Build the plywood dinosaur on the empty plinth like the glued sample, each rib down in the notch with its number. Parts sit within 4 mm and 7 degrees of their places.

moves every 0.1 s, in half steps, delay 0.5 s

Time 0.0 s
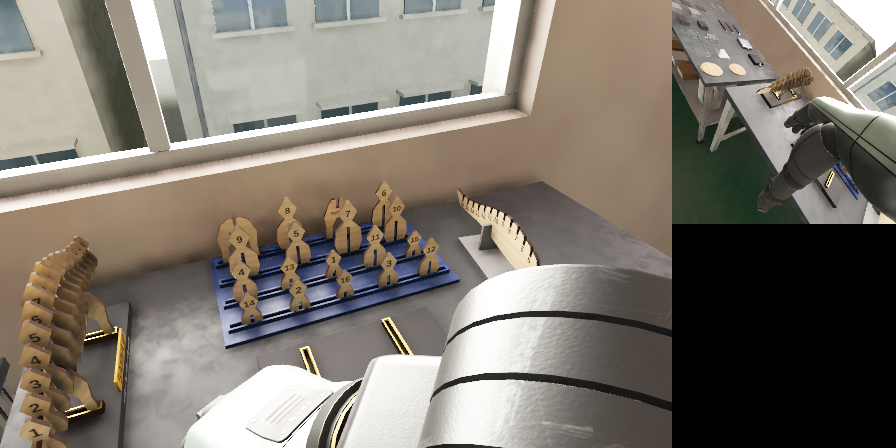C534 R487583279500600500427500569115t519487648i527625649m505626650r484626645e568591258

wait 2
Ri501500500m501500500r500488501
Ri502500500m502500500r500451492
Ri503500500m502500500r502430465
Rm502500500r503442438
Rr503474446
hold
Rr500500492
hold
R500494500
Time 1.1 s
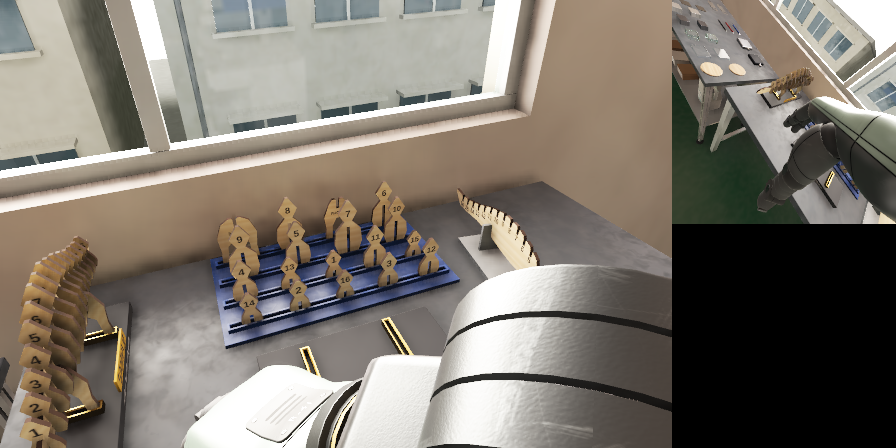C534 R487583279500600500427500569115t519487648i530625649m507626650r484561622e568591258

R500480500e500482500
R500464500e500464500
R500454500e497456499
R502452499e496456501
R500456500e497458499
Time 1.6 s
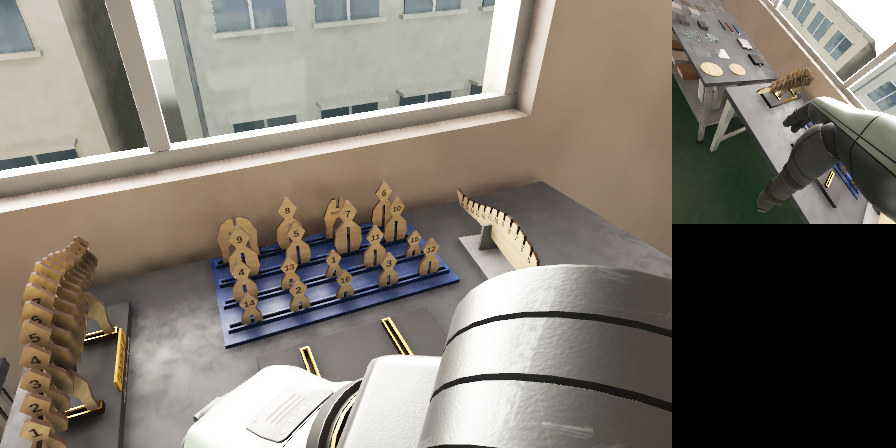C534 R487583279500600500427500569115t519487647i530625649m508626650r486548580e568591258

R500460500e500460500
R500468500e504464499
R500480500e510472500
hold
hold
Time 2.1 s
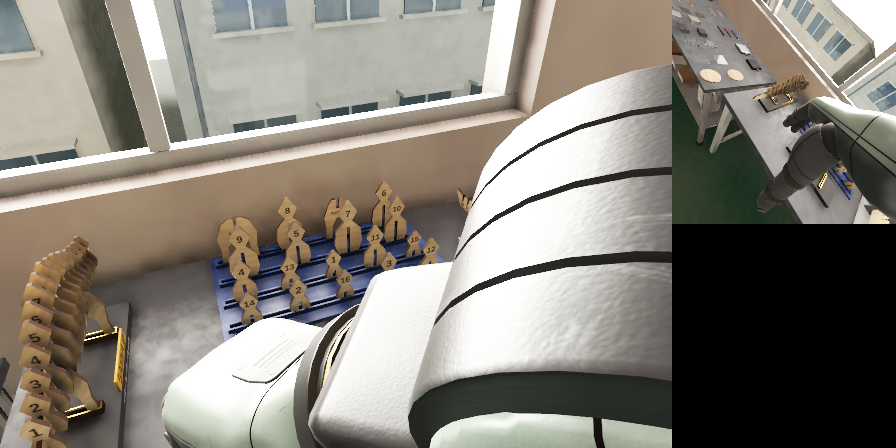C534 R487571279500600500427500569115t519487647i530625649m508626650r486548580e567582258

hold
hold
hold
R502502506506500505500t500503501i500494501m500497500
R501508512511500512500t500507501i500491501m500493500
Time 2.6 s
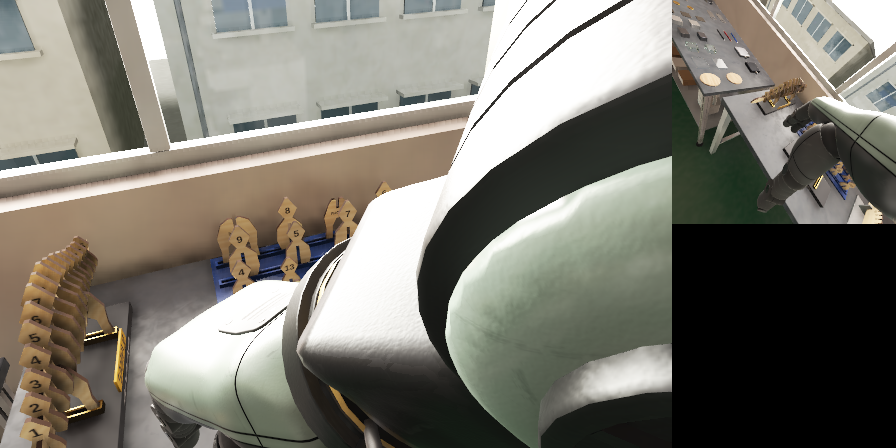C534 R487566279500600500427500569115t519487647i530625649m508626650r486548580e568573258

R500514517514500517500t500510501i500489500m500490500
R500516524518500519500t500510500i500490500m500489500
R499518527522500521500t500510500i500490500m500490500
R497522531523500523500t500510500i500490500m500490500
R497526534523500526500t500510500i500489500m500489500
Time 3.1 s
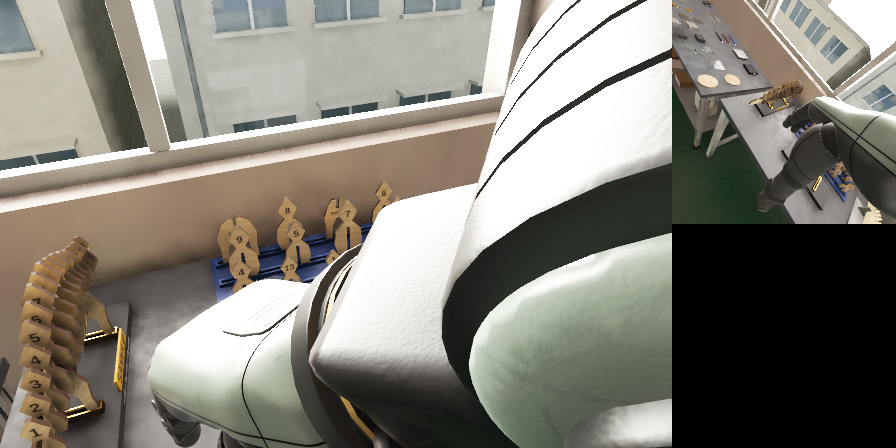C534 R487566280497600503427496569115t520489648i530621650m508624650r486548580e569574258

R495530539523502526500t500511500i500489500m500489500
R493536551524502525500t500511500i500489500m500489500
R491542562523500523500t500510500i500490500m500489500
R490546570518500519500t500510500i500490500m500489500
R488548574513500515500t500509500i500490500m500489500
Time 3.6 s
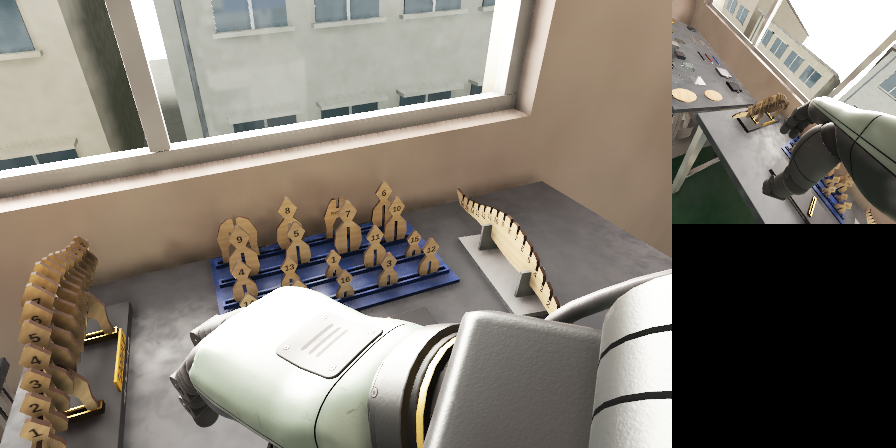C534 R485571288478595521431469565081t520505649i530603650m508607650r486548580e585581256

R486546572507500510500t500510500i500494500m500490500
R488540564503500505500t500510500i500494500m500495500
R491528550t500503500m500495500
R493520536t500504500
R496510519t500503499i500498499m500498499r500500499
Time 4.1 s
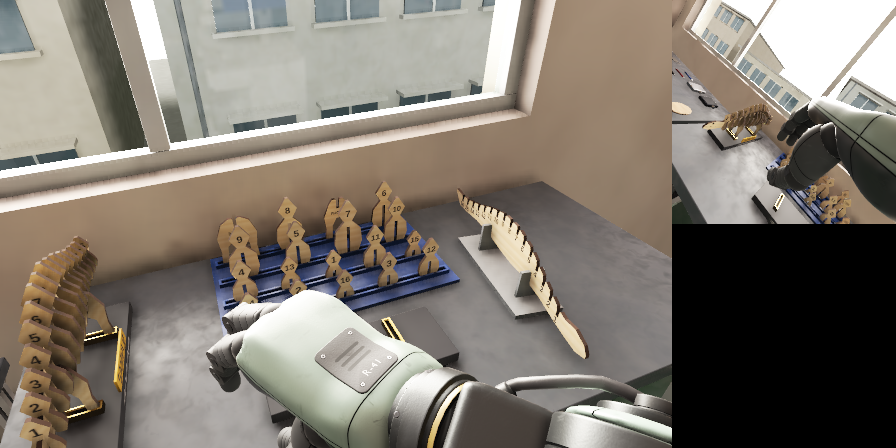C534 R482581305460583539440445557047t520522649i530586650m508589650r487548580e603585256

R499504506t501512497i500494498m500495498r500500497
Rt500501500i501500500m501500500r500501500
Rt500504499i500498500m500498500r500500499
Rt499496501i500503501m500502501r500500501 B500500499
Rr500500501 B500500491
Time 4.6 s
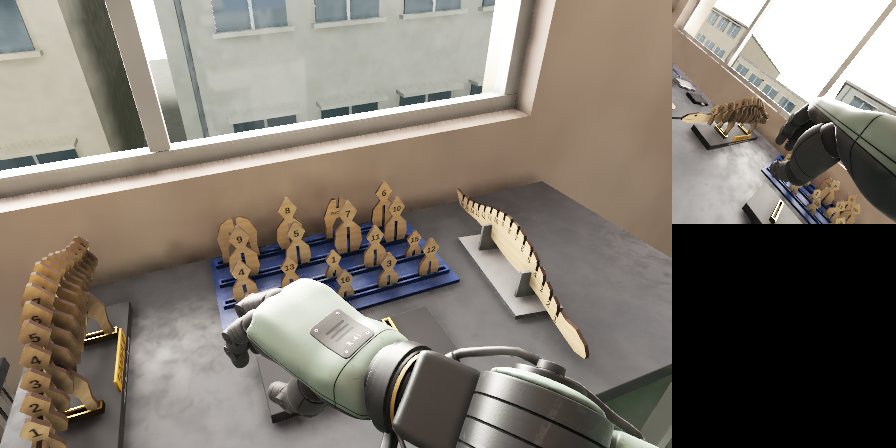C534 R479590319458581540441442556029t520531649i530579650m508579650r486548580e603585258

B500500479
R502500503 B500500471
B500500475
B501500488
R499498498 B507500498
B519500501
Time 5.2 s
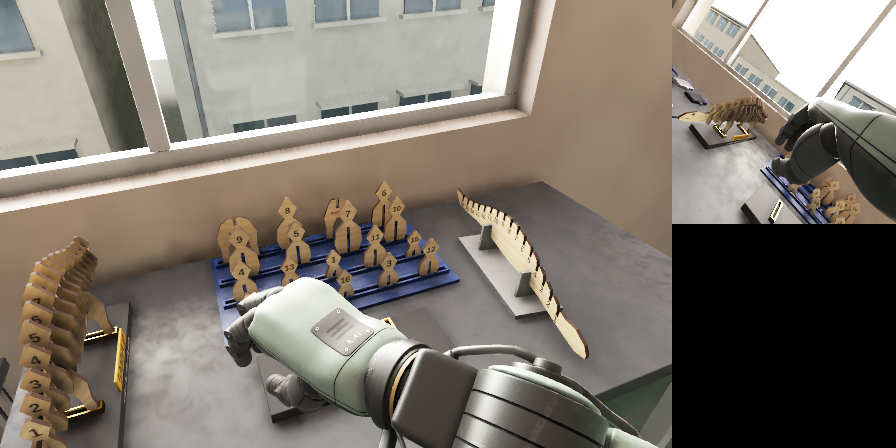C534 R479590321458581541442441556024t520535648i531577650m508578650r487548579e603585259

B532500501
B542500501
B548500501
B551500501
R501500497 B550500501
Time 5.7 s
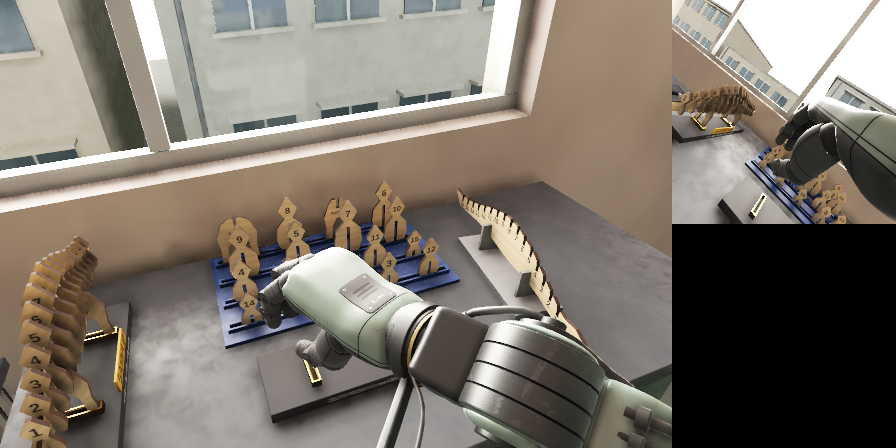C534 R485590332460581544446441560025t519534648i531578650m508579650r486549580e604585261

B545500500
B537500500
B526500500
B512500500
B503500496
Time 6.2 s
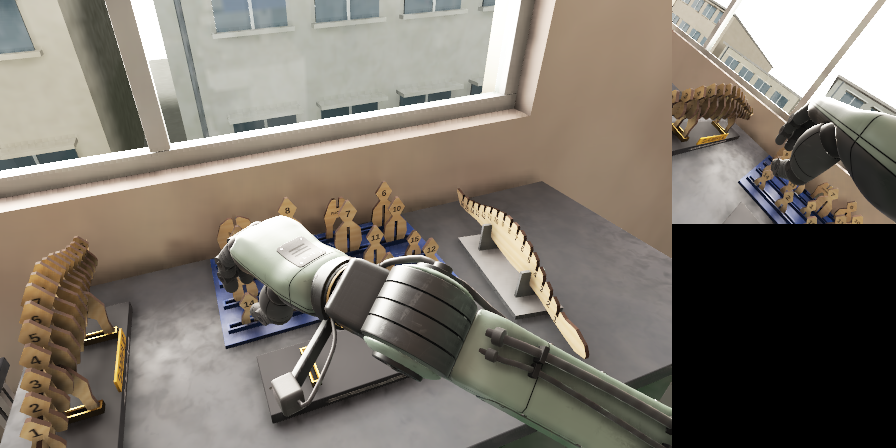C534 R468590349461581543446441560025t519534648i531578650m508579650r486549580e588585279

B499500486
B499500473
R499502506 B500500461
B500500452
R502500503 B500500446
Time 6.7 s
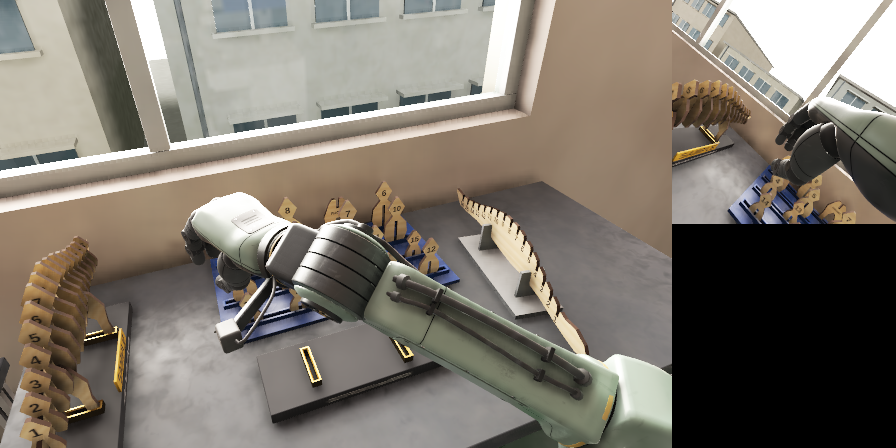C534 R456591362461581543445442560025t519534648i531578650m508579650r486549580e576585292

B500500443
R502498499500502500500 B500500443
R500500500 B500500446
R498500501500500500500 B500500450
B500500458
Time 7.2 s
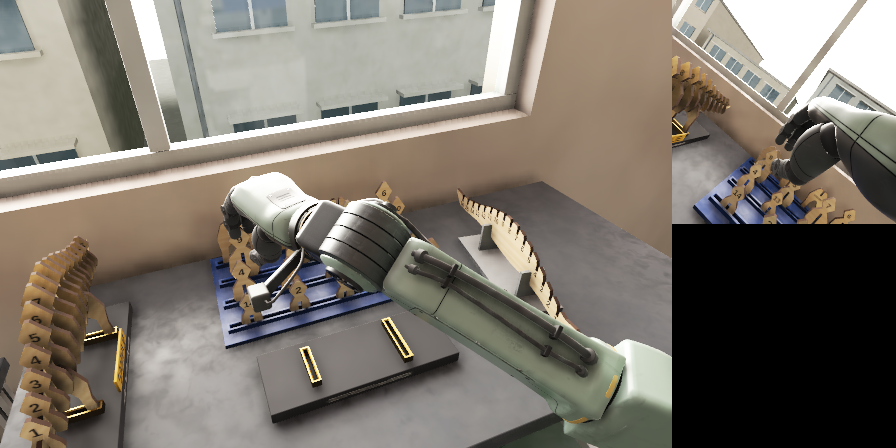C534 R468590378466581548453441566025t519534648i531578650m508579650r486549580e579585294

B500500469
R499500498 B500500481
R498500497
R496500498
hold
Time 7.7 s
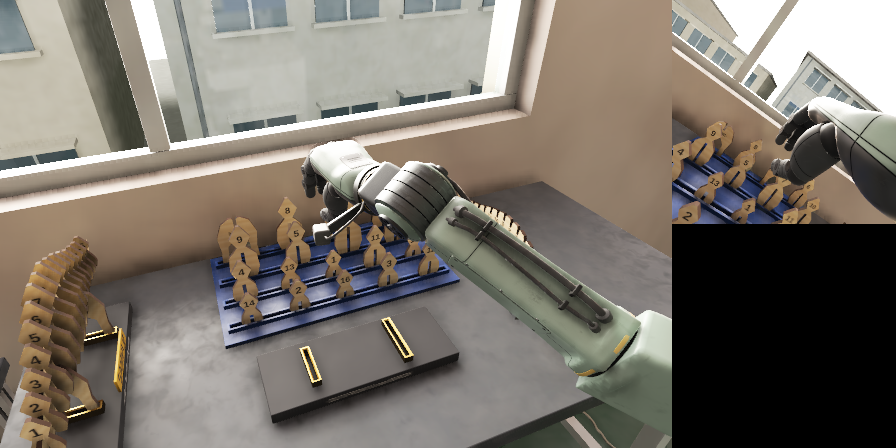C534 R494590404477581554468441575025t519534648i531578650m508579650r486549580e584585299

hold
hold
R500482500
R500464500
R500452500
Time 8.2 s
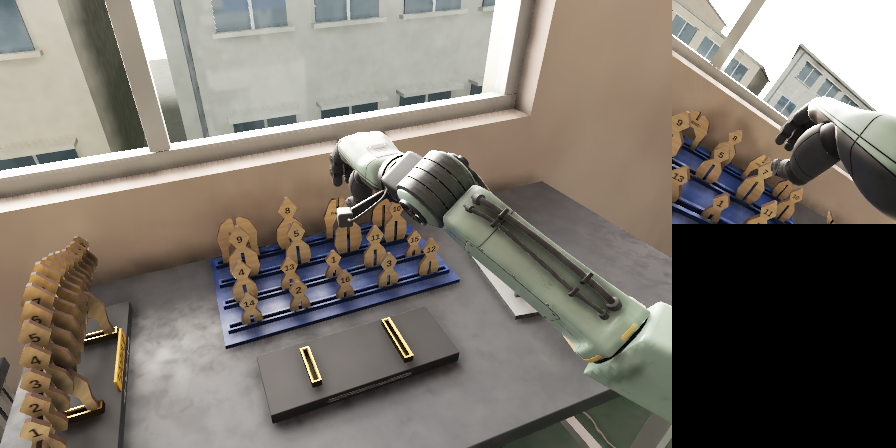C534 R502590411481581555473441576025t519534648i531578650m508579650r486549580e586585300

R500450500
R500458500
R500468500
R500482500
hold
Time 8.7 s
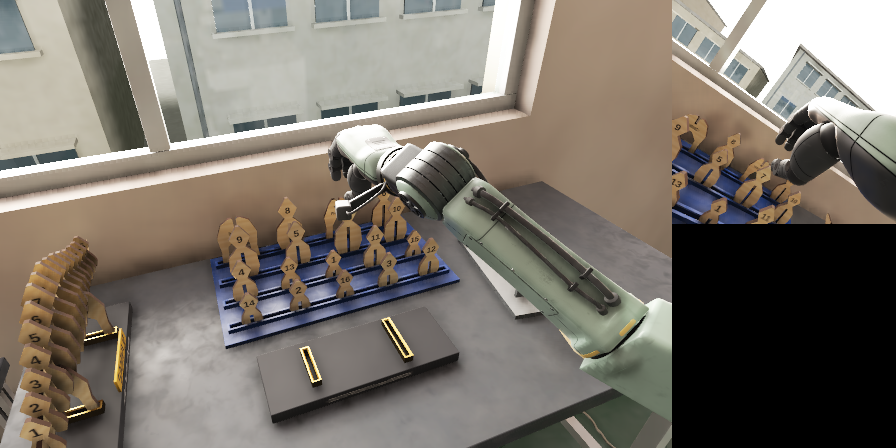C534 R502586411480581555473441576025t519534648i531578650m508579650r486549580e585585301

R501500502
hold
hold
hold
R500506500
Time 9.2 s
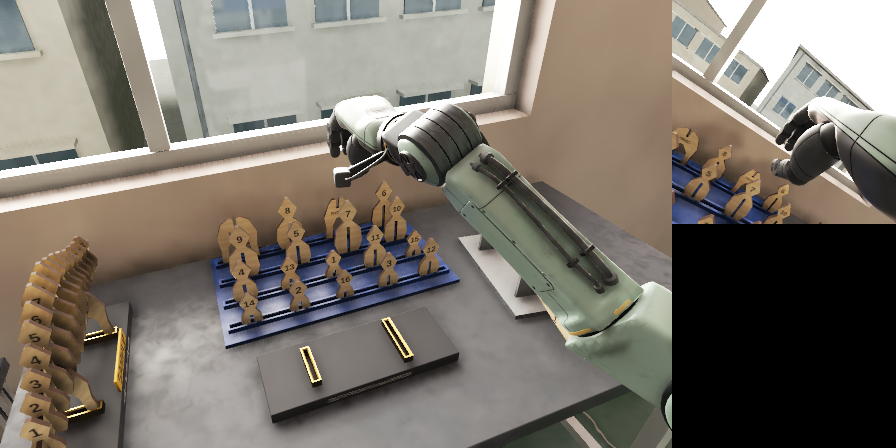C534 R502576410480581555473441576025t519534648i531578650m508579650r486549580e582584303

R502518499e502518499
R499532498e500534500
R499536498e498540501
R498526501e498530501
R500512500e498514501
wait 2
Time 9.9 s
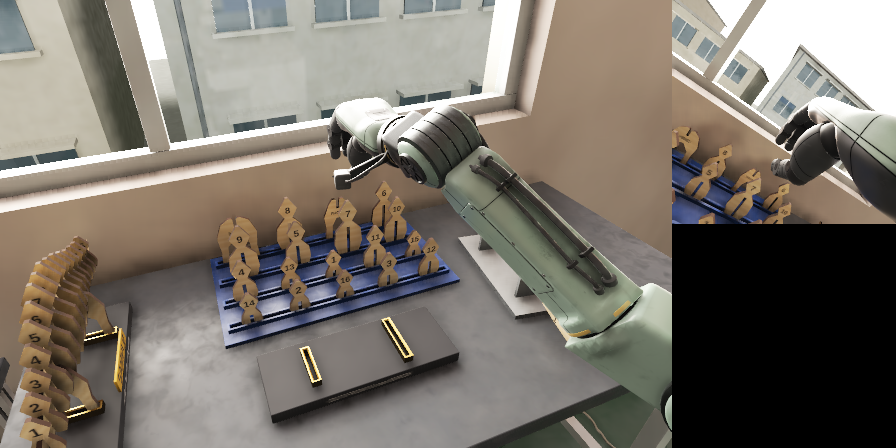C534 R502578411481581555473441576025t519534648i531578650m508579650r486549580e583585303

hold
hold
hold
R500502500e503492498
Re505484494
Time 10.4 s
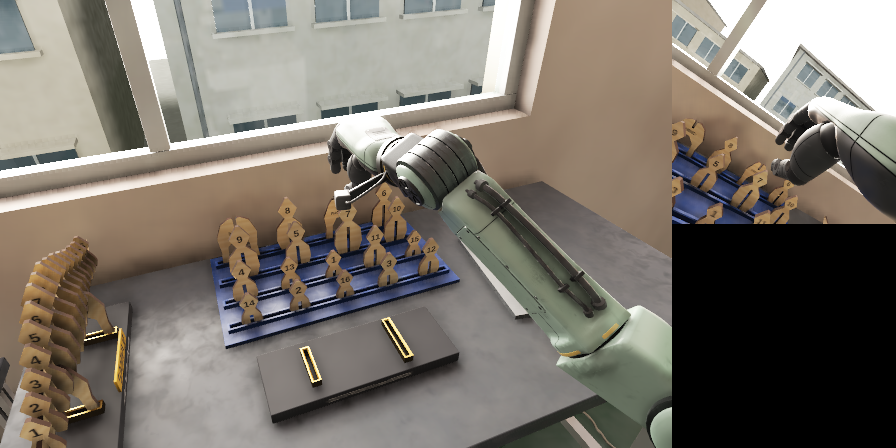C534 R502584410481581555473441576025t519534648i531578650m508579650r486549580e582592303

Re507476493
Re509470492
Re510466490
Re509466492
Re509468492
Re507472493
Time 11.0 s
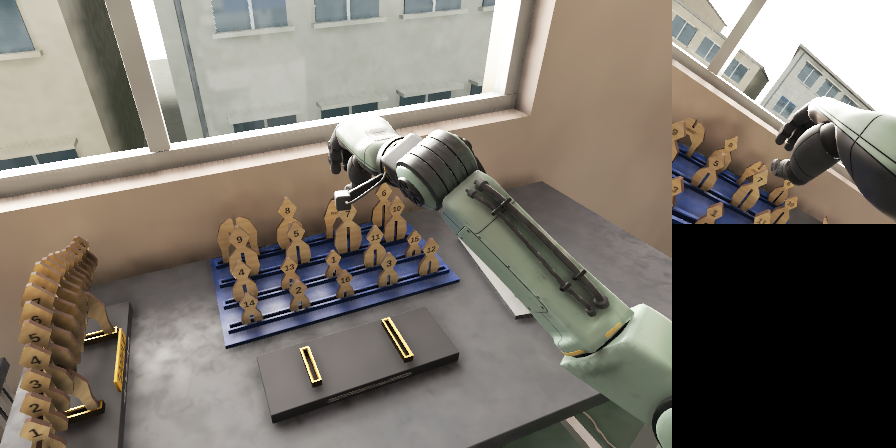C534 R502584410481581555473441577025t519534648i531578650m508579650r486549580e583590303

R500498500e505478497
Re503486498
hold
hold
hold
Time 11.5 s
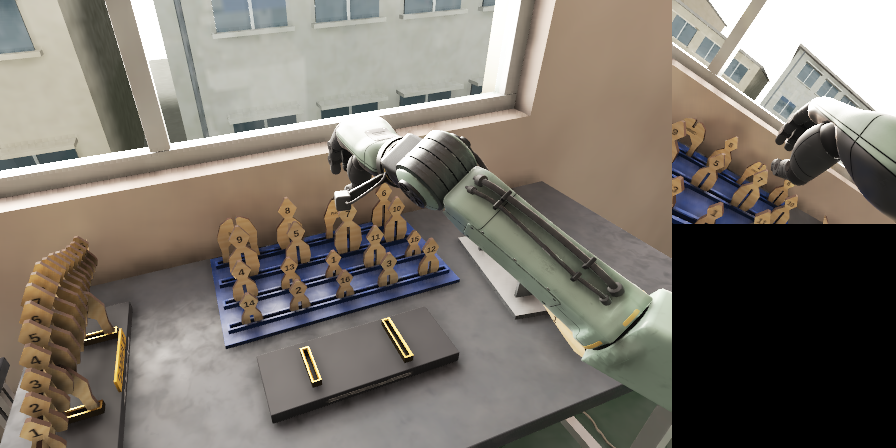C534 R502584410481581555473441576025t519534648i531578650m508579650r486549580e585581300

R498500508493500497500
R497502517484500494500
R497506524477500491500
R495508528473500492500
R493508532469500490500
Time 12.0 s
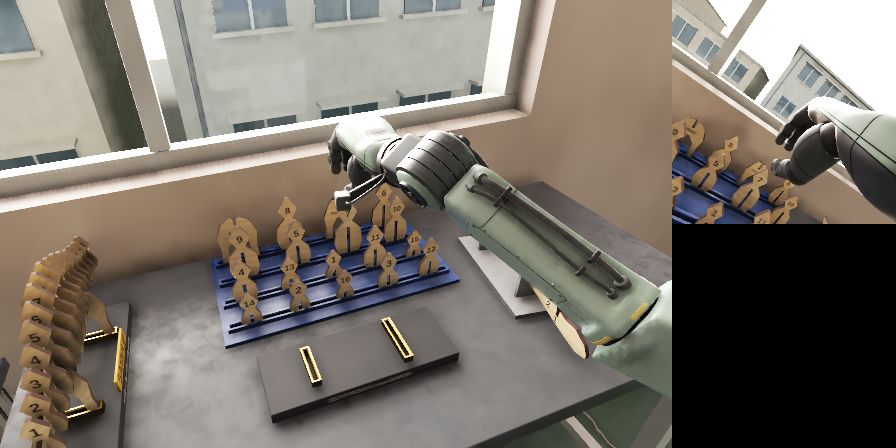C534 R502584410481581555473441576025t519534648i531578650m508579650r486549580e586578300

R493510536468500488500
R492516544468500488500
R490524553469502490500
R489534561474502491500
R486544568478500493500
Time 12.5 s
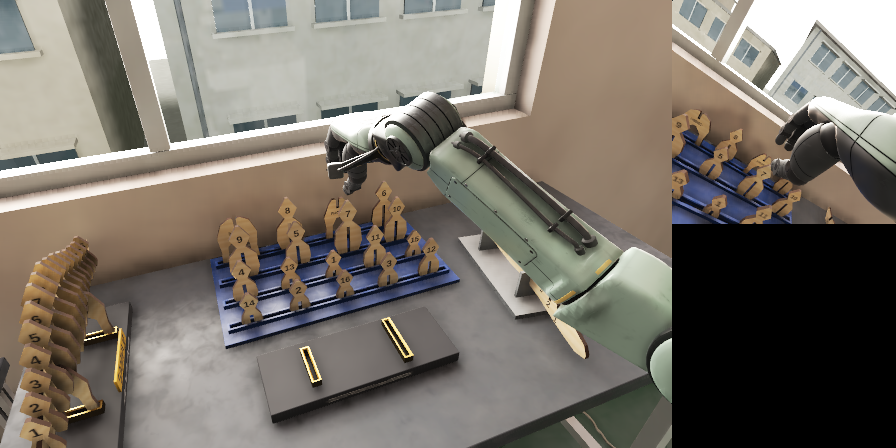C534 R501586416486591539470459586025t519534648i531578650m508579650r486549580e579576308

R486548565484500494500
R489550561491500497500
R489544548494500499500
R492534534497500499500
R495520518
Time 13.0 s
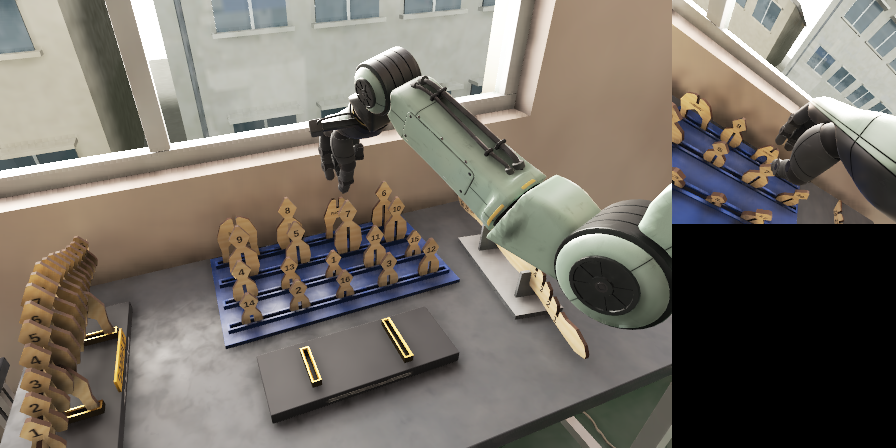C534 R499594429496599511468488594025t519534648i531578650m508579650r486549580e566567328

R499508506
hold
hold
R499516506
R498534511
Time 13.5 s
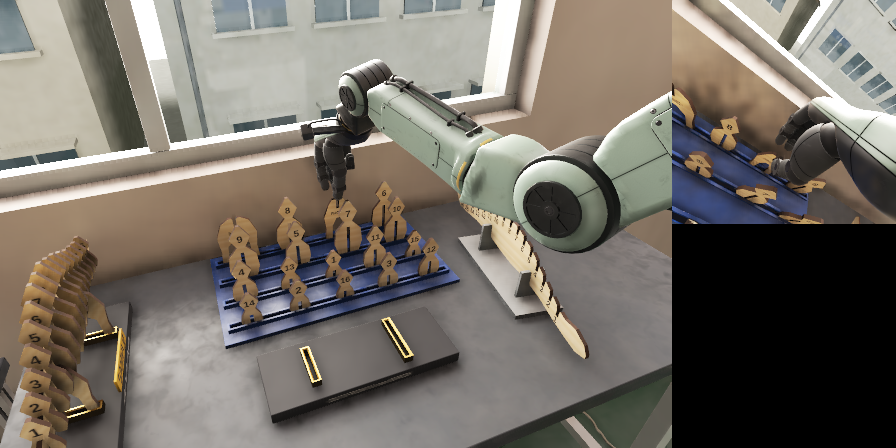C534 R496606442500600501467499594025t519534648i531578650m508579650r486549580e559556343

R498540508
R499538503
R502536499
R502532499
R500520500
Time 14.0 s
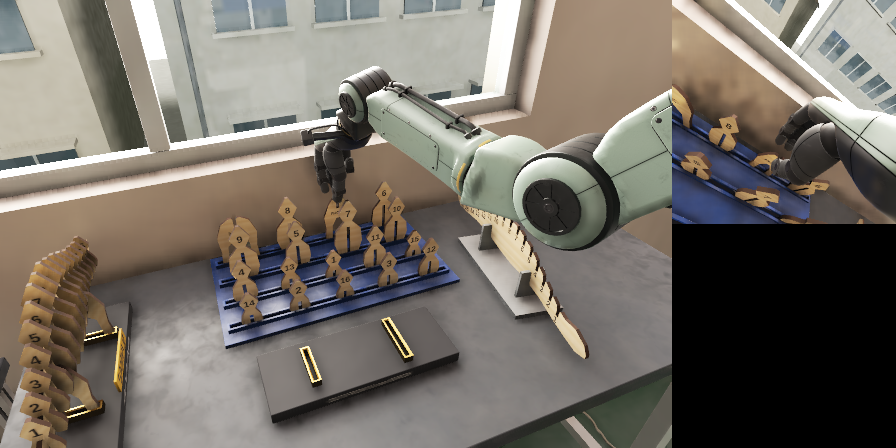C534 R495609443499600503467497594025t519534648i531578650m508579650r486549580e559556343

hold
hold
Rt500501500i500498500m500499500
Rt500504500i500495500m500495500
hold
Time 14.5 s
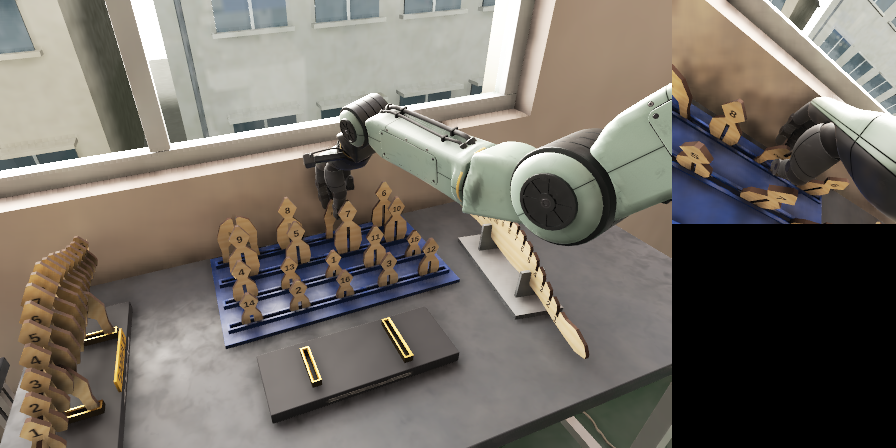C534 R495619444499600503467497594025t519534648i531578650m508579650r486549580e559555344

Rt500504500i500495500m500495500
Rt500503500i500495500m500495500
Rt500503500i500495500m500495500
Rt500503500i500495500m500495500
Rt500503500i500495500m500495500
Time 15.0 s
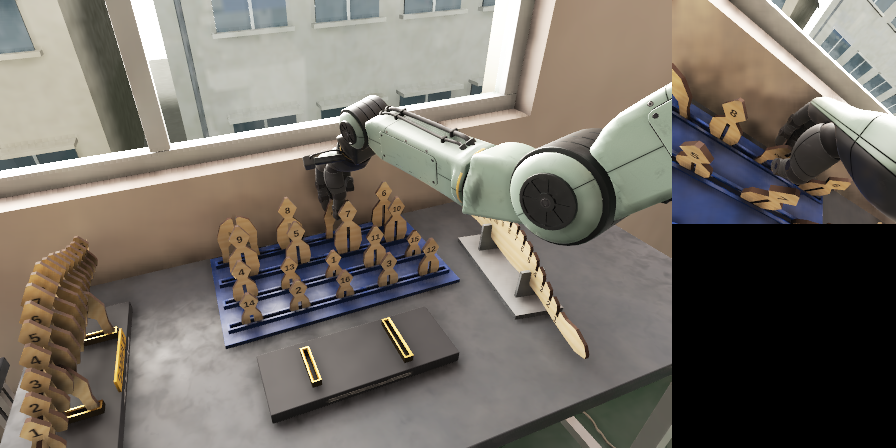C534 R495619444499600503467497594020t519536648i531575650m508576650r486549580e559555344

Rt500503500i500494500m500495500
Rt500503501i500495500m500495500
Rt500501499i500498499m500499499
Rt501508497i499497498m500498498r500500498
Rt501514495i498495497m499496497r500500496
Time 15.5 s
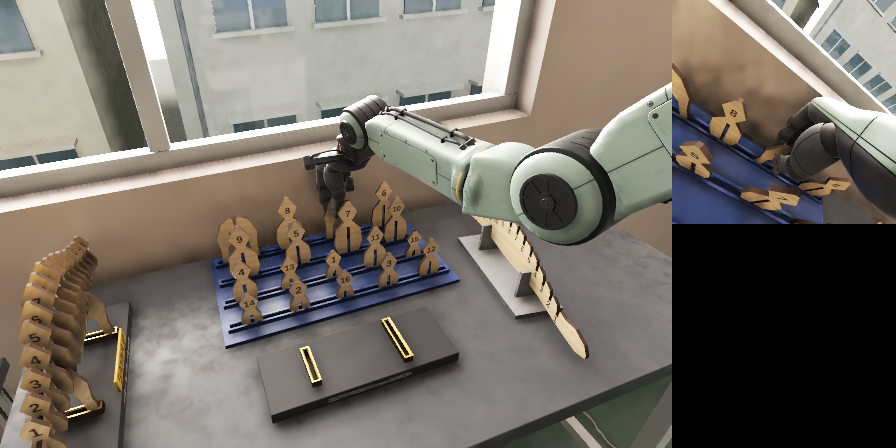C534 R495619444499600503467497594008t520541648i531567650m508568650r486549580e559555344

Rt501515495i498494497m499494497
Ri499493498r500500496
Rt502513496r500500497
Rr500500497
Ri498493497r500501497
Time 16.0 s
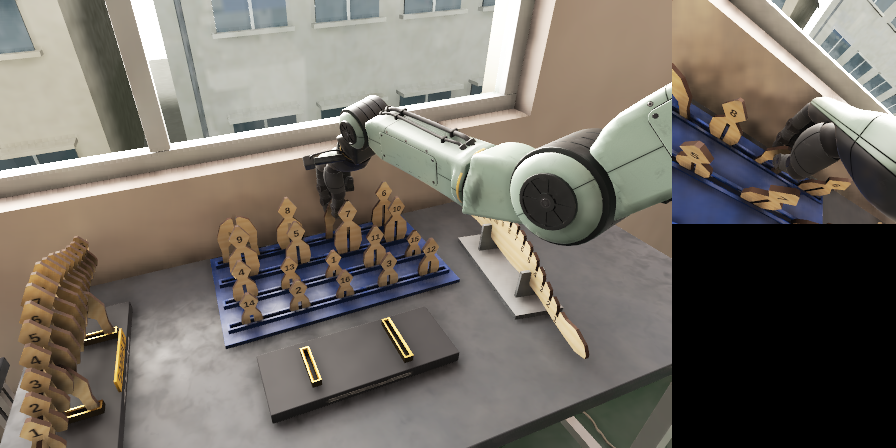C534 R495619444499600503467497594003t520543648i531564650m508565649r486549579e559555344

hold
Rr500501497
hold
Rr500501497
R502498499
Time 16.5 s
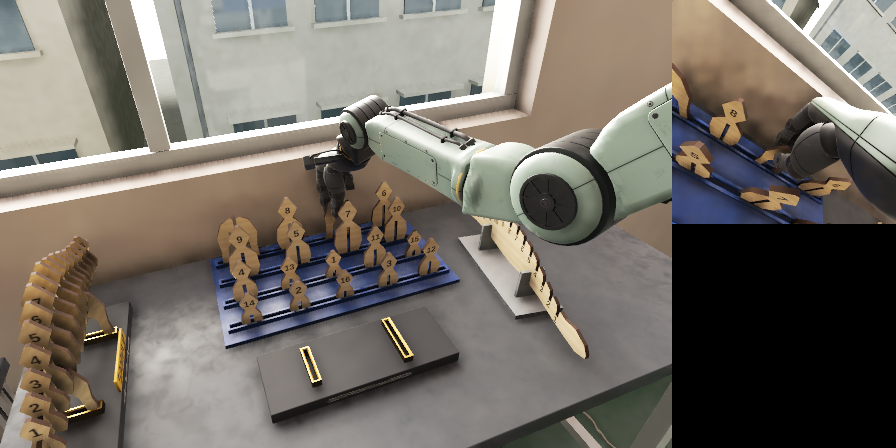C534 R495619444499600503467497594001t520544648i531564650m508564649r486549573e559555344

hold
hold
hold
R500476500
R499450498
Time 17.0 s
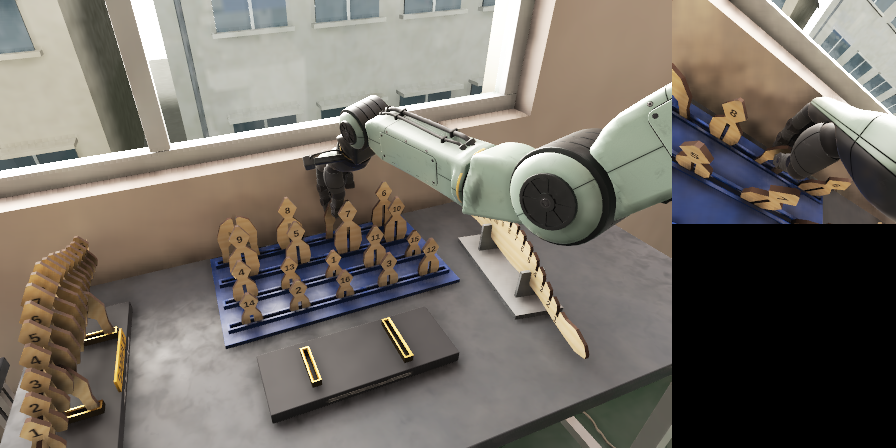C534 R495619444499600503467497594001t520544648i531564650m508564649r486551569e559555344

R494438485500494500500
R489434466503486501500
R480426453504478502500
R472420449503472501500
R462420456502468499500
R457428462499464498500
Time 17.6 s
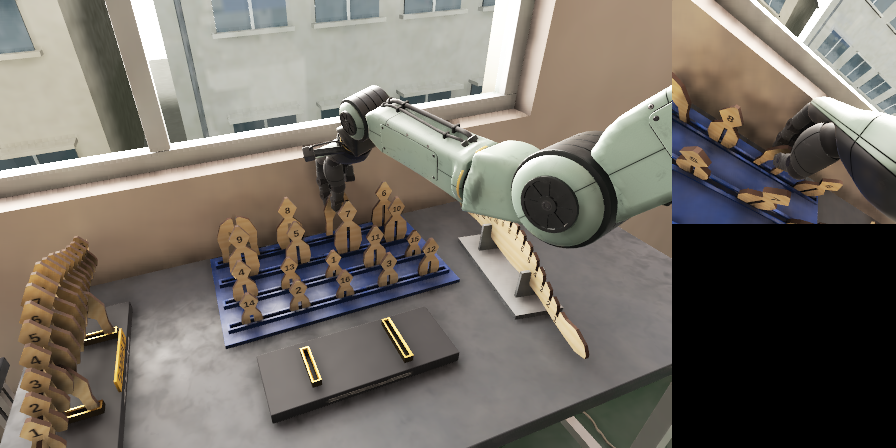C534 R495613444499600503467497594001t520544648i531564650m508564649r486551568e559556344

R460440462496462498500
R465454456494462499500
R472468449496462501500
R479480441497462499500
R484492434497464499500
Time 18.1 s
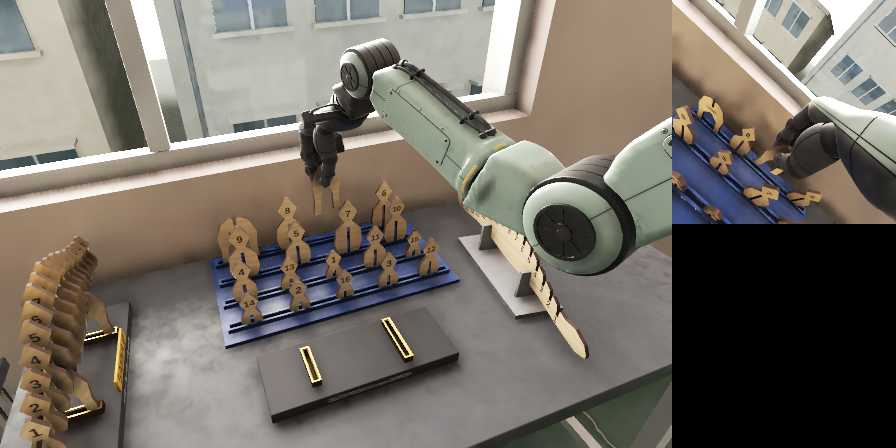C534 R489592432497600506448493585001t520544648i531564650m508564649r486551568e560559338

R489502430498464501500
R494512427498462501500
R497520425497462499500
R500526422497462499500
R502530418498462501500
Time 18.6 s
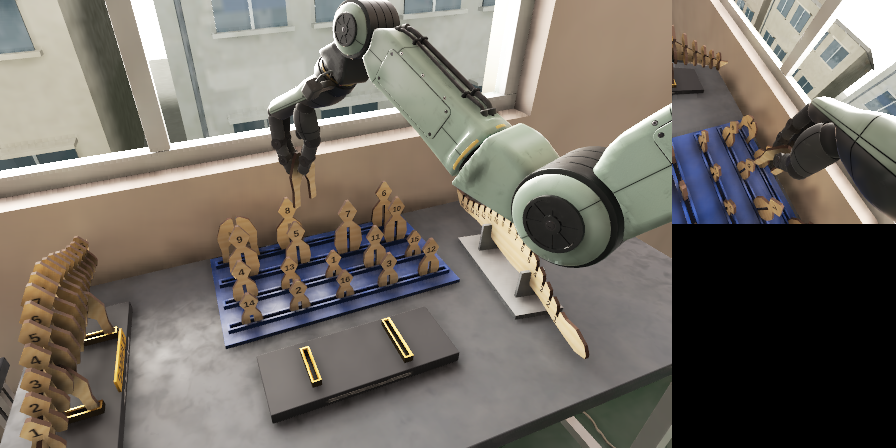C534 R481581418497600503421496561001t520544648i531564650m508564649r486551568e558558339

R506532416497464499500
R507536415497464499500
R507540415497462499500
R507540415498462501500
R509542414500462500500
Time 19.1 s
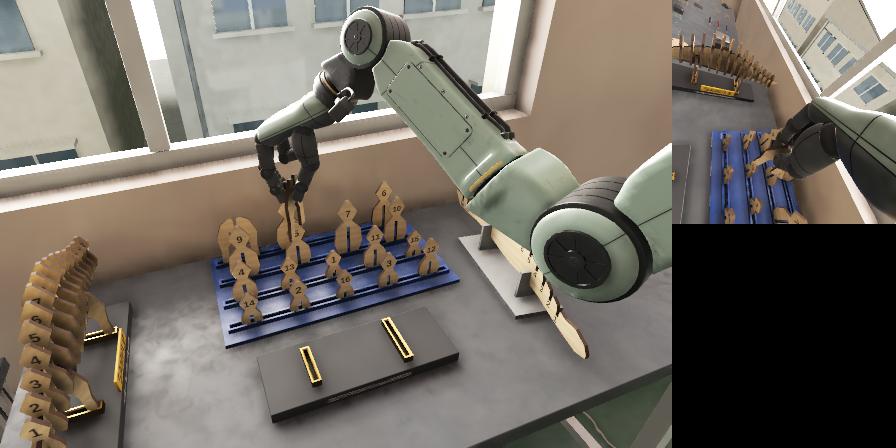C534 R479584398496600502405496530001t520544648i531564650m508564649r486551568e562564332

R511542413499464498500
R510542418497466499500
R507542432497472499500
R505544461497482499500
R503542486
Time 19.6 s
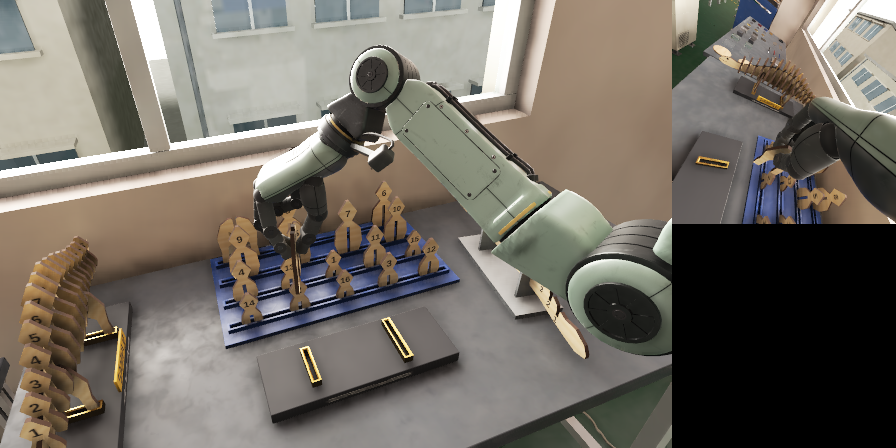C534 R481594374496600500400496495001t520544648i531564650m508564649r486551568e568570321

R501524497
hold
hold
R500480500
R502460499
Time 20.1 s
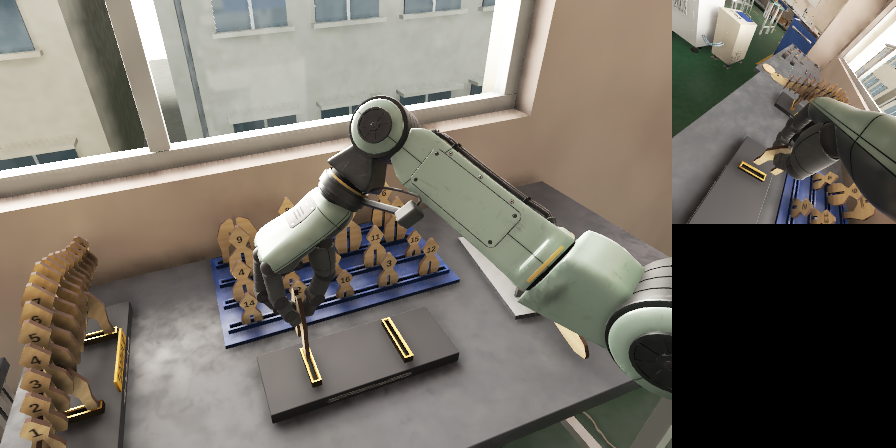C534 R484606355496600499406496467001t520544648i531564650m508564649r486551568e573573313

R508452494
R513458491500498500500
R510498493
R505540497
R502550499
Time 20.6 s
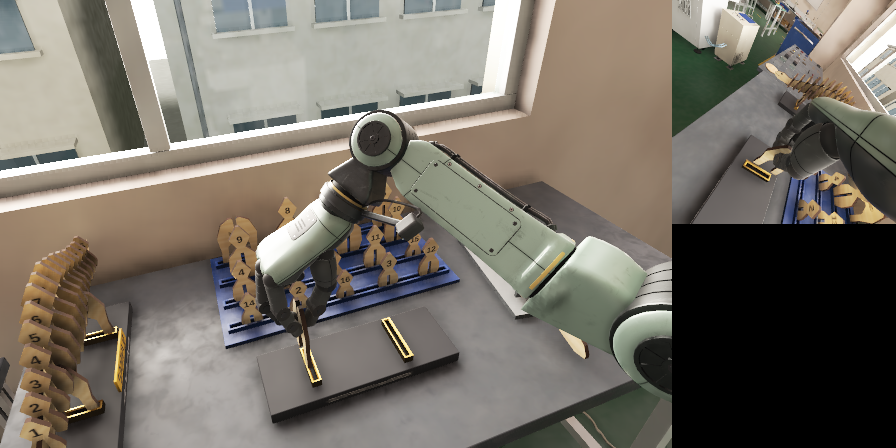C534 R484608354496600499406496467001t520544648i531564650m508564649r486551568e573574313

R500538500
R500520500
Rm500495498r500501499
hold
hold
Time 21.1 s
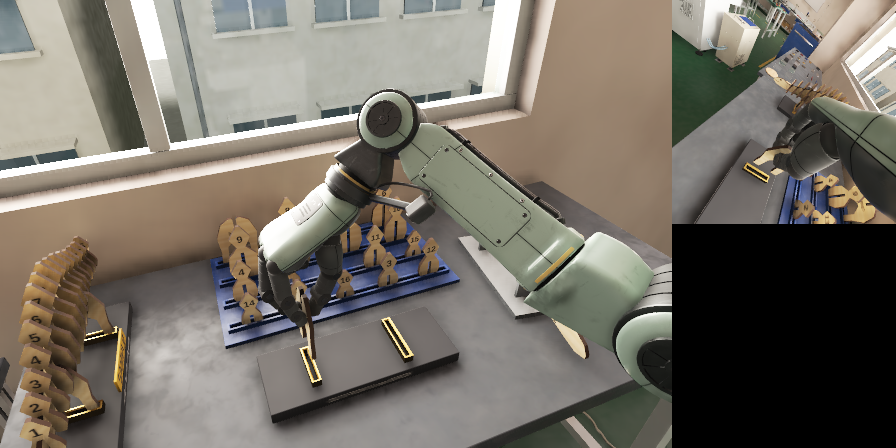C534 R486604353496600499406496466001t520544648i531564650m508564649r486551568e574574312

hold
R498502504496502498500
R496504505492502496500
R497504507491502494500
R497506507491502494500
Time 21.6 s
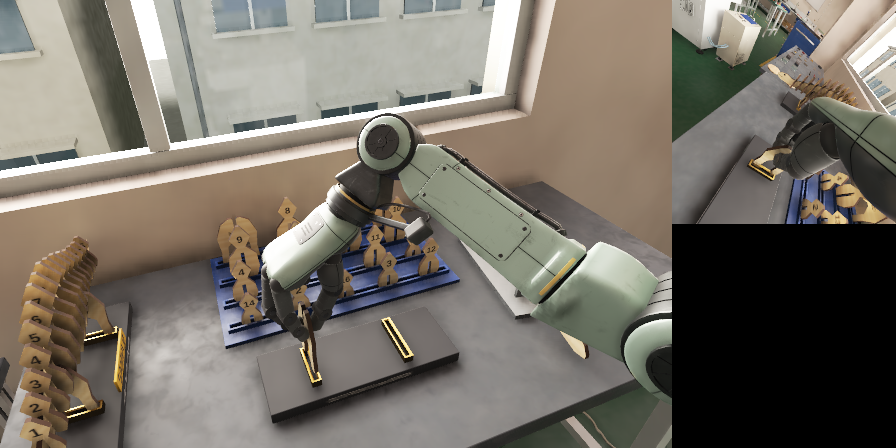C534 R486609353496600498406496466001t520544648i531564650m508565649r486552567e575574311

R498508504495502496500
R498508501496502498500
R500510500
R499510503500500500500
R498508501
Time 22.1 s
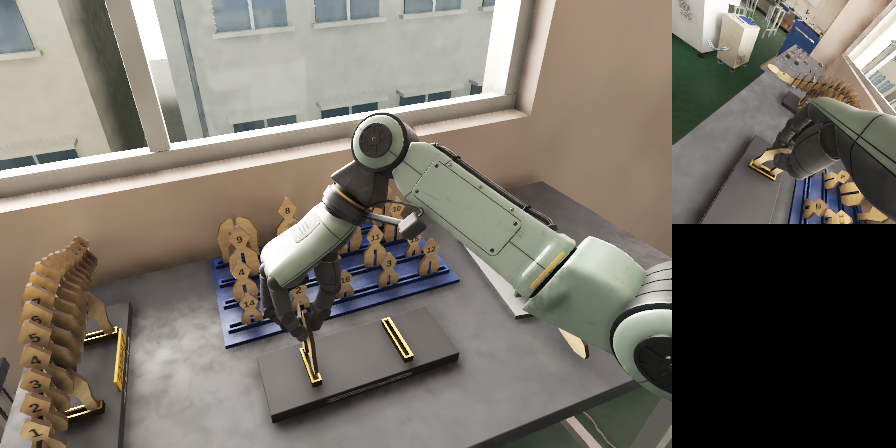C534 R485610354499600494405497467001t520544648i531564650m508565649r486552567e573573313

R500506500503500501500
R502504499506500501500
R501502497506500501500
R501502497504500502500
R501502497504500502500
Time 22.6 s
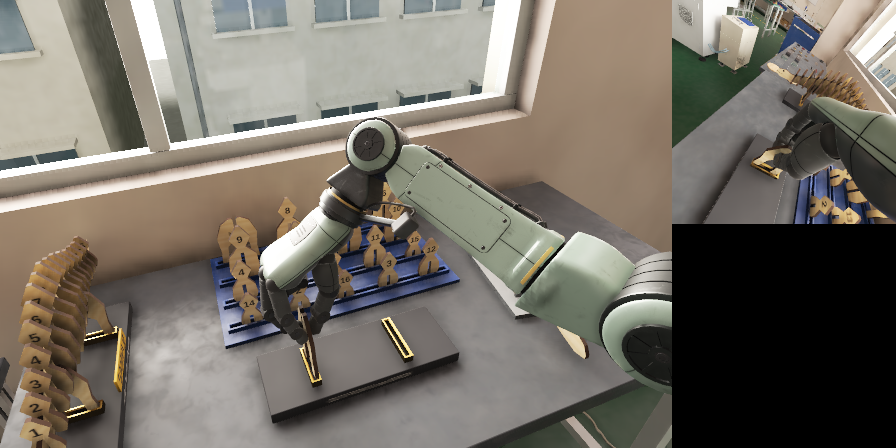C534 R485613354501600490405498469001t520544648i531564650m508565649r486552567e572573315

R502504496506500501500
R502504496506500501500
R502504496504500502500
R502504496504500502500
R502506496
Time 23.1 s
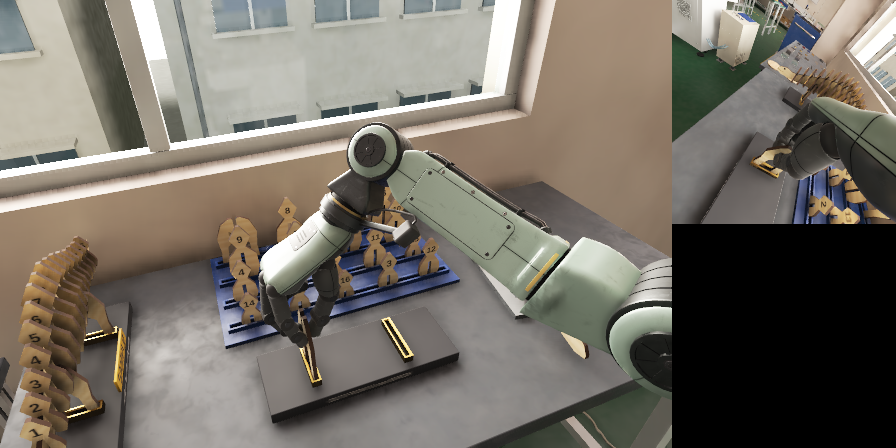C534 R485614354500600494405498469001t520544648i531564650m508565649r486552567e573573313

R501508497
R502510499
hold
R500504500
hold
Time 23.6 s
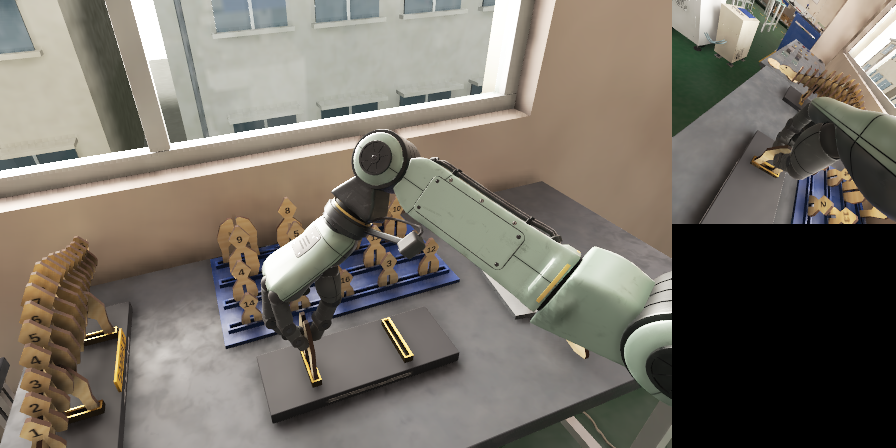C534 R485615353499600498405498469001t520544648i531564650m508565649r486552567e575575311

hold
R500500500
hold
hold
hold
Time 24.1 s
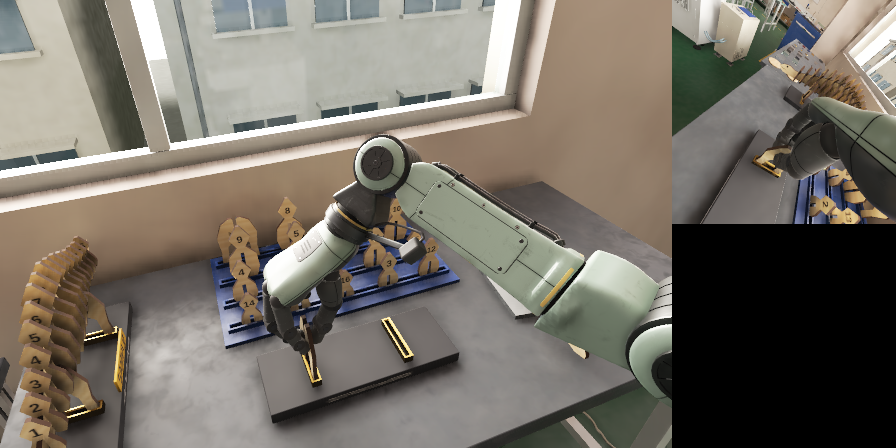C534 R486616353498600499405498469001t520544648i531564650m508565649r486552567e575575310

Rt501512496i499494498m500496498
Rt501505499i499497499m500498499
Rt500499500i499500500m499500500
Ri500501500m500501500
Rm500501500
Rt500500499i500501500m500501500
Rt500498500i500502500m500503500
Rt500493500i500508500m500507500r500499502
Rt500493501i500510500m500509500r500497507
Rt500496501r500497508
Rr500498508
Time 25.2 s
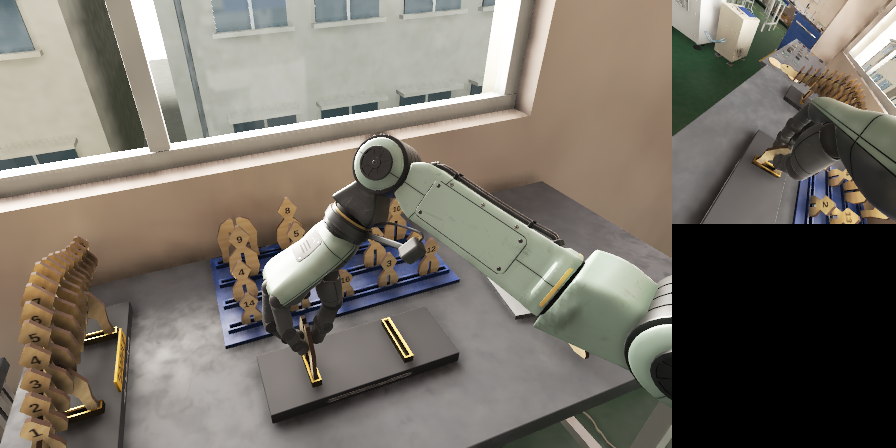C534 R485616353499600499405498469005t519542648i531565650m508566650r486552567e575575310

Rt500501500r500500506
Rr500500504
hold
hold
hold
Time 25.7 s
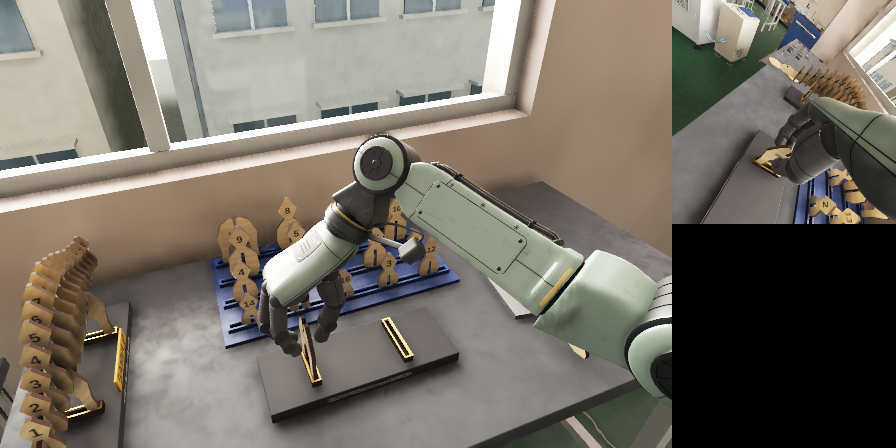C534 R485616353499600499405498469021t519535649i531575650m508575650r486548574e575575310

hold
R500484500
R501466502
R501458502
R500454500
R500452500
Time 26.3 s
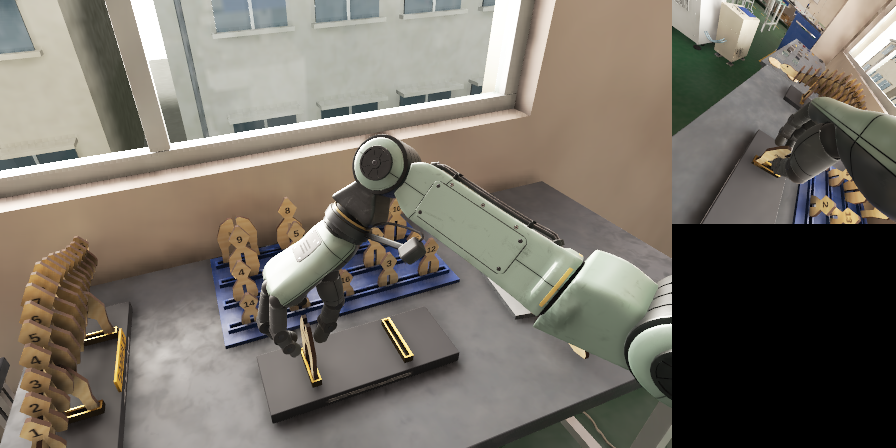C534 R485616353499600499405498469021t519536649i531576650m508576650r486548579e575575310

R500448500
R500438500
R500428500
R500428500
R500434500
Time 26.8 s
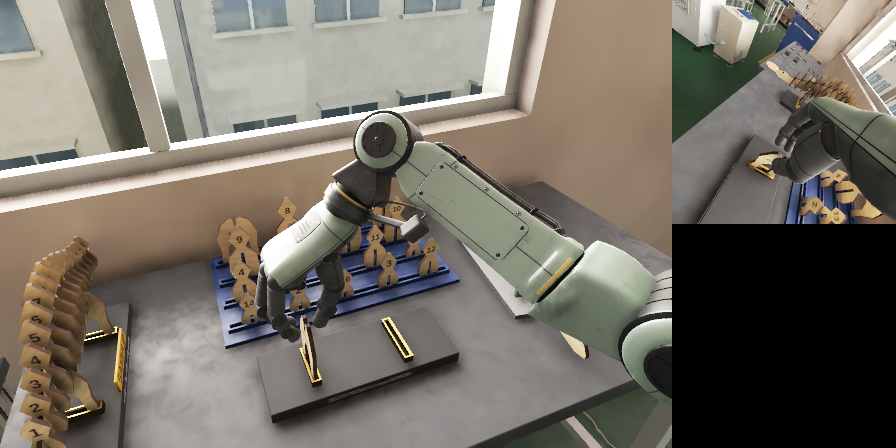C534 R486607353498600499405498469021t519536649i531576650m508576650r486548579e574574311

R500446500
R500460500
R500480500
R500494500
hold
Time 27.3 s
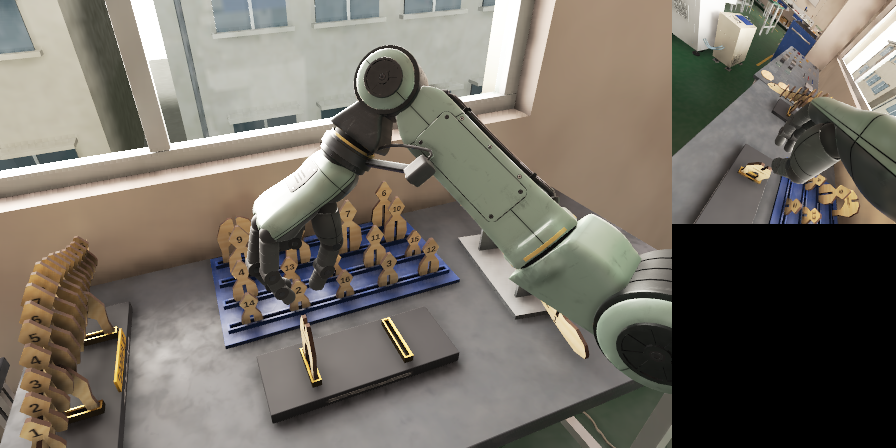C534 R486590353498600499405498469021t519536649i531576650m508576650r486548579e570572315

hold
hold
hold
R498502501
hold
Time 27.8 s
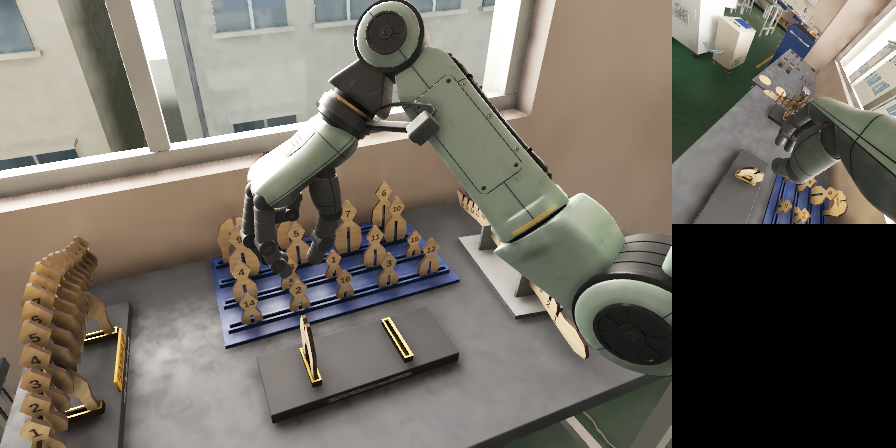C534 R486581353499600499405498469021t519536649i531576650m508576650r486548579e566570318

R499500498
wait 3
R500504500
R500518500e500518500
R500534500e500536500
R500546500e502544499
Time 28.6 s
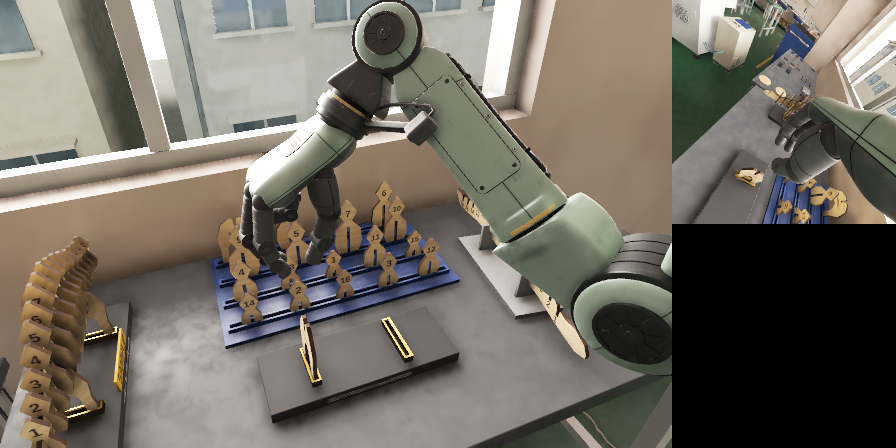C534 R485581353499600499405498469021t519536649i531576650m508576650r486548579e566570318

R500550500e502544496
R500548500e503544498
R500542500e502542499
R500532500e497538502
R500516500e495528503
hold
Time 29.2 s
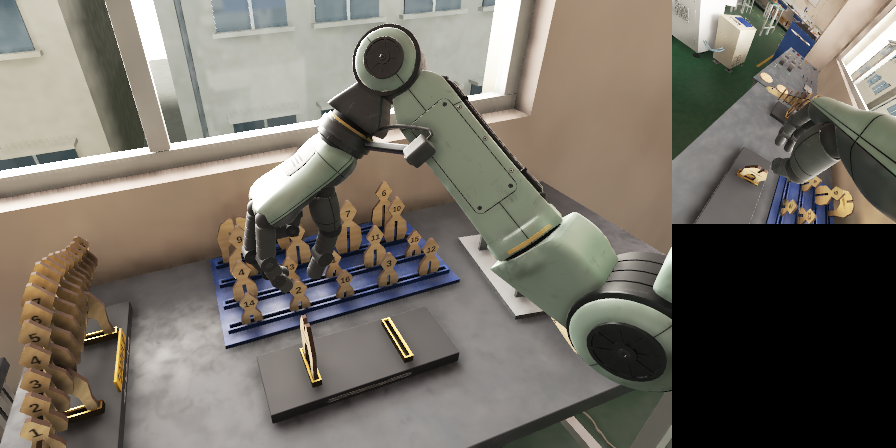C534 R485588353499600499405498469021t519536649i531576650m508576650r486548579e567577318

hold
hold
hold
R495498513502508499500t500499500i500501500m500501500
R488494525501516502500t500497500i500503500m500503500
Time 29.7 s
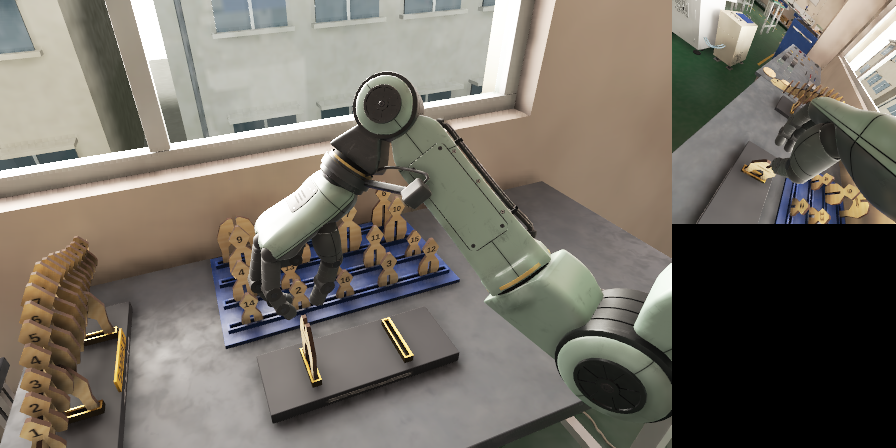C534 R485598353499600499405498469021t519536649i531576650m508576650r486548579e566587318

R481490532501522502500
R478486542500528500500
R474484547500532500500
R472486548501534502500
R472486548501536502500
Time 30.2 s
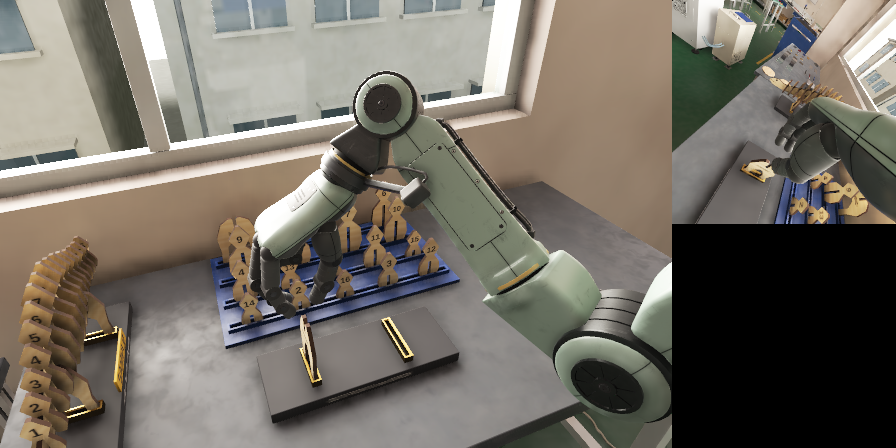C534 R485598354499600499404499471021t519536649i531576650m508576650r486548579e566587319

R472486548501536502500
R472486551503534501500
R472488551503534501500
R472490551501534502500
R472492551501534502500
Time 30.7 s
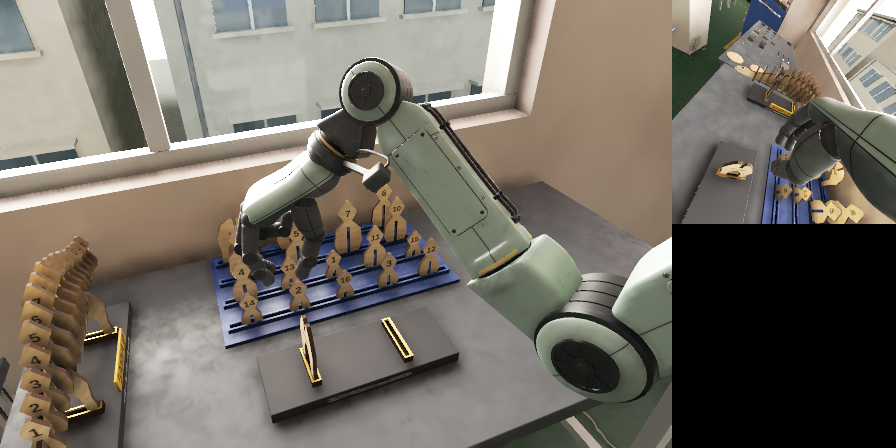C534 R478594366498600499400498498027t519533649i531579650m508579650r486548579e562585322

R471494554503534501500
R471496554503534501500
R470498555503536501500
R470502555503536501500
R470506555503534501500
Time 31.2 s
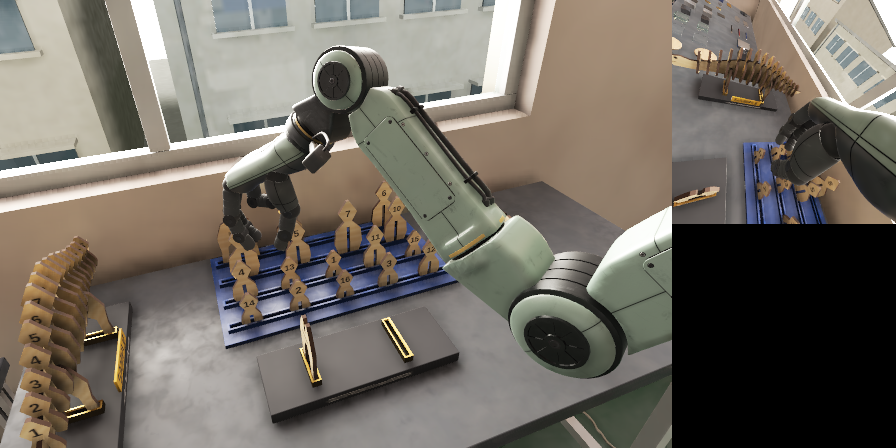C534 R470591380498600500405498531027t519533649i531579650m508579650r486548579e556581327

R469510558503534501500
R467516561501534502500
R468520563501534502500
R468526563503534501500
R469530560503532501500
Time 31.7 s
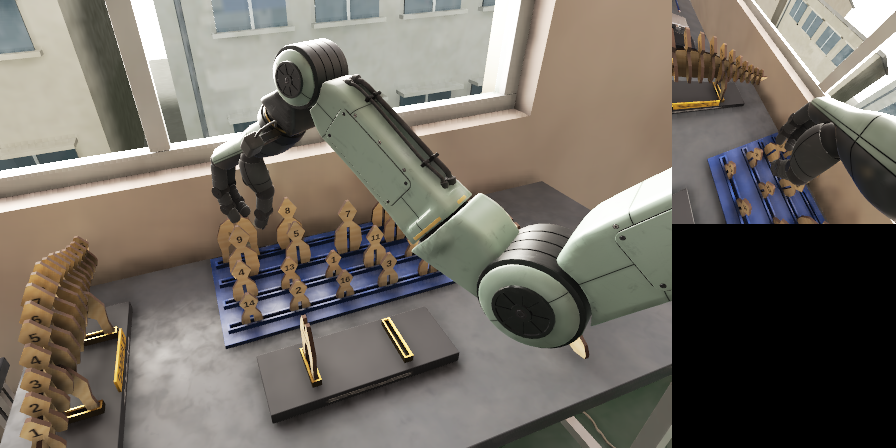C534 R462590395498600501421498561027t519533649i531579650m508579650r486548579e548574331

R472532555503528501500
R473532550503524501500
R477532545503522501500
R482526537501518502500
R488520525501512502500
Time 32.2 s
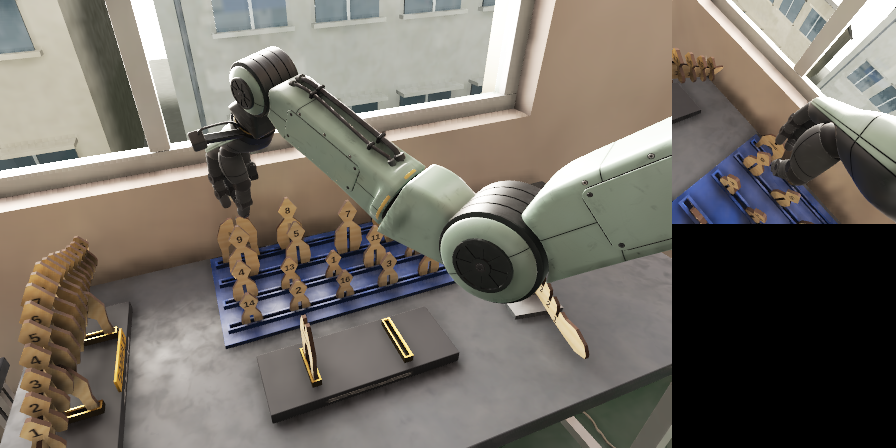C534 R453595412499600501445498583027t519533649i531579650m508579650r486548579e538564337

R496510512
R499502503503502501500
hold
hold
R500518500
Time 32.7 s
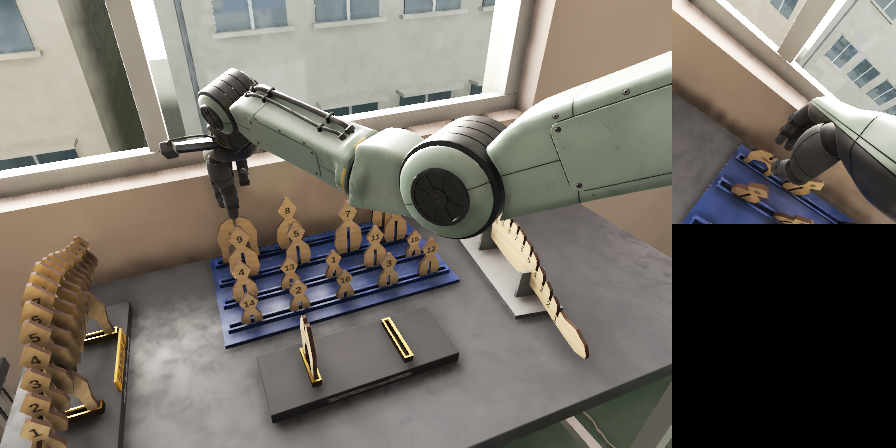C534 R446604425499600502465498593027t519533649i531579650m508579650r486548579e529549344

R500534500
R500540500
R500538500
R502536499
R502530499
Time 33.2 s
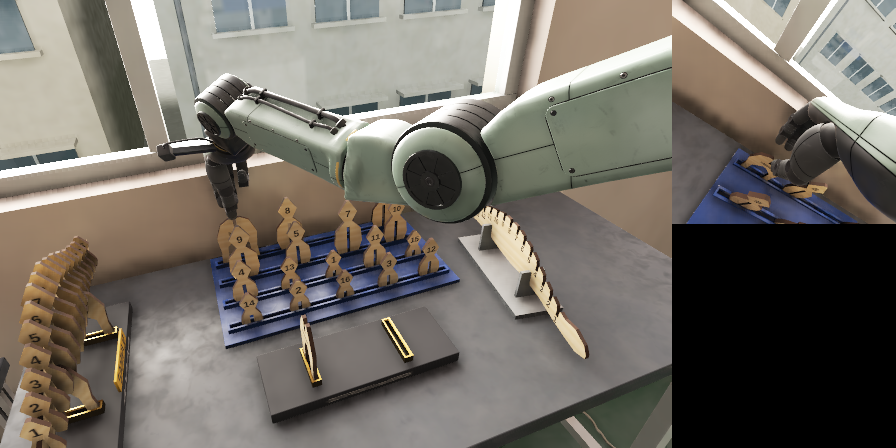C534 R445605427499600503467497594027t519533649i531579650m508579650r486548579e528547345

R500518500
hold
hold
Rt500502500i500498500m500499500
Rt500506500i500495500m500495500
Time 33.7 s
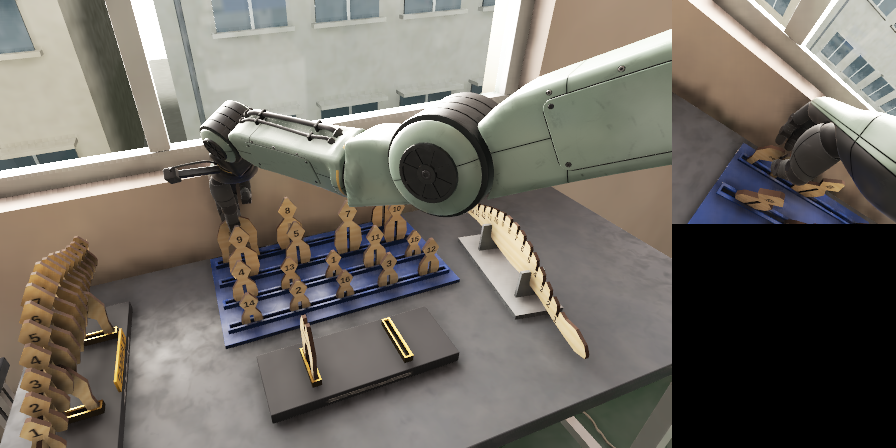C534 R445615427499600503467497594027t519533649i531579650m508579650r486548579e527545345

Ri500495500
Rt500505500i500494500m500495500
Rt500504500i500494500m500495500
Rt500504500i500494500m500495500
Rt500504500i500494500m500495500
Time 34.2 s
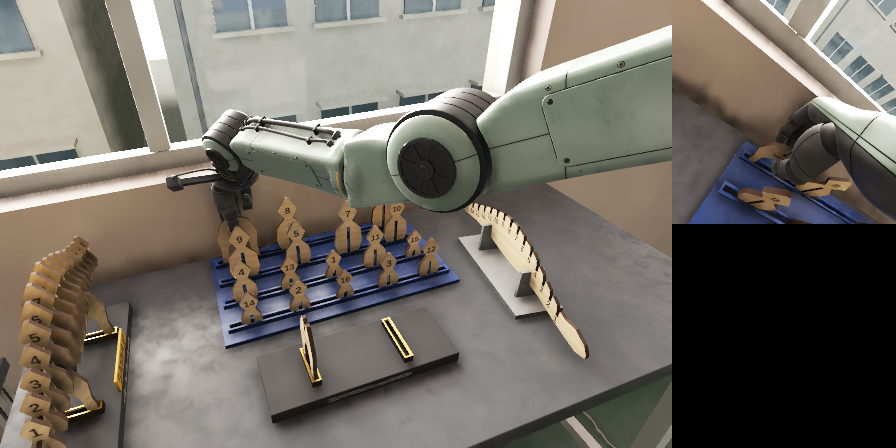C534 R445617427499600503467497594025t519534649i531578650m508578650r486548579e526544346

Rt500504500i500494500m500495500
Rt500504500i500494500m500495500
Rt500499500i500498499m500495500
Rt500504498i499496498m500499499
Rt501511497i499495498m500498498r500500498
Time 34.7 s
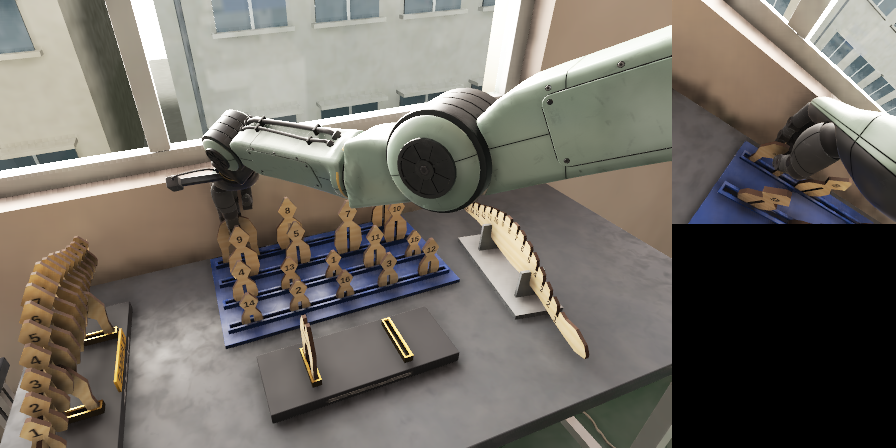C534 R445617427499600503467497594008t519542649i531568650m508570650r486548579e526544346

Rt502517495i498493498m500496497r500500496
Rt502517495i498492497m499494497
Ri498490497m499493497r500500496
Rr500500497
Rr500500497
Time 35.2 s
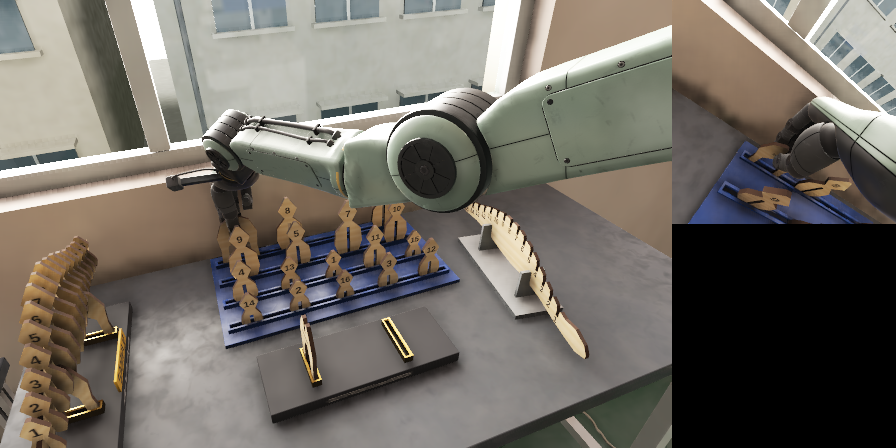C534 R445617427499600503467497594003t519543649i531564650m508565650r486548579e526544346

Rr500501497
hold
R500496500r500501497
R500476500
R502456499i497491496m500494497r500501498
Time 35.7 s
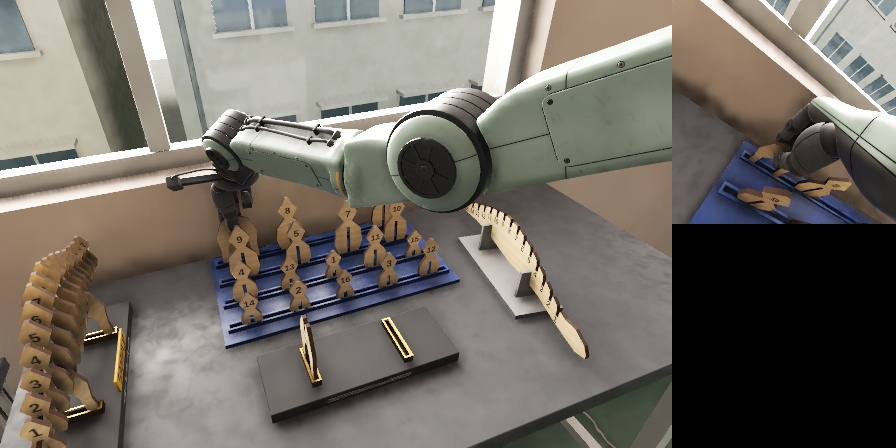C534 R445617427499600503467497594001t519544649i532564651m508565650r487548573e526544346

R513452494
R524456489501502502500r500502499
R530458487503502501500
R537456487503500501500
R545452488503500501500
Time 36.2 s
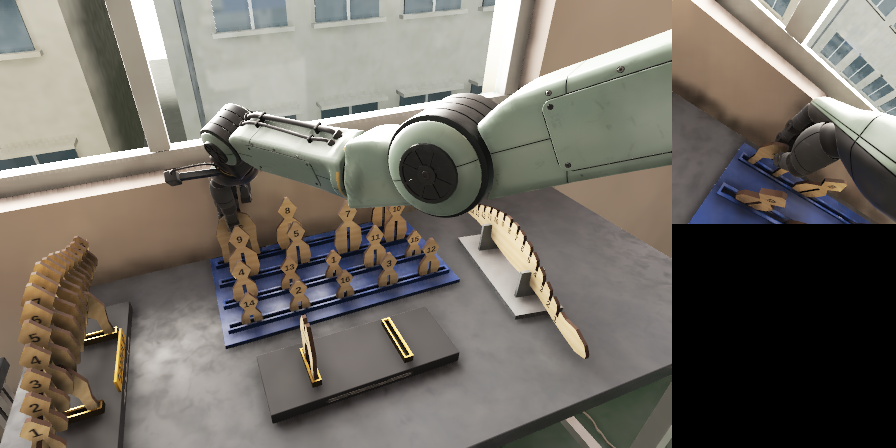C534 R445613427499600503467497594001t519544649i531564651m508565650r486550569e527546345

R552448491503498501500
R562438501501492497500
R571434505498486497500
R577444496496478498500
R579460477495468496500
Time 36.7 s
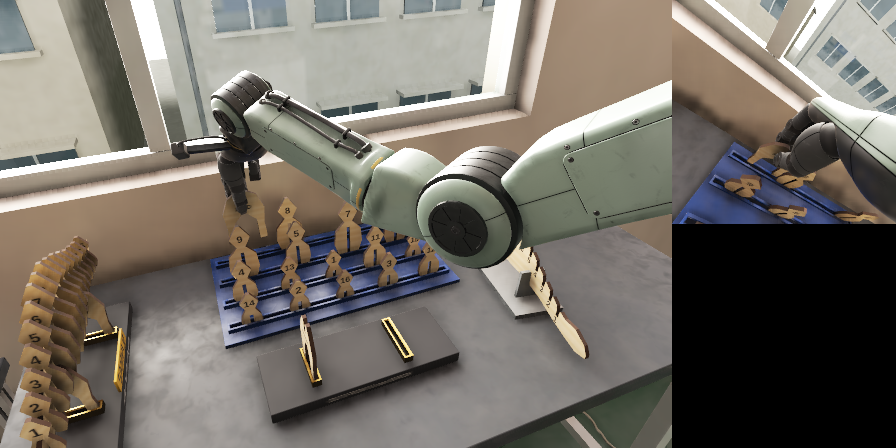C534 R453601424497600506468494594001t519544649i531564650m509565650r486552568e534558340

R572480460495464496500
R565496450496464498500
R559508445497464499500
R554514444497464499500
R548516443499464498500
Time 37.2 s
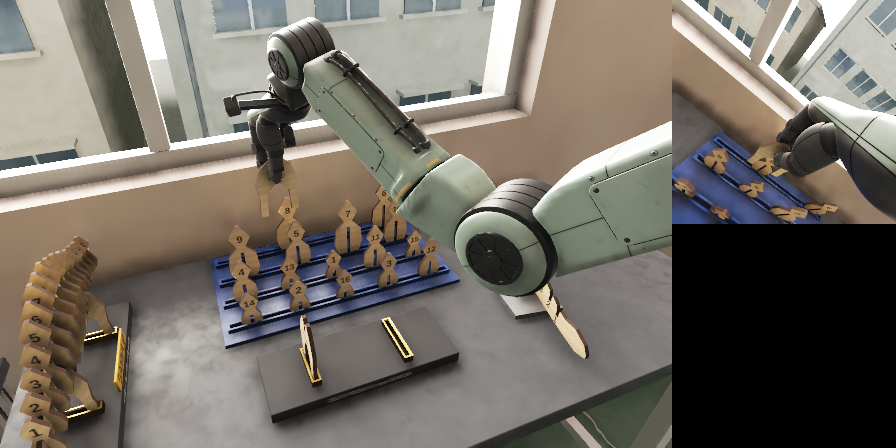C534 R472585422497600506455494589001t519544649i531564650m509565650r486552568e544567340

R545518442499464498500
R542520445497462499500
R540520446497462499500
R539520447497464499500
R535522449497464499500
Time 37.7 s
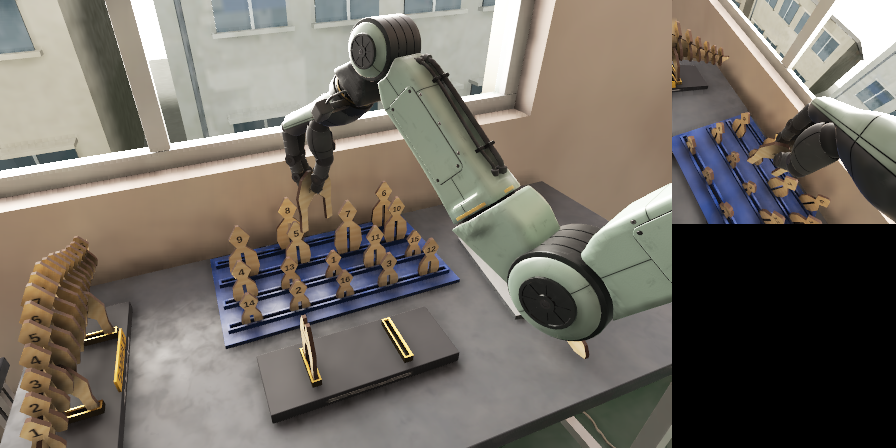C534 R489585408497600504427495568001t519544649i531564650m509565650r486552568e559578335

R534524450497464499500
R532524451497464499500
R532524454499464498500
R532522454499462498500
R532522454497462499500
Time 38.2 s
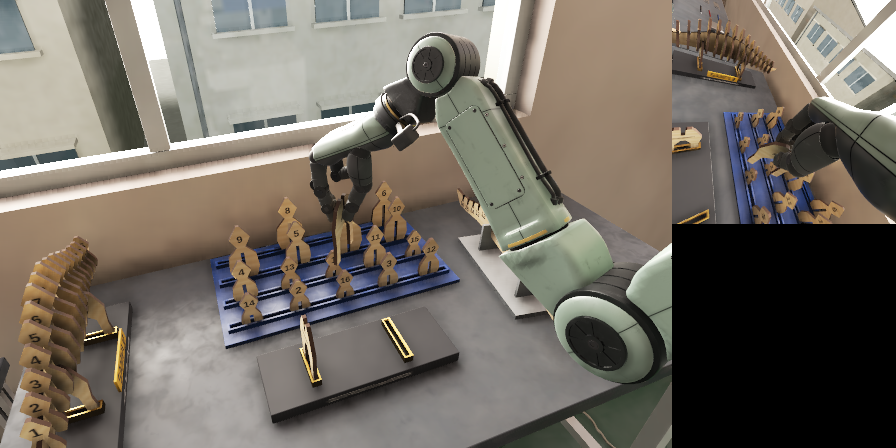C534 R500590392496600503408495539001t519544649i531564650m509565650r486552568e570586327

R531522457497464499500
R531522457497464499500
R528522459499464498500
R526522463499466498500
R525526469497472499500i499492497r500500499
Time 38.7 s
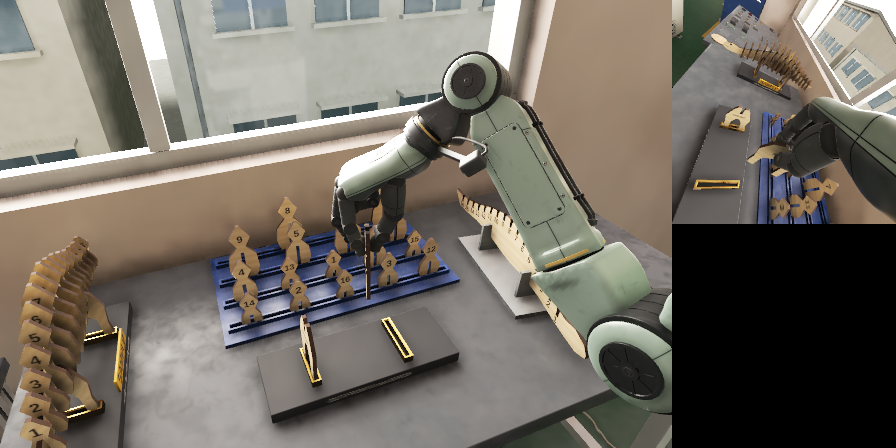C534 R509596379495600502400495505001t519544649i531564650m509565650r486552568e578589321

R515534480497484499500
R504536492499492498500
R502522499
hold
R500500500
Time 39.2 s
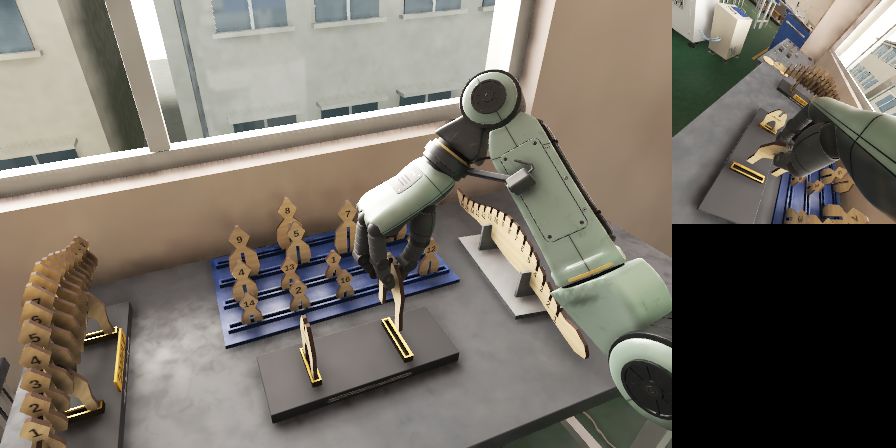C534 R517602367496600500404496472001t519544649i531564650m509565650r486552568e582591317

R500500500
Rt503516494
R499502503497504499500
R501504504493508497500
R501506504493508497500
R501506504494508499500
R499508503496506498500
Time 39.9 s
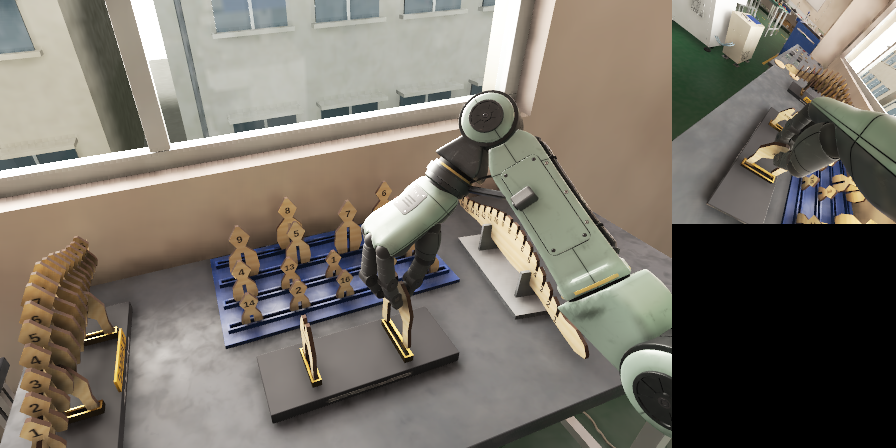C534 R519608365496600499406496466001t519544649i532563650m509565650r486552567e583592314

R501510502
R501510502
R500510500
R498508501
R498506501503500501500
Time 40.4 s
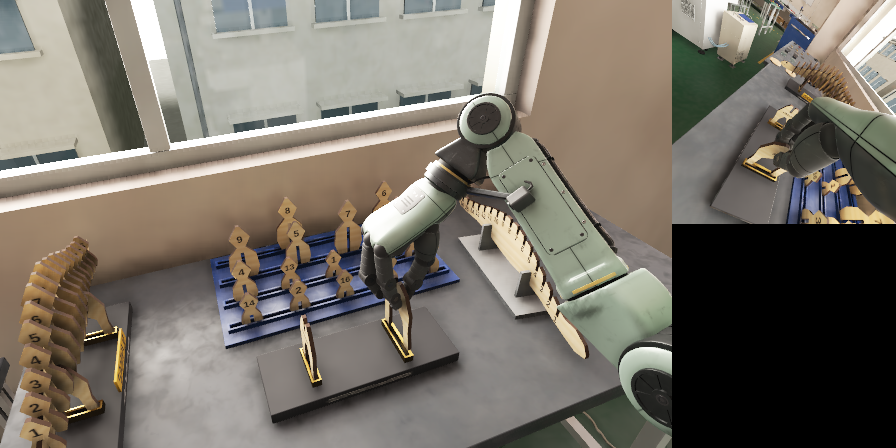C534 R519609366498600494404496472001t520545648i532563650m509565650r486552567e584592315

R500504500506500501500
R502504496504500502500
R502504496504500502500
R502504496504500502500
R502504496504500502500
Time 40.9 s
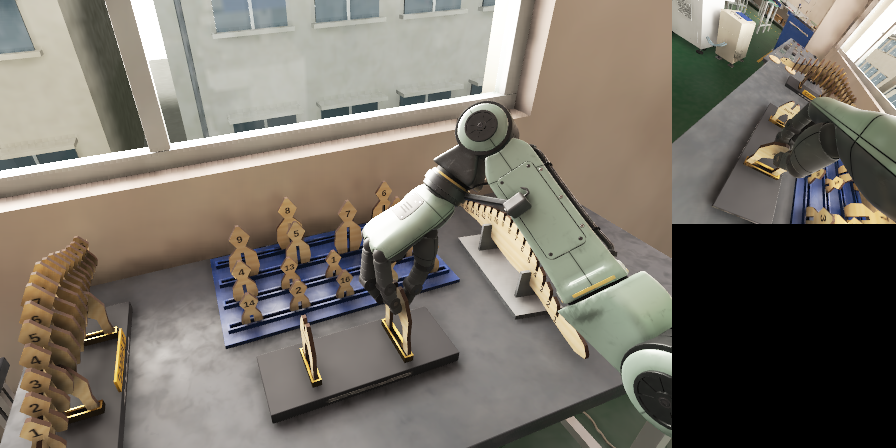C534 R519612367498600493404497473001t520545648i532563650m509565650r486552567e584592314

R501504497506500501500
R501506497
R501508497
R502510499
hold
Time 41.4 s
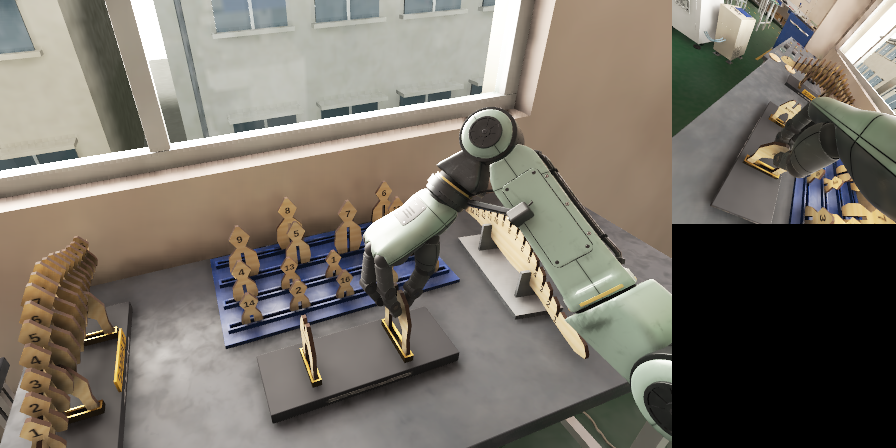C534 R519613366497600497404496473001t520545648i532563650m509565650r486552567e585593311

R500500500
hold
hold
Rt504516495i497492497m499493496
hold
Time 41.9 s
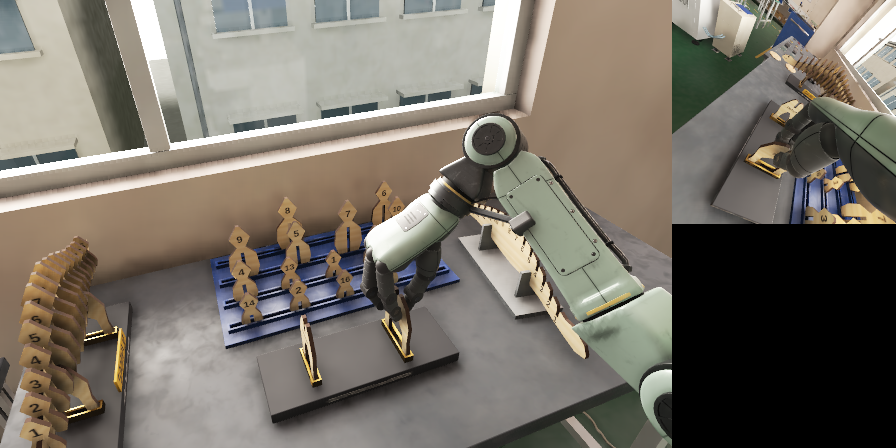C534 R519615366496600500404496473001t520545648i532563650m509565650r486552567e586594309

hold
Rt504515495m499493497
Rt502507498i499496499m499497499
Rt500499500i501500500m501500500
Ri500501500m500501500
hold
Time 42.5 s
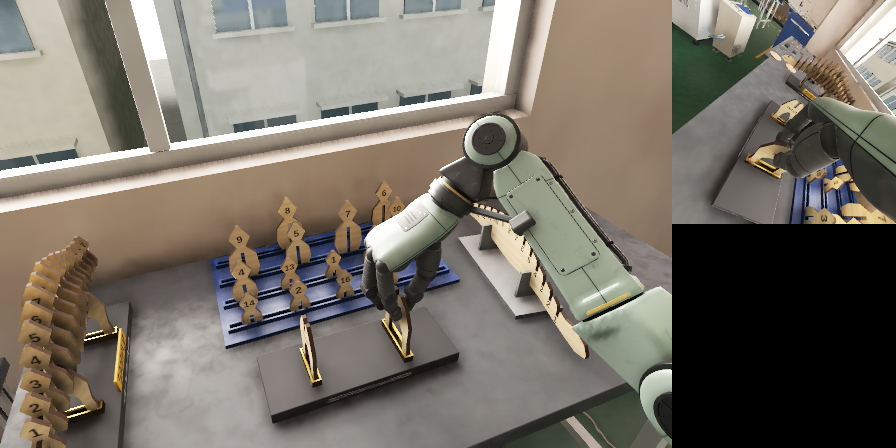C534 R519615366496600500404496473001t520545648i531564650m509565649r486552567e586594309

Rt500500499i499501500m500501500
Rt500499500i500502500m500502500
Rt500495500i500507500m500506500r500499501
Rt500492501i500511500m500508500r500498506
Rt500494500i500508499r500497508
Rt500498500r500497508
Rr500499506
Rt500501500r500500504
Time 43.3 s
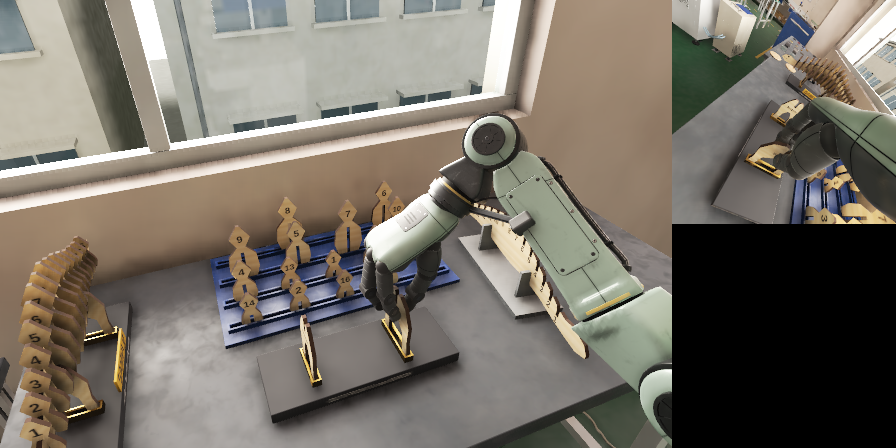C534 R519615366496600500404496473006t519542648i531566651m509568650r486552567e586594309

hold
Rr500500502
Rr500500501
hold
hold
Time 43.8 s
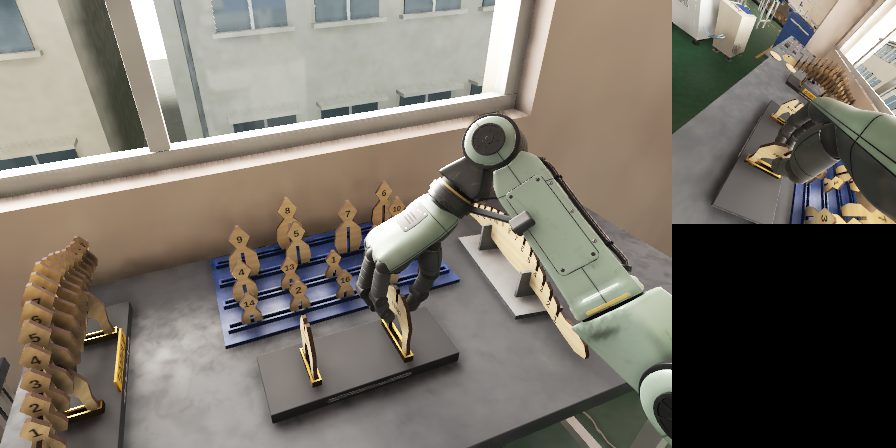C534 R519615366496600500404496473021t519536649i531576650m509576650r487548577e586594309

R500486500
R500466500
R500454500
R500450500500502500500
R498456504499508503500
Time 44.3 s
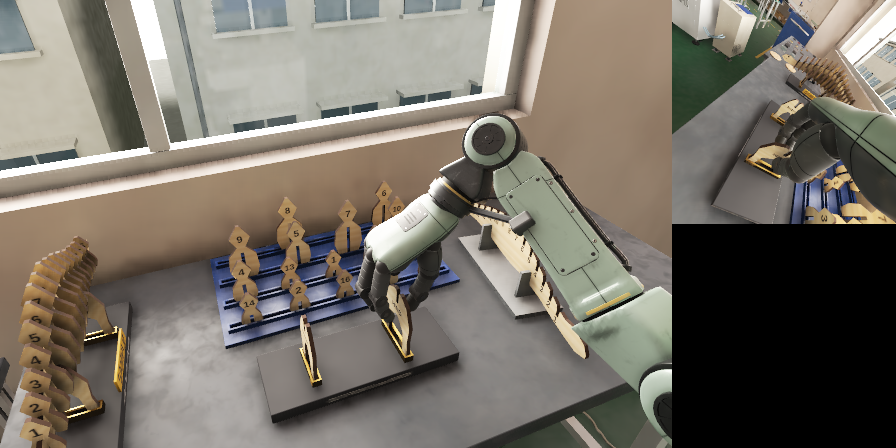C534 R519615366496600500404496473020t519536649i531576650m509576650r487548580e586594309

R497466509499514506500
R495476513498522508500
R492480517497528509500
R491482518497532509500
R492486520500534510500
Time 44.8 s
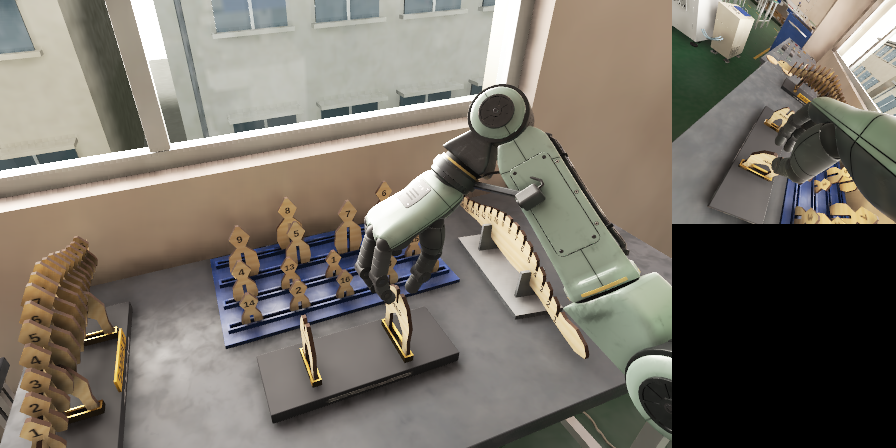C534 R519604366496600501403496475020t519536649i531576650m509576650r487548580e584593313

R492488520501534509500
R490490521502536506500
R489492520501536504500
R487494521501534504500
R487494521501536502500
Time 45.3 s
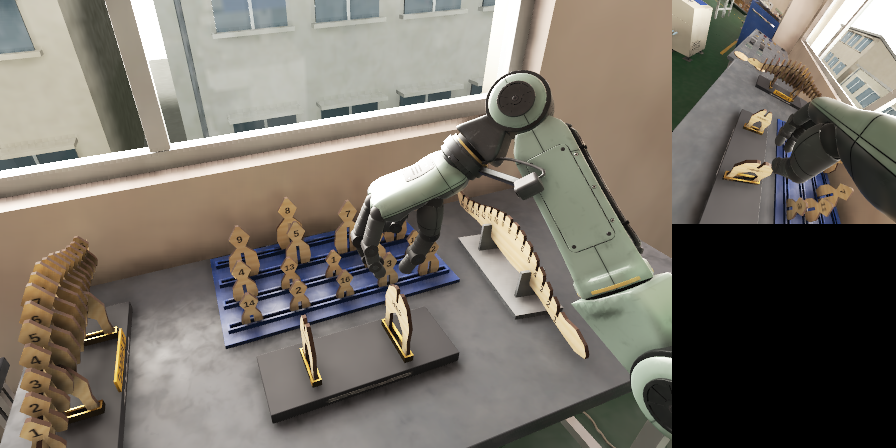C534 R517598370488599500401488500020t519537649i531576650m509576650r487548580e585593312

R489496520501536502500
R489498520501534502500
R487500521500534500500
R487500521502536499500
R487500521503536501500
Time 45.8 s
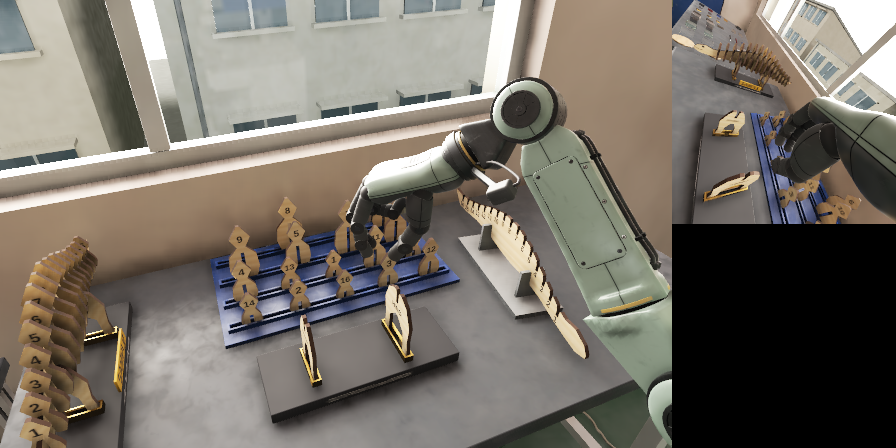C534 R514595377484599505407483533020t519537649i531576650m509576650r487548580e587594307

R486500519503536501500
R486502519502536499500
R487502521500534500500
R487504521500534500500
R487504521500534500500
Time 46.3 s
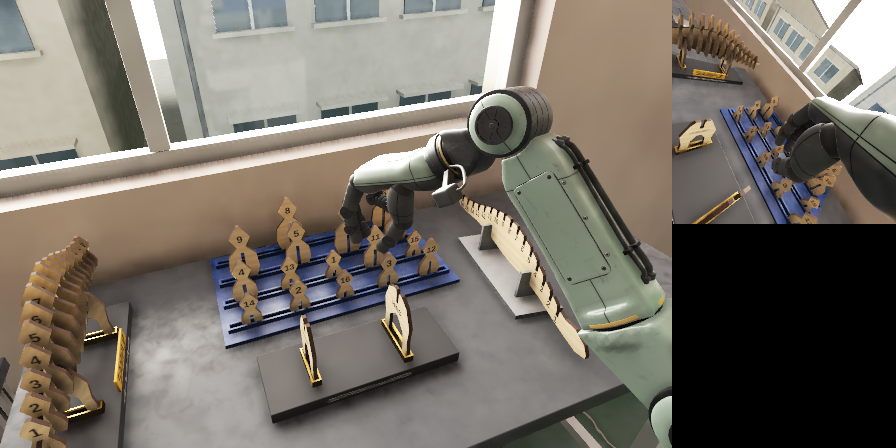C534 R510595383486598511424483563020t519537649i531576650m509576650r487548580e586594305

R488502518502532499500
R492502513502526499500
R494502509499518498500
R496500508500510500500
hold
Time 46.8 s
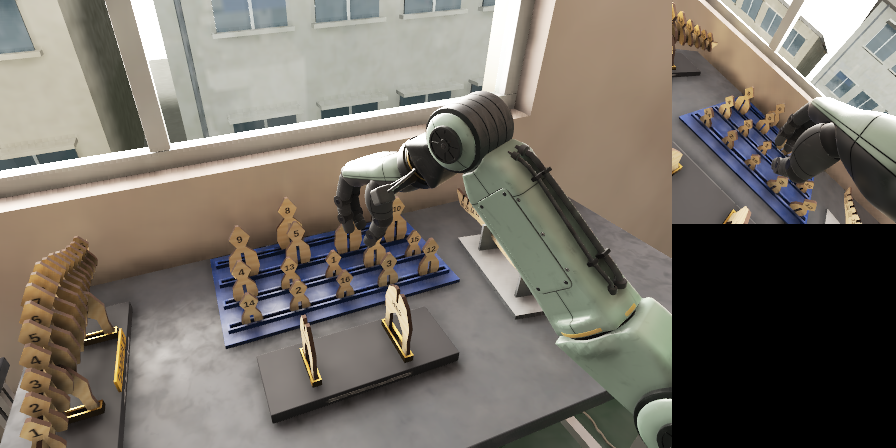C534 R507596388490598515450483585020t519537649i531576650m509576650r487548580e582594306

hold
hold
R500496500
R500486500e498486501
R500472500e500470500
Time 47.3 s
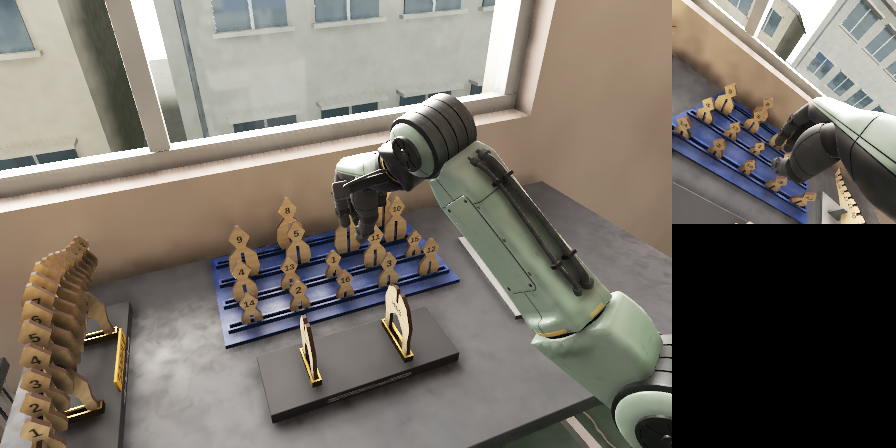C534 R505596392494598516467482593020t519537649i531576650m509576650r487548580e577593308

R500460500e498460501
R502452499e495458503
R502452499e495458503
R500458500e498460501
R500462500e498460501
R500462500e498460501
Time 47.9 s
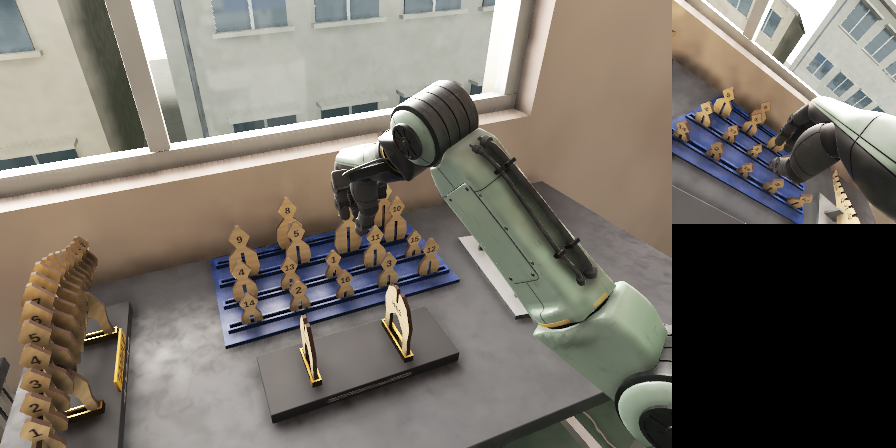C534 R505591392494598517466482592020t519537649i531576650m509576650r487548580e577589308

R500462500e498460501
R500462500e498460501
R500462500e500460500
R500462500e500460500
R500462500e500460500
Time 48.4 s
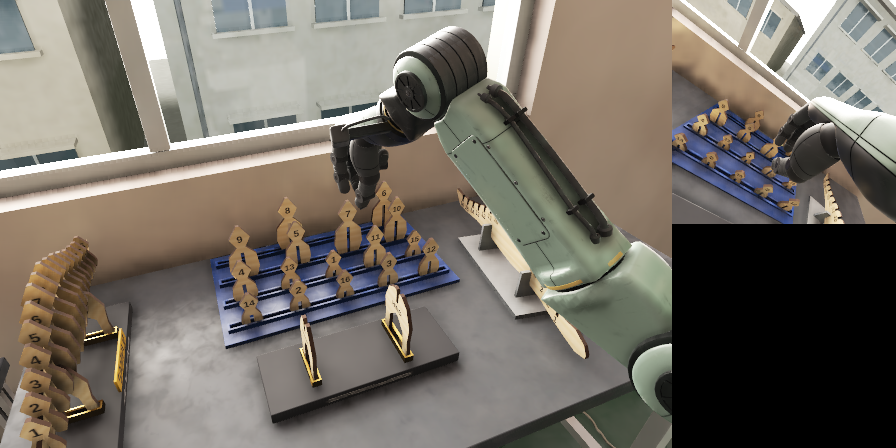C534 R505579392494598516466482592020t519537649i531576650m509576650r487548580e576578308

R500462500e500460500
R500464500e500460500
R500472500e504462495
R500484500e504474495
hold
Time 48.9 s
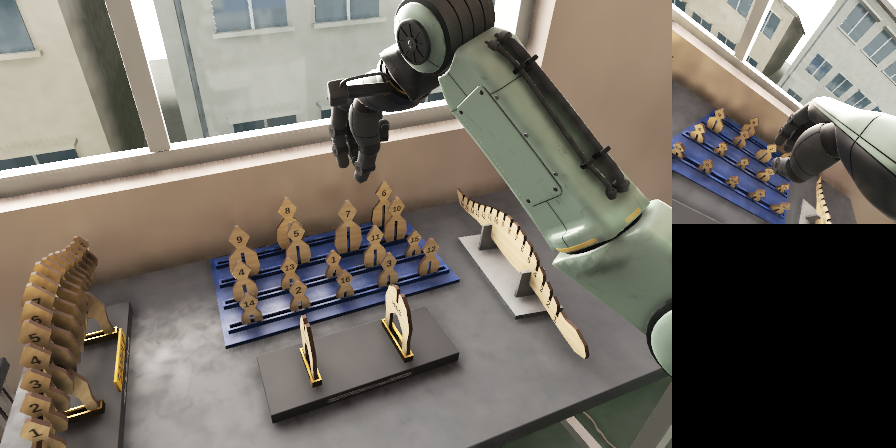C534 R505568392494598516466482592020t519537649i531576650m509576650r487548580e576567308

hold
hold
hold
hold
R514506503496494498500t500498500i500502500m499502500
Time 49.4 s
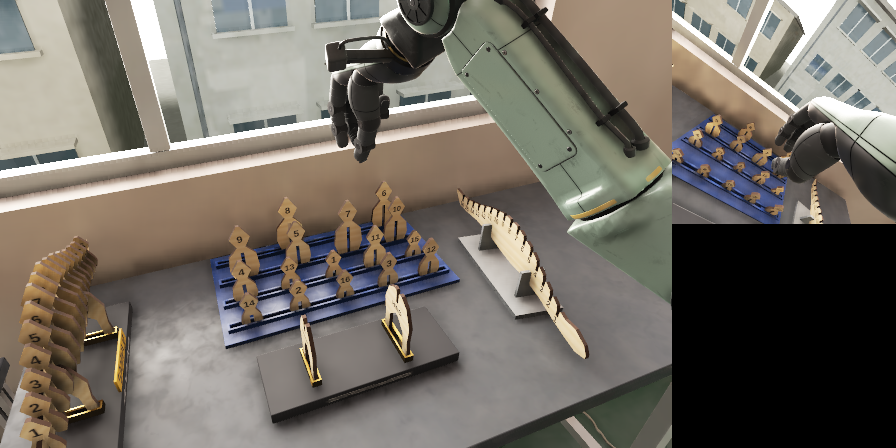C534 R505561392494598516466482592020t519537649i531576650m509576650r487548580e577557308

R527514508494486495500
R541522513491478494500
R549528515489472495500
R556530518489470495500
R558532518492468496500
R560534517492466496500
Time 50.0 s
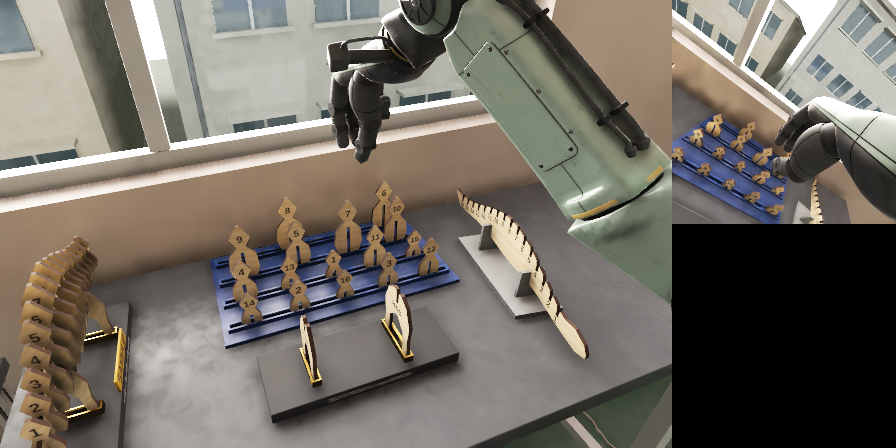C534 R506561392494599515464484592021t519536649i531576650m508576650r487548580e577557308

R560536517495466496500
R561536519496466498500
R563536518497466499500
R563534518499466498500
R562536516499466498500
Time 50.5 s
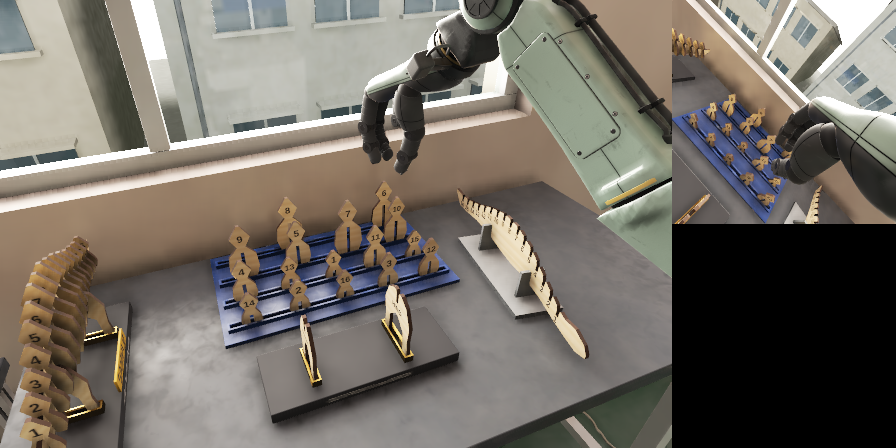C534 R520569396497600505440494580024t519535649i531578650m508578650r487548580e584558309

R560536517500466500500
R561536519502466499500
R563536518502466499500
R562536516500466500500
R560534517499466498500
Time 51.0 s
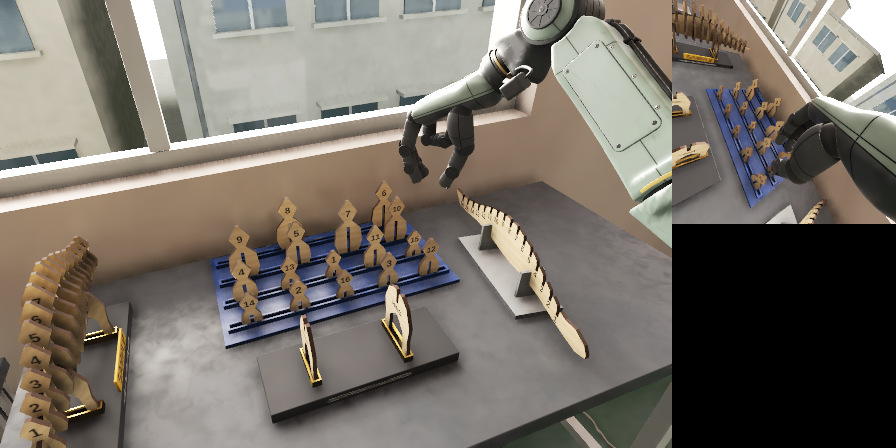C534 R537580401498600501417497556024t519535649i531578650m508578650r487548580e589558312

R563534518499466498500
R563536518500466500500
R560536517502466499500
R555532516501468497500
R548528513499472498500
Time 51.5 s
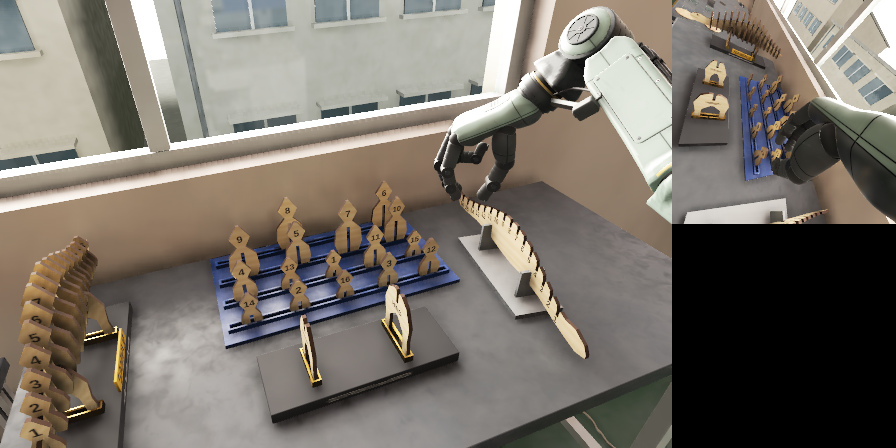C534 R555590405497600501403497525024t519535649i531578650m508578650r487548580e594556319

R538522510499478498500
R527514508501486497500
R515506504502492499500
hold
hold
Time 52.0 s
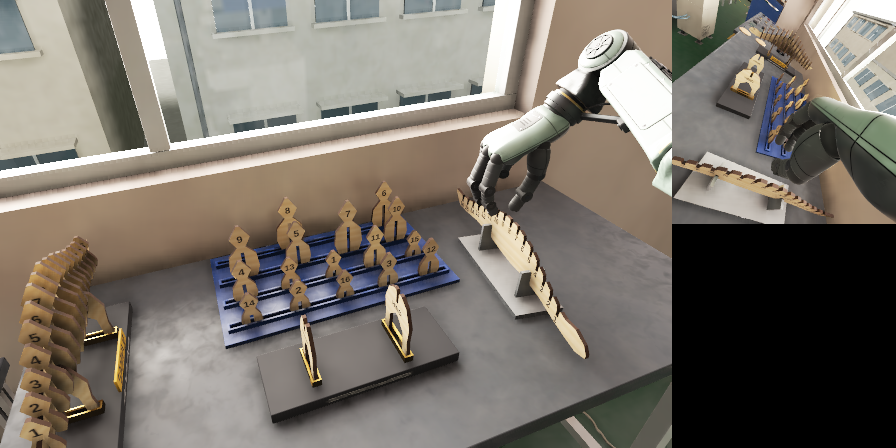C534 R572600410497600500400497492024t519535649i531578650m508578650r487548580e598552332

hold
R501518497
R503534493
R501540494
R502538499
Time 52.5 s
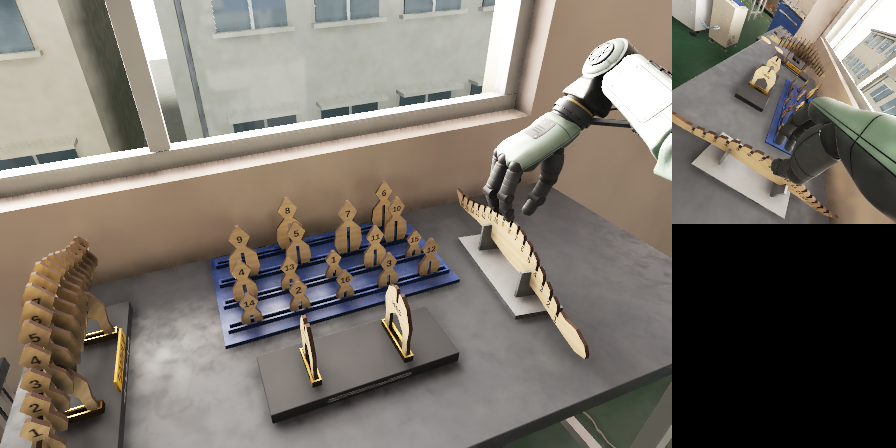C534 R578603412497600500402497479024t519535649i531578650m508578650r487548580e601549338

R500534500
R500530500
R500518500
hold
hold
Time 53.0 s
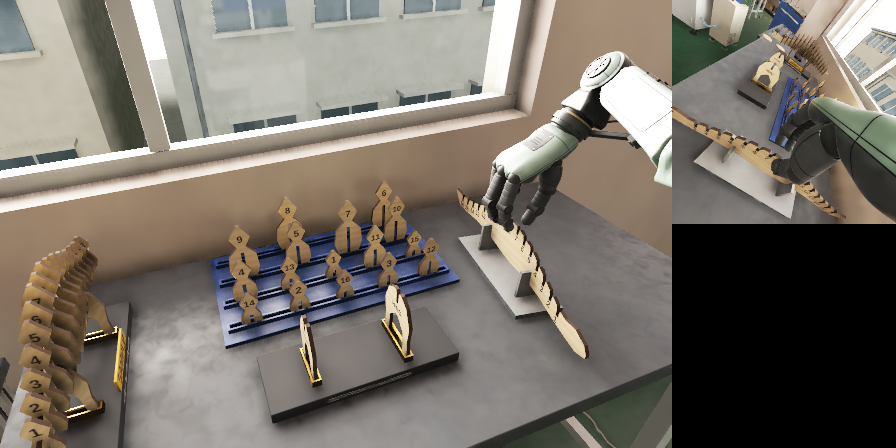C534 R578609411497600500402497480024t519535649i531578650m508578650r487548580e601549337

Rt500502500i500499500m500498500
Rt500505500i500496500m500495500
Rt500505500
Rt500505500i500496500m500495500
Rt500504500i500496500m500495500
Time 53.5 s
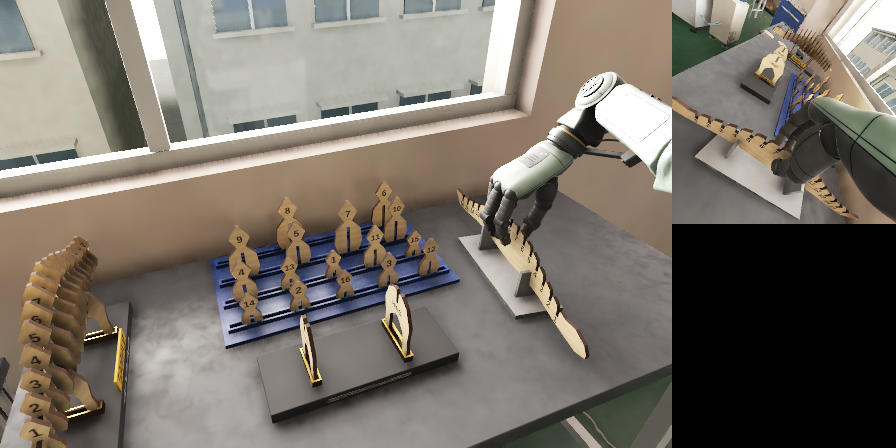C534 R578616411497600500402497480024t519535649i531578650m508578650r487548580e601549338

Rt500504500i500496500m500495500
Rt500504500i500496500m500495500
Rt500505500i500496500m500495500
Rt500499500i500496500m500495500
Ri500495500m500499500
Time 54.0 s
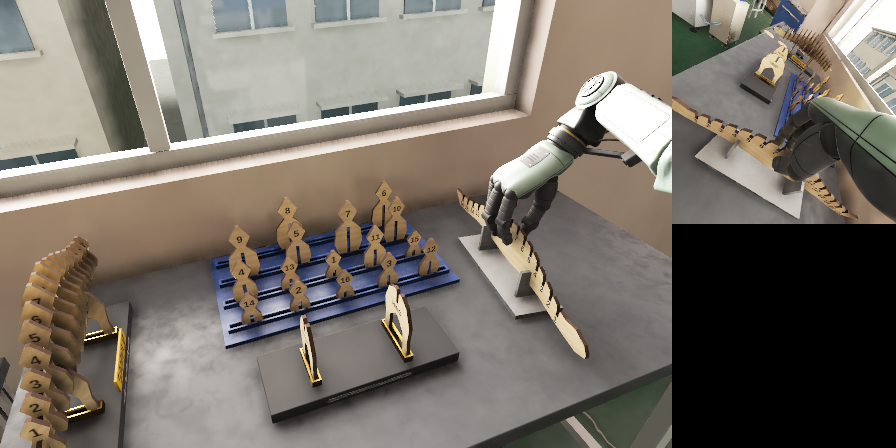C534 R578616411497600500402497480014t519540649i531574650m508572650r487548580e601549338

Ri500495500
Rt500503499i499500500m500498499
Rt501513496i498497498m500494497r500500498
Rt502522492i498493496m499490495r500500496
Rt503526490i498489495m499487493
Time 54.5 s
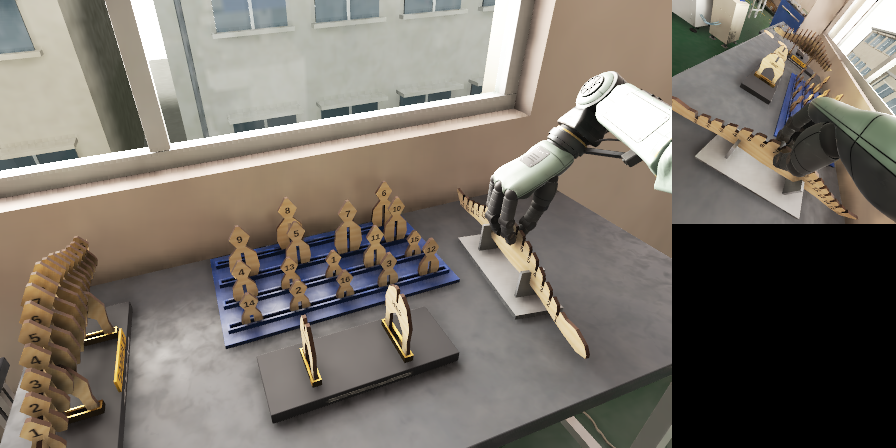C534 R579616411497600500402497480004t519543649i531567650m508565651r487548580e601549338

Rr500500496
Rt503524491r500500497
Rr500500497
Rr500501497
R499496498
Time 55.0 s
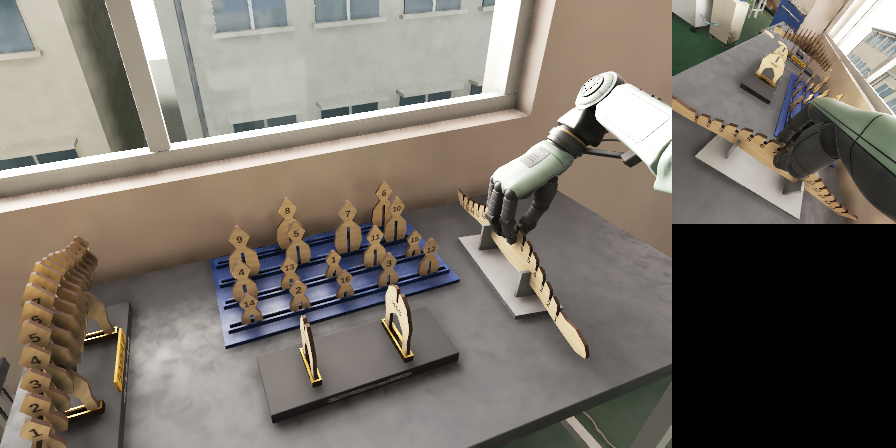C534 R578616411497600500402497480001t519544648i530565649m508564650r487548578e601549338

R499478498r500501497
R500456500
R500442500r500501497
R498440497500502500500
R484448487497510499500
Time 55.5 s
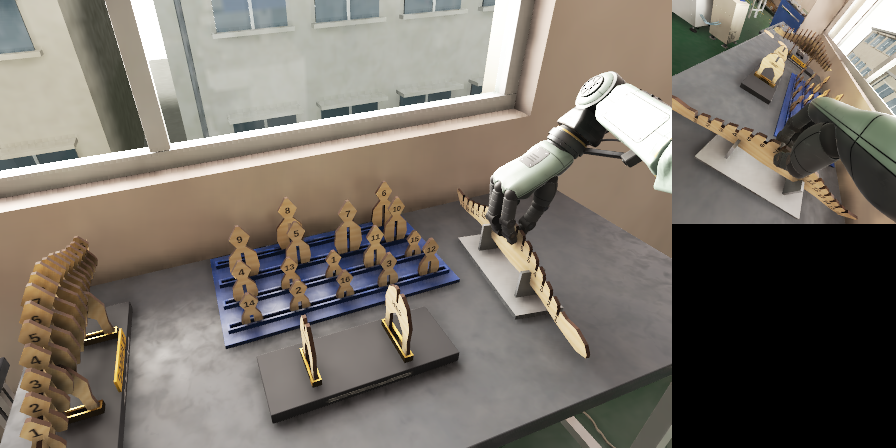C534 R578616411497600500402497480000t520545648i531565649m509564650r487549572e601549338

R466460475497518499500r500502499
R451468463500526500500
R442474457500532500500
R440476454498534501500
R440476454499536503500
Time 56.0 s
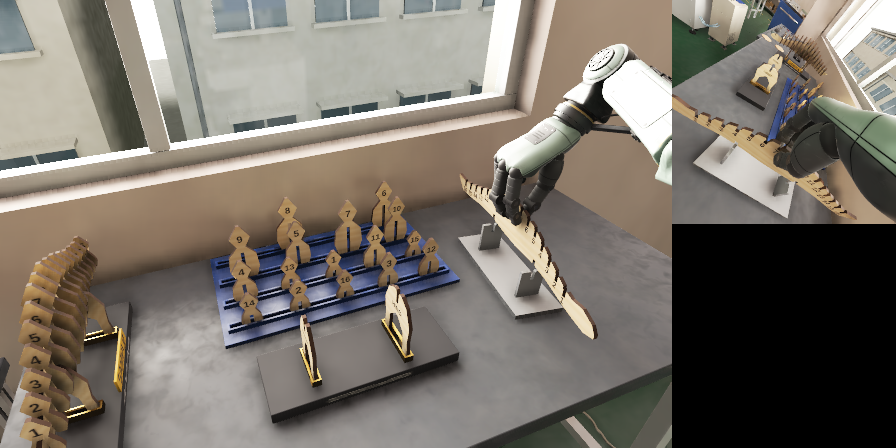C534 R578604411497600500402497480000t520545648i531565649m509564650r486550568e600550336

R438478455501536502500
R438480455500534500500
R437480454499534503500
R435480455499534503500
R435482455500534500500
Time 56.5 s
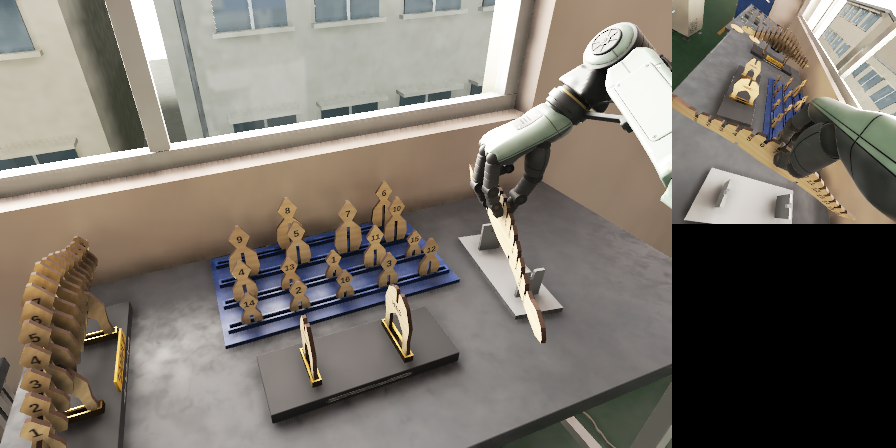C534 R565595401498600500400498506000t520545648i531565649m509564650r486552567e596556320

R436486456500534500500
R436488459501534502500
R434488460501534502500
R434492460499532503500
R434494460499532503500
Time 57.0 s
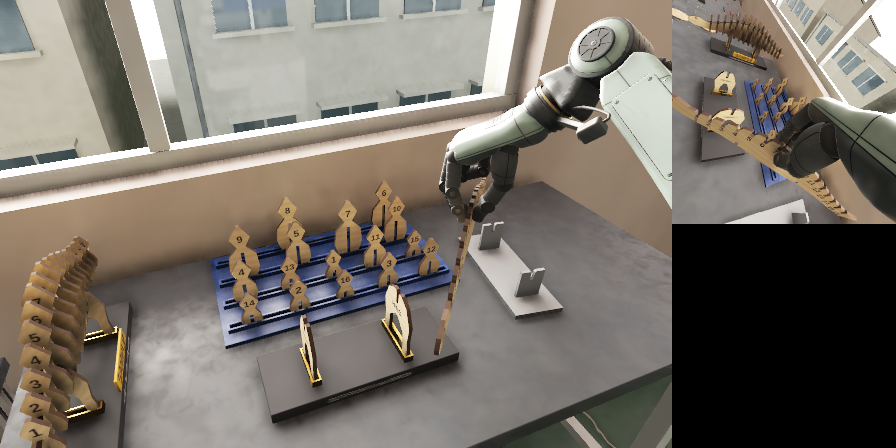C534 R547589388498600501408498540000t520545648i531565649m509564650r486552567e594560300

R435496462501532502500
R435498462501532502500
R435500462498534501500
R432502461498534501500
R436508464498530501500
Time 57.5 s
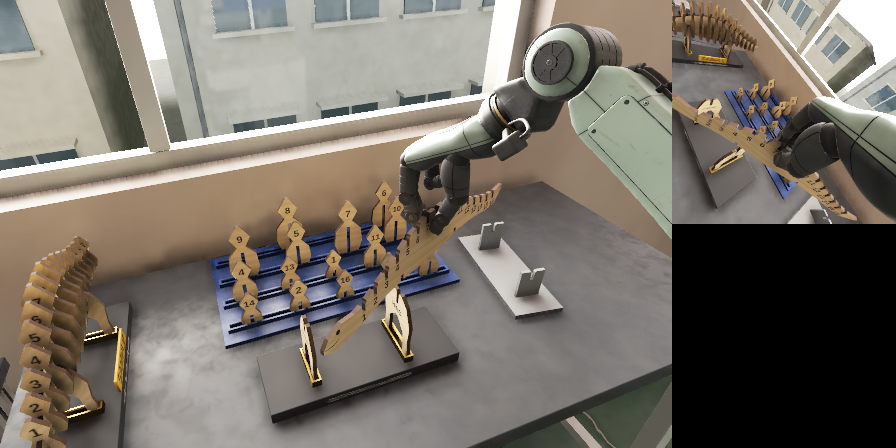C534 R529586376499600502426498567000t520545648i531565649m509564650r486552567e596561290

R444512468498526501500
R464522479500518500500t502523491i498491496m498486492
R484530491500508500500
R498524497
hold
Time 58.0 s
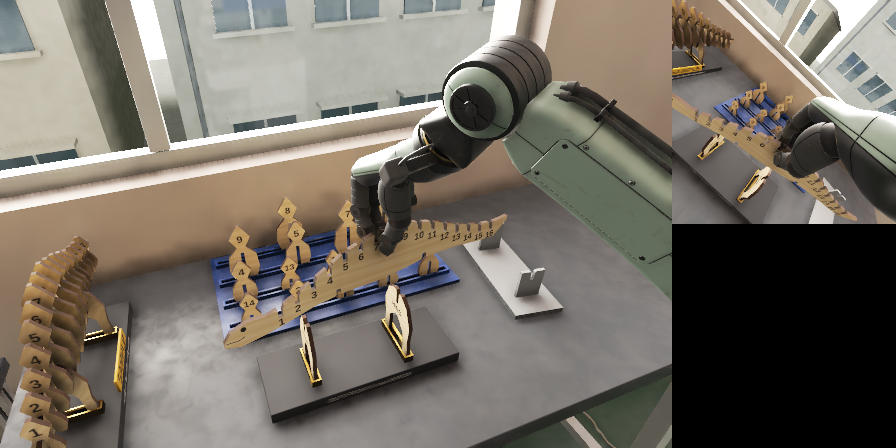C534 R511585366499600502452497588000t520545648i531565649m509564650r486552567e594561292

R501500502
hold
R500500500
R500504500501500497500
R498508501502500496500
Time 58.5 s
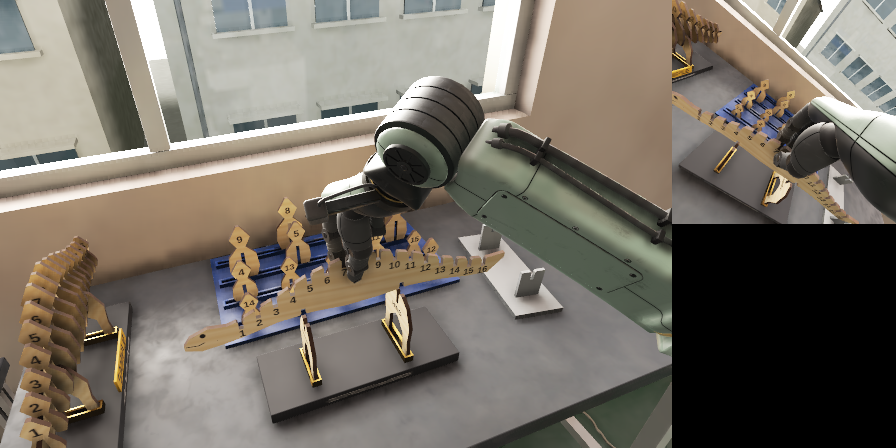C534 R502591360499600503465497594000t520545648i531565649m507563649r486552567e590560294

R498510501502498496500
R498510501501498494500
R497510499501500494500
R497510499502500496500
R498510501
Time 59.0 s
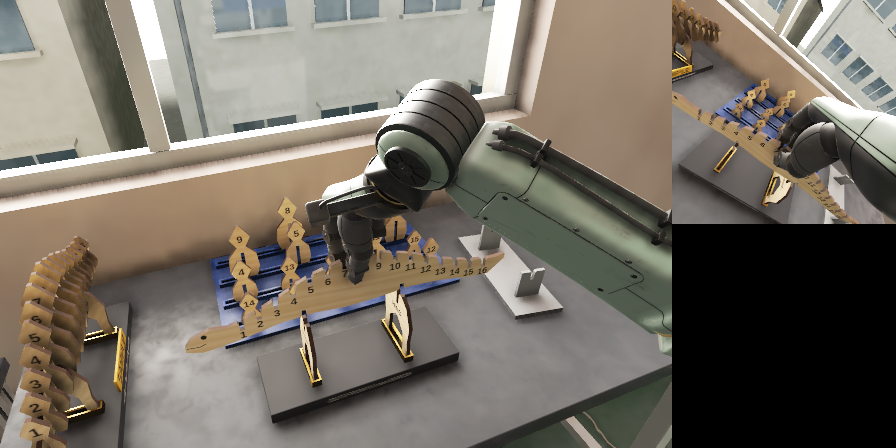C534 R502592361500600503465498594000t520545648i531565649m507563649r486552567e590560294

R498510501t501523491m500487493
R500510500
R502510499
R500510500
R500512500
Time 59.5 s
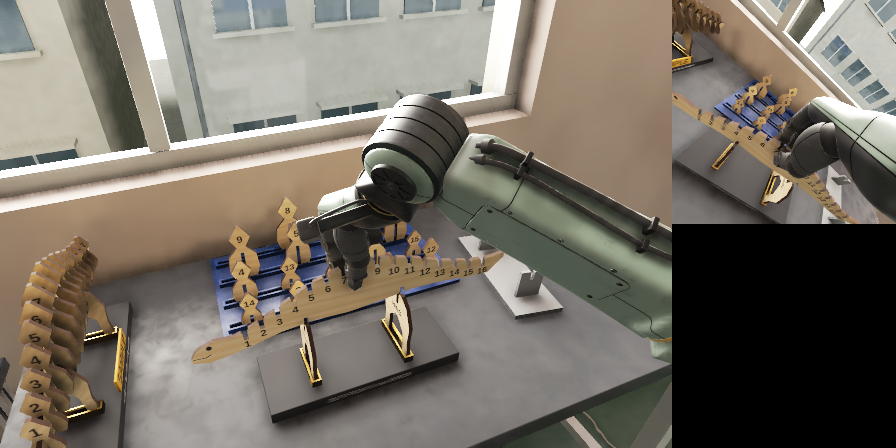C534 R502595361505600504464498593000t520545648i531565649m507563649r486552567e589560294

R500512500
R500510500
R502510499
R502510499
R500510500i498491497m496486493
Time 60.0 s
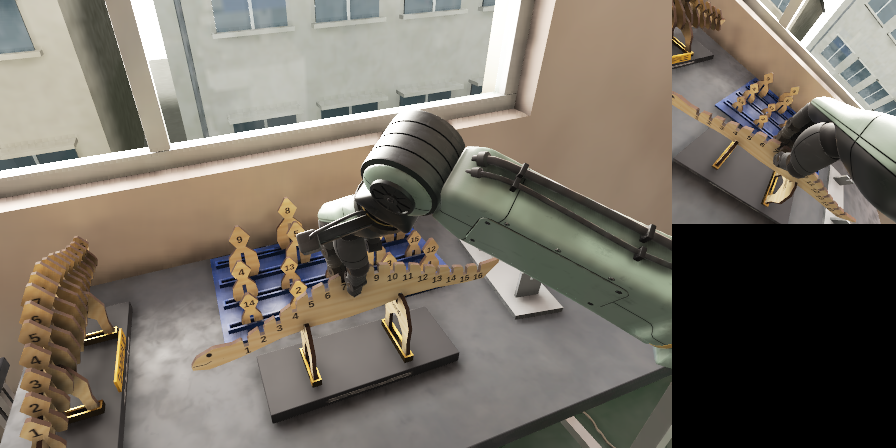C534 R502598361505600504464497593000t520545648i531565649m510563649r486552567e589560294

R500510500
R500510500
R500512500
R500512500m502487493
R500498500
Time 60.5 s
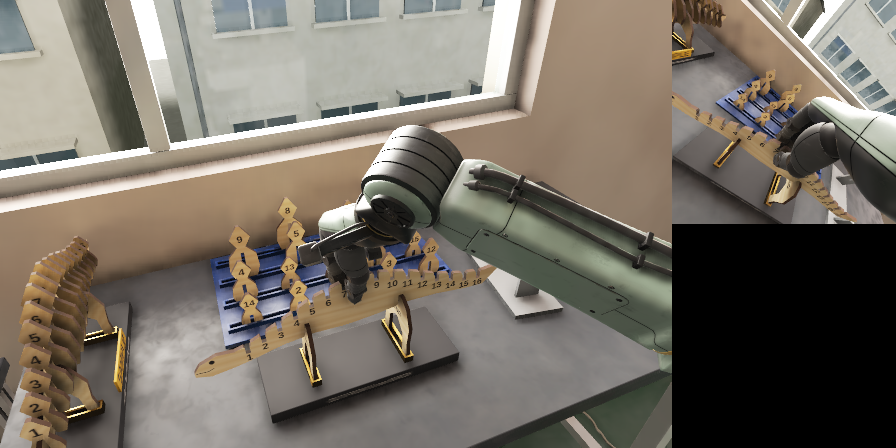C534 R502601361505600505464497593000t520545648i531565649m510563649r486552567e590560293

R500498500
hold
hold
R502500499m498486492
hold
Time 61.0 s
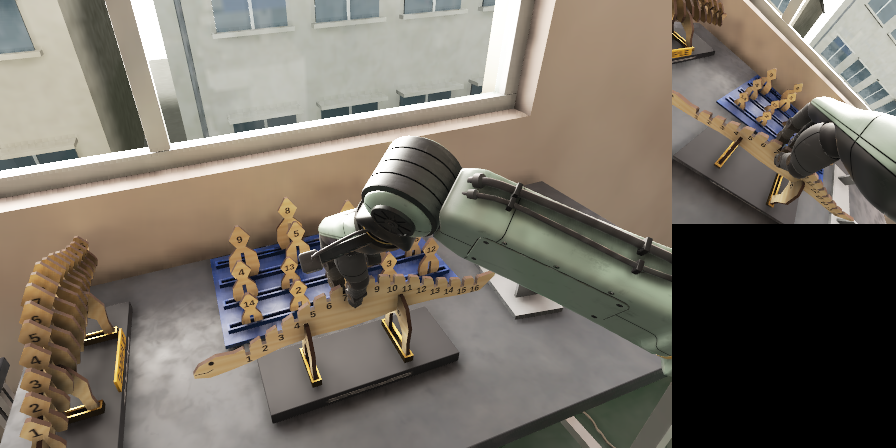C534 R501603361504600505464497593000t518545648i531565649m506564650r486552567e590560293

hold
R500494500
R500486500
R500482500
R500482500
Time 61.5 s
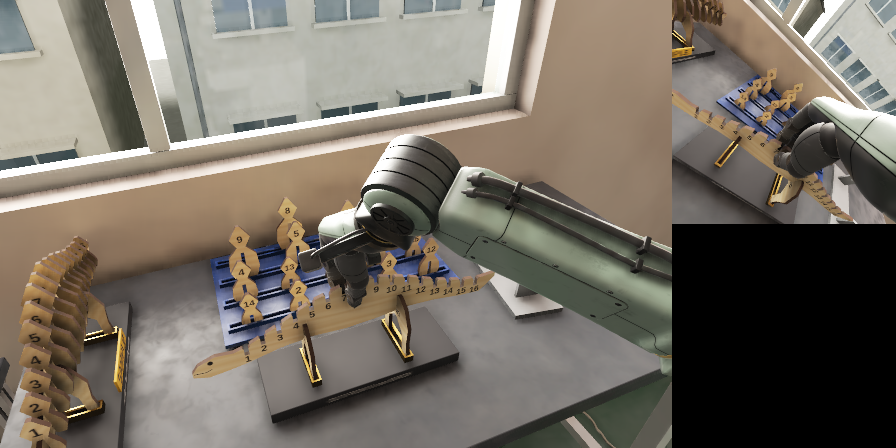C534 R502603361504600505464497593000t519545648i531565649m509564650r486552567e590560293

R500488500
R500496500499500498500
hold
hold
hold
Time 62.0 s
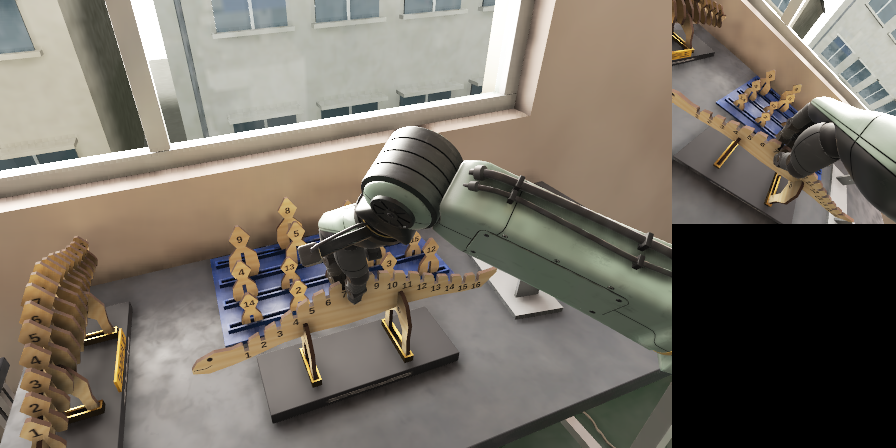C534 R502601361504600505464497593000t519545648i531565649m509563650r486552567e590560294

R499494498
R501490497501498502500
R502488499
R502488499
R502488499501500502500
R502488499
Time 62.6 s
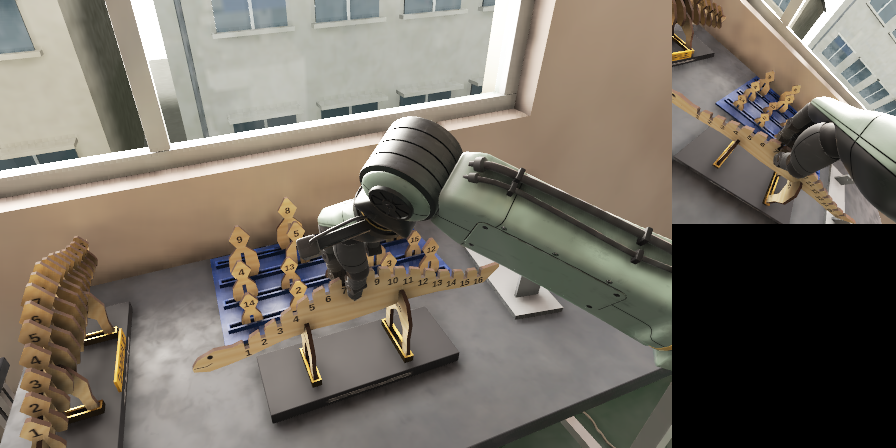C534 R502599361505600504464498593000t520545648i531565650m509563650r486552567e589560294

R502490499
R501490497501498502500
hold
R500504500
R500510500
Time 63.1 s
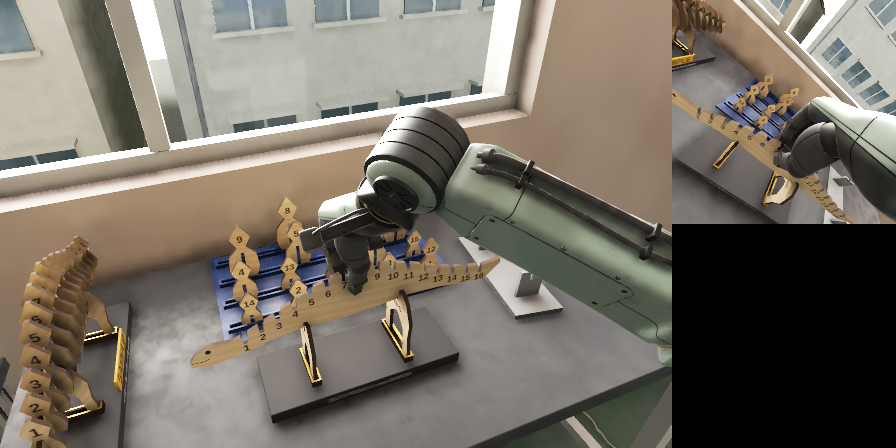C534 R502596361504600505463497593000t520545648i531565650m509563650r486552567e590560293

R500510500
R500510500
R500510500
R502510499
R500512500
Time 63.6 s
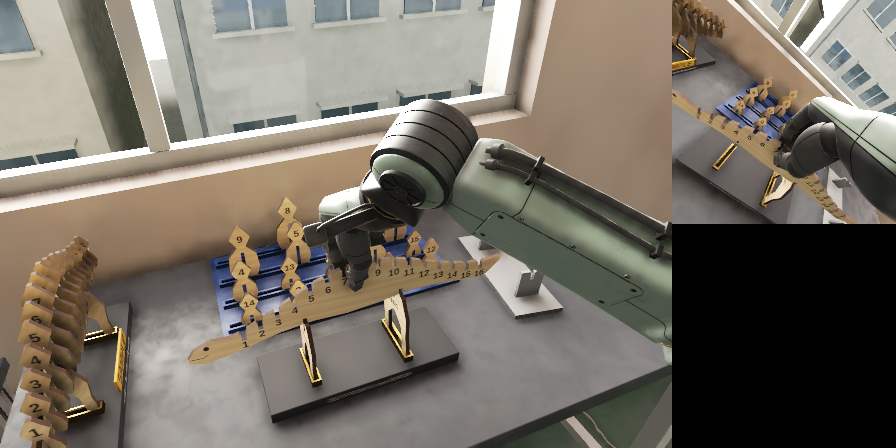C534 R502595360503600506462496592000t520545648i531565650m509563650r486552567e591560293

R500512500
R500512500
R501516502
R501500502
R501498502
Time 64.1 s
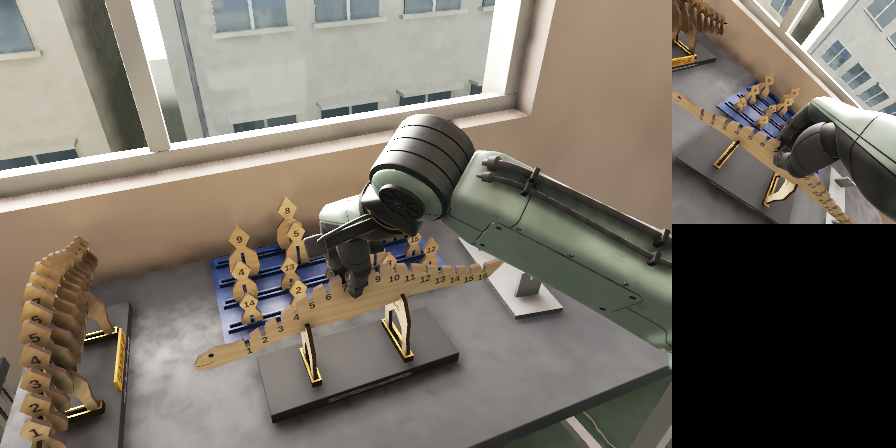C534 R502598360503600506462496592000t520545648i531565650m509563649r486552567e591560293

hold
hold
hold
hold
hold
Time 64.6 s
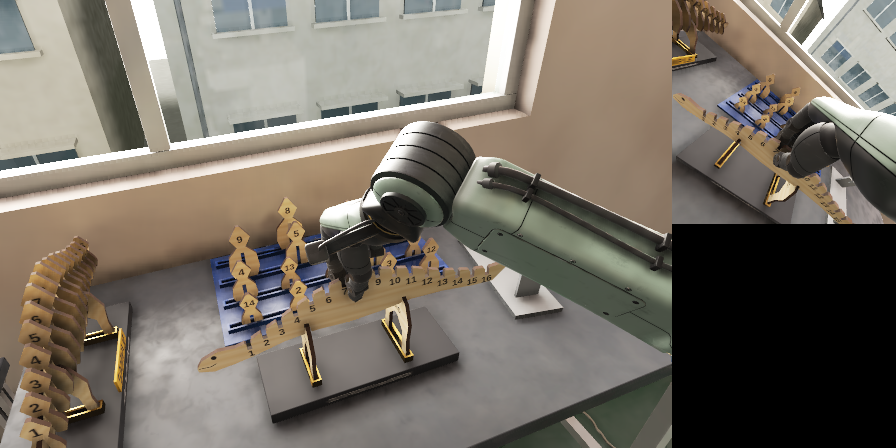C534 R502599360503600506462496592000t520545648i531565650m509563649r486552567e591560293

hold
hold
R501492502
R501486502
R500488500
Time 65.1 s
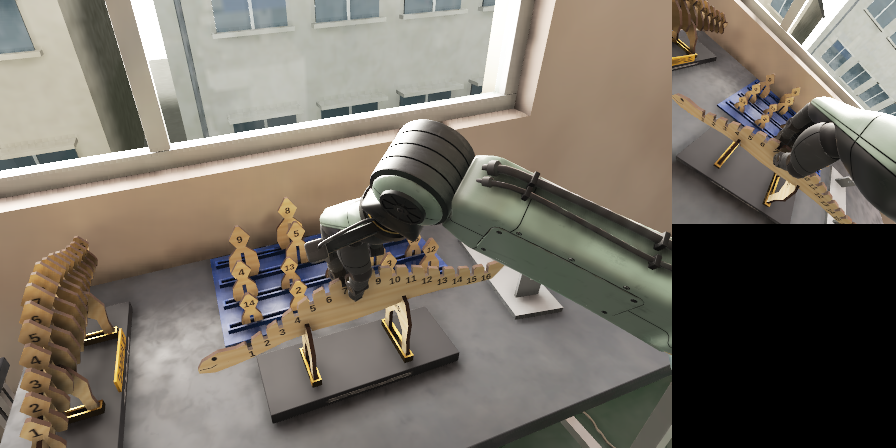C534 R502599360503600506462496592000t520545648i531565650m509563649r486552567e591560293

hold
hold
hold
R501498502
R501492502499496503500
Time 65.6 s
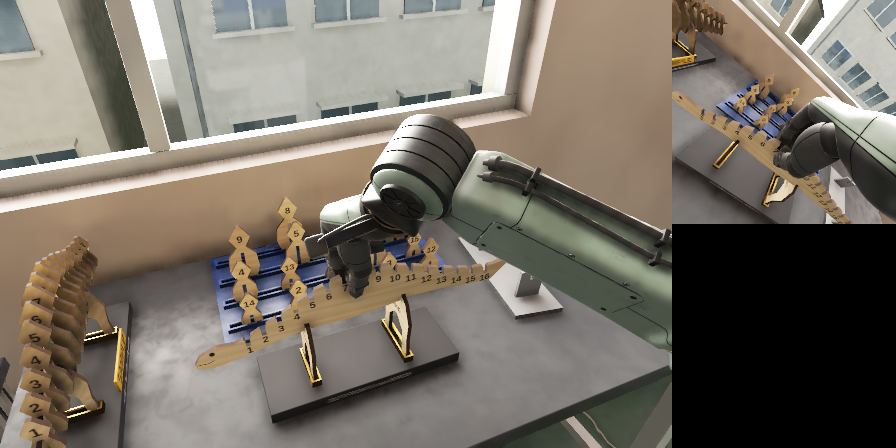C534 R502597360503600506462496592000t520545648i531565650m509563649r486552567e591560293

R502488503499494506500
R504490502500494507500
R504494502500494507500
R503502501
R500508500
R498510501
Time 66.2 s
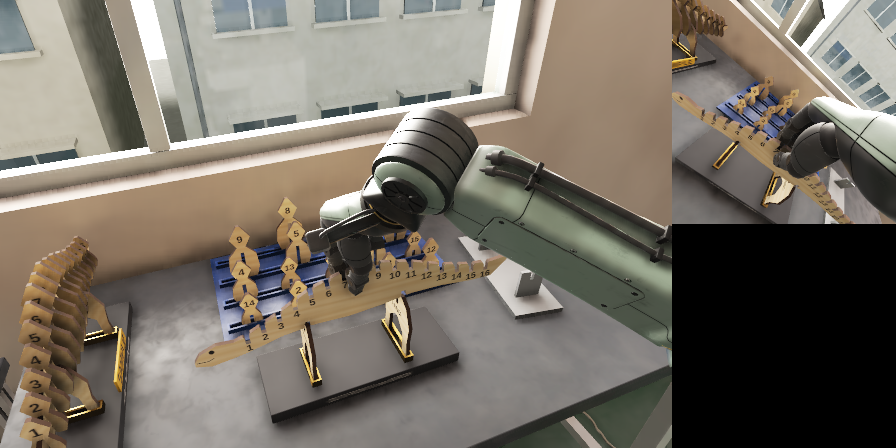C534 R502596360502600506461496592000t520545648i531565650m509563649r486552567e592560293

R500512500
R500510500
R500510500
R500510500
R502510499
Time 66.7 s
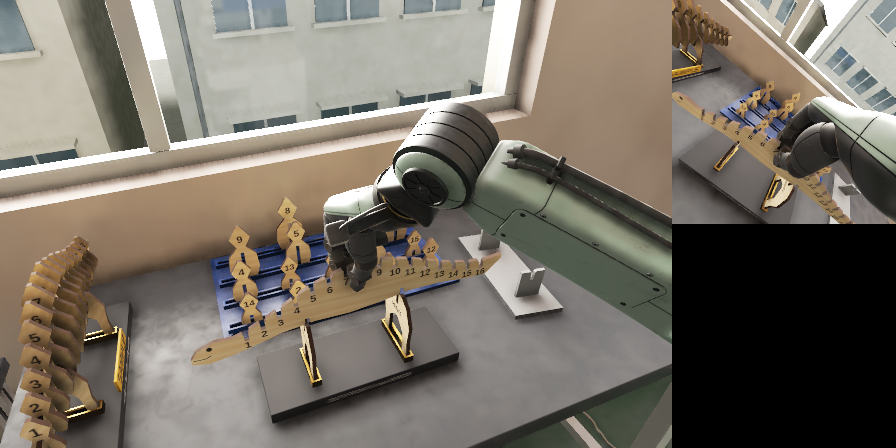C534 R502596361497600505458494590000t520545648i531565650m509563649r486552567e594561291

R500510500
R500510500
R500510500
R500510500
R500512500498500501500t500523492
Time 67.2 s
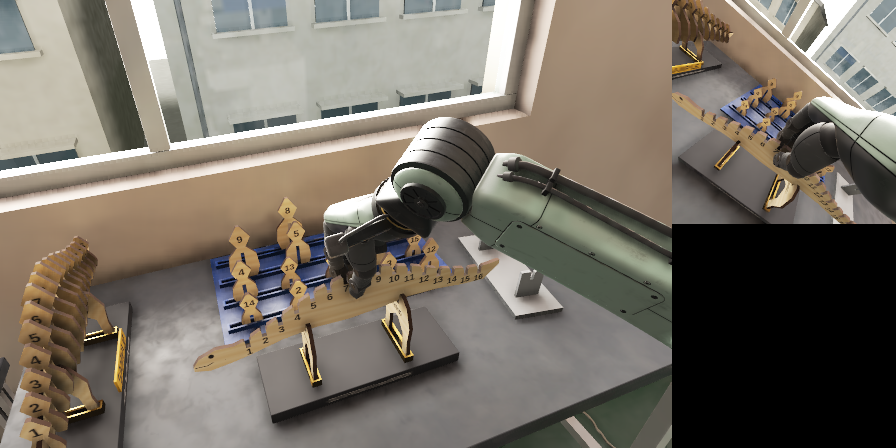C534 R502599361497600505458494590000t520545648i531565650m509563649r486552567e595561291

R500512500
R502510499
hold
hold
R500500500
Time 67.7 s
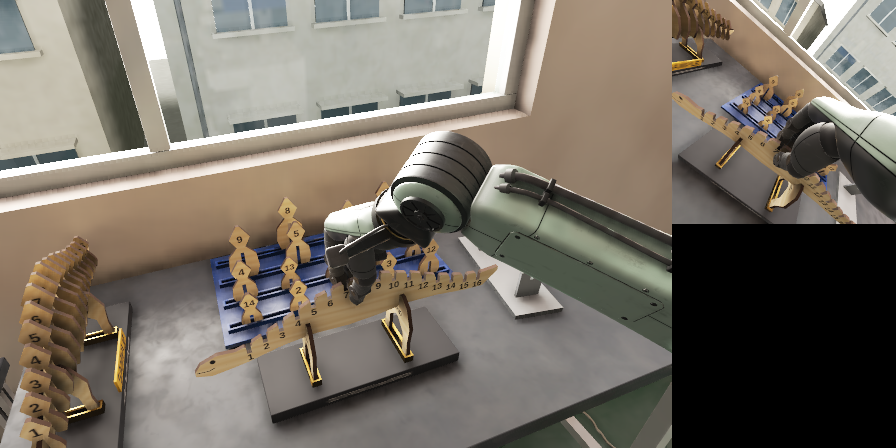C534 R502602361497600505458494590000t520545648i531565650m509563649r486552567e595561291

hold
hold
hold
hold
hold
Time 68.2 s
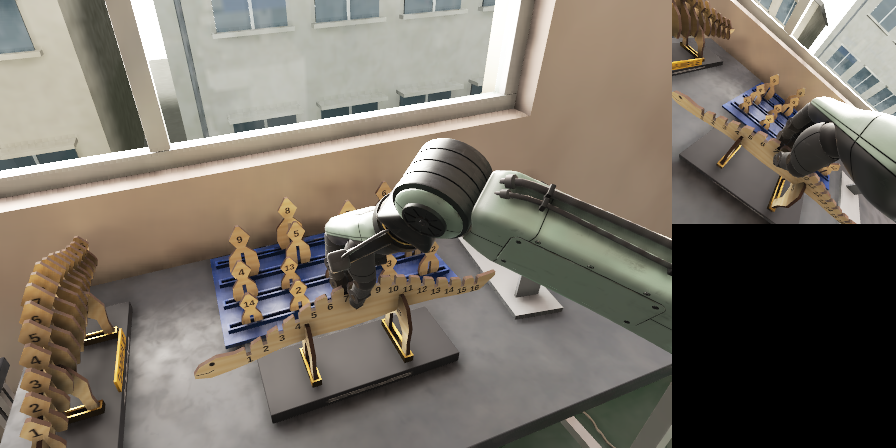C534 R502603361497600505458494590000t520545649i531565650m509563649r486552567e595561291

Rt500512496i499495498m499493497
Rt500499500i500499500m500499500
Ri500501500m500501500
hold
Rt500500499i500501500m500501500
Rt500499500i500501500
Rt500495500i500505500m500505500r500500501
Rt500492500i500509500m500512499r500498505
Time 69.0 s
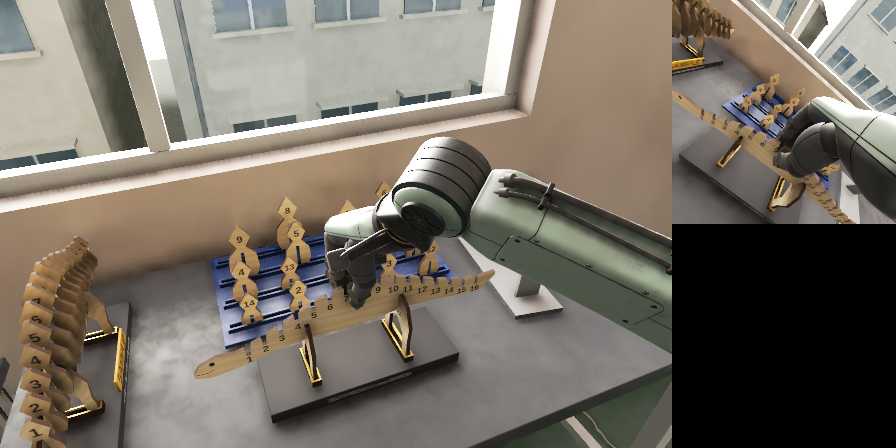C534 R502603361497600505458494590003t520543649i531566650m509563650r486552567e595561291

Rt500494500i500507500m499511500r500499506
Rt500498500m499506500r500499506
R501500502t500501500r500499506
Rr500498505
R500500500r500498504
Rm500500501r500499503
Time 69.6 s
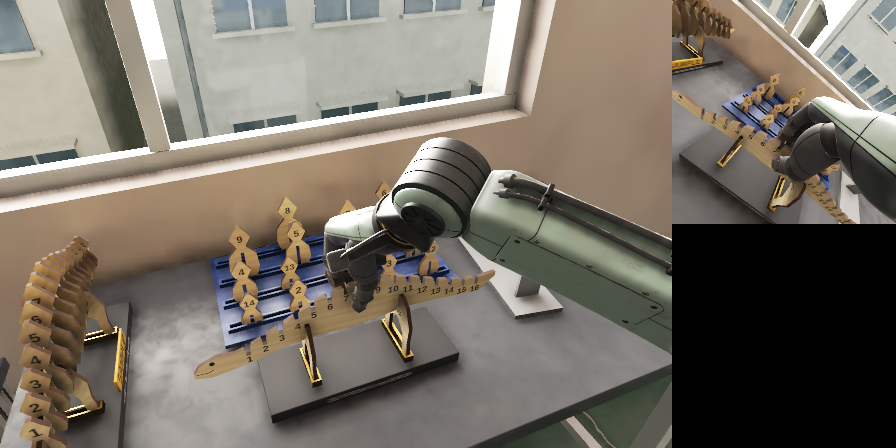C534 R502603361497600505458495590018t520536649i531574650m509573649r487551570e595561291

hold
hold
R500482500
R500466500
R500460500
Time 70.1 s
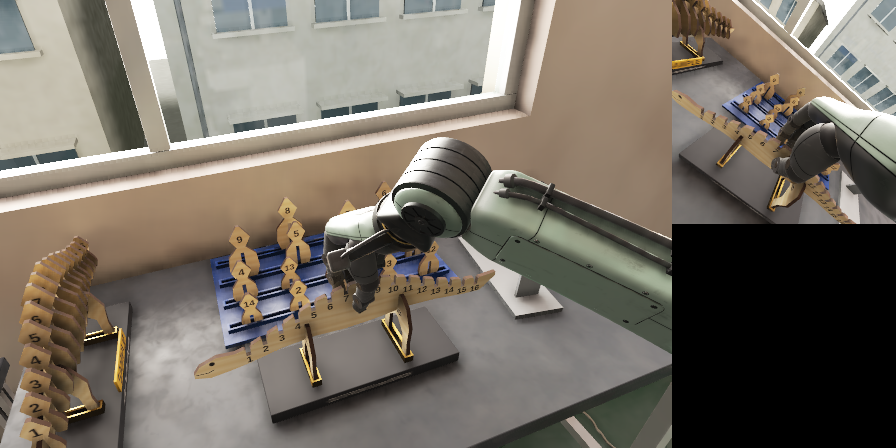C534 R502603361497600505458494590020t520536649i531575650m508576650r487548579e595561291

R500458500
R500456500
R500456500
R500460500
R500468500
R498482501
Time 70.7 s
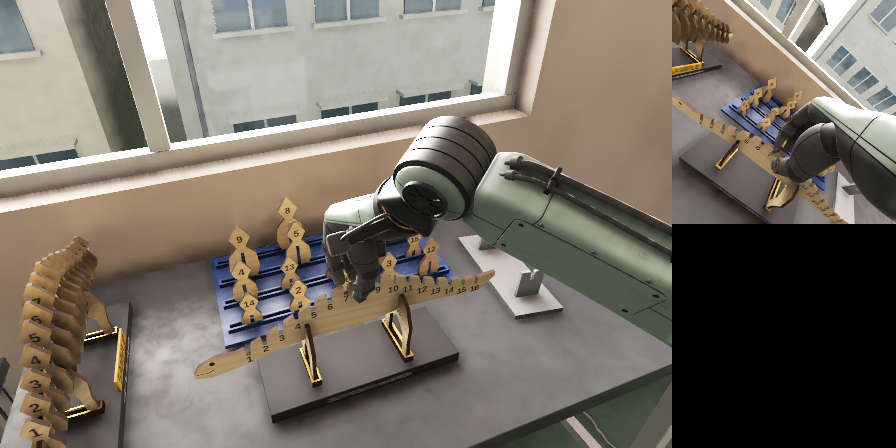C534 R502597361497600505458494590020t520536649i531575650m508576650r487548580e595561291

hold
hold
hold
Ri500501500
Rt499495501i499508502m500496497
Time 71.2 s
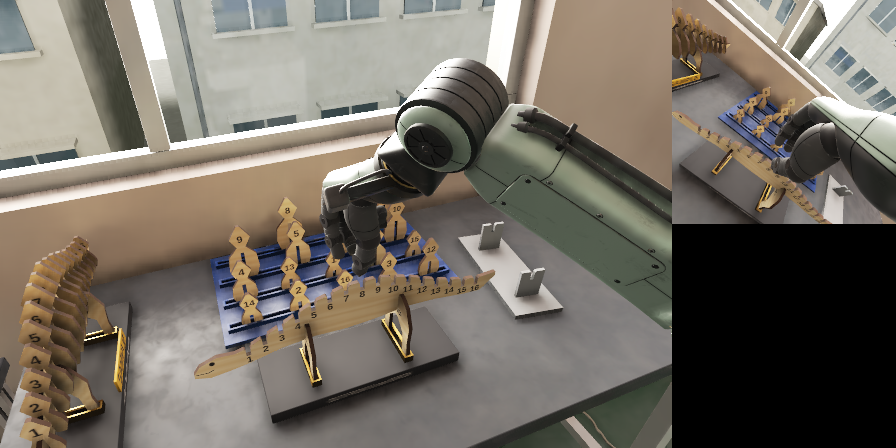C534 R503586361497600505458494590020t520536649i531575650m508576650r487548580e592560293

Rt499480503i497524504m498482482
Rt499464502i494535502m499478462
Rt500459498i491537497m500484452
Rt501471496i493525495m501495466
Ri495512496m501499484
Rm501499493
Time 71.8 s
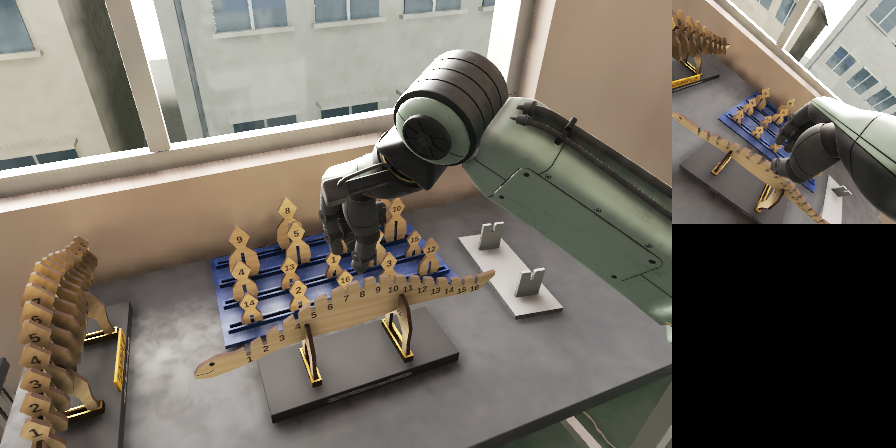C534 R502585361497600505458494590025t519533649i530581651m508573648r487548580e591560293

Rm500500494
Rt500499500
hold
hold
hold
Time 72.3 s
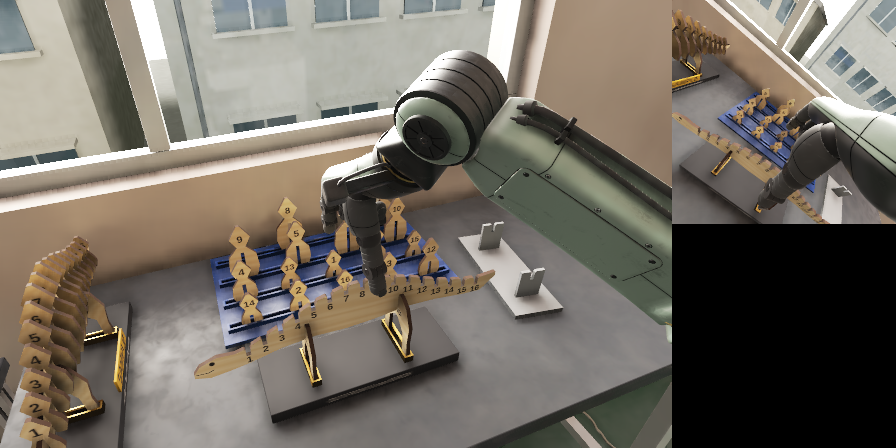C534 R502585361497600505458494590081t519488648i520624649m508552595r487548580e591560293

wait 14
R498510518500502500500t500503501i500494502
R494522538500506500500t500506501i500490501
R491532554500508500500t500509501i500488501
R489540566502508499500t500510500i500490500
R488544574502510499500t500510500i500491500
R489546580501510502500t500510500i500490500
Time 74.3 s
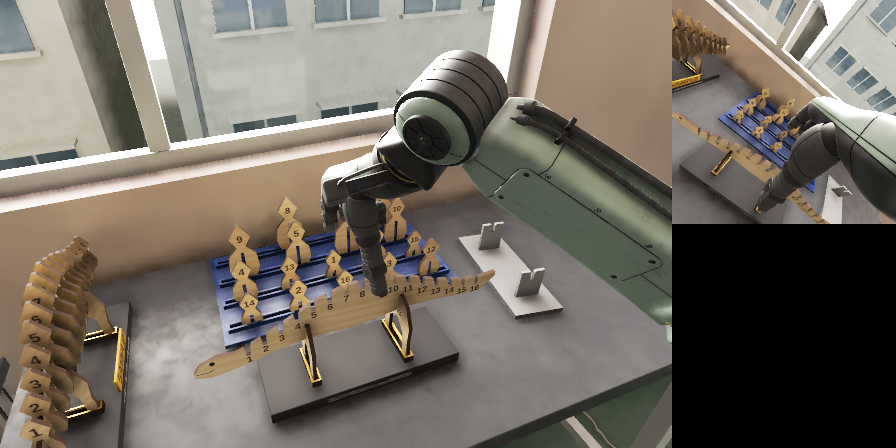C534 R502585361497600505458494590083t519487647i520625648m507552590r487548580e591560293

R489548580501510502500t500501500i500489500
R490568582504512499500i500489500
R493590585506512498500i499490500
R495604581509510499500i499490500
R500608568513508498500i500489500
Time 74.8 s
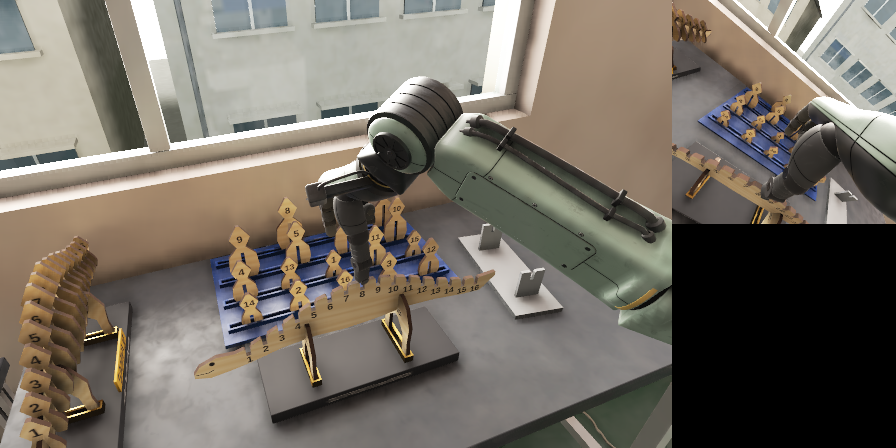C534 R500595377498600505464495593062t520499649i520608650m507552590r487548580e584560299

R493550561518508505500i501489500
R497522541512506504500i501489500
R499516530509504503500t500503500i500498499
R498510518t500511500i501494498m500500499r500500499
R497506507t500502500i500498500m501500500r500500499
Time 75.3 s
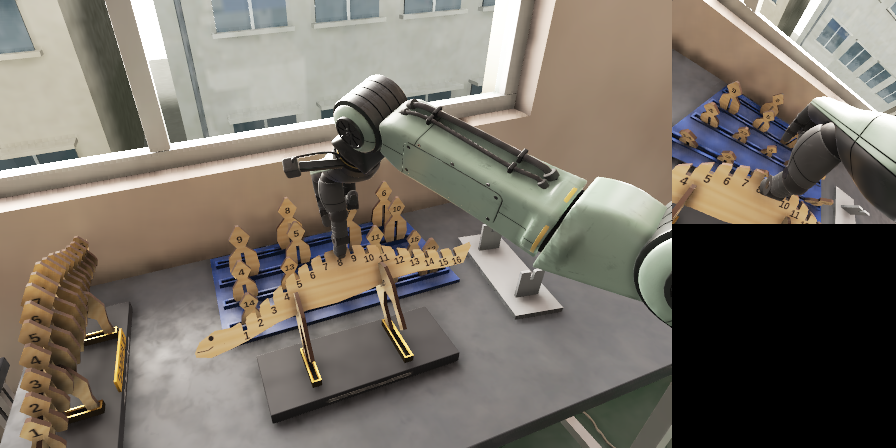C534 R496606399500600498474502597052t521501649i519592650m507552589r487548580e571555314

R498502501500500500500t500502500r500500501
Rt500503500i500499501m500500501r500500501
Rt500508500i500497500
Rt500510500i500497500
Rt500511500
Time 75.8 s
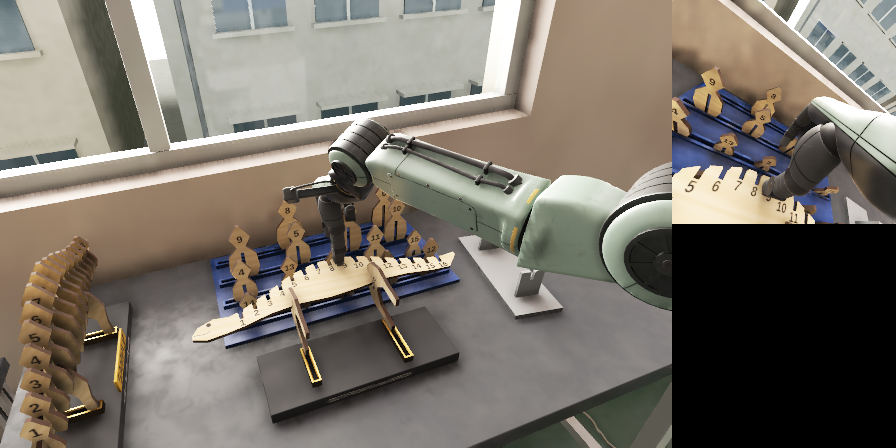C534 R494615411498600505479494598043t520504649i521579649m508552589r487548580e567552319

Rt500511500
Rt500512500
Rt500512500
Rt501506499i501493498m500500499r500500499
Rt501505499m500500497r500500497
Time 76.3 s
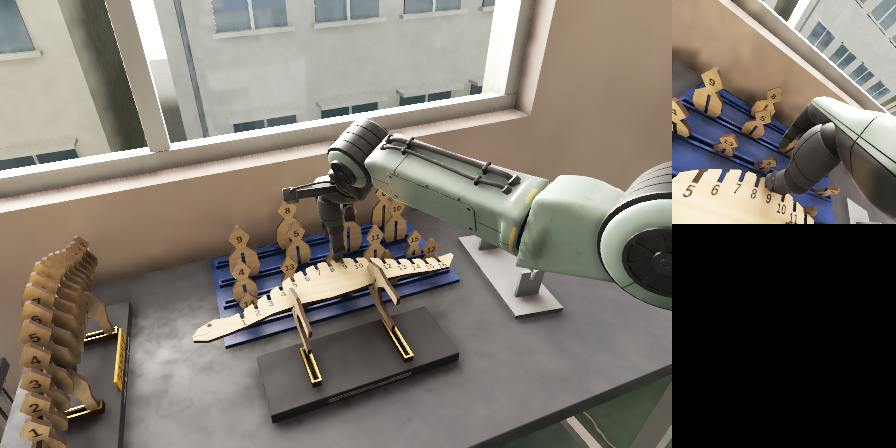C534 R494615411498600505479494598032t520513649i521576650m508552590r487548580e567552319

Rt500504499i501494498m500500496r500500496
Rt499499501i499505502m500500501r500500501
Rt500502501
Rt500504501
Rt500507500i500502500
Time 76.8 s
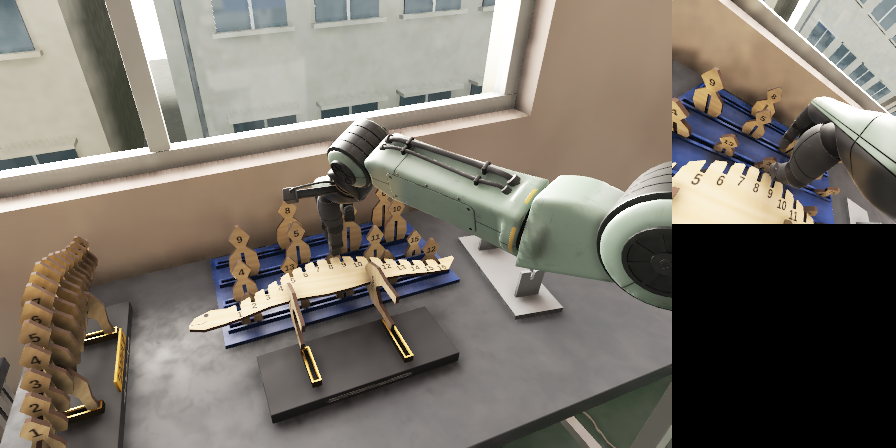C534 R494615411498600505479494598016t520528649i521573650m508552590r487548580e567552319

Rt500506499i501497499
Rt500504500i500501500
hold
hold
hold
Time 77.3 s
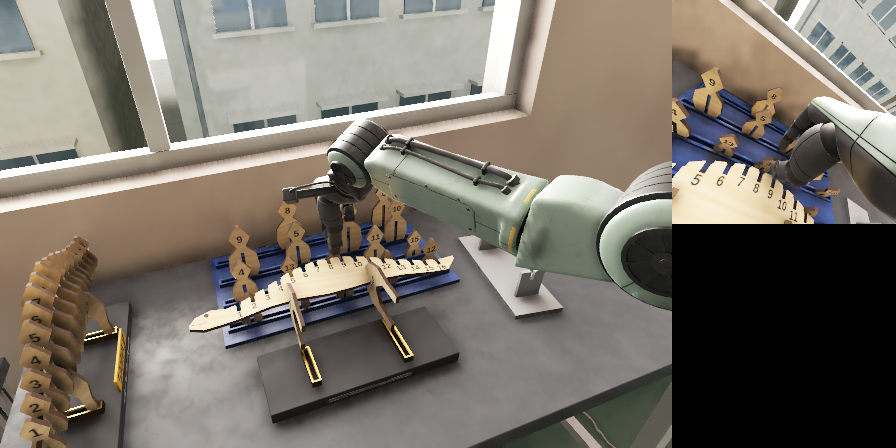C534 R494615411498600505479494598013t520531649i521574651m508552589r487548580e567552319

R500504500
R501516502
R501528502
R501532502
R500528500
R500516500
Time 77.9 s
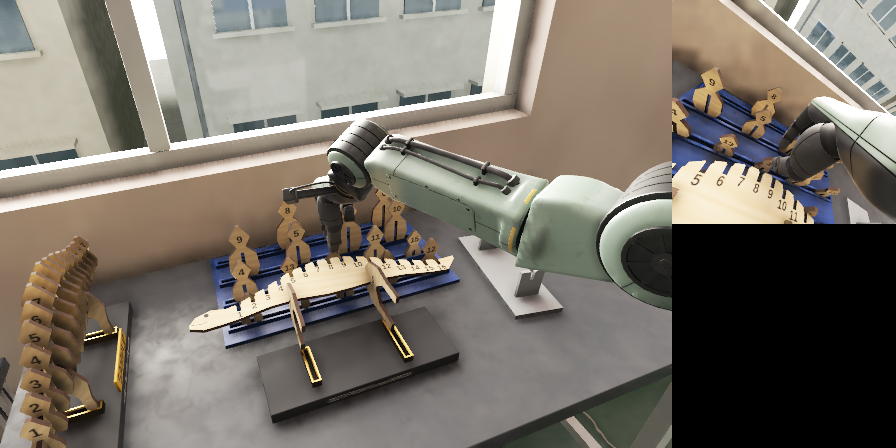C534 R494615411498600505479494598007t520538649i521575650m508552589r487548580e567552319

hold
hold
Rt500502500i500498500
Rt500506500i501494500
hold
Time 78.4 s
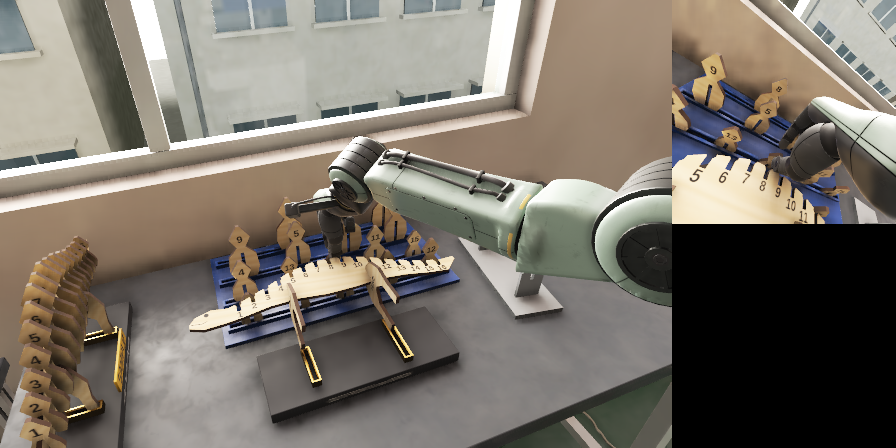C534 R494622411499600505479495598007t520538649i521575650m508552589r487548580e566552320

Rt500506500i501494500
Rt499505500i500494500
Rt499505500i500494500
Rt500503499i500497499
Rt501507497i501492497m500500498r500500498
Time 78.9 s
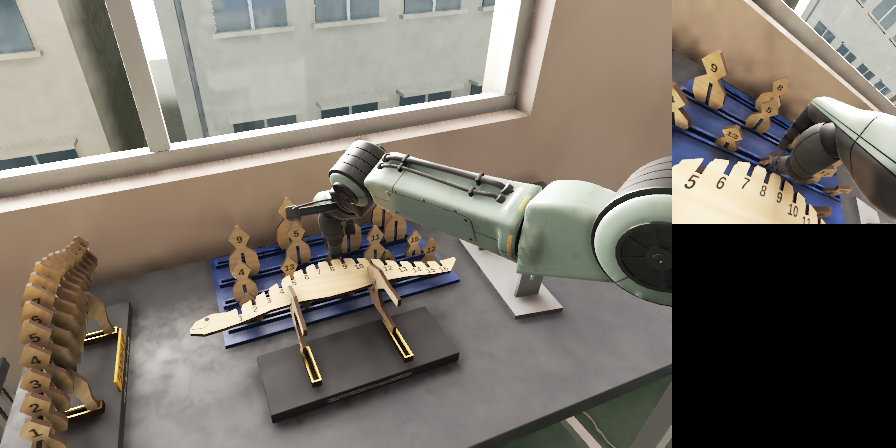C534 R494622411498600505479494598004t520540649i521573651m508552589r487548580e566552320

Rt502512495i502488495m500500496r500500496
Rt502513495i503487495
Rt501513496i502487495m500500496r500500496
Rm500500496r500500497
Rt501513496m500500496r500500497
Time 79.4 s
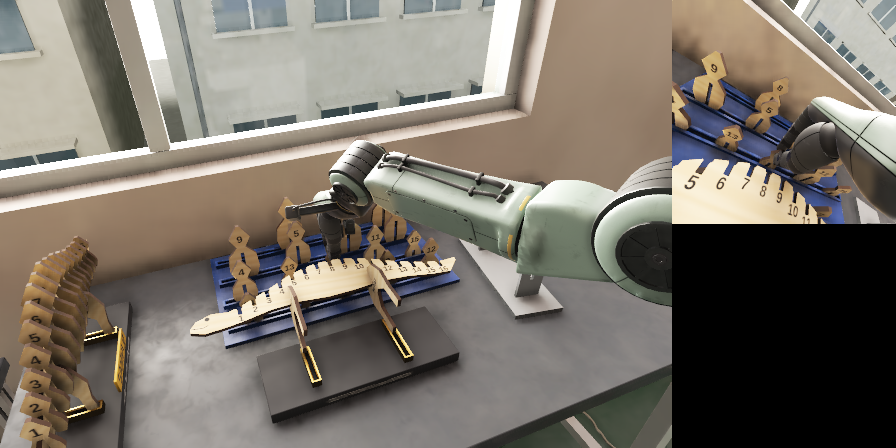C534 R494622411498600505479494598000t519545650i522567651m508552589r487548580e566552320

Rt502513496m500500496r500501497
hold
Rm500500496r500501497
hold
Rm500501497r500501497
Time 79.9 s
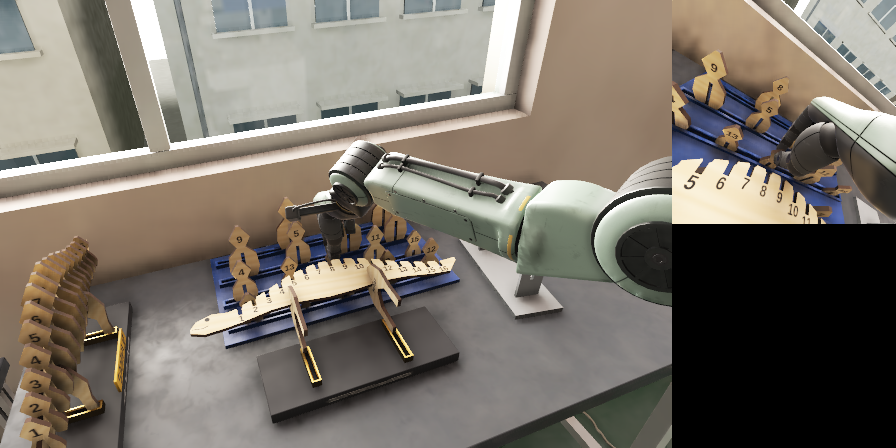C534 R494622411498600505479494598000t519546648i522566650m508553583r487549574e566552320

hold
hold
Rr500501499
hold
R500496500
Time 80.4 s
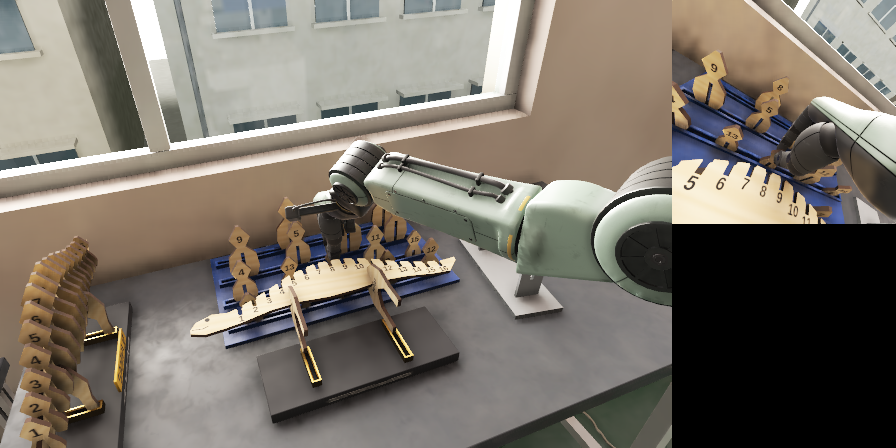C534 R494622411498600505479494598000t519546648i522566650m508553578r487550570e566552320

R500478500
R498458497
R492448488503492501500
R486450476503482501500
R479454466501474502500
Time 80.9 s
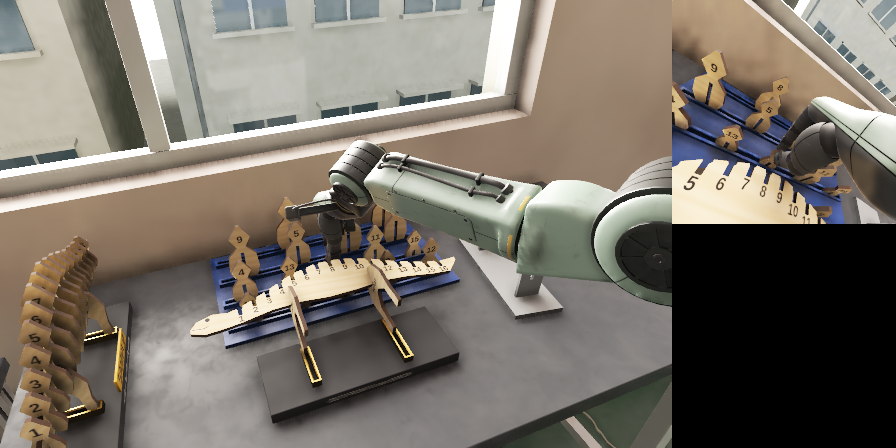C534 R494622411498600505479494598000t519546648i522566650m508554576r486551567e566552320

R472458459501468502500
R470460455502466499500
R468460454500466500500
R467462452498466501500
R468464454498466501500
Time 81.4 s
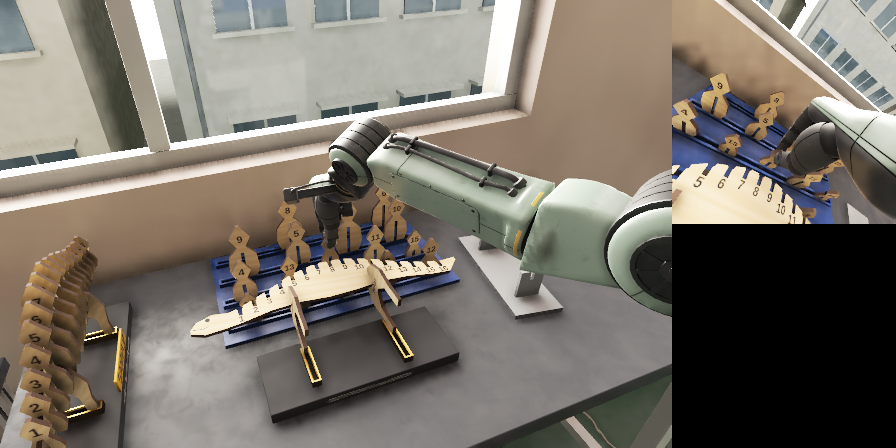C534 R492612408497600507473493596000t519546649i522566650m508554576r486551567e569553317

R468468454500466500500
R469470451500464500500
R468474449498464501500
R469478451497466499500
R470480453497466499500
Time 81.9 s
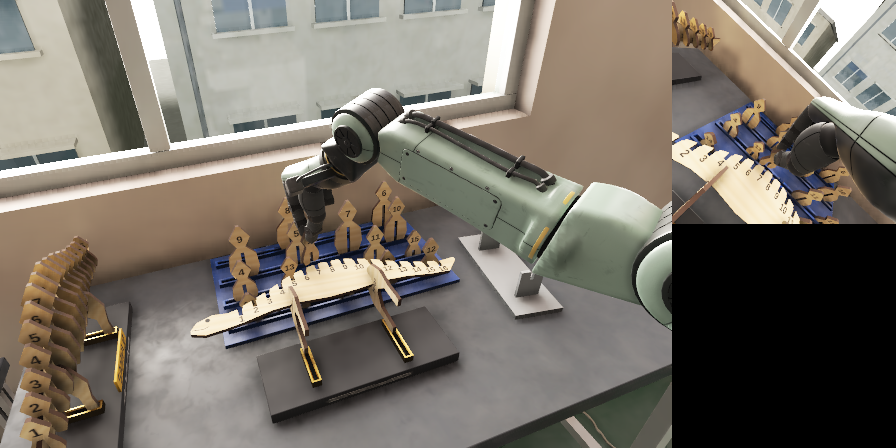C534 R484600396495600507444492582000t519546649i522566650m508554576r486551567e572555312

R472482452498466501500
R472486452498466501500
R473490450498466501500
R476492451498466501500
R479496451498466501500
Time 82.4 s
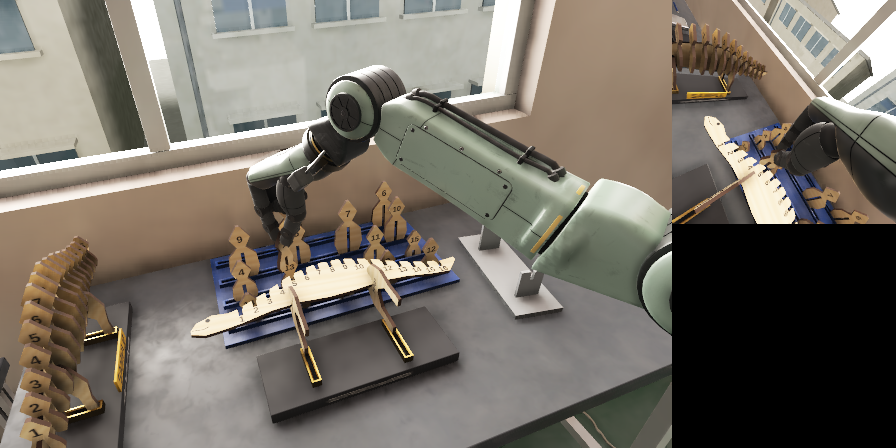C534 R475592382494600505420492559000t519546649i522566650m508554576r486551567e571555311

R482498452497464499500
R486502451497464499500
R490504454500466500500
R493506454500468500500
R498510458498470501500
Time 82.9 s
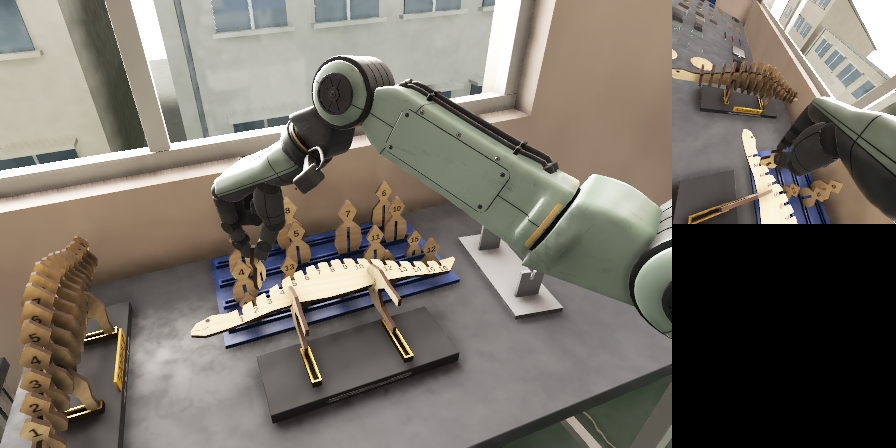C534 R468589368492600503405491530000t519546649i522566650m508554576r486551567e569555311

R502518464498474501500
R503528476497482499500
R502534492
R500522500
R500506500500500500500
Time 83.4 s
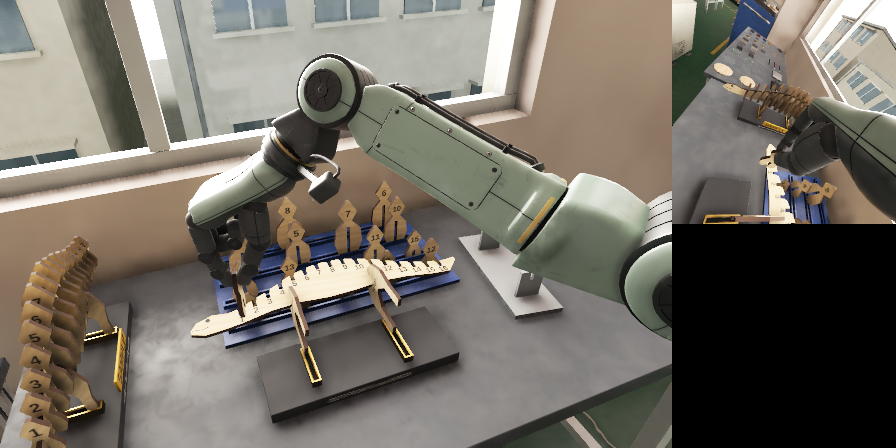C534 R464589354492600500400492497000t519546649i522566650m508554576r486551567e567554311

hold
hold
R500478500
R501456504
R504448527500502500500
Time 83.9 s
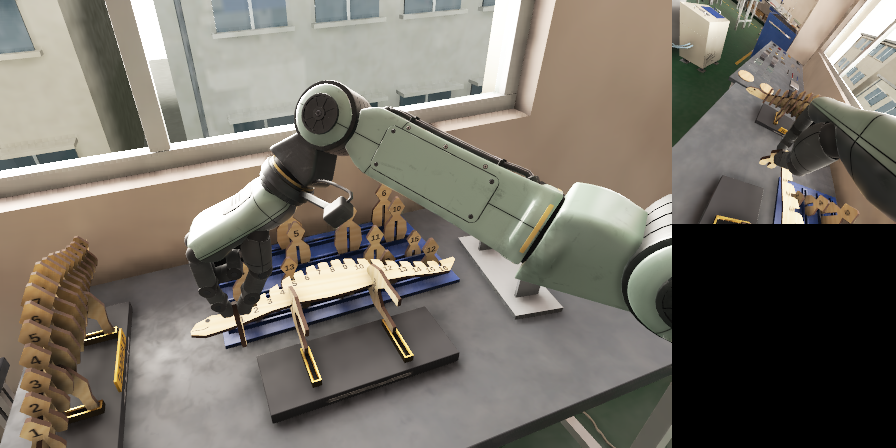C534 R465596349492600498402492483000t519546649i522566650m508554576r486551567e567554311

R506454552500504500500
R509472576500506500500
R512498589499508498500
R511526573
R506546544500504500500
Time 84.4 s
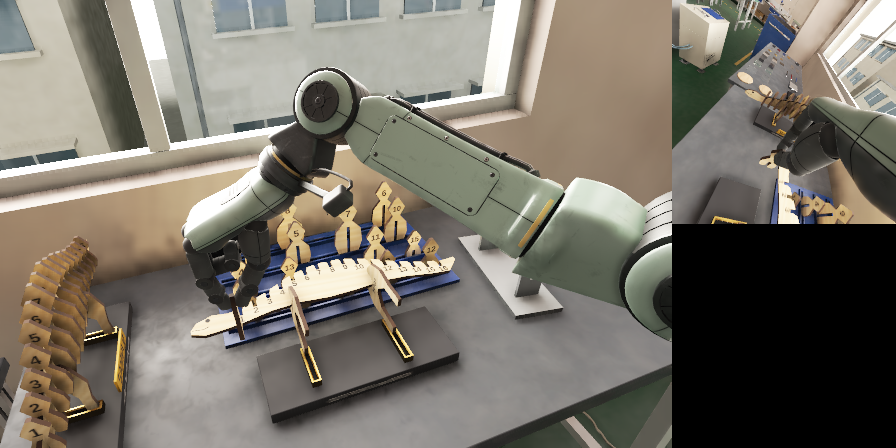C534 R465591349492600498402492483000t519546649i522566650m508554576r486551567e567554311

R504550519
R502540503503500501500
R501522497
hold
Rt503513496
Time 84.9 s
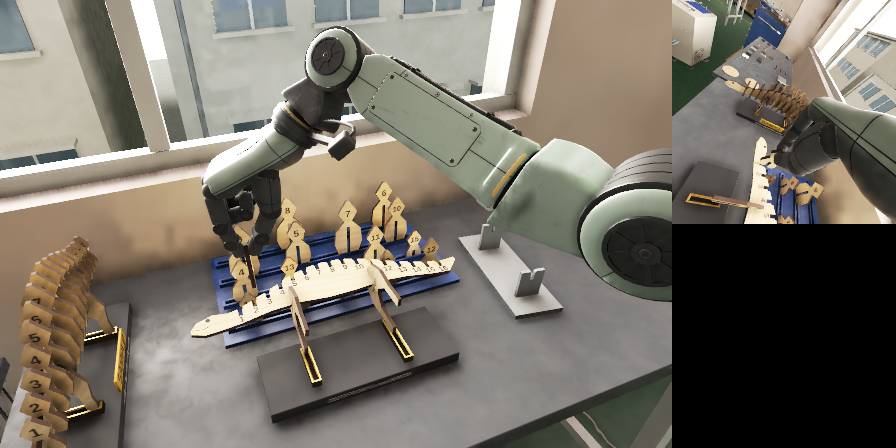C534 R467587368492600498401492488000t519546649i522566650m508554576r486551567e563550321

R500500500
R500498500
R500480500
R503460501
R515450504500496500500
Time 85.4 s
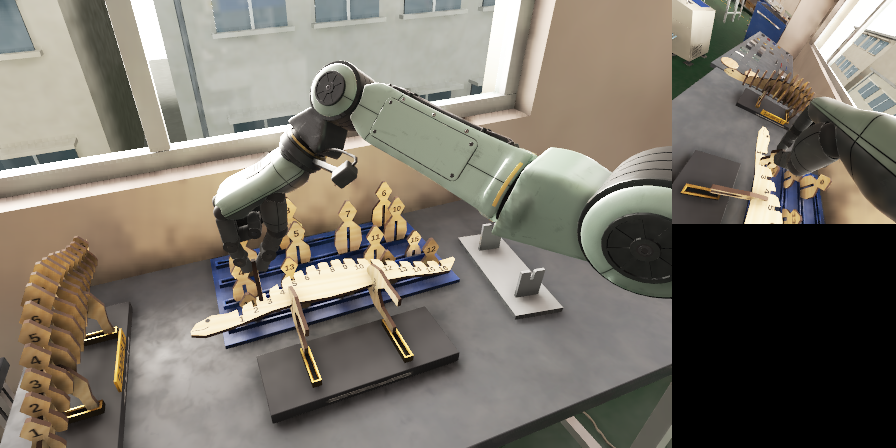C534 R467596370492600498401492489000t519546649i522566650m508554576r486551567e564550321

R528456510500494500500
R527498511500494500500
R519542506
R508552502
R503540501
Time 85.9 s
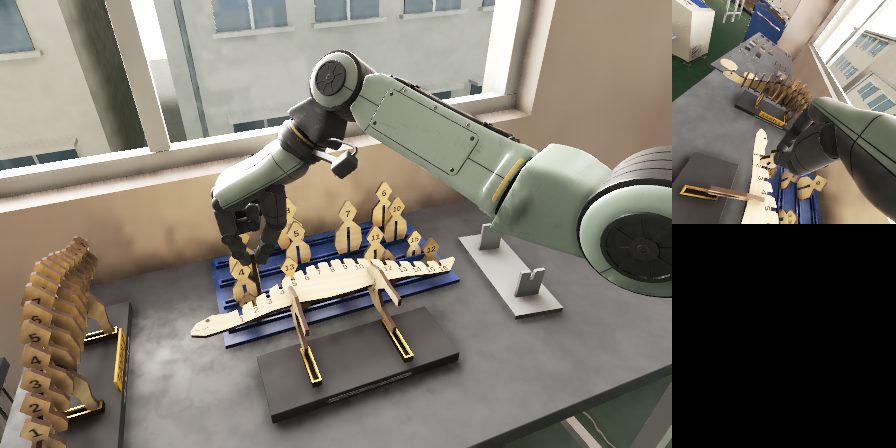C534 R468591370492600499401492489000t520546649i522566650m508554576r486551567e564550321

R500520500
R500506500
hold
hold
R501502497507500503500
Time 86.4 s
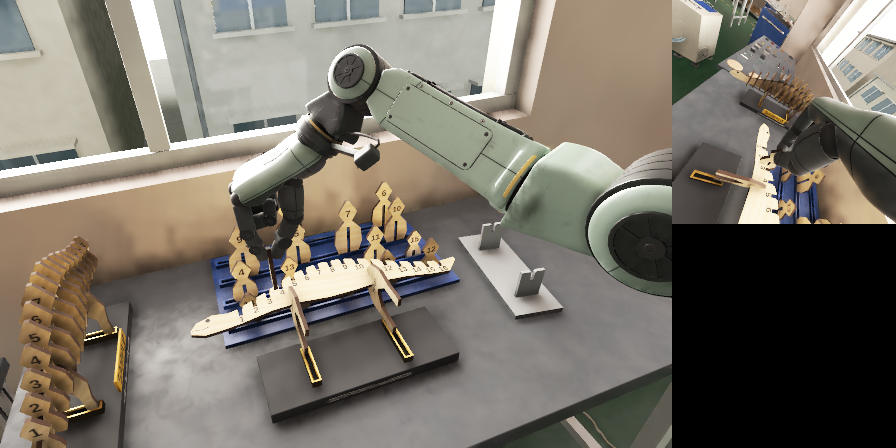C534 R473593372492600498402492485000t520546649i522566650m508554576r486551567e566551322

R502506496511500505500
R502506496513502505500
R502506496515502507500
R502508496513500508500
R502512496511500505500
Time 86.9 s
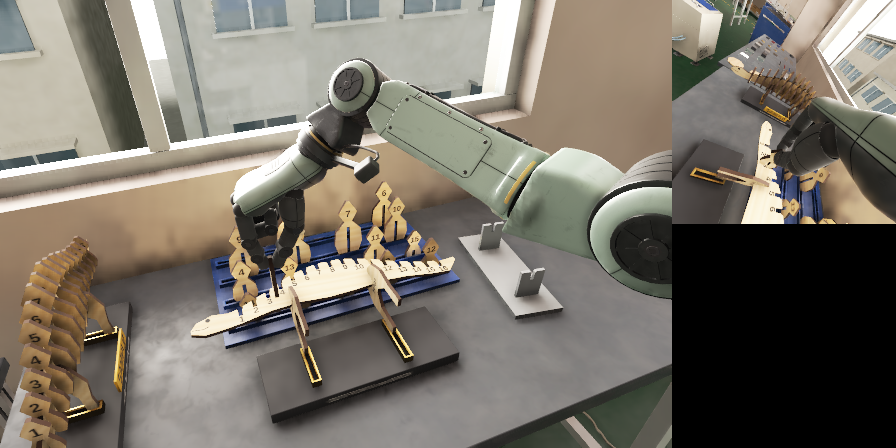C534 R473596372492600498402492485000t520546649i522566650m508554576r486551567e566551321

R501518497507500503500
R502526499
R500526500
R500524500
R500520500
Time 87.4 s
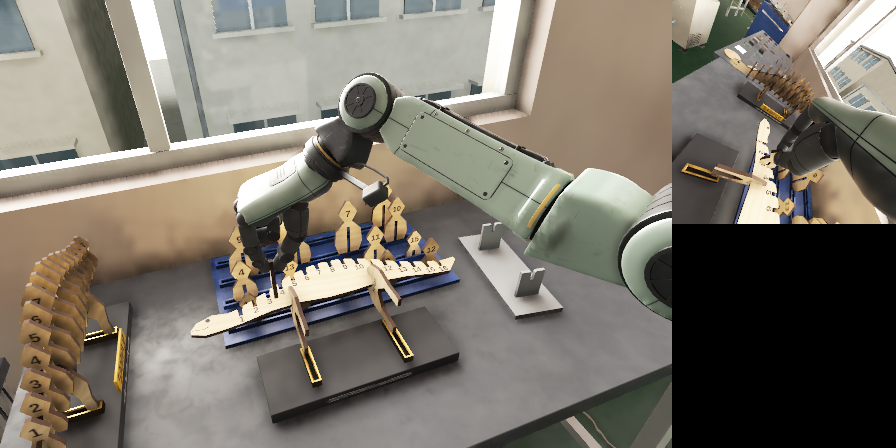C534 R473598372486598510402488484000t520546649i522566650m508554576r486551567e571554315

R500518500
R500510500
hold
hold
hold
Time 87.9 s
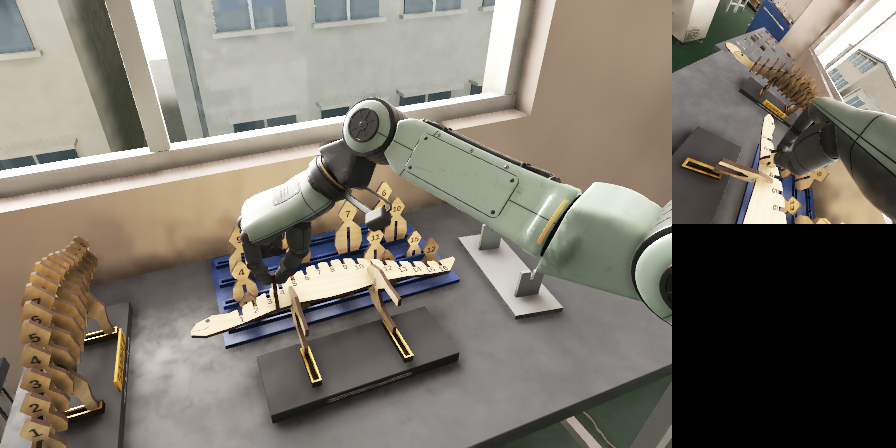C534 R473604372485598513402487484000t520546649i522566650m508554576r486551567e572555314

R500508500
R500512500t502509497i502490497
R500510500t501503499i501497499
Rt500499500i500501500
hold
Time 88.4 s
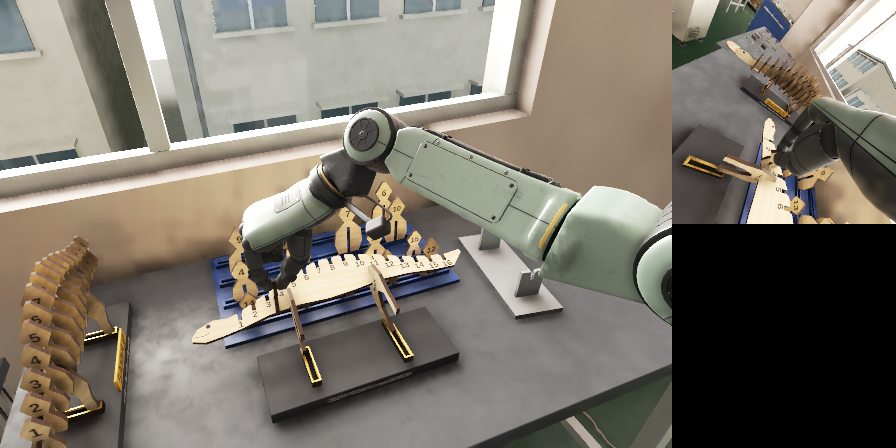C534 R473606372485598513402487484000t520546649i522566650m508554576r486551567e572555314

Rt500499500
Ri499501500
Rt500498500i499503500
Rt501498500
Rm500500501r500499501
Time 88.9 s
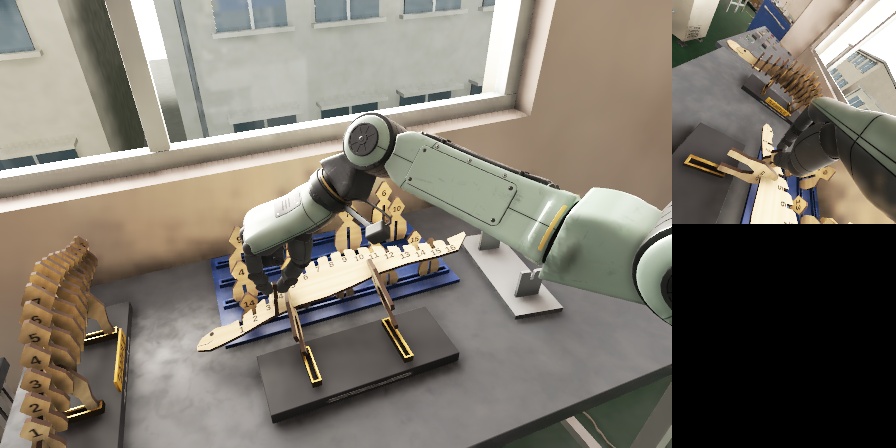C534 R473608372485598513402487484000t520545649i522567651m508554576r486551567e572555314

Rt500499500m500500502r500498506
Rm500499508
R498500501m500499506r500499507
R497500499m500497506r500499506
Rm500498505r500499505
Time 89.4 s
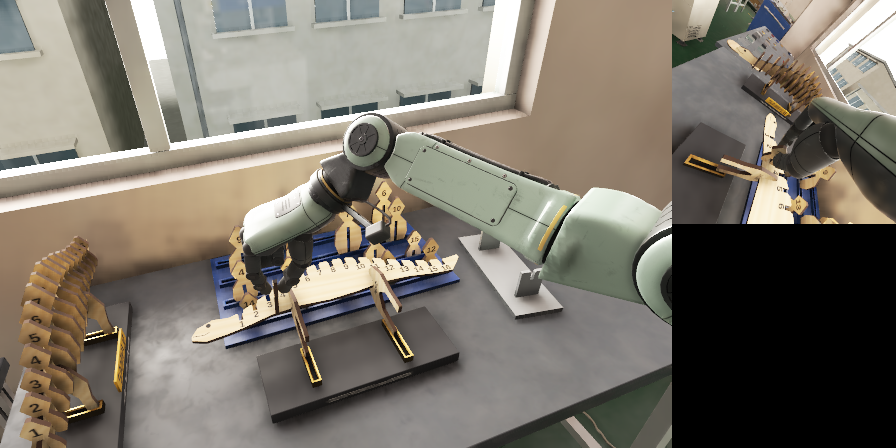C534 R473608372485598513402487484000t520543649i521570651m508554576r486551567e572555314

Rm500499504r500500503
R500500500r500500502
Rm500501502
R500496500t500499500i500501500
R500478500t500497500i500503500m500501502
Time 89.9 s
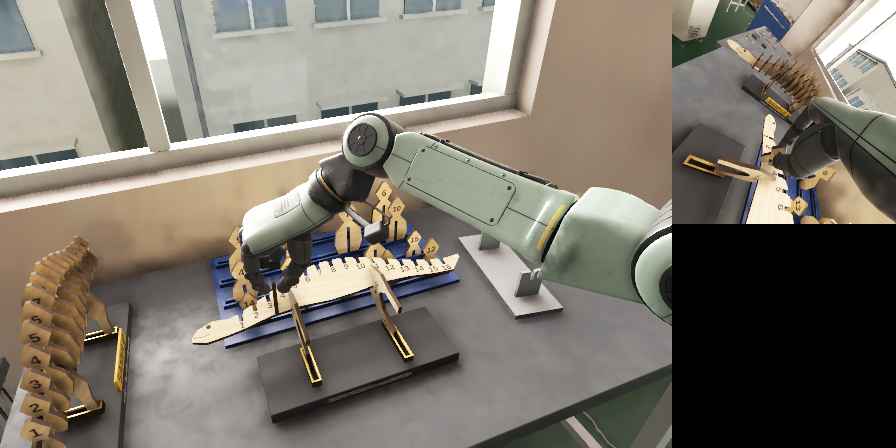C534 R473608372485598513402487484000t520542649i521571651m508551585r487549577e572555314

R500460500500502500500t500499500i500501500m500501501
R498458504497510499500t500496500i500503500
R497464507493516497500t500497500
R496468512489524495500
R495472513488530496500
R496476515488532496500
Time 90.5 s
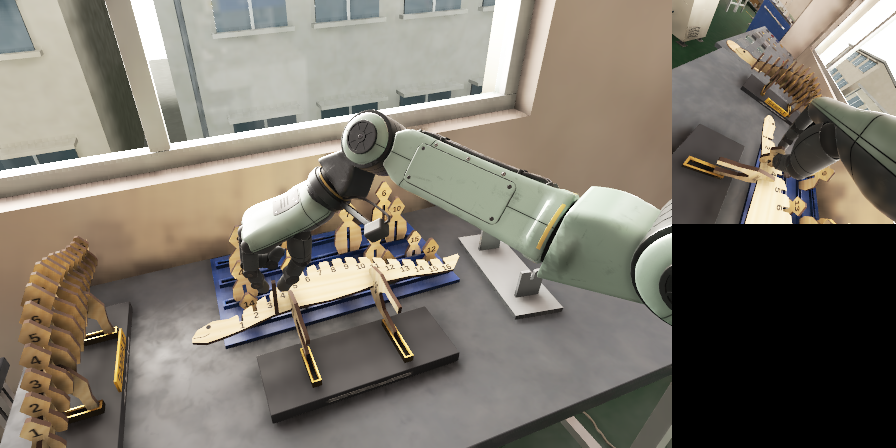C534 R473606372485598513402487484002t520541649i521572651m508552589r487548580e572555314

R499476516489534495500
R500476514492534496500
R500480514493536497500
R501484516494536499500
R503486515496536498500
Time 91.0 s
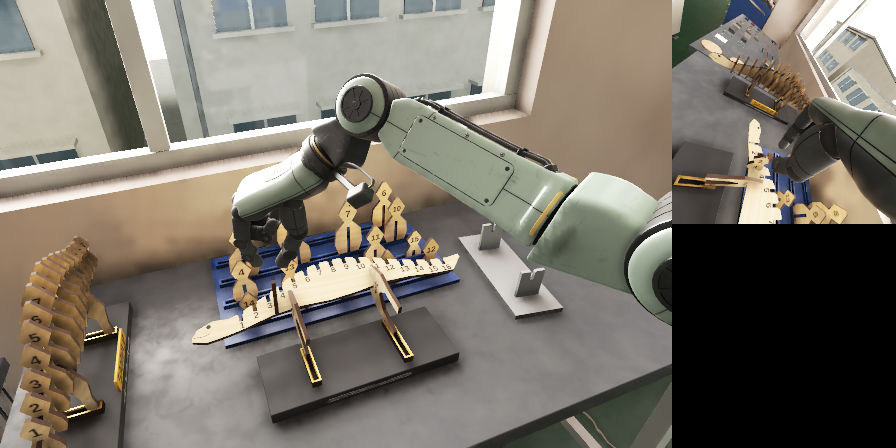C534 R472596374489599508401489503007t519537649i521574651m508552590r487548580e571554314

R503488515499536498500
R504492517500536500500
R506500515500536500500
R507504514499536498500
R509510516499536498500
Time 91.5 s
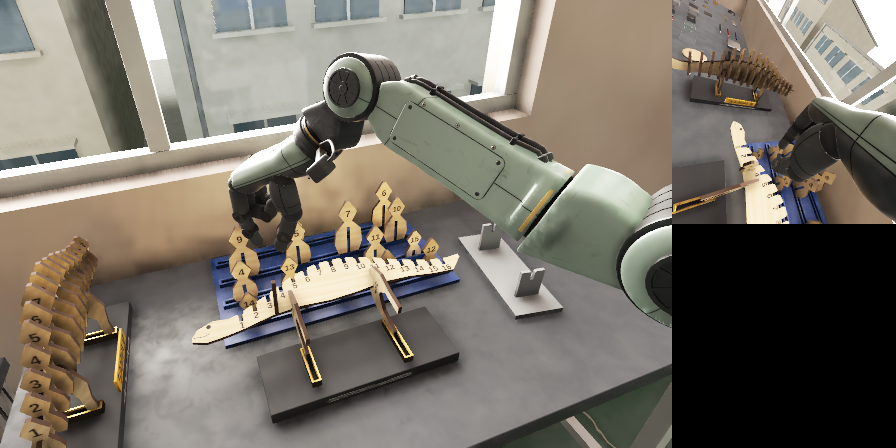C534 R472590378494600502407493537007t519537649i521574651m508552590r487548580e569554314

R509516516502536499500
R507526514502536499500
R509534513502536499500
R510544515502534499500
R512554514502534499500
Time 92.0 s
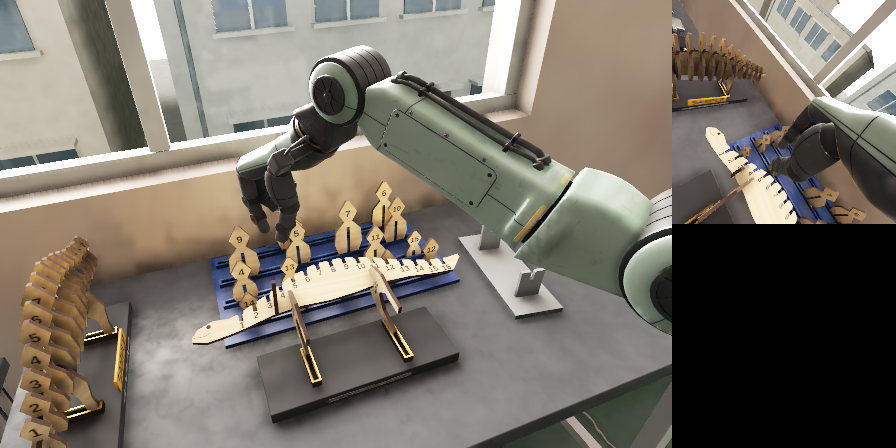C534 R474589382496600502426495568007t519537649i521574651m508552590r487548580e568554312

R511562512502534499500
R510564510503530501500
R507554507501524502500
R506540505500516500500
R504520502502508499500
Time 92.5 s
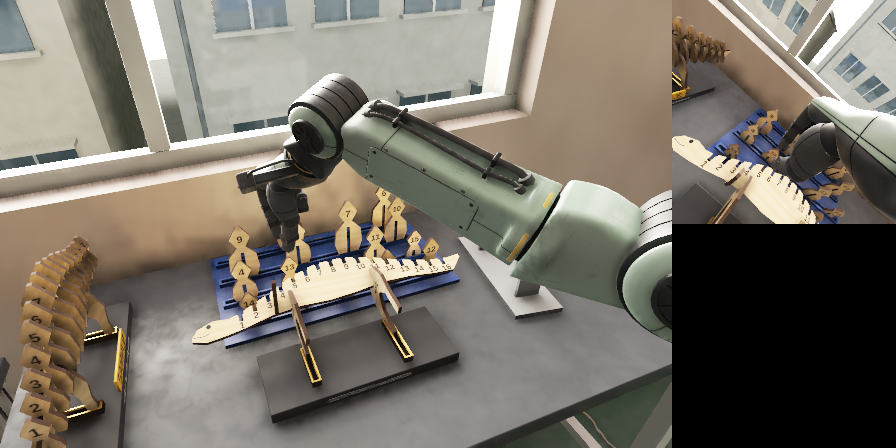C534 R476597387497600504454495589007t519537649i521574651m508552590r487548580e566554311

hold
hold
R500500500
R500496500
R500476500
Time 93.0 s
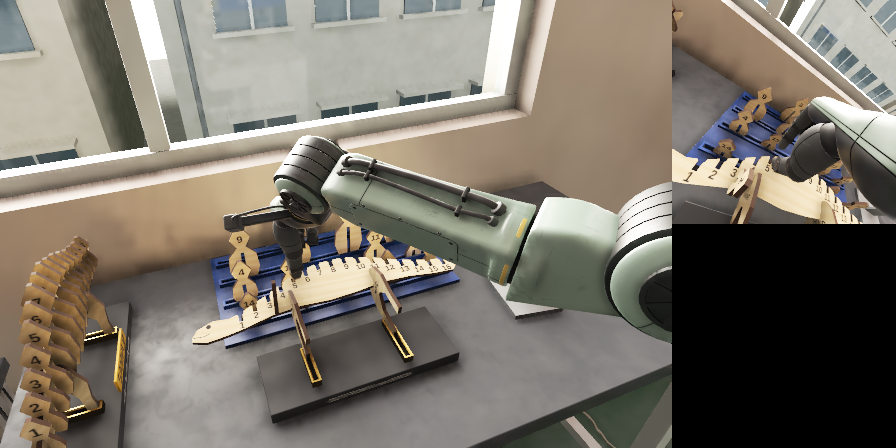C534 R479612390498600505478495597007t519537649i521574651m508552590r487548580e563553311

R500454500
R499442498500496500500
R499440496500492500500i499501500
R500456493502486499500t500499500
R498472489503480498500
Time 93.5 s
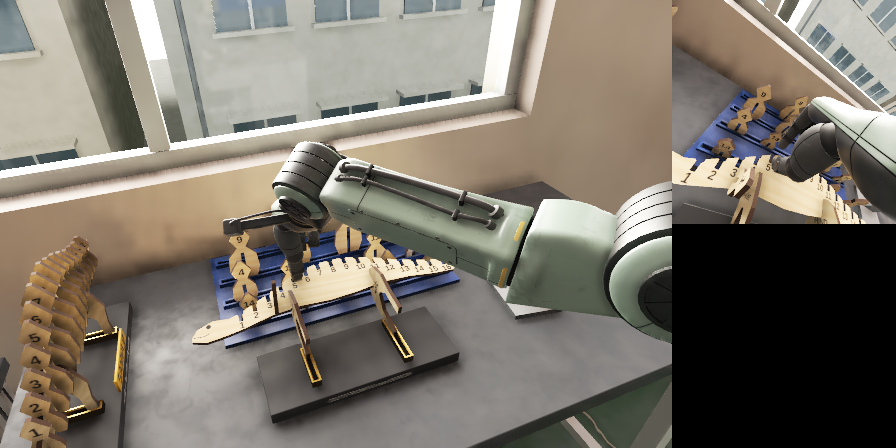C534 R479612390499600506479494598007t519537649i521574651m508552590r487548580e563553311

R498482487503474498500
R497484485503470498500
R496488483504468499500
R498492482504466499500
R498494482504464499500
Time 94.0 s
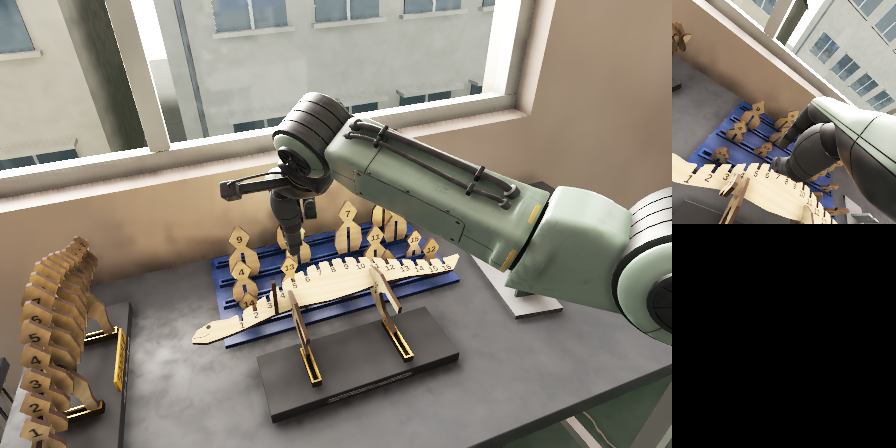C534 R479598388498600507471493595008t519537649i521575651m508552590r487548580e565554311

R498496482504464499500
R495496482504464499500
R495496482504464499500
R498498482504464499500
R498496482504464499500
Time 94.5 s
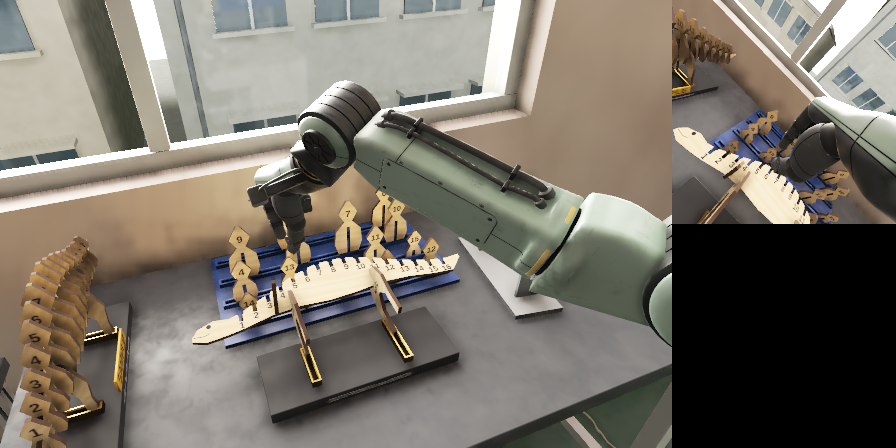C534 R478595384497599511443490582008t519537649i521575651m508552590r487548580e570556308

R498494482504464499500
R498496482503464498500
R496498481503464498500
R495498482504464499500
R498498482504464499500
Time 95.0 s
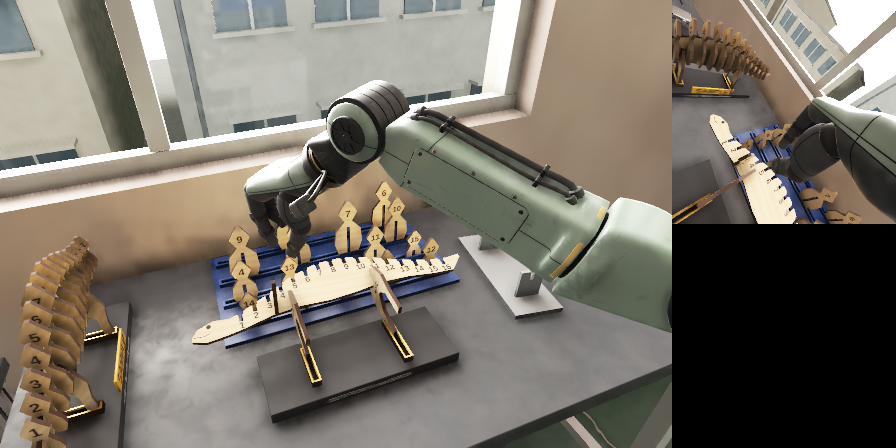C534 R477594379494599514418487556008t519537649i521575651m508552590r487548580e575557307

R498496482503464498500
R497498485502468499500
R497500488502470499500
R497504488502476499500
R499510491502482499500
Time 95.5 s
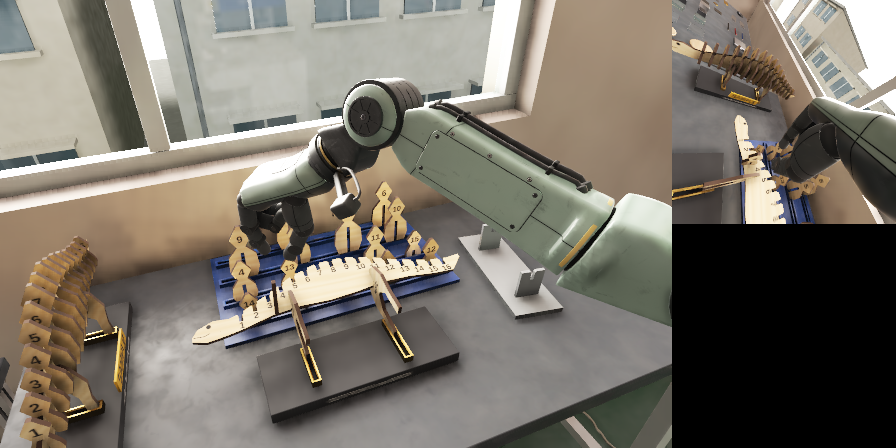C534 R475593374490598517404487523008t519537649i521575651m508552590r487548580e576557307

R501522494502488499500
R501528497500494500500
R501518497
R500506500
hold
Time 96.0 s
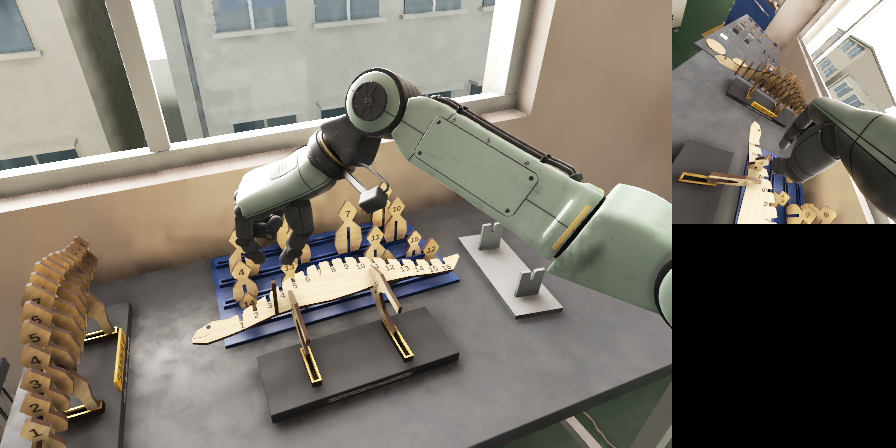C534 R474593370487598516401488495008t519537649i521575651m508552590r487548580e575556310

hold
R498512501
R497524502502500499500
R497526502
R496520505
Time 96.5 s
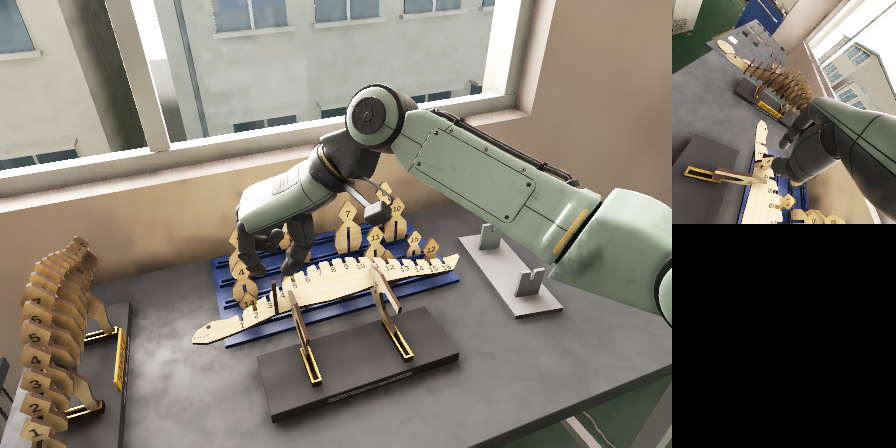C534 R474597369487598516401488491008t519537649i521575651m508552590r487548580e575556310

R498520504
R498516504
R498510501
hold
R500500500
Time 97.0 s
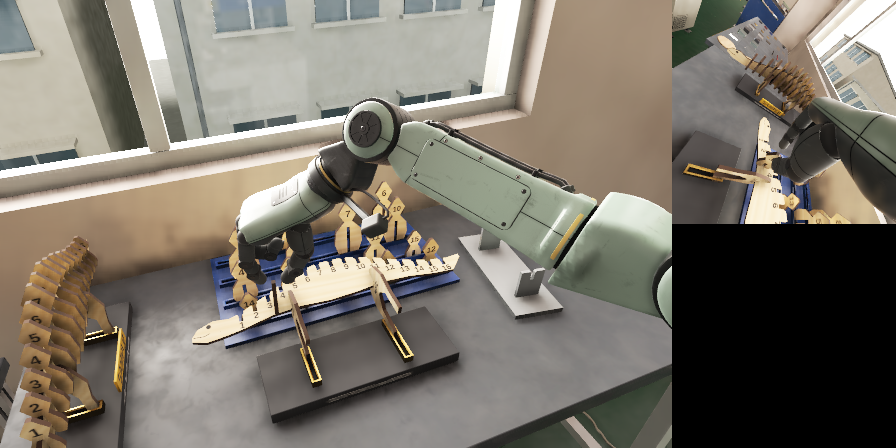C534 R474602370487598517401489491008t519537649i521575651m508552590r487548580e574556310

Rt500502500i500496500
Rt500506500i501493500
Ri501493500
Rt500505500i501493500
Rt500505500i501493500
Rt500505500
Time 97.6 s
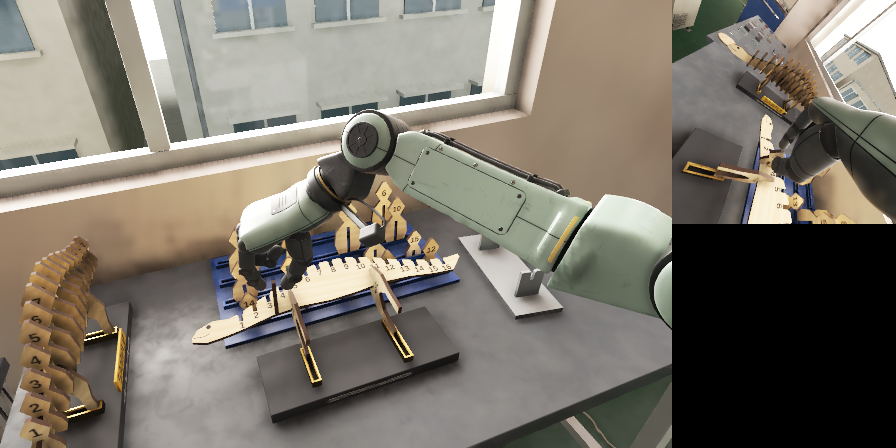C534 R473605370487598517401488491008t519537649i521575651m508552590r487548580e574556310

Rt500501500
Rt501506498i501493498m500500498r500500499
Rt501512495i501489496m500499496r500500496
Rt502515494i502488495
Rm500500496r500500496
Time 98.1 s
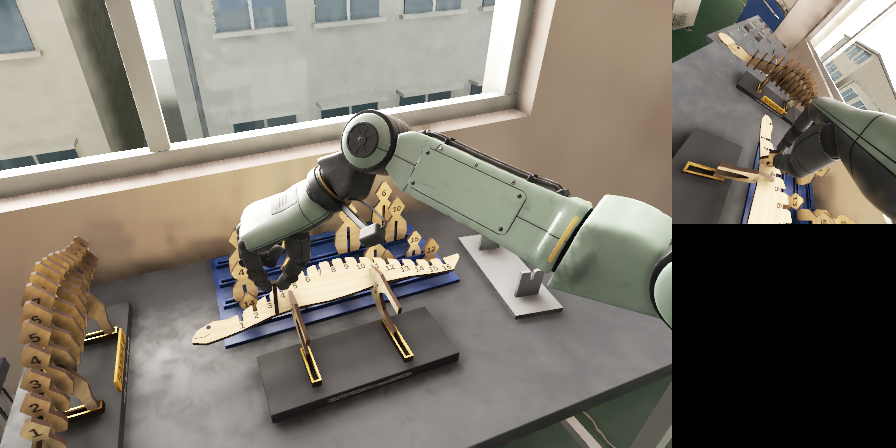C534 R473605370487598517401488491000t520543649i522566651m508552590r487548580e574556310

Rt502515496i502491497m500500496r500500497
Rm500500496r500500497
R500496500i501492497m500500496r500501497
R500478500
R501458502500502500500m500500496r500501497
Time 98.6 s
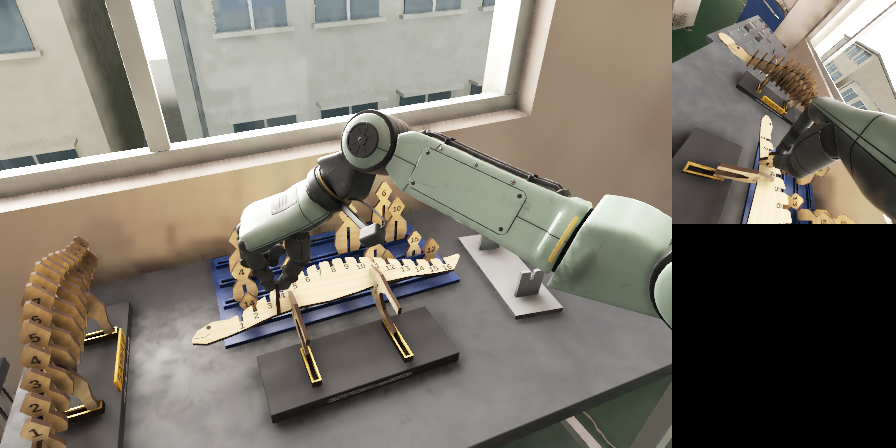C534 R473605370487598517401488491000t519542649i523561650m508552586r487549576e574556310

R506454508498508501500
R509462516498516501500t502516495m500501497r500501497
R511480524497524502500
R515492529496530501500
R517500532496534501500i501493497m500501499r500501499
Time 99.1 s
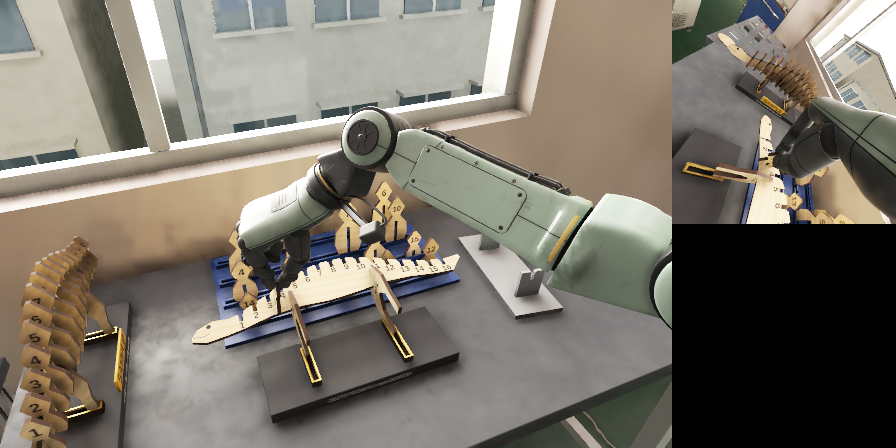C534 R473603370487598517401488491000t519541649i523561650m508552580r487549572e574556310

R518502534497536502500
R518502534497536502500
R518502534497536502500
R518502534497536502500
R518502534497534502500
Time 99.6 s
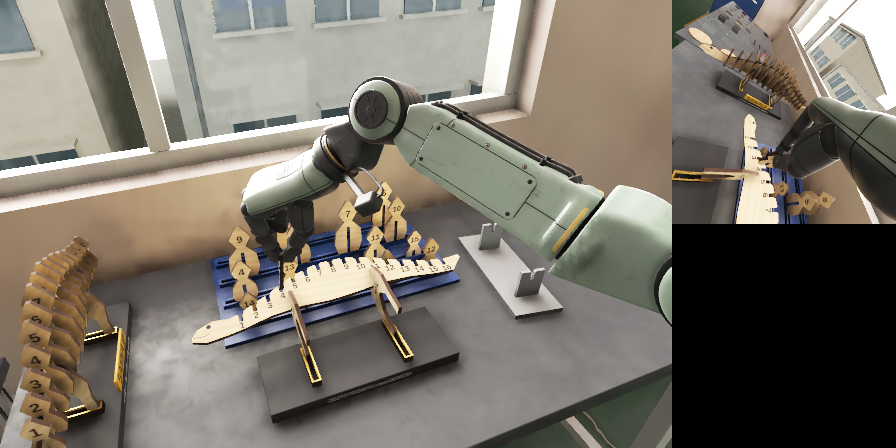C534 R476595375489598517401487509000t519541649i523561650m508553576r487551568e575556310

R518502534497534502500
R518502534496536501500
R518500534496536501500
R517500535497536502500t503516495
R517502535498536501500
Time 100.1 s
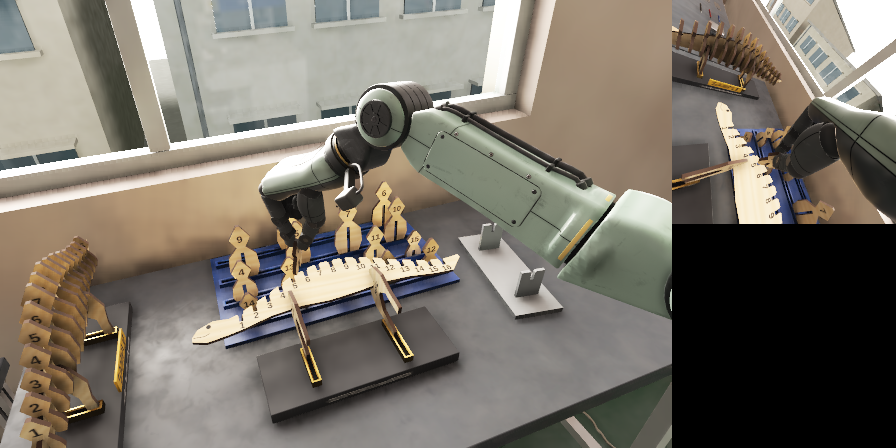C534 R481596385492599515411486543000t519542649i523561650m508554576r487551567e577557309

R518504534497534499500
R518502534496534501500
R518502534497536502500
R518504534497536502500
R518504534496534501500
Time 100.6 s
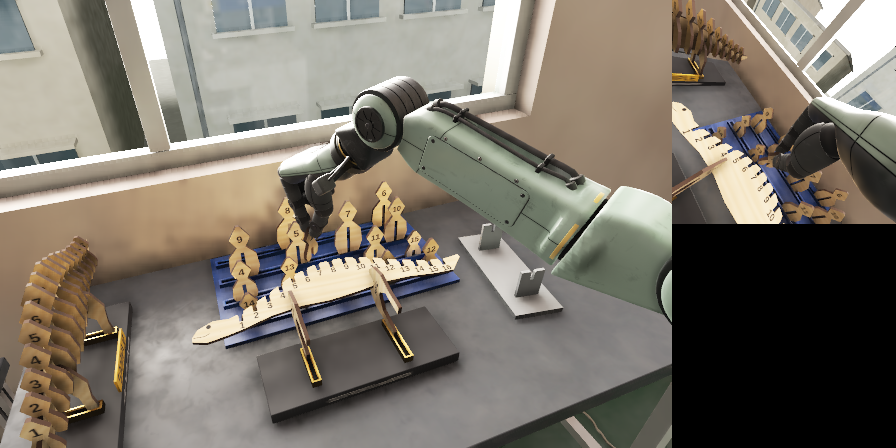C534 R486596395495599513431487572000t519542649i523561650m508554576r487551567e575556310

R517508532497532499500
R515518526497526499500
R510534518498518501500
R505550511500512500500
R502558503
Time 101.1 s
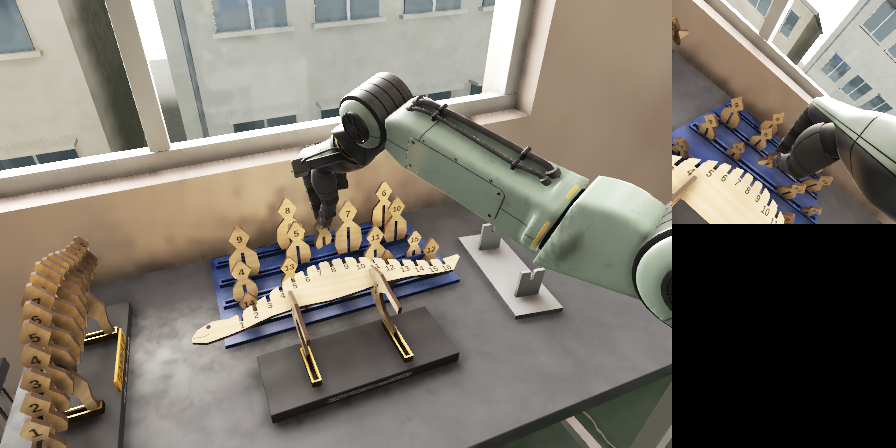C534 R491597404496599510460489591000t519542649i523561650m508554576r487551567e572555314

R500558500t504517495i501494498
R502552499
R502542499
R500524500
hold
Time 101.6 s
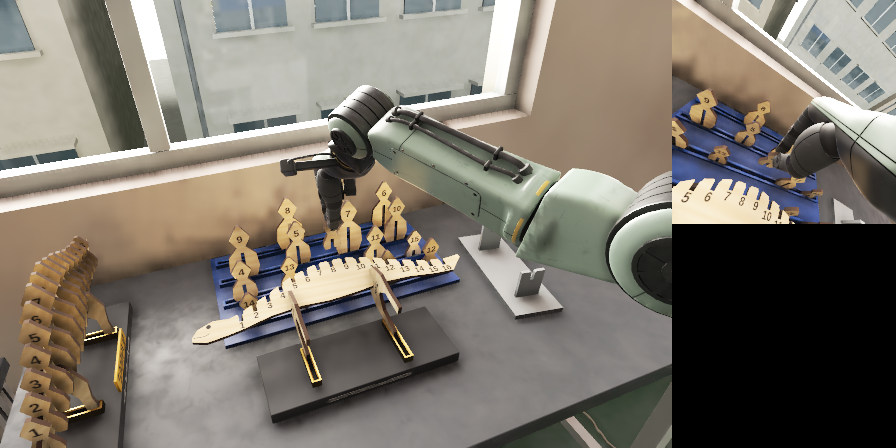C534 R495605411498600508481492598000t519542649i523561650m508554576r487551567e568553317

hold
hold
hold
R502502499498502501500
R502508499
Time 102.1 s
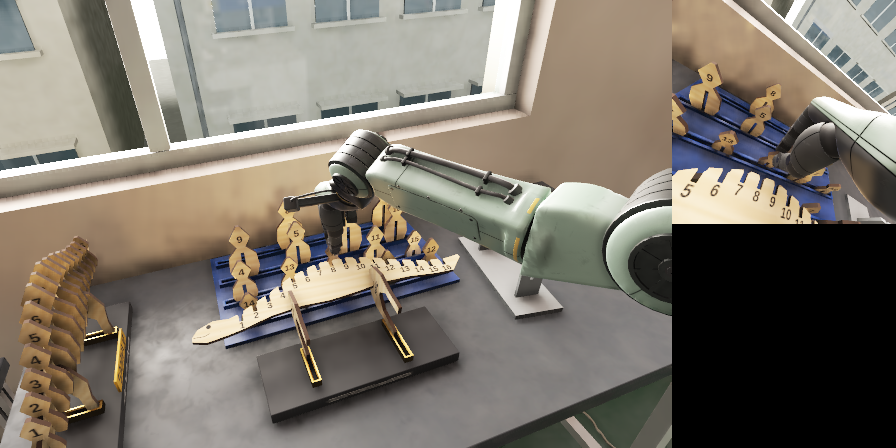C534 R495617411498600508481492598000t520542649i522562650m508554576r487551567e568553318

R501510502
R501510502499502503500
R501510502
R500512500
R500510500
R500510500
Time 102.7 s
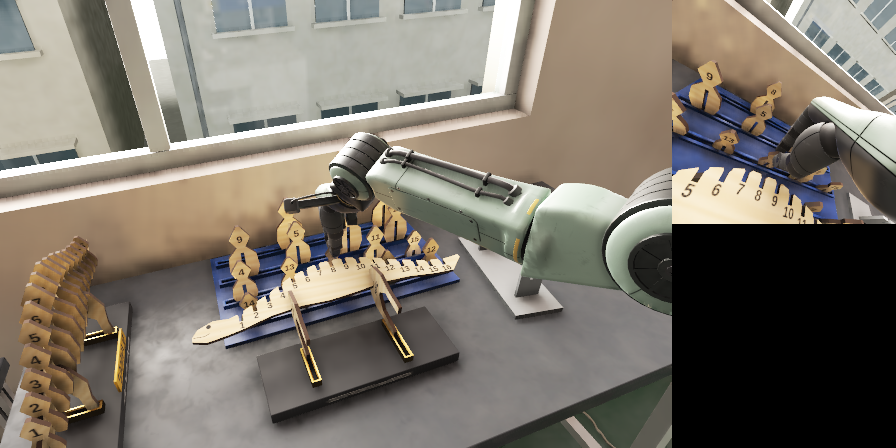C534 R495618410498600507482492598000t520543649i522562650m508554576r487551567e568553318

R500510500
R500508500
hold
hold
Rt502510497i501495499
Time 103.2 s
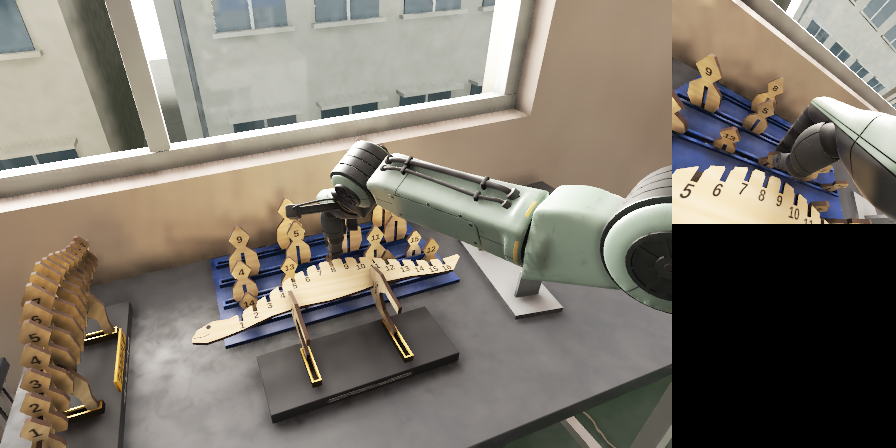C534 R495621411497600507483492598000t520543649i522562650m508554576r487551567e568553318

Rt500502500i500499500
Rt500499500i500501500
hold
Rt501499500
Rt501500500i499503501
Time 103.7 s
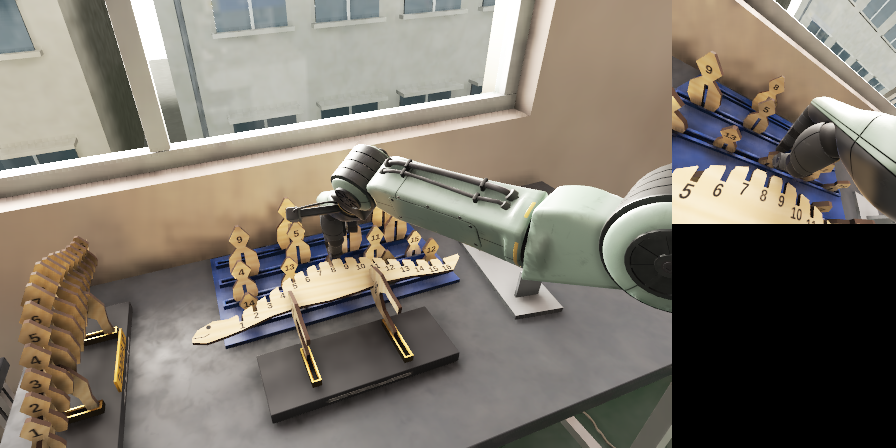C534 R495622411496600507483492598000t520543649i522562650m508554576r487551567e567552318

Rt501497499i499507501
Rt500495499i498513501m500499506r500498505
Rt500496499i498515500m500498509r500499506
Rt499499500i499506499m500499510r500499506
Rt500502500i500500499m500498505r500499506
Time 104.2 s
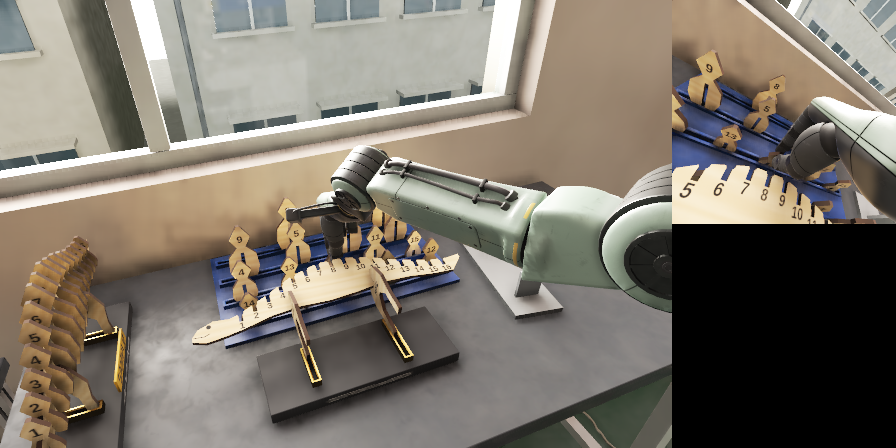C534 R495623411497600507483492598000t520539650i523561650m508554576r487551567e567552318

Rt500503500m500500503r500499506
Rt500504500m500500503r500499504
Ri500499500
Rt500503500m500501502r500500501
Rr500500501
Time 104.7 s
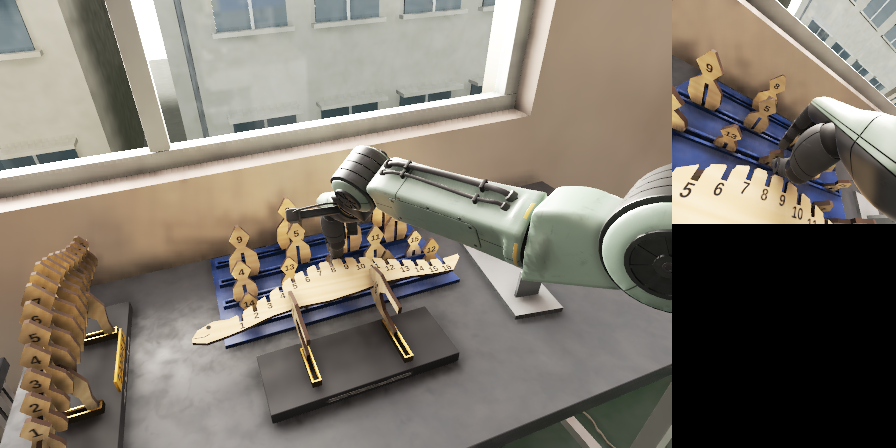C534 R495623411497600507483492598009t520536649i521574651m508552586r487550574e567552318

hold
hold
R500494500
R500480500
R500466500
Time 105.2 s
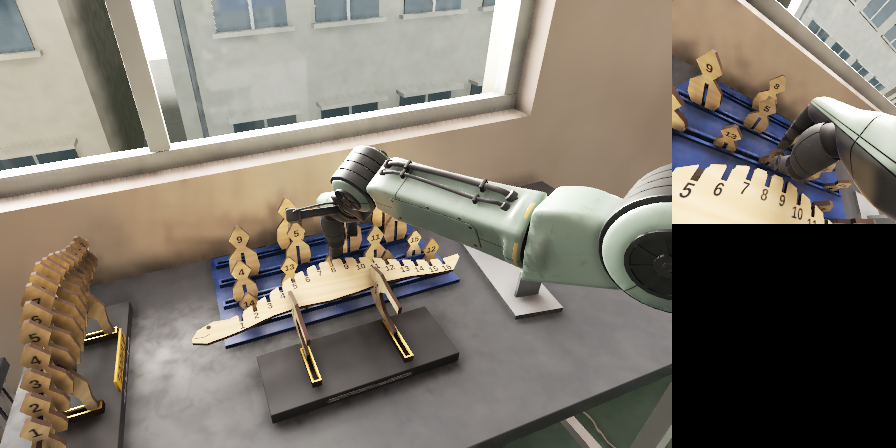C534 R495623411497600507483492598002t520540649i521572650m508552589r487549579e567552318

R500462500
R500456500
R500444500
R500432500
R500430500
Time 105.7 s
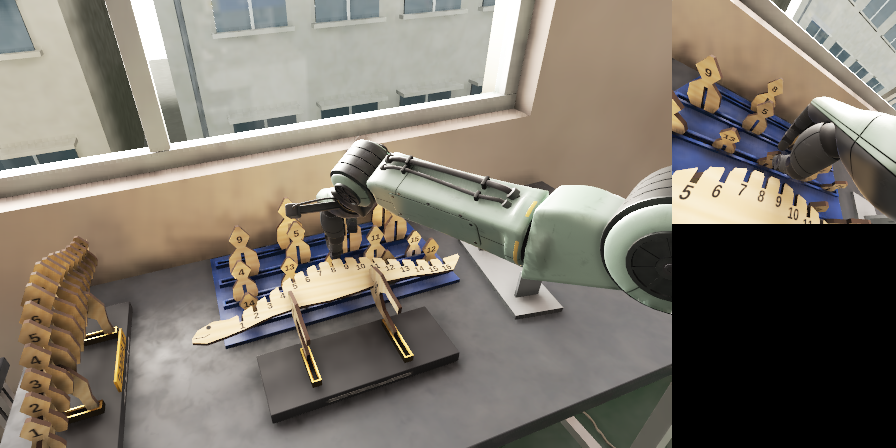C534 R495620411497600507483492598002t520541649i521572650m508552590r487549580e568553318

R500434500
R500448500
R498464501
hold
R500496500
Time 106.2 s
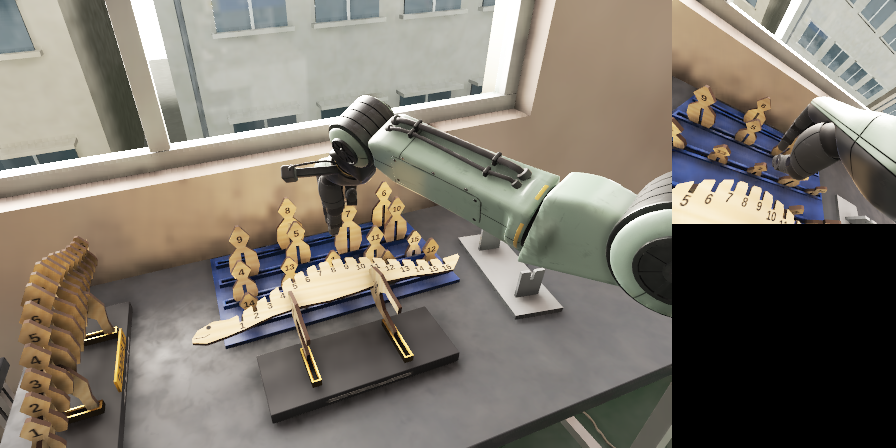C534 R495604411496600507483492598002t520541649i521572650m508552590r487549580e569553317

hold
hold
Rt500499500i500501500
Rt499490502i500512502m499501509
Rt499472503i500529503m498510532
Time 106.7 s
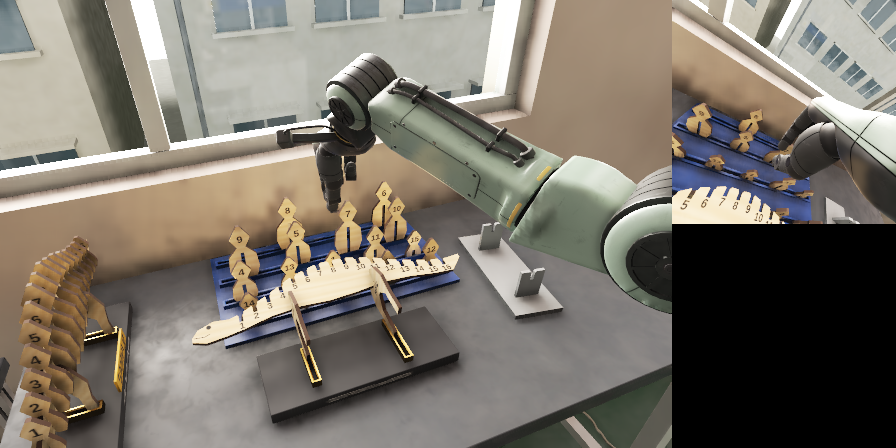C534 R495594411497600507483492598002t520541649i521572650m508552590r487549580e568553318

Rt500461501i506538501m498538552
Rt501461497i506536497m498561546
Rt501472496i507525496m502555524
Ri505514497m502536506
Rm502517501
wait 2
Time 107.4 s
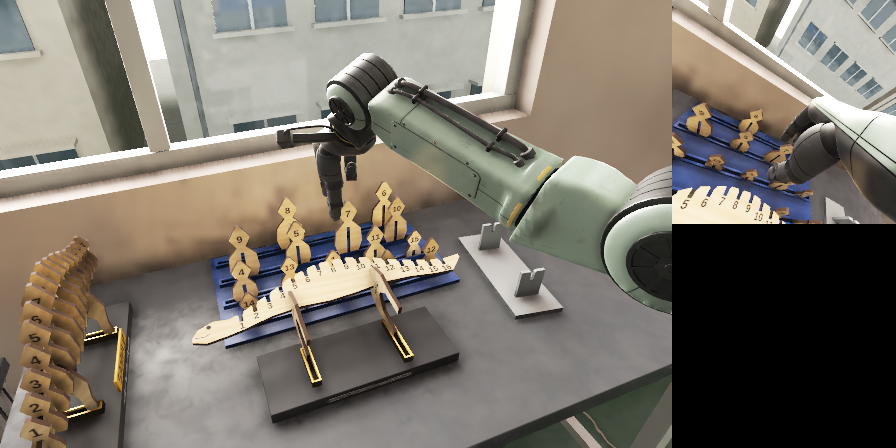C534 R495594411497600507483492598048t519515652i522600653m506564625r487549580e568553318

hold
R500498500
Re498512504
Re496522505
Re496528505
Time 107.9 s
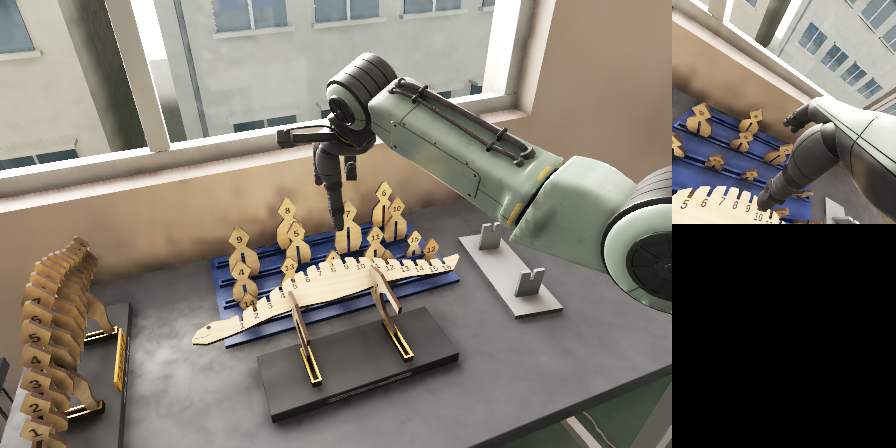C534 R495594411497600507483492598115t520487648i531626649m508626650r487549580e568553318

Re495530506
Re493532507
Re493534507
Re492534510
Re492532510
Re492528510
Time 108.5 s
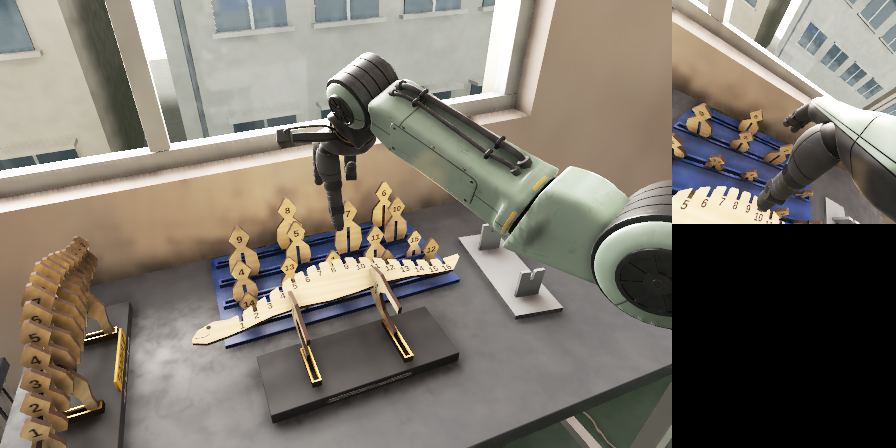C534 R495594411496600507483492598115t520487648i531626649m508626650r487549580e567557319

Re493524507
R500502500e495520506
Re496514505
hold
hold
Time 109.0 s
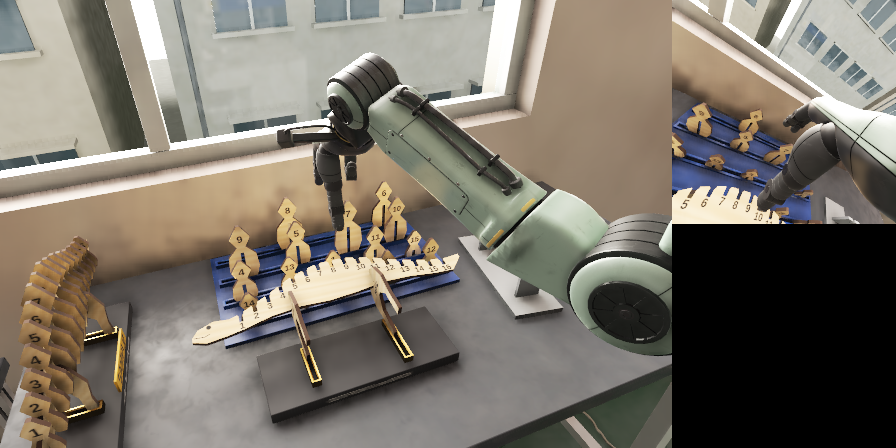C534 R495594411496600507483492598115t520487648i531626649m508626650r487549580e565566320

hold
hold
R496504498494498499500t500503501i500497501m500497500
R494506495488496496500t500506501i500493501m500493500
R493504493485496496500t500509501i500490501m500490500
R493506493485496496500t499510501i500490500m500490500
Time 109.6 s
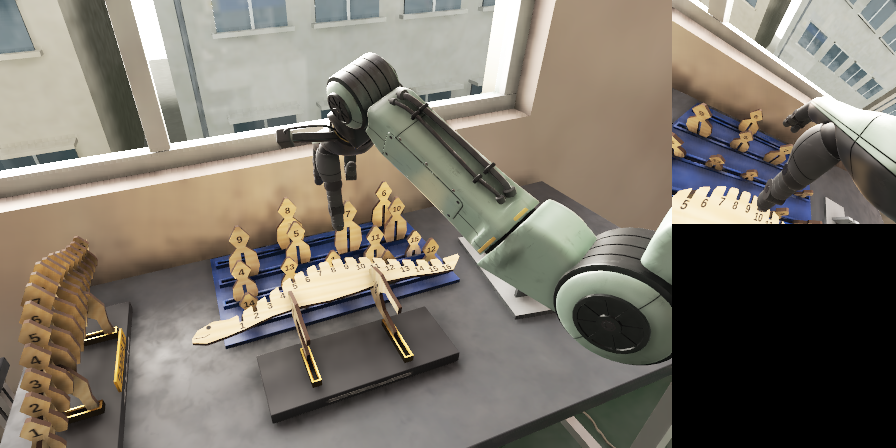C534 R495594411497600507483492598115t520487648i531626649m508626650r487549580e564571322

R493504493485496496500t499510500i500491500m500490500
R493504490485496496500t500510500i500491500m500490500
R493504490488496496500t500509500i500490500m500489500
R493504493486496497500t500509500i500490500m500489500
R493506493485496496500t500509500i500490500m500489500
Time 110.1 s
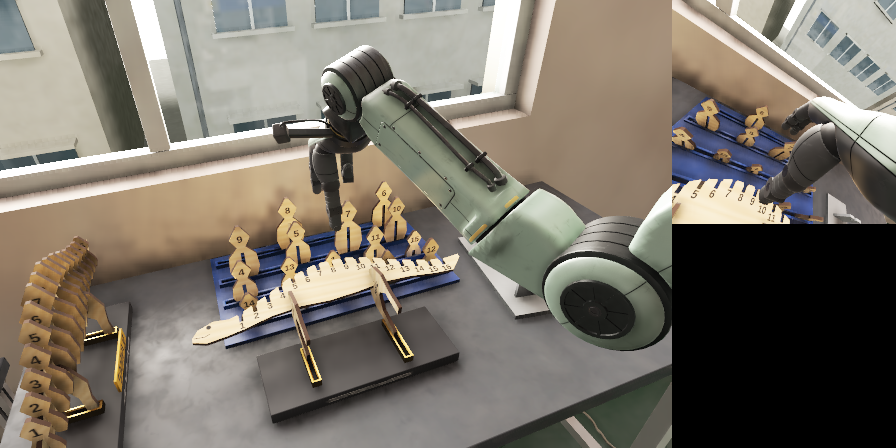C534 R494595409499600498481502598102t520495649i530616650m508617650r487549580e562569324

R491506494485494496500t500509500i500490500m500489500
R493506493485494496500t500508500i500490500m500489500
R493504493488496496500t500509500i500490500m500489500
R494506492488496496500t500509500i500494500m500494500
R492504491485496496500t500500499i500498499m500499499
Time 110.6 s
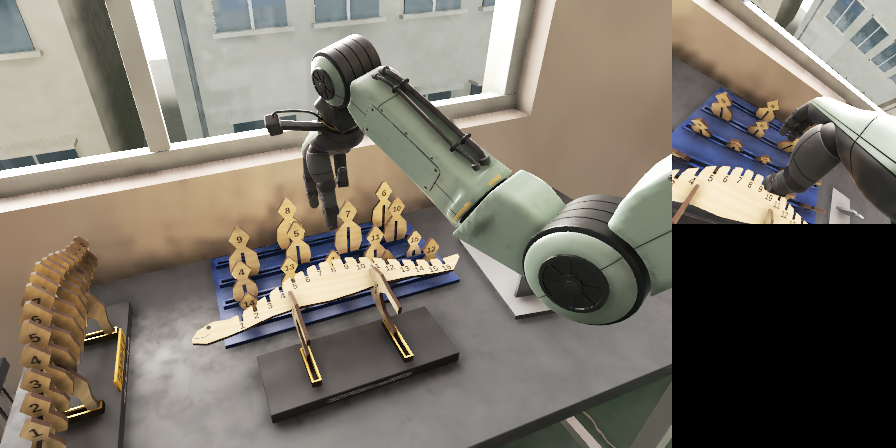C534 R492596406503599484477516596071t519510649i530600650m508600650r487549580e558566329

R493504493485496496500t500503499i500495499m500496499r500500499
R493506493486496497500t500501500i500497500m500498500r500499500
R493506493486496497500t500505500r500499500
R492506491488496496500t500504500r500500501
R492504491488496496500t500505499i500498499m500498499r500501499
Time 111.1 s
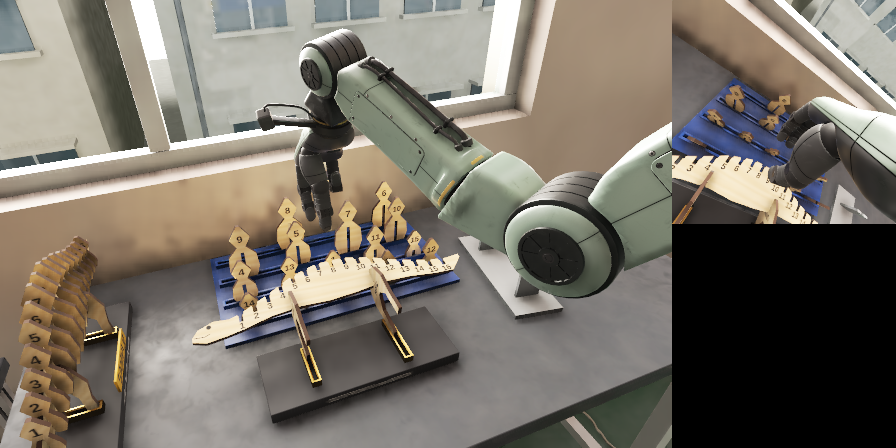C534 R490598403509595472474530592043t519524649i530586650m508585650r487549580e555562333

R494506492488496496500t500502500i500501500m500501500r500501500
R498502497i500501500m500501500
R499500498497500499500
hold
hold
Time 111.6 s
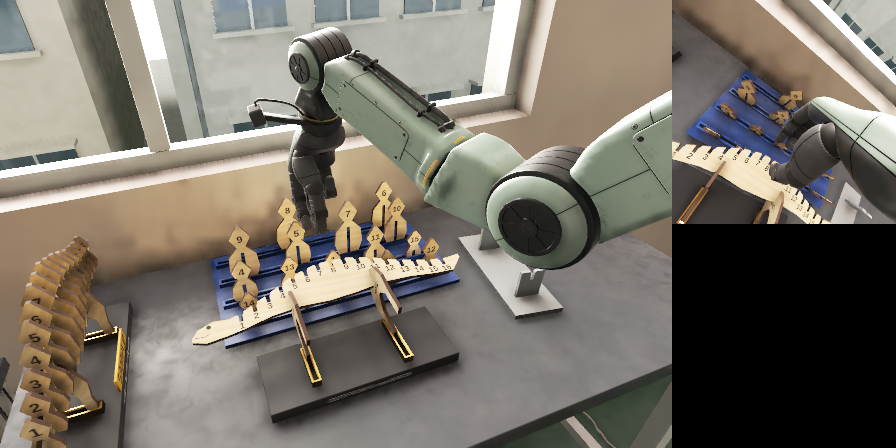C534 R488599400514590459472543586037t520527649i530583650m508583650r487548580e551557338

hold
R500522500
R500542500
R500550500
R500548500
R502546499
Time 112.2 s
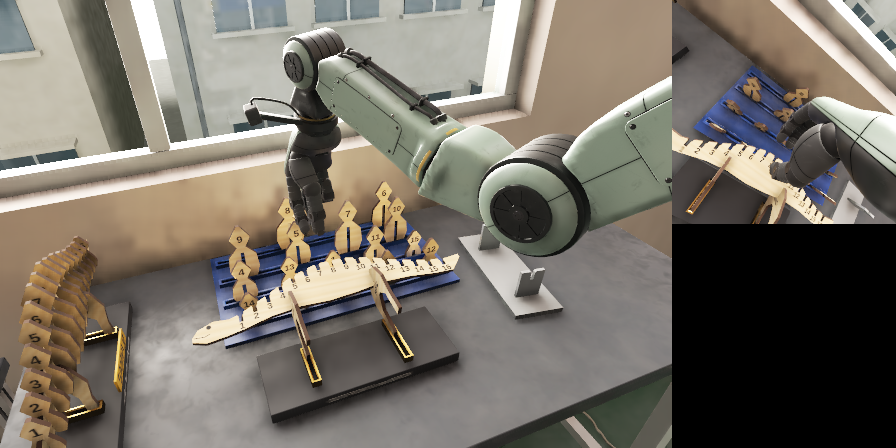C534 R488599399515588455471547583036t520529649i530584650m508584650r487549580e549555340

R502538499
R500522500
hold
hold
R502504496496500498500
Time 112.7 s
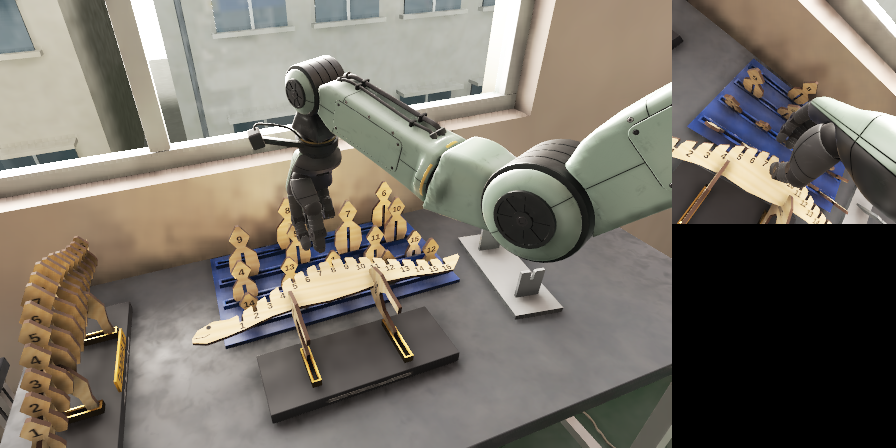C534 R487610399516588455471548583036t520529649i530584650m508584650r487549580e550556339

R504506492491500497500
R504506492491500497500
R504508495491500497500
R503508493488500496500
R503508493488500496500
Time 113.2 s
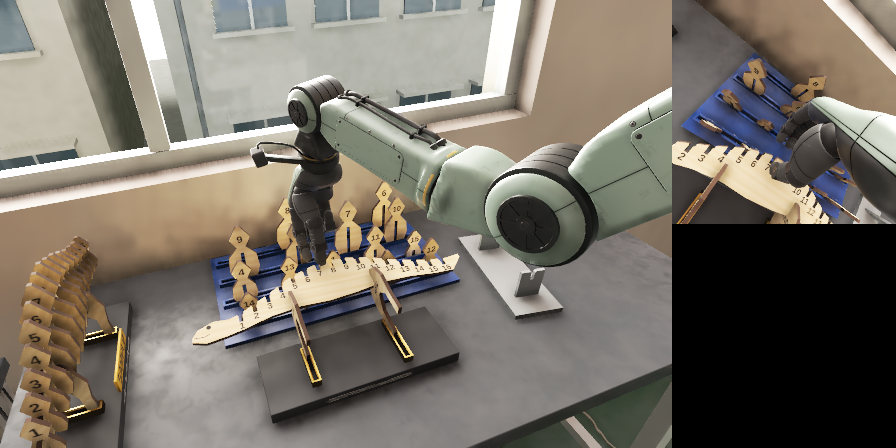C534 R487615399515588455471547583036t520529649i530584650m508584650r487549580e551557339

R504508492491500497500
R505508489491500497500
R502506492488500496500
R501504494488502496500
R501504497491502497500
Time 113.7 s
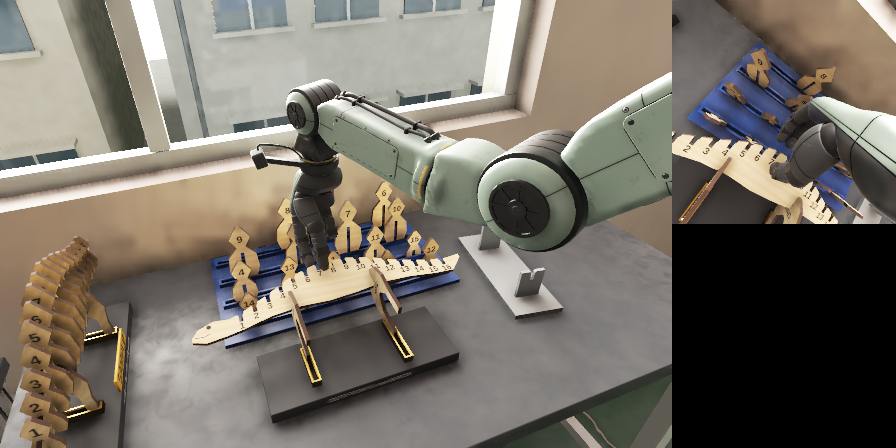C534 R489617397519583447473556578036t520529649i530584650m508584650r487549580e549554342

R501504497491500497500
R501502497491500497500
R501500497491500497500
hold
R500500500
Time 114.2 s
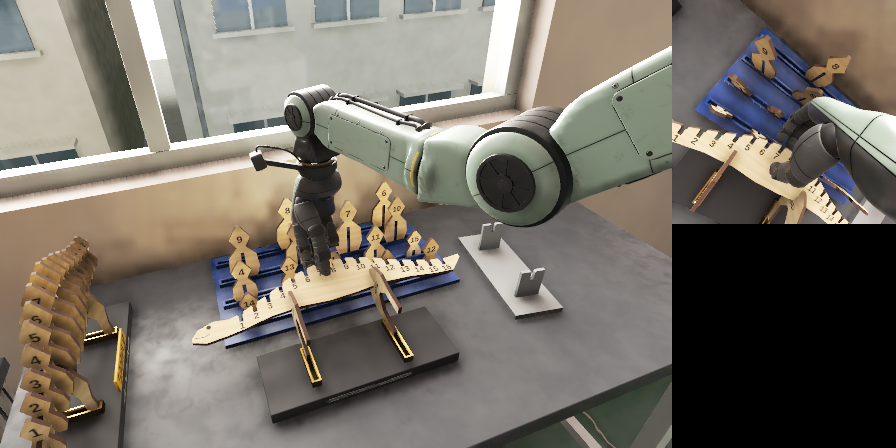C534 R489619394521576438475566571036t520529649i530584650m508584650r487549580e546549346

hold
hold
Rt500503500i500497500m500497500
Rt500505500i500495500m500495500
hold
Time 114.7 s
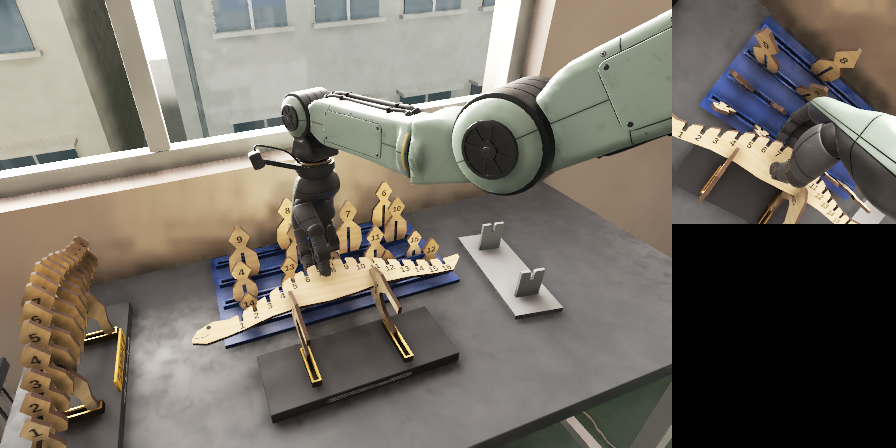C534 R490619393523569432478572566036t520529649i530584650m508584650r487549580e544543350

Rt500504500i500495500m500495500
Rt500504500i500495500m500495500
Ri500495500m500495500
Rt500504500i500495500m500495500
Rt500504500i500495500m500495500
Rt500504500i500495500m500495500
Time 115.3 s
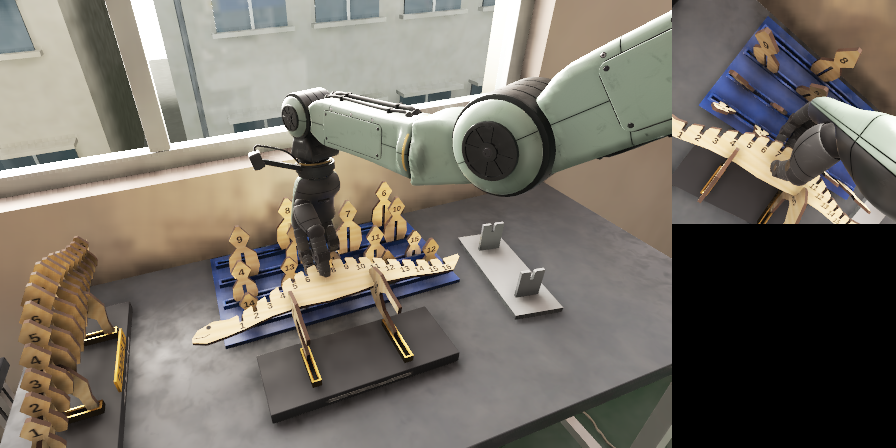C534 R490619393523570432477572566028t520533649i530579650m508579650r487549580e544544350

Rt499504500i500495500m500495500
Rt499504500i500495500m500495500
Rt500502500i500494500m500495500
Ri500498500m500499500
Rt501507498i499497499m500499499r500500499
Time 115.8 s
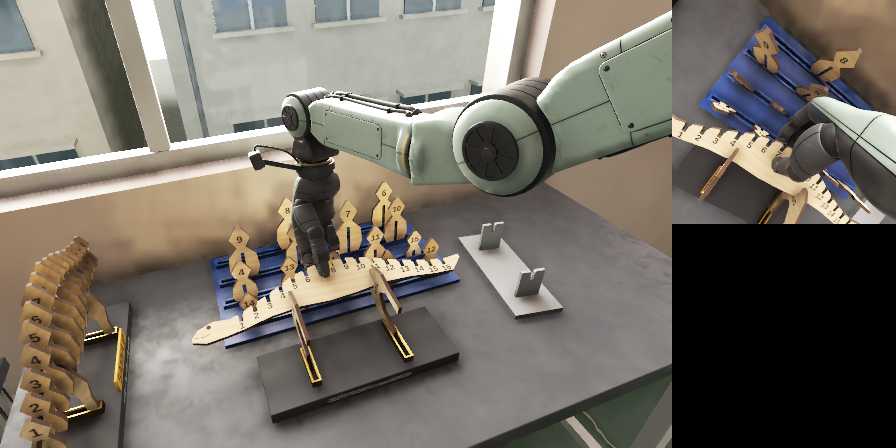C534 R490619393523570432477572566014t520538649i530572650m508572650r487549580e544544350

Rt501512496i499496497m500498497r500500496
Rt501514495i499494497m500495497
Rt501513496r500500496
Ri499493498r500500497
Rr500500497
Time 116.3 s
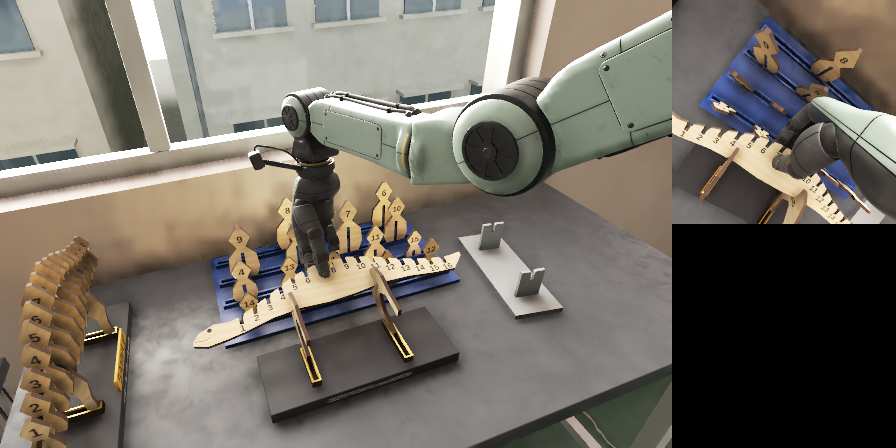C534 R490619393523570432477572566007t520540649i531566651m508566650r487549580e544543350

Rr500501497
hold
Rr500501497
hold
R501496497r500501497
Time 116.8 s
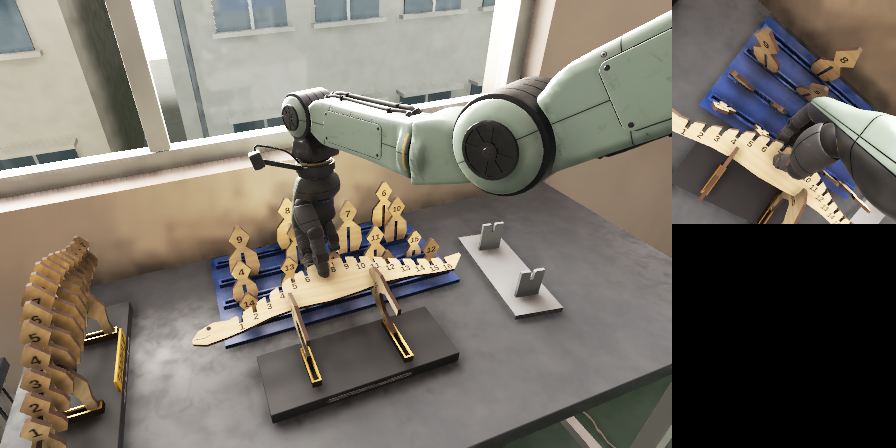C534 R490619393523569432478572566004t520543648i531566650m508566649r487549574e544543350

R500486493504500502500
R501480487508500502500
R503478486509500503500
R504480488508498504500
R504484492507498503500
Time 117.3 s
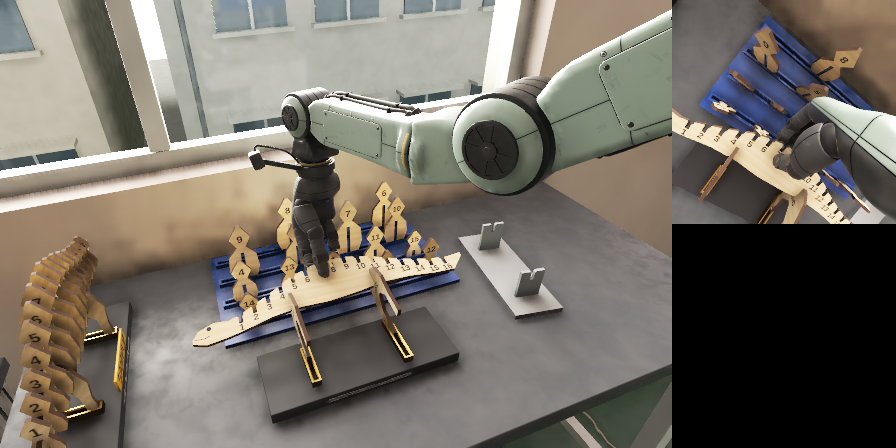C534 R490619393523569432478572566004t520543648i531566650m508566649r487550570e544543350

R503486493506500501500
R501484494507500503500
R502484492508500502500
R503484491508500502500
R505486489507500503500
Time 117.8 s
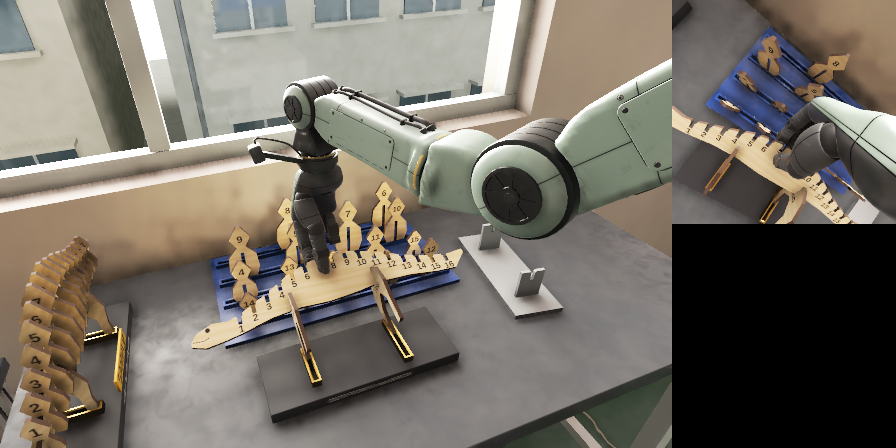C534 R490614390521575438475566571003t520544648i531566650m508566649r487551568e548552343

R503486491507500503500
R503488491507500503500
R503488491507500503500
R505488489507500503500
R504486488507498503500
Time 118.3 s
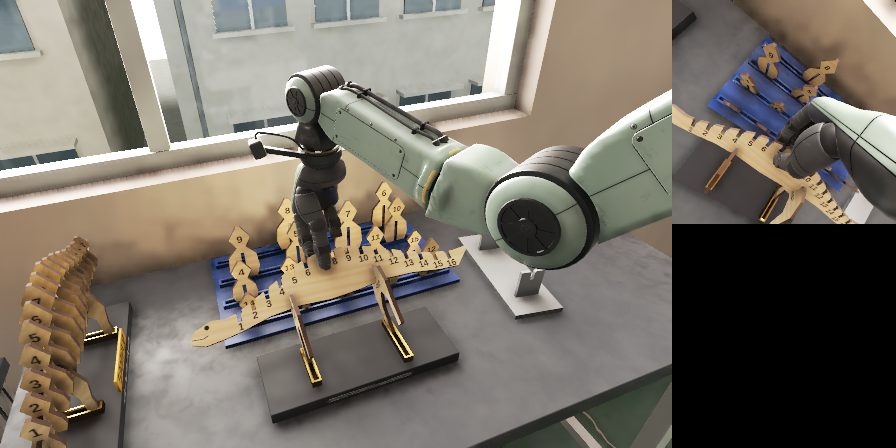C534 R491610389519580444474560576003t520544648i531566650m508565649r487551568e551557338

R503490491506498501500
hold
hold
hold
R503496493503500501500
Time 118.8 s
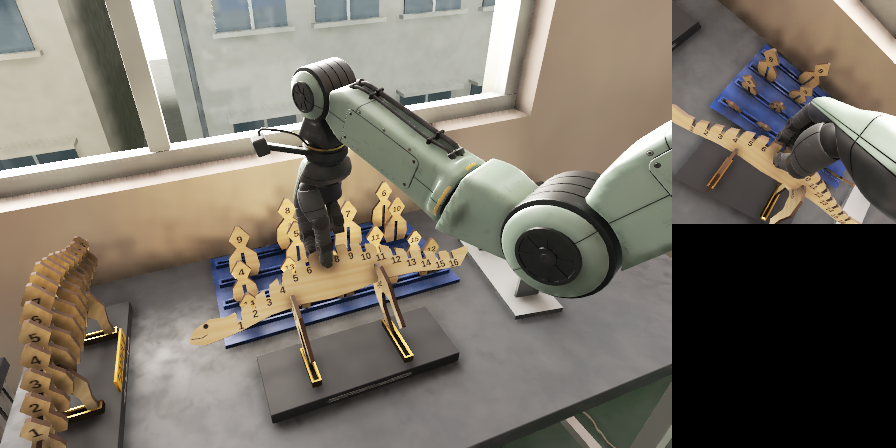C534 R492606386517585450473553580002t520544648i531565650m508565649r487551568e554562333

R505492487507500503500
R506490484509500503500
R506490484508500502500
R506492484507500503500
R504492485507500503500
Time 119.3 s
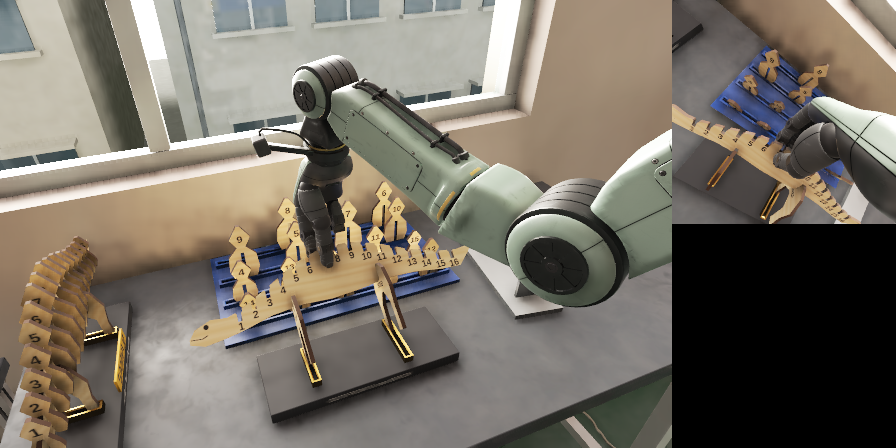C534 R492606385517586452472551581002t520544648i531565650m508565649r487551568e554563332

R504494485507500503500
R506494484507500503500
R506494484508500502500
R504494485508500502500
R504494485507500503500
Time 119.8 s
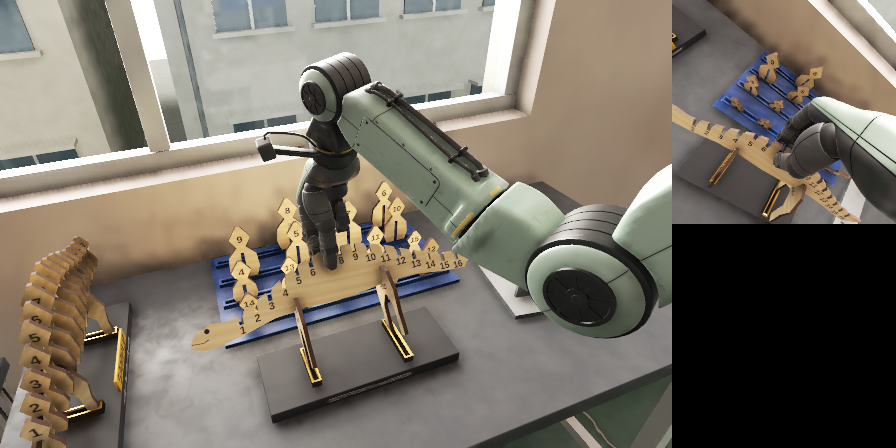C534 R494603381514590459471544585002t520544648i531565650m508565649r487551568e558567326

R506496484507500503500
R506496484507500503500
R506496484507500503500
R504496485508500502500
R504498485508500502500
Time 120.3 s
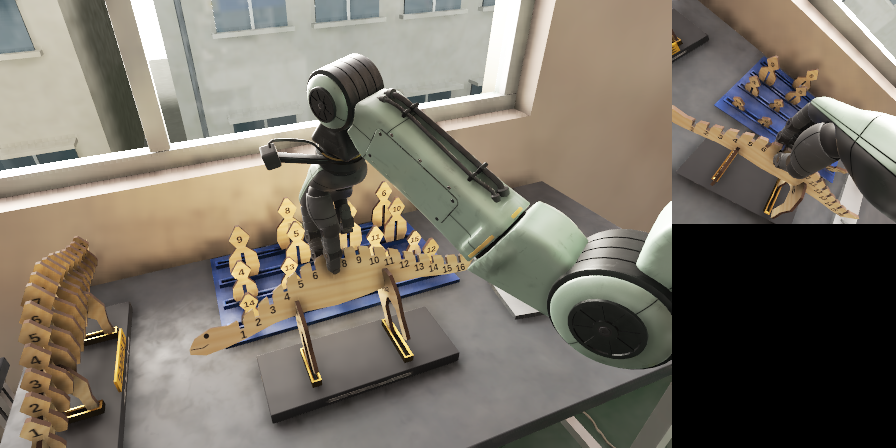C534 R495602377512593466470536588002t520544648i531565650m508565649r487551568e561570320

R504498485507500503500
R505498487507500503500
hold
R501498497
hold
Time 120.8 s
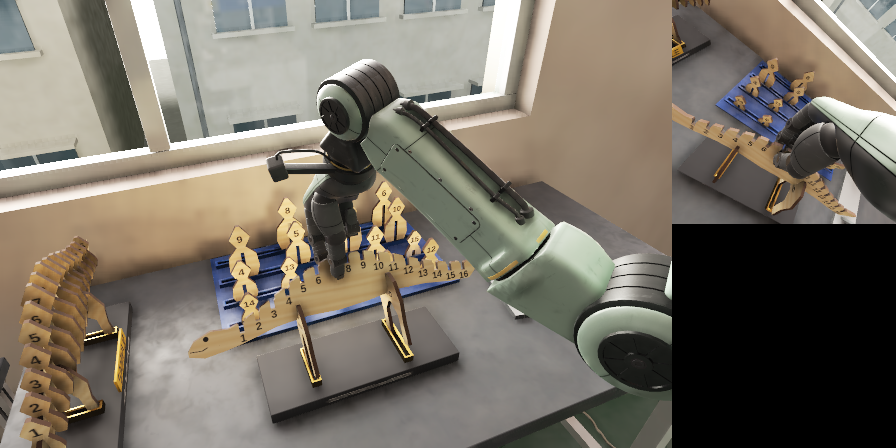C534 R496601373509596473469528591002t520544648i531565650m508565649r487551568e565573315

hold
R499500506500502500500
R498500511500504500500
R496500512502504499500
R497500509503504501500
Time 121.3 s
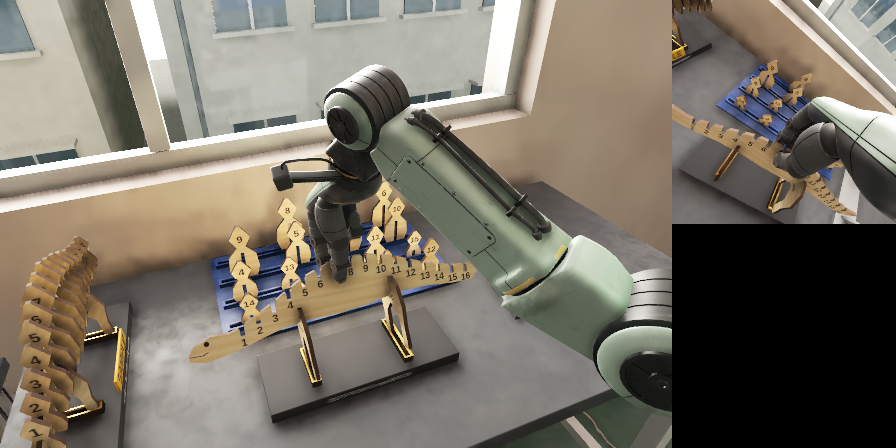C534 R497600371508597477469524592002t520544648i531565650m508565649r487551568e568575311

R498498504504504502500
R502498499506502501500
R504498492506500501500
R504498488504500502500
R504500488506500501500
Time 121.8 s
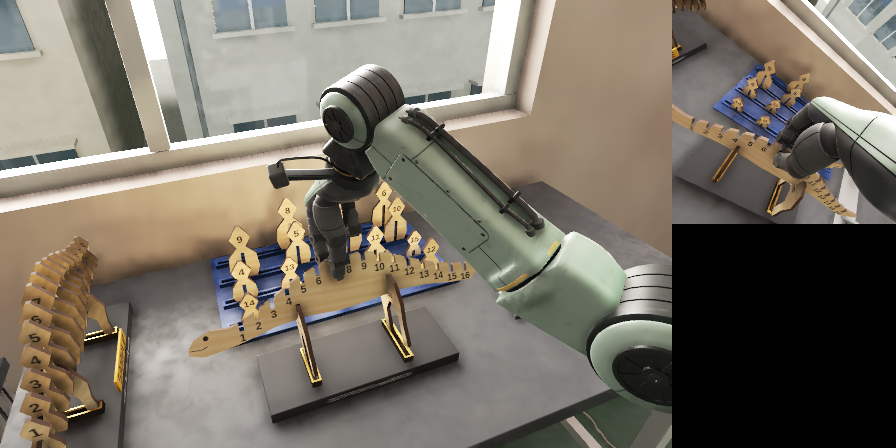C534 R496601373508597477471524593002t520544648i531565650m508565649r487551568e567574312

R503500491506500501500
R503500493
hold
hold
hold
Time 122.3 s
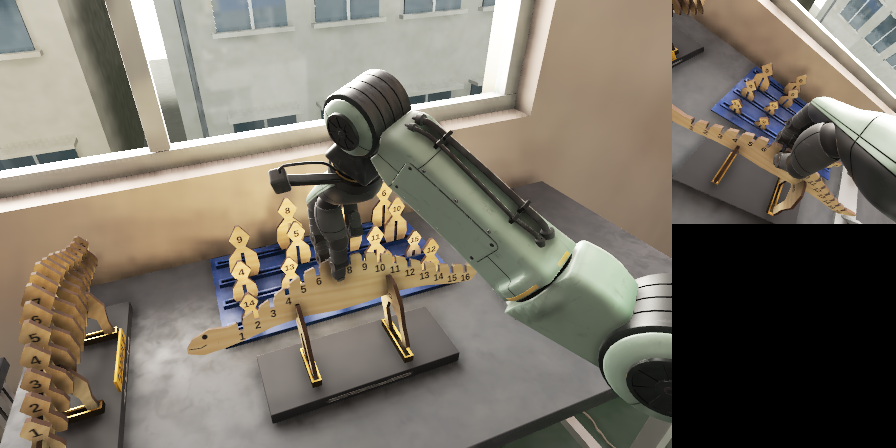C534 R497600372505598482472519594002t520544648i531565650m508565649r487551568e569575310

hold
R498498501502502499500t502517494i498491496m499493497
R498498504t503522492i497489495m499491496r500501500
R499498506501502497500t503523491i497489495
R501498504502502496500i497489495m499491496
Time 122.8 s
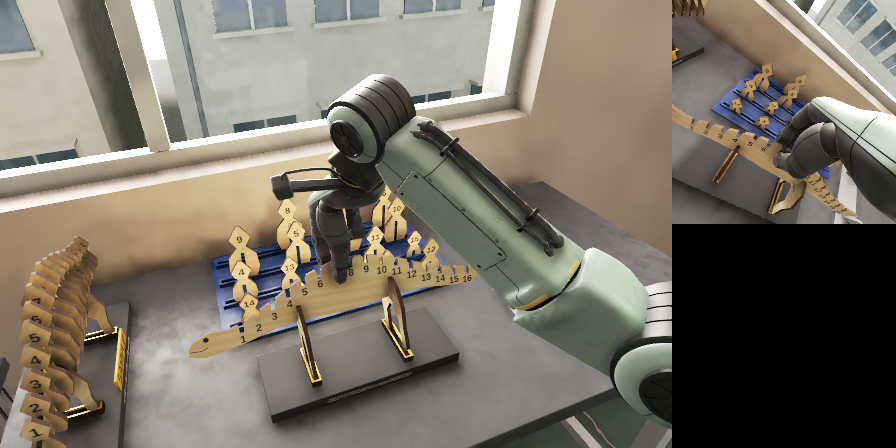C534 R497600371505598483472517594002t520544648i531565650m508565649r487551568e570576308

R498498501504502499500r500500499
R499498498504502499500
R502498499504502499500
hold
R500500500504500499500
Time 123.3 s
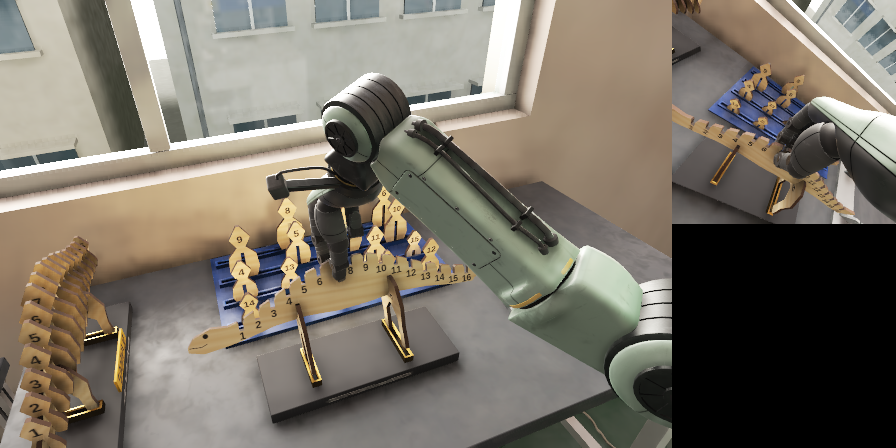C534 R497600372506599484474517595000t519545648i530564649m508565649r487552568e569576309

R500500500504502499500
R500498500503502501500
R500498500
hold
Rm500489495
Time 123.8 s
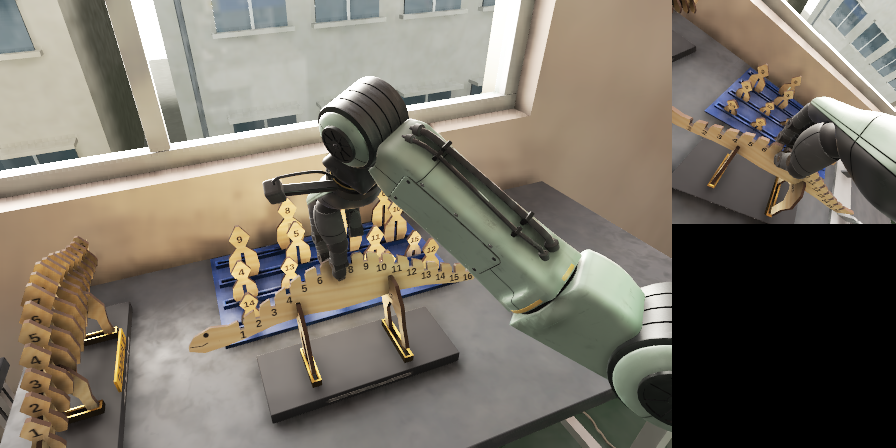C534 R497600372507599488475514596000t519545648i530564649m507565649r487552567e570576308

hold
R501500497503498501500
R502500496506498501500
R502498496506498501500
R501498494504498502500
R501500494504498502500
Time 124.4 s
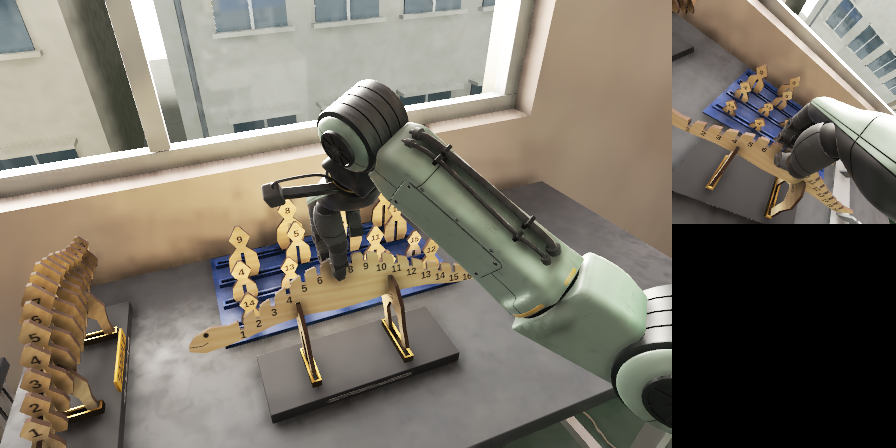C534 R497600372507599489476512596000t519545648i530564649m508565650r487552567e570576307

R502500496506498501500
R502500496506498501500
R501500494506500501500
R501500494506500501500
R501502494506498501500
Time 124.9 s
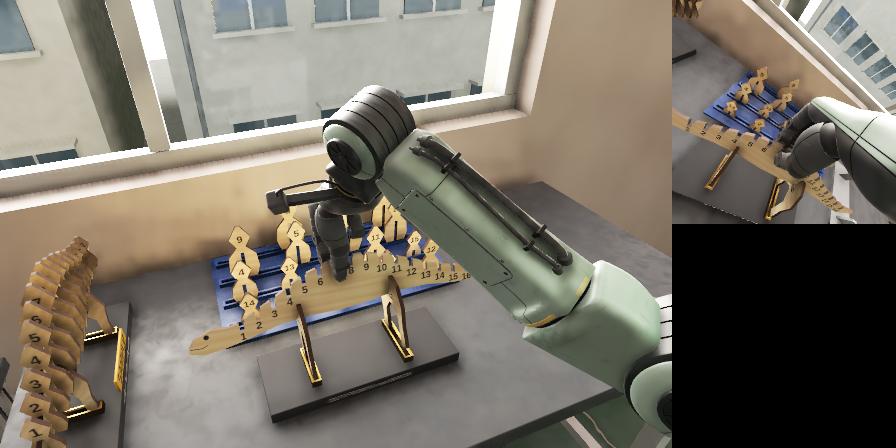C534 R497600371506600493474508596000t519545648i530564649m509565650r487552567e572577306

R503502493504498502500
R503500493504498502500
R501500494506498501500
R501500494506500501500
R503500493506500501500
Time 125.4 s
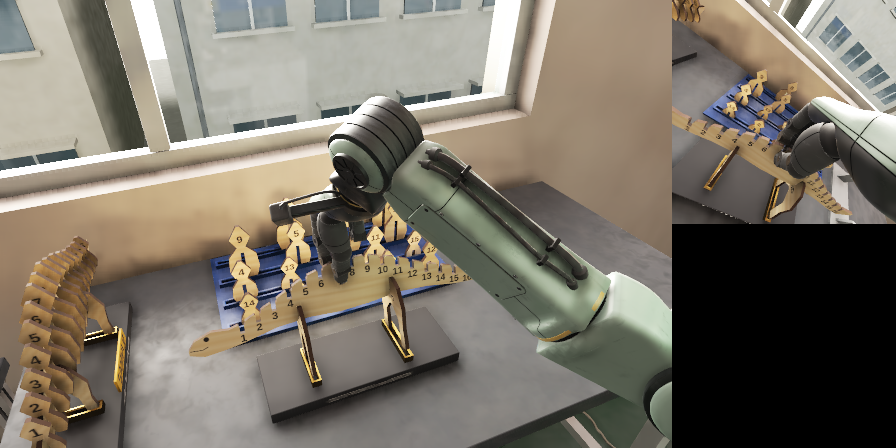C534 R497600370505600498472503596000t519545648i530564649m509565650r487552567e574578303

R503502493506498501500
Ri498489496m498488494
hold
hold
hold
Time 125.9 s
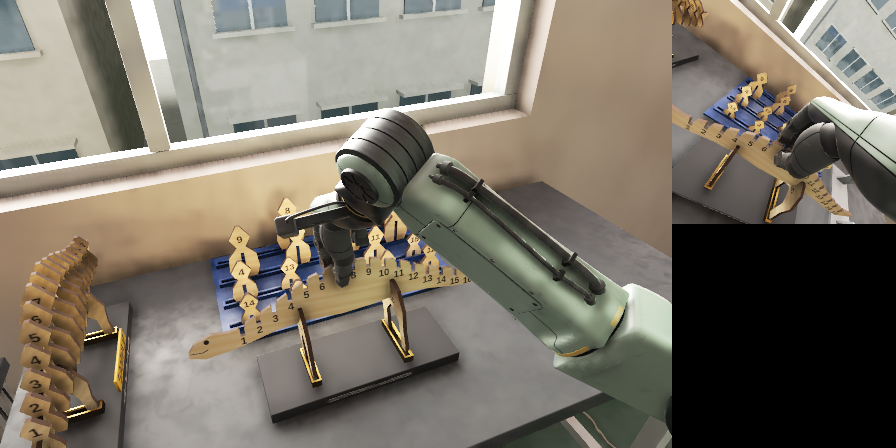C534 R498600368503600503471498596000t519545648i530564649m509565650r487552567e577579301

R502498499503498501500
hold
R501498497503498501500
R501498497503498501500
R502498499503498501500
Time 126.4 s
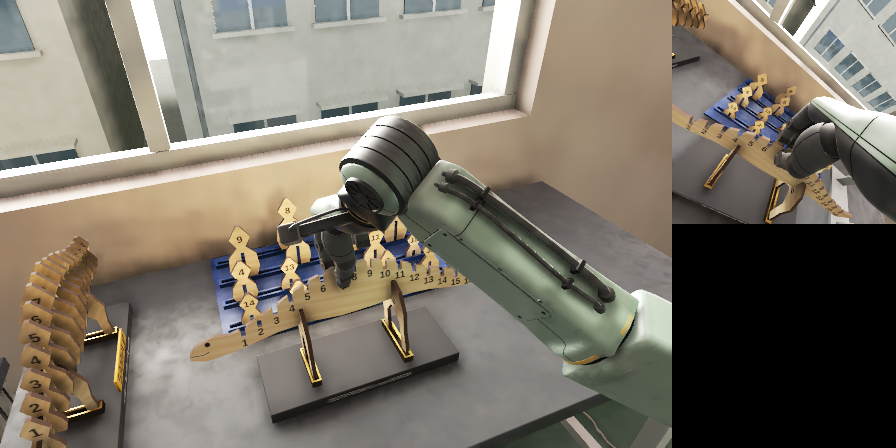C534 R498600367503600505470496595000t519545648i530565650m507565650r487552567e579579300

R502498499503498501500
R501498497504498502500
R502500496504498502500
R504500495503498501500
R501500494503498501500
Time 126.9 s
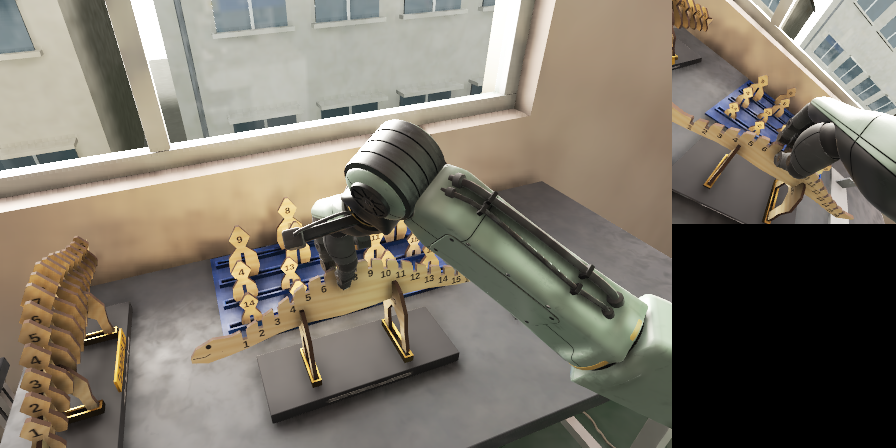C534 R498600367502600507469494595000t519545648i530565650m507565650r487552567e580579299

R500500493
R502500492503500501500
R503502491504500502500
R505504489
R506504491503502501500
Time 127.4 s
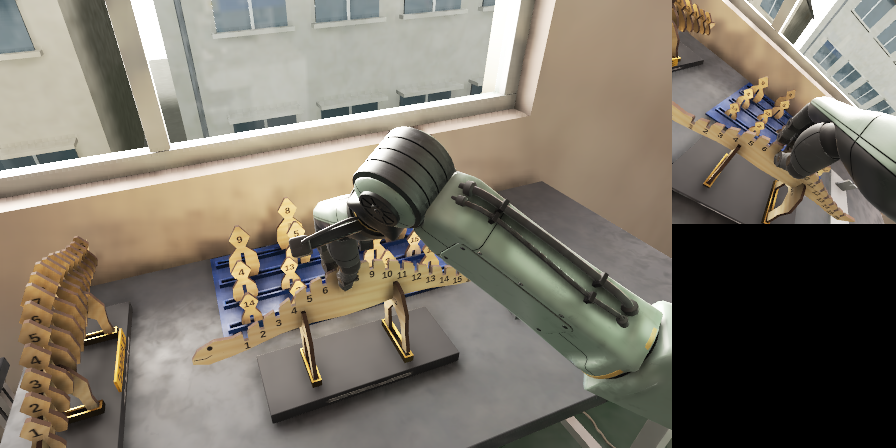C534 R499600366501600510467491594000t519545648i530565650m507565650r487552567e583580297

hold
R499500498
Rt502521492i498488495
hold
hold
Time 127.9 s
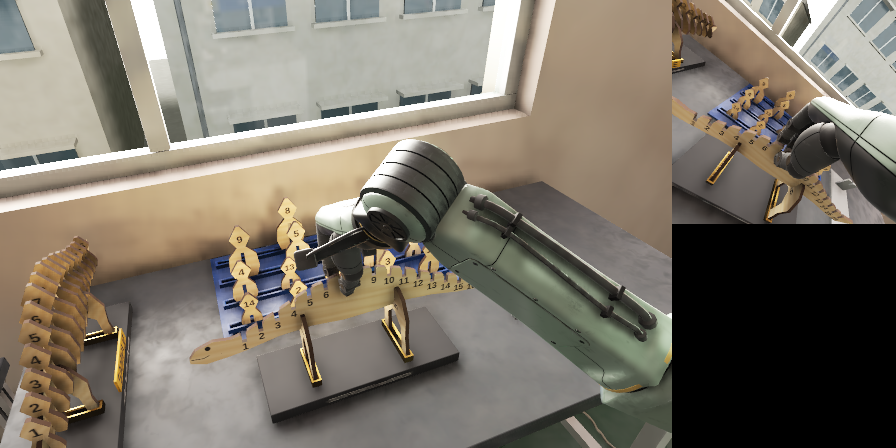C534 R500600364499599512467488594000t519545648i530565650m507565650r487552567e585580296

R501500494502498499500
R502502492
R503502491504498499500
R503500491
R502502489503500501500
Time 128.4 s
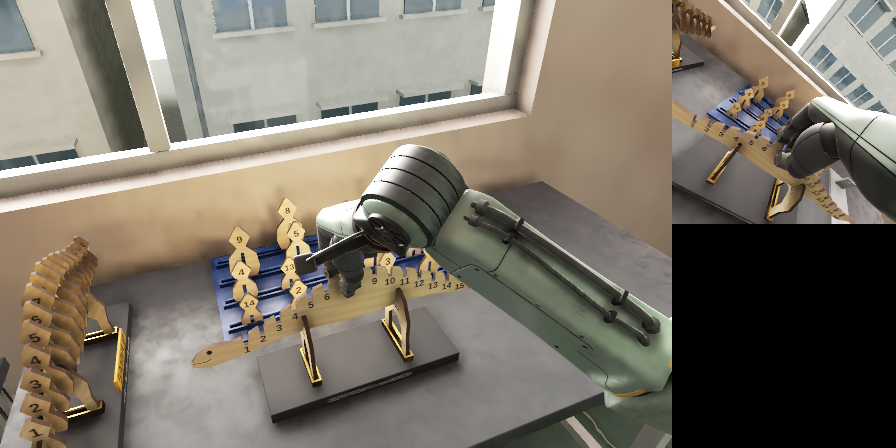C534 R500600363499599513467488594000t519545648i530565650m507565650r487552567e586580295

R500504490503500501500
R501506494502498499500
R502506499
R500504500
R500502500
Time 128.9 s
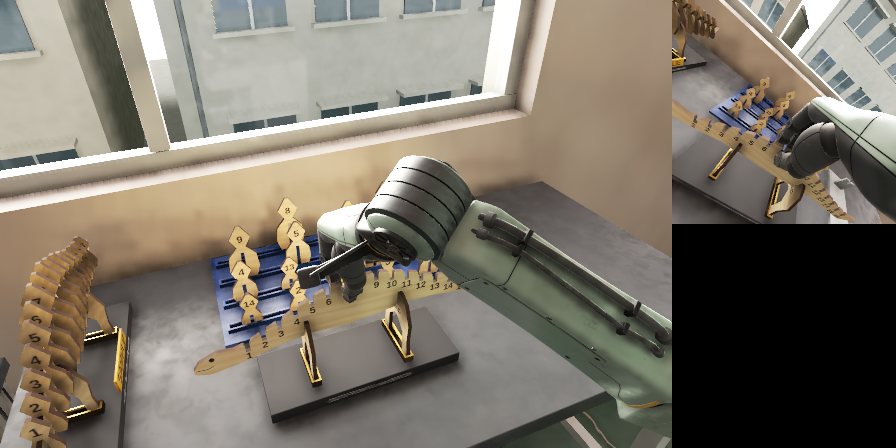C534 R500601361500599516466485593000t519545648i530564650m507564649r487552567e588581294

hold
hold
Rt501511497i499494498m500494497
Rt501500500i500499500m500499500
Rt500499500i500501500m500501500
hold
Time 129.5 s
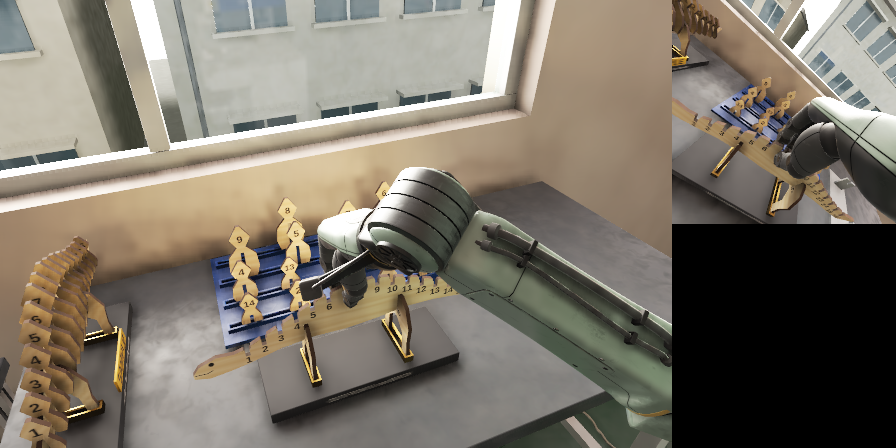C534 R500602360500599517465484592000t519545648i530564650m507564649r487552567e589581293

Ri500501500m500501500
Rt500500499i500501500m500501500
Rt500496500i500506500m500506500r500500501
Rt500491500i500511500m500511500r500498506
Ri500509500m501509500r500497508
Rt500496500r500497508
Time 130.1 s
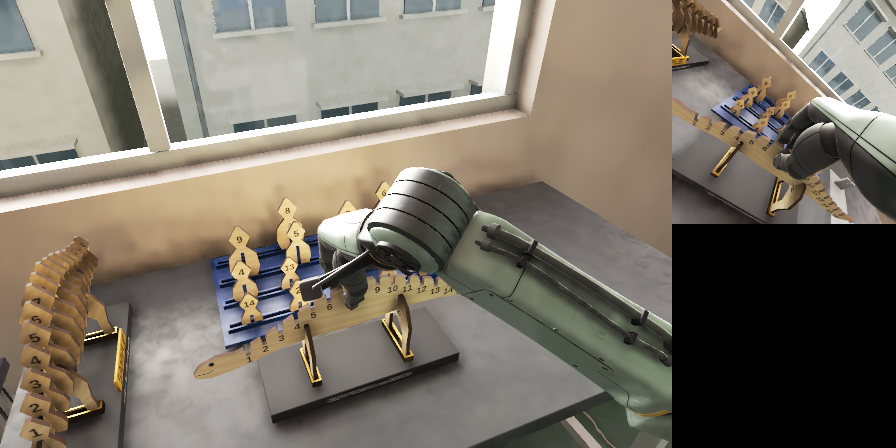C534 R500602360500599517465484592004t519543648i531566650m507566650r487552567e590581293

Rt500500501r500499506
Rr500500504
hold
hold
Rr500500501
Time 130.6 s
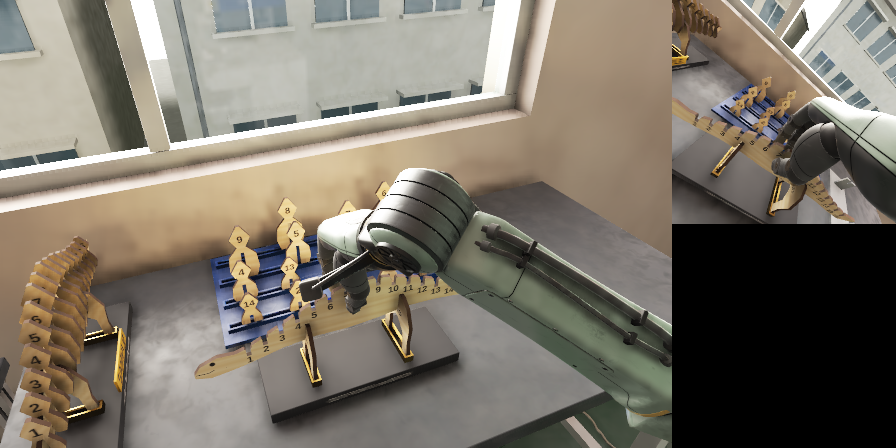C534 R500602360500599517465484592023t519535648i531576650m507576650r487549574e590581293

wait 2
R501486497
R501472494
R501466494
R499468496
R499470496
R499474496
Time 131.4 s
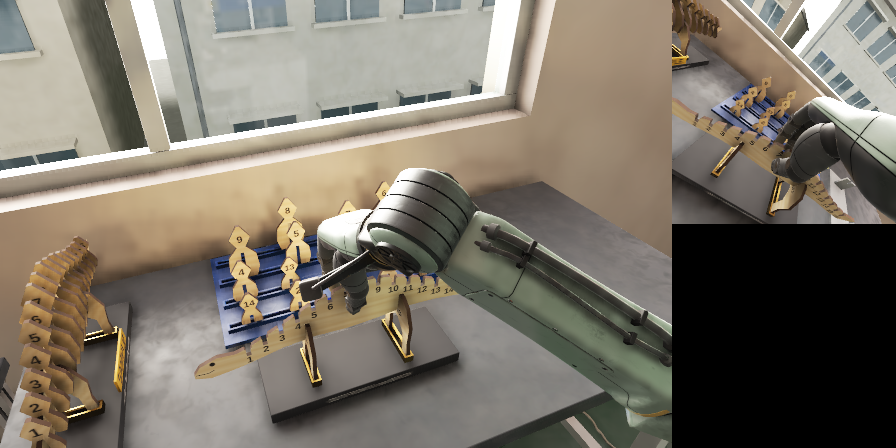C534 R500602360500599517465484592023t519535649i531577650m508577650r487548580e590581293

R499486496
hold
R500500500
hold
R500498500
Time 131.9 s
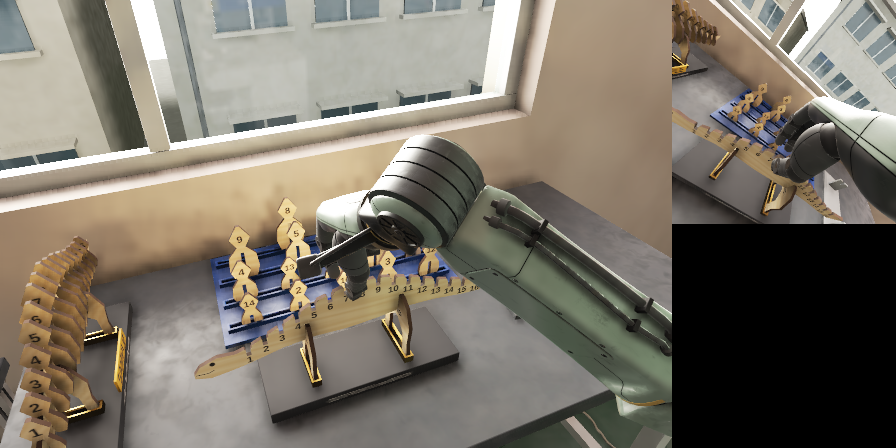C534 R500594359500599517465484592023t519535649i531577650m508577650r487548580e587581294

R500490500e498494501
R500476500e498478501
R500460500e498464501
R500450500e496458501
R500452500e496458501
R500458500e498460501
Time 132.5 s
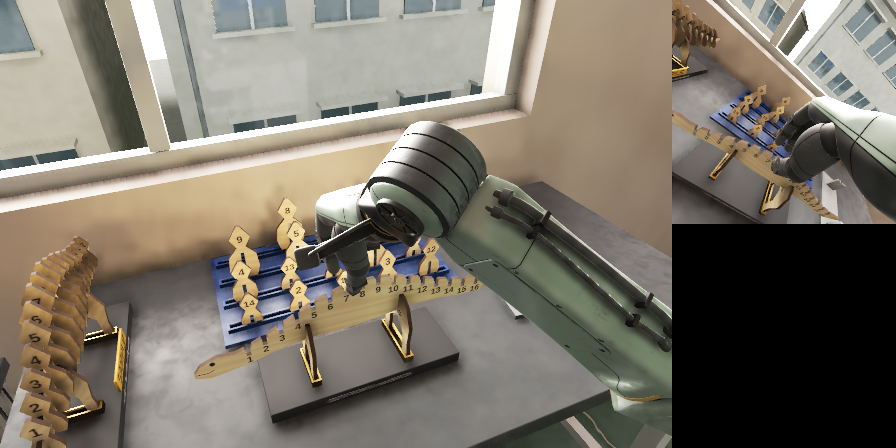C534 R500592358500599517465484592023t519535649i531577650m508577650r487548580e586580294

R500460500e500460500
R500460500e500460500
R500466500e503460498
R500480500e508468497
hold
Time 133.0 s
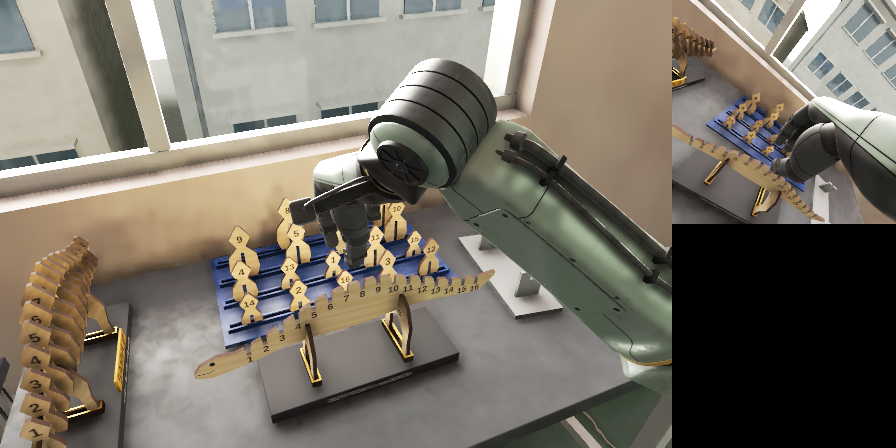C534 R500580358500599517465484592023t519535649i531577650m508577650r487548580e585571295

hold
hold
hold
hold
Rt500499500i500502501m500499500
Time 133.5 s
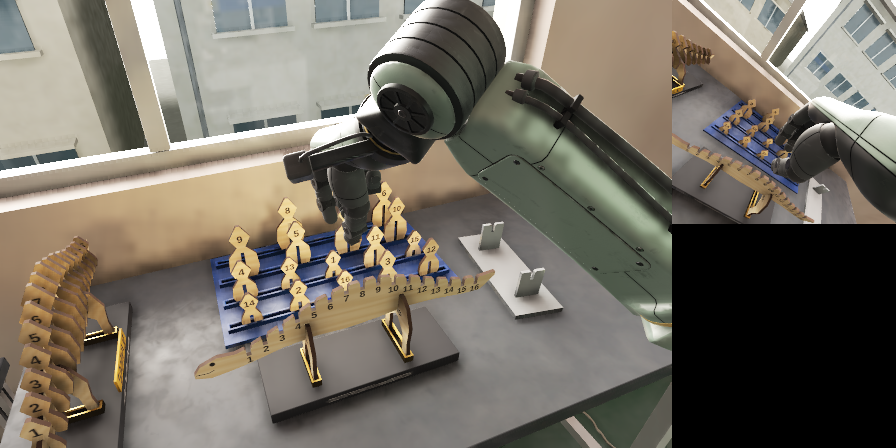C534 R500571358500599517465484592023t519535649i531577650m508577650r487548580e586561295

Rt500489502i499514503m499491493
Rt500472502i495531503m499478472
Rt501463500i492539499m500480455
Rt501464496i493532495m501490455
Ri494517495m501496474
hold
Rm500499494
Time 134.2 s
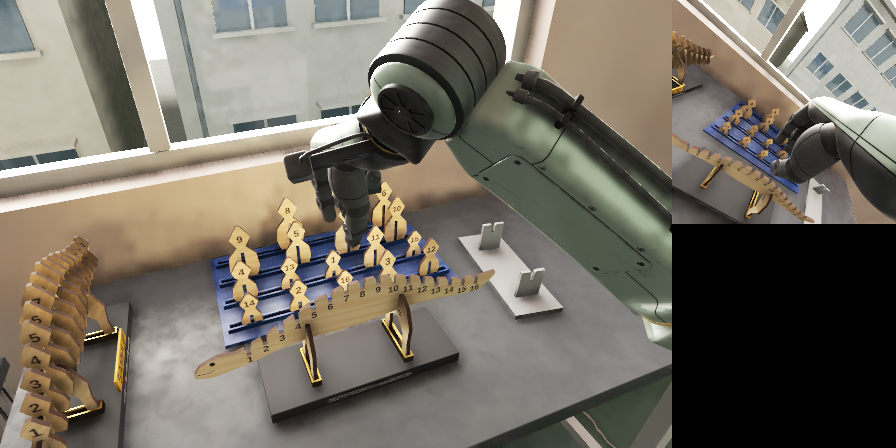C534 R500572358500599517465484592031t519529650i530586652m507570645r487548580e586561294

hold
Rm500501497
hold
hold
hold
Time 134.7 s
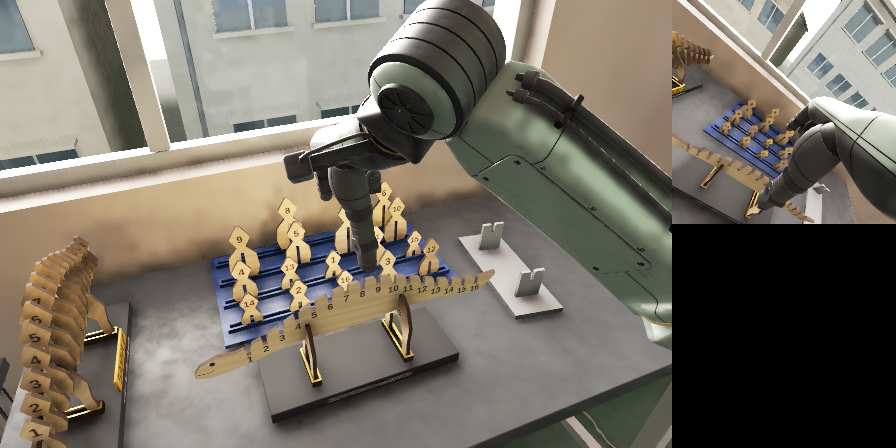C534 R500572358500599517465484592079t520488647i520621650m508551594r487548580e586561294

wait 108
R501502504t500502501i500499500
R499506523498502501500t499509502i499495501
R496512547498504501500t499513501i499493500
R495516564497506499500t500514500i500494499
R494518572496506501500t500510500i500494499
R493518575497504502500t500509500i500493499
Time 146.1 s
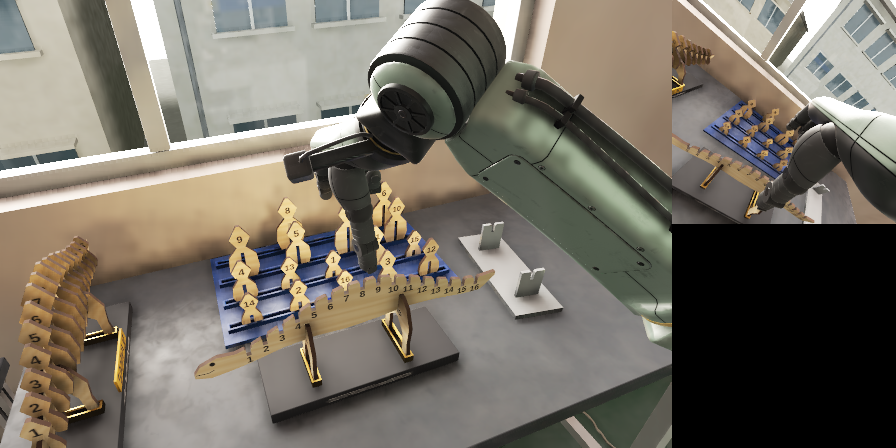C534 R500572358500599517465484592081t520487647i520622649m508552590r487548580e586561294

R493518575497504502500t500510500i500492500
R495518574497506502500t500511500i500490500
R493520575497506502500t500511500i500490500
R493520575497506502500t500510500i500489500
R492522573497506502500t500509500i500489500
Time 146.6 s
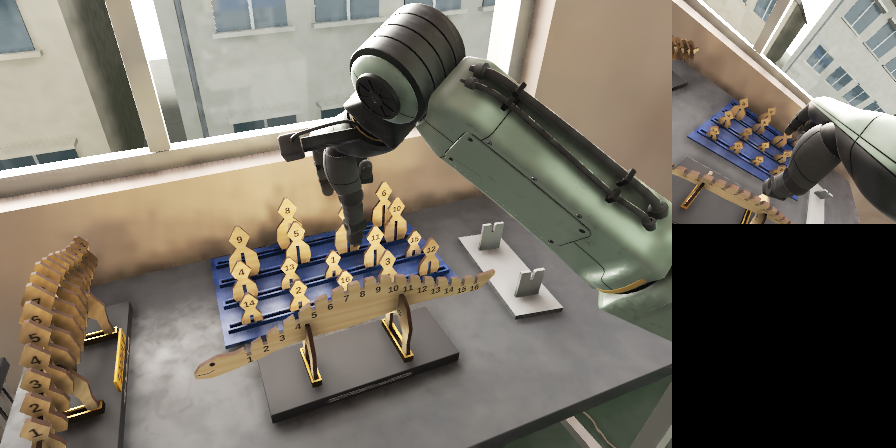C534 R499576374500599513469488594058t519504649i520610650m508552590r487548580e581560299

R493530571498504501500t500509500i500489500
R495538564498504501500t500509500i500489500
R496542551498504501500t500509500i501489500
R497546538499504503500t500510500i501489500
R498550526t500503500i500494500
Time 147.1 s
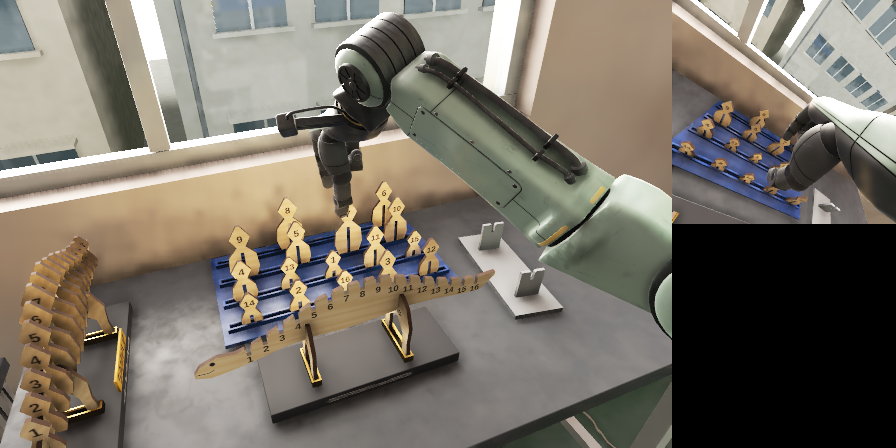C534 R497581394499600508474492596034t519521649i520594650m508552590r487548580e573557309

R499552516t500504500i500496500
R498554508t500502499i500496499
R499556503t501511497i502489497m500500497r500500498
R500556500500500500500t500501500i500501500m500501500r500500501
R500554500t500504499i500497499m500500499r500500499
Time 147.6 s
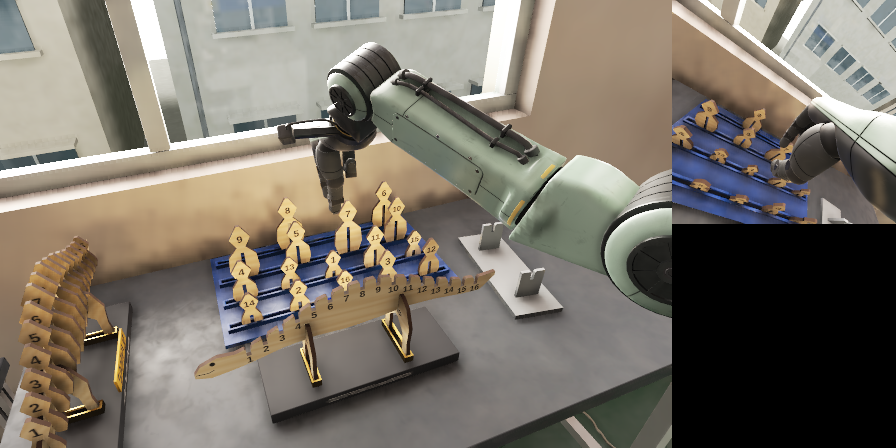C534 R495593409499600505478494597011t519535649i521577650m508552590r487548580e568553318

R500548500t500496502i499506502m500500502r500500501
R502540499
R502522499t500497501m500500501
R500506500i500501500
hold
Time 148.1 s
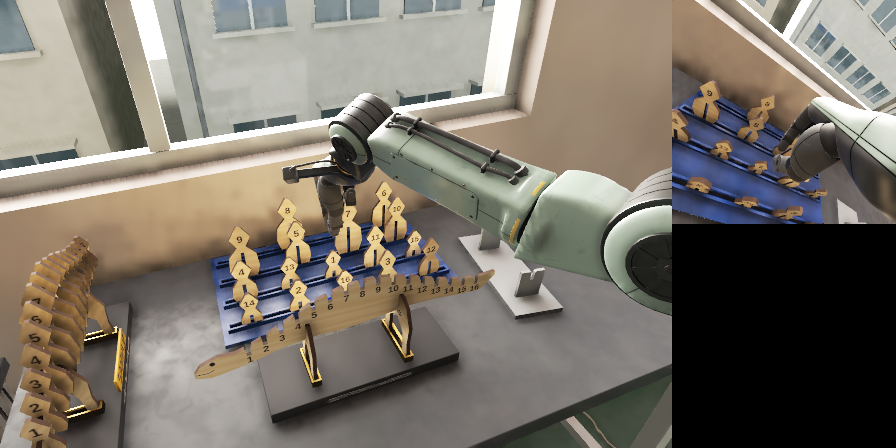C534 R495608411499600505478495597003t520540648i522571649m508553589r487548579e568553318

hold
R499516498
R499532498
R498534501
R498528501
R502516499
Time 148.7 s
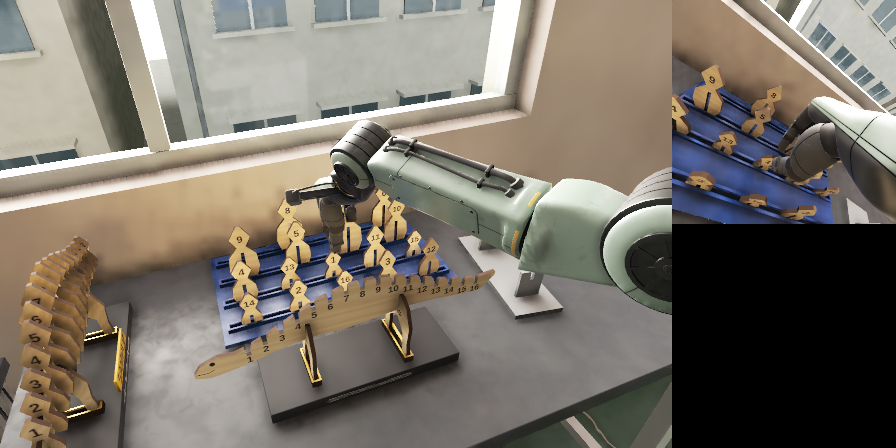C534 R495615411499600506478494597007t520538649i521574650m508553590r487548580e568553318

R502504499
hold
Rt500502500i500498500
Rt500505500i501495500
Rt500505500
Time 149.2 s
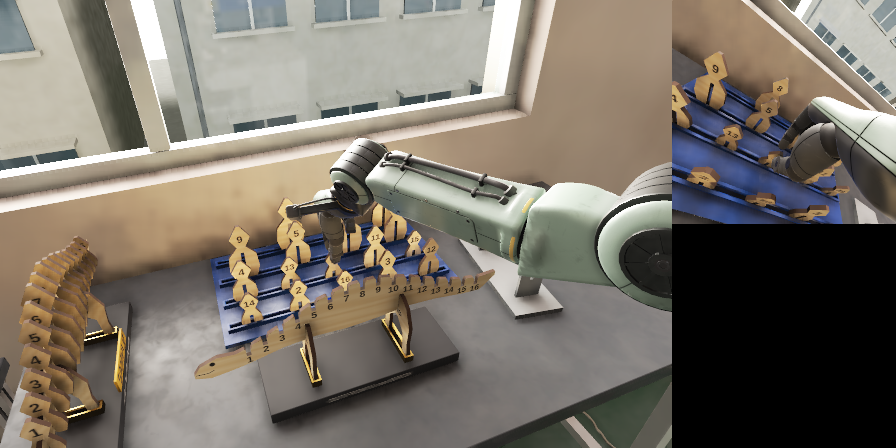C534 R494622411499600506478494597007t520538649i521574650m508553590r487548580e567553319

Rt499505500i500495500
Rt500505500i500495500
Rt500505500i500495500
Rt500503500i501494500
Rt500504498i501495498m500500499r500500499
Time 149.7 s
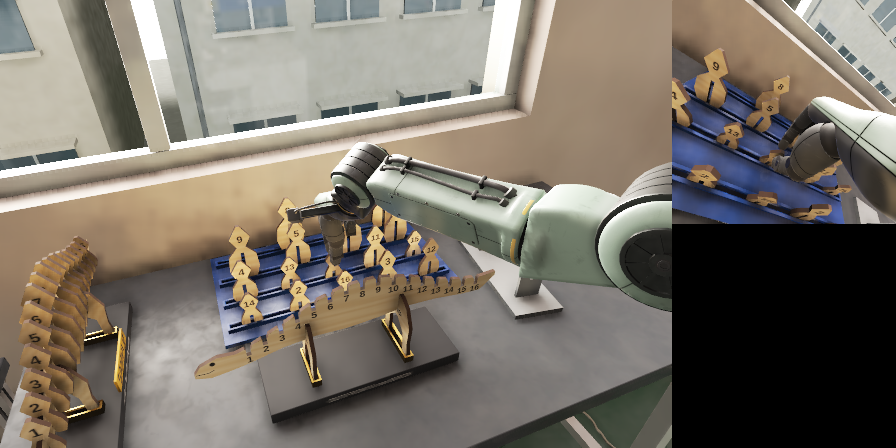C534 R495623411499600506478494597004t520540649i521572650m508553590r487548580e567553319

Rt501509497i502491496m500500496r500500497
Rt502514495i502488495r500500496
Rm500500496r500500496
Rm500500496r500500497
Ri502487495m500500496r500500497
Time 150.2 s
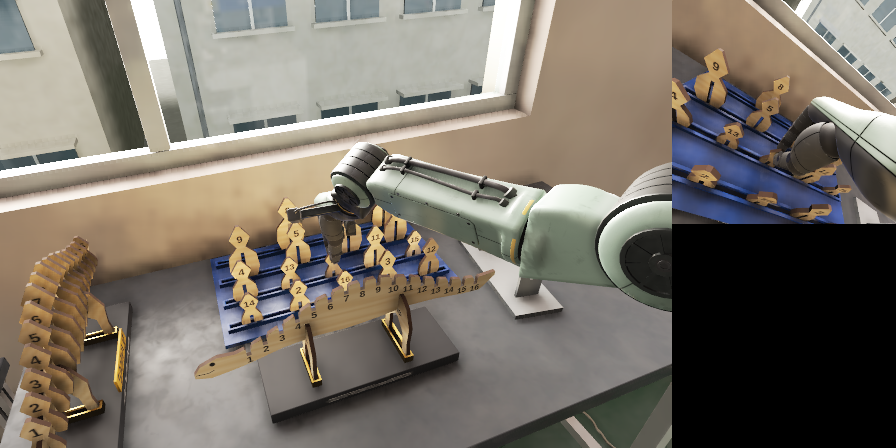C534 R495623411499600506478494597000t519545649i522567651m508553590r487548580e567553319

Rm500500496r500500497
hold
R500496500m500500496r500501497
R500478500
R499458498m500500497r500501497
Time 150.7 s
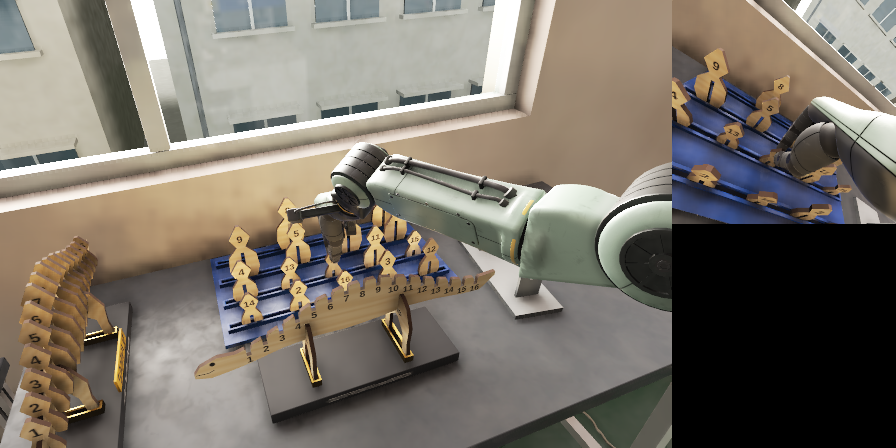C534 R495623411499600506478494597000t519546648i522566650m508553584r487549575e567553319

R494448487501492502500m500501497r500501498
R487448475503482501500
R481452465503474501500r500502499
R475458456501468502500
R471460454500466500500
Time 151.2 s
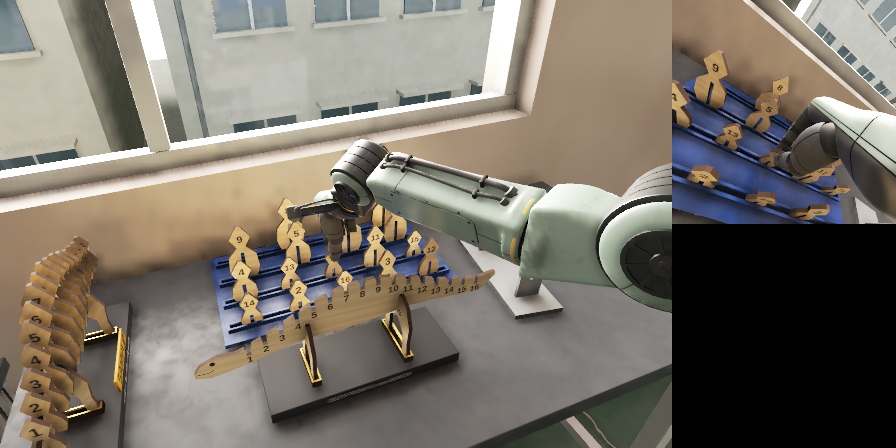C534 R495621411499600506478494597000t519546648i522566650m508553578r487549570e567553319

R470460453500466500500
R470462453498466501500
R469466451498466501500
R469470451500464500500
R468472449498464501500
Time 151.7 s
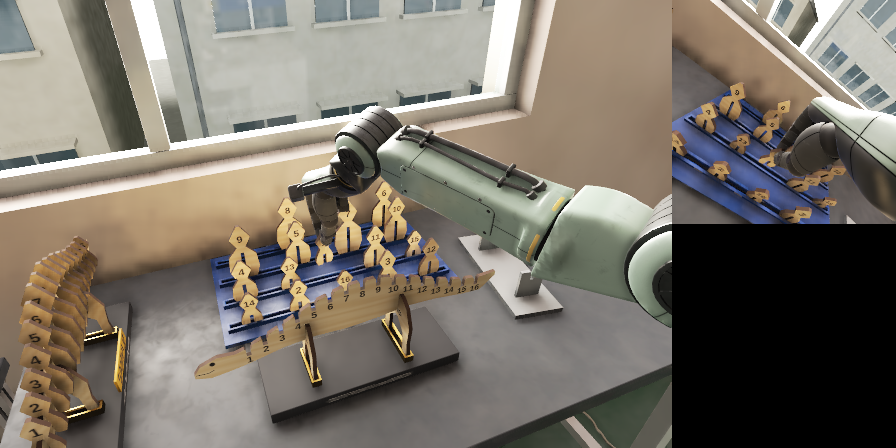C534 R490607403496600508460492591000t519546648i522566650m508554576r487552568e571555314

R468474449498466501500
R467478452497466499500
R467482452497466499500
R470484453498466501500
R472488452498464501500
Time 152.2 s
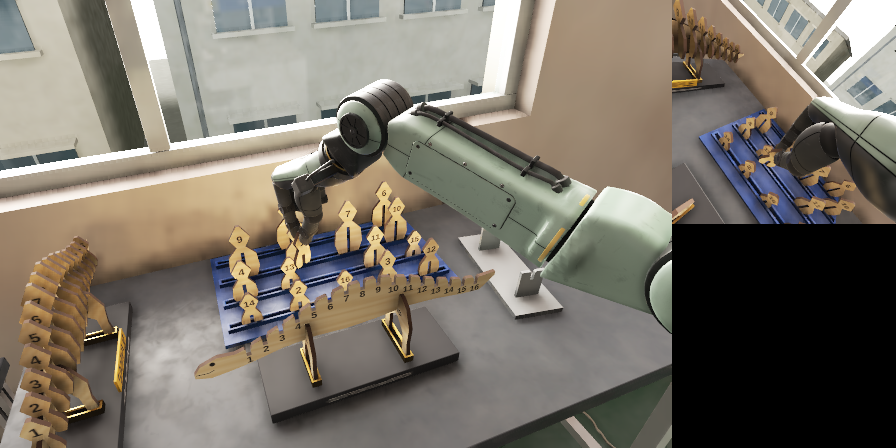C534 R482597389494600507432491573000t519546648i522566650m508554576r487552568e573557310

R473488453498464501500
R476492454500466500500
R478494454498466501500
R480496453498466501500
R484498455498466501500
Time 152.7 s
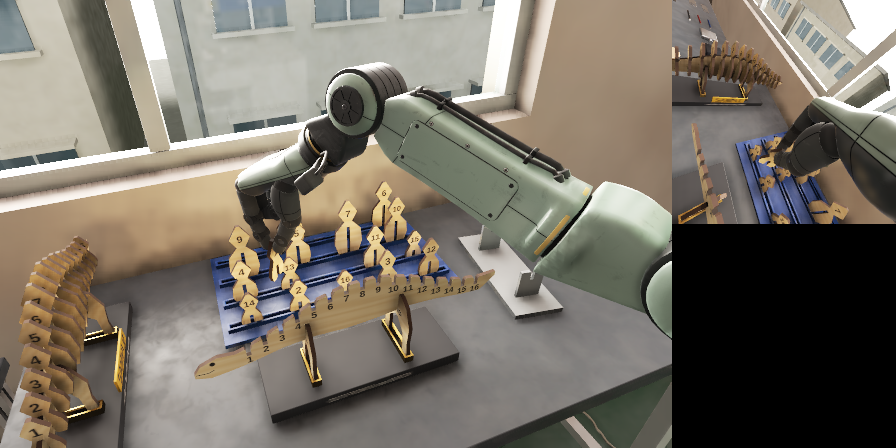C534 R473591375493600504412492547000t519546648i522566650m508554576r487552568e572556310

R488502455497466499500
R494504456499466498500
R499510460500468500500
R501516466498474501500
R501528477497484499500
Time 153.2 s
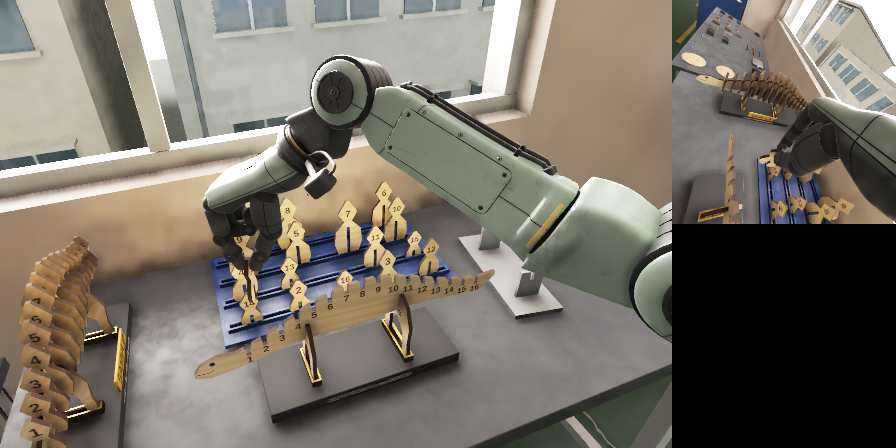C534 R467589362491600502402491515000t519546648i522566650m508554576r487552568e569555311

R500534490
R501522497500498500500
hold
R501500502
hold
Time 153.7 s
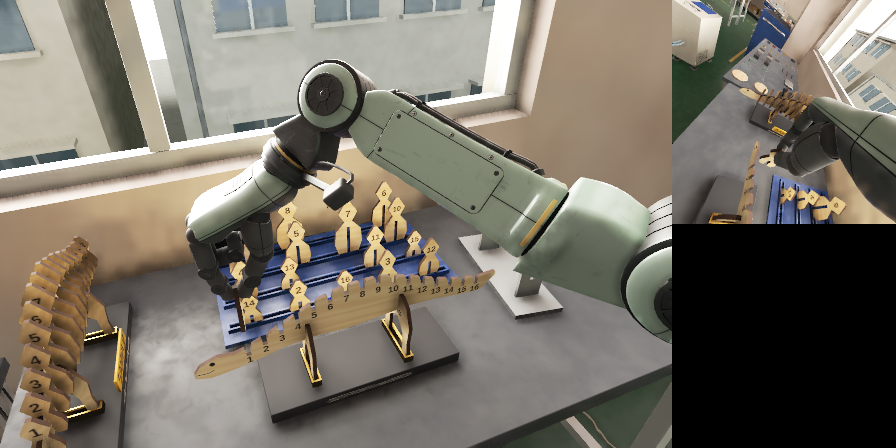C534 R465591350492600499401492485000t519546648i522566650m508554576r487552568e568555311

R500502500
R502512499
R503522498502498499500
R503528498
R502526499502500499500
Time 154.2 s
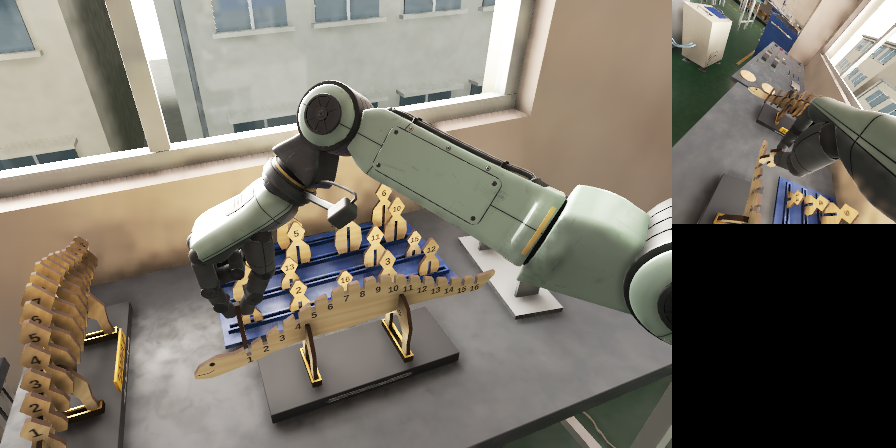C534 R465596349492600498402492482000t519546648i522566650m508554576r487552568e568555311

R500522500
R500520500
R500518500
R500516500
hold
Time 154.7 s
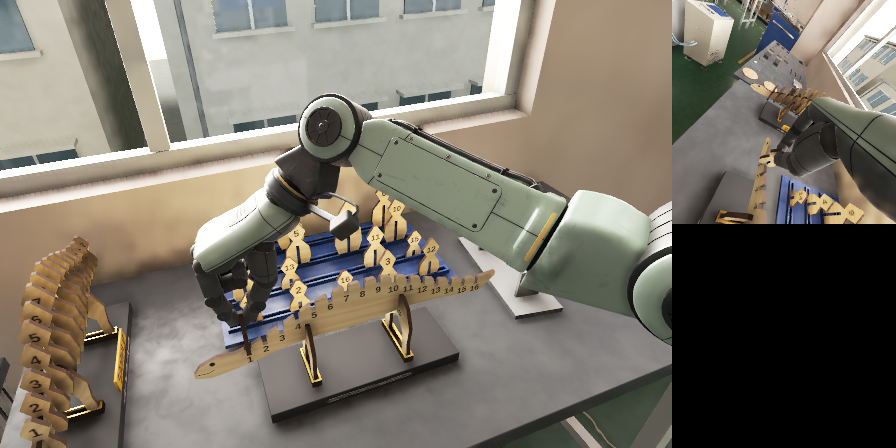C534 R466600348493600499402493481000t519546648i522566650m508554576r487552568e569555310

R500502500
hold
hold
R500504500
R500510500t502509497i502491497
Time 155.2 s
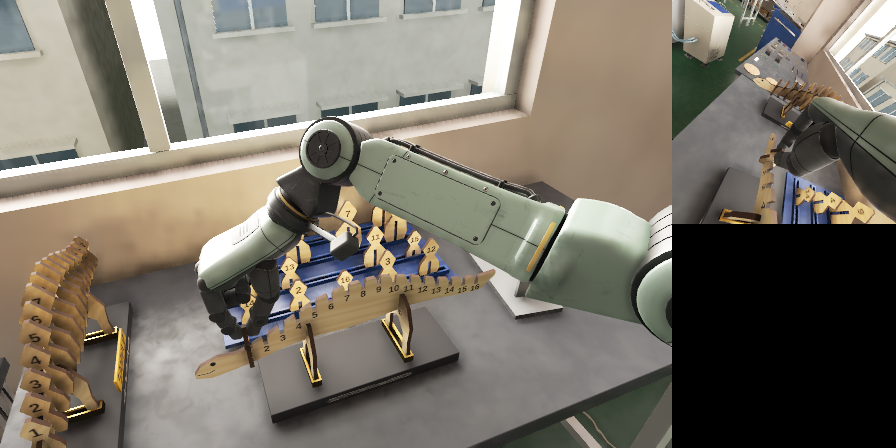C534 R466606348493600499402493481000t519546648i522566650m508554576r487552568e569556310

R500508500t501503499i501497499
Rt500499500i500501500
hold
Rt500499500
Ri500501500
Rt500498500i499502500
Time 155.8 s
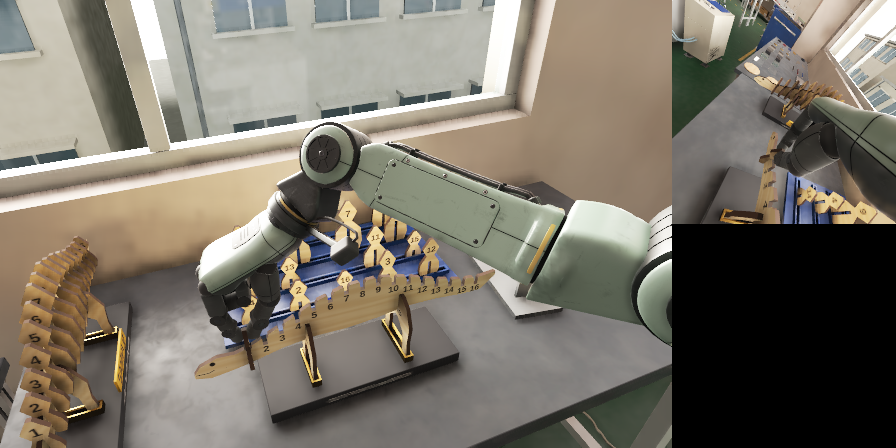C534 R466607348493600499402493481000t519546648i522566650m508554576r487552568e569556310

hold
Rt500499500m500500501r500500501
Ri500501500m500500502r500498505
Ri500501500m500499508r500497508
Rm500499505r500497508
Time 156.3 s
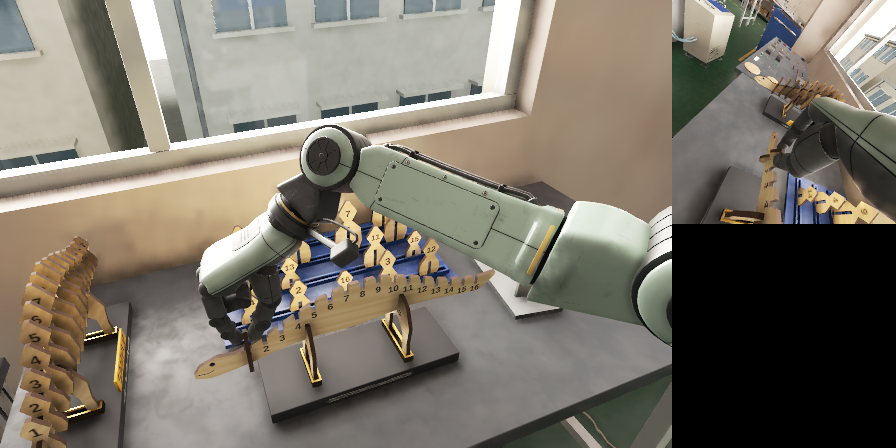C534 R466607348493600499402493481000t519544649i522568650m508554576r487552568e569556310

R497500499m500499508r500499506
Rm500500506r500500504
Rm500500506
Rr500500501
Rm500500502
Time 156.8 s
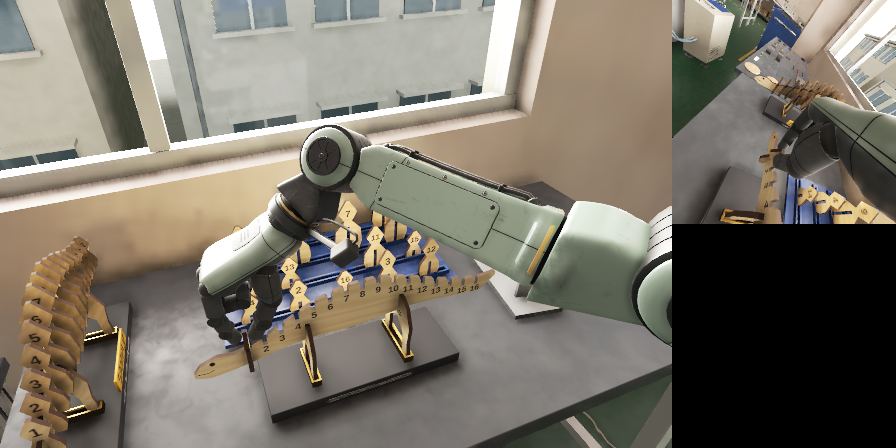C534 R466607348493600499402493481000t519543649i522570650m508553579r487550573e569556310

R500496500t500498500i500502500
R500480500t500496500i499503500
R500464500t500498500i499501500
R499460506500506500500t500497500i499503500
R495466511499516498500i500503500
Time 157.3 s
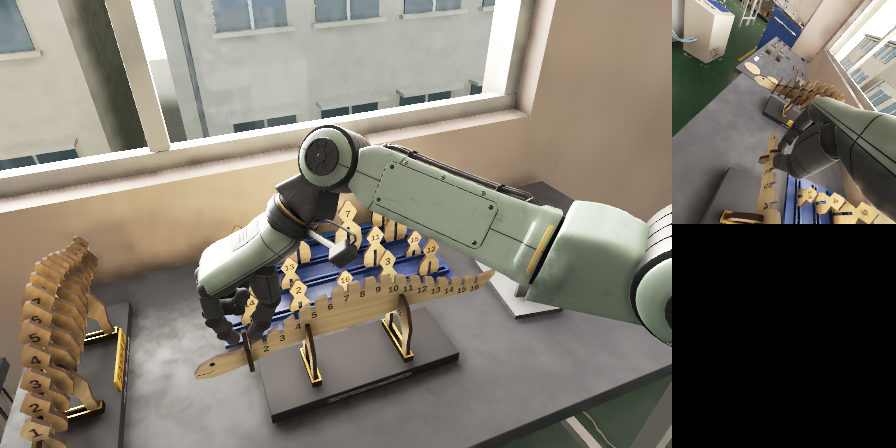C534 R465607348493600499402493481000t519543649i522570650m508553589r487549579e569555310

R494474516499524498500
R495480521500528500500
R497486524500532500500
R501490526500534500500
R505494525500534500500
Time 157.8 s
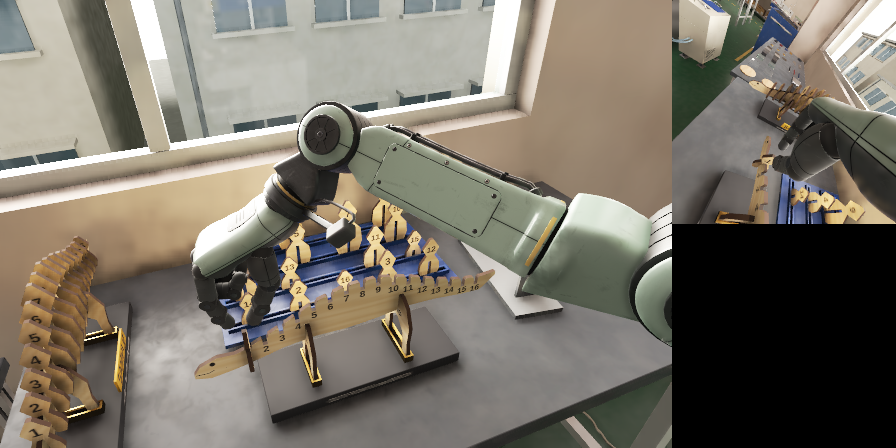C534 R465600349493600500401493485005t519539649i521573650m508553590r487549579e569555310

R509498528500534500500
R510504529500532500500
R511506531500532500500
R514508531502534499500
R516510530502534499500
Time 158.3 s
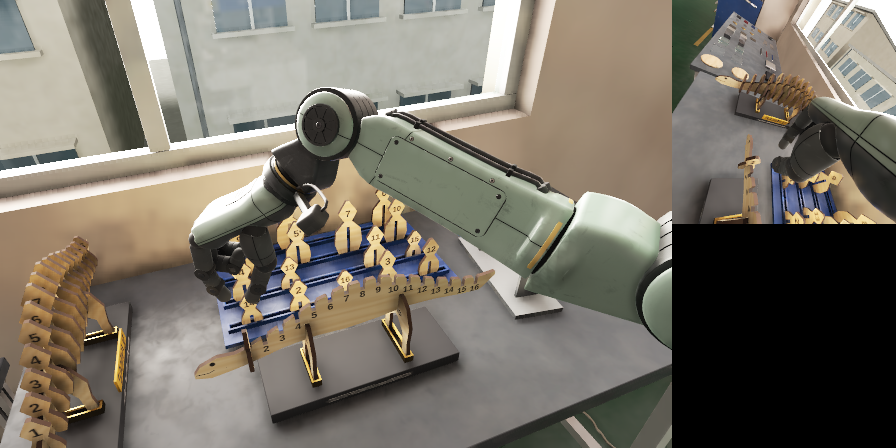C534 R465596356493600501401493515007t519538649i521575650m508553590r487549579e569556309

R516512530500534500500
R517514532500534500500
R517516532502534499500
R517518532502534499500
R517520532502534499500
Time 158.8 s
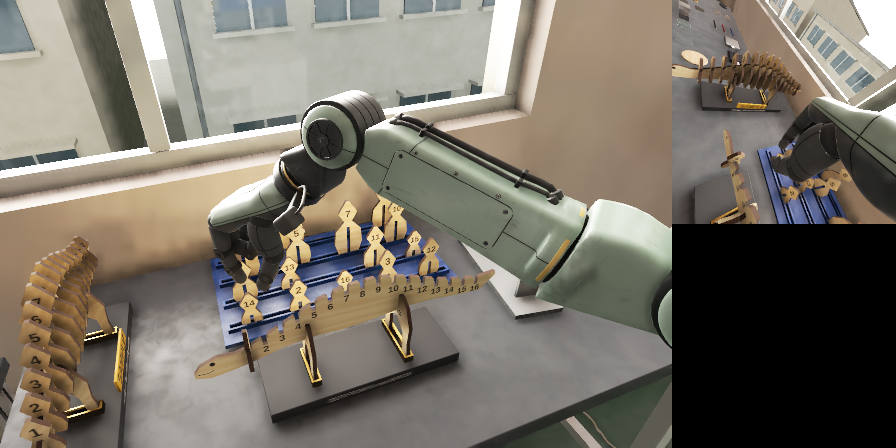C534 R468597364494600502411494546007t519538649i521575650m508553590r487549579e571557307

R517522532502534499500
R517524532502534499500
R515526533502534499500
R515526533502534499500
R515528533500532500500
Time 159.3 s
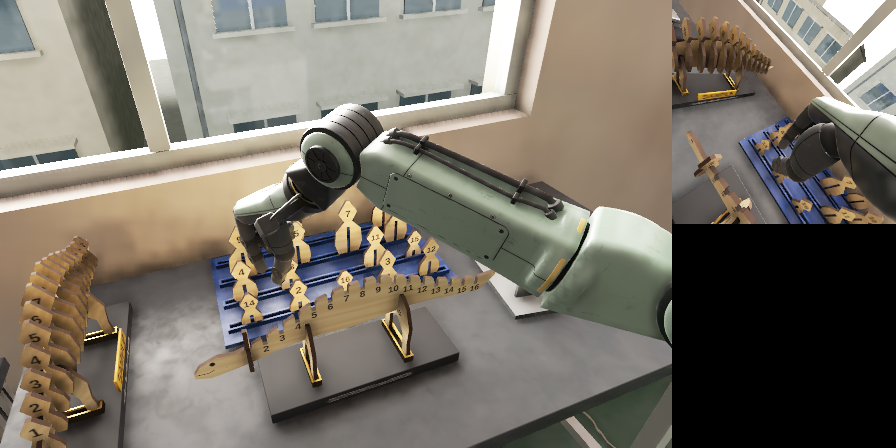C534 R472601373495600504431494572007t519538649i521575650m508553590r487549579e572557306

R513528530500530500500
R512524528502528499500
R507518522501522497500
R506514515501514497500
R503506508502508499500
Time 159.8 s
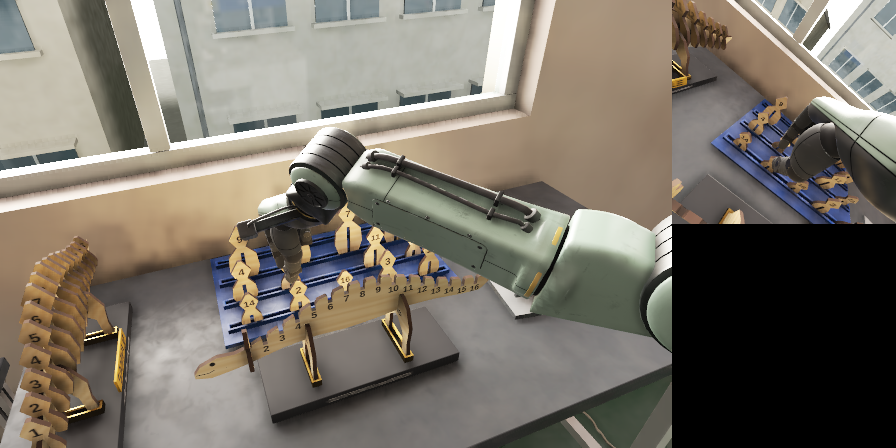C534 R477608383497600505458494591007t519538649i521575650m508553590r487549579e569556308

hold
hold
hold
R500500500
R500508500
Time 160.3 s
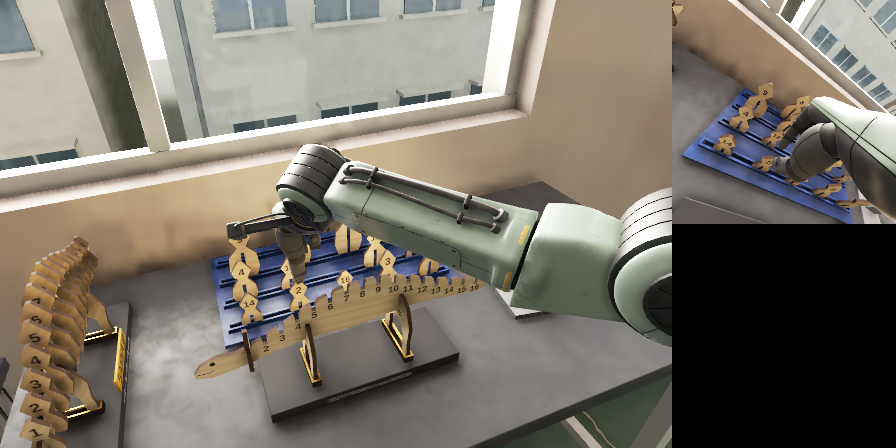C534 R480614389499600506478494597007t519538649i521575650m508553590r487549579e564554311

R500524500
R499532498
R499530498
R500522500
hold
hold
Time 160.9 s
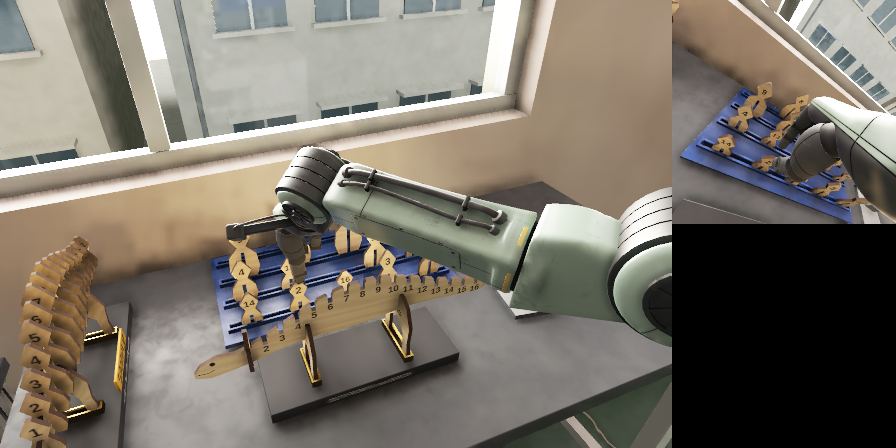C534 R480615389499600506478494597007t519538649i521575650m508553590r487549579e564554311

hold
R500500500t500504500i500496500
Rt500505500i500495500
Rt500505500i500494500
Rt501504500i501494500
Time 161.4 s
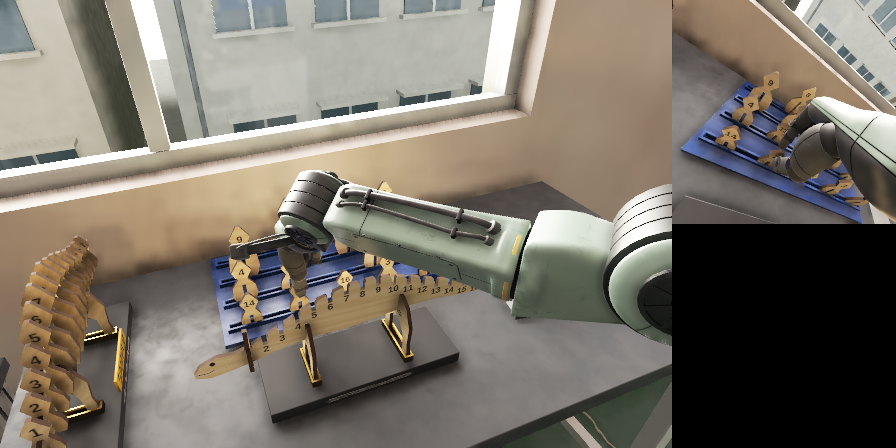C534 R480621389499600506478494597007t519538649i521575650m508553590r487549579e563554311

Rt500504500i501494500
Rt500504500i501494500
Rt500501499i500497499
Rt501506498i501493497m500500498r500500499
Rt502511496i502489495m500499496r500500496
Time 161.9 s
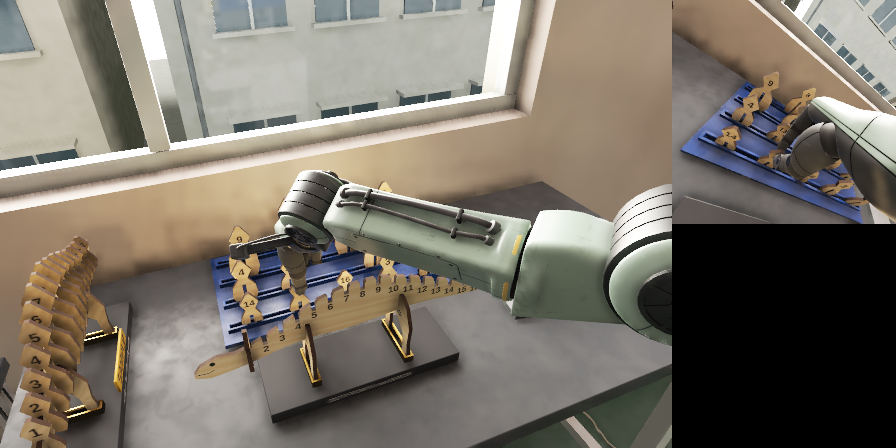C534 R480621389499600506478494597000t519543649i521569651m508553590r487549579e563554311

Rt501513496i502488495
Rm500500496r500500496
Ri502488496m500500496r500500497
Rt502512496m500500496r500500497
Rm500500496r500501497
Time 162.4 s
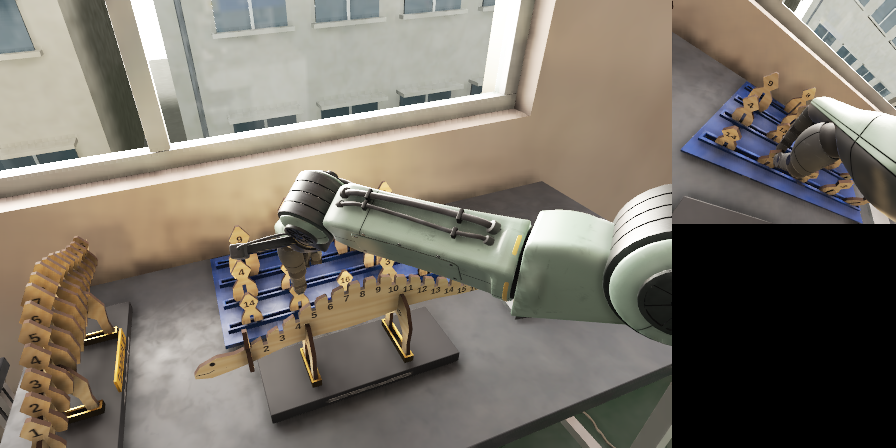C534 R480621389499600506478494597000t519544648i522565650m508553588r487549579e563554311

hold
R500488500m500500496r500501497
R500466500
R499450496501494502500m500501497r500501497
R498448487501484502500
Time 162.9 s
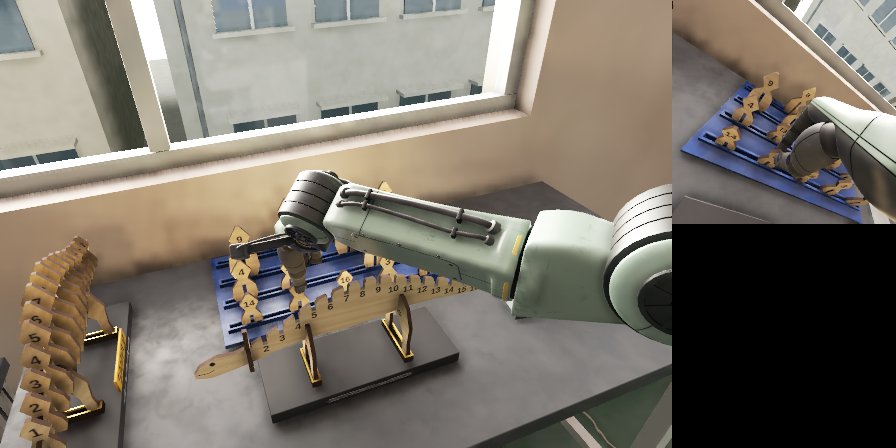C534 R480621389499600506478494597000t519546648i522565650m508552582r487549573e563554311

R498452479501476502500
R495454475501470502500
R494456470501468502500
R492456471501466502500
R494458470500464500500
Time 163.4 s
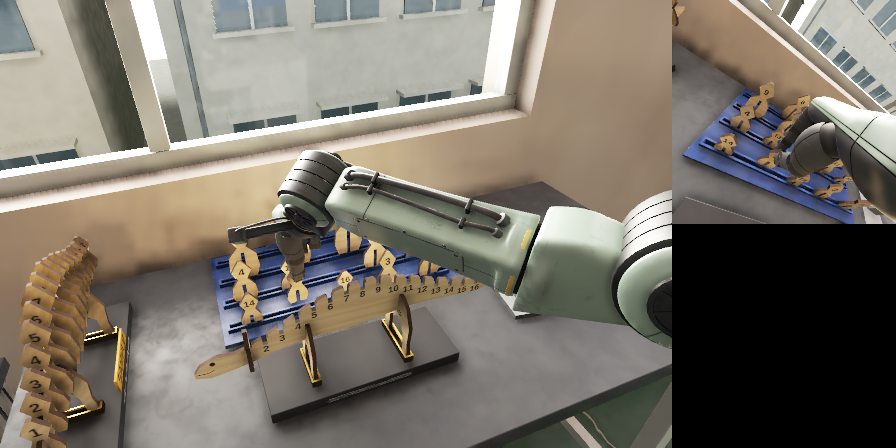C534 R479613388498600507475493597000t519546648i522565650m508553577r487550568e565554310

R494458470498466501500
R495460472498466501500
R494460473499464498500
R492462471499466498500
R492464471498466501500
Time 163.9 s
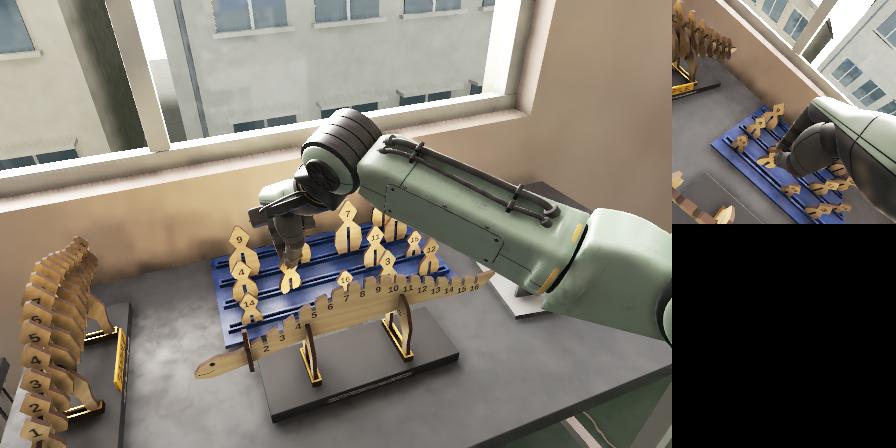C534 R478600380495600507447491584000t519546648i522565650m508553576r487551568e572557306

R492468471498466501500
R494470470497464499500
R494472470497464499500
R492474471498466501500
R492482471500466500500
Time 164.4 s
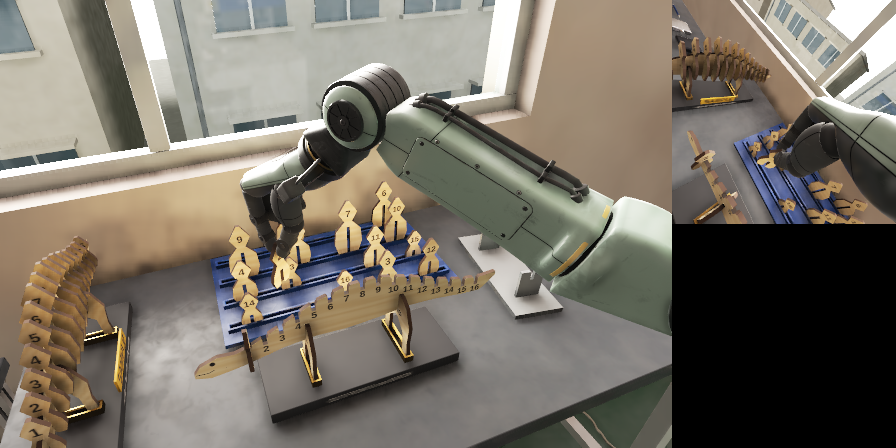C534 R476589372493600505422491562000t519546648i522565650m508553576r487551568e574558306

R492486471499466498500
R492492471497466499500
R492498471497464499500
R495506472497464499500
R495514472498466501500
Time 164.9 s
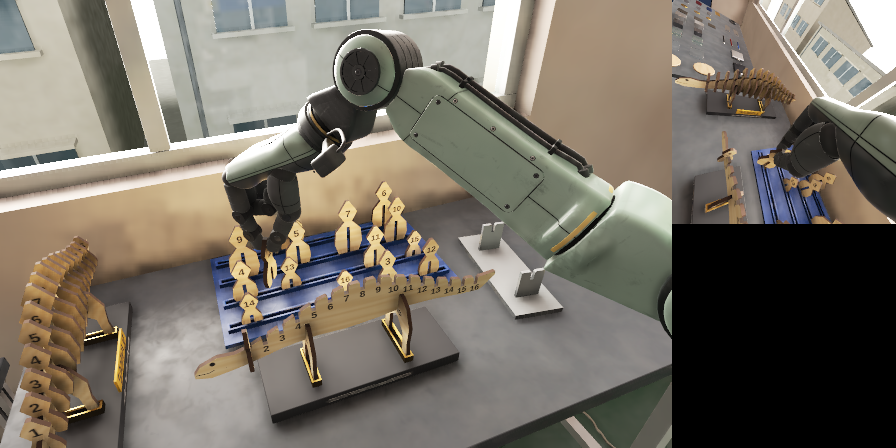C534 R474581363491600502406491533000t519546648i522565650m508553576r487551568e573557308

R494522473500470500500
R494532477500472500500
R496538483498480501500
R498540494
R500532500
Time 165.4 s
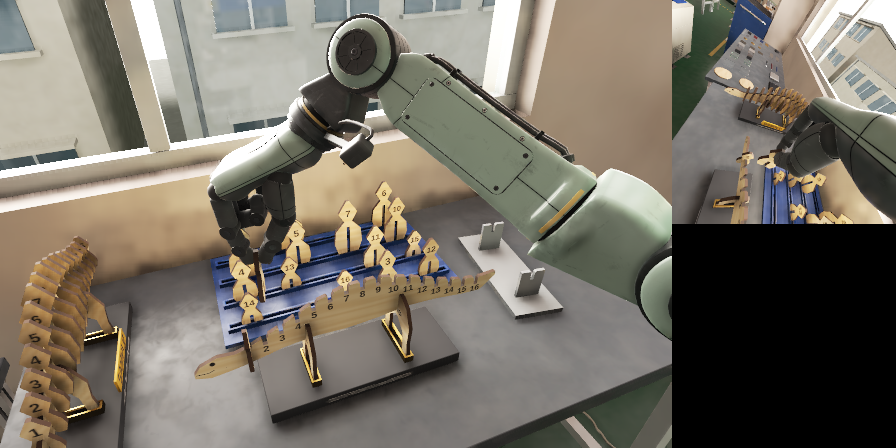C534 R472581355492600499400492499000t519546648i522565650m508553576r487551568e571556310

R503514501500500500500
R502502499
R500500500
hold
R500506500502500499500
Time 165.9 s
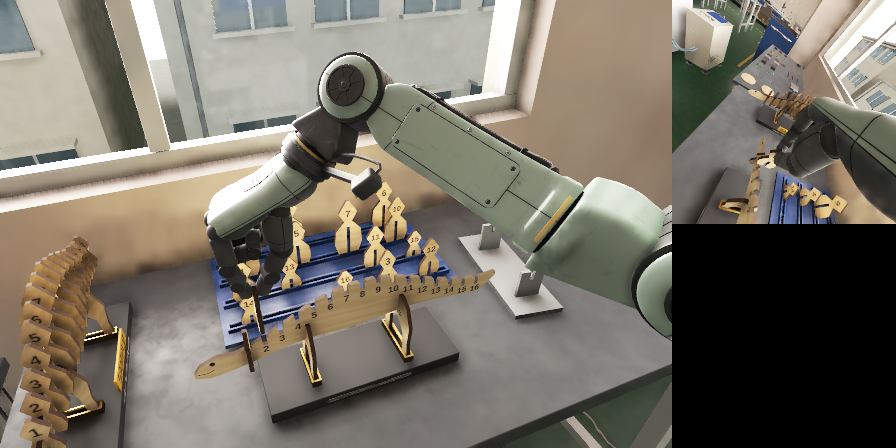C534 R471590350492600497402492481000t519546648i522565650m508553576r487551568e570556311

R502518499504500499500
R502528496
R501530497
R500528500
R500524500
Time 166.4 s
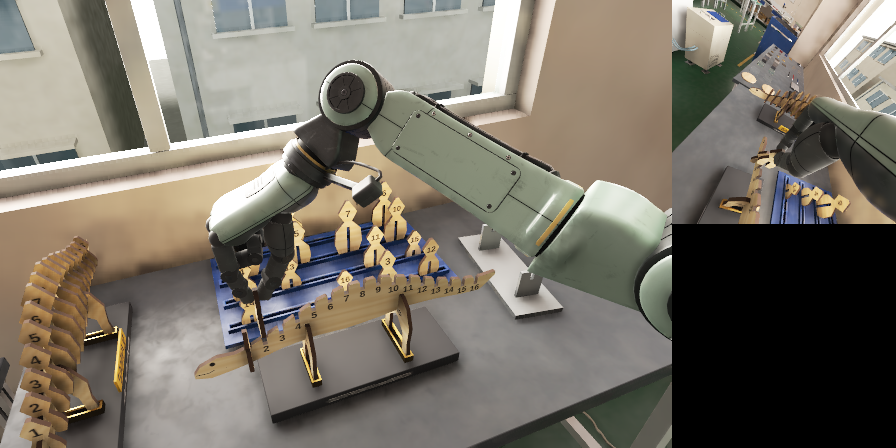C534 R471592351492600498402492481000t519546648i522565650m508553576r487551568e571556311

R500522500
R500520500
R500512500
hold
R500500500
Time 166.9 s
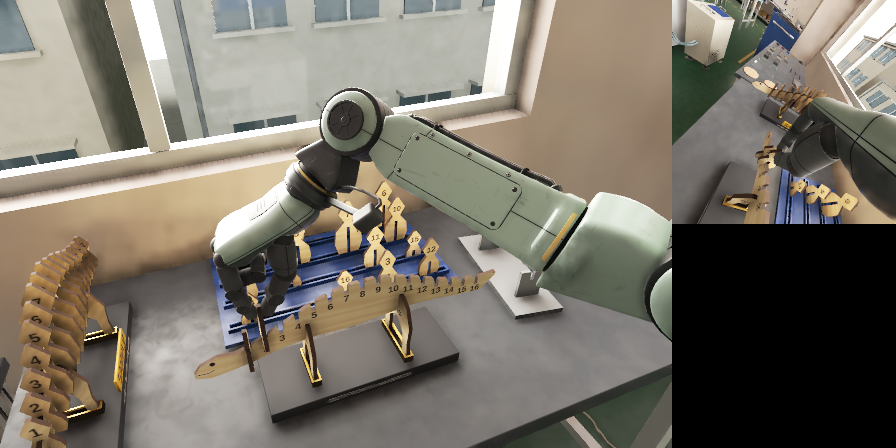C534 R471599350492600499402492481000t519546648i522565650m508553576r487551568e572556309

hold
Rt503511496m500501499r500501499
R500504500
R500508500
R500508500t501506498i501494498
Rt500501500i500501500m500499501r500499501
R502502499t499500500
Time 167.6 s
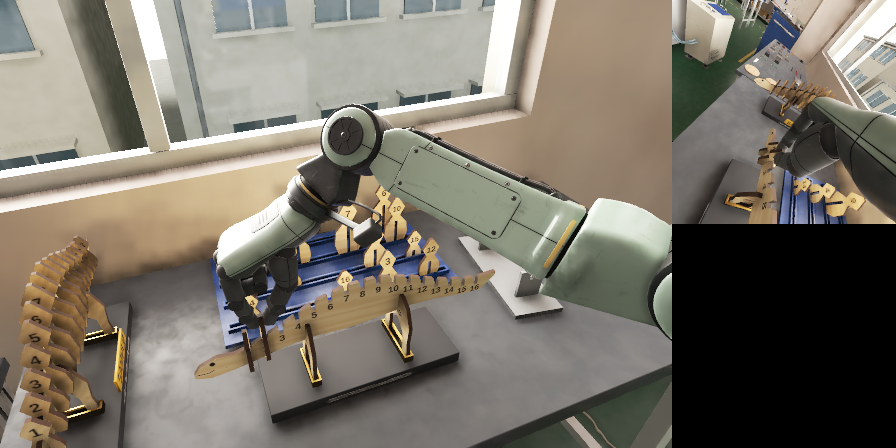C534 R471603350492600499402492481000t519546648i522565650m508553576r487551568e572557309

Rt500499500i500501500
hold
Rt501499500i500501500
Rt500498500i499502500
hold
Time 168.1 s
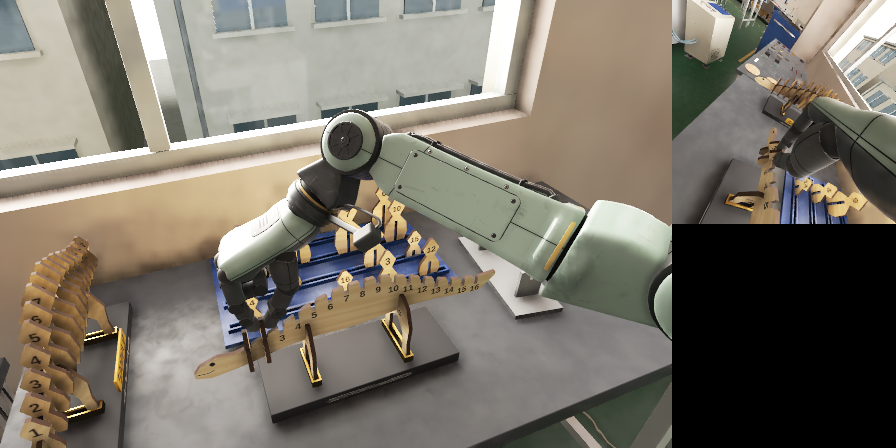C534 R471604350492600499402492481000t520545648i522566650m508554576r487551567e572557309

Rt500499500i500502500m500500502r500500502
Ri500502500m500501504r500498506
R498500501t500501500m500499505r500499506
Rm500500503r500499507
Rm500500503
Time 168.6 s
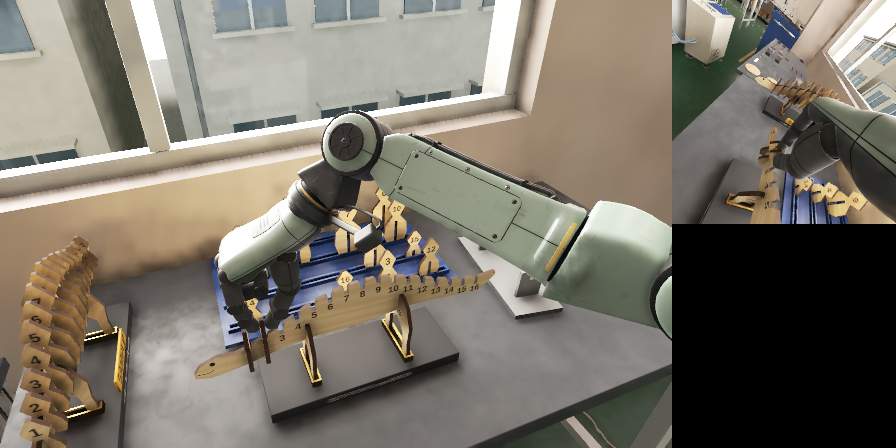C534 R471604350492600499402492481000t520543648i522568650m508553577r487551568e573557309

Rm500500503
hold
R500488500t500497501i499503500m500500503
R500468500m500500503r500499502
R505460507502504499500t500497500
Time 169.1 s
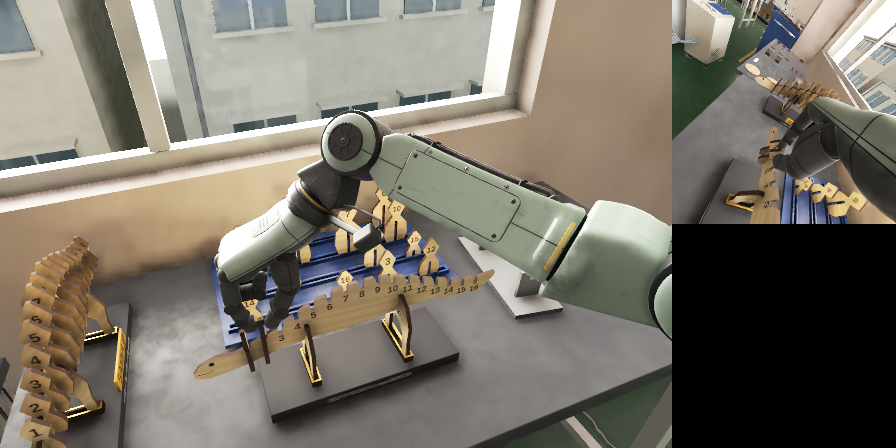C534 R471604350492600499402492481000t519542648i522570650m508553581r487549575e572557309

R510464515499510496500t500497500i500502500m500500502
R516472528500518493500i500502500m500500502
R520480540500526490500
R524486546499530488500m500499502
R527490547500532490500
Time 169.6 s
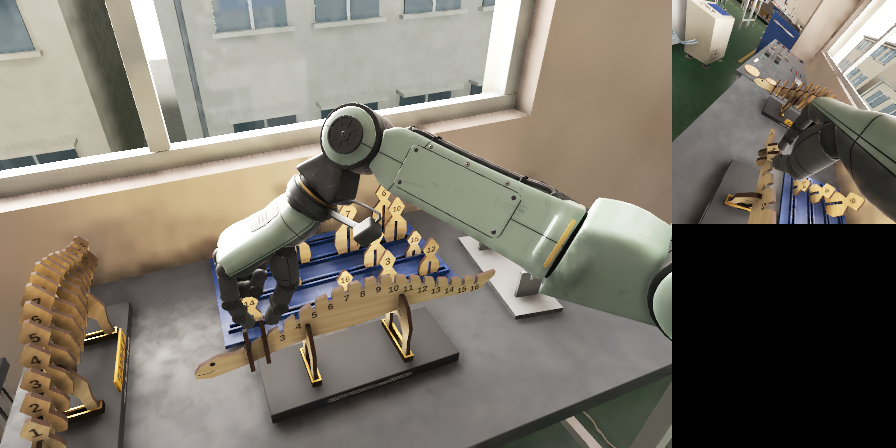C534 R471601350492600499402492481003t519541649i521572650m508553586r487549578e572557309

R529494546502532492500
R532498546500534493500r500500501
R533502545500534493500
R535506544501534494500
R537508543501534497500
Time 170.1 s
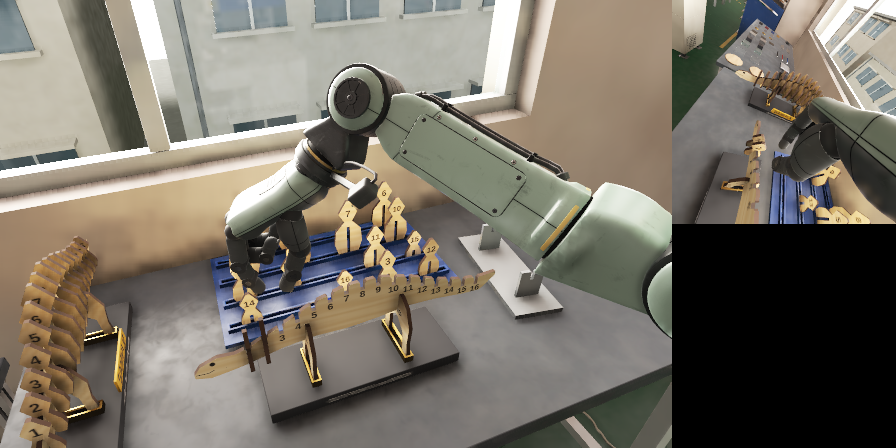C534 R476594359499600500400499500007t519538649i521575650m508553589r487548579e572556310

R538512542501534497500
R538514542502534499500
R539518539502534499500
R539520539502534499500
R539520539502534499500
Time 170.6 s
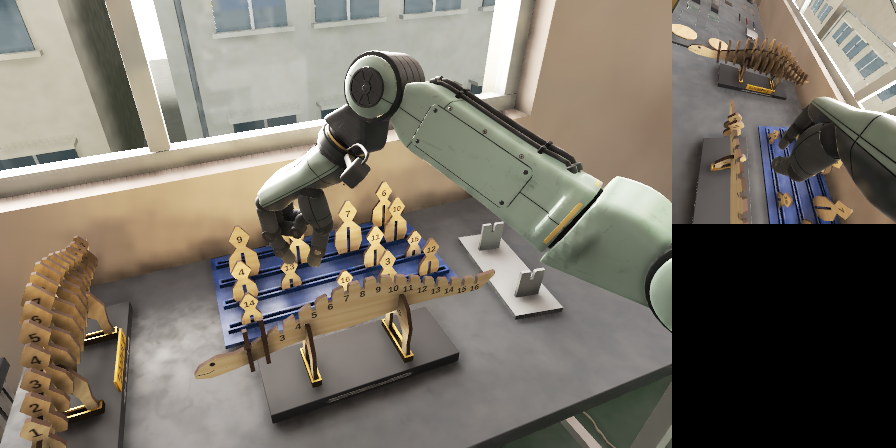C534 R485594372505600499406506533007t519538649i521575650m508552590r487548580e574557311

R539522539502534499500
R540524538500534500500
R542524537500534500500
R542524537502534499500
R540526538502534499500
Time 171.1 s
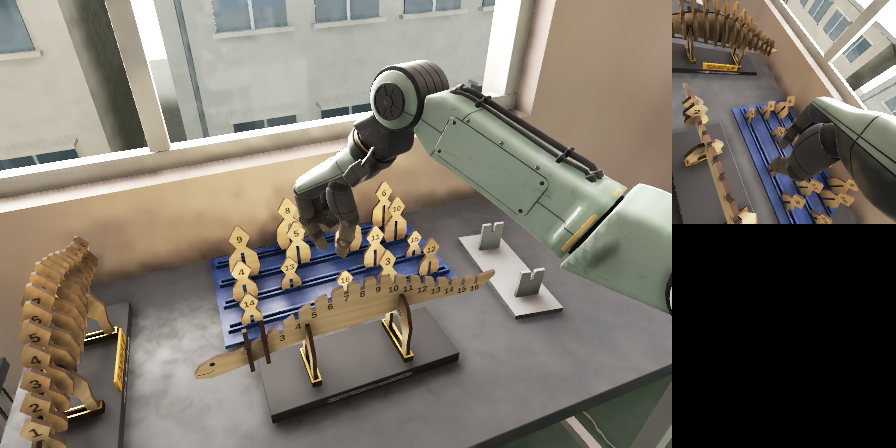C534 R496598383505600497422506562007t519538649i521575650m508552590r487548580e578558309

R540526538502534499500
R539524536502532499500
R535522534502530499500
R528518527502524499500
R522514519502518499500
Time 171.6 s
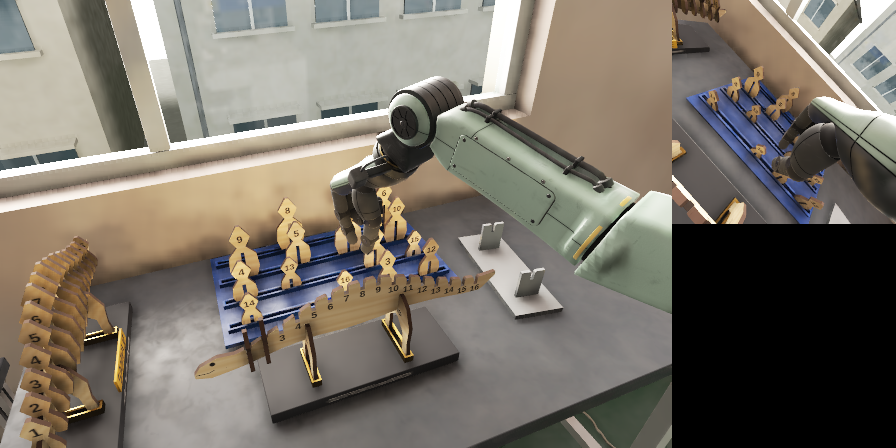C534 R508604394504600495447507584007t519538649i521575650m508552590r487548580e580558309

R515508511502512499500
hold
R500500500500500500500
hold
hold
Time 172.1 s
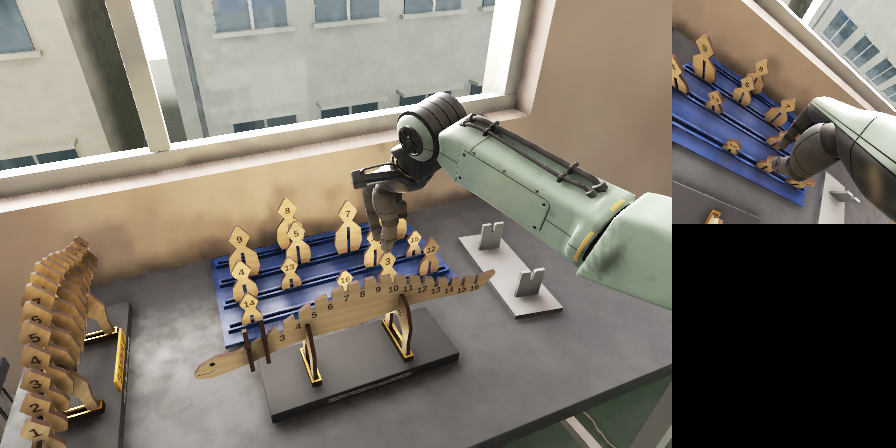C534 R518611404503600494473506596007t519538649i521575650m508552590r487548580e581558311

R501506497507500503500
R502512496512500504500
R504516495513500505500
R502518496513500505500
R501526497509500503500
R499528498
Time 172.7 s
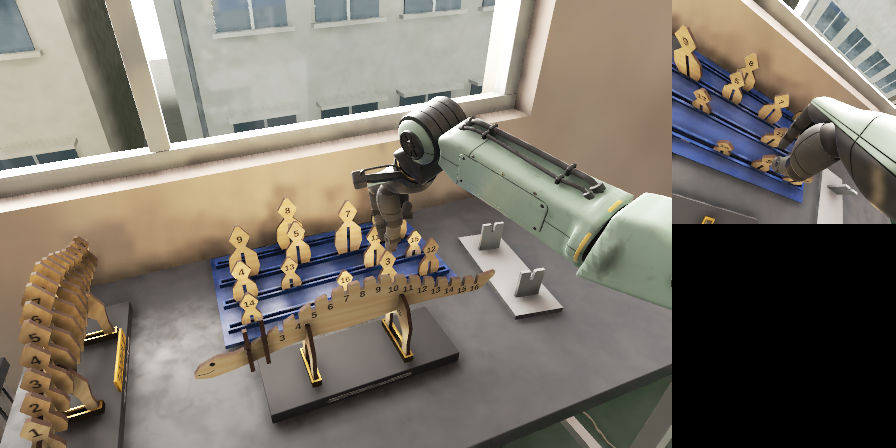C534 R519612405502600494478506597007t519538649i521575650m508552590r487548580e581558311

R499518498
R500506500
hold
Rt500503500i500497500
Rt500506500i500494500
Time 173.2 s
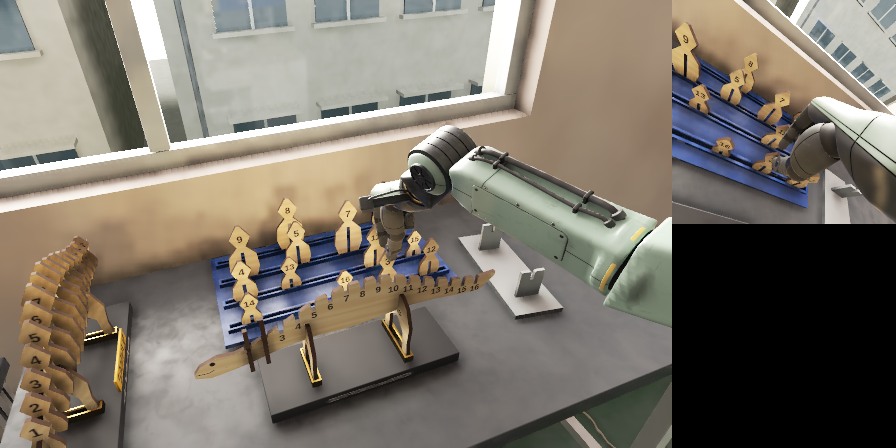C534 R520617405499600505478494597007t519538649i521575650m508552590r487548580e584559305

Rt500506500
Rt500506500i501494500
Rt500506500i501494500
Rt500500499i501494500
Rt501504498i501496498m500500499r500500499
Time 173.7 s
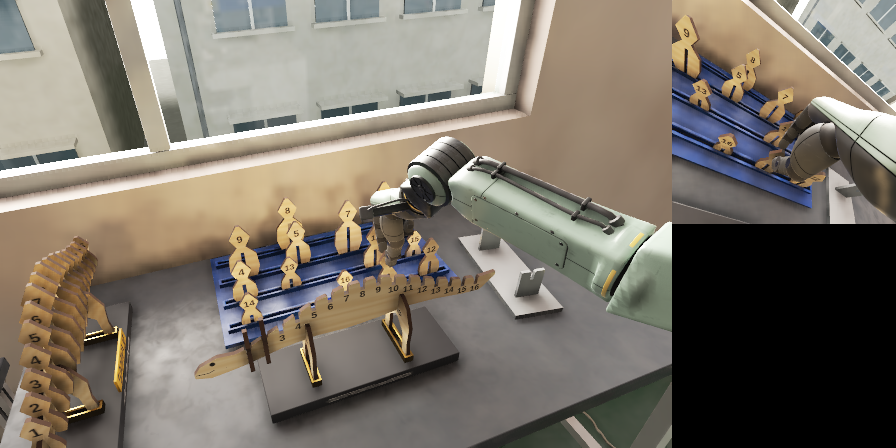C534 R520619405498600506478494597006t519538649i521574650m508552590r487548580e585559305

Rt501510496i501492496m500500497r500500497
Rt502516495i502489495m500499496r500500496
R500500500t501514496m500500496r500500496
Rt501512497m500500496r500500496
R500496500i502487495m500500496r500500497
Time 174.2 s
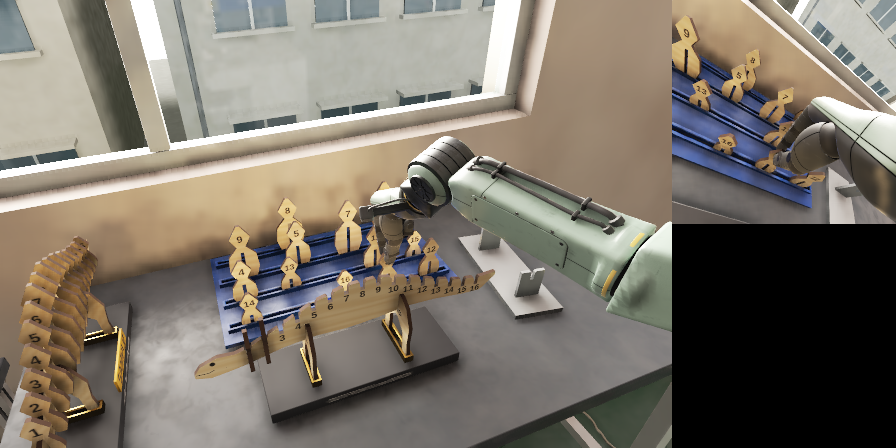C534 R520619405498600506478494597000t519544650i522567651m508552590r487548580e585559305

R500478500m500500496r500500497
R499456498m500500496r500501497
R488448486500492500500
R479450473503482501500t502512496i502488496m500500496r500501497
R470452463503472501500
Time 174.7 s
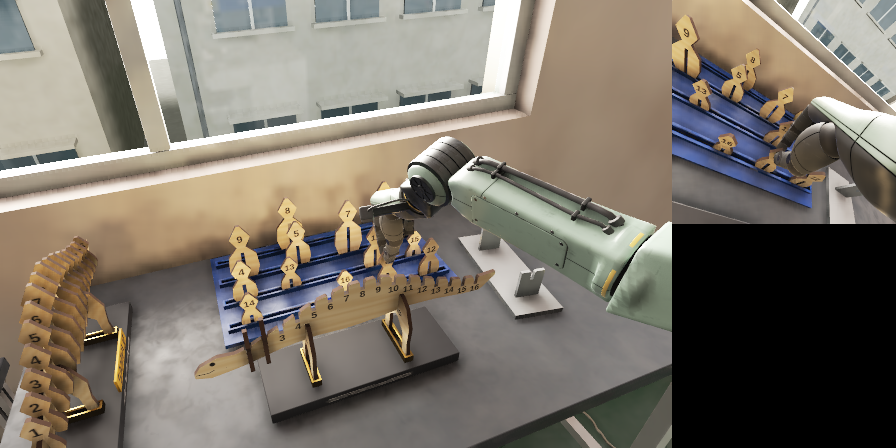C534 R520619405498600506478494597000t519547648i522566650m508552585r487548575e585559305

R461454454501466502500
R457456452501466502500m500502498r500502499
R457458452500466500500
R457460454498464501500
R455462458498464501500
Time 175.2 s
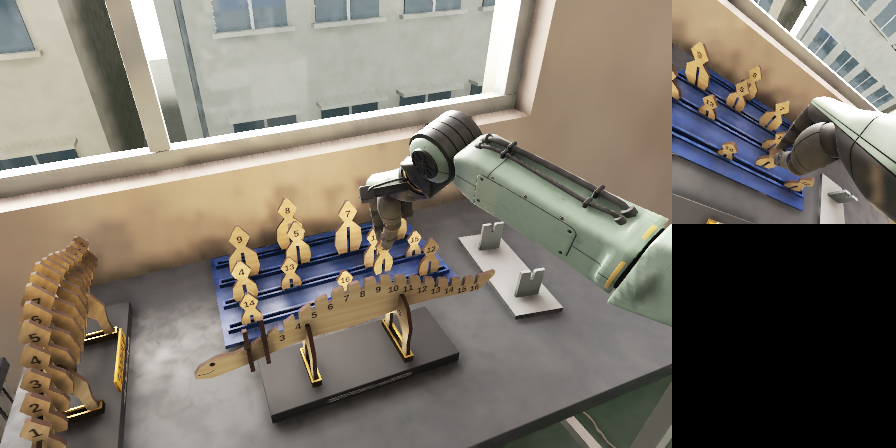C534 R517609402498600507472493596000t519546649i522566650m508552579r487549570e586560303

R454464461498464501500
R453468460498464501500
R454468461498464501500
R457470462497464499500
R457472462497464499500
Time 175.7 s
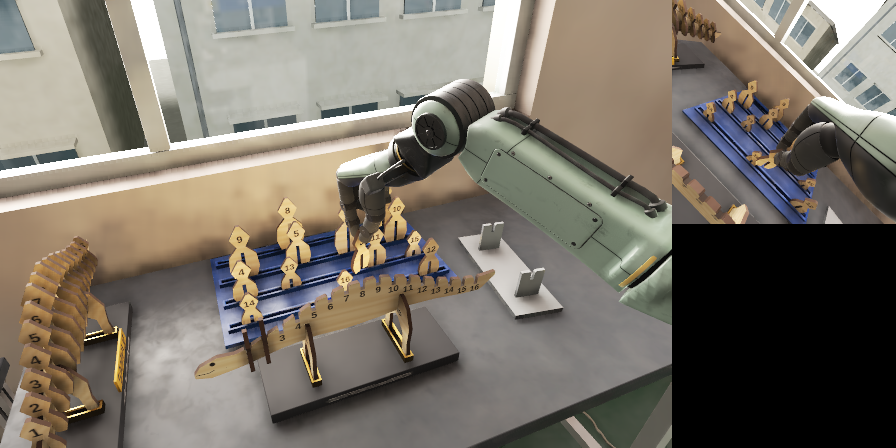C534 R506596388495600507442491581000t519547649i523566650m508554576r487551568e587560300

R458474463498464501500
R461478464498466501500
R464480464498466501500t503512496r500501499
R468482464498464501500
R471484464498464501500
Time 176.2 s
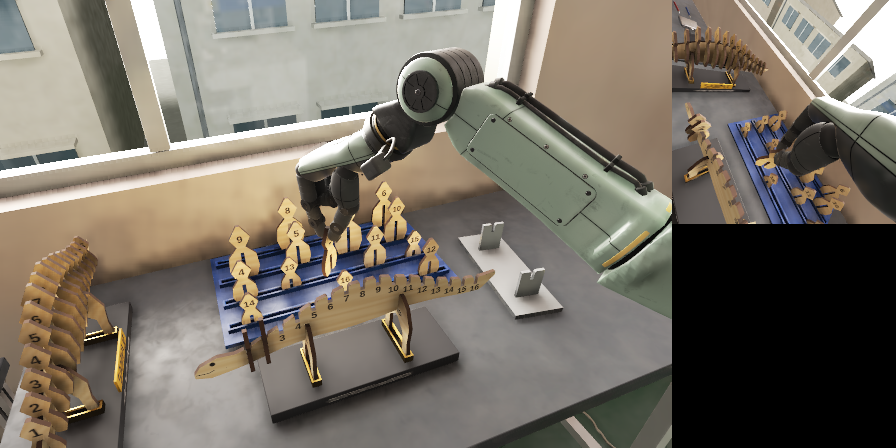C534 R493587377493600505418492557000t519547649i523566650m508554576r487551568e583559304

R475490464498464501500
R481492465498466501500
R485496464500466500500
R490500464499466498500
R493510468497470499500
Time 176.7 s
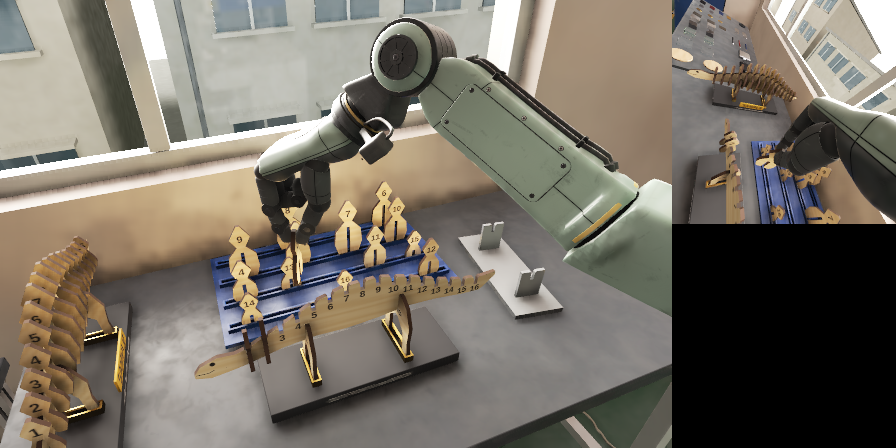C534 R483581366492600502404492526000t520547649i523566650m508554576r487552567e577558308

R495522475498476501500
R498532487500486500500
R499536496
R500524500
hold
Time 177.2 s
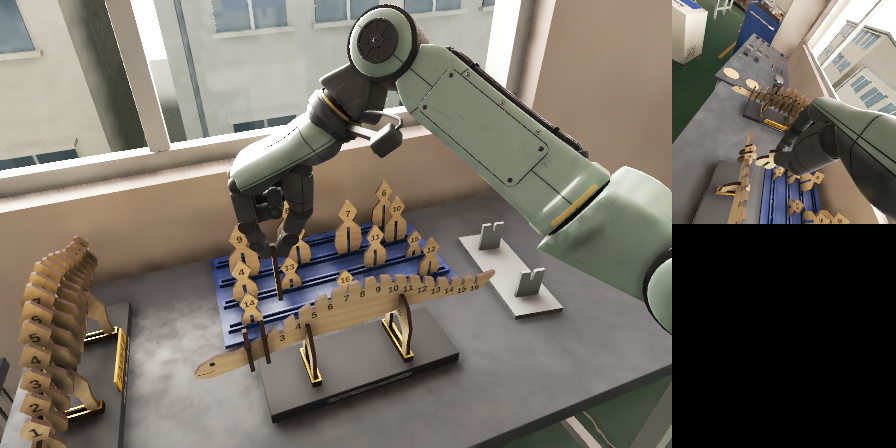C534 R478579356492600499401492492000t520547649i523566650m508554576r487552567e572556311

hold
hold
R502512499503502501500
R502524499504504499500
R502532499
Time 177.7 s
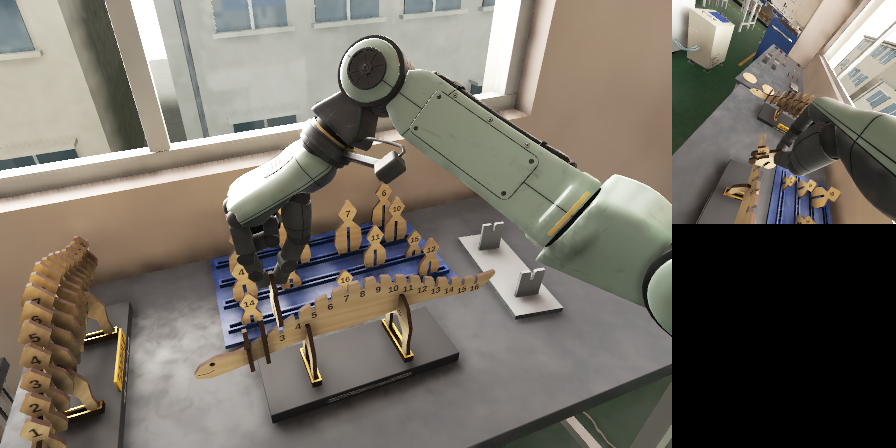C534 R477587352493600498402492481000t520547649i523566650m508554576r487552567e573556311

R502536499502502499500
R502534499
R500528500
R500524500
R500518500
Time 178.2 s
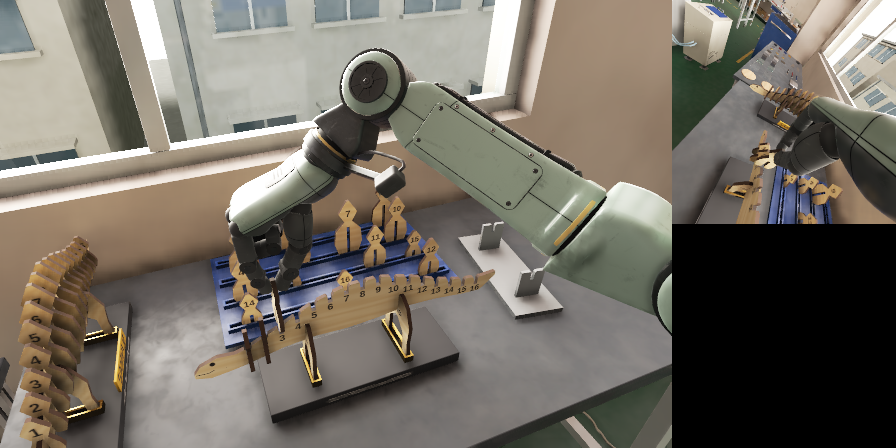C534 R477590352493600500402493483000t520547649i523566650m508554576r487552567e574557309

R500510500
R500504500t504512496
hold
hold
R500504500
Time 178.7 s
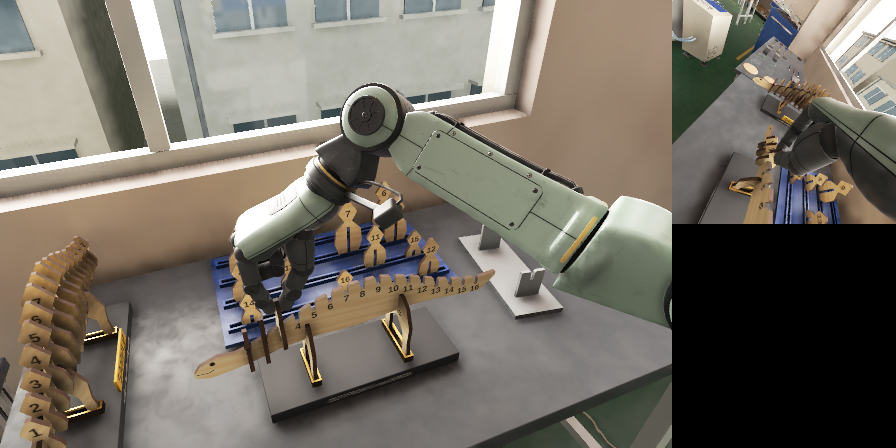C534 R477598352493600500402493483000t520547649i523566650m508554576r487552567e575557308

R500510500t502509497i501491497
Rt501503499i500497499
R500502500t500499500i500501500
hold
Ri500501500
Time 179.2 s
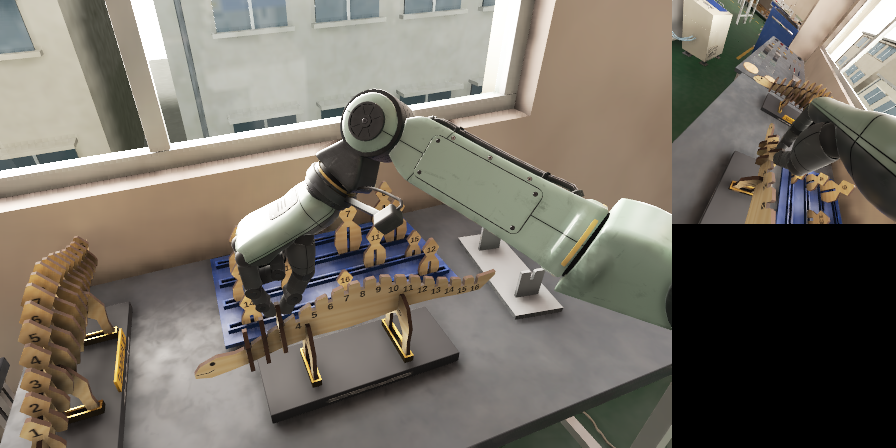C534 R477600352493600501402493483000t520546649i523566650m508554576r487552567e576558308

Rt500499500
Rt500497500i500502500
Ri500502500
Rm500500501r500499501
Ri499501500m500499506r500498506
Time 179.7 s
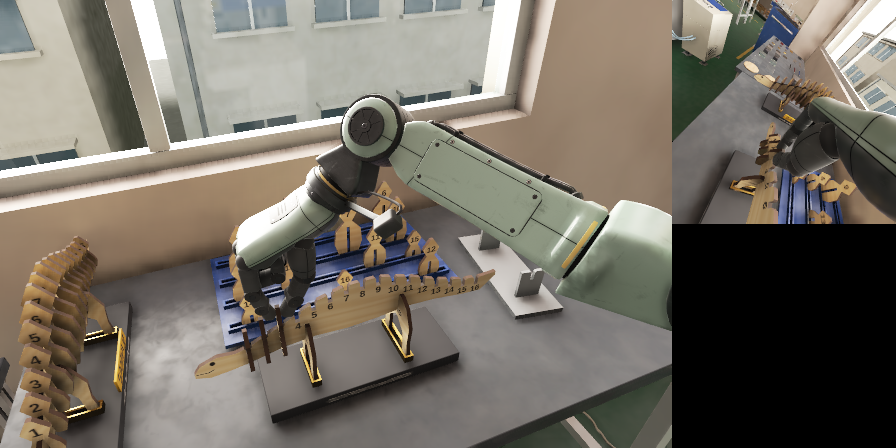C534 R477601352493600501402493483000t520545649i522568651m508554576r487552567e576558307

hold
Rm500499505r500499504
Rm500499504r500499503
Rr500499503
Rm500500503
hold
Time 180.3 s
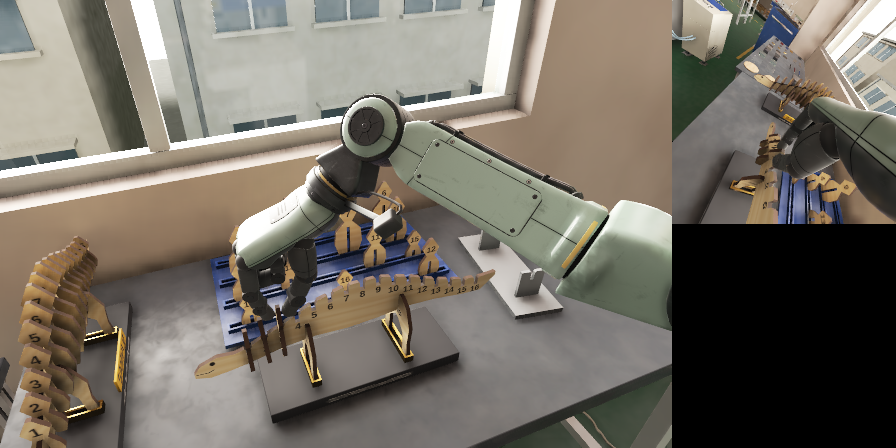C534 R477601352493600501402493483001t520542649i522570651m508554578r487551569e576558307

Rm500500502r500500501
R500496500t500499500i500501500m500500503r500499502
R500478500t500497500i500503500r500499503
R498460501500502500500t500499500i500501500m500500502
R494458509498510501500t500497500i499504500r500500502
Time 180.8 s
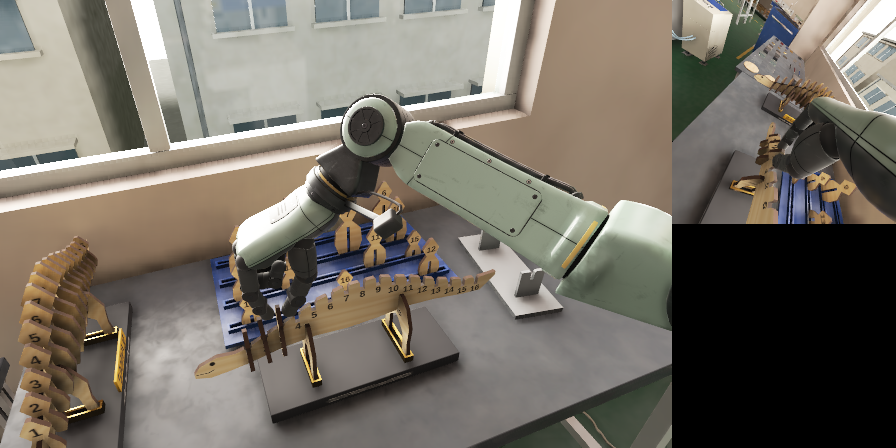C534 R477601352493600501402493483000t520542649i522570650m508552585r487549576e576558307

R491466518497518499500m500500501
R488476528499526498500
R484482533499532498500i500501500
R482488534499534498500
R480492535500534500500
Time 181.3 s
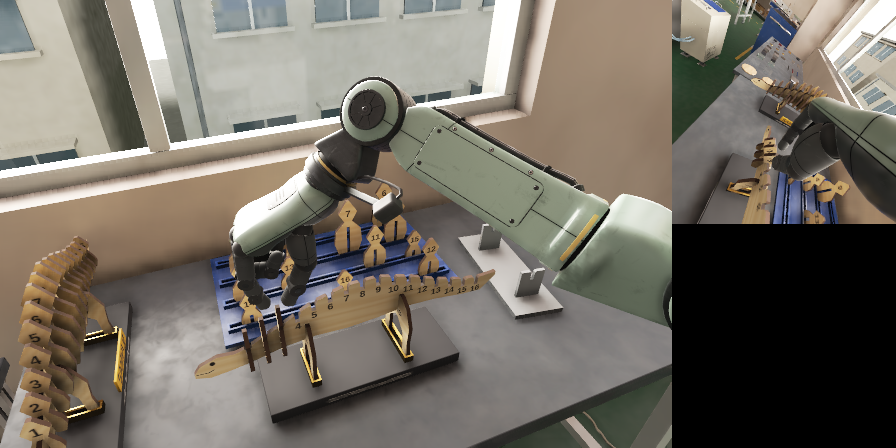C534 R477595353493600501401493485003t520540649i522572650m508552588r487548579e575557308

R482498537500536500500
R482504537500536500500
R482508537500536500500
R480510535503536501500
R482514537503536501500
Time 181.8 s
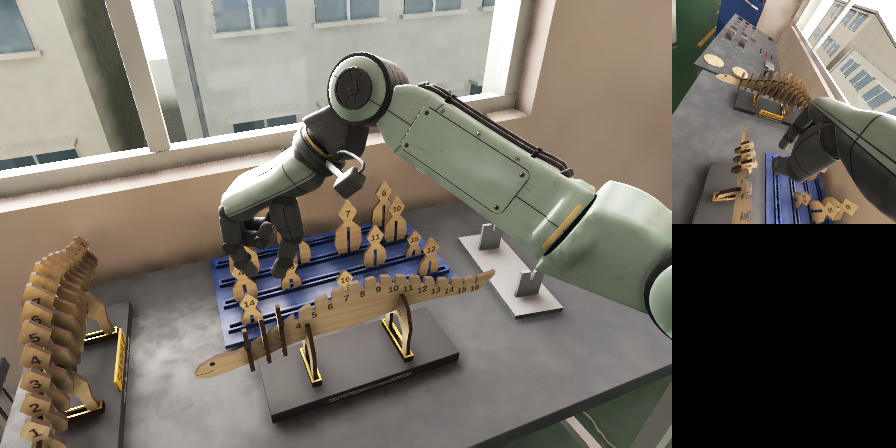C534 R473589361494600500401494513007t520538649i521575650m508552589r487548580e572556310

R482518537502536499500
R480522535502536499500
R482522537501536502500
R483524536501536502500
R483526536502536499500
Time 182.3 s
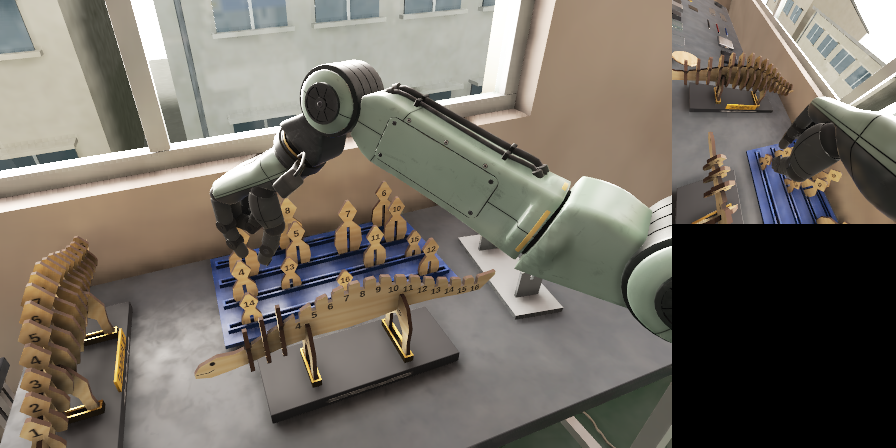C534 R467591371495600502412494546007t520538649i521575650m508552589r487548580e568555311

R480526535502536499500
R480526535503538501500
R482528537503536501500
R482528537502536499500
R484528533502534499500
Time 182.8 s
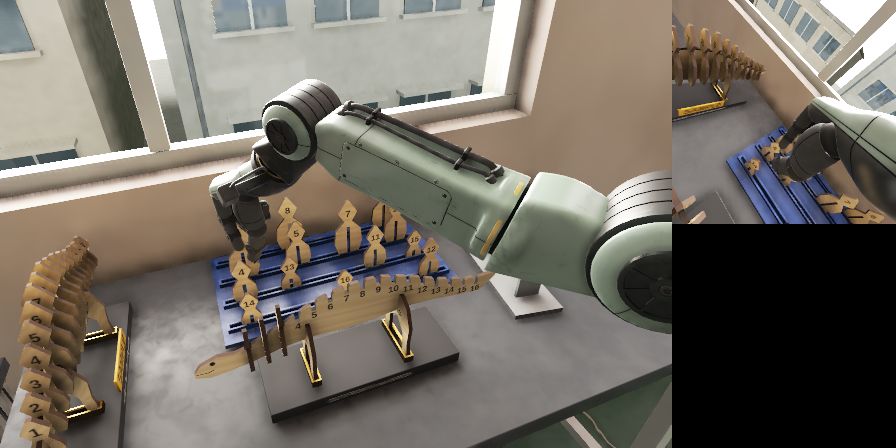C534 R462597382496600503433495574007t520538649i521575650m508552589r487548580e561552314

R486524529500530500500
R489518522500524500500
R491512516502516499500
R496506508502508499500
hold
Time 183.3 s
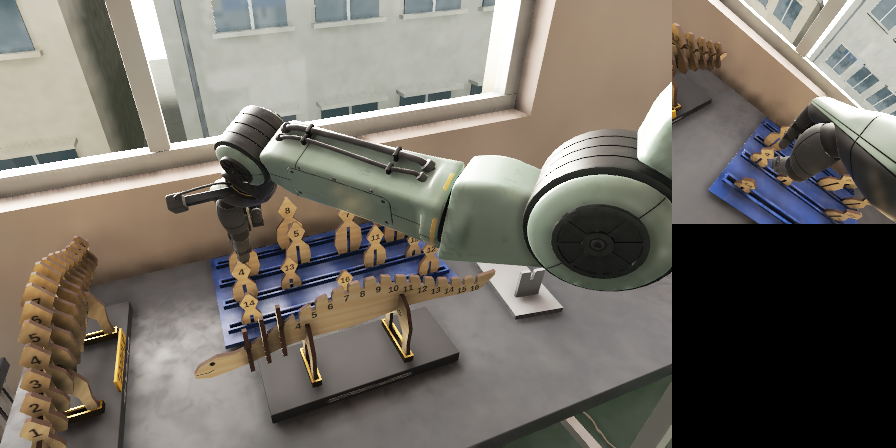C534 R457605392497600505463494593007t520538649i521575650m508552589r487548580e549545318

hold
hold
R502516499
R500532500
R500536500
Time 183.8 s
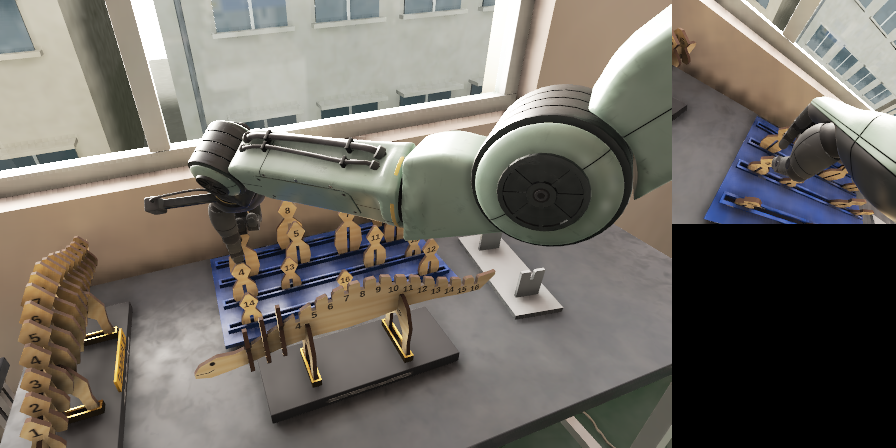C534 R454608397499600506479494597007t520538649i521575650m508552589r487548580e540538323

R500528500
R500516500
hold
hold
Rt500502500i500497500
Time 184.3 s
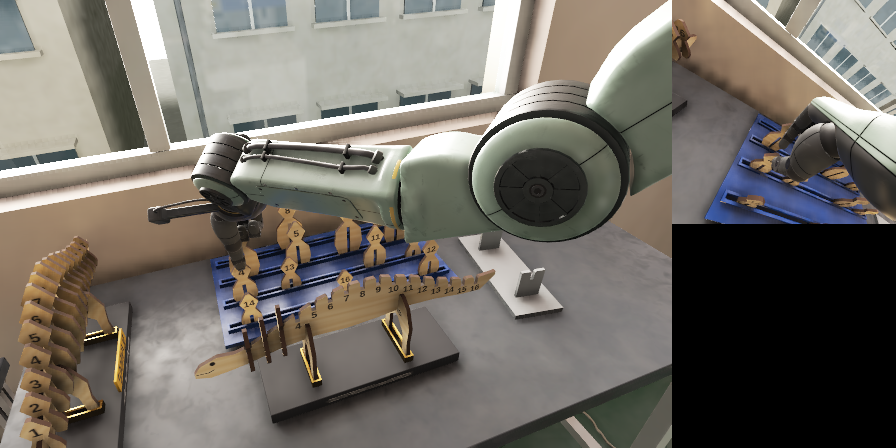C534 R454613397499600506478494597007t520538649i521575650m508552589r487548580e539537323

Rt500505500i501494500
Rt500505500
Rt500505500i501494500
Rt500505500i501494500
Rt499505500i500494500
Rt500501499i500497499
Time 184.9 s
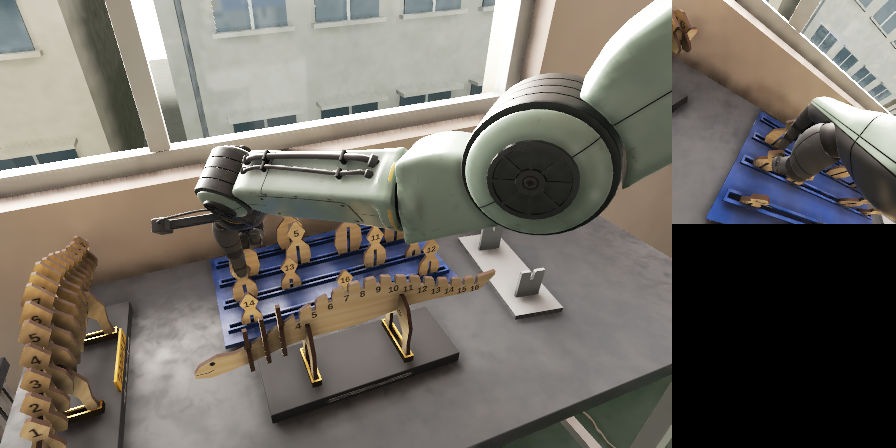C534 R454616397499600506478494597006t520538649i521574650m508552589r487548580e538536324

Rt501505498i501493497m500500499r500500499
Rt502510496i502489495m500500496r500500496
Rt502516495i502491496
Rm500500496r500500496
Rt501515496i502487496m500500496r500500497
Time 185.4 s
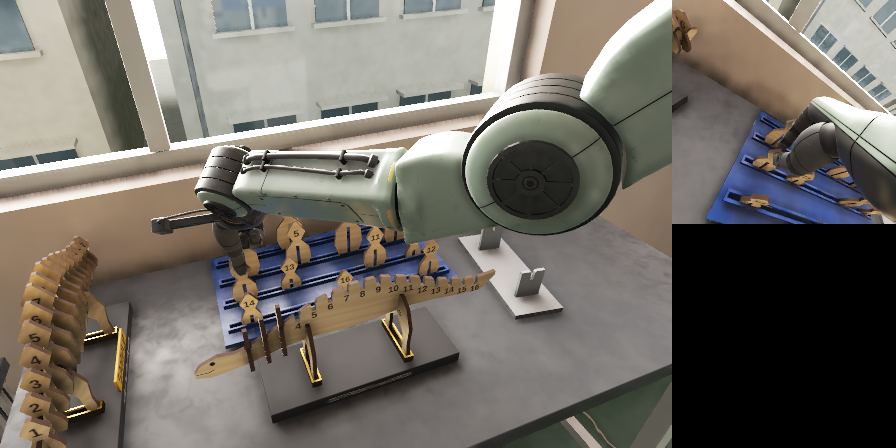C534 R454616397499600506478494597000t520545649i522567651m508552589r487548580e538536324

Rt501513496i502485495m500500496r500500497
Rm500500496r500500497
Rm500500496r500501497
R500496500
R500476500t502513496m500501497r500501497
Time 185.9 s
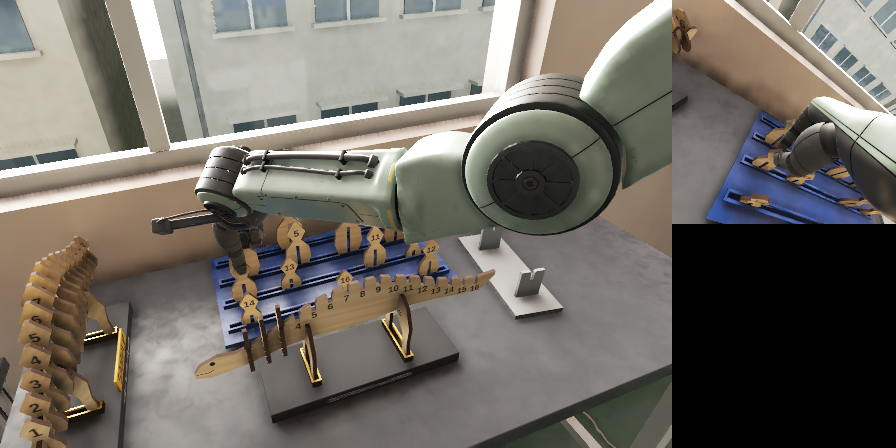C534 R454616397499600506478494597000t520546648i522566651m508552585r487548576e538536324

R502456499500498500500
R507446493501490502500
R514446488501482502500m500501499r500502499
R518448483501474502500
R521450478501466502500
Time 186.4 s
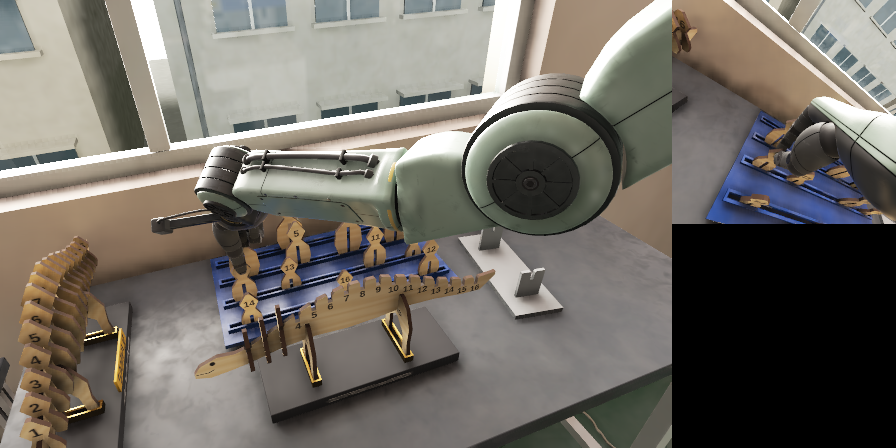C534 R454616397499600506478494597000t519546649i522565651m508552579r487549571e538536324

R525452476501464502500
R525454476500464500500
R524456474500464500500
R522458473500466500500
R523462470499466498500
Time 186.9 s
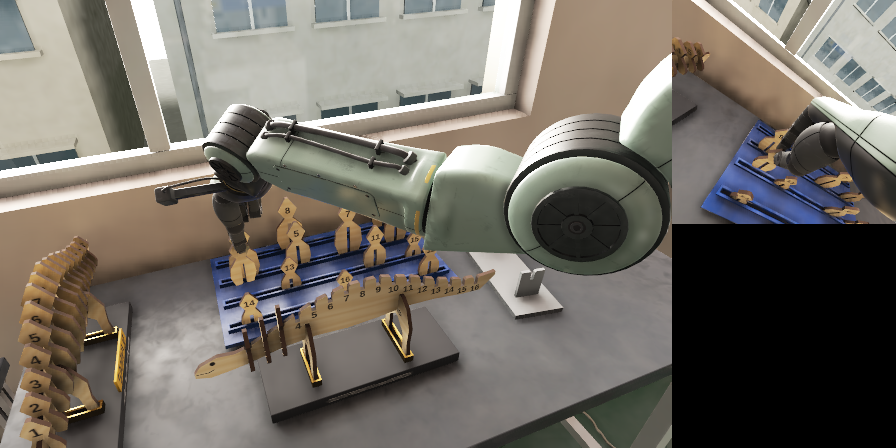C534 R456602394497600507466493594000t519546649i522565651m508554576r487551568e547544320

R525464469499464498500
R526466468497464499500
R523468467498464501500
R523470467498464501500
R522472465499464498500
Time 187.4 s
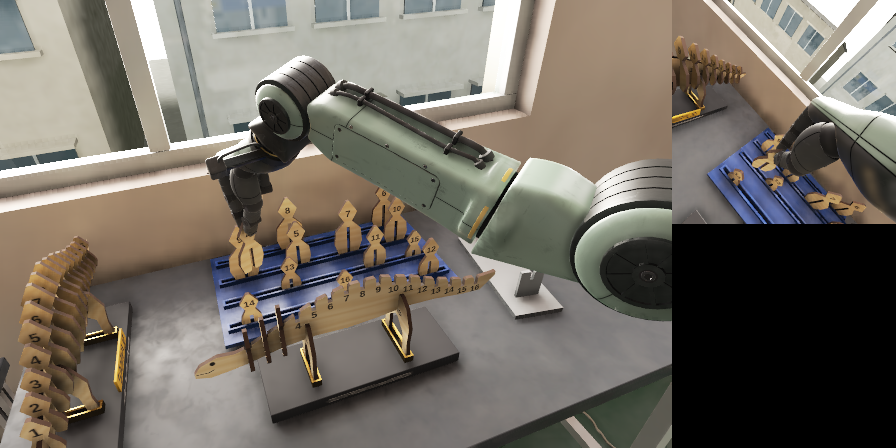C534 R463589387494600507437491577000t519546649i522565651m508554576r487552568e559551315

R524476464499464498500
R524480464497464499500
R521482464497464499500
R520484462499466498500
R522488461499466498500
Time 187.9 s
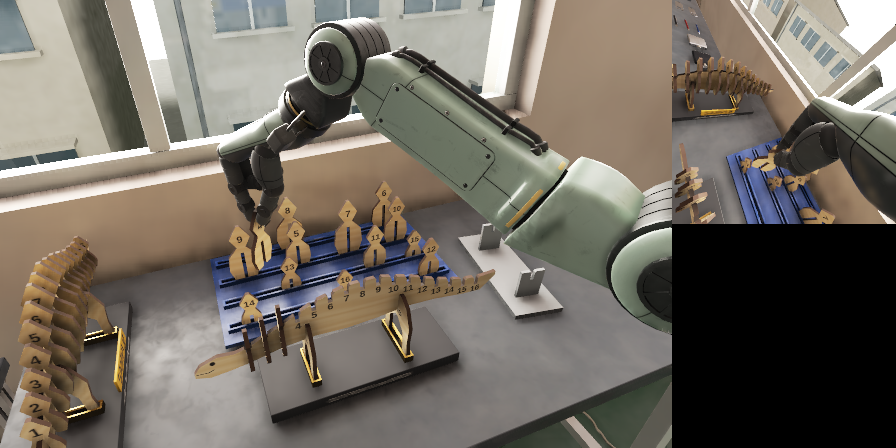C534 R470579378492600504415491551000t519546649i522565651m508554576r487552568e567554314

R521494459497464499500
R519498460497464499500
R517500462497466499500
R515510465497470499500
R511522470499474498500
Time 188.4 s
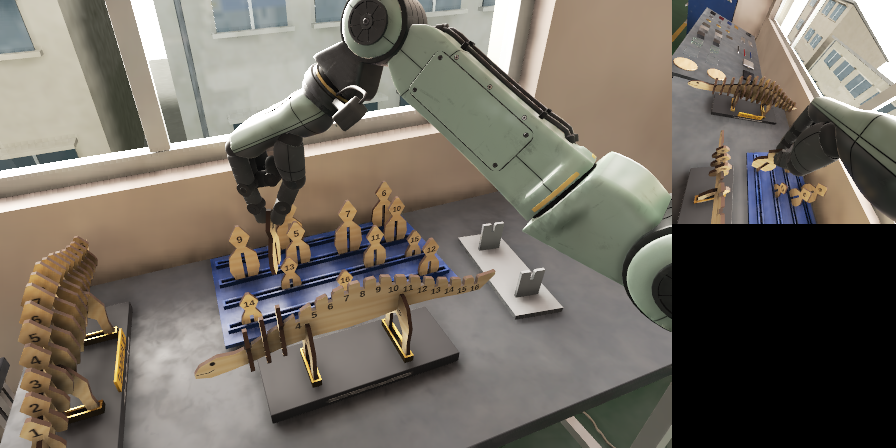C534 R476573367492600502402491520000t519546649i522565651m508554576r487552568e570555313

R506534484499484498500
R501536494
R500524500
hold
hold
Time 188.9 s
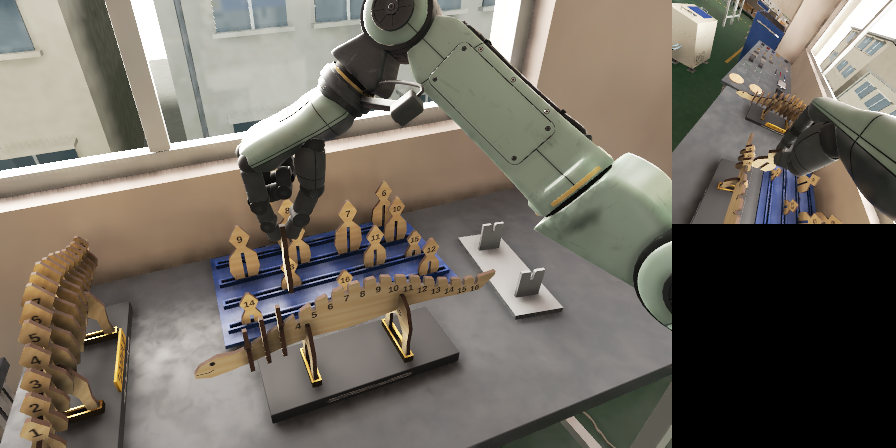C534 R482573357492600499401491488000t519546649i522565651m508554576r487552568e573556313

Rt503513496r500500499
R500500500
R502510499503502501500
R503522498506502501500
R501528497
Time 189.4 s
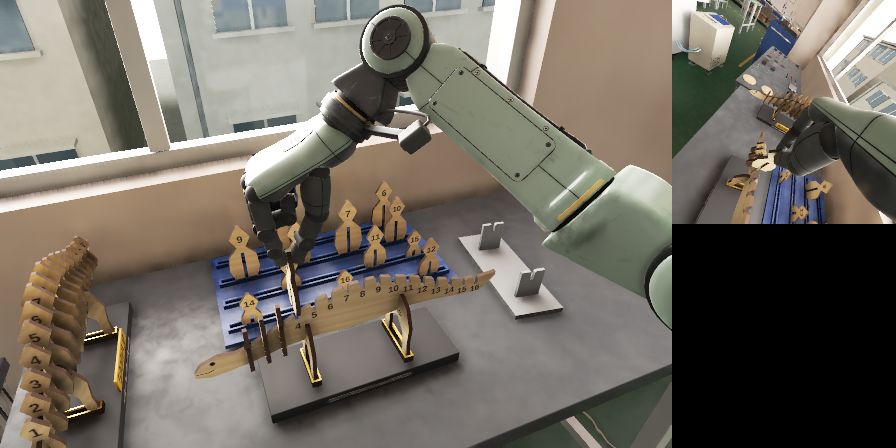C534 R483580354492600498402492481000t519546649i522565651m508554576r487552568e574556311

R501532497
R500536500501500502500
R500538500
R502534499
R502524499
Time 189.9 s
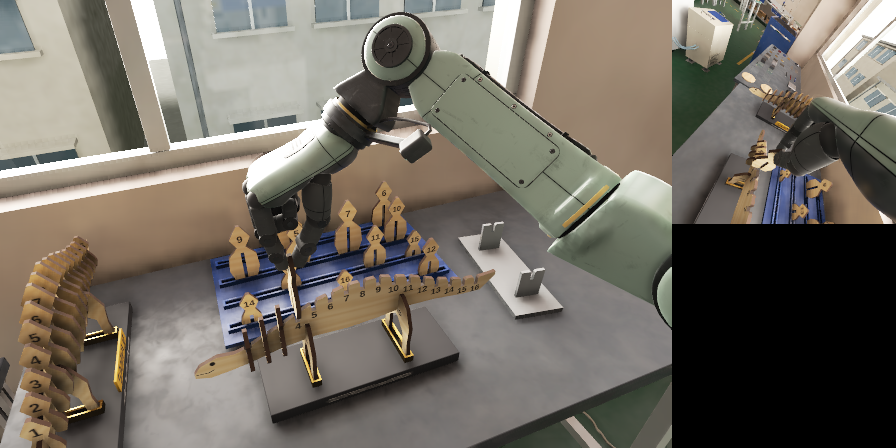C534 R483582354492600500402492482000t520546649i522565651m508554576r487552567e575557310

R500518500
R500516500
R500510500
hold
hold
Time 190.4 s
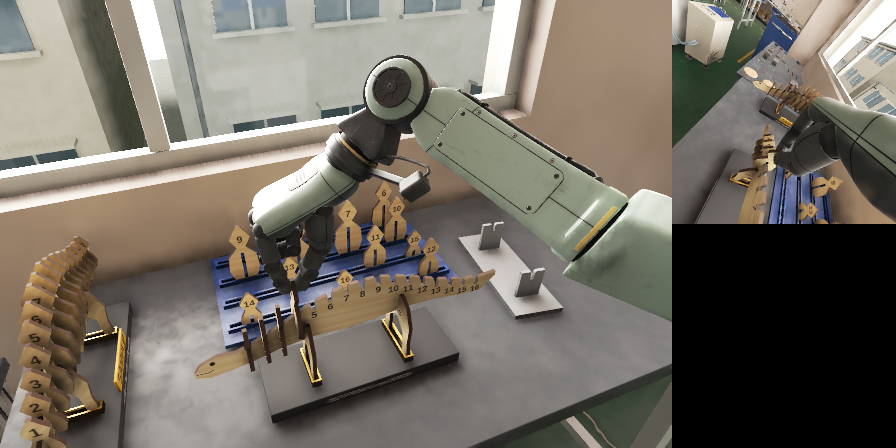C534 R483592354491600500402492482000t520546649i522565651m508554576r487552567e578558307

R500504500
R500510500t503510497i502489496
R500508500t501503499i501496499
Rt500499500i500501500
hold
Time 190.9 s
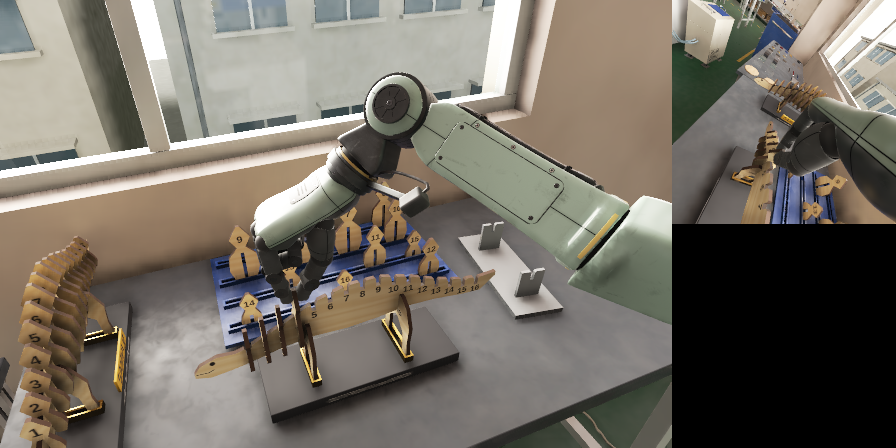C534 R483596354491600501402492482000t520546649i522565651m508554576r487552567e578558307

Rt500499500i500501500
hold
Rt500497500i499503500
Rt500496500
Rt500497500i499503500m500500501r500499501
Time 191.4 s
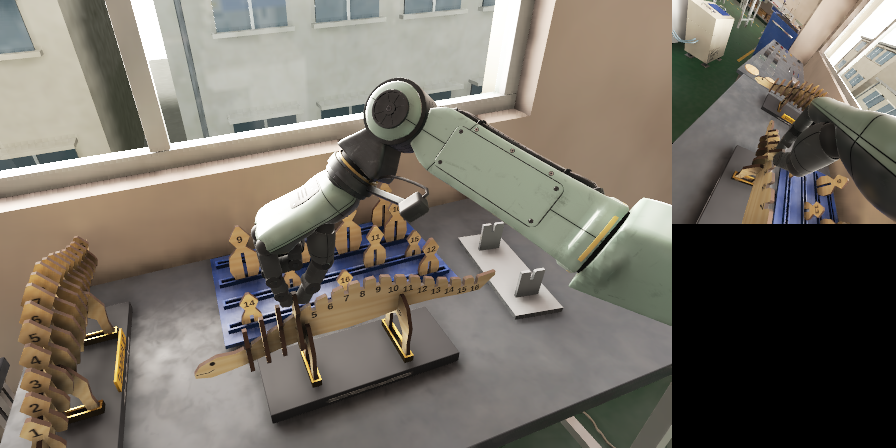C534 R483597354491600501402492482000t520544649i522567651m508554576r487552567e579558307

Rt500500499m500498504r500498506
Rt500502500i500501499m500496507r500499507
R498500501m500499508r500499507
R497500499r500499506
Rm499502504r500499505
Rm499500503
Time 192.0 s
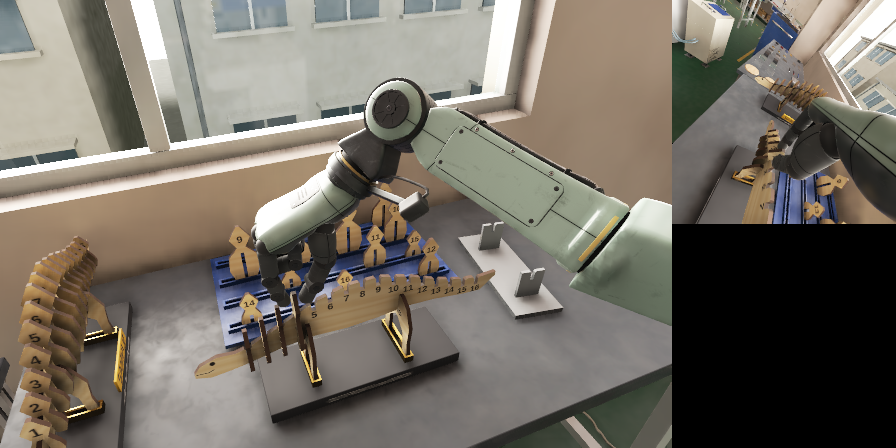C534 R483597354491600501402492482003t519540649i521570651m508554577r487551568e579558307

Rm500500503
hold
Rm500500501
R500496500t500498500i500501500
R500478500t500497500i500503500m500500501
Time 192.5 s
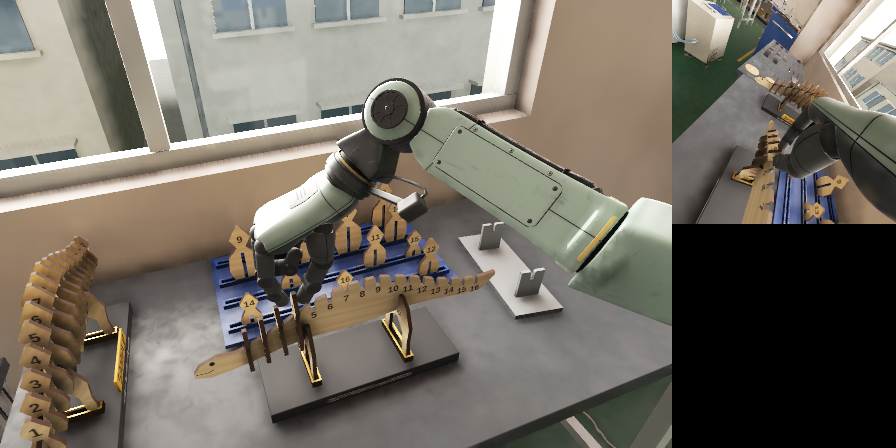C534 R482597354491600501402492482000t519542649i521571650m508553586r487549578e578558307

R499460503500502500500t500498500i500501500
R499460516499508498500t500497500i499503500r500500501
R497466531499518498500
R496474544498526497500
R495480552498532497500i500501500
R493488558499536498500
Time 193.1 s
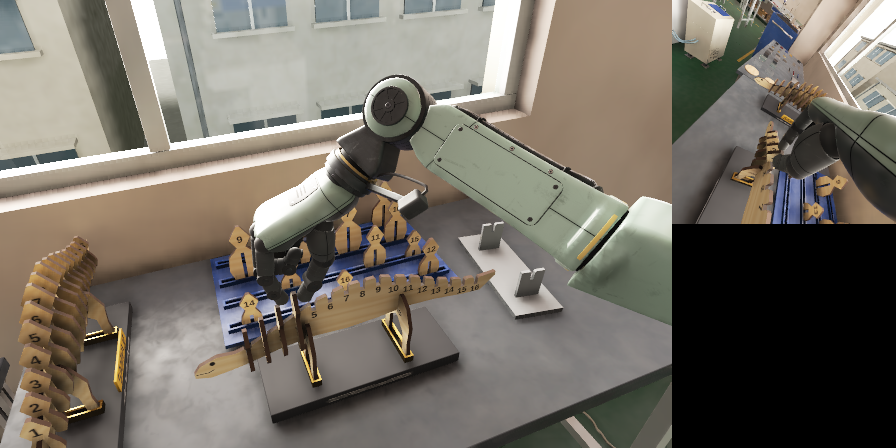C534 R482595354491600501402491481002t519541649i521572650m508552589r487549579e578558307

R495494557499536498500
R495498557500536500500
R495502557500536500500
R496508554500536500500
R496512554502538499500
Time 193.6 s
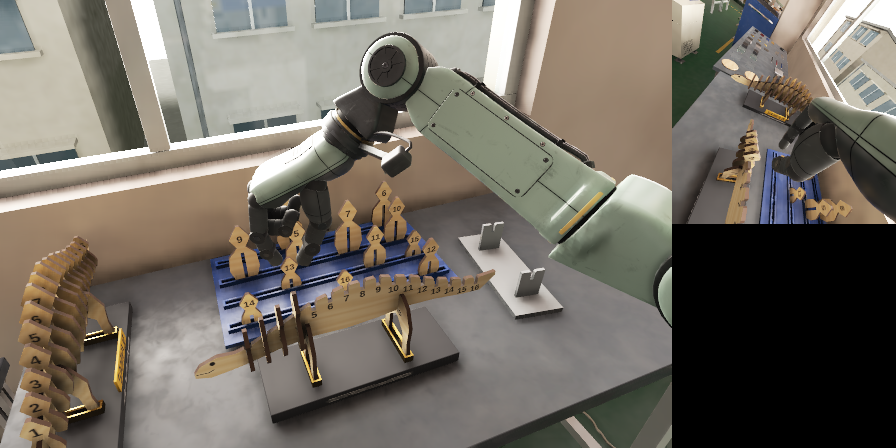C534 R481586363493600501400493501007t519538649i521574650m508553590r487549580e575557311

R496516554502538499500
R496518554503536501500
R497520553503536501500
R497522553502536499500
R497526553502536499500
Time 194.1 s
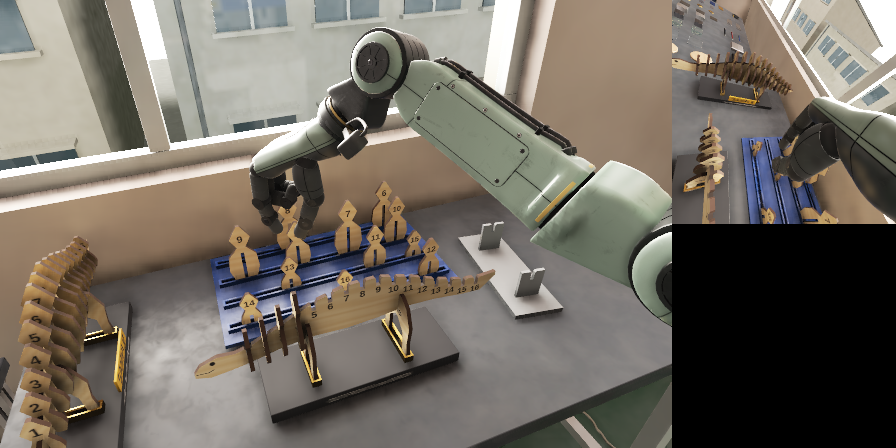C534 R480586379494600501407494536007t519538649i521574650m508553590r487549580e572555315

R496526554503538501500
R495528552503538501500
R496528551503536501500
R496530551502536499500
R496528551502536499500
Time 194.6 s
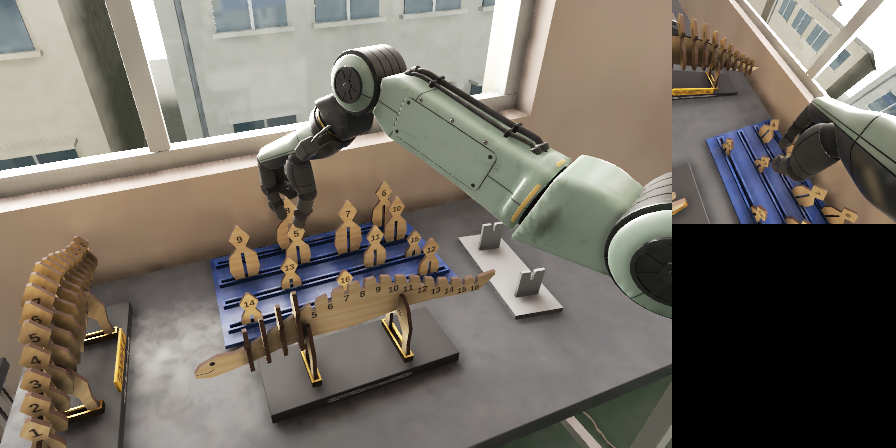C534 R479591395496600503425495566007t519538649i521574650m508553590r487549580e568553318

R497526548502534499500
R498524543503530501500
R498520533503524501500
R499516523502518499500
hold
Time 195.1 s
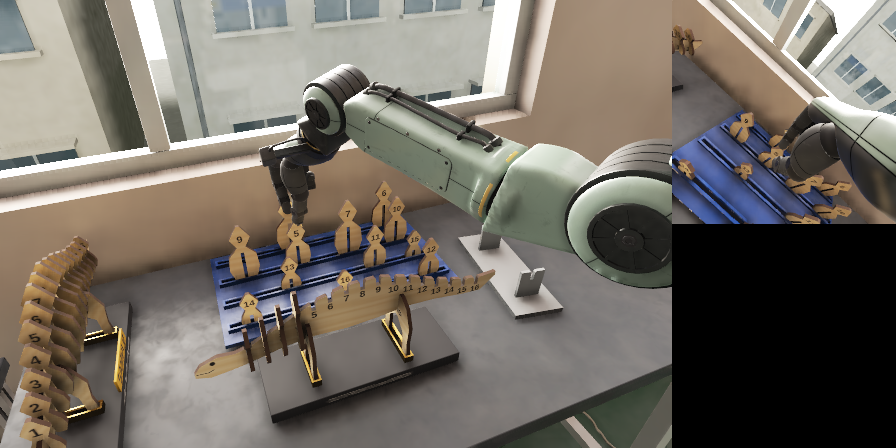C534 R478599410497600504453495588007t519538649i521574650m508553590r487549580e561549324

R499502503
R500500500500500500500
R502500499
R502504499
R500518500
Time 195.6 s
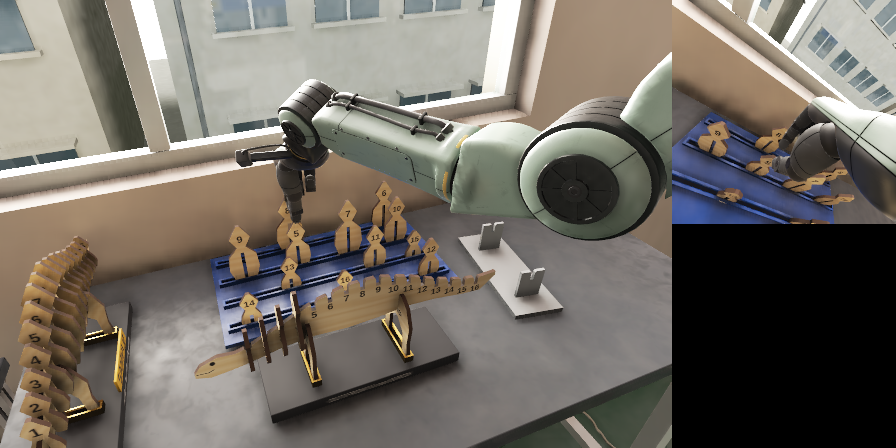C534 R477605421498600505477494597007t519538649i521574650m508553590r487549580e553542331

R500530500
R500532500
R500528500
R502516499
hold
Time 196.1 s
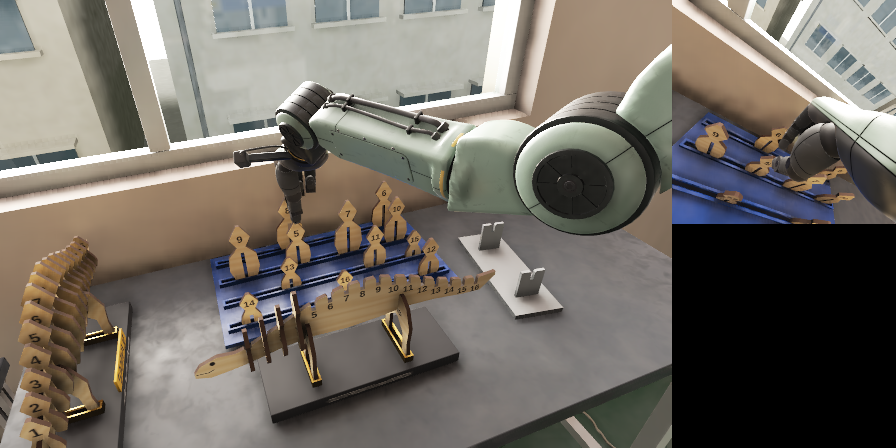C534 R477605421498600506478494597007t519538649i521574650m508553590r487549580e552542331

hold
Rt500503500i500499500
Rt500506500i500496500
hold
Rt500505500i500496500
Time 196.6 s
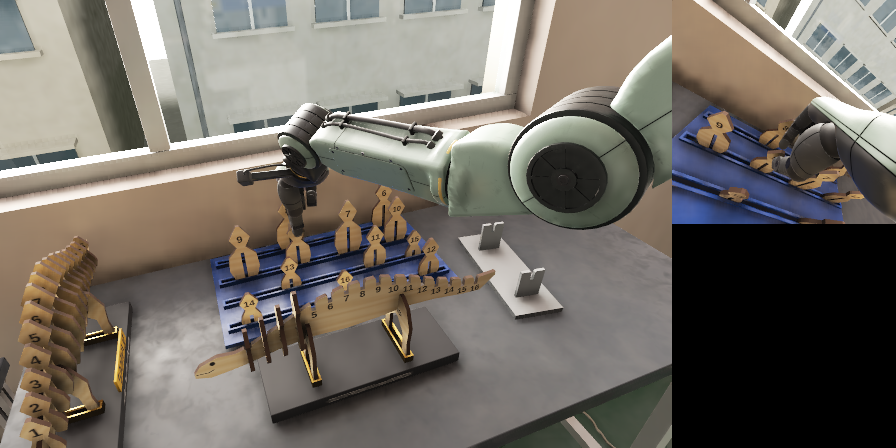C534 R477612421499600506478494597007t519538649i521574650m508553590r487549580e551541332

Rt500505500i500496500
Rt500505500i501496500
Rt500505500i501495500
Rt500503499i500497499r500500499
Rt501508497i501492497m500500497r500500497
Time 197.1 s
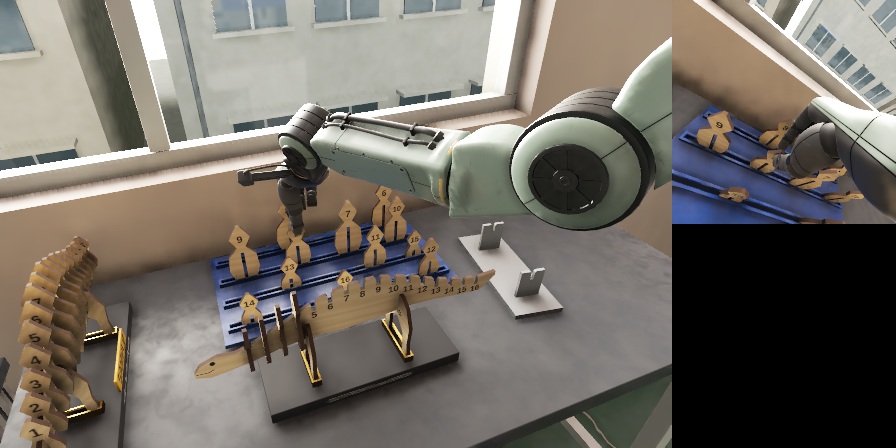C534 R477612421498600506478494597000t519543649i521571650m508553590r487549580e551541332

Rt501512495i502488495m500499496r500500496
Rr500500496
Rt501513496i502487496m500500496r500500497
Ri502488496m500500496r500500497
Rm500500496r500500497
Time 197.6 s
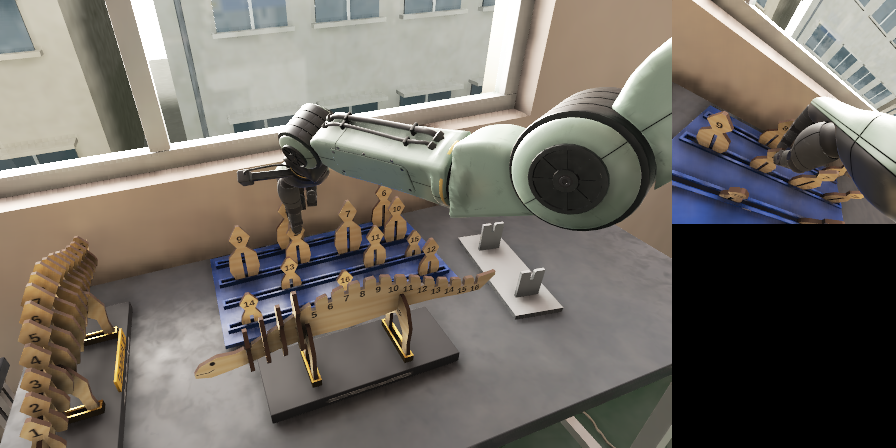C534 R477612421498600506478494597000t519547650i522568651m508553590r487549580e551541332

Rm500500496r500501497
R500496500m500500496r500501497
R500476500
R502456499500498500500m500501497r500501497
R504444488500492500500
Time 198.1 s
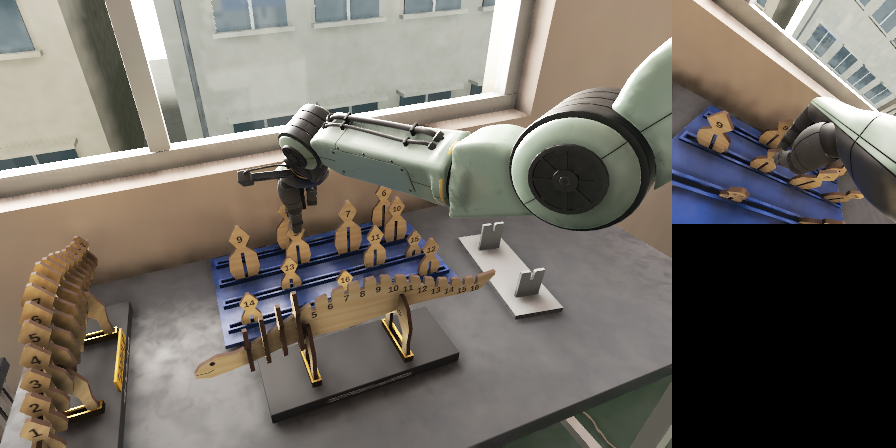C534 R477612421498600506478494597000t519548649i522567650m508552583r487549574e551541332

R505438475503482501500
R508436463503474501500t502513496m500501498r499501499
R512436453501468502500
R511438449500464500500
R511442449500464500500
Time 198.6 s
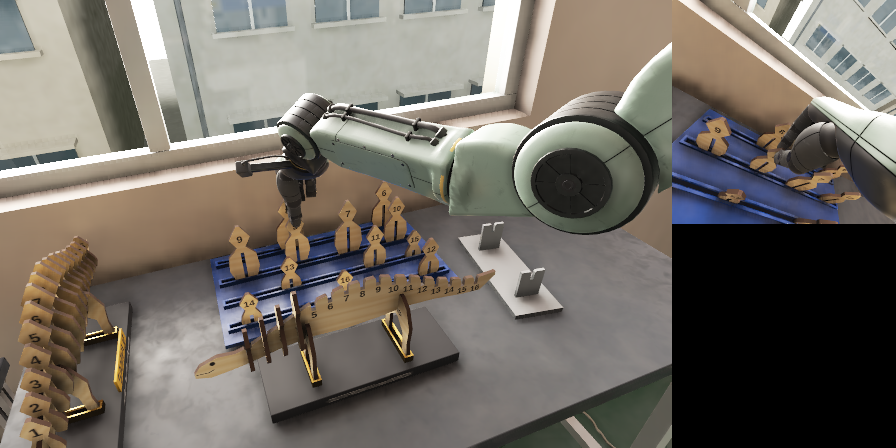C534 R477607421498600506478494597000t519548649i522567650m508553578r487550570e552542331

R509450450500464500500
R509456450499464498500
R511460449497464499500
R511464449497464499500
R511470449497464499500
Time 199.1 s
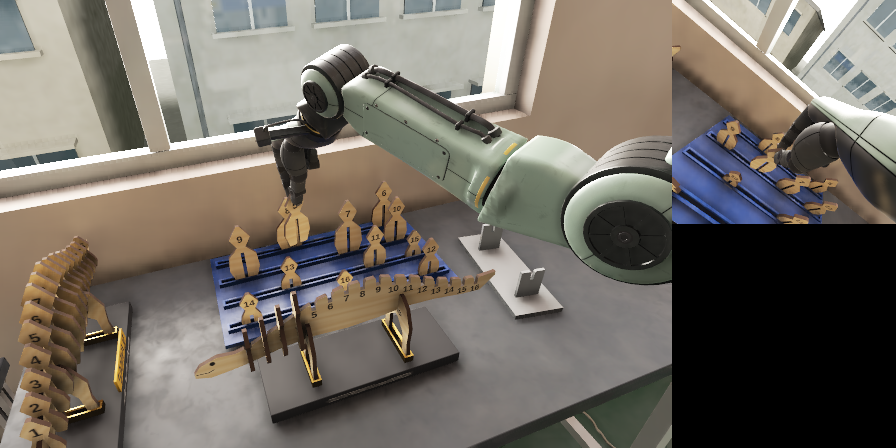C534 R480590410496600507454491588000t519548649i522567650m508554575r486552568e562550323

R509472450497464499500
R509476450497464499500
R509478450497464499500
R509480450500464500500
R508482448500464500500
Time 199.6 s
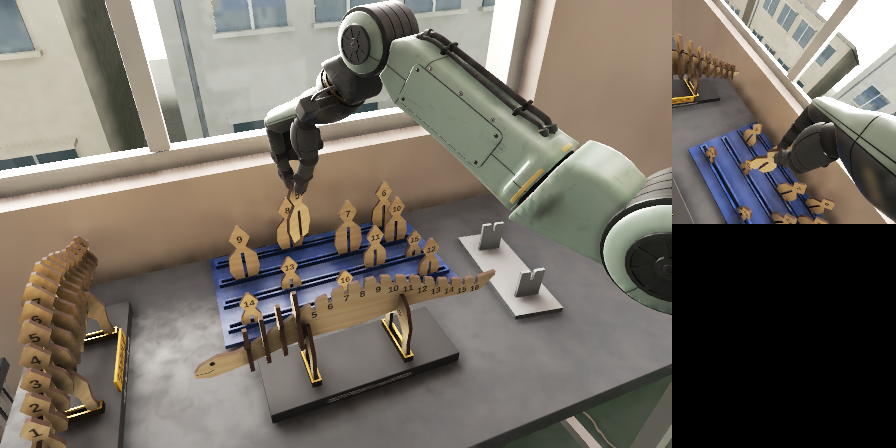C534 R483577396494600506427491568000t519548649i522567650m508554575r486552568e569553318

R508486448497464499500
R508488448497464499500
R507488449497464499500
R505488448497464499500
R504490449497464499500
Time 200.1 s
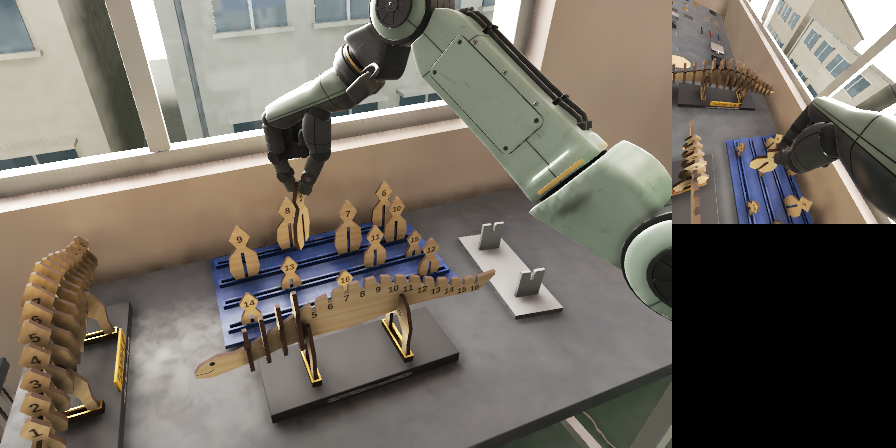C534 R485570381492600504408491539000t519548649i522567650m508554575r486552568e572555316

R504494449499464498500
R502506457499470498500
R502520467497478499500
R499532481497486499500
R501536494
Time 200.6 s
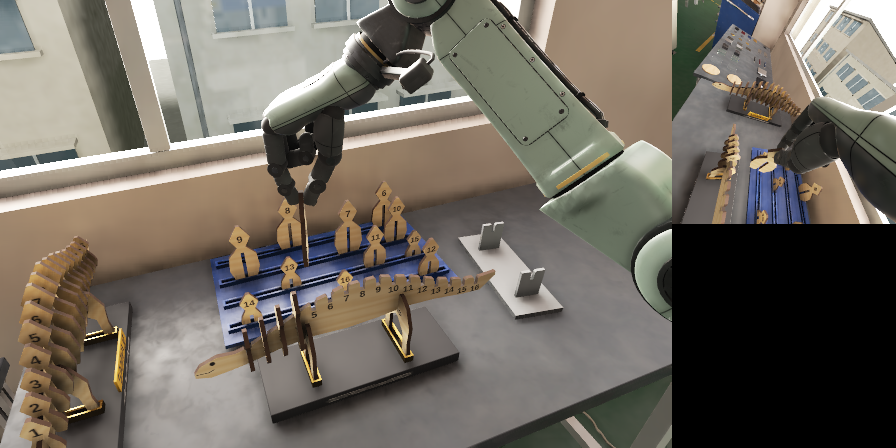C534 R488567367491600501401491506000t519548649i522567650m508554575r486552568e573556315

R500524500
hold
R500500500
hold
R500502500
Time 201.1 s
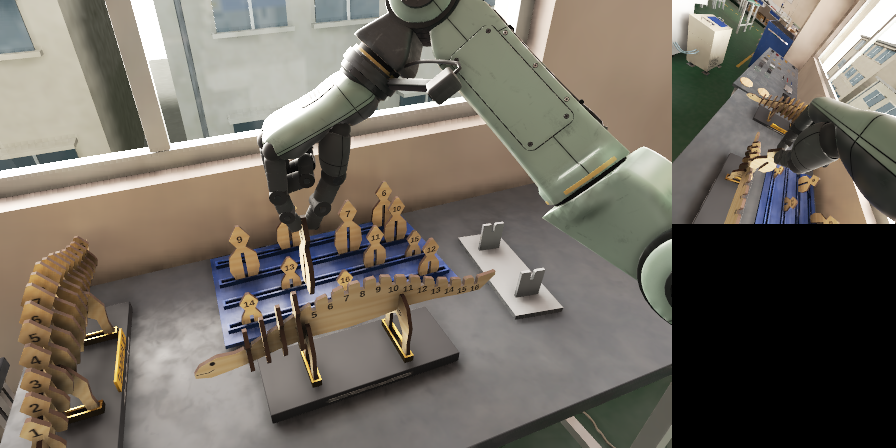C534 R488570356492600498402492481000t519548649i522567650m508554575r486552568e574556313

R503514501502500499500
R503526501501498497500
R502532499
R500536500t503513496
R500544500
R500548500
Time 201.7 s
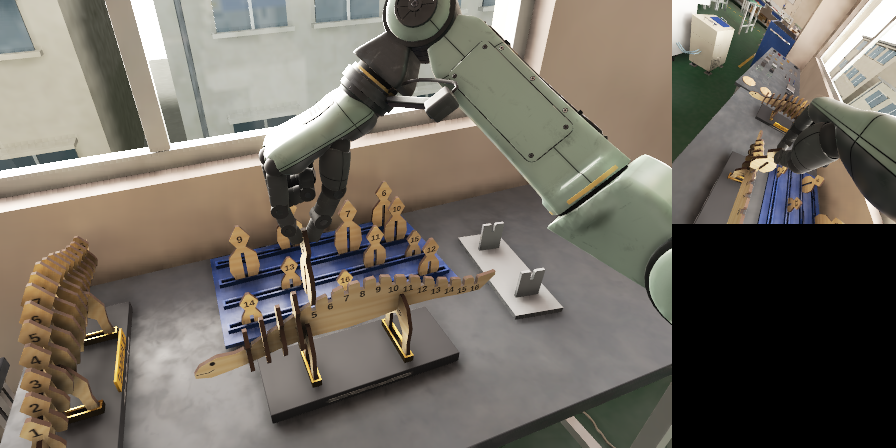C534 R488574356492600498402492481000t519548649i522567650m508554575r486552568e575556312

R502540499
R502528499
R500520500
R500518500
R500510500
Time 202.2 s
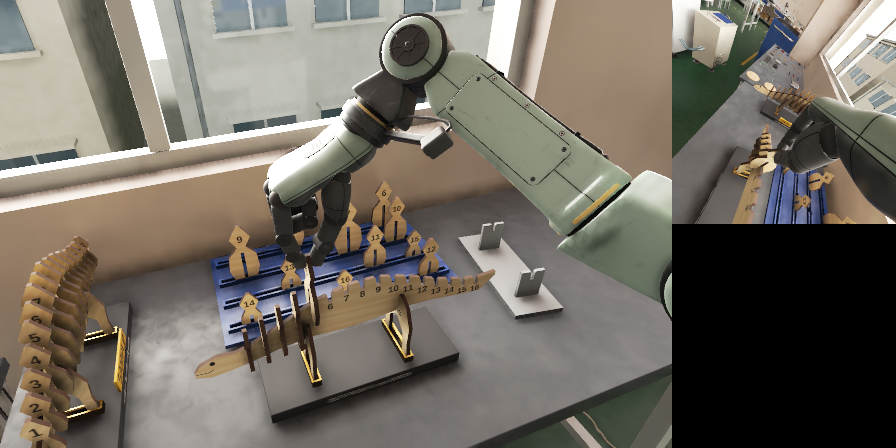C534 R489584356494600498402493480000t520548649i522567650m508554575r486552568e577557310

hold
hold
R500506500
R500510500t502510497i501491497
R500508500t501503499i501497499
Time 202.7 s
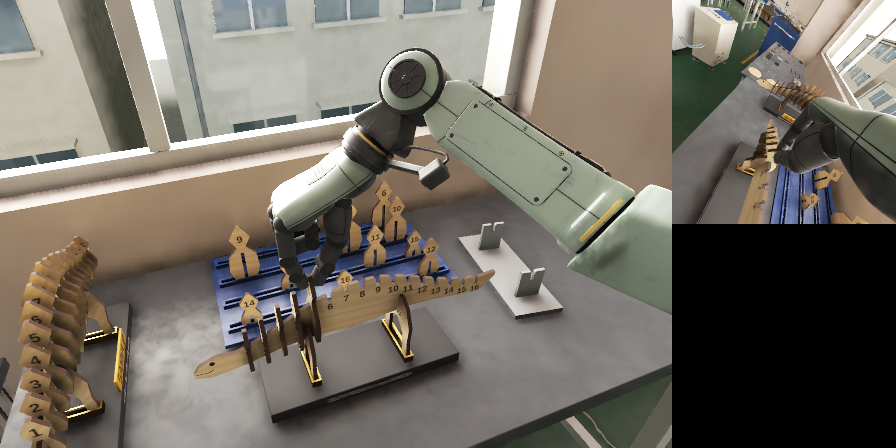C534 R489592356494600498402493480000t520548649i522567650m508554575r486552568e579558308

Rt500499500i500501500
hold
Rt500499500i500501500
Ri500501500
Rt500497500i499503500
hold
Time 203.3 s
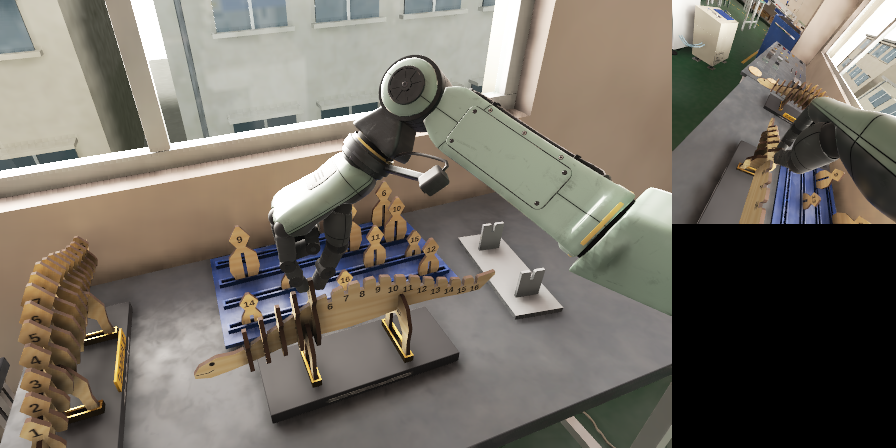C534 R489593356493600498402493480000t520548649i522568650m508554575r486552568e579558308

Rt500497500m500500502r500499502
Ri500499500r500498506
Rm500498508r501497508
R497500499m500496508r501498508
R494500499m500499508r500499505
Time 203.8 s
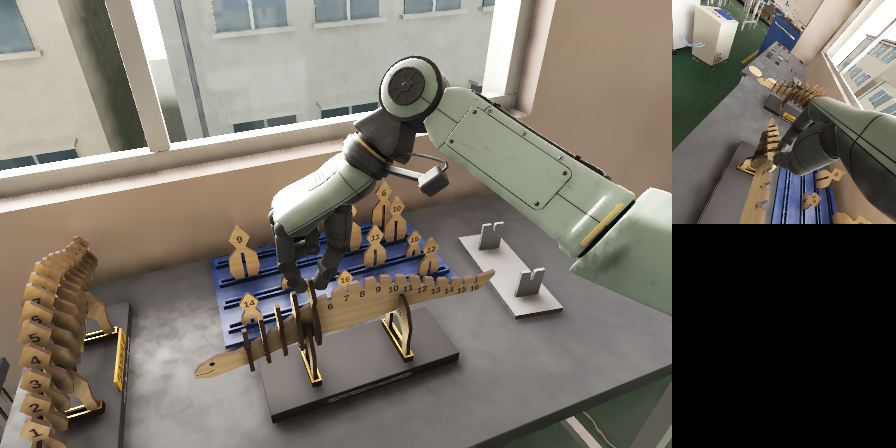C534 R489593356494600498402493480000t519544649i521571650m508554575r486552568e579558308

Rm500501506r500500503
Rr500500502
hold
Rm500500501
R500496500t500499500i500501500
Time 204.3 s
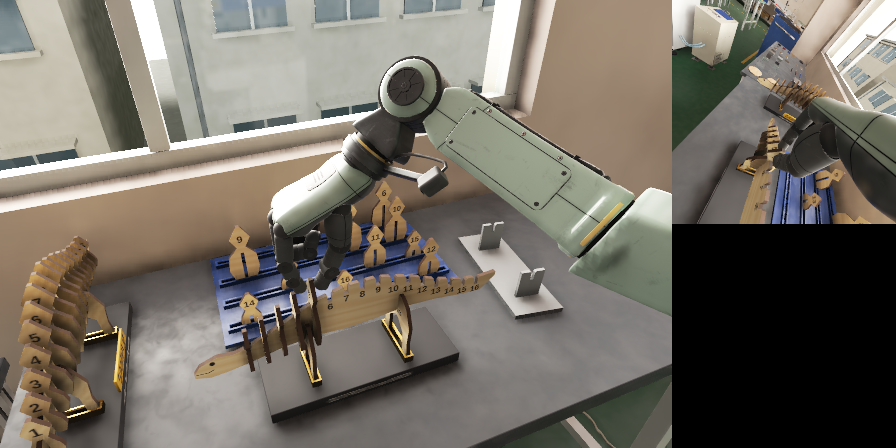C534 R488593356494600498402493480000t519542649i521571650m508551584r487548577e579558308

R500480500t500497500i500503500
R502462503t500499500i500501500
R510462518502506499500t500497500i499503500
R518472534500514500500t500497500
R529482553500524500500
R536490567499530498500i500501500
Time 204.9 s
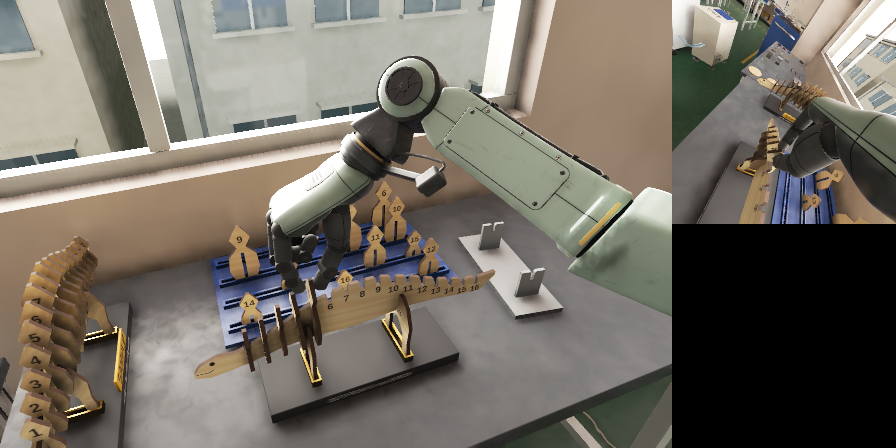C534 R488593356494600498402493480000t519542649i521571650m508552589r487548579e579558308

R537496572499532498500
R535498576502534499500
R534502574502534499500
R532504572502534499500
R532508572502534499500
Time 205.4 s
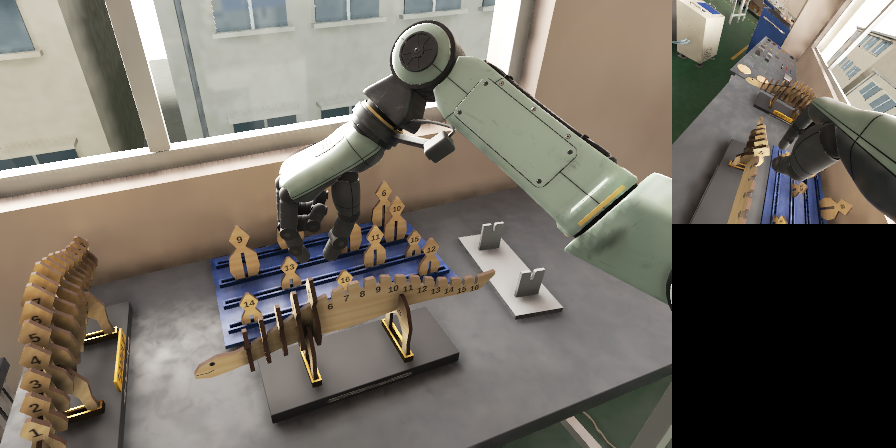C534 R492585364493600499401493491006t519538649i521574650m508552589r487548580e579558310

R530510572502536499500
R527512571502536499500
R527516571502534499500
R526516570503534501500
R526518570503534501500
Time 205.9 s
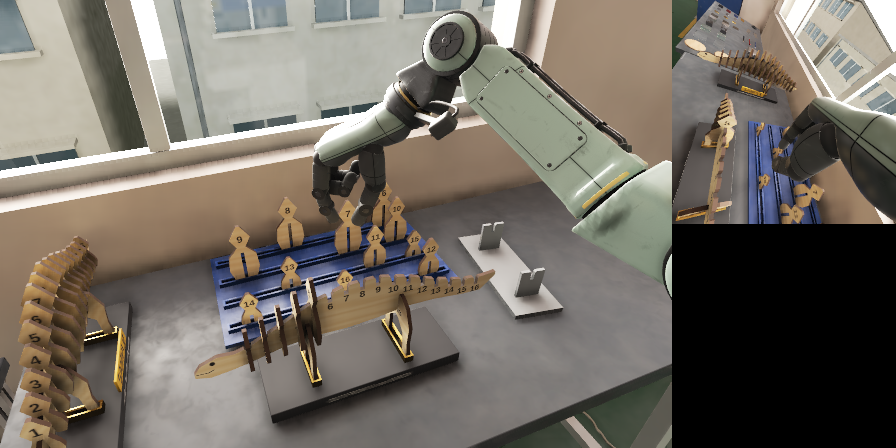C534 R502584384494600501403494523007t519538649i521574650m508552589r487548580e581557314

R523520569502534499500
R521520570502536499500
R521520570502536499500
R521522570502534499500
R520522571503534501500
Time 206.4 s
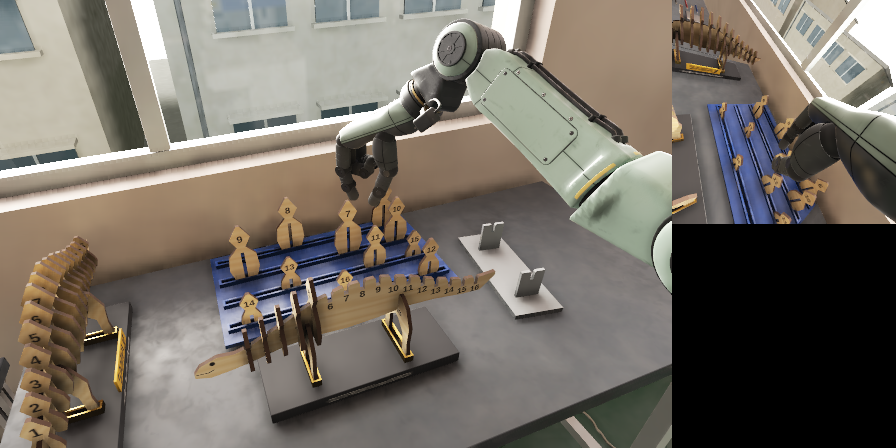C534 R510588404495600502416494554007t519538649i521574650m508552589r487548580e581556318

R519522574503534501500
R518522575502534499500
R518522575502534499500
R514522570502532499500
R511518563502528499500
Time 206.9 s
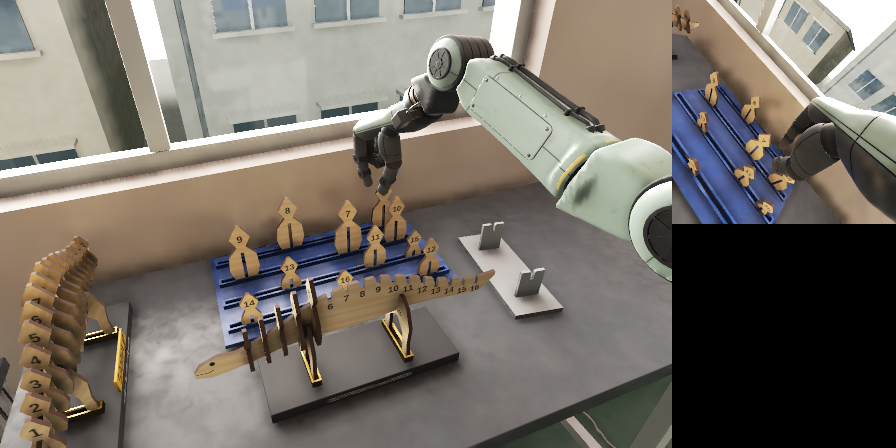C534 R516594424496600503438495578007t519538649i521574650m508552589r487548580e579553326

R509514549504522499500
R507510534504516499500
R501504516502508499500
R499500503
hold
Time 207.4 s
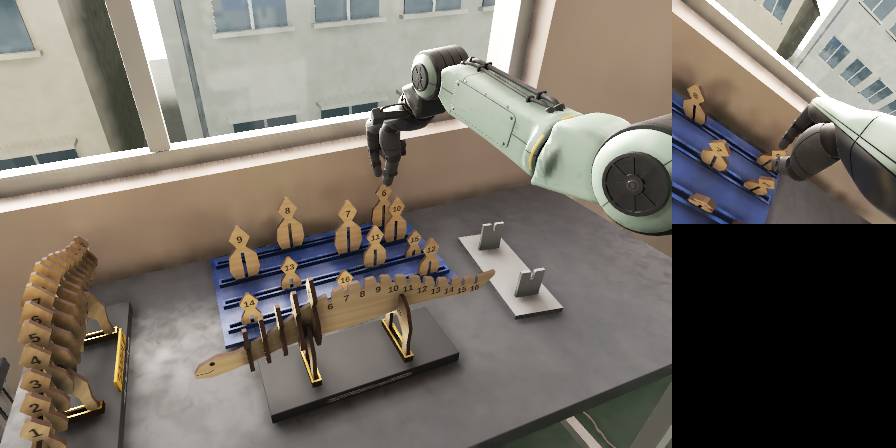C534 R521600445497600504466495594007t519538649i521574650m508552589r487548580e574547338

hold
R500516500
R501534502
R501536502
R498528501
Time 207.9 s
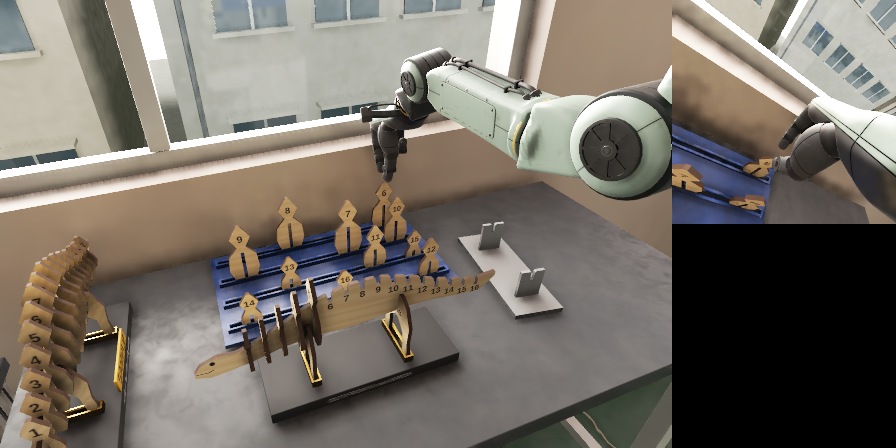C534 R523602453498600505478494597007t519538649i521574650m508552589r487548580e571543344

R499516498
hold
hold
Rt500504500i500498500
Rt500507500i500495500
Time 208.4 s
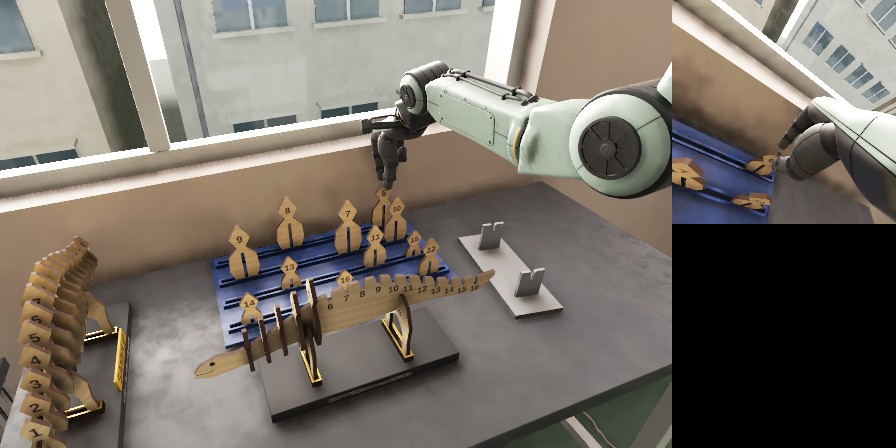C534 R523608453499600505478494597007t519538649i521574650m508552589r487548580e571542344

hold
Rt501506500i501494500
R500500500t501506500i501494500
Rt500506500i501494500
Rt500504498i500496498
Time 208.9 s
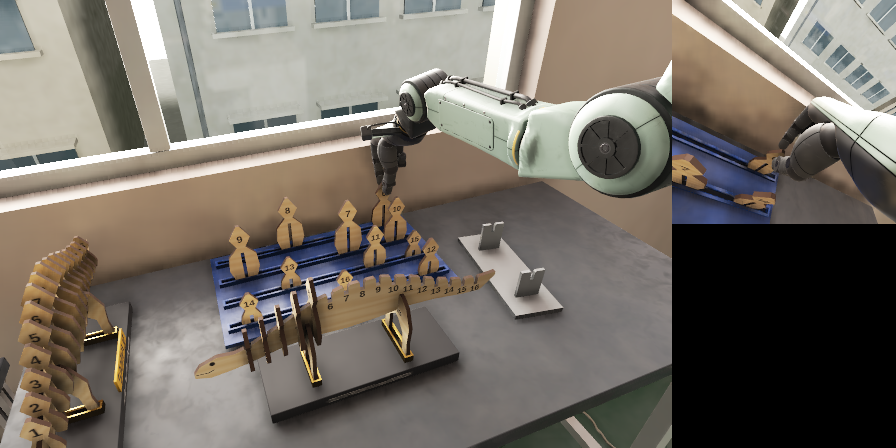C534 R523610453499600506478494597006t519538649i521574650m508552589r487548580e571542344

Rt500508496i501492496m500500498r500501498
Rt501513495i502487495m500500496r500500496
hold
Rt502512496m500500496r500500497
Rm500500496r500500497
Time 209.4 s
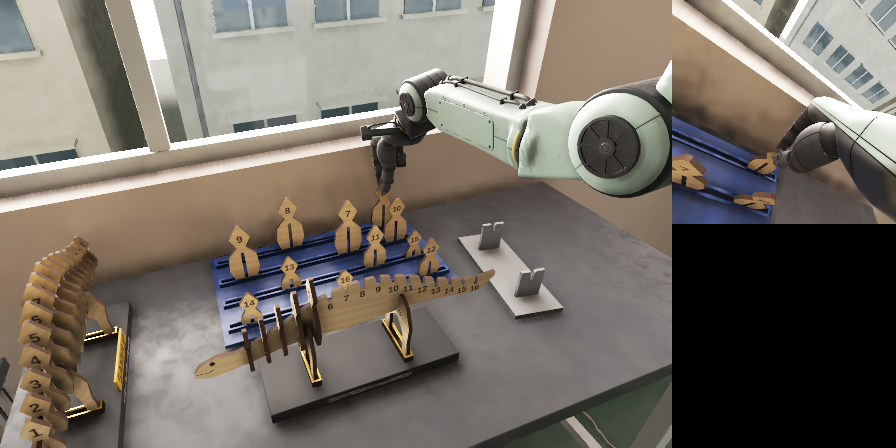C534 R523610453499600506478494597000t520546650i522568651m508552589r487548580e571542344

Rm500500496r500500497
Rm500500496r500501497
Rm500500496r500501497
R500496500
R500476500m500501497r500501497
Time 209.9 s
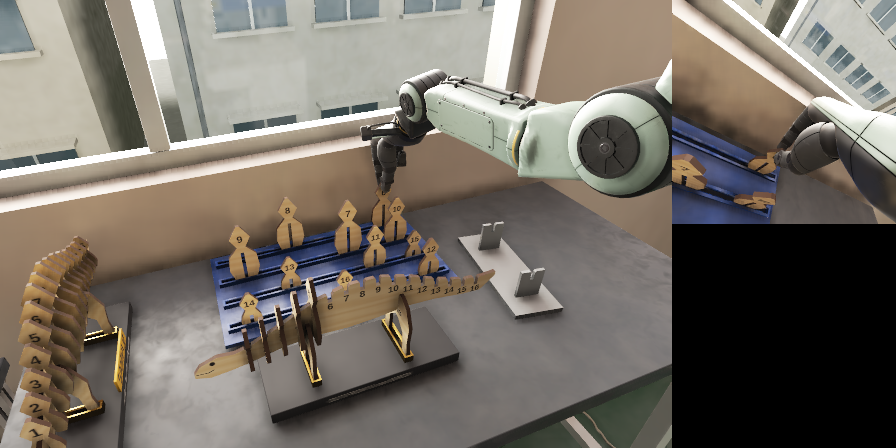C534 R523610453499600506478494597000t519547649i522567650m508553585r487548575e571542344

R501456497
R497442488500496500500
R492436474501492502500i502488495r500502498
R487430460503486501500
R485424450503482501500
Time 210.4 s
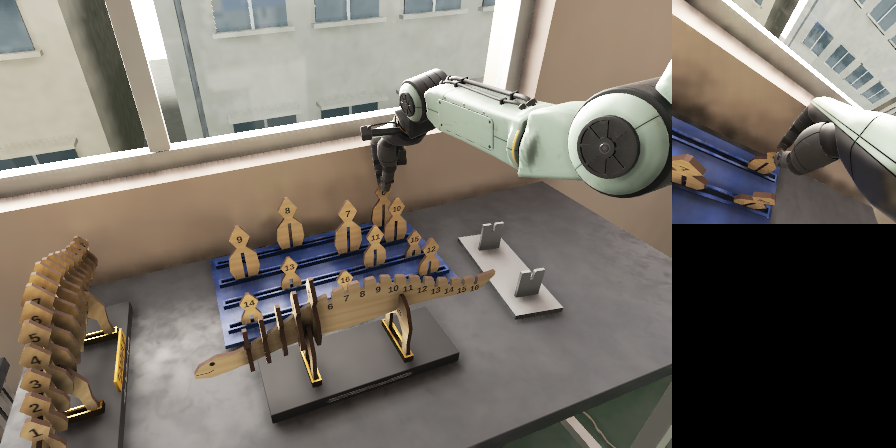C534 R523610453499600506478494597000t519547649i522567650m508553578r487549571e571542344

R485420442500480500500
R485420440498478501500
R484422441498474501500
R483426436497472499500
R481430430497470499500
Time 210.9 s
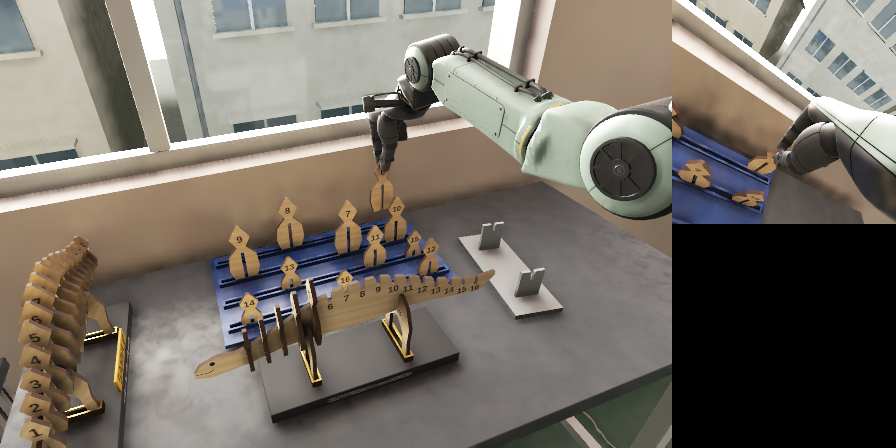C534 R521593448498600508472492596000t519547649i522567650m508554576r486552567e573546338

R479438427497468499500
R478448425496466498500
R478458425496464498500
R478468428497464499500
R476478429497464499500
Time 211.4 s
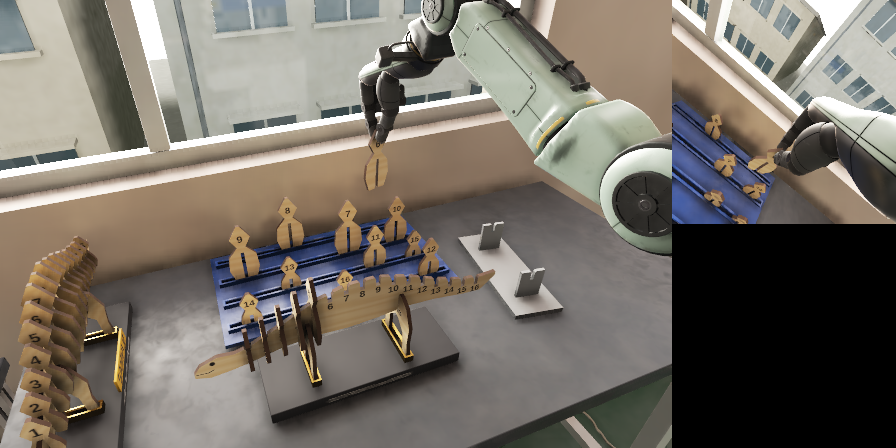C534 R517571431495600508452490587000t519547648i522567650m508554576r486552567e575550332

R476486429497464499500
R477490431498464501500
R477494431498464501500
R477498431497464499500
R478502433497464499500
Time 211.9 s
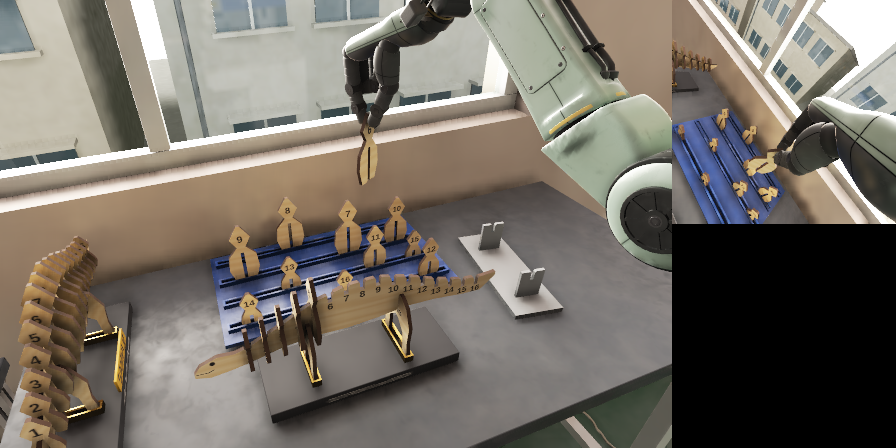C534 R511558411494600506427491567000t519547648i522567650m508554576r486552567e575552328

R478504433497466499500
R476506434497466499500
R476508434498464501500
R477508431498464501500
R476508434497466499500
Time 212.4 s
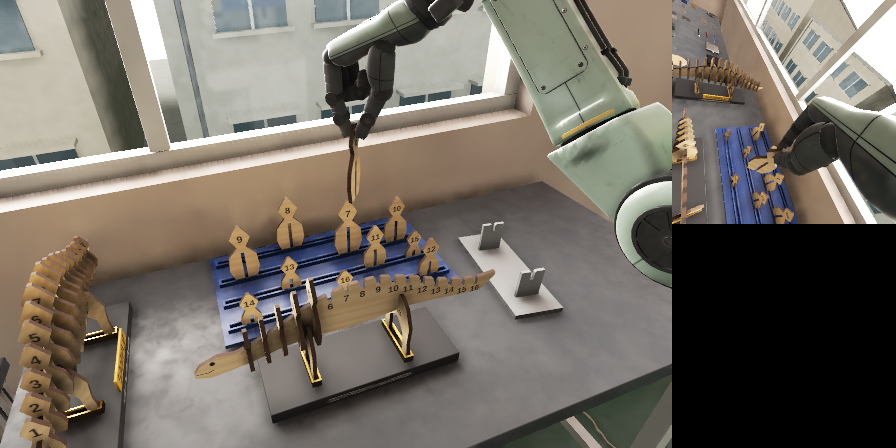C534 R505555391493600504408491539000t519547648i522567650m508554576r486552567e575553324

R479510437497466499500
R480512443498468501500
R485528457498476501500
R490544475497486499500
R497546488
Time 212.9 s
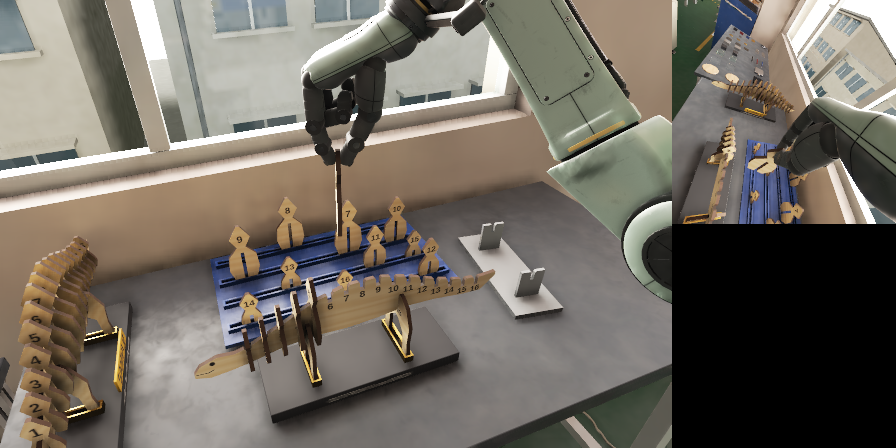C534 R499557372492600501401492506000t519547648i522567650m508554576r486552567e574554320

R499538498
R501522502
R501508502
hold
hold
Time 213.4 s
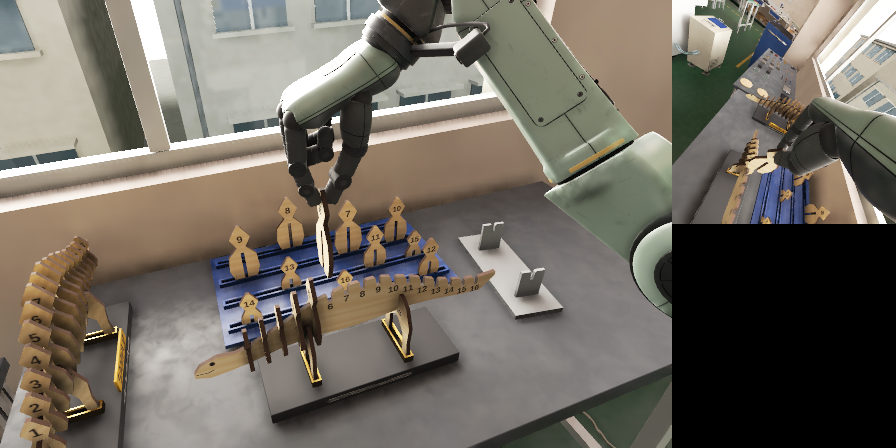C534 R494563359493600498402492482000t519547648i522567650m508554576r486552567e574556316

R501510497502496499500
R502520496505494497500
R503526498
R502528499
R500538500
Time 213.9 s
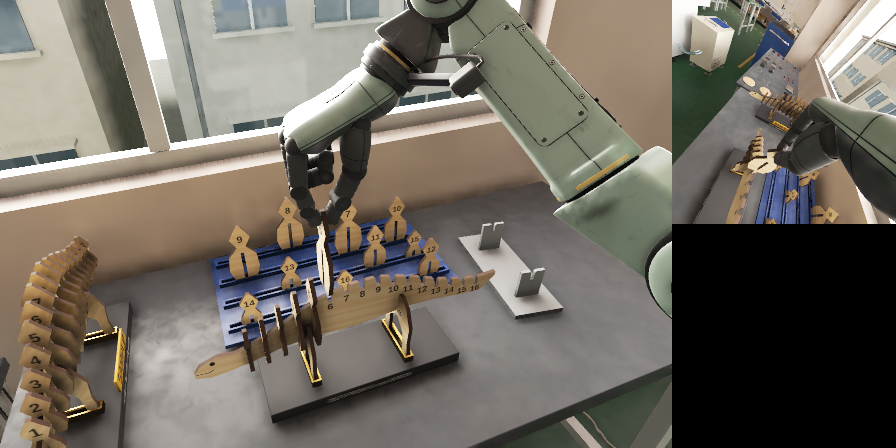C534 R494569358492600498402492481000t519547648i522567650m508554576r486552567e576556314

R500546500
R500546500
R500542500
R502534499
R502524499
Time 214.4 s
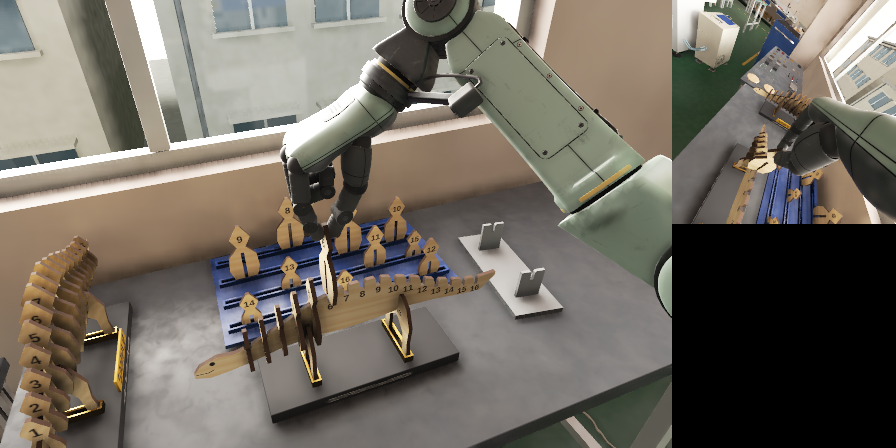C534 R494574358494600500402494479000t519547648i522567650m508554576r486552567e577557312

R500518500
R500514500
R500508500
hold
R500500500
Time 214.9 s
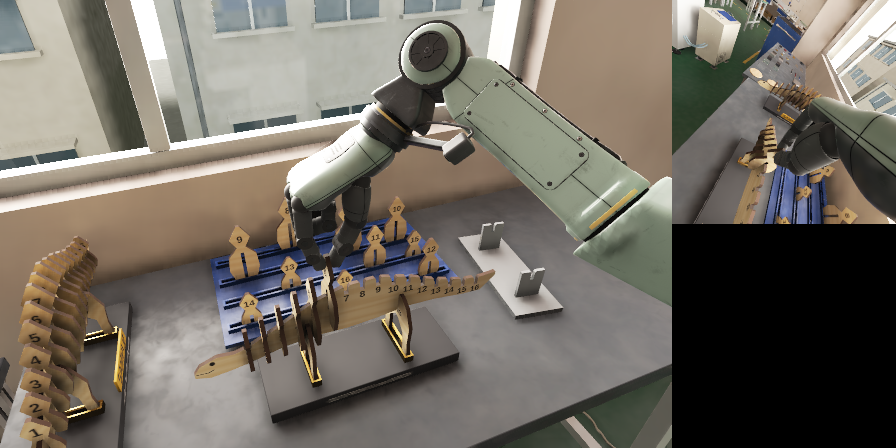C534 R494586358494600500402494479000t519547648i522567650m508554576r486552567e580558308

hold
R500502500
R500506500t503512496i502488496m500500499
R500510500t502509497i501491497
Rt501503499i501497499m500501500
Rt500499500i500500499m500500501
Ri500501500
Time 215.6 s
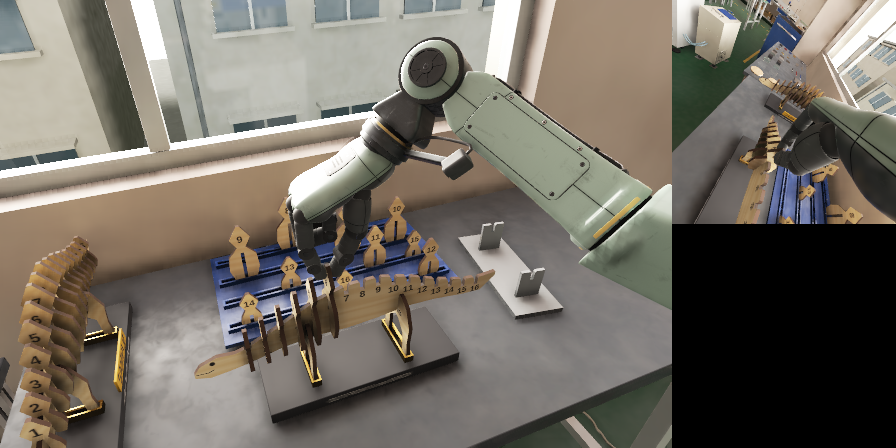C534 R494589358494600500402494479000t519547648i522567650m508554576r486552567e581559308

Rt500499500
Ri500501500
Rt500498500i500501500
Ri500502500
Rt500499500i500501500
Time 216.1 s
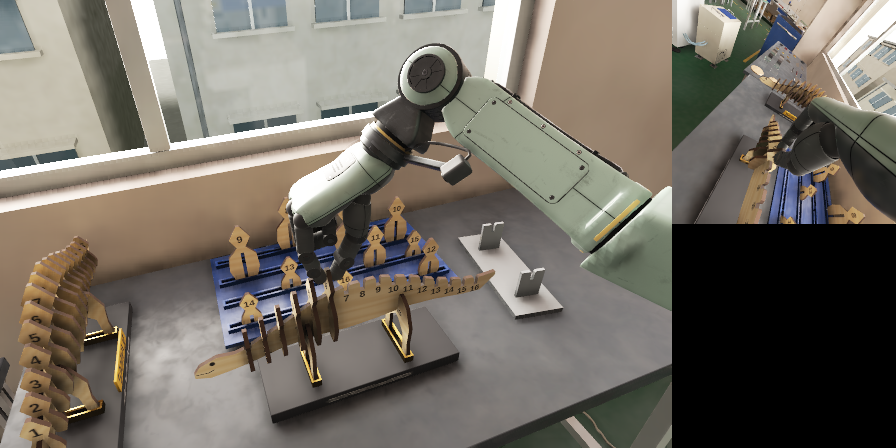C534 R494591358494600500402494479000t520546649i522568650m508554576r486552567e581559307

Rt500499500m500500502r500499502
R497500499t500499500m500501504r500498506
Rm500499508
Rm499500505r500499506
Rr500499506
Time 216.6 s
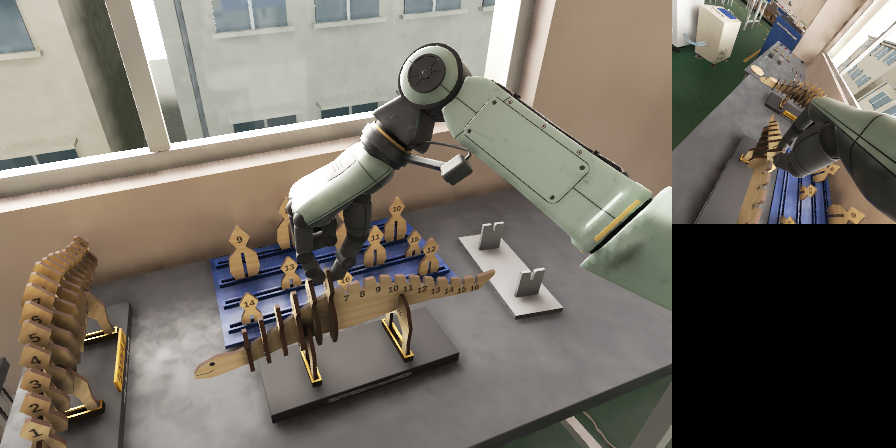C534 R494591358494600500402494479000t519544649i522570650m508554577r486552567e581559307

R500500500m500500503r500499505
R500496500t500498500i499502500m500500502
R500480500t500497500i499503500m500500502r500499501
R499464503500502500500t500498500i499502500m500500502
R501460512500508500500t501497500i500503500m500499503r500500501
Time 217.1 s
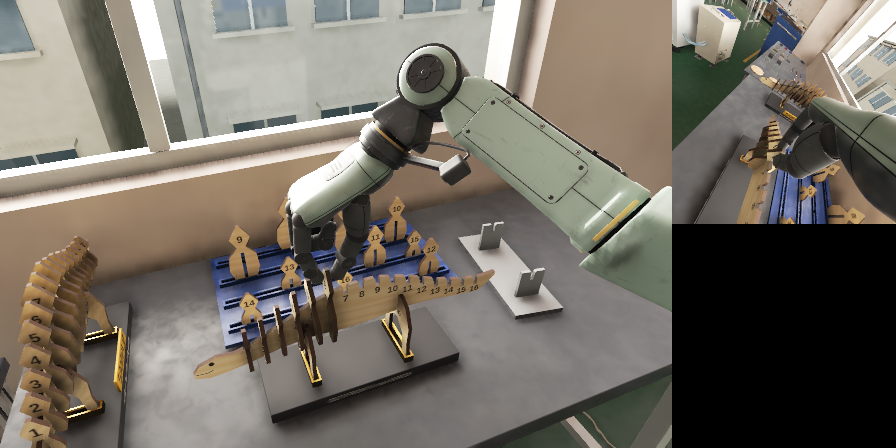C534 R494591358494600500402494479000t519543649i522570650m508553584r487550573e581559307

R503464525500514500500r500500501
R504472538497522499500t500498500
R507480549497530499500m500500501
R507486553500534500500
R507490553500534500500
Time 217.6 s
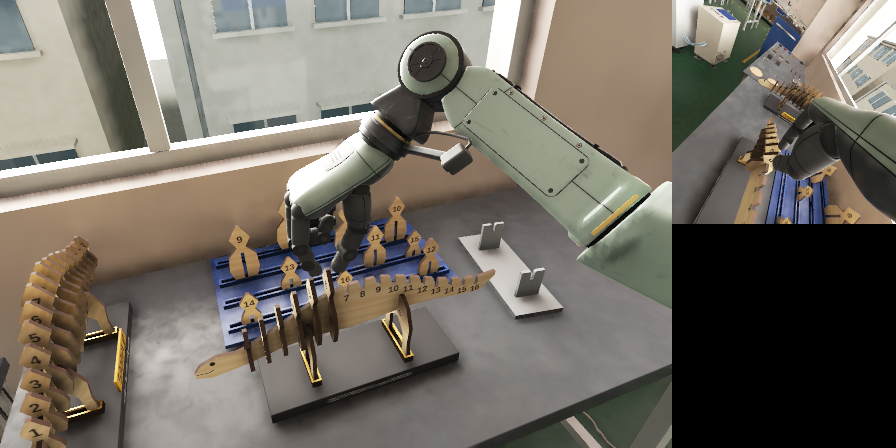C534 R494587358494600500402494479004t519540649i521572650m508554587r487548578e580558308

R507494553500534500500
R507500553500534500500
R506506554502534499500
R507510556502534499500
R508512555500536500500
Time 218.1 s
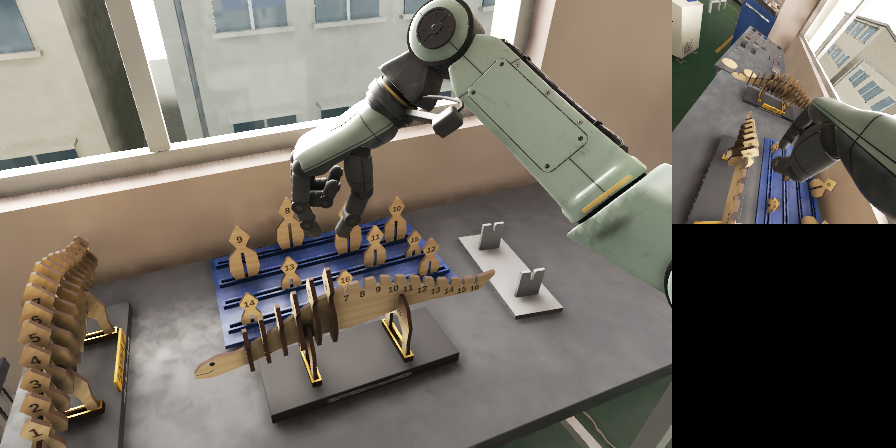C534 R495579369494600500400494503006t519538649i521574650m508553590r487548579e579557312

R507516553502536499500
R507518553503534501500
R506520554503534501500
R506522554502534499500
R506524554502534499500
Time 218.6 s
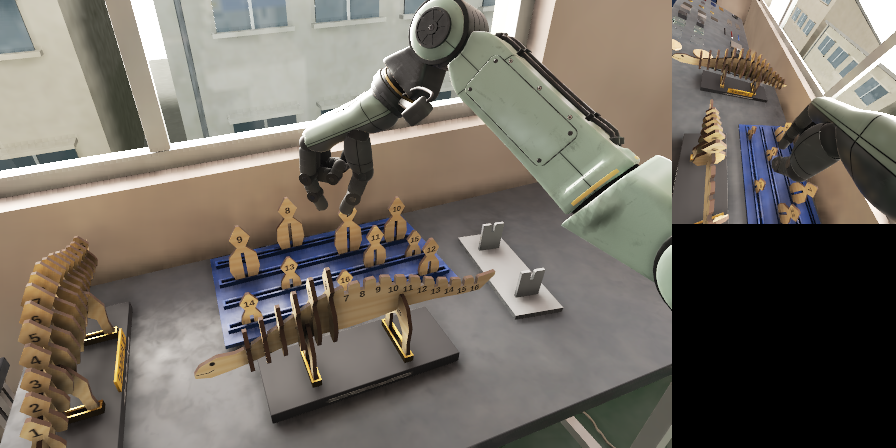C534 R497580385494600501407494535007t519538649i521574650m508553590r487548579e578557314

R507524553503534501500
R507526553503534501500
R507528553502534499500
R506528554502536499500
R506528554502536499500
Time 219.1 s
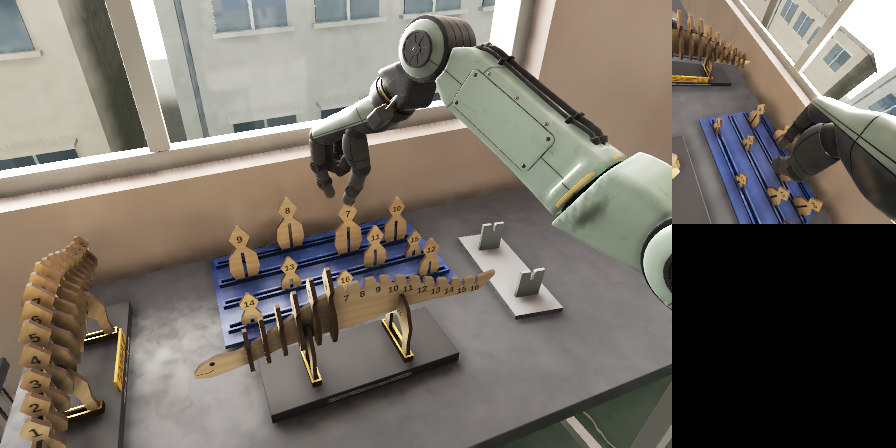C534 R499585400495600503424495564007t519538649i521574650m508553590r487548579e577556317

R505528553502534499500
R504526548502530499500
R505524543502528499500
R505518533503522501500
R503512522502516499500
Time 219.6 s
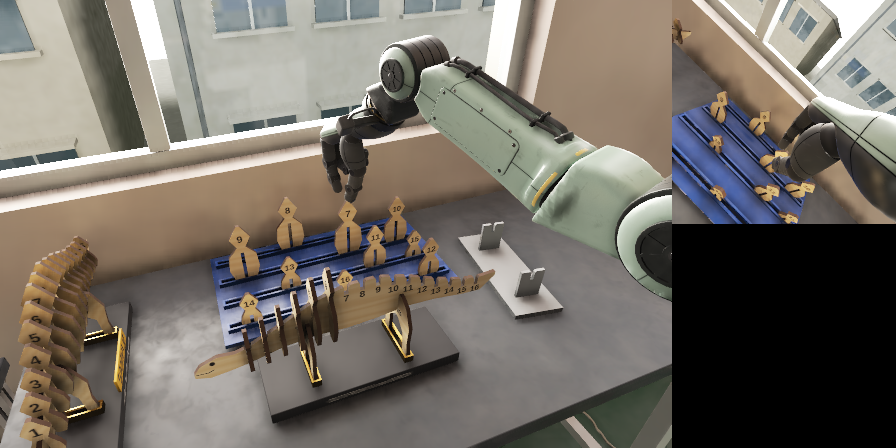C534 R501592416496600504449495586007t519538649i521574650m508553590r487548579e573553322

R502506511502508499500
R499502503
hold
hold
R500516500
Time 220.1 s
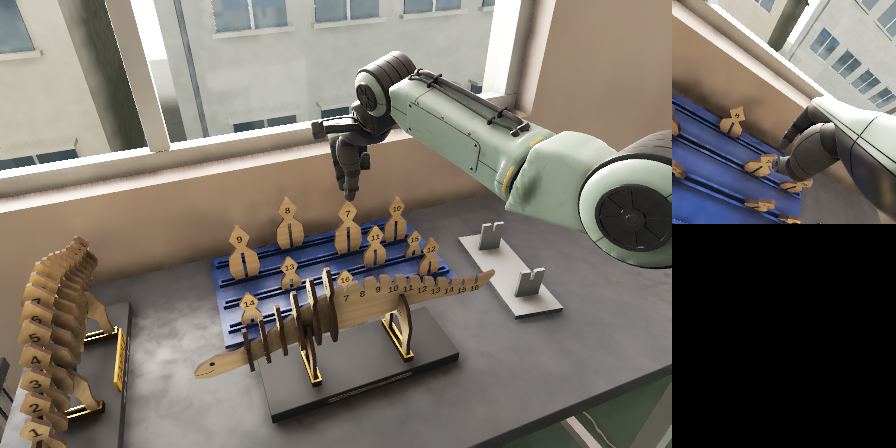C534 R502599428498600505475495597007t519538649i521574650m508553590r487548579e567549329

R500532500
R500534500
R500528500
R500516500
hold
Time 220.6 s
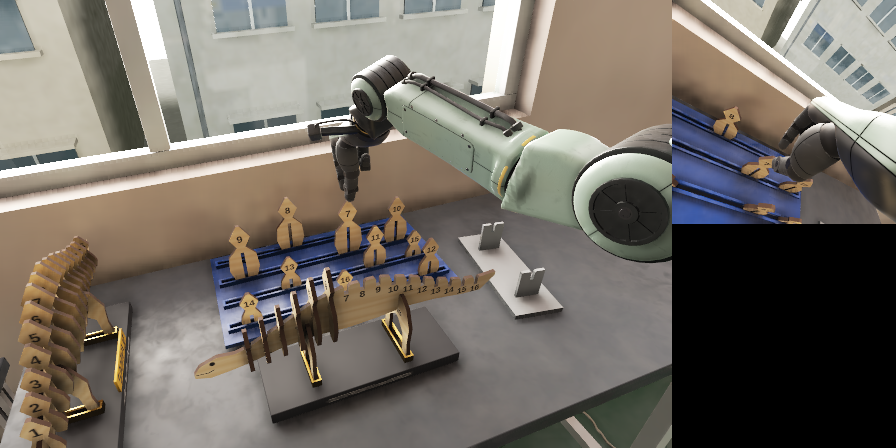C534 R502599430498600506478494597007t519538649i521574650m508553590r487548579e567549329

R502500499
Rt500502500i500499500
Rt500505500i500496500
Rt500505500
Rt500505500i500496500
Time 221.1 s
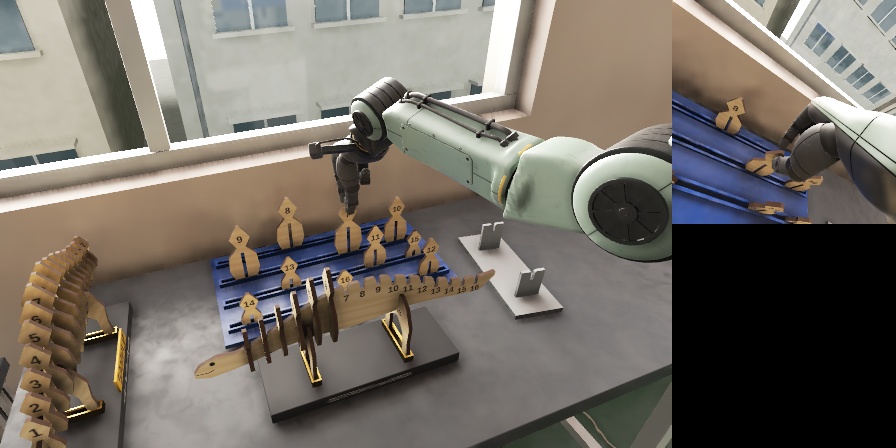C534 R502607430498600506478494597007t519538649i521574650m508553590r487548579e567549329

Rt500505500i500496500
Rt500505500i500496500
Rt500505500i501496500
Rt500502499i500498499
Rt501507497i501493497m500500497r500500498
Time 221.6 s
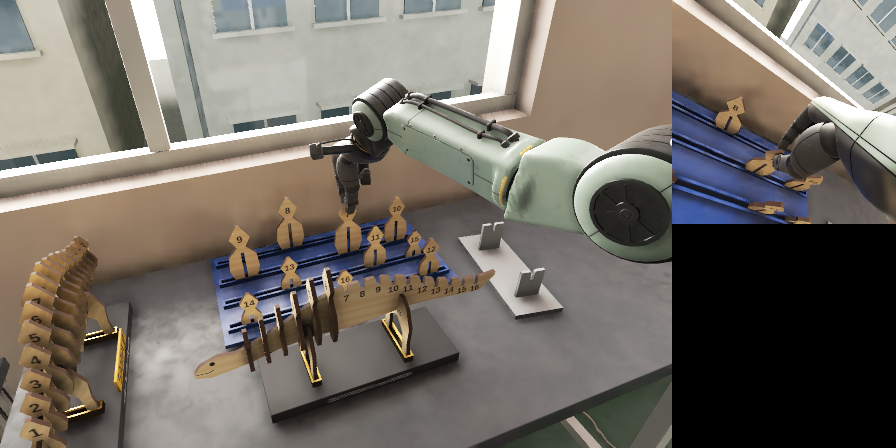C534 R503607430498600506478494597001t519542649i521571650m508553590r487548579e567549329

Rt501511496i502488496m500499496r500500496
Rt501512496i502488496
R500500500m500500496r500500496
Rt501512496m500500496r500500497
Rm500500496r500500497
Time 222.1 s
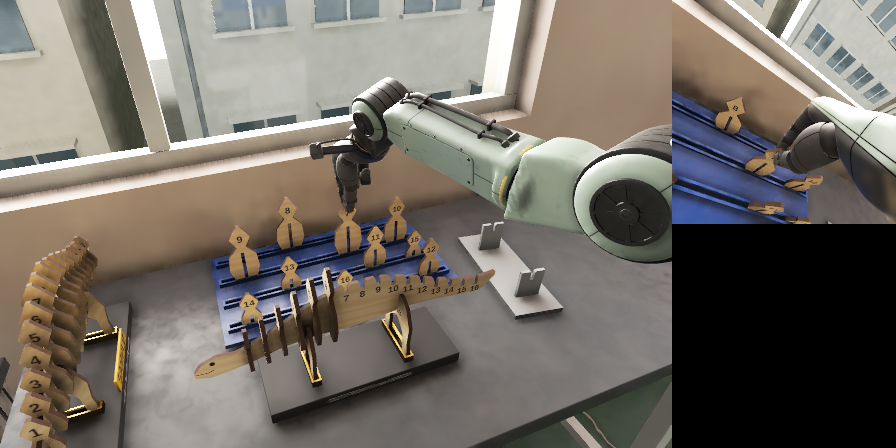C534 R503607430498600506478494597000t519546649i522568651m508553590r487548579e567549329

Rm500500496r500501497
R500496500
R500476500m500500496r500501497
R499456496500498500500
R497448485500490500500m500501497r500501498
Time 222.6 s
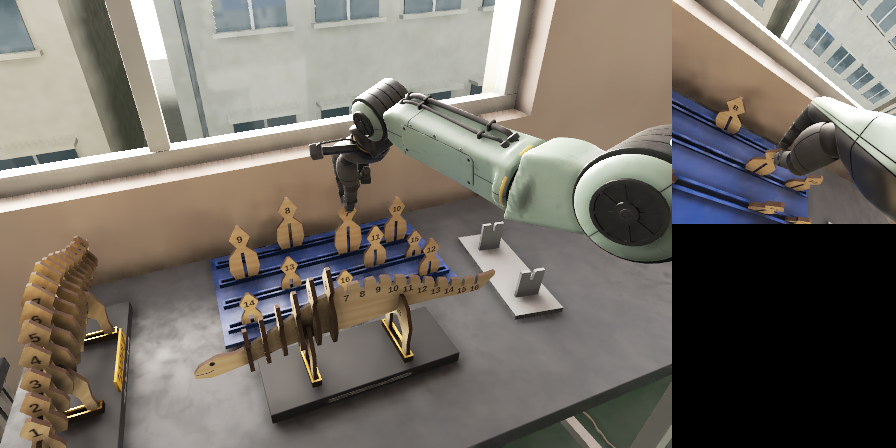C534 R503607430498600506478494597000t519547648i522567650m508552584r487549574e567549329

R495452472503480501500
R492456460503472501500t502512496r500502498
R491460451501466502500
R491462448500464500500
R494462448500464500500
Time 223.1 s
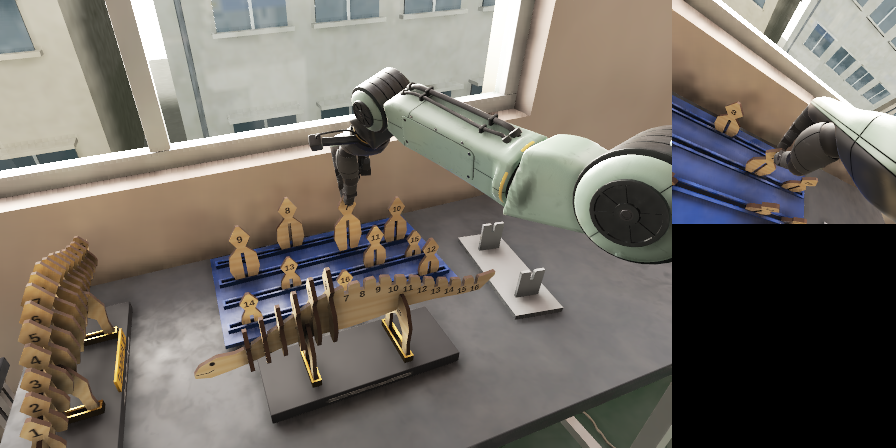C534 R502602430498600506477494597000t519547648i522567650m508553578r487550569e567549329

R497462446498462501500
R499460445497462499500
R499462442497464499500
R499462442498464501500
R502462443498462501500
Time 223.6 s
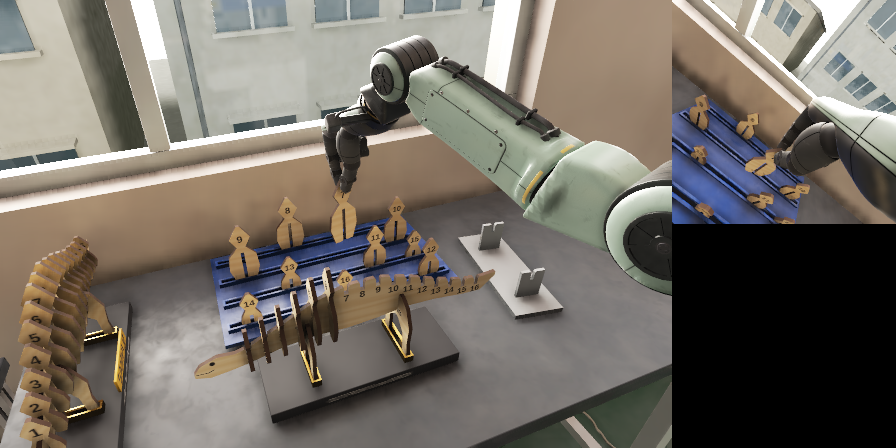C534 R500590418496600508452491587000t520547648i522567650m508554576r487552567e572553322

R502462443497462499500
R502462443497464499500
R502462443497464499500
R502464443497462499500
R501466441497462499500
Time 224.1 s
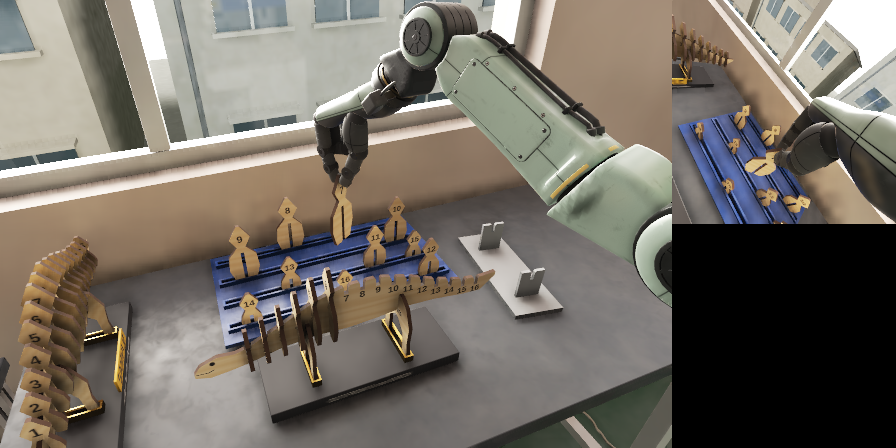C534 R500579403493600506425491566000t520547648i522567650m508554576r487552567e576555318

R501466441497464499500
R499466442497464499500
R499466442499464498500
R497466442499464498500
R495468443497464499500
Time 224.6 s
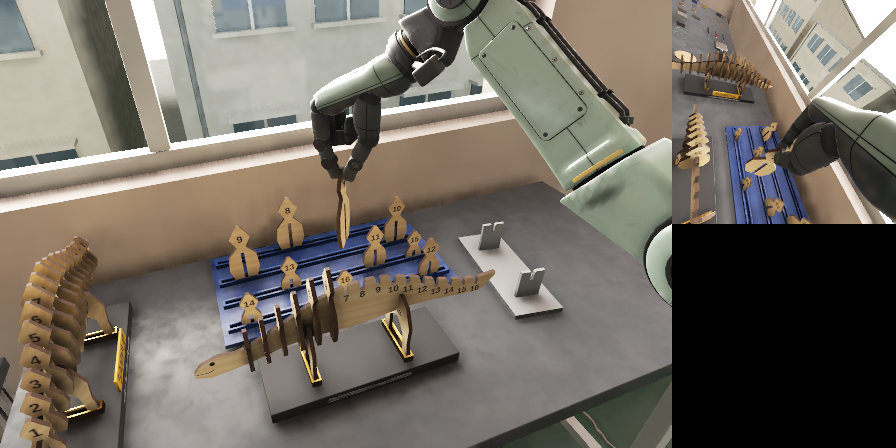C534 R501568386492600504407491535000t520547648i522567650m508554576r487552567e578556317

R493474447497466499500
R495502460497474499500
R496528476497484499500
R499542488
R499542496
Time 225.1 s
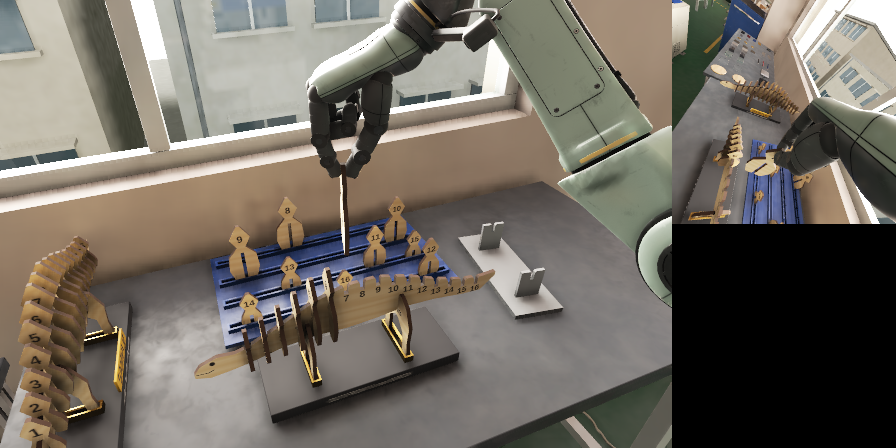C534 R501558370492600501400492502000t520547648i522567650m508554576r487552567e576555318

R500524500
hold
R500500500
hold
R500502500500498500500
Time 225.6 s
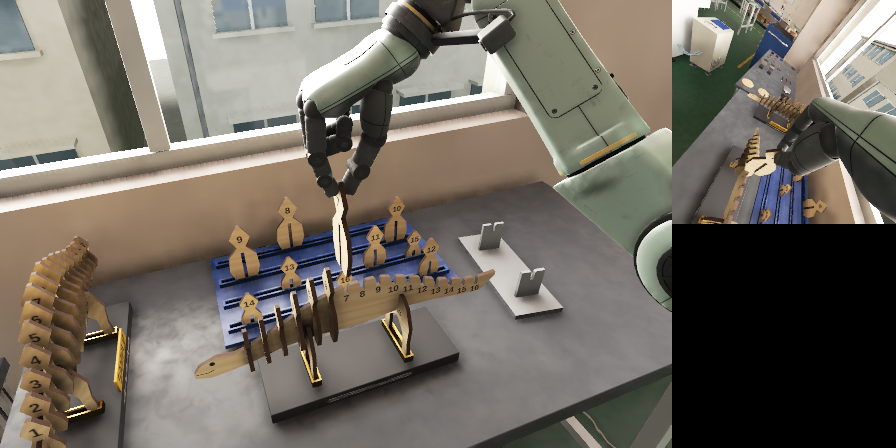C534 R500561360492600499402492482000t520547648i522567650m508554576r487552567e576556316

R501510502500496500500
R503522501499496498500
R503530501
R501534502
R500542500
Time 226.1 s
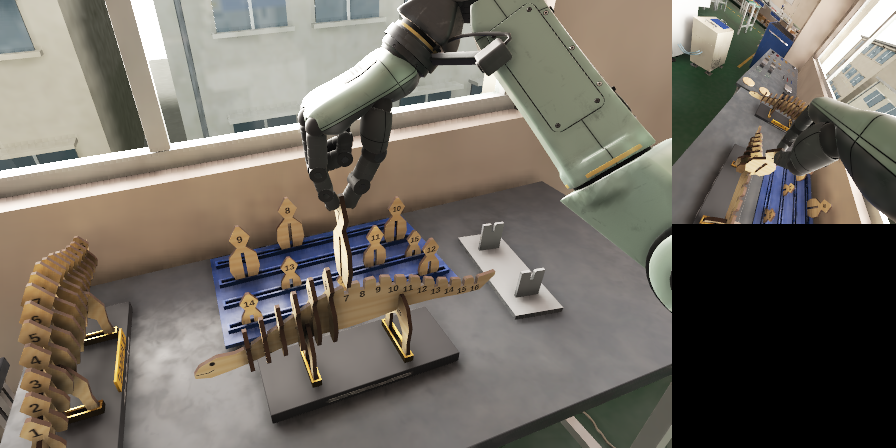C534 R499564360492600498402492482000t520547648i522567650m508554576r487552567e577556315

R502550499
R500550500
R500546500
R500536500
R500524500
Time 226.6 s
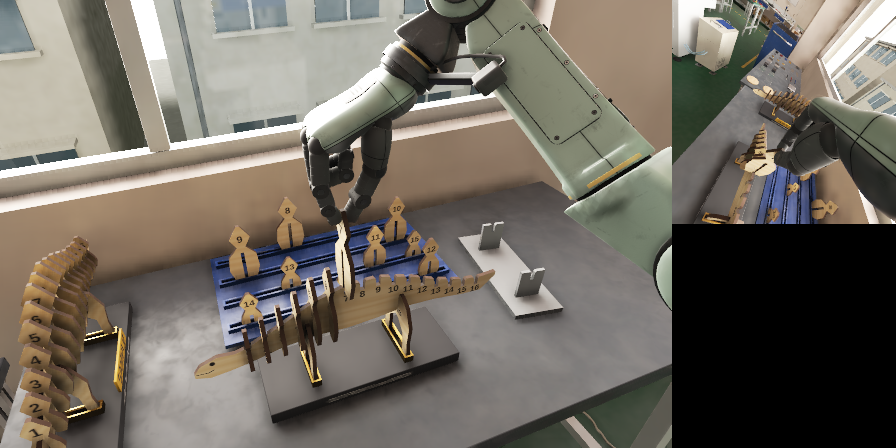C534 R500571361493600497402493479000t520547648i522567650m508554576r487552567e578557313

R500518500
R502516499
hold
R500502500
hold
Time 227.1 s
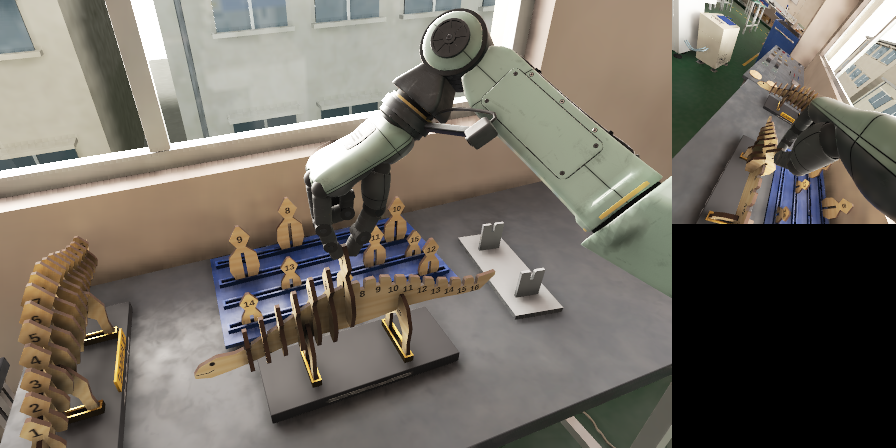C534 R500583361493600497402493479000t520547648i522567650m508554576r487552567e582558309

hold
R500506500
R500510500t502509497i502492497
R500508500t501503499i501497499
Rt500499500i499500500
Ri499500500
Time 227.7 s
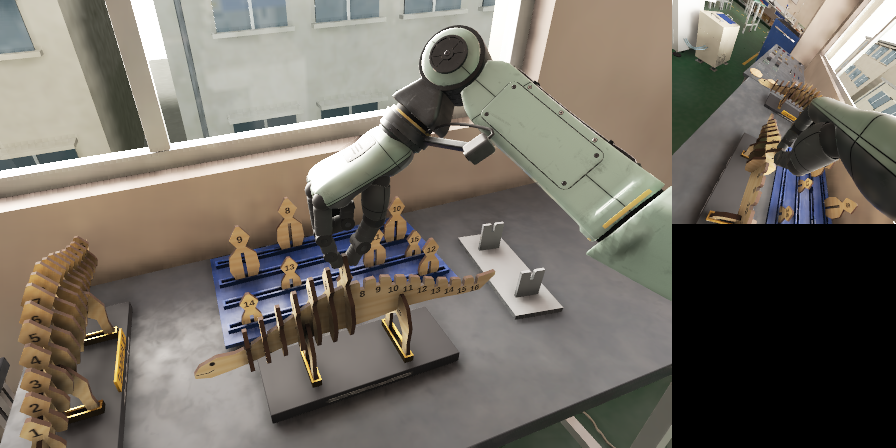C534 R500587361493600498402492479000t520547648i522567650m508554576r487552567e582559308

Rt500499500i500501500
Ri500501500
Rt500499500i500502500
hold
hold
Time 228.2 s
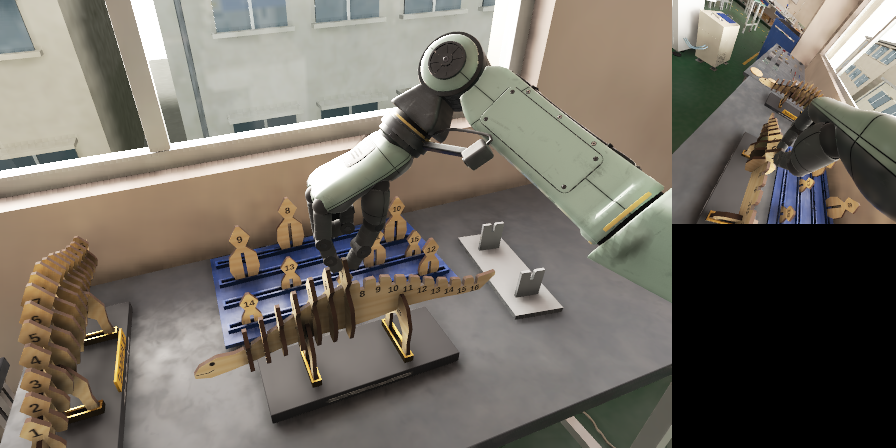C534 R500588361493600498402492479000t520545649i522568650m508554576r487552567e583559308

Rt500499500m500500502r500498505
R497500499t500498500m500499509r500497507
Rm500500507r500497509
Rm500500503r500499506
Rm500500503r500500504
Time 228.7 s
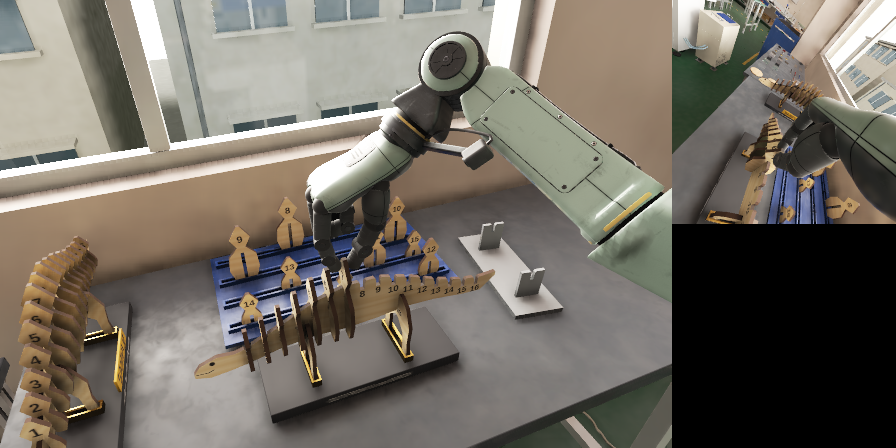C534 R500588361493600498402492479000t519544649i522570650m508554576r487552567e583559308

Rm500500503
R500496500t500498500i499502500
R500480500t500497500i499503500m500500502
R501462502t500499500i499502500m500500502r500500501
R502460506500508500500t500497500i499503500m500500502
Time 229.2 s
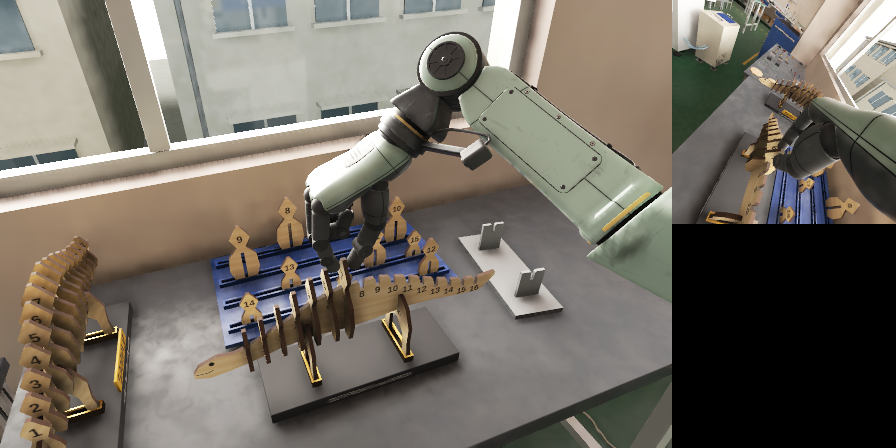C534 R499588360493600498402493479000t519542649i522570650m508553583r487549577e582559308

R500466514500516500500m500500502
R502476521499524498500i500502500r500500501
R501482526499528498500
R502490528502532499500
R500496529502534499500
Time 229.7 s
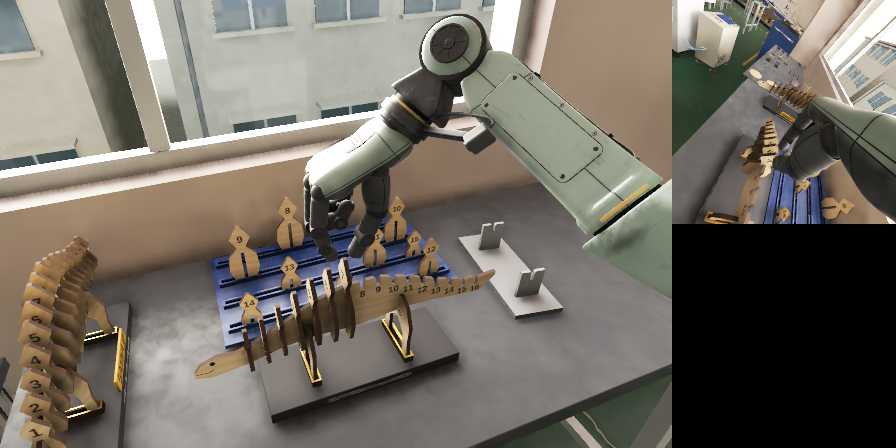C534 R500583361493600498402492480004t519540649i521572650m508553588r487549579e582558309

R502502528502534499500
R502508528502534499500
R501516526500534500500
R499522527500534500500
R500526529502534499500
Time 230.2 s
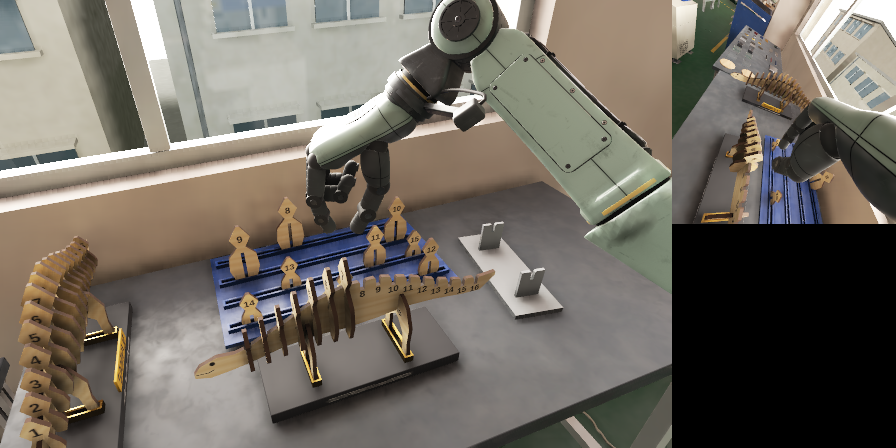C534 R500578367493600500400493506007t519538649i521574650m508553589r487549580e582558309

R502528528502534499500
R501532526503534501500
R501538526503534501500
R501540526500534500500
R500542524500534500500
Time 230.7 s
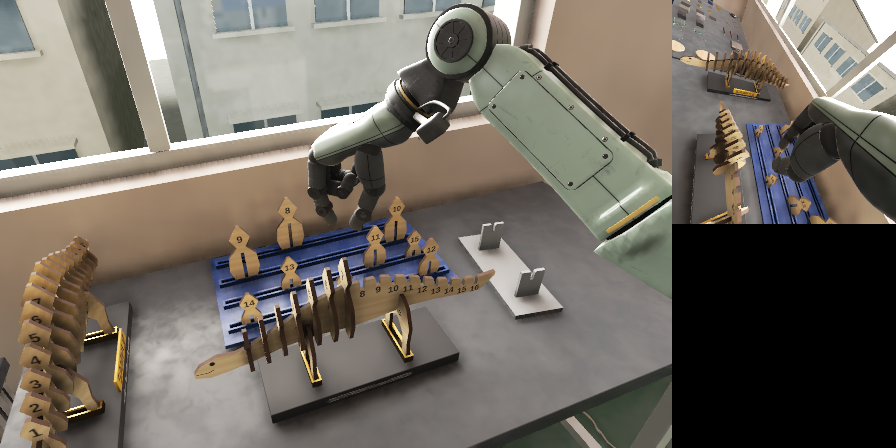C534 R500581376494600501408494539007t519538649i521574650m508553589r487549580e583559306

R500544524502534499500
R500546524503536501500
R500546524503534501500
R500546524502534499500
R498548526502534499500
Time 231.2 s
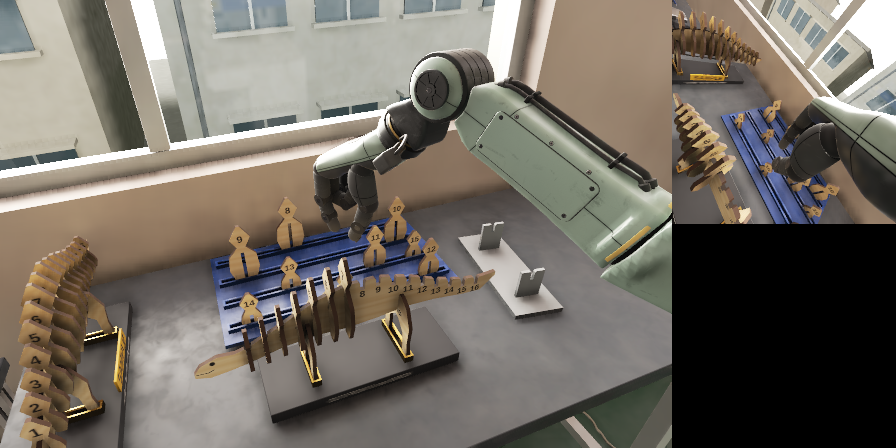C534 R500591383495600503426495567007t519538649i521574650m508553589r487549580e584560304

R499550523500534500500
R500546522500532500500
R499538520502528499500
R499530513502522499500
R500522510503514501500
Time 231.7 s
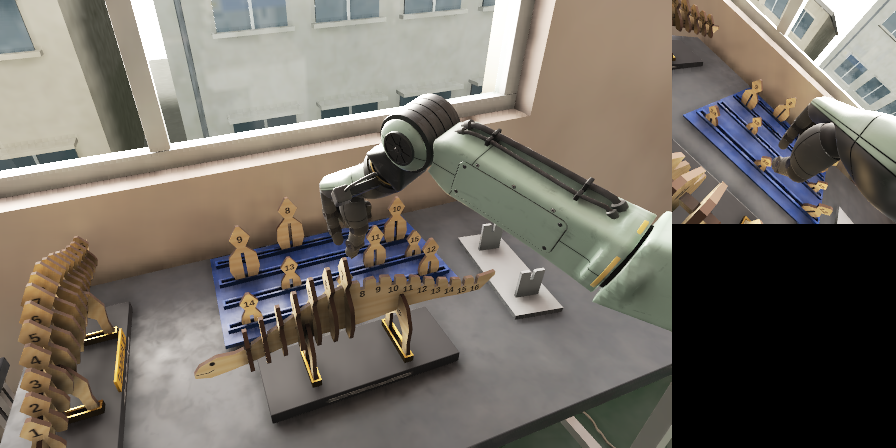C534 R500604390497600505452494588007t519538649i521574650m508553589r487549580e582559304

R499510506501508502500
R500502500500502500500
R502500499
hold
hold
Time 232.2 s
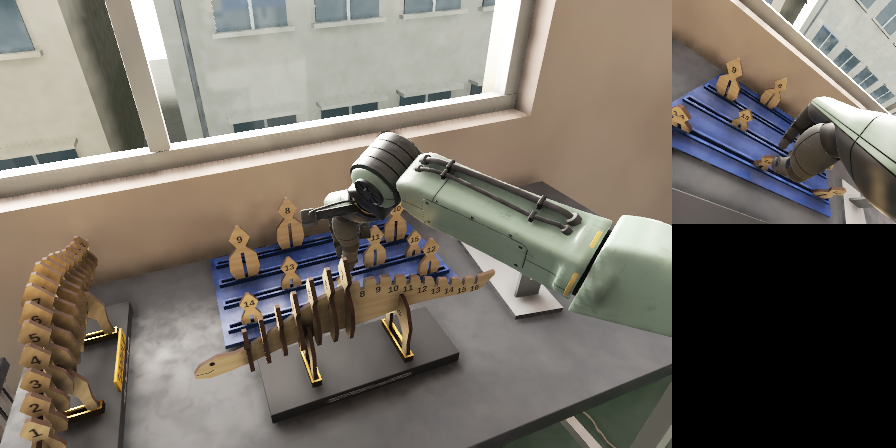C534 R500614396498600506476494597007t519538649i521574650m508553589r487549580e577558307

hold
R500516500
R499532498
R499534498
R500528500
R500516500
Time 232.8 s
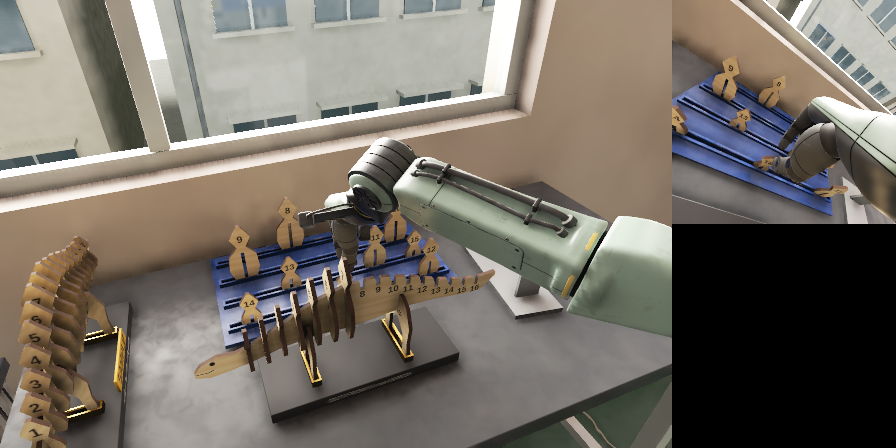C534 R500615396498600506478494597007t519538649i521574650m508553589r487549580e577558307

hold
hold
Rt500502500i500499500
Rt500506500i500495500
hold
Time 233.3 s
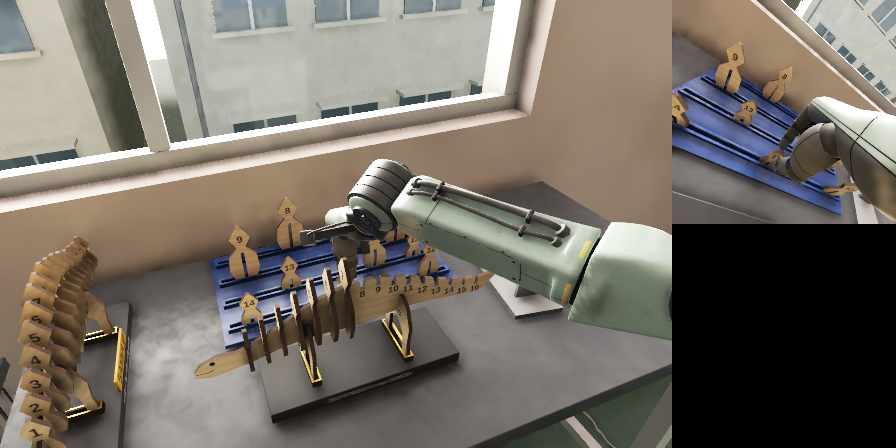C534 R500623396498600506478494597007t519538649i521574650m508553589r487549580e576558308

Rt500505500i500495500
Rt500505500i500495500
Rt500504500i500495500
Rt500505500i501494500
Rt501504498i501495498
Rt501509497i502491496m500499496r500500497
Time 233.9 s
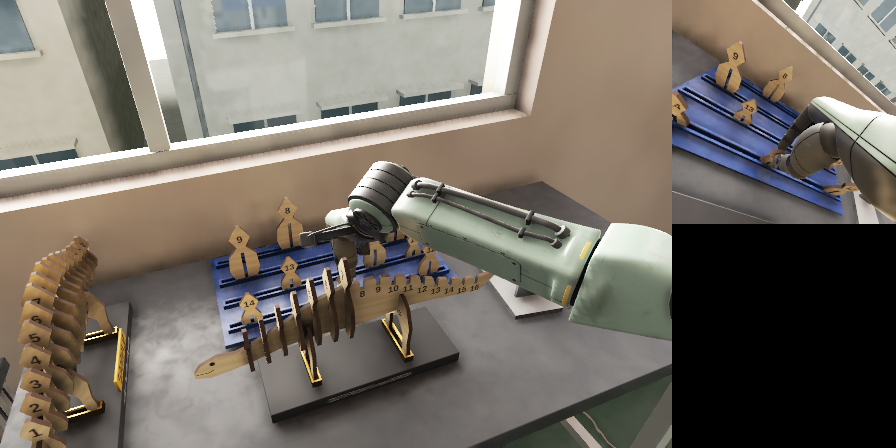C534 R500623396498600506478494597000t519543649i521570650m508553589r487549580e576558308

Rt501513495i502487494
Ri502488495m500500496r500500496
Rt502512496i502487496m500500496r500500497
Rm500500496r500500497
Rm500500496r500500497
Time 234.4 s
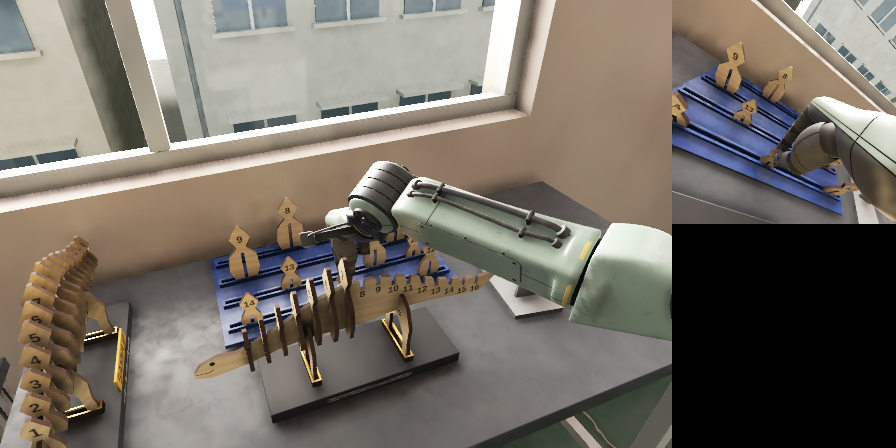C534 R500623396498600506478494597000t519545649i522566651m508553589r487549580e576558308

hold
R500496500i502487495m500500496r500501497
R500478500
R503458501m500500497r500501497
R512450497500492500500m500501498r500501497
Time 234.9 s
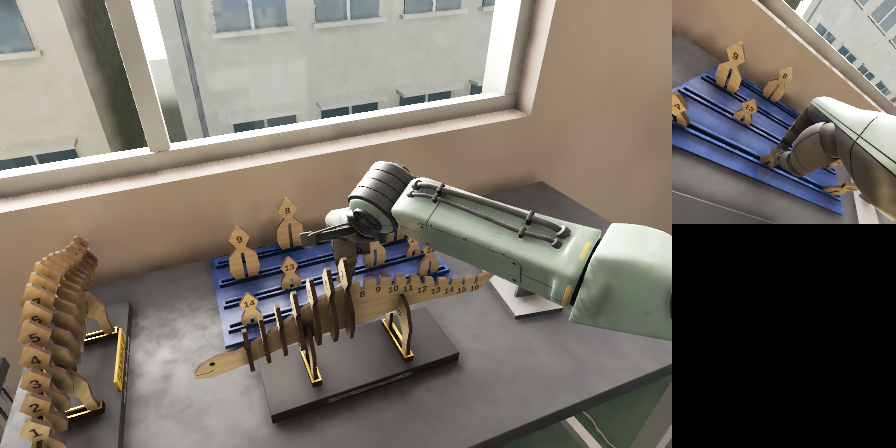C534 R500623396498600506478494597000t519547648i522566651m508552582r487549574e576558308

R522454493500482500500
R532460490501474502500
R538466488501468502500
R541466489501466502500
R541466489501466502500
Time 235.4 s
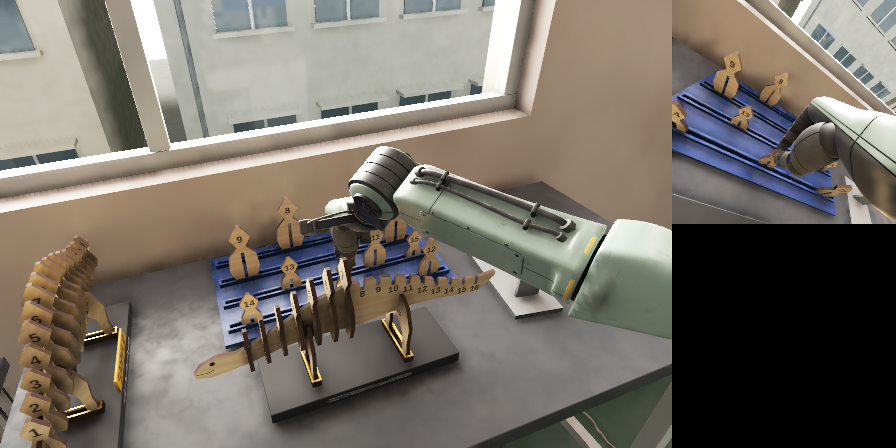C534 R500616396498600506477493597000t519546648i522566650m508553577r487550570e577558307

R540468487500466500500r500501499
R540468487500466500500
R540468487500466500500
R541470486499466498500
R541470489499466498500
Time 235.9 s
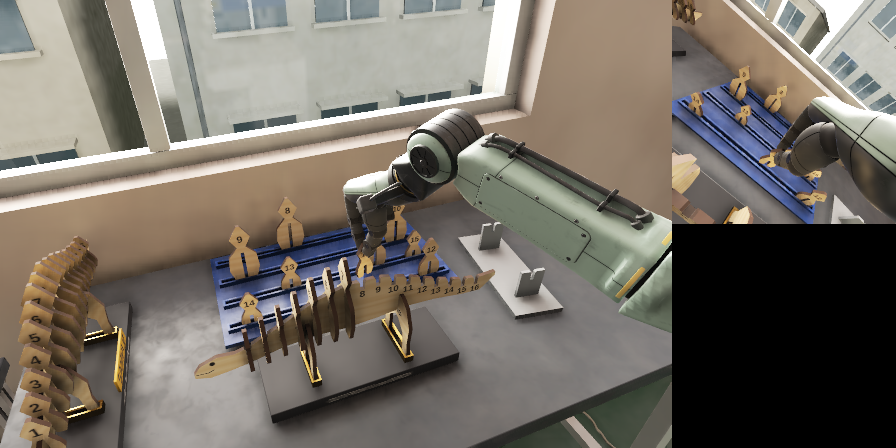C534 R510606393495600506451492587000t519546648i522566650m508554576r487551568e587560301

R541472489499466498500
R540474487497466499500
R540476487497466499500
R540478487499466498500
R540480487499466498500
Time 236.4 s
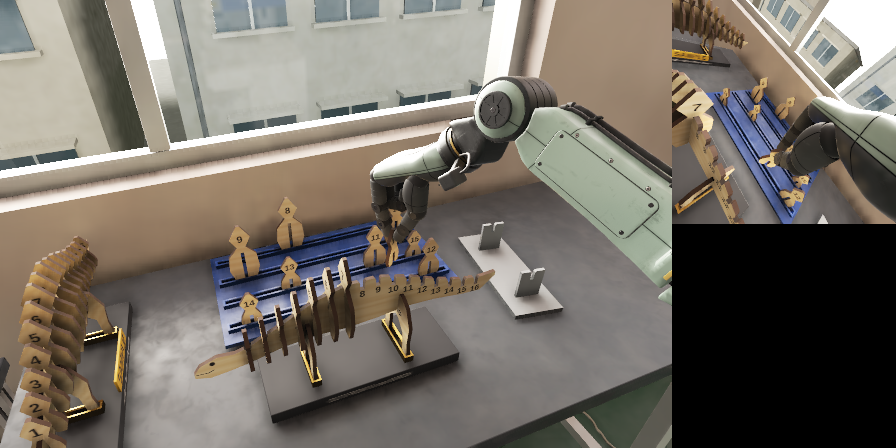C534 R521597389493600505425491566000t519546648i522566650m508554576r487552567e592561297

R540484487497464499500
R537488487497464499500
R537492487499466498500
R539496486498466497500
R538500484496466498500
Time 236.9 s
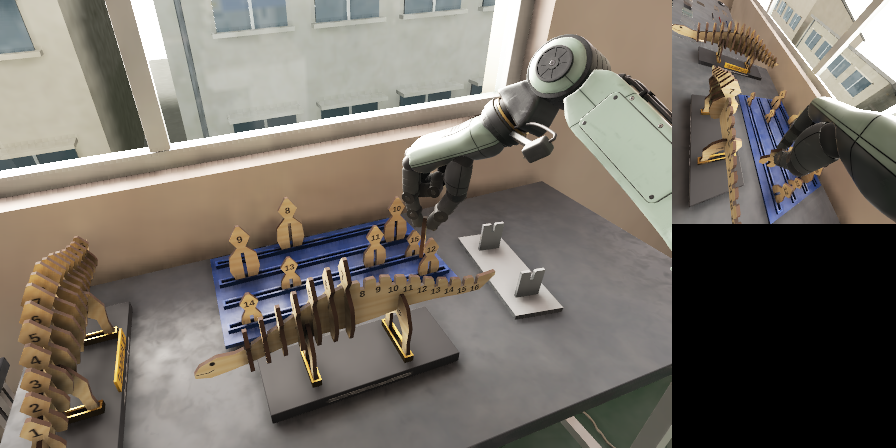C534 R532589385492600504408491538000t519546648i522566650m508554576r487552567e593561298

R536504485496466498500
R535512488498470497500
R529520490499474498500
R517530493499484498500
R508534497499494498500
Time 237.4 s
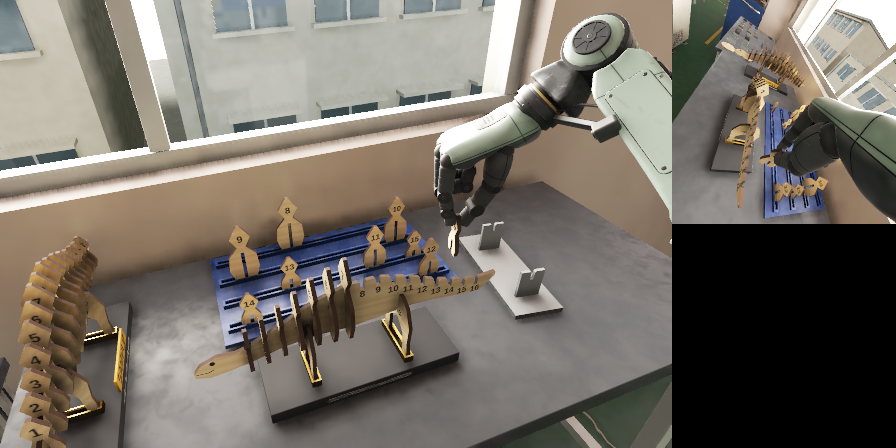C534 R543586381491600501401491505000t519546648i522566650m508554576r487552567e593560304

R502522499499498498500
hold
R500500500
hold
R500502500
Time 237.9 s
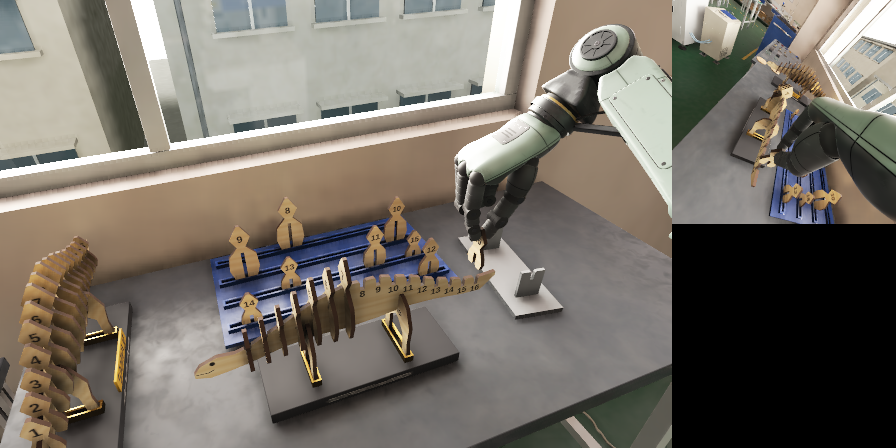C534 R550592378492600498402491482000t519546648i522566650m508554576r487552567e594560307

R501510497503500501500
R502520496506500501500
R502526496
R500526500
R500524500
R500522500
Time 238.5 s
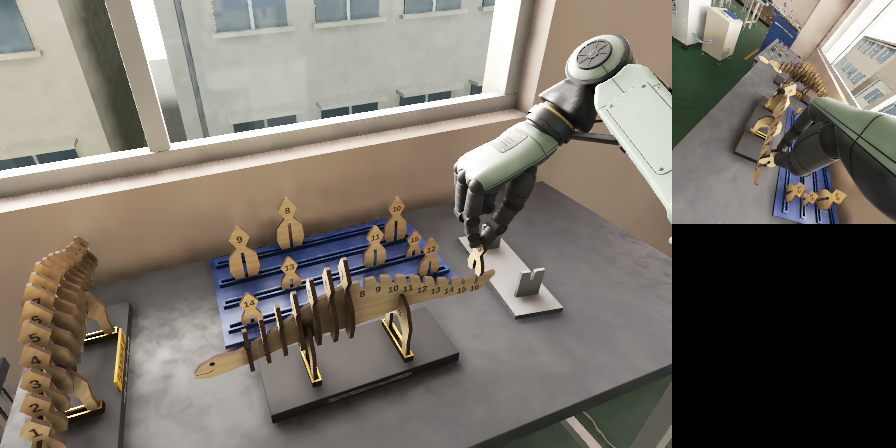C534 R551594378492600498402492481000t519546648i522566650m508554576r487552567e594560307

R500520500
R500516500
R500508500
hold
hold
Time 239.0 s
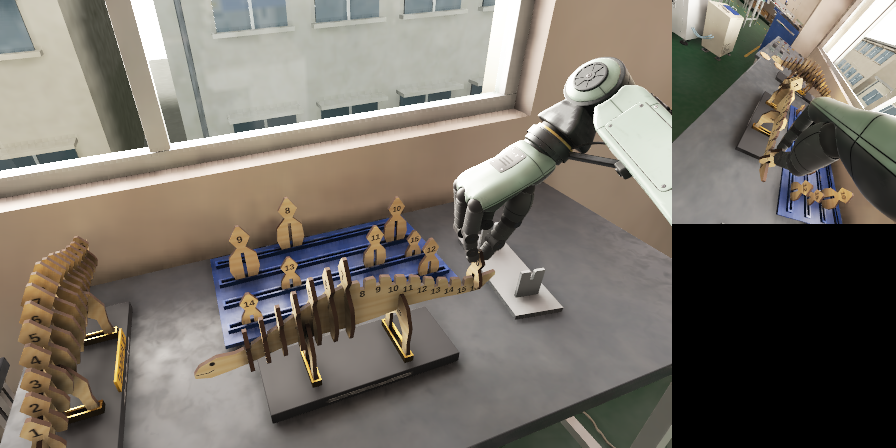C534 R551601378492600500402492481000t519546648i522566650m508554576r487552567e594560304

R500506500
R500510500t502509497i501491497
R500508500t501503499i501497499
Rt500499500i500501500
hold
Rt500499500i500501500
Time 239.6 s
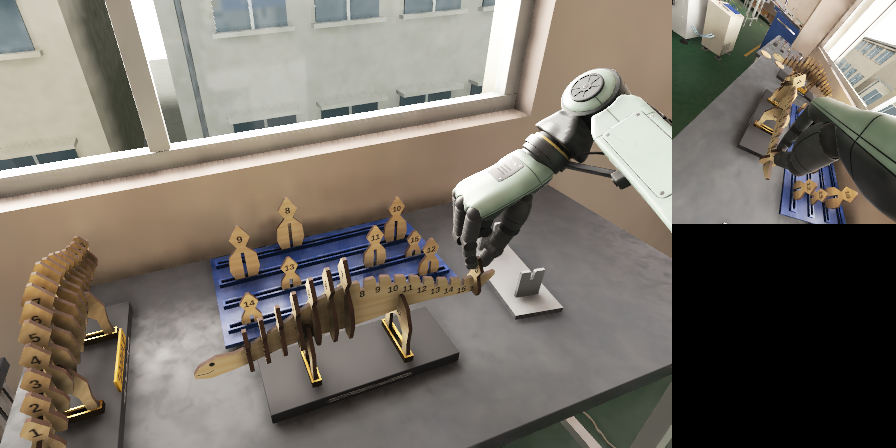C534 R551604378492600500402492481000t519546648i522566650m508554576r487552567e594560304

hold
Rt500498500i499502500
hold
hold
Ri500501500m500500502r500498505
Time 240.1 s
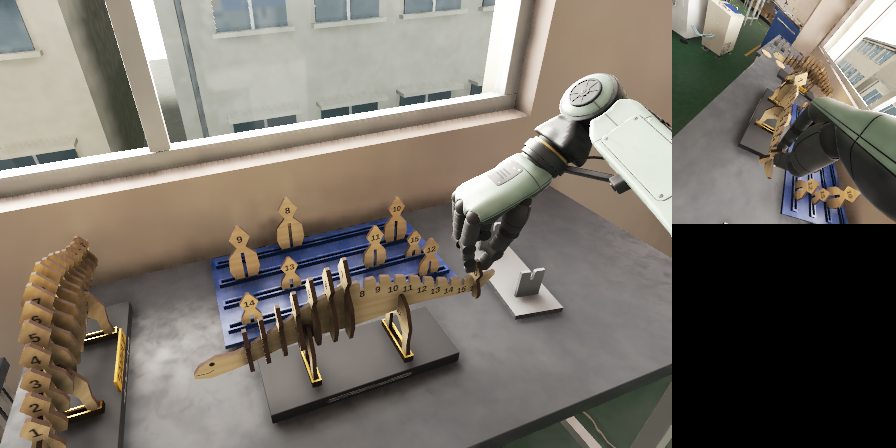C534 R551605378492600500402492481000t519545649i522568651m508554576r487552567e594560304

Rm500499509r500498506
R497500499m500499506r500500508
Rr500499507
Rm500499504r500499506
hold
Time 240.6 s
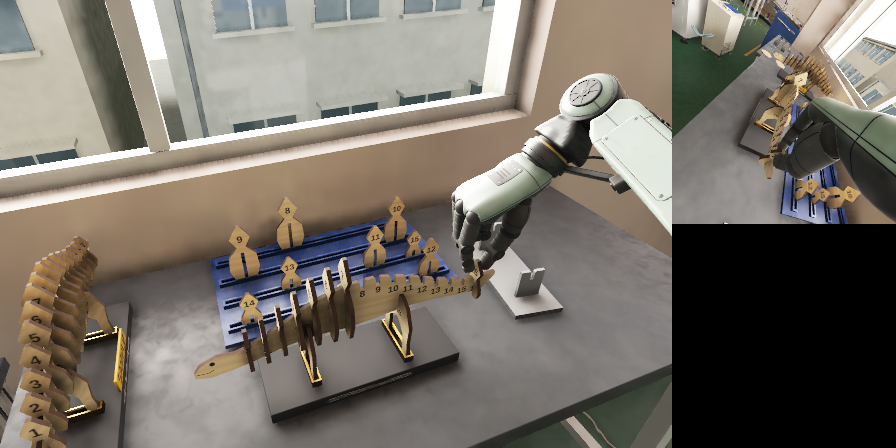C534 R551605378492600500402492481000t519543649i521569651m508554576r487552567e594560304

Rm500499504
Rm500500503
R499496498t501499500i500501500m500501502
R499478498t501496500i500503500
R499460503500502500500t501499500i500501500
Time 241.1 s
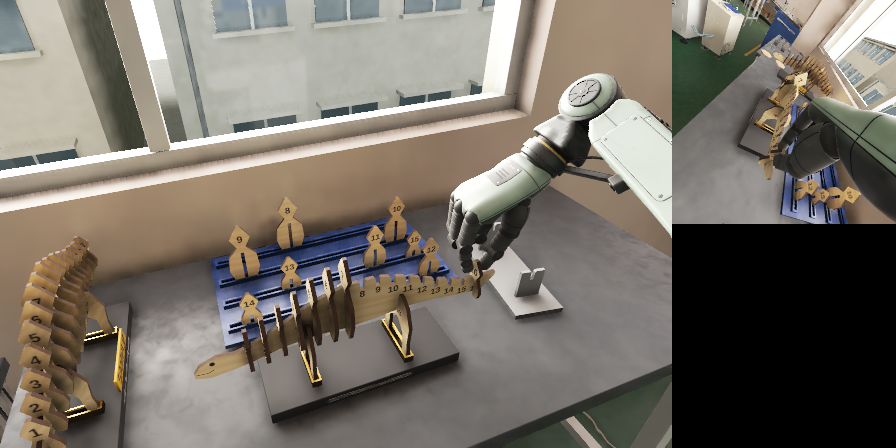C534 R550605378492600500402492481000t519543649i521570650m508552584r487549578e594560303

R498458511500510500500t500496500i499504500
R492466520499518498500
R489476530497526499500
R488482535497532499500
R487488538499536498500
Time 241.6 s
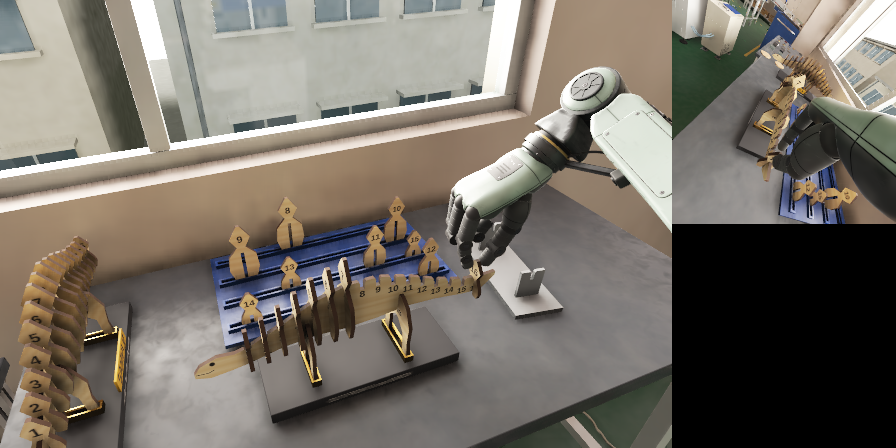C534 R550602378492600501402492481002t520540649i522572650m508552589r487549579e594560303

R487492538499536498500
R489498537499536498500
R488504540500536500500
R487510538500536500500
R487514538502538499500
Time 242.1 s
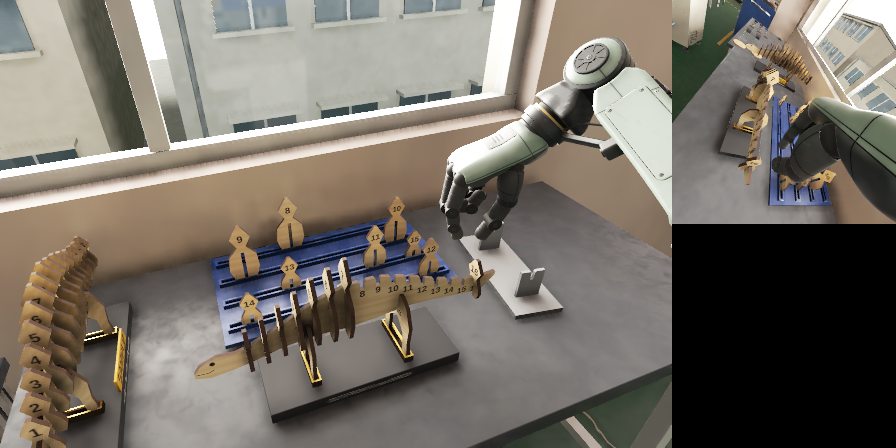C534 R548594385493600501400493505007t519537649i521575650m508552589r487549579e594560306

R489516537502538499500
R489518537503536501500
R489522537503536501500
R489526537502536499500
R490526538502536499500
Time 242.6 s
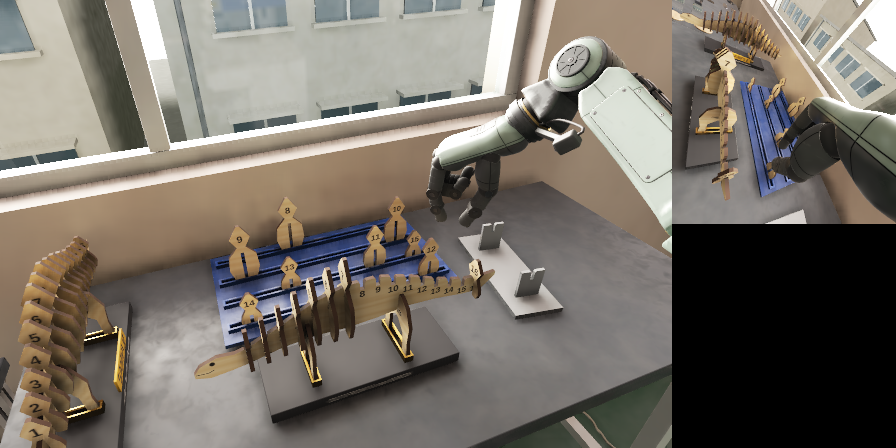C534 R544595396494600501408494539007t519537649i521575650m508552589r487549579e593560306

R487528538503536501500
R487530538503536501500
R490532538502538499500
R489532537502538499500
R489534537502536499500
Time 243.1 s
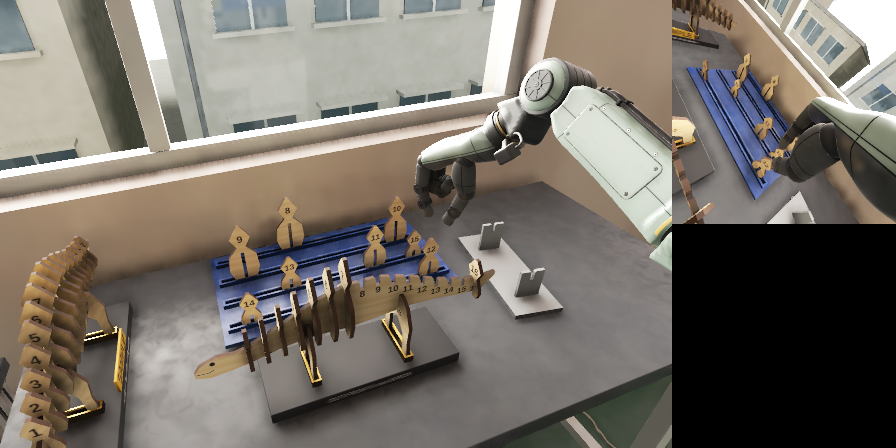C534 R541601407496600503428495569007t519537649i521575650m508552589r487549579e592560306

R490532536502534499500
R490528531503530501500
R493522524503524501500
R494516516502516499500
R498508508
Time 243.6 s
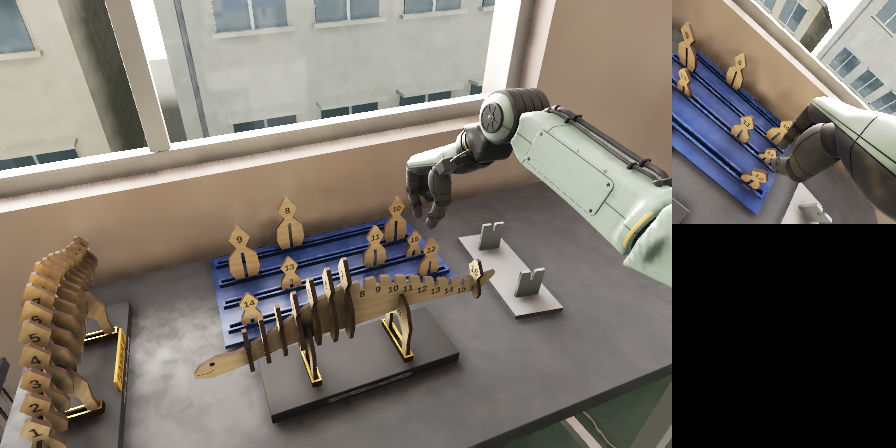C534 R538609418497600504456495590007t519537649i521575650m508552589r487549579e589559309

R501502502500502500500
hold
hold
R500518500
R498534501
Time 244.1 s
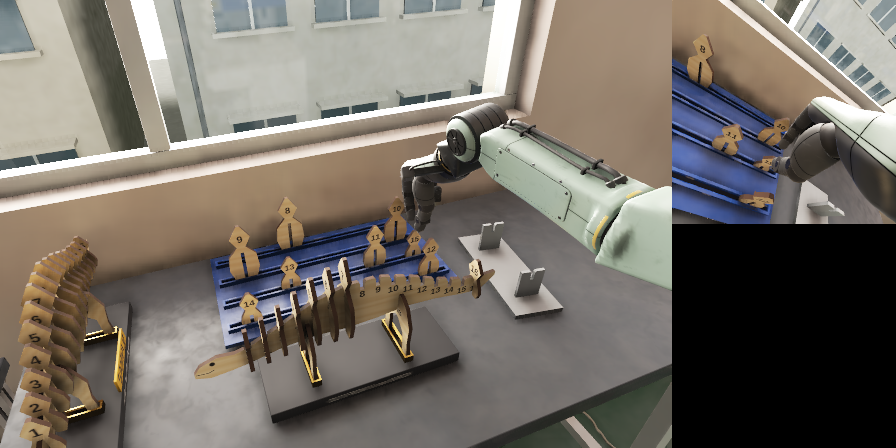C534 R535615425498600506478494597007t519537649i521575650m508552589r487549579e585557315

R498534501
R500528500
R502516499
hold
R500500500
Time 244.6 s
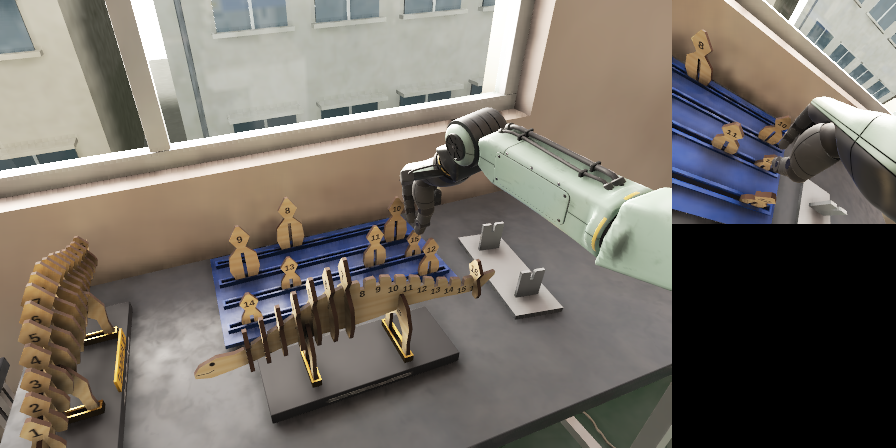C534 R536618425498600506478494597007t519537649i521575650m508552589r487549579e584557315

Rt500502500i500497500
Rt500506500i501494500
Ri501494500
Rt500505500i501494500
Rt500504500i501494500
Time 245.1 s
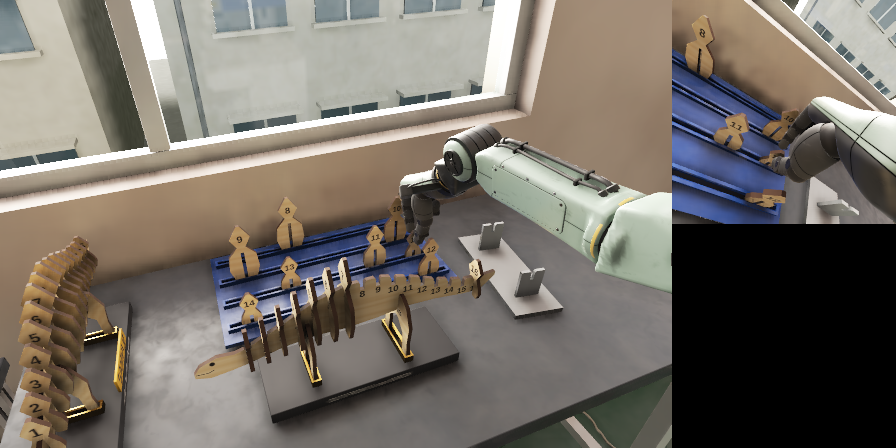C534 R535623425498600506478494597007t519537649i521575650m508552589r487549579e584557316

Rt500504500i501494500
Rt500501500i500497499
Rt501505498i501493497m500500499r500500499
Rt501511496i502489496m500500496r500500496
Rt501514495i502488495
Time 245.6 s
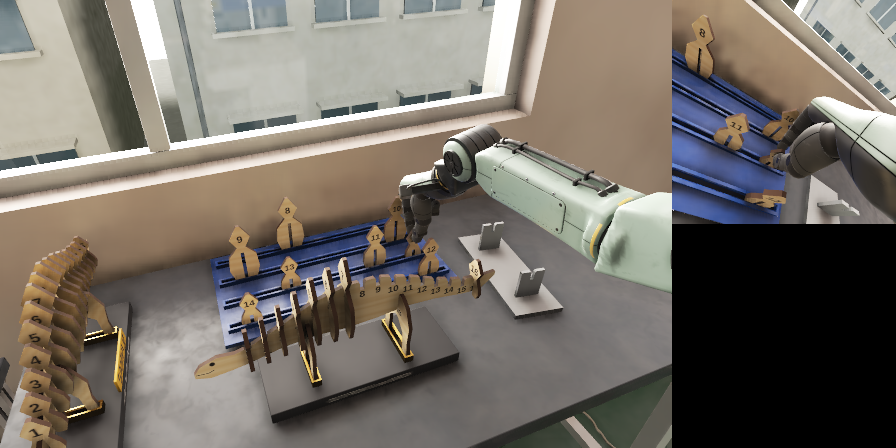C534 R535623425498600506478494597000t520544649i522568651m508552589r487549579e584557316

Rt501513496m500500496r500500497
Ri502487495m500500496r500500497
Ri502487496m500500496r500500497
Rm500500496r500500497
Rt502512496m500500496r500501497
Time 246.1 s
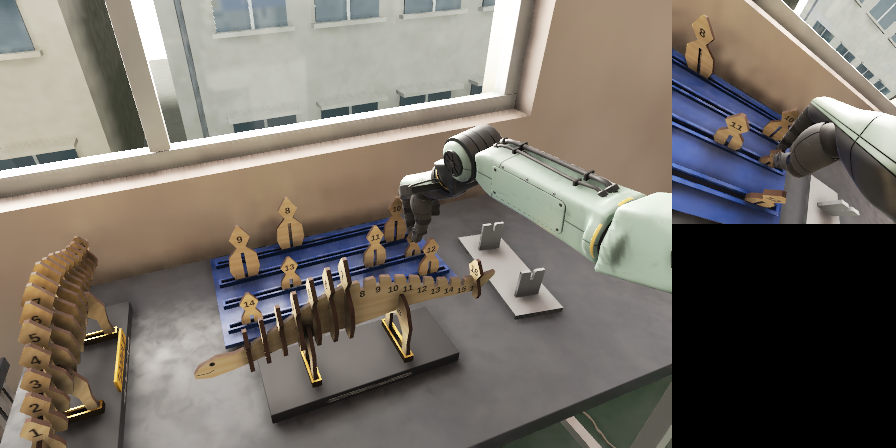C534 R535623425498600506478494597000t520545648i522565650m508552587r487549577e584557316

R500496500
R500478500m500501497r500501497
R501456497
R500446493500492500500
R500444486502482499500t502513496m500501499r500502498
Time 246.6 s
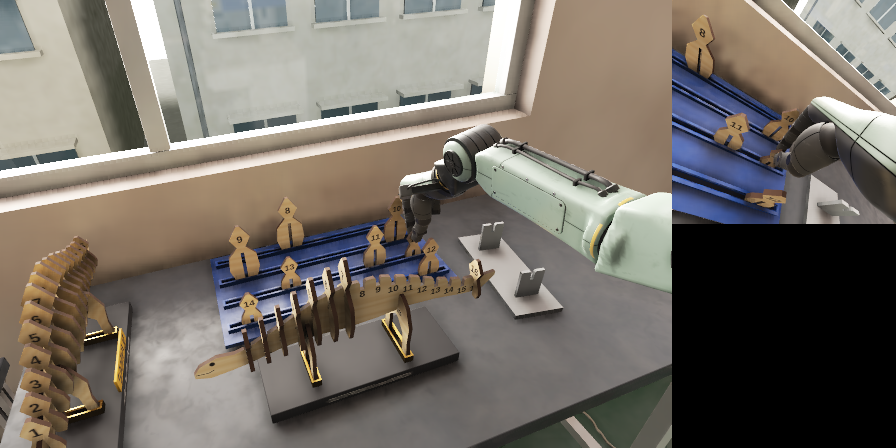C534 R535623425498600506478494597000t519545648i522565650m508552580r487549572e584557316

R502444482503474501500
R503446476501468502500
R504448473501466502500
R504450473500466500500
R504454471500464500500
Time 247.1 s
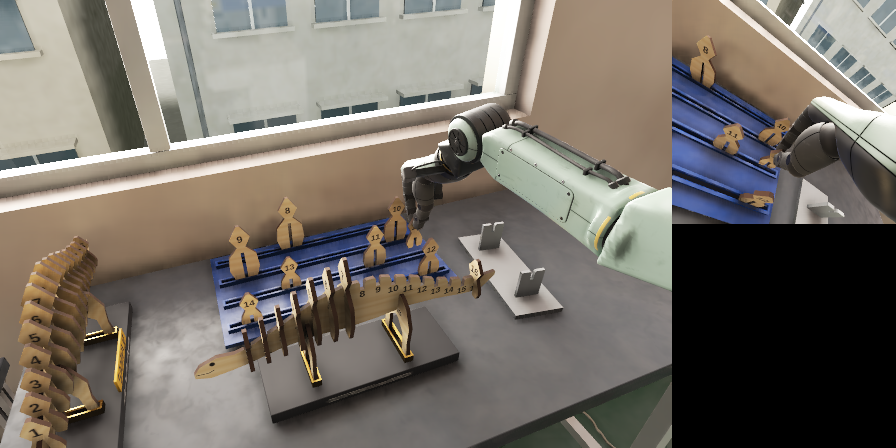C534 R535613424498600506474493596000t519545648i522564650m508554577r487550568e585558314

R505458468498464501500
R505464465498464501500
R505468465497466499500
R507474464497466499500
R508478463498464501500
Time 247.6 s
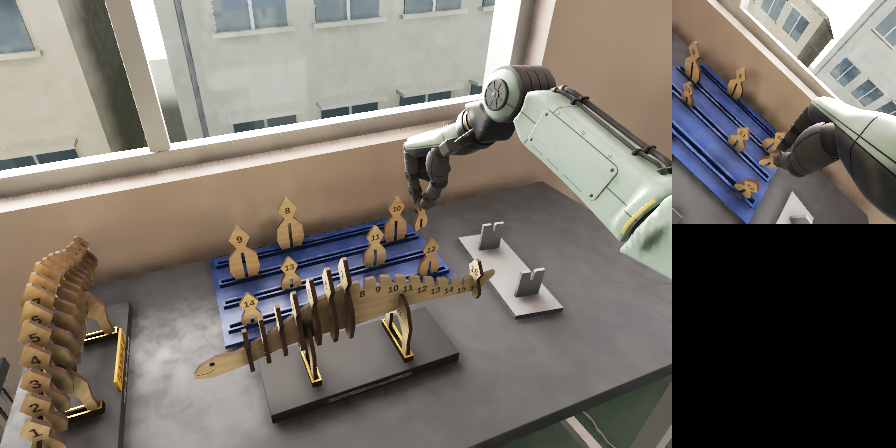C534 R536598417495600508446491583000t519545648i522564650m508554576r487552567e588559310

R507482461498464501500
R508484458497466499500
R509488457499466498500
R509492457497464499500
R509492457497464499500
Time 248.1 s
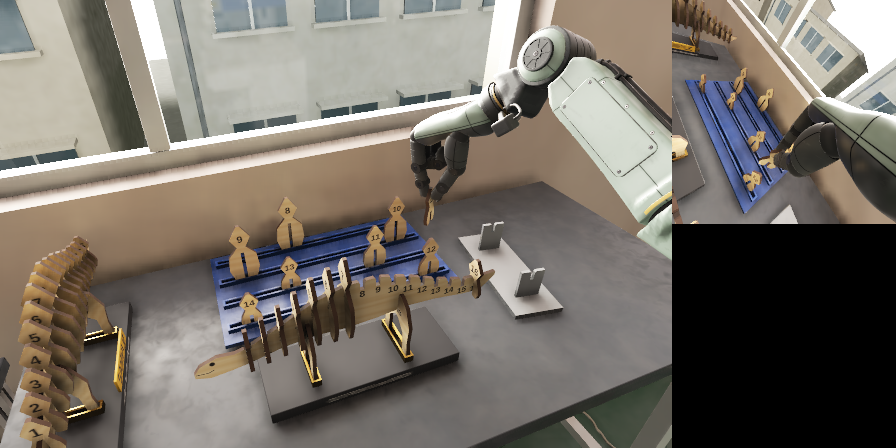C534 R538589407493600506421491561000t519545648i522564650m508554576r487552567e590559309

R509492457497466499500
R511496456497466499500
R511498456497464499500
R511498456498464501500
R512500458498466501500
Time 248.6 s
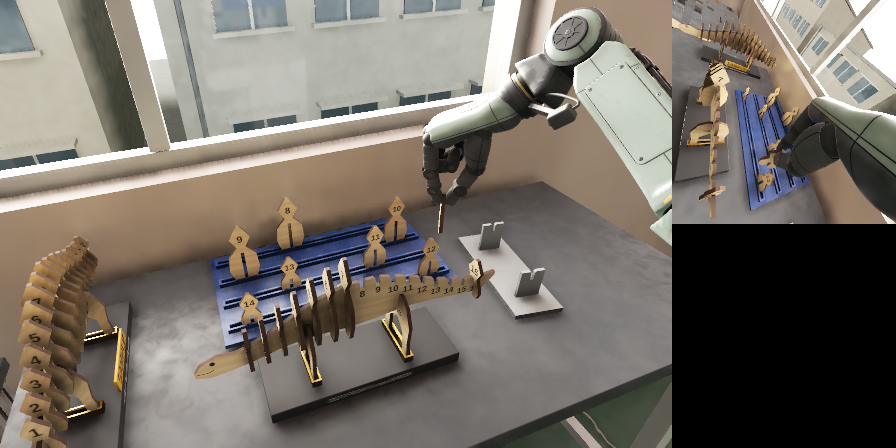C534 R540585395492600503405491531000t519545648i522564650m508554576r487552567e592559309

R512506460497470499500
R509512467499474498500
R505526479499482498500
R502534492
R502522499497498499500
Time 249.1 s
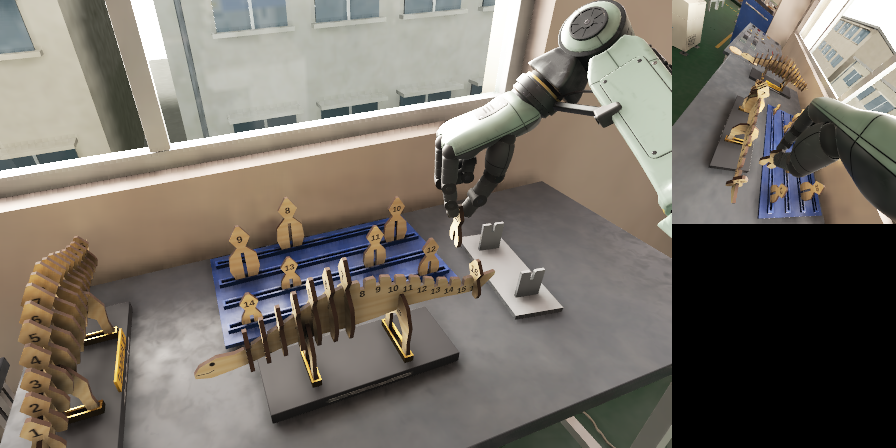C534 R543584382491600501400491498000t519545648i522564650m508554576r487552567e593559309

hold
R500500500
hold
R500504500
R502518499501502502500
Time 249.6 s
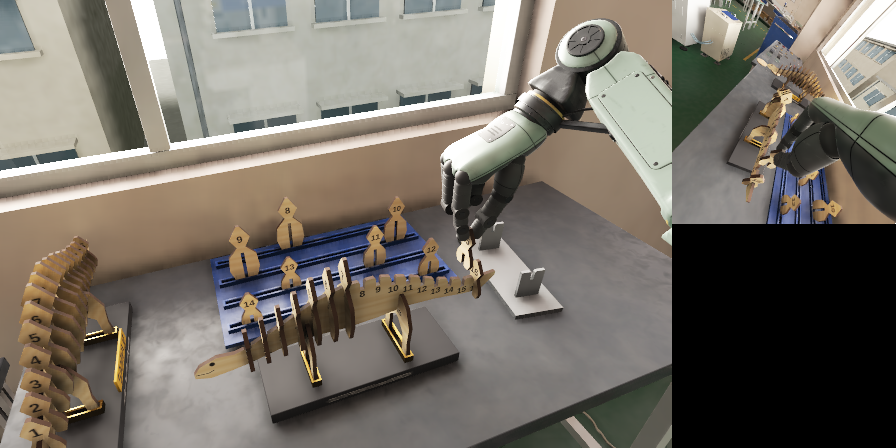C534 R545590376492600499402492481000t519545648i522564650m508554576r487552567e593560307

R501532497499502503500
R501536497
R502532499
R500528500
R500524500
R500520500
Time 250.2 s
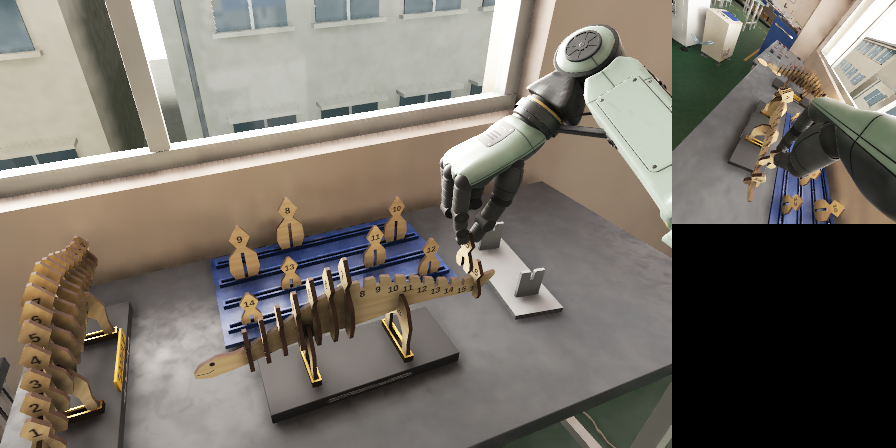C534 R545591376492600498402491481000t519545648i522564650m508554576r487552567e593560306

R500518500
R500510500
hold
R500500500
hold
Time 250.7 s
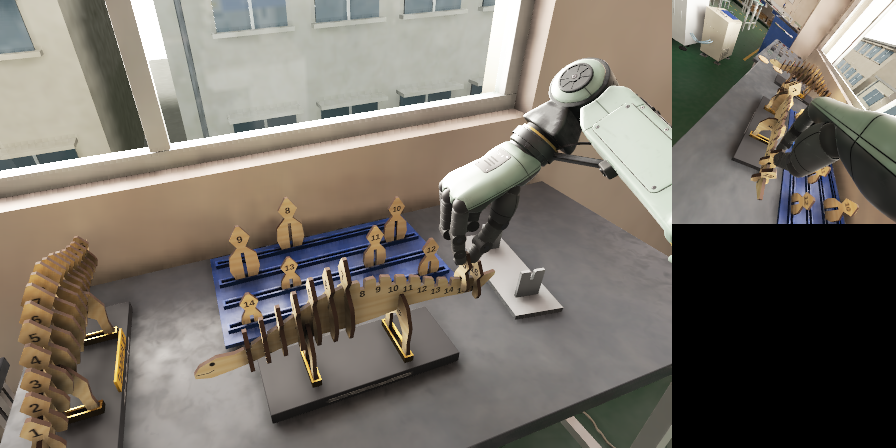C534 R545600376491600498402491482000t519545648i522564650m508554576r487552567e594560304

Rt502510497i501491497
Rt501503499i501497499
Rt500499500i500501500
hold
Rt500499500
Rt500499500i500501500
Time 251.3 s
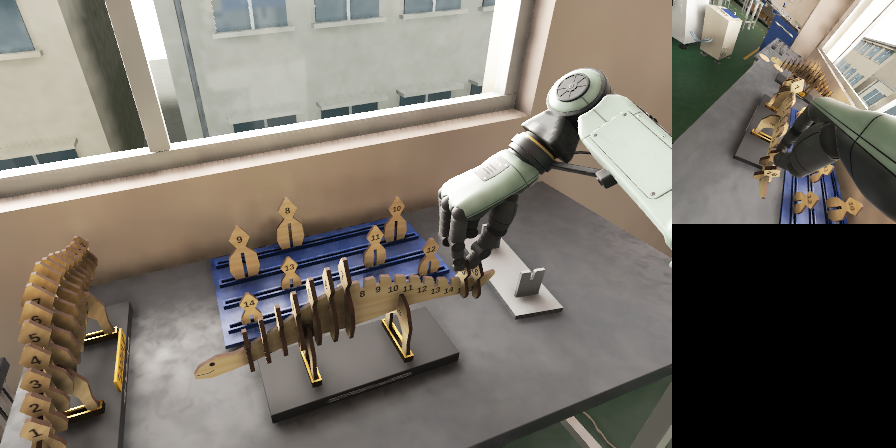C534 R545603376491600498402491482000t519545648i522565650m508554576r487552567e594560304

Rt500497500i499503500
Rt500497500
hold
Rt500499500
hold
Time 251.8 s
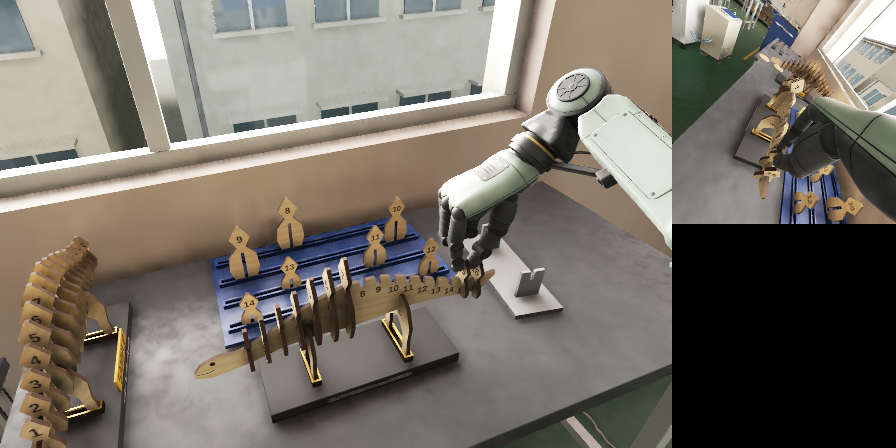C534 R545603376491600498402491482000t519543649i522566651m508554576r487552567e594560304

R497500499
hold
R497500499
hold
hold
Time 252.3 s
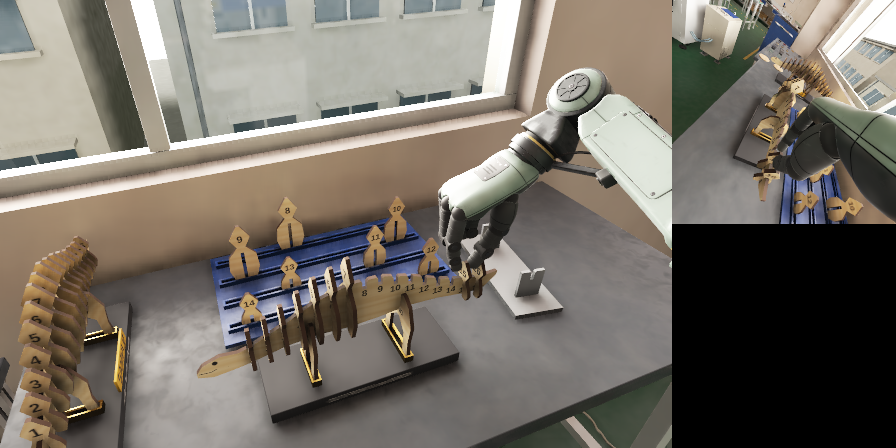C534 R545603376491600498402491482002t519540649i521569651m508554576r487552567e594560304

hold
R500478500t500497500i499504500m500500502r500499502
R498458501500502500500t501499500i500502499m500498504r500498505
R486460507500510500500t500496500i499505499m500499504r500497507
R470472516499518498500t500498500m500497506r500498508
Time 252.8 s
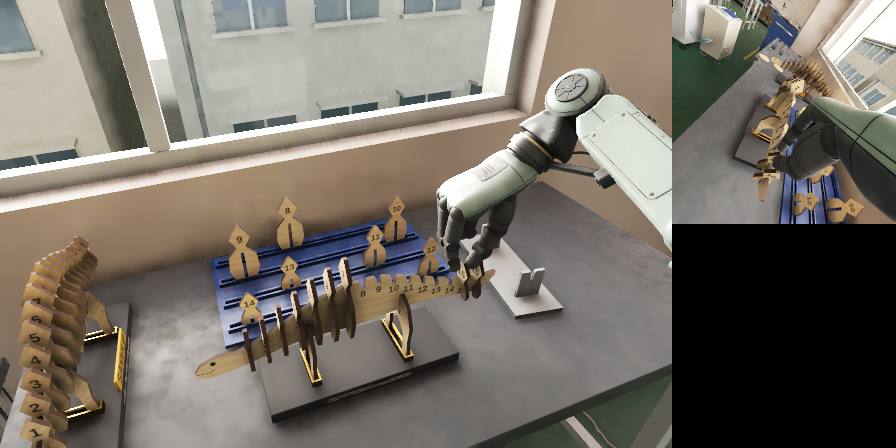C534 R544603376491600498402491482002t519540649i521569651m508554576r487552567e594560304

R455482523501526497500t500499500m500497506r500499506
R444490528501532497500m500498505r500499505
R438496526501536497500
R435500522502536499500m499501502
R433504519500536500500
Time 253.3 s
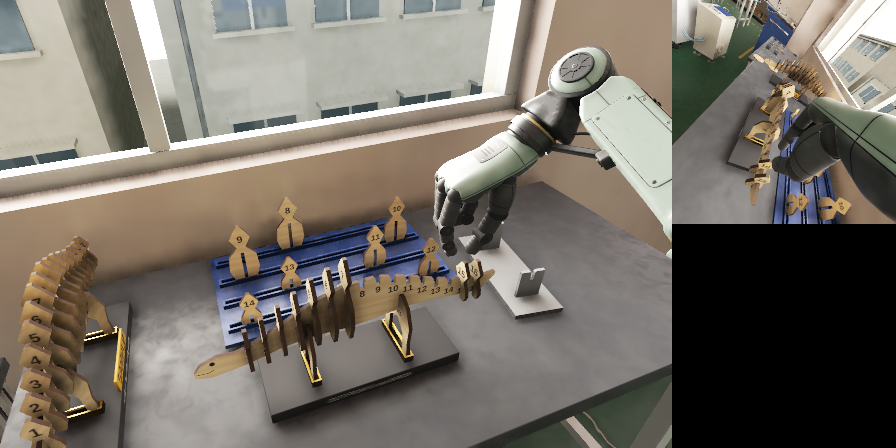C534 R542595377491600498401491487006t519537649i521573650m508553580r487549573e593560304

R432508517500538500500m500501502
R429512517503538501500m500501502
R429516513503536501500m500501502
R428518508501536502500
R427520506501536502500m500501501
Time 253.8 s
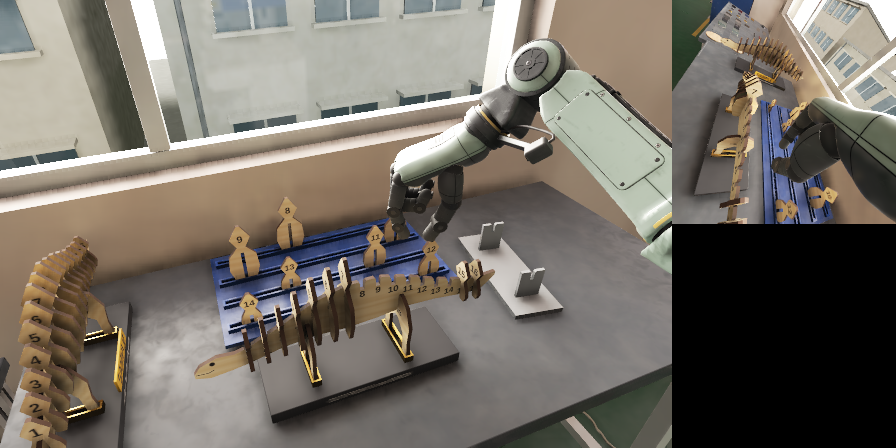C534 R526594384494600500402494519007t519537649i521575650m508551587r487548579e591560305

R426522505503536501500
R426524502503538501500
R426524498501538502500
R426526495501536502500
R427528492503536501500
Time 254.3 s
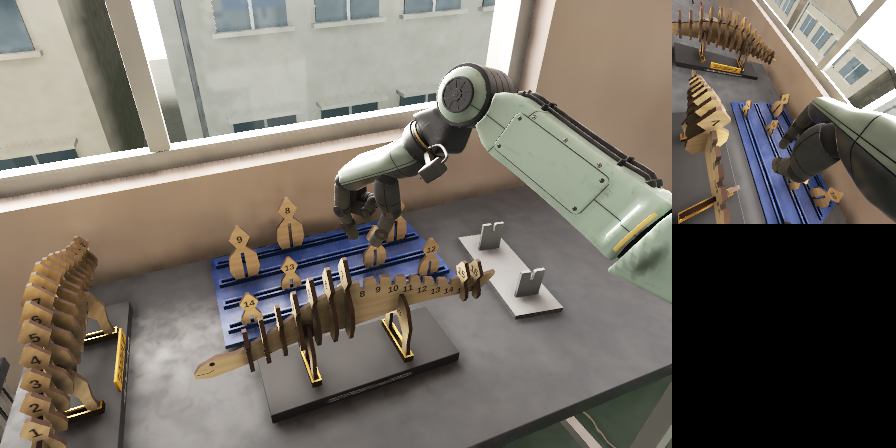C534 R506597387495600502415495552007t519537649i521575650m508552589r487548579e586559306

R427530489502536499500
R425530486502536499500
R427528485501536502500
R432526486501534502500
R439524486502530499500
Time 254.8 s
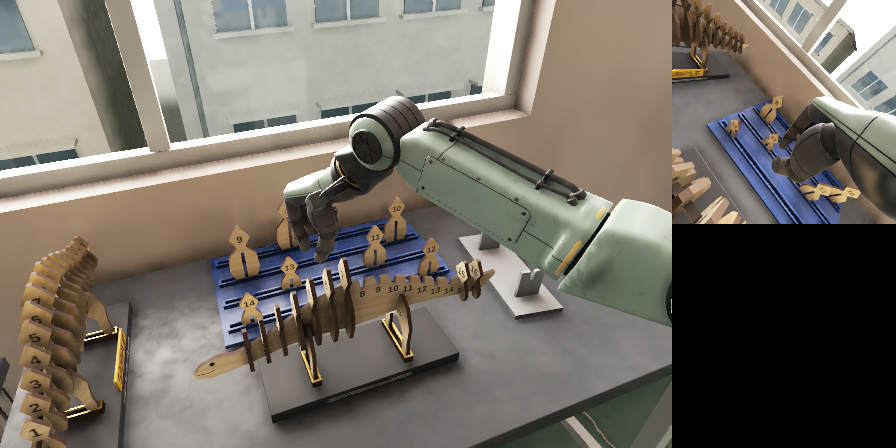C534 R485604387496600503438495578008t519537649i521575650m508553590r487548579e576558308

R453518488502524499500
R468512493501516502500
R485506496501508502500
R497500499
hold
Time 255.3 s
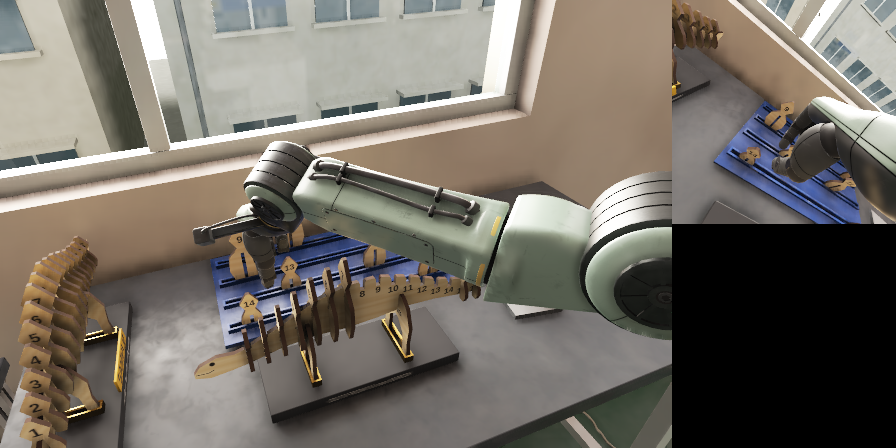C534 R465612384498600505468495595008t519537649i521575650m508553590r487548579e558552312

hold
R499516498
R496532498
R497534499
R500526500
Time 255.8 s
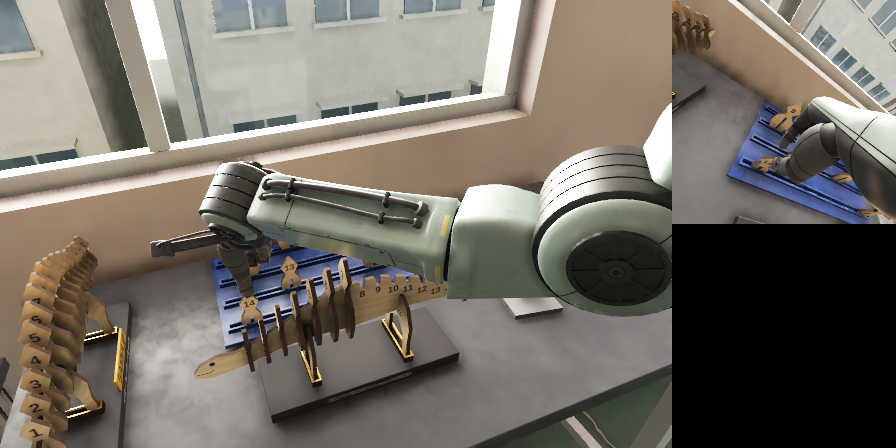C534 R460614382498600506478493597008t519537649i521575650m508553590r487548579e548547313

R502514499
hold
R500500500
Rt500501500i500499500
Rt500505500i500496500
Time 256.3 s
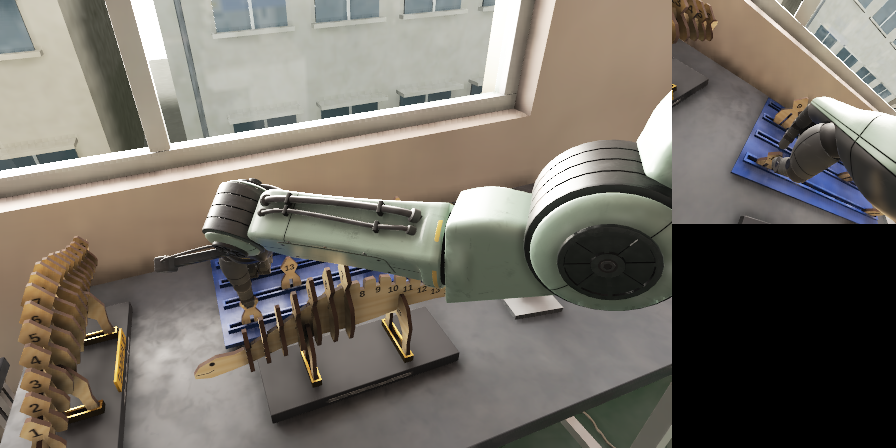C534 R459620382498600506478494597008t519537649i521575650m508553590r487548579e547546314

hold
Rt500504500i500496500
Rt500504500i501496500
Rt500504500i501496500
Rt500504500i501496500
Rt500504500i500496500
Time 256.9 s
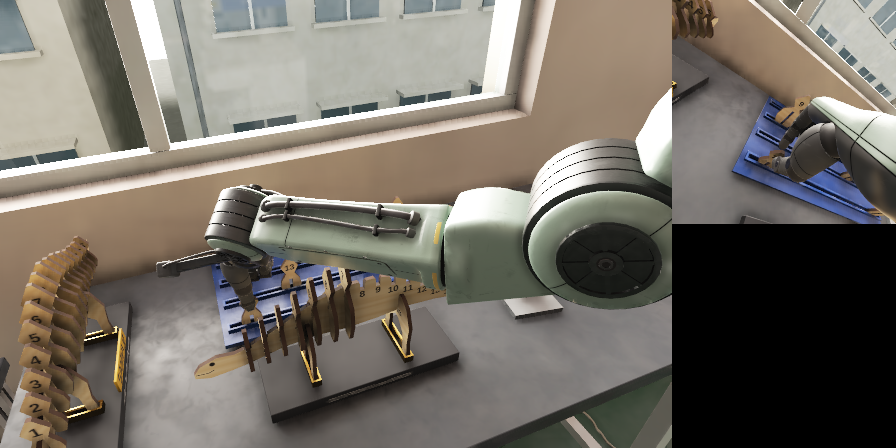C534 R459622382498600506478494597006t519539649i521574650m508553590r487548579e547545314

Rt500502499i500498499
Rt501506497i501494497m500500498r500501498
Rt501511496i502489496m500499496r500500496
Rt501512496i502489496
Rm500500496r500500497
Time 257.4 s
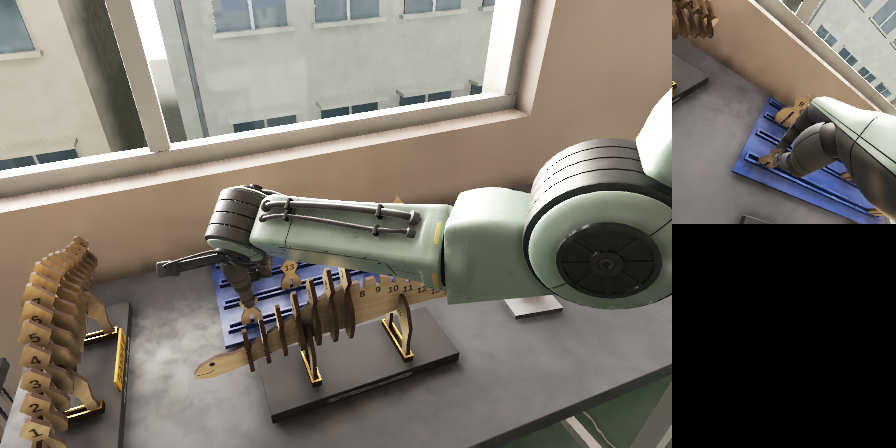C534 R459621382498600506478494597000t520545649i522568650m508553590r487548579e547545314

Rm500500496r500500497
Rm500500496r500500497
Rm500500496r500501497
Rm500500496r500501497
R500496500
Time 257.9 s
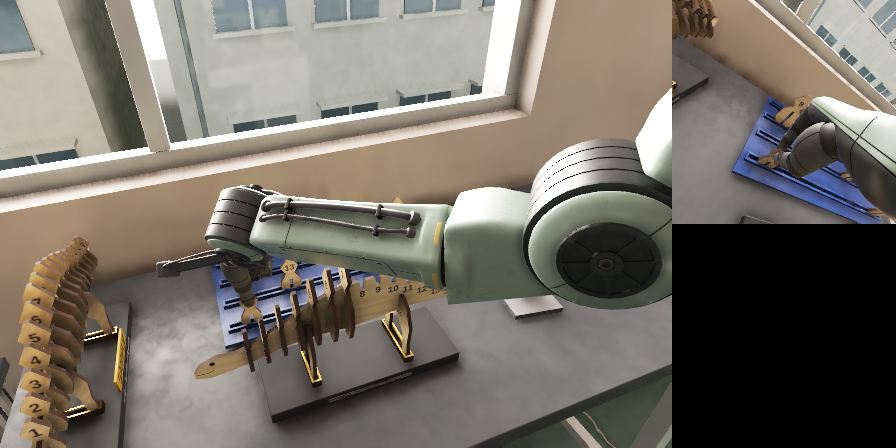C534 R459622382498600506478494597000t520547648i522566650m508552586r487548576e547545314

R500476500m500500497r500501497
R503456501
R516448501500492500500m500501498r500501498
R529446504500482500500
R545448506503474501500m500502499r500502499
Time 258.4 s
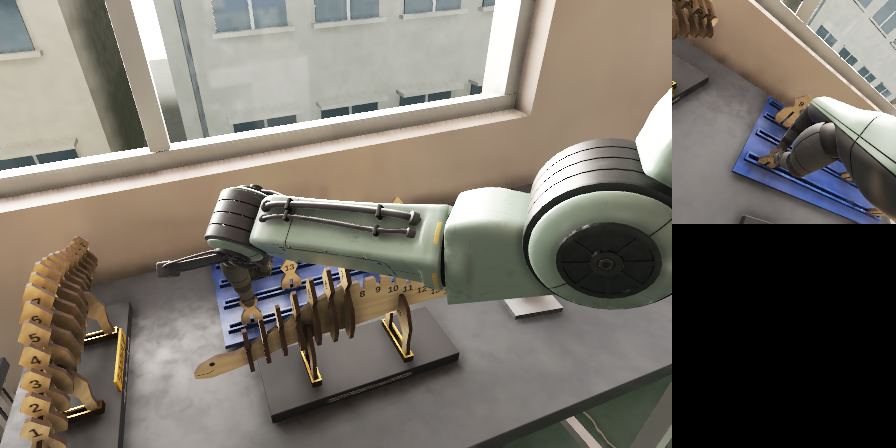C534 R459622382498600506478494597000t520547648i522566650m508552580r487549571e547545314

R554448509503468501500
R559448508501466502500
R559448505500466500500
R561452504500466500500
R561456504500464500500
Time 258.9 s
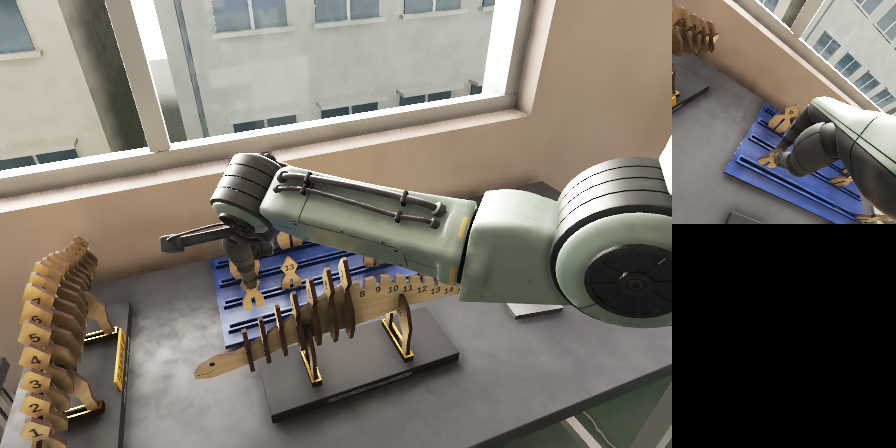C534 R462610382497600506472493596000t519547648i522566650m508553577r487550568e554549312

R562460501499464498500
R564460498499466498500
R564464495500466500500
R565470492499464498500
R565472492499464498500
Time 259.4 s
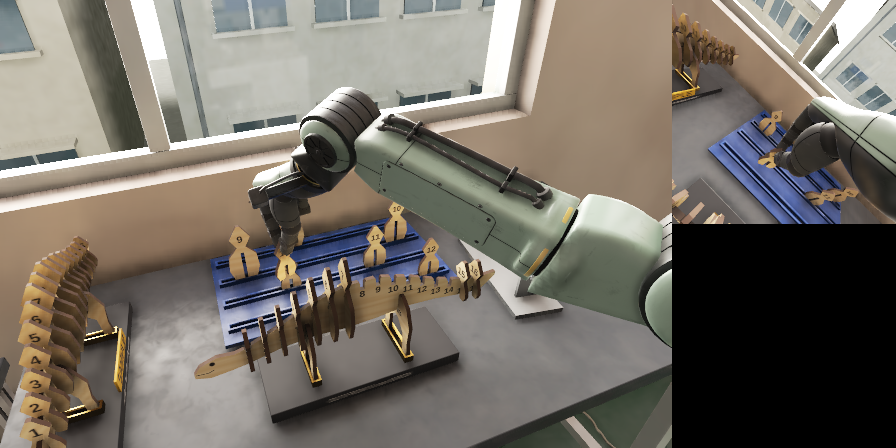C534 R478596384494600507443491582000t519547648i522566650m508555576r487552567e571556308

R566476491497466499500
R565480489497466499500
R567482488499464498500
R567486488499464498500
R564490488497466499500
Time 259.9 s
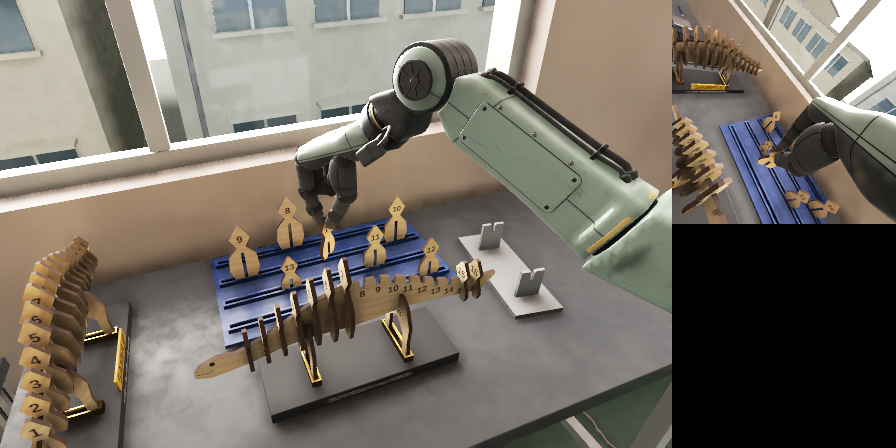C534 R496585383493600505419491558000t519547648i522566650m508555576r487552567e582559306

R564494488499466498500
R567498488498466497500
R566504486496466498500t502511497
R564510488499464498500
R558518489499468498500
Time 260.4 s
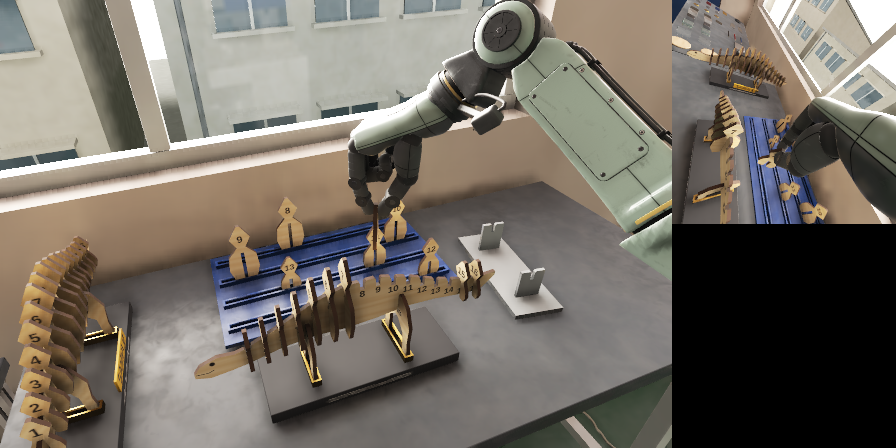C534 R514579380491600503404491527000t519547648i522566650m508555576r487552567e588560305

R549524491498474497500
R533532495498482497500
R513536498
R503524501
R500508500
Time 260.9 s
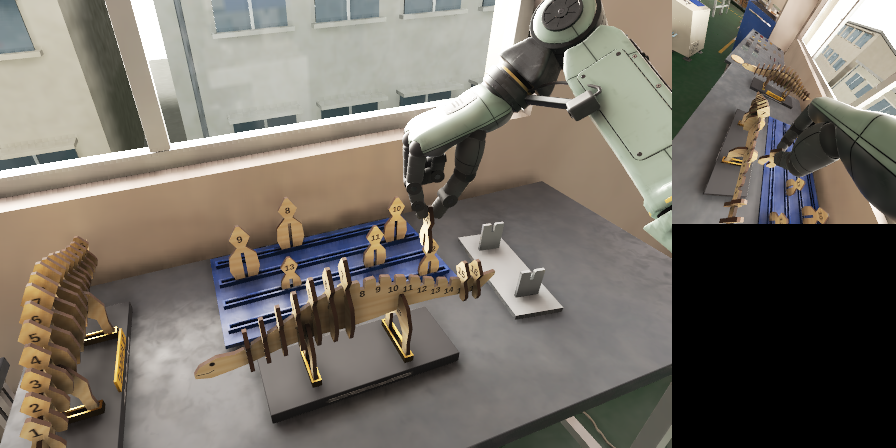C534 R532579376491600500401491495000t520547648i522566650m508555576r487552567e591560307

hold
hold
R502516499502500499500
R502530499504502499500
R501530497
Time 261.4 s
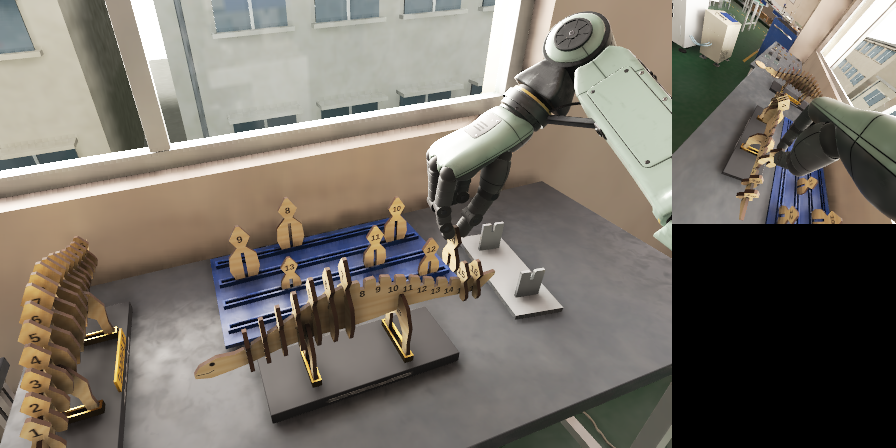C534 R539587374492600498402492481000t520547648i522567650m508555576r487552567e592560307

R499526498
R500526500
R500528500
R500524500
R500520500
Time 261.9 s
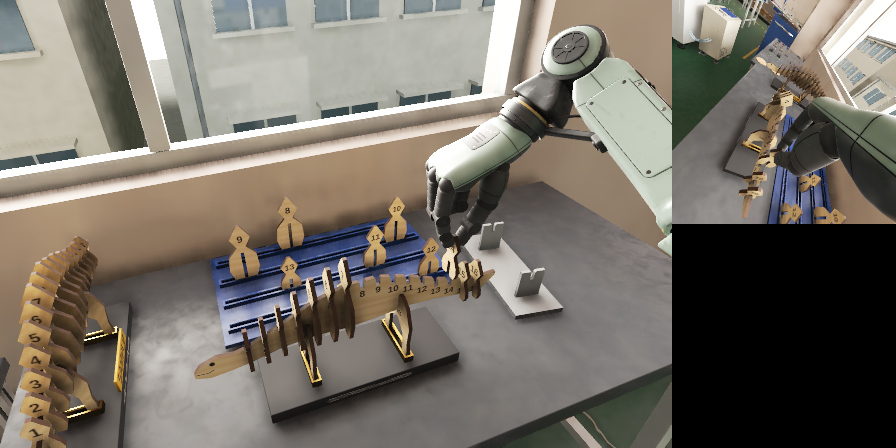C534 R540591374493600500402493482000t520547648i522567650m508555576r487552567e592560305

R500516500
R500514500
R500508500
R500502500
hold
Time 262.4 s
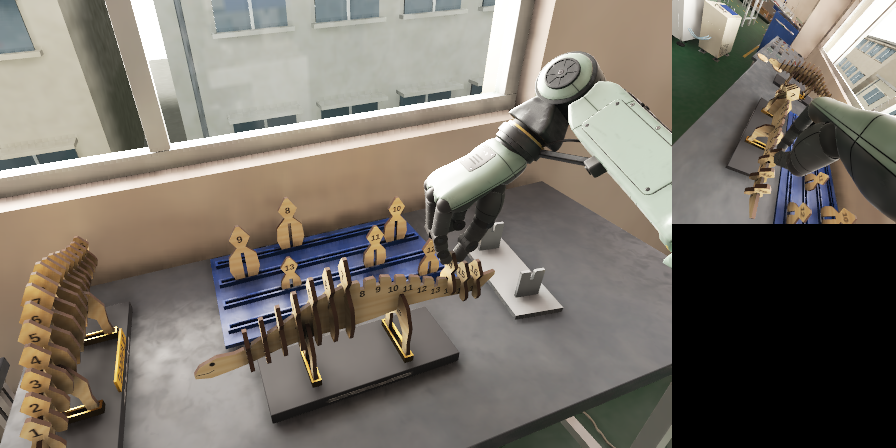C534 R539598374493600500402493482000t520547648i522567650m508555576r487552567e593560303

hold
R500504500
R500510500t502508497i501492497
Rt501503499i500497499
Rt500499500i500501500
hold
Rt500499500i500501500
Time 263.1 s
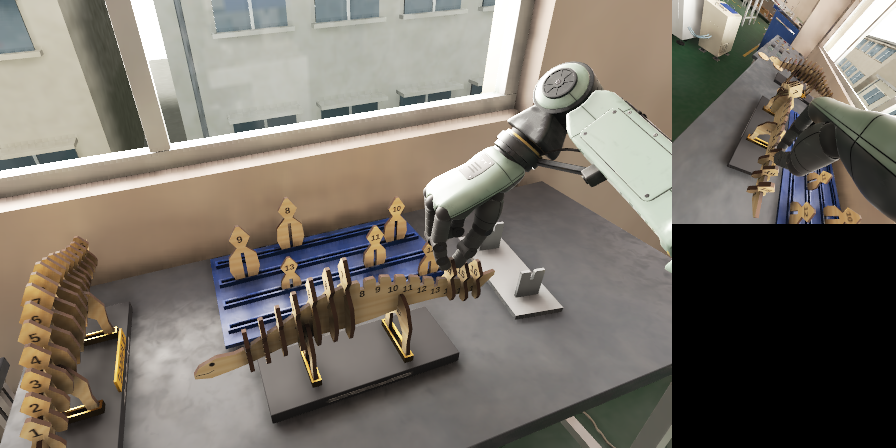C534 R539601374493600500402493482000t520547648i522567650m508555576r487552567e593560302

Rt500499500
Rt500499500i500501500
R497500499
R494500499
Ri500499500
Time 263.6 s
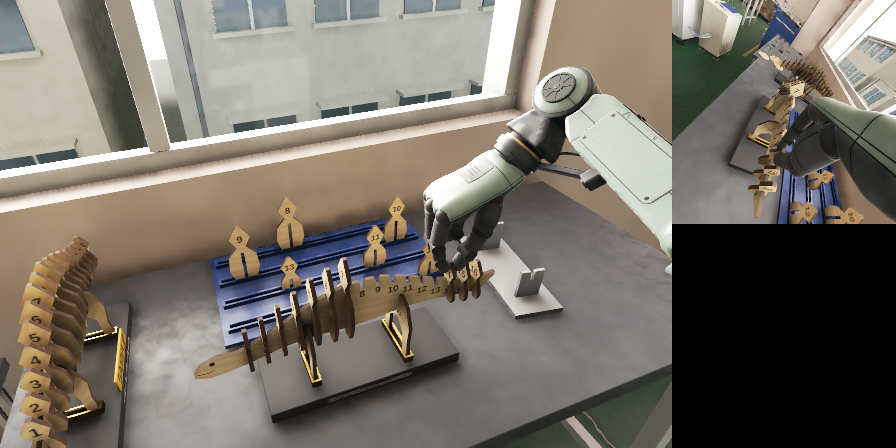C534 R539602374493600500402493482000t519545648i522568650m508555576r487552567e593560302

hold
hold
R500478500t500497500i499502500
R498458501500502500500t500499500i500501500
R486460505500510500500t500495500i499504500m500499502r500499502
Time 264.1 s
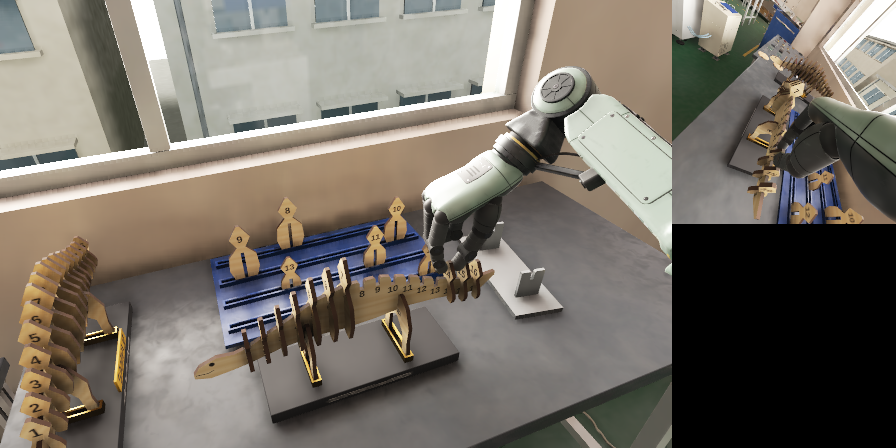C534 R539602374493600500402493482000t519544648i522569650m508555576r487552567e593560302

R472470509497518499500i499504500m500501504r500498506
R460478515497526499500t500496500i499504500m500500506r500499506
R450484519499532498500m500498509r500499507
R446492520499534498500i500501500m500498507r500499506
R447496522500536500500m500500503r500498505
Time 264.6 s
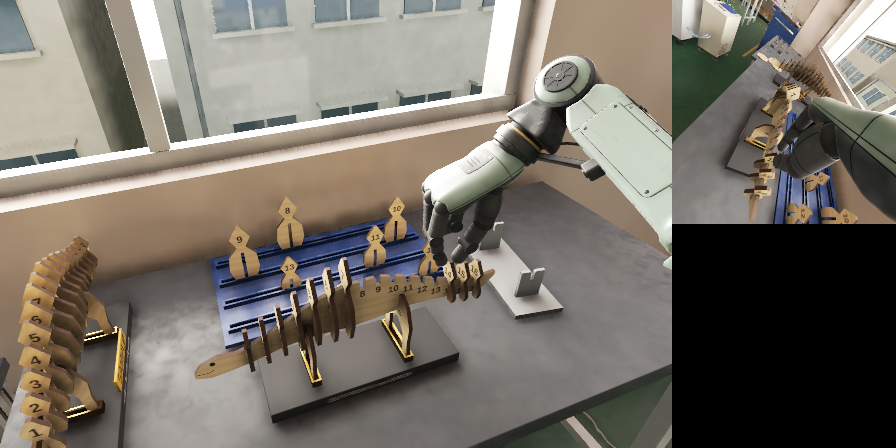C534 R539597374492600500402493483001t519542648i522570650m508555576r487552567e593560303

R447500522501538502500m500500503
R447504522501536502500
R447508522501536502500r500500501
R448512523503538501500m500500501
R448516523503538501500
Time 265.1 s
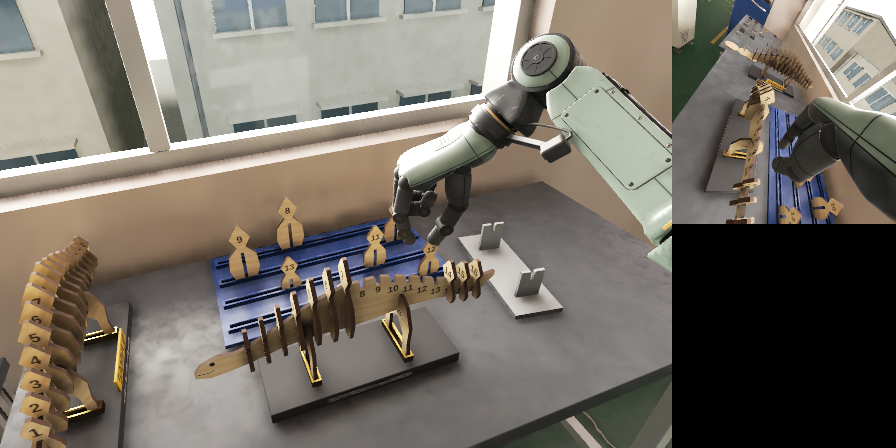C534 R527592378494600500401494508006t519538648i521574650m508552586r487550576e591560304

R448520523501536502500
R448524526501536502500
R448524526503536501500
R448526526503536501500
R448528526503538501500
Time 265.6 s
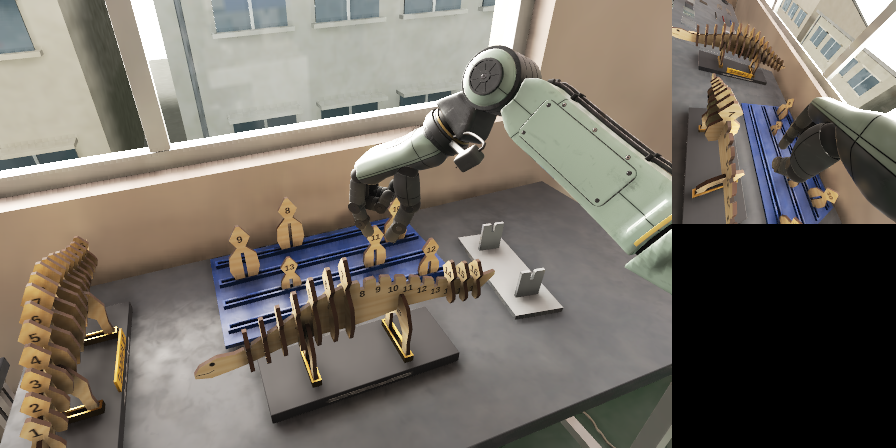C534 R512593384495600502410495543006t519538648i521574650m508552589r487548580e588560304

R446530527502538499500
R447530529500536500500
R447532529501536502500
R447532529503536501500
R450530527502534499500
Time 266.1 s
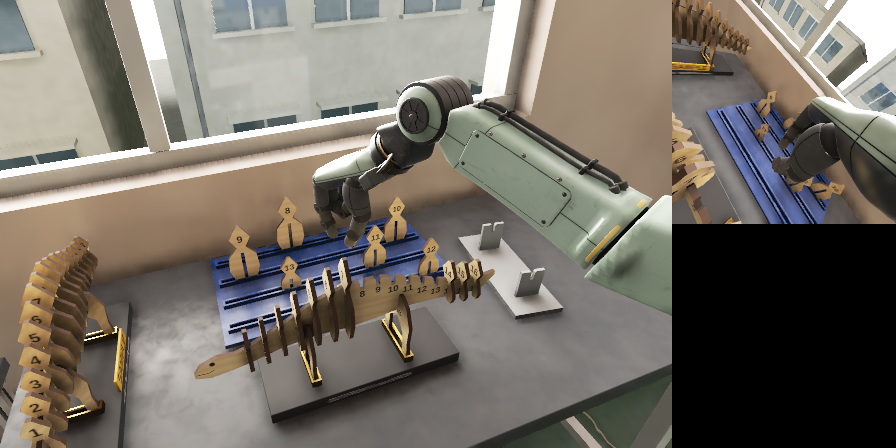C534 R498599391496600503430495571006t519538648i521574650m508552589r487549580e581559308

R455526523502530499500
R466520518503524501500
R477514513503518501500
R490508507
R498502501500502500500
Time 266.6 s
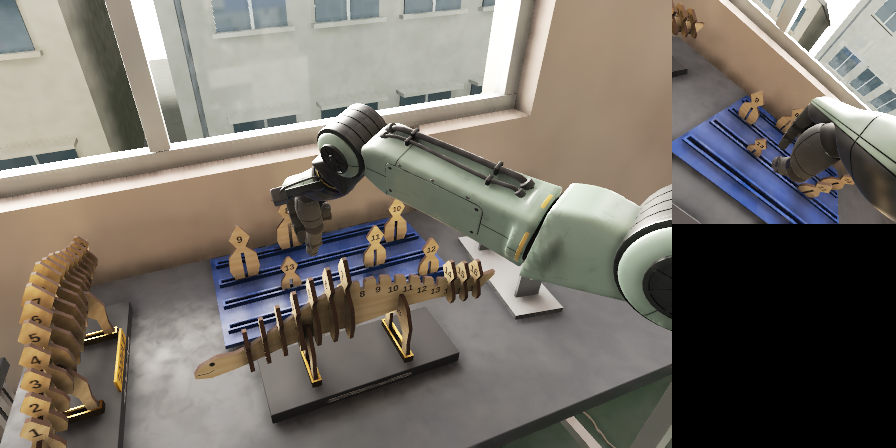C534 R483608399497600504459495591007t519538648i521574650m508552589r487549580e567554315

hold
hold
R501516502
R501532502
R500534500
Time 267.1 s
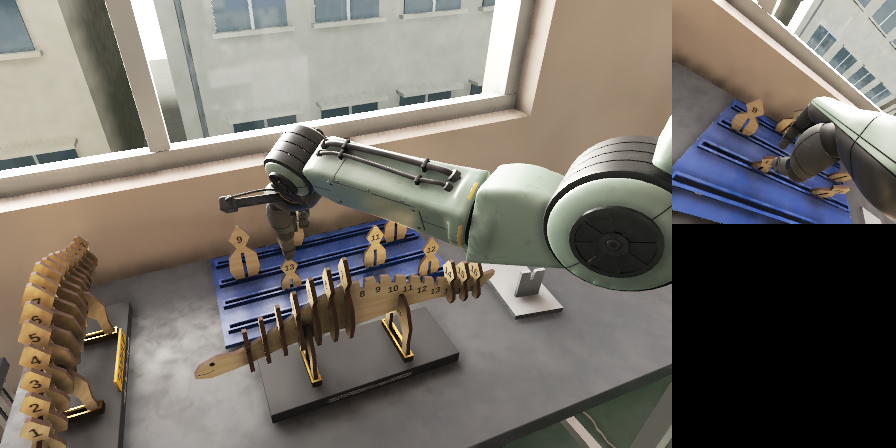C534 R474613404498600506478494597006t519538648i521574650m508552589r487549580e555548321

R500526500
R500516500
hold
hold
Rt500501500i500499500
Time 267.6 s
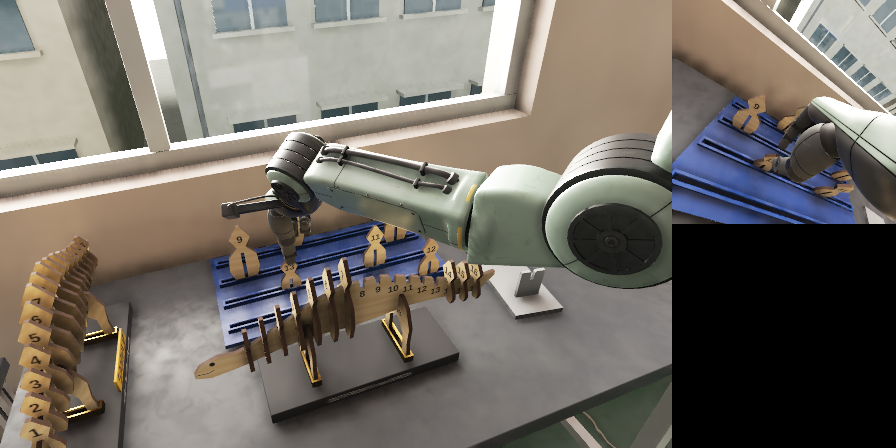C534 R474617404498600506478494597006t519538648i521574650m508552589r487549580e555547321

Rt500504500i500496500
hold
Rt500504500i500496500
Rt500504500i500496500
Rt500504500i500496500
Rt500504500i500495500
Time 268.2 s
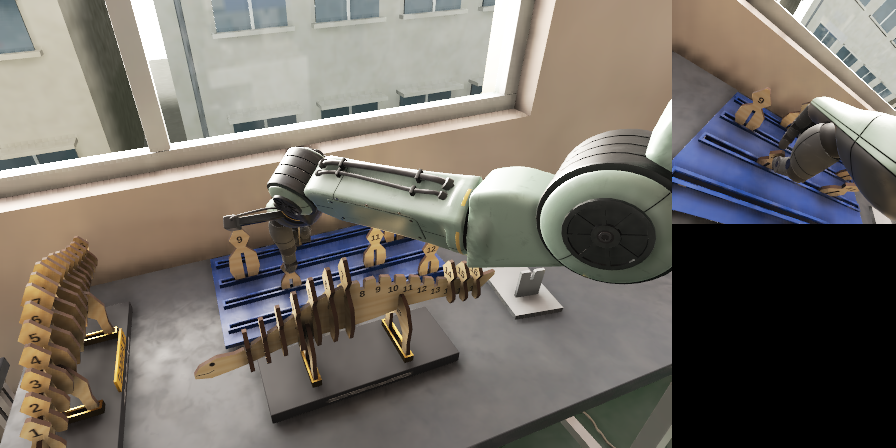C534 R474620404498600506478494597006t519538648i521574650m508552589r487549580e554547322

Rt500504500i501495500
Rt501503499i501496499r500500499
Rt501508497i501492496m500500497r500500497
Rt501512496i502488495m500500496r500500496
Rt501512496i502489496
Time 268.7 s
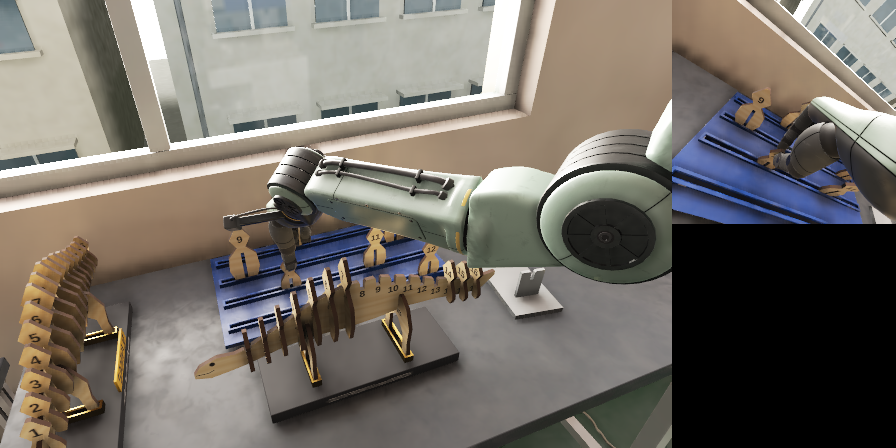C534 R474620404498600506478494597000t519544649i522568650m508552589r487549580e554547322

Ri502488496m500500496r500500497
Rm500500496r500500497
Rm500500496r500500497
R500496500m500500496r500501497
R500476500m500500496r500501497
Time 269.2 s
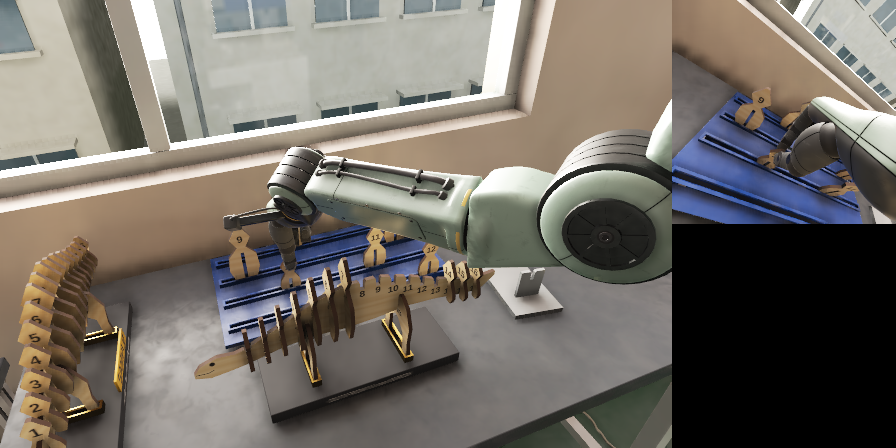C534 R474620404498600506478494597000t519546648i522566650m508553587r487549577e554547322

R503458498500498500500
R513450494502490499500m500501497r500501497
R525452487503482501500
R536456482503474501500
R543462478503468501500r500501499
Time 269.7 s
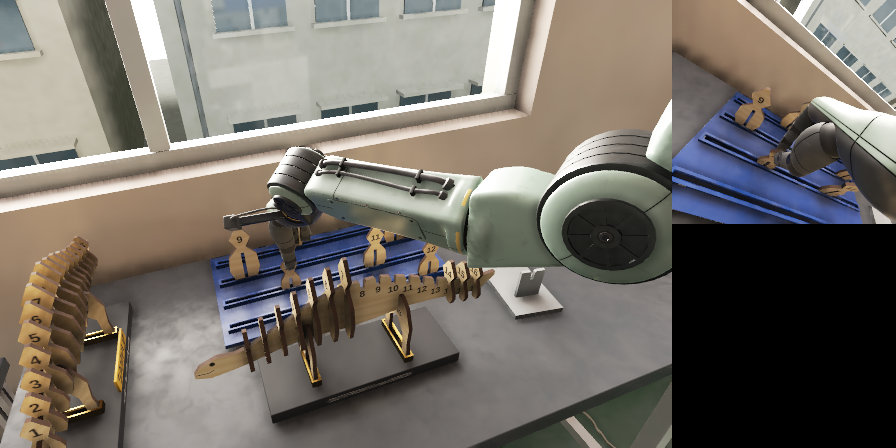C534 R474620404498600506478494597000t519546648i522566650m508553581r487549572e554547322

R546464476500466500500
R546464476500466500500
R545464477500466500500
R546464476500466500500
R546464476498464501500
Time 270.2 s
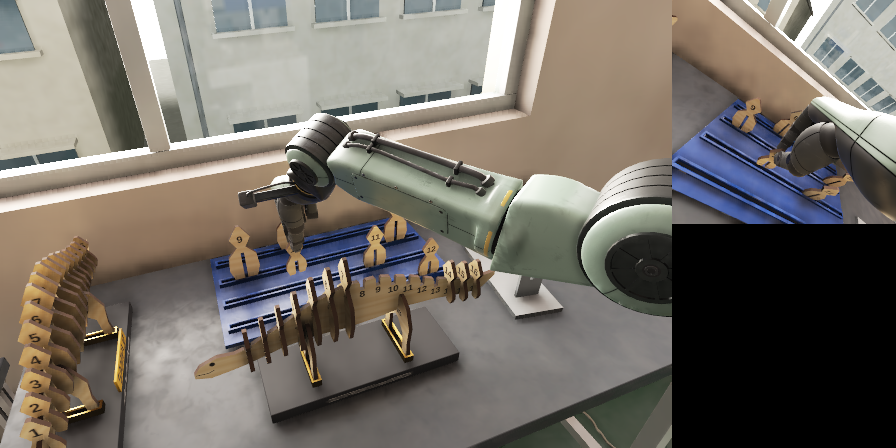C534 R479608401497600507466492594000t519546648i522566650m508554576r487550568e563552316

R546466476497464499500
R546466476499466498500
R546468476499466498500
R546470476497466499500
R547470477497464499500
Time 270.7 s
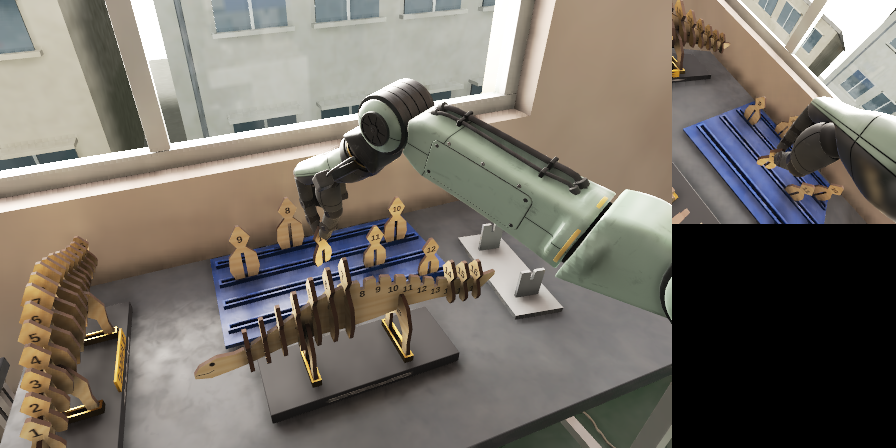C534 R492597394495600508437491577000t519546648i522566650m508554576r487551568e578558309

R547472477497464499500
R545474477497466499500
R545476477499466498500
R546478476499464498500
R546482476497464499500
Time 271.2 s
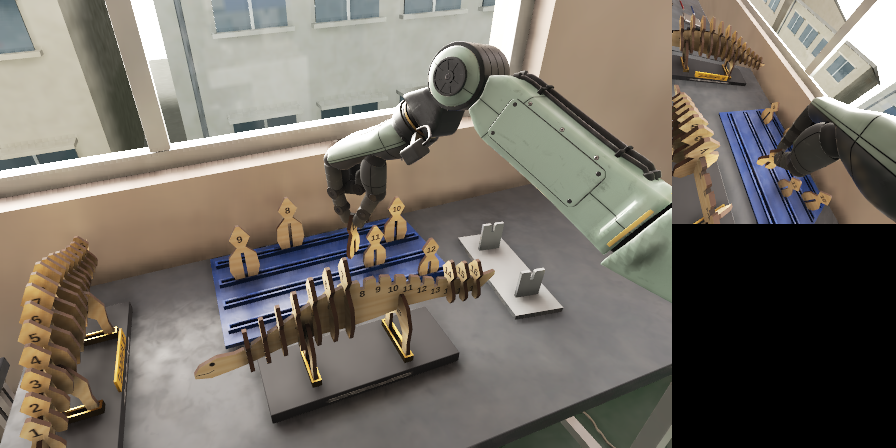C534 R505588387493600505415491553000t519546648i522566650m508554576r487551568e585559306

R546486478497466499500
R546490478499466498500
R545494477499466498500
R541502479497468499500
R535510483497472499500
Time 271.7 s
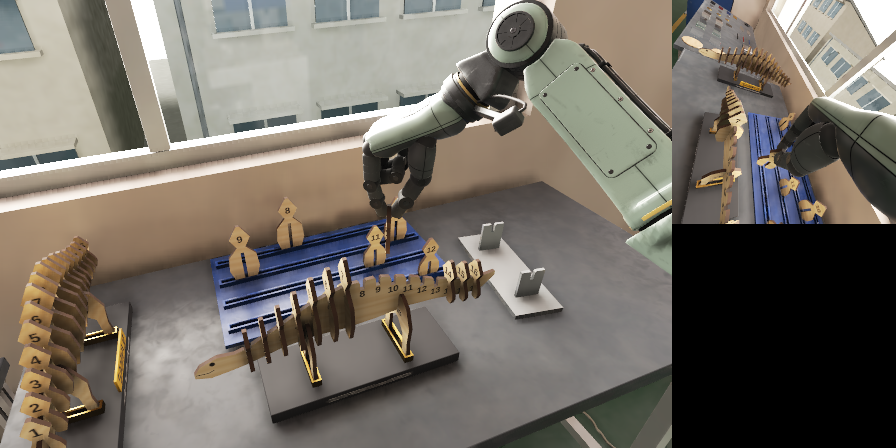C534 R518581380492600503403491521000t519546648i522566650m508554576r487551568e588560306

R522524490498482497500
R509534496
R502524499499498498500
hold
hold
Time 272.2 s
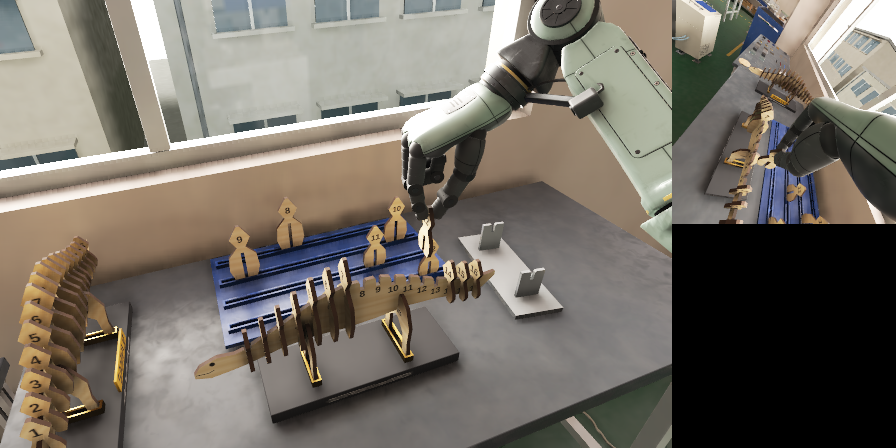C534 R531578373491600500401491489000t519546648i522566650m508554576r487551568e590560307

hold
R500516500
R500532500502500499500
R501532497
R499528498
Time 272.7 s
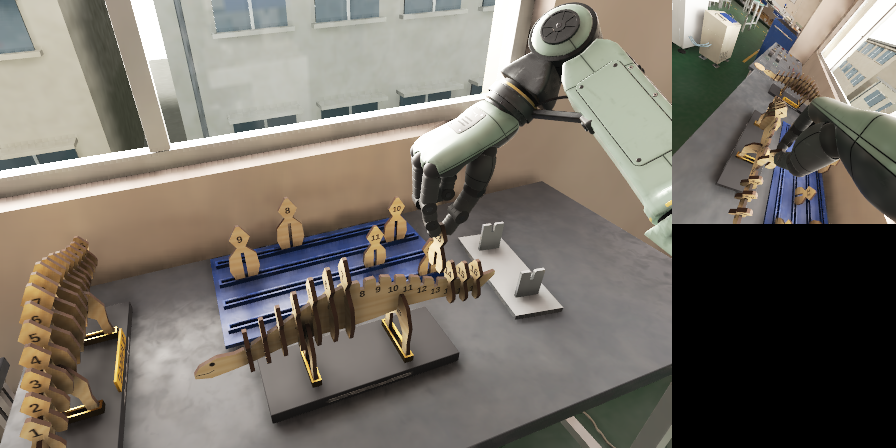C534 R534584372492600499402492481000t519546648i522566650m508554576r487551568e591560307

R500530500t503511496
R501530502
R500526500
R500520500
R500516500
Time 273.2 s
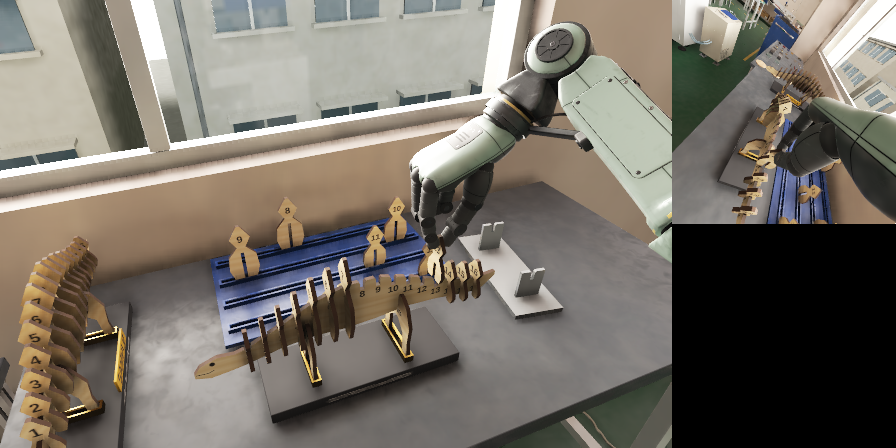C534 R534590372493600499402493481000t519546648i522566650m508554576r487551568e591560305

R502516499
hold
R500502500
hold
hold
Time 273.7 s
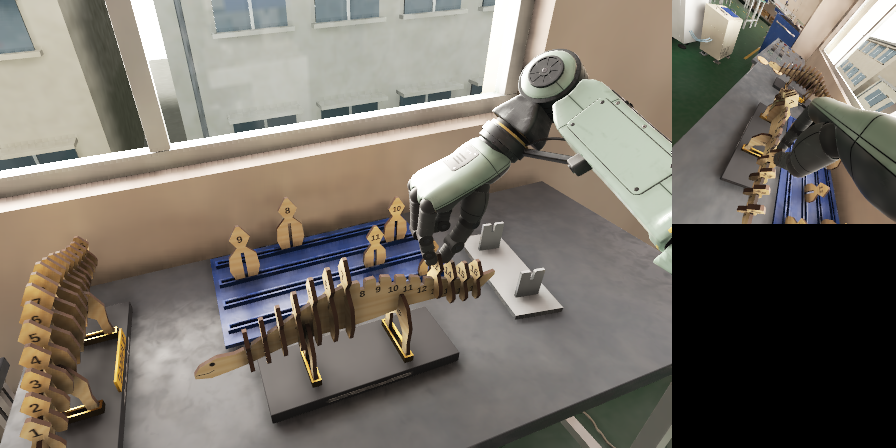C534 R534597372493600499402493481000t520546648i522566650m508554576r487551568e592560303

R500504500
R500510500t501509497i501492497
Rt500503499i500497499
Rt500499500i500501500
hold
Rt500499500i500501500
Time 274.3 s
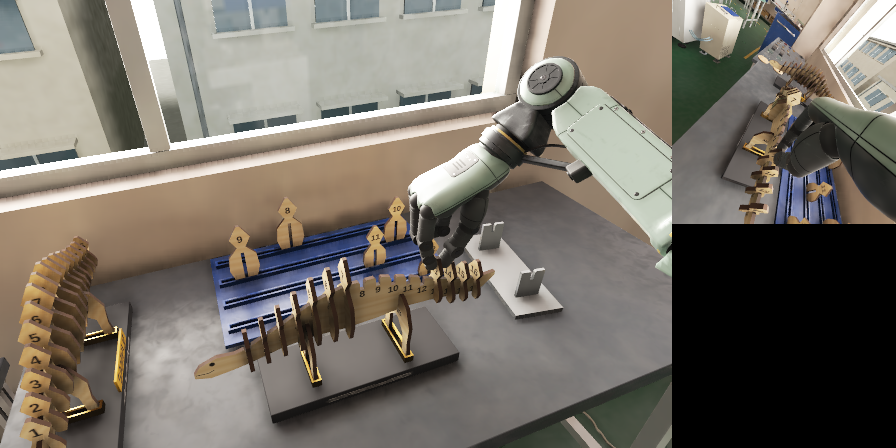C534 R534599372493600499402493481000t520546648i522566650m508554576r487551568e592560303

hold
Rt501499500i500501500
R497500499
R496500498
R497500499
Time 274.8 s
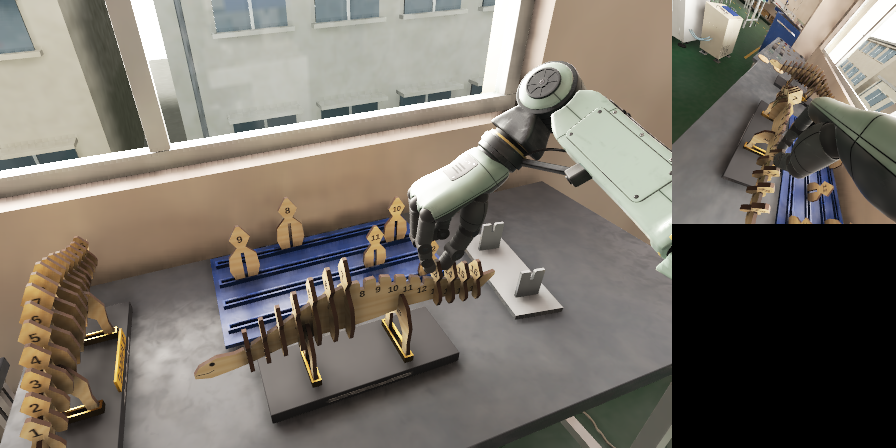C534 R534600372493600499402493481000t519544648i522567650m508554576r487551568e592560302

hold
hold
hold
R500478500t500497500i500503500
R500458500500502500500t500499500i500501500
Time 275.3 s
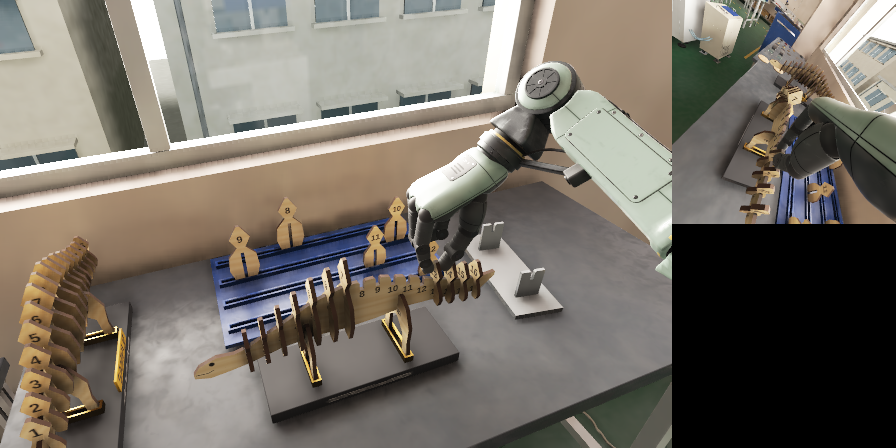C534 R533600372493600499402493481000t520543648i522568650m508554576r487551568e592560302

R500458507500510500500t500496500i499505500m500500502r500499502
R503466515499518498500r500498506
R506474523499526498500t499497500i499504500m500499508r500497508
R506482530499532498500m500499505r500498508
R507490532499536498500m500497506
R506494530500536500500m500498505r500500503
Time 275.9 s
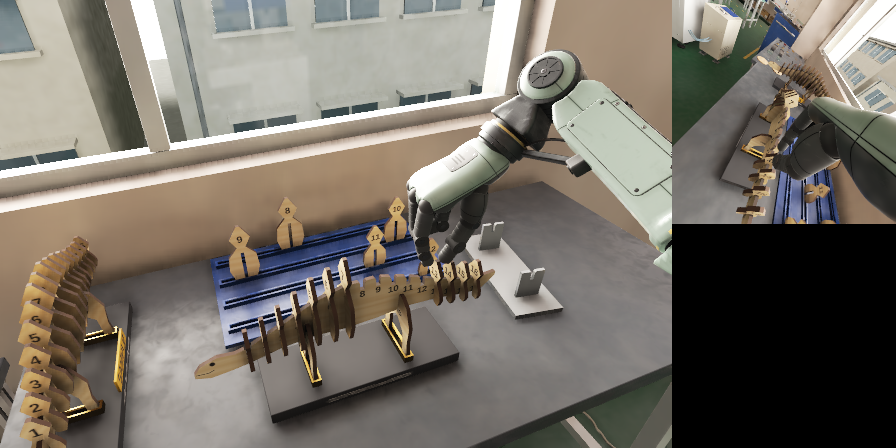C534 R533595372492600500402492481001t520541648i522570650m508554576r487551568e592560303

R506502530500536500500
R507506532500536500500r500500501
R507508532502536499500m499501502
R504512531502536499500r500500501
R504518531502536499500m500501501
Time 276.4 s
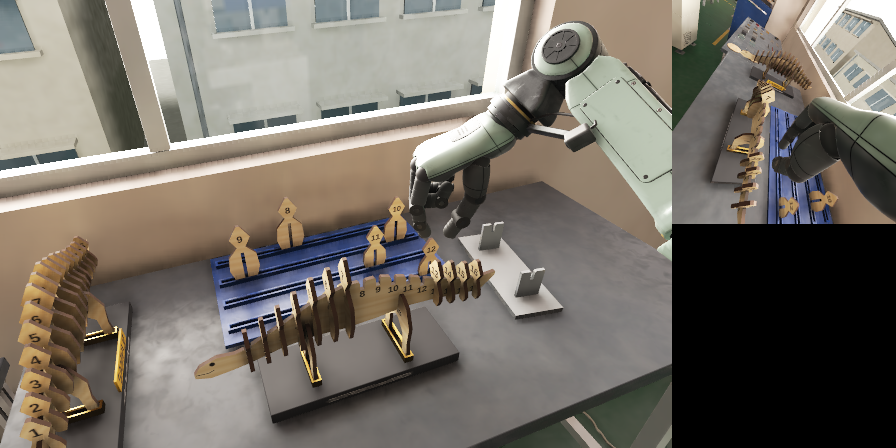C534 R534589379494600500401494508006t519538648i521574650m509552584r487548578e592560303

R506520530502538499500m500501501
R506522530503538501500
R506524530503536501500
R507528532502536499500
R507528532502536499500
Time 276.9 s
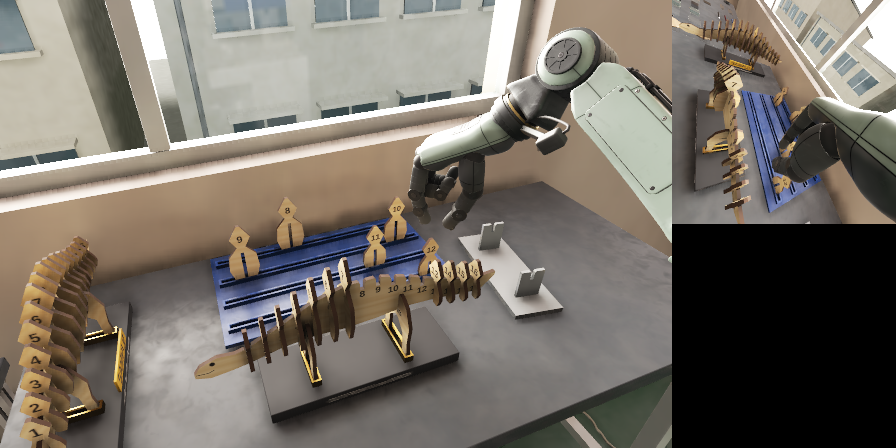C534 R536590387494600501409494542006t519538648i521575650m508551589r487548579e593561300

R506528530500536500500
R506530530500536500500
R506532530502536499500
R504530531502536499500
R505528528502534499500
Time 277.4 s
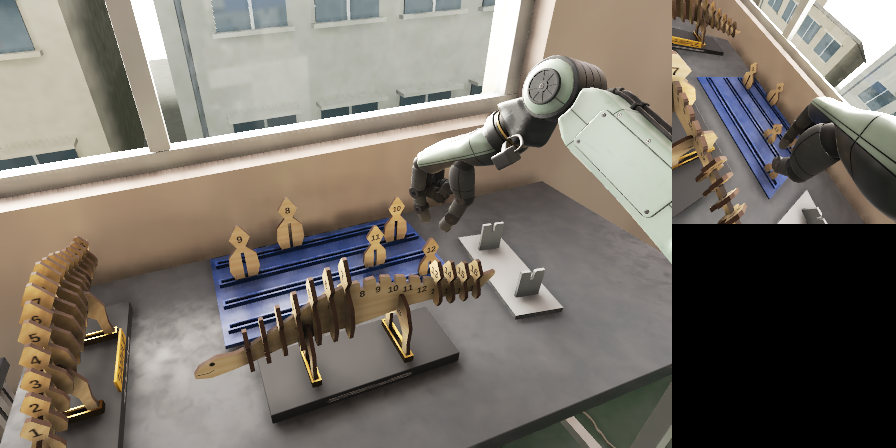C534 R538597396496600504430494571006t519538648i521575650m508552590r487548580e593561297

R504526527502530499500
R504522519502524499500
R502514513502518499500
R500506507
hold
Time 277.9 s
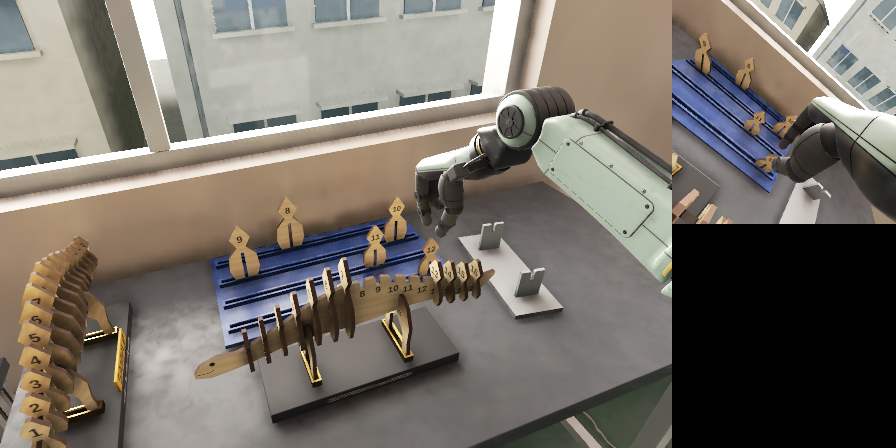C534 R540605405497600504459495591006t519538648i521575650m508552590r487548580e592561299

hold
R502516499
R502532499500502500500
R502536499
R500528500
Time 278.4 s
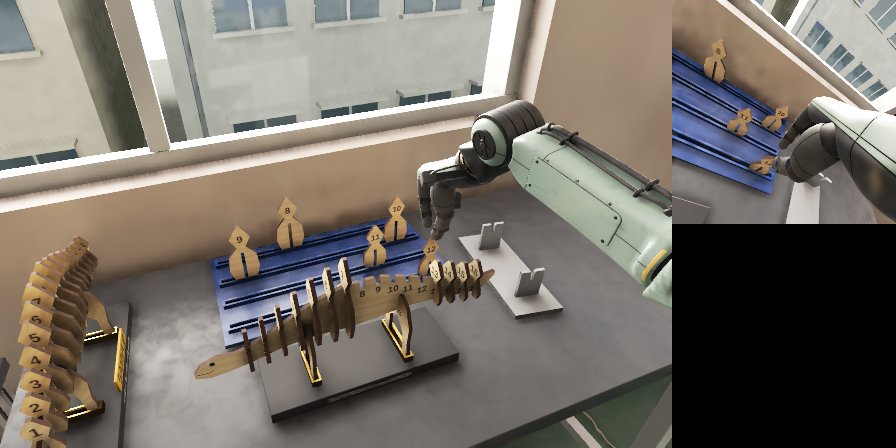C534 R540610410498600506478494597006t519538648i521575650m508552590r487548580e590560301

R500516500
hold
hold
Rt500501500i500498500
Rt500504500i500495500
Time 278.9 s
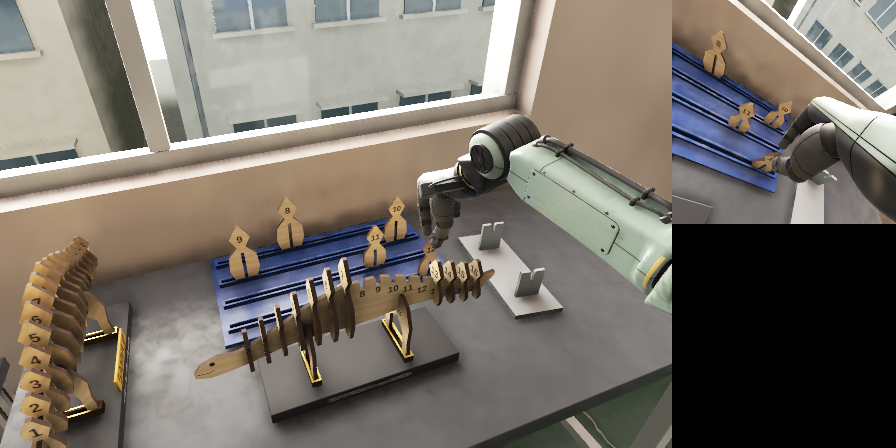C534 R541615410499600505479494598006t519538648i521575650m508552590r487548580e591560301

hold
Rt500504500i501495500
Rt500503500i501495500
Rt500503500i501495500
Rt500503500i500495500
Rt501500500i500498499
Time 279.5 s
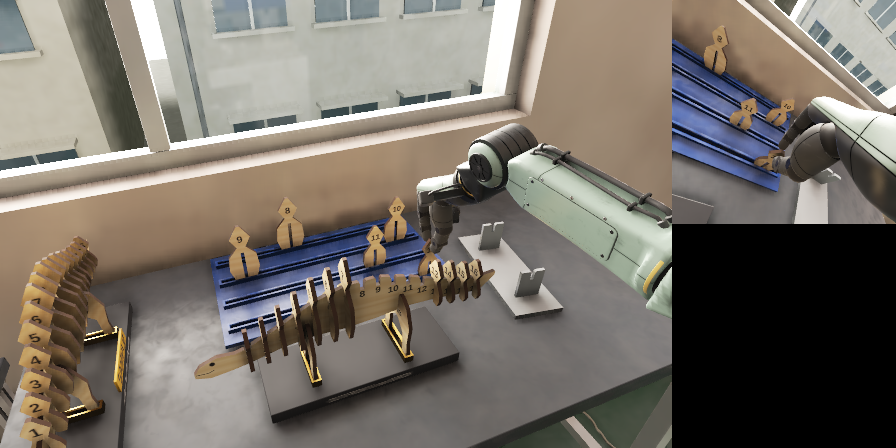C534 R541617410499600506479494598004t519539648i521573650m508552590r487548580e591560301

Rt501505498i501494497m500500499r500500499
Rt501510497i502490496m500499496r500500496
Rt501513496i502489496
Rt501512496i502489496m500500496r500500496
Ri502488496m500500496r500500497
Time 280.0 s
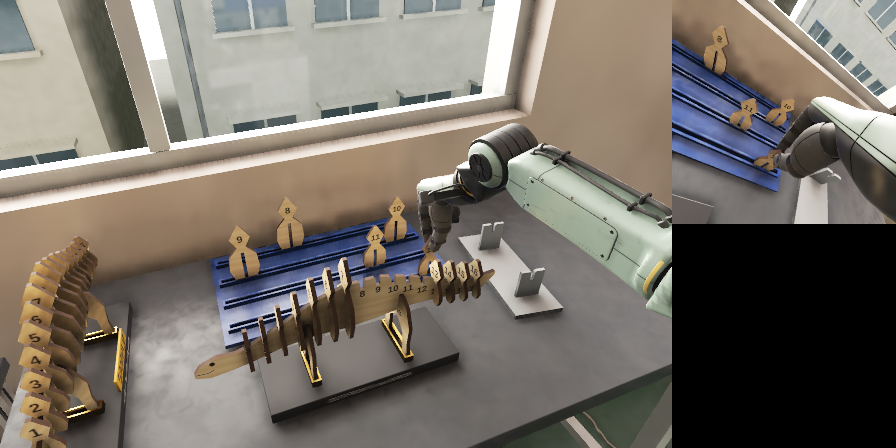C534 R541617410499600506479494598000t519544649i522566651m508552590r487548580e591560301

Rm500500496r500500497
Rm500500496r500500497
R500496500m500500496r500501497
R500478500
R499458498500498500500m500501497r500501497
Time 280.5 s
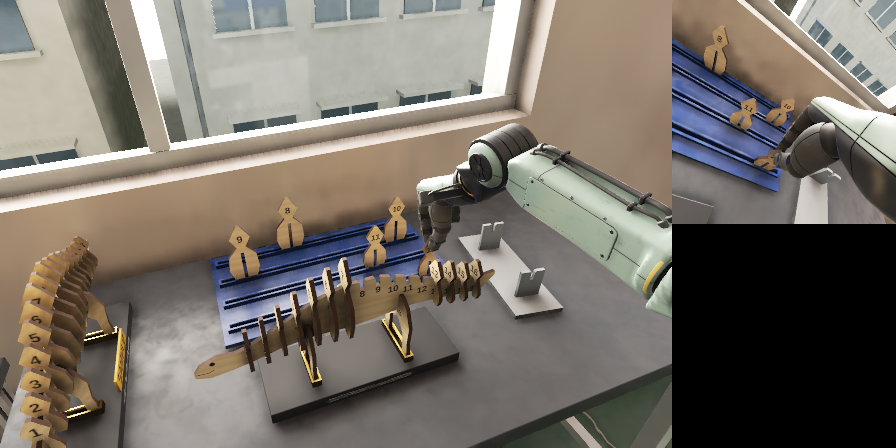C534 R541617410499600506479494598000t520545648i522565650m508551585r487548576e591560301

R497448492500490500500
R494448485501482502500
R493452478503474501500m500501498r500502499
R490456475503468501500
R489456474501466502500
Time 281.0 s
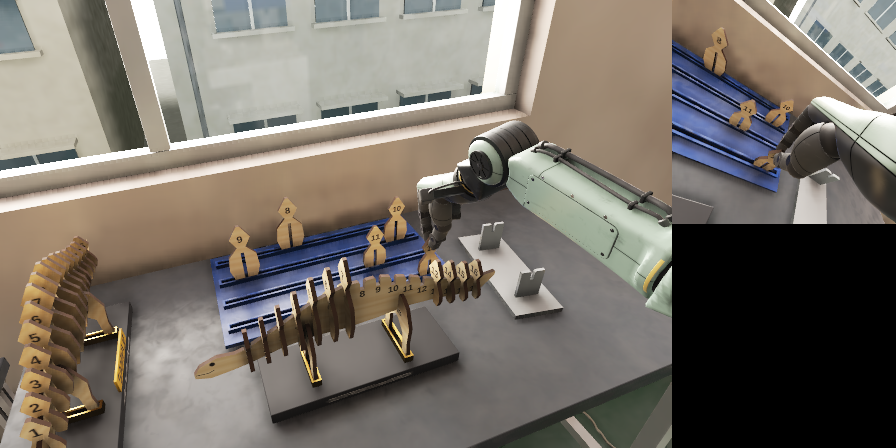C534 R540615410498600506479494598000t520545648i523564650m508552579r487549571e591560301

R489456474500464500500
R489456474500464500500
R487458475498466501500
R489458474498466501500
R489460474497466499500
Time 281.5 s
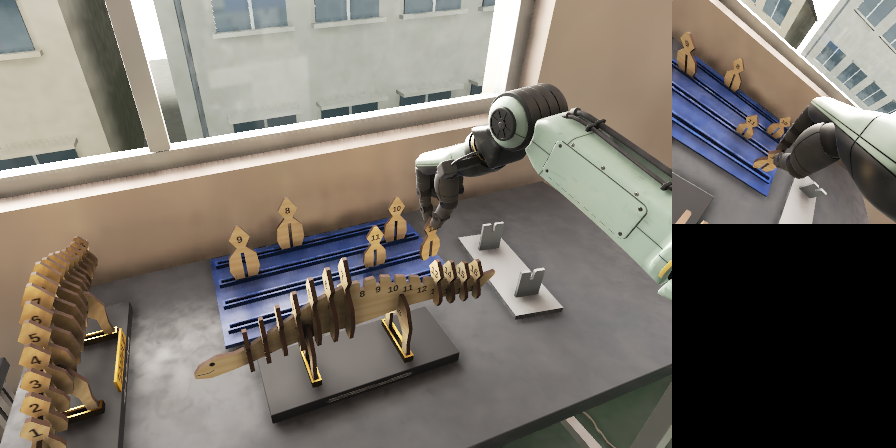C534 R539601406497600508460492591000t520545648i523564650m508553576r487551568e592561298

R489460474497466499500
R489462474498464501500
R491466472498464501500
R491466472497466499500
R490470471497466499500
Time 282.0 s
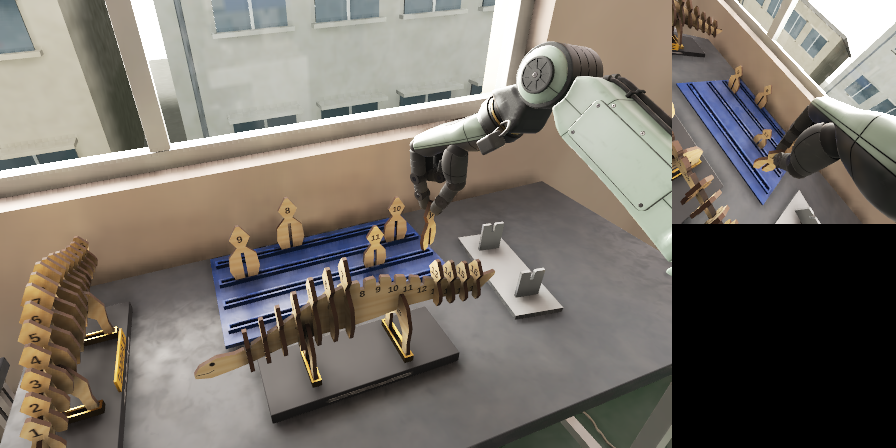C534 R536589398494600507432491573000t520545648i523564650m508554576r487551568e593561298

R489474469497466499500
R490476468498466501500
R492480467498464501500
R492486467497464499500
R492490467497466499500
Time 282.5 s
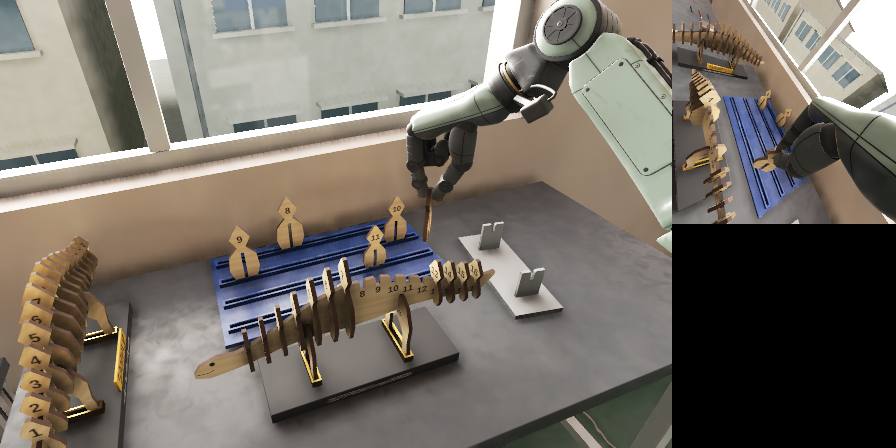C534 R533579390493600504412491546000t520545648i523564650m508554576r487551568e591560304

R491496465497466499500
R491500465497466499500
R493504468499468498500
R494512473500474500500
R495524482498484501500
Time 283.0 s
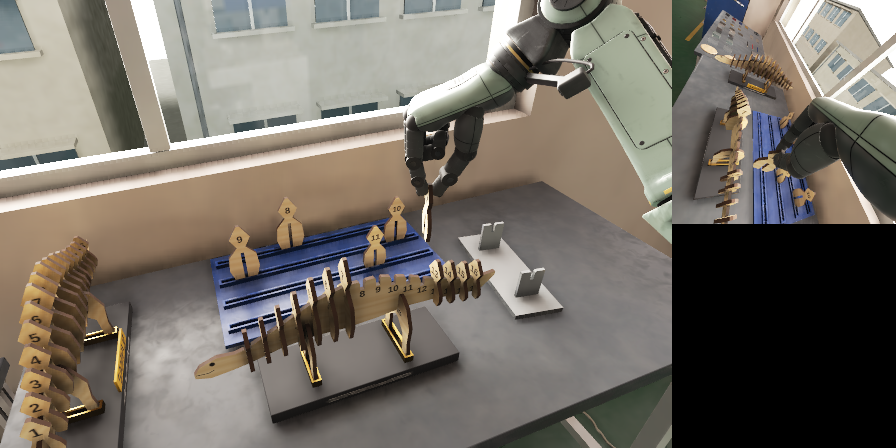C534 R530573380492600502401491514000t520545648i523564650m508554576r487551568e590559309

R499532491497494499500
R502522499
hold
R500500500
hold
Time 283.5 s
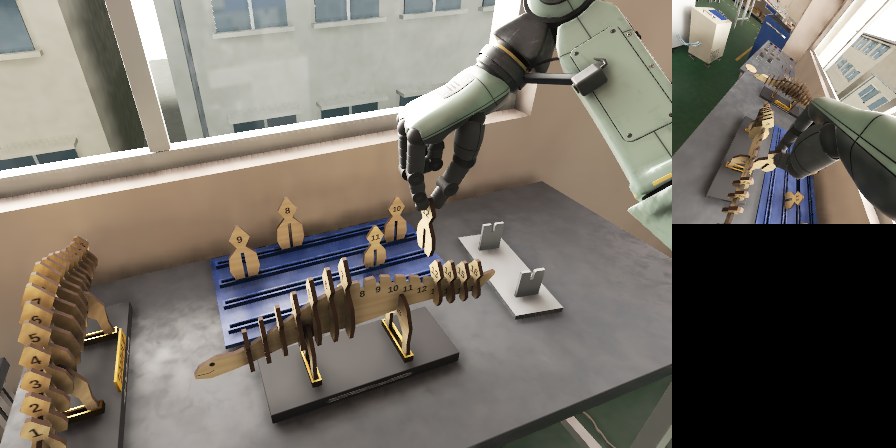C534 R528573371492600499402492484000t520545648i523564650m508554576r487551568e589559310

R500502500
R500516500499502503500
R499532498499504503500
R499534498
R500530500
R500534500
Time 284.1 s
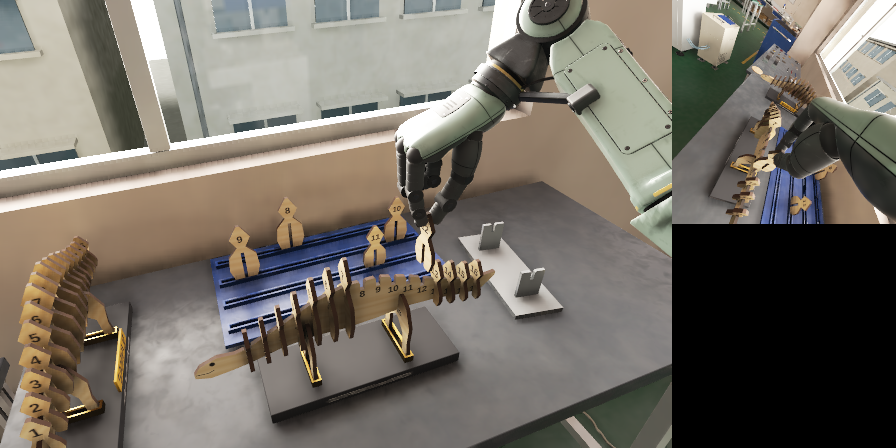C534 R528578370492600498402492481000t520545648i523564650m508554576r487551568e589559309

R500540500t502511497i501489496r500500499
R502534499
R502526499
R500520500
R500516500
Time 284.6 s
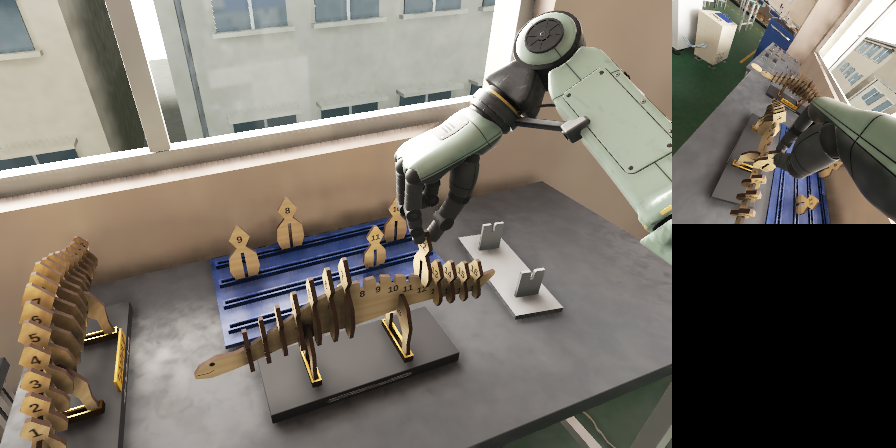C534 R528586370491600498402491483000t520545648i523564650m508554576r487551568e590560306

R500510500
hold
hold
hold
R500504500
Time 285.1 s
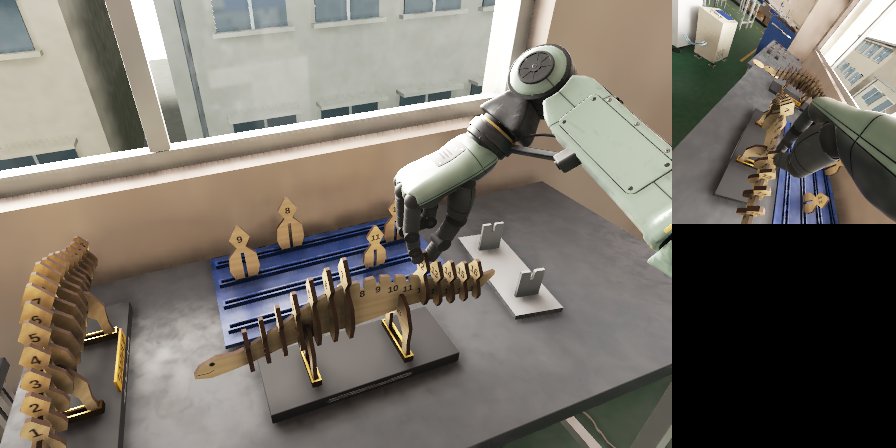C534 R528594370491600498402491483000t520545648i522564650m508554576r487551567e591560303

R500510500t502509497i501492497
R500508500t501503499i501497499
Rt500499500i500501500
hold
Rt500499500i500501500
Rt500499500
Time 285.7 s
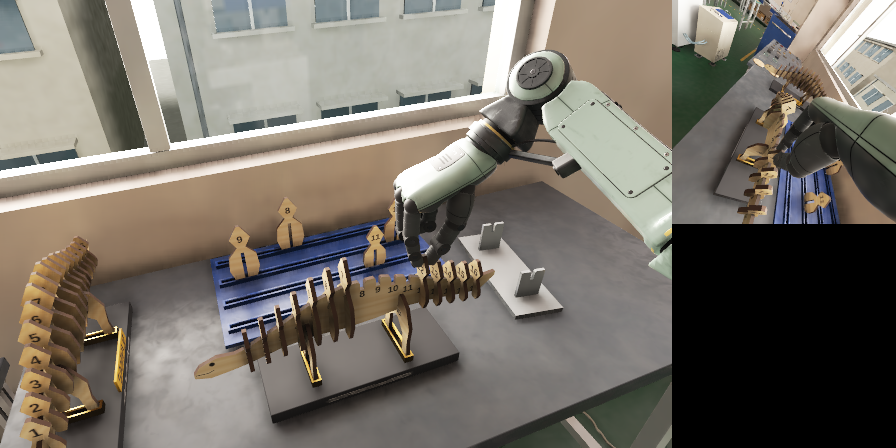C534 R528596370491600498402491483000t520545648i522564650m508554576r487551567e591560303

Rt500498500i499502500
hold
hold
Rt501500500i500502500m500499506r500498505
R497500499t500501500i500502500m500499505r500497508
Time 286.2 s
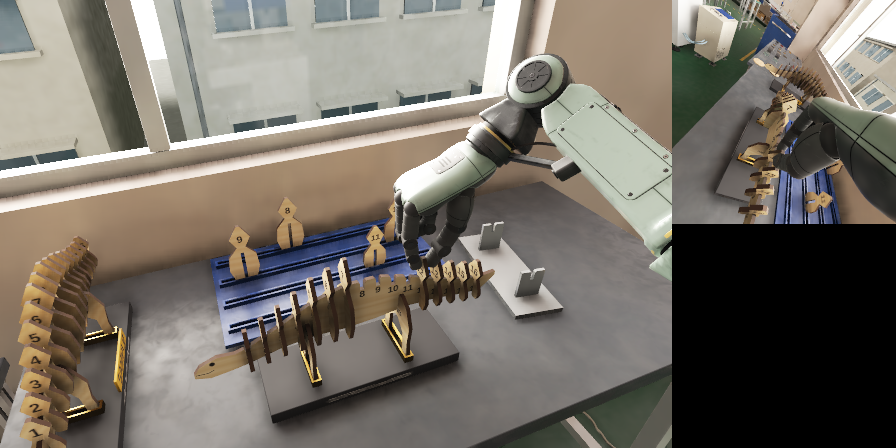C534 R528596370491600498402491483000t519543648i522566650m508554576r487551567e591560303

Rm500499509r500498509
Rr500499507
Rm500501505
Rm500500503r500500502
R500496500t500498500i499502500m500500503
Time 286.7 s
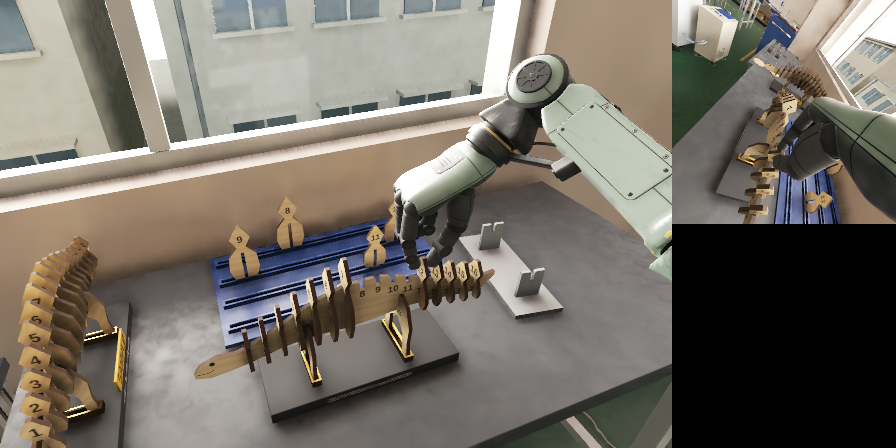C534 R528596370491600498402491483000t520541648i522569650m508553579r487550570e591560303

R500478500t500497500i499504500r500500501
R498460501500502500500t500499500i500502500m500500502
R497460509500510500500t500497500i499503500
R496468519499518498500
R493476529499526498500
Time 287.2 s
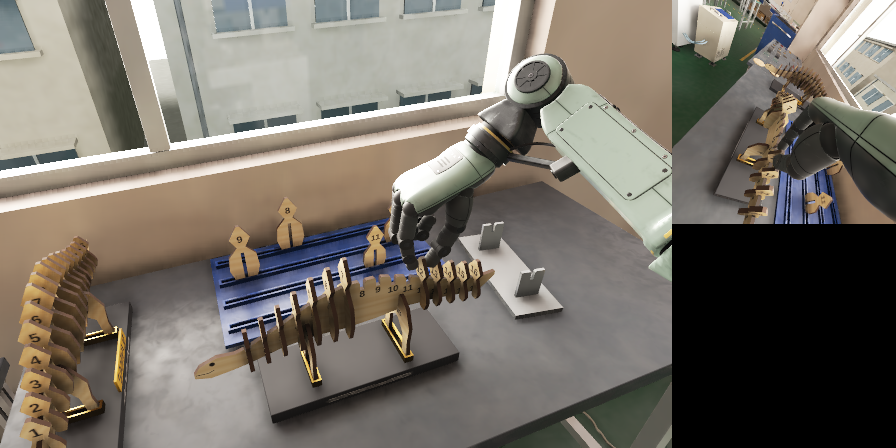C534 R527596370491600498402491483000t519542648i522570650m508552587r487548579e591560303

R490482536501532497500i500501500
R490488538501534497500
R490494538501536497500
R489502537501536497500
R489506537502536499500
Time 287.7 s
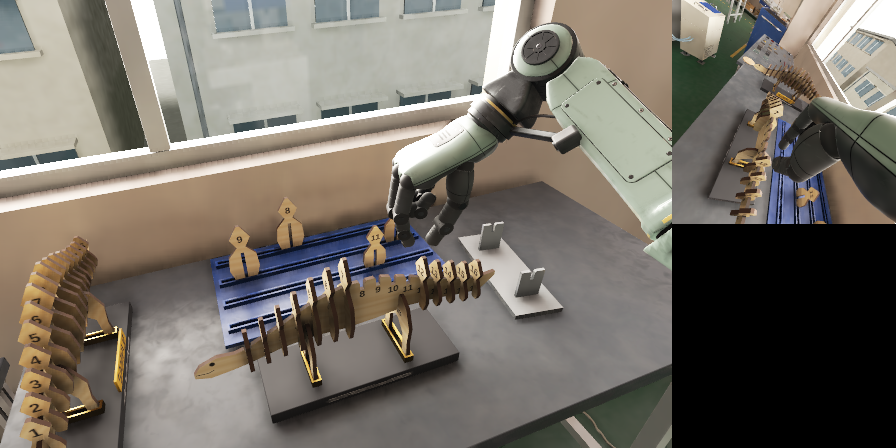C534 R527587373491600499401491493006t519538648i521574650m508552590r487548580e591560304

R490510538502536499500
R491514540502536499500
R491518540503536501500
R490520538503536501500
R490524538500536500500
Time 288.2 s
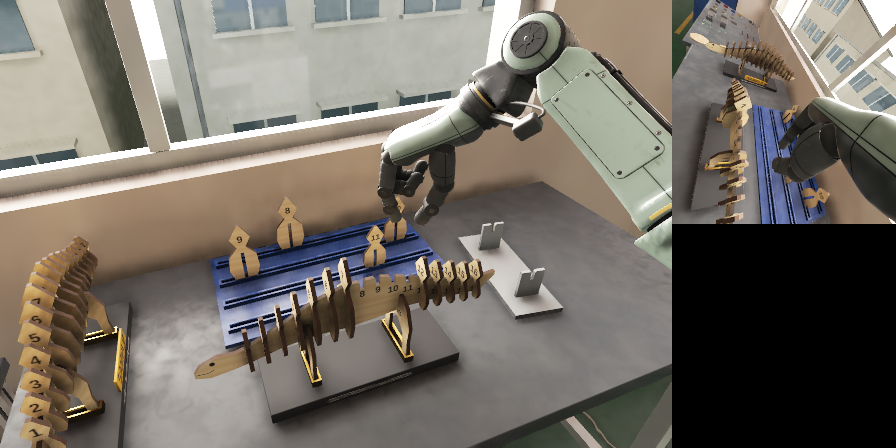C534 R524586384494600501404494527007t519538648i521574650m508552590r487548580e589560306

R490524538500536500500
R490526538503536501500
R490530538503536501500
R490530538502536499500
R490530538502536499500
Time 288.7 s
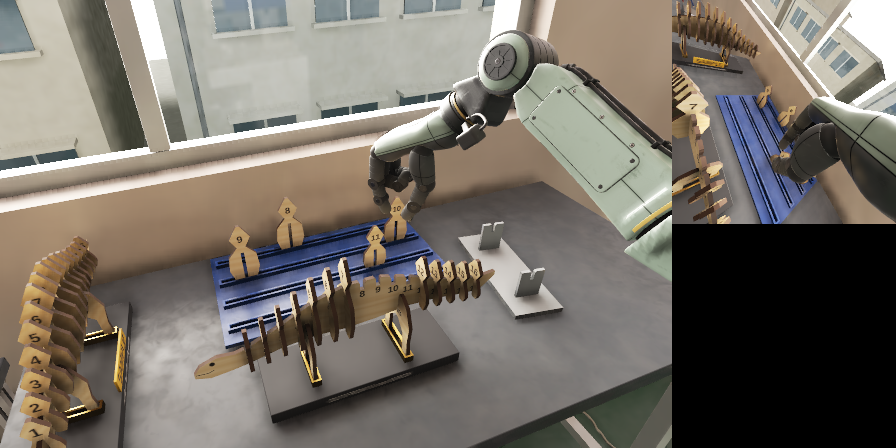C534 R521590395495600502419495558007t519538648i521574650m508552590r487548580e588560306

R490530538503536501500
R490532538502536499500
R490530536502534499500
R491526533502530499500
R493522524502524499500
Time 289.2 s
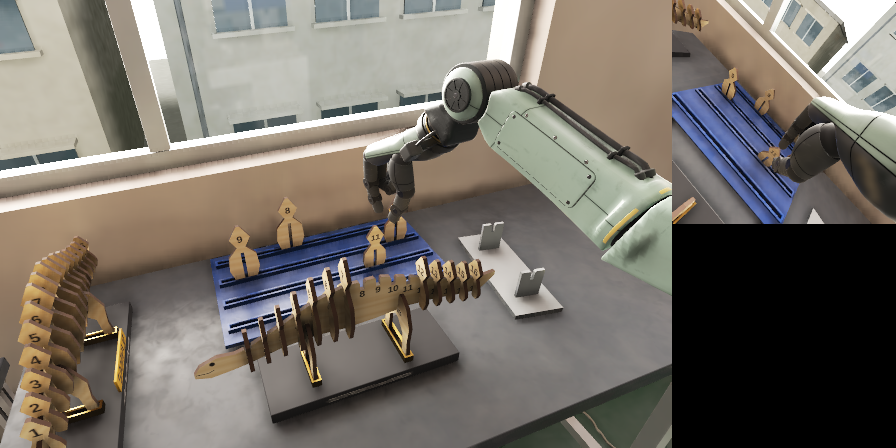C534 R518598406496600504444495583007t519538648i521574650m508552590r487548580e585559309

R496516515502516499500
R498508508502508499500
hold
hold
hold
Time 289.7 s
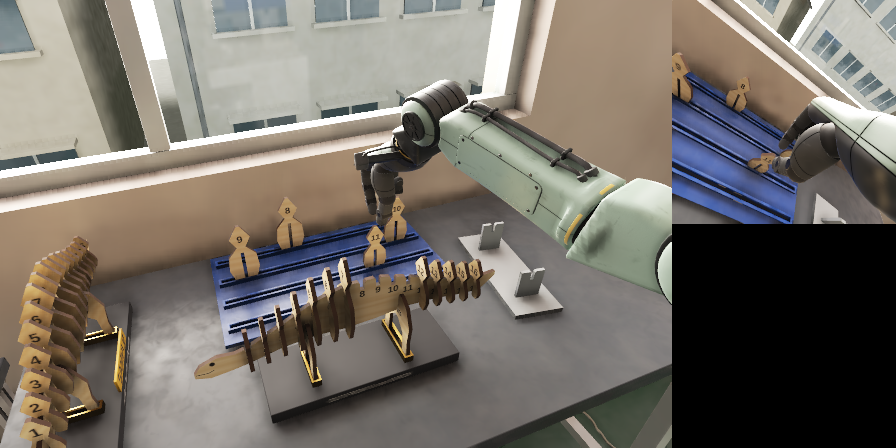C534 R516605416498600505473495596007t519538648i521574650m508552590r487548580e579557315

hold
R500516500
R500532500
R500534500
R500528500
R500516500
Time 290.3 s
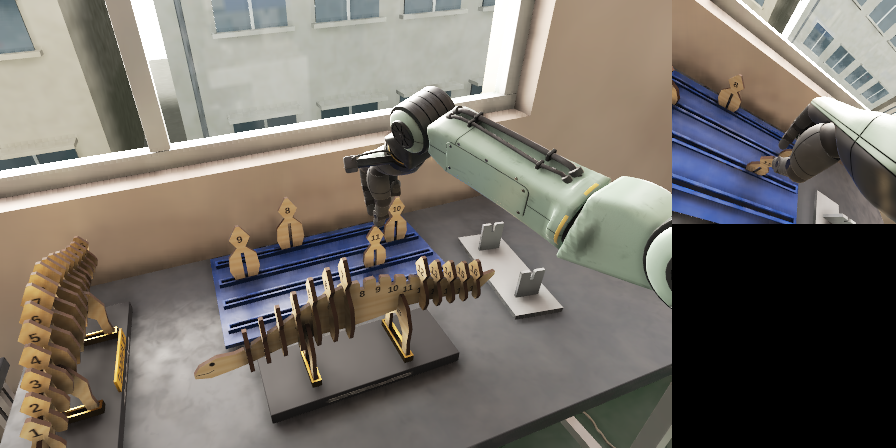C534 R515607418499600506478494597007t519538648i521574650m508552590r487548580e577556316

hold
hold
Rt500501500i500498500
Rt500504500i500495500
hold
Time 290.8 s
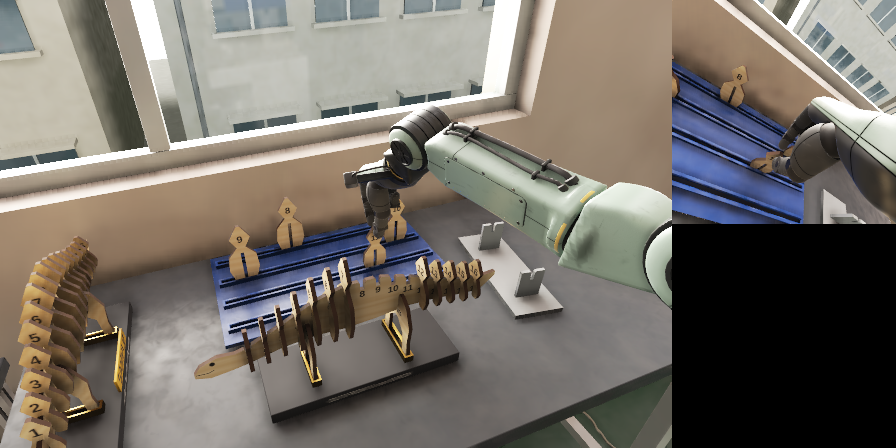C534 R515614418499600506478494597007t519538648i521574650m508552590r487548580e577556316

Rt500504500i501494500
Rt500504500i501494500
Rt500504500i501494500
Rt500504500i500495500
Rt500502499
R500502500t501506498i501492497m500500497r500500498
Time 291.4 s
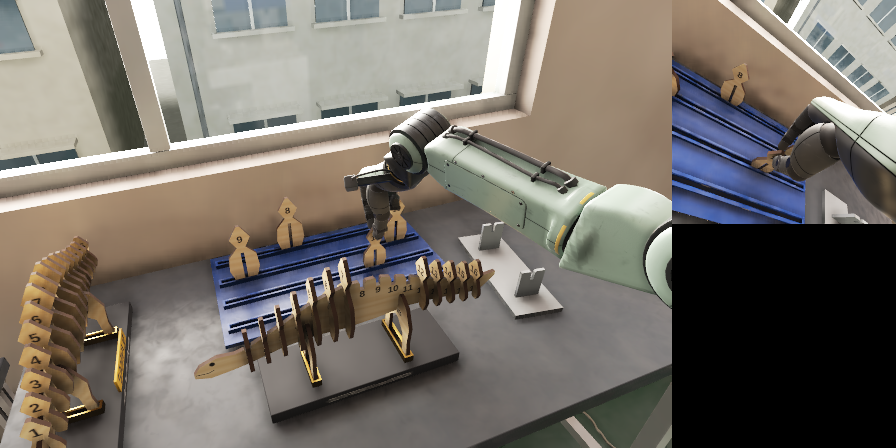C534 R515614418499600506478494597002t519541648i521570650m508552590r487548580e577556316

Rt501511496i502488495m500499496r500500496
R500502500498500501500t502514495i502490495m500500496
Rm500500496r500500496
Ri502491496m500500496r500500497
R500498500t502511497i502489496m500500496r500500497
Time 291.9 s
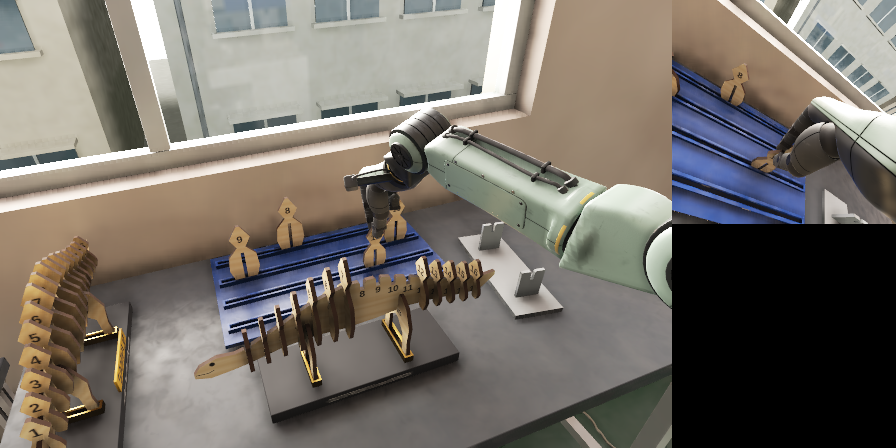C534 R515614418499600506478494597000t519543649i522565651m508552590r487548580e577556316

Rm500500496r500501497
R500496500
R500478500i502487495m500500496r500501497
R501456497
R501448487501492502500m500501497r500501497
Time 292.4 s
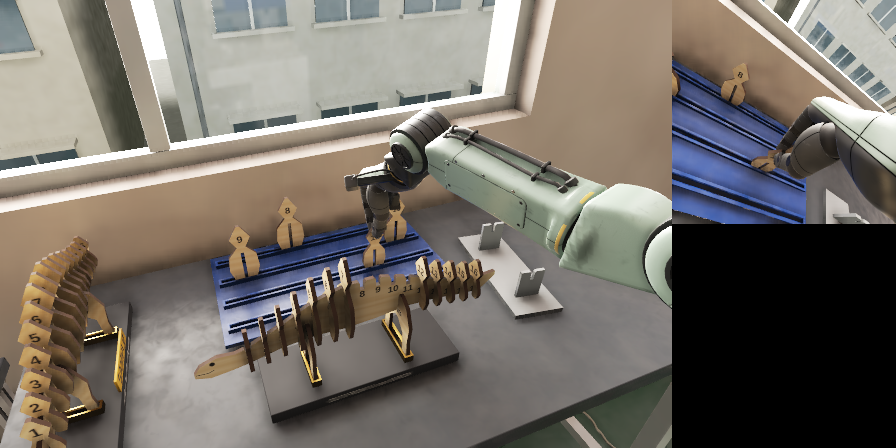C534 R515615418498600505478495597000t519545648i522565650m508552583r487548574e577556316

R501450477503482501500
R502454467503474501500
R503458462501468502500i502488496m500501499r499502499
R502460460501466502500
R501460458500464500500
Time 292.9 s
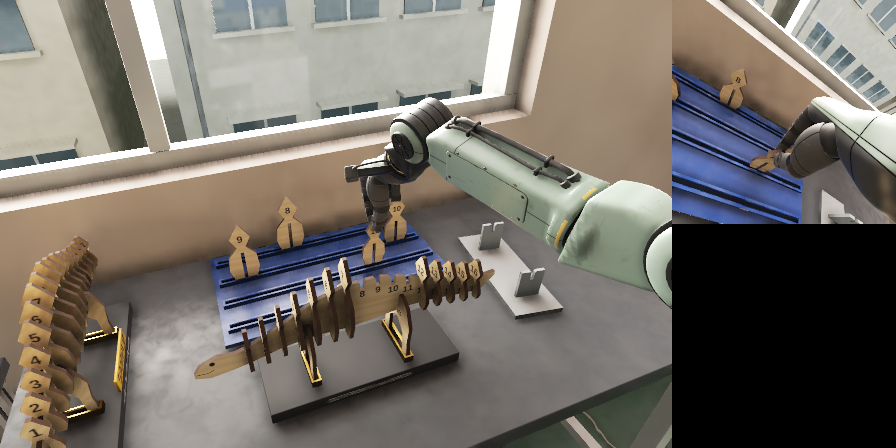C534 R515609418498600506478494597000t519545648i523564650m508552578r487550570e578556316

R501460458498464501500
R502460460498466501500
R502460460497466499500
R502462460497466499500
R502462460498464501500
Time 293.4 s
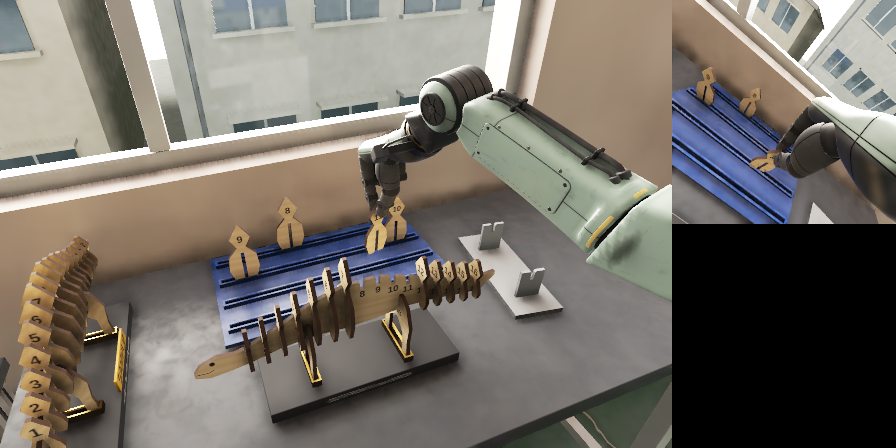C534 R515597408496600508454491588000t519545648i523564650m508554576r486552567e583559309

R502464460498464501500
R503466462499466498500
R501466463499466498500
R502468464497464499500
R504472463497464499500
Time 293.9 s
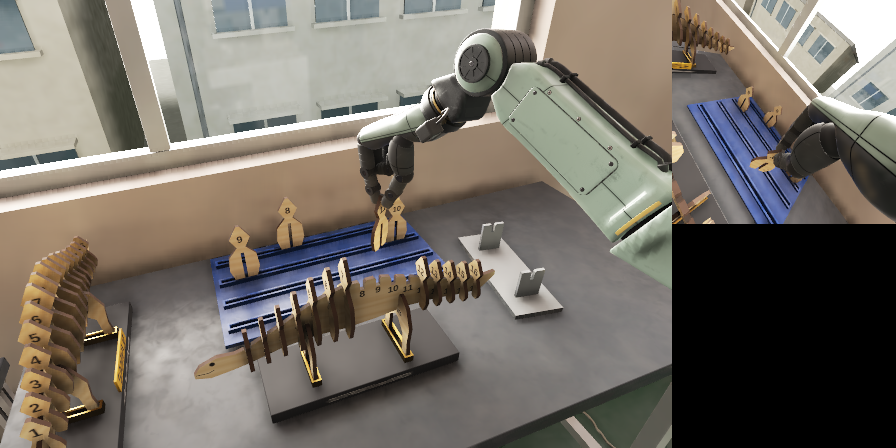C534 R516585397494600506428491569000t519545648i523564650m508554575r486552567e586559307

R505474465497466499500
R508476466497466499500
R508478466497464499500
R509482467497464499500
R512486468497466499500
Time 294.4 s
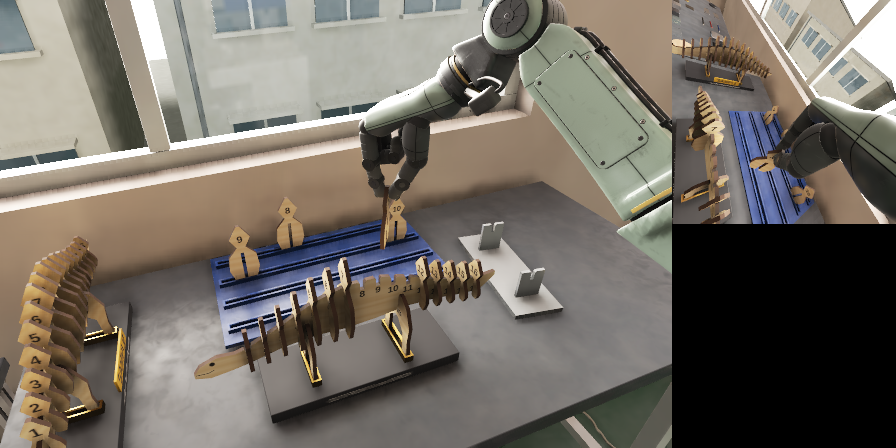C534 R516576386492600504409491540000t519545648i523564650m508554575r486552567e587559308

R515488468497466499500
R514494471498468501500
R512502475497474499500
R507518485499484498500
R502530496499492498500
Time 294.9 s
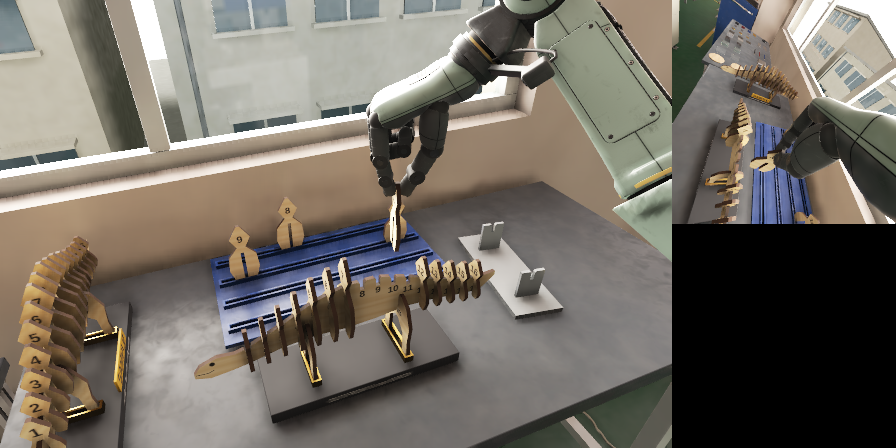C534 R519569376492600501401492508000t519545648i523564650m508554575r486552567e586558311

R501522497t503511496i501488495
R500508500
hold
hold
R501516497504500502500
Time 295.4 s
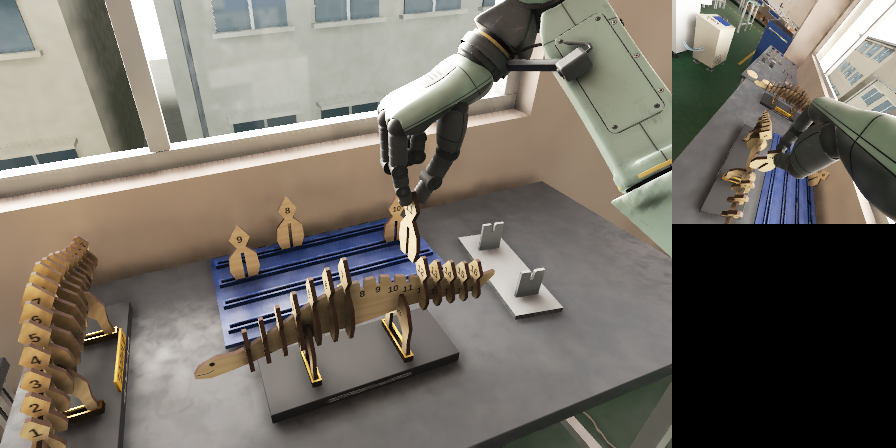C534 R522569368492600498402492482000t519545648i523564650m508554575r486552567e586558312

R501534497508498502500
R501538497
R501534497503500501500
R502542499
R500548500
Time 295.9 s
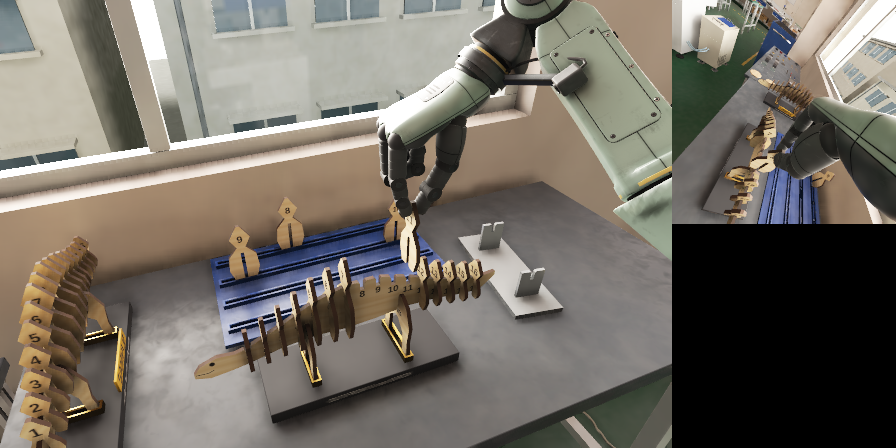C534 R522572368493600498402492481000t520545648i522564650m508554575r486552567e586558311

R500540500
R500530500
R500524500
R500518500
R500510500
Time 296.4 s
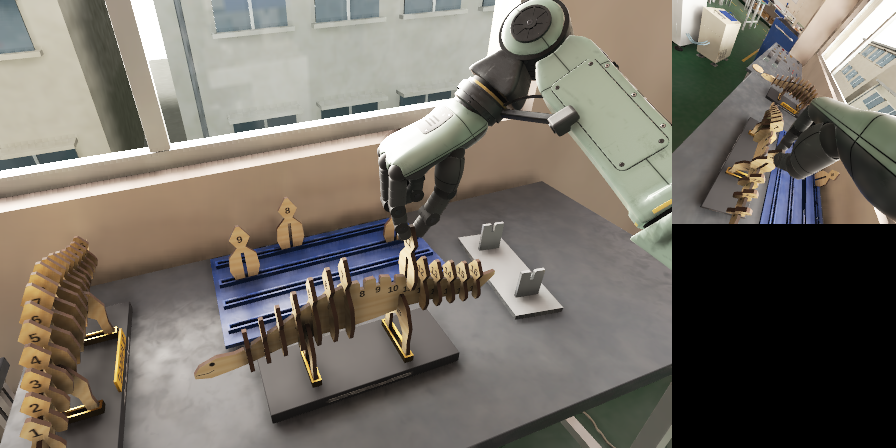C534 R522583368492600501402492480000t520545648i522564650m508554575r486552567e589560306

hold
hold
hold
R500506500
R500510500t502508498i501491497
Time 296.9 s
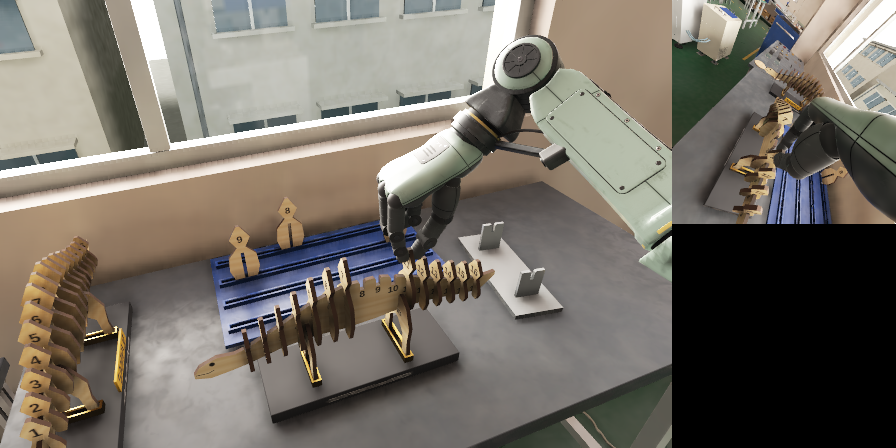C534 R522591368492600501402492480000t520545648i522564650m508554575r486552567e590560303

R500508500t501503499i501497499
Rt500499500i500501500
hold
Rt500499500
Ri500501500
Rt501499500
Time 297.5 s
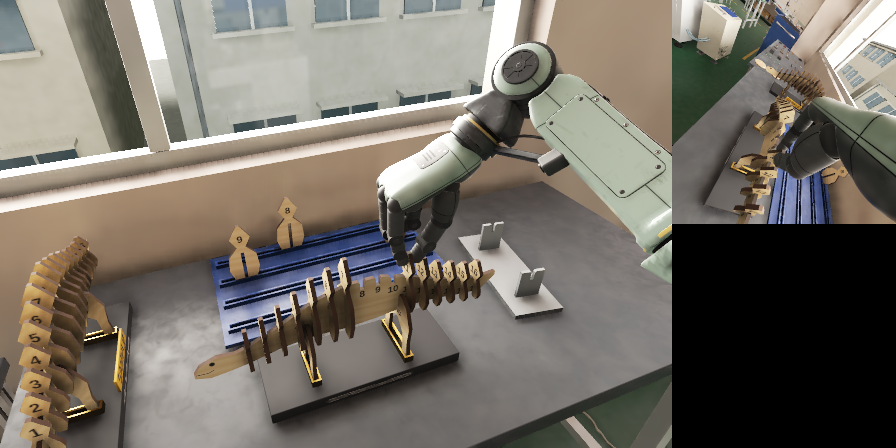C534 R522593368492600502402492480000t520545648i522564650m508554575r486552567e590560303

hold
R499500498
hold
Ri500501500m500500502r500499502
Rt499500500i499503500r501497507
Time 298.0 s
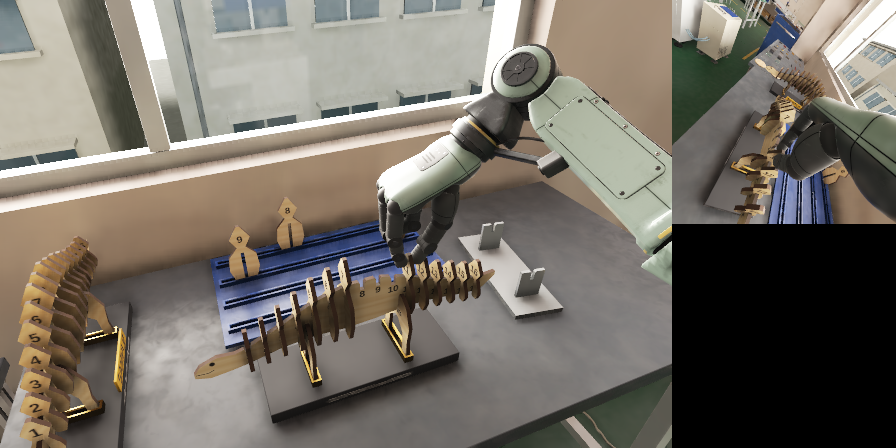C534 R522593368492600502402492480000t519543648i522566650m508554575r486552567e590560303

Rm500499508r501497508
R498496501t499499501i499504500m500499505r501498508
R498480501t500497501i500504500m500499508r500499506
R501462502t500498501m500500506
R502460513500506500500t500497500i499504500m500500506
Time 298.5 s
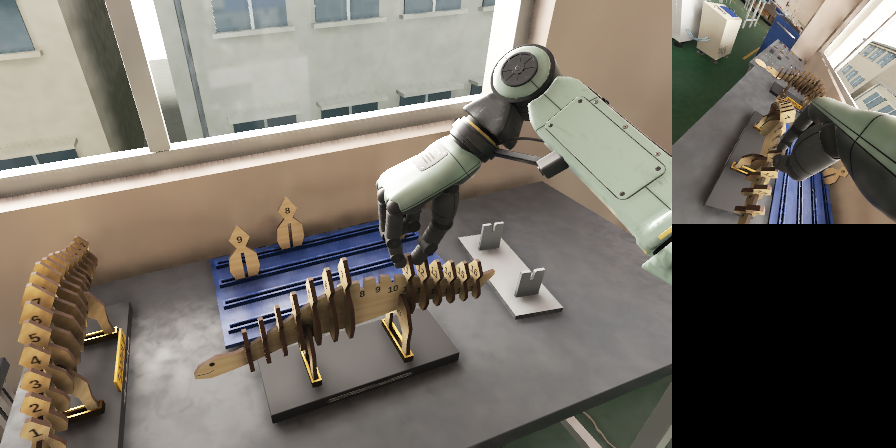C534 R522593368492600502402492480000t520542648i522567650m508554576r486552567e590560302

R501466526497516499500
R503474539496524498500
R504482548496530498500
R503488554499532498500
R504492555499532498500
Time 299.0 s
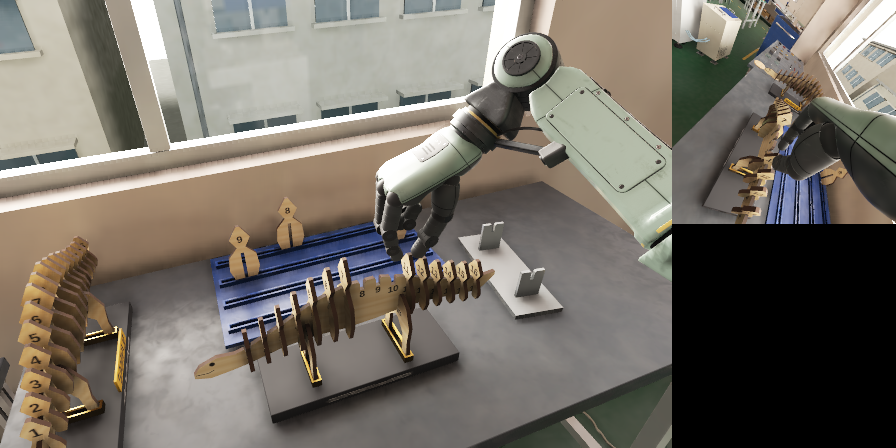C534 R522589368492600502402492480004t519540649i522572650m508552586r487548579e590560304

R506496554499534498500r500500501
R504500555500534500500
R504506555500534500500
R505510553502534499500
R505514553502536499500
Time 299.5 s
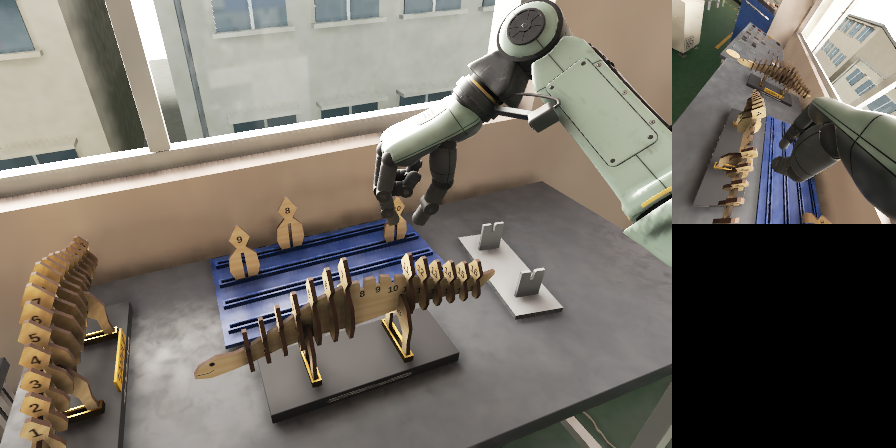C534 R522582379493600501400493504007t519538649i521575650m508553589r487548579e588559309

R505516553502534499500
R505518553503534501500
R505522553503534501500
R505524553502534499500
R505524553502534499500
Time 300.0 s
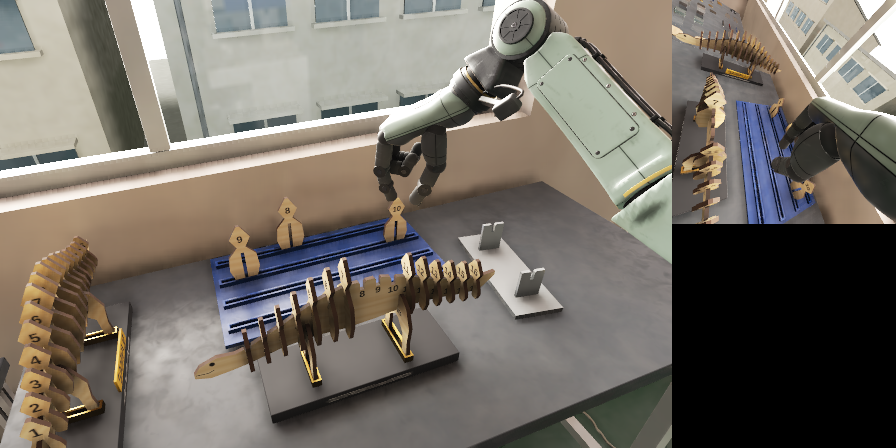C534 R524583395494600501407494536007t519538649i521575650m508553589r487548580e587558313

R505526553503534501500
R506526552503534501500
R506526552502534499500
R505528553502536499500
R503530551502536499500
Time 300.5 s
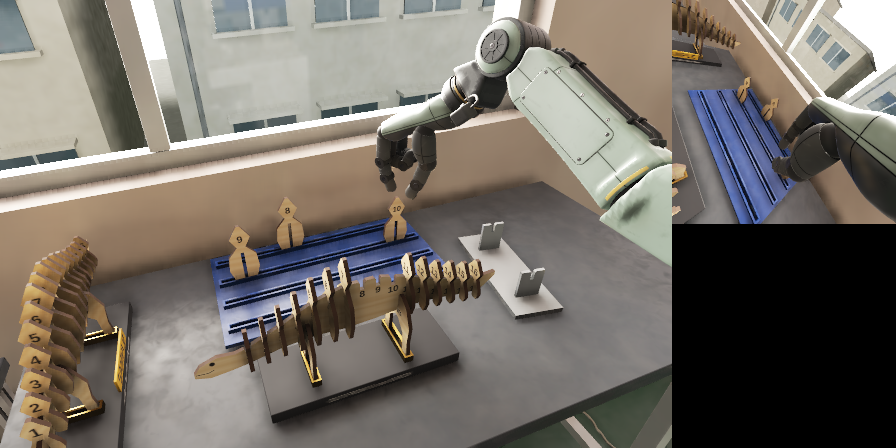C534 R525589410495600502424495565007t519538649i521575650m508553589r487548580e585557316

R503530551502534499500
R504528545502530499500
R504522541504526499500
R503518532504522499500
R502514521502516499500
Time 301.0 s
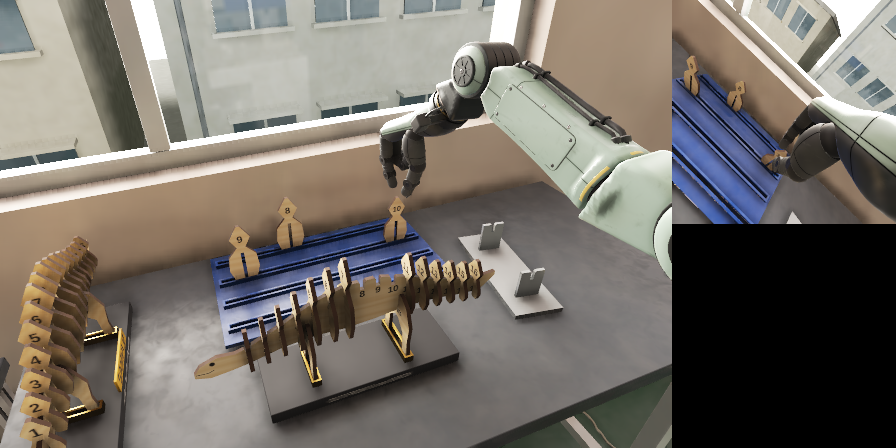C534 R527596425496600504449495586007t519538649i521575650m508553589r487548580e582555321

R500508510
hold
hold
hold
hold
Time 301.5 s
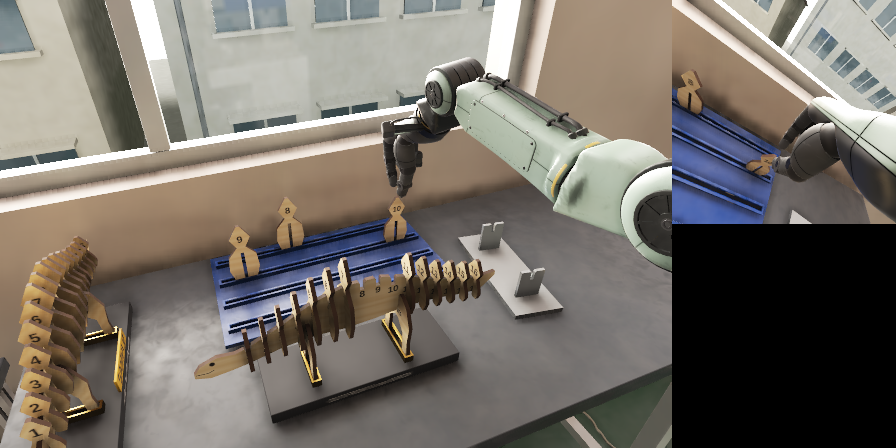C534 R528603437498600506475494597007t519538649i521575650m508553589r487548580e578552328

R500516500
R500532500
R502536499
R502530499
R500516500
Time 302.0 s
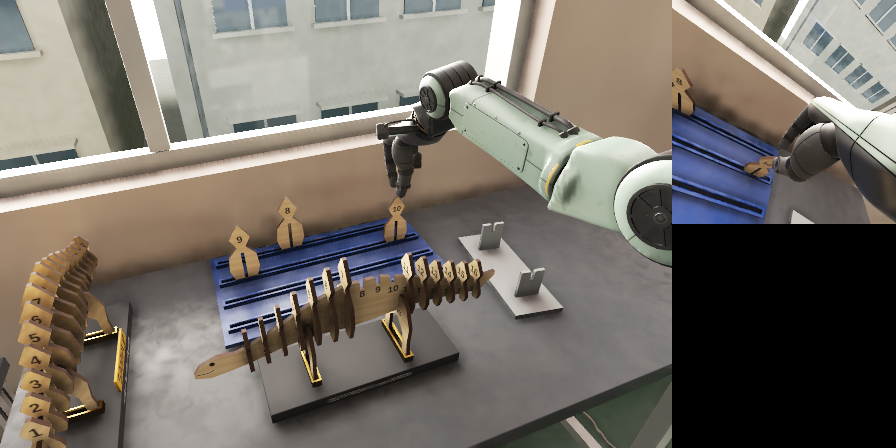C534 R528604439498600506478494597007t519538649i521575650m508553589r487548580e577552329

hold
hold
Rt500502500i500498500
Rt501505500i501495500
Rt500505500
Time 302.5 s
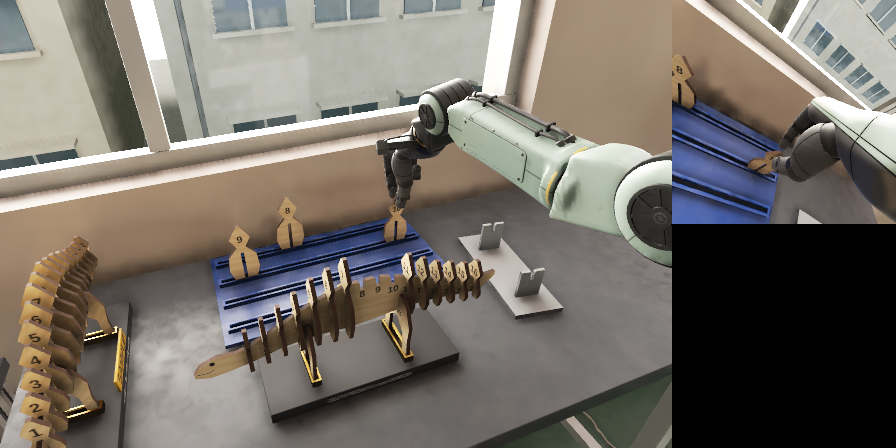C534 R528611439499600506478494597007t519538649i521575650m508553589r487548580e577552329

Rt500505500i501495500
Rt500504500i501495500
Rt500504500i500495500
Rt500505500i500494500
Rt500503499i500497499r500500499
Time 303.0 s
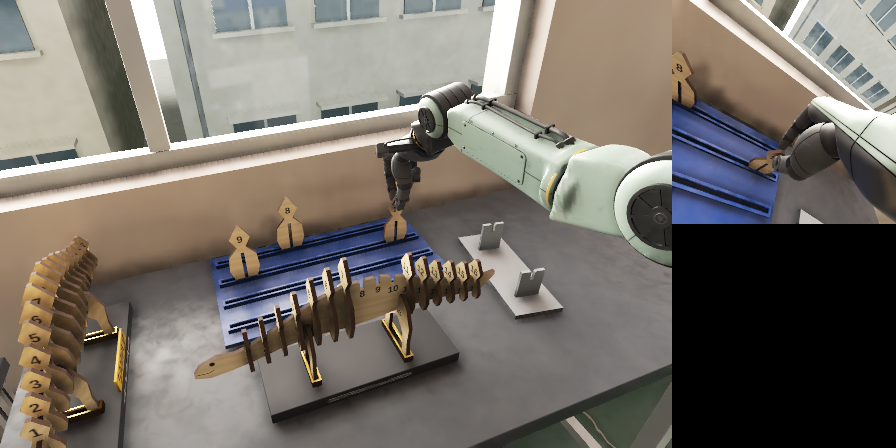C534 R528611439499600506478494597002t520541649i521572650m508553589r487548580e577552329

Rt501507497i502492496m500500498r500501497
Rt501511495i502487494m500500496r500500496
Rt501513495r500500496
R500500500t501513496i502487495m500500496r500500497
Rm500500496r500500497
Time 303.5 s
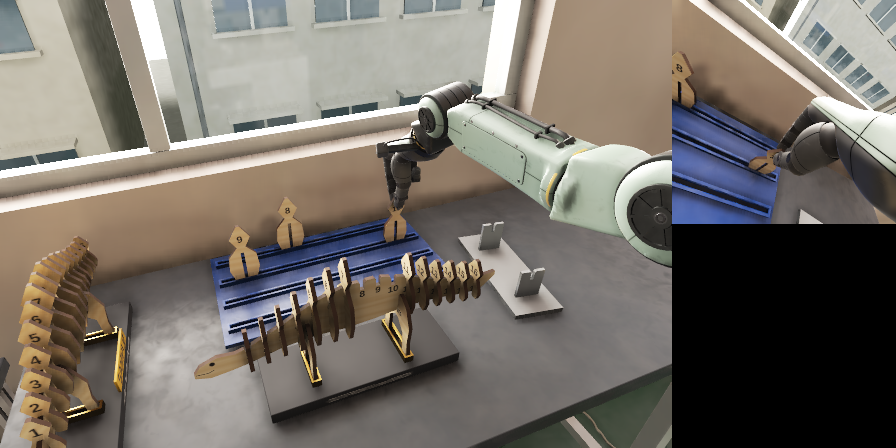C534 R528611439499600506478494597000t519545649i522567652m508553589r487548580e577552329

Rm500500496r500500497
Rm500500496r500501497
R500496500m500500496r500501497
R500476500
R501456497m500500497r500501497
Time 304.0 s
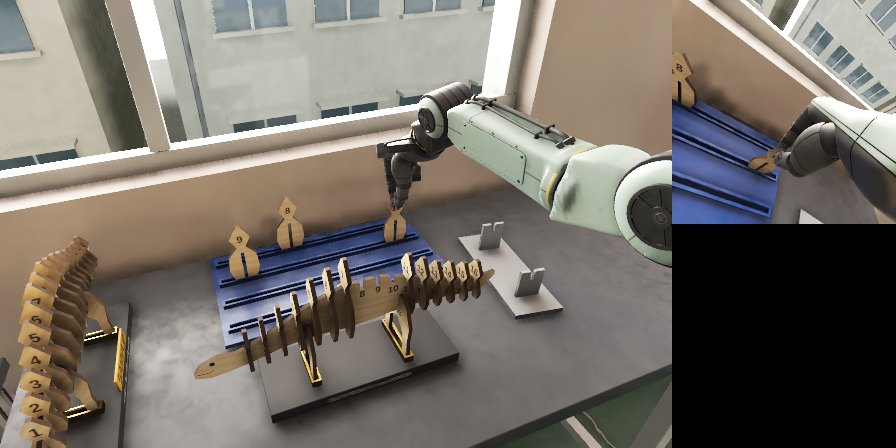C534 R528611439499600506478494597000t519547648i522566650m508553584r487549575e577552329

R497448485500492500500
R492448471501482502500m500501498r500501498
R491448458501474502500
R489452449501468502500
R487452446501464502500
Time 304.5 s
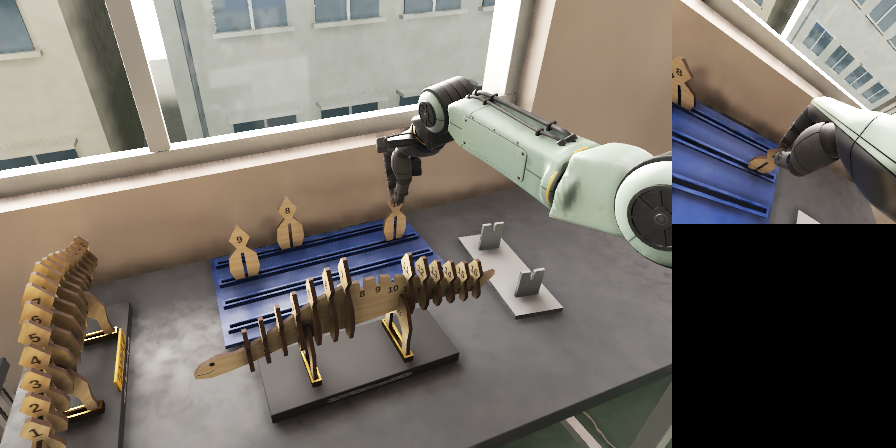C534 R528608439498600506478494597000t519547648i522566650m508553578r487550570e577552329

R486452444500464500500
R487452446497464499500
R487452446497464499500
R489452445498464501500
R489454445498464501500
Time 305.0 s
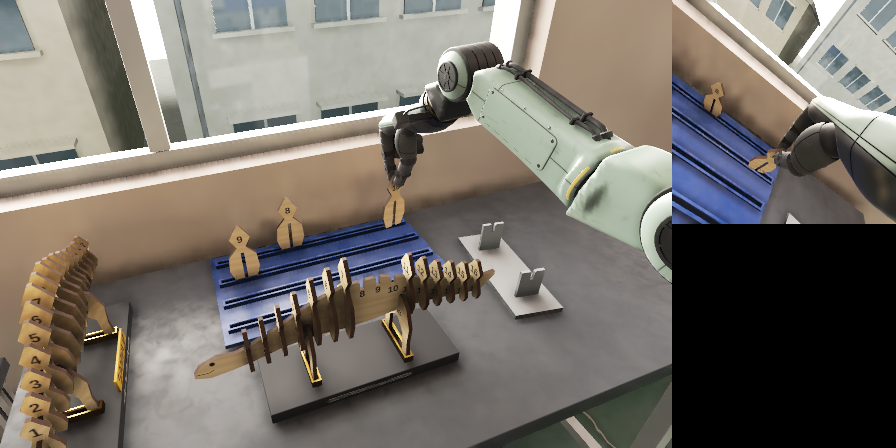C534 R526593428496600508457491590000t519547648i522566650m508554576r487551568e581555323

R489454445497464499500
R489456445497464499500
R489458445497464499500
R489462445497464499500
R489464445498464501500
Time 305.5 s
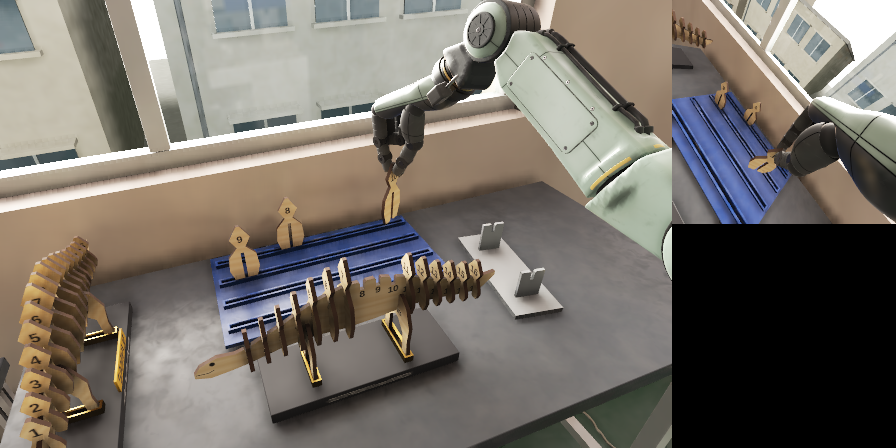C534 R522580413494600507429491570000t519547648i522566650m508554576r487551568e583556318

R490466444498464501500
R492468442497464499500
R492474442497464499500
R492480442497464499500
R494484441497464499500
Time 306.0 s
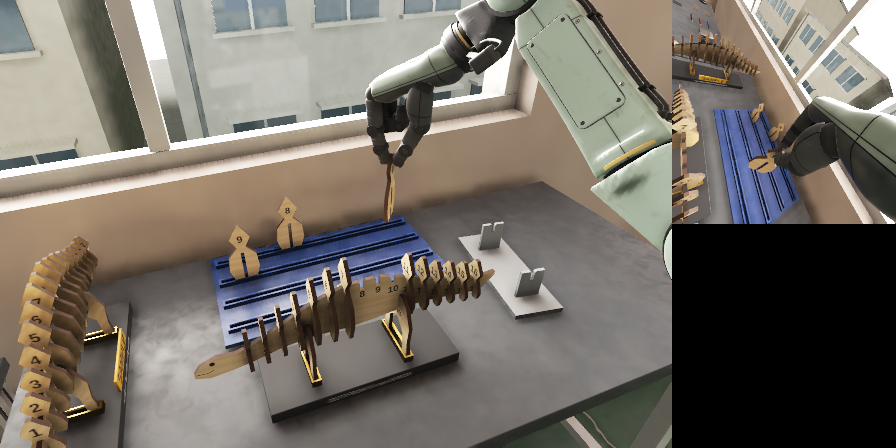C534 R519568397493600504410492543000t519547648i522566650m508554576r487551568e584557318

R495490440497464499500
R495498440497464499500
R497510446497468499500
R499522457497476499500
R500532476497486499500
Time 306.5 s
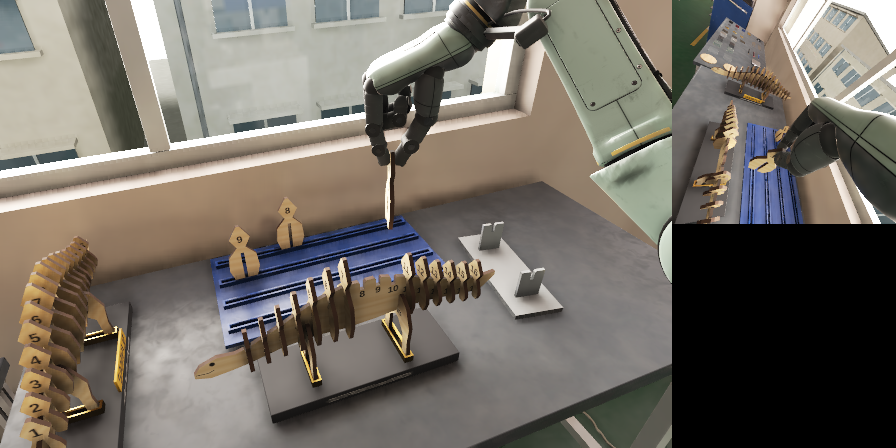C534 R517561381492600502401492510000t519547648i522566650m508554576r487551568e583556319

R500536493
R500524500498500501500
hold
hold
hold
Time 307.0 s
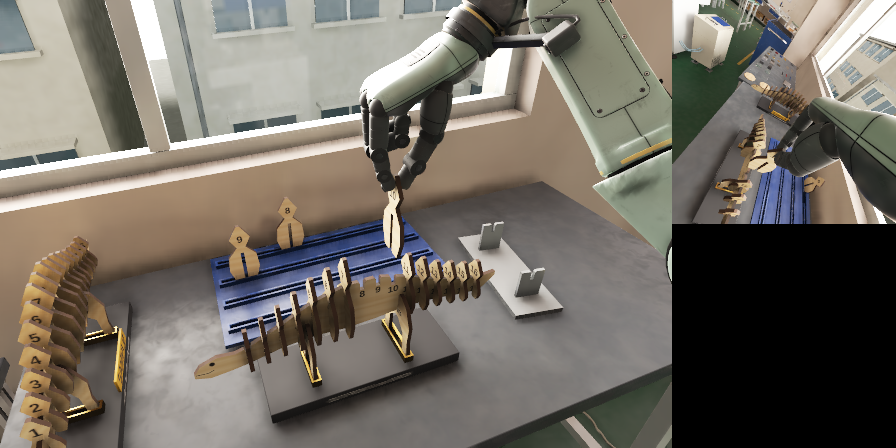C534 R517563366492600499402492482000t519547648i522566650m508554576r487551568e583557316

R500516500502500499500
R500532500503498498500
R500534500
R500530500502500499500t502511497i502486495r500501499
R500536500
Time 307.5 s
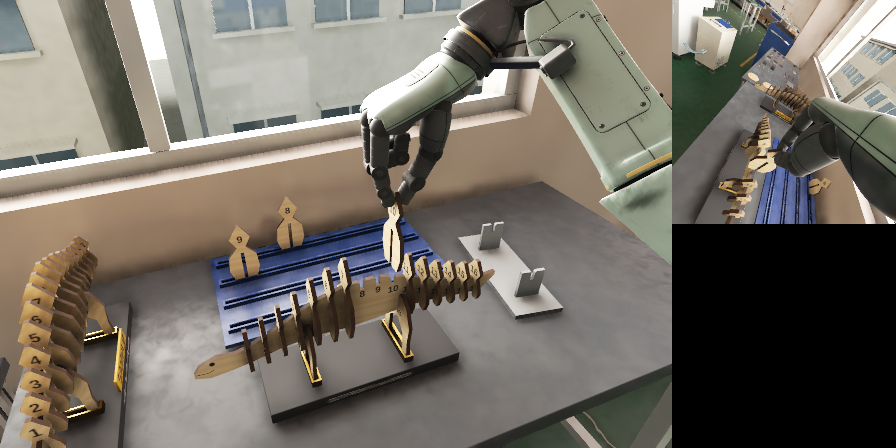C534 R517567366492600498402492481000t519547648i522566650m508554576r487551568e584558313

R502542499
R502546499
R500544500
R500534500
R500524500
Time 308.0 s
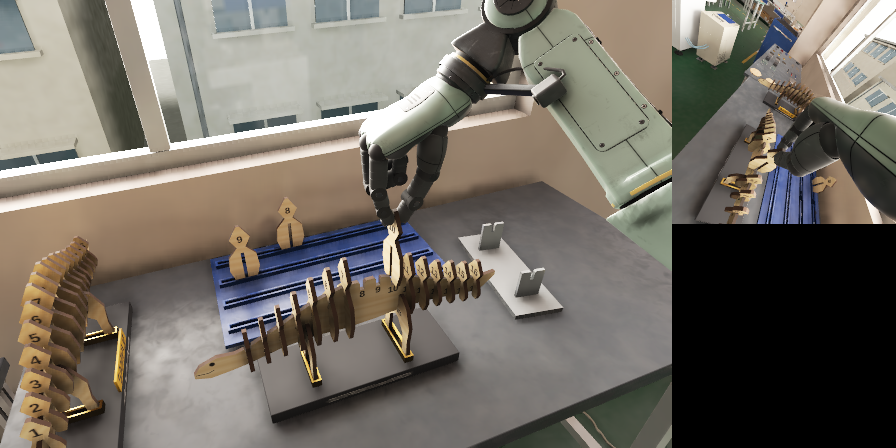C534 R517575366494600499402494481000t519547648i522566650m508554576r487551567e585559310

R500518500
R500516500
R500510500
hold
hold
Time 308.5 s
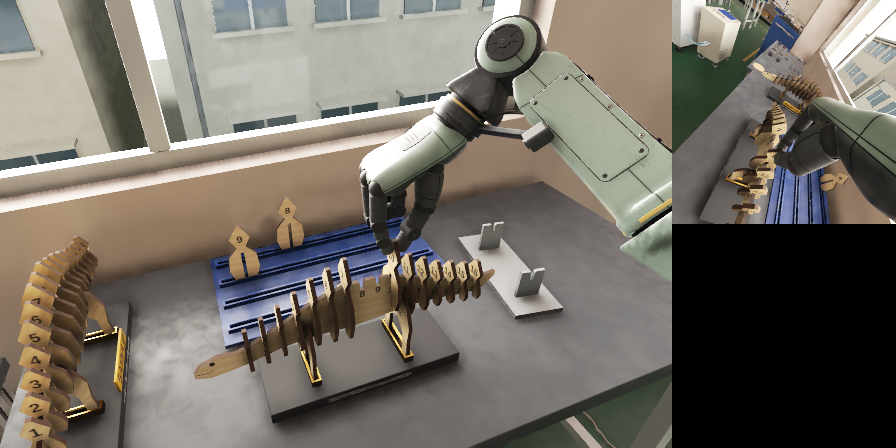C534 R517587366494600499402494481000t519547648i522566650m508554576r487552567e588560306

R500504500
R500510500t502509497i502489496
Rt501503499i501496499
Rt500499500i500501500
hold
Rt500499500i500501500
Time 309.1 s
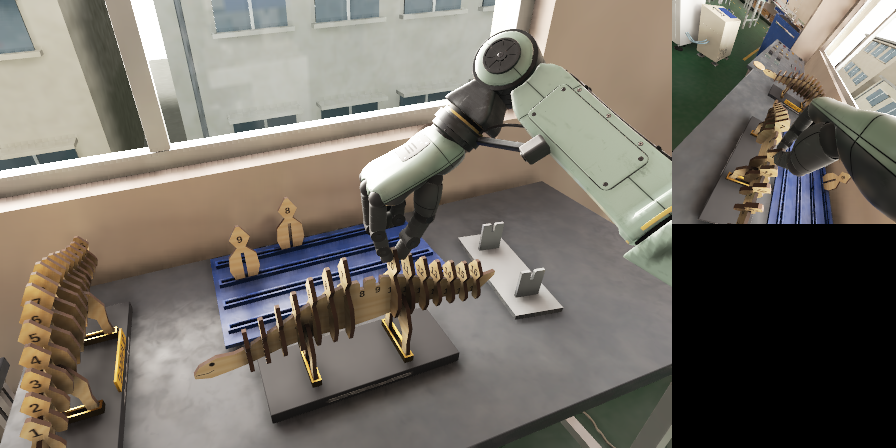C534 R517590366494600499402494481000t519547648i522566650m508554576r487552567e588560305

hold
Rt500498500i499502500
Rt500498500
hold
Ri500501500
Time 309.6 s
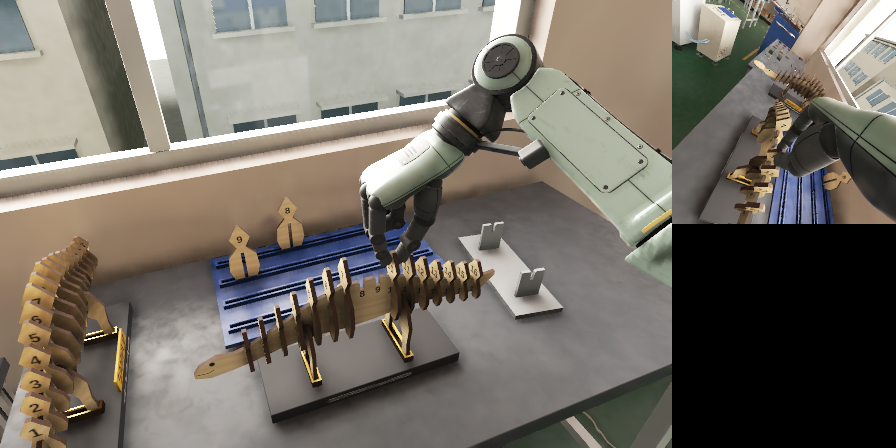C534 R517591366494600500402494481000t519545649i522568651m508554576r487552567e588560305

hold
R497502499
R494502499
R496500498
Rm500500501r500500501
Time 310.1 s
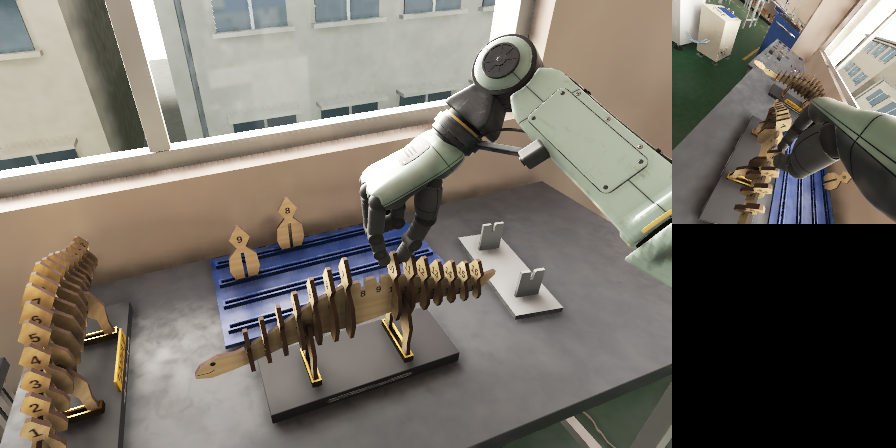C534 R517591366494600500402494481000t519543649i521570651m508554576r487552567e588560305

Rm500501504r500498505
hold
R500496500t501499500i500501500m500500502
R500480500t500497500i499503500m500500502r500499504
R499462503500502500500t500499500i500501500m500497506r500499506
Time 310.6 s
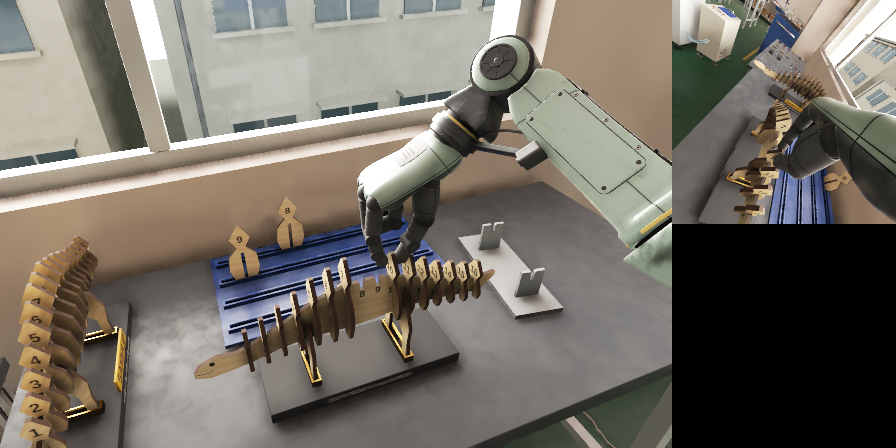C534 R516591366494600500402494481000t519543649i521570651m508554576r487552567e588560305

R492460513500508500500t500496500i499504500m500499505r500499506
R484466523500514500500
R478474535500522500500m500500503r500500502
R472482544497528499500i500501500m499500503
R469486550497532499500r500500501
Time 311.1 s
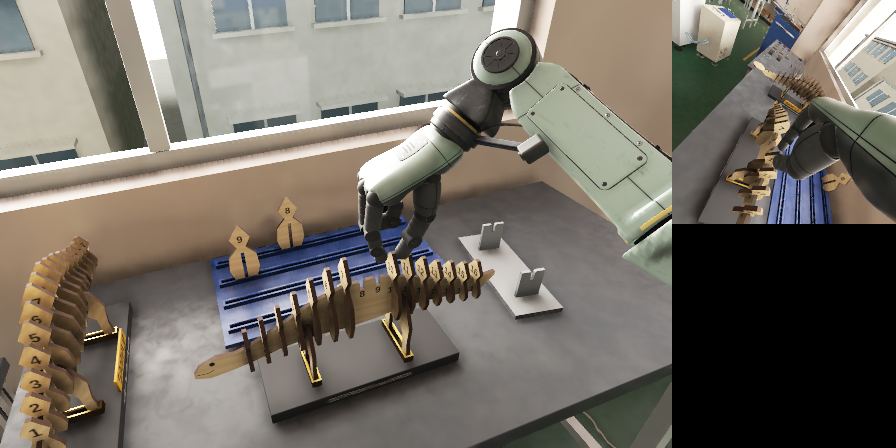C534 R516588366494600500402494481003t519541649i521572651m508554581r487549574e588560305

R469490550500534500500m500500502
R469496550501534502500
R468502549501534502500
R468506549502536499500m500500501
R468508549502534499500
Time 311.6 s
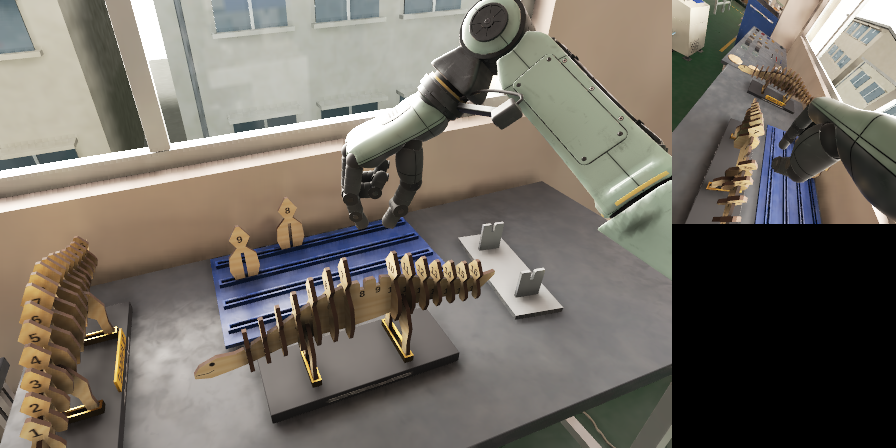C534 R510580375494600499400494501007t519538649i521575651m508553587r487549579e584558311

R467512551503534501500
R469516550503534501500
R468518549503534501500
R469520550503536501500
R467522551503534501500
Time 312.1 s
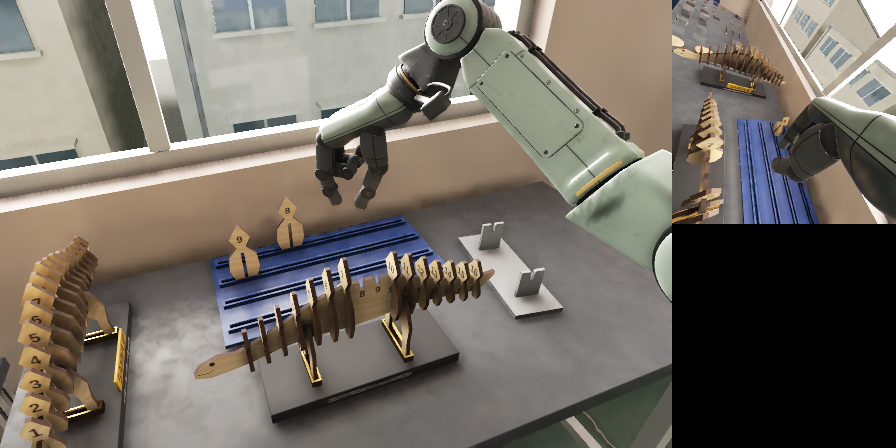C534 R501580389495600501406495533007t519538649i521575651m508553589r487548579e579557316

R467524551503534501500
R467524551503534501500
R467526551503534501500
R466526553503534501500
R465528555503536501500
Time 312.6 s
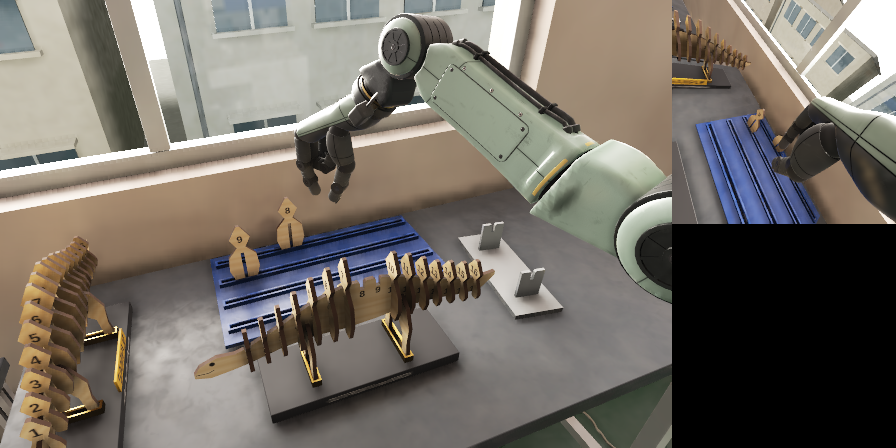C534 R492585403496600503422495562007t519538649i521575651m508553590r487548579e573554321

R465528558503534501500
R466528557503532501500
R470524552501530502500
R473520545500526500500
R479516536502520499500
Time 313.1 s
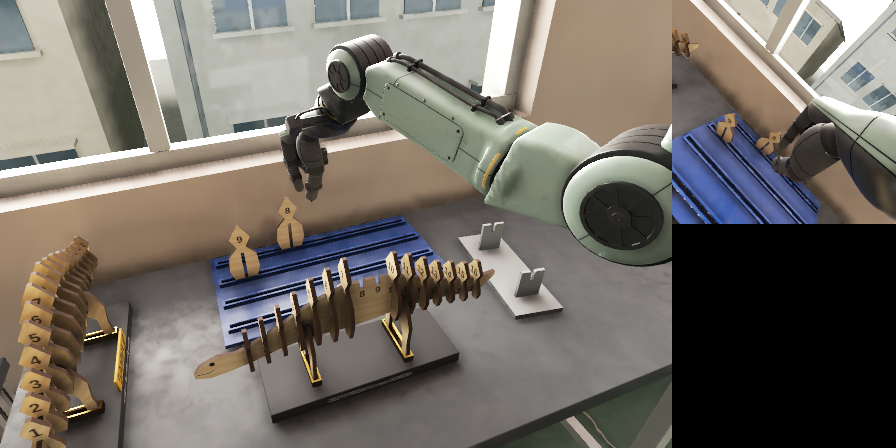C534 R483592418497600504446495584007t519538649i521575651m508553590r487548579e563548328

R484514530503516501500
R489510520503512501500
hold
hold
hold
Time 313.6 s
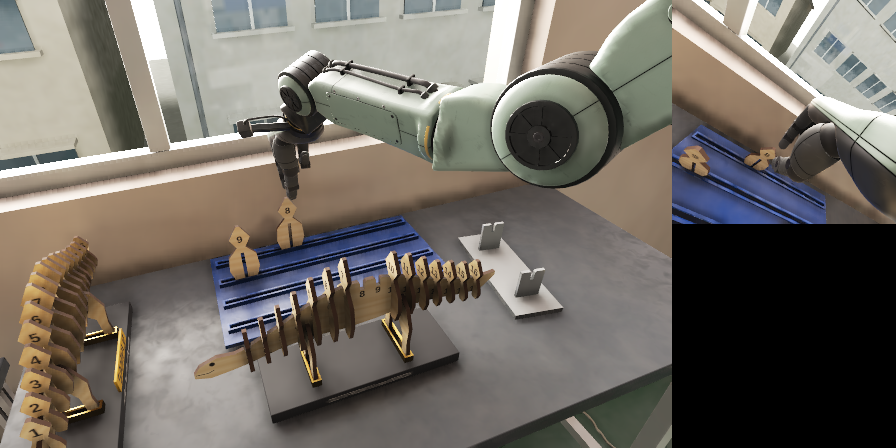C534 R474598432498600504472495596007t519538649i521575651m508553590r487548579e549535339

hold
R500516500
R500532500
R500536500
R500528500
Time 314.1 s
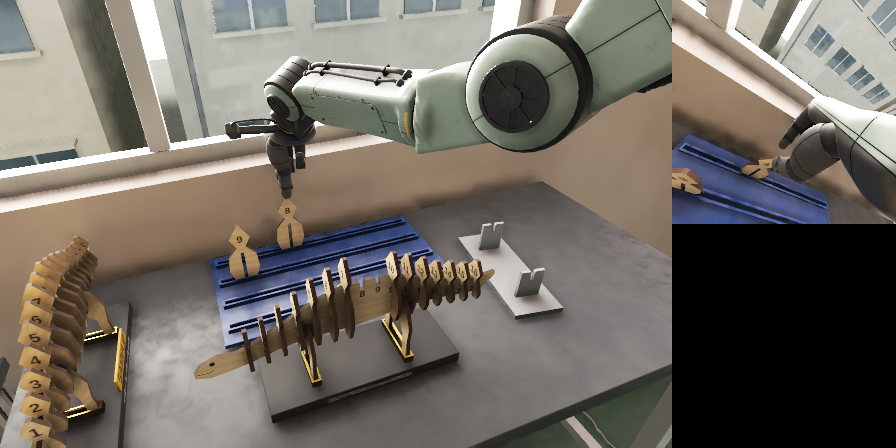C534 R472600436498600506478494597007t519538649i521575651m508553590r487548579e544529344

R500514500
hold
hold
Rt500501500i500497500
Rt500505500i500494500
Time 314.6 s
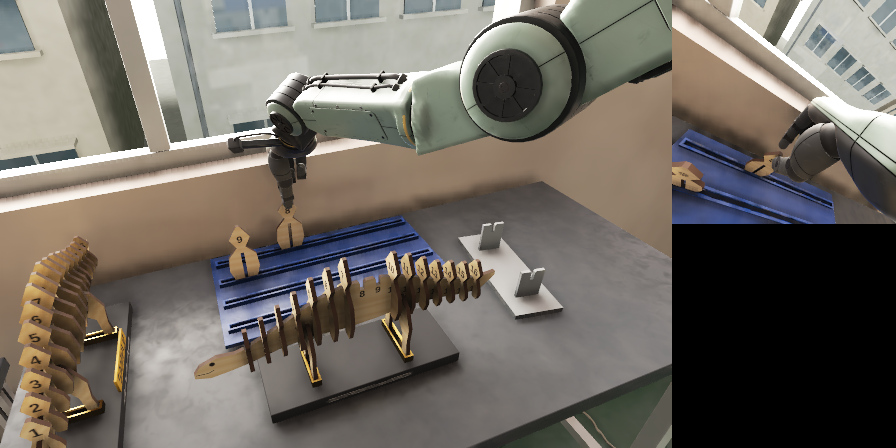C534 R472606436498600506478494597007t519538649i521575651m508553590r487548579e542527345

Ri501494500
Rt500504500i501493500
Rt500504500i501493500
Rt500504500i501493499
Rt500502500i500496499
Rt501504498i501494498m500500499
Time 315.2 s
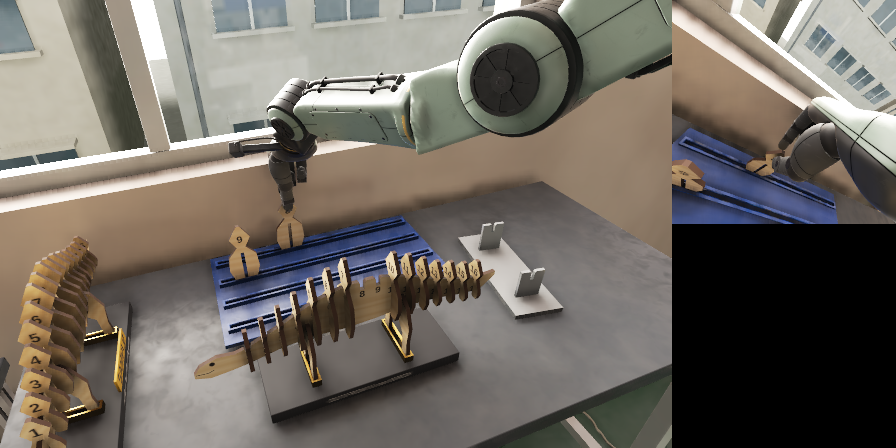C534 R472607436498600506478494597004t519539649i521572651m508553590r487548579e542526345

Rt501509496i502489496m500499496r500500497
Rt501513495i502486495r500500496
Rm500500496
R500496500i502488496m500500496r500500497
R500478500t502513496m500500496r500500497
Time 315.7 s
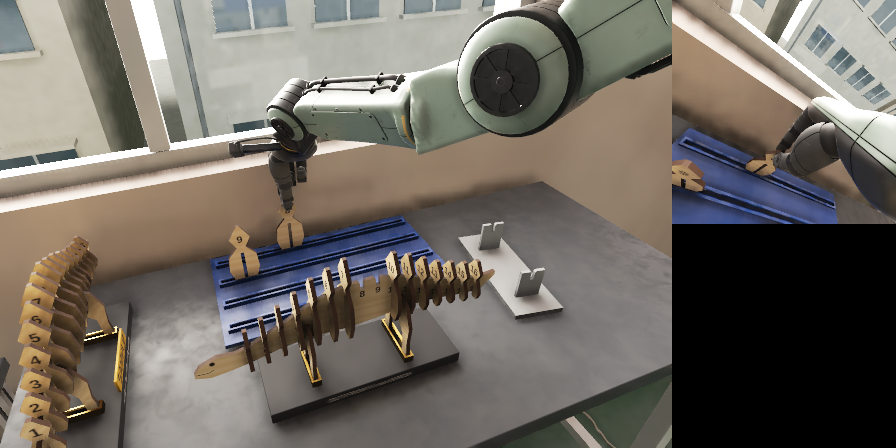C534 R472607436498600506478494597000t519543649i522565651m508553590r487548579e542526345

R502460499500498500500m500500496r500500497
R508458487501494497500m500500496r500501497
R515462475504490495500m500500496r500501497
R518468466505484494500
R522472458504480492500m500501497r500501497
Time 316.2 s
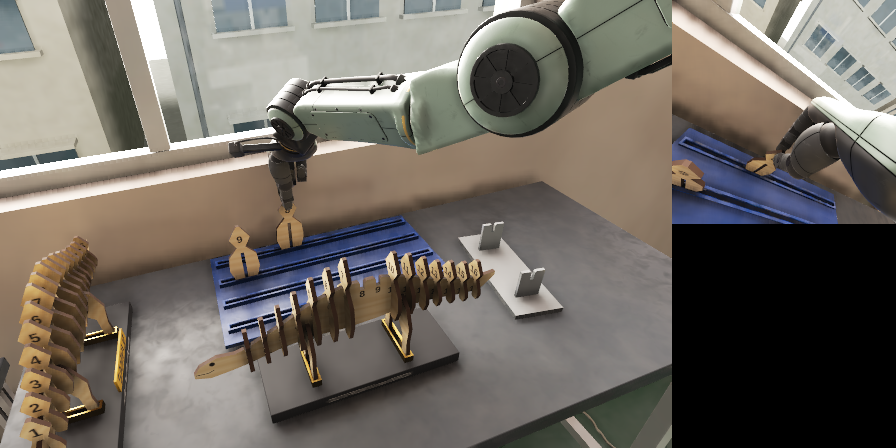C534 R472607436498600506478494597000t519544648i522563650m508552584r487549575e542526345

R525476451503478493500
R530474448504474495500
R535470445502470496500m500501499r500501499
R535468442501468497500
R537466441500466500500
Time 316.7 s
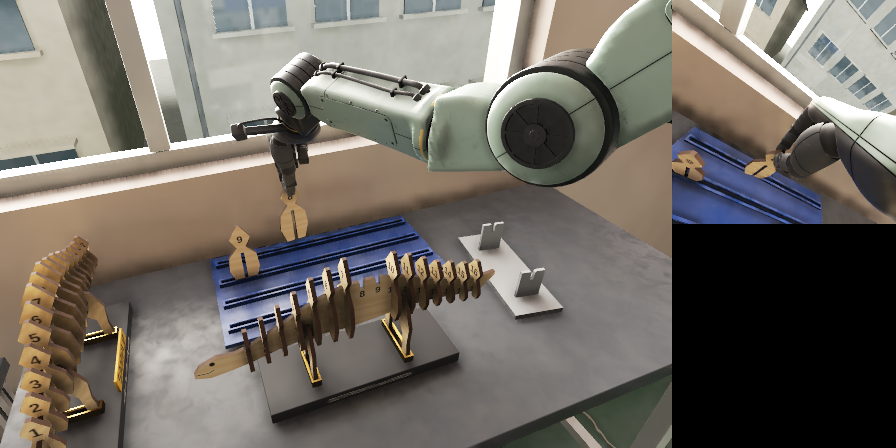C534 R475597431500600509471492595000t519544648i522564651m508552578r487550570e549536338

R538464442497466499500
R538464445497466499500
R534464447497464499500
R534464447497464499500
R532464447497466499500
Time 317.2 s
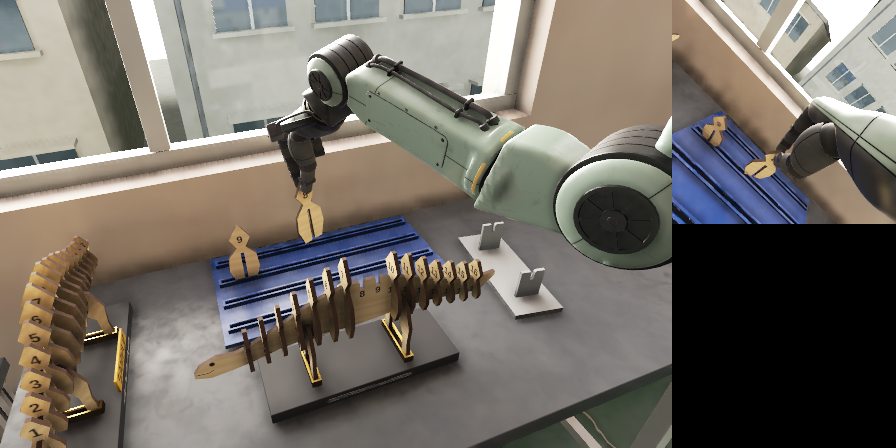C534 R483588416502599513447490584000t519544648i522564651m508554575r487551568e562549325

R531464450497466499500
R529464451497464499500
R527464450499464498500
R524464450499464498500
R522464451497466499500
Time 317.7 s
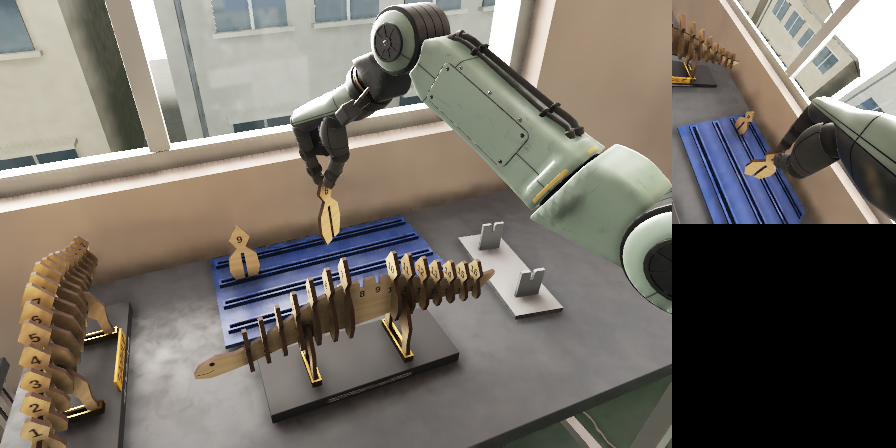C534 R493578401497599513422490562000t519544648i522564651m508554575r487551568e573555317

R521464449497466499500
R518464449497464499500
R513464448496464498500
R507464447498464497500
R503468447499466498500
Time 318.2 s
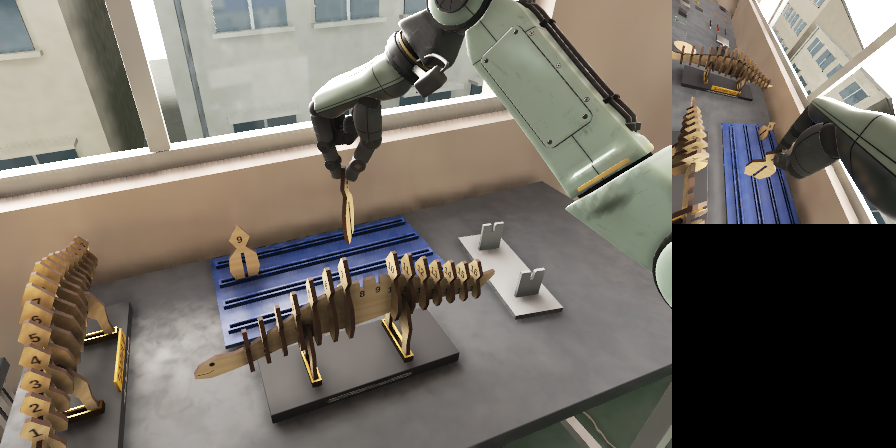C534 R501568386493599512406490532000t519544648i522564651m508554575r487551568e579557314

R498472448497468499500
R496490459494474499500
R495524479489486498500
R497548492486494497500
R498550501488498496500
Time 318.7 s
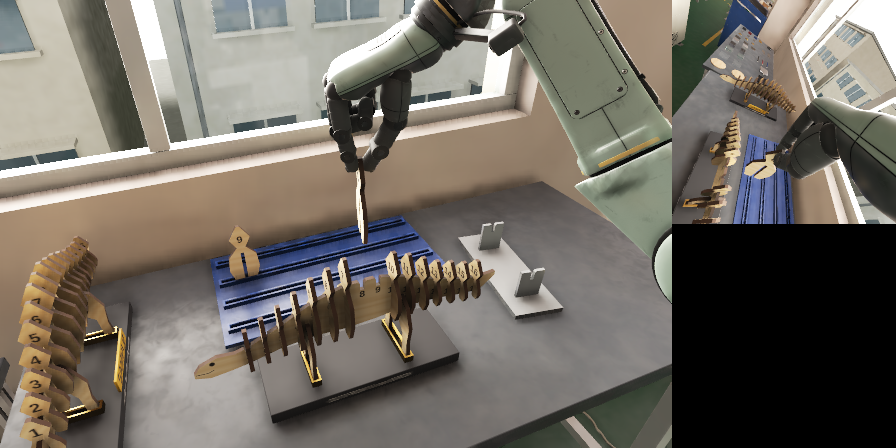C534 R506557371491599509400491499000t519544648i522564651m508554575r487551568e579556316

R499538503492500496500
R500518500
hold
hold
hold
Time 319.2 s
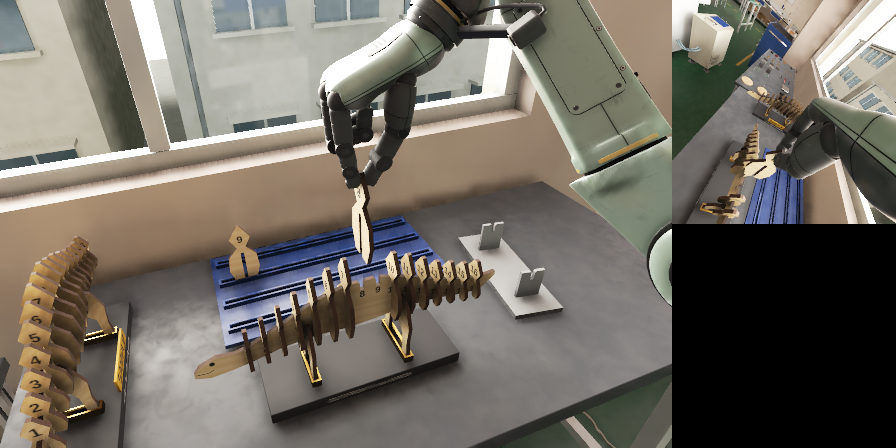C534 R505560362491600501402491481000t519544648i522564651m508554575r487551568e579556316

R501508502497500507500
R501518502495500511500
R503526501
R502530499
R500540500
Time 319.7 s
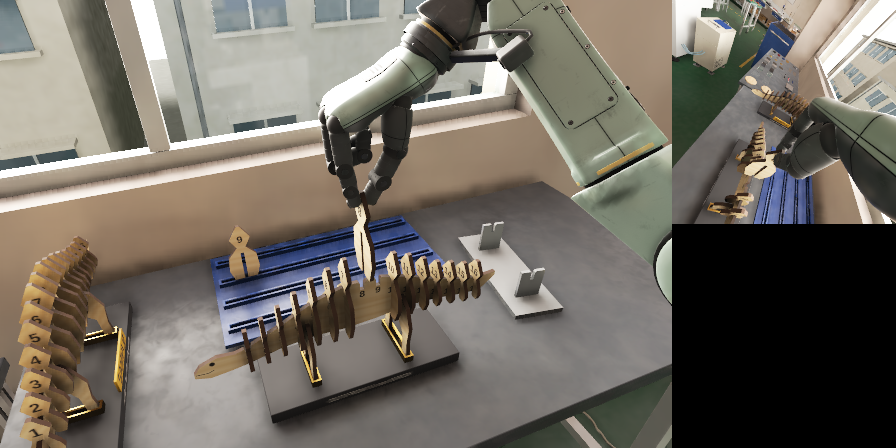C534 R505565362493600498402492481000t519544648i522564651m508554575r487551568e579557315

R500550500
R500552500
R500548500
R502538499
R502526499
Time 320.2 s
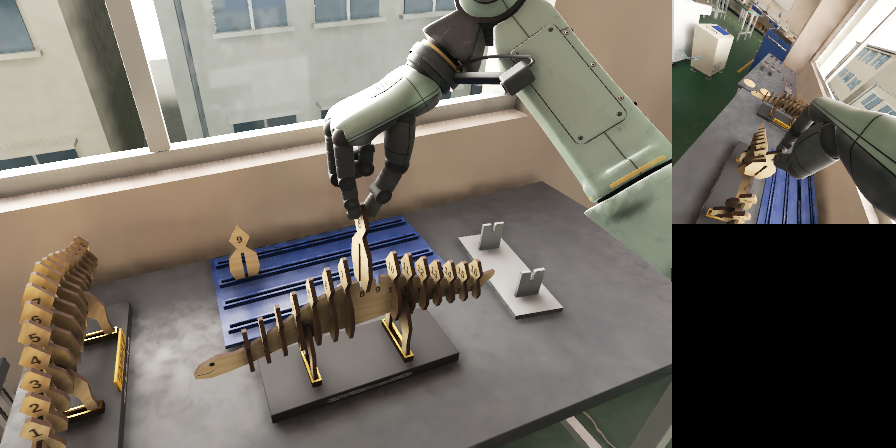C534 R505570362488599495403487481000t519544648i522564651m508554575r487551568e582558312

R500520500
R500518500
R500510500
hold
R500500500
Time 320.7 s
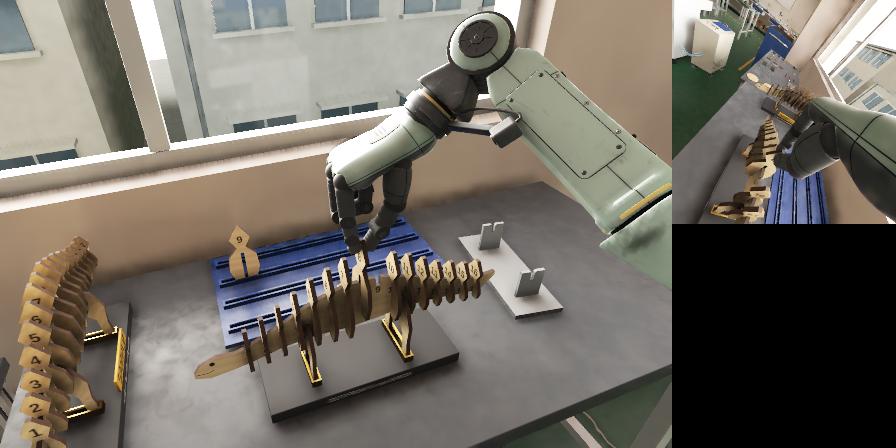C534 R505583362488599495403488481000t519544648i522564651m508554575r487551568e585559308

Rt503513496
Rt502509498i501491497
Rt501503499i501497499
Rt500499500i500501500
hold
Rt500499500
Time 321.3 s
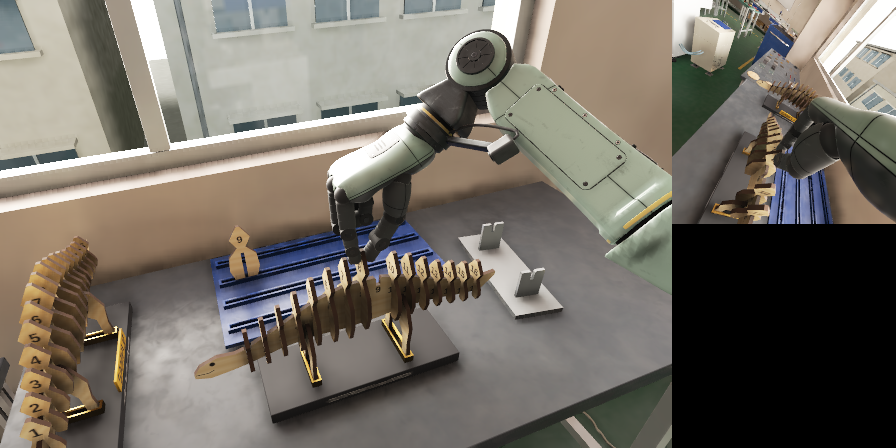C534 R505587362488599496403488481000t519544648i522564651m508554575r487551568e585559307

Ri500501500
Rt500498500i499502500
hold
hold
Ri499504500m500499506r500498505
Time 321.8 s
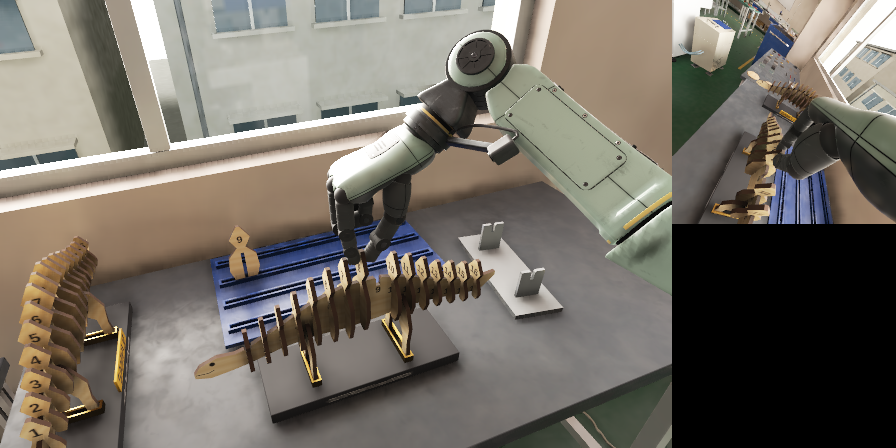C534 R505587362488599496403488481000t519542648i522565651m508554575r487551568e585559307

Rm500499505r500497508
Rt501501500m500499509r500497508
Rt500502500m500501505r500499506
Rm500501504
Rm500500502r500501501
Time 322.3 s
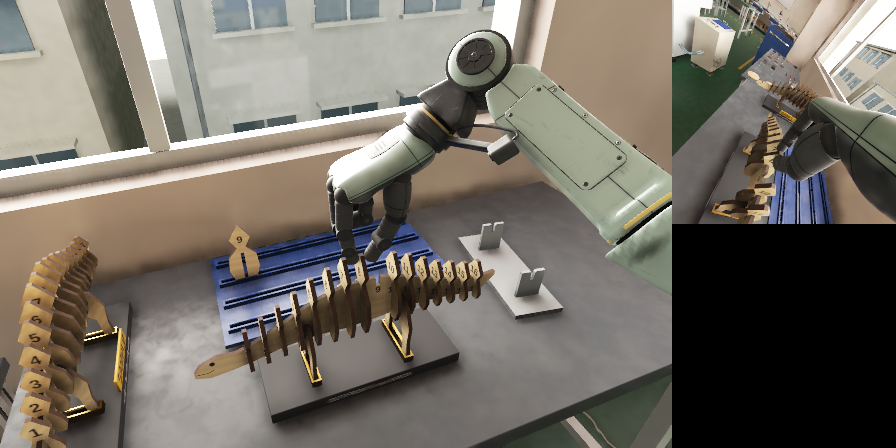C534 R505587362488599496403488481001t519540648i522567651m508554575r487551568e585559307

hold
Rm500499502
R500496500t500499500i500501499
R500478500t500497500i500503499m500500502r500500501
R497460502500502500500t500499500i500501500
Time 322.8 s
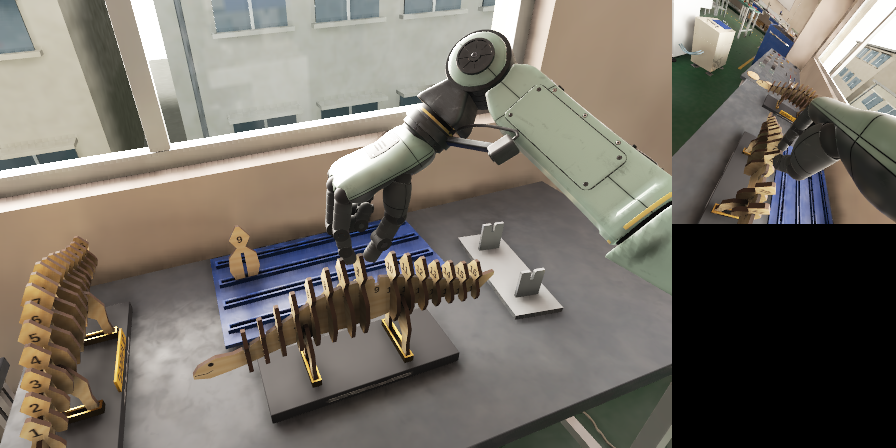C534 R505587362488599496403488481001t519542648i521570651m508554585r487548578e585559307

R488462511501510497500t500496500i499504500m500500501r500500501
R477472520501518497500m500500501r500500501
R467484530499526496500
R462492536501532494500
R457496539502536496500
R455502540502536496500
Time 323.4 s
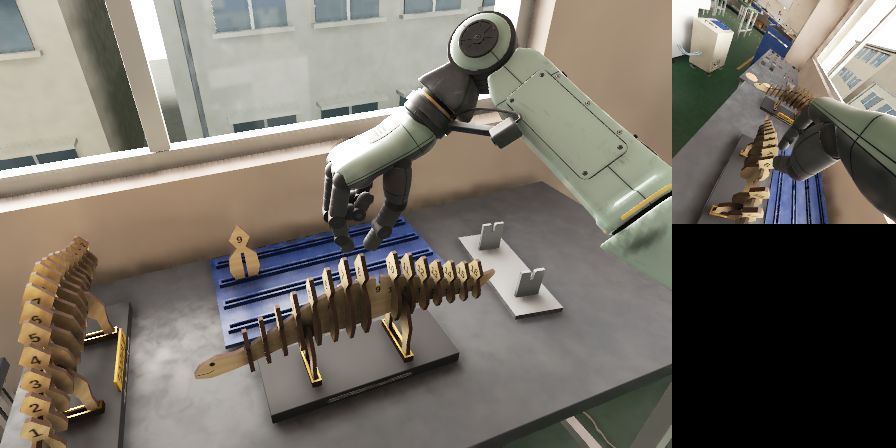C534 R505581363488599496402488483003t519540648i521572650m508553588r487549579e585559308

R456506542502536496500
R456510542503538498500
R455514540503538501500
R457516539502536499500
R458520541502536499500
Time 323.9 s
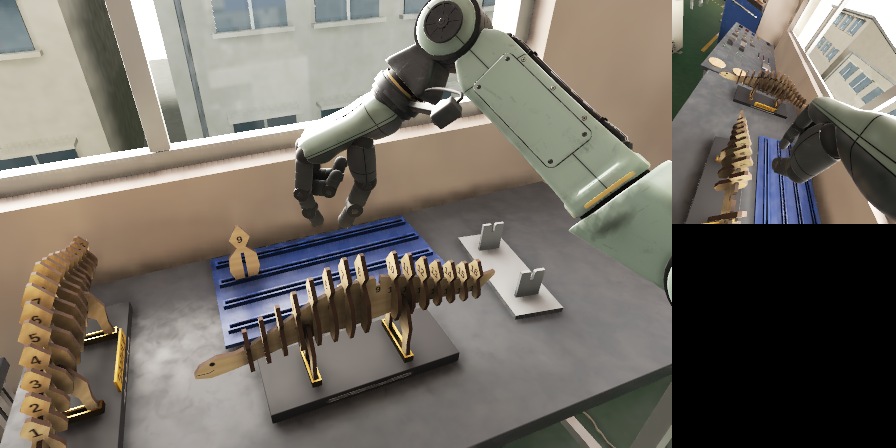C534 R495578372492600499401493512007t519537648i521575650m508553589r487549579e579557312

R456522542503536501500
R455524540503538501500
R455526540503538501500
R455526540503536501500
R456528542503536501500
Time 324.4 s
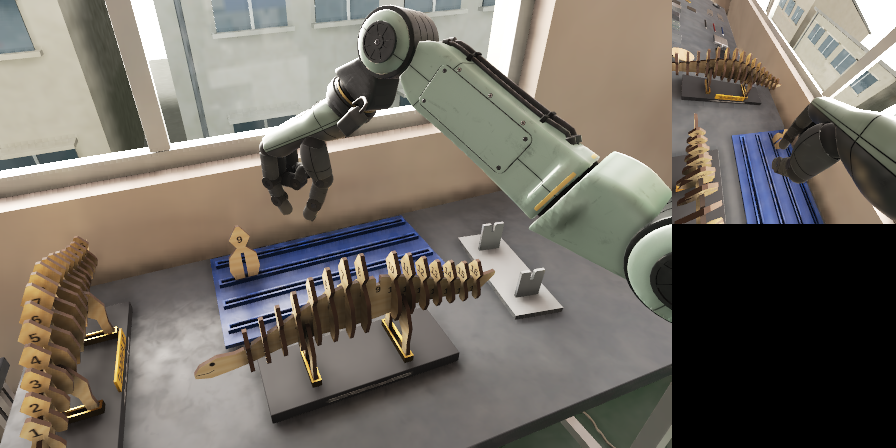C534 R482581384495600501411495545008t519537648i521575650m508553589r487549579e572555315

R456530542501538502500
R456530542501538502500
R459528540503536501500
R460528537503534501500
R462526533503530501500
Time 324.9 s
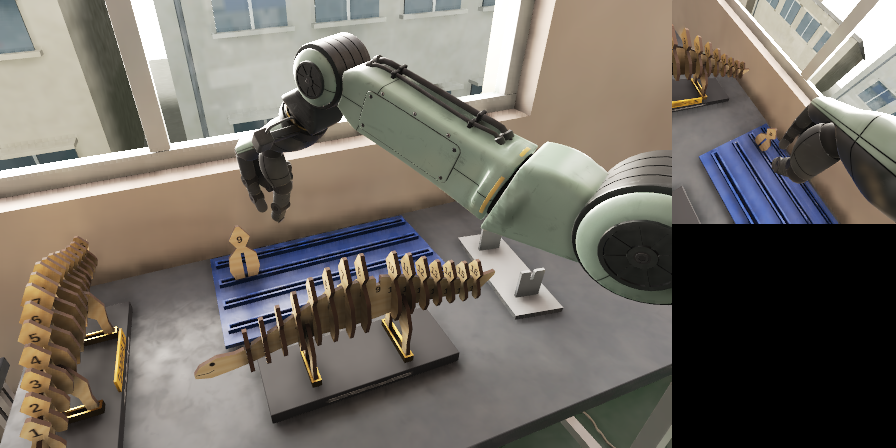C534 R470588395497600503432495573008t519537648i521575650m508553589r487549579e562551320

R467524530503528501500
R474520525502524499500
R479516522500518500500
R486510515501514502500
R495506506
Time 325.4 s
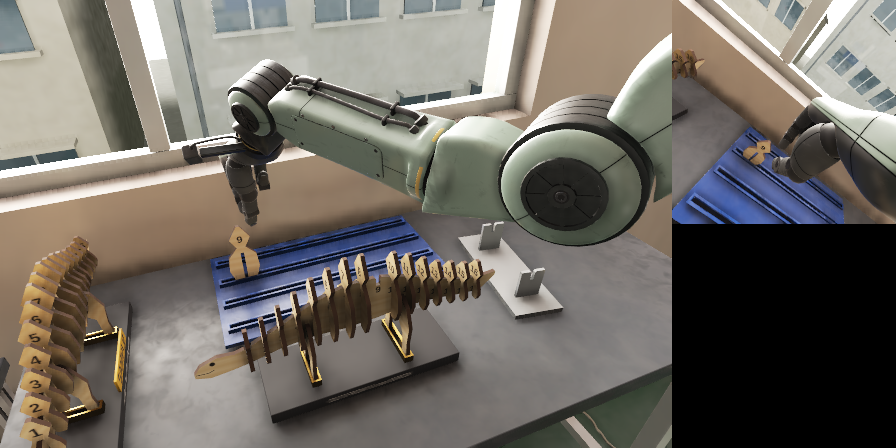C534 R458596406497600504461495592008t519537648i521575650m508553589r487549579e547541327

hold
hold
hold
hold
R500516500
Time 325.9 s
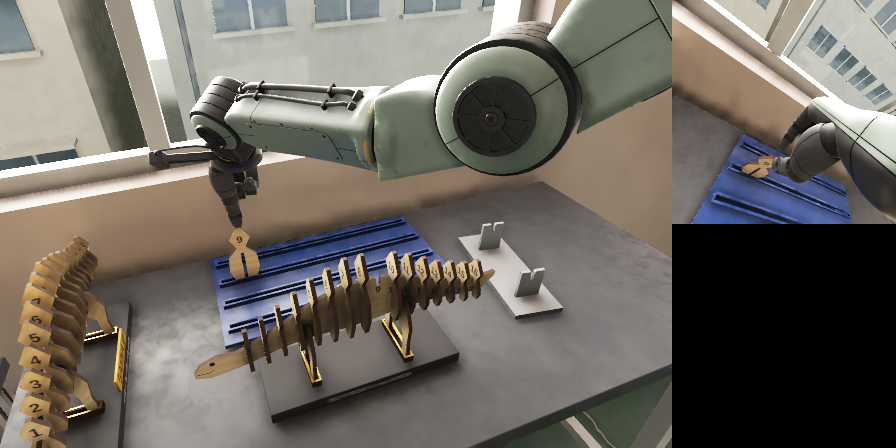C534 R452600412498600505478494597008t519537648i521575650m508553589r487549579e534528333

R499530498
R499534498
R500528500
R500516500
R500504500500500500500
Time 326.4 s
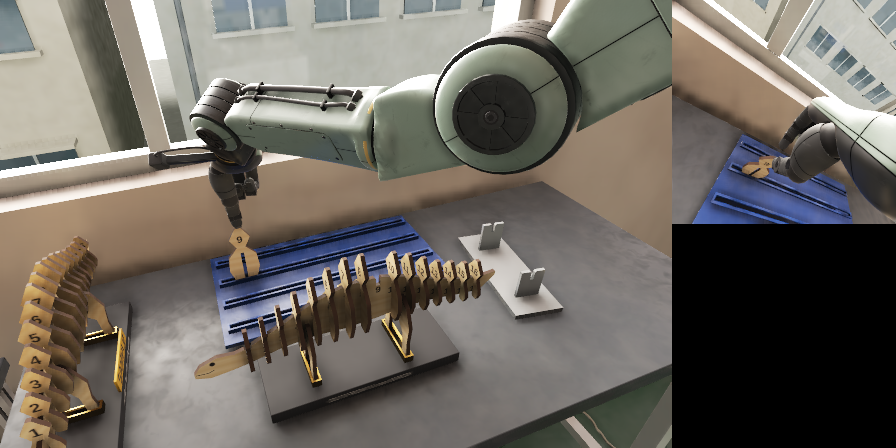C534 R452601412498600506478494597008t519537648i521575650m508553589r487549579e534528333

hold
Rt500501500
Rt500505500i500496500
hold
Rt500504500i500496500
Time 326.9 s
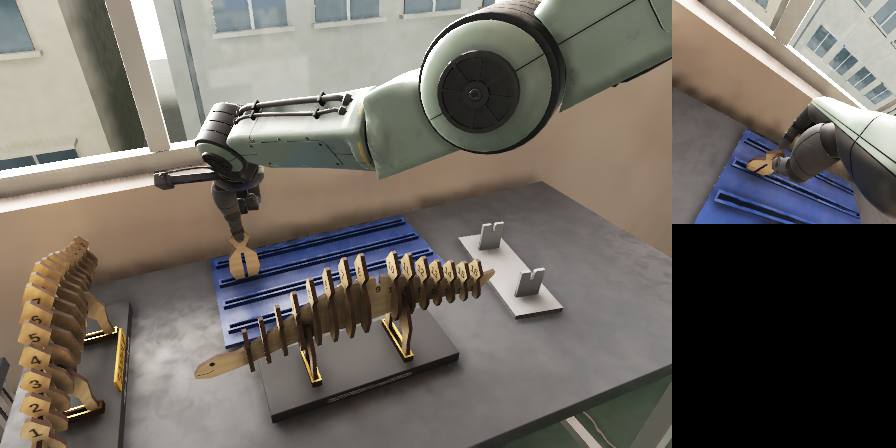C534 R451608412498600506478494597008t519537648i521575650m508553589r487549579e531524335

Rt500504500i500496500
Ri500496500
Rt500504500i500496500
Rt500504500i500496500
Rt501500500i500499500
Rt501504498i501494498m500500499r500500499
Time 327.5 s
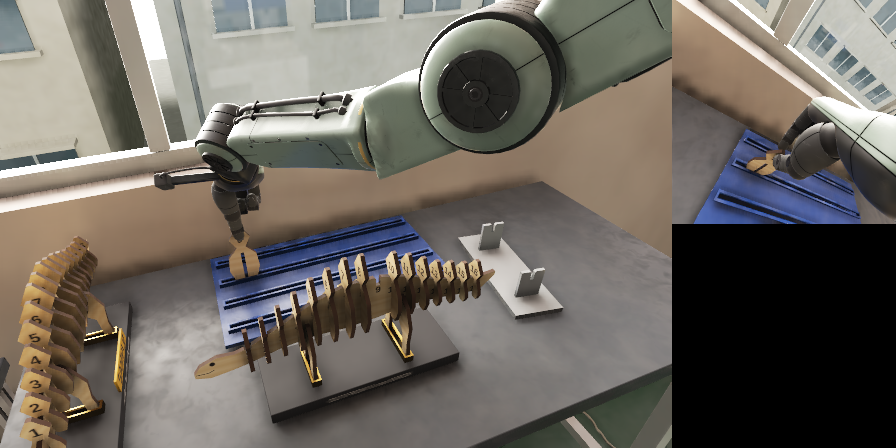C534 R452608412498600506478494597000t519542648i521571650m508553589r487549579e531524335

Rt501509497i502490496m500500496r500500496
Rt501512496i502488496
Ri502490496m500500496r500500496
Rt501512496i502489496m500500496r500500497
Rm500500496r500500497
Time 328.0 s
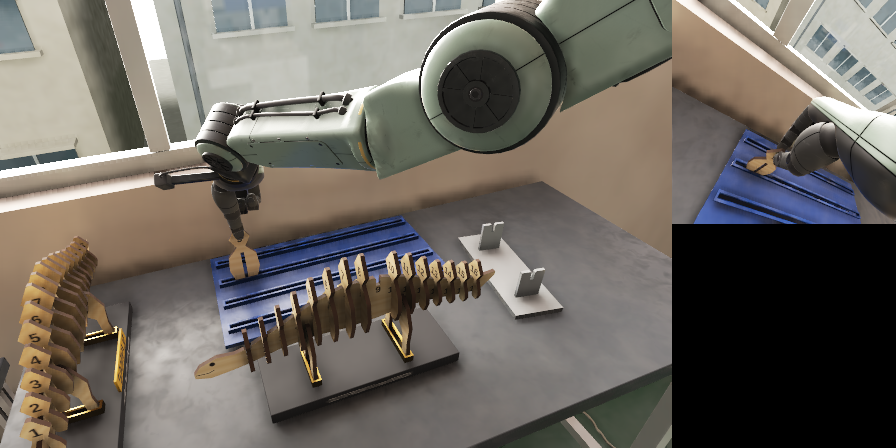C534 R452608412498600506478494597000t519545649i522567651m508553589r487549579e531524335

Rm500500496r500501497
hold
R500496500m500500497r500501497
R500476500m500500497r500501497
R502454499500498500500
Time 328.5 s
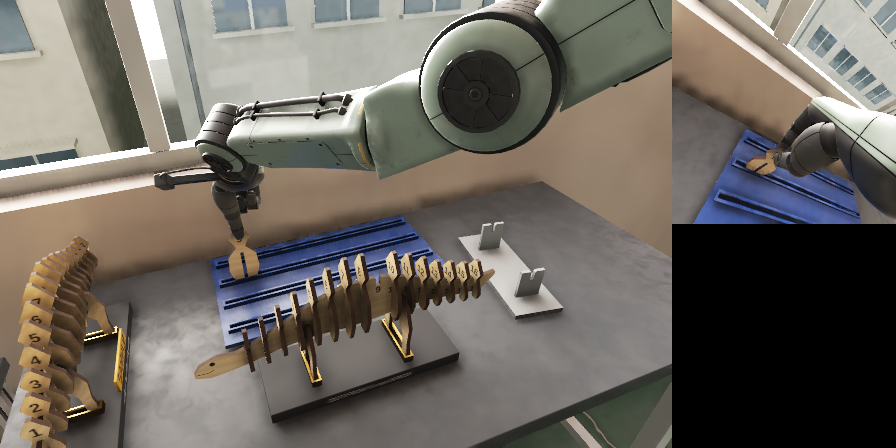C534 R452608412498600506478494597000t520546648i522566650m508553583r487549574e531524335

R510450493503492498500m500501497r500501498
R517456486504488495500
R521460481504484492500
R526462477505480494500
R532462473504476495500
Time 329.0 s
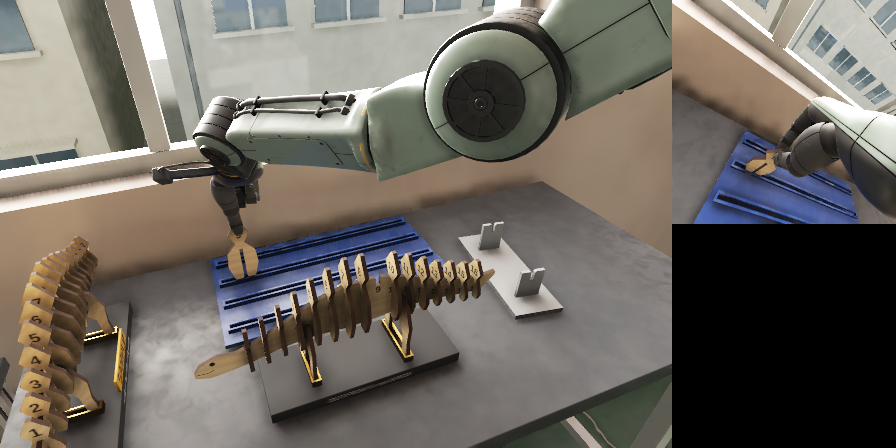C534 R451604412498600506478494597000t519546648i523566650m508553578r487550569e532526334

R537458472504474495500
R540454470502472496500
R542454466501470497500
R545450467499466498500
R548446464497464499500
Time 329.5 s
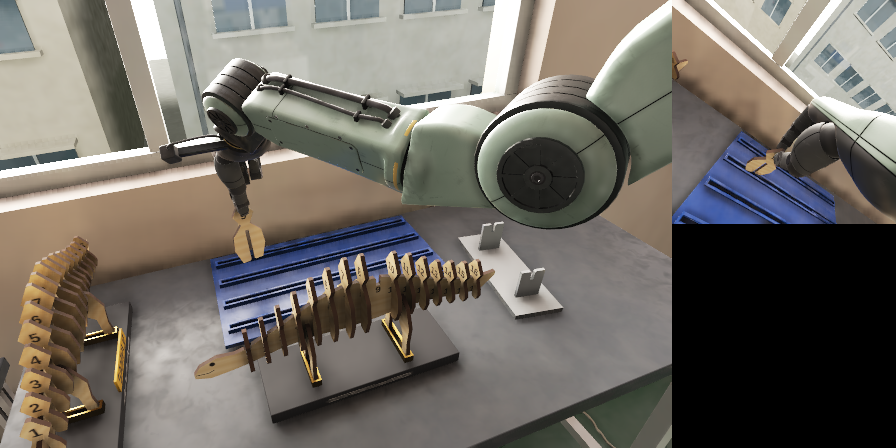C534 R457592407501599510464491593000t519546648i523566650m508554575r487551567e542537327

R549444462497464499500
R551446461499462498500
R552448462499462498500
R549450462497464499500
R547452463497464499500
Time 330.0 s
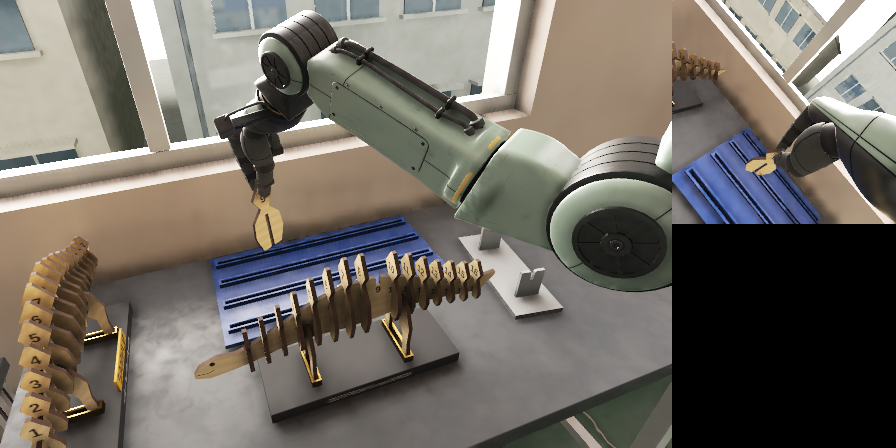C534 R469579398500599513438490578000t519546648i523566650m508554575r487551567e556548321

R550456463498464497500
R550458463499464498500
R549464462497462499500t502512496r500501500
R549470462496462498500
R549474462498464497500
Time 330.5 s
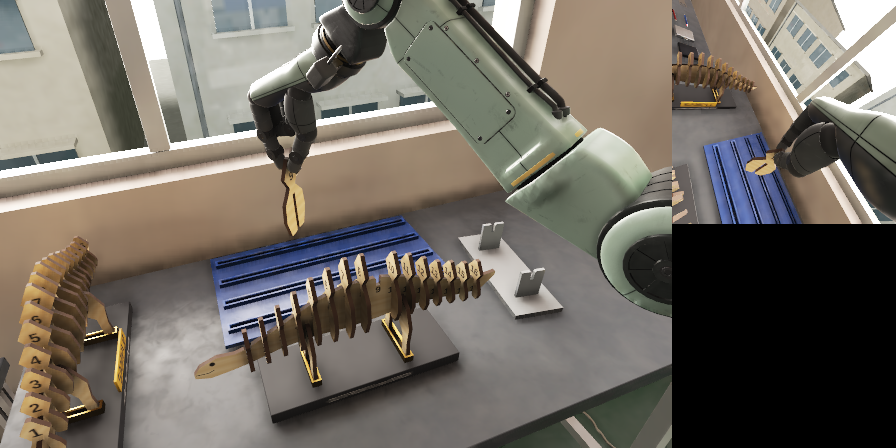C534 R482564387495599512415489551000t519546648i523566650m508554575r487551567e567553318

R549482462499464498500
R549490462497464499500
R547498463496464498500
R544510465496466498500
R534528475493474497500
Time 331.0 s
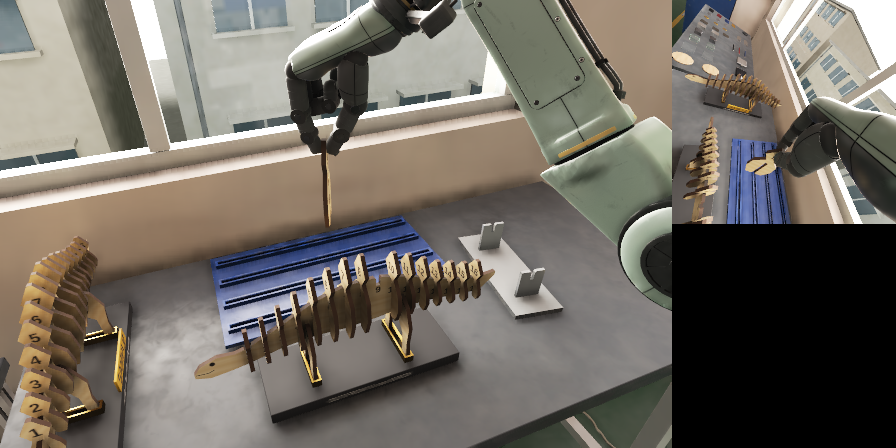C534 R496553376492599510402490518000t519546648i523566650m508554575r487552567e573554319

R521544485488484496500
R508548494487492495500
R501542502489498495500
R499522503493500497500
R500506500
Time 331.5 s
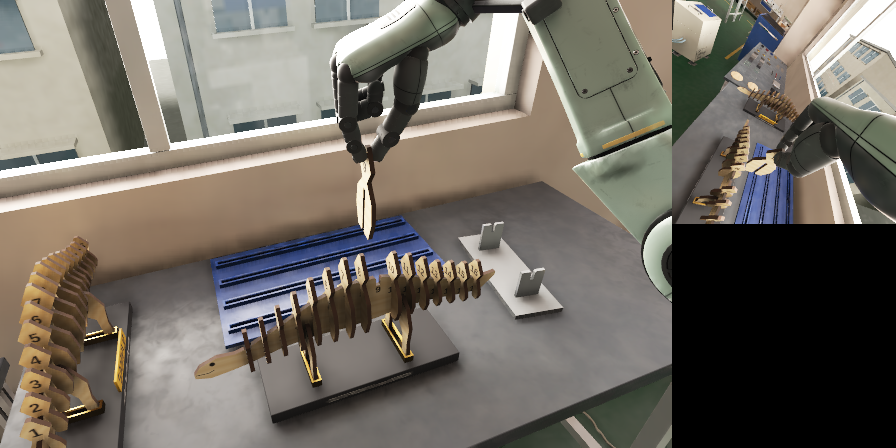C534 R509553366489599506402490486000t520546648i523566650m508554575r487552567e578556318

hold
hold
R500516500
R502534499t503511496
R502536499502500499500
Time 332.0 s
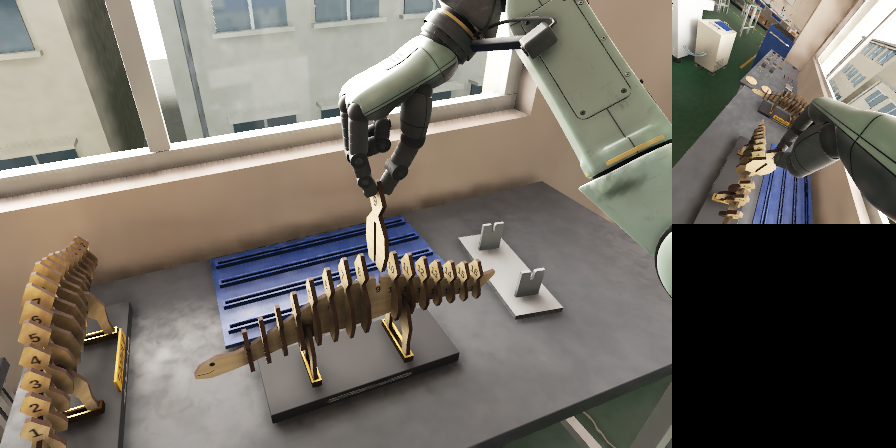C534 R511562365492600497402492481000t520546648i523566650m508554575r487552567e581557316

R502534499
R500540500
R501548502
R500552500
R500550500
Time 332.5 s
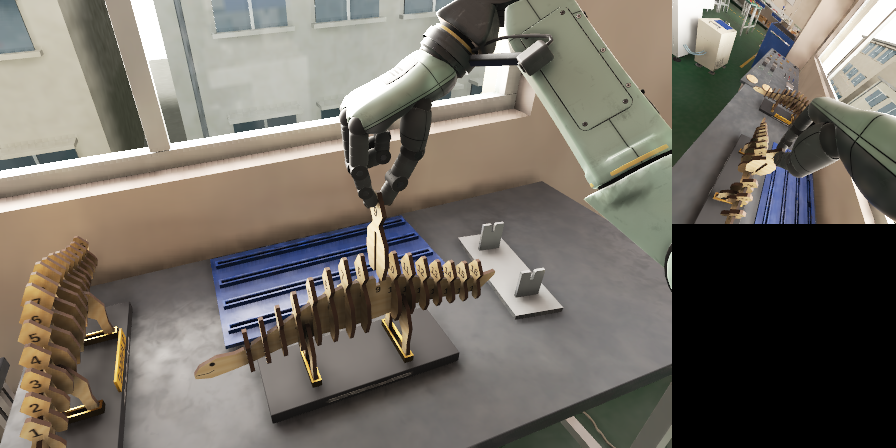C534 R511567364493600497402492481000t520546648i523566650m508554575r487552567e582557314

R502540499
R500528500
R500520500
R500518500
R500510500
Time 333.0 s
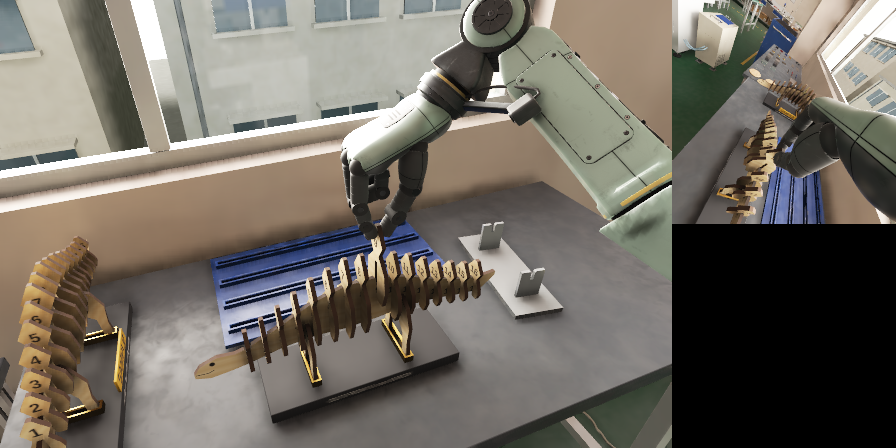C534 R511580364493600497402493481000t520546648i523566650m508554575r487552567e584559309

hold
hold
hold
Rt502509497i501492497
Rt500503499i500497499
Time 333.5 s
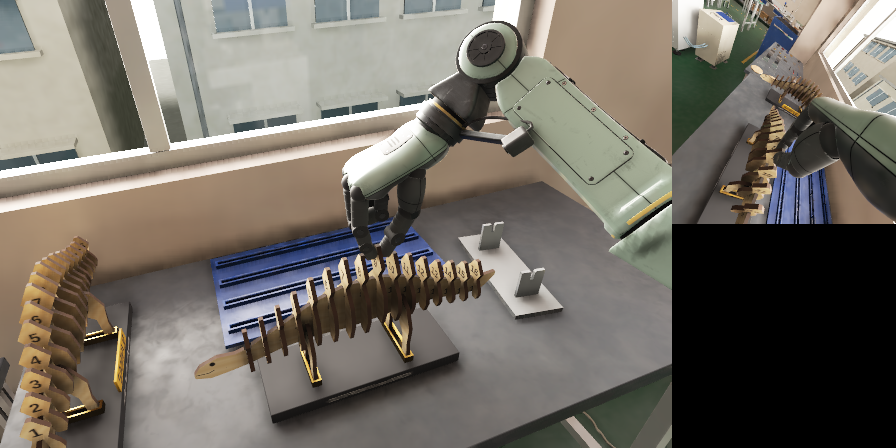C534 R511587364493600498402493481000t520546648i523566650m508554575r487552567e586559307

Rt500499500i500501500
hold
Rt500499500i500501500
hold
Rt501499500i500501500
hold
R498500501
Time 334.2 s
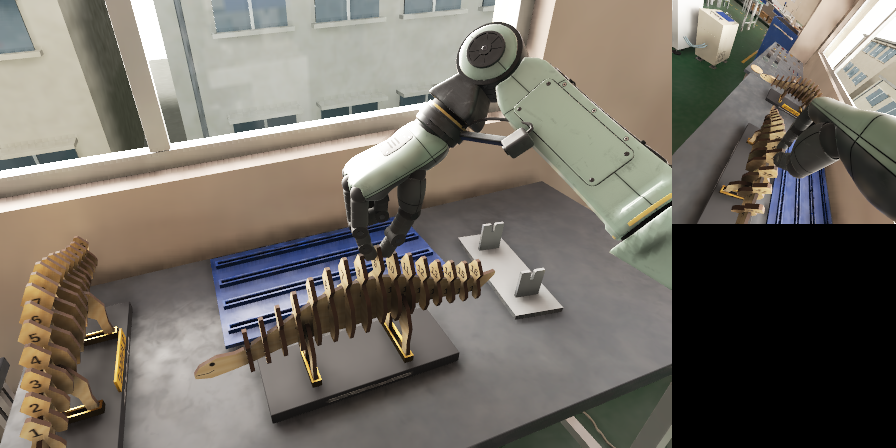C534 R511587364493600498402493481000t520545648i522567650m508554575r487552567e586559307

hold
Ri500501500m500500502r500499503
hold
Rt499500500m500500502r500499502
Rm500499502
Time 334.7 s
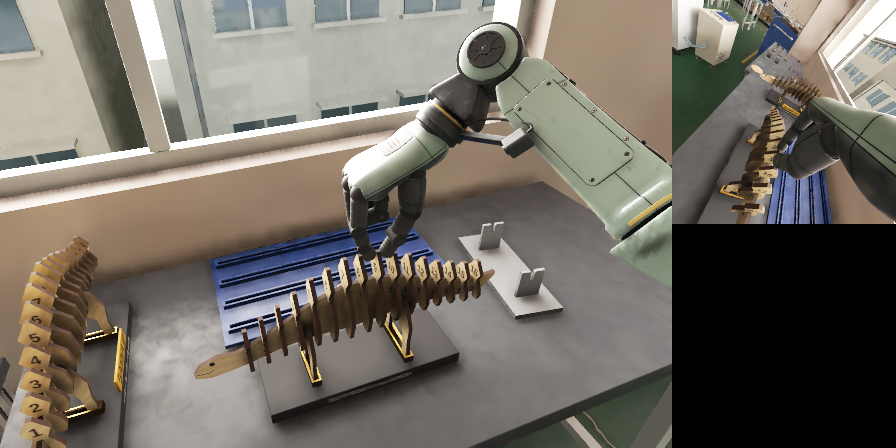C534 R511587364493600498402493481000t520543648i522568650m508554575r487552567e586559307

R500498500t499499500i499502500
R500480500t500498500i499503500
R500460500500502500500t500499500i499502500
R502452499500504500500t500495500i499505500m500500502r500499504
R508452497499506498500t500492500i499508500m500501505r500499506
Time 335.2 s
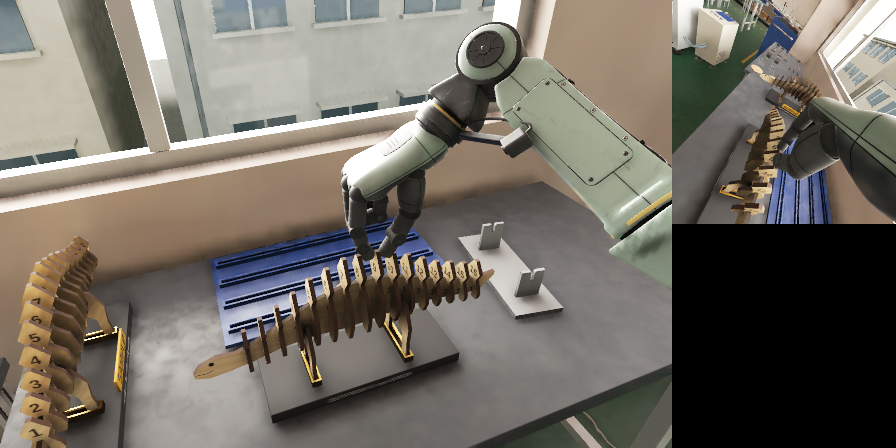C534 R511587365493600498402493481000t520543648i522569650m508554577r487551570e586559307

R518466498501516497500t500489500i499511500m500500505r500499506
R528482498499528496500t500488500i499511500m499501505r500499505
R533490495498532494500t500488500i499511500
R534490493501534494500t500488500i499511500m500500503r500499502
R535490495501534494500t500490501i499510500
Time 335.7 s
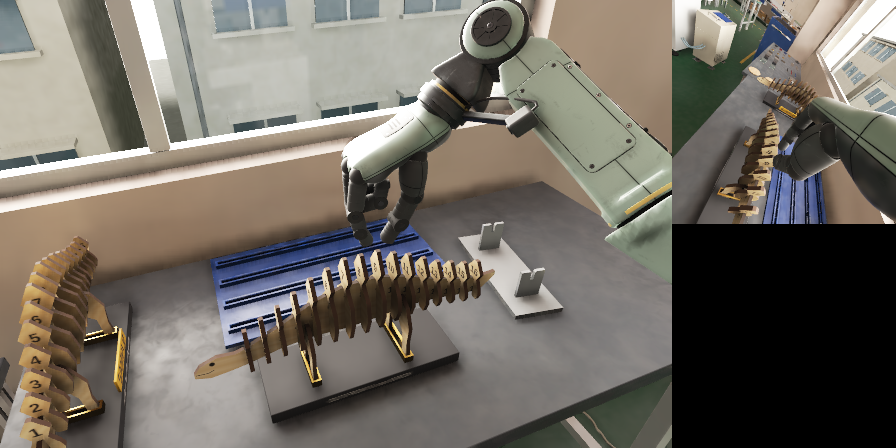C534 R511580364493600498402493483003t520541648i521572650m508553579r487550571e585559308

R537492494499534496500r500500501
R535492495501534497500m500499502
R535490495501534497500t500499500m500499502
R538490496501534497500
R538492496501534497500
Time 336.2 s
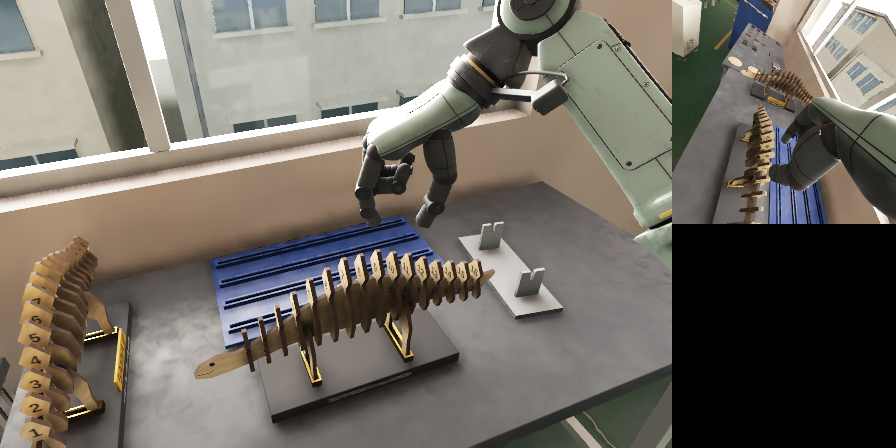C534 R519574363496600499400496508030t519523648i520589650m508554586r487549579e589560302

R535492495501534497500
R535490495499534498500
R533492495499530498500
R529494497502526499500
R522494497502522499500
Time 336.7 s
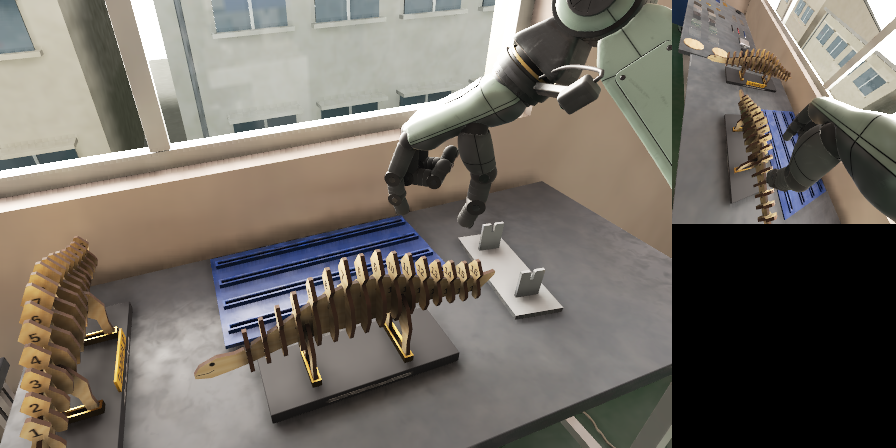C534 R529571362499600500409499540038t519517649i519595650m508553589r487549580e595561292

R515496497500516500500
R507498500499508498500
hold
hold
hold
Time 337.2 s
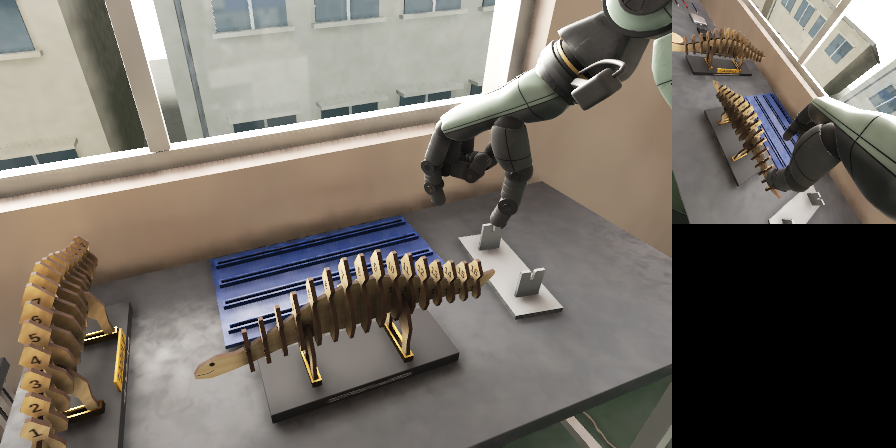C534 R539569361499600500425500566038t519517649i519595650m508552589r487549580e600561283

hold
hold
hold
R500500500
hold
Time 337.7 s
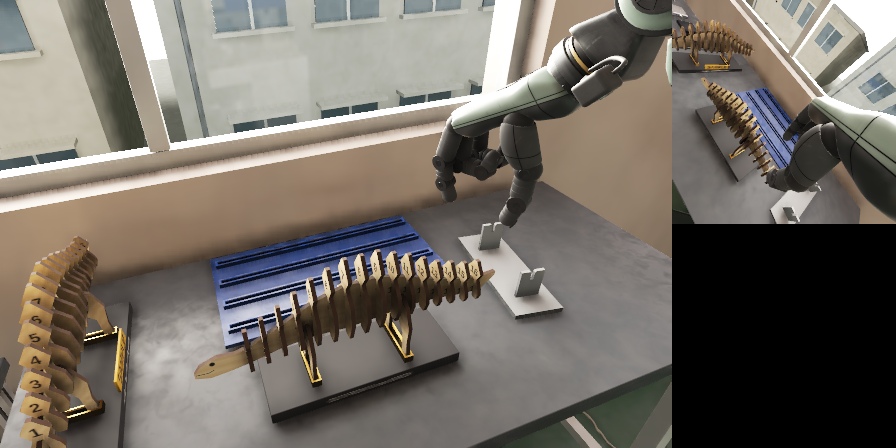C534 R541568361500600500431500572038t519517649i519595650m508552589r487549580e601561282

hold
hold
hold
hold
hold
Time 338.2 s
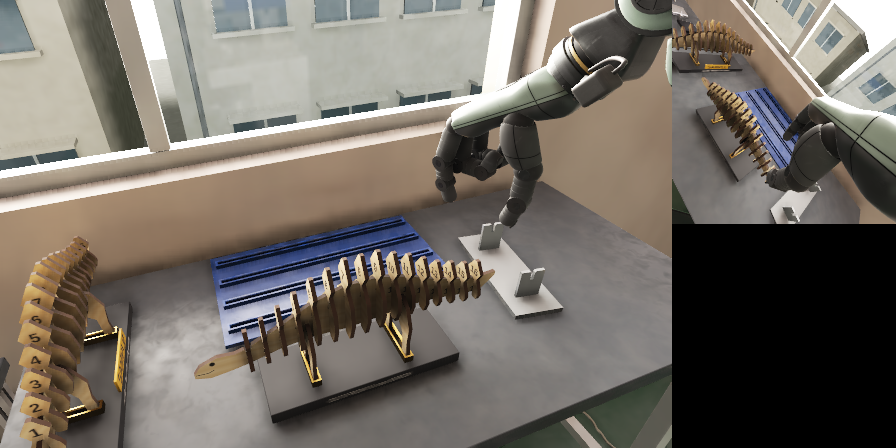C534 R541568361500600500430500572038t519517649i519595650m508552589r487549580e601561282

hold
hold
hold
hold
hold
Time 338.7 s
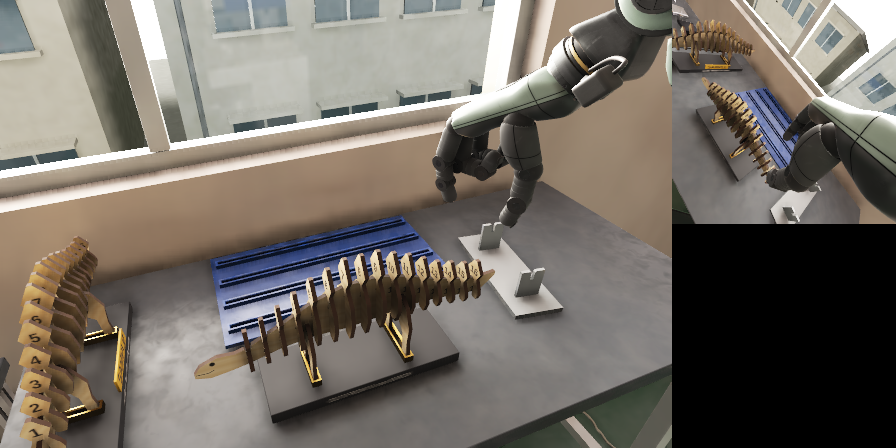C534 R541568361500600500430500572038t519517649i519595650m508552589r487549580e601561282

done
